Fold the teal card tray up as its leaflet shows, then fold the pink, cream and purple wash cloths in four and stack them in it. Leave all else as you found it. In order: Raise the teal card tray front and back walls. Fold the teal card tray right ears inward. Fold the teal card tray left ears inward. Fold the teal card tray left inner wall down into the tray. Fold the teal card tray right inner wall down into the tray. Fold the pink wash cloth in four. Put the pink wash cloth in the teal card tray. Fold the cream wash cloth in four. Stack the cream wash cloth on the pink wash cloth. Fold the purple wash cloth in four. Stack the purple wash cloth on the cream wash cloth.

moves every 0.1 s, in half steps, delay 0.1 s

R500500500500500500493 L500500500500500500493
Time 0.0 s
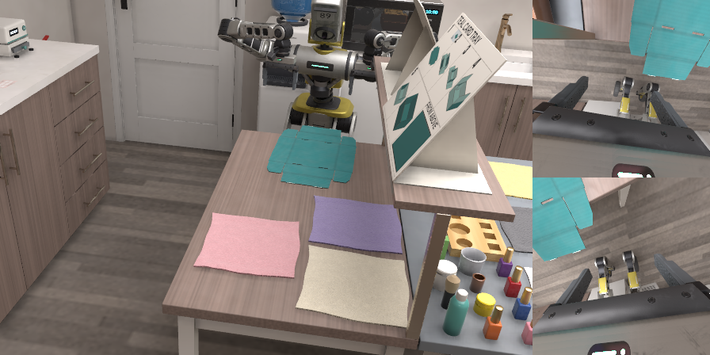C529 R524677759500600500404500527110e470634805 L606672733500600500404500526110e666629772

R502508497497502494500 L497508501498496508500
R507520492489506482493 L495522501496492519493
R508526491485508478500 L495532501496488528500
R509528489485508475493 L495532501496488530493
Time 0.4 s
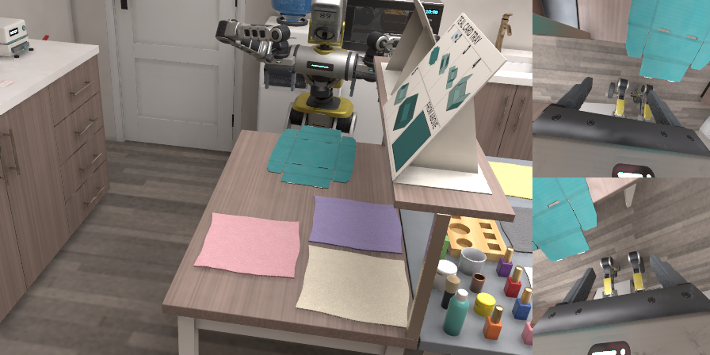C529 R525679758508600495405509529096e467636806 L605675733491600498403492523096e669631772

R509528489485506475500 L496532500495486529500
R507528488485508475494 L496532500495486529493
R509526489485508475500 L495532501495488529500
R509526489485508475493 L495530501495488529493
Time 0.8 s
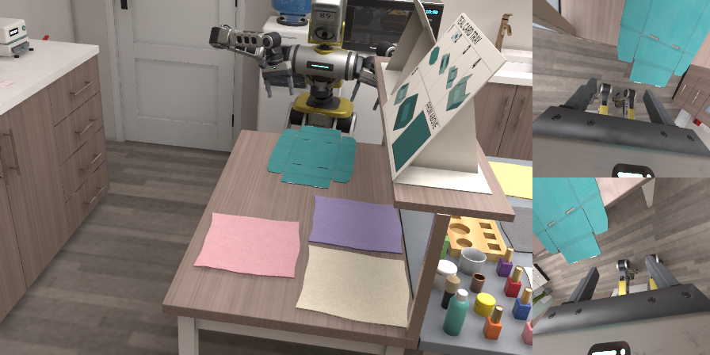C529 R526685755525595483410530532083e460644811 L604682733470595492405471514082e679641776

R507528488485508475500 L495530501496486530500
R507526488485508475493 L496530500496486530493
R507526488485508475500 L496530500495488529500
R506526490485508475493e478532534 L497528501495488529494
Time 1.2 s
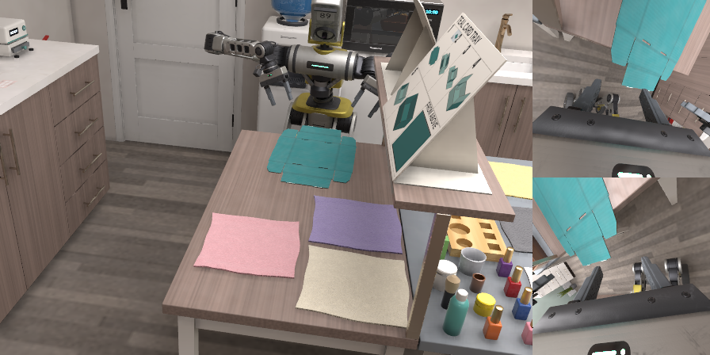C529 R528691753541586471420550532069e454652817 L603689733451586485413451506068e688652781

R506526490486508476500e482528531 L497528501495488529500
R507524488485506475493 L497528501495486529493
R507526488485506475500 L496528500495486529500
R506524490484508477500 L498528499495488529500
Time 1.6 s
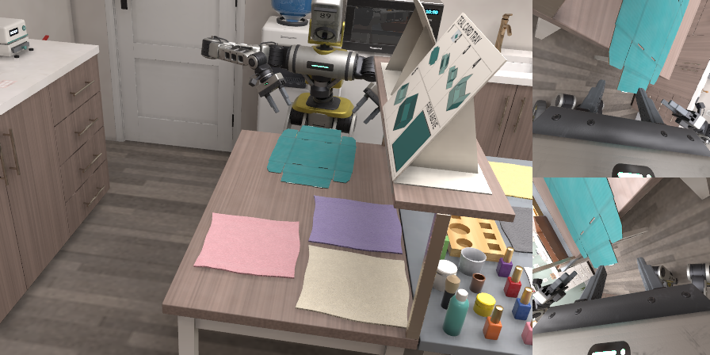C529 R530697750555573460432567530055e449659823 L602695733436572475425434501055e694664789

R504518493489506482500 L500522500497490521500
hold
hold
hold
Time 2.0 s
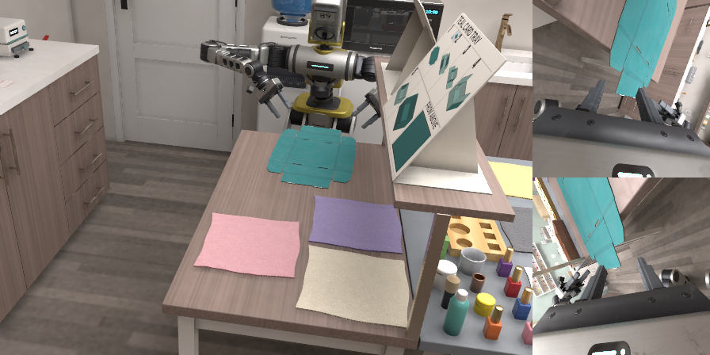C529 R530700749560565454441575528055e448664827 L602698734429564470434425498055e697671795

hold
hold
hold
R500500500498500499500
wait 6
L500500500498502499500
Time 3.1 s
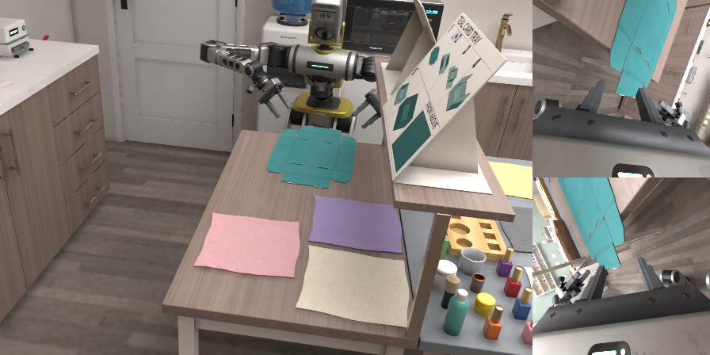C529 R530700749561564453441576527055e447664827 L602698733429564470434425498055e697671795

L498500499499502497500
L497500501499502497500
L497500501499502497500
L499500502499502495500
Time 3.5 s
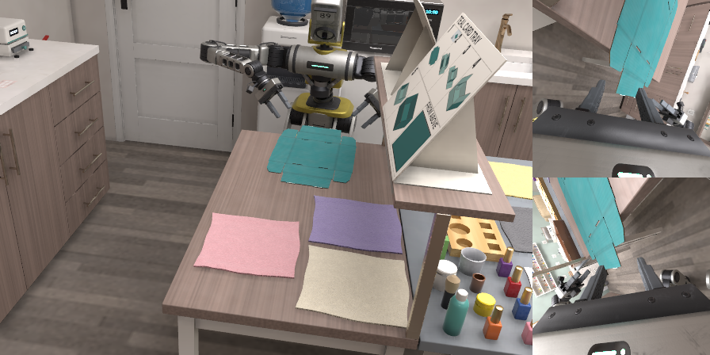C529 R530700749561564453441576527055e447664827 L602698734429565471433426500055e697670795

L497500501499502495500
L496500502499504497500
L494500503499504497500
L494500503499504495500e497494489
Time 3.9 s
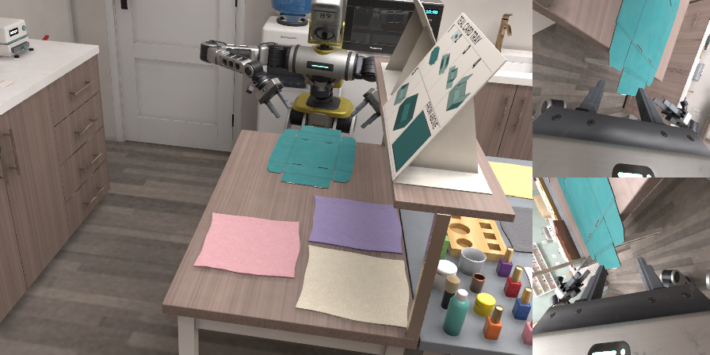C529 R530700749561564453441576527055e447664827 L601698734431566472430428502055e696669793

L492500502499504495500e497494489
L492500502499504497500e497496489
L489500503499504497500
L488500505499504497500e496496486
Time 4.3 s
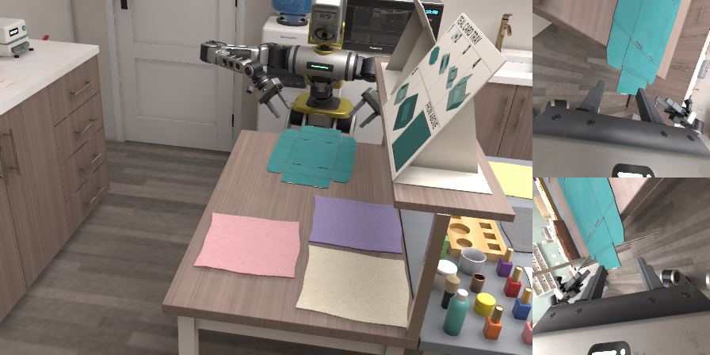C529 R530700749561564453441576527055e447665827 L600698734432568473428431505055e695668791

L488498505499506497500
L490500506
L488498505498504499500e497500489
L488498505500504500500
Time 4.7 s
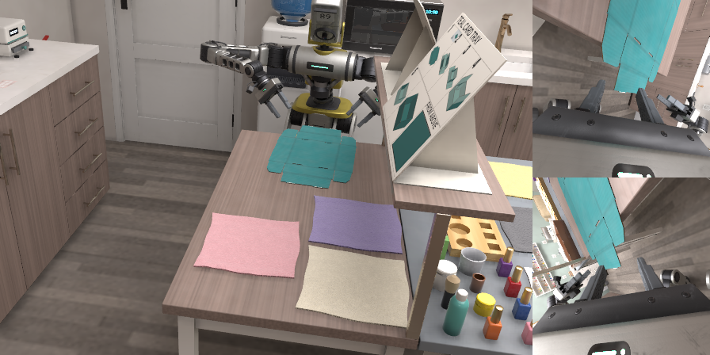C529 R530700749561564453441576527055e447665827 L597698735432569475427432507055e694666789

L489500503502504501500
L490498501499504502500
L492500502499502502500
L494500503500500504500
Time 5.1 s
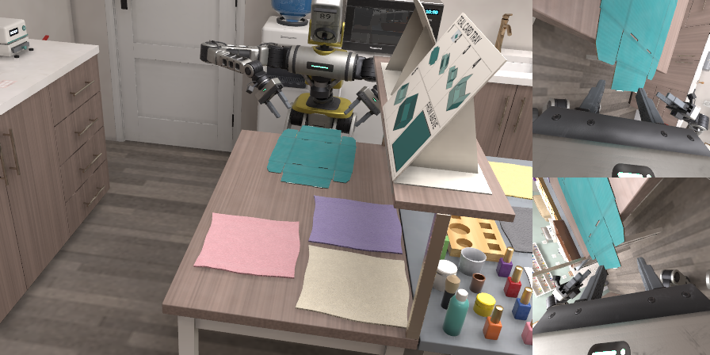C529 R530700749561564453441576527055e447665827 L595698736431569477428431510055e693666787

L496498502501500505500
L500498500
L504498498501498503500
L505500499502496504500
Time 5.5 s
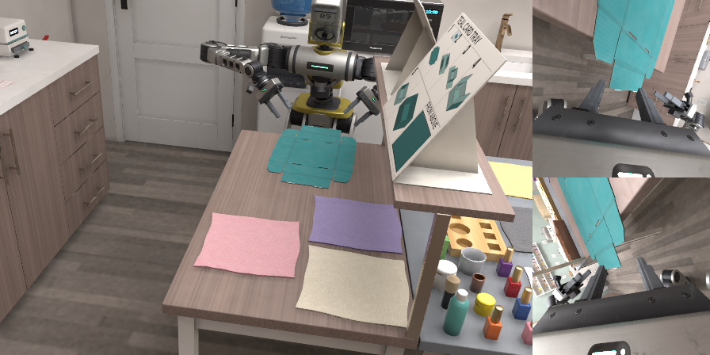C529 R530700749561564453441576527055e447665827 L594697736430567477430429509055e694667787

L506500497501496505500
L507500495501496505500
L512500495501494503500
L514500496502494501500
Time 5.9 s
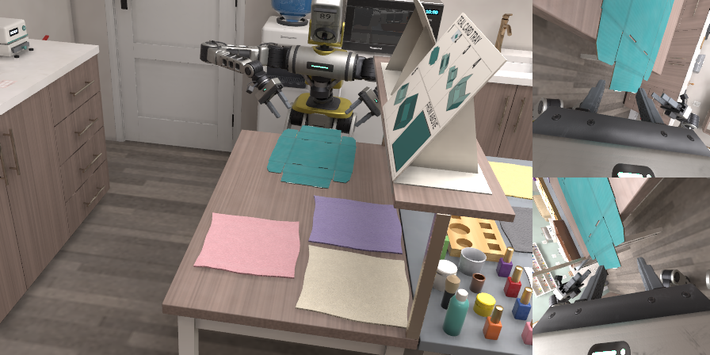C529 R530700749561564453441576527055e447665827 L596697735428565476432427506055e694668789

L514500496501494503500e507506511
L513502494501494503500e506506513
L515504495502494501500e506504513
L514502496502494501500e504530509
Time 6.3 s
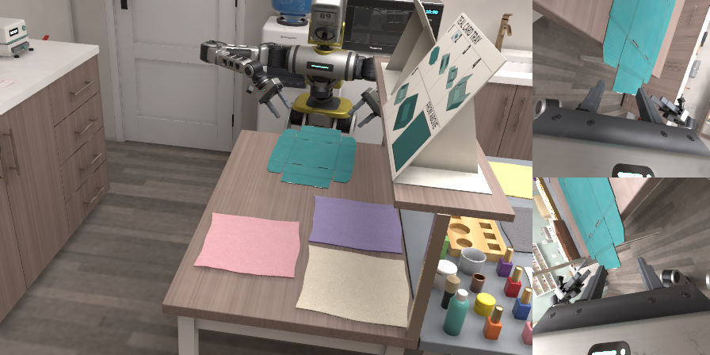C529 R530700749561564453441576527055e447665827 L599698734428564473433426502055e696669792

Re501496498 L514502496502496501500e487624495
L514496496502496501500e477642489
Re499490497 L520488493501492505500e482630503
L535502488e488638521
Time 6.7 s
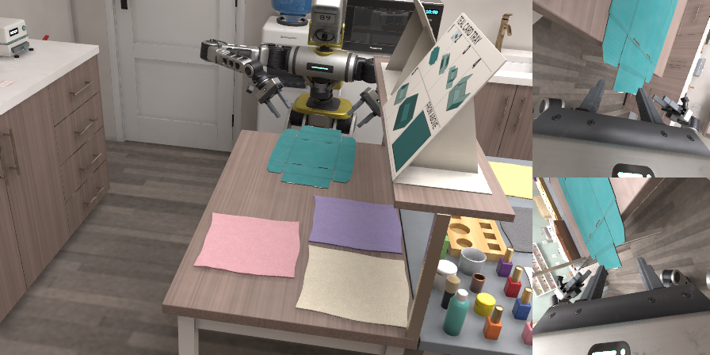C529 R530699749561564453441576527055e448663828 L597697735430566475431428505055e695672790

R500504500 L549514482505478512500e495640536
Le499626546
hold
hold
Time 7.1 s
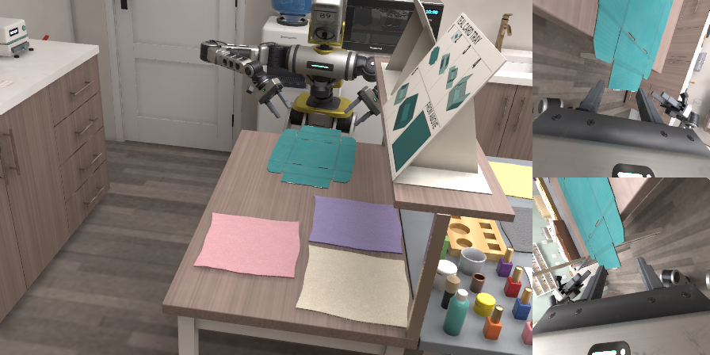C529 R530700749561564453441576527055e447664827 L595697736428565476432427507055e693679787

hold
L534506490502488501500
hold
hold
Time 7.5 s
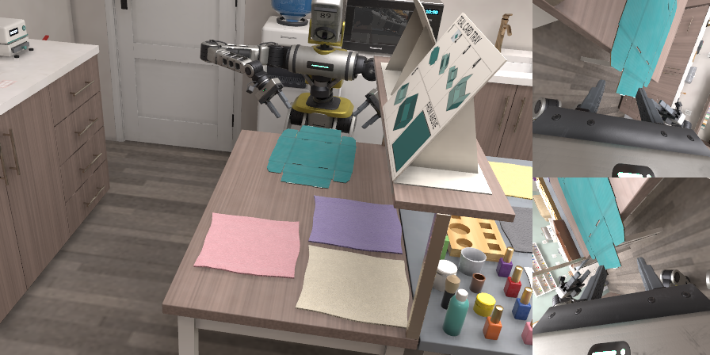C529 R530700749561564453441576527055e447664827 L603698734429563470434425498055e693689793

hold
hold
hold
R500506496493504492496 L497508498498494511495
R500514488488508481491 L496516495496490523491
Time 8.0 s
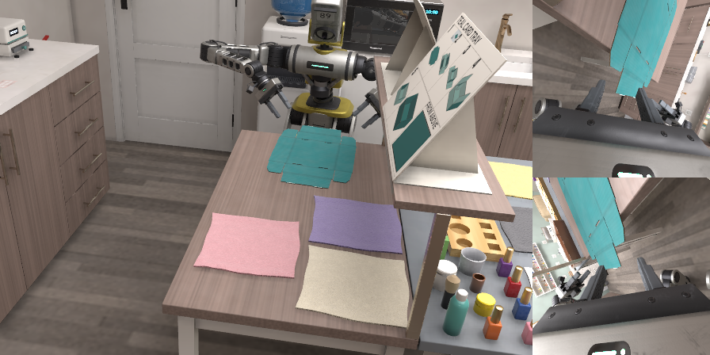C529 R530700749561563453441576527055e447664827 L602698733429563470434425499055e693689793

R498518487488508477500 L496520495496488528500
R498516487486506476496 L499518495496488528496
R500516488485506478500 L499518495496488528500
R500516488485508478495 L499518495496488528495
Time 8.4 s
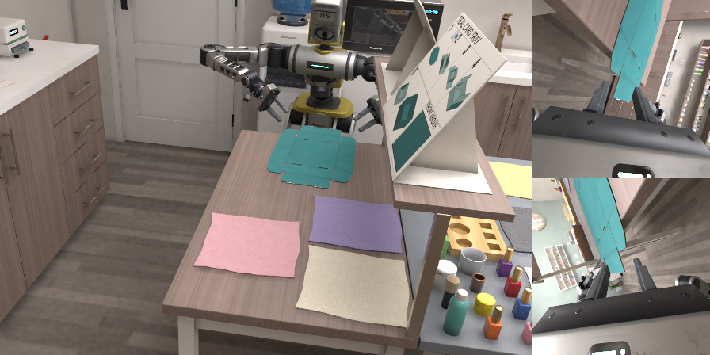C529 R530703746568547444457588522042e446670831 L602702732420546461451413496042e690704801

R498516487486508476500 L499518495494486527500
R498516487486508476496 L500518493494486527496
R498514487485508478500 L501516494497488526500
R498512487486506480496 L500516496498490524495
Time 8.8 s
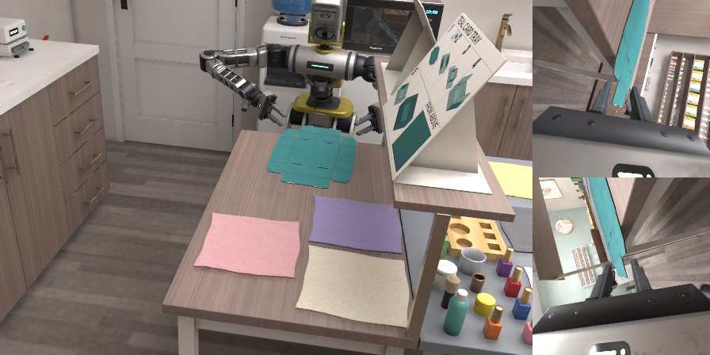C529 R530707744571529436474595515033e446676833 L602706731417528452470405496033e683718813

R499514490488506481500 L500516496496490523500
R498514492488506481500 L500514496496490523500
R498514492488506481495 L500514496496490523496
R497514489487506479500 L500516496495488525500
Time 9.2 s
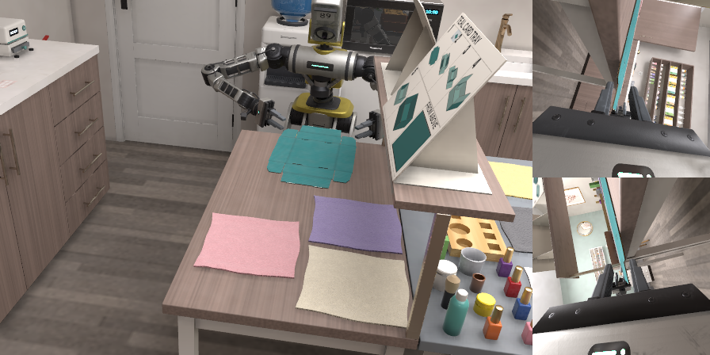C529 R530709741571513431488599506024e449693838 L602709730417512445487401498024e676726822

R496514491489506480500 L500516496496488523500
R494510494493506489500
hold
L500500500500500500500
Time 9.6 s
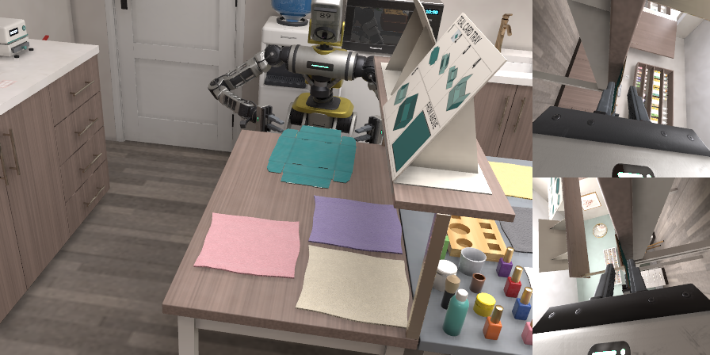C529 R529711740569501428499600500024e457711843 L602711729420500440500400500024e667732828

hold
R503500499 L498500499
R509500492 L491500492
R517500482 L482500487
R519500479 L479502485
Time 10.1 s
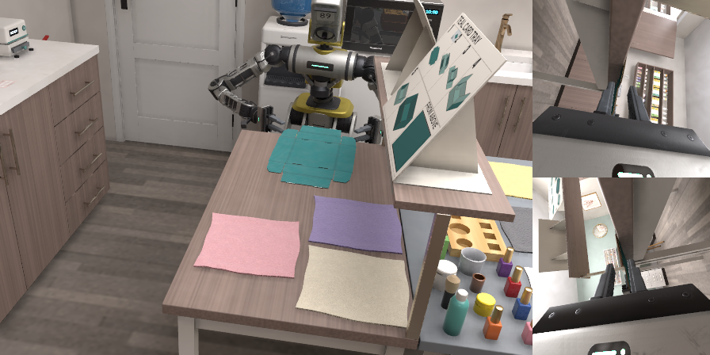C529 R530711739569501428499600500024e457711842 L600711728420500440500400500024e667732827

R518500481 L480500486500502500500
R518502481501500498500e510510475 L481500485
R521500480e512512475 L481500485
R519500479 L480502486
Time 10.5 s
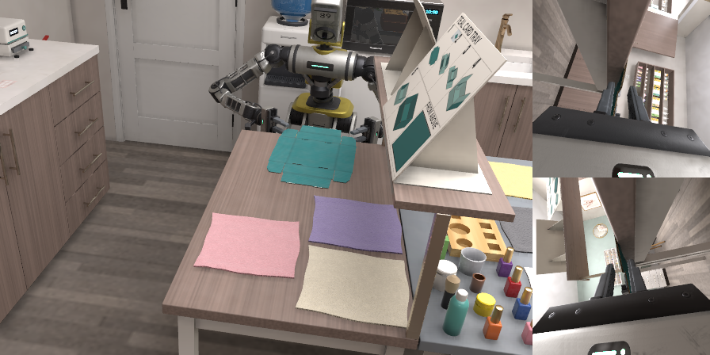C529 R535712734569500428500600500024e458712836 L596712725420500440500400500024e666733822

R518500481 L479502485
R518502481 L479500485
R517502482 L482500487499500502500
hold
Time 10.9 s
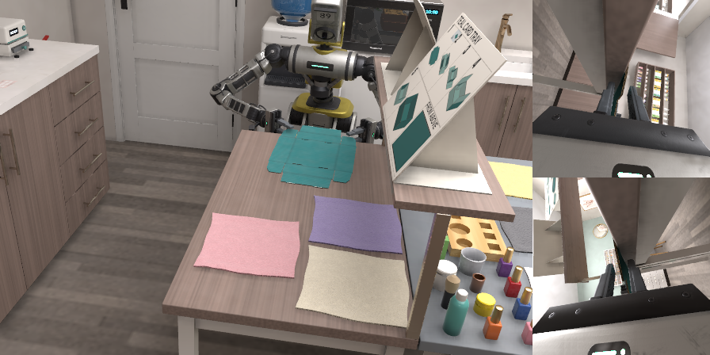C529 R539712730569500428500600500024e460713830 L592712722420500440500400500024e664735817

hold
hold
L500500500
R500500500500498500483 L500500500500500500482
hold
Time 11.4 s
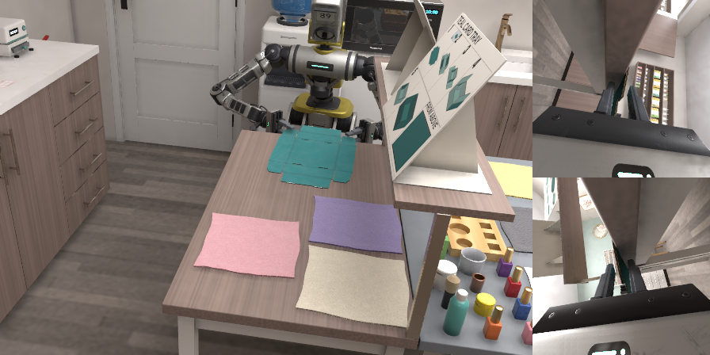C529 R540712729569500428500600500024e460712828 L591712721420499440500400500024e663735817

R500500500500500500500
hold
hold
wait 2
Re510516506
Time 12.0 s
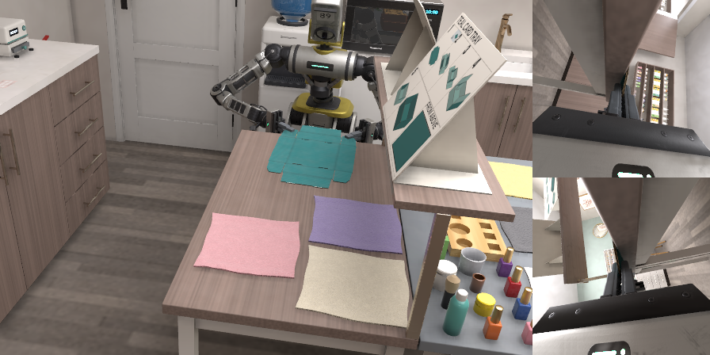C529 R540712729569500428500600500004e461713828 L591712721420499440500400500003e663735817

hold
Re518526508
Re518524508 L500500500501500498500
R501500498502500508500e499498497 L501498498500500493500
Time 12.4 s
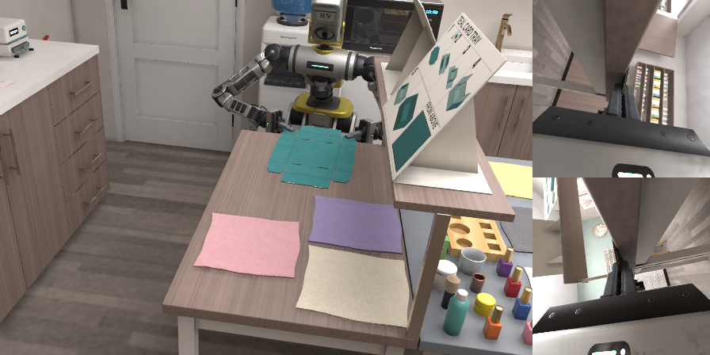C529 R540712729569500428500600500004e463716830 L591712721420499440500400500003e663735817

R501498498503500515500 L501498498497500485500
R501496498502500520500 L500496500496500479500
R500496500504500521497 L498496499496500479500
R500496500504500521500 L498496499496500479500
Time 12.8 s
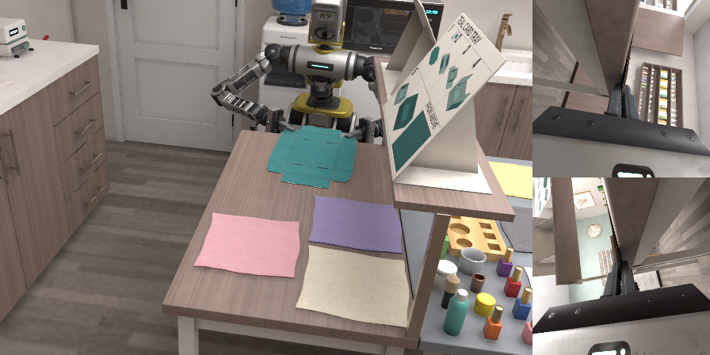C529 R540711729569508428491600501005e461712828 L591711721420506440491400502003e666733814

R500496500505500519505 L500496500496500479500
R502496501504500521500 L499498502496500479500
R501498498504500521497 L500498500496500479500
R501498498504500521500 L498498499496500479500
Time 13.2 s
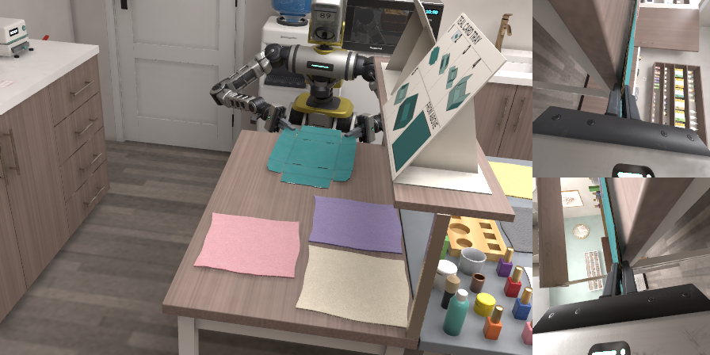C529 R540710729567520428476597504006e461711826 L591710721422516440476403504005e668731810

R501498498506500522500 L497498501496500479500
R502496501506500522504 L497496501496502479500
R503496499504498521500 L499498502497502477500
R503498499504498521500 L499498502495502476497
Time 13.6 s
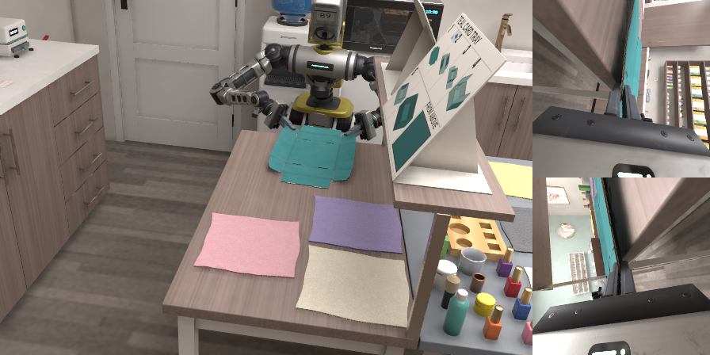C529 R540710729563532429462592508005e461709822 L591710721425525439463407507006e670729806

R503498499506500522500 L497498501494500478500
R503498499506500522497 L497498501496500479500
R502498501504500521500 L498496499497502477504
R502498501503500523500 L497496501495502476500
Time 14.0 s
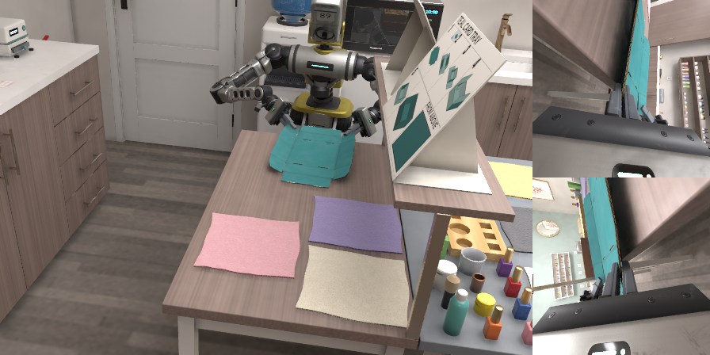C529 R540709729557543430449585510006e461707817 L590709721430535438449414509002e671727801

R503498499505498524504 L497498501494500478500
R503498499506498522500 L497498501496500479497
R503498499506500522497 L497498501496502479500
R503498499504500521500 L497498501496502479500
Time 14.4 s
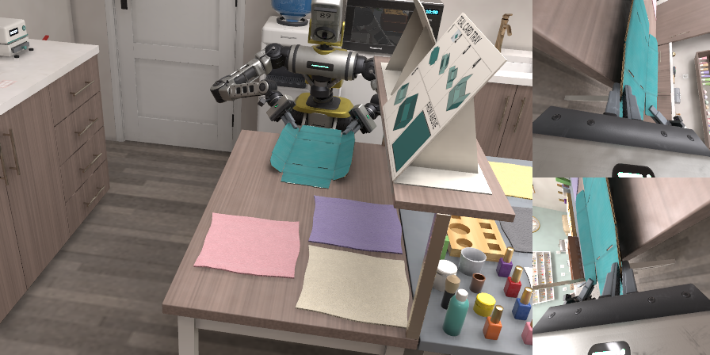C529 R541708729550553431437576512006e462703812 L590708721436543437437424512005e671725795

R503498499504500521500 L497498501497500477504
R503498499506500522504 L497498501497500477500
R503498499506500522500e507466467 L497498501496502479497
R504498500504498521500 L497498501496502479500
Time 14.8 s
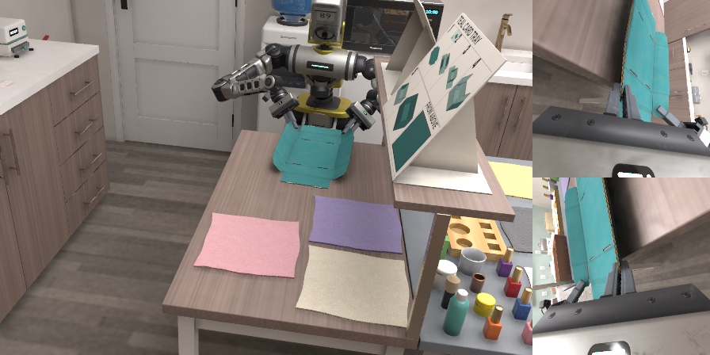C529 R541708729541562433426566515006e465700806 L589708721443551435426434514007e670722788

R503498499504498521500 L497498501494500478500
R503500499506500522497 L497498501494500478504
R504500500506500522500 L497498501496502479500
R503498499506500522500 L497498501497502477497
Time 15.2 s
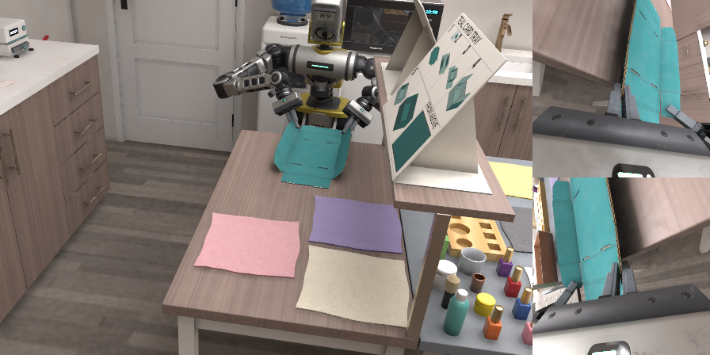C529 R542708729532569435417554516005e467694800 L589707721451556434417447516006e669719782

R503498499506500522504 L497500501497500477500
R503498499504500521500 L497500501496500479500
R504500500505498519500 L497498501495500481504
R500500500504498514497 L497498501498500487500
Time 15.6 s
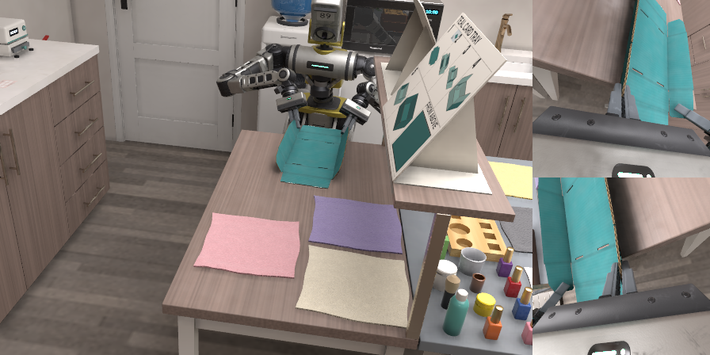C529 R543707728521575437410540518006e471690794 L588707722460562432410460517002e665717776

R500500500501500505500
hold
R500500500499500502504
L500500500499502497497
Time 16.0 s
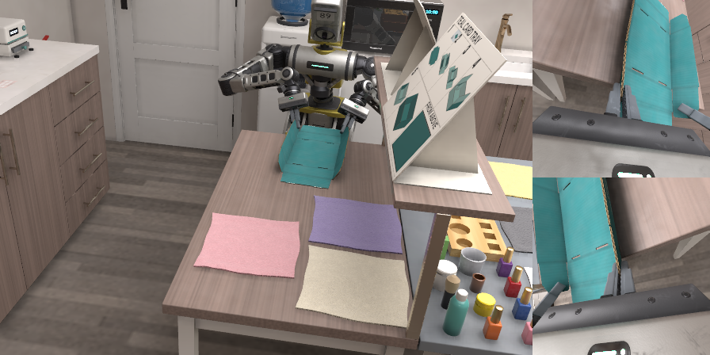C529 R543707728517577438408535518002e472688793 L588707722463563432408465518006e664716773

hold
L500500500500500500504
R500500500502500501497
hold
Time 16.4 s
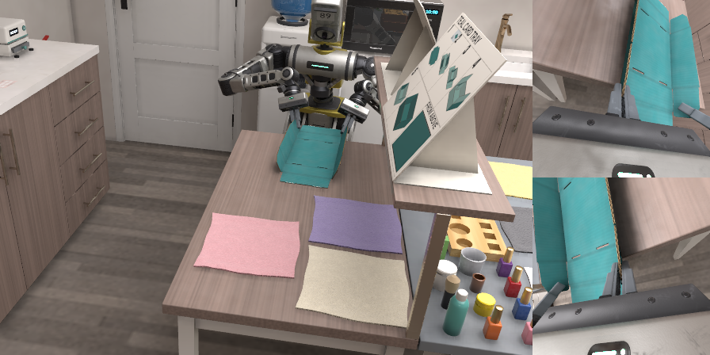C529 R543707728517576438408535518005e472688793 L588707722463563432408465518003e664716773

R500500500500500500504
hold
L500500500499500497497
hold
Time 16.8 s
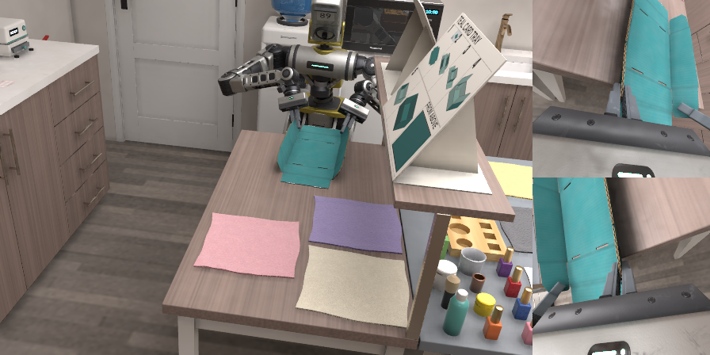C529 R543707728517576438408535518005e472688793 L588707722463563432408465518005e664716774

hold
R500498500503500511497 L500502500500500500504
R500498500506500522500
R503498499507500525500
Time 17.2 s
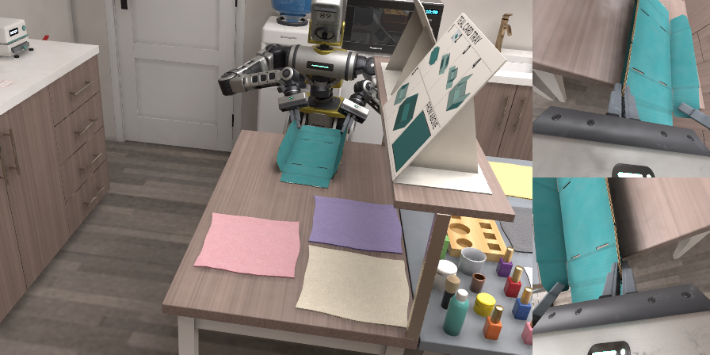C529 R543707728515577438407533518003e473687792 L587707722463563432408465518005e664716773

R503498499505500524504
R502498501503500515500 L500500500501500498497
hold
L500500500499500497504
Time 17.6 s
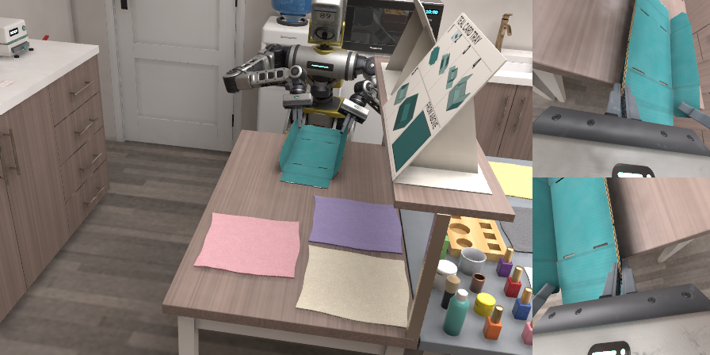C529 R544706728504580441403518519005e478683787 L588707722463563432408465518002e664716773

hold
R500500500502500501497
hold
R500500500502500501504 L502500501500500500500
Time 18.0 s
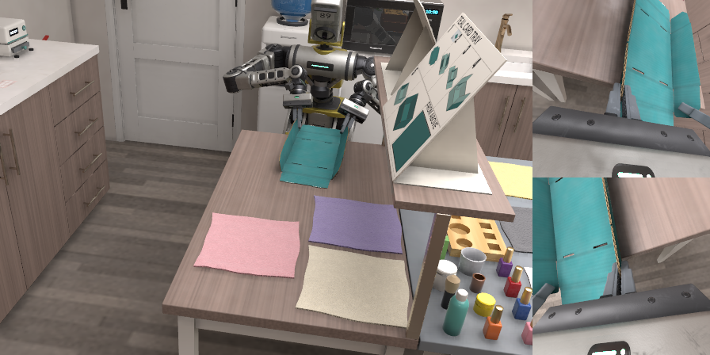C529 R543706728503581441403518519003e478683787 L588707722463563432408466518005e664716773

L502500501500500500497
hold
R500500500500500500500 L500500500500500500504
R500500500500500500540
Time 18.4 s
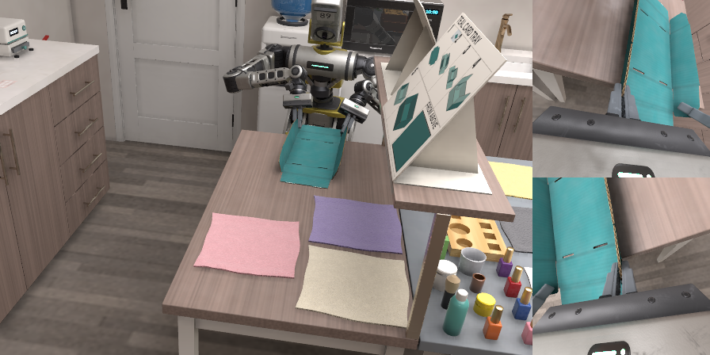C529 R543706728503581441403518519005e478683787 L588707722463563432408465518002e664716774

R500500500500500500540
R500500500500500500520
hold
L500500500501500498497
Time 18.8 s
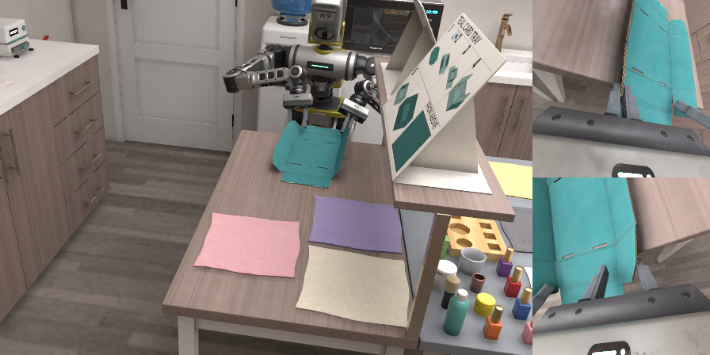C529 R543707728504581441404518519055e478683787 L588707722462563432408465518005e664716774

hold
hold
L500502500500500500504
hold
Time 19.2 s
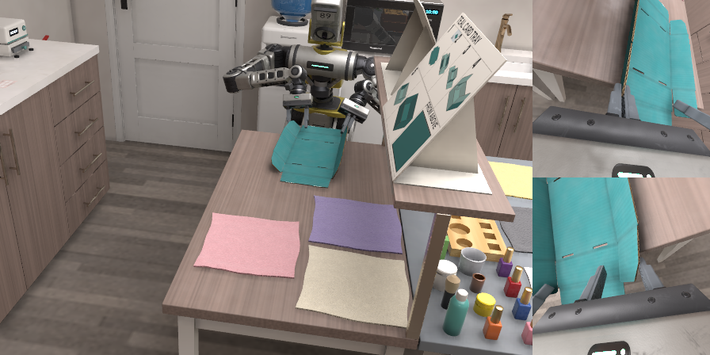C529 R543707728504581441404518519055e478683787 L588707722463563432408465518002e664716774

L500500500
hold
hold
hold
L500500500498500487500
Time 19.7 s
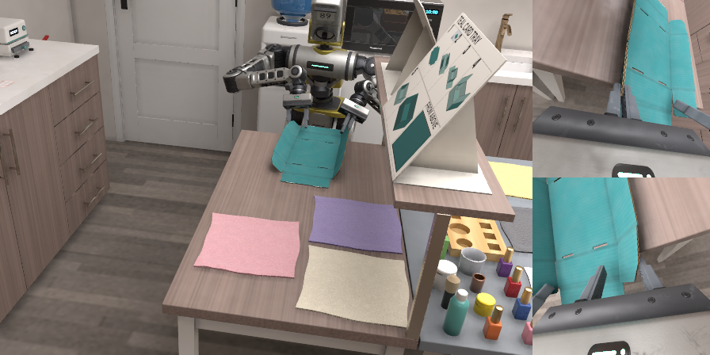C529 R543707728504581441404518519055e478683787 L588707722462563432408464518005e664716774

L497500501495500476500
L495500501493500473497
L496502502493500473500
L496502502495502472500
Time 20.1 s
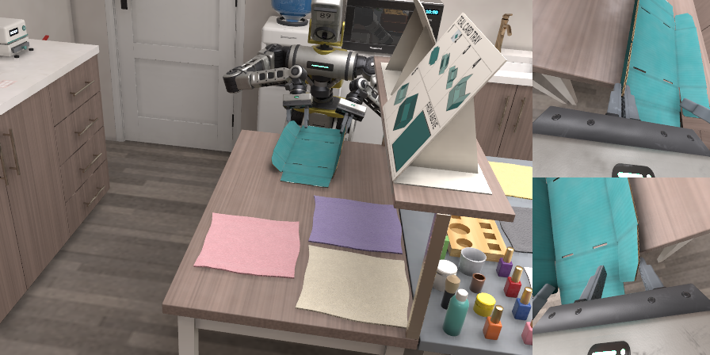C529 R543707728503581441404518519055e478683787 L587707722472565429404480519002e660714769

L496500500496502475504
L497500501497500485500
hold
L500500500
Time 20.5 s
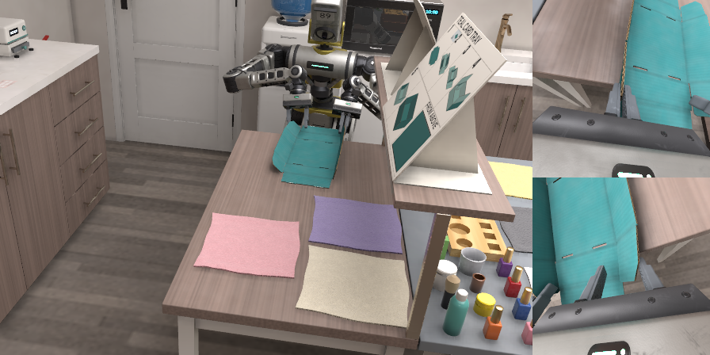C529 R543707728504581441404518519055e478683787 L586707722481567428402494519005e656712764

L500500500501500498497
hold
hold
R496500500497500494495 L501500498501500510505
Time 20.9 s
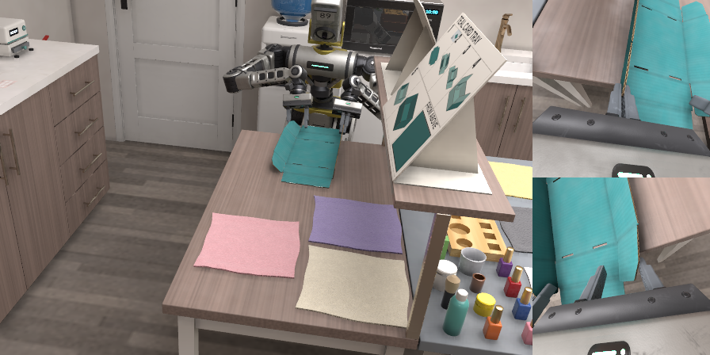C529 R543706728504581441404518519055e478683787 L586707722482567428402494519002e655712764

R491498499494502487491 L503500499505500519507
R488498497491502483500 L505500499506500522500
R488498497492502482496 L504502500505502524503
R488496500492502482500 L503502499505500524500
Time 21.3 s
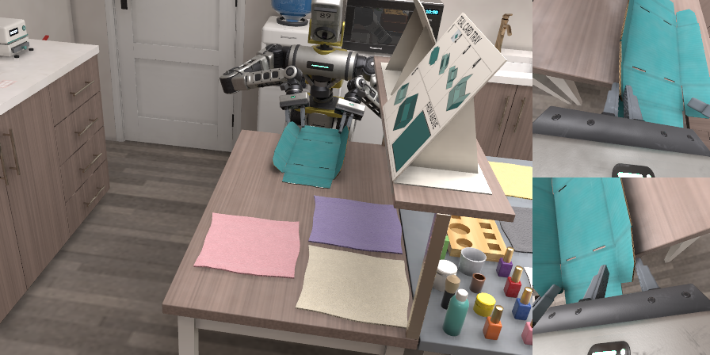C529 R541706728510577437406528519042e474685790 L587707722473566430404480519013e659714768

R488496500491502483495 L503500499506500522505
R489498498491502483500 L504500498506500522500
R489498498491502483496 L505502499503500523505
R488498500491502483500 L506500497504500521500
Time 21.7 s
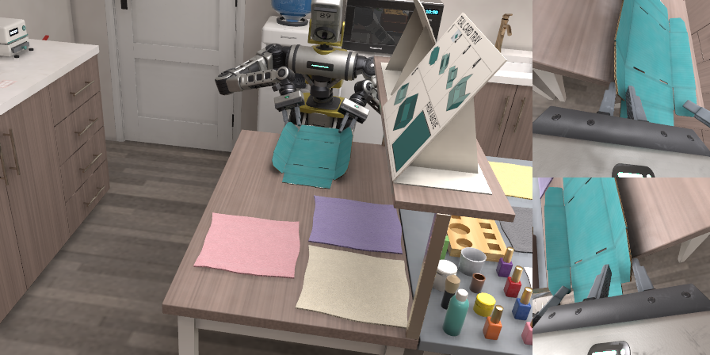C529 R539705728519571433411541518033e469689796 L588707722461562432409463518024e664716774

R487496499491502483495 L508498493506502517500
R488496497494502483500 L513492485509504512500
R488496497494502483496 L519486479510504506500
R488496500491502483500 L521482475512506503500
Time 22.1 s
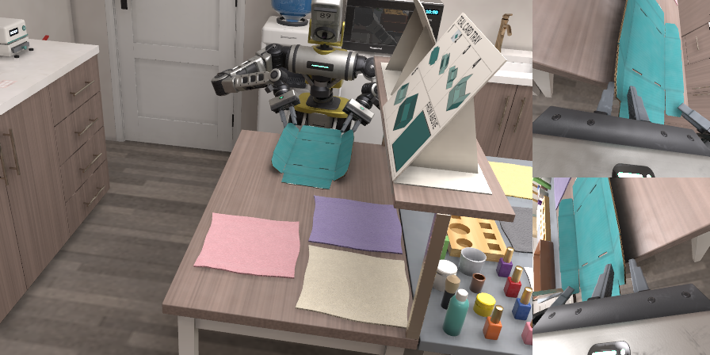C529 R536705728527565429417553517024e464692802 L590706720453561436414452517024e668717778

R488498500491502483500 L519482476511506502500
L512488486
R498500499 L506496494
hold
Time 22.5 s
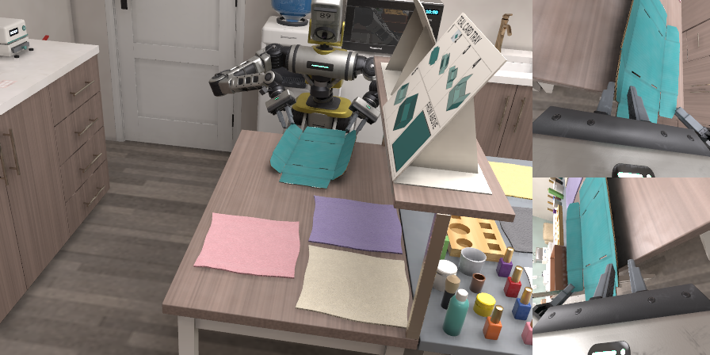C529 R535704727532559426423561515024e461695808 L594703716451564441415450517024e669713776

hold
R503500499500502500500 L504502498500502493500
R508500498500504500500 L508504493497504485500
R513502498498504499500 L511504488497504482500
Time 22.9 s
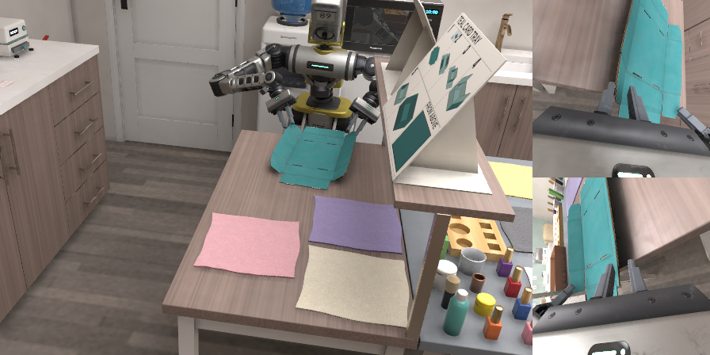C529 R535704727531559425423561516024e461695807 L594703715452566442413453518024e670713776

R513502498498504499500 L511504488497504482500
R512502500500504500500 L512504491497504482500
R510500499500504500500 L512504491497504482500
hold
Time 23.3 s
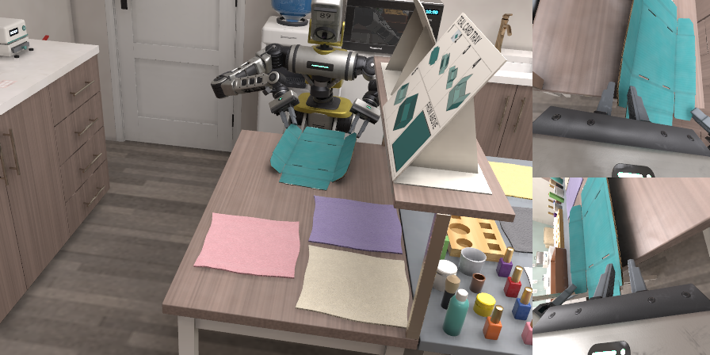C529 R538704727529558424423562518024e463696805 L597704713460570441409466522024e670710773

R503500499
hold
hold
R492500477 L495500476498500499500
R488502454502500501500 L488500454
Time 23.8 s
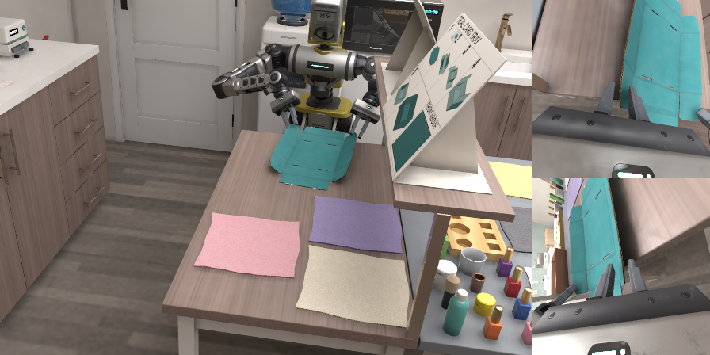C529 R538704727529558424424562518024e464696804 L597704712462571441408469522024e670709772

R485502443 L485500443
R485500445 L485498445
R484500447 L485498445
R486500448 L486498448
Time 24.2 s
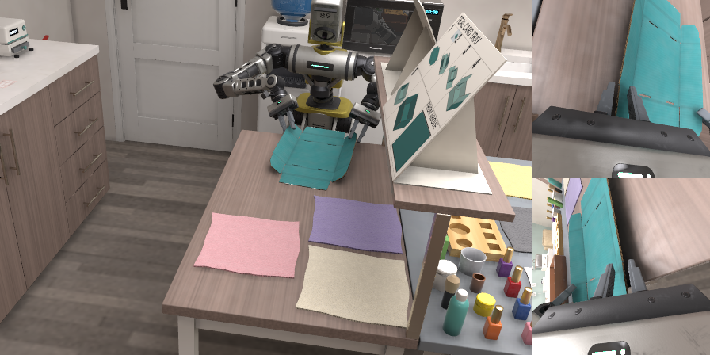C529 R535705715528559424423561519024e467695801 L595704700462571441408469523024e664708767

R491500467 L491500467
R497500489
hold
hold
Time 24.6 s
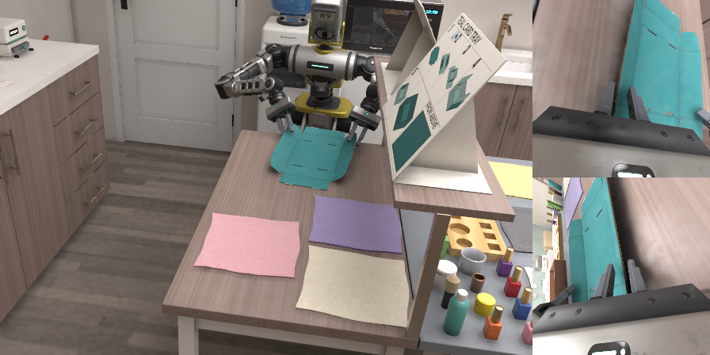C529 R534705709528559424423561519024e468694798 L593704695462571441408469523024e660707764

R504492500 L498496499499500502500
R510484499 L496492500
R513480498 L492488502500498504500
R511484497 L489488503
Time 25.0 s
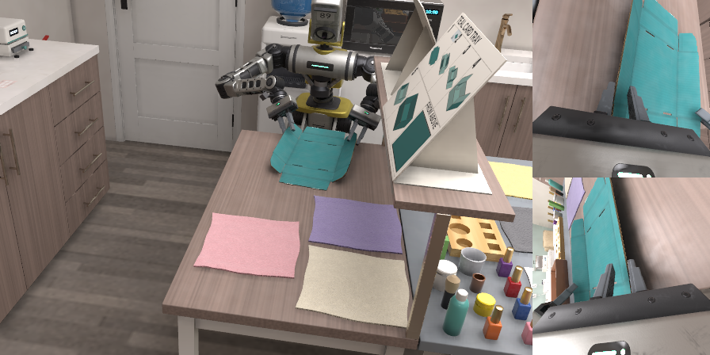C529 R535703709528559424423561519024e469693797 L593703694461570440408469523024e660707763

R511486497 L488488505500500504500
R514488496 L486488504501502505500
R514490496 L486488504
R511492497 L486490504501500505500
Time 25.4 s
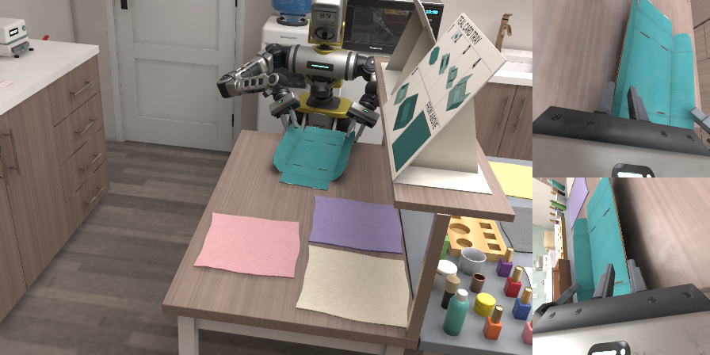C529 R537700708528559424423561519025e471692795 L590701695459569441409465522024e658707762

R508492498 L485492505501500505500
R511492497 L485492505501500505500
R514494496 L484492504
R514496496 L486494504501500505500
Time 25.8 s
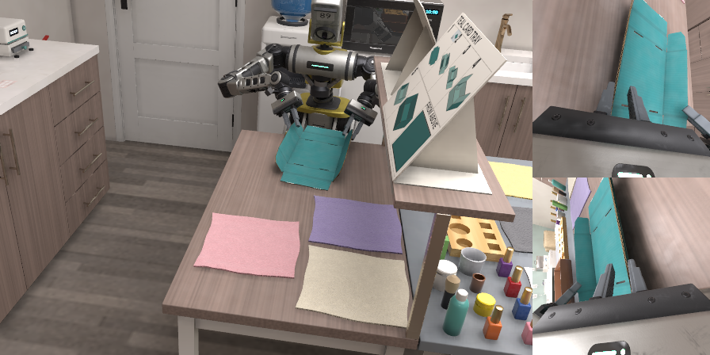C529 R539698708528559424423561519025e472691794 L587699696457568441410462522024e656707761

R513496498 L486496504
R515496497 L486496504501502505500
R515496497 L486496504501502505500
R515496497 L486498504501500505500
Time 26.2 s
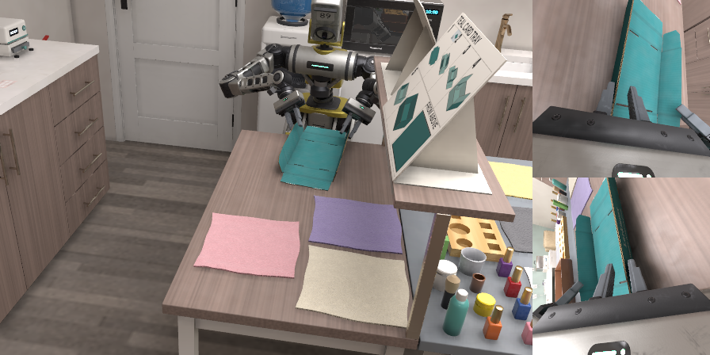C529 R541697707528559424423561519025e474690792 L585698696455568442411459521024e655707761

R515498497 L486498504501500505500
R515500497 L484500504501502505500
R518500497 L484500504501502505500
R518500497 L484500504501502505500
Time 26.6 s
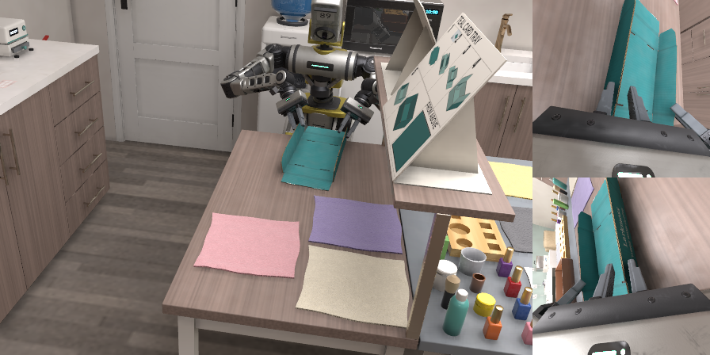C529 R544697707528559424423561520025e475690791 L583697697453567442412457521024e654708760

R515502497 L486500504500502507500
R515502497 L486502504500500507500
R518502497 L485502505501500505500
R518502497 L485504505501502505500
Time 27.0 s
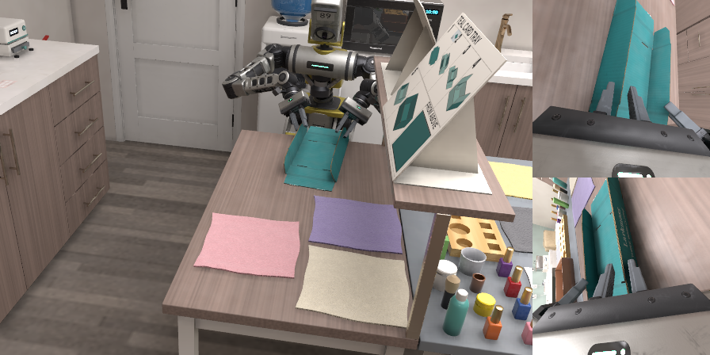C529 R546697706528559424423561519025e477690789 L581697697451565442414453520024e652709761

R515504497 L485504505501502505500
R514506496 L486506504501500505500
R514506496 L487508502501500505500
R515506497 L486510504501502505500
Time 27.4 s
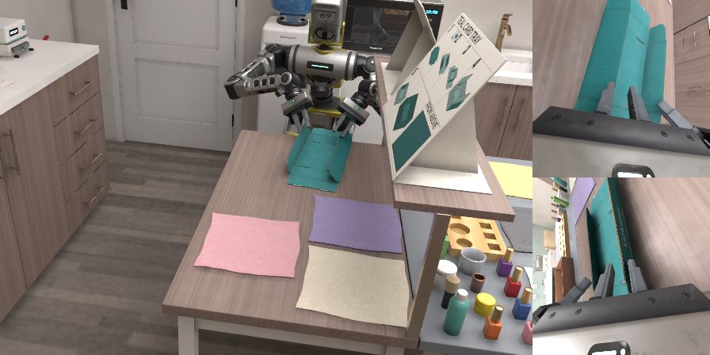C529 R549698705528559424423561520025e479690788 L578698698449564443416450520024e651710761

R515508497 L486510504501502505500
R514510499 L485510505504502505500
R512510500 L486510504
hold
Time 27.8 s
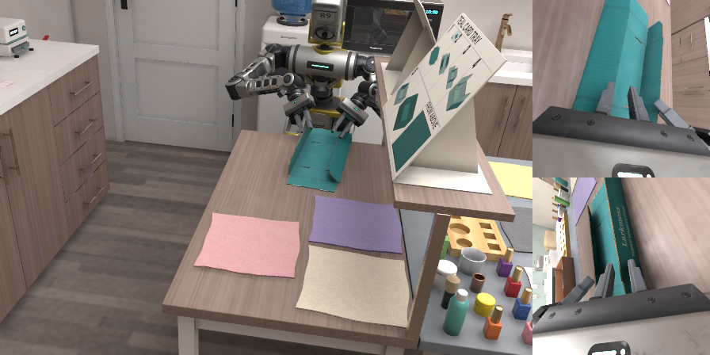C529 R550698705527559424423561519025e481690787 L577698698447563443417448520024e651711761

hold
hold
hold
L492508502
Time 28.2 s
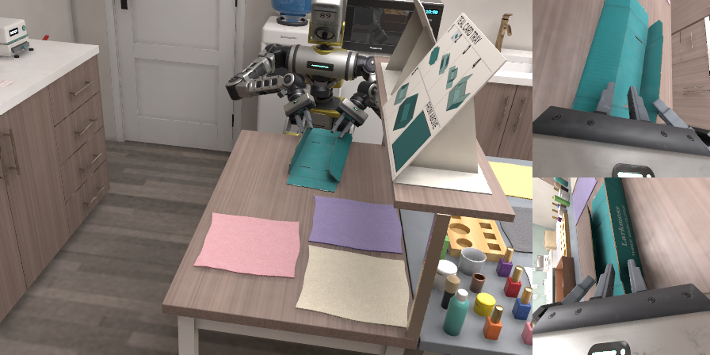C529 R551699705528558424423561519025e481690787 L577698698447563443417448520024e651711761

hold
hold
hold
hold
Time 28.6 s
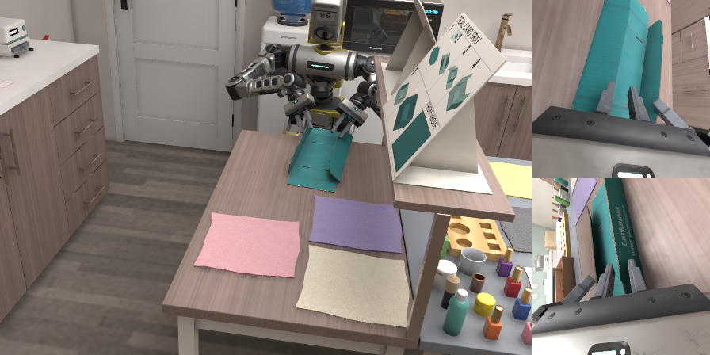C529 R551699705528558424423561519025e481690787 L577699698447563443417448520024e651711761

hold
hold
hold
R510504499500500496500
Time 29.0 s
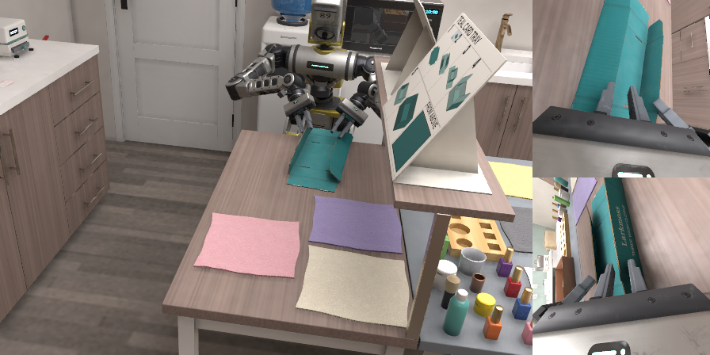C529 R551699705528558424423561519025e481690787 L577699698447563443417448520024e651711761

R514502499500500493500
R514502499498500492500
R516500500498500492500
R517502498499500490500
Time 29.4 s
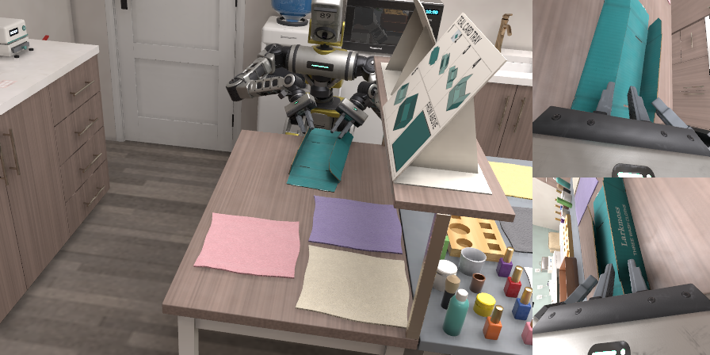C529 R552699704529557423426564519025e481691787 L577699698447563443417448520024e651711761

R518502497498498487500
R515504497496498486500
R515506497495498488500
R515508497497500489500
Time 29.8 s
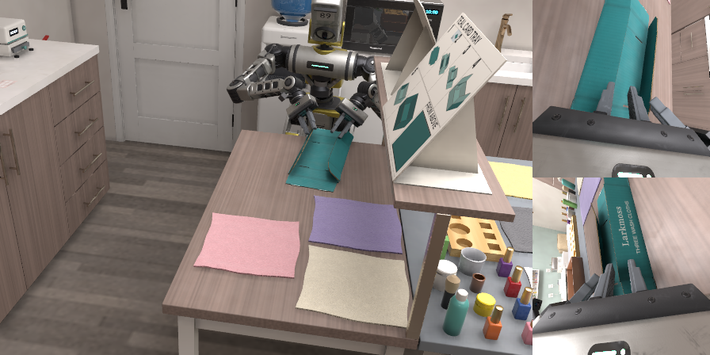C529 R555699704533553422431570518025e482694787 L577699698447563443417448520024e650711761

R513510498499500490500
R510508499500498493500
hold
hold
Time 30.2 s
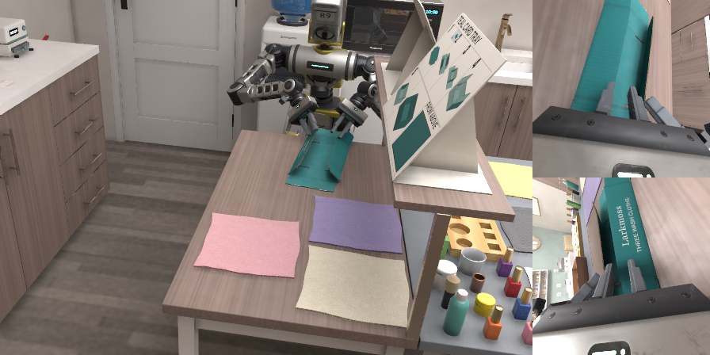C529 R556700704536550421434574517025e483696788 L577699698447563443417448520024e650711761

hold
R502502501
hold
hold
hold
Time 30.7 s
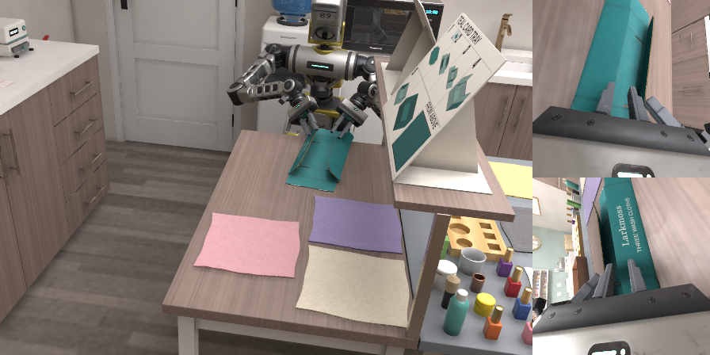C529 R556700704536550421435574517025e482696788 L577699698447563443417447520024e650711761

R501500503501500505500 L500500500499502497500
R496496502503500511500 L505496499499502495500
R495494504505498515500 L510492499500502493500
R494494503505498515500 L513490498498502492500
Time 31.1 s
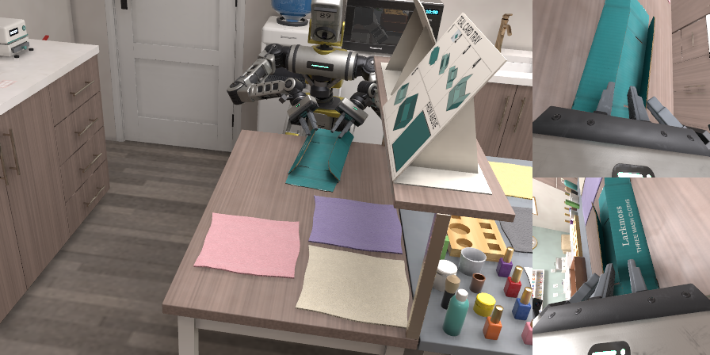C529 R556699704534552422432571518025e483695788 L577698698447563443416449521024e651710761

R494496503504500516500e505484491 L514490496497502489500
R492498502504500516500 L515492495496500486500
R492498502504500516500 L515492495496500486500
R489498503504500516500 L516492496496500486500
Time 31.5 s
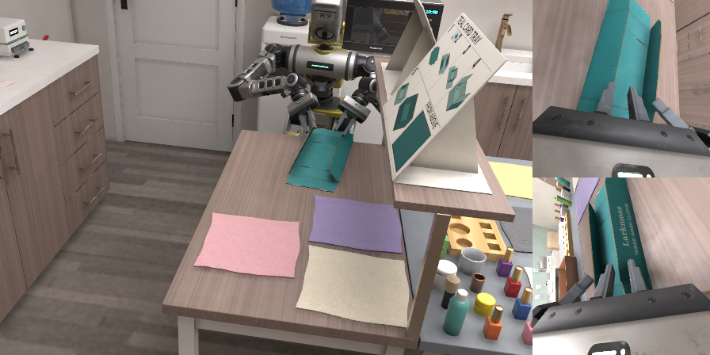C529 R554698705527558423424562520025e483690786 L580696698452566443413457522024e651707759

R489498503504500516500 L517494494496500486500
R489498503505500515500 L519498495497500485500
R489500503505500515500 L519500495497500485500
R489500503504500516500 L519502495497500485500
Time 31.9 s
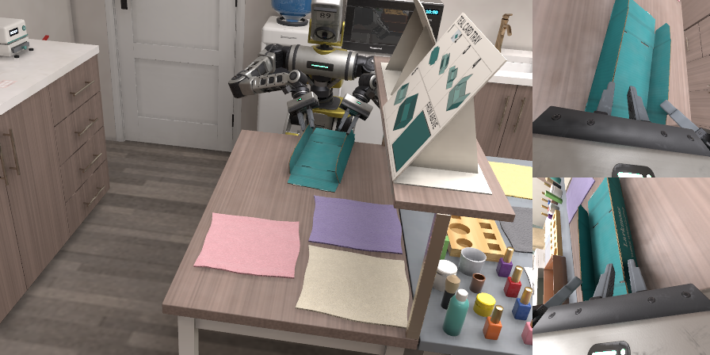C529 R552697705520564425417551522024e484686784 L584694697459570441409467524023e652704758

R489502503504500516500 L520504493497500485500
R489500503505500515500 L519506495496500486500
R493502500504500509500 L512506495498500492500
hold
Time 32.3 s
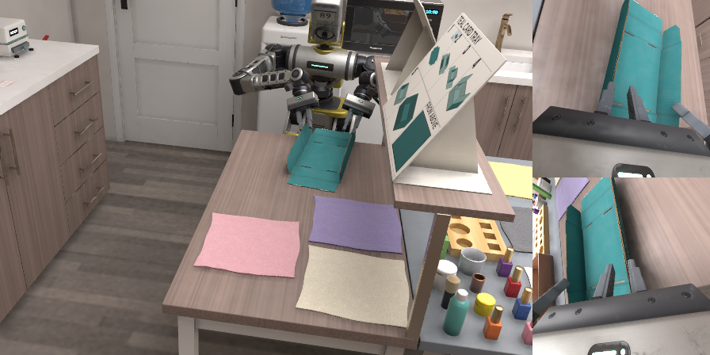C529 R549698706512568428412541523024e485683783 L588694696467572439406478525023e654701757

hold
L500506500
R500500500500500500525
hold
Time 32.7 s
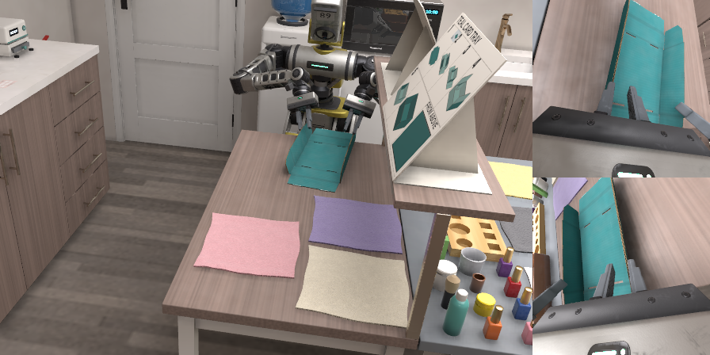C529 R549698706511568428411539523024e485682783 L588694696468572438405479525023e654701757

hold
hold
hold
hold
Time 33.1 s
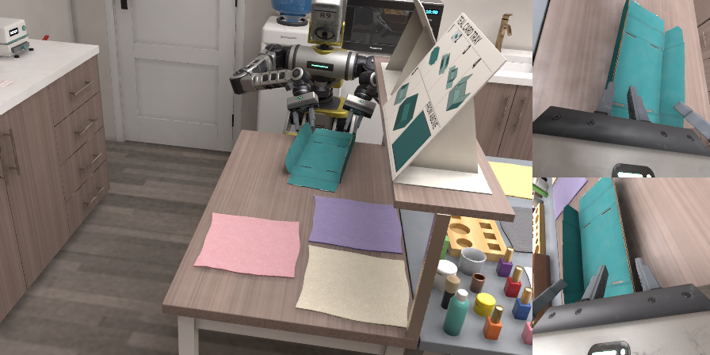C529 R549698706511568428411539523049e485682783 L589694696468572438405479525023e654701757

R498502496 L492506502503500499500
R497502494498500499497 L486508504
R497502494499500497500 L484508504
R497500494 L484508504
R498500492 L484510504
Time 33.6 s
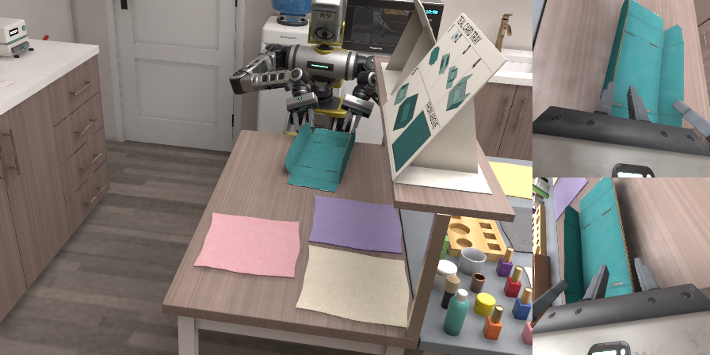C529 R548698705512568428411540523046e485682783 L587694696468572438405480525023e653701756

R498502492499500497496 L484510504
R497502494 L484512504503500506500
R497502494 L484512504505500512500
R497500494499500497500 L486512504505502515500
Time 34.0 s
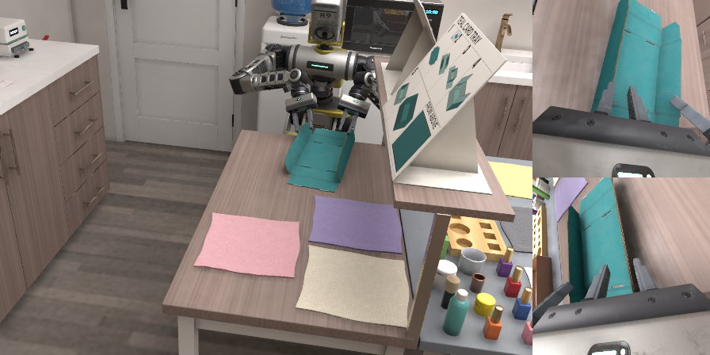C529 R548698704513568428412541523042e485683783 L583695697467572439406478525023e651702756

R497500494499500497497 L489512503506502517500
R497502494 L492512502506500517500
R498502492 L492512502506500517500
R497502494499500497500 L492514502507500516500
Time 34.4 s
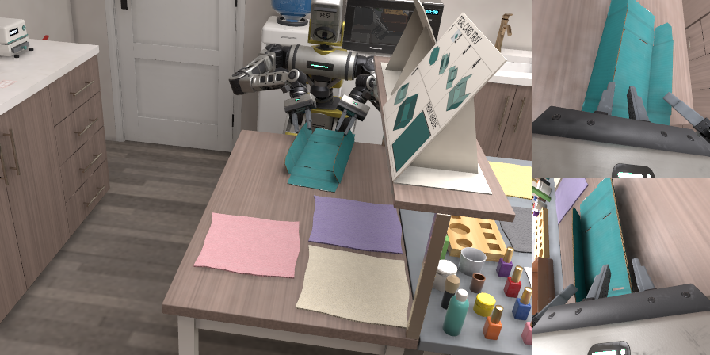C529 R547698702514567427412542523039e484683783 L581696698458569441409466525023e651705758

R497500494499500497496 L492516502507500516500
R497500494 L493516500506500517500
R498500492498500499500 L495516501506498517500
R498502492499500497500 L495516501507498516500
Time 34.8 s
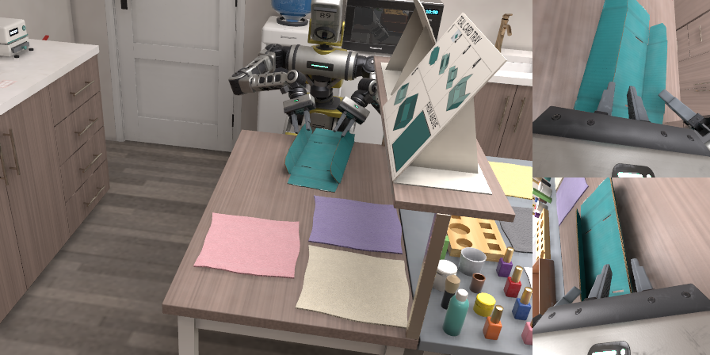C529 R546698701514567427413544523035e484683783 L579697698450565443414455524023e652709760

R497502494499502497497 L495518501509500517500
R497502494 L495520501509502517500
R497502494501500498500 L495522501507502516500
R495502493501500498500 L493526500509500517500
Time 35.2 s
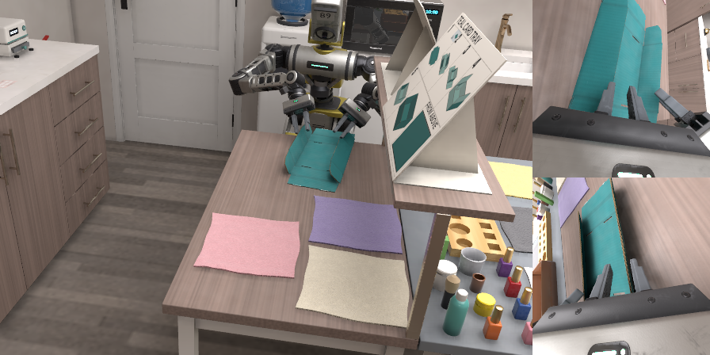C529 R546698700515566426414545523032e484684783 L579698698442560445421443522023e653712763

R498502492499500497496 L492530502509500517500
R496504491 L490534501510502515500
R496504491 L490538501510502510500e506518517
L490538501510502506500
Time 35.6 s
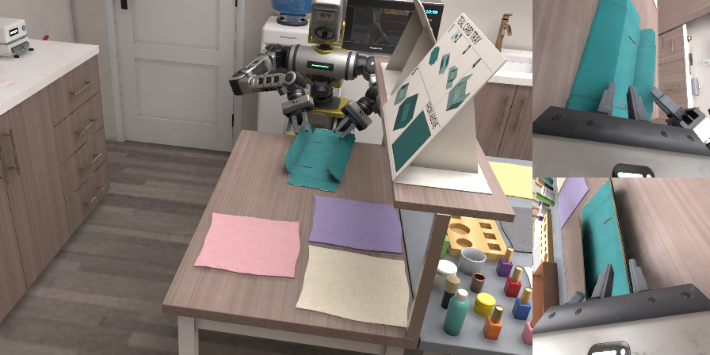C529 R545698698516566426414546523028e484684783 L579699698435552445429433521021e654716767

hold
hold
hold
hold
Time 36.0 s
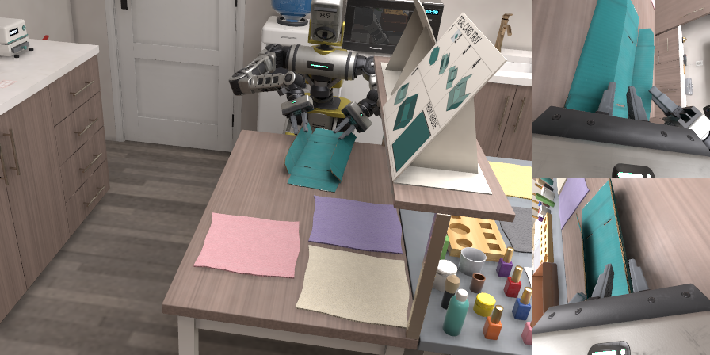C529 R545698698516566426414546523028e484684783 L578699698433550446431430521021e655717768

hold
hold
R499504495
hold
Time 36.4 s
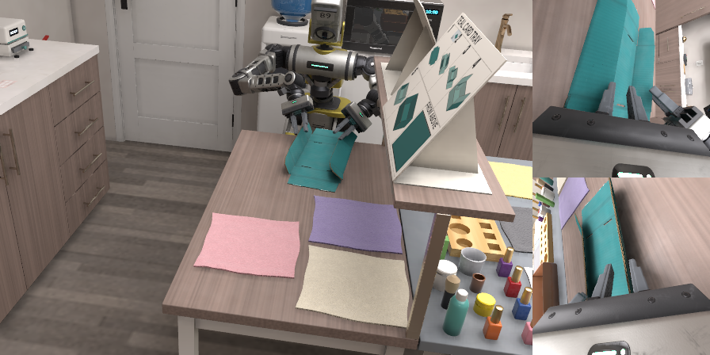C529 R545698698516566426414546523028e484684783 L578700699432551446431430521021e655717768

hold
hold
hold
hold
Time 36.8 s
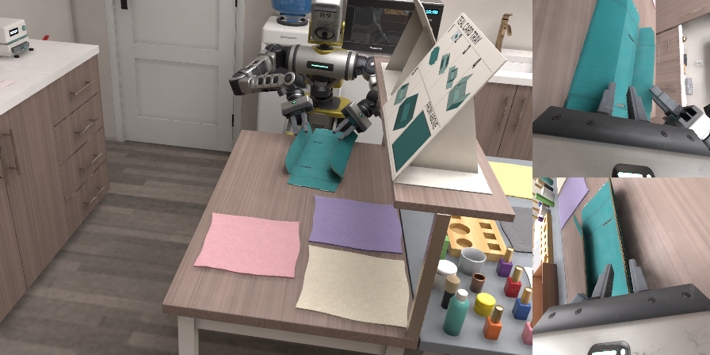C529 R545699698516566426414546523028e484684783 L578700699432551446431430521021e654717768

hold
hold
hold
hold
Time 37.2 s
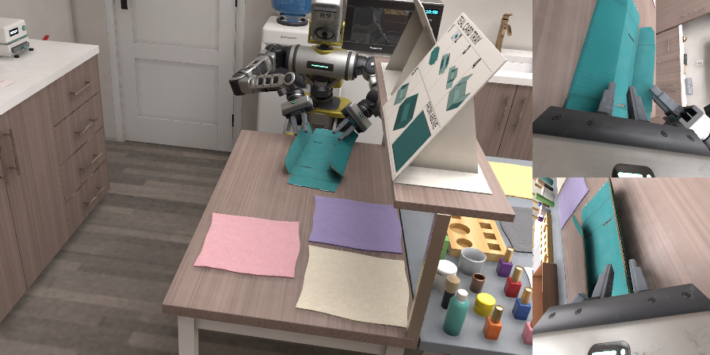C529 R545699698516566426414546523028e484684783 L578700699432551447431430521021e654717768

hold
hold
hold
hold
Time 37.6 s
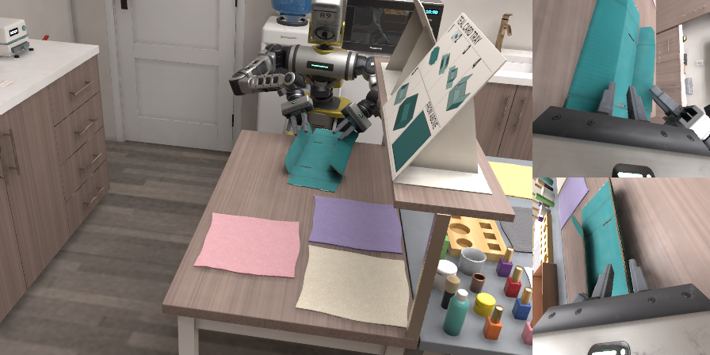C529 R545699698516566426414546523028e484684783 L578700699432551447431430520021e654717768

hold
hold
hold
hold
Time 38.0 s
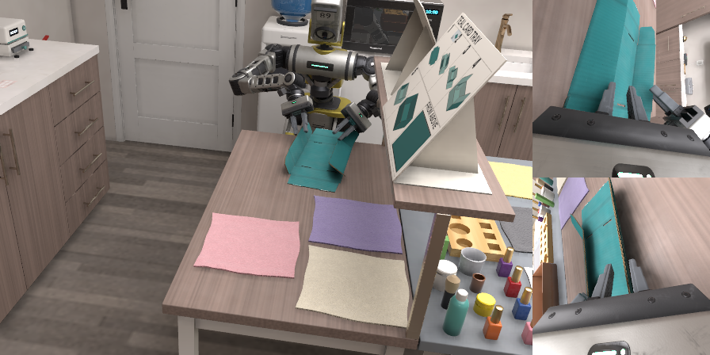C529 R545699698516566426414546523028e484684783 L578700699432551447431430520021e654717768

hold
hold
hold
hold
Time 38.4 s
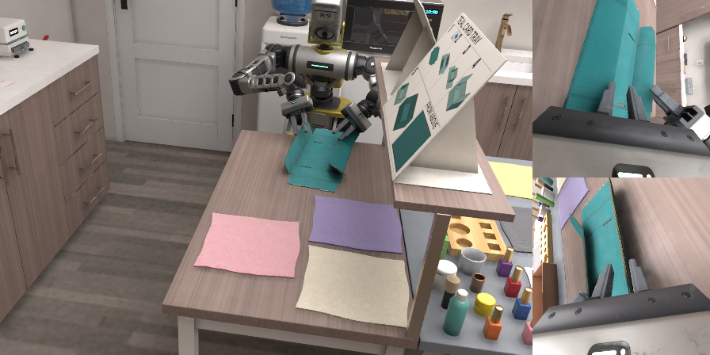C529 R545699698516566426414546523028e484684783 L578700699432551447431430520021e654717768

hold
hold
hold
hold
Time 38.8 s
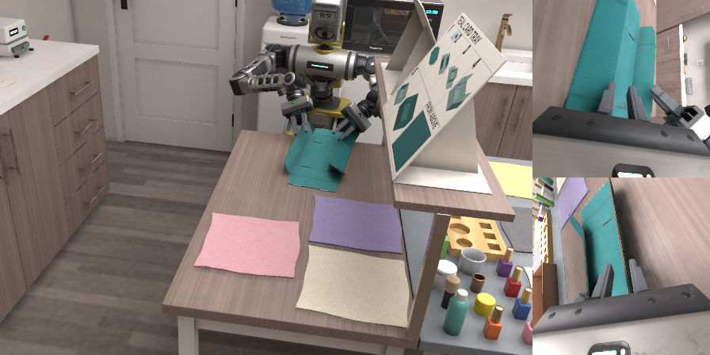C529 R545699698516566426414546523028e484684783 L578700699432551447431430520021e654717768

hold
L498516499
L498508499
hold
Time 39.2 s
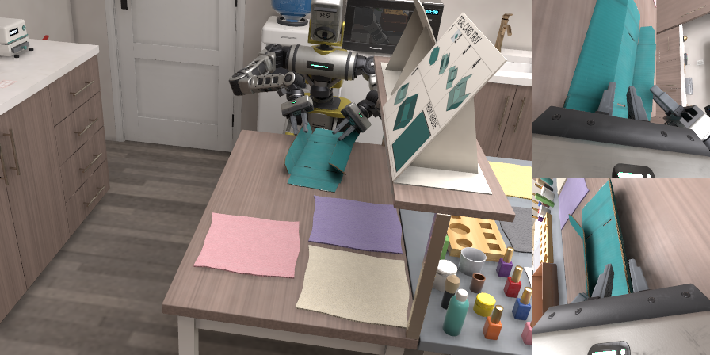C529 R545699698516566426414546523028e484684783 L578700699432551447431430520021e654717768

hold
L497512501
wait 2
R505500499
R511498497
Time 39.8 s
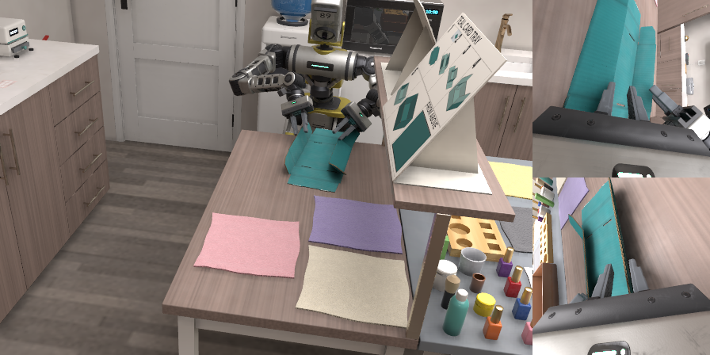C529 R545699697516566426414546523028e484684783 L578700699433552448431430520022e654716767

R512496495499500497500
R510494494498500492500
R512494495498500492500
R515496495498500492500
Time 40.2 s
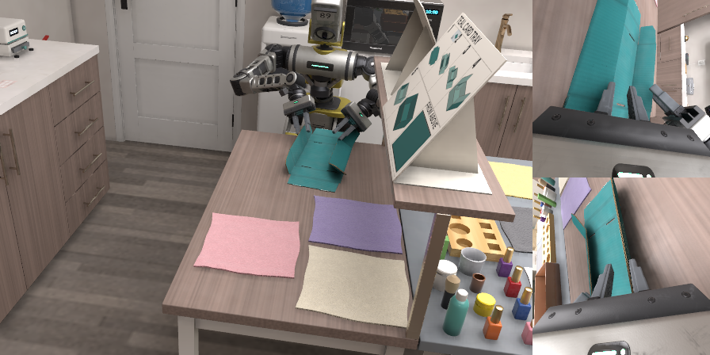C529 R547698697518565426416549523029e486684783 L578700699433552447431430520023e654716767

R515496495498500492500
R514498496498500492500
R515500495498500492500
R515500495498500492500
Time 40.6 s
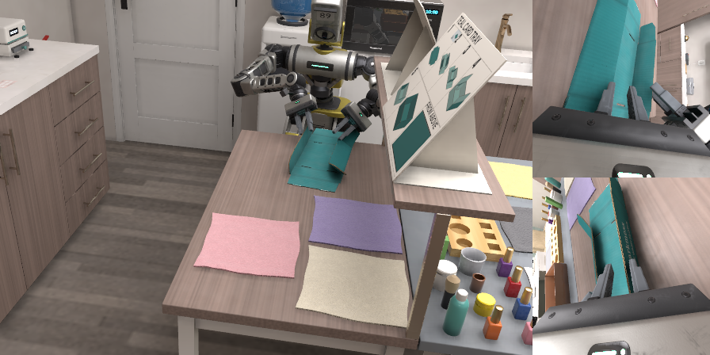C529 R550697696521563425419554522029e487685782 L578700699433552447431431520023e654716767

R515502495498500492500
R515502495498498492500
R515504495498498492500
R515506495498500492500
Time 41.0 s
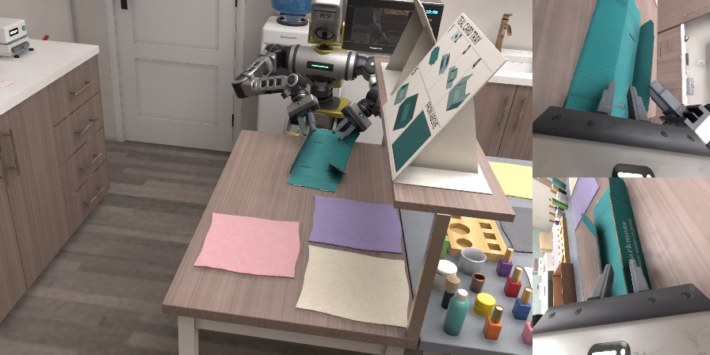C529 R553697695525560424422559521029e488686782 L578700699433552447431431520023e654716767

R514506496498500492500
R514508496497500494500
R515508495497500494500e509518501
R515508495500500493500
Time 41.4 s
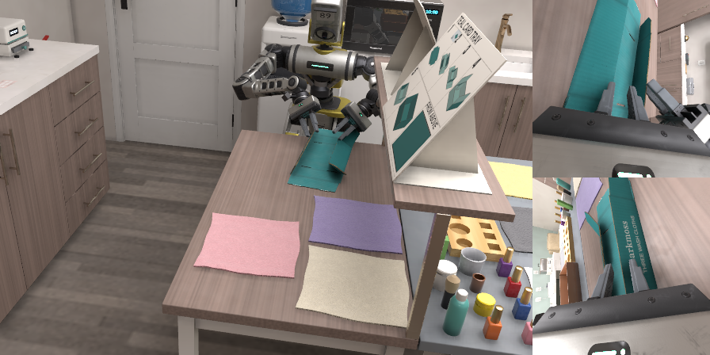C529 R555697695528557423425563520029e489688782 L578700698433552447431431520023e654716767

R515508495500498493500
R514508496500498493500
R516508496498500492500
R516508496498500492500
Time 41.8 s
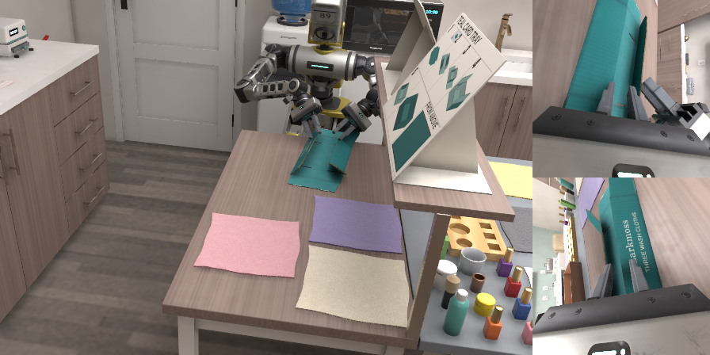C529 R558699694531555423428567519029e490691782 L578700698433552447431431520023e654717767

R514510496 L497512501
R513510498499498495500
R513510498
hold
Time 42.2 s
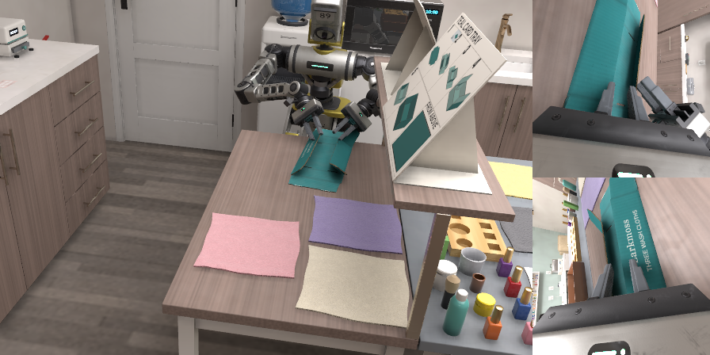C529 R559699693532553421431570518029e491693783 L578700698433552447431431520023e654716767

hold
hold
hold
hold
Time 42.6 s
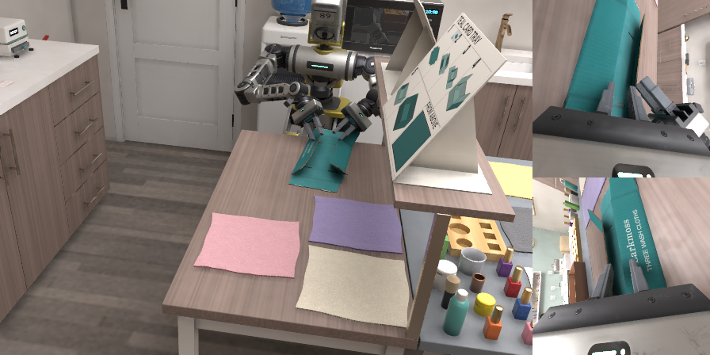C529 R560700693533552421431570518029e491693783 L578700698433552447431431519023e654716767

hold
R504504500502498501500 L500504500502500497500
R499498502503498502500 L504498498501500494503
R496494502504500505500 L508494498501500494503
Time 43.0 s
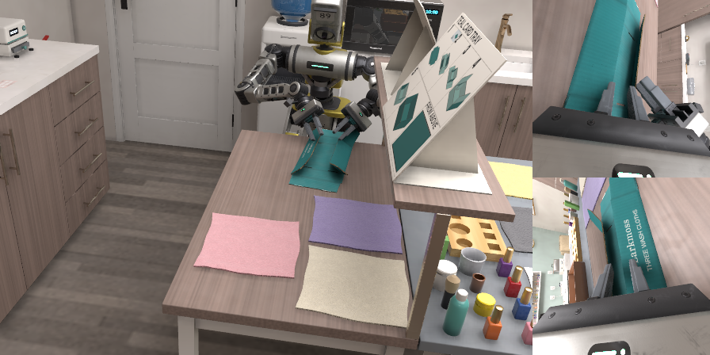C529 R560699693533552421431570518028e491693783 L578699698434553447430431520023e654716767

R492492502503500506503 L509490496500500493500
R489492503504500509500 L512488495498500487500
R485494503504500509500 L515488495496500486500
R485494503504500509500 L515488495496500486500
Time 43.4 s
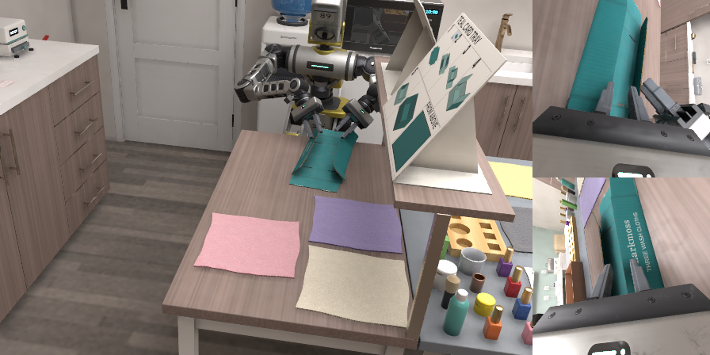C529 R558697694530556423427566519031e490690782 L580697698437557447425436520026e655713764

R484494504502500508500 L515490495496500486500
R484494504502500508500 L516490496496500486500
R484496504502500508500 L519492495496500486503
R485498505502500508500 L520496493496500484500
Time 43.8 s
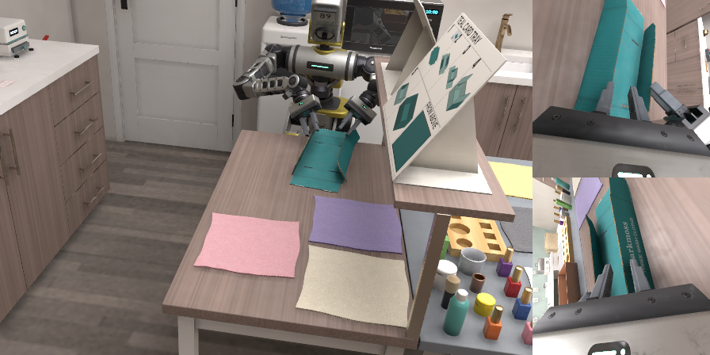C529 R554696695526559424423561521031e489687782 L583694697443562445419445522026e656709762

R484500504502500508503 L520498493496500484500
R484502504503500511500 L520500493496500486500
R482502503503500511500 L522502494496500486500
R482504503502500508500 L522506494497500485500
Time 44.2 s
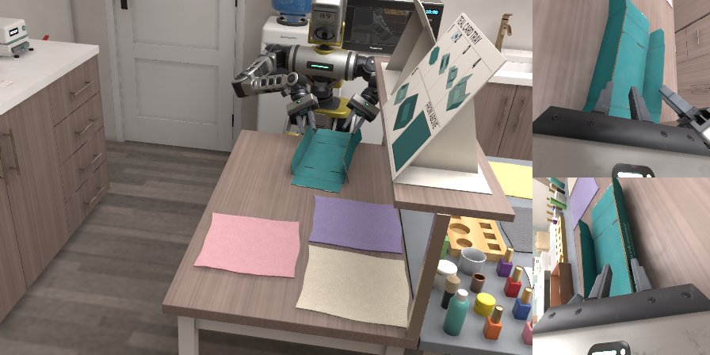C529 R551696696522562425419555522034e487685782 L588693696450566443414455523028e657705760

R482506503502500508500 L520508493497500485500
R484508504504500509500 L520512493497500485500
R486508504504500509500 L520514493498500487503
R490508501 L512512495500500493500
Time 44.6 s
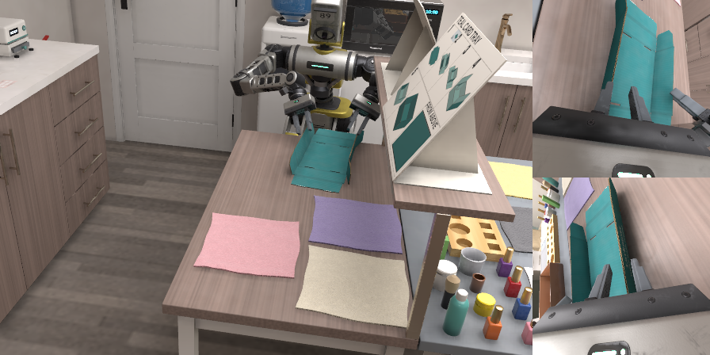C529 R547697697518565426416549522034e486684782 L592693695458569441409466525028e659703760

L503512499
L497510501
L497510501503500499500
hold
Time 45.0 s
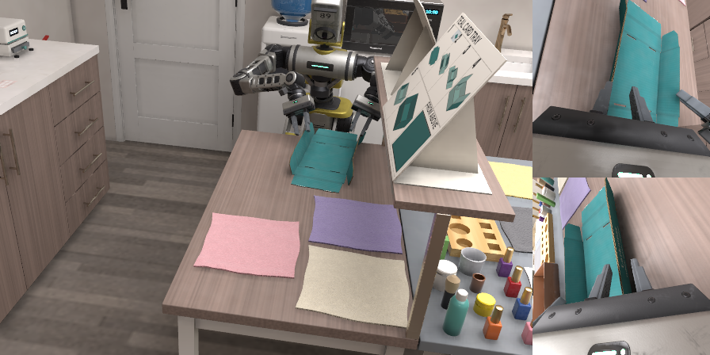C529 R546698697516566426415547523034e485683783 L595694694461570440408469525031e660702760

hold
hold
hold
R502500501
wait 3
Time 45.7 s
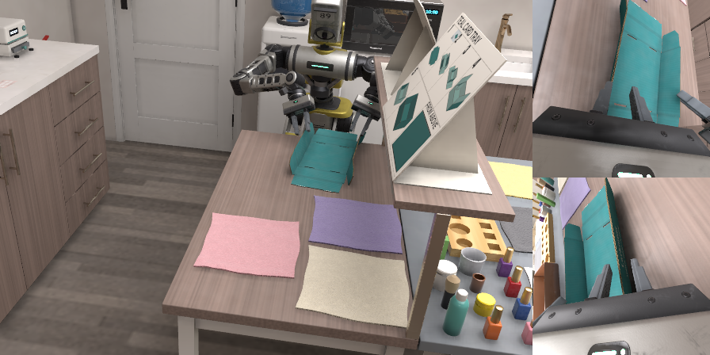C529 R546698697516566426415547523034e485683783 L595694694461570440408470524031e660702760

R503508495503500506497
R506518490506498513500
R508522486507498516500
R507524488507498516495
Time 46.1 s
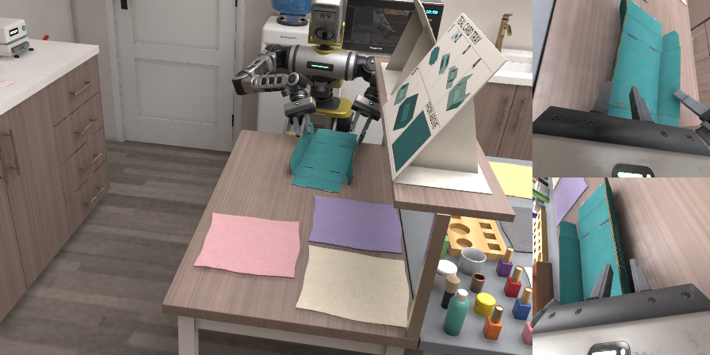C529 R547700696513569428412541523031e487682781 L595694694461570440408470524031e660702760

R507522488507500516500
R506520490508500514500
R504512493
R501506498501500503500
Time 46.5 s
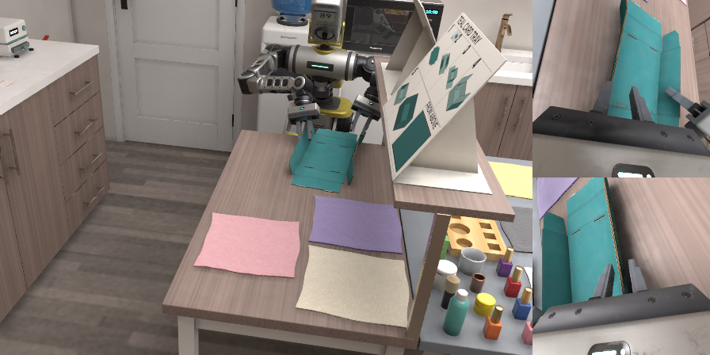C529 R549704694506573432408530525026e493680779 L595694694461570440408470524031e660702760

hold
hold
R498502499500500500473
hold
hold
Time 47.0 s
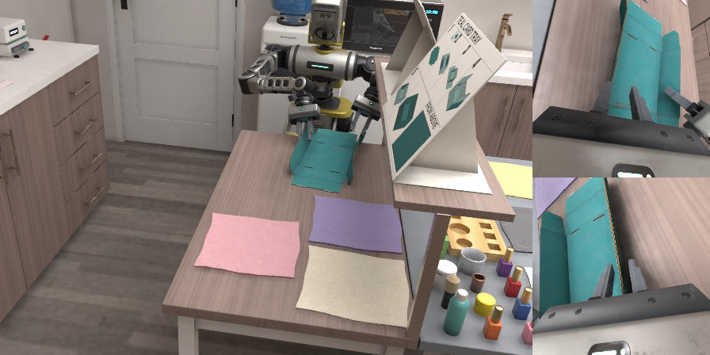C529 R549704694505573432408530525026e494680778 L595694694461570440408470524031e660702760

hold
hold
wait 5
L500484504
L503464511503502499493
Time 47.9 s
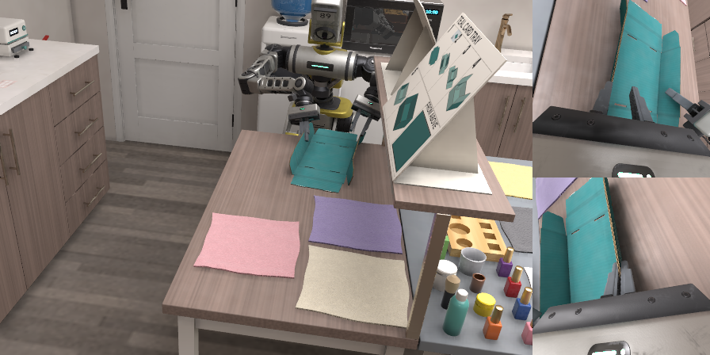C529 R549704694506573432408530524002e494680778 L595694694461570440408470524031e660702760

L504458525507504495500
L505474542513506489492
L506486554518508485500e504464489
L505492559520510482493e513452489
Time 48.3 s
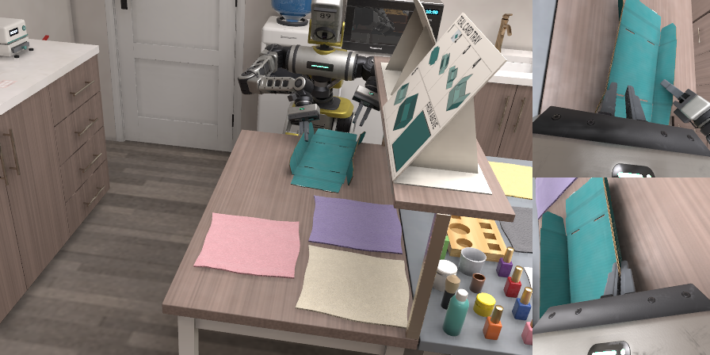C529 R549704694506573432408530525002e494680779 L595687701463576447407473526016e659697757

L507492560521510480500e515452490
L509494561521510480491e508456491
L509492561522510483500e507456492
L507492555519510483500e504460493
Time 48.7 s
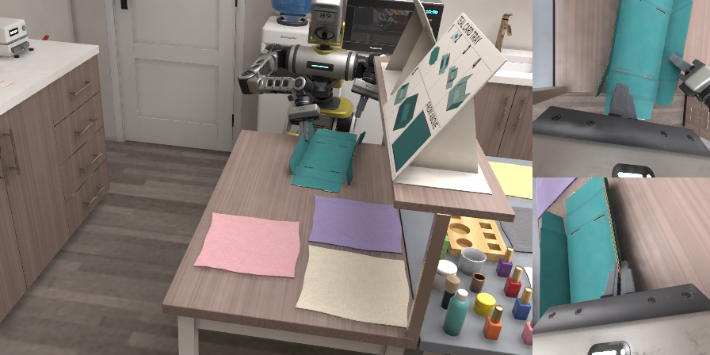C529 R549704694505573432408530525002e494680778 L597685714472588462406482529000e661687755

L505496535513506489500e500476496
hold
hold
hold
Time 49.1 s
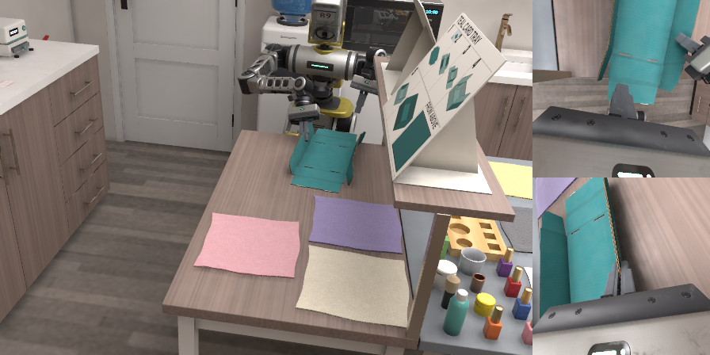C529 R549704694505573432408530525002e494680779 L598684720476592470406486531000e662682754

hold
R485500510502506501500
R470498520502512501500e481508510
R464498523500516500500
R465498521500518500500
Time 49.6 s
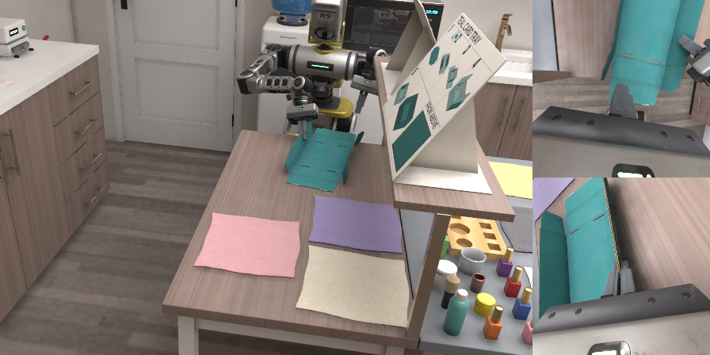C529 R545704696502573432409529528002e492681779 L598684720476592470406485531000e662682754

R465498521500518500500
R464500523500518500500
R465500524500518500500
R465500524500518500500
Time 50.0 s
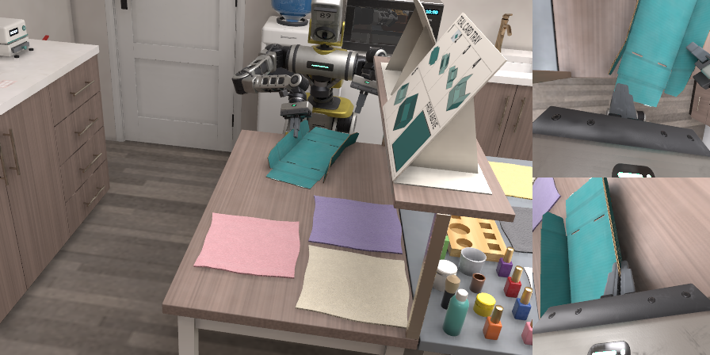C529 R538704700494573432413530540002e487682782 L598684720476592470406485531000e662682754

R466500522500516500500
R465500521500516500500
R465500521502518501500
R466500522502518501500
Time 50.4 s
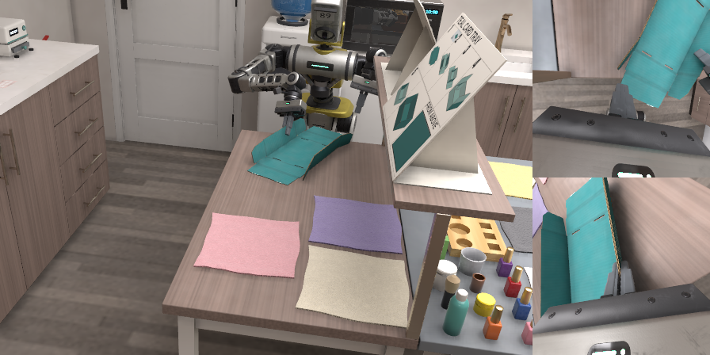C529 R530704705485573433419530551002e482682784 L598684720476592470406485531000e662682754

R467500520500518500500
R466502519500518500500
R467502520500518500500
R467500520502518501500
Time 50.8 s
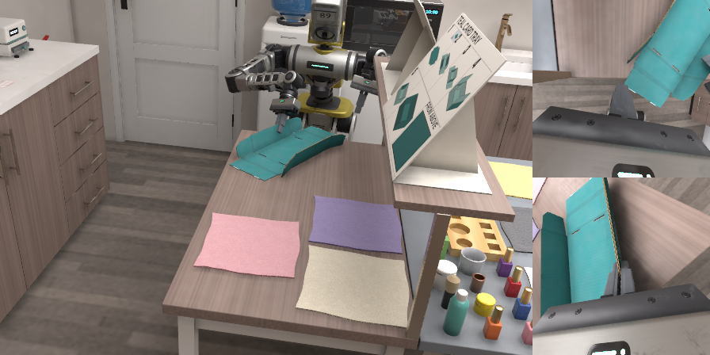C529 R523704709476573436427530561002e479682786 L598684720476592470406485531000e662682754

R467500520502518501500
R466500519500518500500e483484509
R467502518500518500500e481472510
R470502515500516500500e483474509
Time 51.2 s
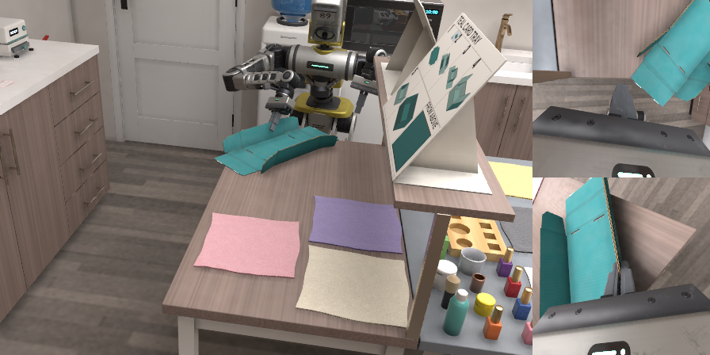C529 R516704714468573440436530571002e476681788 L598684720476592470406485531000e662682754

R482502511500510500500e490482506
Re496496502
hold
hold
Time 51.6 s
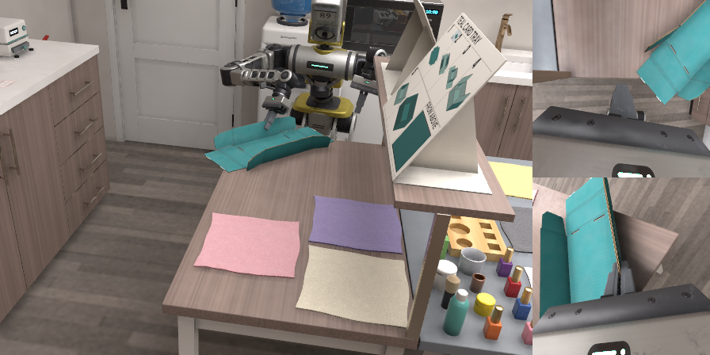C529 R512704716463573442441530575002e474677789 L598684720476592470406485531000e662682754

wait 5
R500502500502500501520
hold
hold
hold
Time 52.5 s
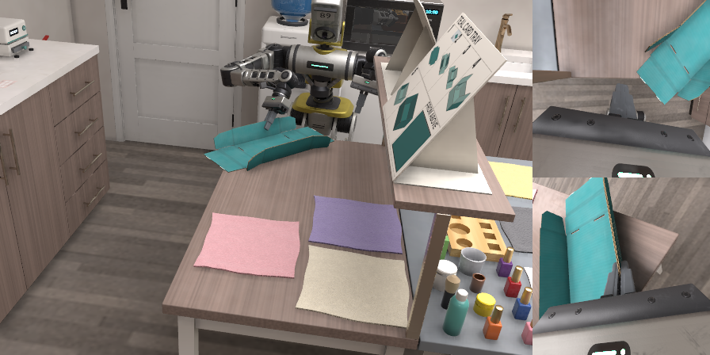C529 R512704716463573442441529575002e474677789 L598684720476592470406485531000e662682754

hold
R500500500
hold
hold
hold
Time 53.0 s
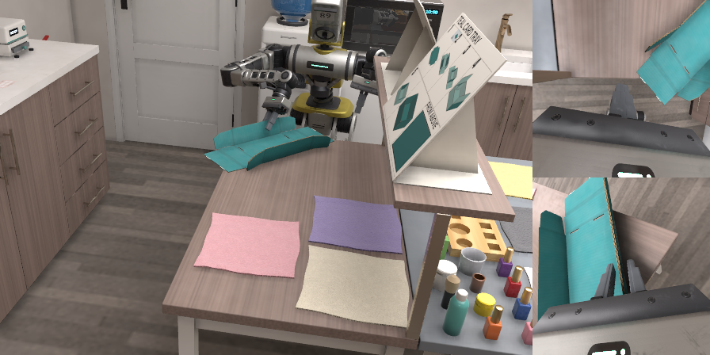C529 R512705716463573443441529575022e474677789 L598684720476592470406485531000e662682754

hold
hold
R500498500
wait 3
R502472504 L481498512e496488495
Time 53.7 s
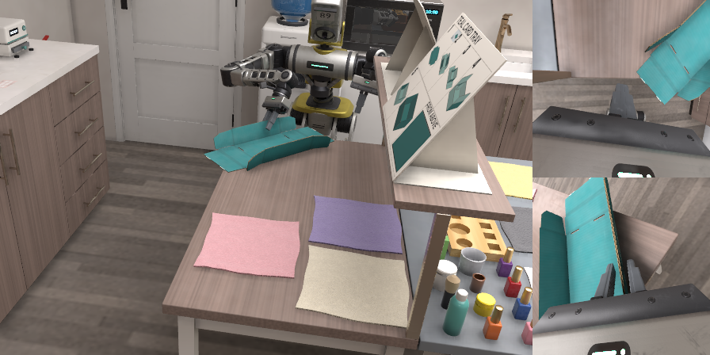C529 R512704716463573443441529575022e474677789 L598684720476592470406485531000e662682754

R504446509 L463498525e487478490
R504438514501498498500e495456501 L454496531e484474488
R499450518504492498496e487450511 L452498530e479470488
R490466529508484498500 L453498528e479472488
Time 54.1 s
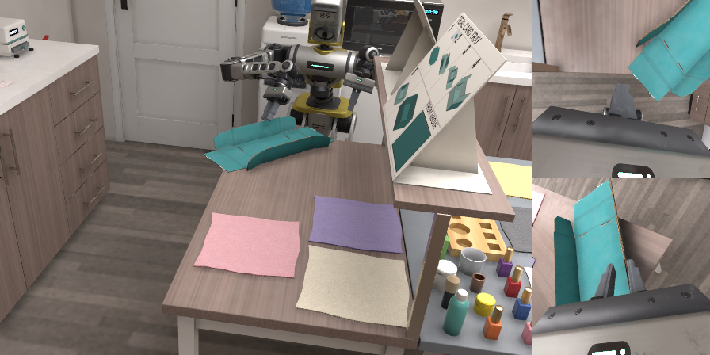C529 R512694718464574443440529575022e474672788 L590684725476592469406486531000e660678753

R481482540514476496497 L455498529e477470489
R478490545518472497500 L455496529e477470489
R478492545518472497496 L455496529500500500500e475468488
R479492544516472496500 L455498529
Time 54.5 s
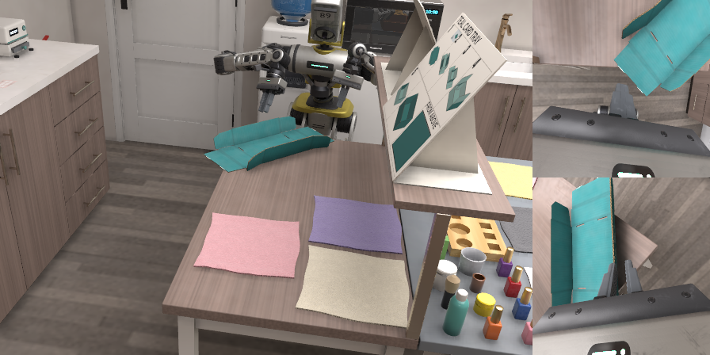C529 R508690727476580445428523566012e466667795 L580683731476592469406486531000e655672750

R478492545516472496500 L453498528e474462492
R478490545517472494500 L453498528e473458494
R480488546517472494496 L455496529e471460495
R477490547518472497500 L455498529e468464495
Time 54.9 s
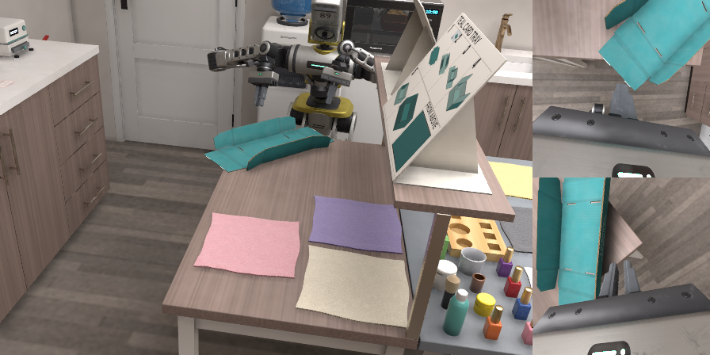C529 R504688736490587452417519552005e458667804 L570683737476592469406486531000e649664748

R477490547518472497500 L455498529e467462497
R477490547516472496500 L455496529e461474496
R477490547516472496495 L455496529e455484495
R477490547518472497500 L453498528e452486495
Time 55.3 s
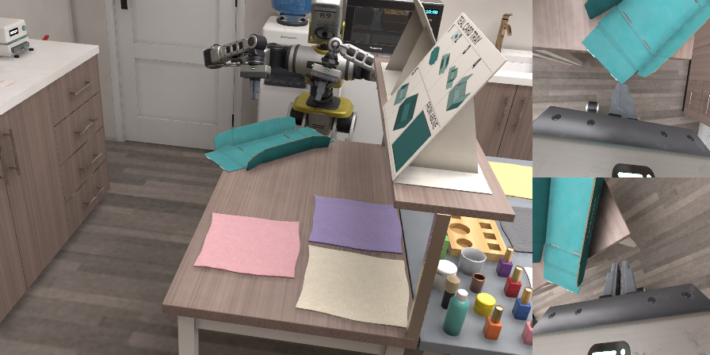C529 R499686747501592462408516535000e453667813 L560682743476592469406486531000e641657747

R479490544516474496500 L457498526
R486494529511484497500 L474498517
hold
hold
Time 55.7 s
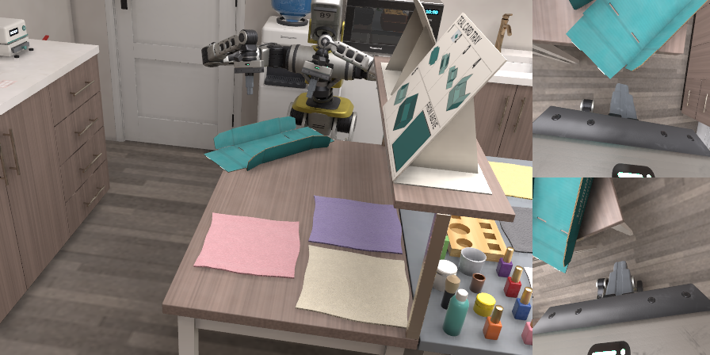C529 R495684754508596472404515522000e450666818 L553682748476592469406486531000e632654746

hold
R500500500
B500500495
B501500487
B501500477
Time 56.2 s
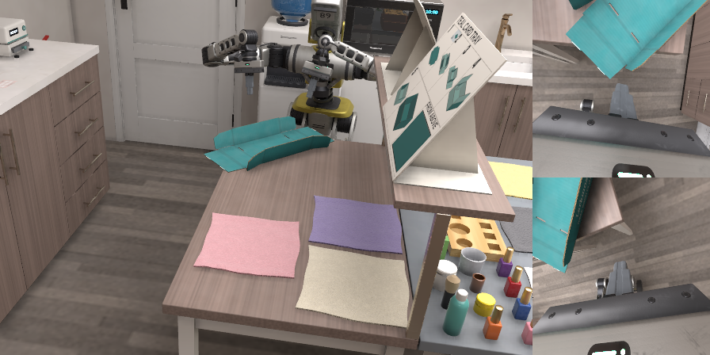C529 R495684754508596472404515523000e450666819 L553682748476592470406486531000e632654746

L498502499 B502500467
R499500502 B502500458
L497500501 B503500451
B503500443
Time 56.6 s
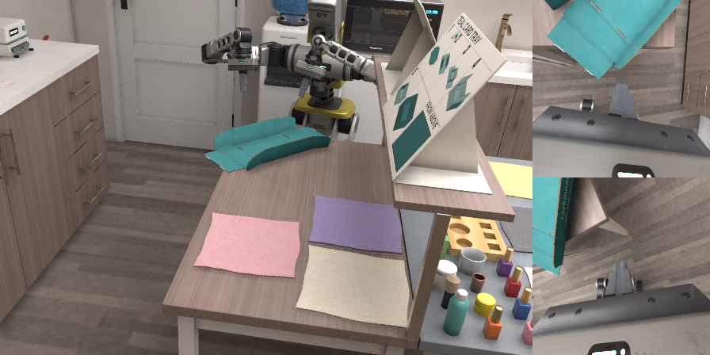C529 R486684761505596471406515531000e448666830 L544682749473592472409486540000e622655740

R499500502 B503500436
B503500431
B504499426
B504499422
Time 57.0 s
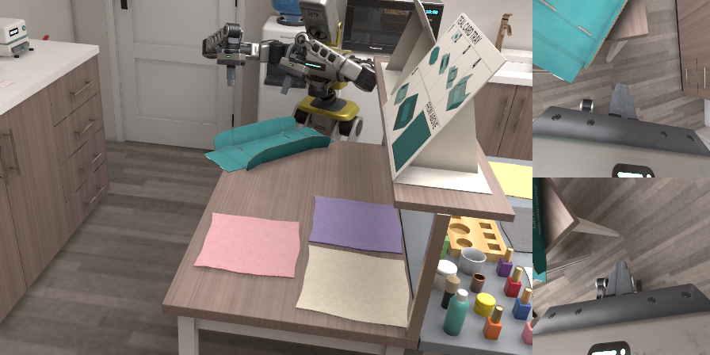C529 R472684779500596471414515548000e447666853 L526682756469592477418486556000e601654732

B504500419
B504500418
R500500500 L500500500 B504500418
B504500419
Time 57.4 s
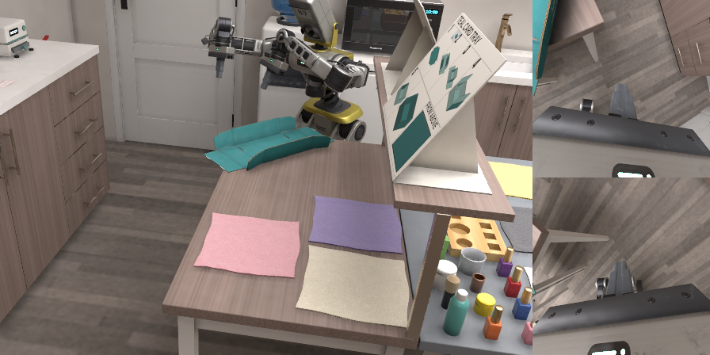C529 R458684804493596472428515567000e452666882 L505682769464592486434486574000e573654728

B504500421
B504499424
B504499429
B503500434
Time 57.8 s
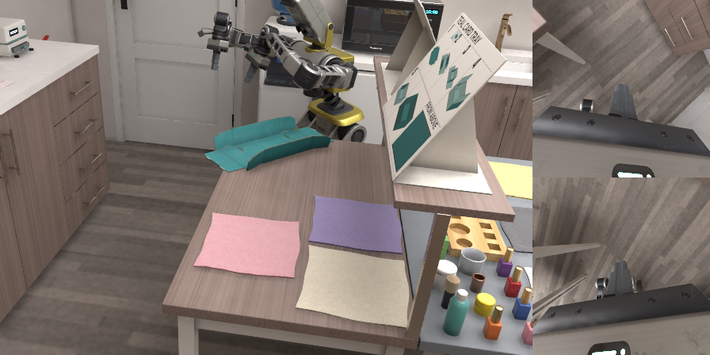C529 R451684831486596474446515583000e463666908 L488682786462592494453486587000e544654731

B503500440
B503500447
B502500455
R499500497 L501500498 B501500464
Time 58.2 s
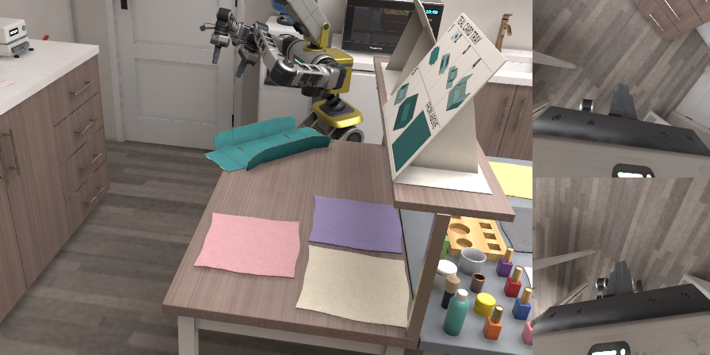C529 R450684853482596477462515591000e476666927 L479682802461592501470486594000e524654737

B501500473
B501500482
R499500497 L499500497 B501500491
L501500498 B504500498
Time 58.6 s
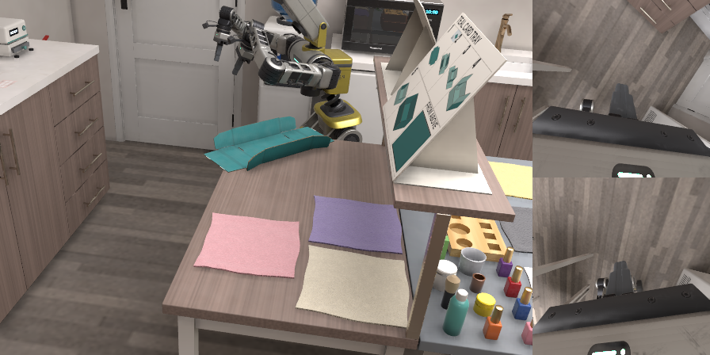C529 R451684863480596479470515594000e483666934 L475682810462592505478486597000e514654741

B511500501
B520500501
B530500500
B539500499
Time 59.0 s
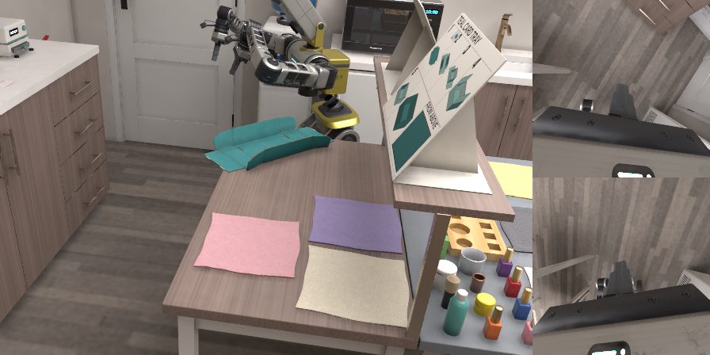C529 R447684862480596479470515594000e479666933 L471682809461592505478486597000e510655740

B546500499
B553500499
B559500500
B564500500
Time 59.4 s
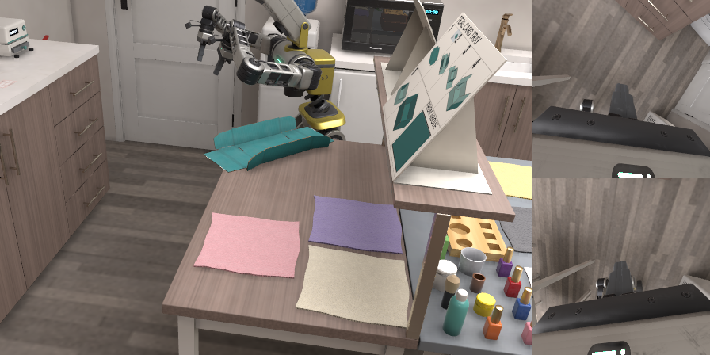C529 R429684857480596479470515594000e461666928 L453682804461592505479486597000e491655735

B567500499
B569500499
B570500500
B570500500
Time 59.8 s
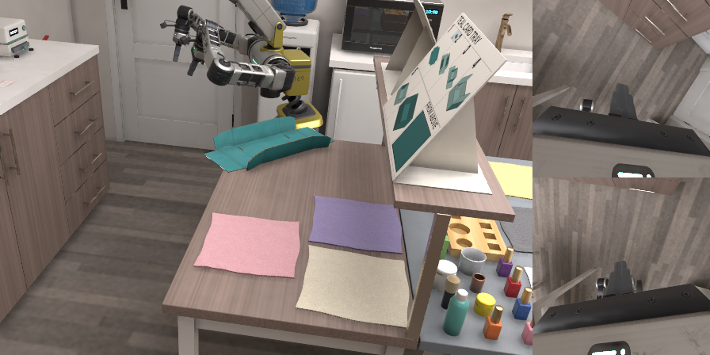C529 R401684849480596479470515594000e434666921 L425682796462592505479486597000e464655727

B568500499
B566500499
B562500500
B557500500
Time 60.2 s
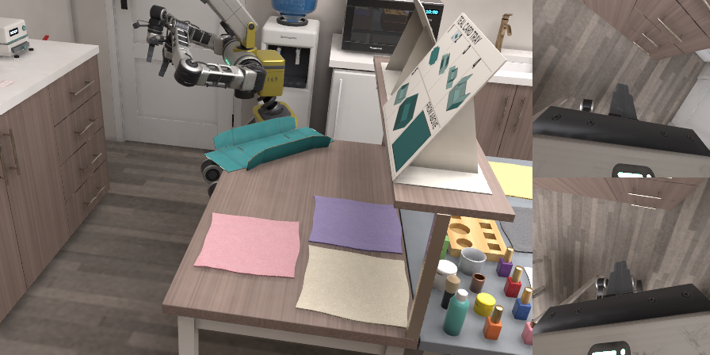C529 R372684842480596479470515594000e405666913 L396682789462592505479486597000e435655720

B550500500
B543500499
B536500499
B527500500
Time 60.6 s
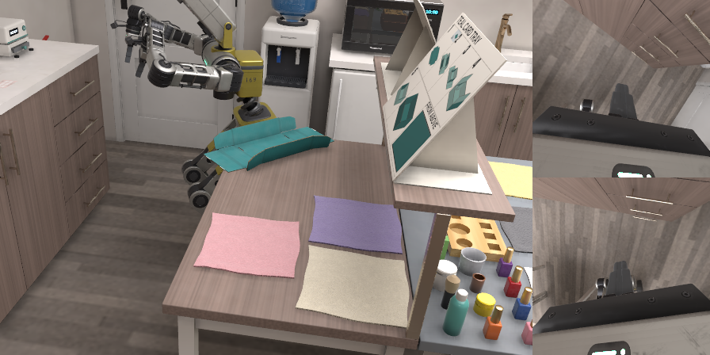C529 R351684836480596479470515594000e384666907 L375682783462592505479486597000e414655714

B518500500
B509500500
B502500502
B500500508
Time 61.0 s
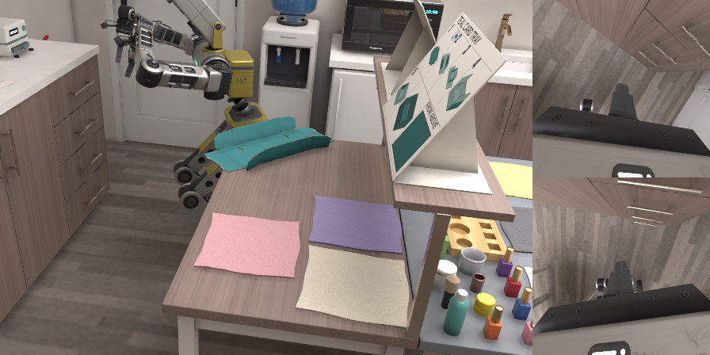C529 R342684834480596479471515594000e376666905 L366682781462592505479486597000e405655712

B502500515
B504500522
B505500529
L501500498 B505500536
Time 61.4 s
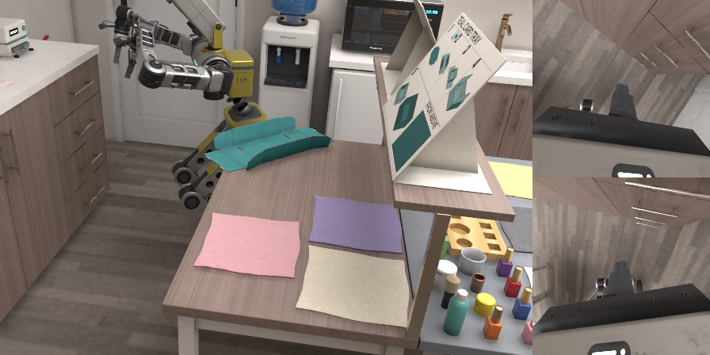C529 R341684829481596478467515593000e371666901 L367682777461592504475486596000e409655709

B506500543
R501500498 B506500549
B507500555
R501500498 B508501560
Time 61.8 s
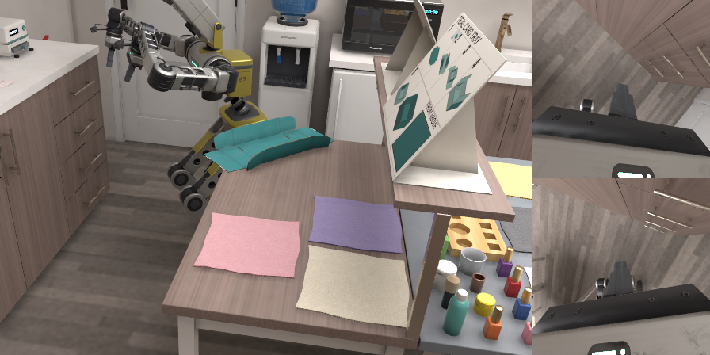C529 R338684813484596476455515588000e359666888 L370682764461592499464486592000e419655703

B509501565
L501500498 B509501570
B510500574
B510500577
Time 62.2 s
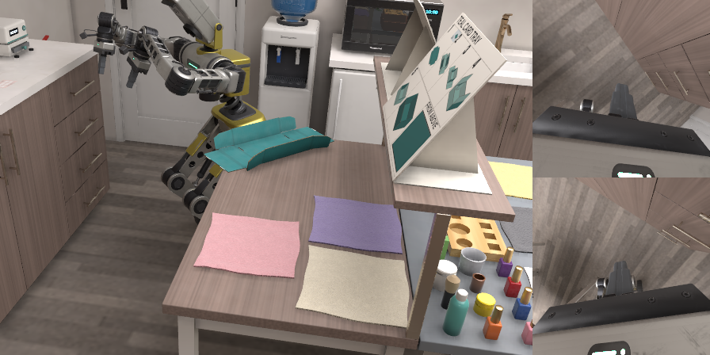C529 R336684787489596473439515578000e342666865 L377682746462592491447486583000e438655695

R498500499 B511501579
B511501582
R501500498 B511501584
B511501585
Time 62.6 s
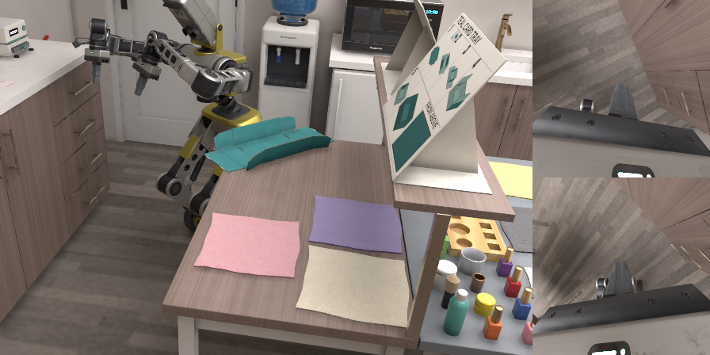C529 R341684756495596471423515562000e328666834 L391682726465592483428486568000e461655691

R502500501499498502500 B511501585
R500500500 B511501585
R500500500500500500500 L500500500 B511501584
B511501583
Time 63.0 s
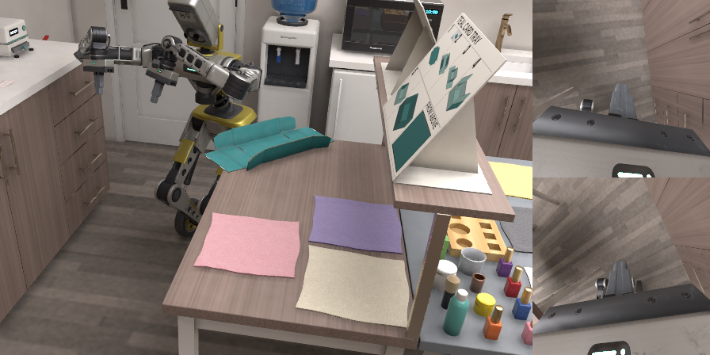C529 R354684726502596471409514539000e322666797 L410682709471592475413486548000e487655692

B511500581
B511500579
B510501575
B509501571
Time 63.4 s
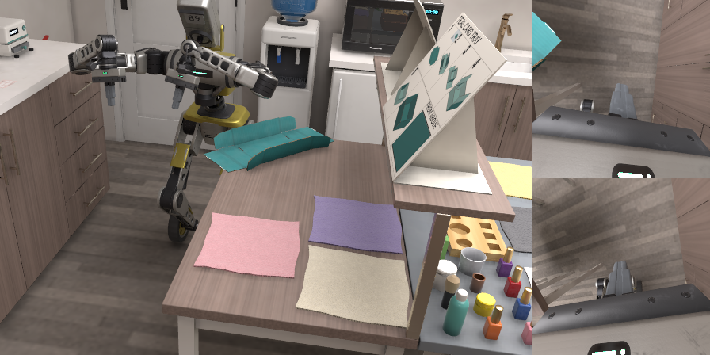C529 R374684700510596473402514516000e325666762 L432682697478592468404486526000e511655700

B509501567
B508500562
B508500557
R499498502 B507500551
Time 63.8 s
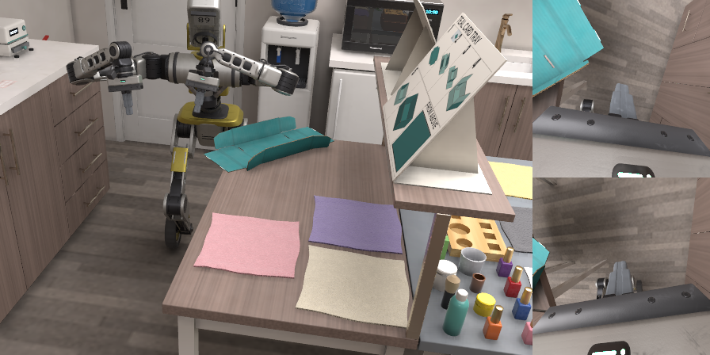C529 R394684683515596475401514496000e335666734 L452682692485592464401486506000e529655711

B506500545
L498500499 B505500539
R497500501 B504500533
B503500526
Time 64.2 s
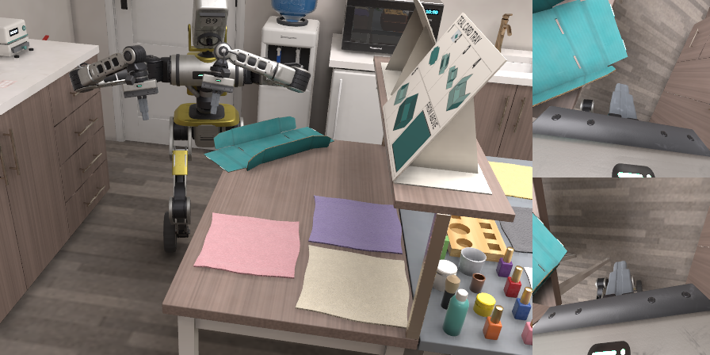C529 R410684674518596477403514483000e344666716 L466682691490592463401486492000e539655720

B503500518
B502500511
L498500499
B500500501
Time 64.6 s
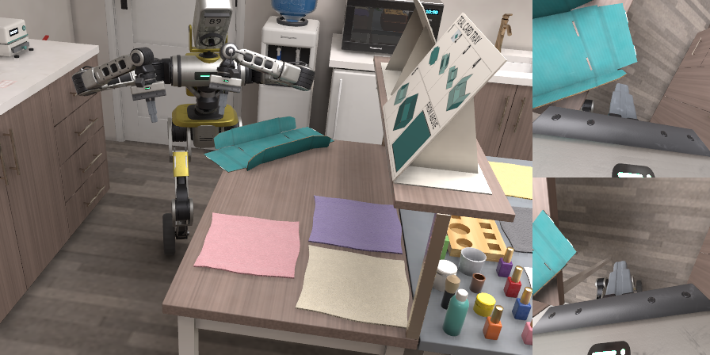C529 R417684671520596478404514477000e348666709 L472682691492592462402486486000e543655724

B500500502
B500500504
R500500500 B501500506
B501500507
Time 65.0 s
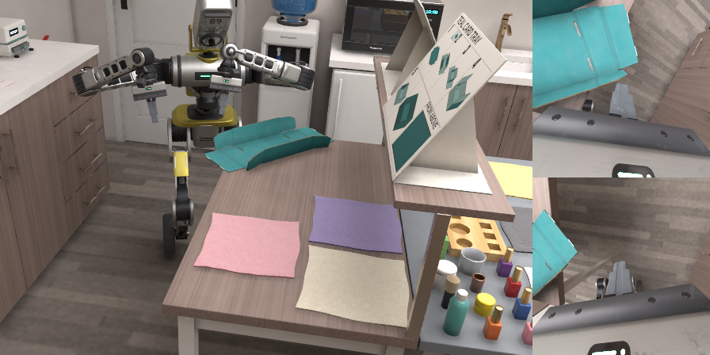C529 R418684670520596478404514476000e349666708 L472682691492592462402486485000e544655725

B501500508
B501500510
B502500511
B502500512
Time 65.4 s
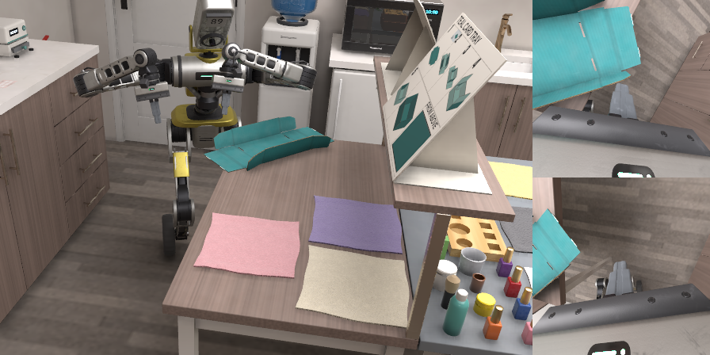C529 R421684669520596479405514474000e351666705 L475682691493592462402486483000e545655727

B502500513
B502500515
B502500515
B502500516
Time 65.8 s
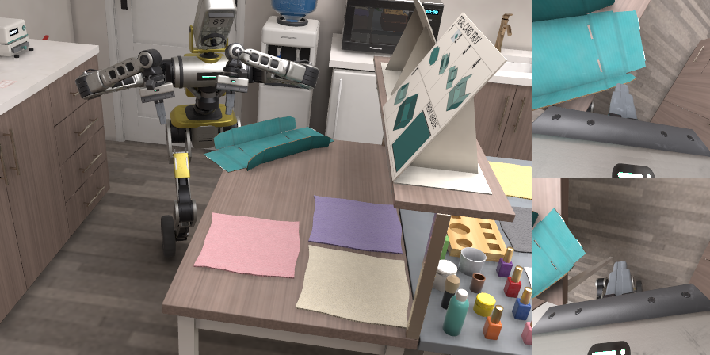C529 R426684667521596480406514470000e355666701 L479682691495592462403486479000e548655730

B502501517
B502501517
B502500517
B502499518
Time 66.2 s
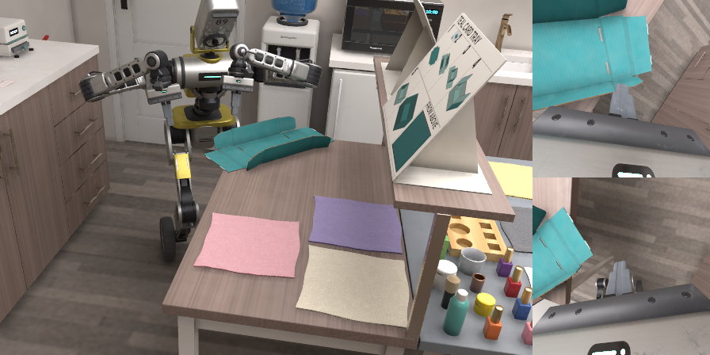C529 R432684666522596481407514465000e360666695 L484682692497592461404486474000e551655734

B503500518
B503500518
R500500500 B502500518
L499500502 B502500517
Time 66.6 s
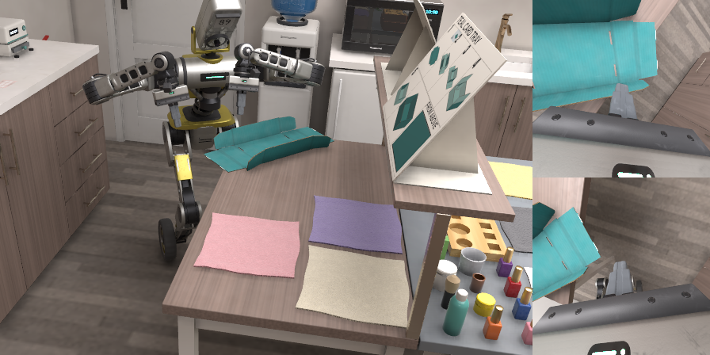C529 R439684664523596482409514461000e365666689 L489682693499592461406486469000e554655738

B502500517
B502500516
B502500516
B502500515
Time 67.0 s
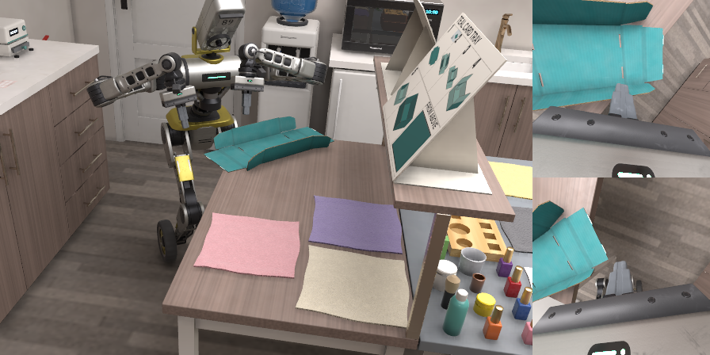C529 R445684663524596483411514456000e370666684 L494682695501592461408486465000e556655743

B502500514
B502500513
B502500512
B502500510
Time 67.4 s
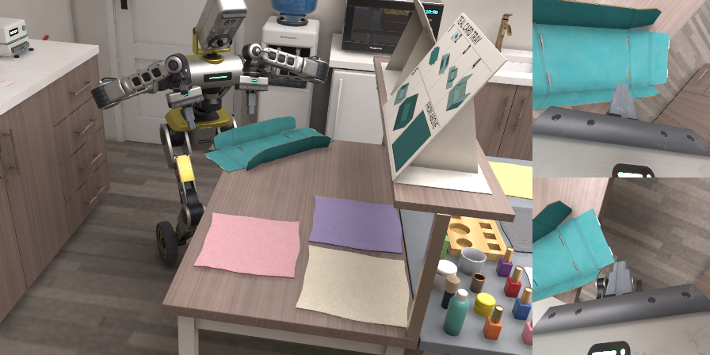C529 R451684662525596484413514452000e375666680 L498682696502592461409486461000e558655747

B501500509
B501500508
B501500506
B501500505
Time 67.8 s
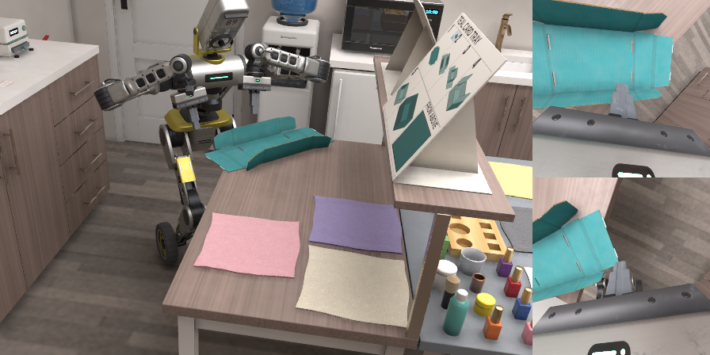C529 R454684661525596485415514450000e378666678 L501682697503592461410486458000e560655749

hold
B500500502
hold
hold
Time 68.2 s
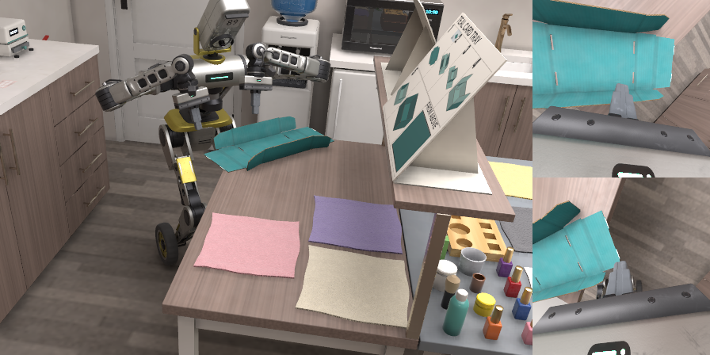C529 R456684661525596485415514449000e379666677 L502682697504592461411486457000e560655750

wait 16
R510508522504496498500 L523508504505496503500
R519514543507492495500 L549518507508492507500
R525516552508490493500 L559522509509490508500
R525516552508490493500 L558520508511490509500
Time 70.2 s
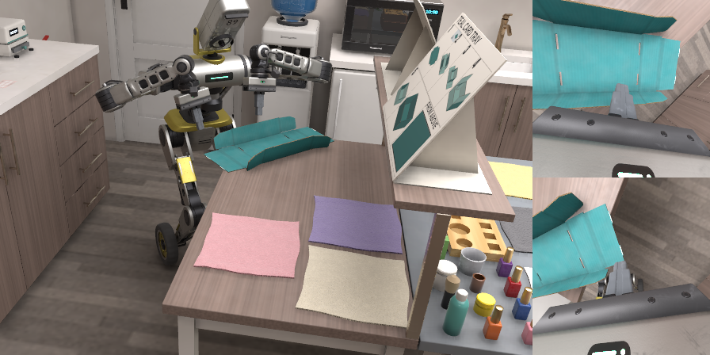C529 R458686666527596488417517447000e379667677 L507684698503593464412485454000e563657753

R523518552510490494500 L558518508511490509500
R523518552510488494500 L558520508509490508500
R523518552510488494500 L555520509509490508500
R524516551509490492500 L552524507509490508500
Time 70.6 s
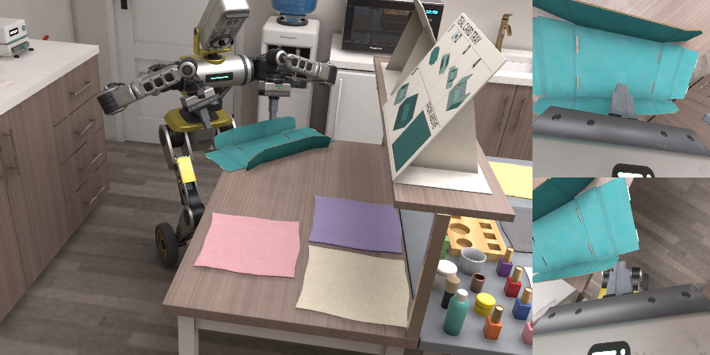C529 R463690677532595497422524442000e381670676 L519688700499596471417483447000e569662761

R524516551509490492500 L537538503507494504500
R522520550510490494500 L519554499
R515532534506494497500 L506560497
R507544516 L506562497
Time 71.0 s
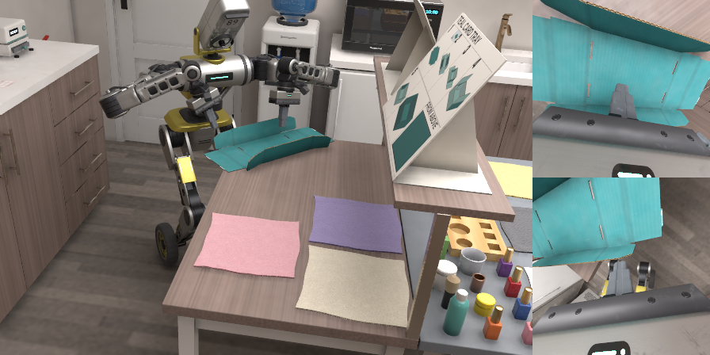C529 R467693688536593506428532438000e383672675 L527696701497597476420483442000e572667766

R501552505 L507562495
R500552500 L507556495e506520513
R500532500500498500500e488508505 L505536499
Re492496502
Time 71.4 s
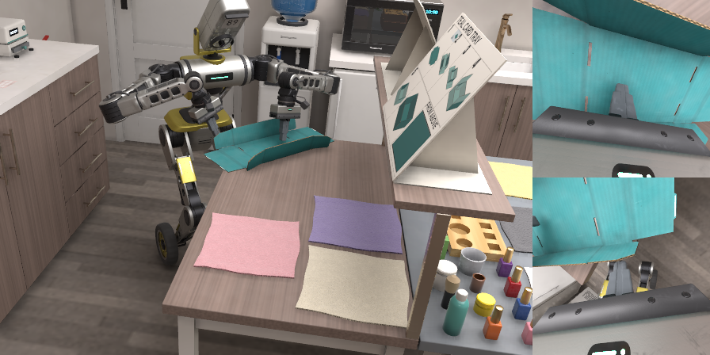C529 R469704690537593508429533438000e381678676 L529709700497597476420483442000e574673768

hold
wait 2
R500500500 L498502499
L499504497
L499508497
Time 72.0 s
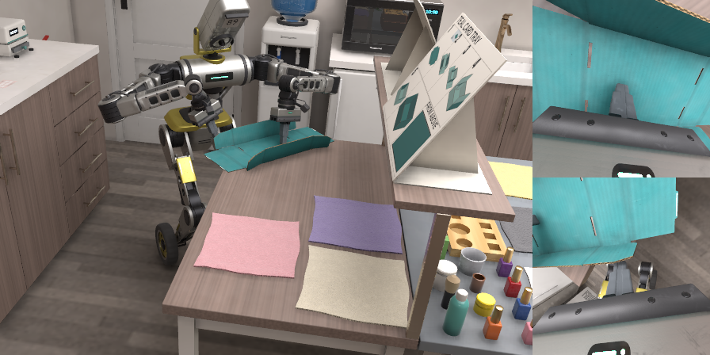C529 R468705690537593508430533437000e380677676 L529711700497597476420483442000e574673769

hold
hold
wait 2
R506500490
R512498479
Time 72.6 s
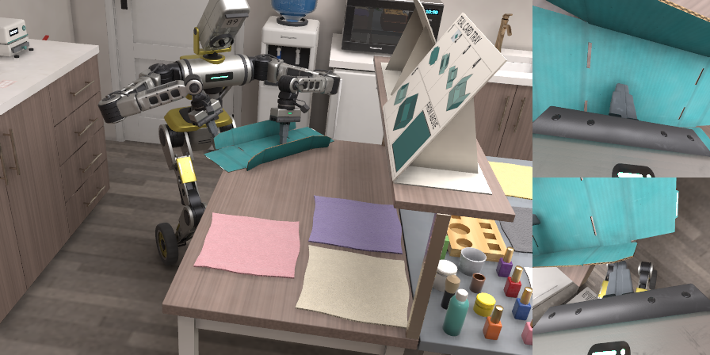C529 R468705690537593508429533437000e381677676 L529711700497597476420483442000e574673769

R515496474
R516494477
R517494478
R517494478
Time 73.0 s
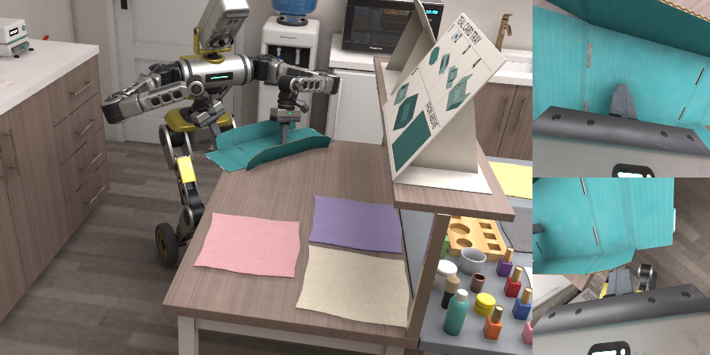C529 R471704686537593508429533437000e383677675 L529711700497597476420483442000e574673769

R519496479
R522494483
R524494486 L500508500
R526494487
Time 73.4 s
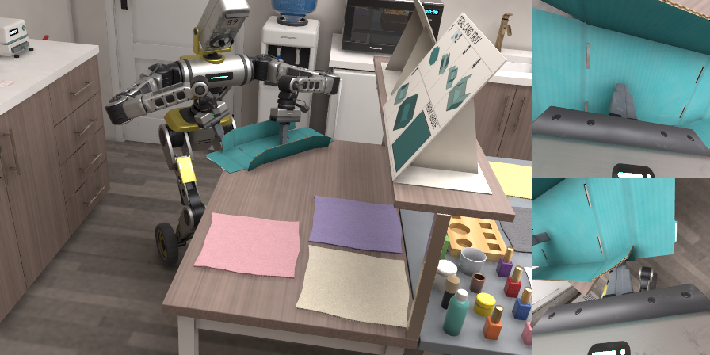C529 R475703681537593508429533437000e388677674 L529711699497597476420483442000e574673769

R527494490
R527494493
R529496498
R530496501
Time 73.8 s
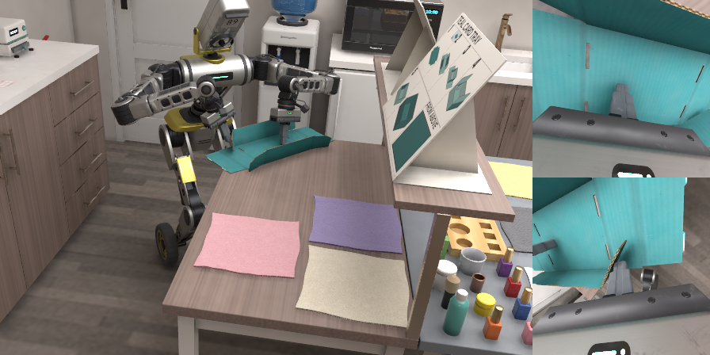C529 R481702680536593508429533437000e393676673 L529711699497597475420483442000e574673769

R528496504
R527496506
R526498511
R525498512
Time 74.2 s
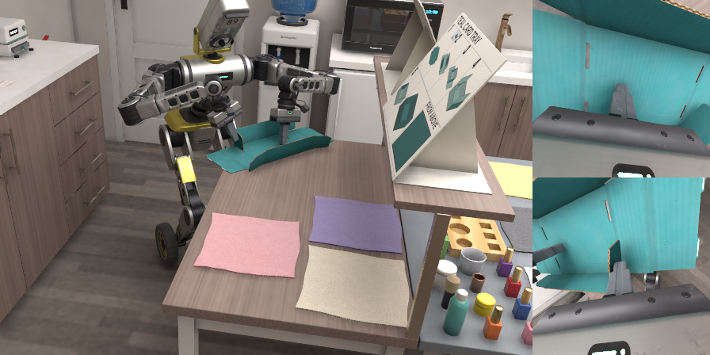C529 R487701681537593508429533437000e399676672 L529711699497597475420483442000e574673769

R524500514
R523500516
R521502519
R520502521
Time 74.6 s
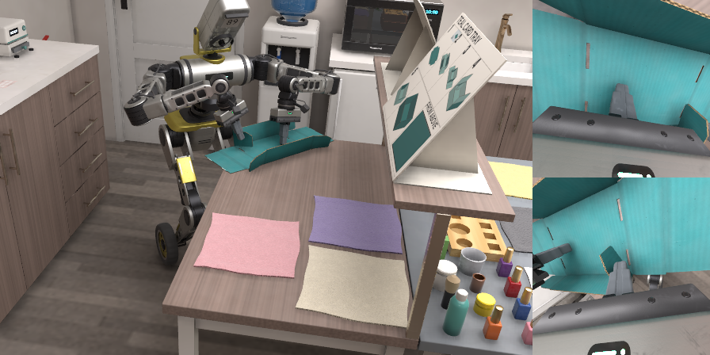C529 R492701684537593508429533437000e405675671 L529711699497597475420483442000e574673769

R516504523
R513506521
R508504514
hold
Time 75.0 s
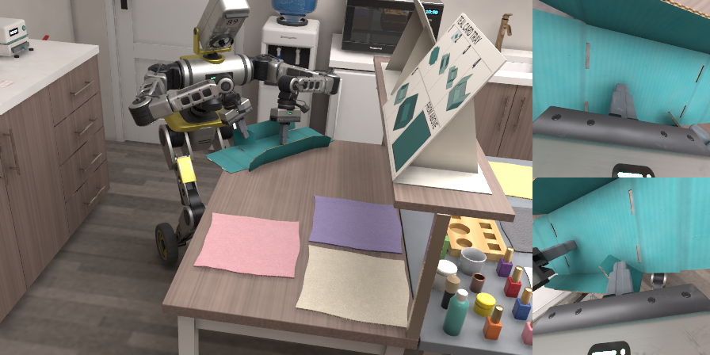C529 R495701688537593508429533437000e409675671 L529711699497597475420483442000e574673769

hold
hold
R499500478501498498500
R494500459500494500500
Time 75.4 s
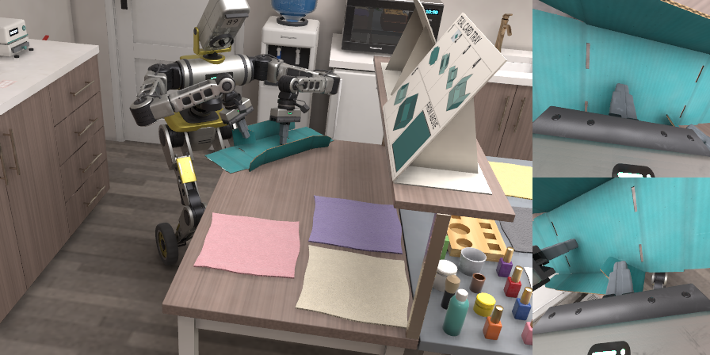C529 R496702689537593508430533437000e409675671 L529711699497597475420483442000e574673769

R479500456
R467498465500498500500
R460498472
R458500480
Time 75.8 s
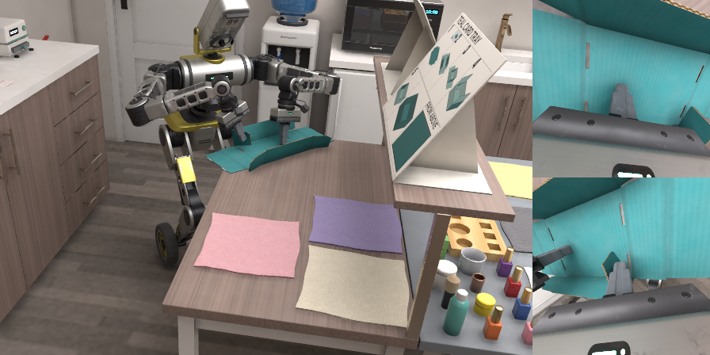C529 R492701681537593509431533435000e404676671 L529711699497597475420483442000e574673769

R461496484
R470488485
R488474481
R502464476
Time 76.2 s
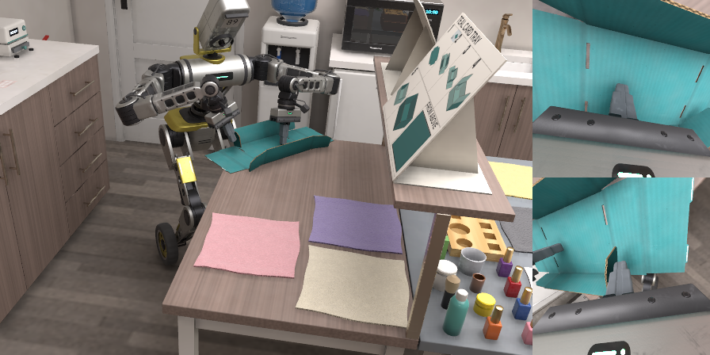C529 R484700677537592509432534435000e396676672 L529711699497597475420483442000e574673769

R510458475
R511460474
R517470471
R524482467
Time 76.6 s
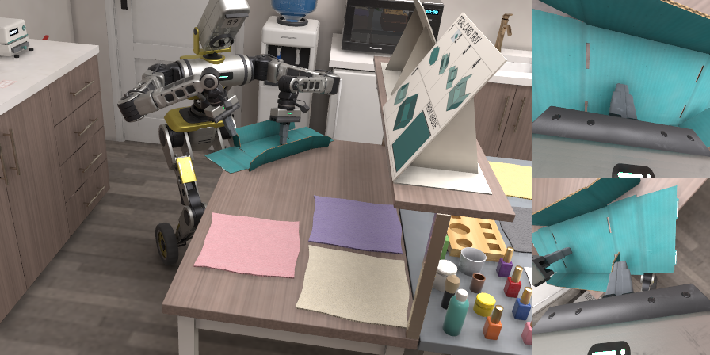C529 R485692672537593509431534435000e399672671 L529711699497597475420483442000e574673769

R530494464
R532502461
R532506461
R532504461
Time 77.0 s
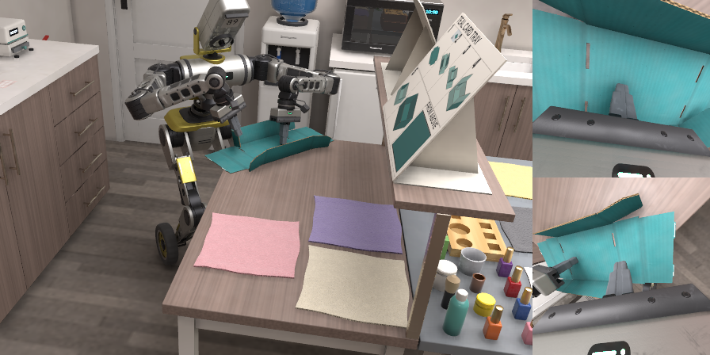C529 R491690664537593509431534435000e406670671 L529711699497597475420483442000e574673769

R534504462
R534504462
R534504462
R534504462
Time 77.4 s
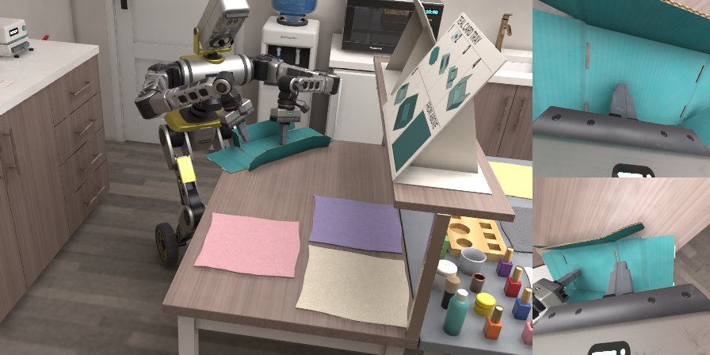C529 R498690656537593509431534435000e415668671 L529711699497597475420483442000e574673769

R532504461
R533504459
R535504460
R533506463
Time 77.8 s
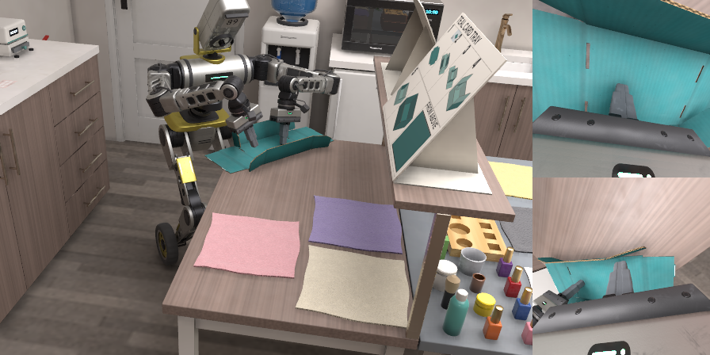C529 R505691648537593509431534436000e425666673 L529711699497597475420483442000e574673769

R527516469
R522526474
R516538480
R510546487
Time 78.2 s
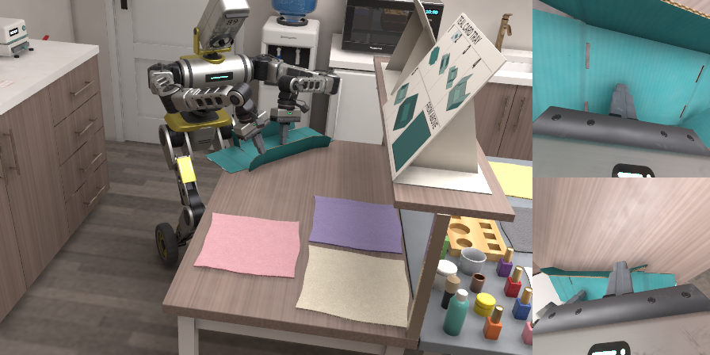C529 R511694641537593509431534435000e435664676 L529711699497597475420483442000e574673769

R504550493
R501546498
R500530500
hold
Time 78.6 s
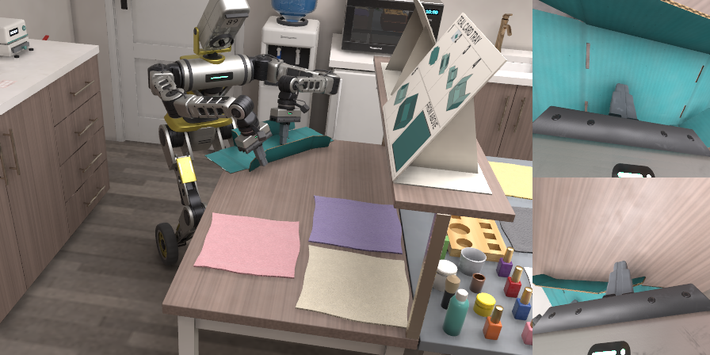C529 R512704640537593509431534435000e435669676 L529711699497597475420483442000e574673769

hold
hold
R490500506
R479498513
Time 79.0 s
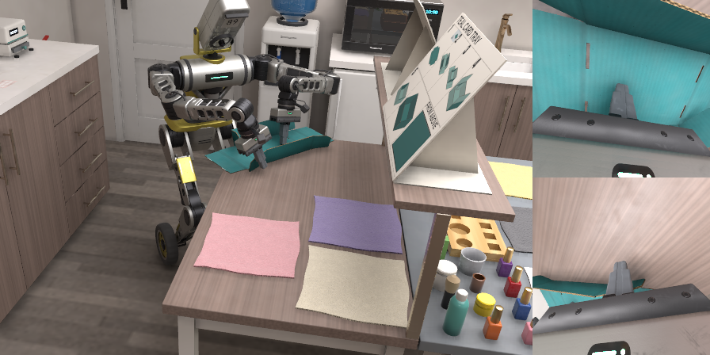C529 R512705640537593509431533435000e435670676 L529711699497597475420483442000e574673769

R473498514
R476496514
R476496514
R477496516
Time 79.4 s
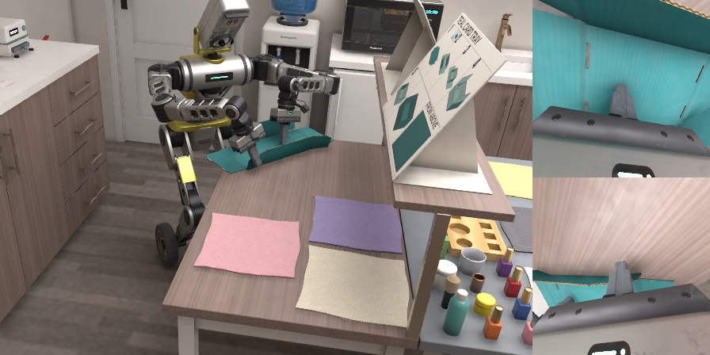C529 R507705643537593509431533435000e427672673 L529711699497597475420483442000e574673769

R477498519
R479498520
R481496521
R483496522
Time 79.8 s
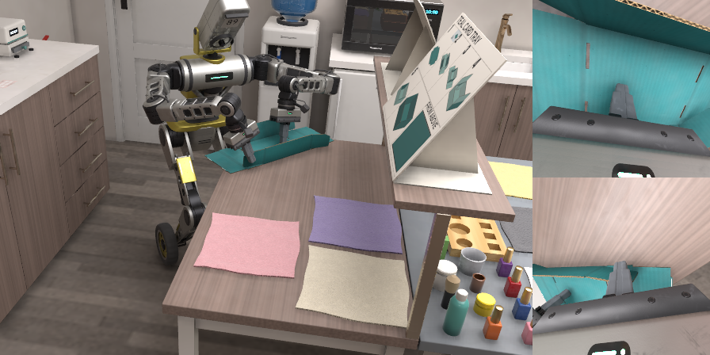C529 R502704647537593509431533435000e420673672 L529711699497597475420483442000e574673769

R486496524
R489496526
R493496528
R496496530
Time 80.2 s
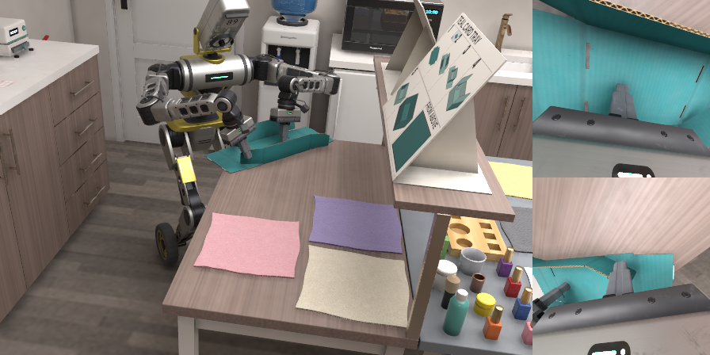C529 R499703652537593509431533435000e415674671 L529711699497597475420483442000e574673769

R499496530
R502496529
R506496529
R509496528
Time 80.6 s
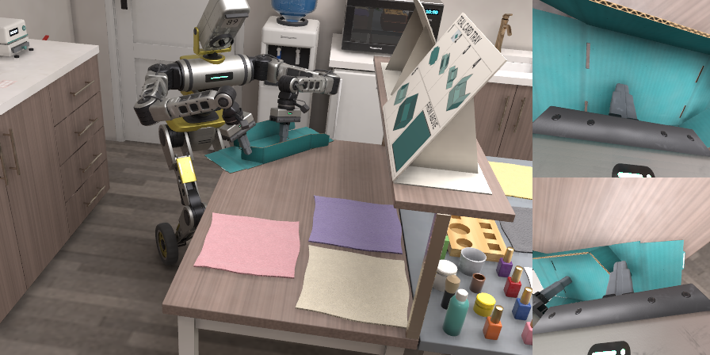C529 R499702658537593509431533436000e412674671 L529711699497597476420483442000e574673769

R514498527
R515498525
R519498523
R520498521
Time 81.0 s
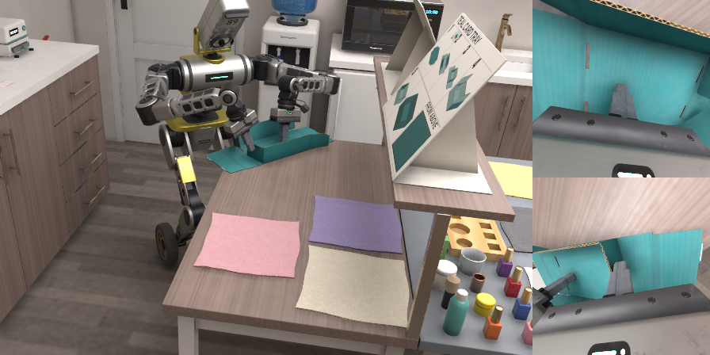C529 R501702664537593509431533436000e414674671 L529711699497597476420483442000e574673769

R523500520
R524500519
R526502515
R528502512
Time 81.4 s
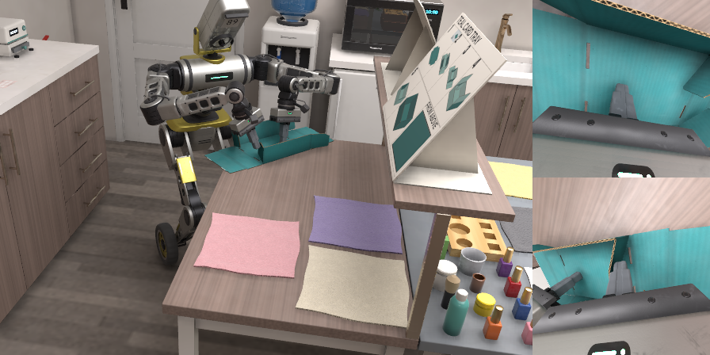C529 R506701668537593509431533435000e418674672 L529711699497597476420483442000e574673769

R528504507
R528504504
R518504501
R507502500
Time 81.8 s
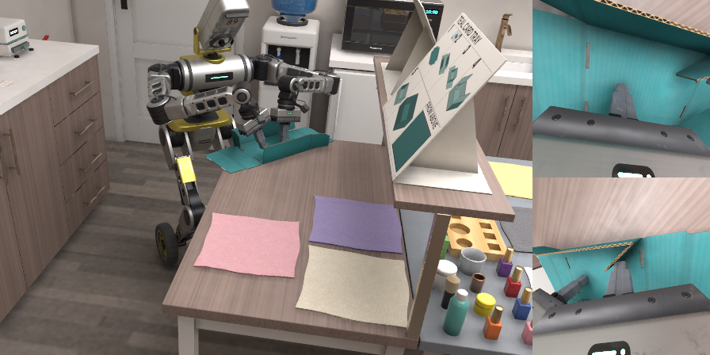C529 R512702670537593509431533435000e423674673 L529711699497597475420483442000e574673769

hold
hold
R480500498
R461498491
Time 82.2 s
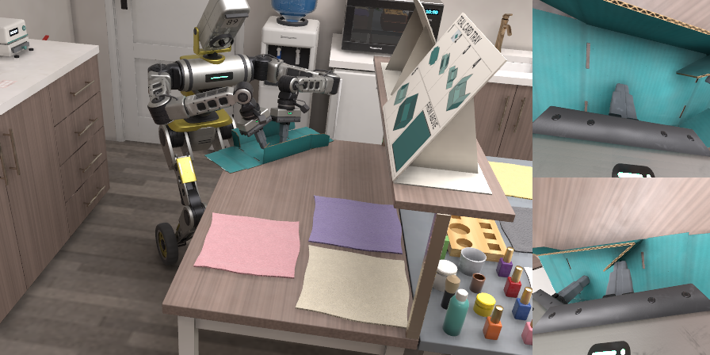C529 R512702670537593509431533435000e424674673 L529711699497597475420483442000e574673769

R454498480
R459498471
R465500464
R472500461
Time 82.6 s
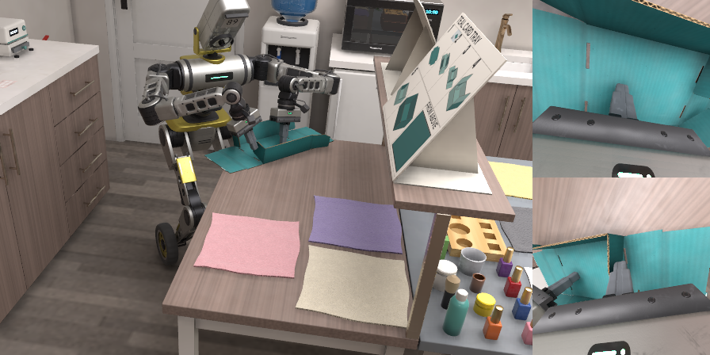C529 R503702665537592509431534435000e416674671 L529711699497597475420483442000e574673769

R481492466
R487480474
R495464485
R499454495
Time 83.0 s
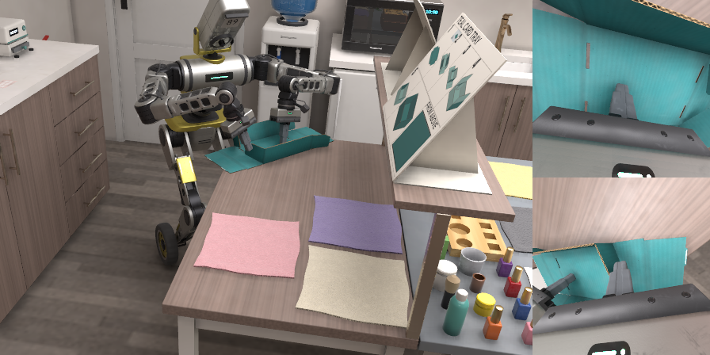C529 R499699659537593509431534436000e413673671 L529711699497597475420483442000e574673769

R503448499
R502454501
R502472501
R500490500
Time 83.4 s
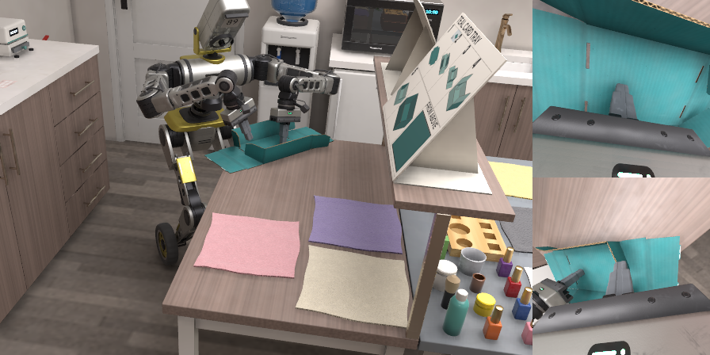C529 R499689659537593509431534435000e415668671 L529711699497597475420483442000e574673769

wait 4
R501502498
hold
R501502498
hold
hold
R505502515498500503500 L507482500
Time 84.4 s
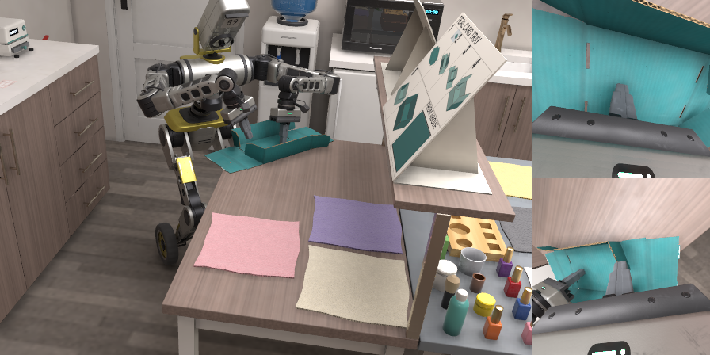C529 R499688658537593509431534435000e416667671 L529711699497597475420483442000e574673769

R511502532495502509500 L514458499
R514500540492502509500 L520440498
R512498539492502509500 L523442497499500502500
R510500538493502508500 L535456492496500507500
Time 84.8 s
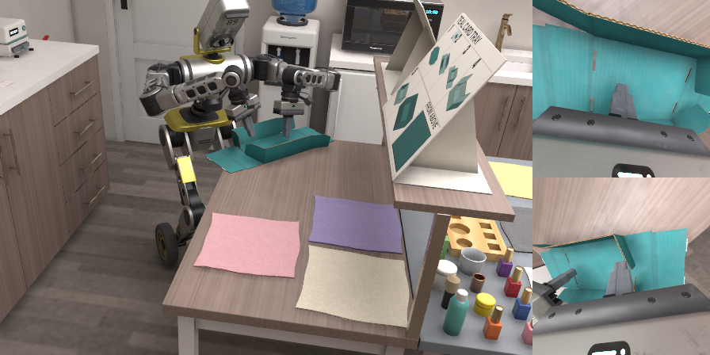C529 R501688665532595505429527435000e418666672 L532702699497597476420483442000e574670769

R512500539493502508500 L549470491492500509500
R512500539492502509500 L556474491491500511500
R512500539493502508500 L554474490491500511500
R514508536497502505500 L555474488491500511500
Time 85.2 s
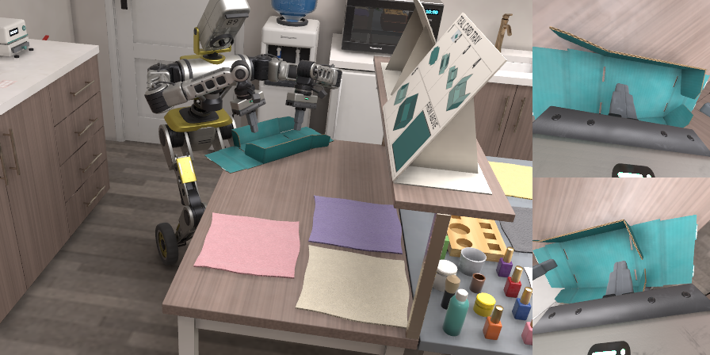C529 R503688673526597499426519435000e422663672 L542695697490595471422474443000e576669774

R519518532 L555476488492500509500
R521524528 L558486487494500506500
R519526527 L559496486
R516528523 L559504486499500502500
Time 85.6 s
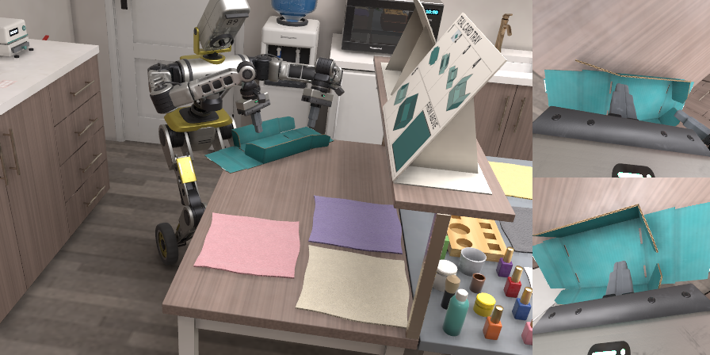C529 R507692680525597498426517435000e426664673 L555691695484593466423467445000e577669778

R513532517 L561506487
R508538509 L561508487
R504542505 L556512486
R502542501 L536532491
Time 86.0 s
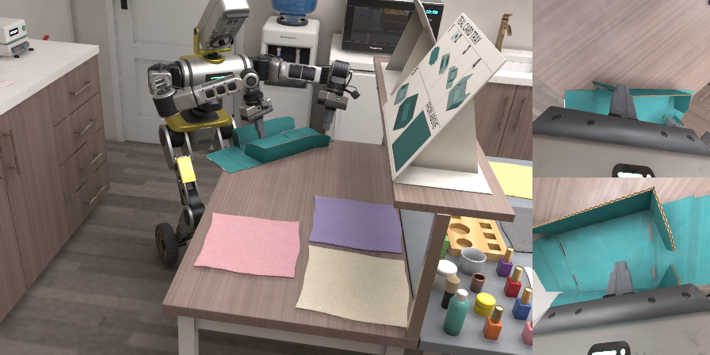C529 R510700683525597498426517435000e428667674 L568692692483592466424466445000e577669778

R502542501 L514552496e504514514
R502542501 L503562499
R501540503 L500558500
R502526501 L497538501
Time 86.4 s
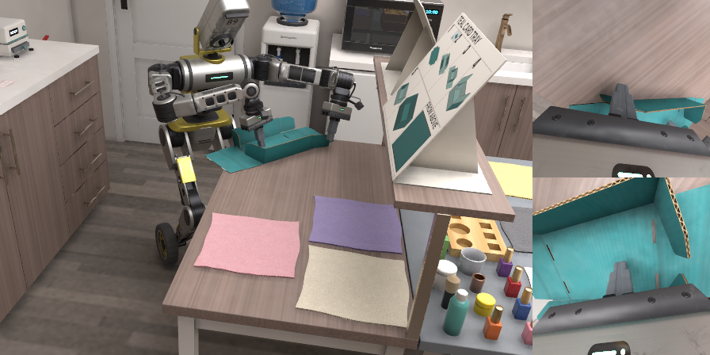C529 R510709684525597498426517435000e427672673 L571703691484593466424466445000e577672779

hold
L500500500
hold
R500500500499500502500 L500500500
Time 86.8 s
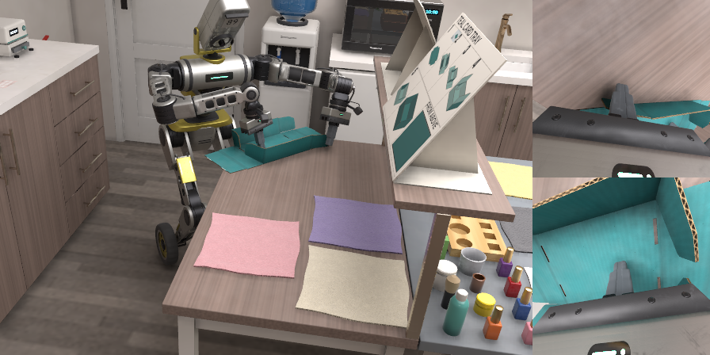C529 R510711684525597498426518435000e427674673 L571706691484593466424466445000e577674780

R500502500
R502506501
hold
hold
R503506499
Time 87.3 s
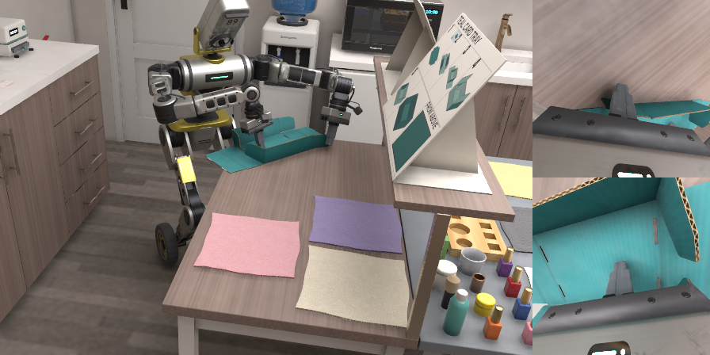C529 R510711684524597497426517435000e428673674 L571706692484593466424466445000e577674780

hold
hold
L497496510
R500508500 L492492521500498500500
L491494527
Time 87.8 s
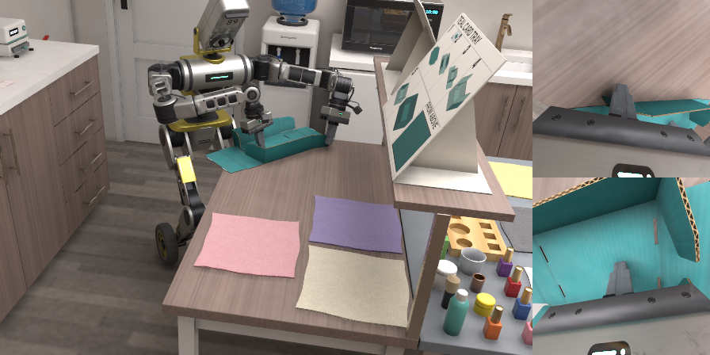C529 R510711684524597497426517435000e428673674 L570705693484593466424466445000e578674781

L491498527
L489498526
L487498527
L485498526
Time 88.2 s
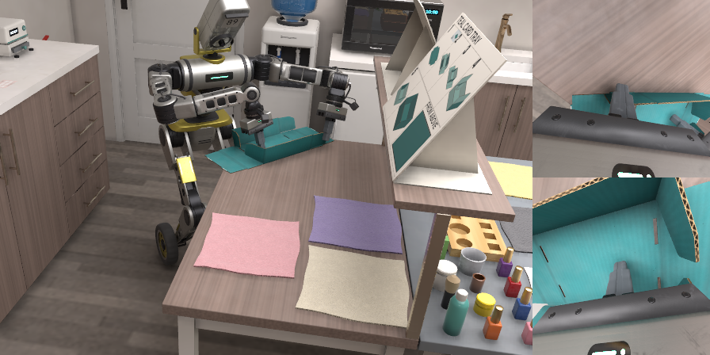C529 R510711684524597497426517435000e428673674 L568704699484592465424466444000e579674786

L481498524
L481498521
L477498519
L475498515
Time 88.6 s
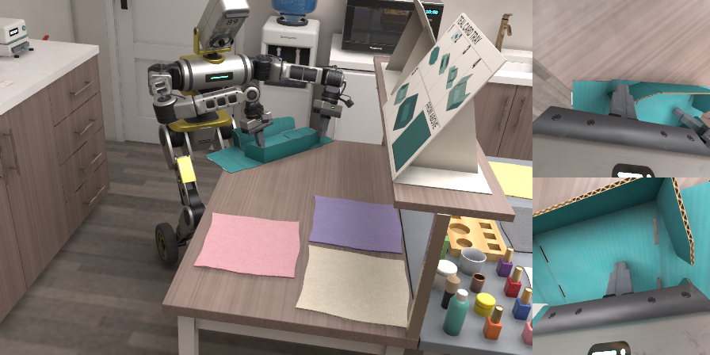C529 R510711684524597497426517435000e428673674 L564704704484593465424466444000e579674791

L472498512
R501508498 L470498508
L469498505
L471498502
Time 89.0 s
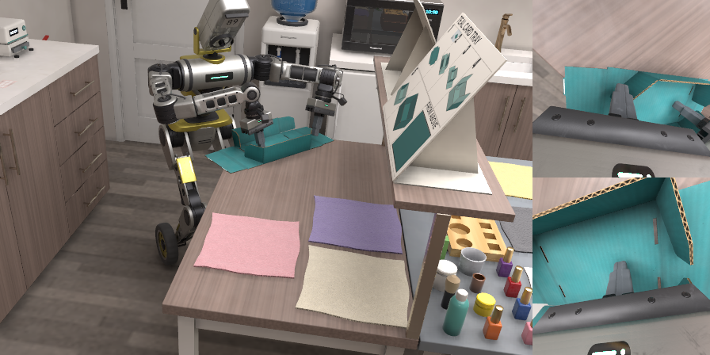C529 R510711684524597498426517435000e428673674 L558704706484593465424466444000e580674793

L470500499
L471500495
L470500492
L471500490
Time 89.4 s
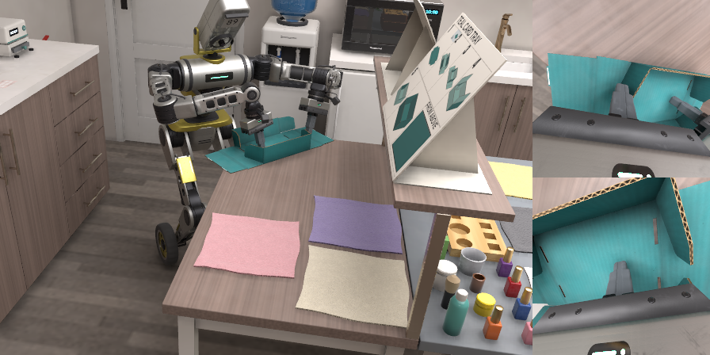C529 R510711684524597498426517435000e428673674 L551703706484593465424466444000e579674791

L473500487
L475502483
L476502481e497492477
L478502478e494496474
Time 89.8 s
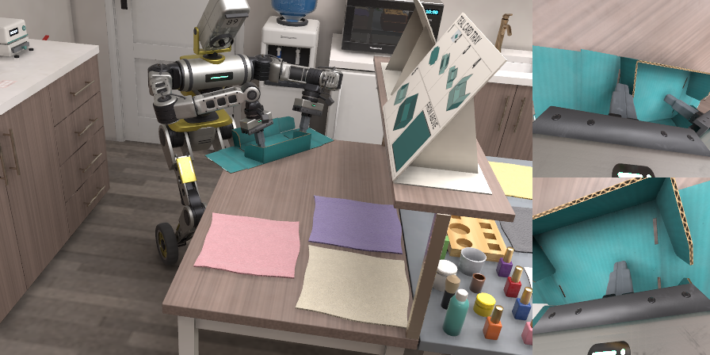C529 R510711684524597498426517435000e428673674 L546703703484593466424466444000e579675786

L482502476e494496474
L485502475e492498470
L486502476
L494502483
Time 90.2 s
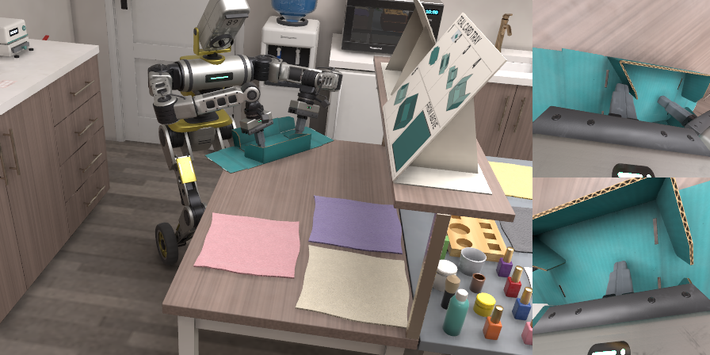C529 R510711684524597498426517435000e428674674 L542704698484593466424466444000e578674781

L497502494
hold
hold
L512500516
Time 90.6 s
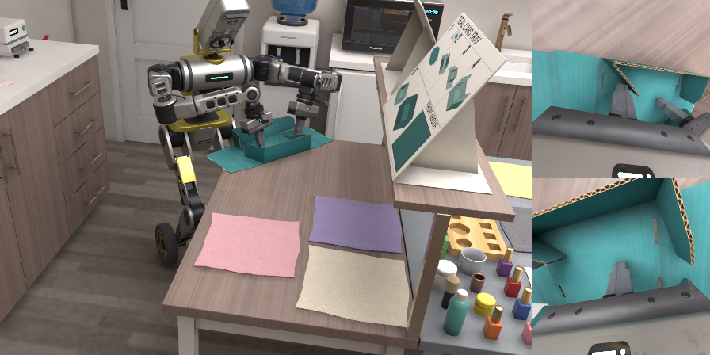C529 R510711684524597498426517435000e428674674 L541704696484593466424466444000e577674778

L522498534
L532498537
L535500532
L542500524
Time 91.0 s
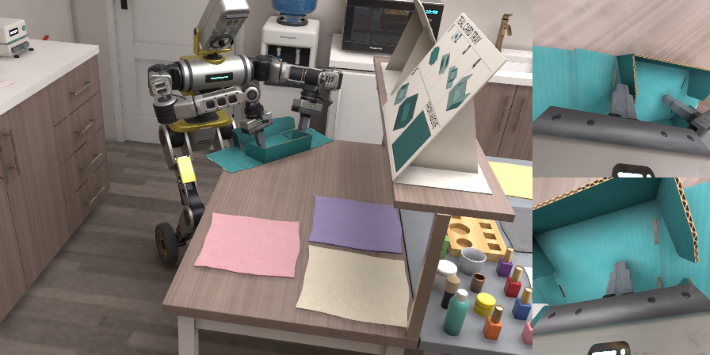C529 R510711684524597498426517435000e428674674 L546703703484592465424466444000e579674785

L543498518
L537494517
L525486517
L511472518
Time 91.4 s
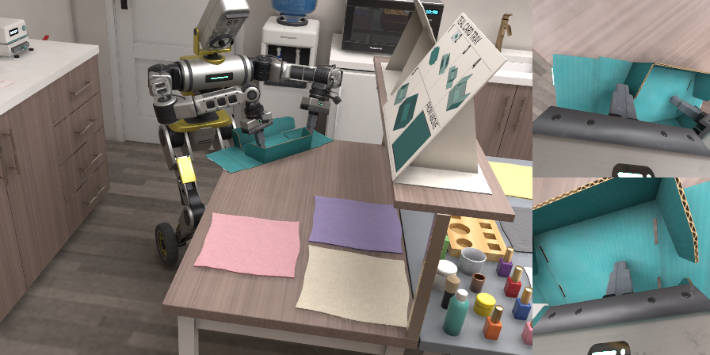C529 R510711684524597498426517435000e428674674 L554702707484592465424466445000e580674792

L498462520501500498500
L491460523
L489462523
L486472529
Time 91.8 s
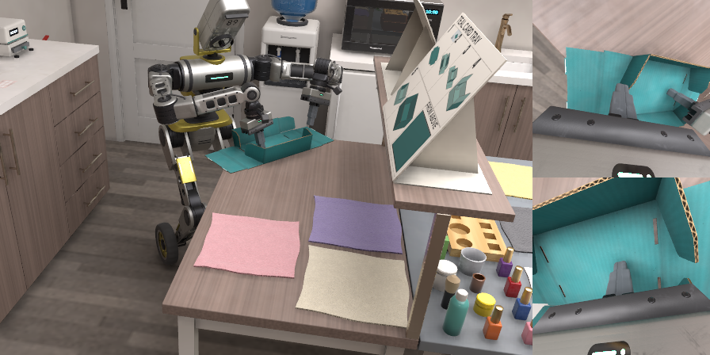C529 R510711684524597498426517435000e428674674 L553694712485593466424467444000e580671794

L481482533
L477492535
L473498538
L472502540
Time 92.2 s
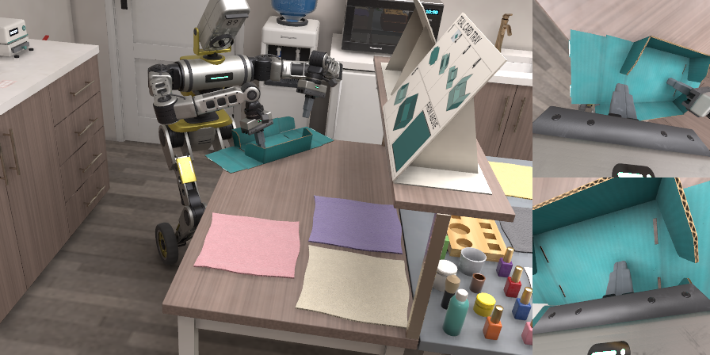C529 R510711684524597498426517435000e428674674 L549691719485593466424467444000e580670798

L472502540e499494534
L472502537e500494532
L473502538e497492529
L472502540
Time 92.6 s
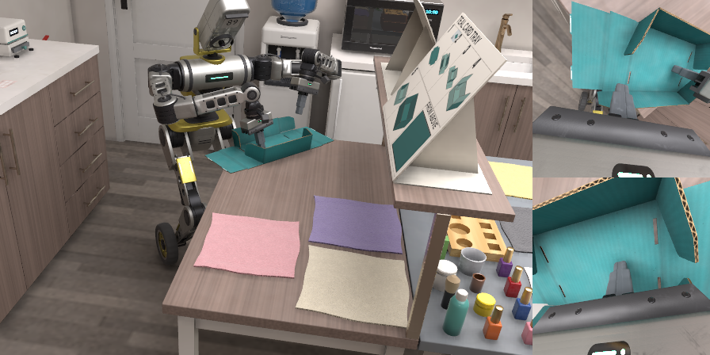C529 R510711684524597498426517435000e428674674 L542691727485593466424467444000e580669805

L472500540
L471500539
L473502538
L474512536
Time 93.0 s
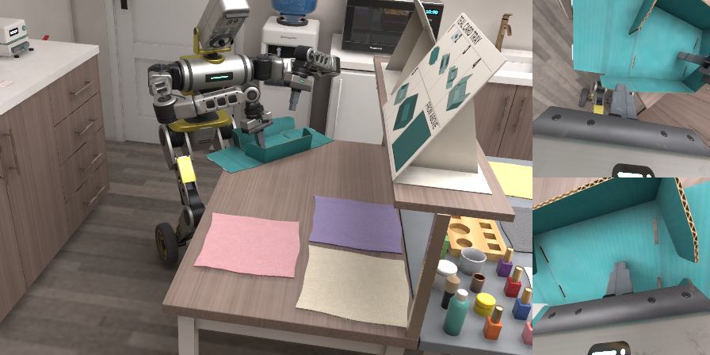C529 R510711684524597498426517435000e428673674 L536691736485593466424467444000e579668811

L477518531
L485514519
hold
hold
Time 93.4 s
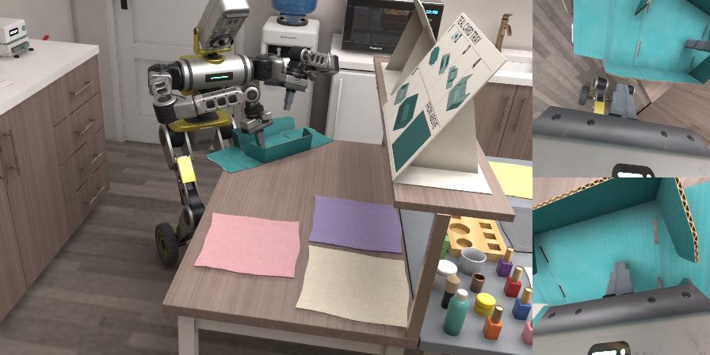C529 R510711684524597498426517435000e428673674 L532694741485593466424467444000e578668816

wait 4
L501502498
hold
L501500498
hold
L500502500
L500516500504500505500
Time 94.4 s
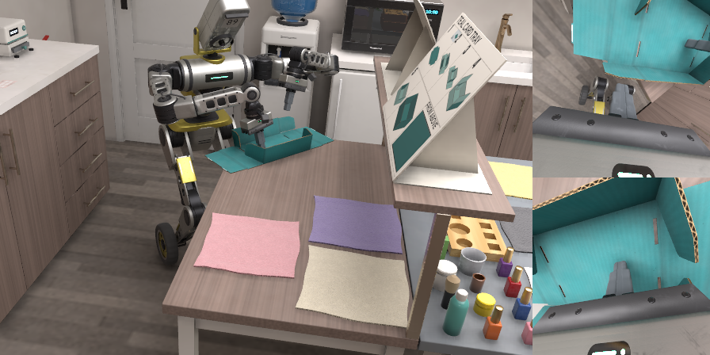C529 R510711684524597498426517435000e428673674 L532694741485593466424467444000e578668816

L499530502509500508500
L497536501513500510500
L496536502513500510500
L496536502513500510500
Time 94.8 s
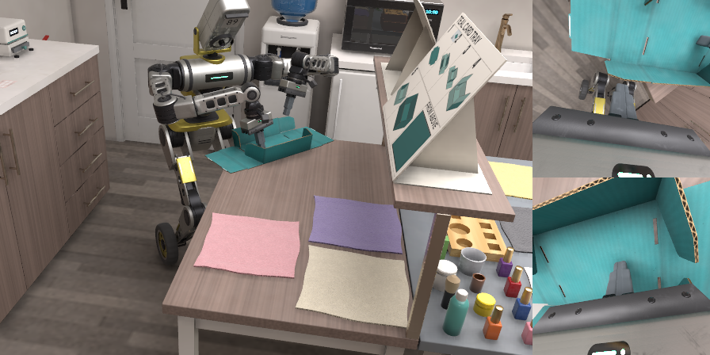C529 R510711684524597498426517435000e428673674 L532700741479594472426466442000e578669816

L499532502511500509500
L500520500506500506500
hold
hold
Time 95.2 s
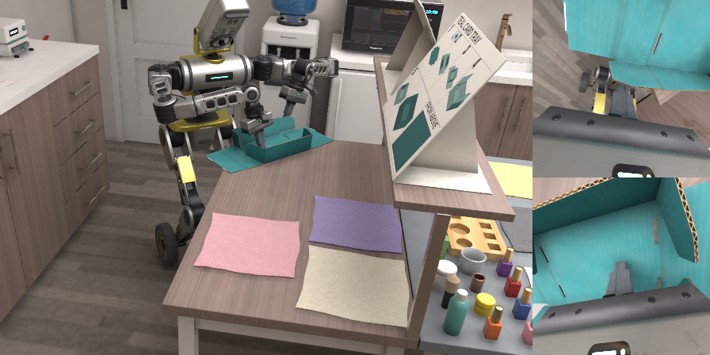C529 R510711684524597498426517435000e428673674 L531705742474594478427466440000e578671816

L500500500
L501500498
L509500492
L517498482
L521498480
L521496480
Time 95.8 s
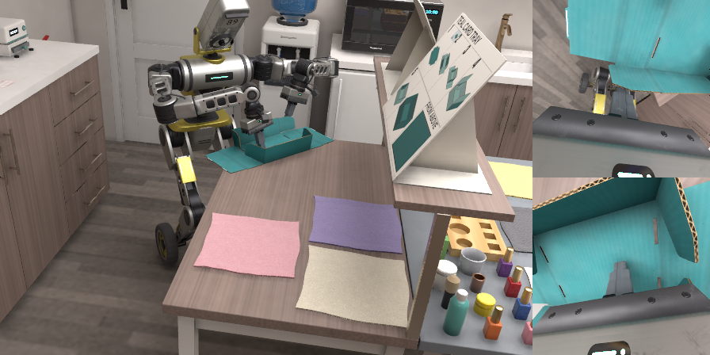C529 R510711684524597498426517435000e428673674 L533705740474594478428466440000e578671815

L521496480
L520496477
L519498476
R500508500 L517500475
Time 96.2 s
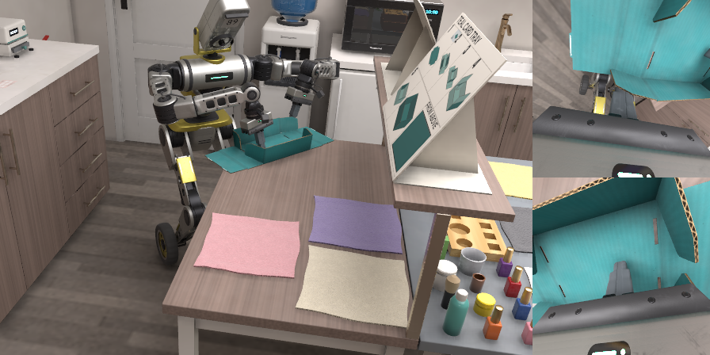C529 R510711684524597497426517435000e428673674 L537704736474594478427466440000e579672812

L515500474
L512500472
L510500471
L508500470500500500500
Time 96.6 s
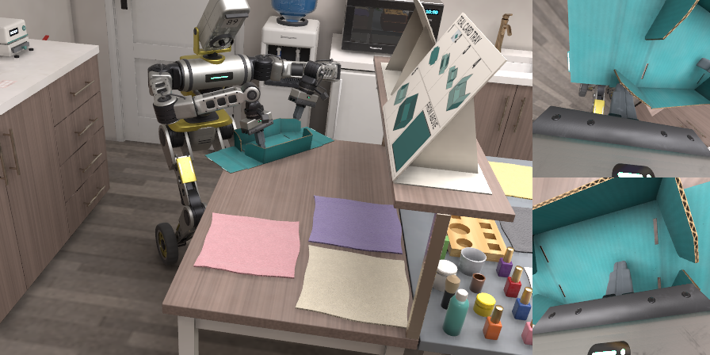C529 R510711684524597497426517435000e428673674 L540704730474594478427466440000e579673807

L504500470
L498500471
L495500472
L494500471e499494469
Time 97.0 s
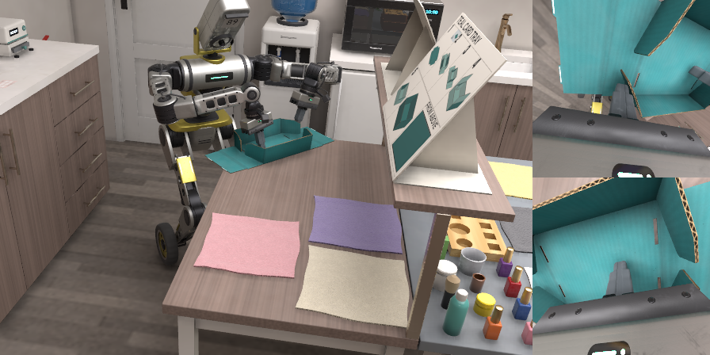C529 R510711684524597497426517435000e428673674 L541704724474594478427466440000e580673801

L491500472
L488500472
L485500475
L482500476
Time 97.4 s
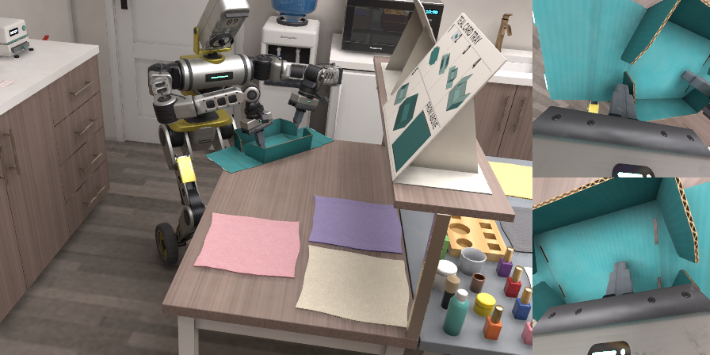C529 R510711684524597497426517435000e428673674 L539704718474594478427466440000e580673794

L480500479
L479500481
L475502483
L474502485
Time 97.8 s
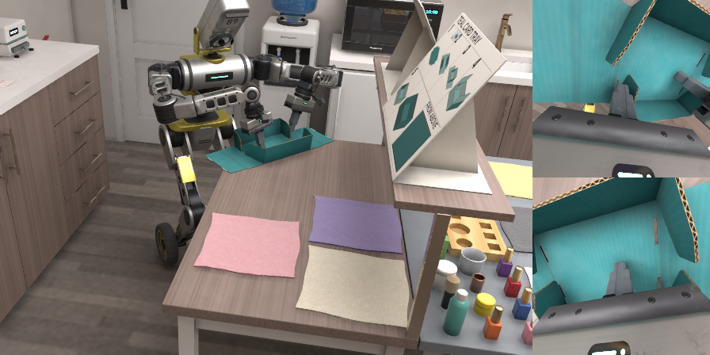C529 R510711684524597497426517435000e428673674 L535704714474594478427466440000e579673788

L474502489
L474502492
L481502496
hold
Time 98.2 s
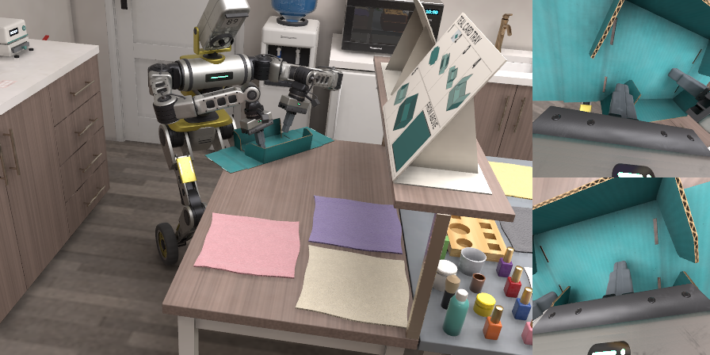C529 R510711684524597497426517435000e428673674 L530704711474594478427466440000e578674783

hold
hold
L517496507
L533492515
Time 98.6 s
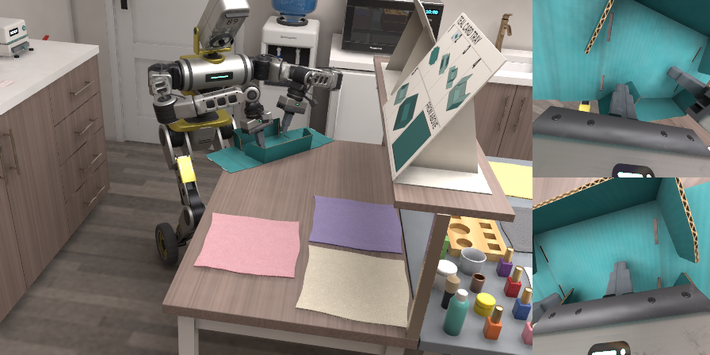C529 R510711684524597497426517435000e428673674 L529704711474594478427466440000e578674783

L539492520
L534496525
L531500530
L529500533
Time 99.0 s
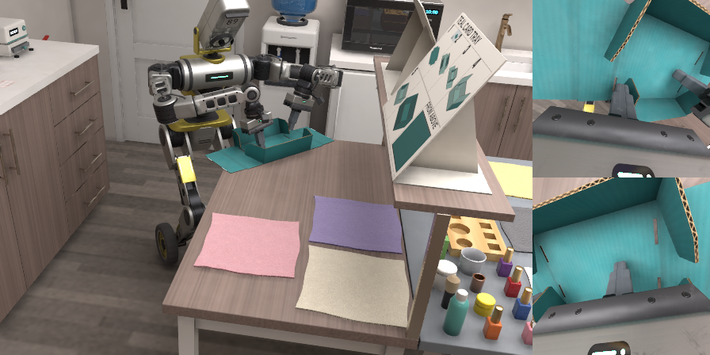C529 R510711684524597497426517435000e428673674 L536703715474594478428466440000e579673790

L524502535
L521504535499500502510
L526504527496500507506
L535504516492500509508
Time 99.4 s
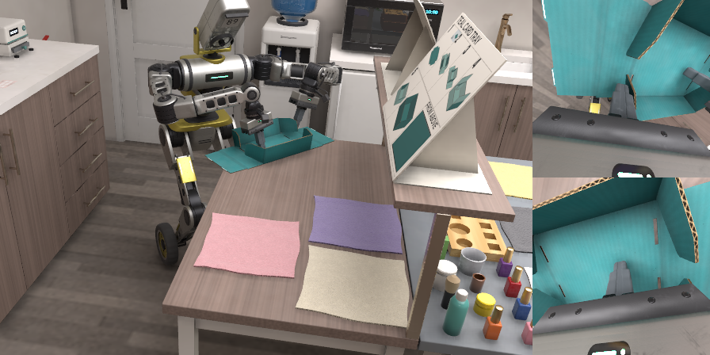C529 R510711684524597497426517435000e428673674 L541703723473594478428465440000e580673800

L540506511491500511500
L540506511491500511504
L539504513491500511500
L537504512491500511503
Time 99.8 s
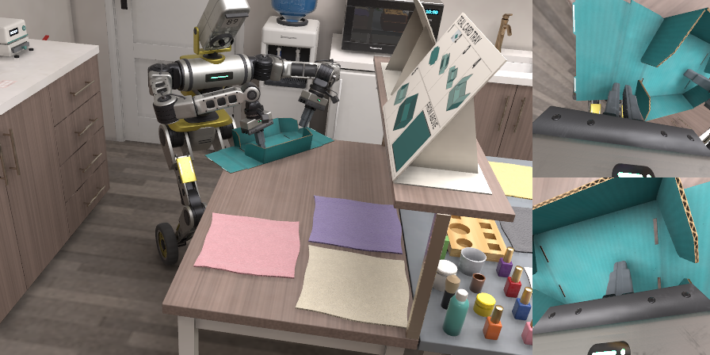C529 R510711684524597497426517435000e428673674 L549704726466590472431456443007e579673811

L538506510491500511500
L540506511491500511503
L540504511491500511500
L539506513491500511504
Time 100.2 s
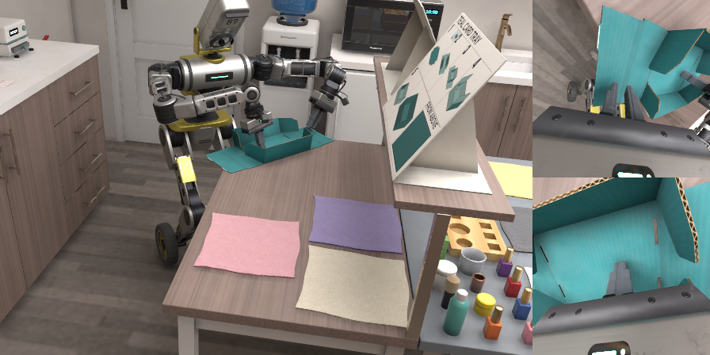C529 R510711684524597497426517435000e428673674 L557705729459585466435447446013e577672819

L534510513490500513500
L531514514489498515507
L527520513489498515500
L523526516487500515506
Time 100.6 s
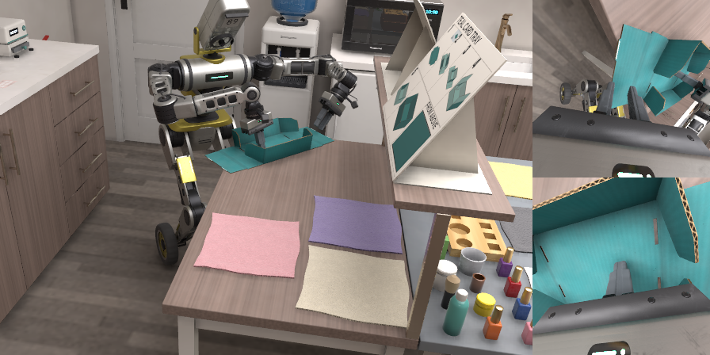C529 R510711684524597497426517435000e428673674 L564707732451577459440437451024e575671824

L520530516487500515500
L520530516488500516507
L520528514487500518500
L518530513486500517503
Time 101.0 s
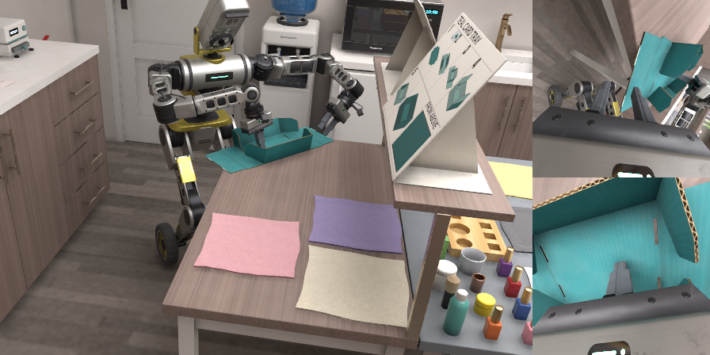C529 R510711684524597497426517435000e428673674 L569712736443567452448426457037e574671829

L508534507488500514500
L497536498491500511503
L491538492494500510500
L490538490492500509500
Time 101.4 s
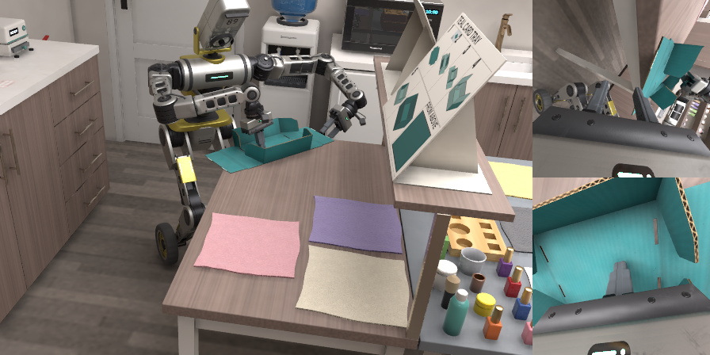C529 R510711684524597497426517435000e428673674 L571719737436556447457417465043e574672829

L481528485494500506500
L473514479498500503500
L468504475
L471502474
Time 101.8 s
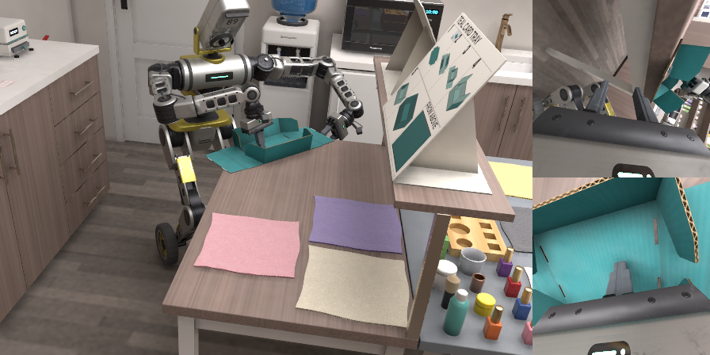C529 R510711684524597497426517435000e428673674 L567725734434550445461414468043e575674826

L480500484
hold
hold
hold
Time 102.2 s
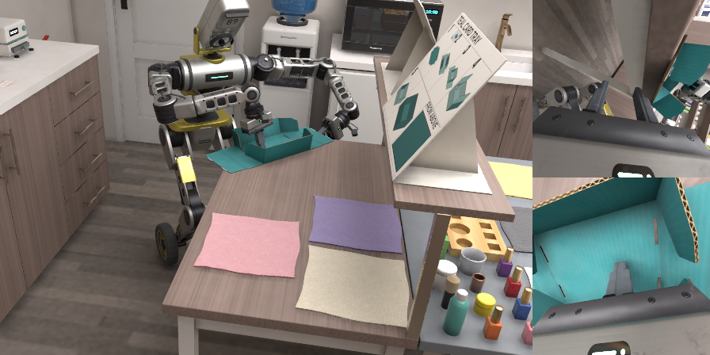C529 R510711684524597497426517435000e428673674 L562725730434550445461414468043e575675825

L503490499
L503478502
L503474502
L502474501
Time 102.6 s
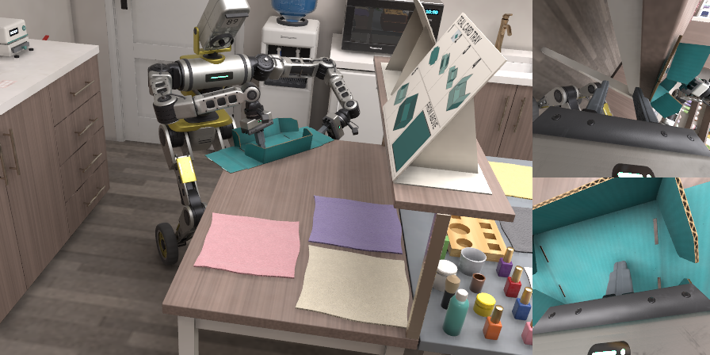C529 R510711684524597497426517435000e428673674 L563723731434550445461414468043e575675826

L500474500
L500472500
L498474499
L498474496
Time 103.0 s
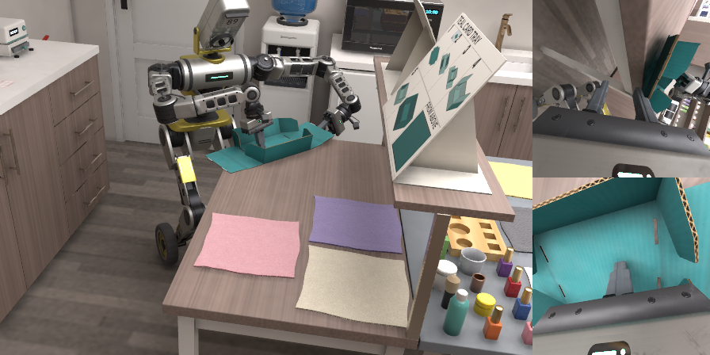C529 R510711684524597497426517435000e428673674 L563717731434550445461414468043e574673827

L496474495
L496474495
L496474495
L494474494
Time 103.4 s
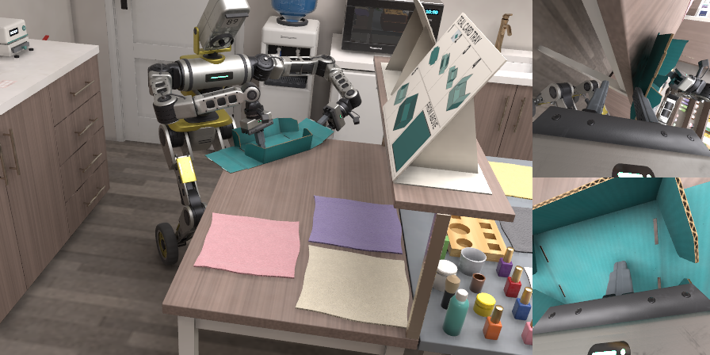C529 R510711684524597497426517435000e428673674 L562712730434550445461414468043e574672827

L494476494501500498500
L494476494502500497500
L492476493502500497500
L491476492502500497500
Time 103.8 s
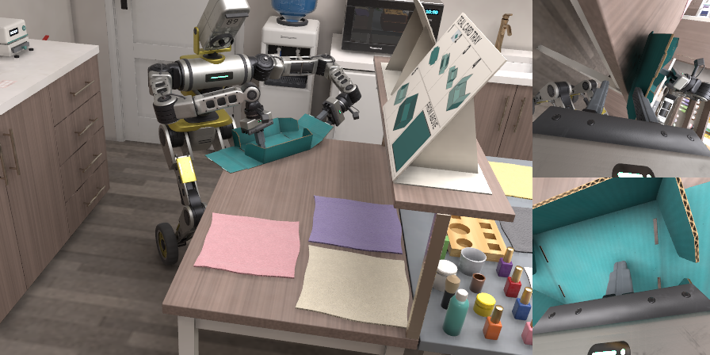C529 R510711684524597497426517435000e428673674 L561707729434552445460415467043e574672827

R500508500 L489478491504500498500
L489480491505500496500
L488480489
L486480488502500497500
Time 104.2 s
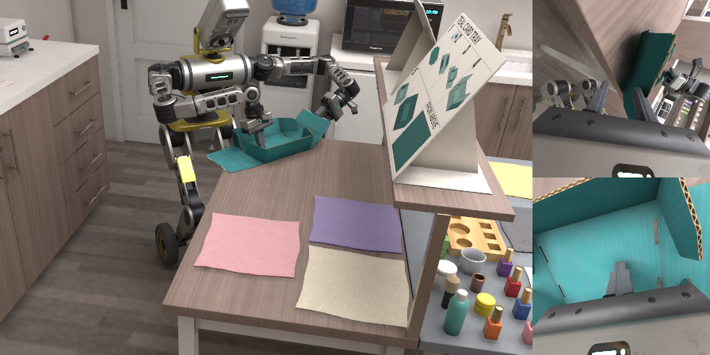C529 R510711684524597497426517435000e428673674 L559702727436555447457417464043e575672826

L486482488502500497500
L486482488503500495500
L485484489505500496500
L485484487504500498500
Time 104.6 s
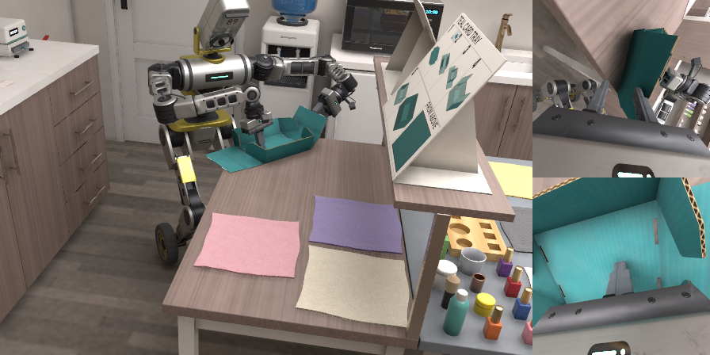C529 R510711684524597497426517435000e428673674 L556698725438559448455419463043e576672824

L483486486502500497500
L483486486502500497500
L483488486502500497500
L483488486505500496500e507496481
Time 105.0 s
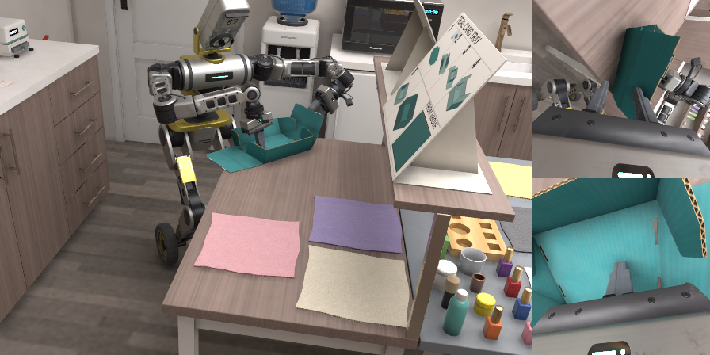C529 R510711684524597497426517435000e428673674 L553695722440562449453421461043e577673820

L481490485505500496500
L481492485503500495500
L480494484502502497500
L480496484504502498500
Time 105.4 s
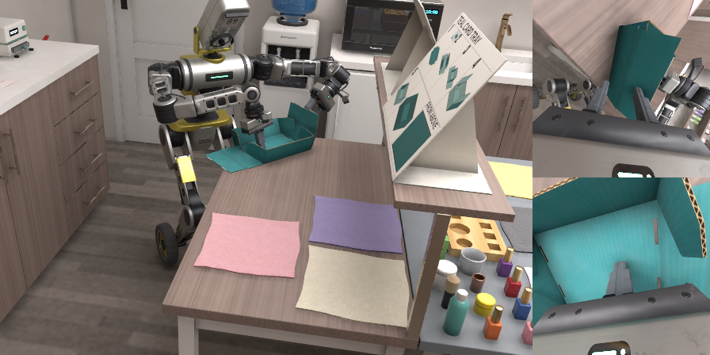C529 R510711684524597497426517435000e428673674 L549692719442565451450424458043e578673816

L480496484504500498500
L481498485503500495500
L480500484503500495500
L480502484505500496500
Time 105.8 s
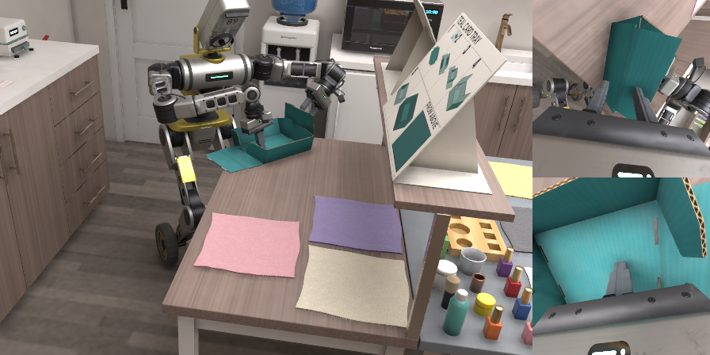C529 R510711684524597497426517435000e428673674 L545691716444568453448427457043e579673811

L480502484504500498500
L481504485502500497500
L487502490502500497500
hold
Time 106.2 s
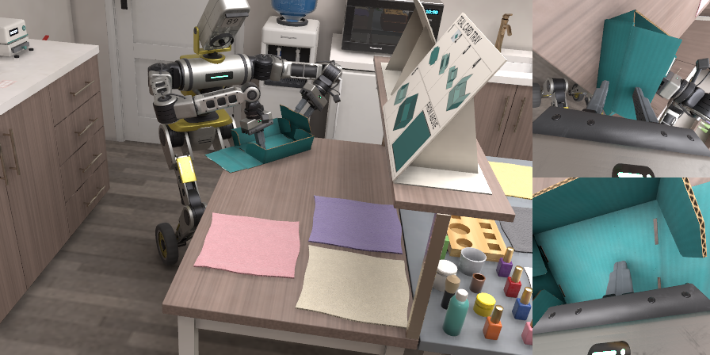C529 R510711684524597497426517435000e428673674 L541692712446571455446429455043e580674806

hold
hold
L496502495502500497500
L492506493507500492500e502488480
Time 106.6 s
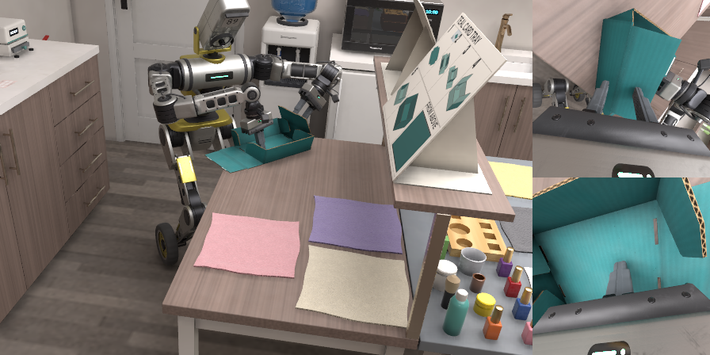C529 R510711684524597497426517435000e428673674 L540692712447572455445430454043e580674805

L492508493508500491500e501490475
L494508494508500491500e500494472
L494510494509502489500
L494512494509500489500
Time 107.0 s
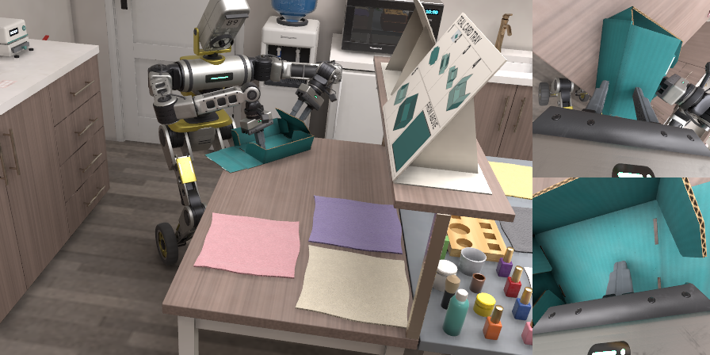C529 R510711684524597497426517435000e428674674 L539693711452577459440437451044e580672801

L498512496510500490500
L499514497510500490497
L499514497511500488500
R500508500 L500516500510500487500
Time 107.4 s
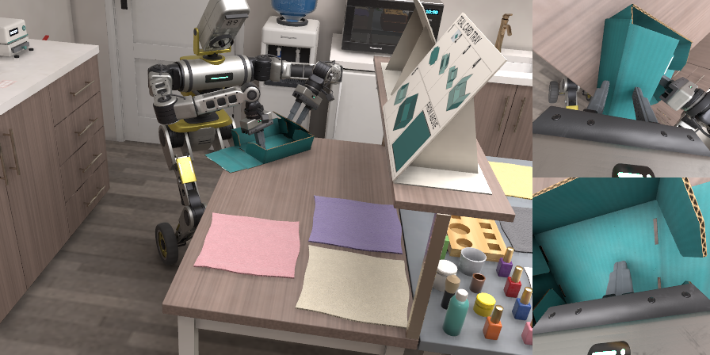C529 R510711684524597497426517435000e428674674 L538694710457583464436444447042e580671796

L500516500510500487500
L500518500509500489500
L502514501508500493500
hold
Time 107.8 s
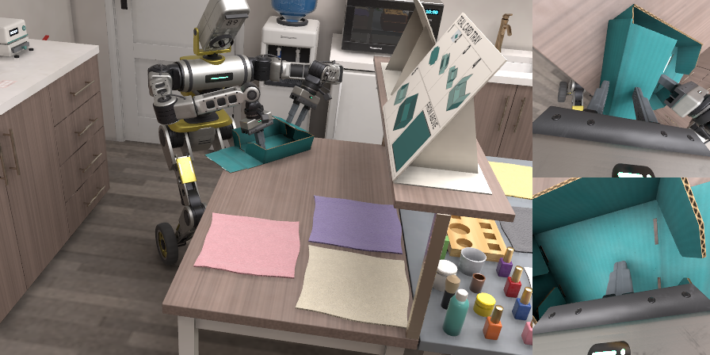C529 R510711684524597497426517435000e428674674 L537695709463588468432452444042e580670792

hold
L502508501
L502506501
hold
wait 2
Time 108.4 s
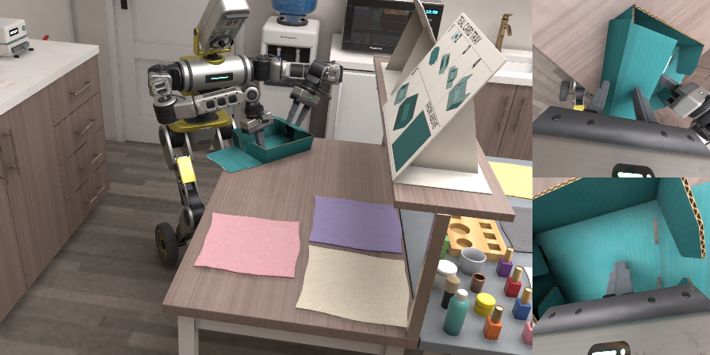C529 R510711684524597497426517435000e428674674 L537695709464588469432453444042e580670791

R500476500
R500454500503502499510
R496454502506514497506
R490470506511526497505
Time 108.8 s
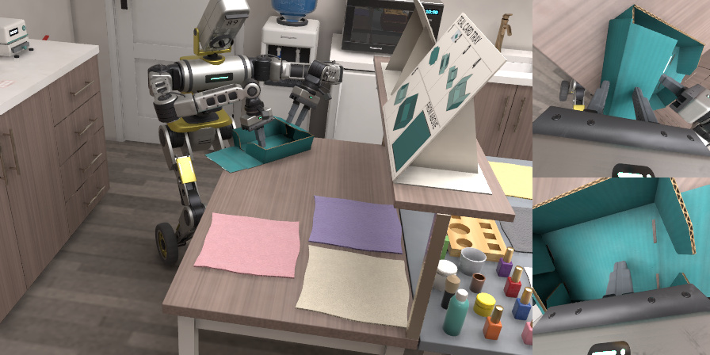C529 R510706684524597498425517436003e428671674 L537695709464588469432453444042e580670791

R489478507514532496500
R490478506515534495504
R490480506515536495500
R489480507514536496504
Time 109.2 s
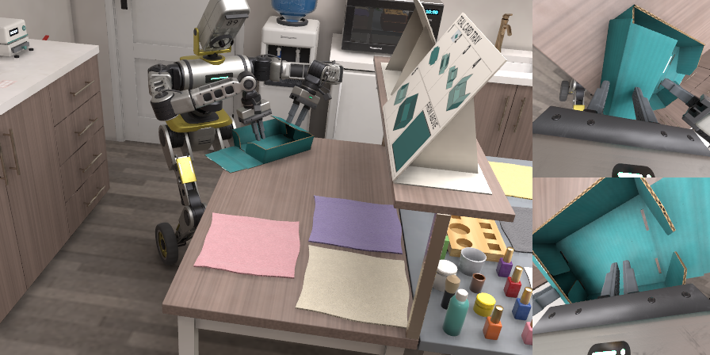C529 R508700685527596501414525455008e426670673 L537695709464588470432453444042e580670791

R489480507514534496500
R490480506515534495500
R490480506515534495500
R489480507514534496505
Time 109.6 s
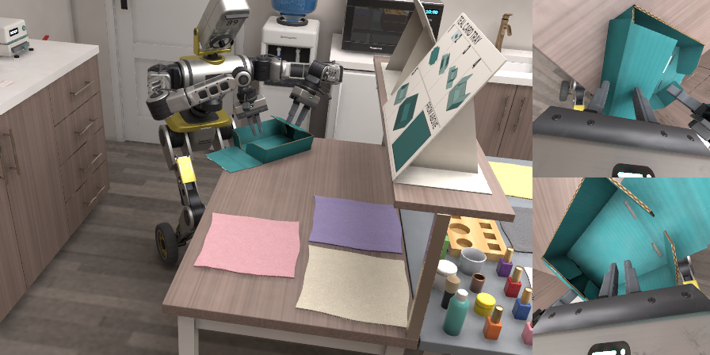C529 R506696686531595504407531482012e422669672 L537695709464588470432453444042e580670791

R485484510514534496500
R481490512515534495500
R478498517515534495500
R476502521515534495505
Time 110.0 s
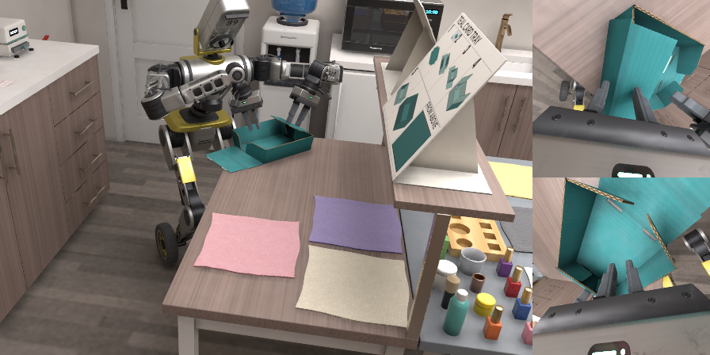C529 R502692688535593505407535510017e418669672 L537695709464588470432453444041e580670791

R475502523514534496500
R474502522515536497500
R474504522516536496500
R474504522515534495504
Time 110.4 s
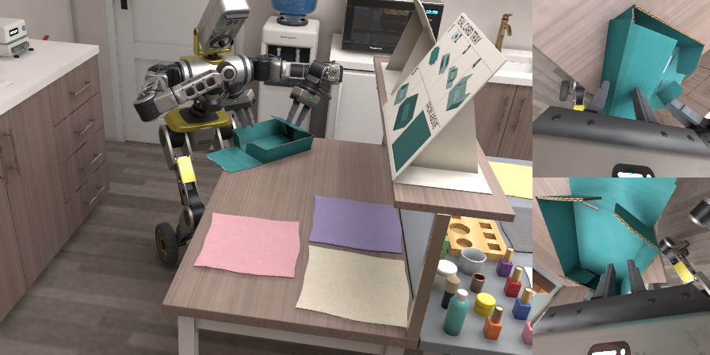C529 R497693693540592505414535537022e412671671 L537695709464588470432453444042e580670791

R475502523514534496500
R476502521514534496500
R475504520515534495500
R475504520514532496500
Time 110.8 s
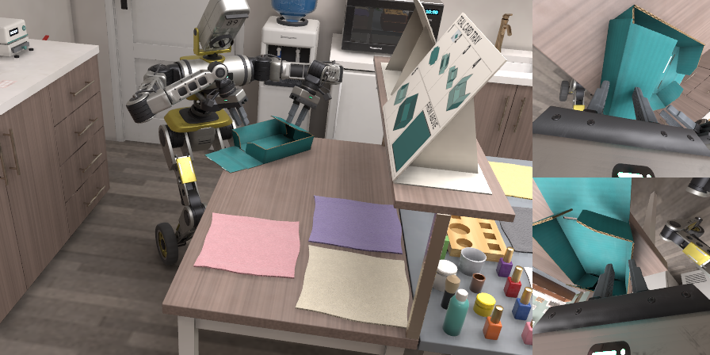C529 R491693698544590504428533561026e406673671 L537695709464588470432453444042e580670791

R486502513510520499500
R495500504504506500503
hold
R501500498500500500500
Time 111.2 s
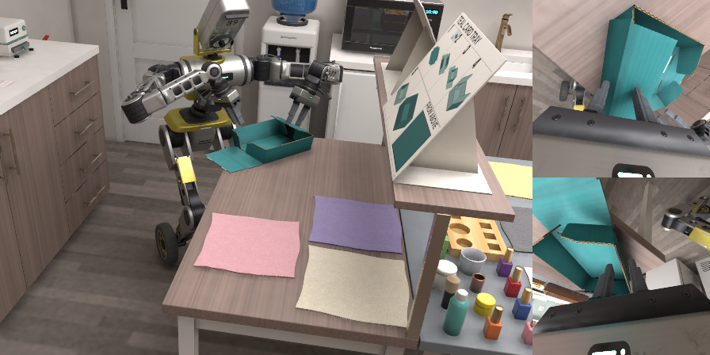C529 R488694701546589503439529574029e402673671 L537695709464588470432453444042e580670791

hold
hold
hold
R509516501
R518530501
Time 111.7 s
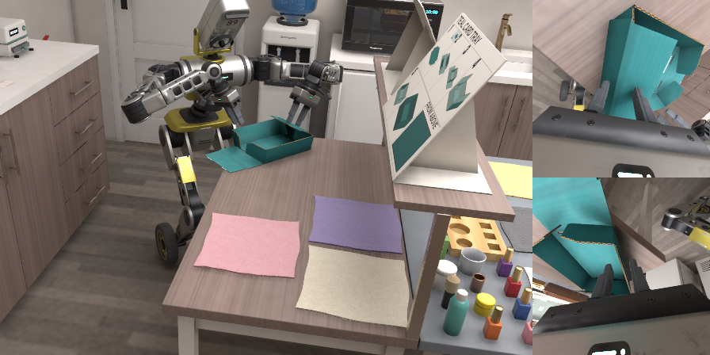C529 R488694700547588503439529574029e402673671 L537695709464588470432453444041e580670791

R520536502
R520536502498500499500
R521536500
R518534501
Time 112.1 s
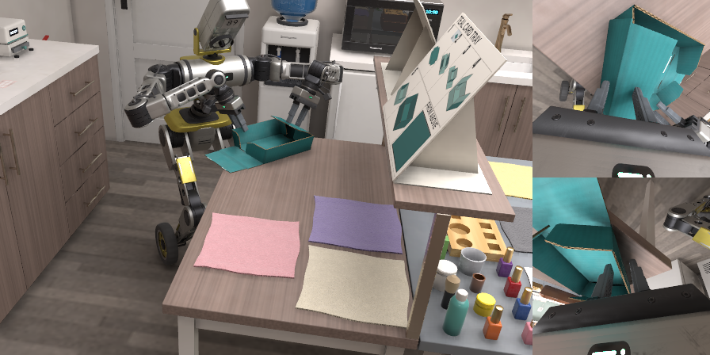C529 R492701701547588502439530574029e404677671 L537695709464588470432453444042e580670791

R512520500
hold
hold
R500500500
R500500500500500500471
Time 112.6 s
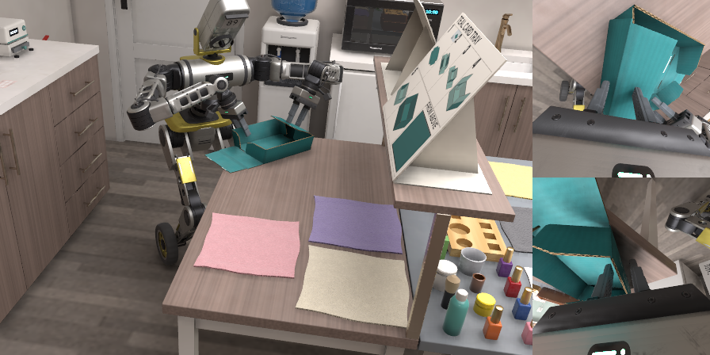C529 R494705701547588502440530574029e406679671 L537695709464588470432453444042e580670791

hold
hold
hold
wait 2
R500500500506500506500
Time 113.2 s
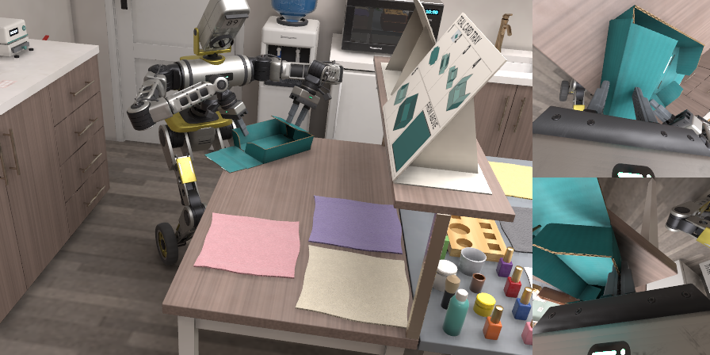C529 R494705701547588502440530574002e406679671 L537695709464588470432453444042e580670791

R501500498511500509500
R502500497512498511500
R502500497512498511500
R502500497513500510500
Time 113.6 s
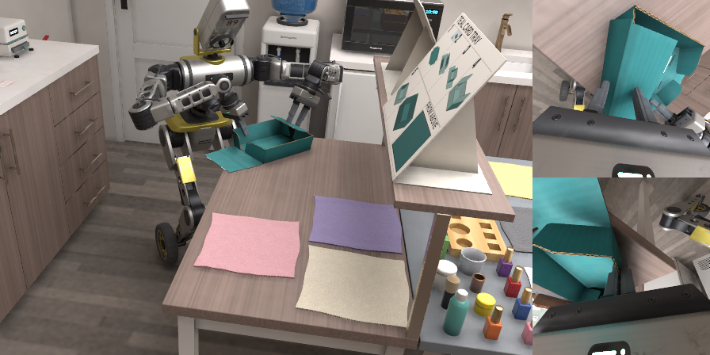C529 R495705700542590509438521576002e408679671 L537695709464588470432453444041e580670791

R504500498513500510500
R504500498513498510500
R504500498513498510500
R503500499513500510500
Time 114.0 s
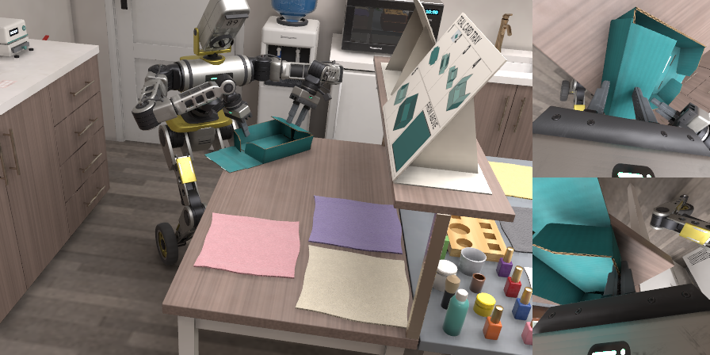C529 R495705700535592517437510577002e410679671 L537695710464588470432453444041e580670791

R503500499511500509500
R503500499508498507500
hold
hold
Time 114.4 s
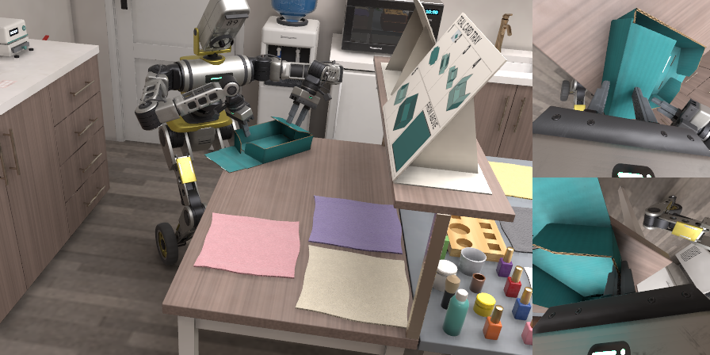C529 R495704699530593523437501577002e413679672 L537696710464588470432453444041e580670791

hold
L499506497
L498508496
L496510495501500498500
L498510496504500493500
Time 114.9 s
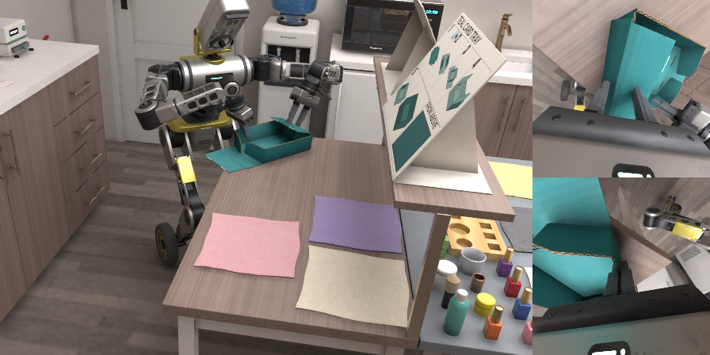C529 R495704699530593523437501577002e413679672 L537696709464588470432453444041e580670791

L497510498508500491500
L498510499508500491500
L498510499508500491500
L500510500508500491500
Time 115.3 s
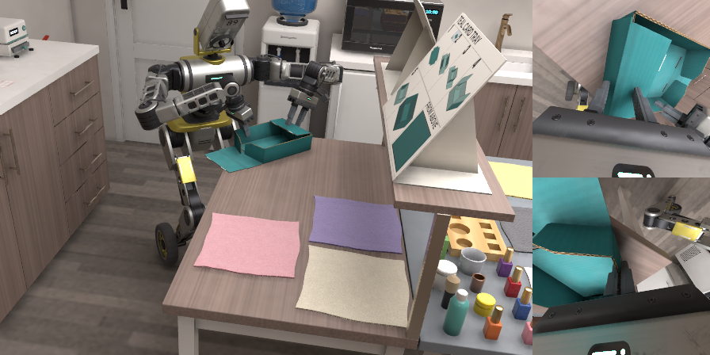C529 R495705699530593523437501577002e413679672 L537697709469591474429459442041e579669787

L500510500510500490497
L500512500510500490500
L500512500509500489500
L502510501508500491500
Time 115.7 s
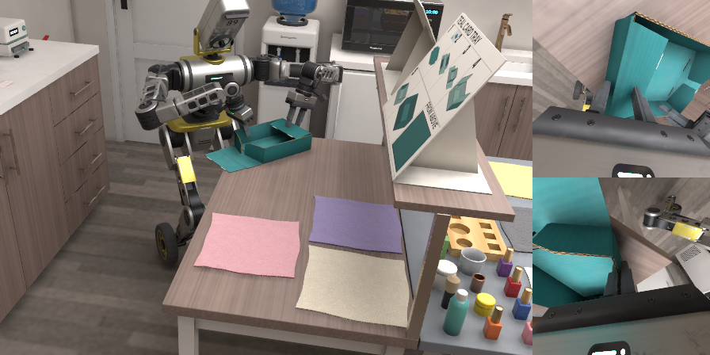C529 R496704699530593523437501577002e413679672 L537699709476595480427468440038e578668783

L502512501508500491500
L502512501509500489500
L500510500507500492500
L500508500505500496497
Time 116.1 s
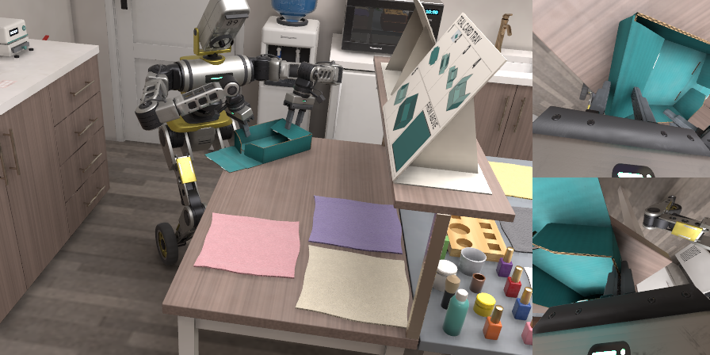C529 R496704699530593523437501577002e413679672 L537700709483597485425477438038e577666780

L502508501503500499497
hold
hold
hold
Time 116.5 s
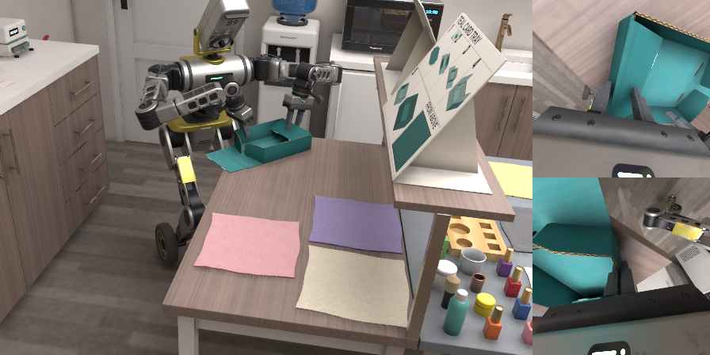C529 R496704699530593523437501577002e413679672 L537700709484598486425479438035e577666778

hold
L503506502504500498500
L503510502506500494500
L503512502508500491496
L505514503509500489500
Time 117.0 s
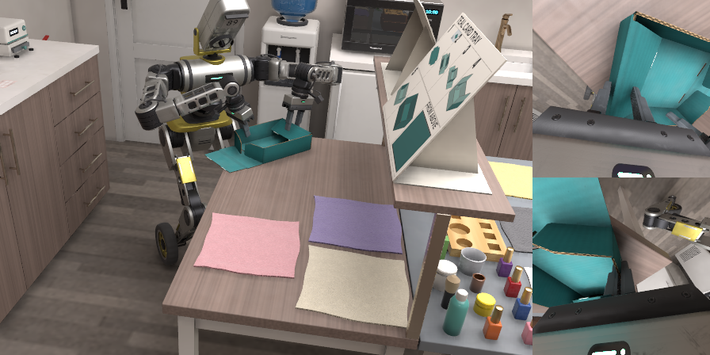C529 R496705699530592523437501577002e413679672 L537701709486598488424482438035e577666778

L505514503510500490495
L505514503510498490500
L505514503508498491490
L505516503508500491500
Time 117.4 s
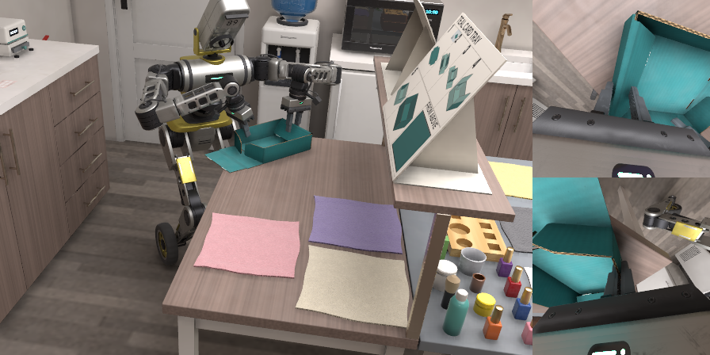C529 R496704699530593523437501577002e413679672 L538702710494600494423492436024e576665774

L503516502508500491494
L505516503507500492500
L503516502506500494500
hold
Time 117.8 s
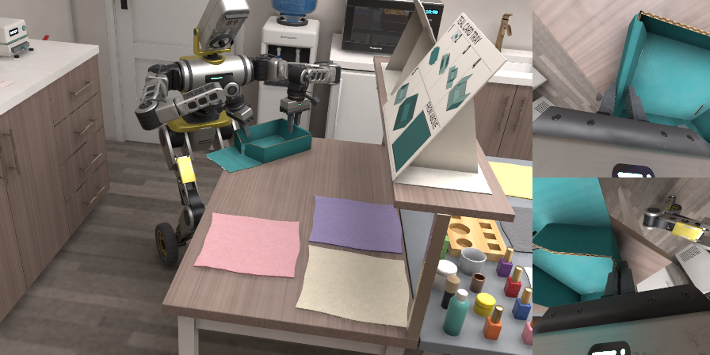C529 R496704699530593523437501577002e413679672 L538703710500600498423499436019e575664771

hold
L503508502502500501496
L503502502502500501509
hold
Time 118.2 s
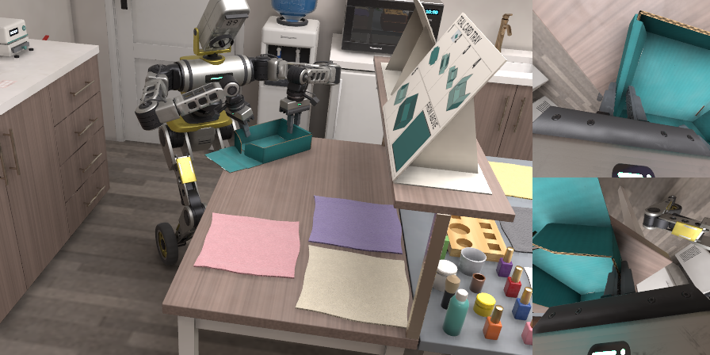C529 R496705699530592523437501577002e413679672 L538703710500600499423499437019e574664771

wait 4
L503502502501500498506
hold
hold
hold
L503502502503498499504
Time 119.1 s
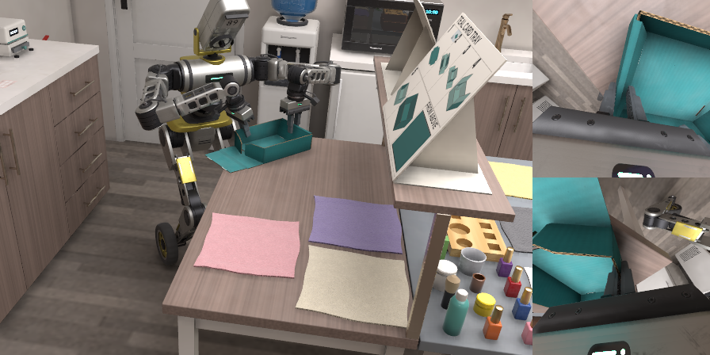C529 R496705699530592523436501577002e413679672 L538703710500600499423500437019e574664771

hold
L503502502501500498492
L505502503
hold
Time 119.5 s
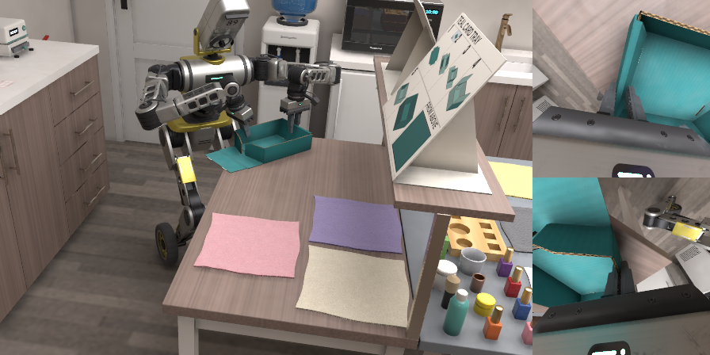C529 R496705699530592523436501577002e413679672 L538703710500600499423499436018e574664771

hold
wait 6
L503502502505500496510
L503504502504500493500
L502506501506500490504
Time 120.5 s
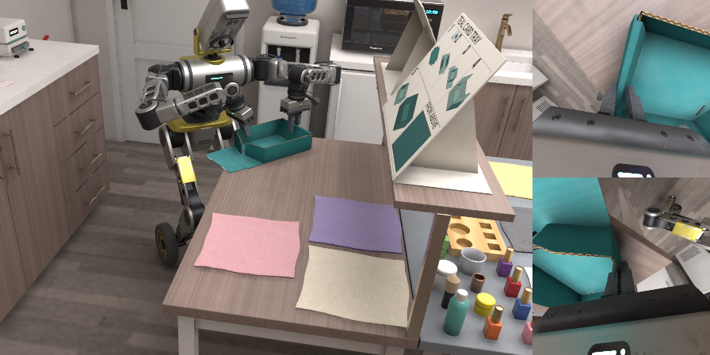C529 R496704699530592523436501577002e413679672 L538703711500600499423499436019e575664771

L500508500504500489500
L500508500504498489500e494488490
L501508503503500490500e493482492
L502506501503500490504e493482492
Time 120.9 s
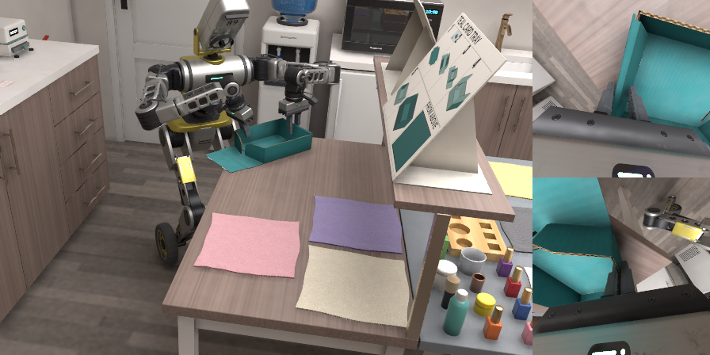C529 R496705699530592523436501577002e413679672 L538704711507600502423506436024e573663769

L502508501503500490500
L500508500503500490504e493484492
L500506500503500490500e492478491
L502506501502500489500
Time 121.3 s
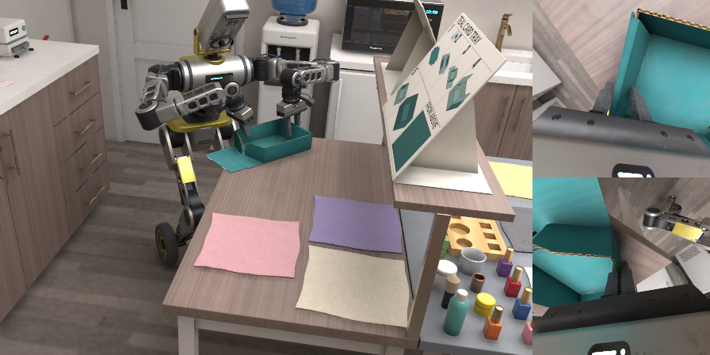C529 R496705699530592523436501577002e413679672 L538705711513599504424513436031e572659767

L502506501502498489500
L501506503503498490505
L502506501502500492500e492488491
L502504501501500494500e492486493
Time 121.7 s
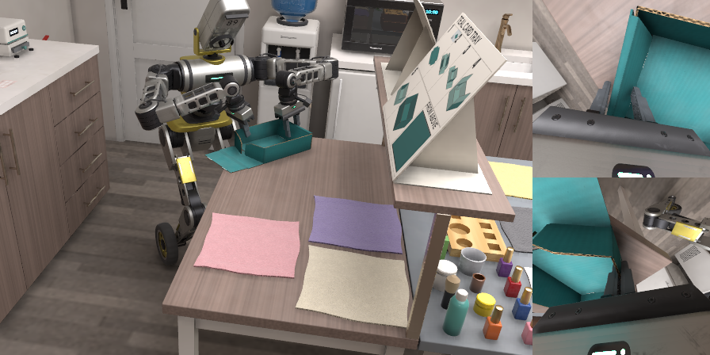C529 R496705699530592523436501577002e413679672 L538706711520598506426519436037e571657765

L500502500500500496500
L500502500
hold
hold
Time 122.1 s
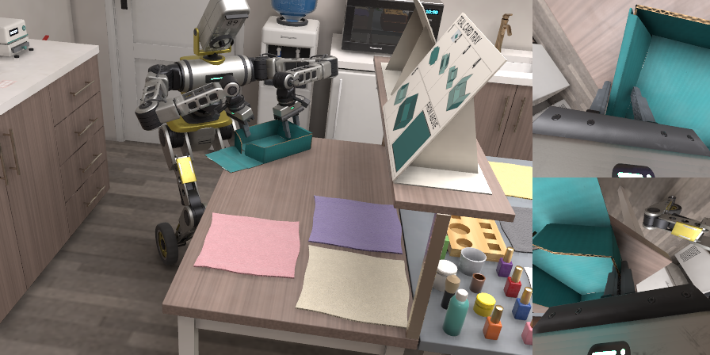C529 R496704699530592523436501577002e413679672 L539706711523597506426522436036e570655764

L502502501500500500496
hold
L503500502500500500495
hold
L502500504501500498490
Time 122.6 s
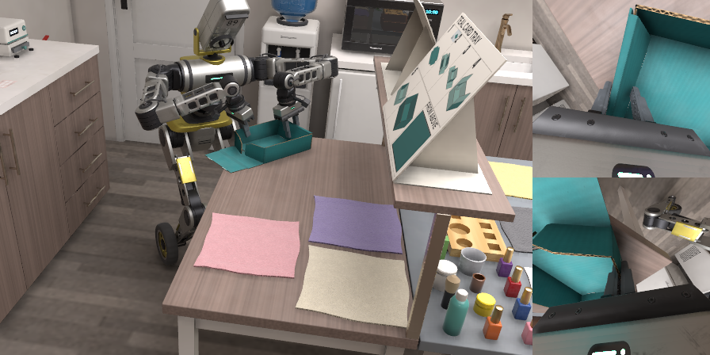C529 R496704699530592523436501577002e413679672 L539706711523597506426521436033e570655765

L504500505503500499490
R498500499 L507502504504500498500
L507502504
L507502504505500496490
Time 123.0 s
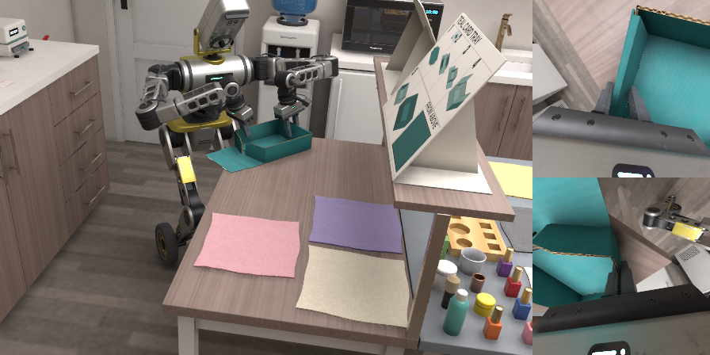C529 R496704700530592523436501577002e413679672 L539706711522598505426520436028e571655766

L509502505505500496490
L509502505
L509502505
L509502505503500495492
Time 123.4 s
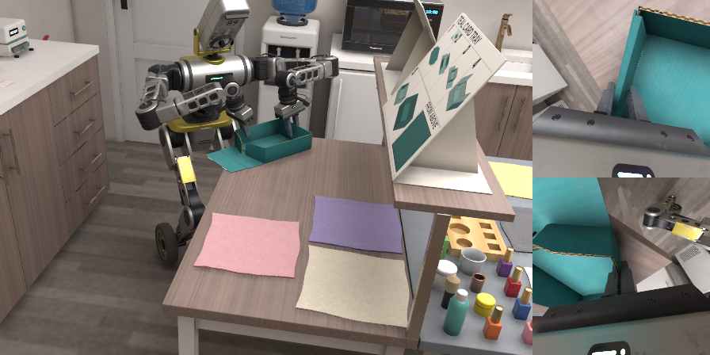C529 R496704700530592523436501577002e413679672 L539706711521598505426519436023e571655766

hold
hold
L505502503505498496500
hold
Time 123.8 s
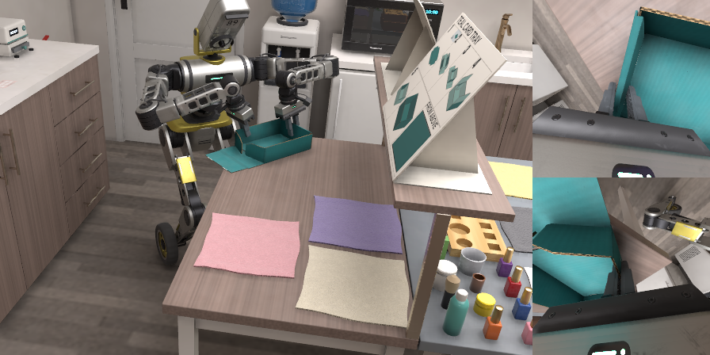C529 R496705700530593523436502577002e413679672 L540706712522598505425520436020e571655767

L505502503503500495507
hold
hold
hold
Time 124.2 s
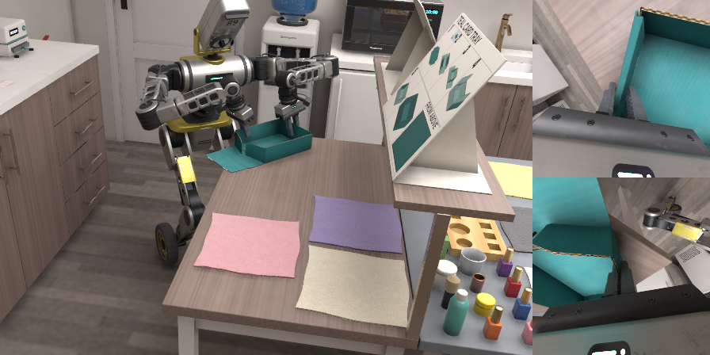C529 R496705700530593523436501577002e413679672 L540706712522597505426520436020e571655766

hold
L504502500504500498490
hold
hold
hold
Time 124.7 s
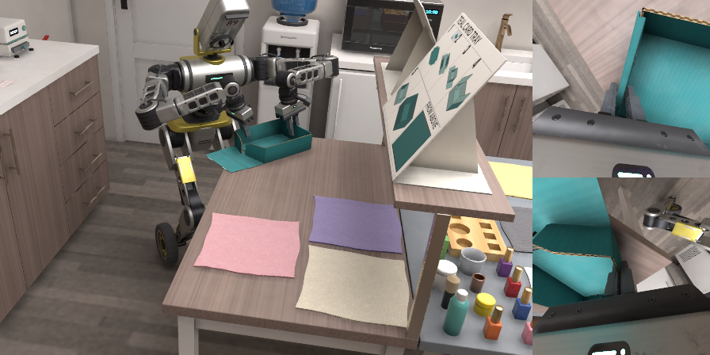C529 R496705699530593523436502577002e413679672 L540706712522597506426521436016e571655766

L503502502
L503502502502498497506
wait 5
L504502500501500498500
hold
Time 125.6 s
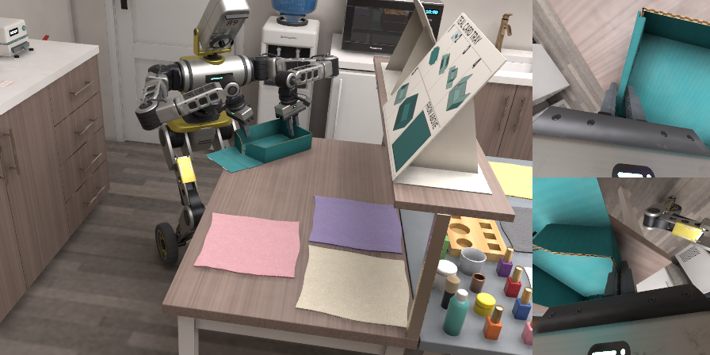C529 R496705699530593523436501577002e413679672 L540706712522597506426521436016e571655766

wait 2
L502504501
hold
L502506501
L502508501
L502510501
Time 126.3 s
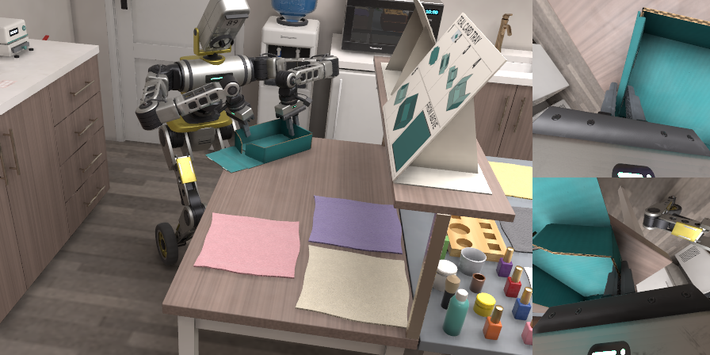C529 R496705699530593523436502577002e413679672 L540706712522597506426521436016e571655766

L502512501
hold
L502514501
L502516501
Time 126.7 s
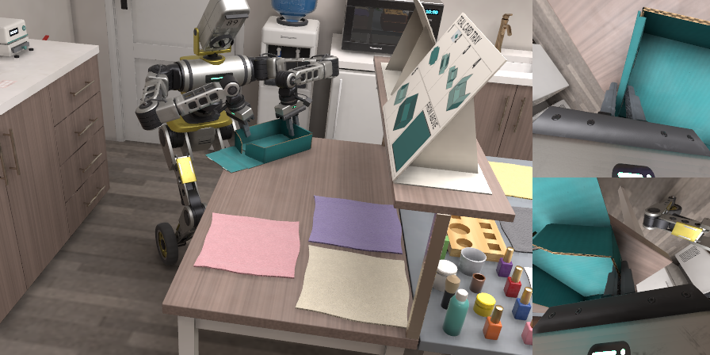C529 R496705699530593523436502577002e413679672 L540706712522597506426521436016e571656766

hold
L502518501
L502520501
L502520501504500498505
hold
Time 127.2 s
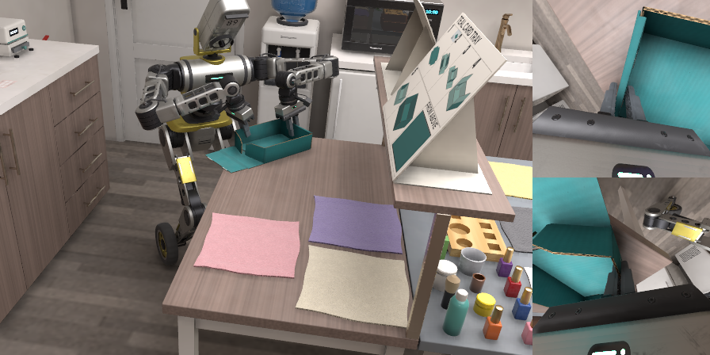C529 R496705699530593523436502577002e413679672 L540706712523597505426521436017e571656767

hold
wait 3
L502516501503500499510
L502512501503500499521
L501500498
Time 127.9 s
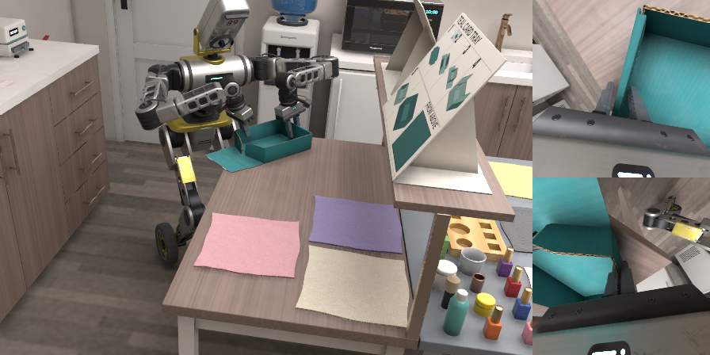C529 R496704699530593523436501577002e413679672 L540708712522597506426521436037e571656766

L498490499
hold
hold
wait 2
L497480498e494476499
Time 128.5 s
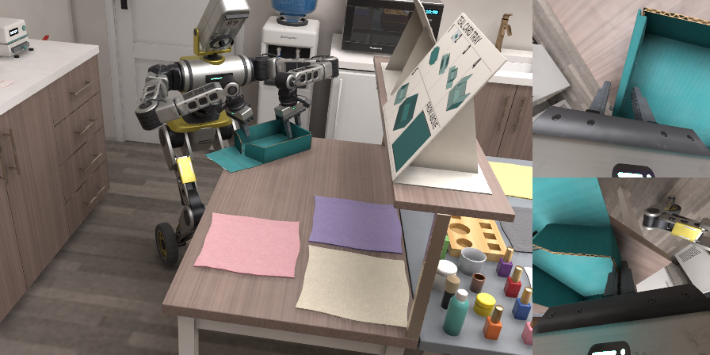C529 R495704699530593523436501577002e413679672 L540707712523597507426522437037e571656766

L490460497500500500497e486456496
L488452497e486460496
L489454498e485462498
L488454497e484456500
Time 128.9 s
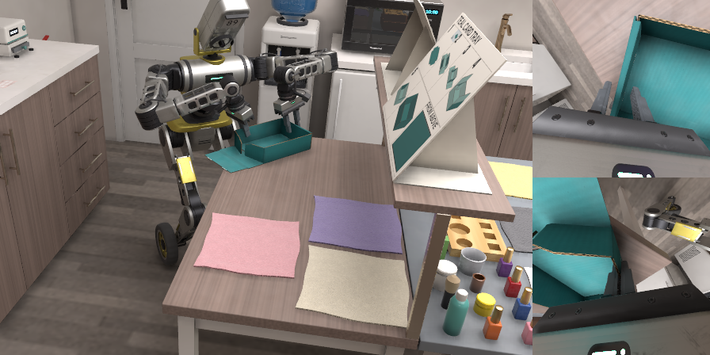C529 R495704699530593523436501577002e413679672 L538700712523597507426522436034e569649766

L488456497e481456501
L494474499e487472502
hold
hold
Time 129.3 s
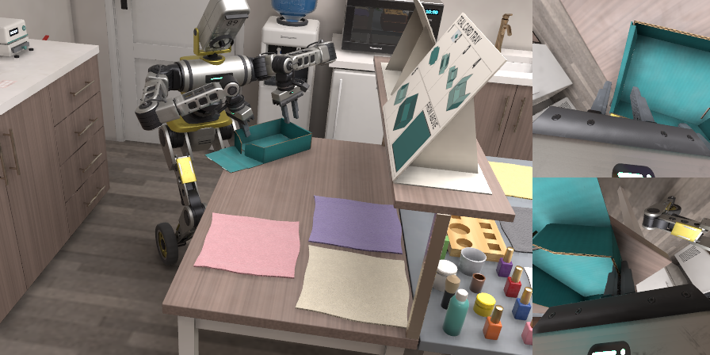C529 R495705699530593523436501577002e413679672 L536692711523597506426522437034e566641766

L500500500
hold
hold
R500500500500500500520
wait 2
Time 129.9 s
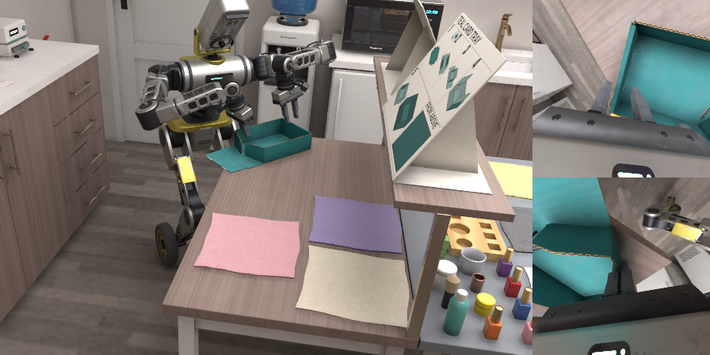C529 R496704699530593523436501577004e413679672 L536692711523597507426522437034e566641766

hold
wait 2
R492476493 L499498497496500502494
R484452488 L500498493493500505491
R480440486 L498498492492502507500
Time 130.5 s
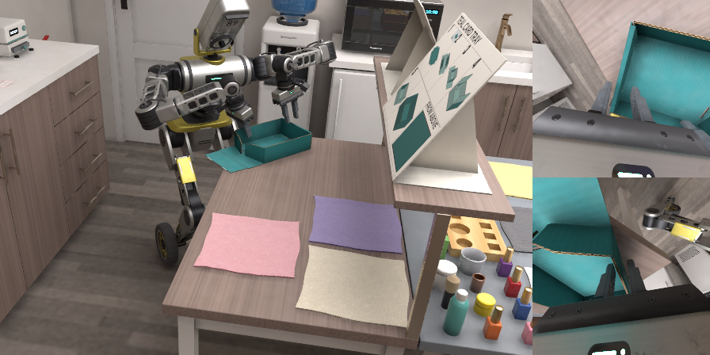C529 R495703699530593523436501577022e413678671 L536691711522597506426521436028e566641766

R481446485 L498498492492502507496
R486458485498492496500 L498498492491502508500
R488474484493482492500 L498496492491502508496
R491486483491476488500 L498496492492502507500
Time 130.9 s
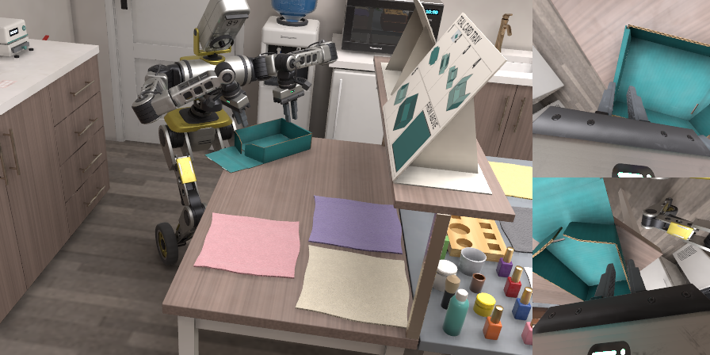C529 R491691696530592523435502576022e411672671 L536691709517598499424513436021e568642769

R492494482489472487497 L498498492492500507496
R494496483489470487500 L498498492491500508500
R494496483489470487500 L497498494491502508497
R494496483490470485500 L495498493492502507500
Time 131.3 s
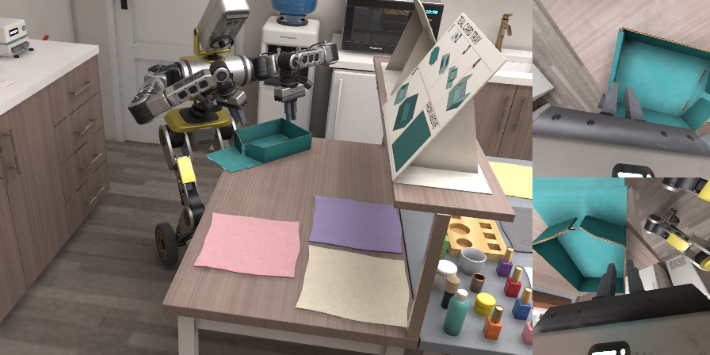C529 R489689692534591523422514560019e408673671 L536690707512599492423504436013e569644771

R494496483490470485500 L494500490492502507500
R492496482490470485500 L489504487492502507500
R494496483489470487497 L487510486492502507497
R493496484489470487500 L486512485492500507500
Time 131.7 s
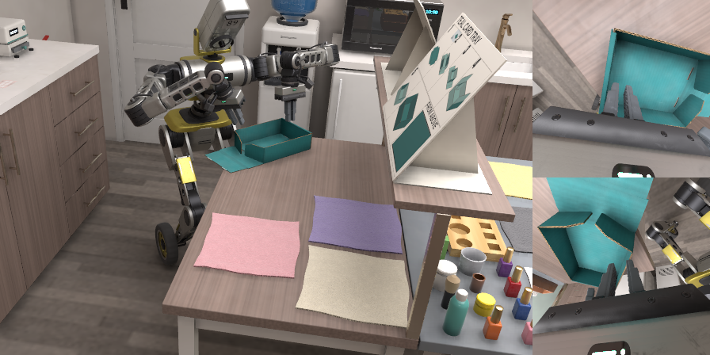C529 R488688688539589525413527540019e404676671 L534690705507599485422496437010e570645772

R493496484488470484500 L487510486493500508495
R492496482488470484500 L486510485493502508500
R491500479489470487500 L486510485492502507500
R485510470489470487500 L489512487493502505500
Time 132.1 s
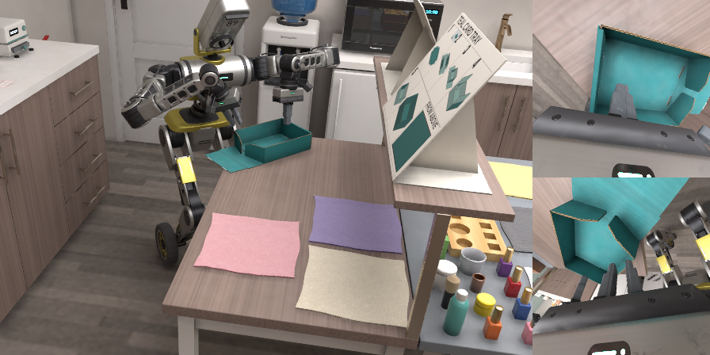C529 R486687684543586527410540517016e402678671 L531693702502598480422489438000e571647772

R476522461490470485500 L490514490494500506500
R473530454490470485500 L492518493
R474530453490470485500 L498520496
R475530455489470487500 L499520497
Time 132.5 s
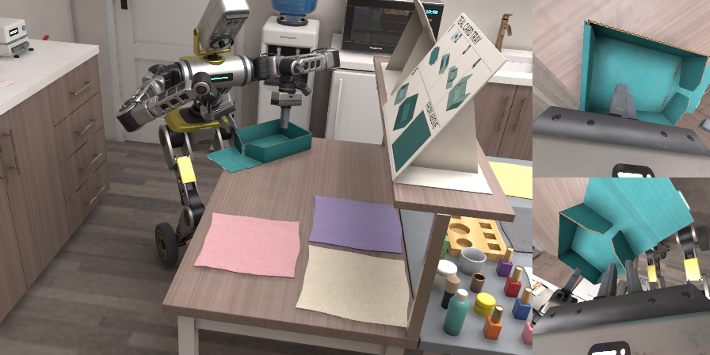C529 R482691676546584530413550494016e397682673 L529696700498597476422483439000e572650771

R473530454489470487500 L497520498
R473530454487470486500 L497520498
R473530454487470486500 L498520499e501504498
R473530454490470485500 L498520499
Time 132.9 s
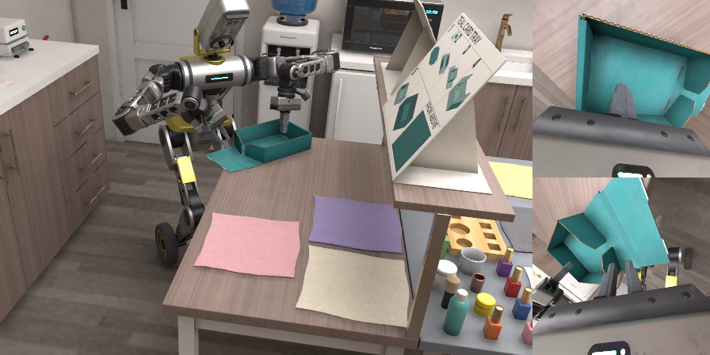C529 R477698667547581535423557471016e393686674 L528700699498597476422483439000e572652771

R473530454490472485504 L498520499
R473534459496478484500 L498522499
R473536466501486482510 L498522499
R474540473509494480500 L499520497
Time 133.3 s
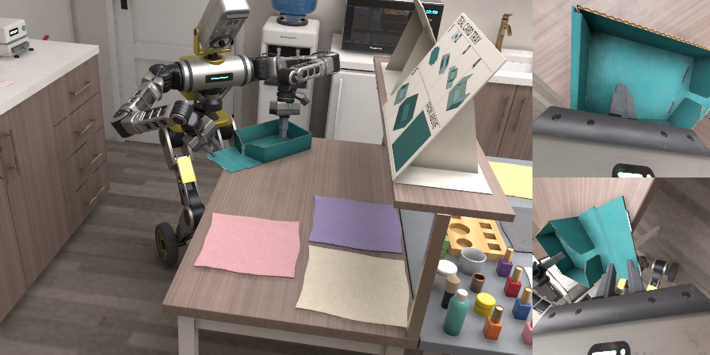C529 R471704657549578540438563454020e391689675 L528705699498597476422483439000e572653770

R474542478515498479510 L497520498
R473544479517500478500 L497520498
R475540479516500480500 L498520499
R485524487510500487500
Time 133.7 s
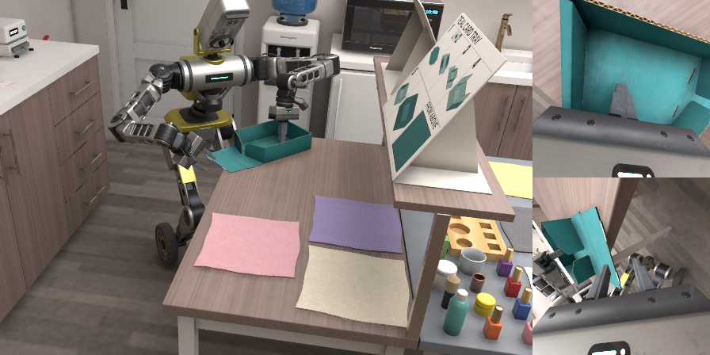C529 R465713652559565548450576459040e387695678 L528709698498597476422483439000e572655769

R496508495503500495500 L500504500
hold
hold
hold
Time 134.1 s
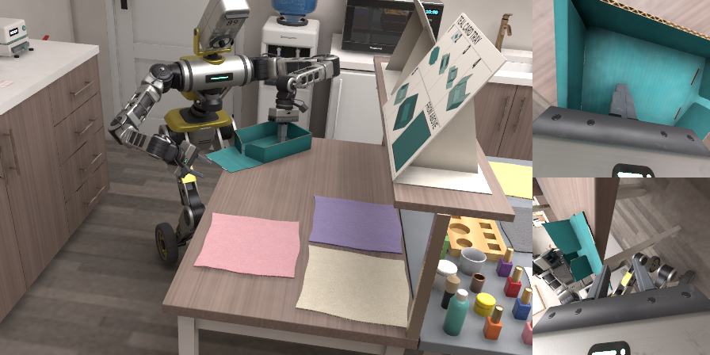C529 R463717650563559551455581462040e387697679 L528711698498597476422483439000e572656769

hold
R499498502
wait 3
L500502500
L501506498
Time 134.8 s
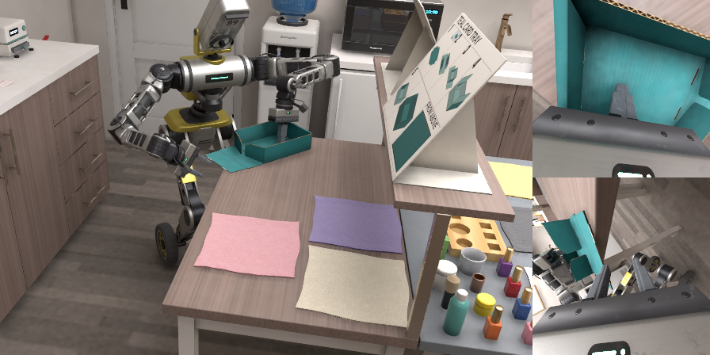C529 R463716650563559551455581462040e387697679 L528711698498597476422483439000e572656769

L499508497
L499512497
hold
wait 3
R505512503504500498503
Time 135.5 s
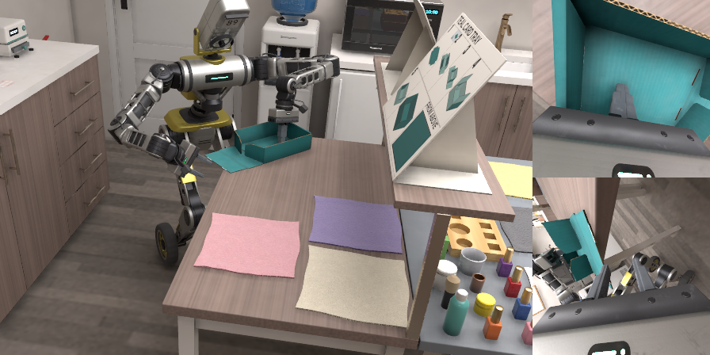C529 R463716650563559551455581462040e387697679 L528711698498597476422483439000e572656769

R509524505506500494505
R509530505507500492500
R509528505507500492503e518538513
R510526506505500491500e529554517
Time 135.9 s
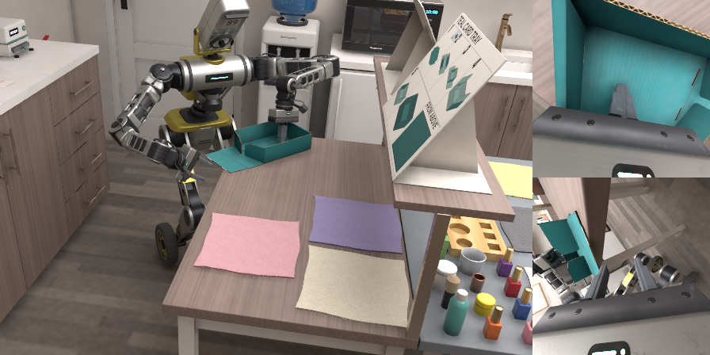C529 R465720651565555553458584465045e387700680 L527711698498597476422483439000e572656769

R511526509504500493500e533554519
R516516512504500498500e524536514
R521506515
R524500519500500500500
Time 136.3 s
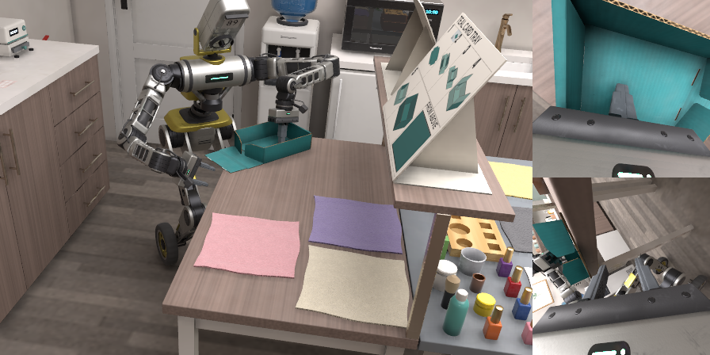C529 R467725653567550555461587468048e393710684 L527711698498597476422483439000e572656769

R524500519
R516500512
hold
hold
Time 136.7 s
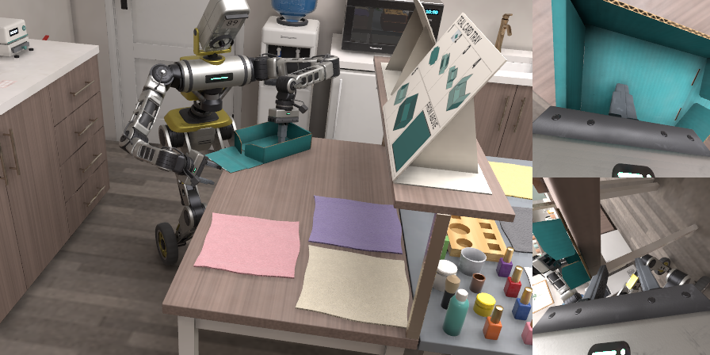C529 R471725657567550555461587468048e394711684 L527711698498597476422483439000e572656769

hold
hold
hold
R499502497
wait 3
R499492497
R499484497
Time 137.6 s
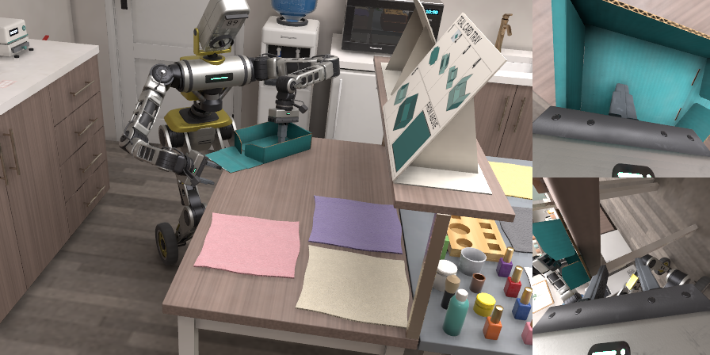C529 R471725657567550555461587468048e394711684 L527711698498597476422483439000e572656769

R498480499
R498480499
R499478497
R499478497
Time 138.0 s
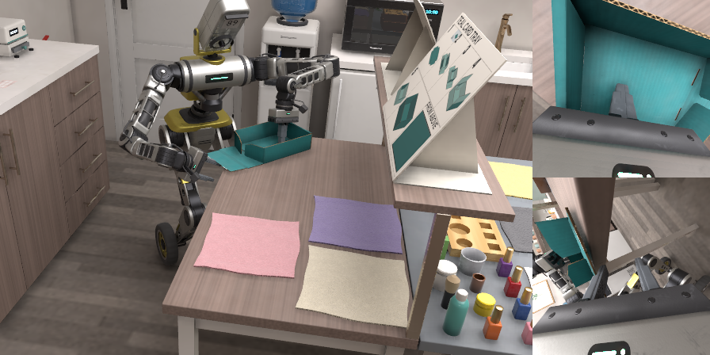C529 R471721656567550555461587468048e394710684 L527711698498597476422483439000e572656769

R500478500 L499512497
R502480501
R502480501
R502480501
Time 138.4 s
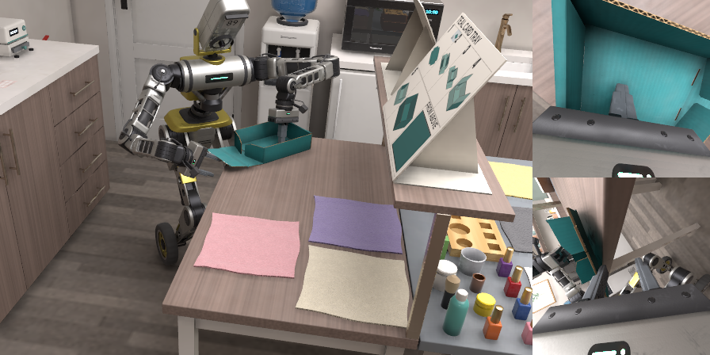C529 R471716656567550555461587468048e394708683 L527711698498597476422483439000e572656769

R504478500
R504480500
R505480503
R504480505
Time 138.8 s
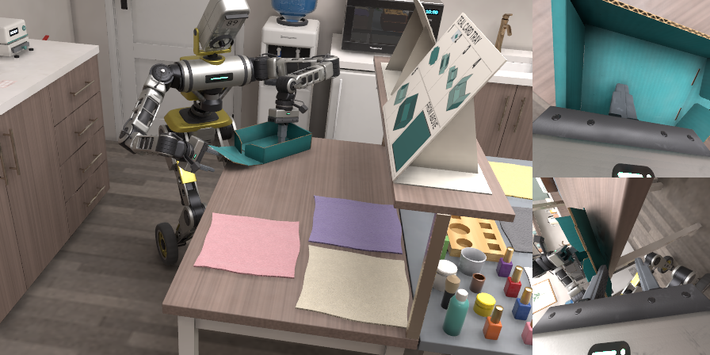C529 R472712657567550555461586468048e394707682 L527711698498597476422483439000e572656769

R507480504
R507480504500500500500
R507480504499500502500
R507480504498500503500 L500512500
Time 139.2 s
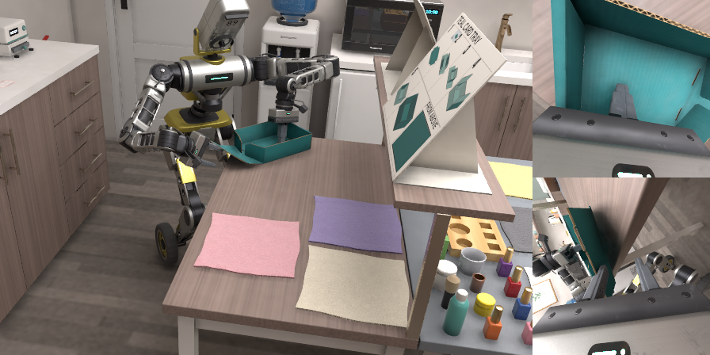C529 R473708658567551555461586468048e395706681 L527711698498597476422483439000e572656769

R509480505
R508482507499500502500
R509482508498500503500
R509482508
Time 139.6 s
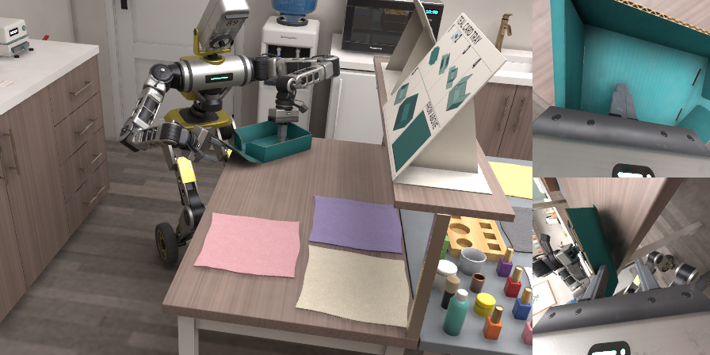C529 R474704659566553554459585467048e396704680 L527711698498597476422483439000e572656769

R512482507497498501500
R512484507497500501500
R511484509498500503500 L500514500
R511486509498500503500 L500514500
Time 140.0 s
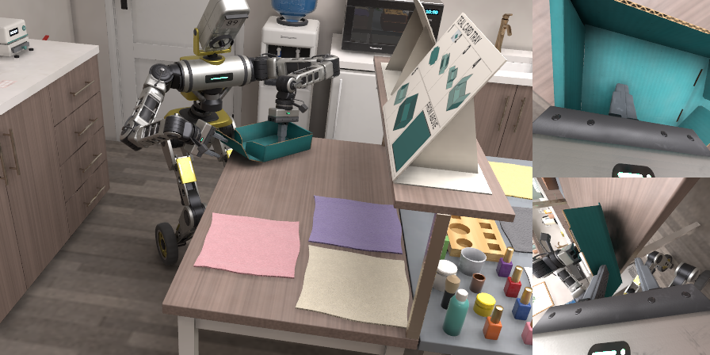C529 R476700661565555553457583464047e397702679 L527710698498597475422483439000e572656769

R509492505 L500514500
L500514500
hold
L500512500
hold
R494508494502500497500
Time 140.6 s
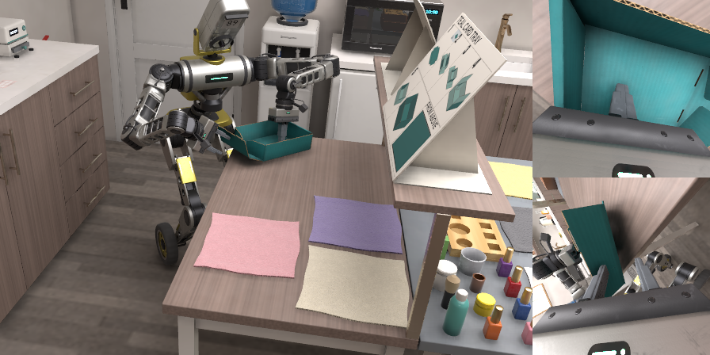C529 R477698662564557552456582463048e398701678 L527710698498597475422483439000e572656769

R488518489505500496500
R486524488505500496500
R488524489505500496500 L500512500
R487526490503500495500
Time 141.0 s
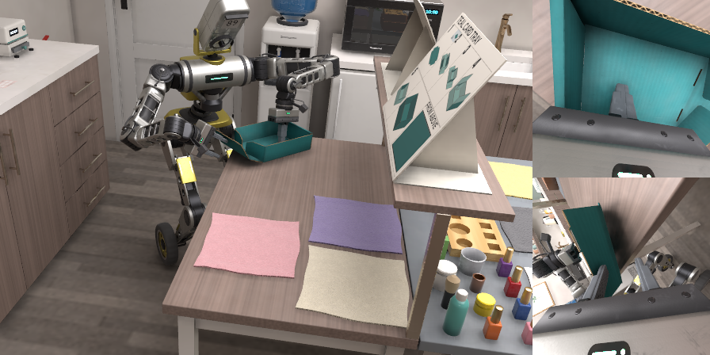C529 R475701660565554553458584465048e397703679 L527711698498597476422483439000e572656769

R489528491503500495500 L500512500
R491526492
R491528492504500498500 L500512500
R492532493
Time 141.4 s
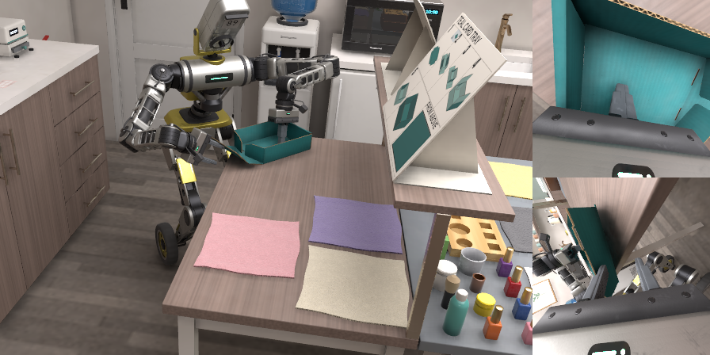C529 R473707658567551554461586467048e395705681 L527711698498597476422483439000e572656769

R494532494 L500514500
R494532494
R494532494
R498532496
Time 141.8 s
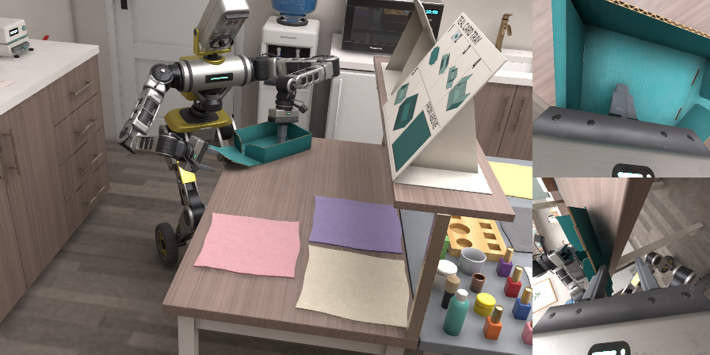C529 R471713657567550555462587468048e394707682 L527711698498597475422483439000e572656769

R499532497
R501532498
R501530498
R503520499
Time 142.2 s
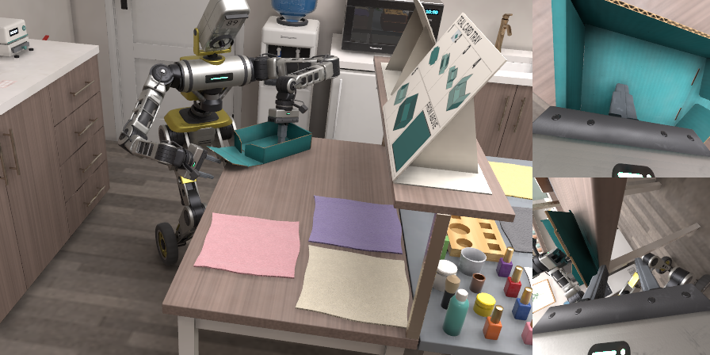C529 R471720656567550555462587468048e394709683 L527711698498597475422483439000e572656769

hold
hold
R500500500
L501498498500500500500
L500486500
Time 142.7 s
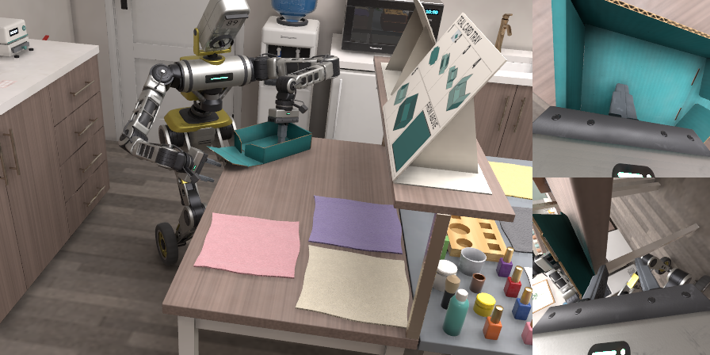C529 R471722656567550555462587468048e394710684 L527711698498597475422483439000e572656769

L498470499500500500510
L493460496499502497509
L486458492496502495516
L476462486494500494500
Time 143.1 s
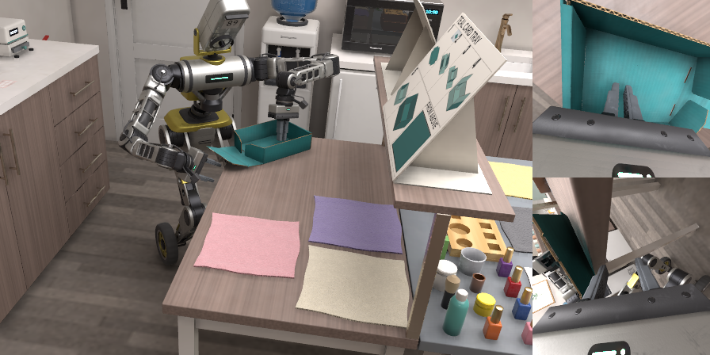C529 R471722656567550555461587468048e394710684 L527706697498597476422484440008e571654768

L470466480493498492520
L465468477492500491500
L465470477492500491518
L465468480492500491500
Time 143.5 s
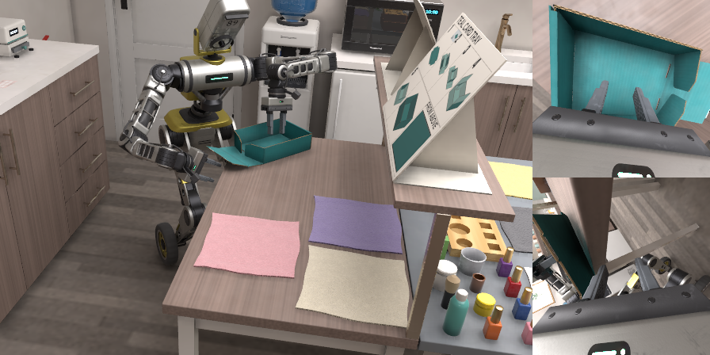C529 R471722656567550555461587468048e394710684 L521698694504596471421485440044e567649763

L464470479492500491515e468470472
L463482476494500494500e466474471
L460498472498500496515
L461508471
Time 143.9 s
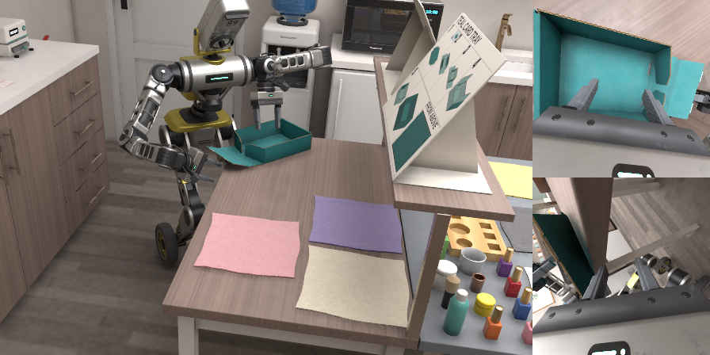C529 R471722656567550555462587468048e394710684 L513692689510593466420487441077e561643757

L460512470498500499515
L460514470
L460512472
L475508483
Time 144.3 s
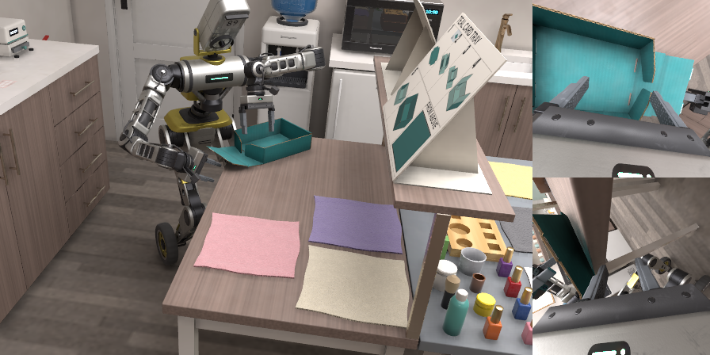C529 R471722656567550555461587468048e394710684 L505694682511593465420488441107e553644748

hold
hold
hold
L496510491
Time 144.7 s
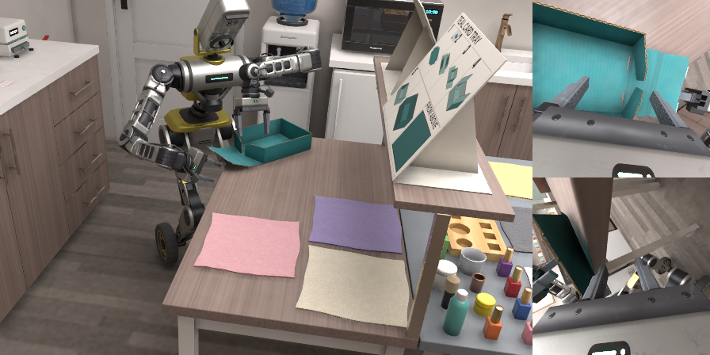C529 R471722656567550555461587468048e394710684 L502695680511593465420487441107e551644746

L491520483
L493528484
L498530487499500502500
L503532490
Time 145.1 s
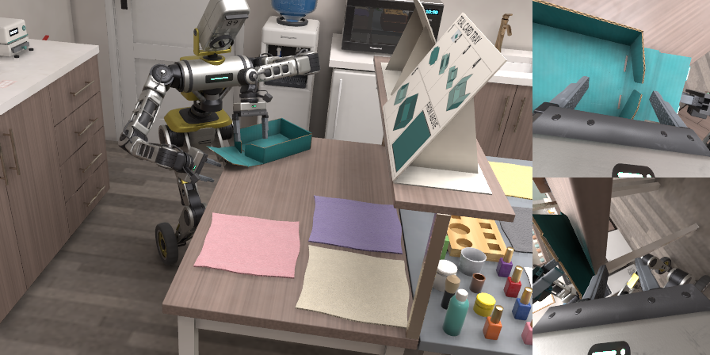C529 R471722656567550555461587468048e394710684 L501700677511593465420487441107e549646744

L507534492
L507534492
L506530494e500512496
L503518495e498504496
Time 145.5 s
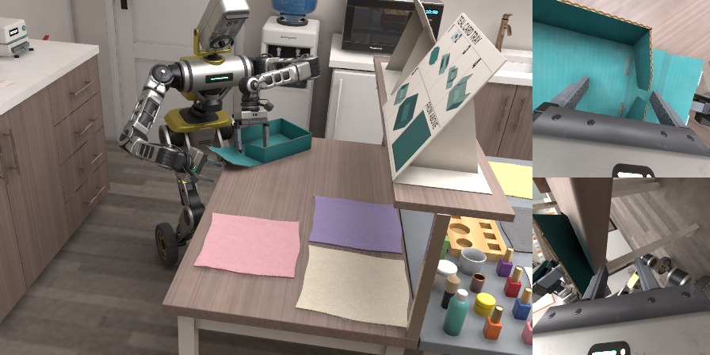C529 R471722656567550555461587468048e394710684 L502707675510593465420487441107e550650742

L501506498e498498499
hold
hold
L500504500
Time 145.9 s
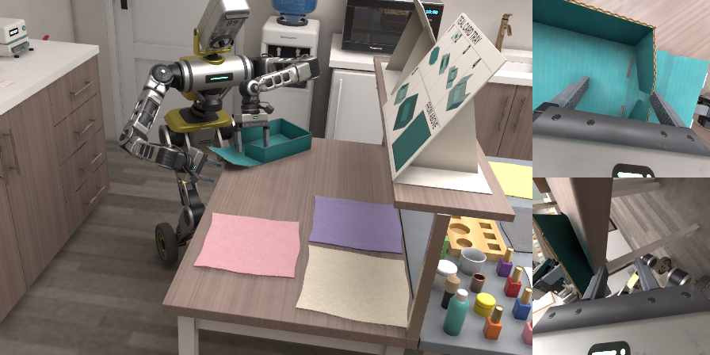C529 R471722656567550555461587468048e394710684 L502708675510593465420487441107e550650742

L500506500
L500508500
L500510500
hold
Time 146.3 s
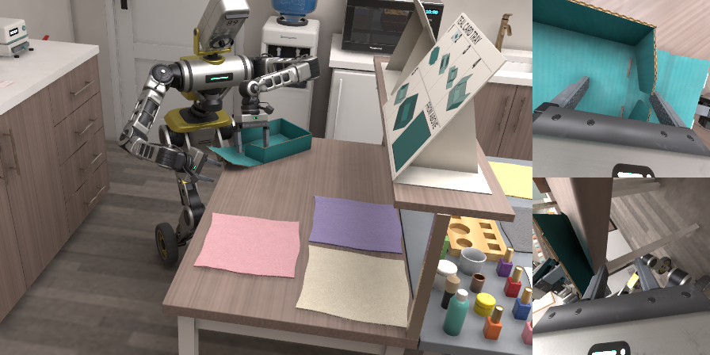C529 R471722656567550555462587468048e394710684 L502709675511593465420487441107e550651742

hold
hold
L501508503501500503496
L502508504500502504492
L502506504
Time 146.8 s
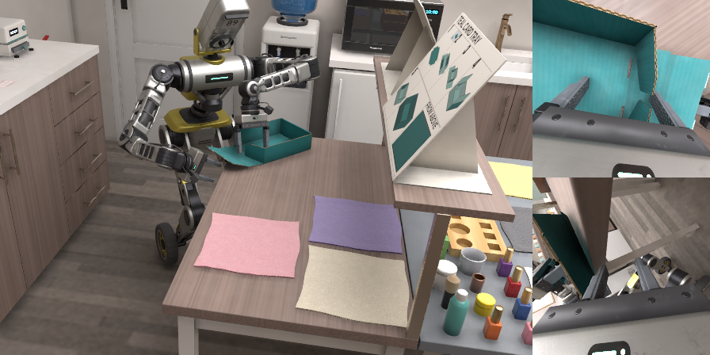C529 R471722656567550555462587468048e394710684 L502709675512593465420488441103e550651742

L503506502497500505496
L505506503
L503508502498500503496
L504508505498502503500
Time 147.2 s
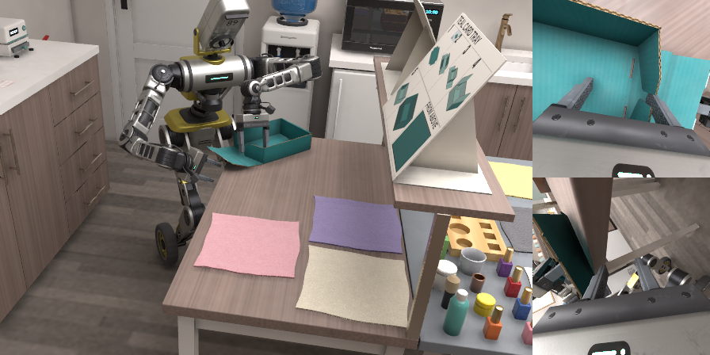C529 R471722656567550555462587468048e394710684 L503709676509593464420485442094e551651743

L502506504498502503496
L505508503500500504500
L505508503500500504497
L507508504498500503500
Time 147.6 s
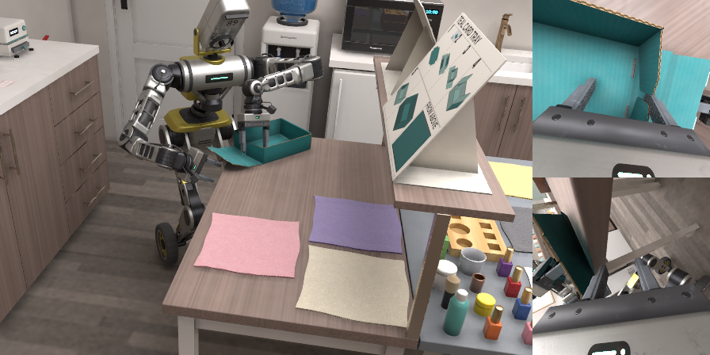C529 R471722656567550555462587468048e394710684 L503709676508592463420484443086e553651744

L505506503498500503496
L507508504498500503500
L505508503498502503497
L507508504
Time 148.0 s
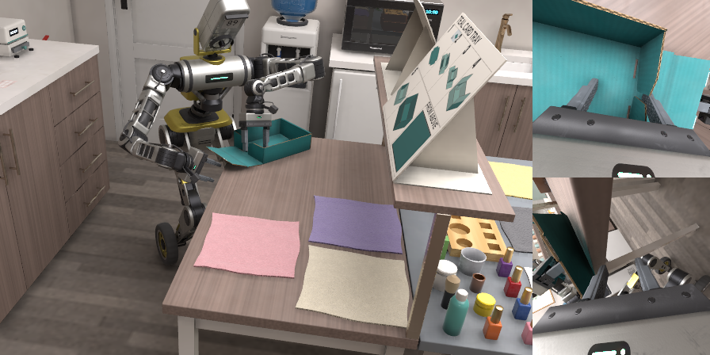C529 R471722656567550555462587468048e394710684 L504709677506592461420482443078e555652746

L505508503500500504496
L507508504500500504500
L505508503498500503496
L507508504
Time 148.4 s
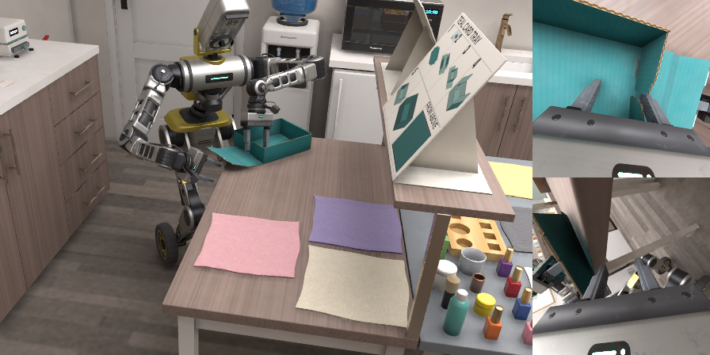C529 R471722656567550555462587468048e394710684 L505709678504592461420480444069e556652747

L505508503498502503496
L507508504
L505508503500500504497
L507508504501500503500
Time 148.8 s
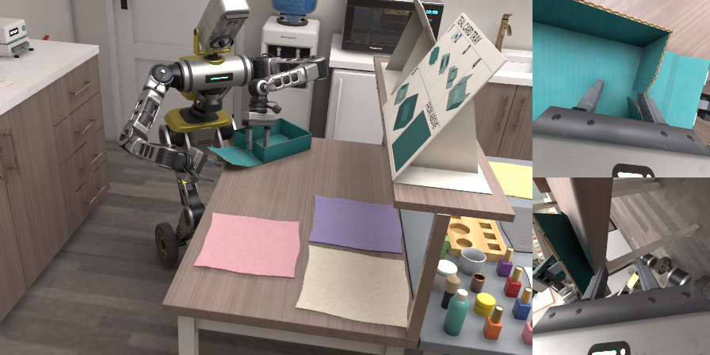C529 R471722656567550555462587468048e394710684 L506709678503591459419478445061e558653749

L505508503499500502496
L507508504499500502500
L505508503498502503500
hold
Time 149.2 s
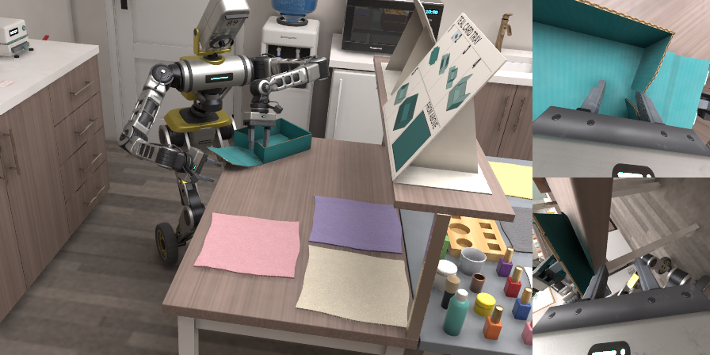C529 R471722656567550555462587468048e394710684 L507709679502591458420477445053e559653750

hold
hold
R498490499
R498478499
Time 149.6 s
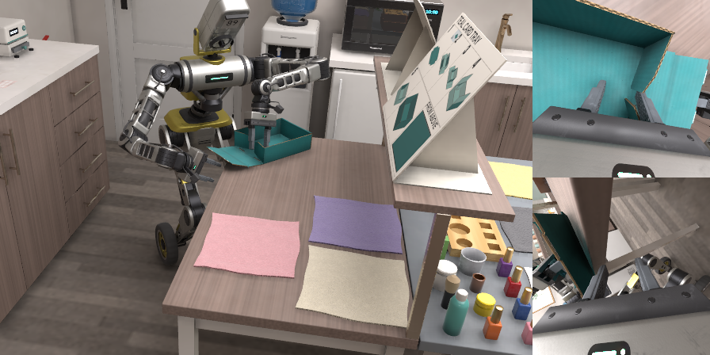C529 R471722656567550555462587468048e394710684 L507709679500591458419475446053e560654751

R500472500
R502474501
R502474501
R503474499
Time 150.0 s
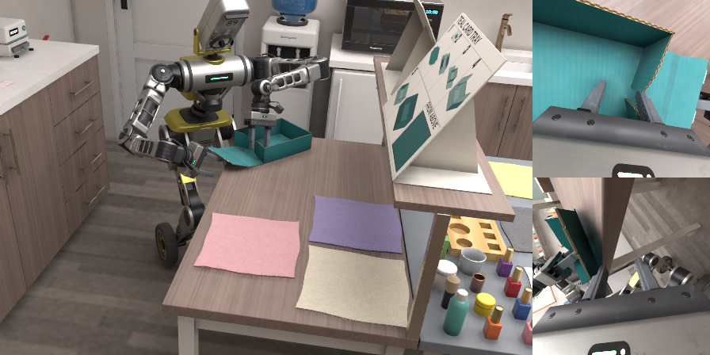C529 R471716656567550555461587468048e394708683 L507709679500591458419475446053e560654751

R504474500
R505474503
R506474506
R508474507
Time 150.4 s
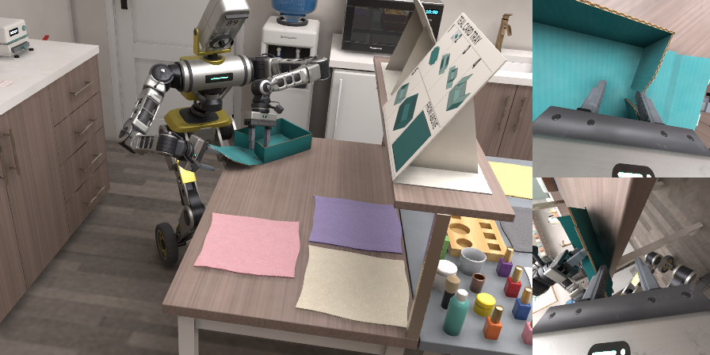C529 R472711657567550555461587468048e394706682 L507709679500591458419475446053e560654751

R509476505499500502500
R509476505498500503500
R509476508498500503500
R509478508496500502500
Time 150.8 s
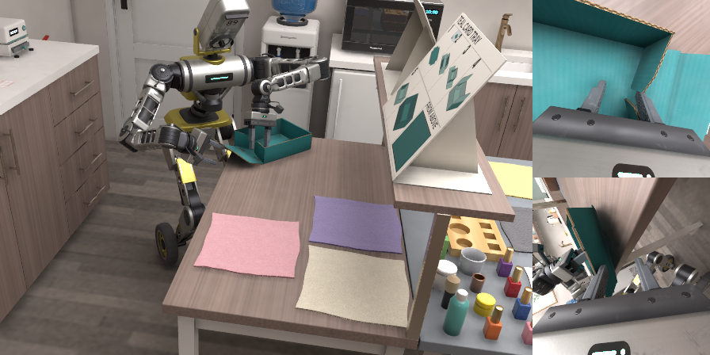C529 R473705658566552554460585467048e395705680 L507709679501591458419475446053e560654751

R511478509496500502500
R511478509498500503500
R513478510498500503500
R515480511498500503500
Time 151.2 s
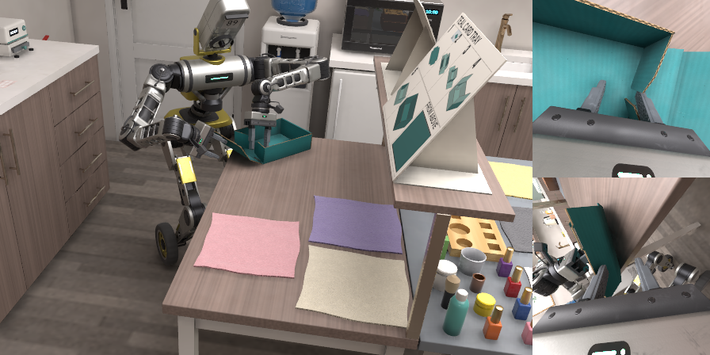C529 R475701660565555553458584465048e396703679 L507709679501591458419475446053e560654751

R515482511498500503500
R515484511497500505500
R516484512
R518484513496498502500
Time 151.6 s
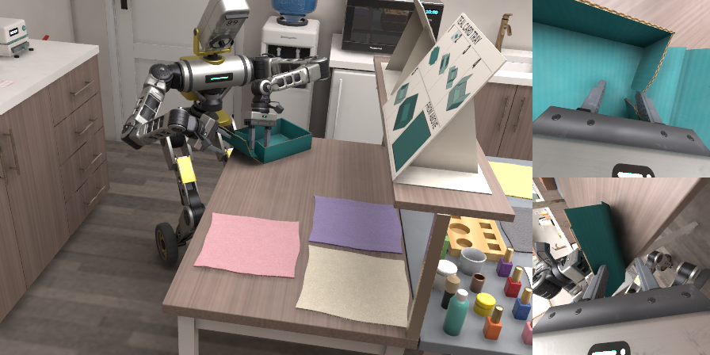C529 R478697663563558551455581463048e398701678 L507709679501591458419476446053e560654751

R516486512496500502500
R518486513497500505500
R520488514497500505500
R520488514498500503500
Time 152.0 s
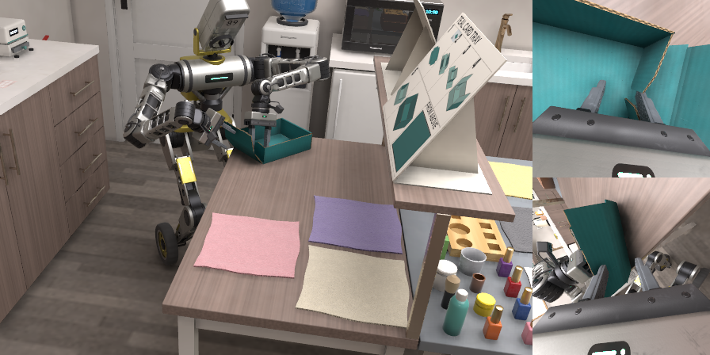C529 R482694666561561550453579461048e401699677 L507709679501591458419476446053e560653751

R520492514498500503500
R520492514496500502500
R521494515496500502500
R520494516497500505500
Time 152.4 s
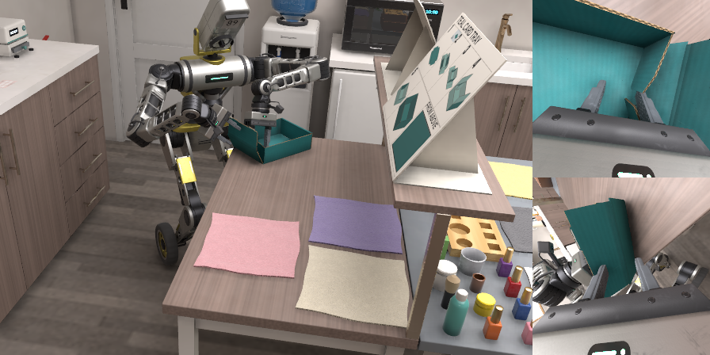C529 R486692669560564548451577459048e404697676 L507709679501591458419476446053e560653751

R520496516497500505500
R519498515498500503500
R511500509499500502500
R505500503
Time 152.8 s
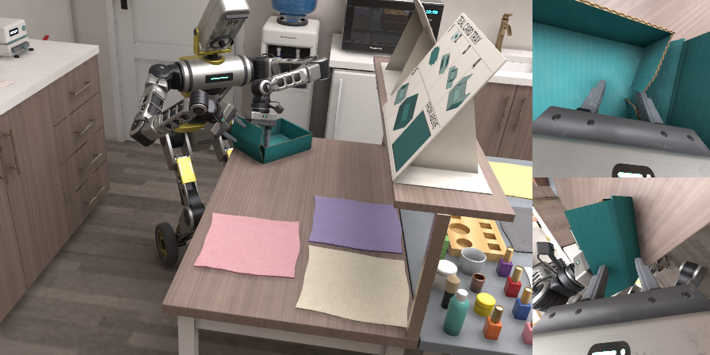C529 R490691672558567547449575458048e407696675 L507709679501591458419476446053e560653751

hold
hold
R490502490501500498500
R479504481503500495500
R474508478505500496500
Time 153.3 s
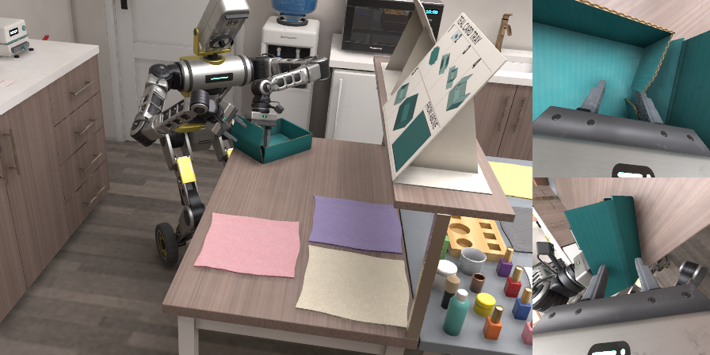C529 R489691672558566547449575458048e407696675 L507709679501591458419476446053e560653751

R475512479505500496500
R475514479505500496500
R475514479504500493500
R478516483503500495500
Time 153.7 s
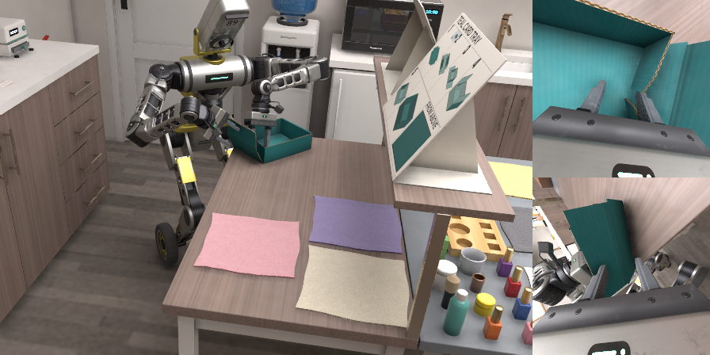C529 R484693667560562550452578460048e402697676 L507709679501591458419476446053e560653751

R478518483505500496500
R480520484505500496500
R482522483503500495500
R490514490
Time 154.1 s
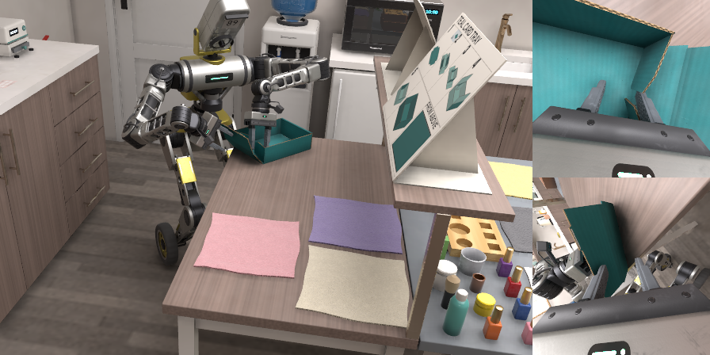C529 R479696663563558552455581463048e399700677 L507709679501591458419476446053e560653751

hold
R500500500
hold
L502508501502500501511
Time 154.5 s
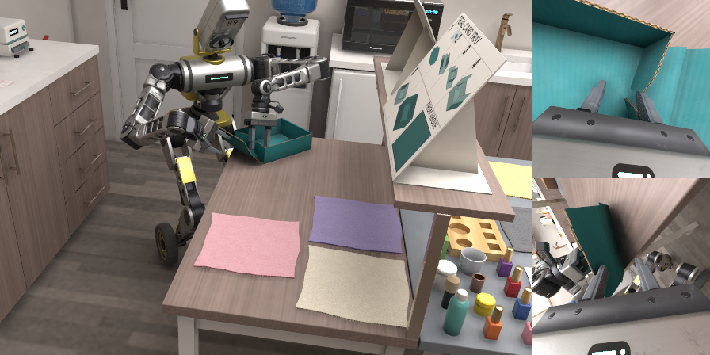C529 R477698662564557552456582463048e397701678 L507709679501591458419476446053e560653751

L498506499499500502500
L495508497498500503511
L491506495497502505500
L491506495496502507508
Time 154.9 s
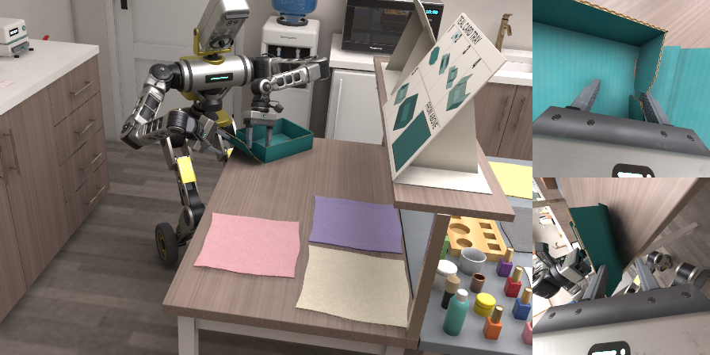C529 R477698662564557552456582463048e397701678 L506708679500590457419474447072e560653751

L490504494495504509500
L493504496495504509500
hold
hold
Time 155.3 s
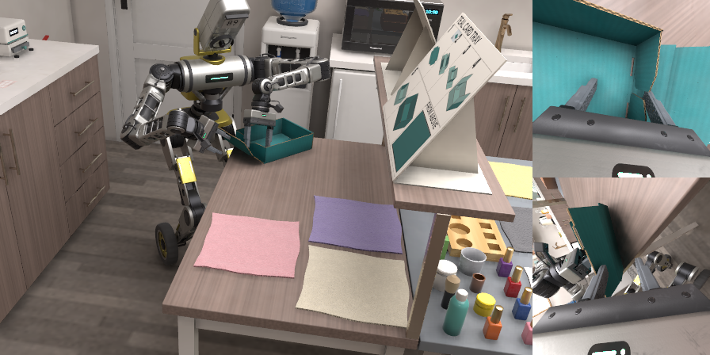C529 R478698662564557552456582463048e397701678 L505707679496589455419471449081e561654752

hold
hold
L498486496
L498464496500500504497
L502450501e499476509
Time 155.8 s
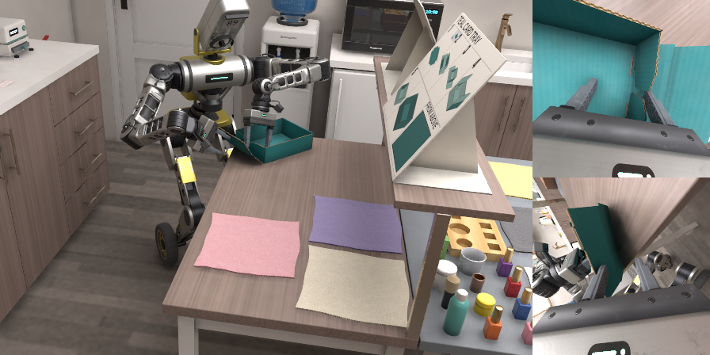C529 R477698662564557552456582463048e397701678 L505707678495589455419470449080e561654752

L510456510502500501480e502476513
L522476522507498500500e510484519
L531496534513496501483
L537506540516498500500
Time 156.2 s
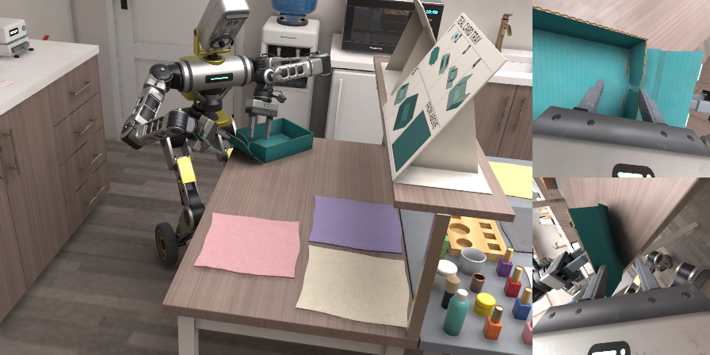C529 R477698662564557552456582463048e398701678 L507698680495590456420470448059e562650755

L538508538514498499487
L540514535513498498500
L541518533510498499487
L542520531510498499500
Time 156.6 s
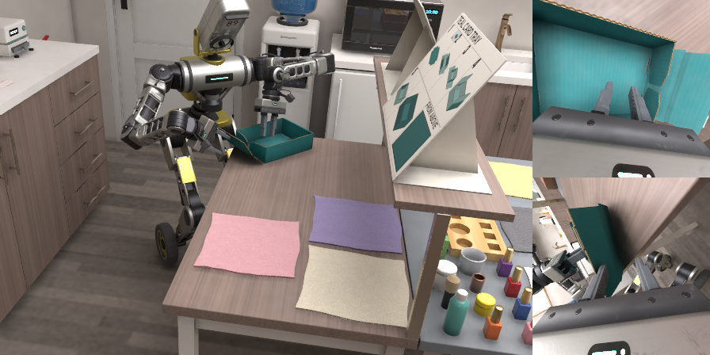C529 R477698662564557552456582463048e398701678 L515700689496594466421476444028e566651761

L540520530510498499491
L540520530510498499500
L539522529510498499495e516506528
L527532521507500500500e511508518
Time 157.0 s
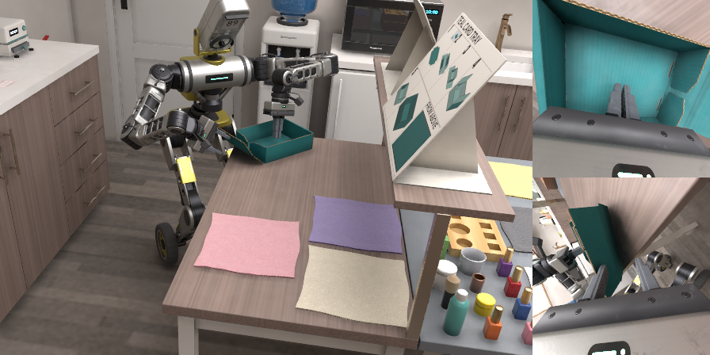C529 R477698662564557552456582463048e398701678 L524704695497596472422480441003e571654767

L515538511
L505528503503500499500
hold
L500500500
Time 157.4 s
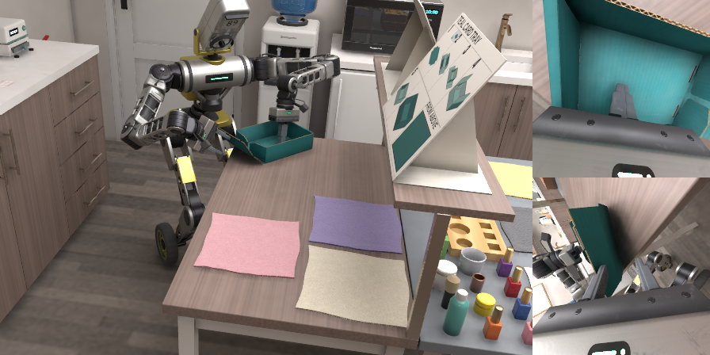C529 R478698662563557552456582463048e397701678 L528710698497597476422482440000e573656770

hold
L500500500
L498504499
L499508497
L499512497
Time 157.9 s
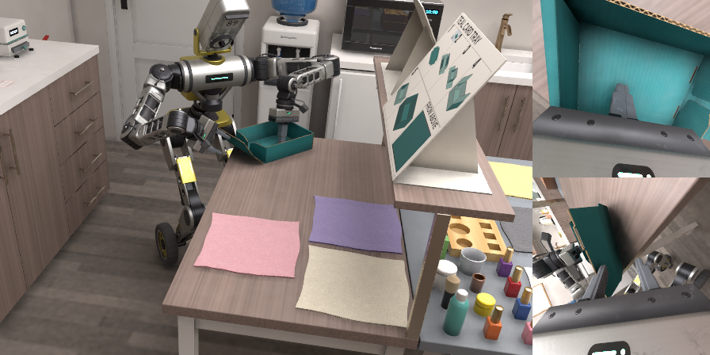C529 R477698662564557552456582463048e397701678 L528711698497597476422483440000e572656769

hold
hold
L499512497
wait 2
R512494507
R522486513498500503500
R528482516497500505500
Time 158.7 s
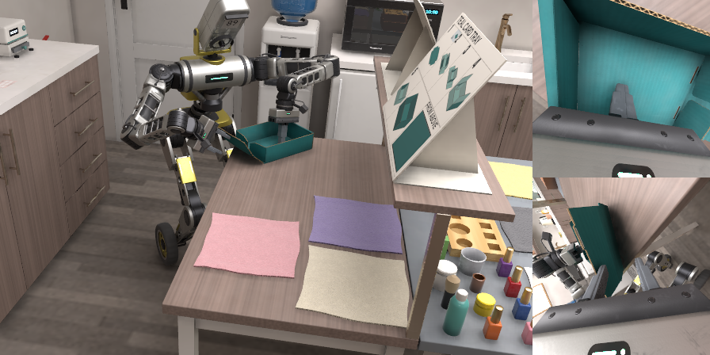C529 R478698662564557552456582463048e398701678 L528711698497597476422483440000e572656769

R525484517497500505500
R527484518497500505500
R526486520494500506500
R526488520494500506500
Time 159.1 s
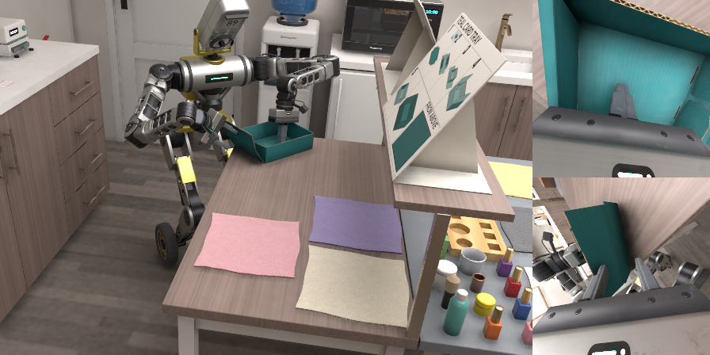C529 R484694666561561551453579461048e402698676 L528711698497597476422483440000e572656769

R527490521497498505500
R527492521497498505500
R527494521496500507500
R529498522496500507500
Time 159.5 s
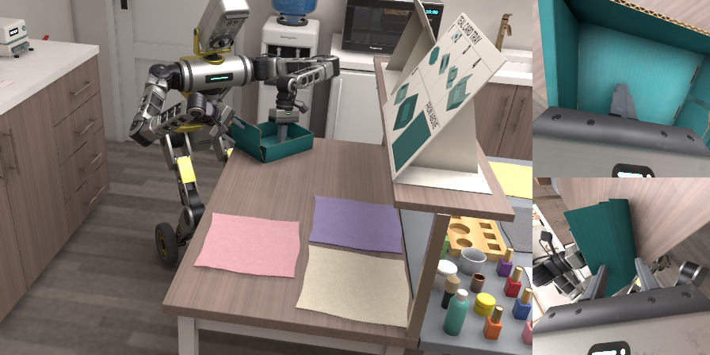C529 R489691671558565549450576458048e406696675 L528711698497597476422483440000e572656769

R529500522495500504500
R529504522495500504500
R526506520497500505500
R516504512498500503500
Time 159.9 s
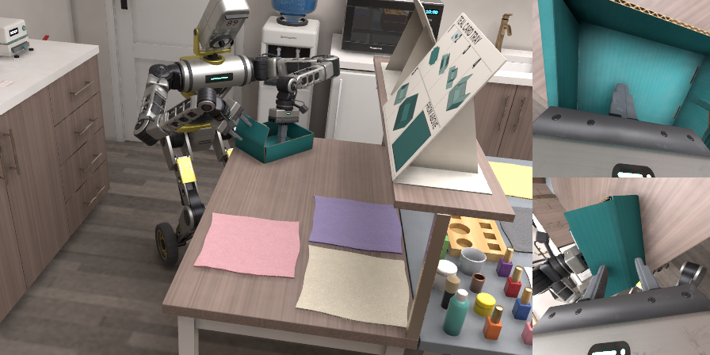C529 R495691676556569546447572456048e411695675 L528711698497597476422483440000e572656769

hold
hold
hold
R505504503497500505500
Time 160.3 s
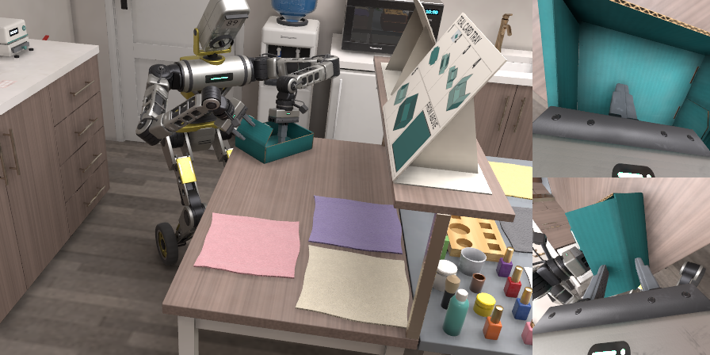C529 R497691677555570545446571455048e412694675 L528711698497597476422483440000e572656769

R510508506491500511500
R512512507489500515500
R510512506489500515500
R509514505489500515500
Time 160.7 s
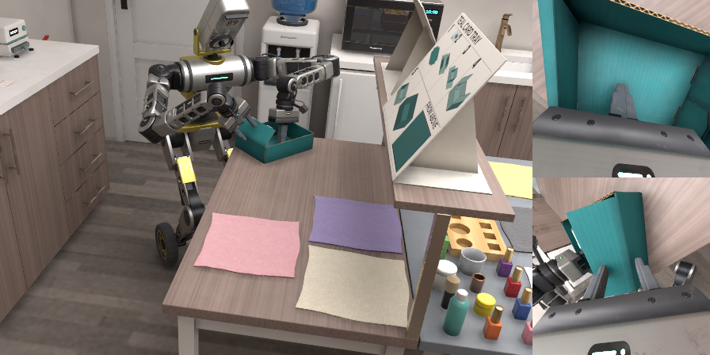C529 R499693679549577540441564451048e415692674 L528711698497597476422483440000e572656769

R507516504487500515497
R507518504487500515500
R503518502488500516500e510472494
R502518501488500516500e506470494
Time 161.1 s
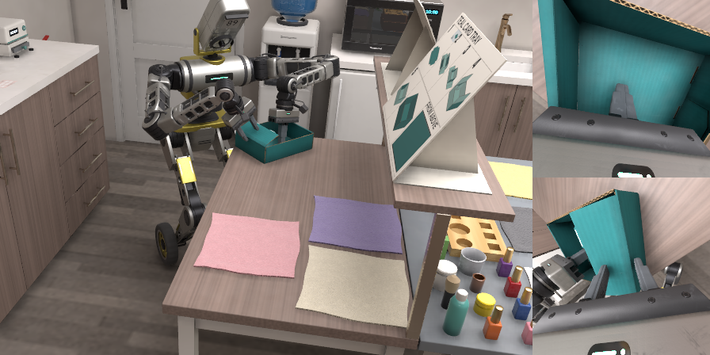C529 R500695680541585533435552445045e418689674 L528711698497597476422483440000e572656769

R500514500488500516497e507470495
R501514498488500516500e507466495
R501514498488500516497e507460495
R499514497488500516500e511466497
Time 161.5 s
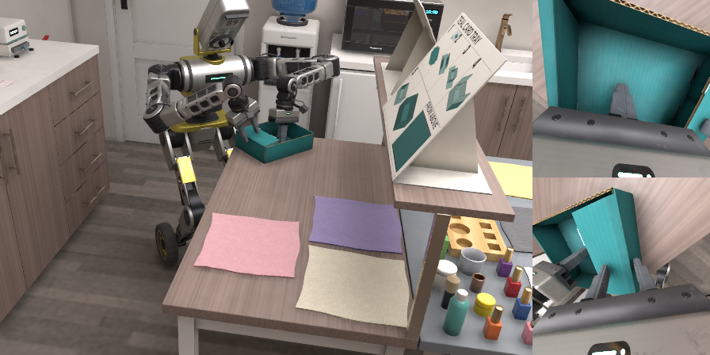C529 R500697680531592525429539441041e420682673 L528711698497597476422483440000e572656769

R501514498488500516496e516474500
R499514497488500516500e513476501
R499516497488500516496e513472501
R499516497488500516500e512468500
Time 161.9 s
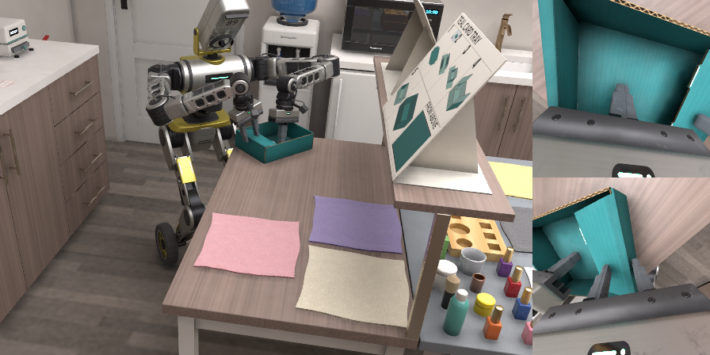C529 R500699680520597516425525438036e423675672 L528711698497597476422483440000e572656769

R499516497489500515494e512466503
R499514497489500515500e514472504
R498516496488500516490e516478505
R496518495488500516500e518478506
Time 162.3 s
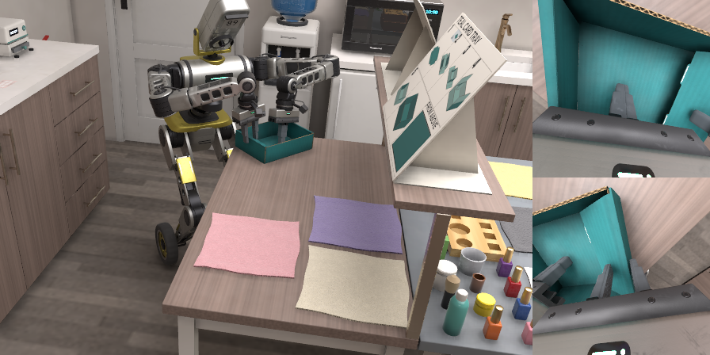C529 R499700679509599506423511437027e425667673 L528711698497597476422483440000e572656769

R498520496489500515500e513480505
R499518497e510488503
R499514497498500503500
hold
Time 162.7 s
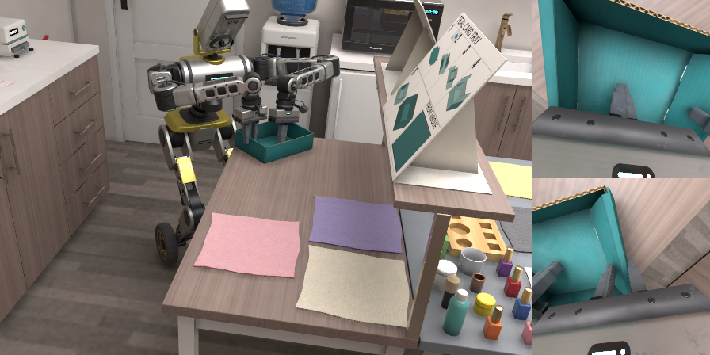C529 R499702679501600500423500436023e428663674 L528711698497597476422483440000e572656769

hold
R501508498496500502503
R504510498493500505507
R504512498491500504500
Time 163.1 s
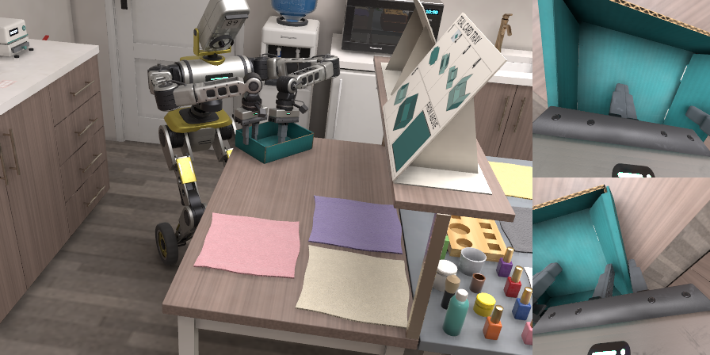C529 R499703679500600498423498436030e428662674 L528711698497597476422483440000e572656769

R502510497491500504503e505488503
R500510496491500504500
R501508498490500506500 L501514498
R499510497490500506500
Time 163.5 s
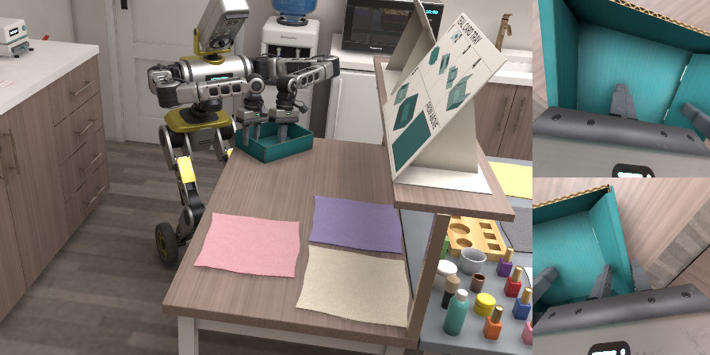C529 R499704679497600491423492437033e430660675 L528711698497597476422483440000e572656769

R499508497491500504503
R499510497491502504500
R499508497490502506500e509486505
R498508496490500506500e509484505
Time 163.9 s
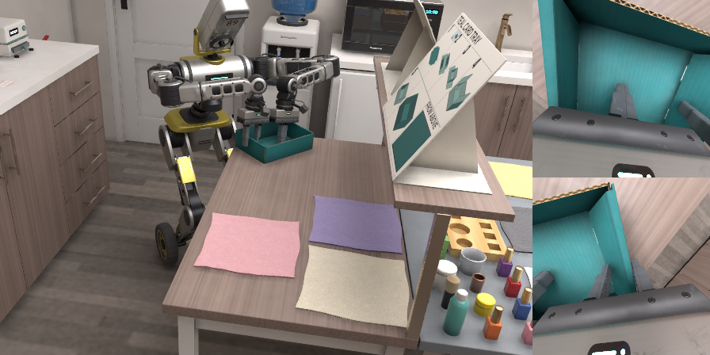C529 R499705678494598484423485438037e432660676 L528711698497597476422483440000e572656769

R498508496493500505497
R498508496496500502496
hold
hold
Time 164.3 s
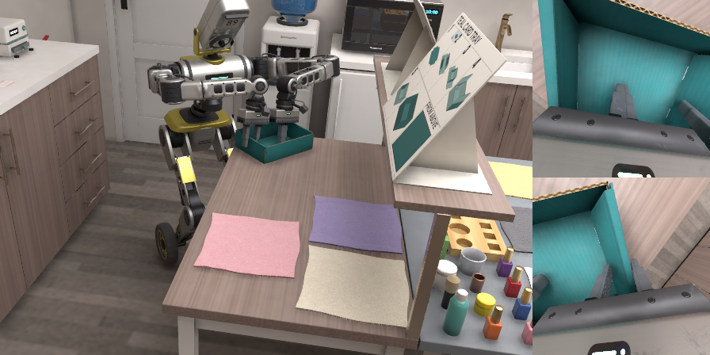C529 R499706678491597479423480439034e433657676 L528711698497597476422483440000e572656769

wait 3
R500504500500500500497
R499504497500500500493
hold
R498504496
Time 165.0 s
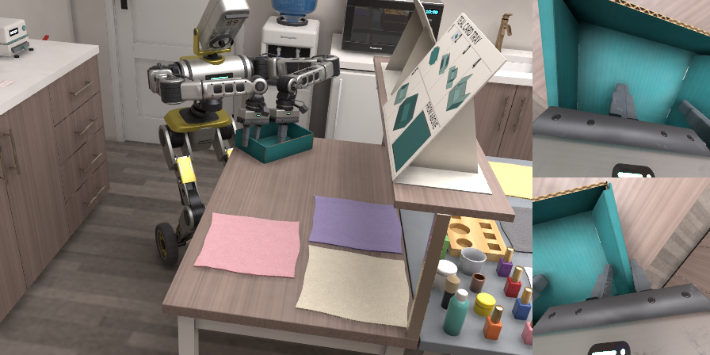C529 R499706678492597479423480439031e432657676 L528711698497597476422483440000e572656769

R496502495
R496502495499500502490
R494502494 L501514498
R492502493498500503490
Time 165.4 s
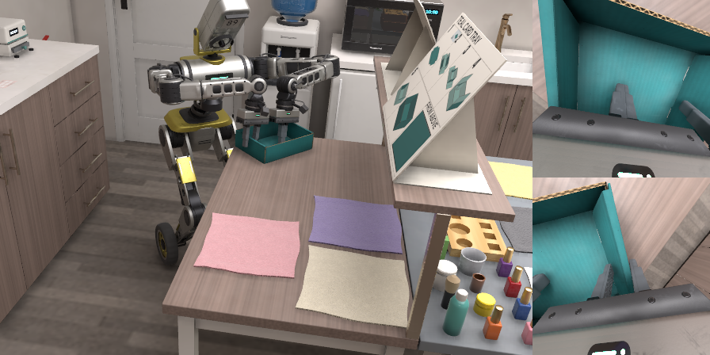C529 R498705678493598480423482439029e432657676 L528711698497597476422483440000e572656769

hold
R492504493
L501514498
R494504494
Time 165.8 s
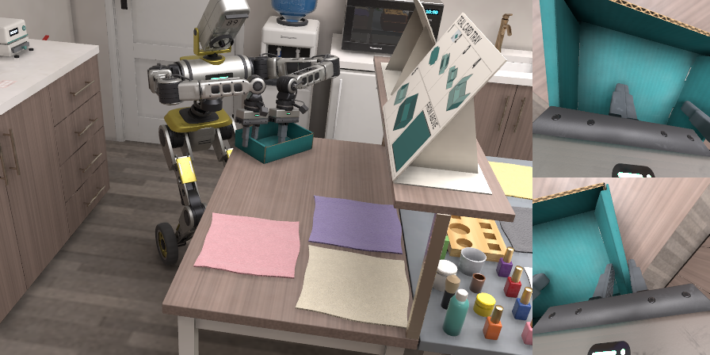C529 R498705677494598480423483438025e431658676 L527711698497597476422483440000e572656769

R494504494496502507490
hold
R496504495
hold
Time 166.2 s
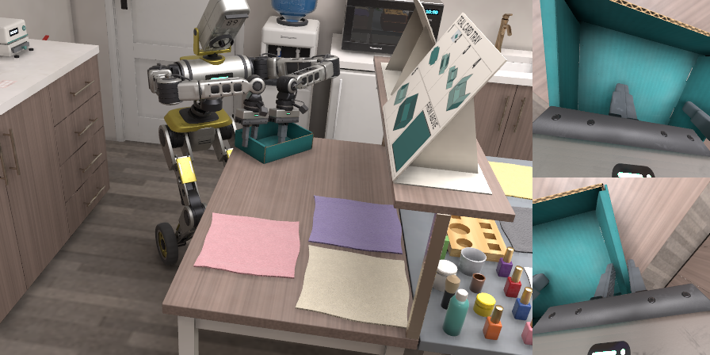C529 R498705677494598480423483439022e430657676 L527711698497597476422483440000e572656769

hold
R498504496497500505504
hold
R498504496497500505490
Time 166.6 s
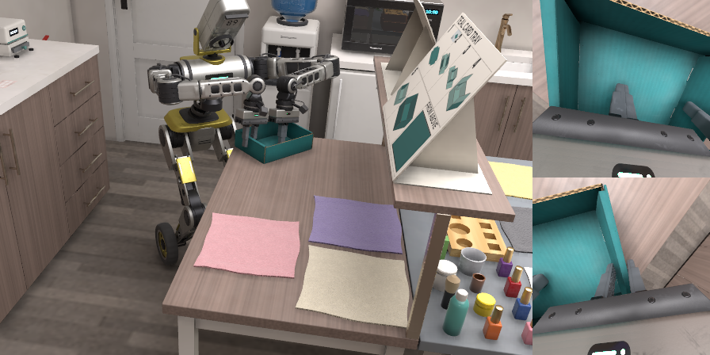C529 R498705677493598480423482439022e430657676 L527711698497597476422483440000e572656769

hold
R499502497
R499500497
hold
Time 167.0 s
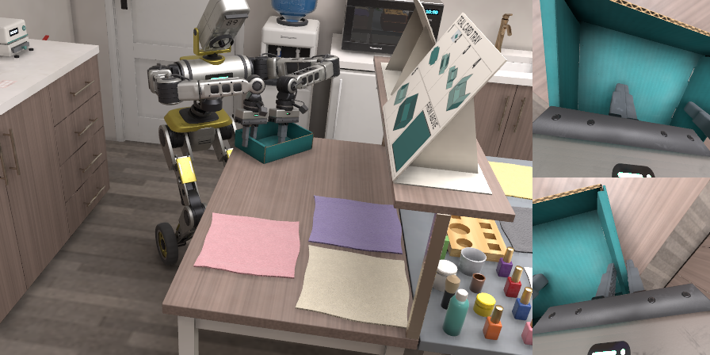C529 R497705677493598480423482439019e430657676 L527711698497597476422483440000e572656769

hold
R501500498497500505490
hold
hold
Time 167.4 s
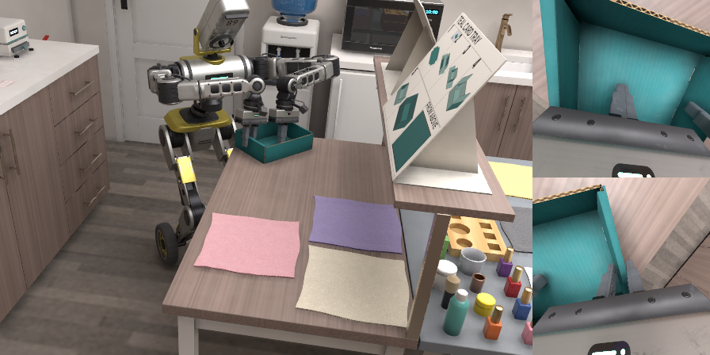C529 R497705677493598480423482439018e430657676 L528711698497597476422483440000e572656769

R503500502497500505496
hold
hold
hold
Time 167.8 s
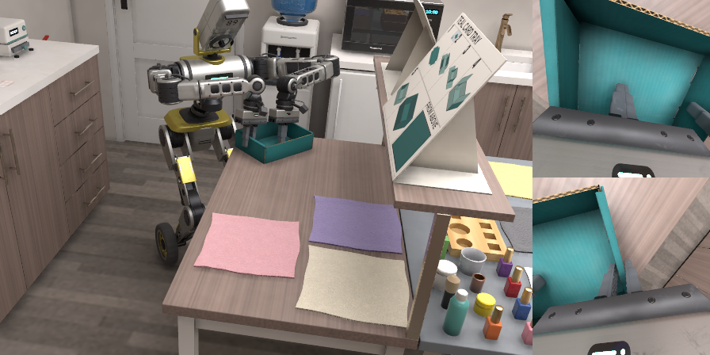C529 R497705676492597479423481439015e431657676 L528711698497597476422483440000e572656769

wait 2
R503504502
R503506502
R503508502
R503512502
R503514502
R502516501
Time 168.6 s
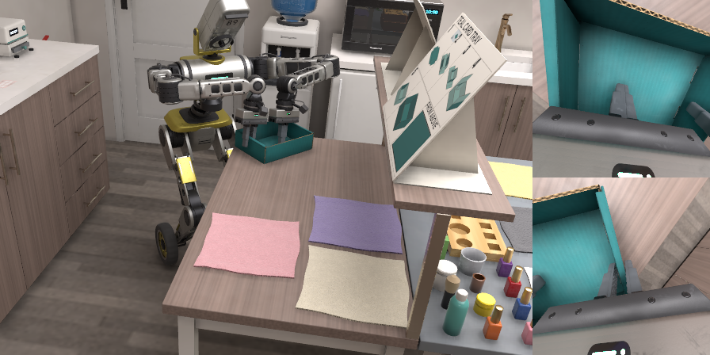C529 R497705676492597479423480439015e431657676 L528711698497597476422483440000e572656769

R502520501
hold
R502520501
hold
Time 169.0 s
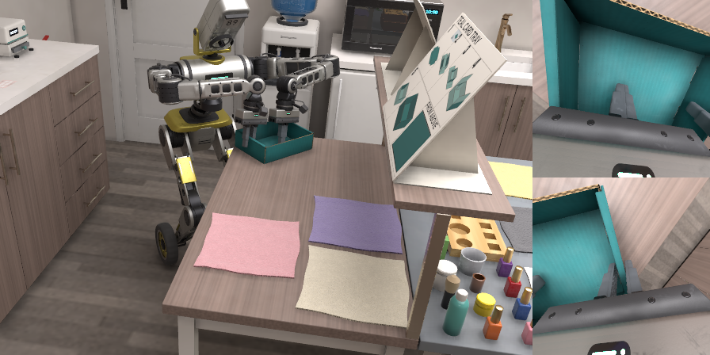C529 R497705676492597479423480439015e431657676 L528711698497597476422483440000e572656769

hold
R503510502502500501504 L500492500
R503500502503500499490 L501470503502500501510
R503498502506500494500 L501452505504500500509
R501500503508500491500 L501446510510498499506
R502504501509500492494 L501448514515498497500
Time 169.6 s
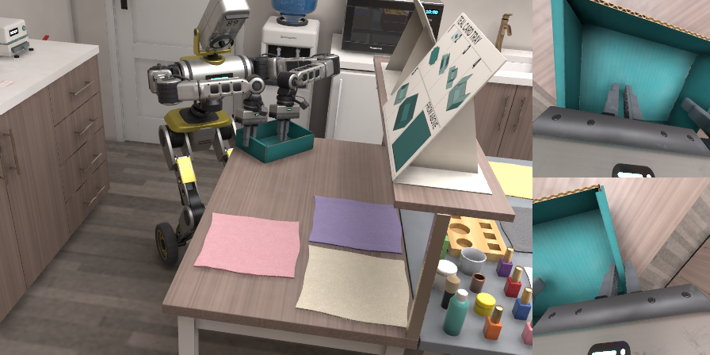C529 R498705677495598482423485438013e429658675 L528706699497597478422484440010e572654769

R502504501509498492500 L501450514515498497510
R502504501509498489500 L503450515515498497500
R499504502509498489497 L502454513515498497500
R500502500506500494497 L500470507510498499500
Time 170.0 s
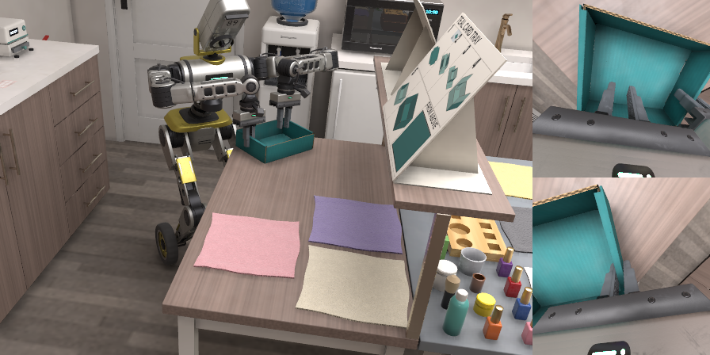C529 R498705677505599490423497436009e425660674 L528694702499599488423492437022e569648767

hold
hold
L500502500
hold
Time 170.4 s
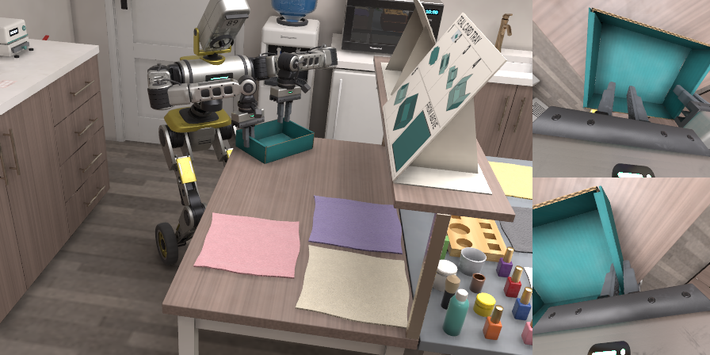C529 R498705677507599492423500436009e423661673 L528690703499600493423495436022e568646766

hold
hold
hold
R499502502 L500502500
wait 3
R499494495500504500500 L487488518500500500503e499488509
R495490485500508500500 L475476534500502500500e500480516
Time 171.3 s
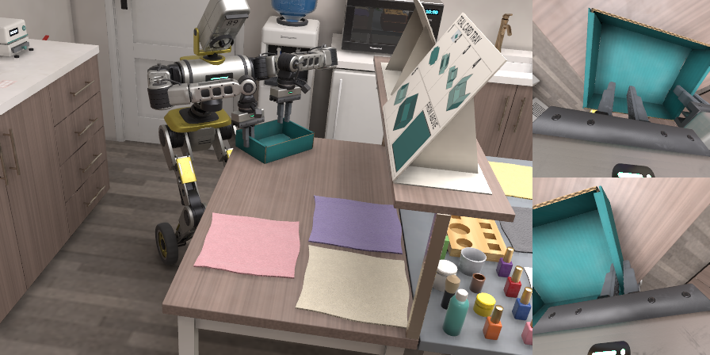C529 R498705677507599492423500436009e423661673 L528691703499600493423495436022e568647766

R491488479500512500500 L473478535500514500500
R492492474500514500500 L479492525503526499500
R494496474500516500500 L484502520503532499500
R493498475501516498500 L482502519501534498500
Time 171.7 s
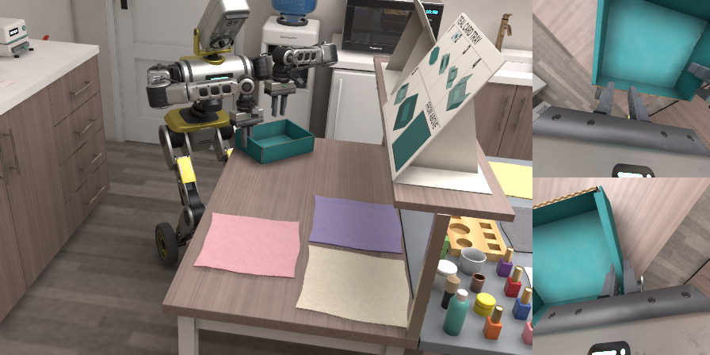C529 R496703673506599491417500444009e422660673 L523687710499600494416496446025e568644768

R493498475501516498500 L482502519500534500500
R493498475500514500500 L483502518501534498503
R493498475500514500500 L485502519501534498500
R493500475500514500500 L482502519501534498500
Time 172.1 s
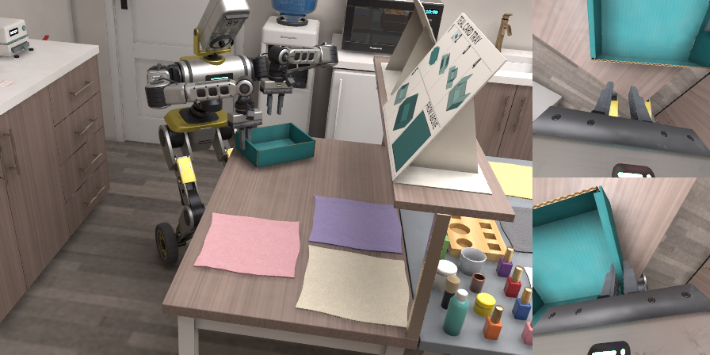C529 R495703667505599491411500454009e421660673 L519688714499600494405497470028e569645769

R493500475500516500500 L482502519502532501500
R495500476500516500500 L485502519503534499500e500498500
R495500476500516500500 L485502519501534498500e499496502
R495500476500514500500 L482502519501534498500
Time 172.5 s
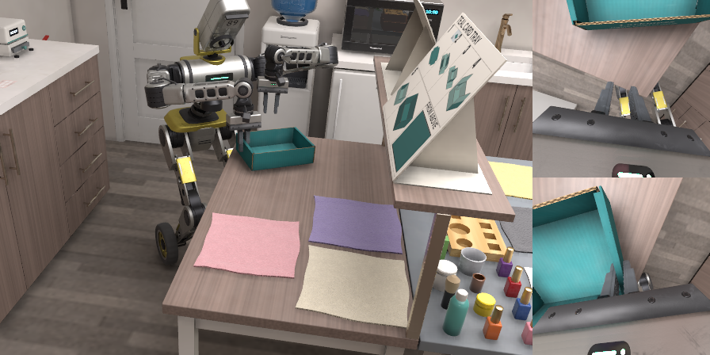C529 R494703662504599490407500464009e421660673 L515688718498600496400498494028e569646768

R495500476498514499500 L483502518501534498500
R496498475498516499500 L485502519501534498503
R498500476500516500500 L484502520500532500500
R499500478500514500500 L484502520500532500500
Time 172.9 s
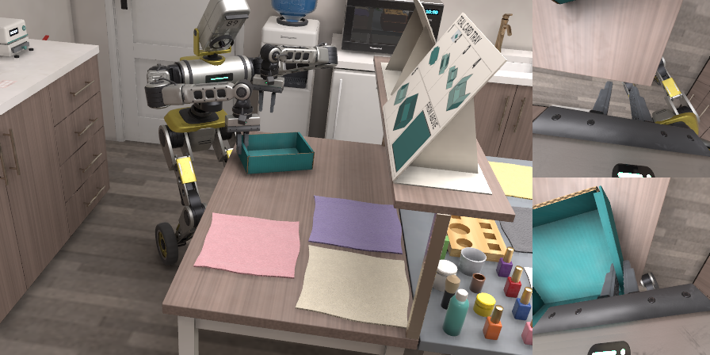C529 R493703657503599490403500475009e421660673 L511688722498600497402499520031e568646768

R497500477500514500500 L483502518501534498500
R498500476501516498500 L483502518503534499500
R500500477501516498500 L483502518503534499500
R500500477500514500500 L484502520501534498500
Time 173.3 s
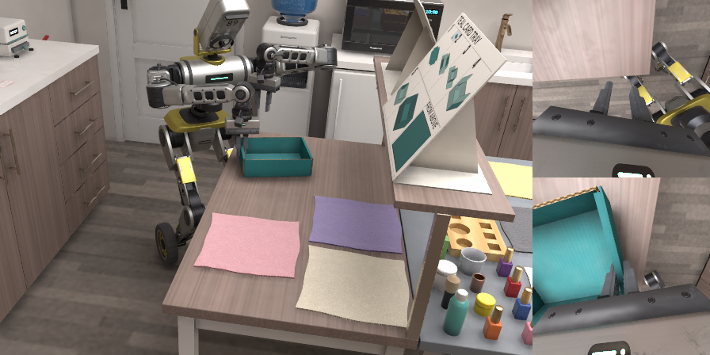C529 R493703652502599490401501487009e422660673 L508689726498600498410499543031e568647766

R500500477498514499500 L484502520501534498500
R500500477498514499500 L485502519501534498503
R500500477500516500500 L483502518501534498500e497496494
R500500477500516500500 L483502518500532500500
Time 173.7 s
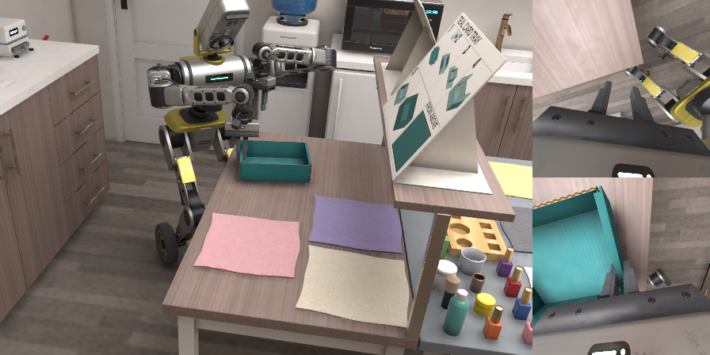C529 R493703647501599489400500497009e424660673 L504689730499600499424500565034e567647764

R500502477500514500500 L484502520500532500500
R500506477500514500500 L485502519501534498500
R501510478498514499500 L485502519501534498500
R503514483498512499500 L484502516501532498500
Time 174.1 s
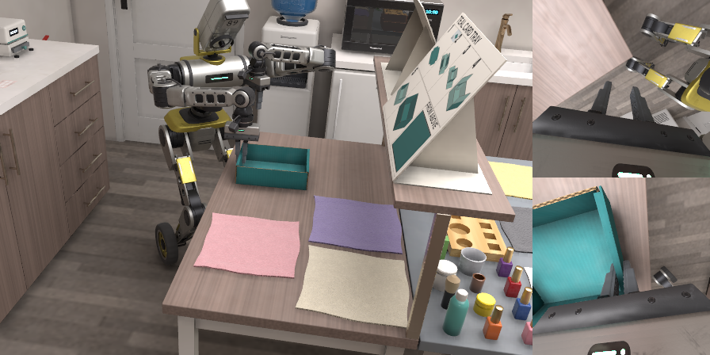C529 R493704642499599490400500509009e427660674 L501690734500600499442500582034e566647763

R501510491 L490500510501520498500
L497500505
hold
hold
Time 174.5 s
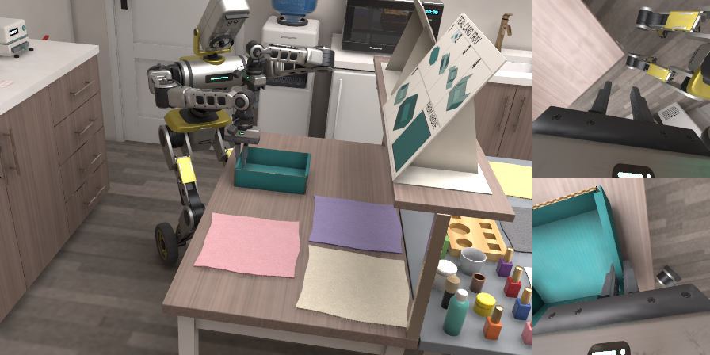C529 R493705640499599489401500513009e428661674 L499690736500600500453500588034e565647761

R501502498500500500511
hold
hold
hold
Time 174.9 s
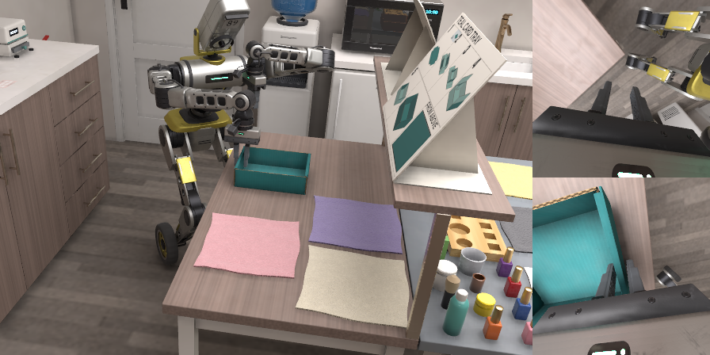C529 R493705640499599489401500513020e428661674 L499690736500600500453500588034e565647761

R500498500500500500515
hold
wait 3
R502498501
R502492501e500490500 L500492500e501490503
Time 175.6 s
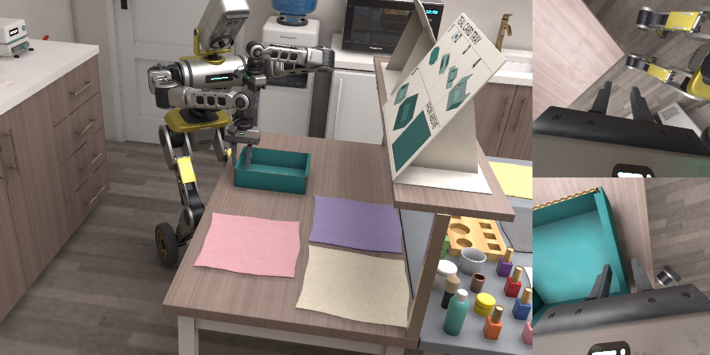C529 R493705640499599489401500513035e428661674 L499690736500600500452500588034e565647761

R500480500e500478500 L500480500e501478503
R500464500e498466499 L500466500e502466501
R500454500e500456500 L500454500e500458500
R500448500e500452500 L500448500e499454502
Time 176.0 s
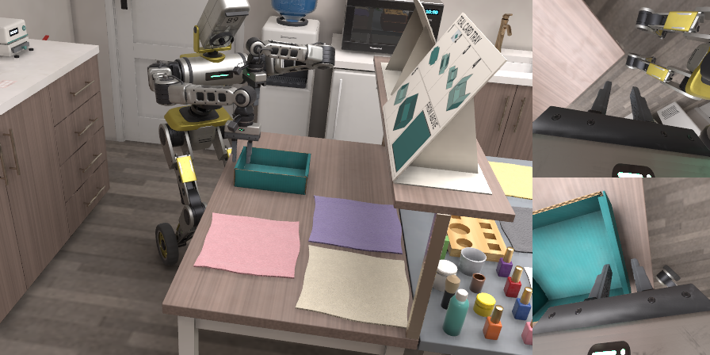C529 R493701640499599489401500513035e428656675 L499685736500600500452500588034e565643761

R500452500e500456500 L500454500e499456502
R500458500e500460500 L498458499e500460500
R500464500e500462500 L498462499e500464500
R500466500e500466500 L500466500e502466501
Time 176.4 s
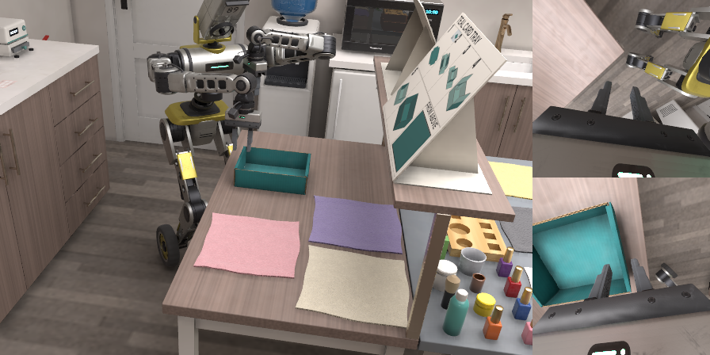C529 R493690640499599489401500513035e429647675 L499675736500600500452500588034e565633761

R500464500e498464499 L500464500e502464501
R500464500e498462499 L500462500e502462501
R498464499e498462499 L500464500e502462501
R498464499e498462499 L500464500e502464501
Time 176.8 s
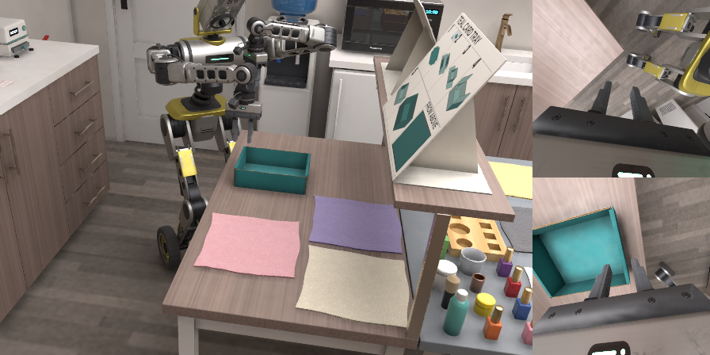C529 R493683640499599489401500513035e429639675 L499667736500600500452500588034e565625761

R500462500e500464500 L500464500e500464500
R500464500e500464500 L500464500e500464500
R500472500e498468499 L500470500e503468499
R500484500e498476499 L500482500e503476499
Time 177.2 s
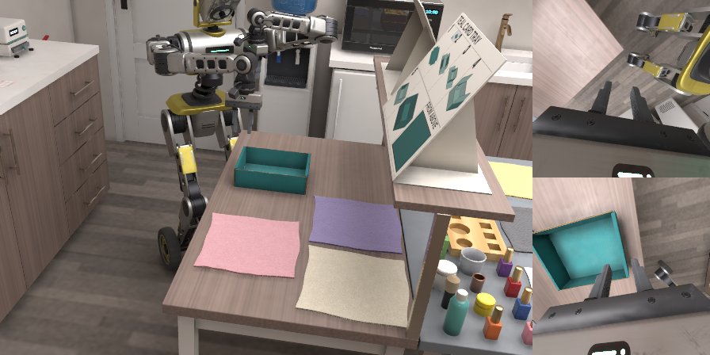C529 R493675640499599489401500513035e428631675 L499659736500600500452500588034e565618761

Le503490499
hold
hold
hold
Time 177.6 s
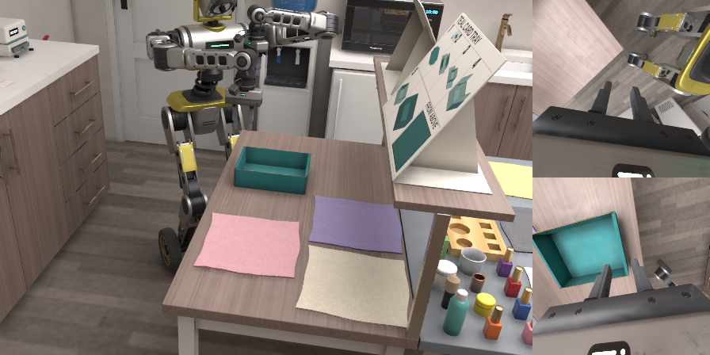C529 R493673640499599489401500513035e428628674 L499657736500600500452500588034e565615761

hold
R481494533503512499500
R463490568504526498500
R452488583504532498500
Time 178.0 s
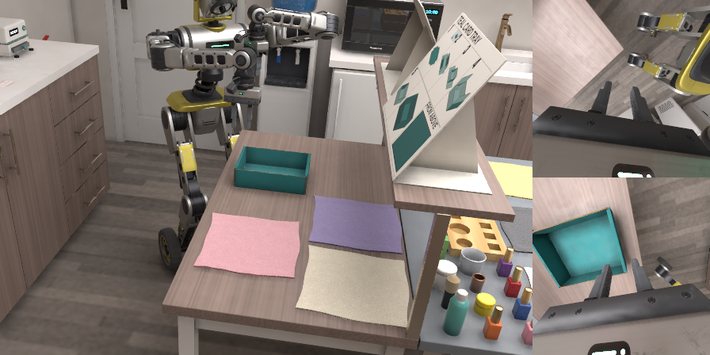C529 R491672644499600490402501519035e426628674 L499657736500600500452500588034e565615761

R454488584504532498500
R455490582504532498500
R452490583504532500500
R452490583504532500500
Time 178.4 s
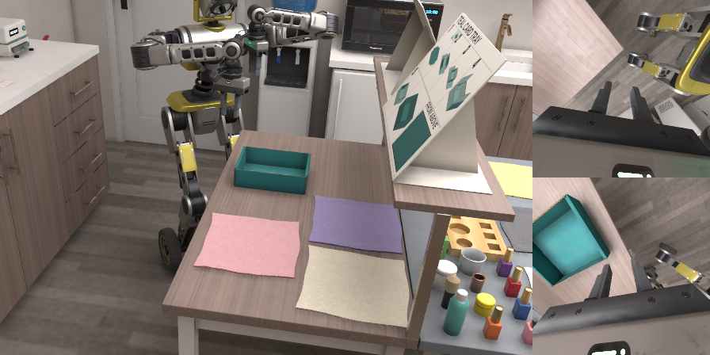C529 R480670662499600492409502541035e411627672 L499657736500600500452500588034e565615761

R454490584505532499500
R454490584505534499500
R454488584505534499500
R454488584505532499500
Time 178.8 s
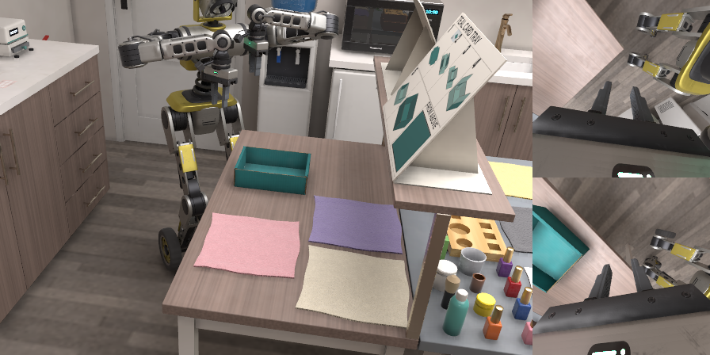C529 R470668679499600495421502562035e402626672 L499657736500600500452500588034e565615761

R455490582505532499500
R455490582505532499500
R454490584505532499500e473482510
R454490584504532500500e478476510
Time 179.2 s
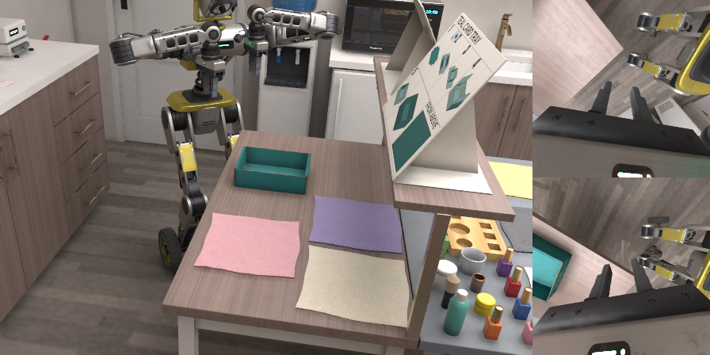C529 R460666697500600498438501578035e395625673 L499657736500600500452500588034e565615761

R458490577504530500500e481476510
R474494549503520499500
hold
hold
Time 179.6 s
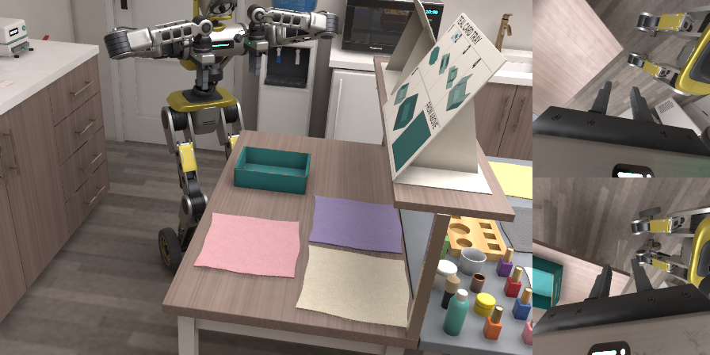C529 R453664710500600500452501588035e390620675 L499657736500600500452500588034e565615761

hold
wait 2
R500498500
hold
hold
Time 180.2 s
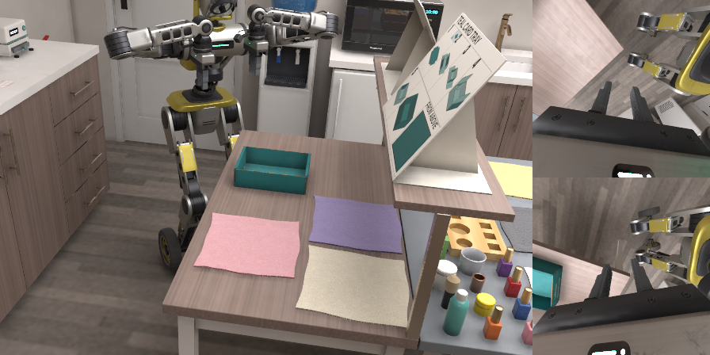C529 R453664710500600500452500588035e390620675 L499657736500600500452500588034e565615761

hold
B497500500
B489500500
B476500500
B464500500
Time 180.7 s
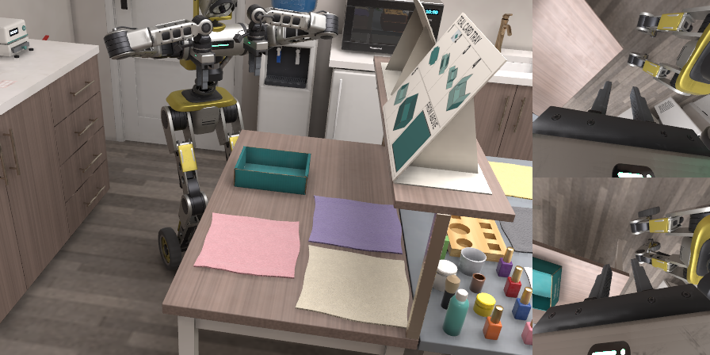C529 R452664711500600500452500588035e390620677 L498657737500600500452500588034e564614762

B453500500
B445500500
B439500500
B436500500
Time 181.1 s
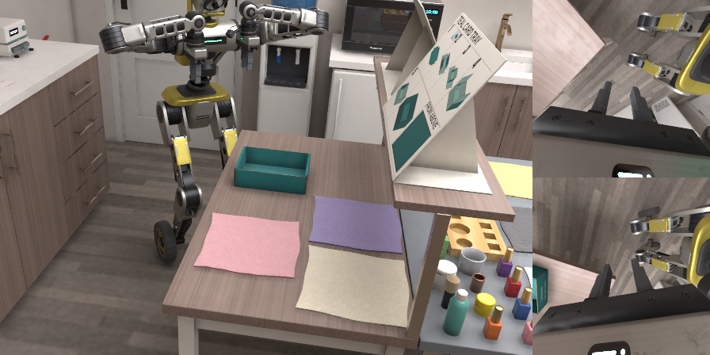C529 R443664727500600500452500588035e381620693 L489657754500600500452500588034e555615779

L500500500 B435500500
B437500500
B442500500
B449500500
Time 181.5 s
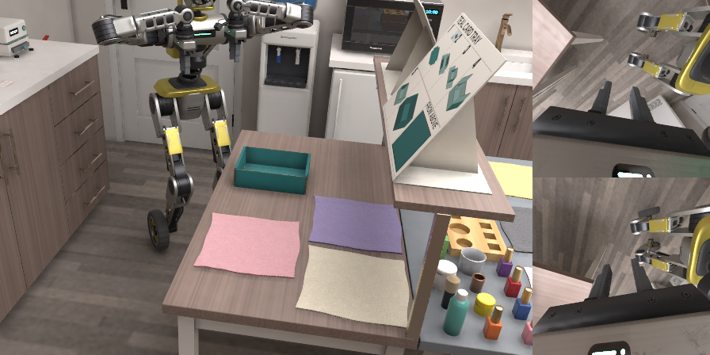C529 R430664752500600500452500588035e367620718 L476657778500600500452500588034e542615803

R501500498 B458500500
B469500500
B481500500
L502502497502500501500 B493500499
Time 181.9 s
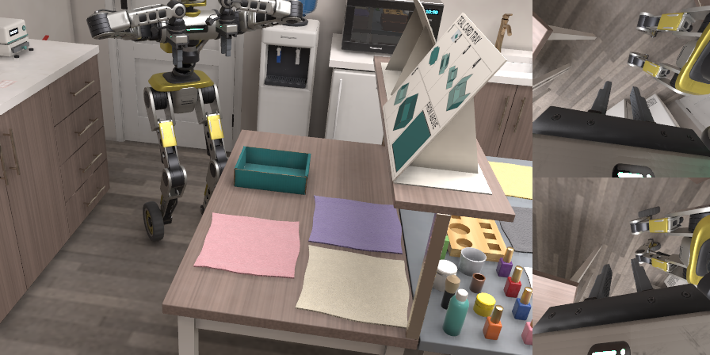C529 R421664769500600500452500588035e358620734 L467657795500600500452501588034e533615820

B500500492
B501500481
B500500469
L497498501 B499500457
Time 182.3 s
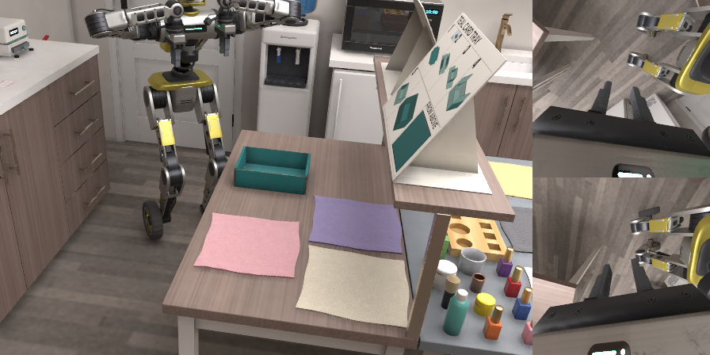C529 R418664770500600500455500589035e355620737 L465657795500600500455500589034e532615818

B499500446
L498500499 B500500437
R497500501 B500500431
B500500426
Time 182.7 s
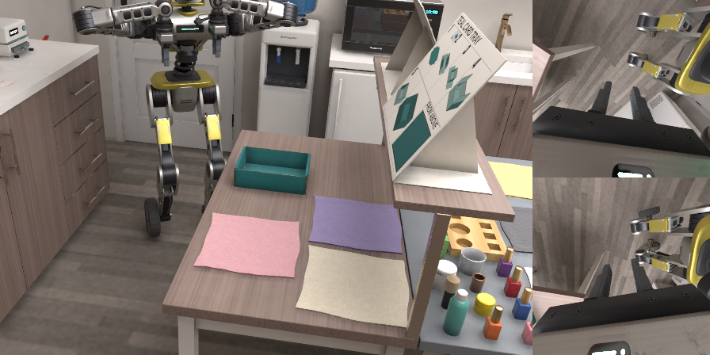C529 R407664771500600500469500595035e339620748 L457657788500600500469500595034e526615801

B500500423
B500500422
B500500423
B500500427
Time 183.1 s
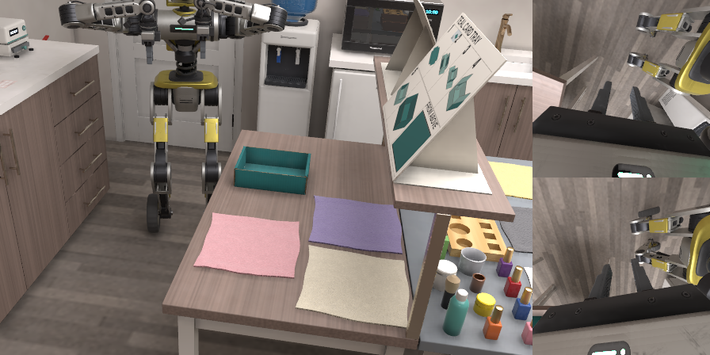C529 R390664775500600500491500600035e319620768 L443657781500600500491500600034e514615778

B500500433
B500500441
B500500450
B500500461
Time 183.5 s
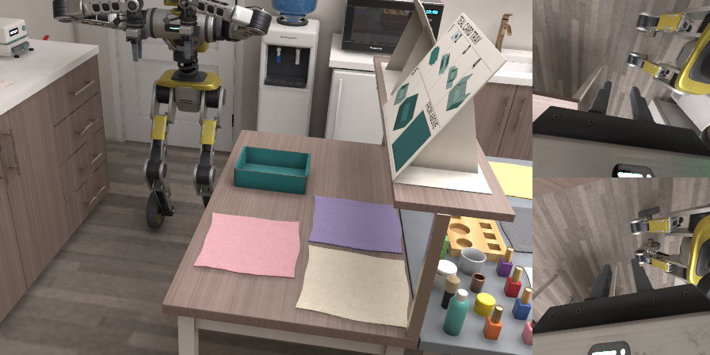C529 R377664782500600500511500599035e306620790 L430657777500600500511500599034e499615759

B500500473
R503500499 B500500486
L502500501
B504500500
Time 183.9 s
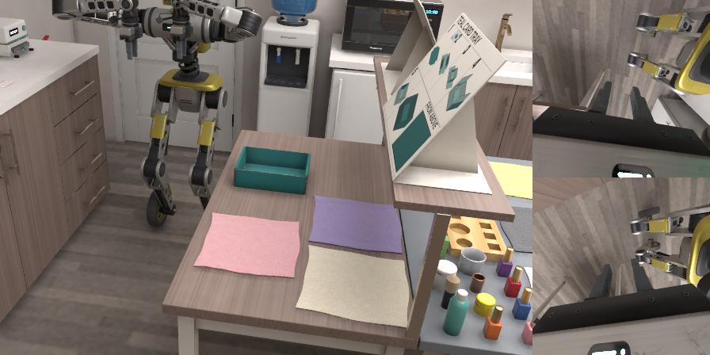C529 R372664786500600500520500598035e302620800 L424657776500600500520500598034e491615753

B508500501
B513500501
B518500501
B522500502
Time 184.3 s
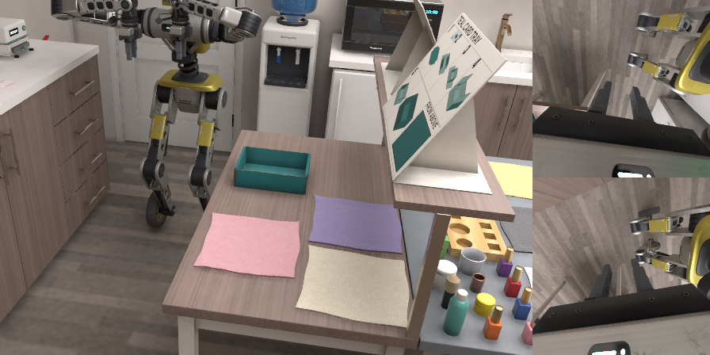C529 R372664783500600500520500598035e302620796 L424657774500600500520500598034e491615750

B526500502
B530500502
B535500502
B539500503
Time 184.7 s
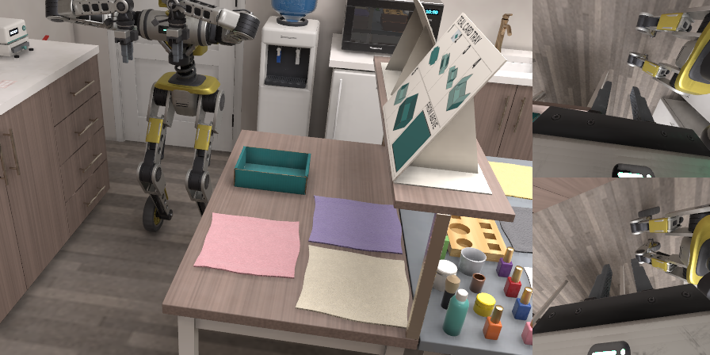C529 R370664772500600500519500598035e300620785 L422657763500600500519500598034e489615740

B542500503
B545500503
B549500504
B553500504
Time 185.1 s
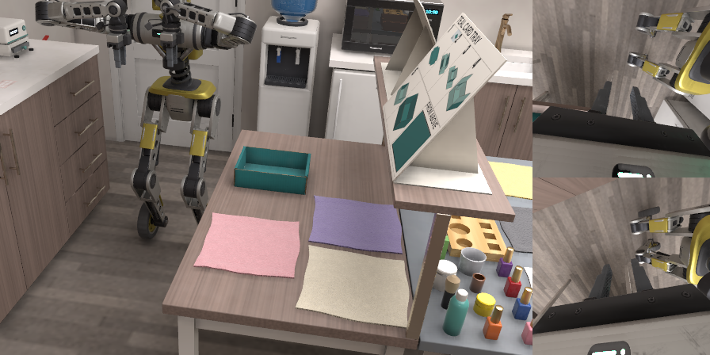C529 R367664754500600500518500598035e297620767 L419657745500600500519500598034e486615723

B556500504
B559501504
B562501505
L501500498 B564500505
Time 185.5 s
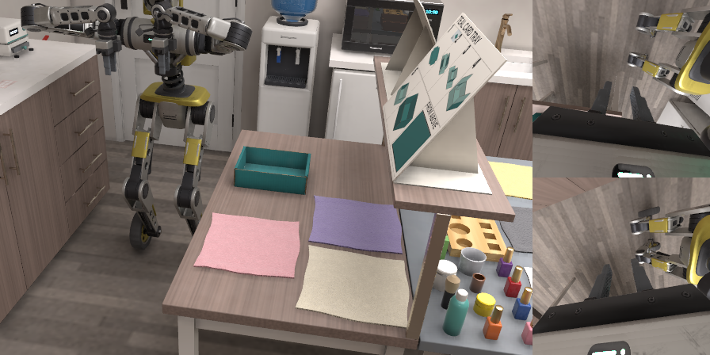C529 R364664730500600500517500599035e293620742 L416657722500600500517500598034e483615700

B566500505
B568500505
B571500506
B572500506
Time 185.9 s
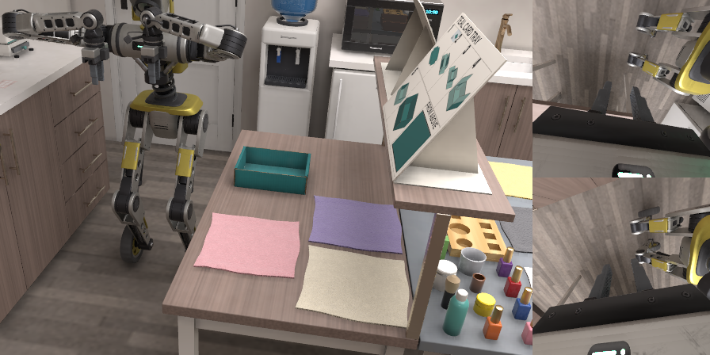C529 R360664701500600500516500599035e289620712 L412657694500600500516500599034e480615673

B574501505
B575501505
B575501506
B576500506
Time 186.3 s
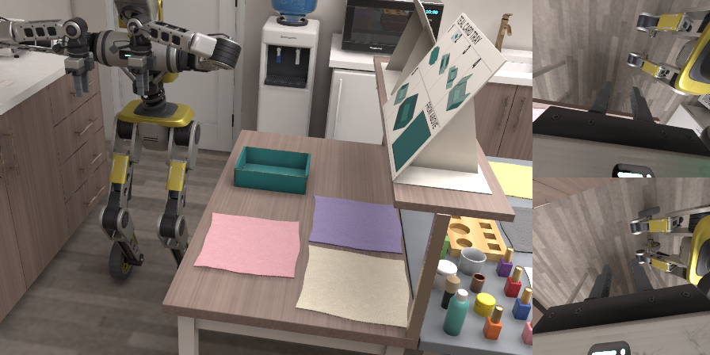C529 R356664669500600500514500599035e286620679 L409657663500600500514500599034e477615643

B576500506
B577500506
B576501506
B576500505
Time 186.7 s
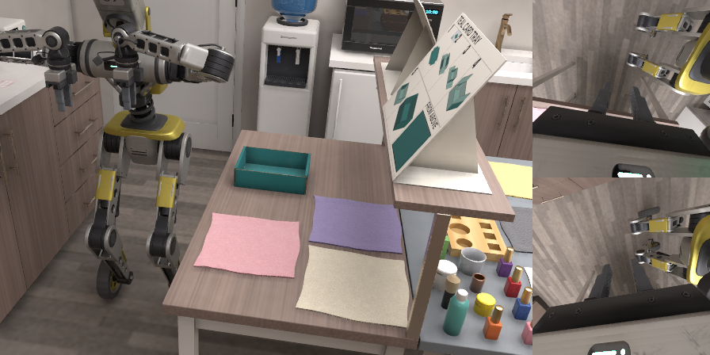C529 R353664636500600500512500599035e282620644 L406657630500600500512500599034e474615612

B575500505
B574500505
B573501506
B571501506
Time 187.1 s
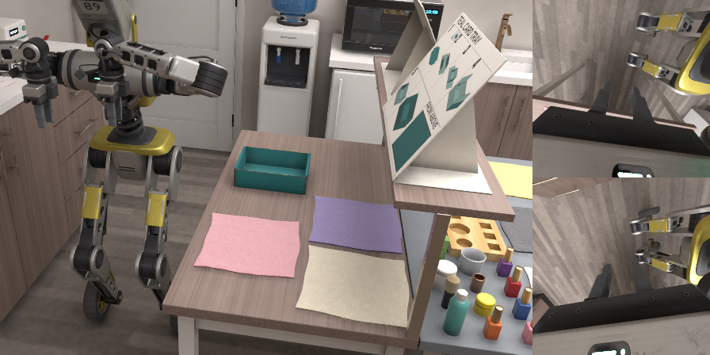C529 R350664603500600500511500599035e279620610 L403657598500600500511500599034e472615581

B570500505
B568500505
B566500505
B563501505
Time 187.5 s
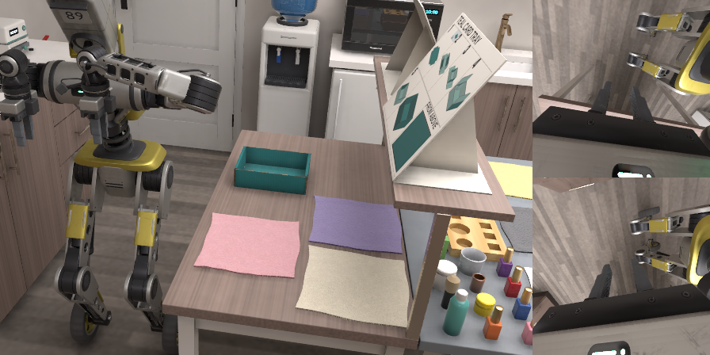C529 R348664572500600500509500600035e277620578 L401657568500600500509500600034e470615552

B560500504
B557500504
B554500504
B551500504
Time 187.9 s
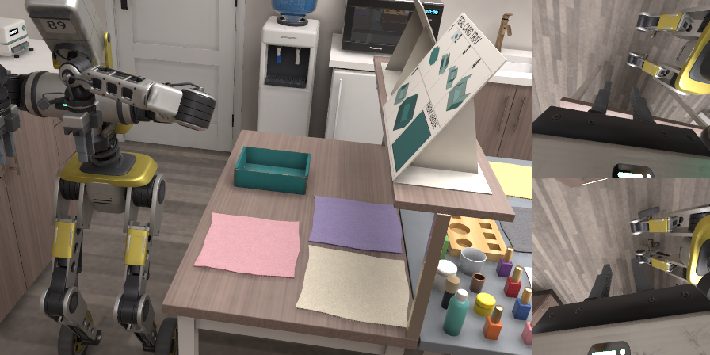C529 R347664546500600500508500600035e276620551 L400657543500600500508500600034e469615527

B548500504
B544500503
B540501503
B536500503
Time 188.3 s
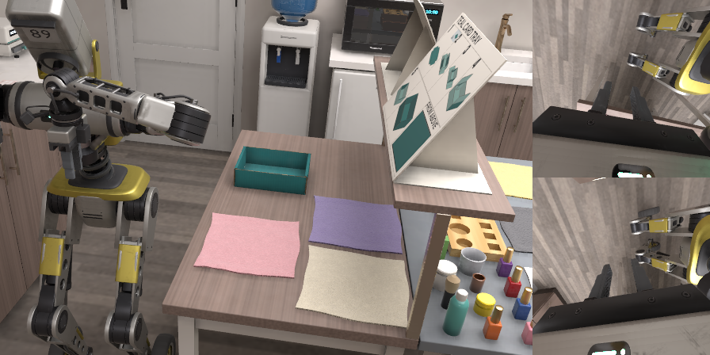C529 R346664524500600500507500600035e275620528 L399657522500600500507500600034e469615508

B533500503
B529500502
B524500502
B519500501
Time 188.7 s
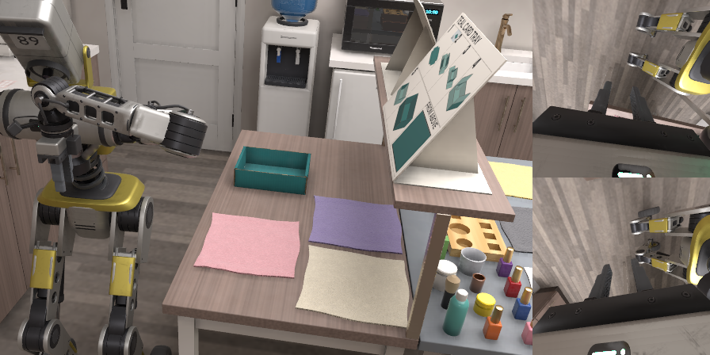C529 R346664510500600500506500600035e275620513 L399657508500600500506500600034e469615494

B515500501
B511500501
B507500501
hold
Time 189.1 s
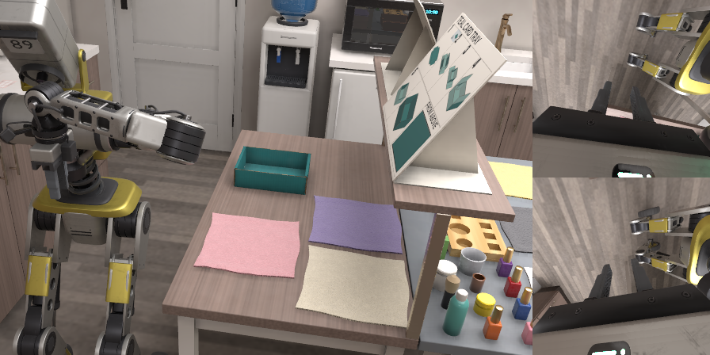C529 R346664503500600500506500600035e275620506 L399657501500600500506500600034e469615487

hold
hold
B500500502
B501500508
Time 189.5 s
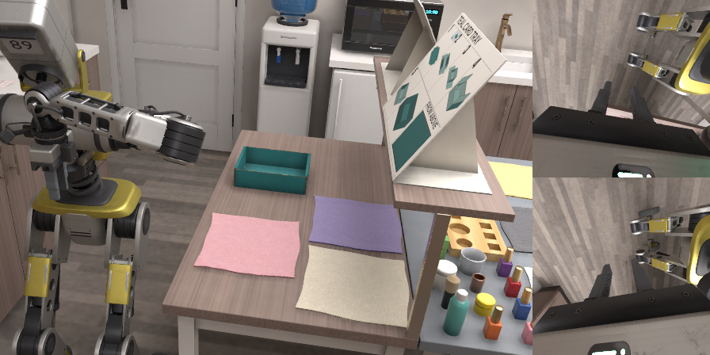C529 R346664502500600500505500600035e275620505 L399657500500600500506500600034e469615487

B501500516
B500500524
B500500532
B500500539
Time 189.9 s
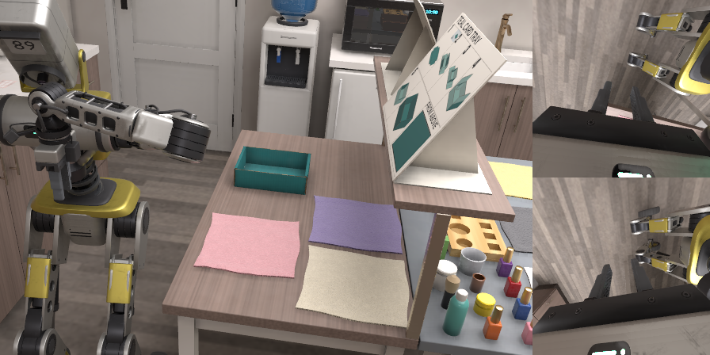C529 R349664500500600500501500600035e277620501 L402657501500600500501500600034e472615490

B500500546
B500500552
R502500501 L502500501 B500500558
B500500563
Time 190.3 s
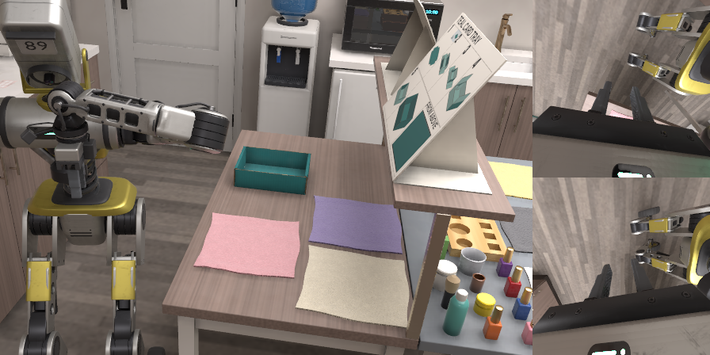C529 R358664496500600500488500599035e287620487 L410657504500600500488500599034e481615503

B500500568
B500500573
R501500498 B500500577
B500500580
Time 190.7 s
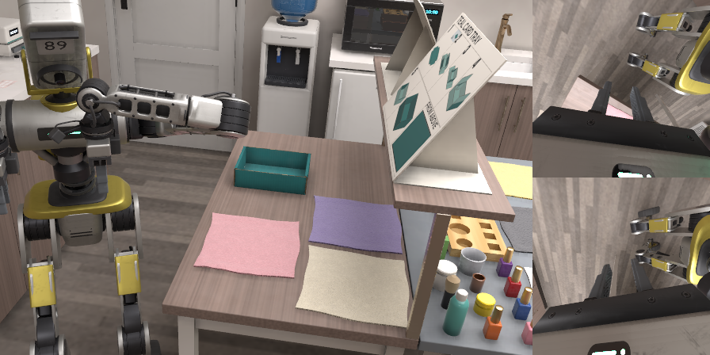C529 R372664493500600500468500595035e305620469 L422657511500600500468500595034e492615524

B500500582
B500500583
B500500584
B500500584
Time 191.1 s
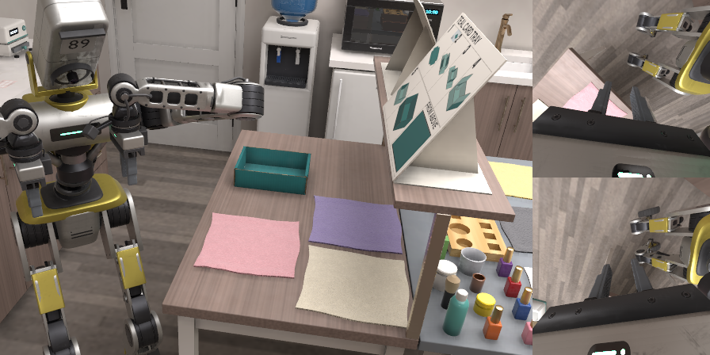C529 R390664492500600500446500584035e331620453 L434657522500600500446500584034e499615552

B500500584
B500500583
B500500581
B500500577
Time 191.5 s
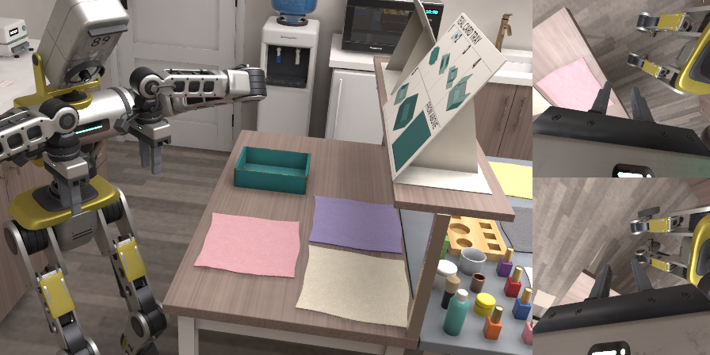C529 R408664497500600500427500568035e360620444 L443657536500600500427500568034e498615581

B500500574
B500500570
B500500566
B500500560
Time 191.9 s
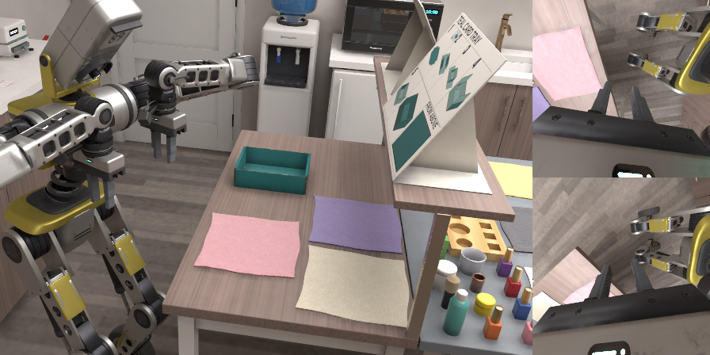C529 R423664504500600500413500550035e388620442 L448657551500600500413500550034e492615607

B500500555
B500500548
R498500499 B500500542
B500500535
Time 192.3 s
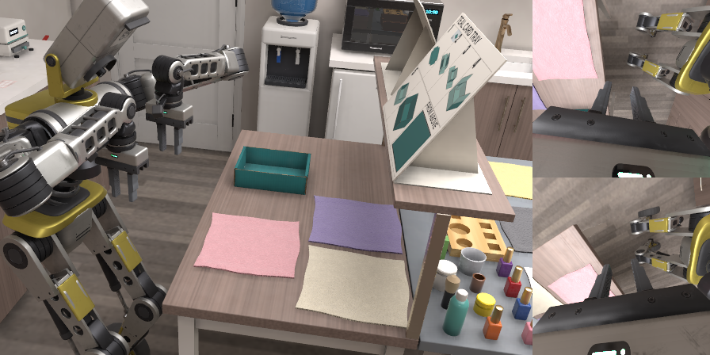C529 R433664512500600500406500535035e408620445 L450657562500600500406500535034e484615624

B500500527
B500500519
B500500512
B501500506
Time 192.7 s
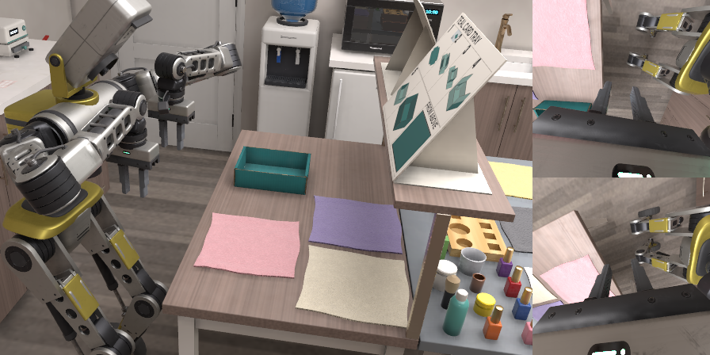C529 R437664516500600500404500527035e418620447 L450657568500600500404500527034e478615633

B510500508
L501500498 B526500517
B541501527
B551502534
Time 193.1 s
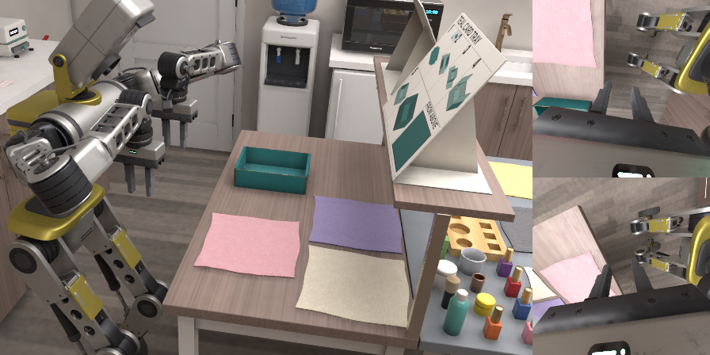C529 R442664517501600500403500524035e427620447 L454657569500600500403500524034e480615634

B554502536
L499500502 B549501533
B538501526
B522501515
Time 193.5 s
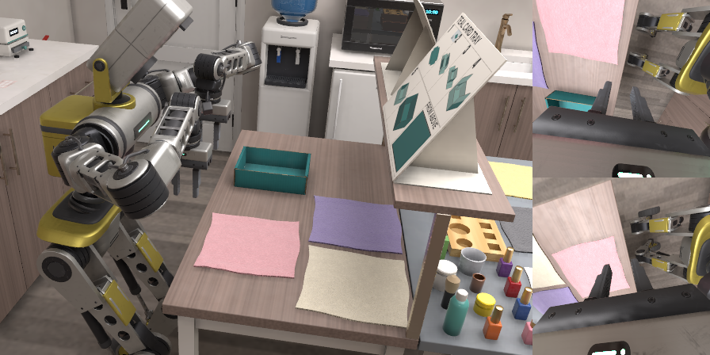C529 R469664519500600500401500514035e460620448 L476657571500600500401500514034e494615639

hold
hold
hold
R500500500
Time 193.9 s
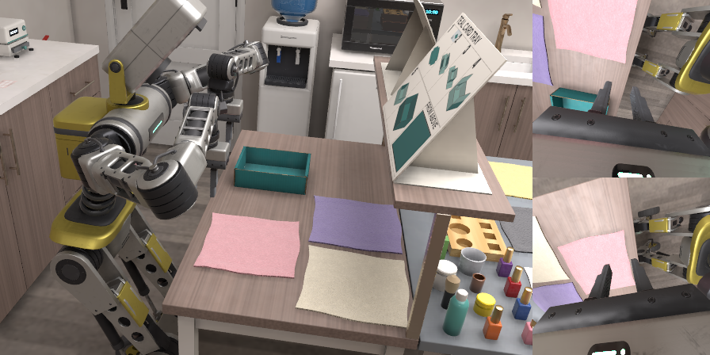C529 R476664520500600500401500511035e469620449 L480657572500600500401500511034e498615641

hold
hold
R502526497 L501528498500500500503
R505552496 L505558496
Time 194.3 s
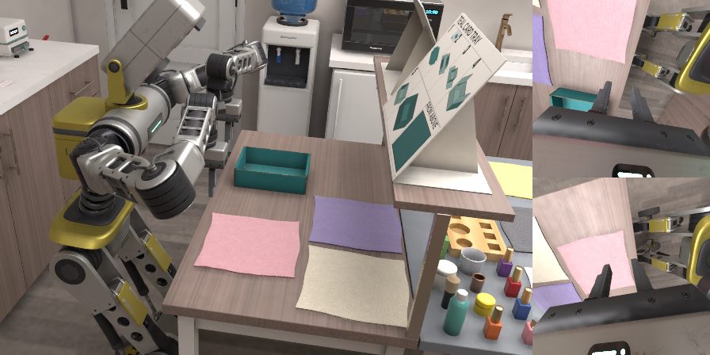C529 R475664520500600500401500511035e468620449 L480657572500600500401500511034e498615641

R506562494 L507572495
R506560494500500500503 L505570496
R504560493 L505570496
R504560493500502500500 L506570494
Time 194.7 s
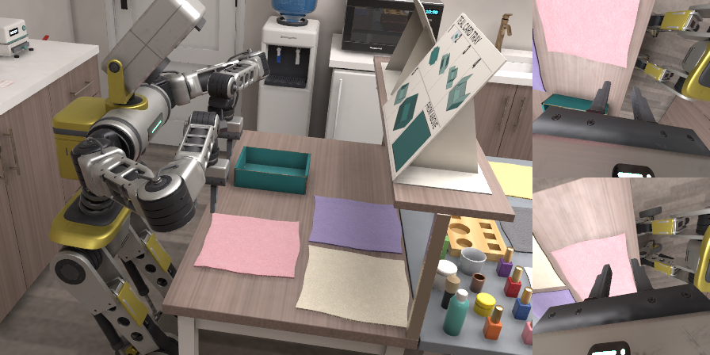C529 R477676519500600500401500511036e468627447 L481671572500600500401500511037e500622641

R506560494 L506568494500502500500
R506560494 L505568496
R506560494e496526495 L505570496e505534499
R506560494 L505570496498500499503
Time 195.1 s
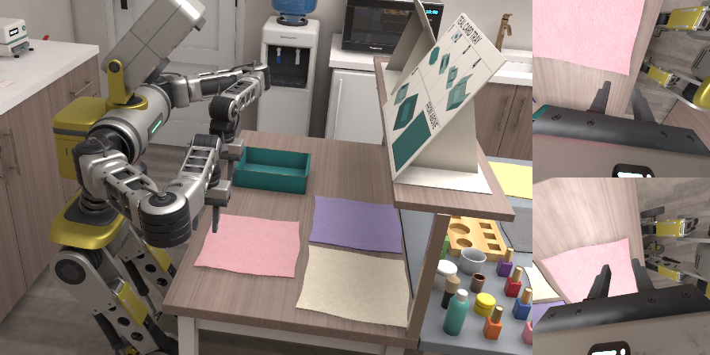C529 R478689517500600500401500512038e468635446 L483686571499600501401499512037e502631640

R506560494 L507568495
R504560493 L507568495
R504560493 L505568496
R506556494 L505564496
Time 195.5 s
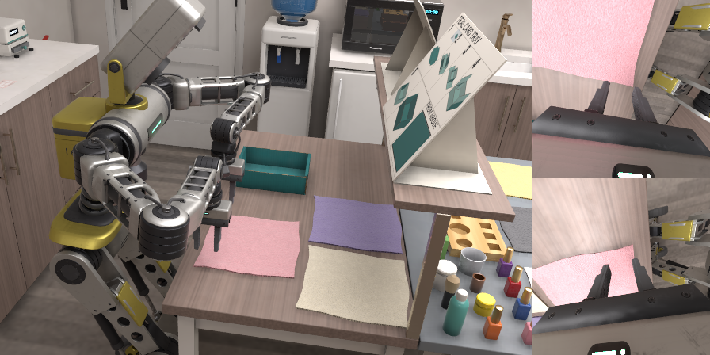C529 R479702516500600500401500512038e467641445 L484701569500600500401500512040e503639639

R504534498 L504540498
R501512498 L501514498
hold
L500500500500502500500
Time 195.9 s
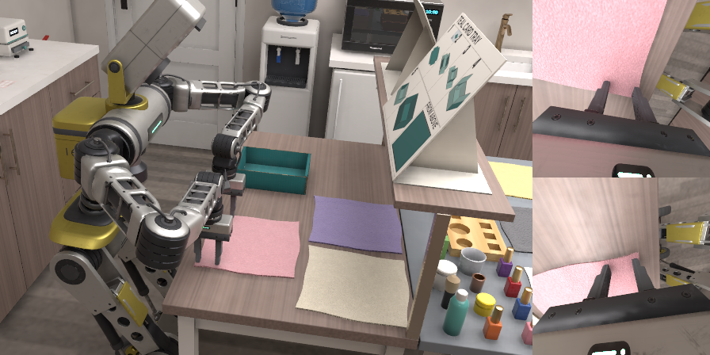C529 R480710515500600500401500512038e466645445 L485710569500600500401500512040e503645638

R500500500500502500500
hold
hold
hold
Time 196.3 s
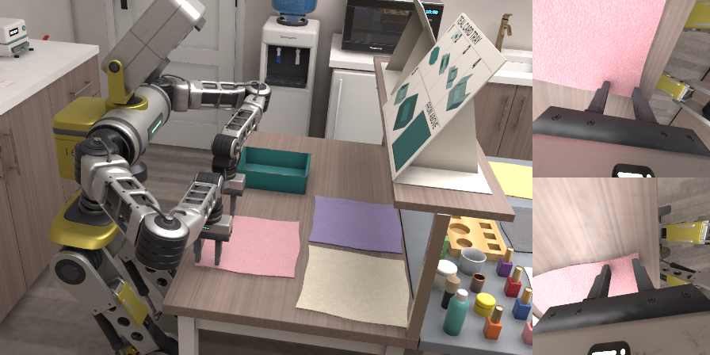C529 R480710515500600500401500513038e466645445 L485710569500600500401500513040e503645638

hold
L497498501
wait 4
R499502502 L500502500
L500504500
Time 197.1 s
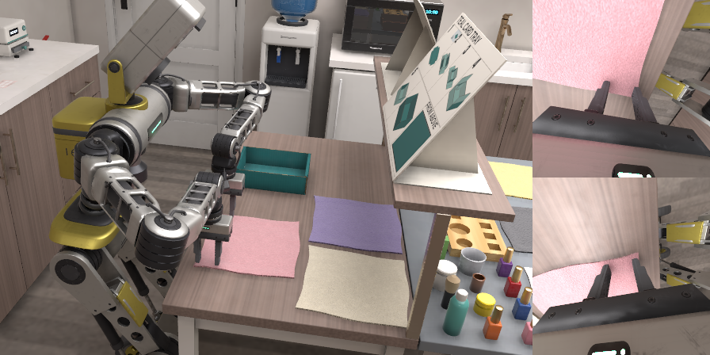C529 R480710515500600500401500513038e466645445 L484710569500600500401500513040e503645638

R500504500 L500506500
L500506500
R500502500 L500506500
R500502500 L500506500
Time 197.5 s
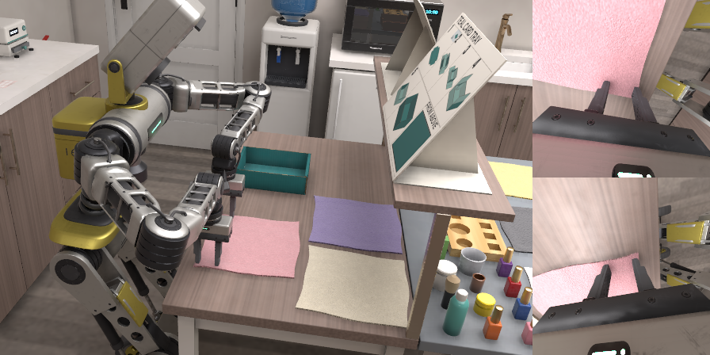C529 R480711515500600500401500513038e466646445 L484711569500600500401500513040e503645638

hold
R500502500 L500504500
hold
hold
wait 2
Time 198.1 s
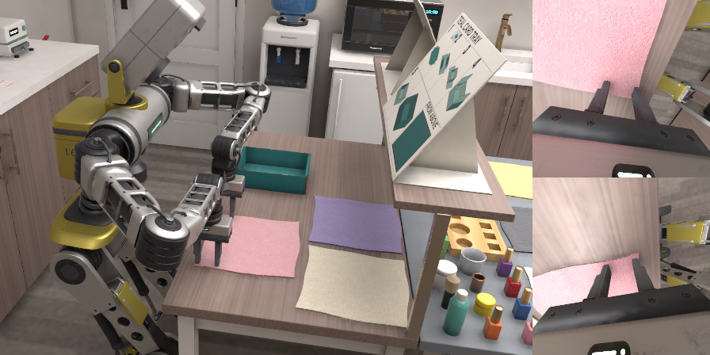C529 R479711515500600500401500513038e466646445 L484711569500600500401500513040e503645638

R500502500 L500504500
R500504500
L500506500
R500504500
hold
R500504500
hold
R500506500500500500494 L500506500500500500490
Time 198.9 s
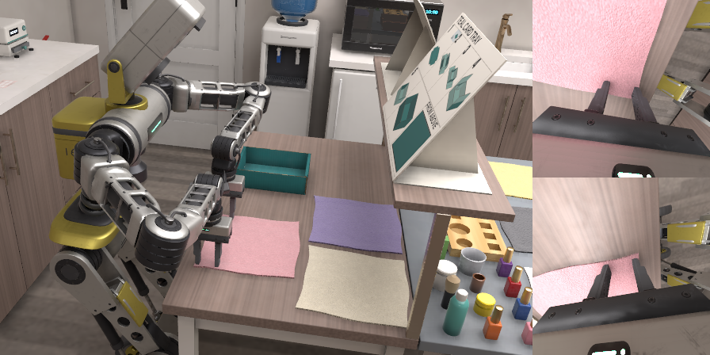C529 R479711515500600500401500513038e466646445 L484711569500600500401500513040e503646638

L500506500500500500490
R500504500 L498506499500500500504
hold
R500504500500500500494 L500506500500500500492
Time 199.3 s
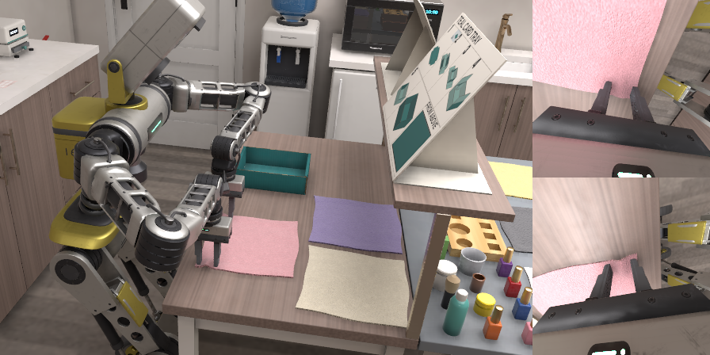C529 R480711515500600500401500513032e466646445 L484711569500600500401500513034e503646638

hold
hold
hold
R498506499499500502494 L500504500502500501495
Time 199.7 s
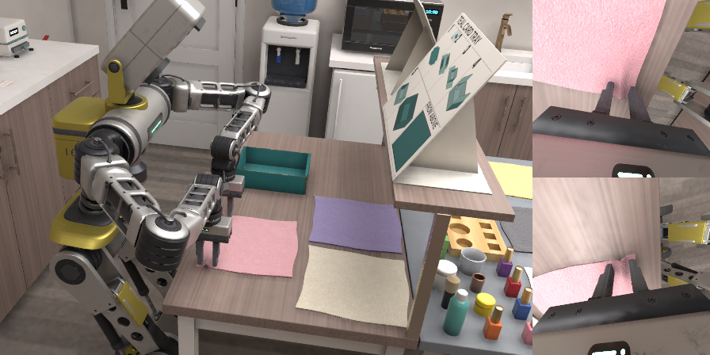C529 R480711515501600500401501513027e466646445 L484711569501600500401501513026e503646638

hold
R500504500 L500506500
hold
R500506500502500501494 L500506500499500502493
hold
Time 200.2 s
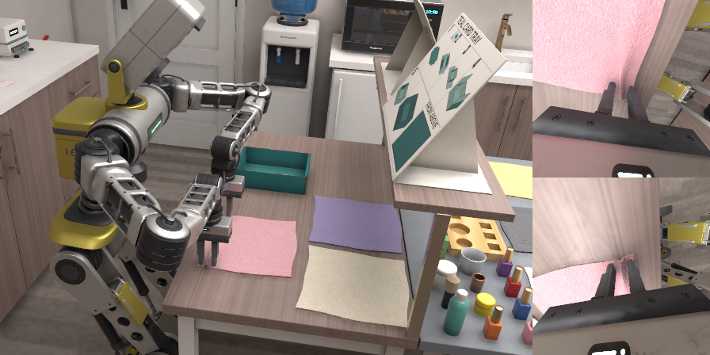C529 R480711515500600500401500513021e467646445 L484711569500600500401500513022e503646637

hold
hold
R498504499500500500495 L499506502500500500495
hold
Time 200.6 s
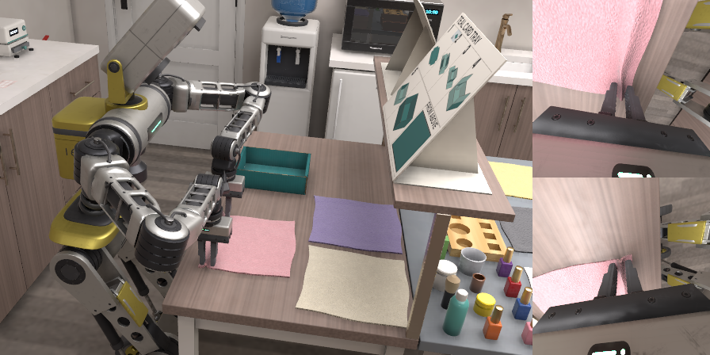C529 R480711515500600500401500513016e466646445 L484711569500600500401500513015e503646638

hold
R501506498
R501506498499500502496 L499504502502500501496
L499506502
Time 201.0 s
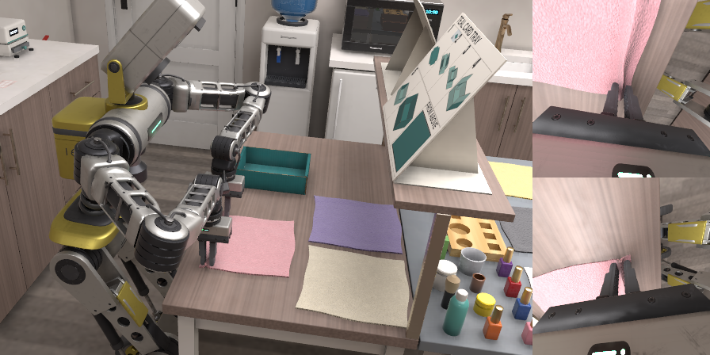C529 R480711515501600500401501513006e466646445 L484711569500600499401500513006e503646638

hold
R498504499
hold
hold
L500504500
hold
hold
hold
hold
L500506500
hold
hold
R498506499
hold
hold
hold
hold
hold
R498504499
hold
hold
R500506500
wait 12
R498506499
hold
hold
hold
hold
hold
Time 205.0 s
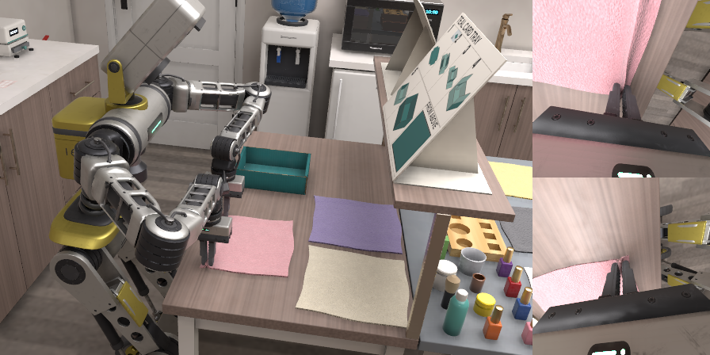C529 R480711515501600500401501513006e466646445 L484711569500600500401500513006e503646638

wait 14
R504494498500500504500 L504492500501500503500
R508480498500500507500 L509478501501498505500
R514472499502500508500 L514470499500498507500
R514470499502500508500 L514468499500500507500
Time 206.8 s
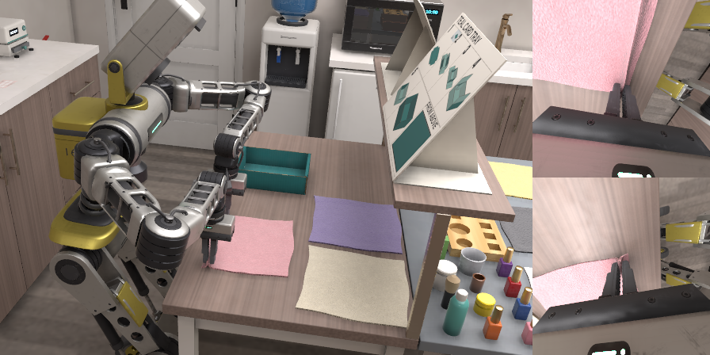C529 R481709515497600500401497513006e467645445 L485708569497600501401497512006e503644638

R517470498500500507500 L517470498500500507500
R518472497499500509500 L520474498500500507500
R522476499499500509500 L522476499502500508500
R524478498502500508500 L523476497502500508500
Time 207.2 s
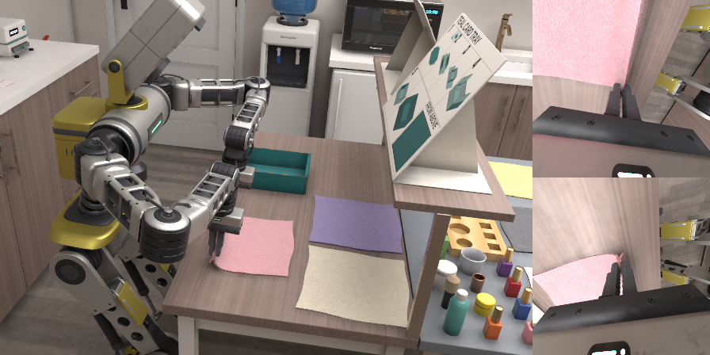C529 R484702515491600501401491513006e468642446 L489702568492600501401492512006e502641639

R525478496502500508500 L524478498502500508500
R525480496500500507500 L525482496500500507500
R527484497500500507500 L527484497500500507500
R530486496500500507500 L529484498502500508500
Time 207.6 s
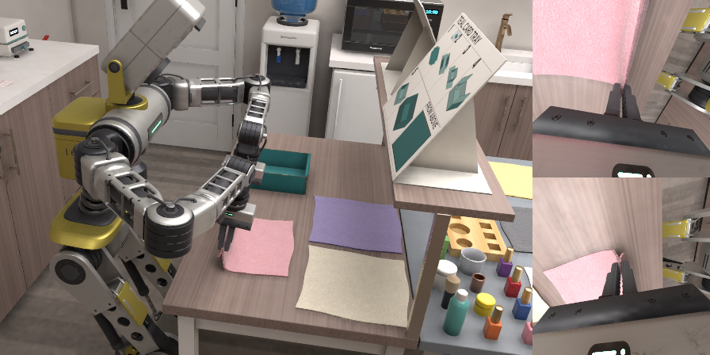C529 R490698514485599502402485512006e469640447 L495698568486599502402486512006e503639639

R530488496502500508500 L530488496502500508500
R530490496502500508500 L530492496499500509500
R533494496499500509500 L532494497499500509500
R533498496499500509500 L533496496502500508500
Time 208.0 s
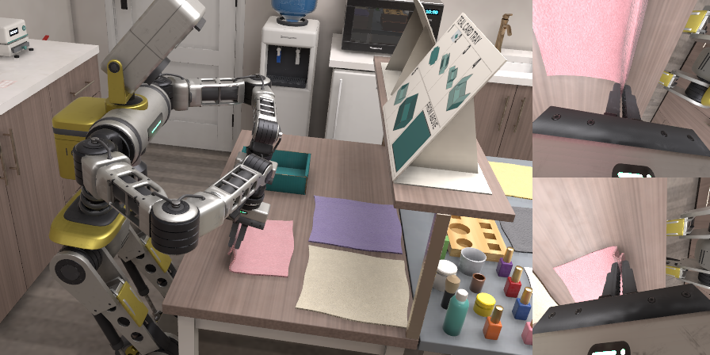C529 R496695514479598503403479512006e472640449 L501695567479598502403479512006e503639638

R532502497502500508500 L533500496502500508500
R530504496502500508500 L532504497502500508500
R532506497500500507500 L530506496502500508500
R533508496500500507500 L530508496500500507500e505498484
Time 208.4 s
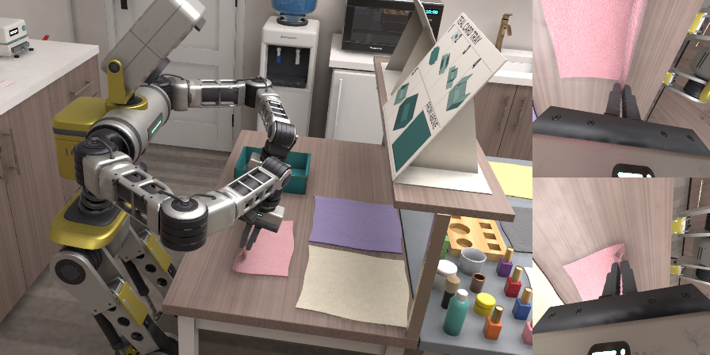C529 R503696513473596503405473512006e475640453 L508695567473596504405473512006e504640635

R530512496501500510500e517500519 L530512496500500507500
R527516497501500510500 L527516497502500508500
R525520496500500507500 L525520496501500510500
R523524497500500507500 L524524498501500510500
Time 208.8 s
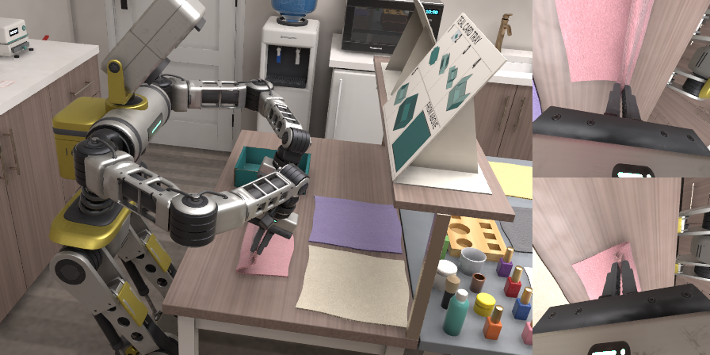C529 R510698512466594504407466512006e479641457 L514698566467594504406467512006e505640631

R522524499502500508500 L522524499500498507500
R519526499502500508500 L517526498500500507500
R515528497500500507500 L515528497502500508500
R514528496500500507500 L514528499502500508500
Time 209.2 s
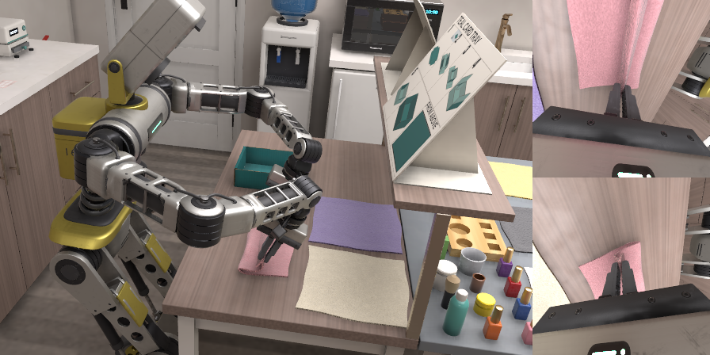C529 R514704512460592505409460512006e482644461 L519703566461592505409460512006e506644627

R508518498 L507518500
L503506499
R500500500
hold
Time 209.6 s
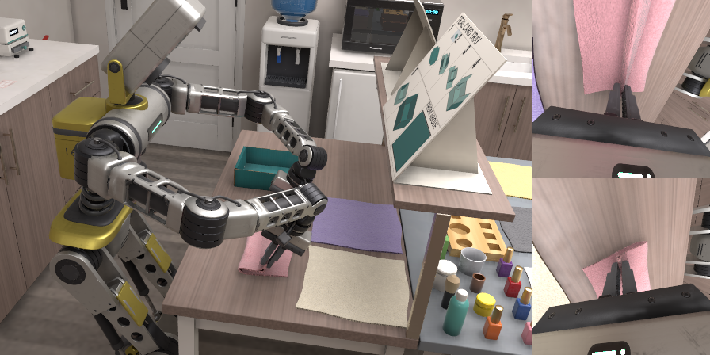C529 R515707512458591505410458511006e483646464 L520706566458591505410458511006e506647624

R500500500500500500522 L500500500500500500522
R503498499 L503498499
R505494499500500500529 L507494500500500500523
R513486498 L513486498
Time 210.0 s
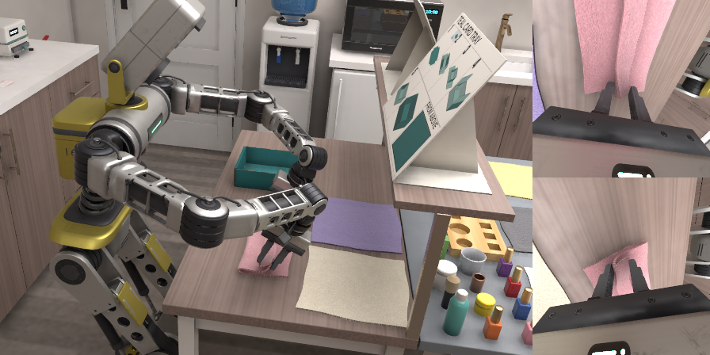C529 R516707512458591505410458511042e483646464 L520706565458591505410458511042e506647624

R517474498 L517474498499500497500
R523456497498500487500 L523456497498500487500
R524446498497500477500 L524444498497500477500
R515460497498500480500 L515460497497500482500
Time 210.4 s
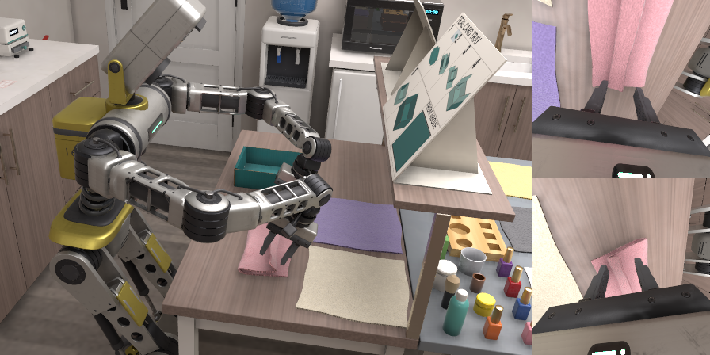C529 R520700511464593505408463512046e484643464 L525699565464593504408463512046e506644623

hold
hold
hold
hold
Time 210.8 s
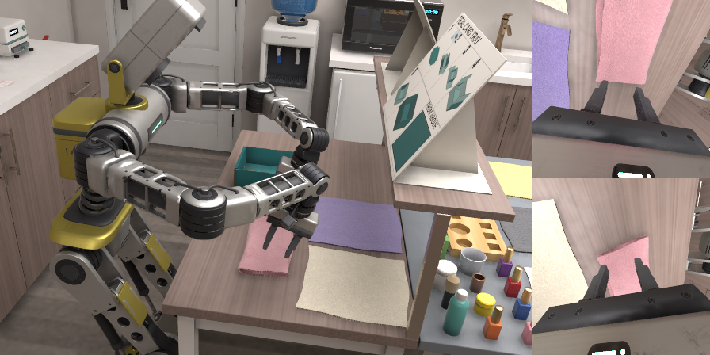C529 R521696511469595504406469512046e483640462 L526696565469595503406469512046e506640625

hold
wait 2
L500500500501500498500
hold
hold
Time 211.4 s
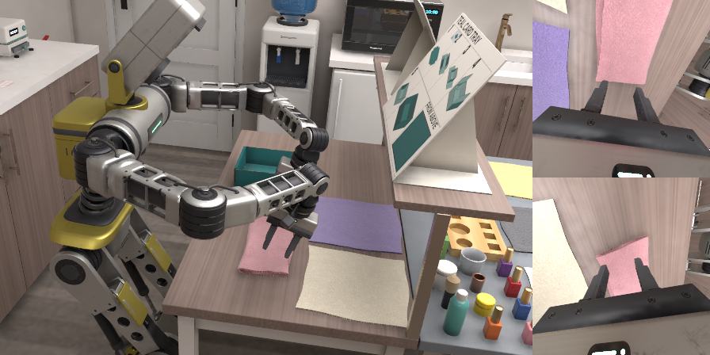C529 R521696511469595504406469512046e483640462 L526696565470595504406469512046e506640625

R503500490499500497500 L496500491502486497500
R507500481499500495500 L492502482504472493500
R509498477500500493500 L491502479505468491500
R509496477500500493497 L493502480505468491503e502486497
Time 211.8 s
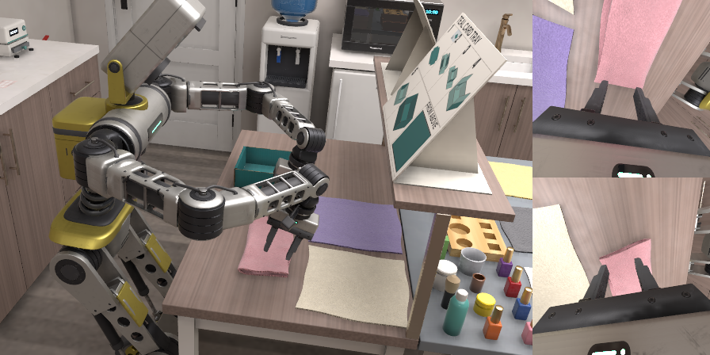C529 R522696508472596503405471512046e482640461 L525696562472596502404472499046e506640625

R509496477498500492500 L493502480506468490500e502484497
R510496475498500492500 L492500477506468490500e501492494
R510498475500500493500 L492502477505466491500
R510498475500500493500 L491502479505466491500
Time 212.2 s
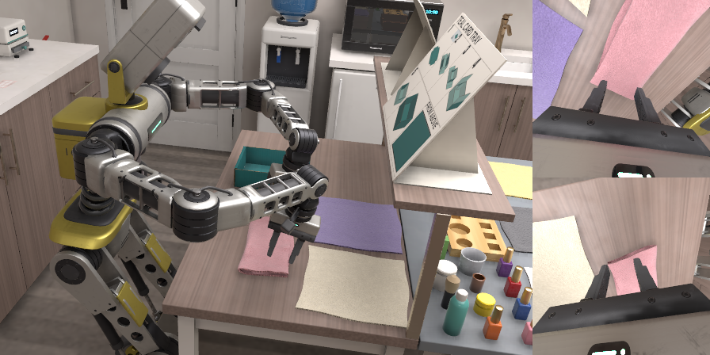C529 R524695503477597503403477512043e480639458 L523696558479598500405480475049e506638624

R509496477498500492500 L492502482505468491500
R510496478498500492497 L491502479505468491500
R510498478500500493500 L493502480506468490500
R510498475500500493500 L493502480506468490500
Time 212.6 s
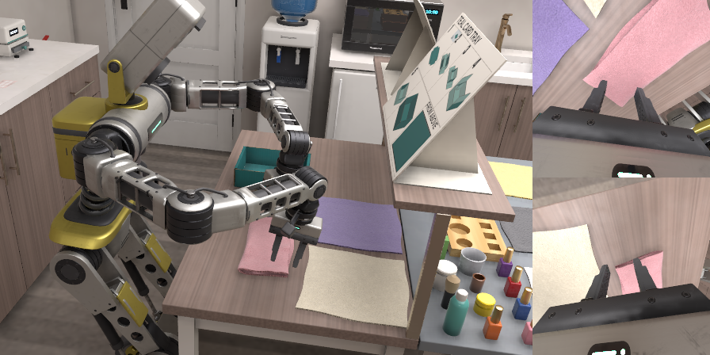C529 R526695499483598502402483512040e478638455 L522697553486599500414488451049e507637622

R509496477500500493500 L493502480504468493500
R509496477500500493500 L494506483503466495500
R509498477498500492500 L494508483503466495500e500492488
R511498477498500492500 L494510483500466496500
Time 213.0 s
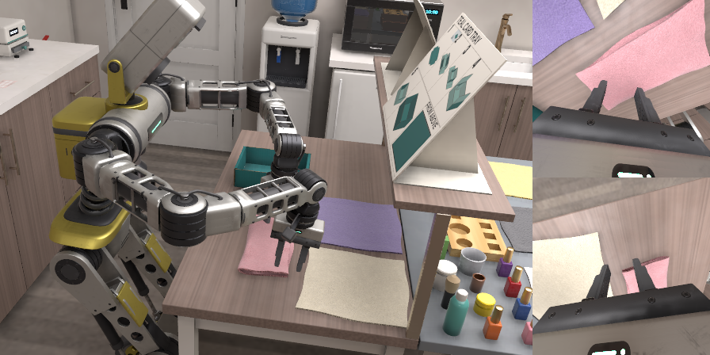C529 R528694494488599502401488512040e475638453 L520698549491600501428494431049e507637619

R512500479499500495500 L494510483500466496500
R517500482499500495500 L494512483500466496500
R519502483500500496500 L494510483500466496500
R519504483500500496500 L494510483500466496500
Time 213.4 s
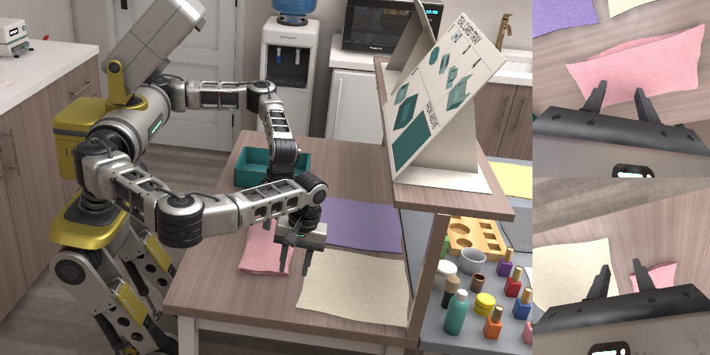C529 R531694489493600501401493512040e474638451 L519700545494600499447497415049e507636616

R519504483499500495500 L494510483500468496500
R519502483499500495500 L496510484503468495500
R519502483 L496508484503466495500
R519502483500500496500 L496512484500466496500
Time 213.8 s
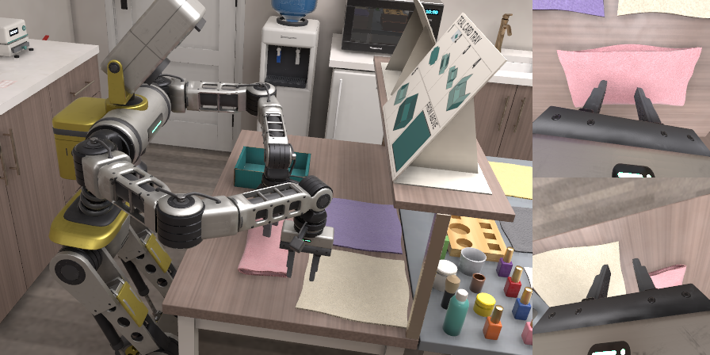C529 R536695486496600500401496512040e474638451 L518702542498600500470499405049e507637613

R518502485499500495500 L495528485499470497500e500508484
R516502484499500495500 L495542485501474498500e498512483
R510502490 L496532491
L498512496500496500500
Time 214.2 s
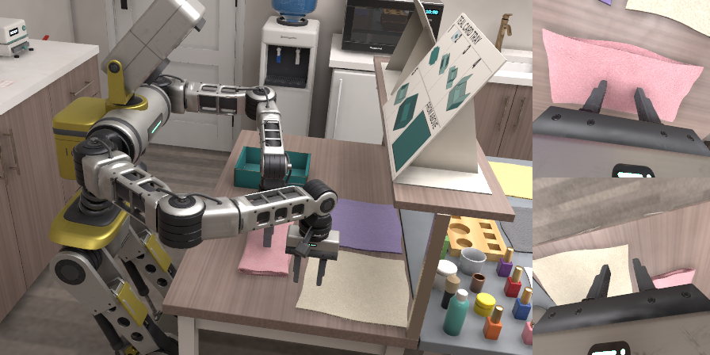C529 R539695482499600500401499512040e474638452 L517709538500600500490500400049e507639609

L500500500
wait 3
L500500500
L500502500
L500504500
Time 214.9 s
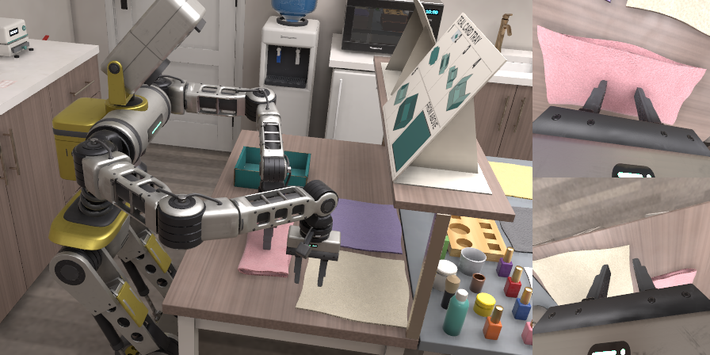C529 R539695482500600500401500513040e474639452 L517709538500600500491500400049e507639608

L500506500
hold
L500504500
L500504500
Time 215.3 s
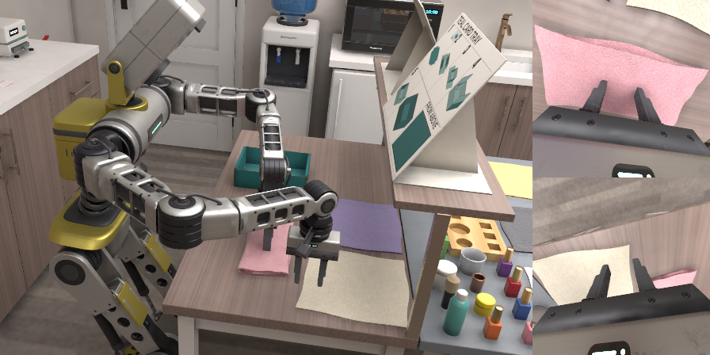C529 R539695482500600500401500512040e474639452 L517710538500600500491500400049e507640608

L500504500
L500504500
L500506500
L500506500
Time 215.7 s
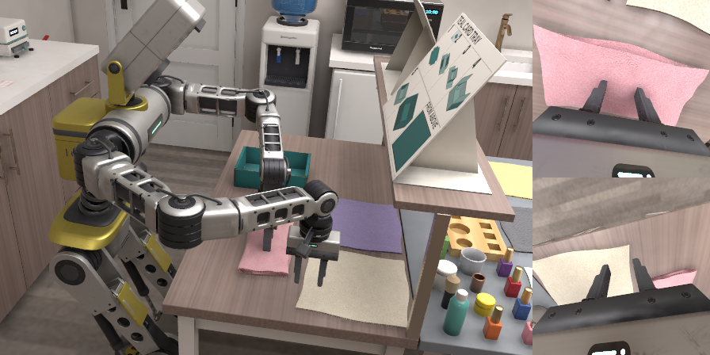C529 R539695482500600500401500513040e474639452 L517710538500600500491500400049e507640608

L500506500
L500508500500500500494
hold
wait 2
L500508500500500500495
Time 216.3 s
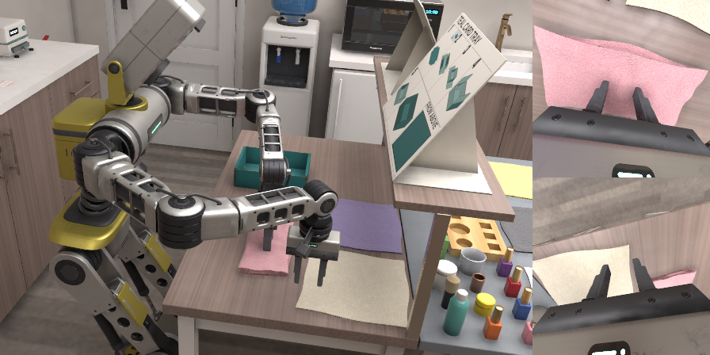C529 R539695482500600500401500513040e474639452 L517711538500600500491500400044e507640608

hold
hold
hold
L499508502500498500494
hold
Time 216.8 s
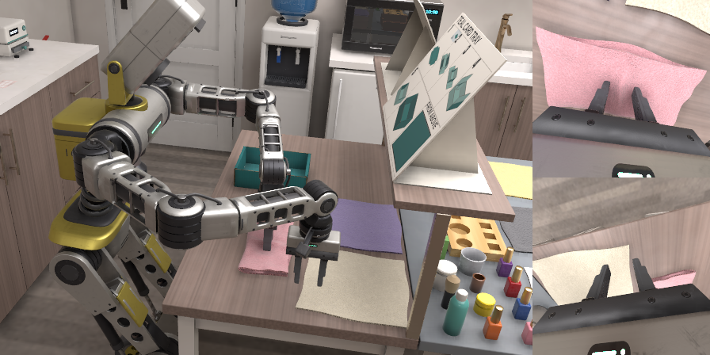C529 R539695482500600500401500513040e474639452 L517711538500600500491500400039e507641608

hold
L499506502
L499506502502500501494
hold
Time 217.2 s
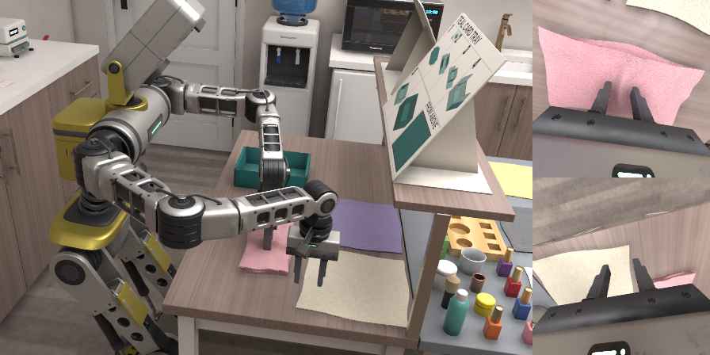C529 R539695482500600500401500513040e474639452 L517711538501600500491500400029e507640608

hold
hold
L499508502500500500494
hold
L499506502
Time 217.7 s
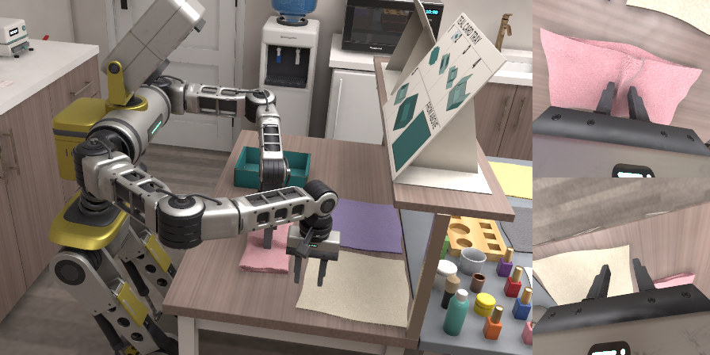C529 R539695482500600500401500513040e474639452 L517710538501600500492500400024e507640608

hold
L499508502502500501493
hold
hold
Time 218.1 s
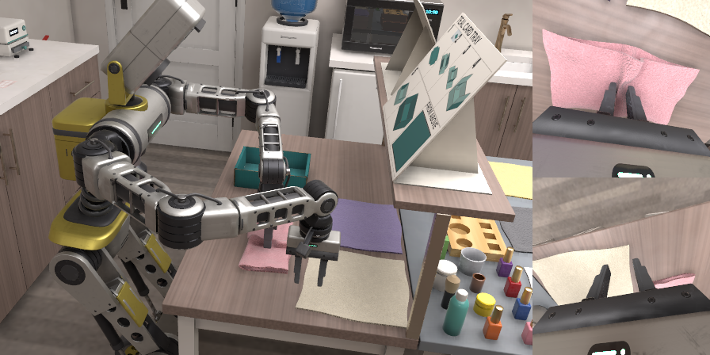C529 R539695482500600500401500513040e474639452 L517710538501600500492500400018e507640608

hold
L499508502499502502495
L499506502
L499506502502500501500
L499508502
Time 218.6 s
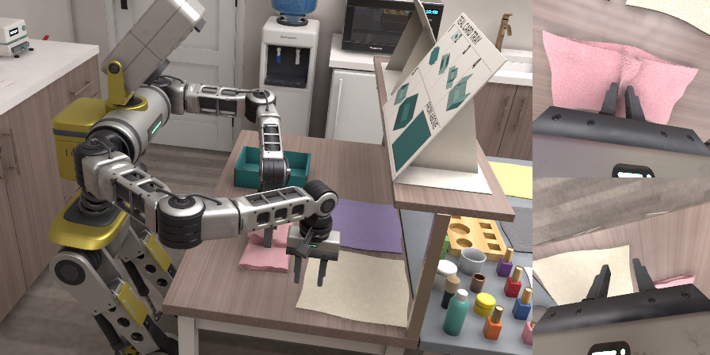C529 R539695482500600500401500513040e474639452 L517710538500600499491499400015e507641609

L499508502502500501494
hold
hold
L499508502500500500500
L499508502500500500494
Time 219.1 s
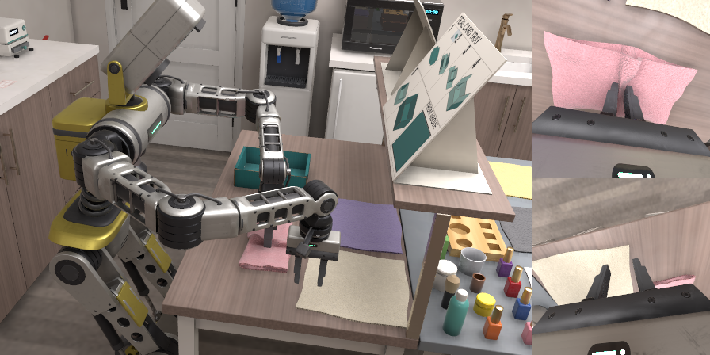C529 R539695482500600500401500513040e474639452 L517710538500600500491500400012e507641608

hold
L497508501502500501495
L497506501502500501495
L497506501500500500495
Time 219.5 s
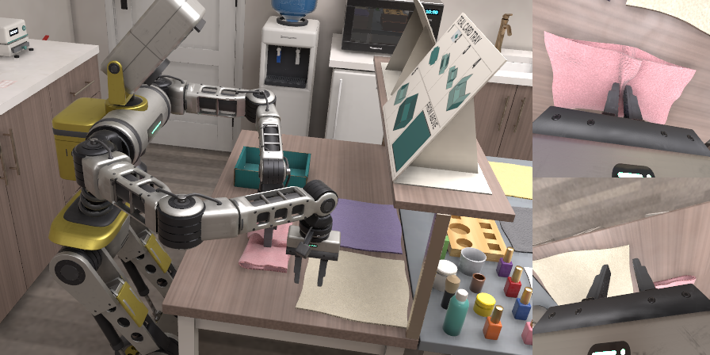C529 R539695482500600500401500513040e474639452 L517710538501600500491500400009e507640608

L497508501
hold
L499508502501500503500
hold
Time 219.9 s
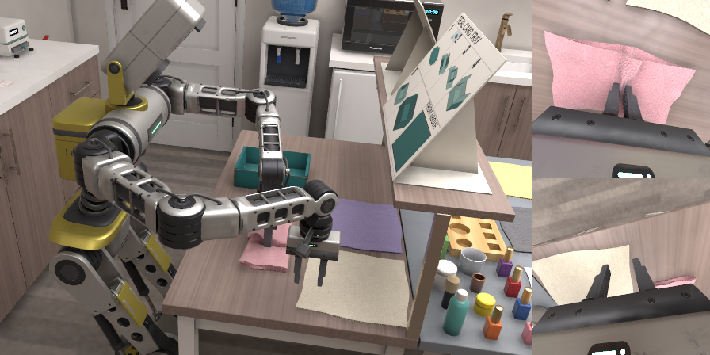C529 R539695482500600500401500513040e474639452 L517710538501600500491500400009e507640608

hold
hold
hold
L499490502
L497478501
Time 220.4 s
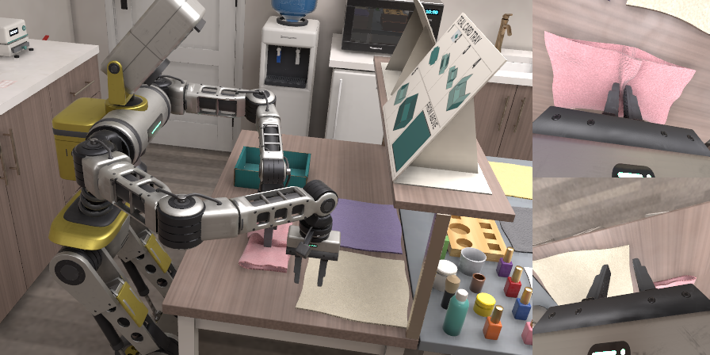C529 R539695482500600500401500513040e474639452 L517710538500600500491500400009e507641608

L497470501
R500500500 L498468499
L500466500
L500466500
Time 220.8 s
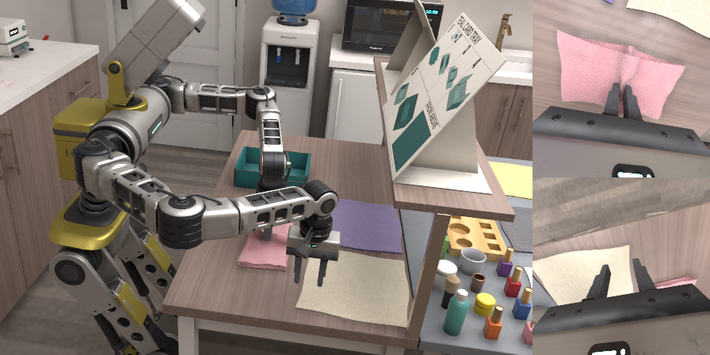C529 R539695482500600500401500513040e474639452 L516705538500600500491500400009e507638609

L500466500
L500466500
L500466500
L500466500
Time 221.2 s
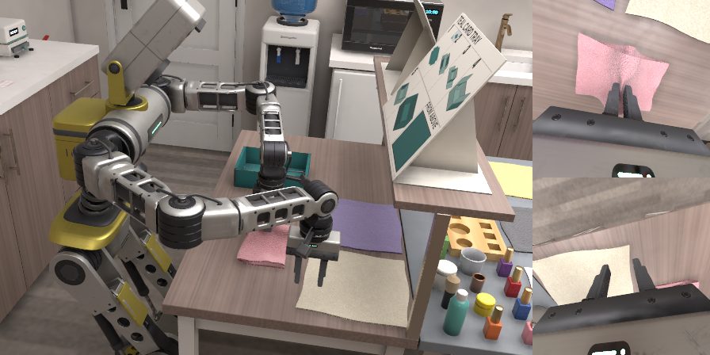C529 R539695482500600500401500513040e474639452 L516697538500600500491500400009e507634609

L500466500
L500466500
L500468500e497478501
L501466498e497474498
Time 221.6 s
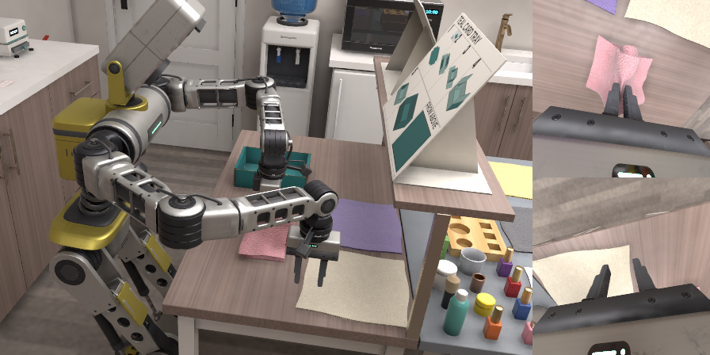C529 R539695482500600500401500513040e474639452 L516690538500600500491500400009e507631610

L501466498
L500466500
L499468502
L500470500
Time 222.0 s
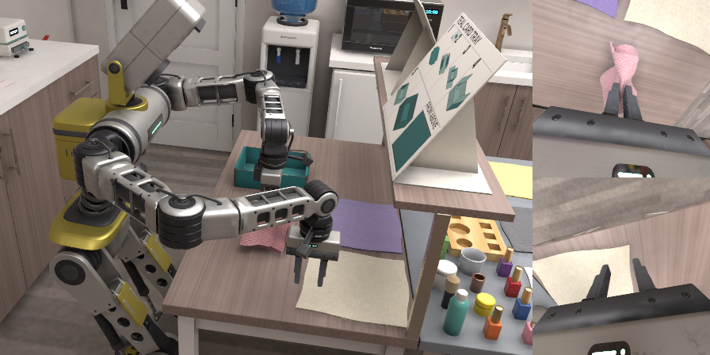C529 R539695482500600500401500513040e474639452 L516683538500600500491500400009e506626610

L500480500
hold
hold
hold
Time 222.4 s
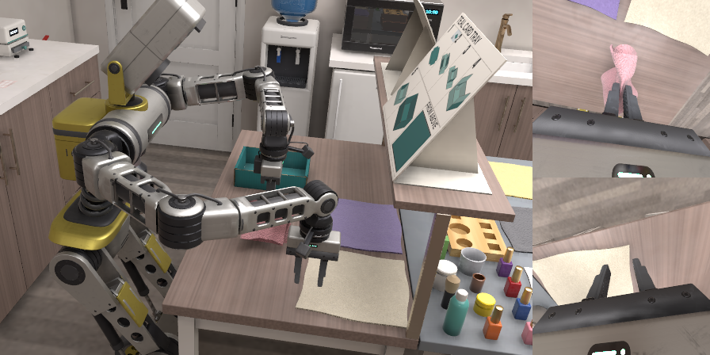C529 R539695482500600500401500513040e474639452 L516678538500600500491500400009e506624610

hold
hold
hold
L503500499
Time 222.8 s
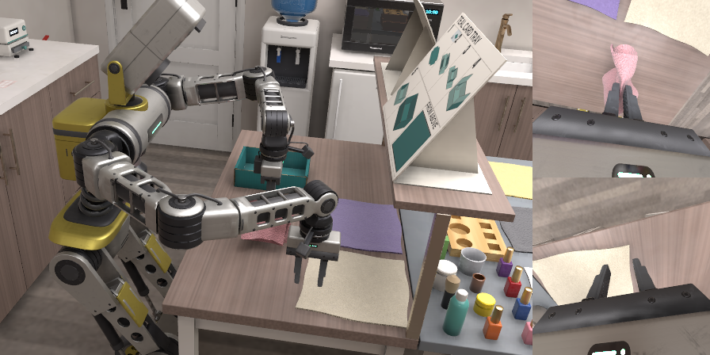C529 R539695482500600500401500513040e474639452 L516679538500600500491500400009e506624610

hold
hold
hold
hold
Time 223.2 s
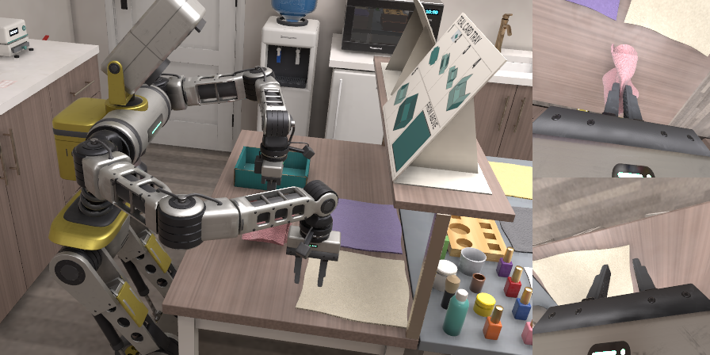C529 R539695482500600500401500513040e474639452 L517679538500600500491500400009e506624610

hold
hold
hold
hold
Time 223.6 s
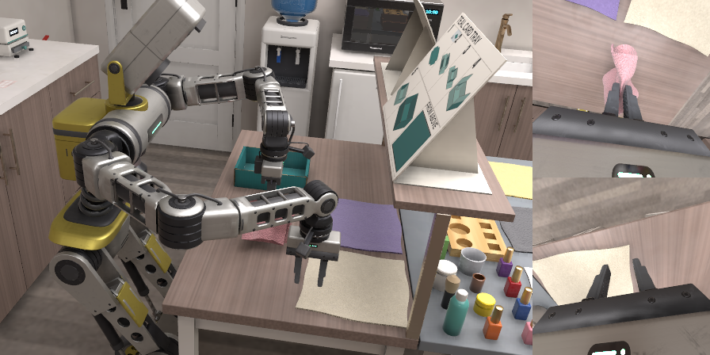C529 R539695482500600500401500513040e474639452 L517679538500600500491500400009e506624610

hold
hold
L490496522500514504500
L481492545499528506500
L477490556499534506500
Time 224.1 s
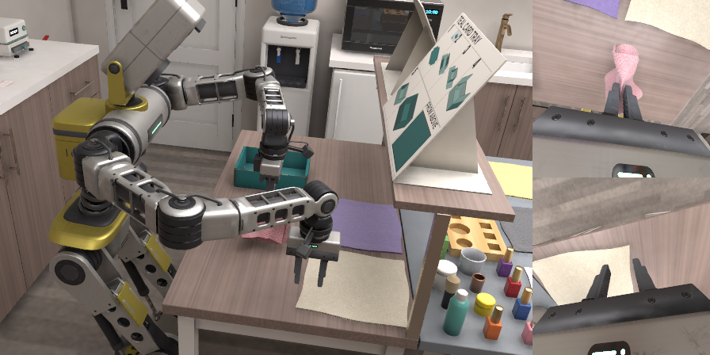C529 R539695482500600500401500513040e474639452 L515678541498600500484500401009e506625611

L476488553500534507500
L476490553500534507500
L476492553499534509500
L471494555499532509500
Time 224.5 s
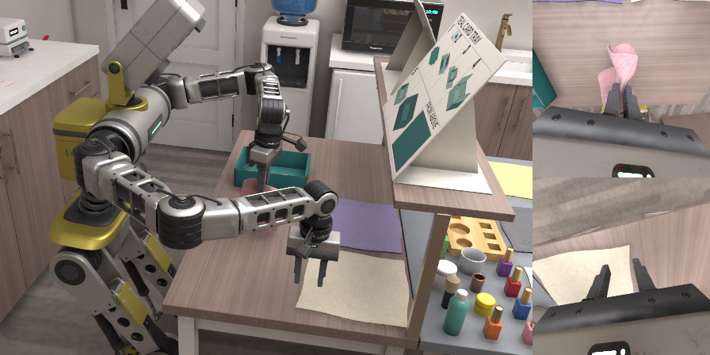C529 R539695482500600500401500513040e474639452 L510676553494600500460498408009e505625623

L464496553498532508500
L464496553498534508500e489504551
L464496553498534508500e486502552
L464498553497532510500
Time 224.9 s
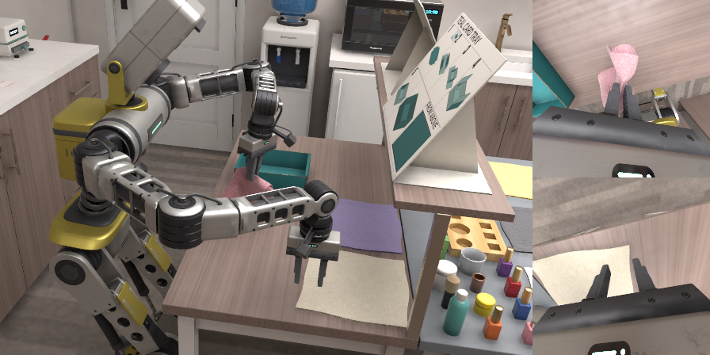C529 R539695482500600500401500513040e474639452 L503675564488599501439493421009e503627634

L464498553497532510500
L464498553498534508500
L463498555498534508500
L467498557497532510500
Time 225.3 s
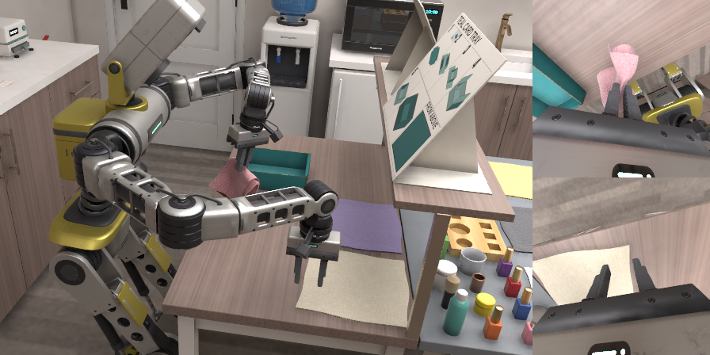C529 R539695482500600500401500513040e474639452 L495675576483598502422488438009e499629645

L468498560494530510500
L468500560495530509500
L468500560495532509500
L468500560495532509500
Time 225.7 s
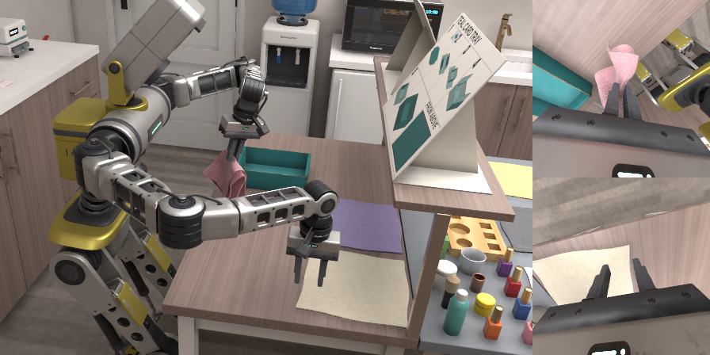C529 R539695482500600500401500513040e474639452 L487674588477597502411480458009e493632657

L467500562494530510500
L468500563492530509500
L473500563492528509500
L479502564495526509500
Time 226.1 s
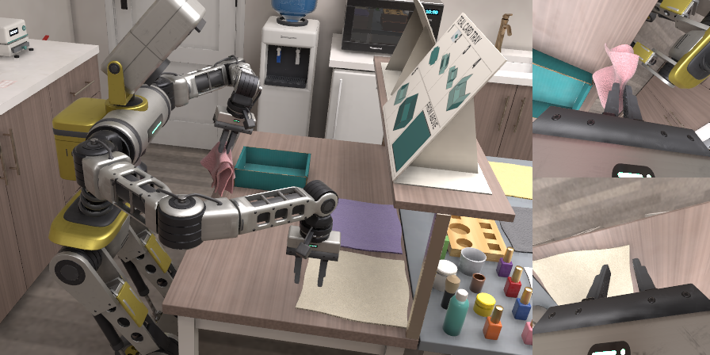C529 R539695482500600500401500513040e474639452 L480674602472596503406473480009e483635668

L485502565495524509500
L489502567495522509500
L490502568496520507500
L493504568494520506500
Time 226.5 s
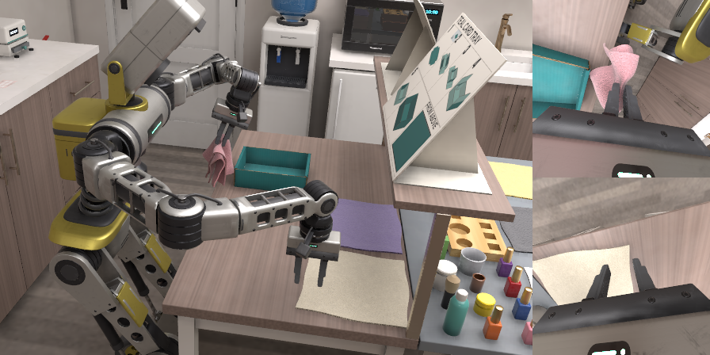C529 R539695482500600500401500513040e474639452 L477675616466594504406466497009e470637678

L497506565494518506500
L504508565497514505500
L512512563498510503500
L527516553498506503500
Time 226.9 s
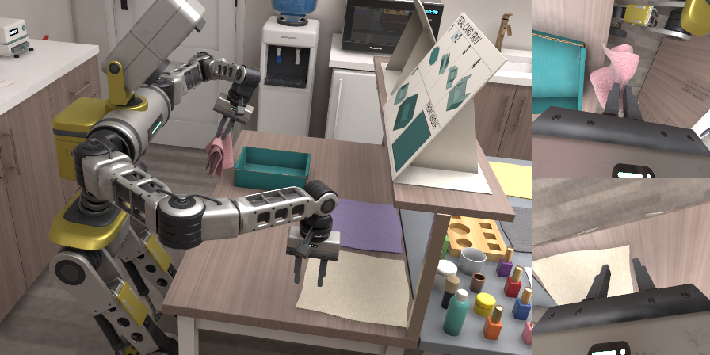C529 R539695482500600500401500513040e474639452 L477676630463593504407463509009e456638684

L536518542
L528512523
hold
R500500500
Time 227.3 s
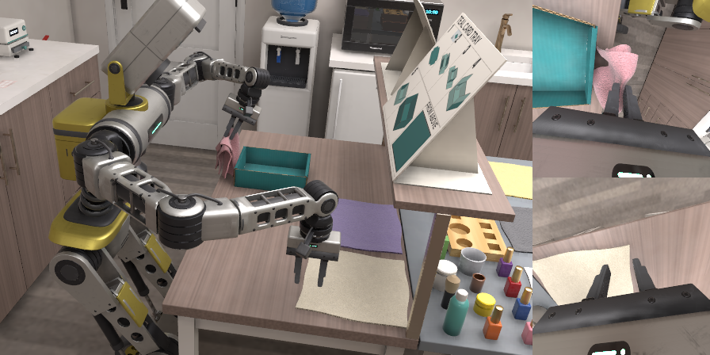C529 R539695482500600500401500513040e474639452 L482679638462592504408462511008e452639686

hold
L501500498500502500500
hold
hold
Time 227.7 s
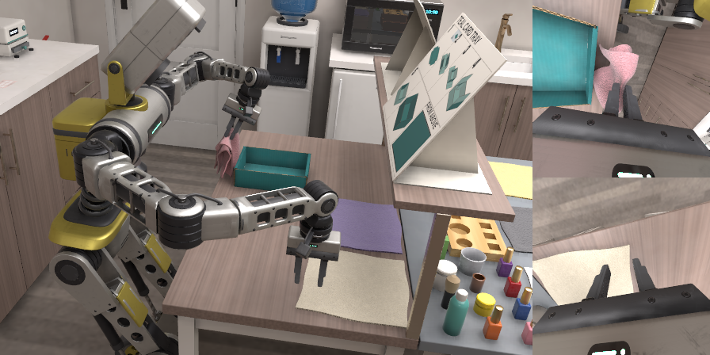C529 R539695482500600500401500513040e474639452 L482679637463593505408462512008e453639685

hold
hold
hold
hold
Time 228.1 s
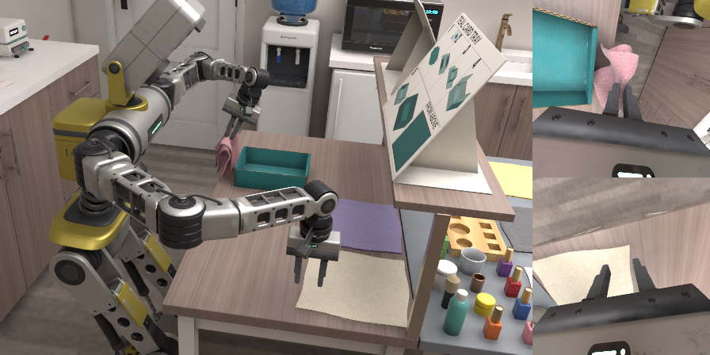C529 R539695482500600500401500513040e474639452 L482679637463593505408462512008e453639685

hold
hold
hold
hold
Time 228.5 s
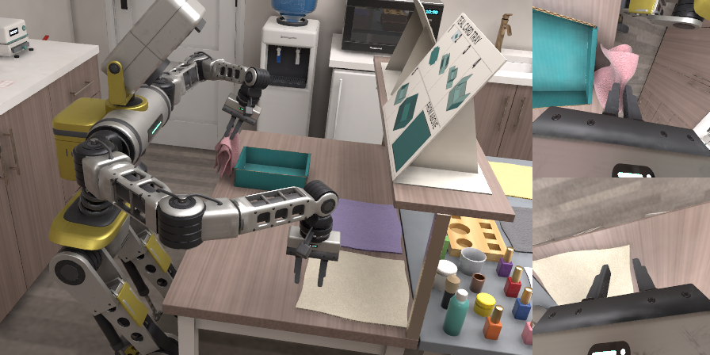C529 R539695482500600500401500513040e474639452 L482679637463593505408462512008e453639685

hold
hold
hold
hold
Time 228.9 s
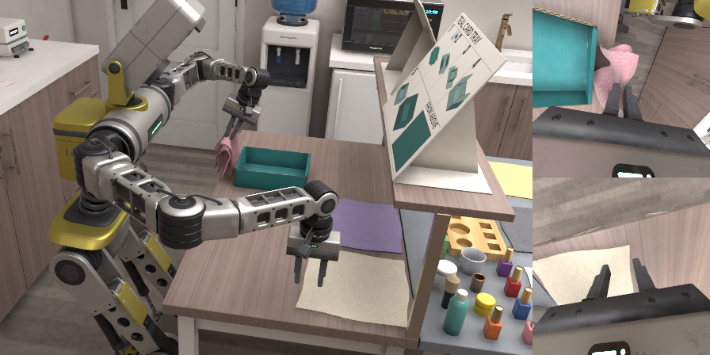C529 R539695482500600500401500513040e474639452 L482679637463593505408462512008e453639685

hold
hold
hold
L512508495
L527516490501500498500
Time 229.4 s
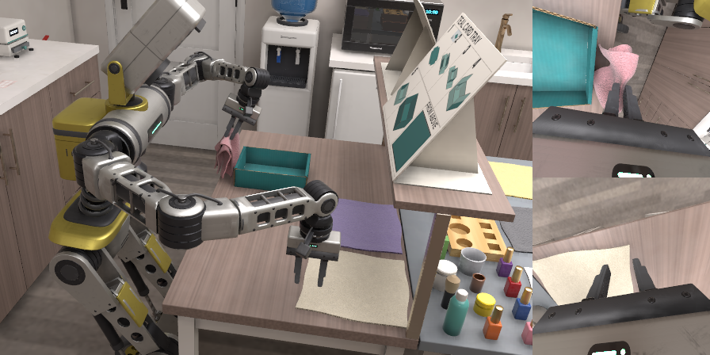C529 R539695482500600500401500513040e474639452 L482679637463593505408462512008e453639685

L535520488
L534520490499500497500
Re501500498 L533518491e524498491
L534516494
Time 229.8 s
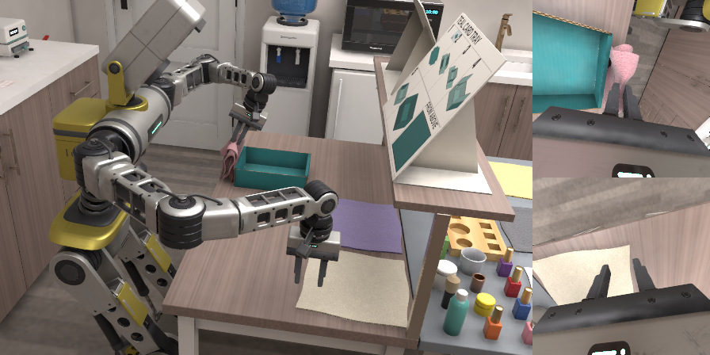C529 R540695482500600500401500513040e474639452 L489683635463593505408463511008e458640684

L538514494
L535514495
L535514495
L535514495
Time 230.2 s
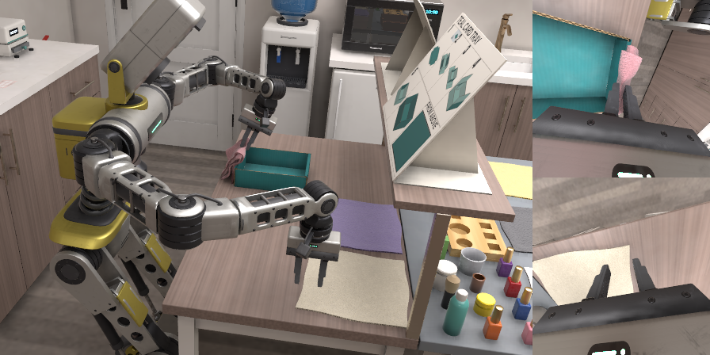C529 R539695482500600500401500513040e474639452 L496686634464593505408463512008e464640681

L538512494
L538510494
L538510494
L538512494
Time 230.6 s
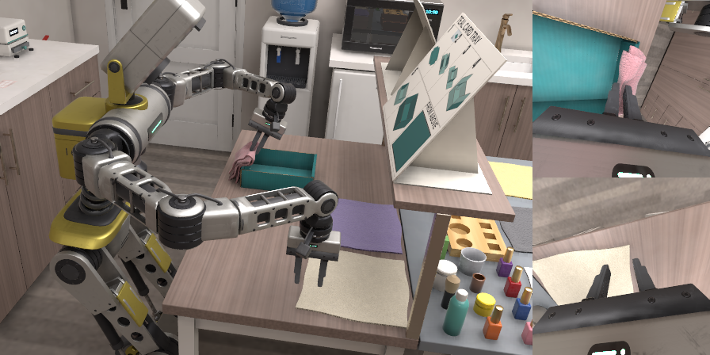C529 R539695482500600500401500513040e474639452 L504689633464593505408463512008e470642678

L535512495e526498483
L535514495
L535514495
L533516496
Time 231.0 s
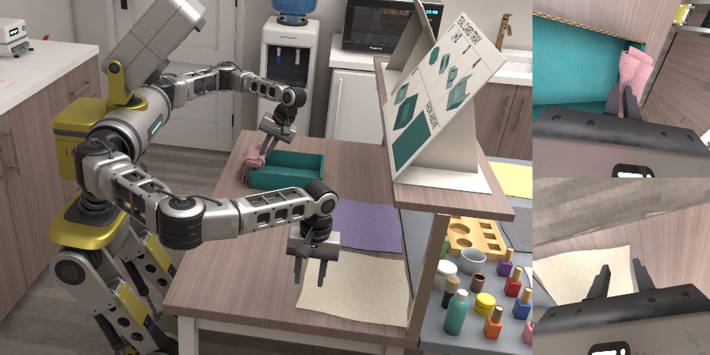C529 R539695482500600500401500513040e474639452 L512691632464593505408463512008e476642674

L520510498
L508504498
hold
L500500500
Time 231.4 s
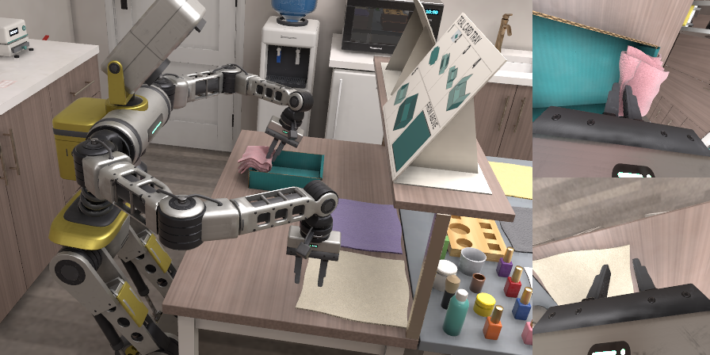C529 R540695482500600500401500512040e474639452 L517694631464593505408463512008e479643672

hold
hold
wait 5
L500498500
L502486501500498500500
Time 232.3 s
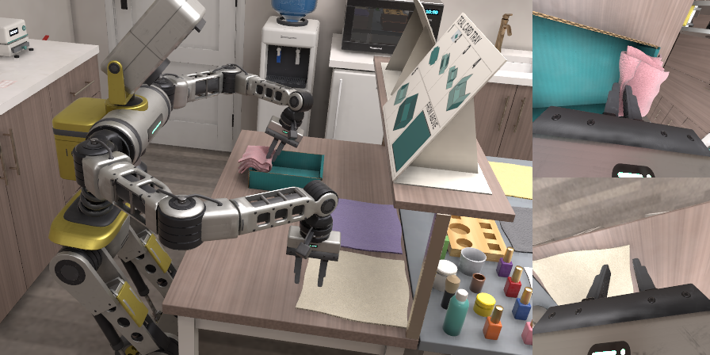C529 R539695482500600500401500513040e474639452 L517694631464593505408464512008e479643672

L503476502501496498500
L505470503503496499500
L506470501502496501500e506480497
L513474498502496501500e510476494
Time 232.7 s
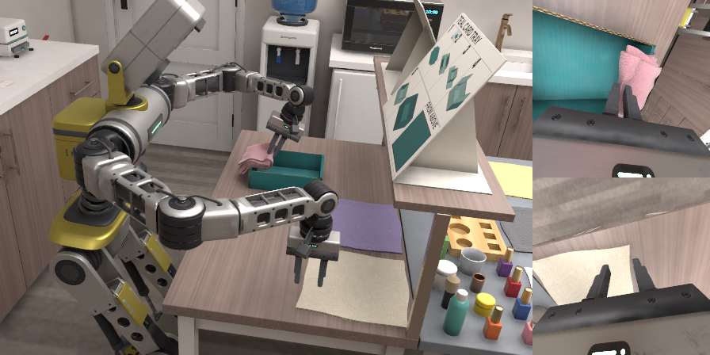C529 R539695482500600500401500513040e474639452 L518689632464593505407464509008e479642672

Re501500498 L519478499503496499500e512476491
L523484500503494499500e511478488
L526488499e515482486
L529494498502496501500e517484482
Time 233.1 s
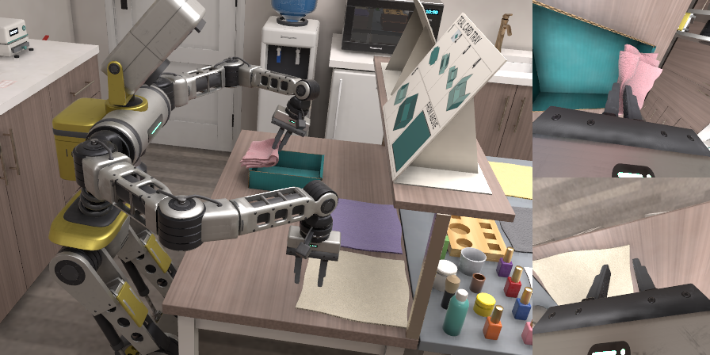C529 R539695482500600500401500513040e474639452 L522684632464593505407464505008e481637670

L529500498503496499500e517484482
L529510498501496498500e517490482
L527514497e516500484
L524518498
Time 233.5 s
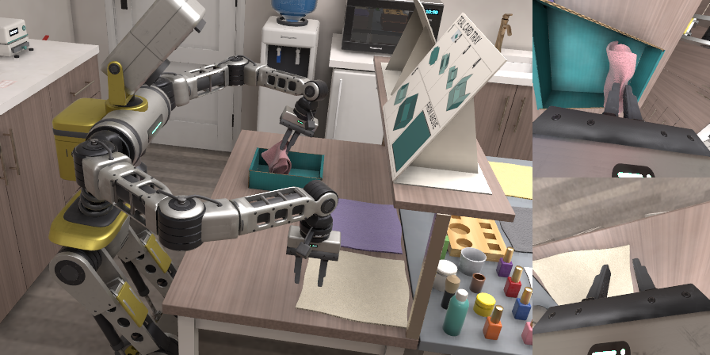C529 R539695482500600500401500513040e474639452 L528685632464593505407464502008e485634666

L520518498
L513512498
hold
L500500500
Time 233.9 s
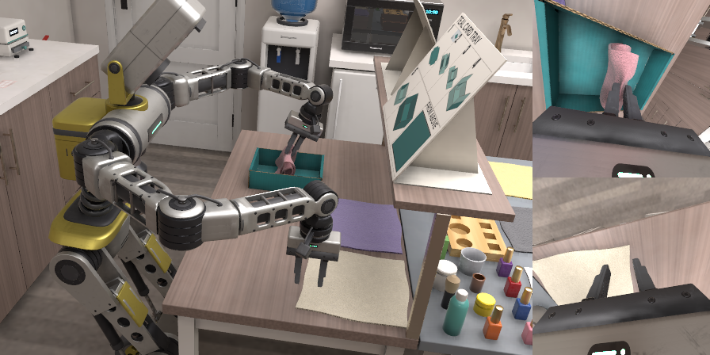C529 R540695482500600500401500513040e474639452 L532688631464593504407464502008e488635664

hold
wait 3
L512506500
L523512497
L526516494500502500500
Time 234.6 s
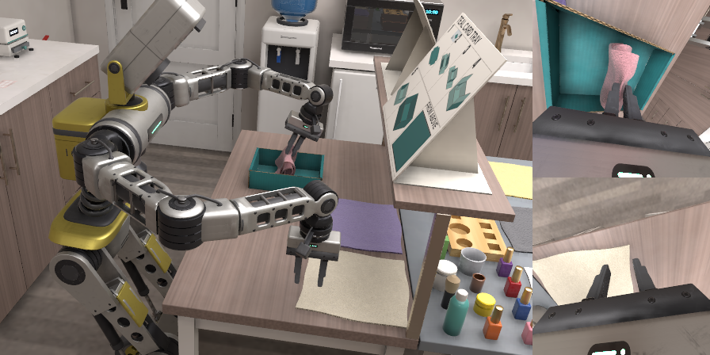C529 R539695482500600500401500513040e474639452 L532688631465593504407464502008e488635663

L525518496
L524520498500502500500
L521522496
L518526497500502500500
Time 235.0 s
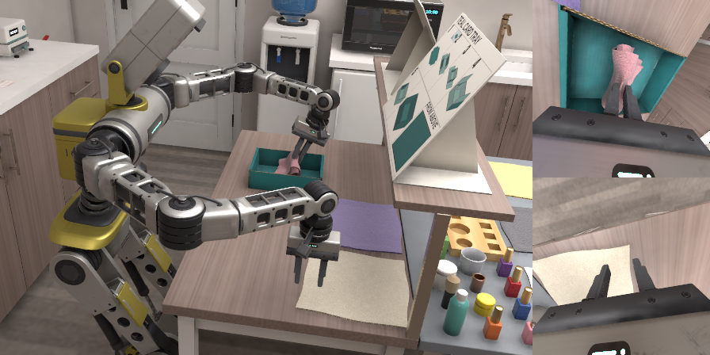C529 R539695482500600500401500513040e474639452 L538692630464593505407464504008e492637658

L517526498498502499500
L515526497498504499500
L513528498499502497500
L510530499499502497500
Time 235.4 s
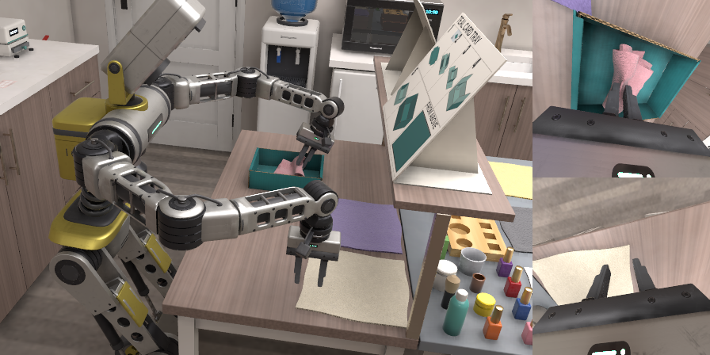C529 R539695482500600500401500513040e474639452 L541698630464593505407464506008e495640655

L507530500
L505530499
L504528500
L502518501
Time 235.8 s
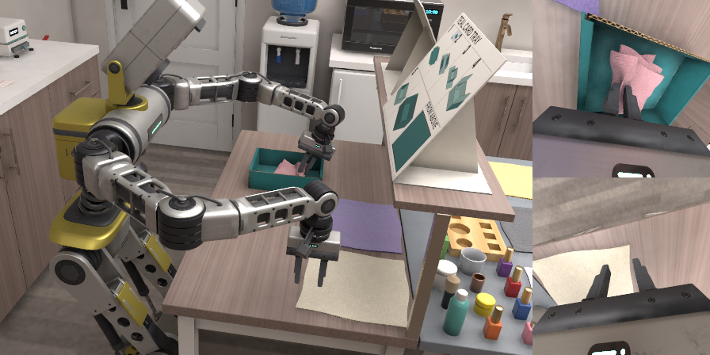C529 R540695482500600500401500513040e474639452 L543704630465594504406465507008e496642653

L500508500
hold
hold
L499500502500500500513
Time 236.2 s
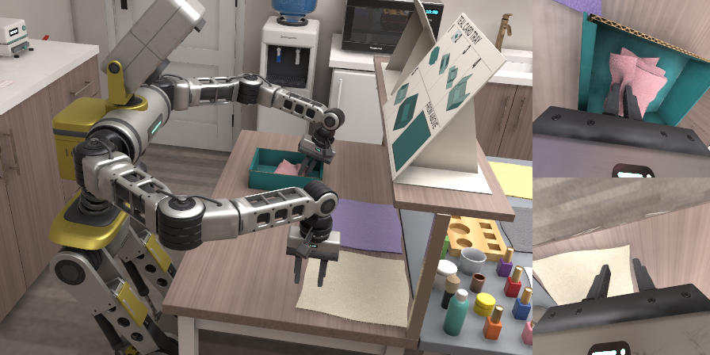C529 R539695482500600500401500513040e474639452 L543706629465594504407465507009e496644653

L499498502501500498529
L499488502500500496500
L498476499498500492500e492480518
Re501496498 L497462498497500485500
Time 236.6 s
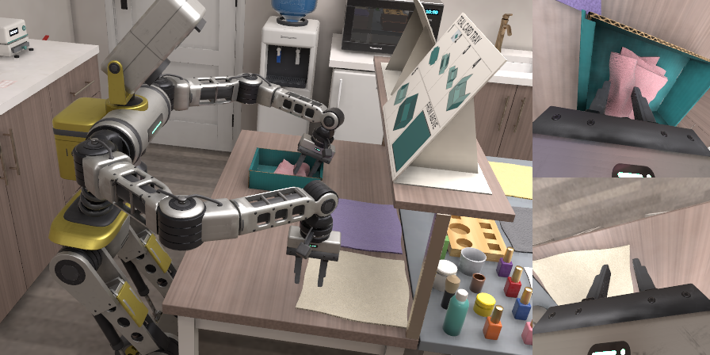C529 R540695482499600500401500513040e474639452 L543705630467594505406466507037e495643654

L492450498496500479500
L487438495496502475500
L483434490496504475503
L483434481495504476500
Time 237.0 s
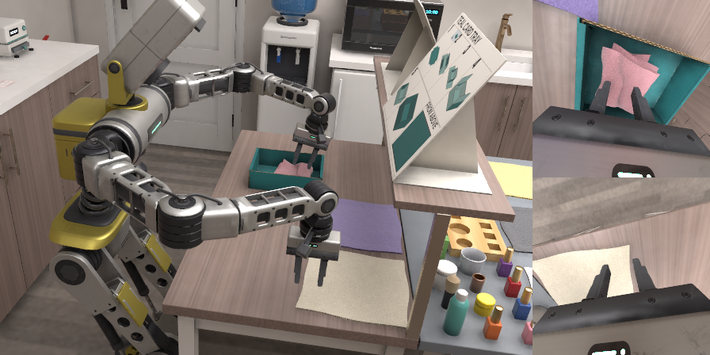C529 R539695482499600500401500513040e474639452 L542695629481598503402481508038e489637662

L485444478496504479500
L491466483496502486500
hold
hold
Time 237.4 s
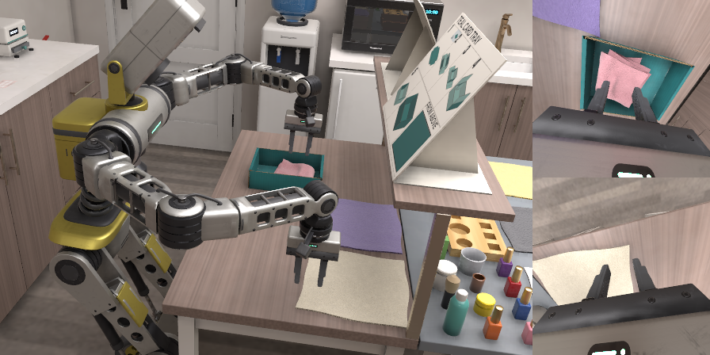C529 R539695482500600500401500513040e474639452 L539684625496600501401496511041e483633668

hold
hold
hold
L495504501500486500500
L489508503501474498500
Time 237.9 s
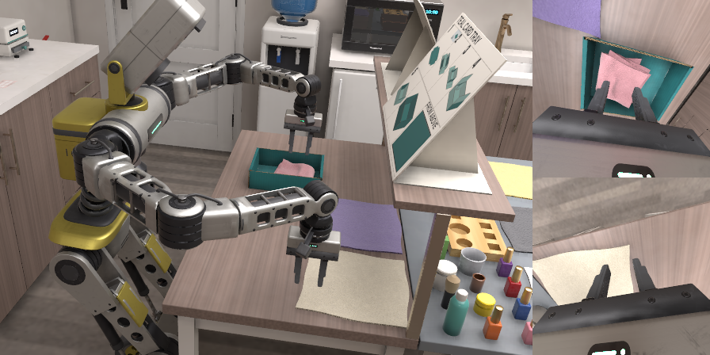C529 R539695482500600500401500512040e474639452 L539684625496600500401496511041e483633668

L487510506501468498500
L487508506501466498500
L488508505500466500500
L486508504500466500500
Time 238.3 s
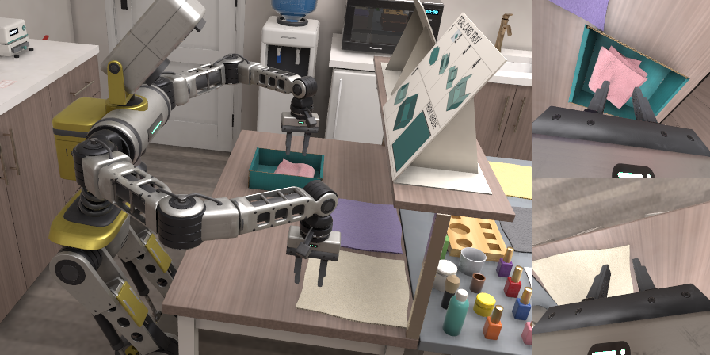C529 R539695482500600500401500513040e474639452 L536685626497600500401497488041e481634670

L486510504501468498500
L487510506501468498500
L485510505500466500500
L485510505500466500500
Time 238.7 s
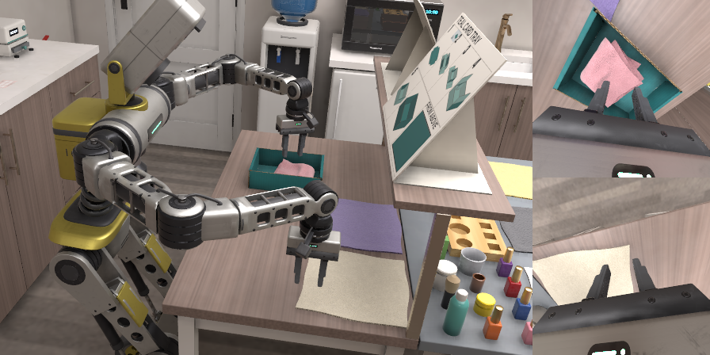C529 R539695482500600500401500513040e474639452 L533687627498600500407498465041e478635672

L488508505501468498500
L488508505501468498500
L487510506500468500500
L487510506500466500500e489498507
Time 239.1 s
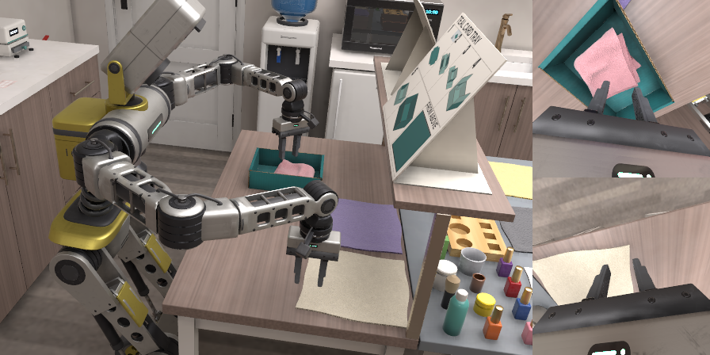C529 R539695482500600500401500513040e474639452 L530689628499600500418499442041e476636674

L486512504501466498500e489496507
L486514504501468498500
L485518505500468500500
L484522507500466500500
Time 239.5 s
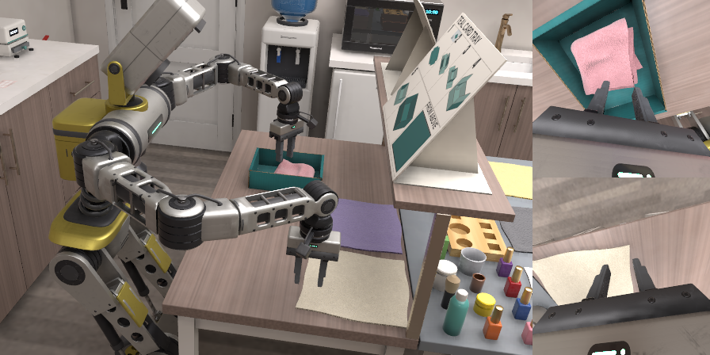C529 R539695482500600500401500513040e474639452 L528692629500600500435500424041e473636676

L485524505500466500500
L485524505500468500500
L485524505500468500500
L487522506500470500500
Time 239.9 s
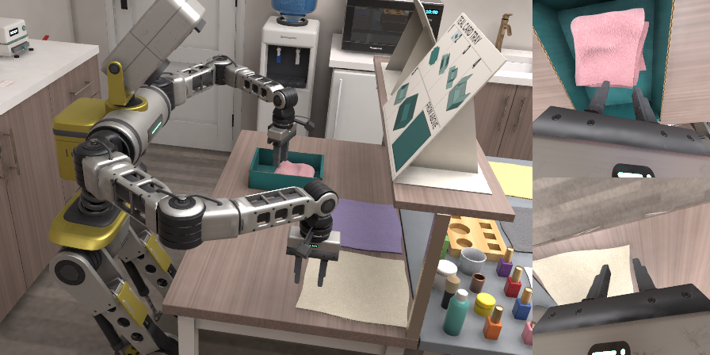C529 R539695482500600500401500513040e474639452 L524697630500600500456500410041e471638678

L494514503500480500500
L497504501
hold
hold
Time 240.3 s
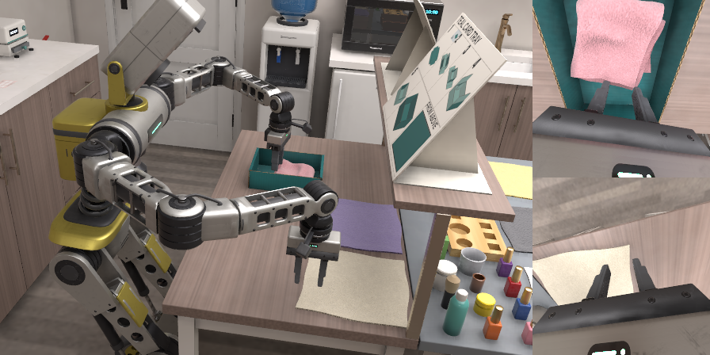C529 R540695482500600500401500513040e474639452 L523700631500600500470500405041e469639679

L500500500
hold
L500508500
L502524501
L504536500
L504540500
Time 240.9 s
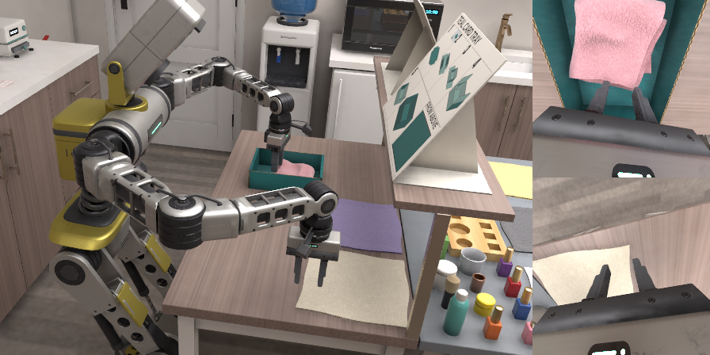C529 R539695482500600500401500513040e474639452 L523702631500600500470500405041e469639679

L502530501
L500514500500500500497
L500504500500500500508
L500502500
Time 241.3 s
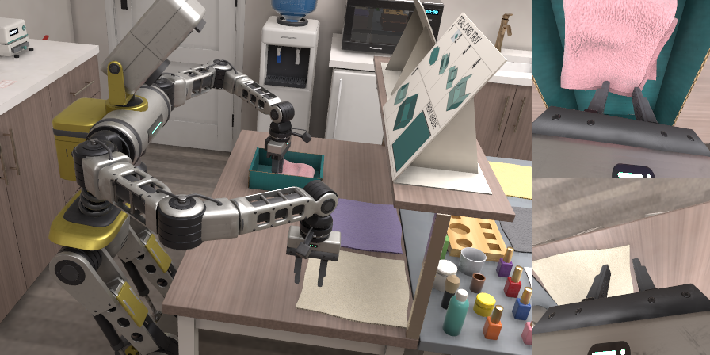C529 R539695482500600500401500513040e474639452 L523708631500600500470500405038e470641678

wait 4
L500504500
hold
L500504500
L500504500
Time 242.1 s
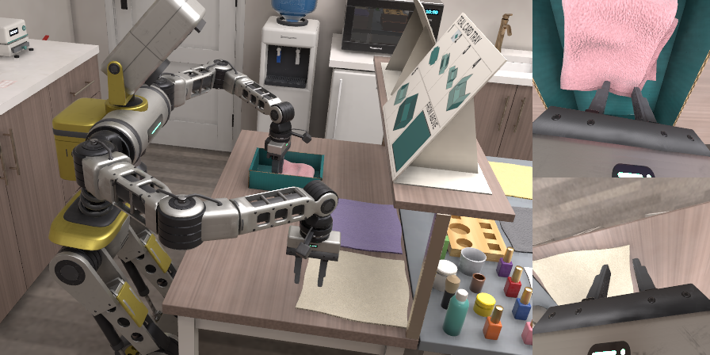C529 R539695482500600500401500513040e474639452 L523708631500600500470500405039e470641678

L500506500
hold
L500506500
hold
L500506500
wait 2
L500508500499500502494
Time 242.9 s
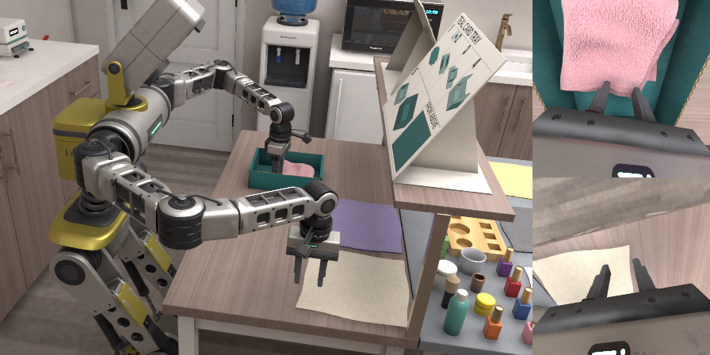C529 R539695482500600500401500513040e474639452 L523709631500600500470500405039e470641678

hold
hold
hold
L497506501500500500494
hold
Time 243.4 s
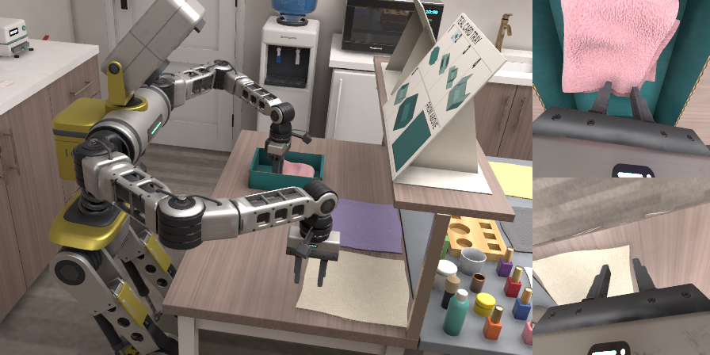C529 R539695482500600500401500513040e474639452 L523709631500600500470500405033e470641678

hold
L498508499
L498508499499500502494
hold
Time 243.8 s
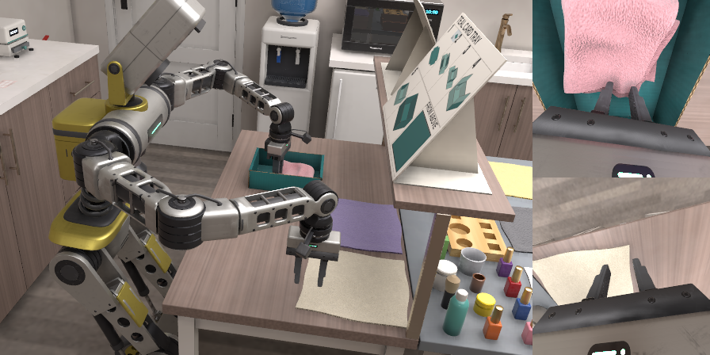C529 R539695482500600500401500513040e474639452 L523709631500600500470501405024e470641678

hold
hold
L497506501499500502493
hold
L498508499
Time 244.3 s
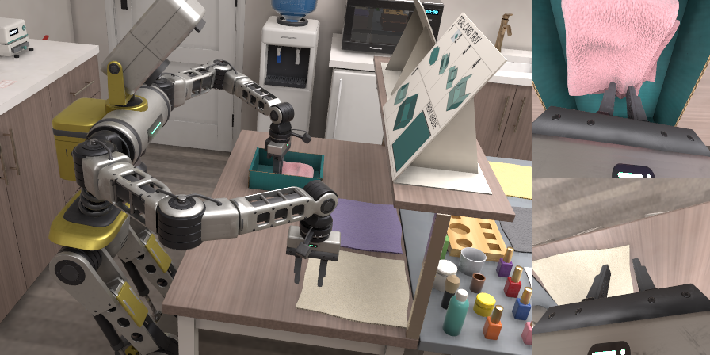C529 R539695482500600500401500513040e474639452 L523709631500600500470500405019e470641678

hold
L497508498501502503493
hold
L497506501499500502492
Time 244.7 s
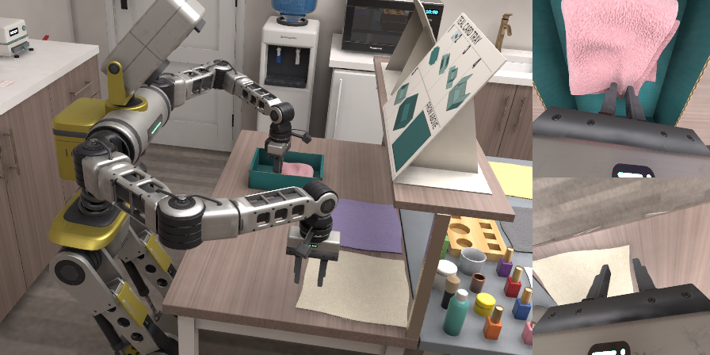C529 R539695482500600500401500513040e474639452 L523709631500600500469500405016e470641678

L497508501499500502492
hold
L498508499
L498506499500500500494
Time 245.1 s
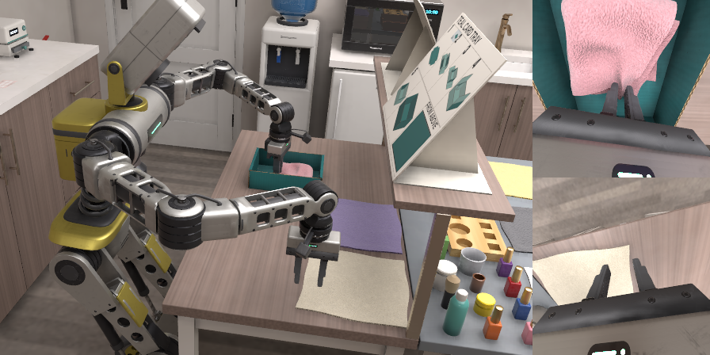C529 R539695482500600500401500513040e474639452 L523709631500600500469500405012e470641678

hold
L497508501499500502494
L499508502501500503494
L499508502501500503495
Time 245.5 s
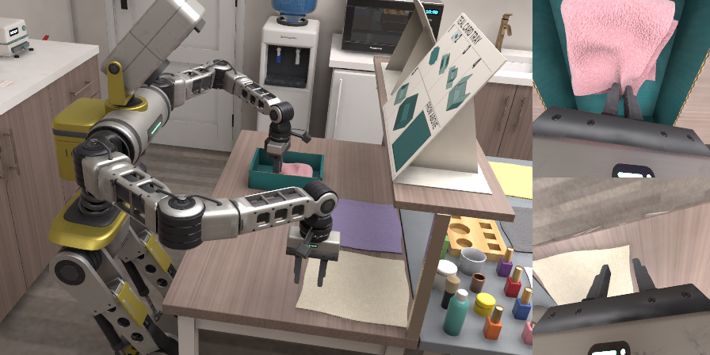C529 R539695482500600500401500513040e474639452 L523708631500600500469500405010e470641678

hold
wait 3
L500496500500498500500
L499490497500496500500
L502492492500490500500
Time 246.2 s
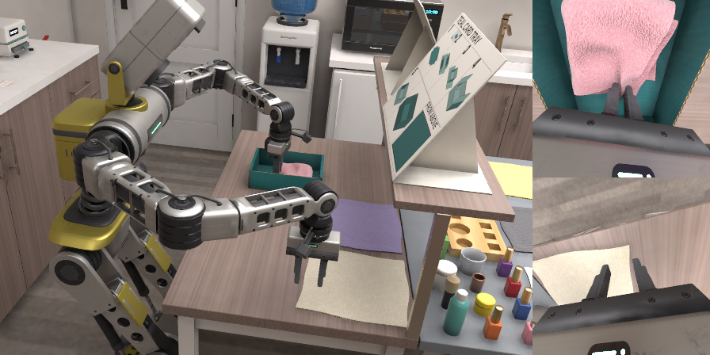C529 R539695482500600500401500513040e474639452 L523708631500600500470500405010e470641678

L507494483500484500500
L510494478500480500500
L513498478500480500500
L513502478500480500500
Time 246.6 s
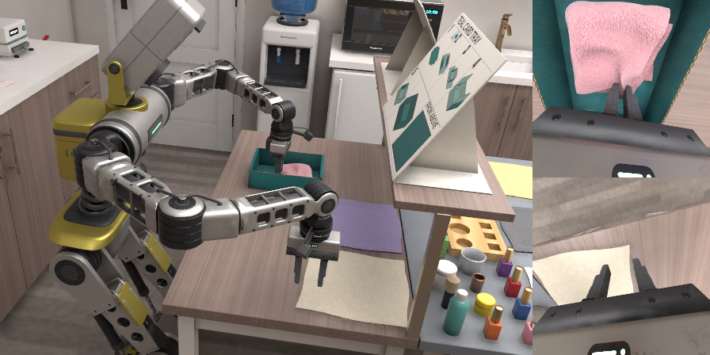C529 R539695482500600500401500513040e474639452 L524706628500600500480500402009e472641677

L512504479500482500500
L509504489500488500500
L503502495
hold
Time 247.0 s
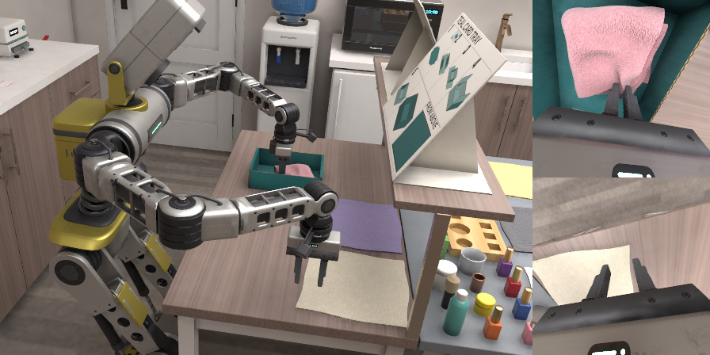C529 R539695482500600500401500513040e474639452 L527706624500600500492500400009e476641674

hold
L494502506500504500500
L487504511500506500500
L480504514500506500500
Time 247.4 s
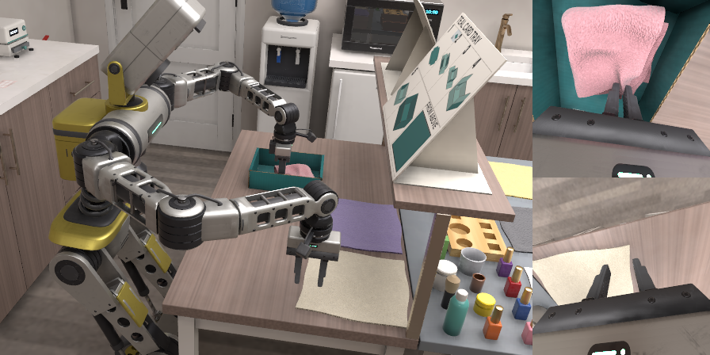C529 R540695482500600500401500513040e474639452 L526706625500600500490500400009e476641674

L480504514500504500510
L487504511499502502509
L495504504499500502512
hold
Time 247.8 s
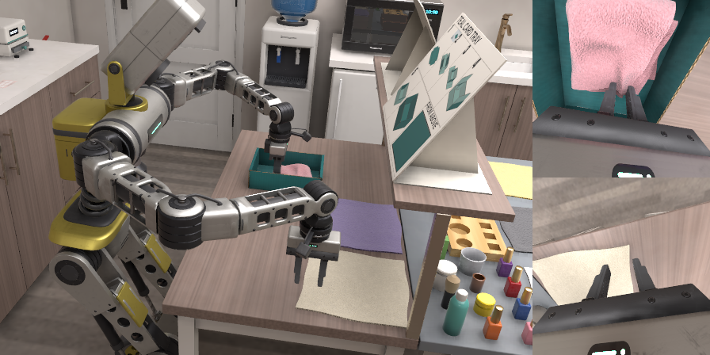C529 R539695482500600500401500513040e474639452 L523707627500600500488500401018e472641677

L500500500
L500498500
L500498500500500500511
L500496500
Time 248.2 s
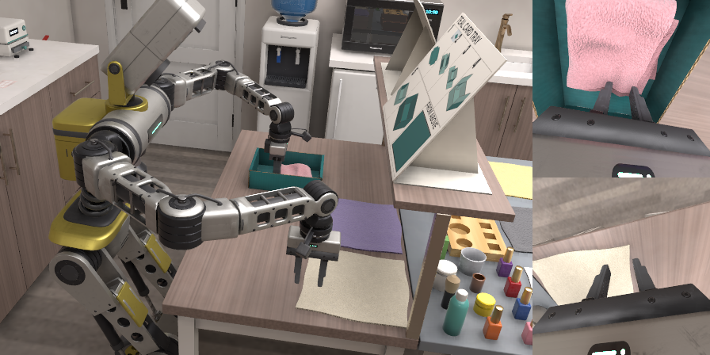C529 R539695482500600500401500513040e474639452 L523707627500600500488500401041e472641677

L500492500500502500500
L500472500500508500500
L503450499500516500497
L506436497500524500500
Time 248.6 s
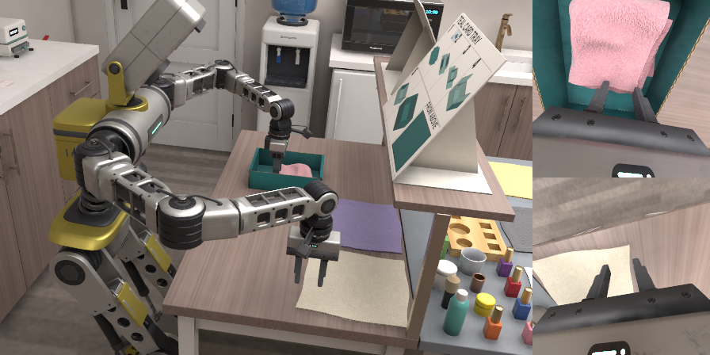C529 R540695482500600500401500513040e474639452 L523703627500600500484500401042e472641677

L511434493500530500500
L514440487500532500500
L513452485500530500500e516480488
L509472489500520500500
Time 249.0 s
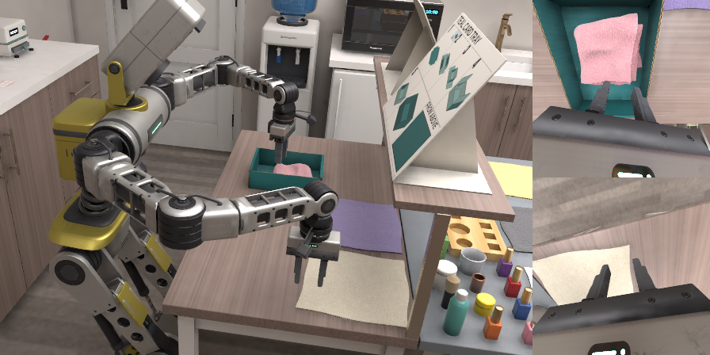C529 R539695482500600500401500513040e474639452 L525689625500600500463500407038e473638676

hold
hold
hold
R500506500 L507502472500514500500
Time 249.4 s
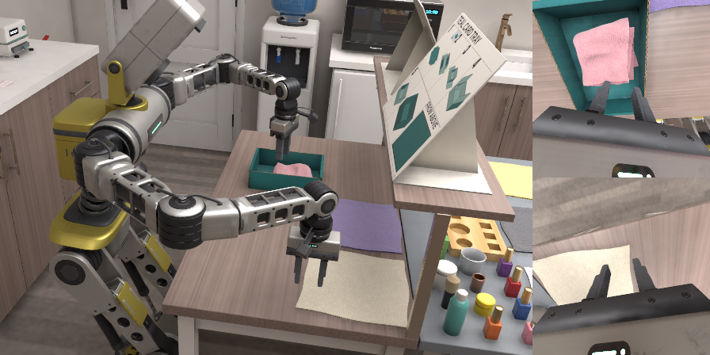C529 R539695482500600500401500513040e474639452 L526687624500600500457500410038e475636675

R503510499500502500500 L515504442500528500500
R504514498 L520504426502534501500
R503514499 L521504429500534500500
R500514500 L520504430500534500500
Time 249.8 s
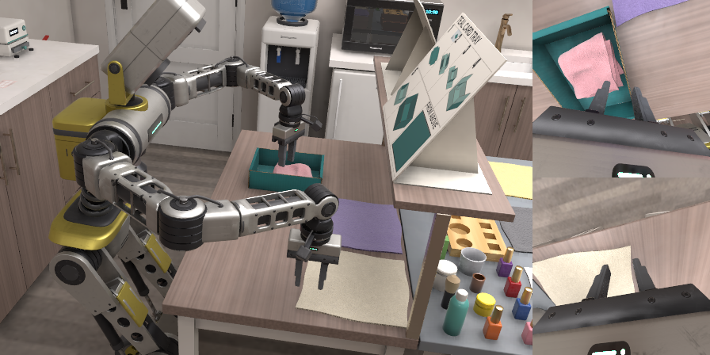C529 R540697482499600500401500513040e475639452 L529688612499600500440500420038e482636669

R500514500500502500500 L519504428500534500500e542492451
R501514498 L519508423499534497500
R503512499 L521510424499534497500
R503512499 L522514422500534500500
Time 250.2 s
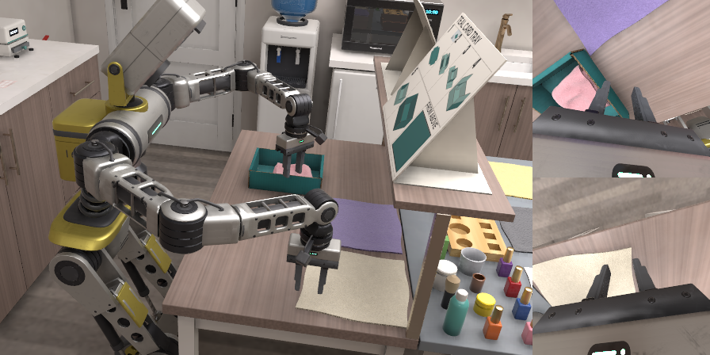C529 R540700482499600500401500514040e475641452 L534689596500600500422500437038e492635658

R503514499500502500500 L523516421500534500500
R503514499 L521518420500534500500
R503512499 L521516420498534499500
R501512498 L521516420498534499500
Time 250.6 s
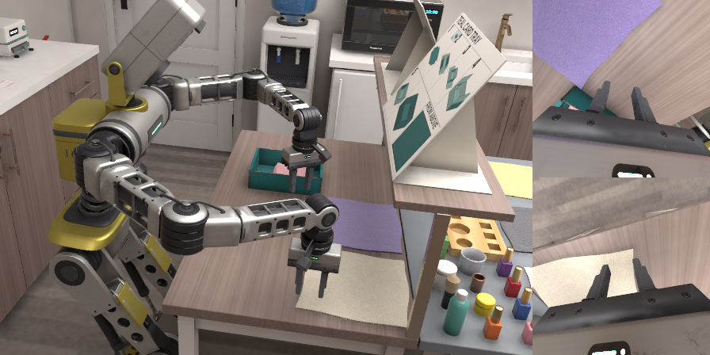C529 R541703482499600500401499515040e475642453 L539693580500600501409500459038e501637643

R500514500500502500500 L523518421500534500500
R502514501 L523518421500534500500e518506418
R503514499 L523518421498534499500e513502417
R503514499 L524522419499534497500
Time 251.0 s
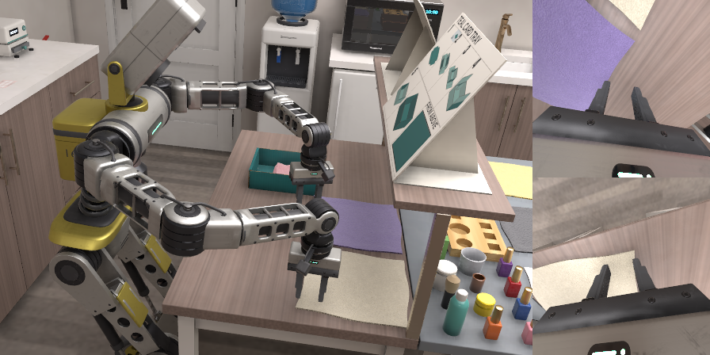C529 R541706482499600500401499516040e476643453 L544696562499600500401499484038e506639626

R503514499500502500500 L523528416499532497500
R503512499 L523530416500530500500
R500512500 L522532418500528500500
R500514500 L519544428498522499500
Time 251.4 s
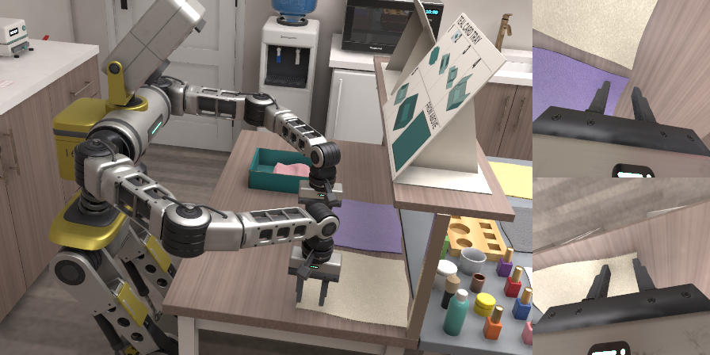C529 R542709482499600500401499517040e476645454 L549702545499600500400499508038e507642605

R503512499500502500500 L515552442499516497500
R503506499 L509538468499508497500
R500502500 L504514489
R500500500500500500497
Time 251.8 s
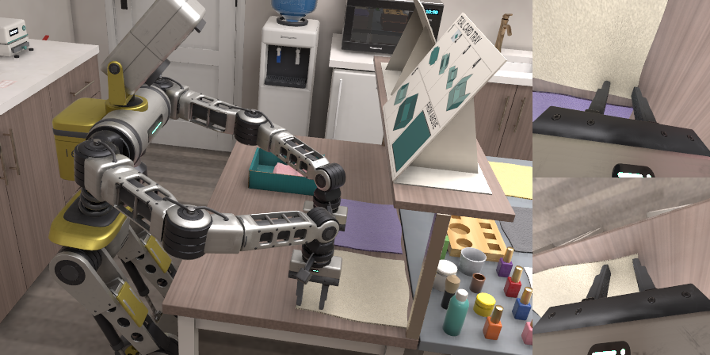C529 R542711482499600500402499518040e476646454 L552711535500600500402500518038e501647586

R500500500 L502500501500500500500
hold
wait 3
R500500500500500500503
R501500498
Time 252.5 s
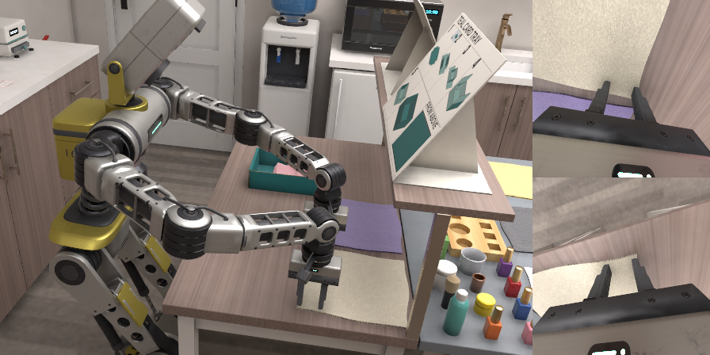C529 R542711482499600500402499518037e476646454 L552711535500600500402500518038e501647585

hold
R500500500500500500497
hold
hold
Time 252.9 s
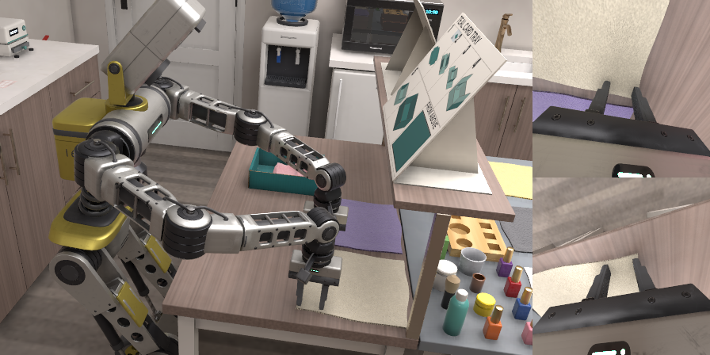C529 R542711481499600500402499518037e476646454 L552711535500600500402500518038e501647585

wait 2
L500502500
R500504500500500500503 L500504500
R500506500 L498508499
R500506500500500500497 L498508499
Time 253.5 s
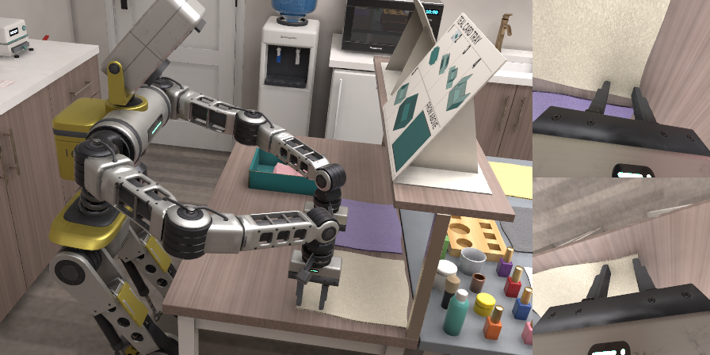C529 R542711482499600500402500518040e476646454 L552711535500600500402500518038e501648585

R500504500500500500490 L500508500
R500506500500500500504 L500510500
R500506500500500500509
L498508499
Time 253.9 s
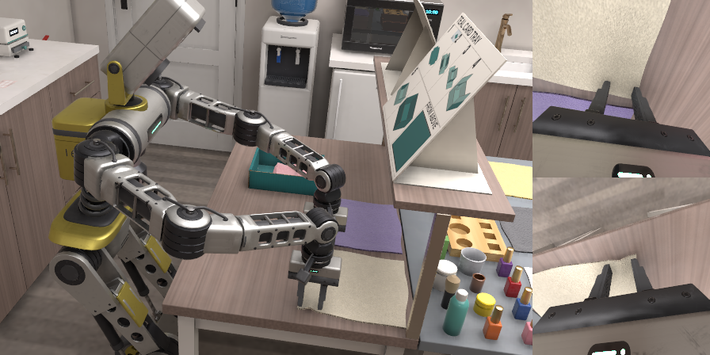C529 R542711482500600500402500518040e476646454 L552711535500600500402500518038e501648585

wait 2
R500506500
hold
R500506500499500502493 L500506500500500500494
hold
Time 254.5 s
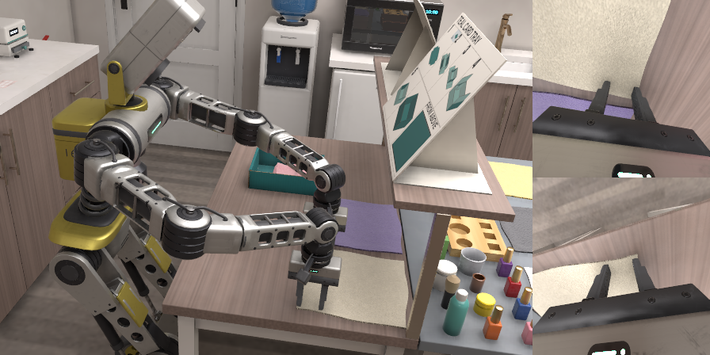C529 R542711482500600500402500518039e476646454 L552711535500600500402500518038e501648585

L500508500
hold
R500508500502500501495 L500508500501500503495
hold
L500508500500500500500
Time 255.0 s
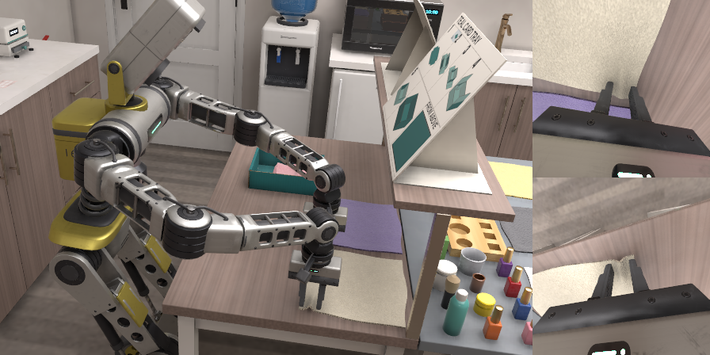C529 R542711482500600500402500518028e476646454 L552711535500600500402500518028e501648585

hold
R500506500500500500495 L500506500500500500494
hold
L500508500
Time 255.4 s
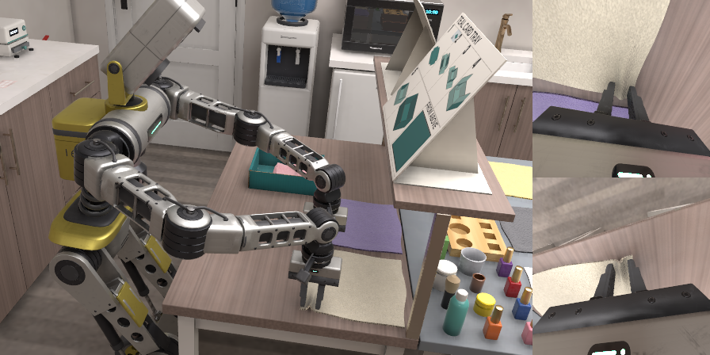C529 R542711482500600500402500518023e476646454 L552711535500600500402500518023e501648585

R498508499
R498508499499500502495 L500508500500500500495
R500506500
hold
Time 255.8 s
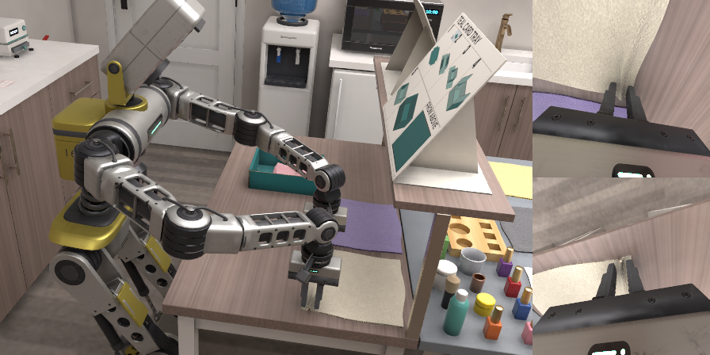C529 R542711482500600500402500518019e476646454 L552711535501600500402501518018e501648585

hold
R500508500502500501494 L500508500501500503494
hold
hold
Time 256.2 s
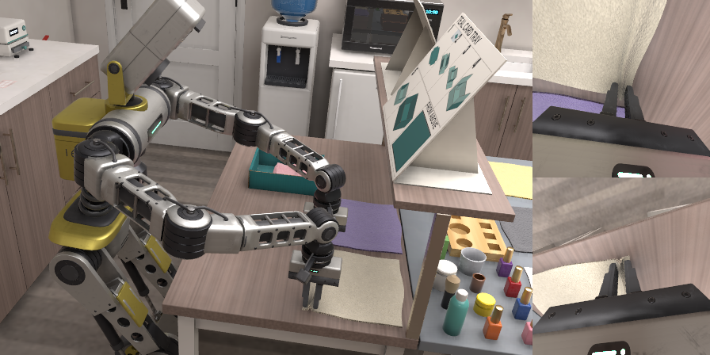C529 R542711482500600500402500518013e476646454 L552711535500600500402500518013e501648585

L499508502500500500500
R498508499499500502496 L499508502500500500496
hold
R500506500
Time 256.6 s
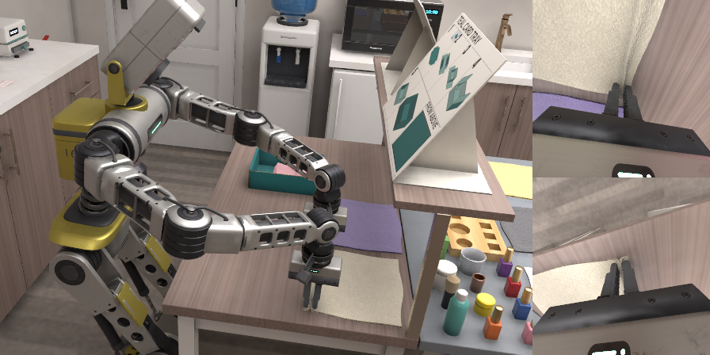C529 R542711482500600500402500518009e476646454 L552711535500600500402500518009e501648585

hold
R498508499500500500497 L502508501500500500497
L502508501500500500504
L500508500502500501509
hold
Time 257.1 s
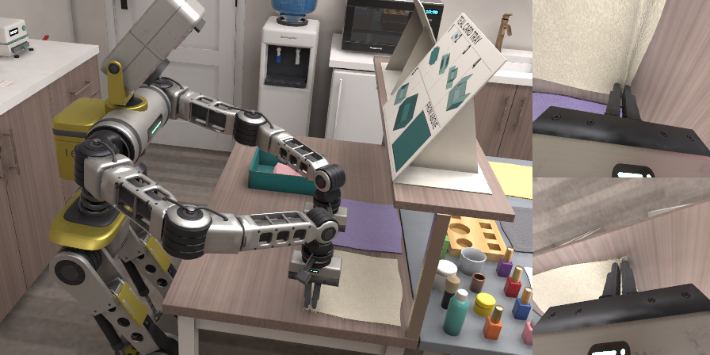C529 R542711482500600500402500518005e476646454 L552711535500600500402500518005e501648585

L500508500500500500490
R500508500499500502490
hold
hold
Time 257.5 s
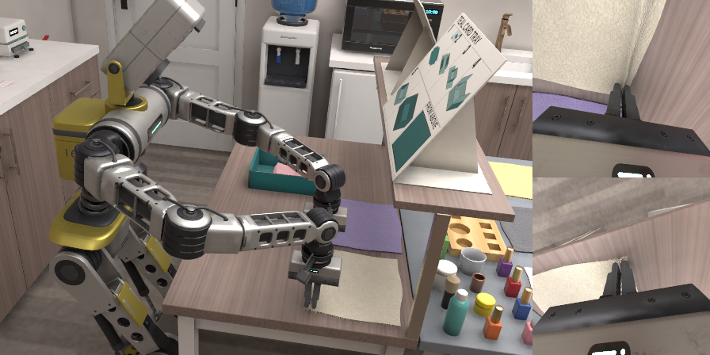C529 R542711482500600500402500518004e476646454 L552711535500600500402500518004e501648585

hold
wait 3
R482496503502498501500 L484496504
R465486505 L465486508502498501500
R454486508 L453488510
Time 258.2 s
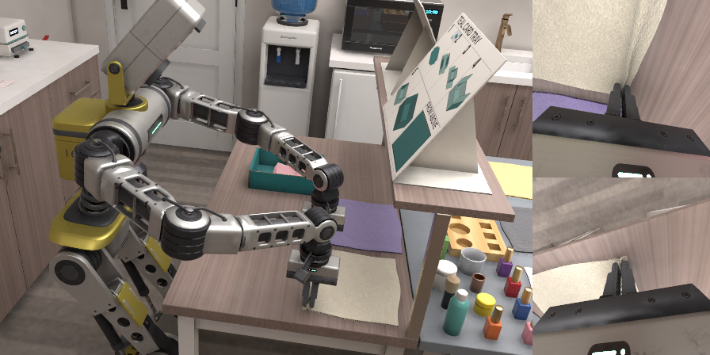C529 R540711482500600500402500517004e476646454 L550711535500600500402500518004e502648588

R451492509500498500500 L447494508
R449498508 L446498510
R448500509 L446498510501498503500
R448500509502498501500 L446500510
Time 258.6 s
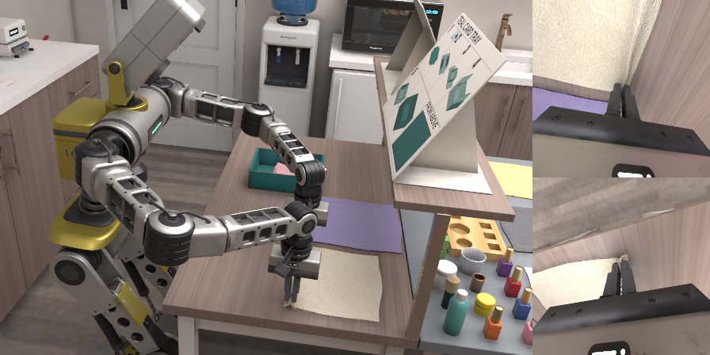C529 R529709484500600500401500516004e469645447 L538709537500600500401500517004e505647600

R448500509 L446500510500498500500e506492534
R448500509 L447500511500498500500
R449500508500498500500 L448498509
R449500508 L447500508501498503500
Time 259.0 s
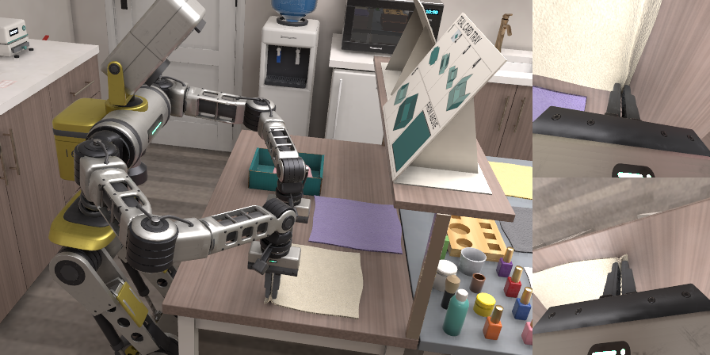C529 R518709486500600501401500515004e463645442 L527709539500600500401500516004e506646607

R448500509 L447500508
R448500509499498502500 L447500511500498500500
R449500508 L446500510500498500500
R449502508 L446502510
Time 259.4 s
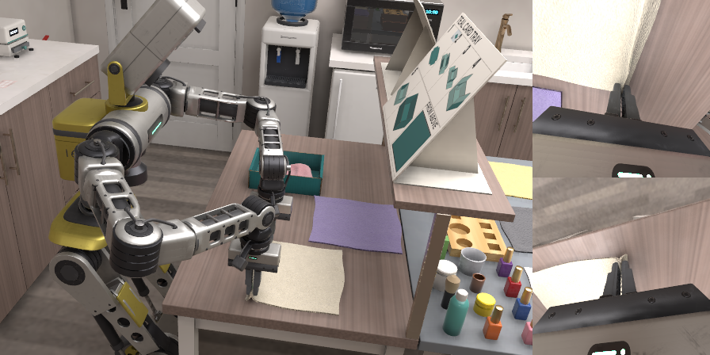C529 R507709487500600500401500514004e456644438 L515709541500600500401500515004e507647611

R448502509 L447502508502498501500
R448500509500498500500 L448500509
R448500509 L447500511
R448500509 L446500510e500498507
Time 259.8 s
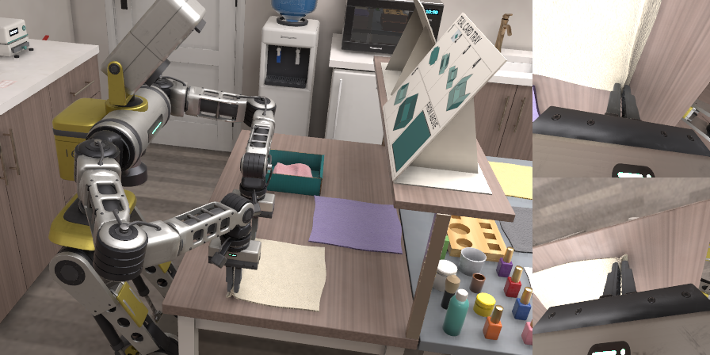C529 R496709489500600500401500513004e450644435 L504709542500600501401500514004e507648614

R448500509502498501500 L446502510500498500500e501494503
R449502508 L447500508e500500500
R454502508 L451500509e500504500
R471500506 L469500505
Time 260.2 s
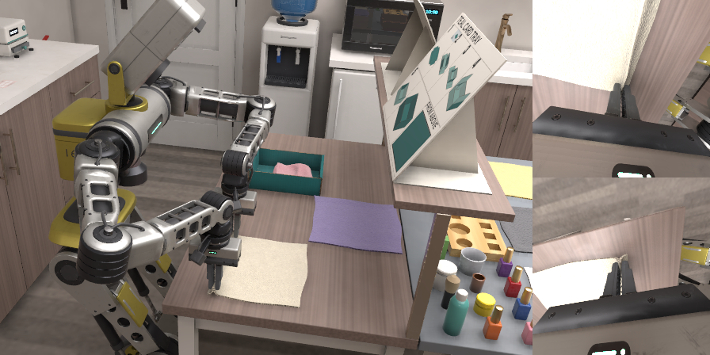C529 R485709491500600501401500513004e444644433 L492709544500600500401500513004e507647614

R487500502
hold
hold
R505486499500498504500 L505488499500498504500
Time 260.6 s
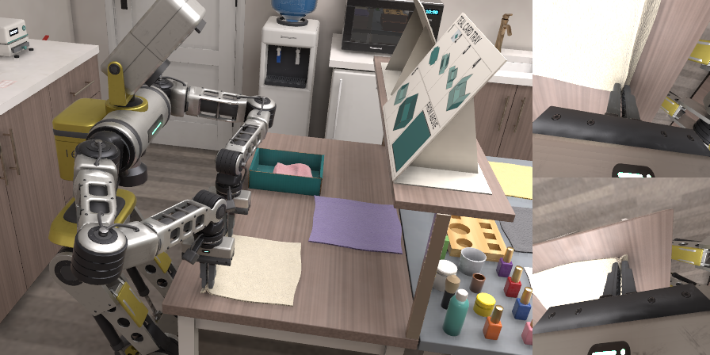C529 R482709491500600501401500513004e442644432 L489709545500600501401500513004e507648614

R511474497500498507500e514484504 L513474498500498507500
R516468496500500507500 L517470498502500508500
R518470497500500507500 L518470497501500510500
R521474496501500510500 L520474498501500510500
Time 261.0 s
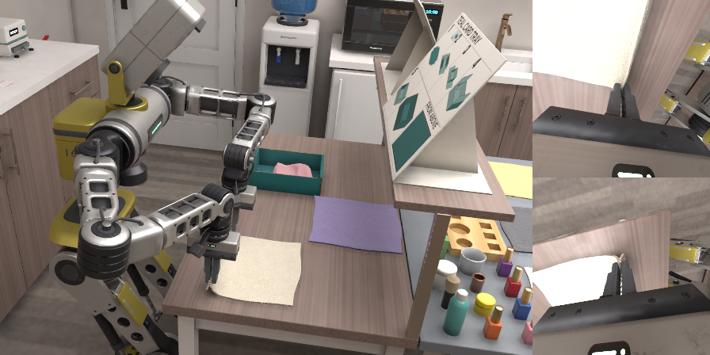C529 R485704491495600501401495512004e444642432 L492704544495600501401495513004e507646615

R523476497501500510500 L523476497502500508500
R525476496501500510500 L523478497502500508500
R526478494502500508500 L525478496501500510500
R528482495502500508500 L528482495501500510500
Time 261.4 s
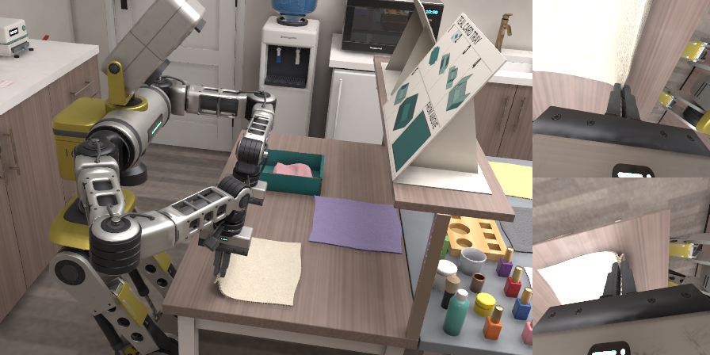C529 R490698490488599502402488512004e449641434 L497699544488599502402488513004e507644615

R530486496499500509500 L530486496502500508500
R531490495499500509500 L530488496500500507500
R531492495501500510500 L531490495501498510500
R531494495502500508500 L533494496502500508500
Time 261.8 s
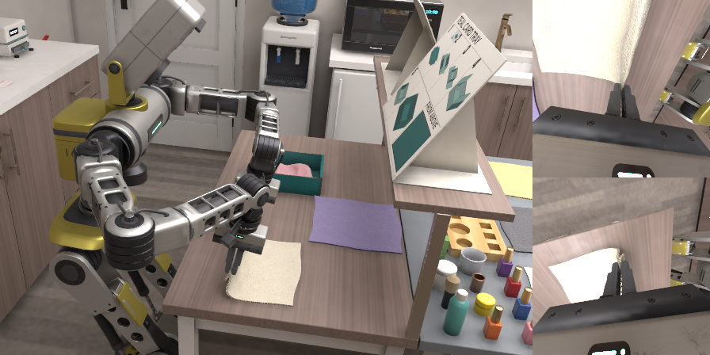C529 R496695489482598503403481512004e454640437 L503696543482598502403481512004e507643614

R534496494500500507500 L533498496502500508500
R534500494501498510500 L531500495502500508500
R533504496501498510500 L531502495501500510500
R531508495499500509500 L531506495501500510500
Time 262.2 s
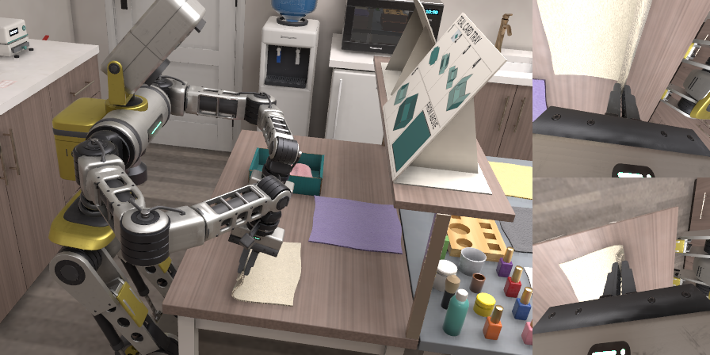C529 R503695488475597504404475511004e460640440 L510695542475597504404475512004e507644610

R531510495499500509500 L533510496502500508500
R529512494502500508500 L530514496500500507500
R528516495502500508500 L527518497499500509500
R525520496501500510500 L525520496501500510500
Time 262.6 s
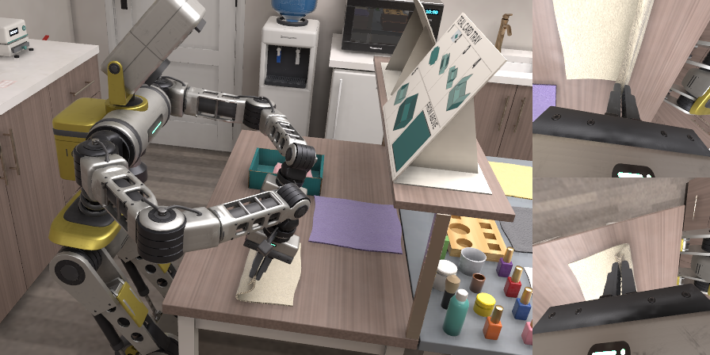C529 R510697487469595505406468511004e466641444 L517697541469595504406468512004e506645606

R525522496499500509500 L525520496502500508500
R523524497500500507500 L523524497502500508500
R520526498502500508500 L519526499502498508500
R516528496501500510500 L515528497502500508500
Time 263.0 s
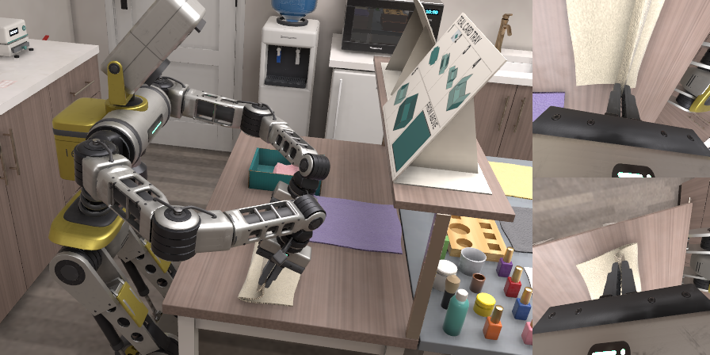C529 R515702487462593505408462511004e472643449 L522702540462592505408462512004e505648600

R514528496499500509500 L514528496500500507500
R508518498500500504500 L507518500501500505500
hold
L500500500500500500500
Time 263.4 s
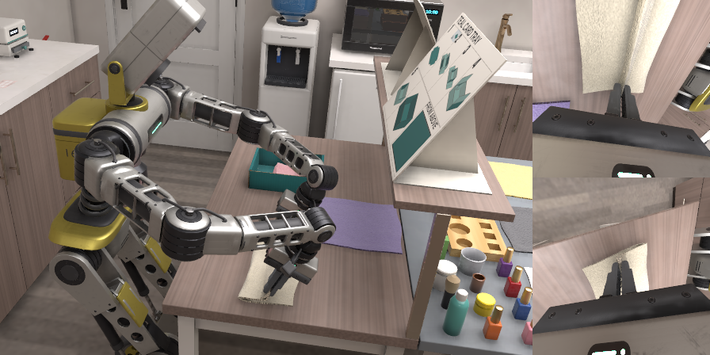C529 R518707486458591506410457511004e476646454 L524707540458590506410457511004e503651594

hold
R500500500500500500523 L502500501500500500523
R503498499 L503498499
R507494500500500500540 L507494500500500500531
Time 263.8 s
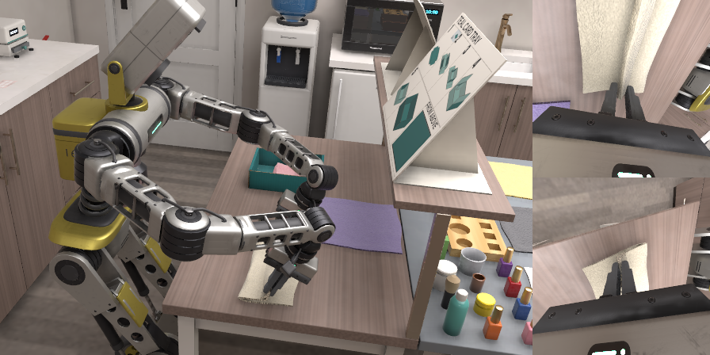C529 R517707486458591506410458511018e476646453 L524707540458591506410457511027e503651594

R512484500500500500519 L511484497
R517474498 L517474498499500497500
R520456498498500487500 L521456496498500487500
R520446498497500477500 L521446496497500477500e512458528
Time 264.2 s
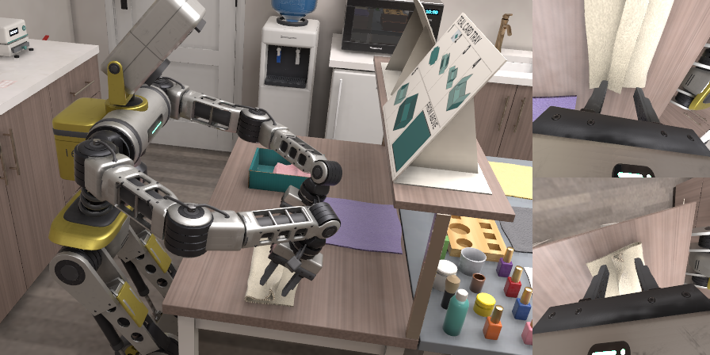C529 R521702486459591506410459511046e477645455 L527703540459591505409459511046e503649592

R513460498498500480500 L513460498497500482500
L504486500500500493500
hold
hold
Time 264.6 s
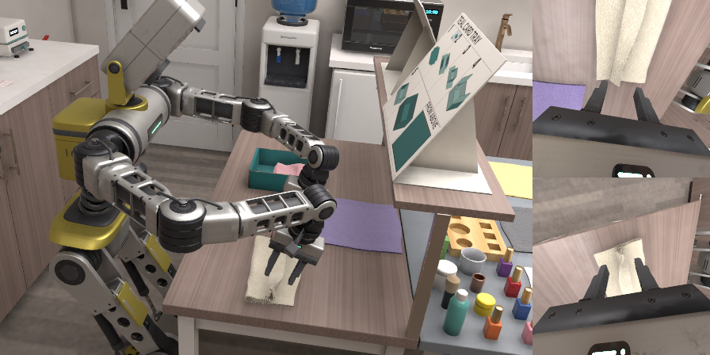C529 R523696486469595504406469511046e475641452 L530696539469595504406469512046e505643596

R498500499
hold
R494502499498500499483 L493502496500500500486
R484504500499500495500 L484504488499500497500
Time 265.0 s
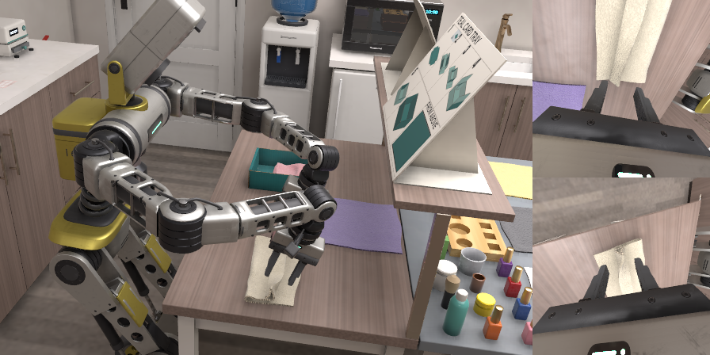C529 R523696485469595504406469511046e475641452 L530696539469595504406469511046e505643596

R474506501500500493475e475494476 L476506481500500493477e502502504
R469506501500500493500 L474506478500500493500e500502504
R472510500500500493494 L474506478498500492490e502502501
R475514499499500490500 L474508480497500494500e501502505
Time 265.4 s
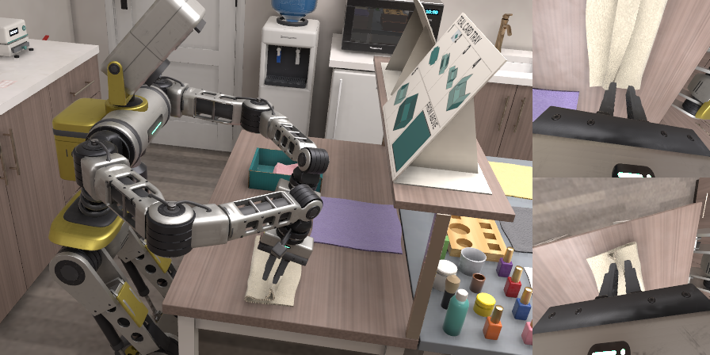C529 R517697485474597503404474512004e470640448 L525697535473596504404473512008e505643596

R477520500499500490495 L476512481500500493500
R478522501499500490500 L479516481500500493500
R484524500500500493500 L480520479498500492492
R491528499 L481524485498500492500
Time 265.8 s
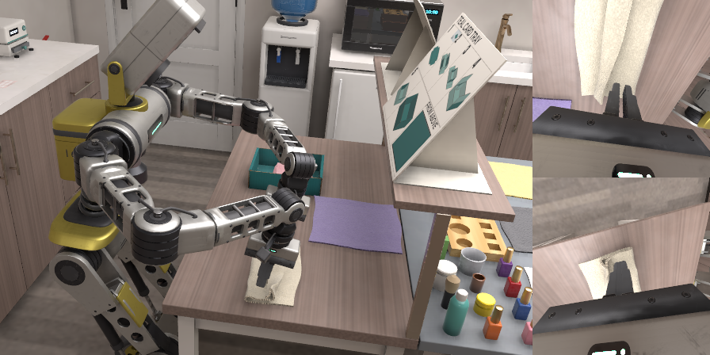C529 R512701485482598503402481512000e464641443 L520700531479598503403479512000e505644596

R500530500 L488526489499500495500
R510524499 L496532495
R518516497 L504530498
R525508496 L520518498
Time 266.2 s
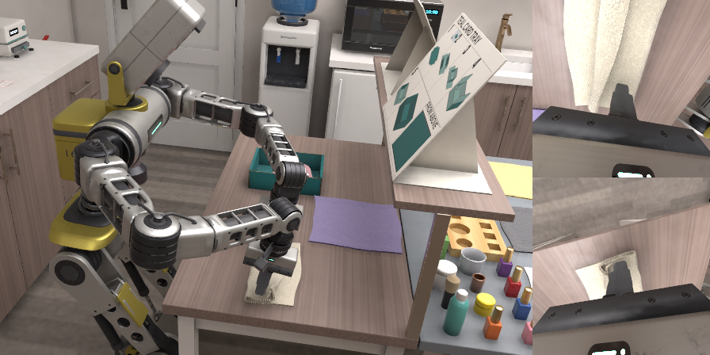C529 R513707485482598503402482512000e464643443 L518706529482598503402482512000e505647596

R530502496 L530506496
R533498496 L533500496
R533496496499500497500 L535498495
R533496496 L535496495501500498500
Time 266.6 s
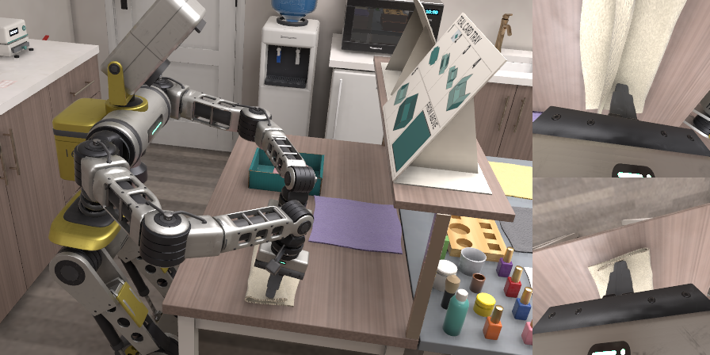C529 R519707484482598503402482512000e468644446 L524708528482598502402482512000e504648593

R533496496499500497500 L535496495499500497500
R534494497499500495500 L536494493499500495500
R530490496500500493500 L534490494500500493500
R521480496499500490500 L525482496499500490500
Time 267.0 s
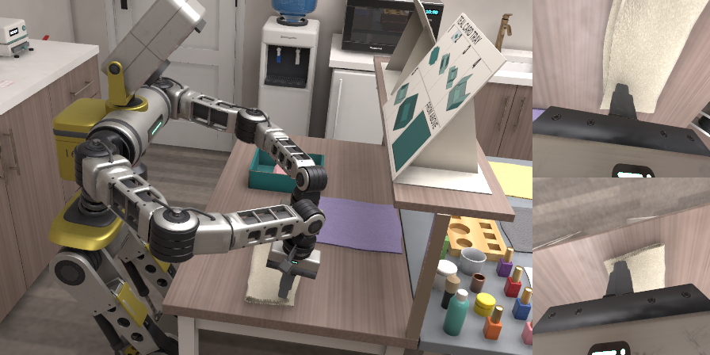C529 R527706484485599502402485512000e471644449 L531707527484599502402484512000e502647587

R514472496499500490500 L517474498499500490500
R510468499499500490500 L514468499499500490500
R505476499498500492500 L508472498499500490500
R503488499
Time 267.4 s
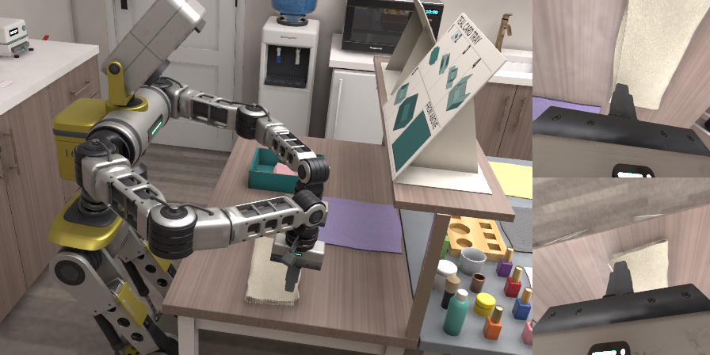C529 R529701483492600502401492512000e471642448 L535701527491600502401491512000e502644587

L500496500
R500500500
hold
R497498498500500500510 L498500499500494500510e501492498
R489494491501500498507 L495500497500480500509
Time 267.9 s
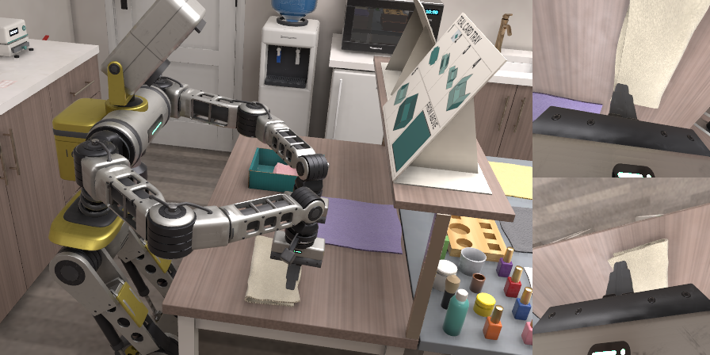C529 R530700483493600501401493512000e470641448 L535700527493600501401493512000e502643588

R481490485 L491498492501470498514
R480488484499500497506 L491498492502468497500
R480488484499500497510 L491498492502466497508
R481488485499500497500 L491498492501466498500
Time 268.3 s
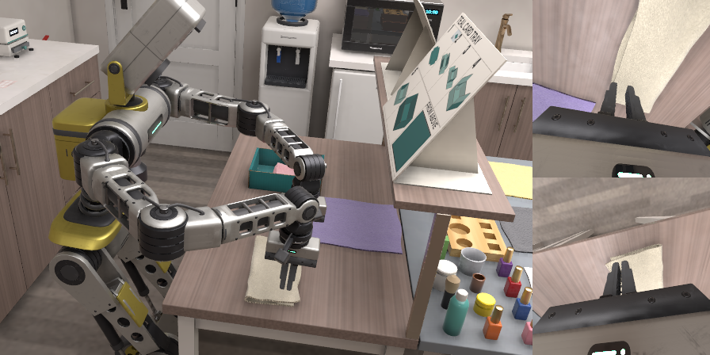C529 R526698480495600501401494512008e467640445 L534700525494600501400494494016e503642588

R481488485499500497504 L491498492501466498508
R480488484499500497500 L491498492501466498500
R480488484499500497505 L490498494501468498508
R480488484499500497500 L490498494501468498500
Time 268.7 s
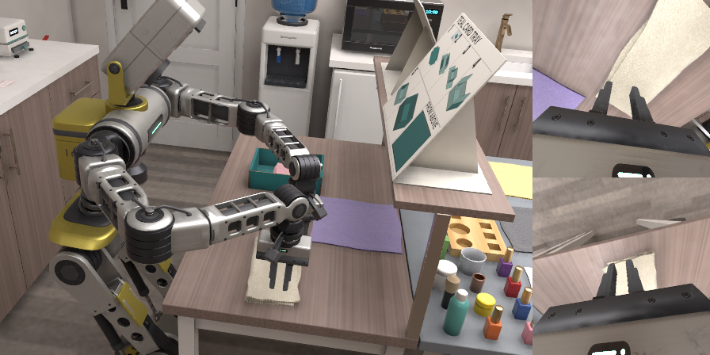C529 R522695477497600501401497512018e461639441 L532699524495600501405496468032e503642588

R481488485499500497504 L491498492502466497508
R481490485499500497500 L491498492502466497500e498494499
R479492485 L491500492501466498500e499490497
R476494486 L492504491501466498500
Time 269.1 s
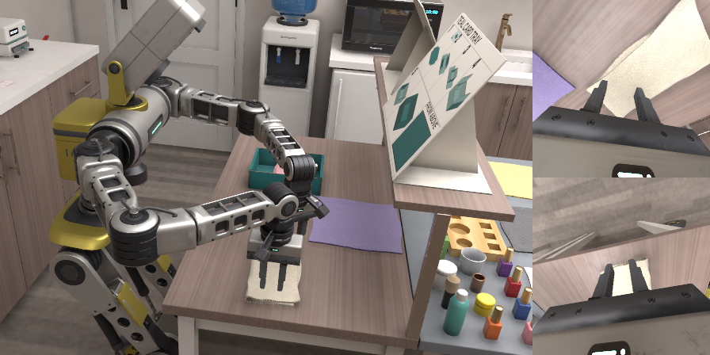C529 R518693473499600500401499512027e456638438 L530699522498600501416498446048e502641588

R476496486500500500504e472492488 L491506488501468498500
R476494486e473492487 L489506487500468500500
R475496488e474500489 L488510489500466500503
R475498488e475502490 L491510488501466498500
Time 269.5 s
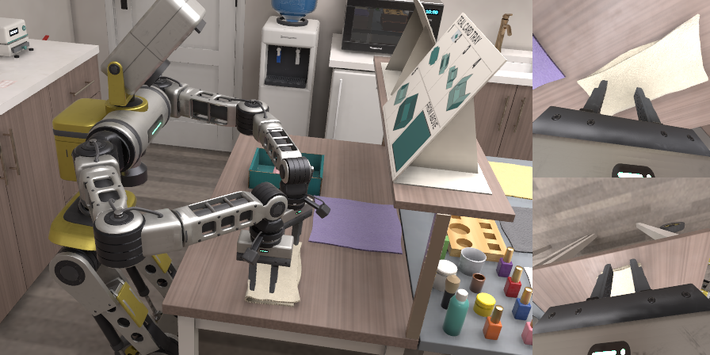C529 R513691470500600500401500512031e450638435 L528700520498600501432499427048e502641586

R475498488500500500503e473498491 L491510488501468498500
R474496485 L489508487498468499500
R473496487 L489510487498466499500
R475496488 L492508486501466498500
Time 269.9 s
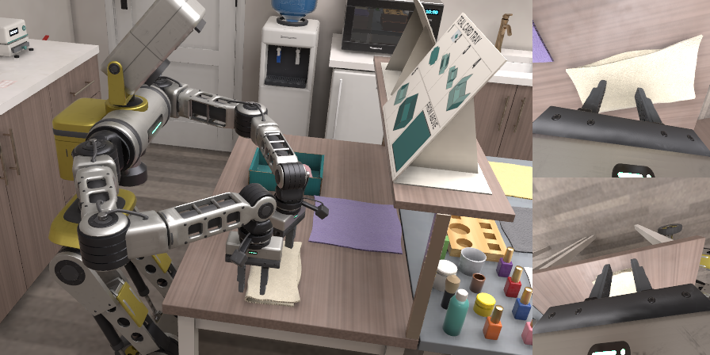C529 R507691467500600500401500512034e444638433 L526702517499600500452500412051e501642584

R475498488502500501504 L491508488501466498500
R476498486 L491508488500468500500
R475496488 L489518487500468500500
R475496488 L489536487500470500500
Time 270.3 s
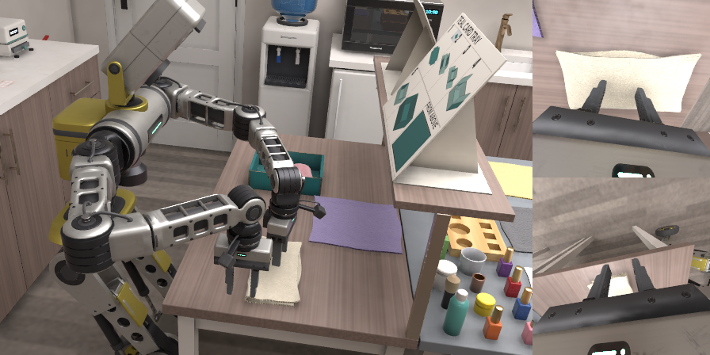C529 R502690465500600501401500512038e438638431 L524704514499600501476500403051e500643582

R479498488 L490538490500478500500
L497522494500488500500
hold
L500500500500500500497
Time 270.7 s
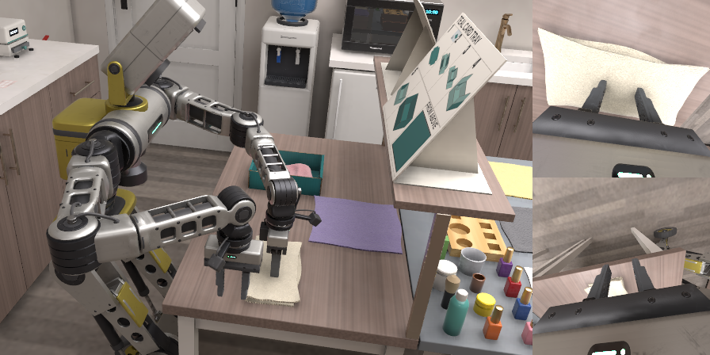C529 R498690462500600501401500512038e434638430 L522710512499600501492501400051e498647579

R500500500
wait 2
L500502500
L500504500
L500506500500500500503
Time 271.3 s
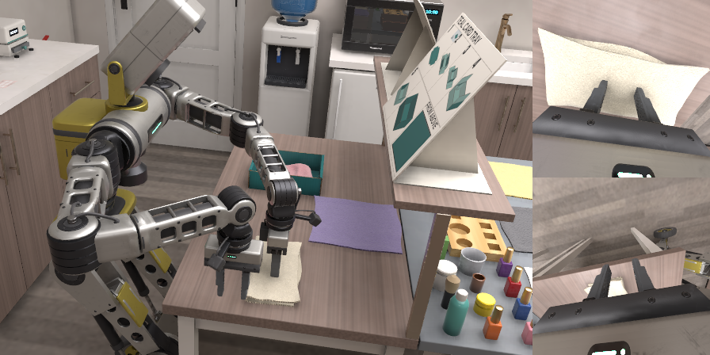C529 R498690462500600501401499512038e434638430 L522710512499600501492501400048e498647579

L500508500
L500508500500500500497
L500508500500500500490
hold
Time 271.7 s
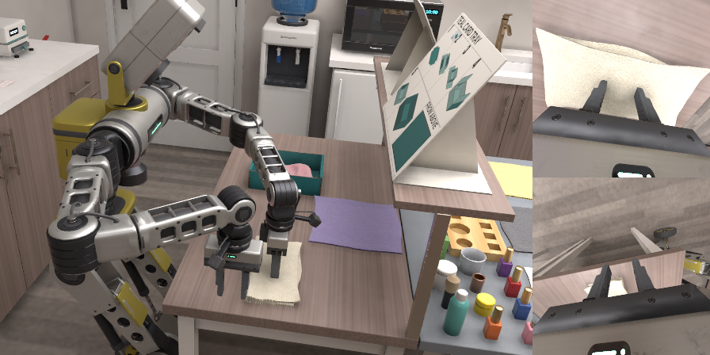C529 R498690462500600501401500512038e434638430 L522711512499600500492500400048e498647579

L499508502500500500509
hold
hold
L502508501500500500493
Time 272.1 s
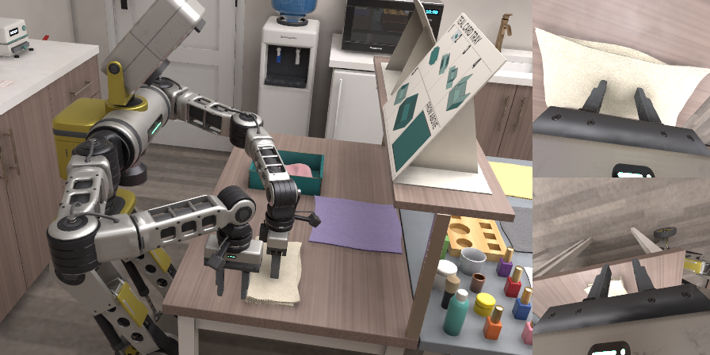C529 R498690462500600501401500512038e434638430 L522711512500600500492500400050e498647579

hold
L499508502
hold
L499508502502500501495
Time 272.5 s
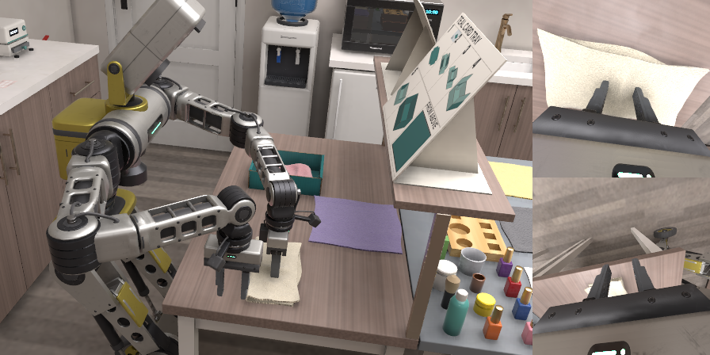C529 R498690462500600501401500512038e434638430 L522711512500600500492500400043e498647580

hold
L500510500
hold
L499508502500500500494
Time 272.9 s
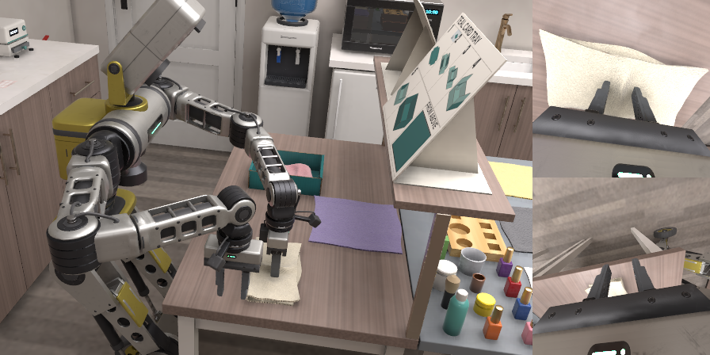C529 R498690462500600501401500512038e434638430 L522711512500600500492500400039e498647579

hold
hold
hold
L499510502502500501494
hold
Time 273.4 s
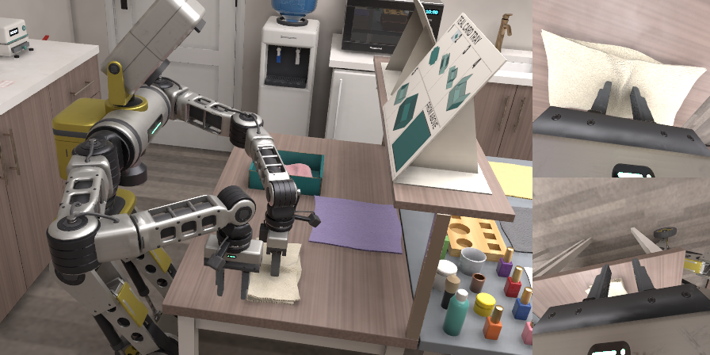C529 R498690462500600501401500512038e434638430 L522711512500600500492500400034e498647579

hold
hold
L499510502500500500494
hold
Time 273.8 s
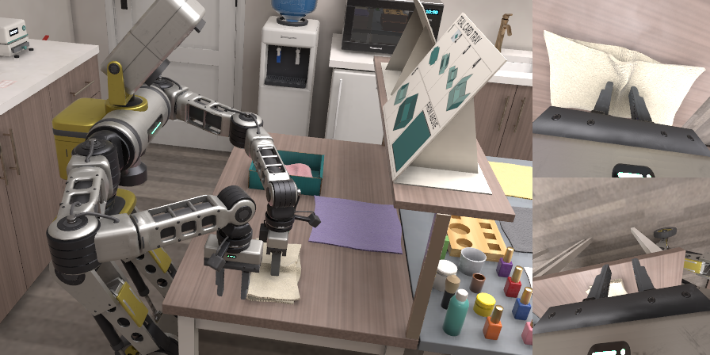C529 R498690462500600501401500512038e434638430 L522711512500600500492500400024e498647579

L499508502
hold
L499508502502500501493
hold
hold
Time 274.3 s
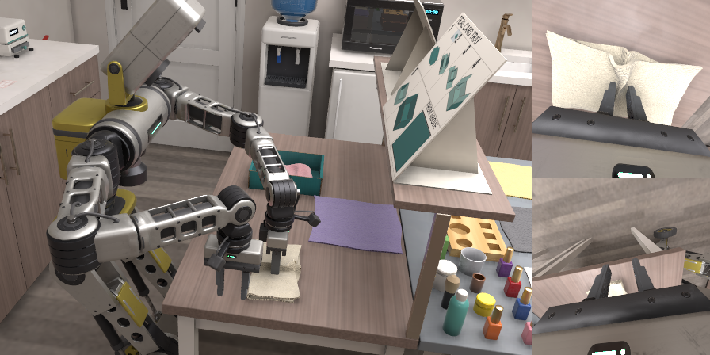C529 R498690462500600501401500512038e434638430 L522711512500600500492500400019e498647579

L500500500500500500500
hold
hold
L500504500500500500503
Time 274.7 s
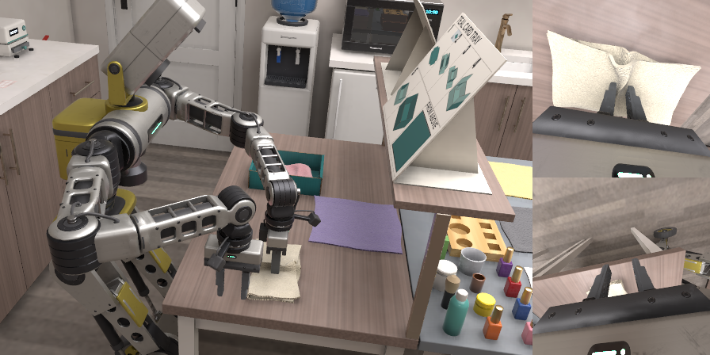C529 R498690462500600501401500512038e434638430 L522710512500600500493500400018e498647579

hold
L500504500500500500497
L500506500
L500508500500500500495
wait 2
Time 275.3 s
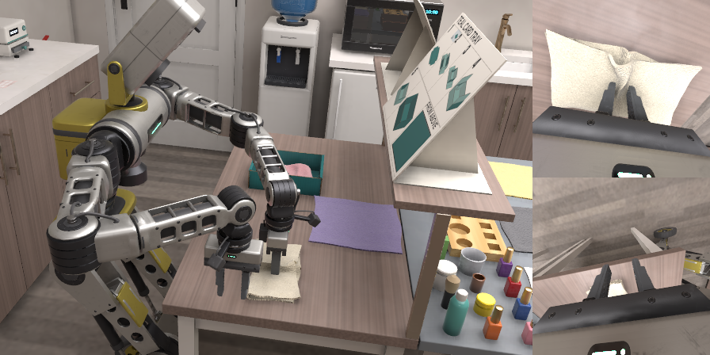C529 R498690462500600501401500512038e434638430 L522710512500600500493500400021e498647579

L500508500
hold
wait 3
L501508503502500501492
hold
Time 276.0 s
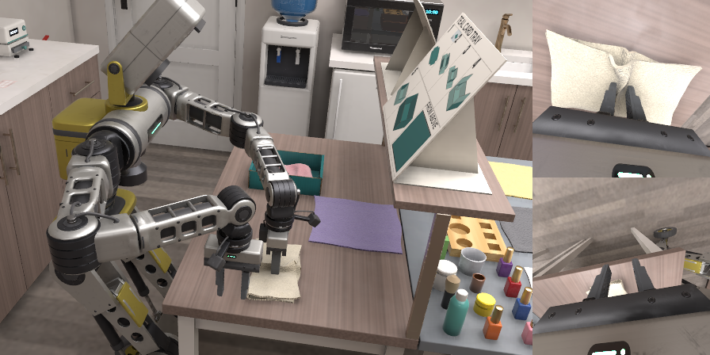C529 R498690462500600501401500512038e434638430 L522711512500600500493500400018e498647579

L500508500
hold
L500510500500500500494
hold
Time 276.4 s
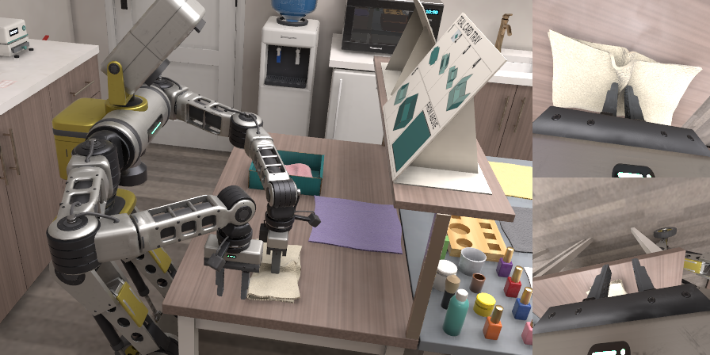C529 R498690462500600501401500512038e434638430 L522711512500600500493500400010e498647579

L499508502
hold
L500508500500502500495
hold
hold
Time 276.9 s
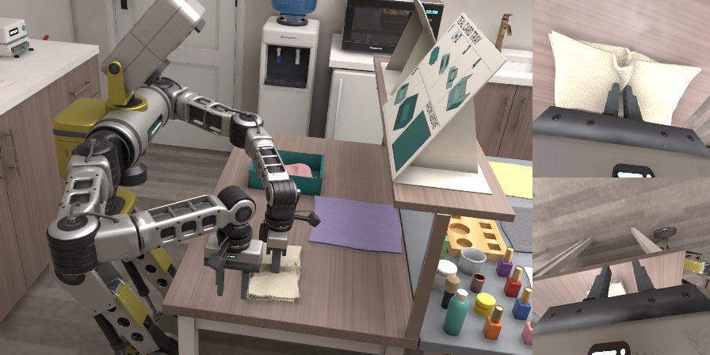C529 R498690462500600501401500512038e434638430 L522710512500600500493500400009e498647579

hold
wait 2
L500490500
L499480502
L499472502
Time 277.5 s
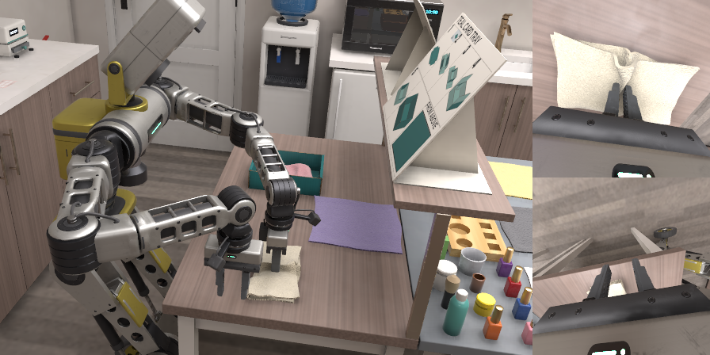C529 R498690462500600501401500512038e434638430 L522709512500600500492500400008e498647580

L500468500
L500466500
L500466500
L500466500
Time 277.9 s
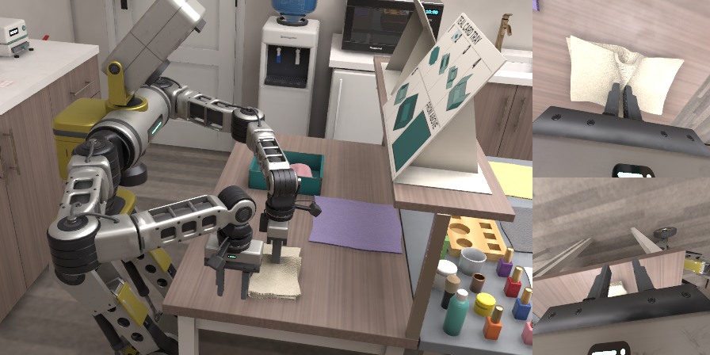C529 R498690462500600501401500512038e434638430 L522702512500600500492500400008e499644580

L500466500
L500466500
L500466500
L500466500
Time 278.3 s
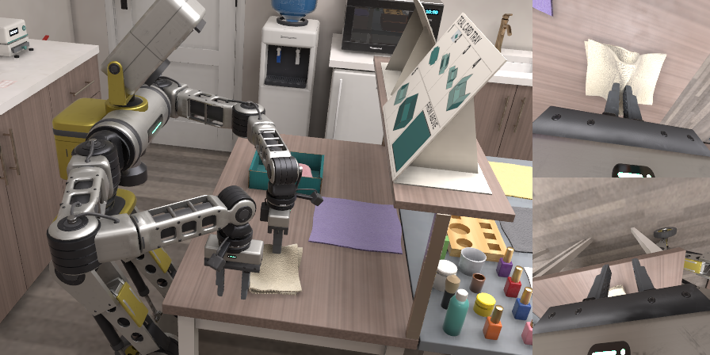C529 R498690462500600501401500512038e434638430 L522695512500600500492500400008e499640581

L500466500
L500466500
L500468500
L500466500e497476501
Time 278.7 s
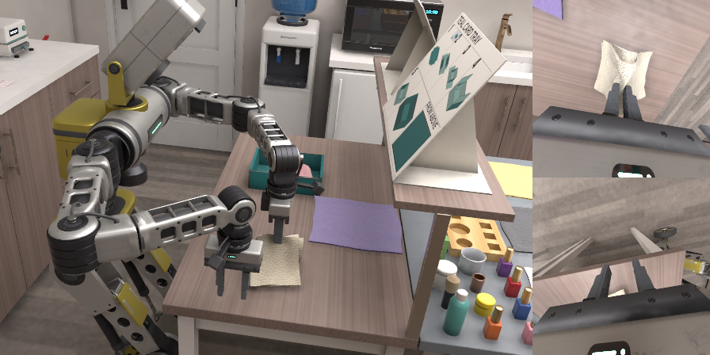C529 R498690462500600501401500512038e434638430 L522688512500600500492500400008e499637581

L500466500
L500466500
L500470500501502503500
L500480500
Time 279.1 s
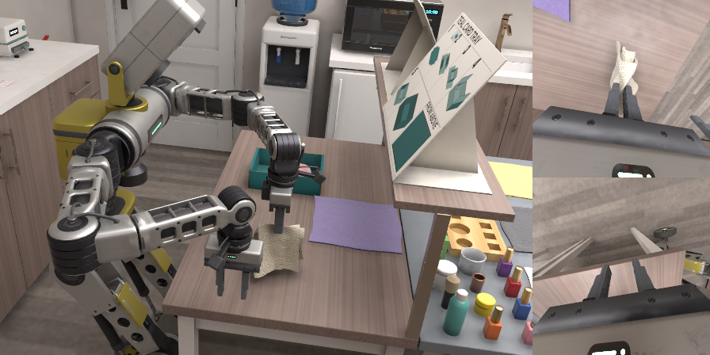C529 R498690462500600501401499512038e434638430 L522680512500600500492500400008e499632580

L500494500500500500500
hold
hold
hold
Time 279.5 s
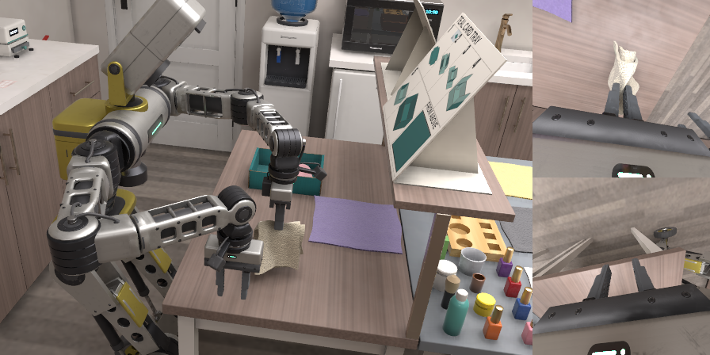C529 R498690462500600501401500512038e434638430 L522679512500600500492500400008e498631580

hold
hold
hold
hold
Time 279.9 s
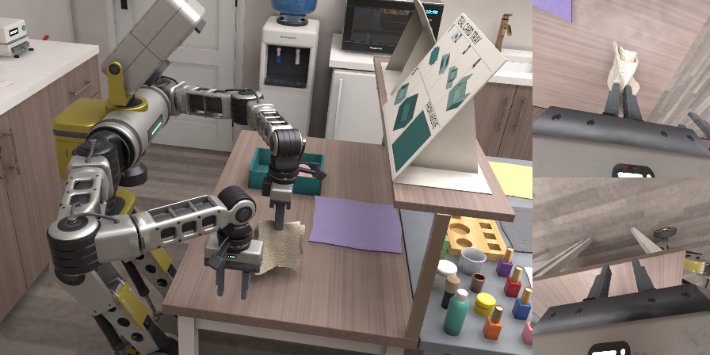C529 R498690462500600501401500512038e434638430 L522679512500600500492500400008e498631580

hold
hold
hold
hold
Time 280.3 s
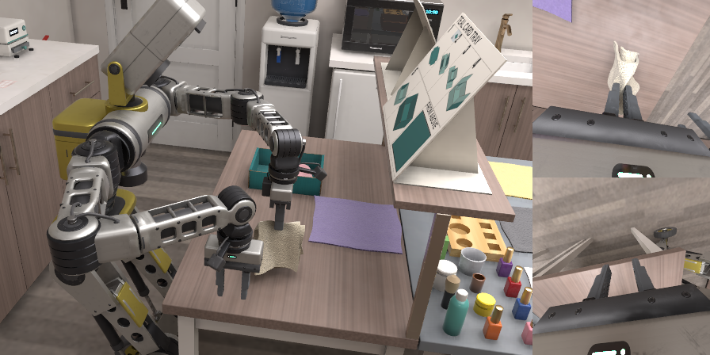C529 R498690462500600501401500512038e434638430 L522679512500600500492500400008e498631580

hold
hold
hold
hold
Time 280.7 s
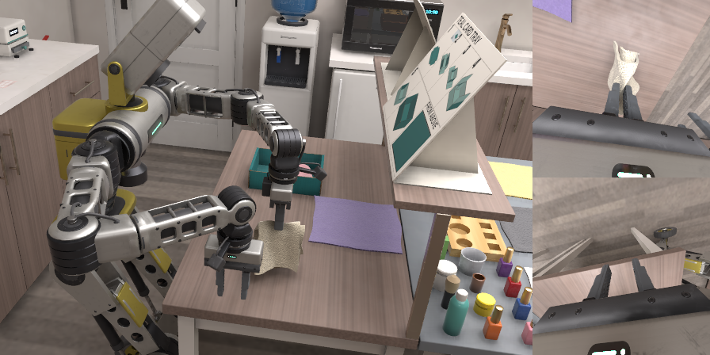C529 R498690462500600501401500512038e434638430 L522679512500600500492500400008e498631580

hold
hold
hold
hold
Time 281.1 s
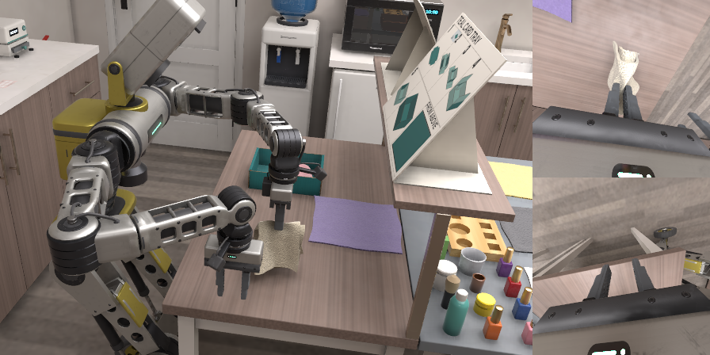C529 R498690462500600501401500512038e434638430 L522679512500600500492500400008e498631580

hold
hold
hold
hold
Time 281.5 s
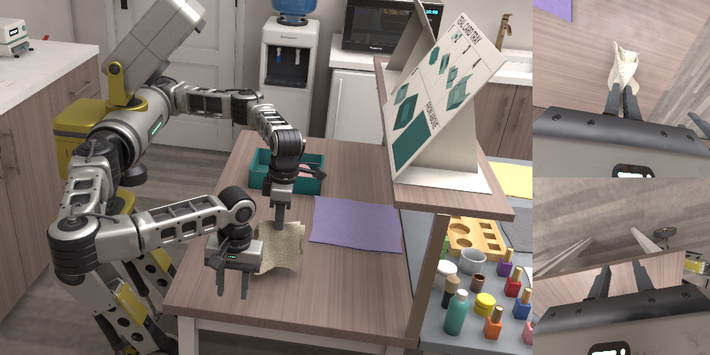C529 R498690462500600501401500512038e434638430 L522679512500600500492500400008e498631580

L501492526500492500500
L505486551500484500500
L507482564500480500500
L506482561502478501500
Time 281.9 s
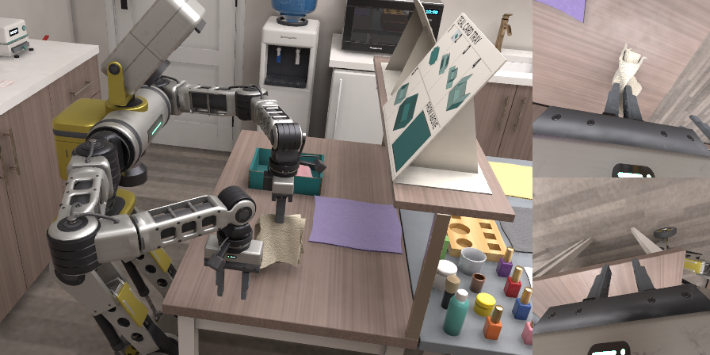C529 R498690462500600501401500512038e434638430 L522677519500600500499500400008e501631586

L506482561502478501500e517488563
L506484561500478500500e514484564
L506486561500478500500
L506486561500478500500
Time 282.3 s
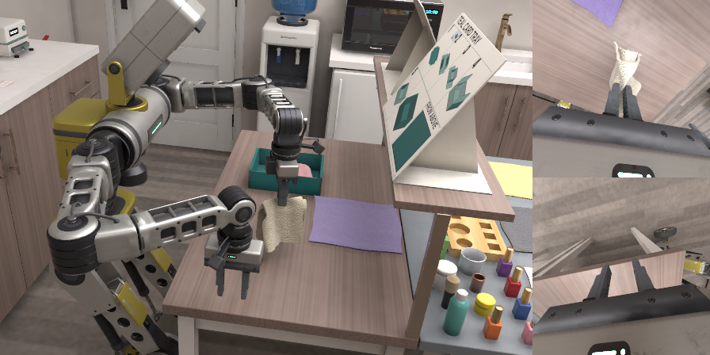C529 R498690462500600501401500512038e434638430 L523673532500600500515500401008e505628600

L506486561500476500500
L506488561501476498500
L506490561499476497500
L506490561499476497500
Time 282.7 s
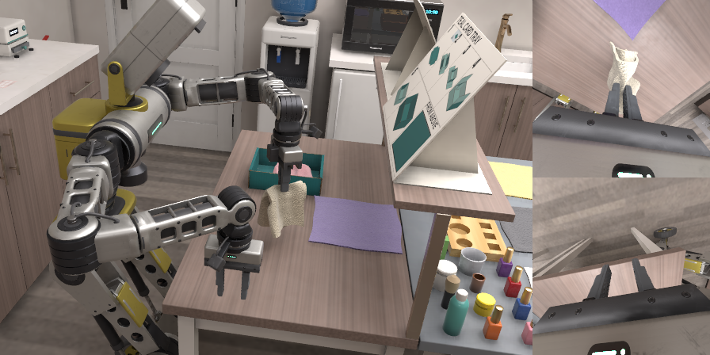C529 R498690462500600501401499512038e434638430 L524671545501600500532499405008e506627613

L507490564499474497500
L507490564501474498500
L506490561500476500500
L506490561498476499500e486492559
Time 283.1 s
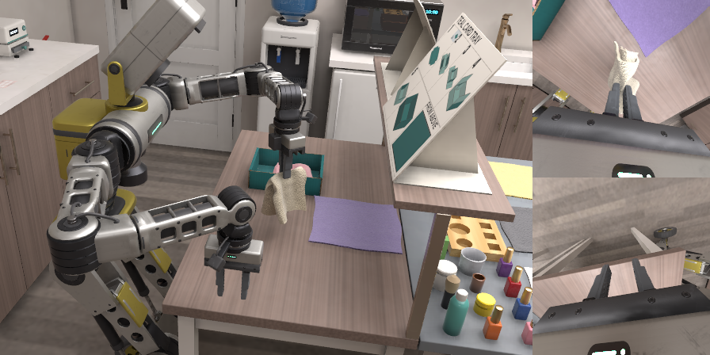C529 R498690462500600501401500512038e434638430 L526669559503600499549498413008e505627626

L505490563499474497500
L505490563499474497500
L506494561499474497500
L508496562498474496500
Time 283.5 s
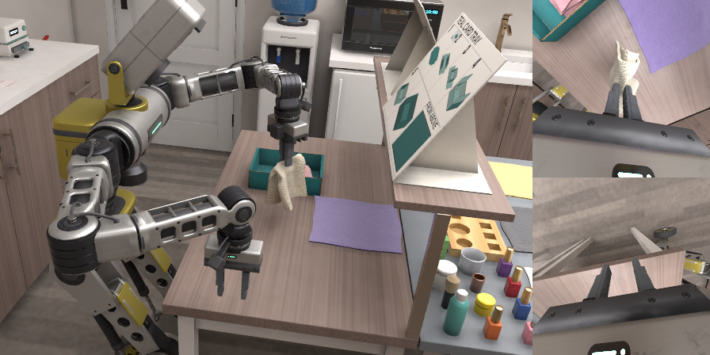C529 R498690462500600501401500512038e434638430 L527667572505600499564496423008e502626638

L508496562498474496500
L508496562498472496500
L508496562498472496500
L508496562498474496500
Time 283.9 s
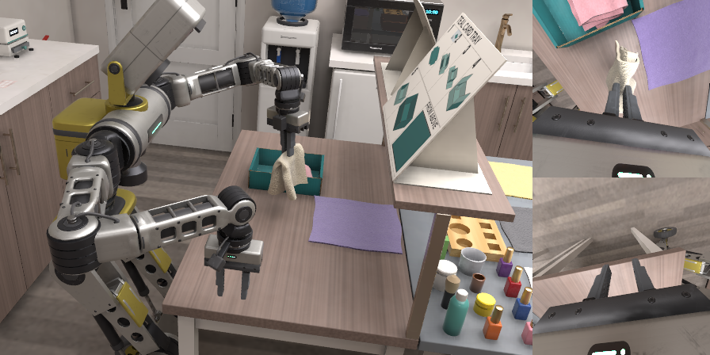C529 R498690462500600501401499512038e434638430 L528666586509600498578492438008e497627650

L508496562499474497500
L508496562499472497500
L510498563498474496500e465500544
L510500563496476495500
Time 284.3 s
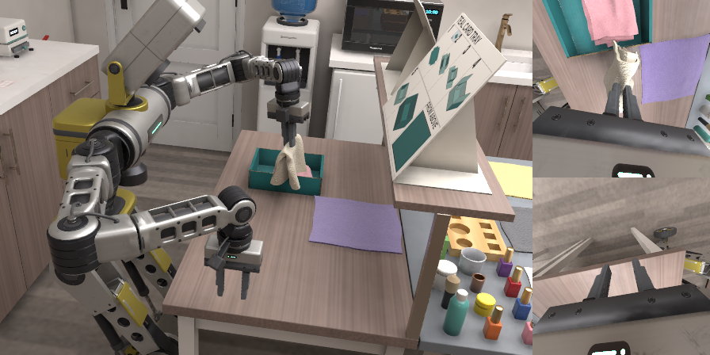C529 R498690462500600501401499512038e434638430 L529665599512599499588489454008e490629660

L510500563496476495500
L511502562496476495500
L512502563497478494500
L512502563497478494500
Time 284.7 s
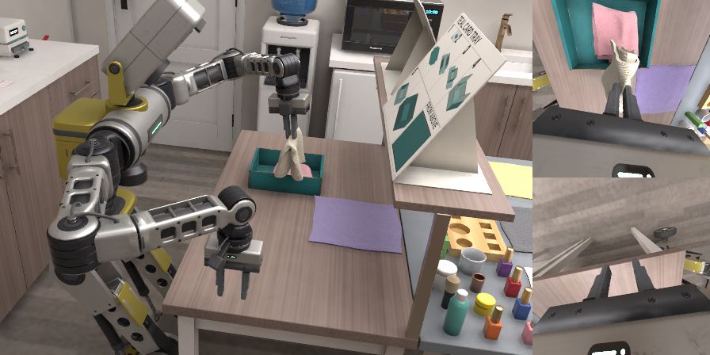C529 R498690462500600501401500512038e434638430 L531665613516599498594485470008e482630669

L514506559496480495500
L518512557496482495500
L524522551497484494500
L530528540498488492500
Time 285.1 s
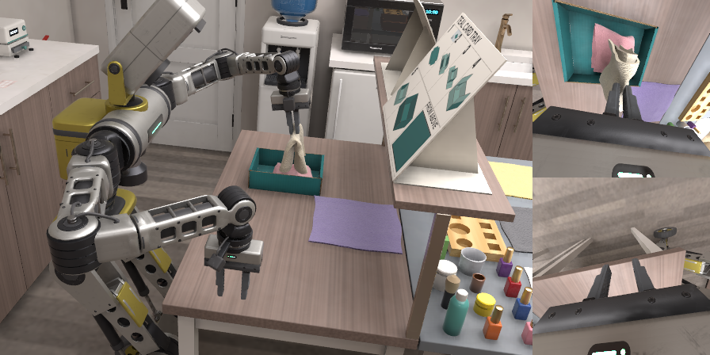C529 R498690462500600501401500512038e434638430 L535667626520598497597480484008e475632675

L538534522498494492500
L545536505499498490500
L553532496499500490500
L555522493500500493500e523502484
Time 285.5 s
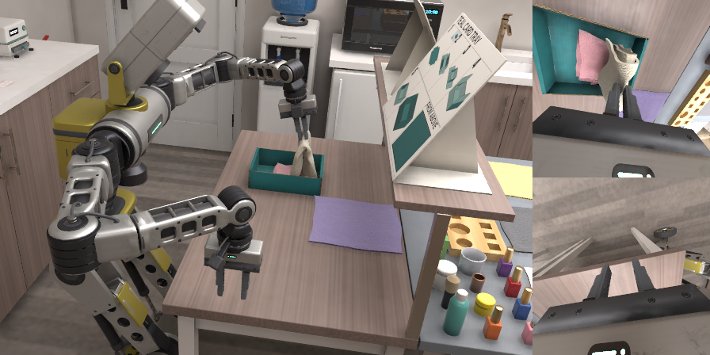C529 R498690462500600501401500512038e434638430 L543675630526596497596474488007e473635676

L535512495e517494487
Le505494496
hold
hold
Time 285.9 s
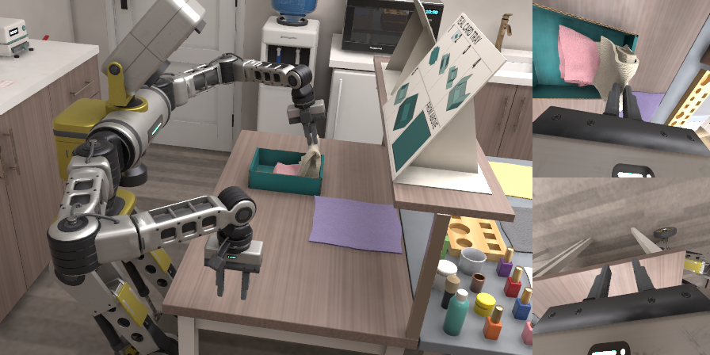C529 R498690462500600501401499512038e434638430 L549677629528596497595472488007e477635673

hold
hold
hold
L480482502501504505500
L462464506505512512500
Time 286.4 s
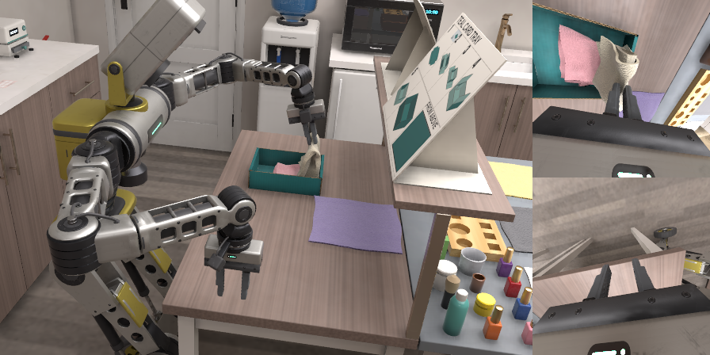C529 R498690462500600501401500512038e434638430 L549677629528596497595472488007e477635673

L460460505506522513500
L470468504506530513500
L477474503507534511500
L480478502508536509500
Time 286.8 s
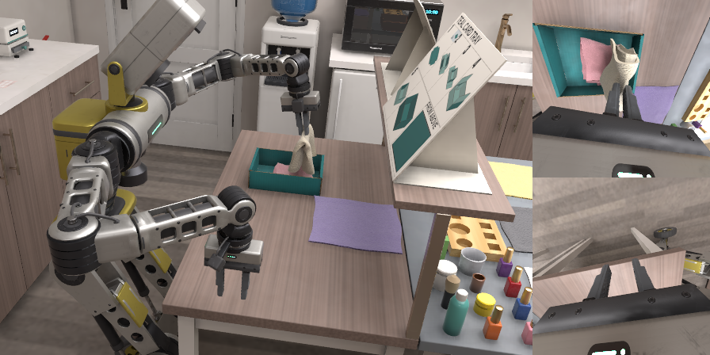C529 R498690462500600501401499512038e434638430 L541669630518598497594482470007e476633674

L486486501508536507500
L493494500504538505500
L495500501504538505500
L493500500506538506500
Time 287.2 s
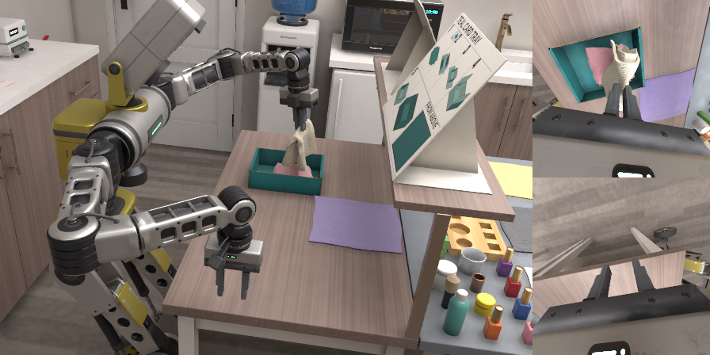C529 R498690462500600501401500512038e434638430 L539666630513599497582488445007e476632674

L494498499506538506500
L494498499504538505500
L495500501504538505500
L494500503504538505500
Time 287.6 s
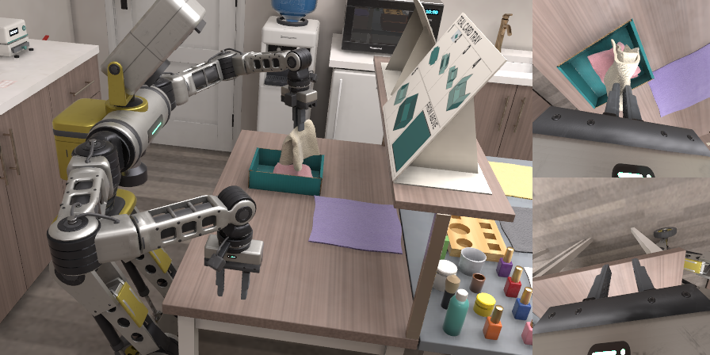C529 R498690462500600501401500512038e434638430 L537666630509600498564493423007e477632673

L493498500504536505500
L493498500504536505500
L495500501502538504500e501490498
L495500501502538504500
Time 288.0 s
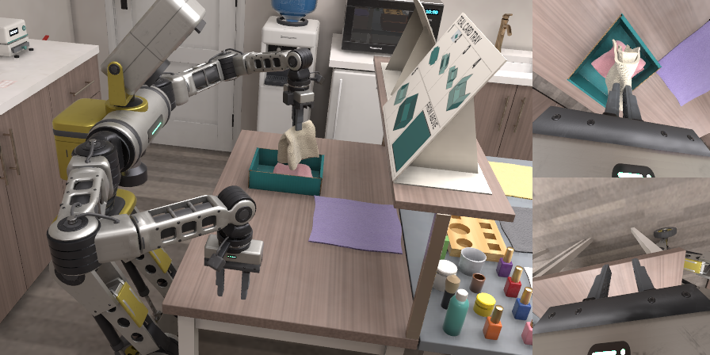C529 R498690462500600501401500512038e434638430 L536666630505600499541497409007e478632672

L495498501502538504500
L494500499500538504500
L496500500500538504500
L495500501500538504500
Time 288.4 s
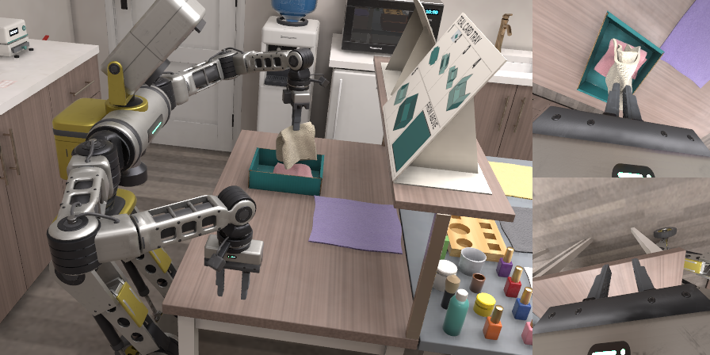C529 R498690462500600501401500512038e434638430 L535666630502600499514498401007e478631672

L495500501502538504500
L493500500502538504500
L494500499500538504500
L496500500500536504500
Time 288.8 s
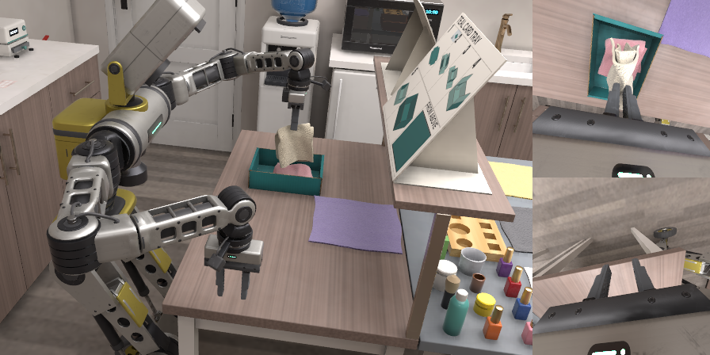C529 R498690462500600501401500512038e434638430 L533666631498600500486499401007e478631672

L495500501500536504500
L495500501500538504500
L495500501500538504500
L495500501500538504500
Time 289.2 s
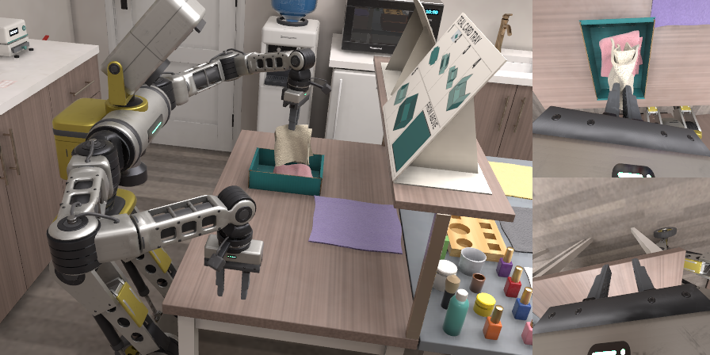C529 R498690462500600501401500512038e434638430 L532666631495600500459498409007e479632671

L495500501498538503500
L496500500497538505500
L496500500497536505500
L494500499497536505500e501494498
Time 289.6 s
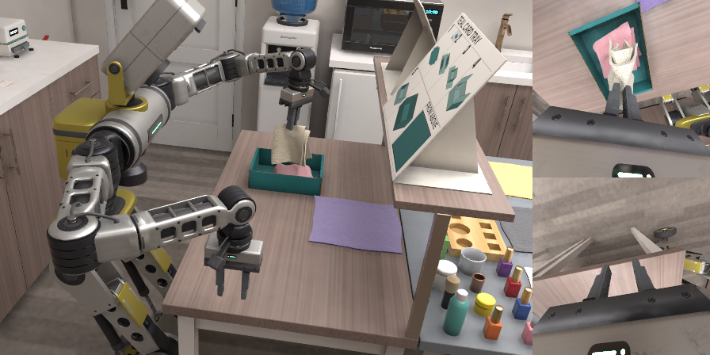C529 R498690462500600501401500512038e434638430 L531666631491600500436495424007e480632671

L493500500497538505500
L495500501497538505500e498484499
L495502501495538504500
L496500500496538502500
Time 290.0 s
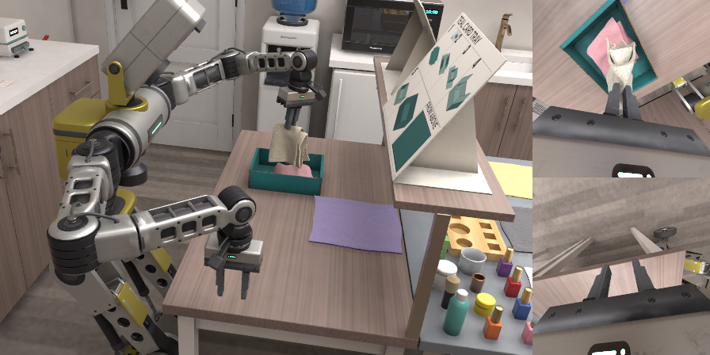C529 R498690462500600501401500512038e434638430 L530666631488599501418490444007e480631671

L493500500497538505500
L493500500497538505500e501492498
L495504501497536505500
L495506501495536504500e497492501
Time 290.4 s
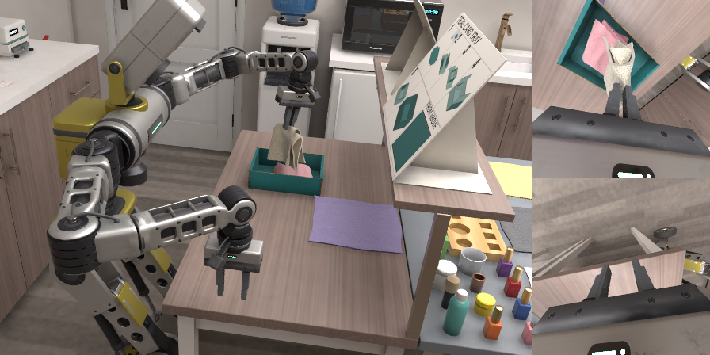C529 R498690462500600501401500512038e434638430 L529666631485599502406486470007e480630671

L493512500495536509500
L490514501494536510500
L487518502494536510500
L482524503494532510500e499502502
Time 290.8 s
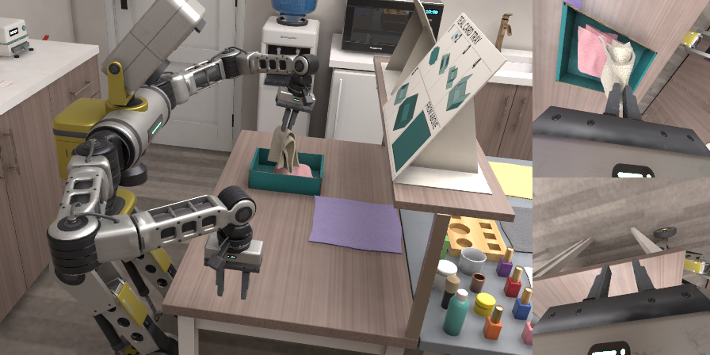C529 R498690462500600501401499512038e434638430 L527669631479598502402479496007e480629670

L475534504497524512500e492498507
L470540504499514513500e491504508
L477530503499506509500
hold
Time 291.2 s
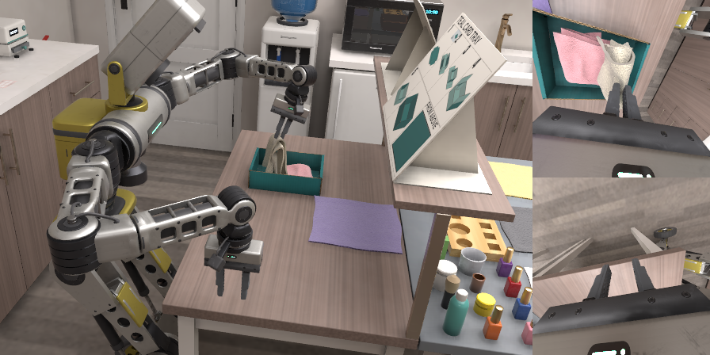C529 R498690462500600501401500512038e434638430 L522676632471596504405471511007e479630671

hold
hold
hold
hold
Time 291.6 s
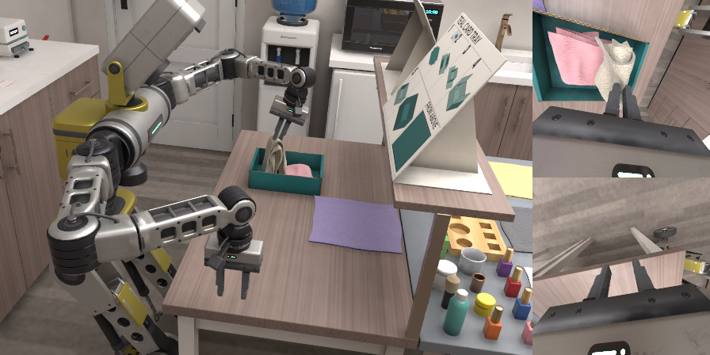C529 R498690462500600501401500512038e434638430 L521677632471596504405471511007e479631672

hold
L500500500499502502500
hold
hold
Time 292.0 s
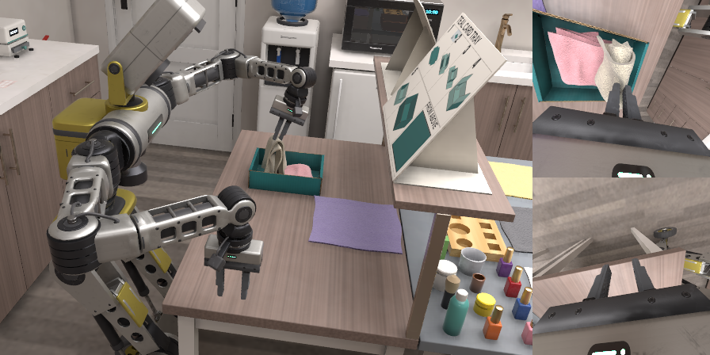C529 R498690462500600501401500512038e434638430 L521677632470595504405470512007e479631672

hold
hold
hold
hold
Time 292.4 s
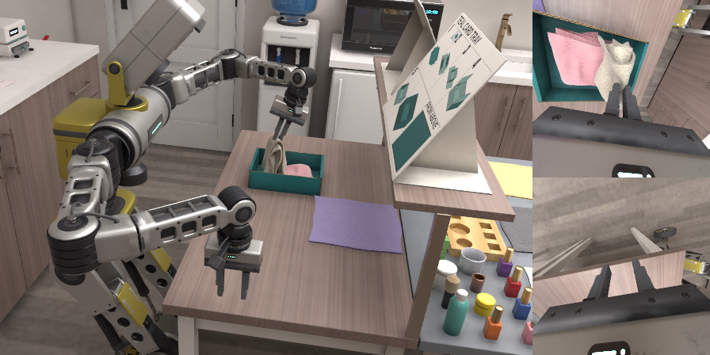C529 R498690462500600501401500512038e434638430 L521677632470595504405470512007e479631672

hold
hold
hold
hold
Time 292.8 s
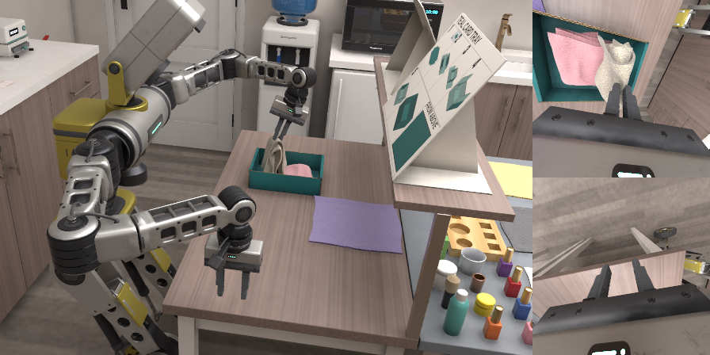C529 R498690462500600501401500512038e434638430 L521677632470595504405470512007e479631672

hold
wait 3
L496488502
L489478507501500503500
L481482510500500504500
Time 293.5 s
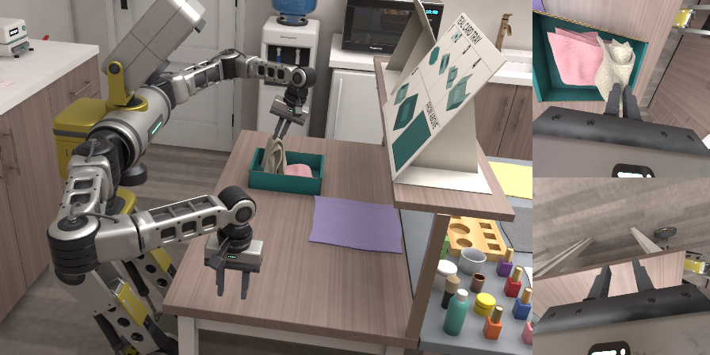C529 R498690462500600501401499512038e434638430 L521676632470595504405470512007e478631672

L476494509500500504500
L479506509501500503500
L485516505502500504500
L494524503501500505500
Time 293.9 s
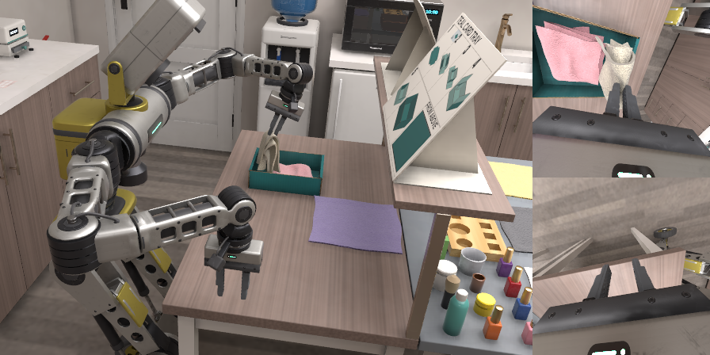C529 R498690462500600501401500512038e434638430 L516674634468595504406468512007e476631674

L500528500
L507530500
L510528499
L515524497
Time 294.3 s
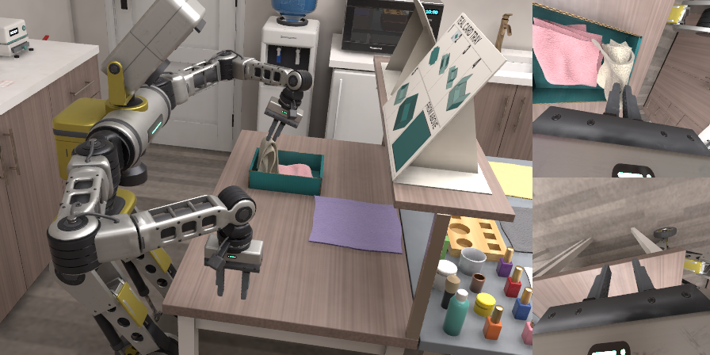C529 R498690462500600501401500512038e434638430 L516680635466594505407466511007e476633674

L520516498
L524508498
L528502495
L531498495
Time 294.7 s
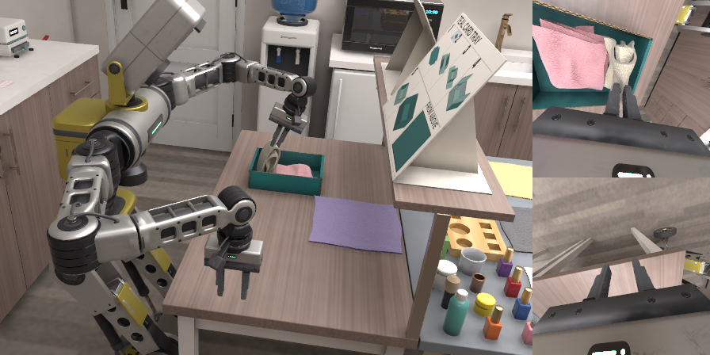C529 R498690462500600501401500512038e434638430 L520684634466594505407465511007e479634672

L531498495
L531500495
L531502495e518494481
L530502496499500497500e517494482
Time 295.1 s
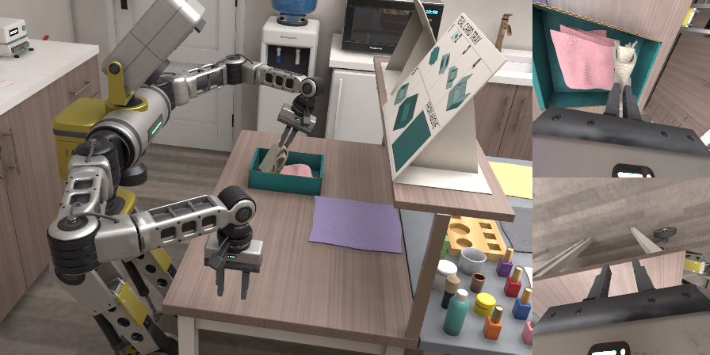C529 R498690462500600501401500512038e434638430 L527683633466594504407465511007e484633668

L530502496e517498482
L533504496500502496500e518500481
L533508496500502496500e515498481
L528510495499500495500
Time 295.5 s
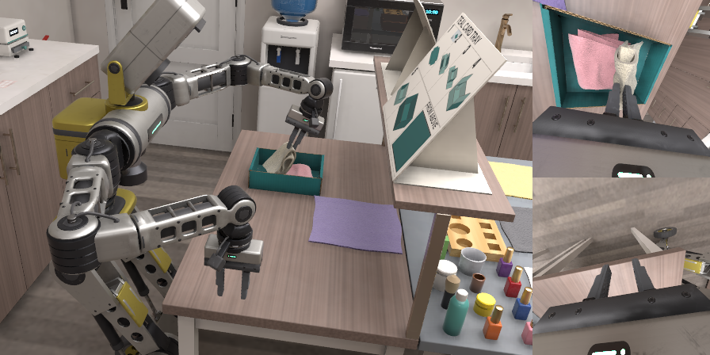C529 R498690462500600501401500512038e434638430 L534684632467594504406467512007e488633664

L528512495499500495500
L531512495499500495500
L528512495500500496500
L517506498
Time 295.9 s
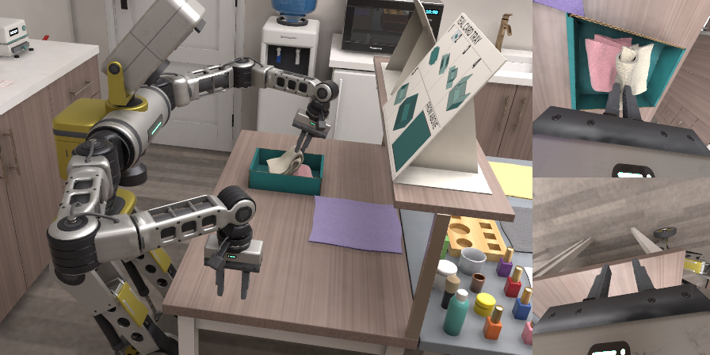C529 R498690462500600501401500512038e434638430 L540687631471596504405471512007e491633660

hold
hold
hold
hold
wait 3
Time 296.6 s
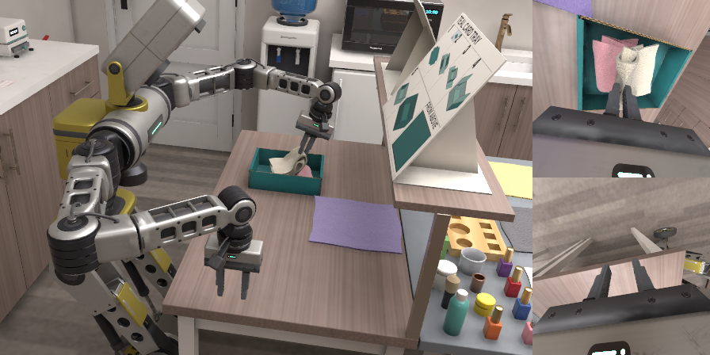C529 R498690462500600501401500512038e434638430 L542687631472596504405472512007e492634659

L510506499498504496500
L522514499496508491500
L524520498496508491500
L523520497498508492500
L520522498498508492500
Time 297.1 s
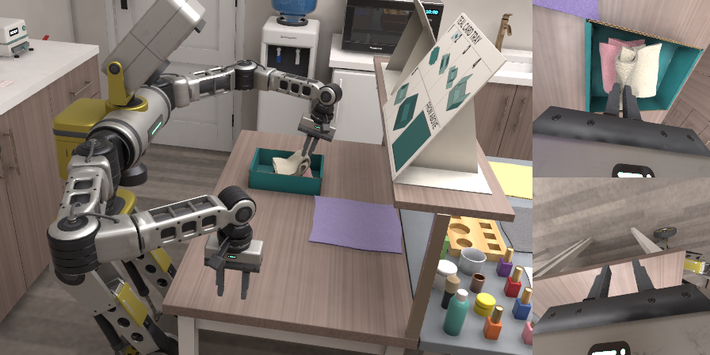C529 R498690462500600501401500512038e434638430 L545690631476597503404476516007e492635658

L518524497496508491500
L514528499498508492500
L509528501498506492500
L505528499497504494500
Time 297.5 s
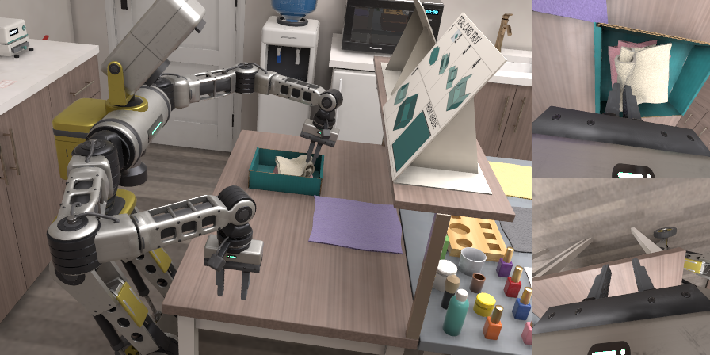C529 R498690462500600501401500512038e434638430 L549695631482598503404482522007e493637657

L503526499499502495500
L503518499
hold
hold
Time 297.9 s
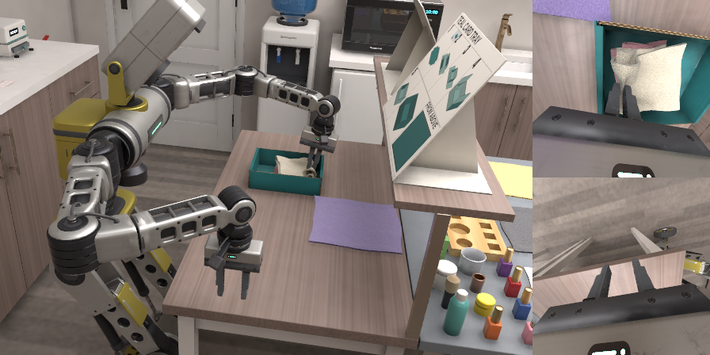C529 R498690462500600501401500512038e434638430 L550700631486599502404486524007e492639658

hold
L498500499500500500511
L497498501500500500524
L497492501499500497500
L497484501499500495506
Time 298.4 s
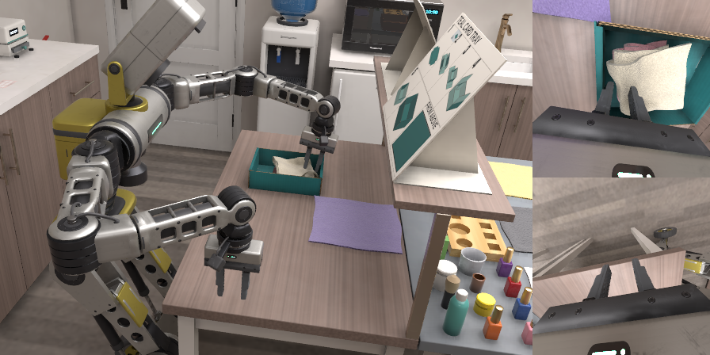C529 R498690462500600501401500512038e434638430 L550700630486599502404486524031e492639658

L497468498500498493500
L498454496500496493500e488476514
L498448487499492490500e489472512
L499452478498488487500
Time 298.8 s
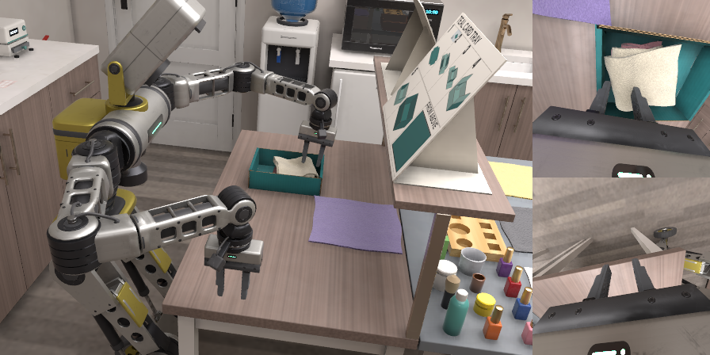C529 R498690462500600501401500512038e434638430 L549694630490600501403490523037e490636661

L503462467500488488500
L506472462499492490503
L504486472499496495500
L502496489
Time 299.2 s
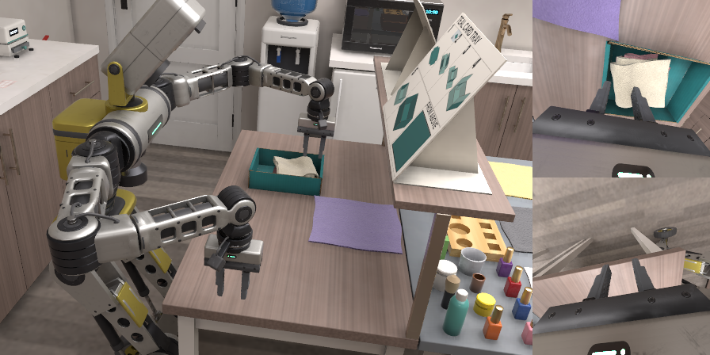C529 R498690462500600501401500512038e434638430 L550685624499600500401499515039e489632662

hold
hold
L500500500
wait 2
L495512509500492500503
L489524519500484500505
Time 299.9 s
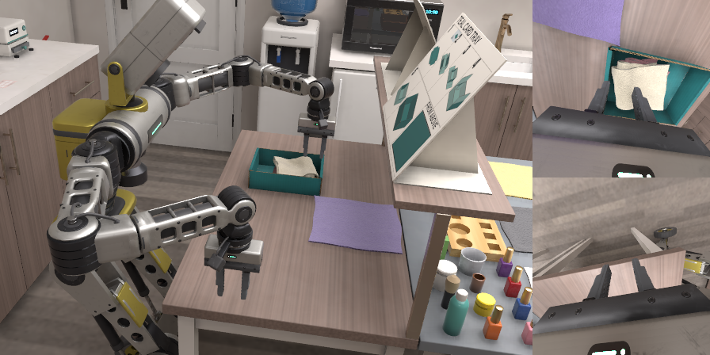C529 R498690462500600501401500512038e434638430 L550685622500600500401500515040e489632661

L488530525500482500500
L489530523500482500500
L492530518500484500500
L492534514500488500500
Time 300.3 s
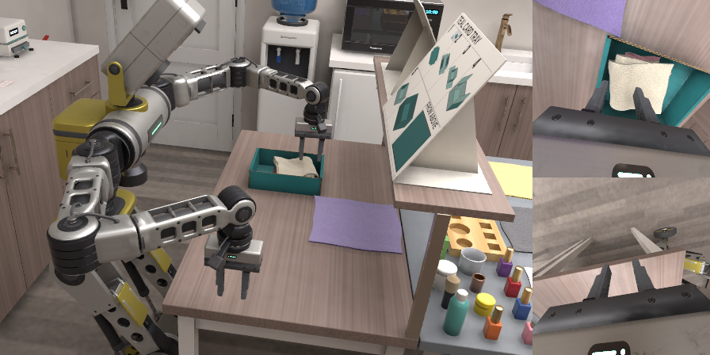C529 R498690462500600501401500512038e434638430 L548690627500600500400500502045e487635665

L495536509500492500500
L496536507
L498538503500498500500
L499536502
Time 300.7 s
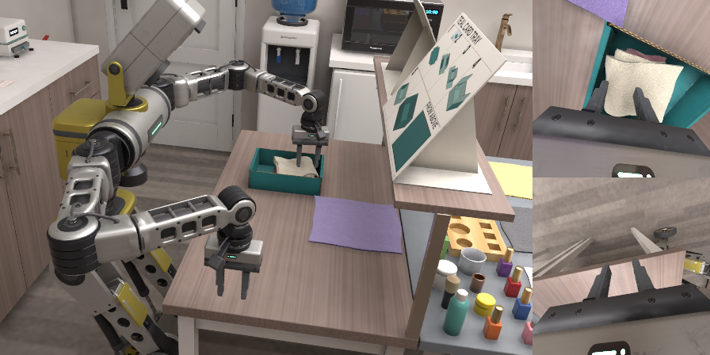C529 R498690462500600501401500512038e434638430 L546698629500600500400500496045e485638666

L500522500
hold
L500502500
hold
hold
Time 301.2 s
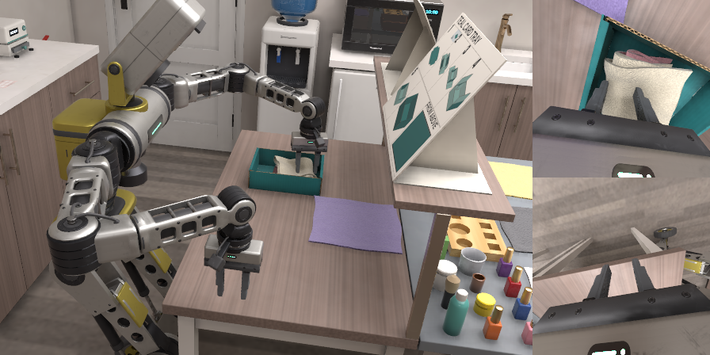C529 R498690462500600501401500512038e434638430 L546703629500600500400500495045e485639666

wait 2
L500504500
hold
L500504500
hold
L500504500
hold
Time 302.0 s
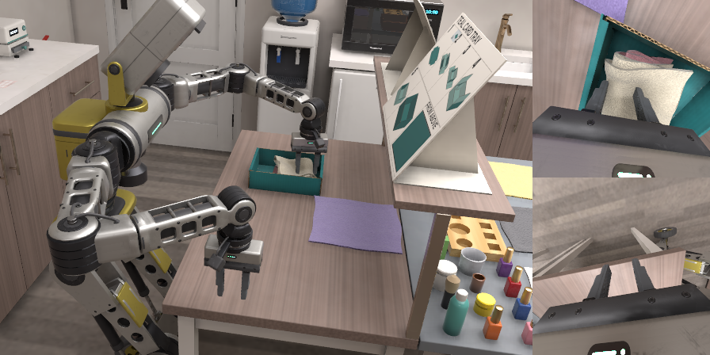C529 R498690462500600501401500512038e434638430 L546703629500600500400500495045e485640666

L500504500
hold
L500504500
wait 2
L500504500500500500493
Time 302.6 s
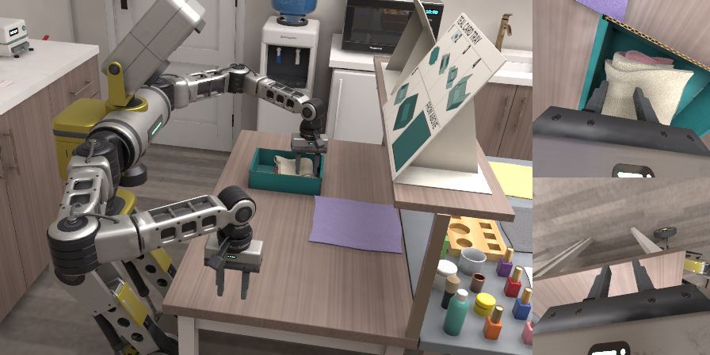C529 R498690462500600501401500512038e434638430 L546704629500600500400500495045e485640666

L498504499
L497504501500500500490
L497504501500500500495
L497504501500500500497
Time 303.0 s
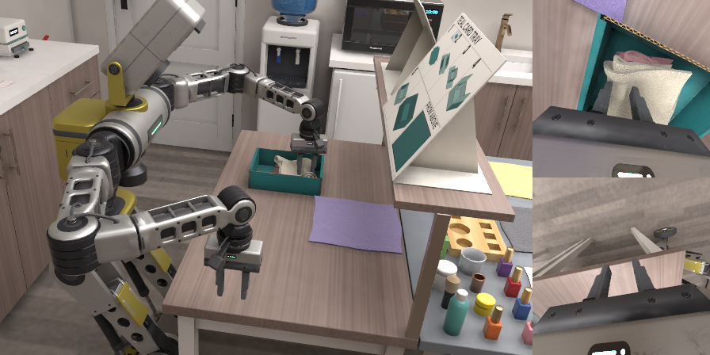C529 R498690462500600501401500512038e434638430 L546704629500600500400500495032e485640666

hold
L497504501500500500493
L497504501
L496504500500500500494
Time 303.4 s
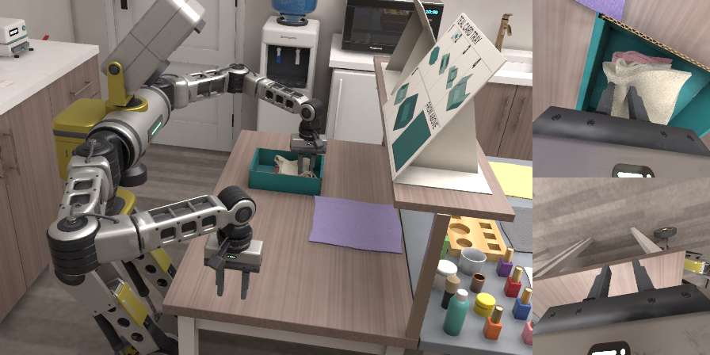C529 R498690462500600501401500512038e434638430 L545704629499600500400499495024e485640667

hold
L496506500500500500493
hold
L497504501500500500492
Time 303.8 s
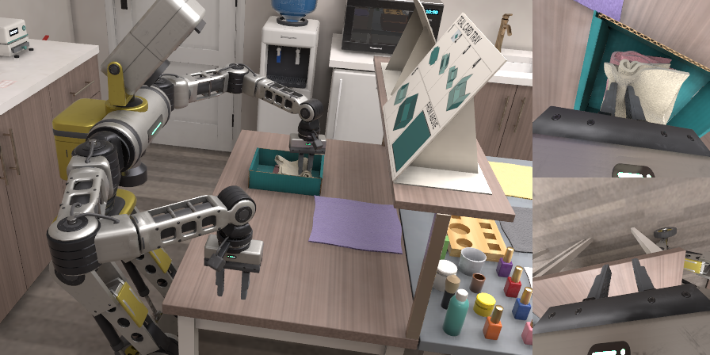C529 R498690462500600501401500512038e434638430 L545704629500600500400500495016e484640667

L496504500500500500492
L496504500
L496506500
L496504500499500502493
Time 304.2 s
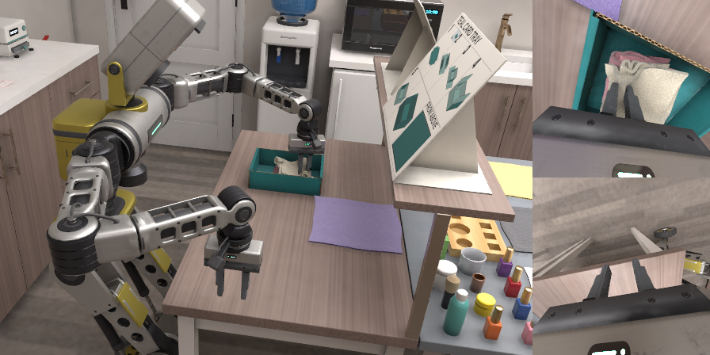C529 R498690462500600501401500512038e434638430 L544704629500600500400500495013e484640668

L495504501
L495506501
L496506500502500501500
hold
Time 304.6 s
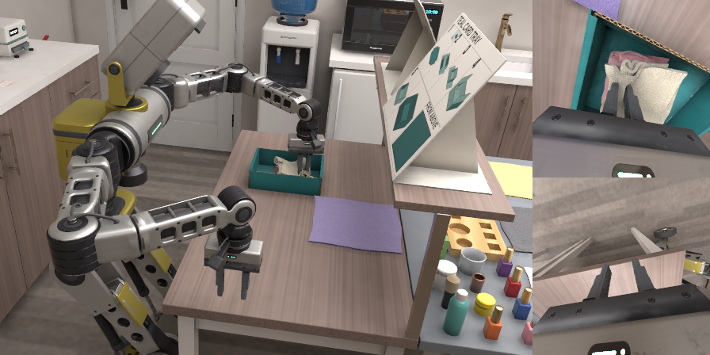C529 R498690462500600501401500512038e434638430 L544704629500600500400500495012e484640668

hold
hold
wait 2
L497492501
L496482500
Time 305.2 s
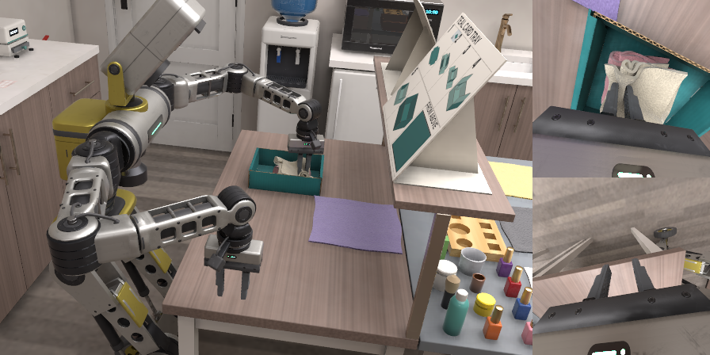C529 R498690462500600501401500512038e434638430 L544704629500600500400500495012e484640668

L495476501
L495474501
L493472500498502499500
L490472501498504499500
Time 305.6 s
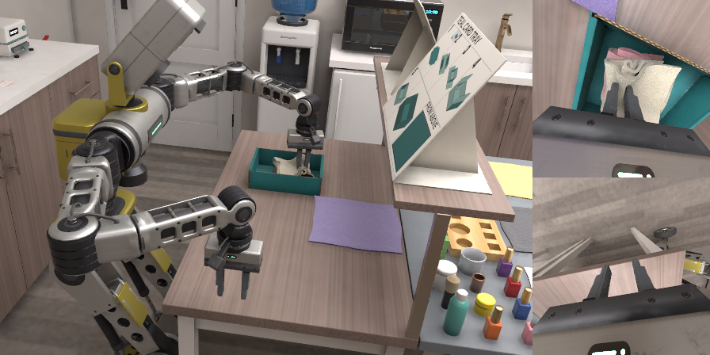C529 R498690462500600501401499512038e434638430 L543700629499600500400499495012e483639669

L490474501500504500500
L490476501499504502500
L493484500
L497494501500502500500
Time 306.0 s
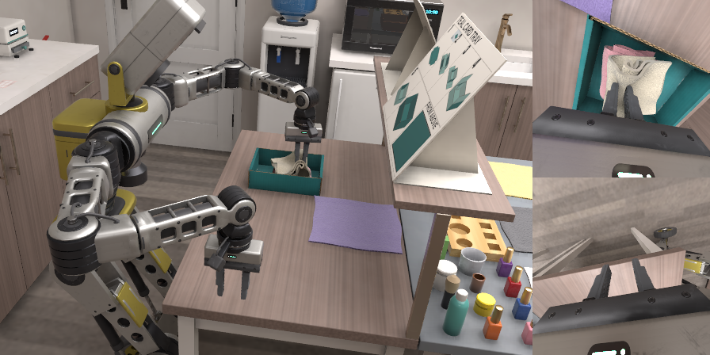C529 R498690462500600501401500512038e434638430 L541694629500600500400499498012e481637670

hold
hold
L478476501500504500500
L455452506500508500500
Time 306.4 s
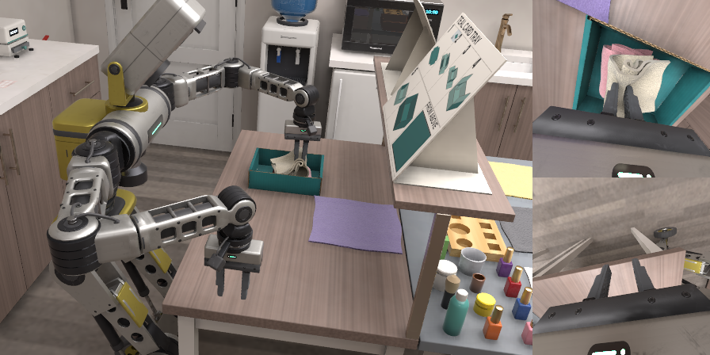C529 R498690462500600501401500512038e434638430 L540693630500600500400500499012e481637670

L438450511500510500500
L431464511500510500500
L429476510501510503500
L438482508501508503500
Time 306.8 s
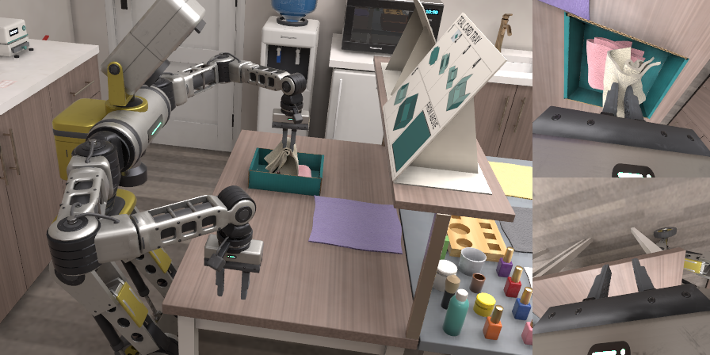C529 R498690462500600501401499512038e434638430 L528684631500600500400500505012e472635677

L462492506499506502500
hold
hold
hold
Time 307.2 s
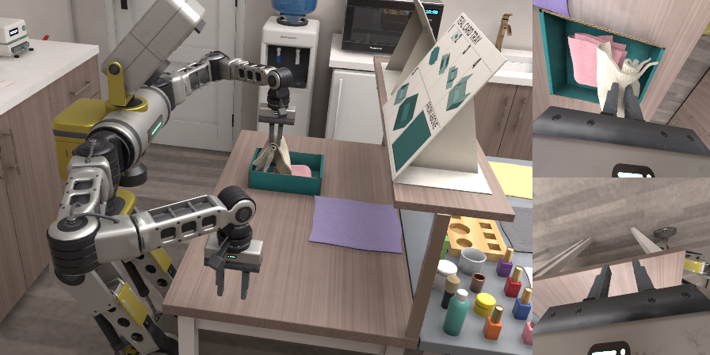C529 R498690462500600501401500512038e434638430 L520682632499600499400500509012e466636680

hold
L500500500
hold
hold
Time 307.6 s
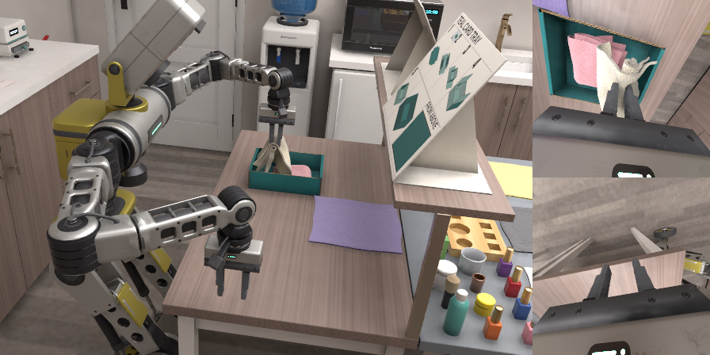C529 R498690462500600501401500512038e434638430 L520682632499600499400499509012e467636680

hold
hold
hold
hold
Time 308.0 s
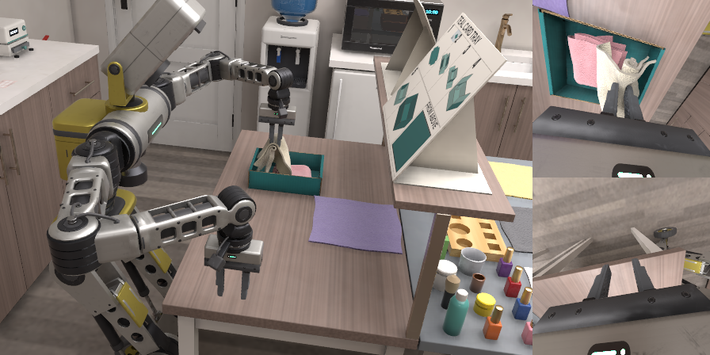C529 R498690462500600501401500512038e434638430 L520682632499600499400499509012e467636680

hold
hold
L504462500501498498500
L510426499501496498500e512474491
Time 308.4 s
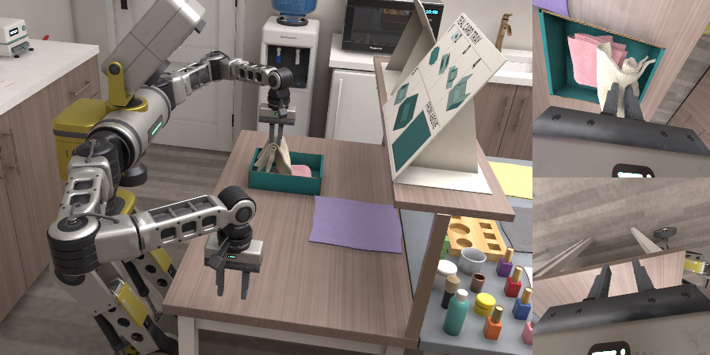C529 R498690462500600501401500512038e434638430 L520682632499600499400499509012e467636680

L515416497500488500500e520470486
L518430497499478502500e524474482
L518450497500470500500e521480484
L517466498502464501500
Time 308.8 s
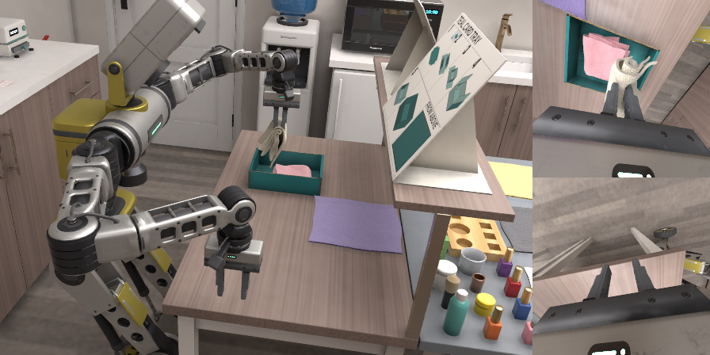C529 R498690462500600501401500512038e434638430 L523667632499600499400499500012e470630677

L517474498500462500500
L518478497500462500500
L517484498500462500500
L517490498501460498500
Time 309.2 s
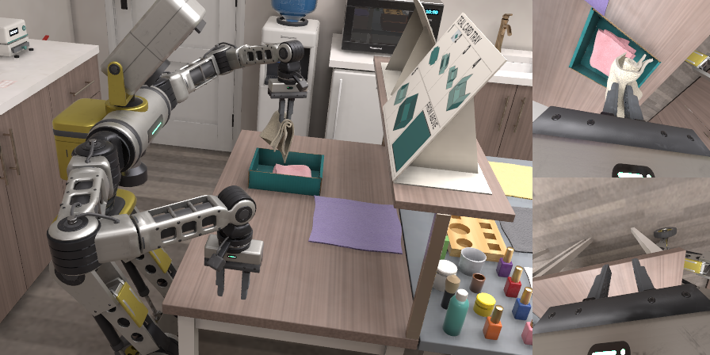C529 R498690462500600501401500512038e434638430 L526660631499600499404499473011e474628675

L517494498501460498500
L515494497500462500500
L515494497500462500500
L515496497500460500500
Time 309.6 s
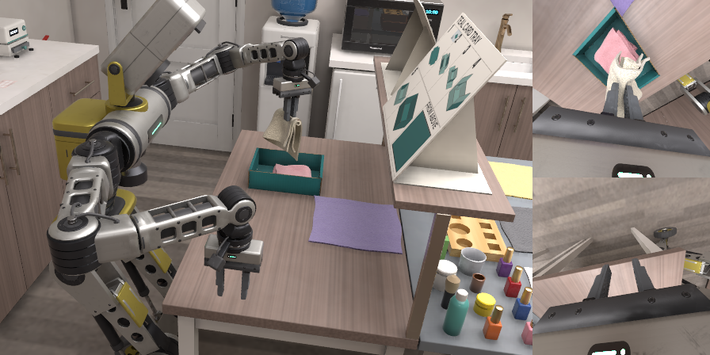C529 R498690462500600501401500512038e434638430 L530659631500600500415500447011e476627673

L517496498500460500500e508488491
L517496498500462500500
L517494498500462500500
L514498499500462500500
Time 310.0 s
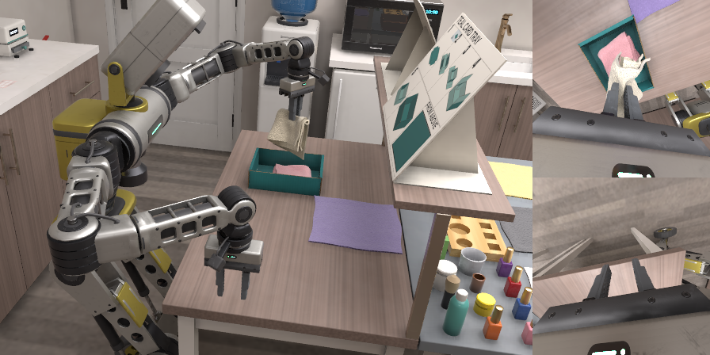C529 R498690462500600501401499512038e434638430 L534658631500600500434499425011e478625671

L515500497500462500500
L517500498500460500500
L517500498500460500500
L517500498500462500500
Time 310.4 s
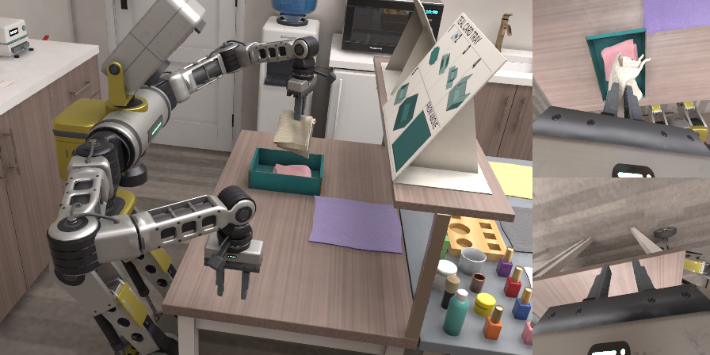C529 R498690462500600501401500512038e434638430 L537657630499600499458499409011e480624669

L515500497500462500500
L515500497500462500500
L517500498503462499500
L517500498503460499500
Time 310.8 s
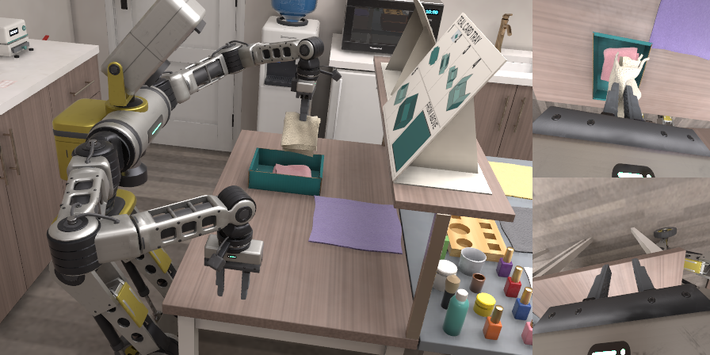C529 R498690462500600501401500512038e434638430 L541657630499600499485499401010e482624667

L517500498500460500500e509490489
L517500498498462499500
L516500500500462500500
L515502497500462500500
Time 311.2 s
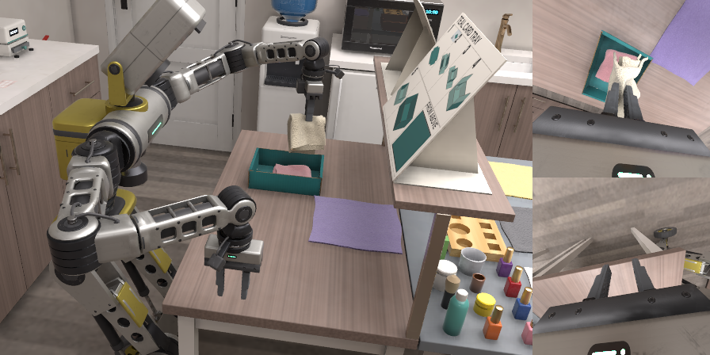C529 R498690462500600501401500512038e434638430 L544657630500600500513500401010e485622664

L515500497500462500500
L517500498501462498500
L517500498501462498500
L517502498500460500500
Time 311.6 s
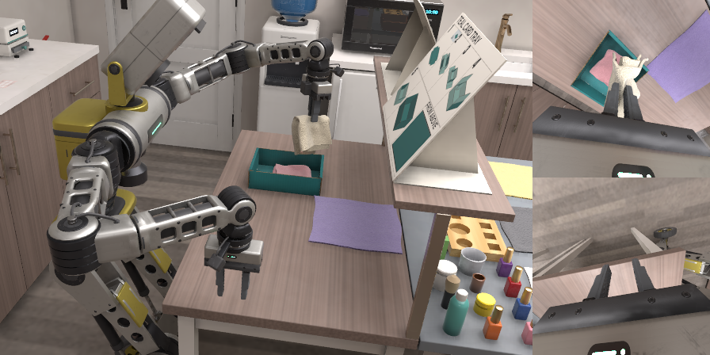C529 R498690462500600501401500512038e434638430 L548657629500600500540500409010e487622662

L515500497500460500500
L515500497500462500500
L517502498500462500500e508492486
L519504499500462500500
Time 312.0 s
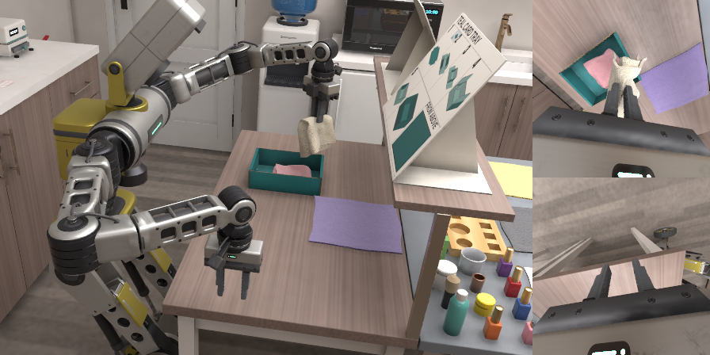C529 R498690462500600501401500512038e434638430 L551658629500600500565500424010e489622659

L517504498500462500500
L517506498500462500500
L517506498500460500500
L518506497501460498500
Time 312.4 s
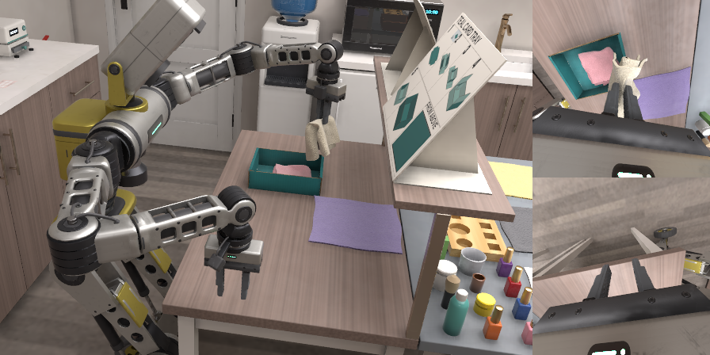C529 R498690462500600501401500512038e434638430 L555659629499600500583500445010e491621656

L517506498501462498500
L517510498500462500500
L520516498500462500500
L518520497500464500500
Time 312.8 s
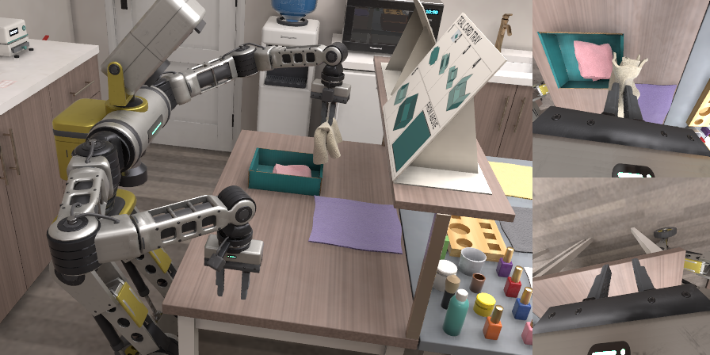C529 R498690462500600501401500512038e434638430 L559660628500600500596500471010e493622653

L510514499500478500500
hold
L500500500500498500500
hold
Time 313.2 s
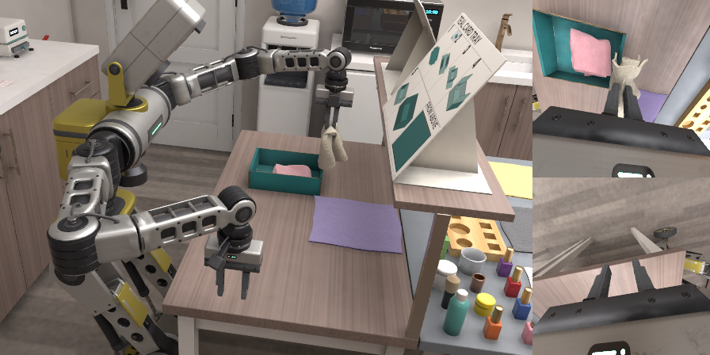C529 R498690462500600501401500512038e434638430 L561663628500600500599500487010e495623651

hold
hold
hold
hold
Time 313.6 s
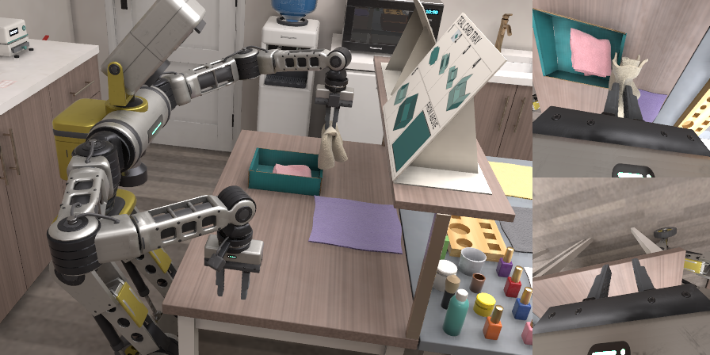C529 R498690462500600501401500512038e434638430 L561663628500600500599500488010e495623651

hold
hold
hold
hold
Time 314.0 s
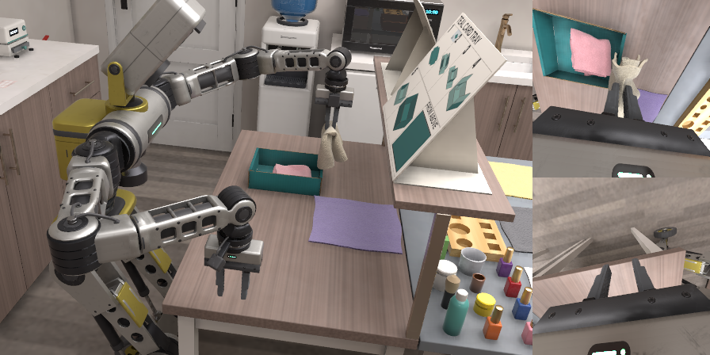C529 R498690462500600501401500512038e434638430 L561663628500600500599500487010e495623651

hold
hold
hold
hold
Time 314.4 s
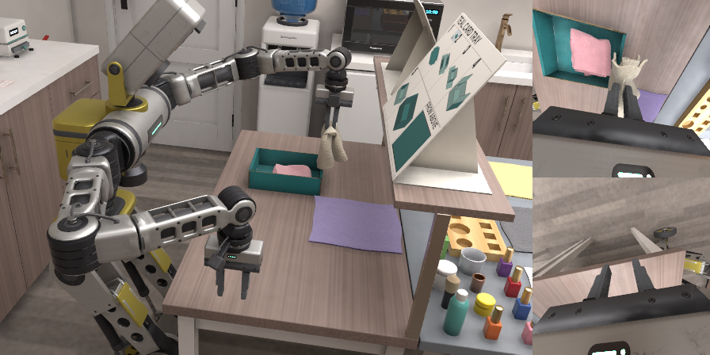C529 R498690462500600501401500512038e434638430 L561663628500600500599500487010e495623651

hold
hold
hold
hold
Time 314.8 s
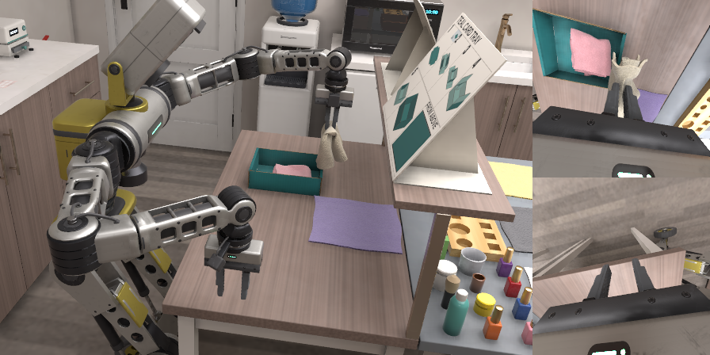C529 R498690462500600501401500512038e434638430 L561663628500600500599500487010e495623651

hold
hold
hold
hold
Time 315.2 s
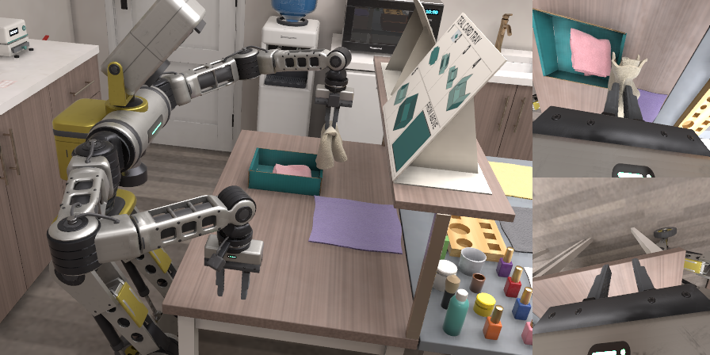C529 R498690462500600501401500512038e434638430 L561663628500600500599500487010e495623651

hold
L496518502e495500509
L491536504
L481544505
L474542506
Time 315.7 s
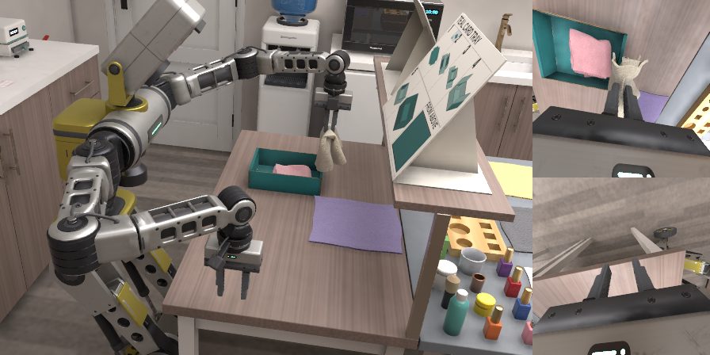C529 R498690462500600501401500512038e434638430 L560667628500600500599500487010e494624653

L463540508
L453538510
L443536511
L437532512
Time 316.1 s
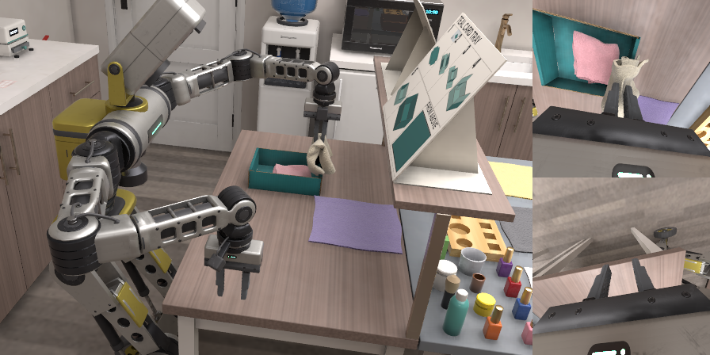C529 R498690462500600501401499512038e434638430 L553676630500600500599500487010e488628662

L436530511
L437528510
L443528506
L452526507e466504527
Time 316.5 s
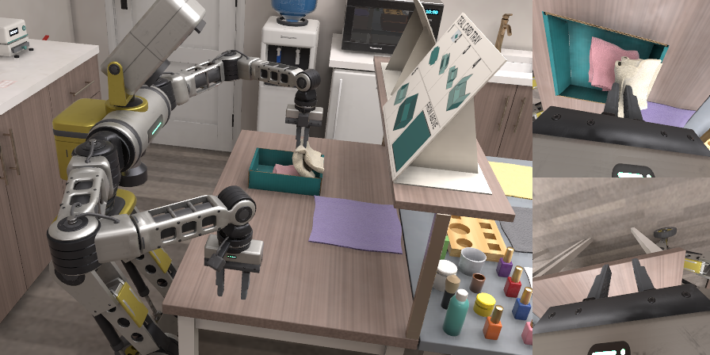C529 R498690462500600501401499512038e434638430 L539682632500600500599500487010e479632672

L472518505
hold
hold
hold
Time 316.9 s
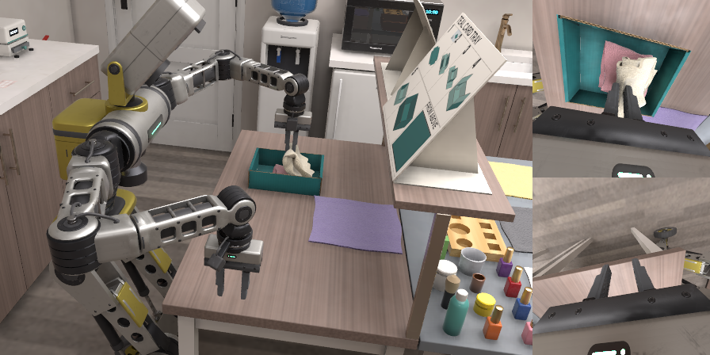C529 R498690462500600501401500512038e434638430 L532686633500600500599500487010e474632675

hold
L484514504
L468530507
L466540510
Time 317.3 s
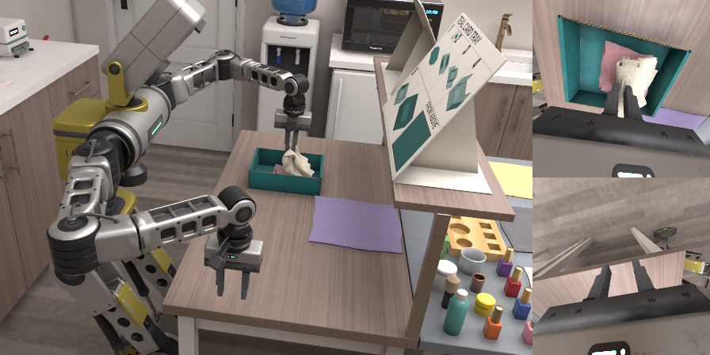C529 R498690462500600501401499512038e434638430 L531687633500600500599500487010e473633676

L473544510
L483546506
L490542506
L495526501
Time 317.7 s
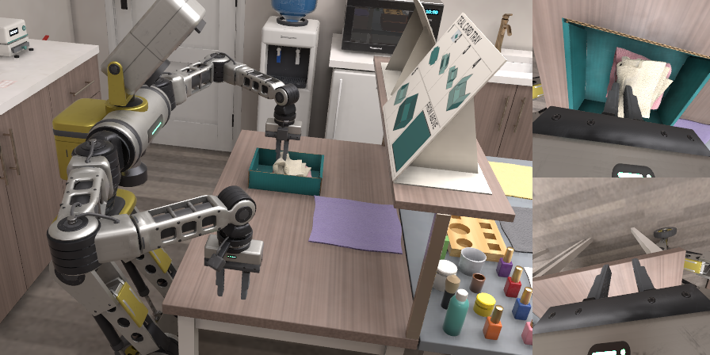C529 R498690462500600501401500512038e434638430 L525696634500600500599500487010e469636679

hold
L500502500
hold
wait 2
L499498502500500500510
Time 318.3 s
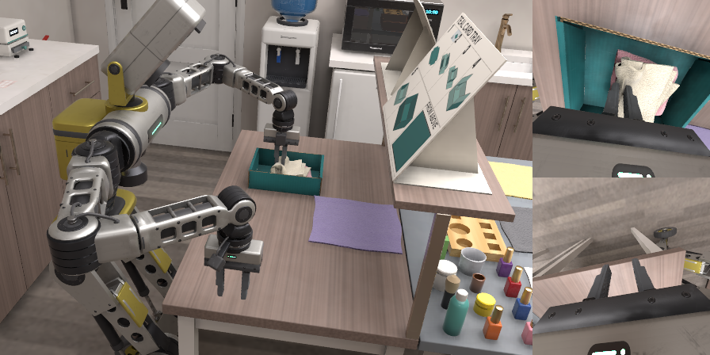C529 R498690462500600501401500512038e434638430 L525700635500600500599500487010e468637679

L497496501500500500521
L496494500
L493490500500500500509
L495478501
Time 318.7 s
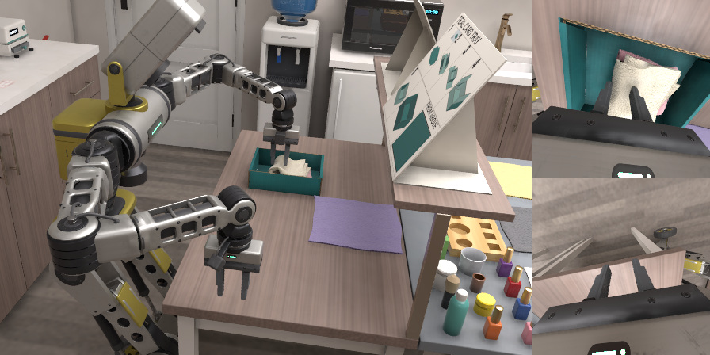C529 R498690462500600501401500512038e434638430 L524699635500600500599500487031e468637679

L498466499
L502452497500506500500
L505438491500514500500
L514430483500524500500
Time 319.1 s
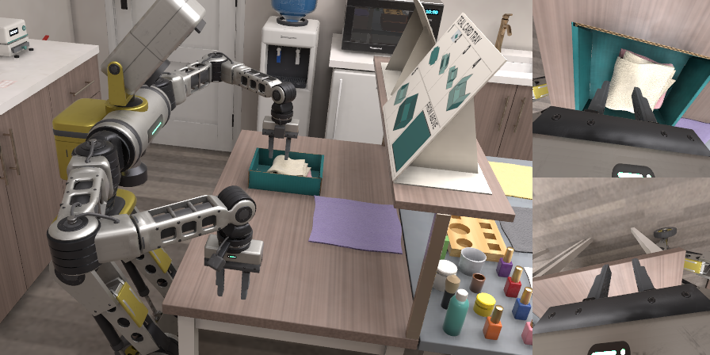C529 R498690462500600501401500512038e434638430 L524692635500600500599500486040e467636680

L519436479500530500500
L513460485502520501500
L506486494
Le501492498
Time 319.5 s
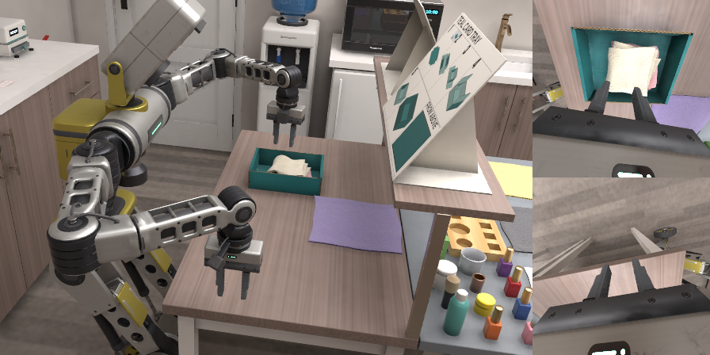C529 R498690462500600501401500512038e434638430 L527680631500600500595500469040e471632677

hold
hold
R512498516 L506500494500516500500
R521498531 L511498488500532500500
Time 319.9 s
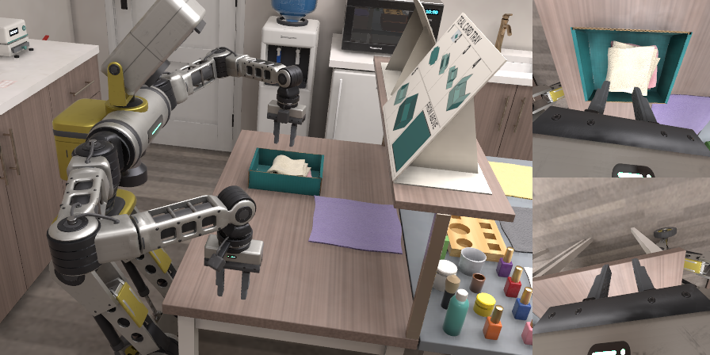C529 R498690462500600501401500512038e434638430 L527680631500600500595500469040e471631677

R526500538 L515498486499538502500
R526500538 L515498486499538502500
R526498538 L515498486498538499500
R526498538 L515498486498538499500
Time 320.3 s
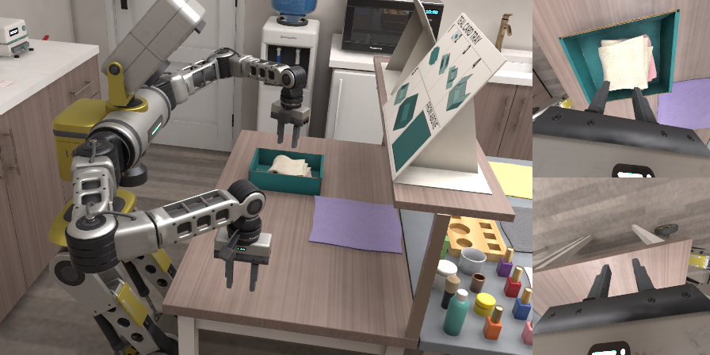C529 R503689470499600501401499512038e442638432 L530679628499600500584501446040e475631674

R525498537 L515498486500536500500
R525498537 L516498484500536500500
R525498537 L515498486500538500500
R526498538 L515498486500538500500e515492486
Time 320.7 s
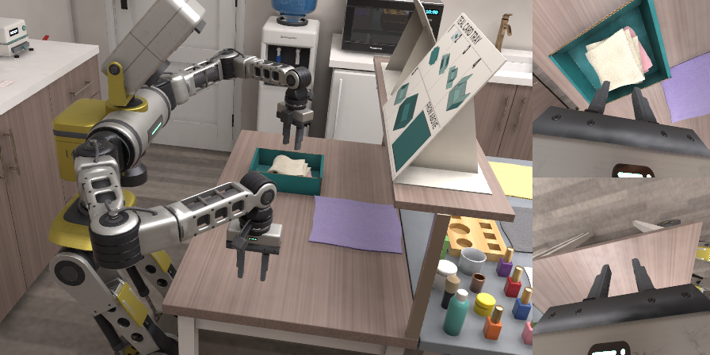C529 R508689478500600501401499512038e450638435 L533679625499600500566500425040e479631672

R526498538 L515500486500536500500
R526498538 L516500484501536498500
R525498537 L515500486499538497500
R525498537 L515500486498538499500
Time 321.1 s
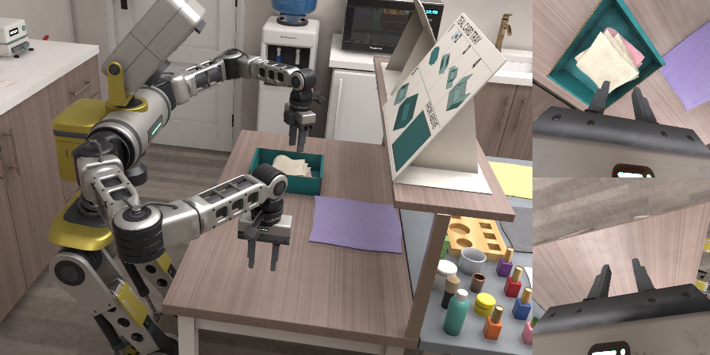C529 R514688486499600501401499512038e459638439 L536679622499600500543500410040e482630669

R525500537e538492527 L515502486500536500500
R526500538 L513504485500538500500
R526500538 L515502486500538500500
R526500538 L515502486500536500500
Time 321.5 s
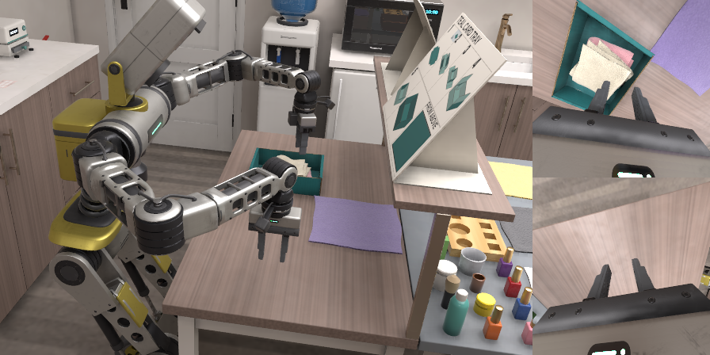C529 R519688494499600501401499512038e467636445 L540679619500600500515500401040e485630666

R526502538 L515502486500536500500
R526502538 L513502485500538500500
R525502537 L515500486500538500500
R526502536 L515500486500538500500e512494484
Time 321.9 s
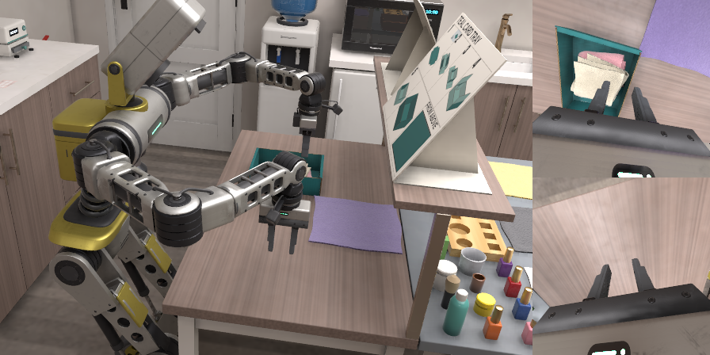C529 R525689503499600501401499512038e474637451 L543679616499600500487500401040e488630662

R527502537 L515502486500536500500
R526500538 L516502484498536499500
R525500537 L516502484498538499500
R525502537 L515502486500538500500
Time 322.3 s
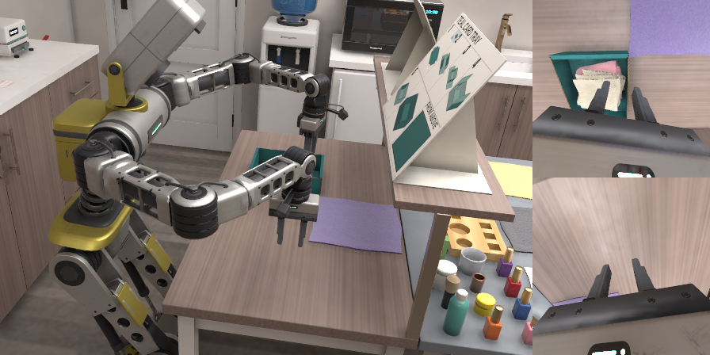C529 R530689511499600501401499512038e480637459 L546680613499600500461499408040e491630659

R526502538 L513504485500536500500
R526502538 L514506487500536500500
R525502537 L514508487500538500500
R525502537 L514508487501538498500
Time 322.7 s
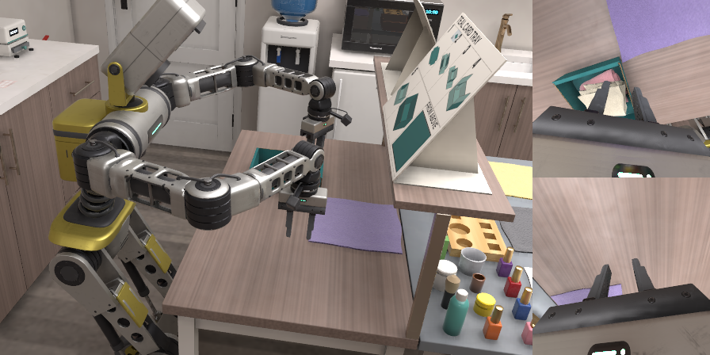C529 R535689519499600501401499512038e486637467 L550680610499600500437499423040e494631655

R524504539 L515508486501538498500e510496483
R524506539 L514508487498536499500
R524506539 L513506485498536499500
R524506539 L514508487500538500500
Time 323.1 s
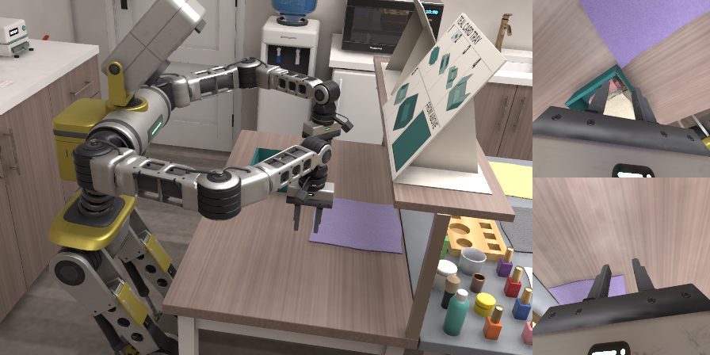C529 R541690528499600501401499512038e490637476 L553682607500600500418499443040e496631652

R524504539 L515508486500538500500
R525506537 L514508487500536500500
R525506537 L514508487500536500500
R524506539 L514508487500538500500
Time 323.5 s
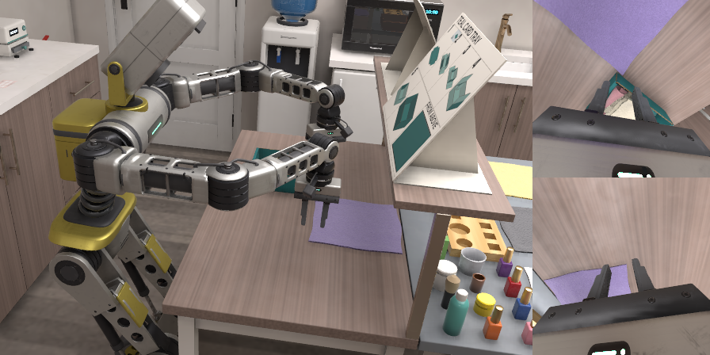C529 R546691536499600501401499512038e493638487 L556684604499600500405499468040e499632648

R522510538 L511516488500538500500
R520514537 L510526490500538500500
R519520534 L512534491500538500500
R516524532 L512532491498534499500
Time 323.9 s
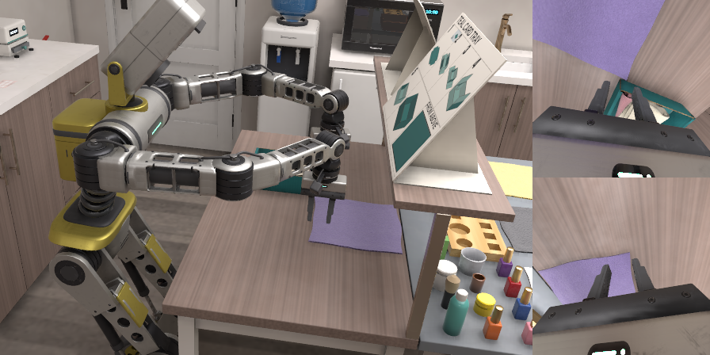C529 R550693544499600501401499512038e495639498 L558687602499600500400499496040e501634644

R510518519 L506520497498520499500
L503506499501508498500
hold
hold
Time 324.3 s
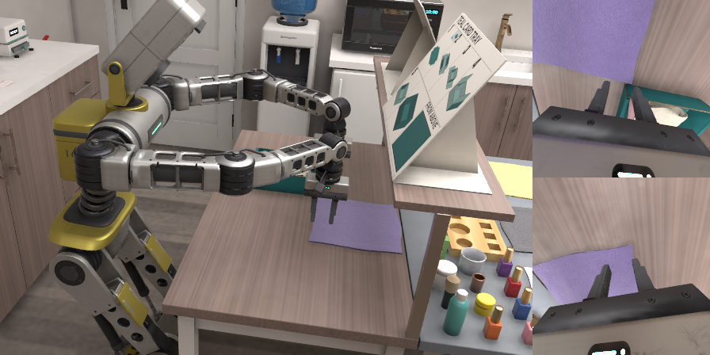C529 R552697549499600501401499512038e495641505 L560692601499600500401499513040e501637642

R500518500 L496530502e501506503
R502538501 L495560504e499520506
R502548501 L495572504e497528505
R502546501 L498564503
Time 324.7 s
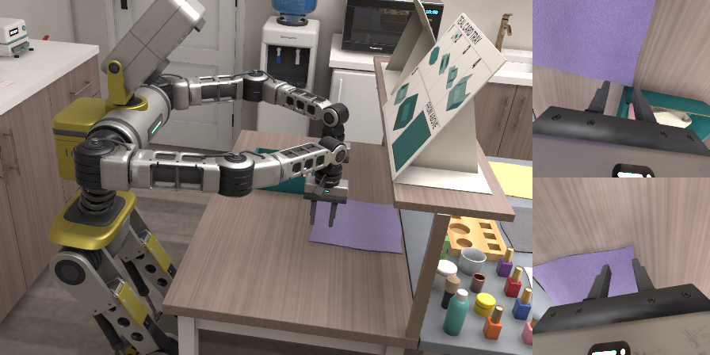C529 R552701549500600501401500512038e495642505 L560698601500600500401499513040e501638643

R500540500 L498550503
R498534499 L499540502
R500520500 L500522500
L500508500
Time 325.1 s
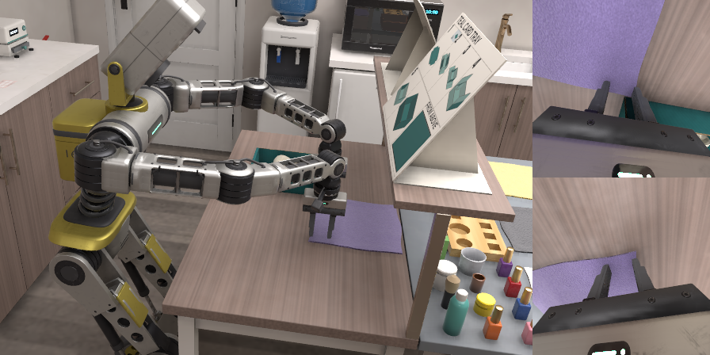C529 R552709549500600501401500512038e495647506 L559710602500600500401499513040e501644643

L501500498
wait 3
R500500500 L500500500
R500504500 L500504500
L500506500
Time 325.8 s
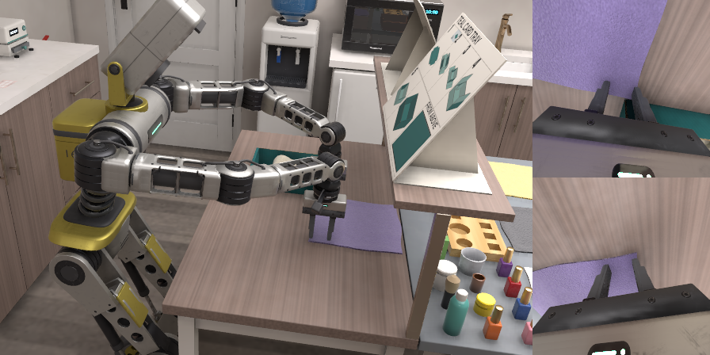C529 R553710549500600501401500512038e494647506 L559711602500600500401500513040e501644642

R500504500 L500508500
R500504500 L500508500
L500508500
R500504500
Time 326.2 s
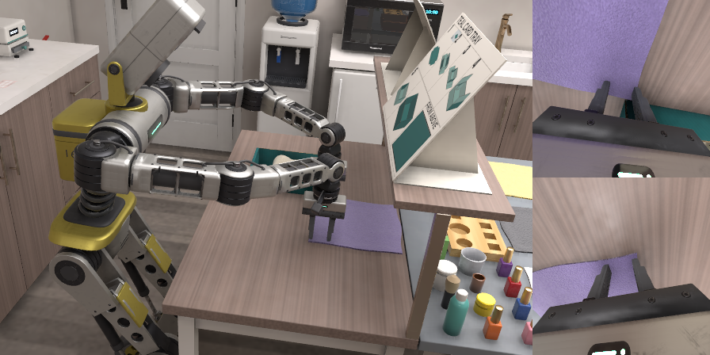C529 R552711549500600501401500512038e494648507 L559711602500600500401500513039e501645642

R500506500
hold
R500506500 L500510500
hold
L500508500
R500506500499500502495 L500508500499500502492
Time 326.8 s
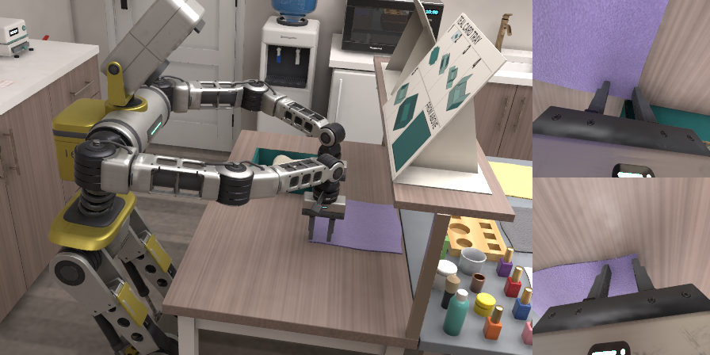C529 R552711549500600501401500512038e494648507 L559711602500600500401500513039e501645642

hold
R500506500500500500490
hold
R500506500500500500505 L497510501500500500497
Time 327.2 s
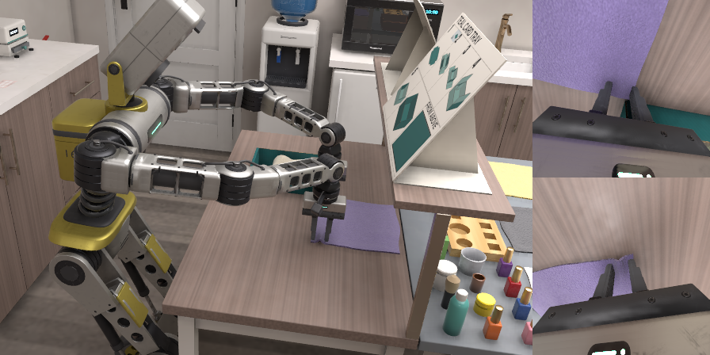C529 R553711549500600501401500512025e494648507 L559711601500600500401500513032e501645642

L499510502500500500497
R500508500
L497510501501500503500
R500506500501500503492 L497510501501500503493
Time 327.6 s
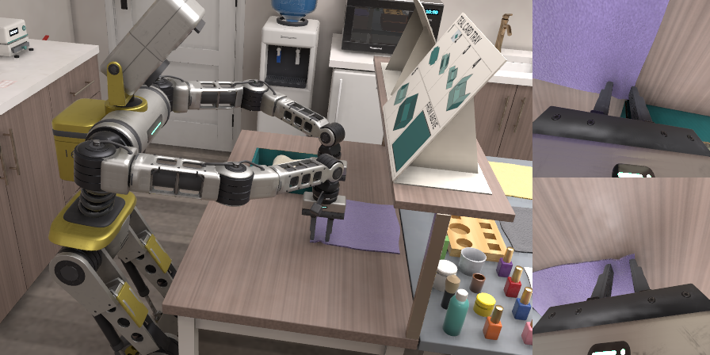C529 R552711549501600501401500512030e494648506 L559711601501600499401501513029e501645643

hold
R500508500
hold
R500508500500500500497 L498510503502500501495
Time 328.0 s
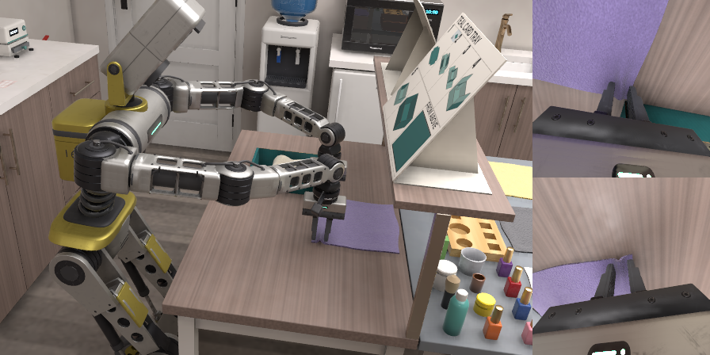C529 R553711549500600501401500512022e494648507 L559711601500600499401500513023e501645642

R500508500500500500497
hold
L498510503501500503500
R500506500499500502493 L498510503501500503494
hold
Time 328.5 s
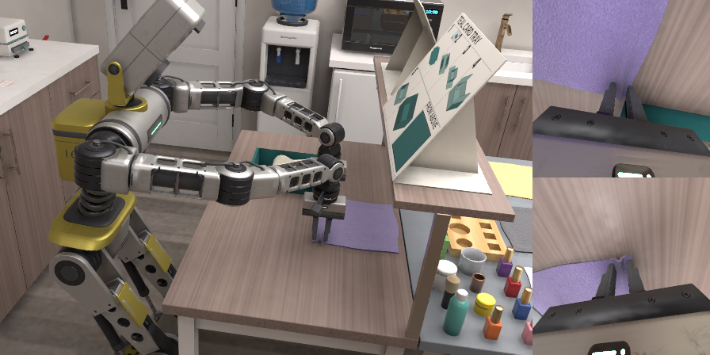C529 R553711549500600501401500512020e494648507 L559711601501600500401501513019e501645643

R497508501
hold
R500508500499500502496 L499510502501500503496
hold
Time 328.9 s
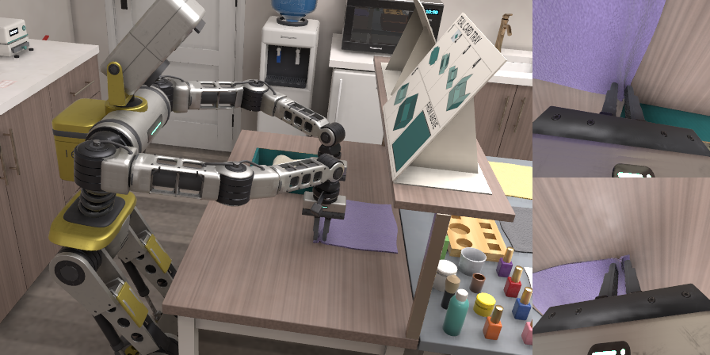C529 R553711549500600501401500512013e494648507 L559711601500600499401500513013e501645642

hold
hold
R497506501500500500497 L498512503502500501496
hold
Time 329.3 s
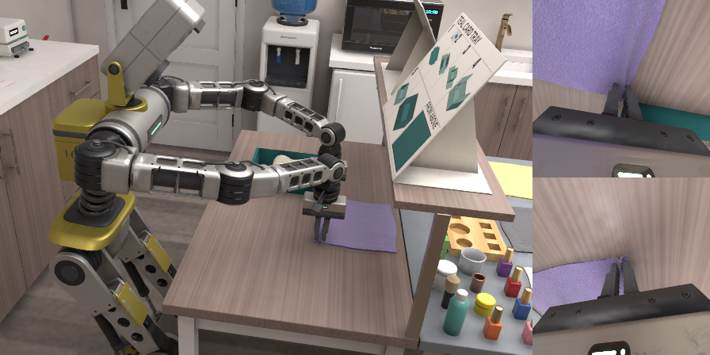C529 R553711549500600501401500512008e494648507 L560711601500600499401500513010e501645642

R500508500
hold
R500506500
R500506500499500502490 L498510503501500503490
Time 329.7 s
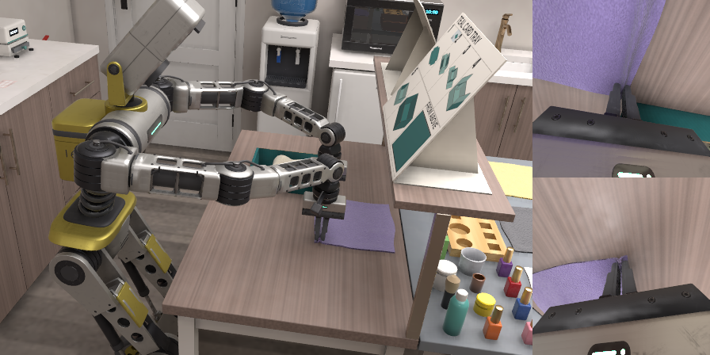C529 R552711549500600501401500512005e494648507 L560711601500600499401500513005e501645642

L498512503
hold
L496512502502500501500
hold
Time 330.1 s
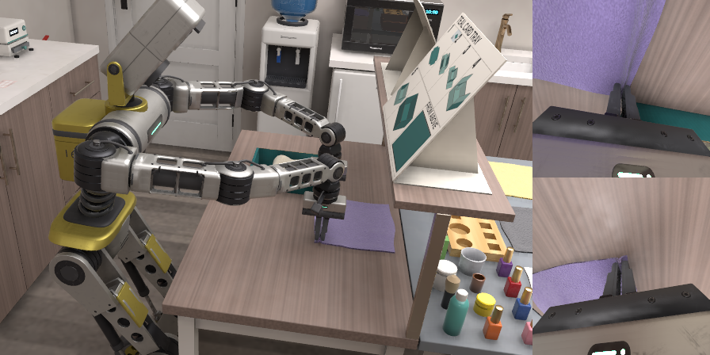C529 R552711549500600501401500512004e494648507 L560711601500600499401500513004e501645642

L498510503
hold
hold
R496490491 L492494493
R492474482 L486480485
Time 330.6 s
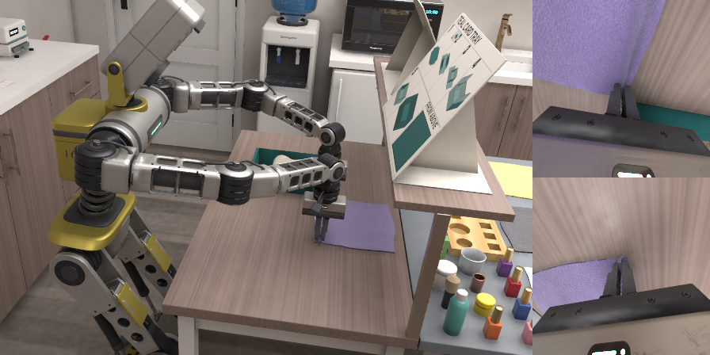C529 R552711549500600500401500512004e494648507 L559711601500600499401500513004e501645642

R482472476 L475476479502500501500
R468480475 L466480478
R459490479 L462490482
R456496484500500500500 L459494488
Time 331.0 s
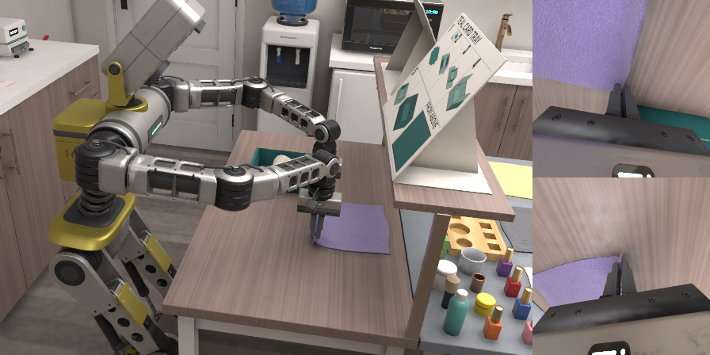C529 R548706544500600500401500512004e495645497 L554707597499600500401499513004e501643644

R455498490 L455498490
R456498493 L456498493
R455500495 L454500496
R454500496 L454500499e490490522
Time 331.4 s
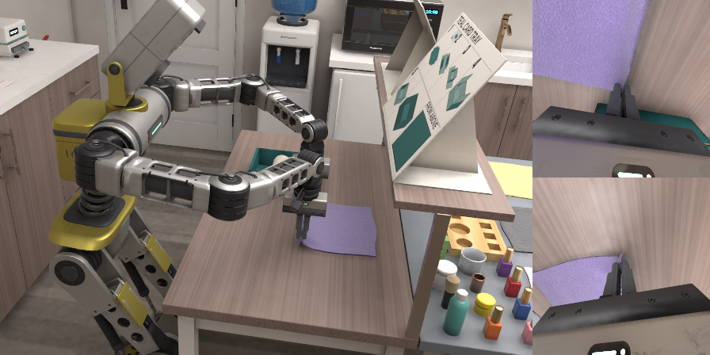C529 R538706542500600501401500512004e493645486 L544706595500600500401500513004e498643648

R454500499 L453500501e486494524
R455500502 L454498503e486498524
R454500503 L453500505e487494522
R454502503e497506489 L454502503e487498522
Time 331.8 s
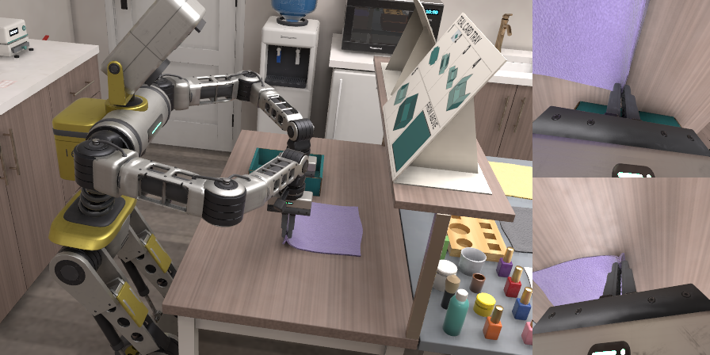C529 R528706542500600501401500512004e491644480 L534706595500600500401499513004e495641654

R456498504e495494485 L454500503
R454500503e492496482 L455500506
R453502505 L455500506
R453502505 L455500506
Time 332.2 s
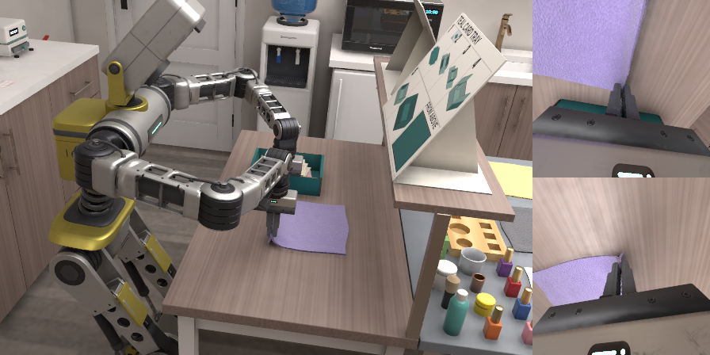C529 R518706542500600501401500512004e490644476 L524706595499600500401499513004e492641658

R455500506 L454500508
R455500506 L454500508
R453500505 L454500508
R453500505 L455500506
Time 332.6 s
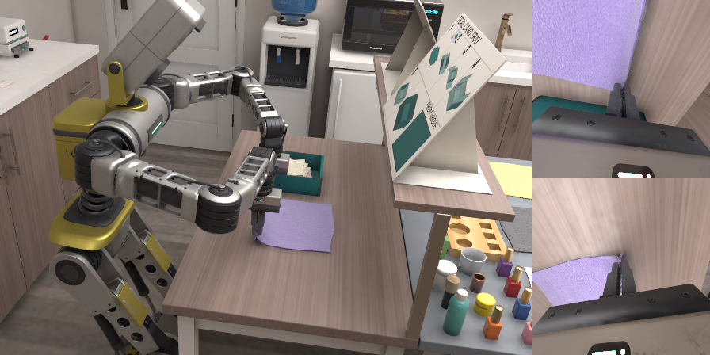C529 R508706544500600501401500512004e489645474 L514706597499600500401499513004e489641663

R455500506 L455500506
R456500504 L455500506
R455500506 L454500508
R453500505 L454500508
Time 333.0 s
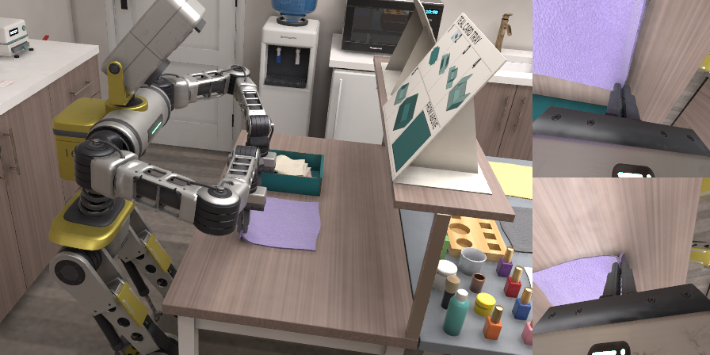C529 R498706545500600501401500512004e488645473 L505706598499600500401499513004e486641666

R453502505 L456500509
R458502505 L459500506
R473500503 L475500504
hold
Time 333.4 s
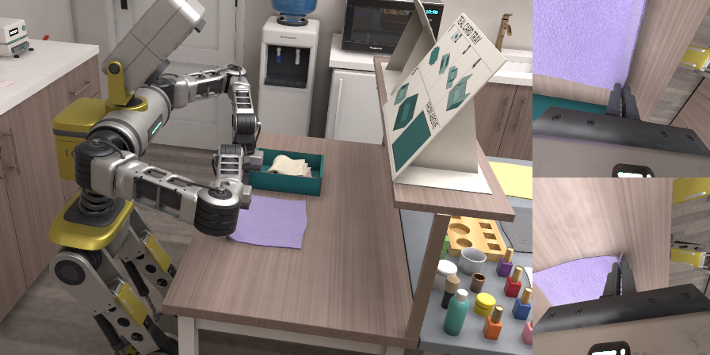C529 R489706546500600501401500512004e488646473 L495706599499600500401499513004e482642669

hold
hold
L499500502
R503494499499500502500 L502494501502500501500
R508482498500500504500 L507482500501498505500
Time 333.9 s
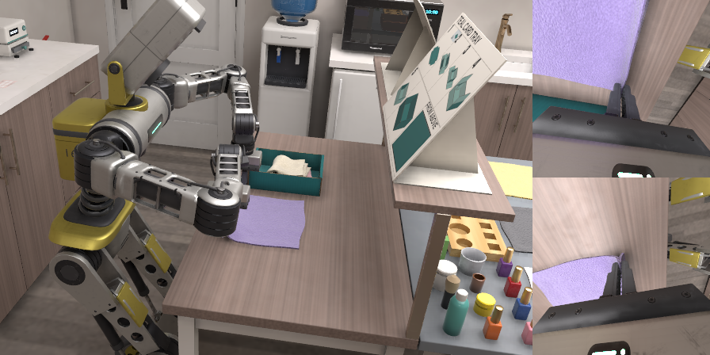C529 R489706546500600501401500512004e488646474 L495706599499600500401499513004e482642669

R514472496500500507500 L514472499502498508500
R516472496501500510500 L517472498502500508500
R518472497501500510500 L519474499502500508500
R521476496499500509500 L522476499501500510500
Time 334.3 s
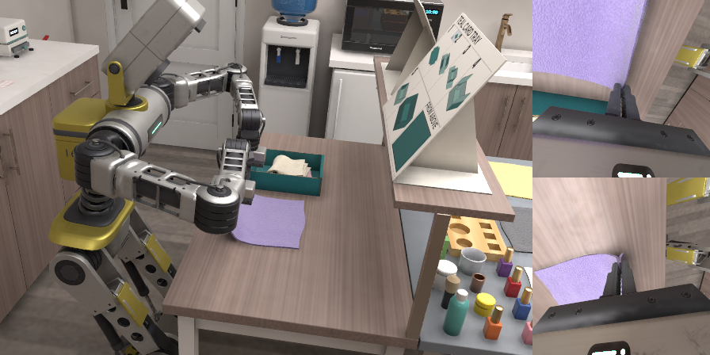C529 R491701546495600501401495512004e488644473 L497701599494600501401494512004e484640668

R524478495499500509500 L522478499501500510500
R524480495501500510500 L524480498502500508500
R526482494502500508500 L529482498502500508500
R531486495500500507500 L530486496501500510500
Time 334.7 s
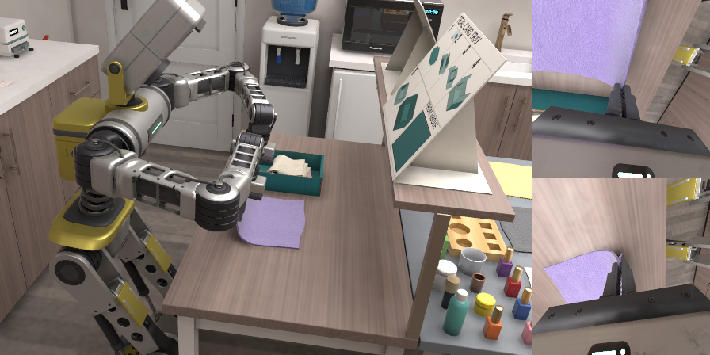C529 R496696545488599502402488512004e489642473 L502696598488599502402488512004e486638666

R531490495499498509500 L532490497503500511500
R531494495501498510500 L532494497504500509500
R533496496501500510500e502502504 L532498497502500508500e516492480
R533500496499500509500e507498516 L532502497502500508500
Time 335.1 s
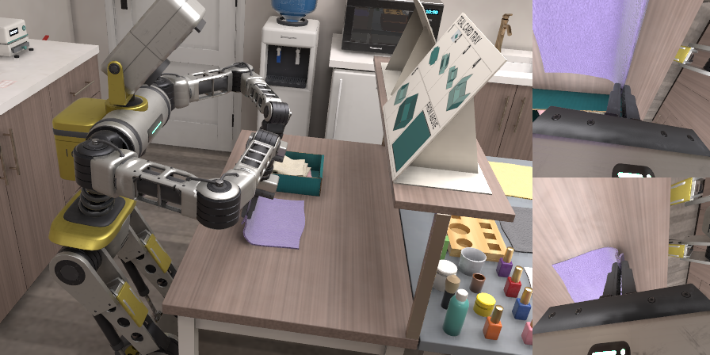C529 R503693544482598503402481511004e489642474 L509694598480598503403480512004e490638662

R533502496499500509500 L533504498502500508500
R533506496501500510500 L533506498501500510500
R531510495501500510500 L532508497501500510500
R531512495499500509500 L530512496502500508500
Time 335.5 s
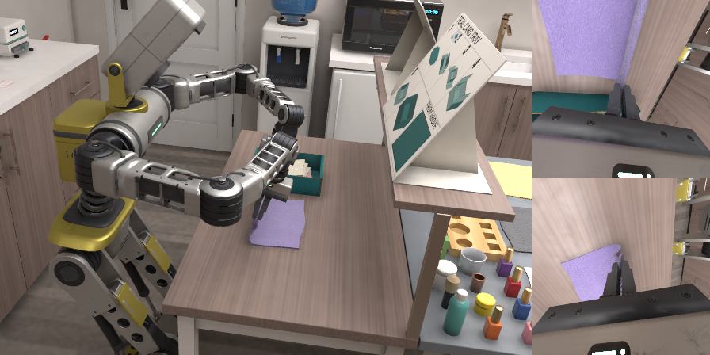C529 R510693544475597504404475512004e490642477 L516694597474596503404474512004e493637657

R529516494499500509500 L529516498502500508500
R528520495500500507500 L526520499502500508500
R525522496500500507500 L526522499502500508500
R524524495499500509500 L523524500502500508500
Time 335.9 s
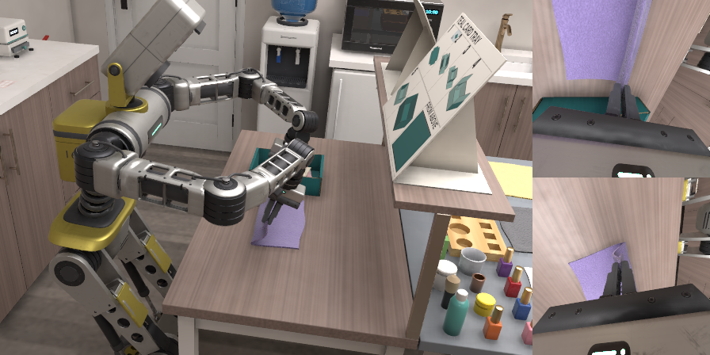C529 R516696543469595505406468511004e492644481 L522697596468595504406467512004e497639652

R521526496501500510500 L521526500502500508500
R518528497501500510500 L519526499502500508500
R516530496499498509500 L517528498502500508500
R515532497500498507500 L514532499502500508500
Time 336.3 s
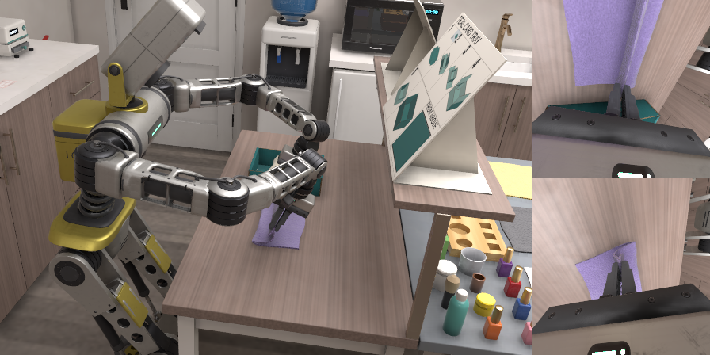C529 R520701542462592506408462511004e493647486 L526702596462592504408461511004e499642646

R511528497499500506500 L511526502503502506500
R505516499 L506514501
hold
R501500498500500500500 L499502502500500500500
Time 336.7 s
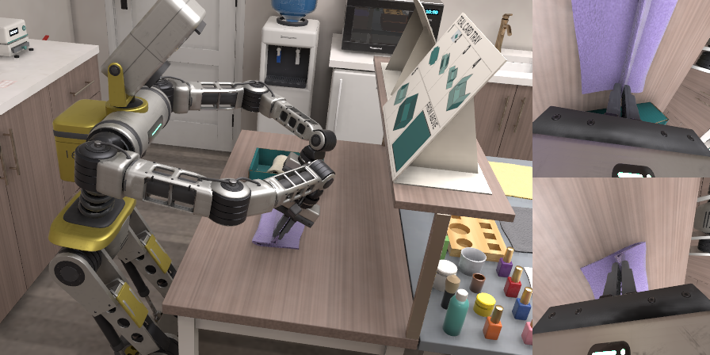C529 R523706542458591506410458511004e493650490 L529707596457590506410457511004e501645642

hold
R501500498499500497523 L502500501499500497523
R505498499498500492500 L506496501500500493500
R513492498497500485534 L513492498499500486536
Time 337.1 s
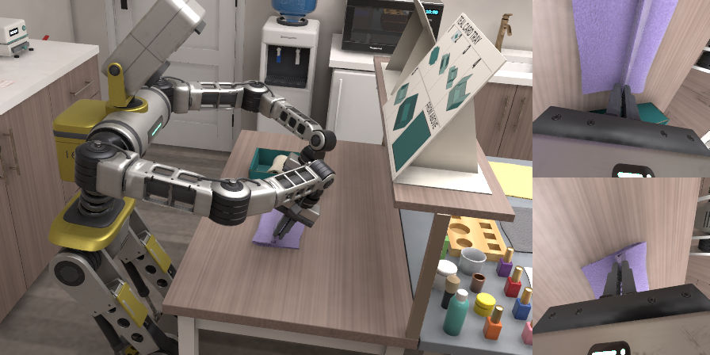C529 R523706542459591506410458511012e493650490 L529707596458591505410458512010e501645642

R518484497497500477500 L519484495497500477500e495476516
R517484498498500480500 L518482497497500477500
R510490499499500490500
hold
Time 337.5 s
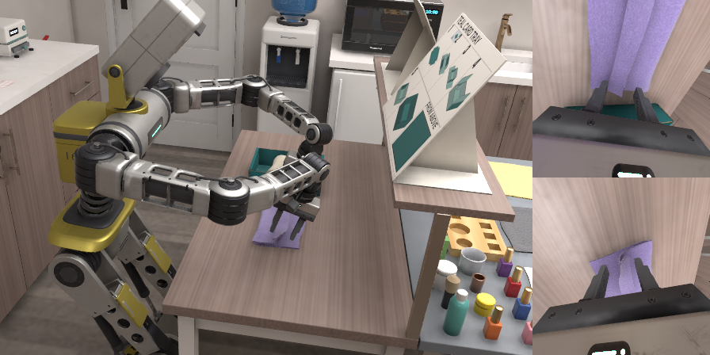C529 R526704541471596504405471512046e493647487 L532704595471596504405470512046e500642645

hold
L500500500
hold
hold
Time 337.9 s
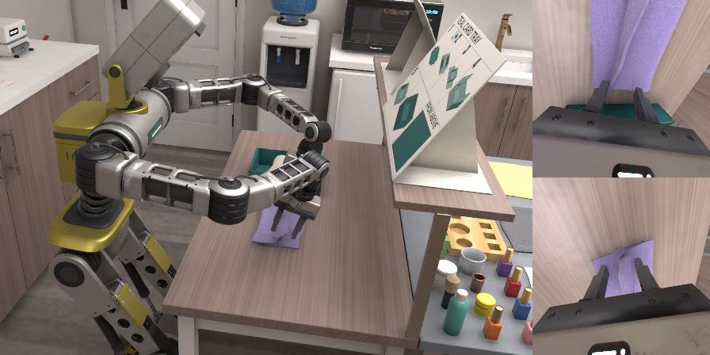C529 R527703541472596504405472512046e493647487 L532704595472596504405472512046e500641646

hold
hold
hold
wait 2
R496510502497500485500e496490484 L505490499499500495500e496488502
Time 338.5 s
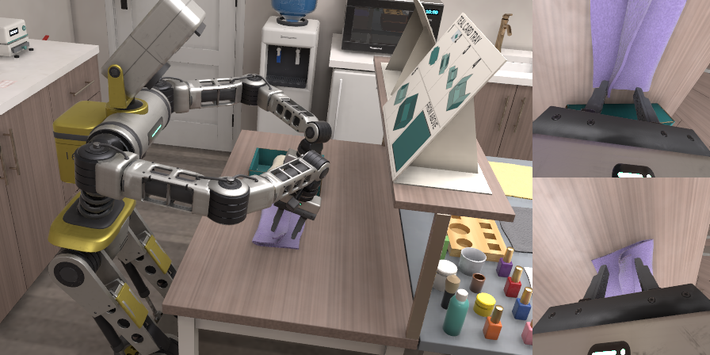C529 R527703541472596504405472512046e493647487 L533704595472596504405471512046e500641646

R494520506495500469500 L511480497498500487500e495480509
R500518504496500463500 L514474496497500485500e496482511
R512514500496500467500 L513476498499500486503e493482512
R528506495496500479500 L511474497498500487500e493482512
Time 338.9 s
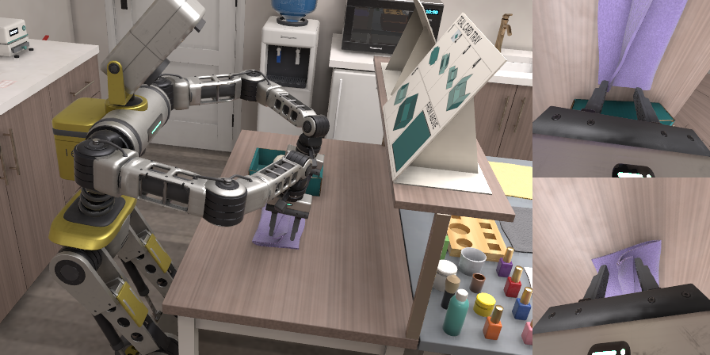C529 R526707542493600501401493512046e492645482 L535700595480598503403480512046e499639647

R538502494499500490500 L506476494498500487500
R542496495 L504478493499498486500
R540492495 L500482496499496486500
R535484495 L499484495498494487500
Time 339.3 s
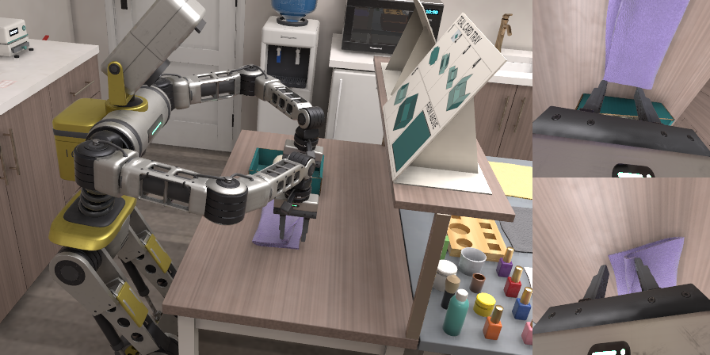C529 R534707541500600500401500512046e492645483 L536695594490600502401490512049e498635649

R531474495 L497486494499490490503
R522458494 L497486494499486490500
R514446492 L495490493498484492500
R506462494 L496494495
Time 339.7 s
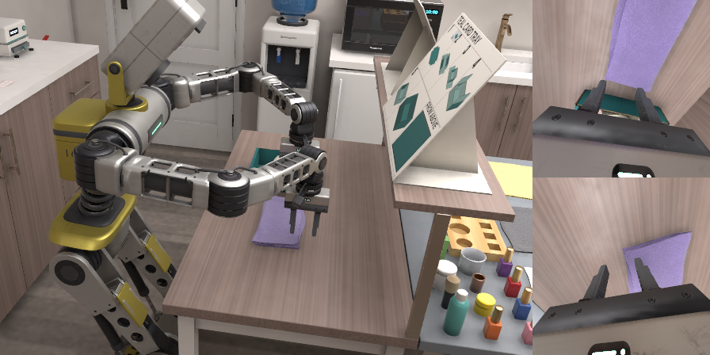C529 R540700540500600500401500512046e493642486 L535692592498600501400498503052e496634652

R502488497
hold
hold
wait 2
R491490476 L496502491501484498500
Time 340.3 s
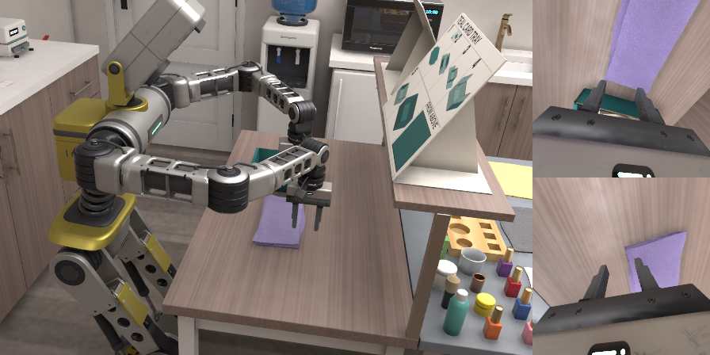C529 R541697539500600500401500512046e493640485 L535691592499600500400499501052e496633652

R482482451 L494500483501470498500
R478478439 L491500479502466501500
R477480440500500500503 L491500479500466500500
R474482441 L491500479500466500500
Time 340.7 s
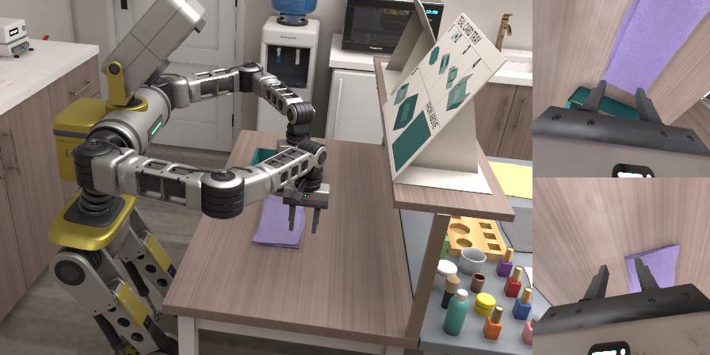C529 R538694531500600501401500512046e490638477 L534692589499600501401499484052e497633650

R471486442 L491500479500466500500
R469492443 L490502481500466500500e506492485
R466494443 L492504482500466500500
R463496444 L492504482500466500500
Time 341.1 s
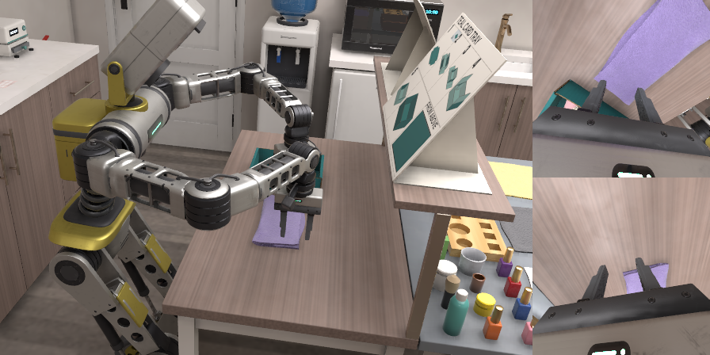C529 R532691518500600500401500512049e484637464 L532692585499600501409500459052e499633648

R463494444 L491506479500466500500
R463496444 L491506479500466500500
R463496444 L493506480500466500500
R463496444 L492506482500466500500
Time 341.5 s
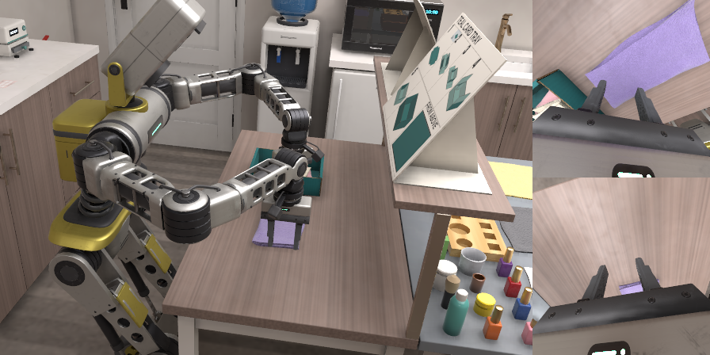C529 R524689506500600501401500512049e475637453 L530693580499600501422500437052e500633645

R466496443e451492458 L490506481500466500500
R466496443 L490506481500466500500
R466496443 L492508482500466500500
R464498442 L494514483500466500500
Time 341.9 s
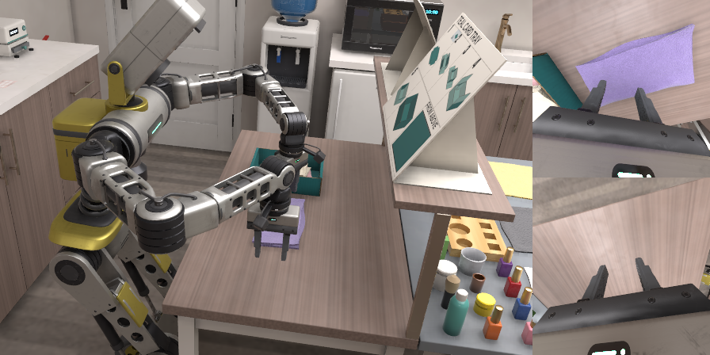C529 R517688494500600501401500512049e465636443 L529694576499600500441500419052e501633642

R466498443 L494518483500466500500
R466498443 L494522483500466500500
R466498443 L494522483500466500500
R467498442 L494522483500468500500
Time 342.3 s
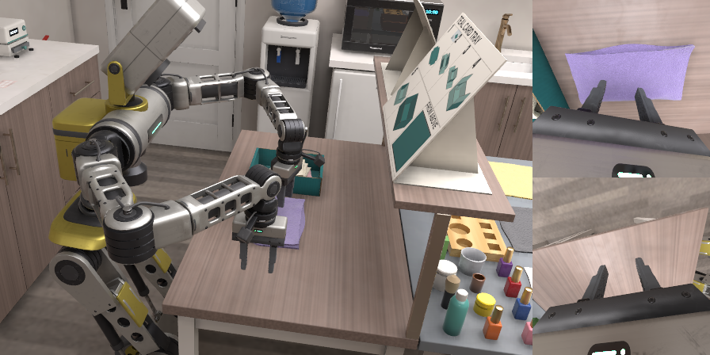C529 R510688481500600500401500512049e453637436 L527698572499600500463500407052e503635639

R467498442 L493526484501468498500
R466498443 L495542488501474498500e504516489
R468498447 L496556491500482500500e504520489
R481498466 L498540496
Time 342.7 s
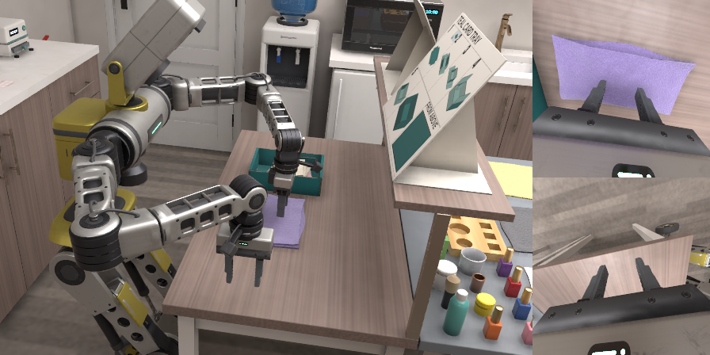C529 R502688469500600501401500512049e441637431 L526704569499600501485501401052e504638636

L498514499500498500500
hold
hold
hold
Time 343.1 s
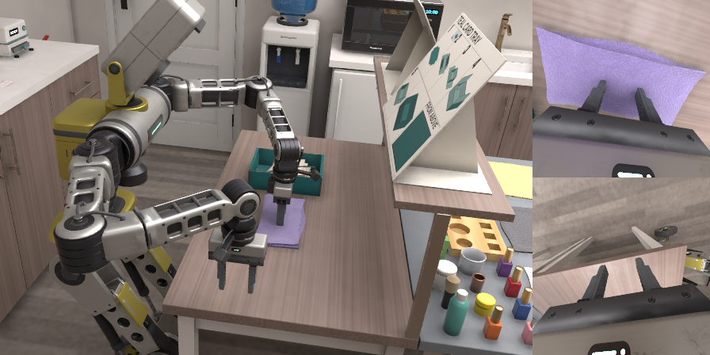C529 R500687465500600500401500512049e437638430 L526709568499600501489501401052e504640635

L500502500
L500506500
hold
L500504500500500500497
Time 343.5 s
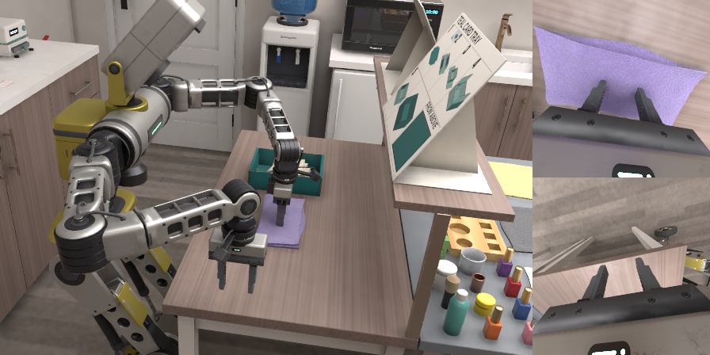C529 R500687465500600500401500512049e437638430 L526710568499600501489501401051e504640635

L500504500
L500506500
L500506500
hold
L500506500
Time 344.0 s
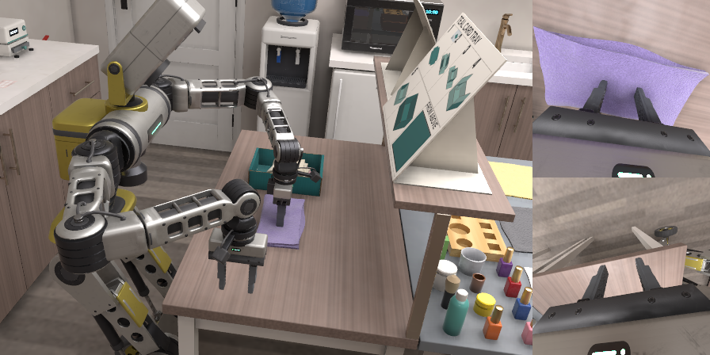C529 R500687465500600500401500512049e437638430 L526711568499600501489500401049e504640635

hold
L500508500
L500508500500500500494
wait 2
R500500500
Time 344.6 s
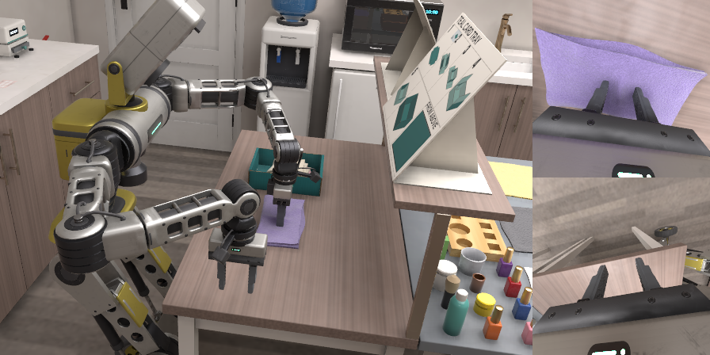C529 R500687465500600500401500512049e437638430 L526711568500600500489500401043e504640635

L499508502500500500494
hold
L499508502502498501493
hold
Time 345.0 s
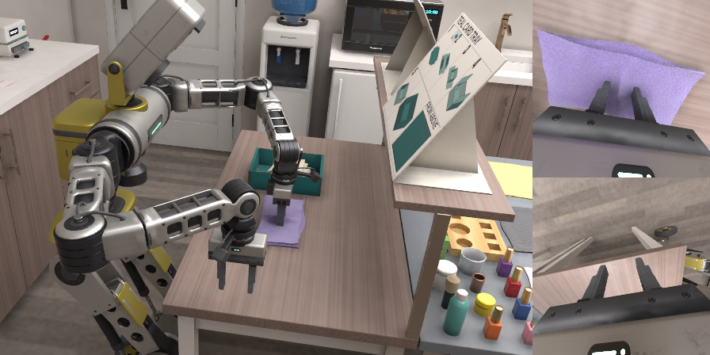C529 R500687465500600500401500512049e437638430 L526711568500600500489500401032e504640635

L499508502499500502494
hold
L498508503502500501493
hold
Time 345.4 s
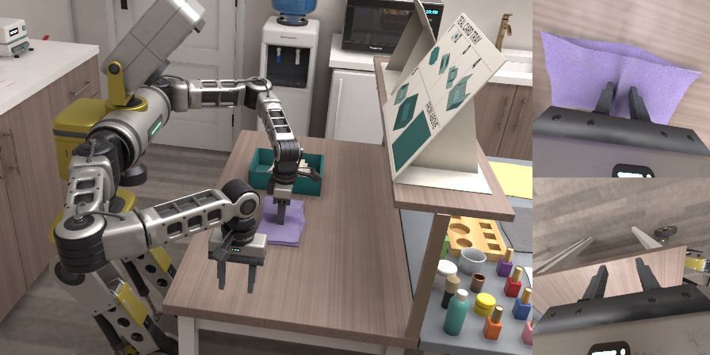C529 R500687465500600500401500512049e437638430 L526711568499600500489500401021e504640635

L499508502502500501493
hold
L499508502500500500493
hold
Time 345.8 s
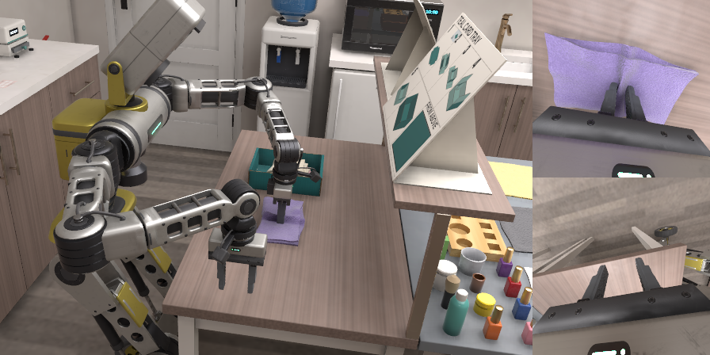C529 R500687465500600500401500512049e437638430 L526711568500600500489500401012e504640635

L499510502502500501494
L499508502502500501494
L499508502500500500495
L499508502499500502495
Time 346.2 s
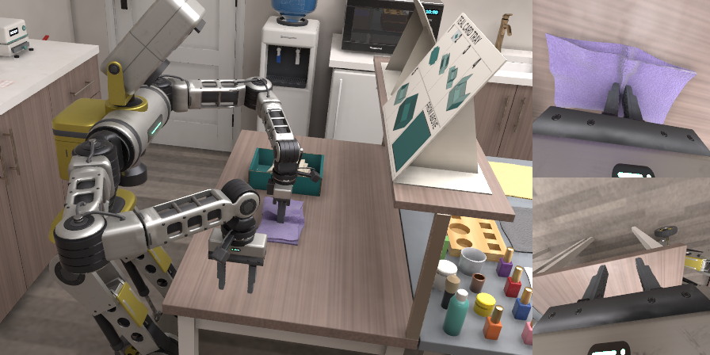C529 R500687465500600500401500512049e437638430 L526711568500600501489500401009e504640635

L499508502501500503495
hold
hold
L499508502500500500500
hold
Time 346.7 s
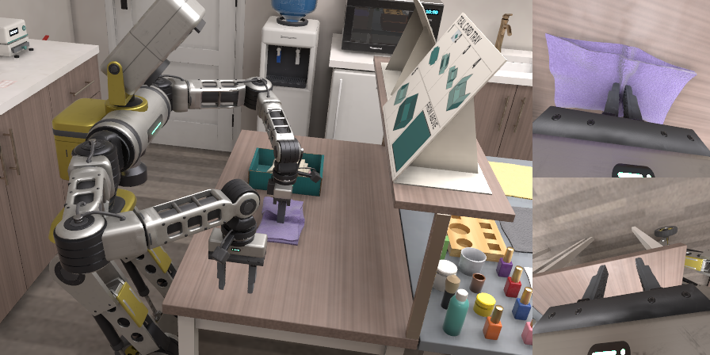C529 R500687465500600500401500512049e437638430 L526711568499600500489500401009e504640635

hold
L500490500
L499480502
L499472502
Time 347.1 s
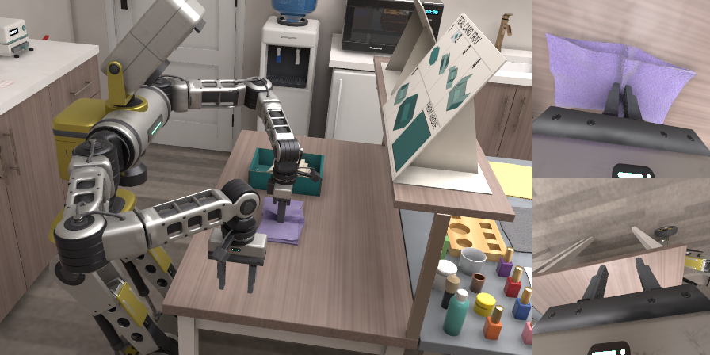C529 R500687465500600500401500512049e437638430 L526710568499600500489500401009e504640635

L500468500
L500464500
L500464500
L501466498498500499500
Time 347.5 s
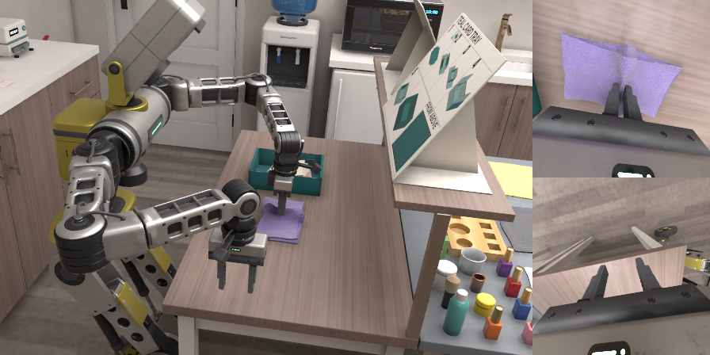C529 R500687465500600500401500512049e437638430 L526703568499600500489500401009e504637636

L500466500
L500466500
L500466500
L499466502
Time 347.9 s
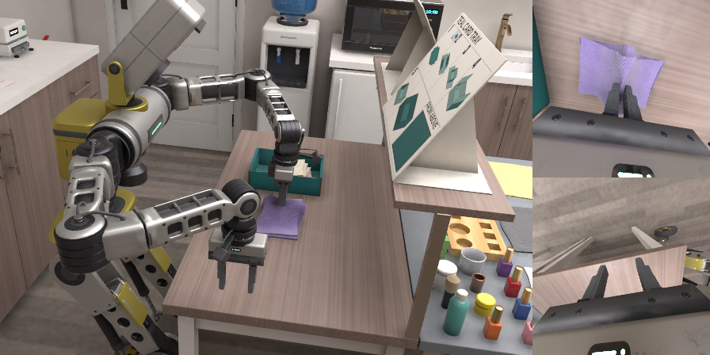C529 R500687465500600500401500512049e437638430 L526696568500600500489500401009e503634637

L499466502
L499466502e497478501
L500466500
L497466501500502500500
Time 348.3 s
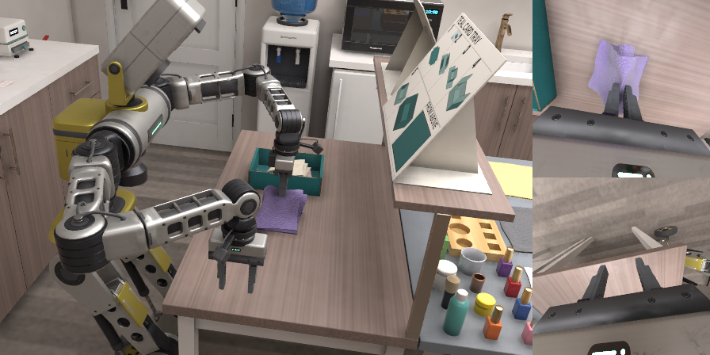C529 R500687465500600500401500512049e437638430 L526688569500600500489500401009e503630637

L496466502
L495466504500504500500
L494466506500506500500
L493468508500506500500
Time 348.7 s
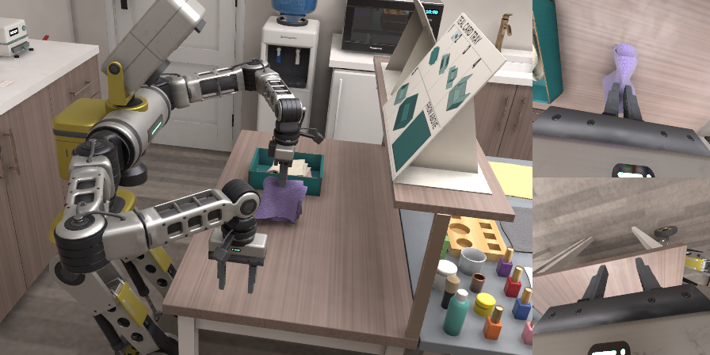C529 R500687465500600500401500512049e437638430 L525681569500600500488500401009e502627638

L494470506502506501500
L496480502
hold
hold
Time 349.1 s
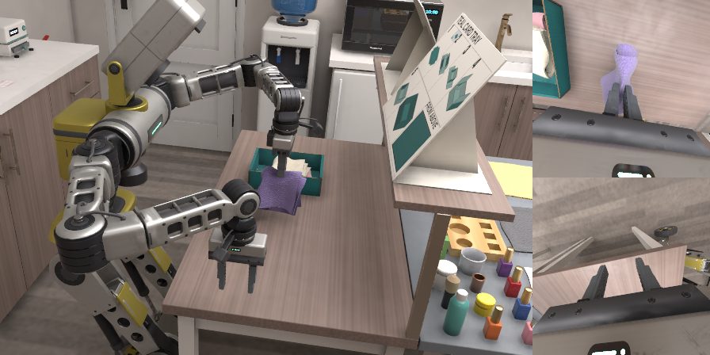C529 R500687465500600500401500512049e437638430 L524675570500600500484500401009e501624638

hold
hold
hold
hold
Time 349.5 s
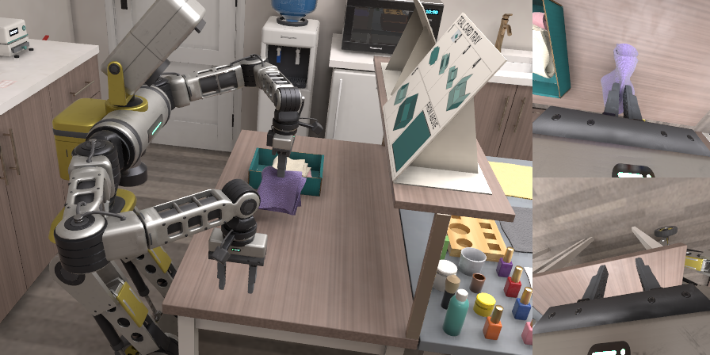C529 R500687465500600500401500512049e437638430 L524675570500600500484500401009e501624638

L500502500
hold
hold
hold
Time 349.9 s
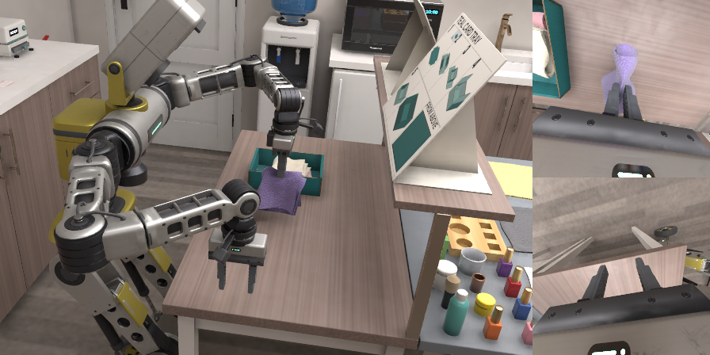C529 R500687465500600500401500512049e437638430 L524675570500600500484500401009e501624638

hold
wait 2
L491484516498512499500
L481470528498524499500
L478462534500528500500
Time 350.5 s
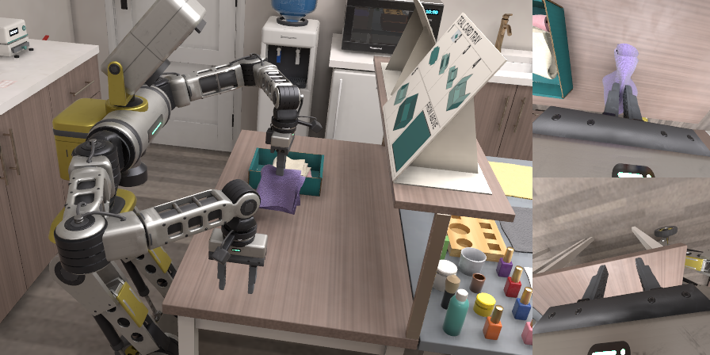C529 R500687464500600500401500512049e437638430 L522673572500600500478500402009e501624640

L479464532502528501500
L480472535502528501500e482486531
L479480536500528500500
L478486538500528500500
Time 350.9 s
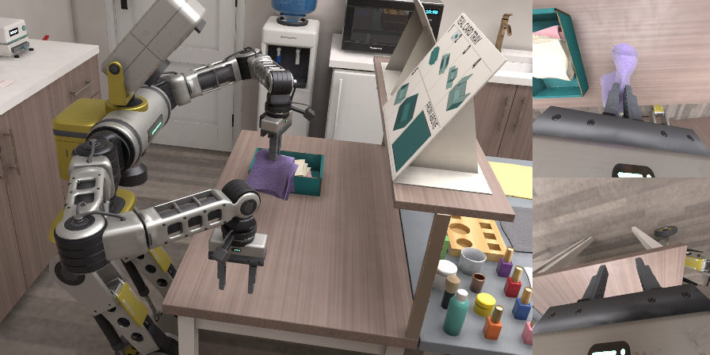C529 R500687465500600500401500512049e437638430 L518666580500600500459500409009e497621647

L479490536500528500500
L479490536500528500500
L481490537502528501500
L480490539501528503500
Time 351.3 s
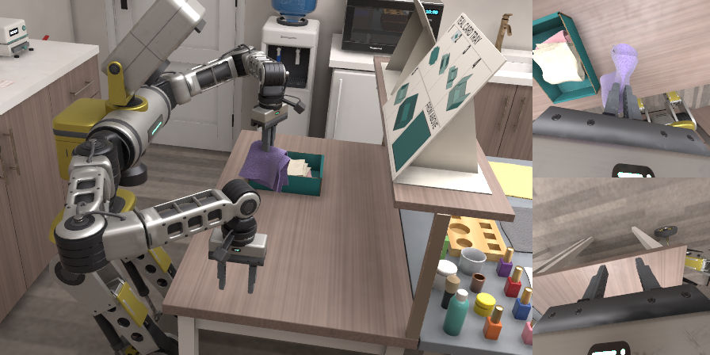C529 R500687465500600500401500512049e437638430 L513664587501600500441500419009e493622654

L480492539499528502500
L478492538500528500500
L479492536500528500500
L482494538500528500500
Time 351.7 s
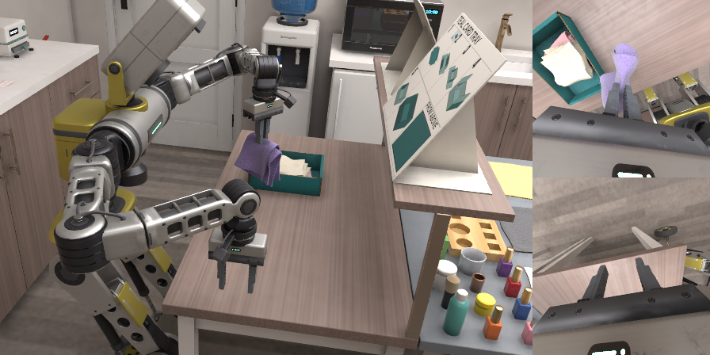C529 R500687465500600500401500512049e437638430 L508662596500600500426500433009e487623662

L485498542502528501500
L485500542502528501500
L486500540500528500500
L485500542500528500500
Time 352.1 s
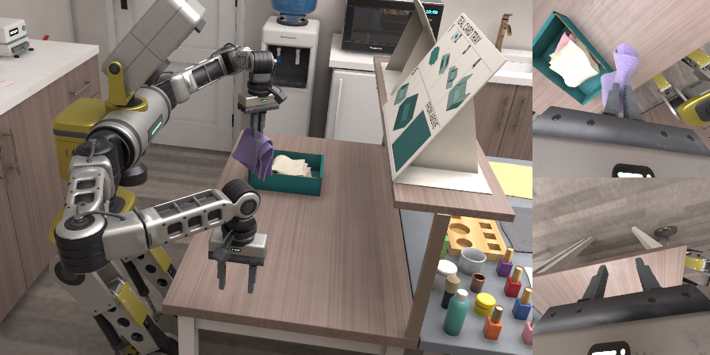C529 R500687465500600500401500512049e437638430 L505662604500600500413500450009e481626668

L485500542500528500500
L485498542500528500500
L485498542502528501500
L485500542502528501500
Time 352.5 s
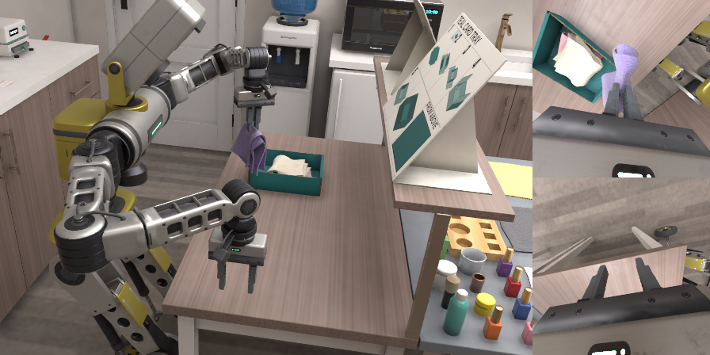C529 R500687465500600500401500512049e437638430 L502661613500600500405500469009e473629675

L487502543500528500500
L487504546500528500500
L489506547500528500500
L491506548502528501500
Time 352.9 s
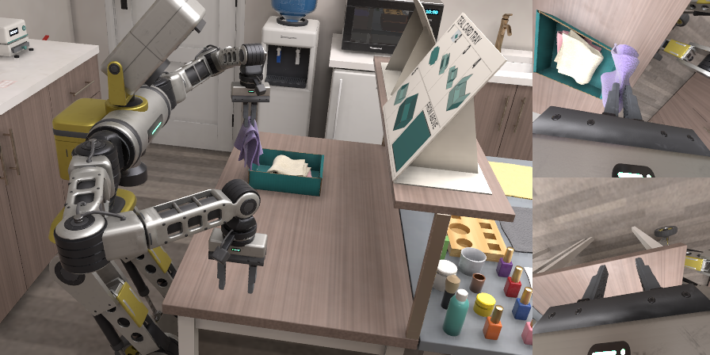C529 R500687465500600500401500512049e437638430 L498662623500600500401500489009e465631680

L492508546502528501500
L497518545500526500500
L505528540500522500500
L505520524500514500500
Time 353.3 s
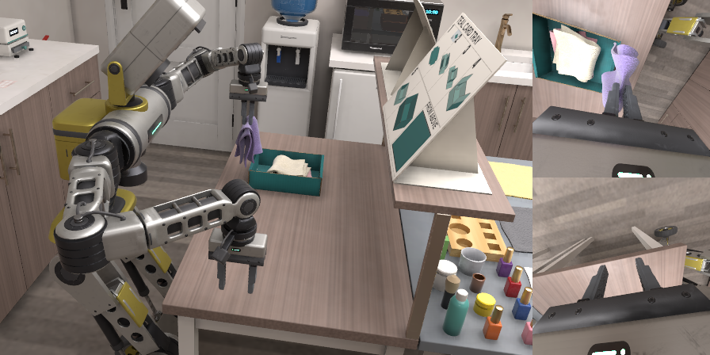C529 R500687465500600500401500512049e437638430 L497665633500600500400500509009e455635685

L502506508
hold
L500500500
hold
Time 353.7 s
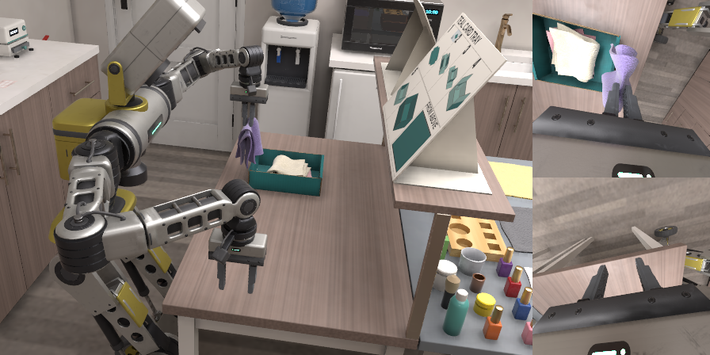C529 R500687465500600500401500512049e437638430 L498667635500600500401500513009e452636685

hold
hold
hold
hold
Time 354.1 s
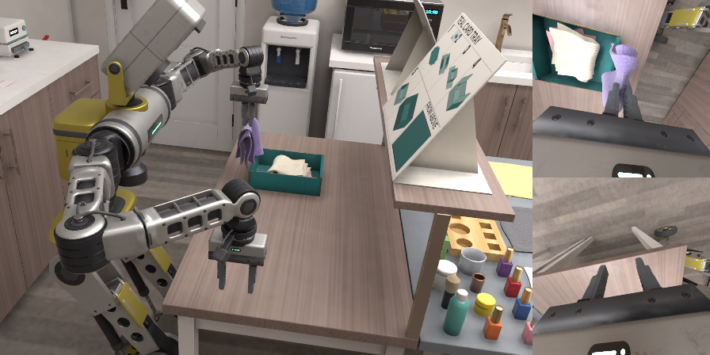C529 R500687465500600500401500512049e437638430 L498667635500600500401500512009e452636685

hold
hold
hold
hold
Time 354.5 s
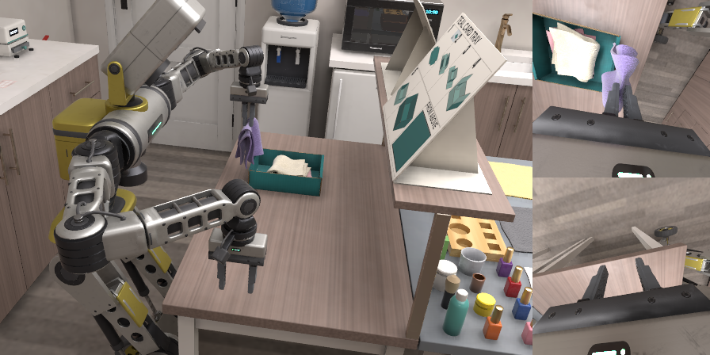C529 R500687465500600500401500512049e437638430 L498667635500600500401500512009e452636685

hold
L514510496
L528520495
L535522495
L535520495
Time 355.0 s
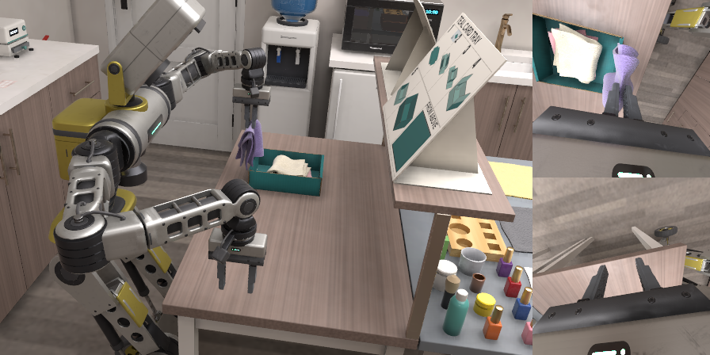C529 R500687465500600500401500512049e437638430 L501669634500600500401500512009e454636685

L535518495
L535518495
L535516495e522496490
L538514494e525494489
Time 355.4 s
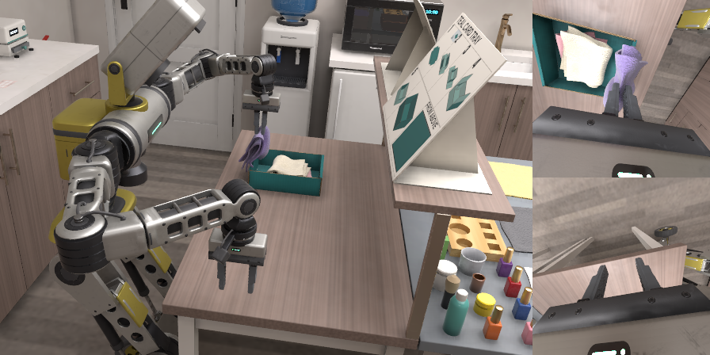C529 R500687465500600500401500512049e437638430 L508673633500600500401500512009e459636683

L540510495e526494487
L538512494
L538510494
L538510494
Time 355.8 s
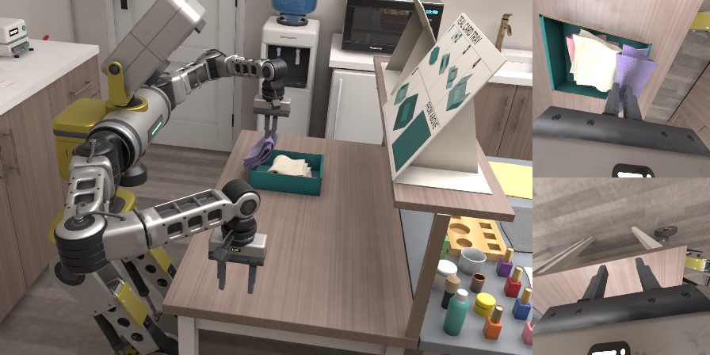C529 R500687465500600500401500512049e437638430 L516676632500600500401500512009e465635681

L538510494
L538510494
L538512494
L538514494
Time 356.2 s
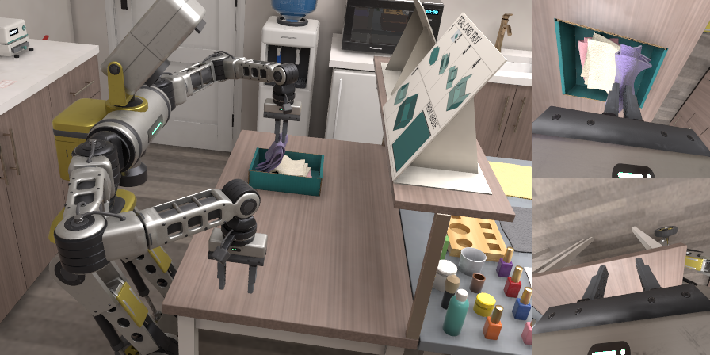C529 R500687465500600500401500512049e437638430 L525678631500600500401500513009e471635677

L538514494
L535514495
L523508497
hold
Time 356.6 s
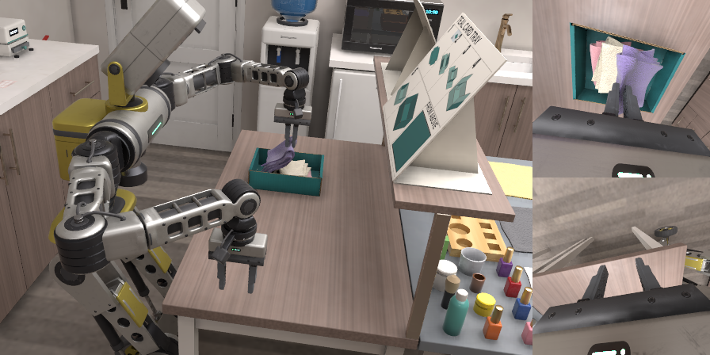C529 R500687465500600500401500512049e437638430 L533681630500600500401500512009e476636674

hold
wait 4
L500498500
hold
hold
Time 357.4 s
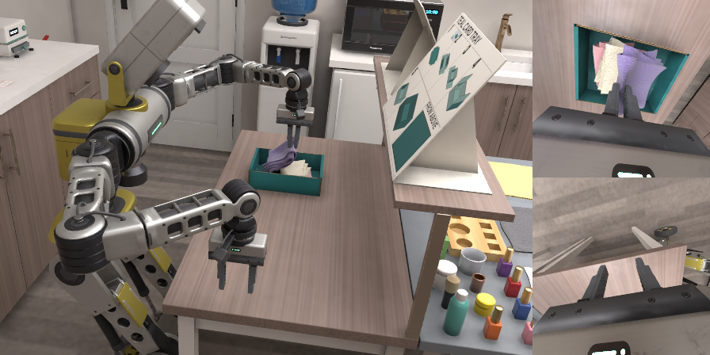C529 R500687465500600500401500512049e437638430 L534681630500600500401500513009e477636673

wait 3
L512508500
L523514500
L526518499
L523518500
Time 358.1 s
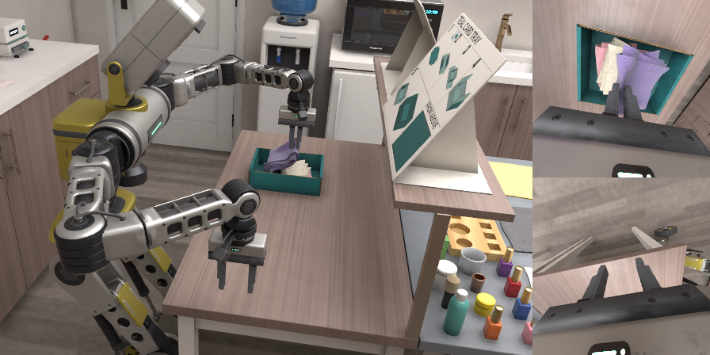C529 R500687465500600500401500512049e437638430 L536683630500600500401500513009e478636672

L522520499
L521522500
L519526499
L516526500
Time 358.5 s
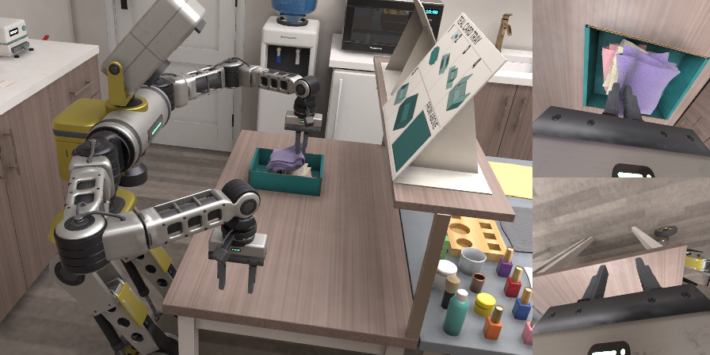C529 R500687465500600500401500512049e437638430 L541687630500600500401500513009e481638670

L514526499
L512526500e507504495
L507518500e506500497
Le501498498
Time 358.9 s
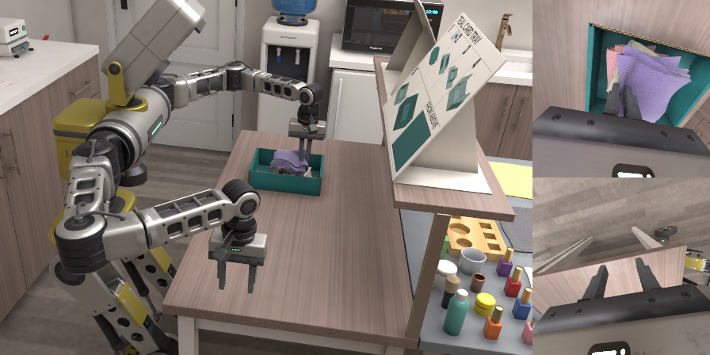C529 R500687465500600500401500512049e437638430 L544693630500600500401500513009e483639668

hold
hold
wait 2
L492500502
L485502503
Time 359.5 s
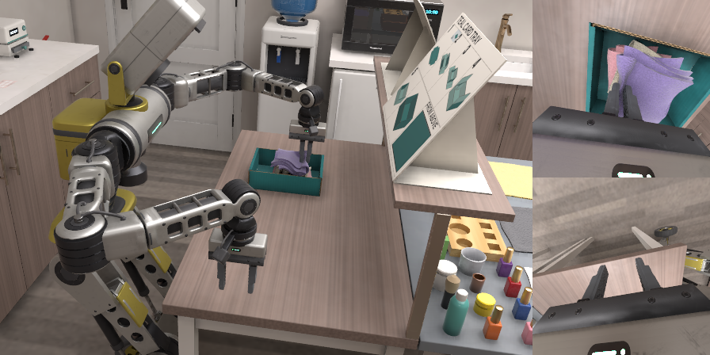C529 R500687465500600500401500512049e437638430 L544694630500600500401500513009e483639668

L482504503
L482504503
L482504503
L483504502
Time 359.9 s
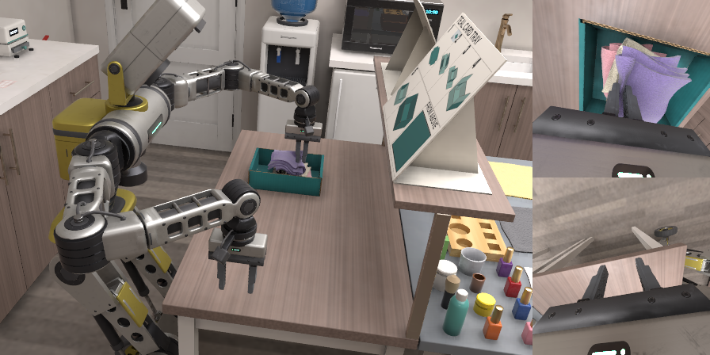C529 R500687465500600500401500512049e437638430 L541694631500600500401500513009e481639671

L490504501
hold
hold
hold
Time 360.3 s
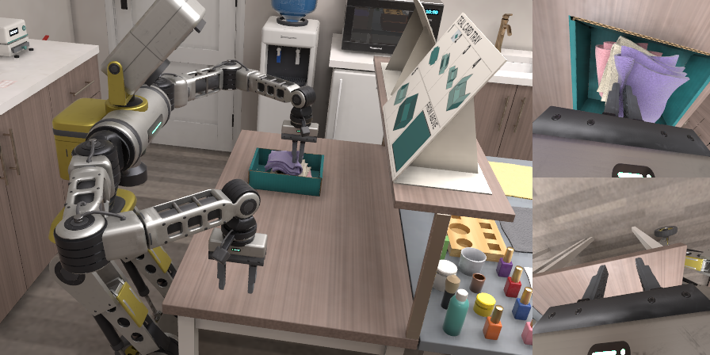C529 R500687465500600500401500512049e437638430 L539695631500600500401500512009e479640672

L501500498500500500510
L503498499500500500522
L507494500
L510488499500500500511
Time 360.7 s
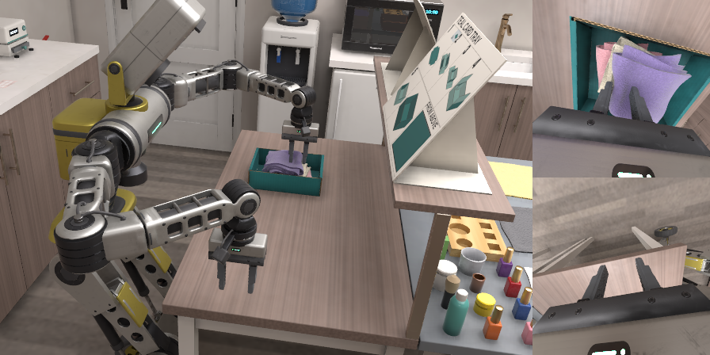C529 R500687465500600500401500512049e437638430 L539695631500600500401500512031e479640672

L507478500
L503466499500500500504
L499450502
L494438503500500500505
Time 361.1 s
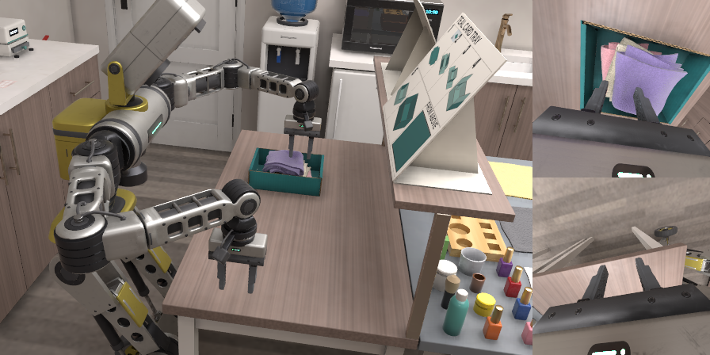C529 R500687465500600500401500512049e437638430 L540689630500600500401500512046e480638671

L484428507
L478430510
L484456507
L494486503
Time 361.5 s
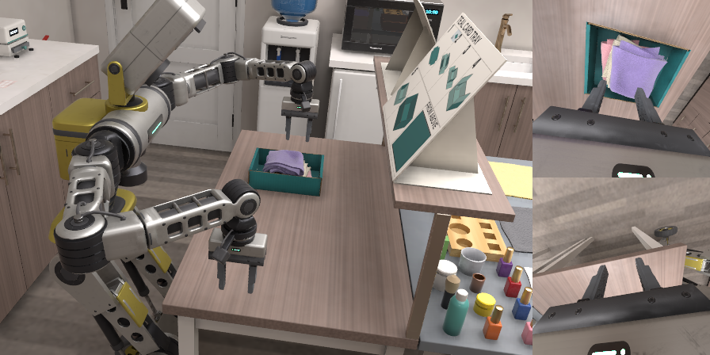C529 R500687465500600500401500512049e437638430 L537674632501600500401501512051e479634672

hold
L500500500
L498498503500500500512
L485486519e480490514
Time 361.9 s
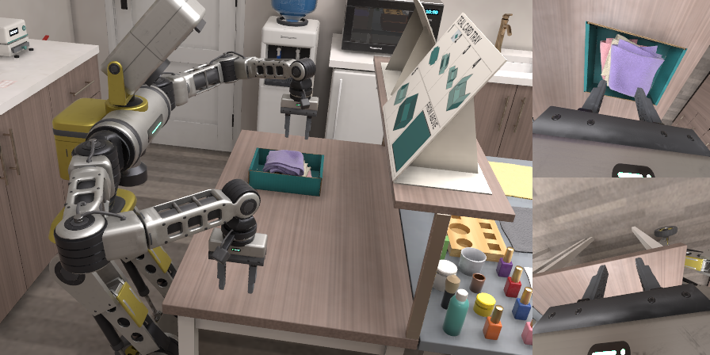C529 R500687465500600500401500512049e437638430 L536674632500600500401500512051e478634672

L470472536500500500522
L461468547
L460472549500500500511
L463478552
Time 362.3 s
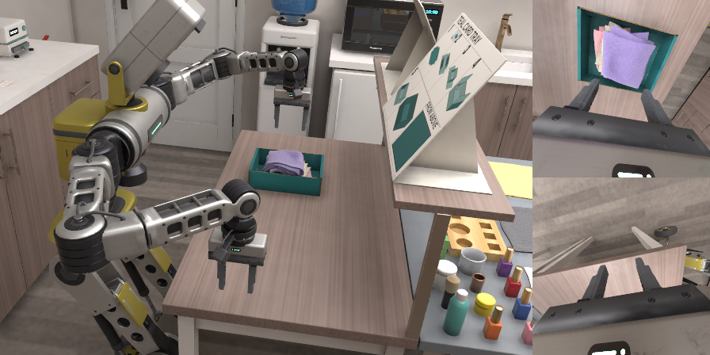C529 R500687465500600500401500512049e437638430 L530668640501600500401501512085e472633676

L462484557501500503510
L464486558
L464488558500500500508
L466490559
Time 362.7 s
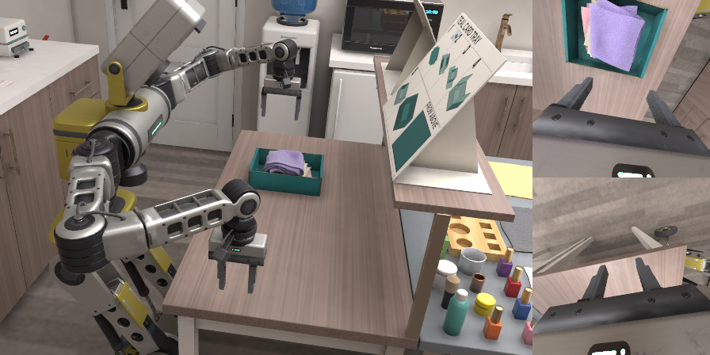C529 R500687465500600500401500512049e437638430 L522665652500600500401500512103e462634682

L467490562500500500507
L468492560
L468494555
L480496535
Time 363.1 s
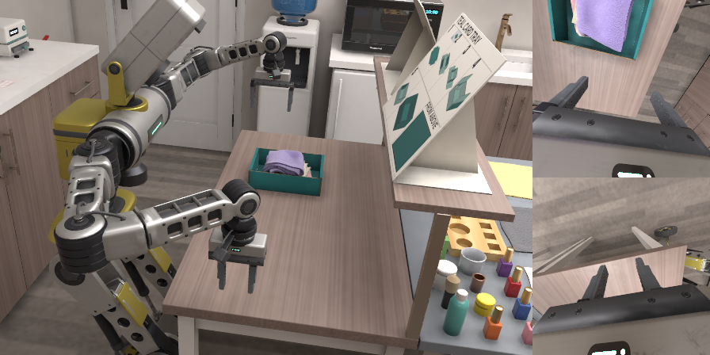C529 R500687465500600500401500512049e437638430 L514663664500600500401500513110e452636685

hold
hold
L500500500
hold
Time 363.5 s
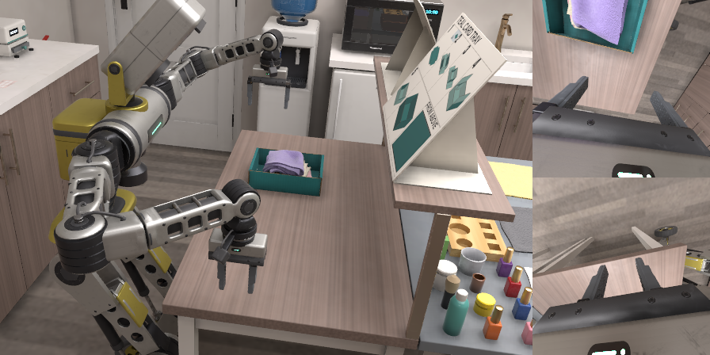C529 R500687465500600500401500512049e437638430 L513662667500600500401500513110e449636686

hold
hold
hold
hold
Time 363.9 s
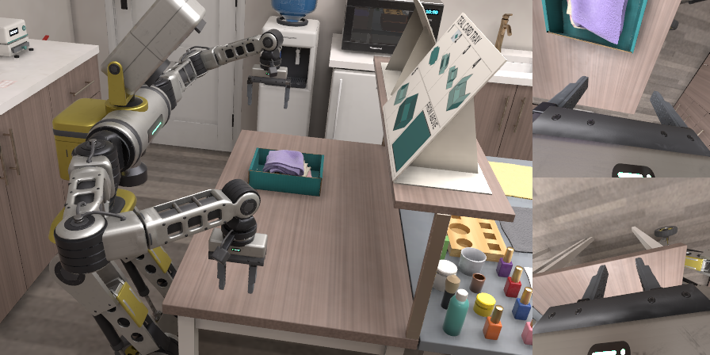C529 R500687465500600500401500512049e437638430 L512662667500600500401500513110e449636686

hold
hold
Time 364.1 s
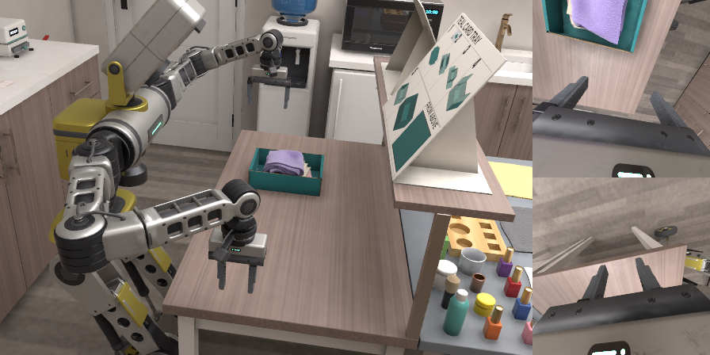C529 R500687465500600500401500512049e437638430 L512662667500600500401500512110e449636686

hold
hold
hold
hold
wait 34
done
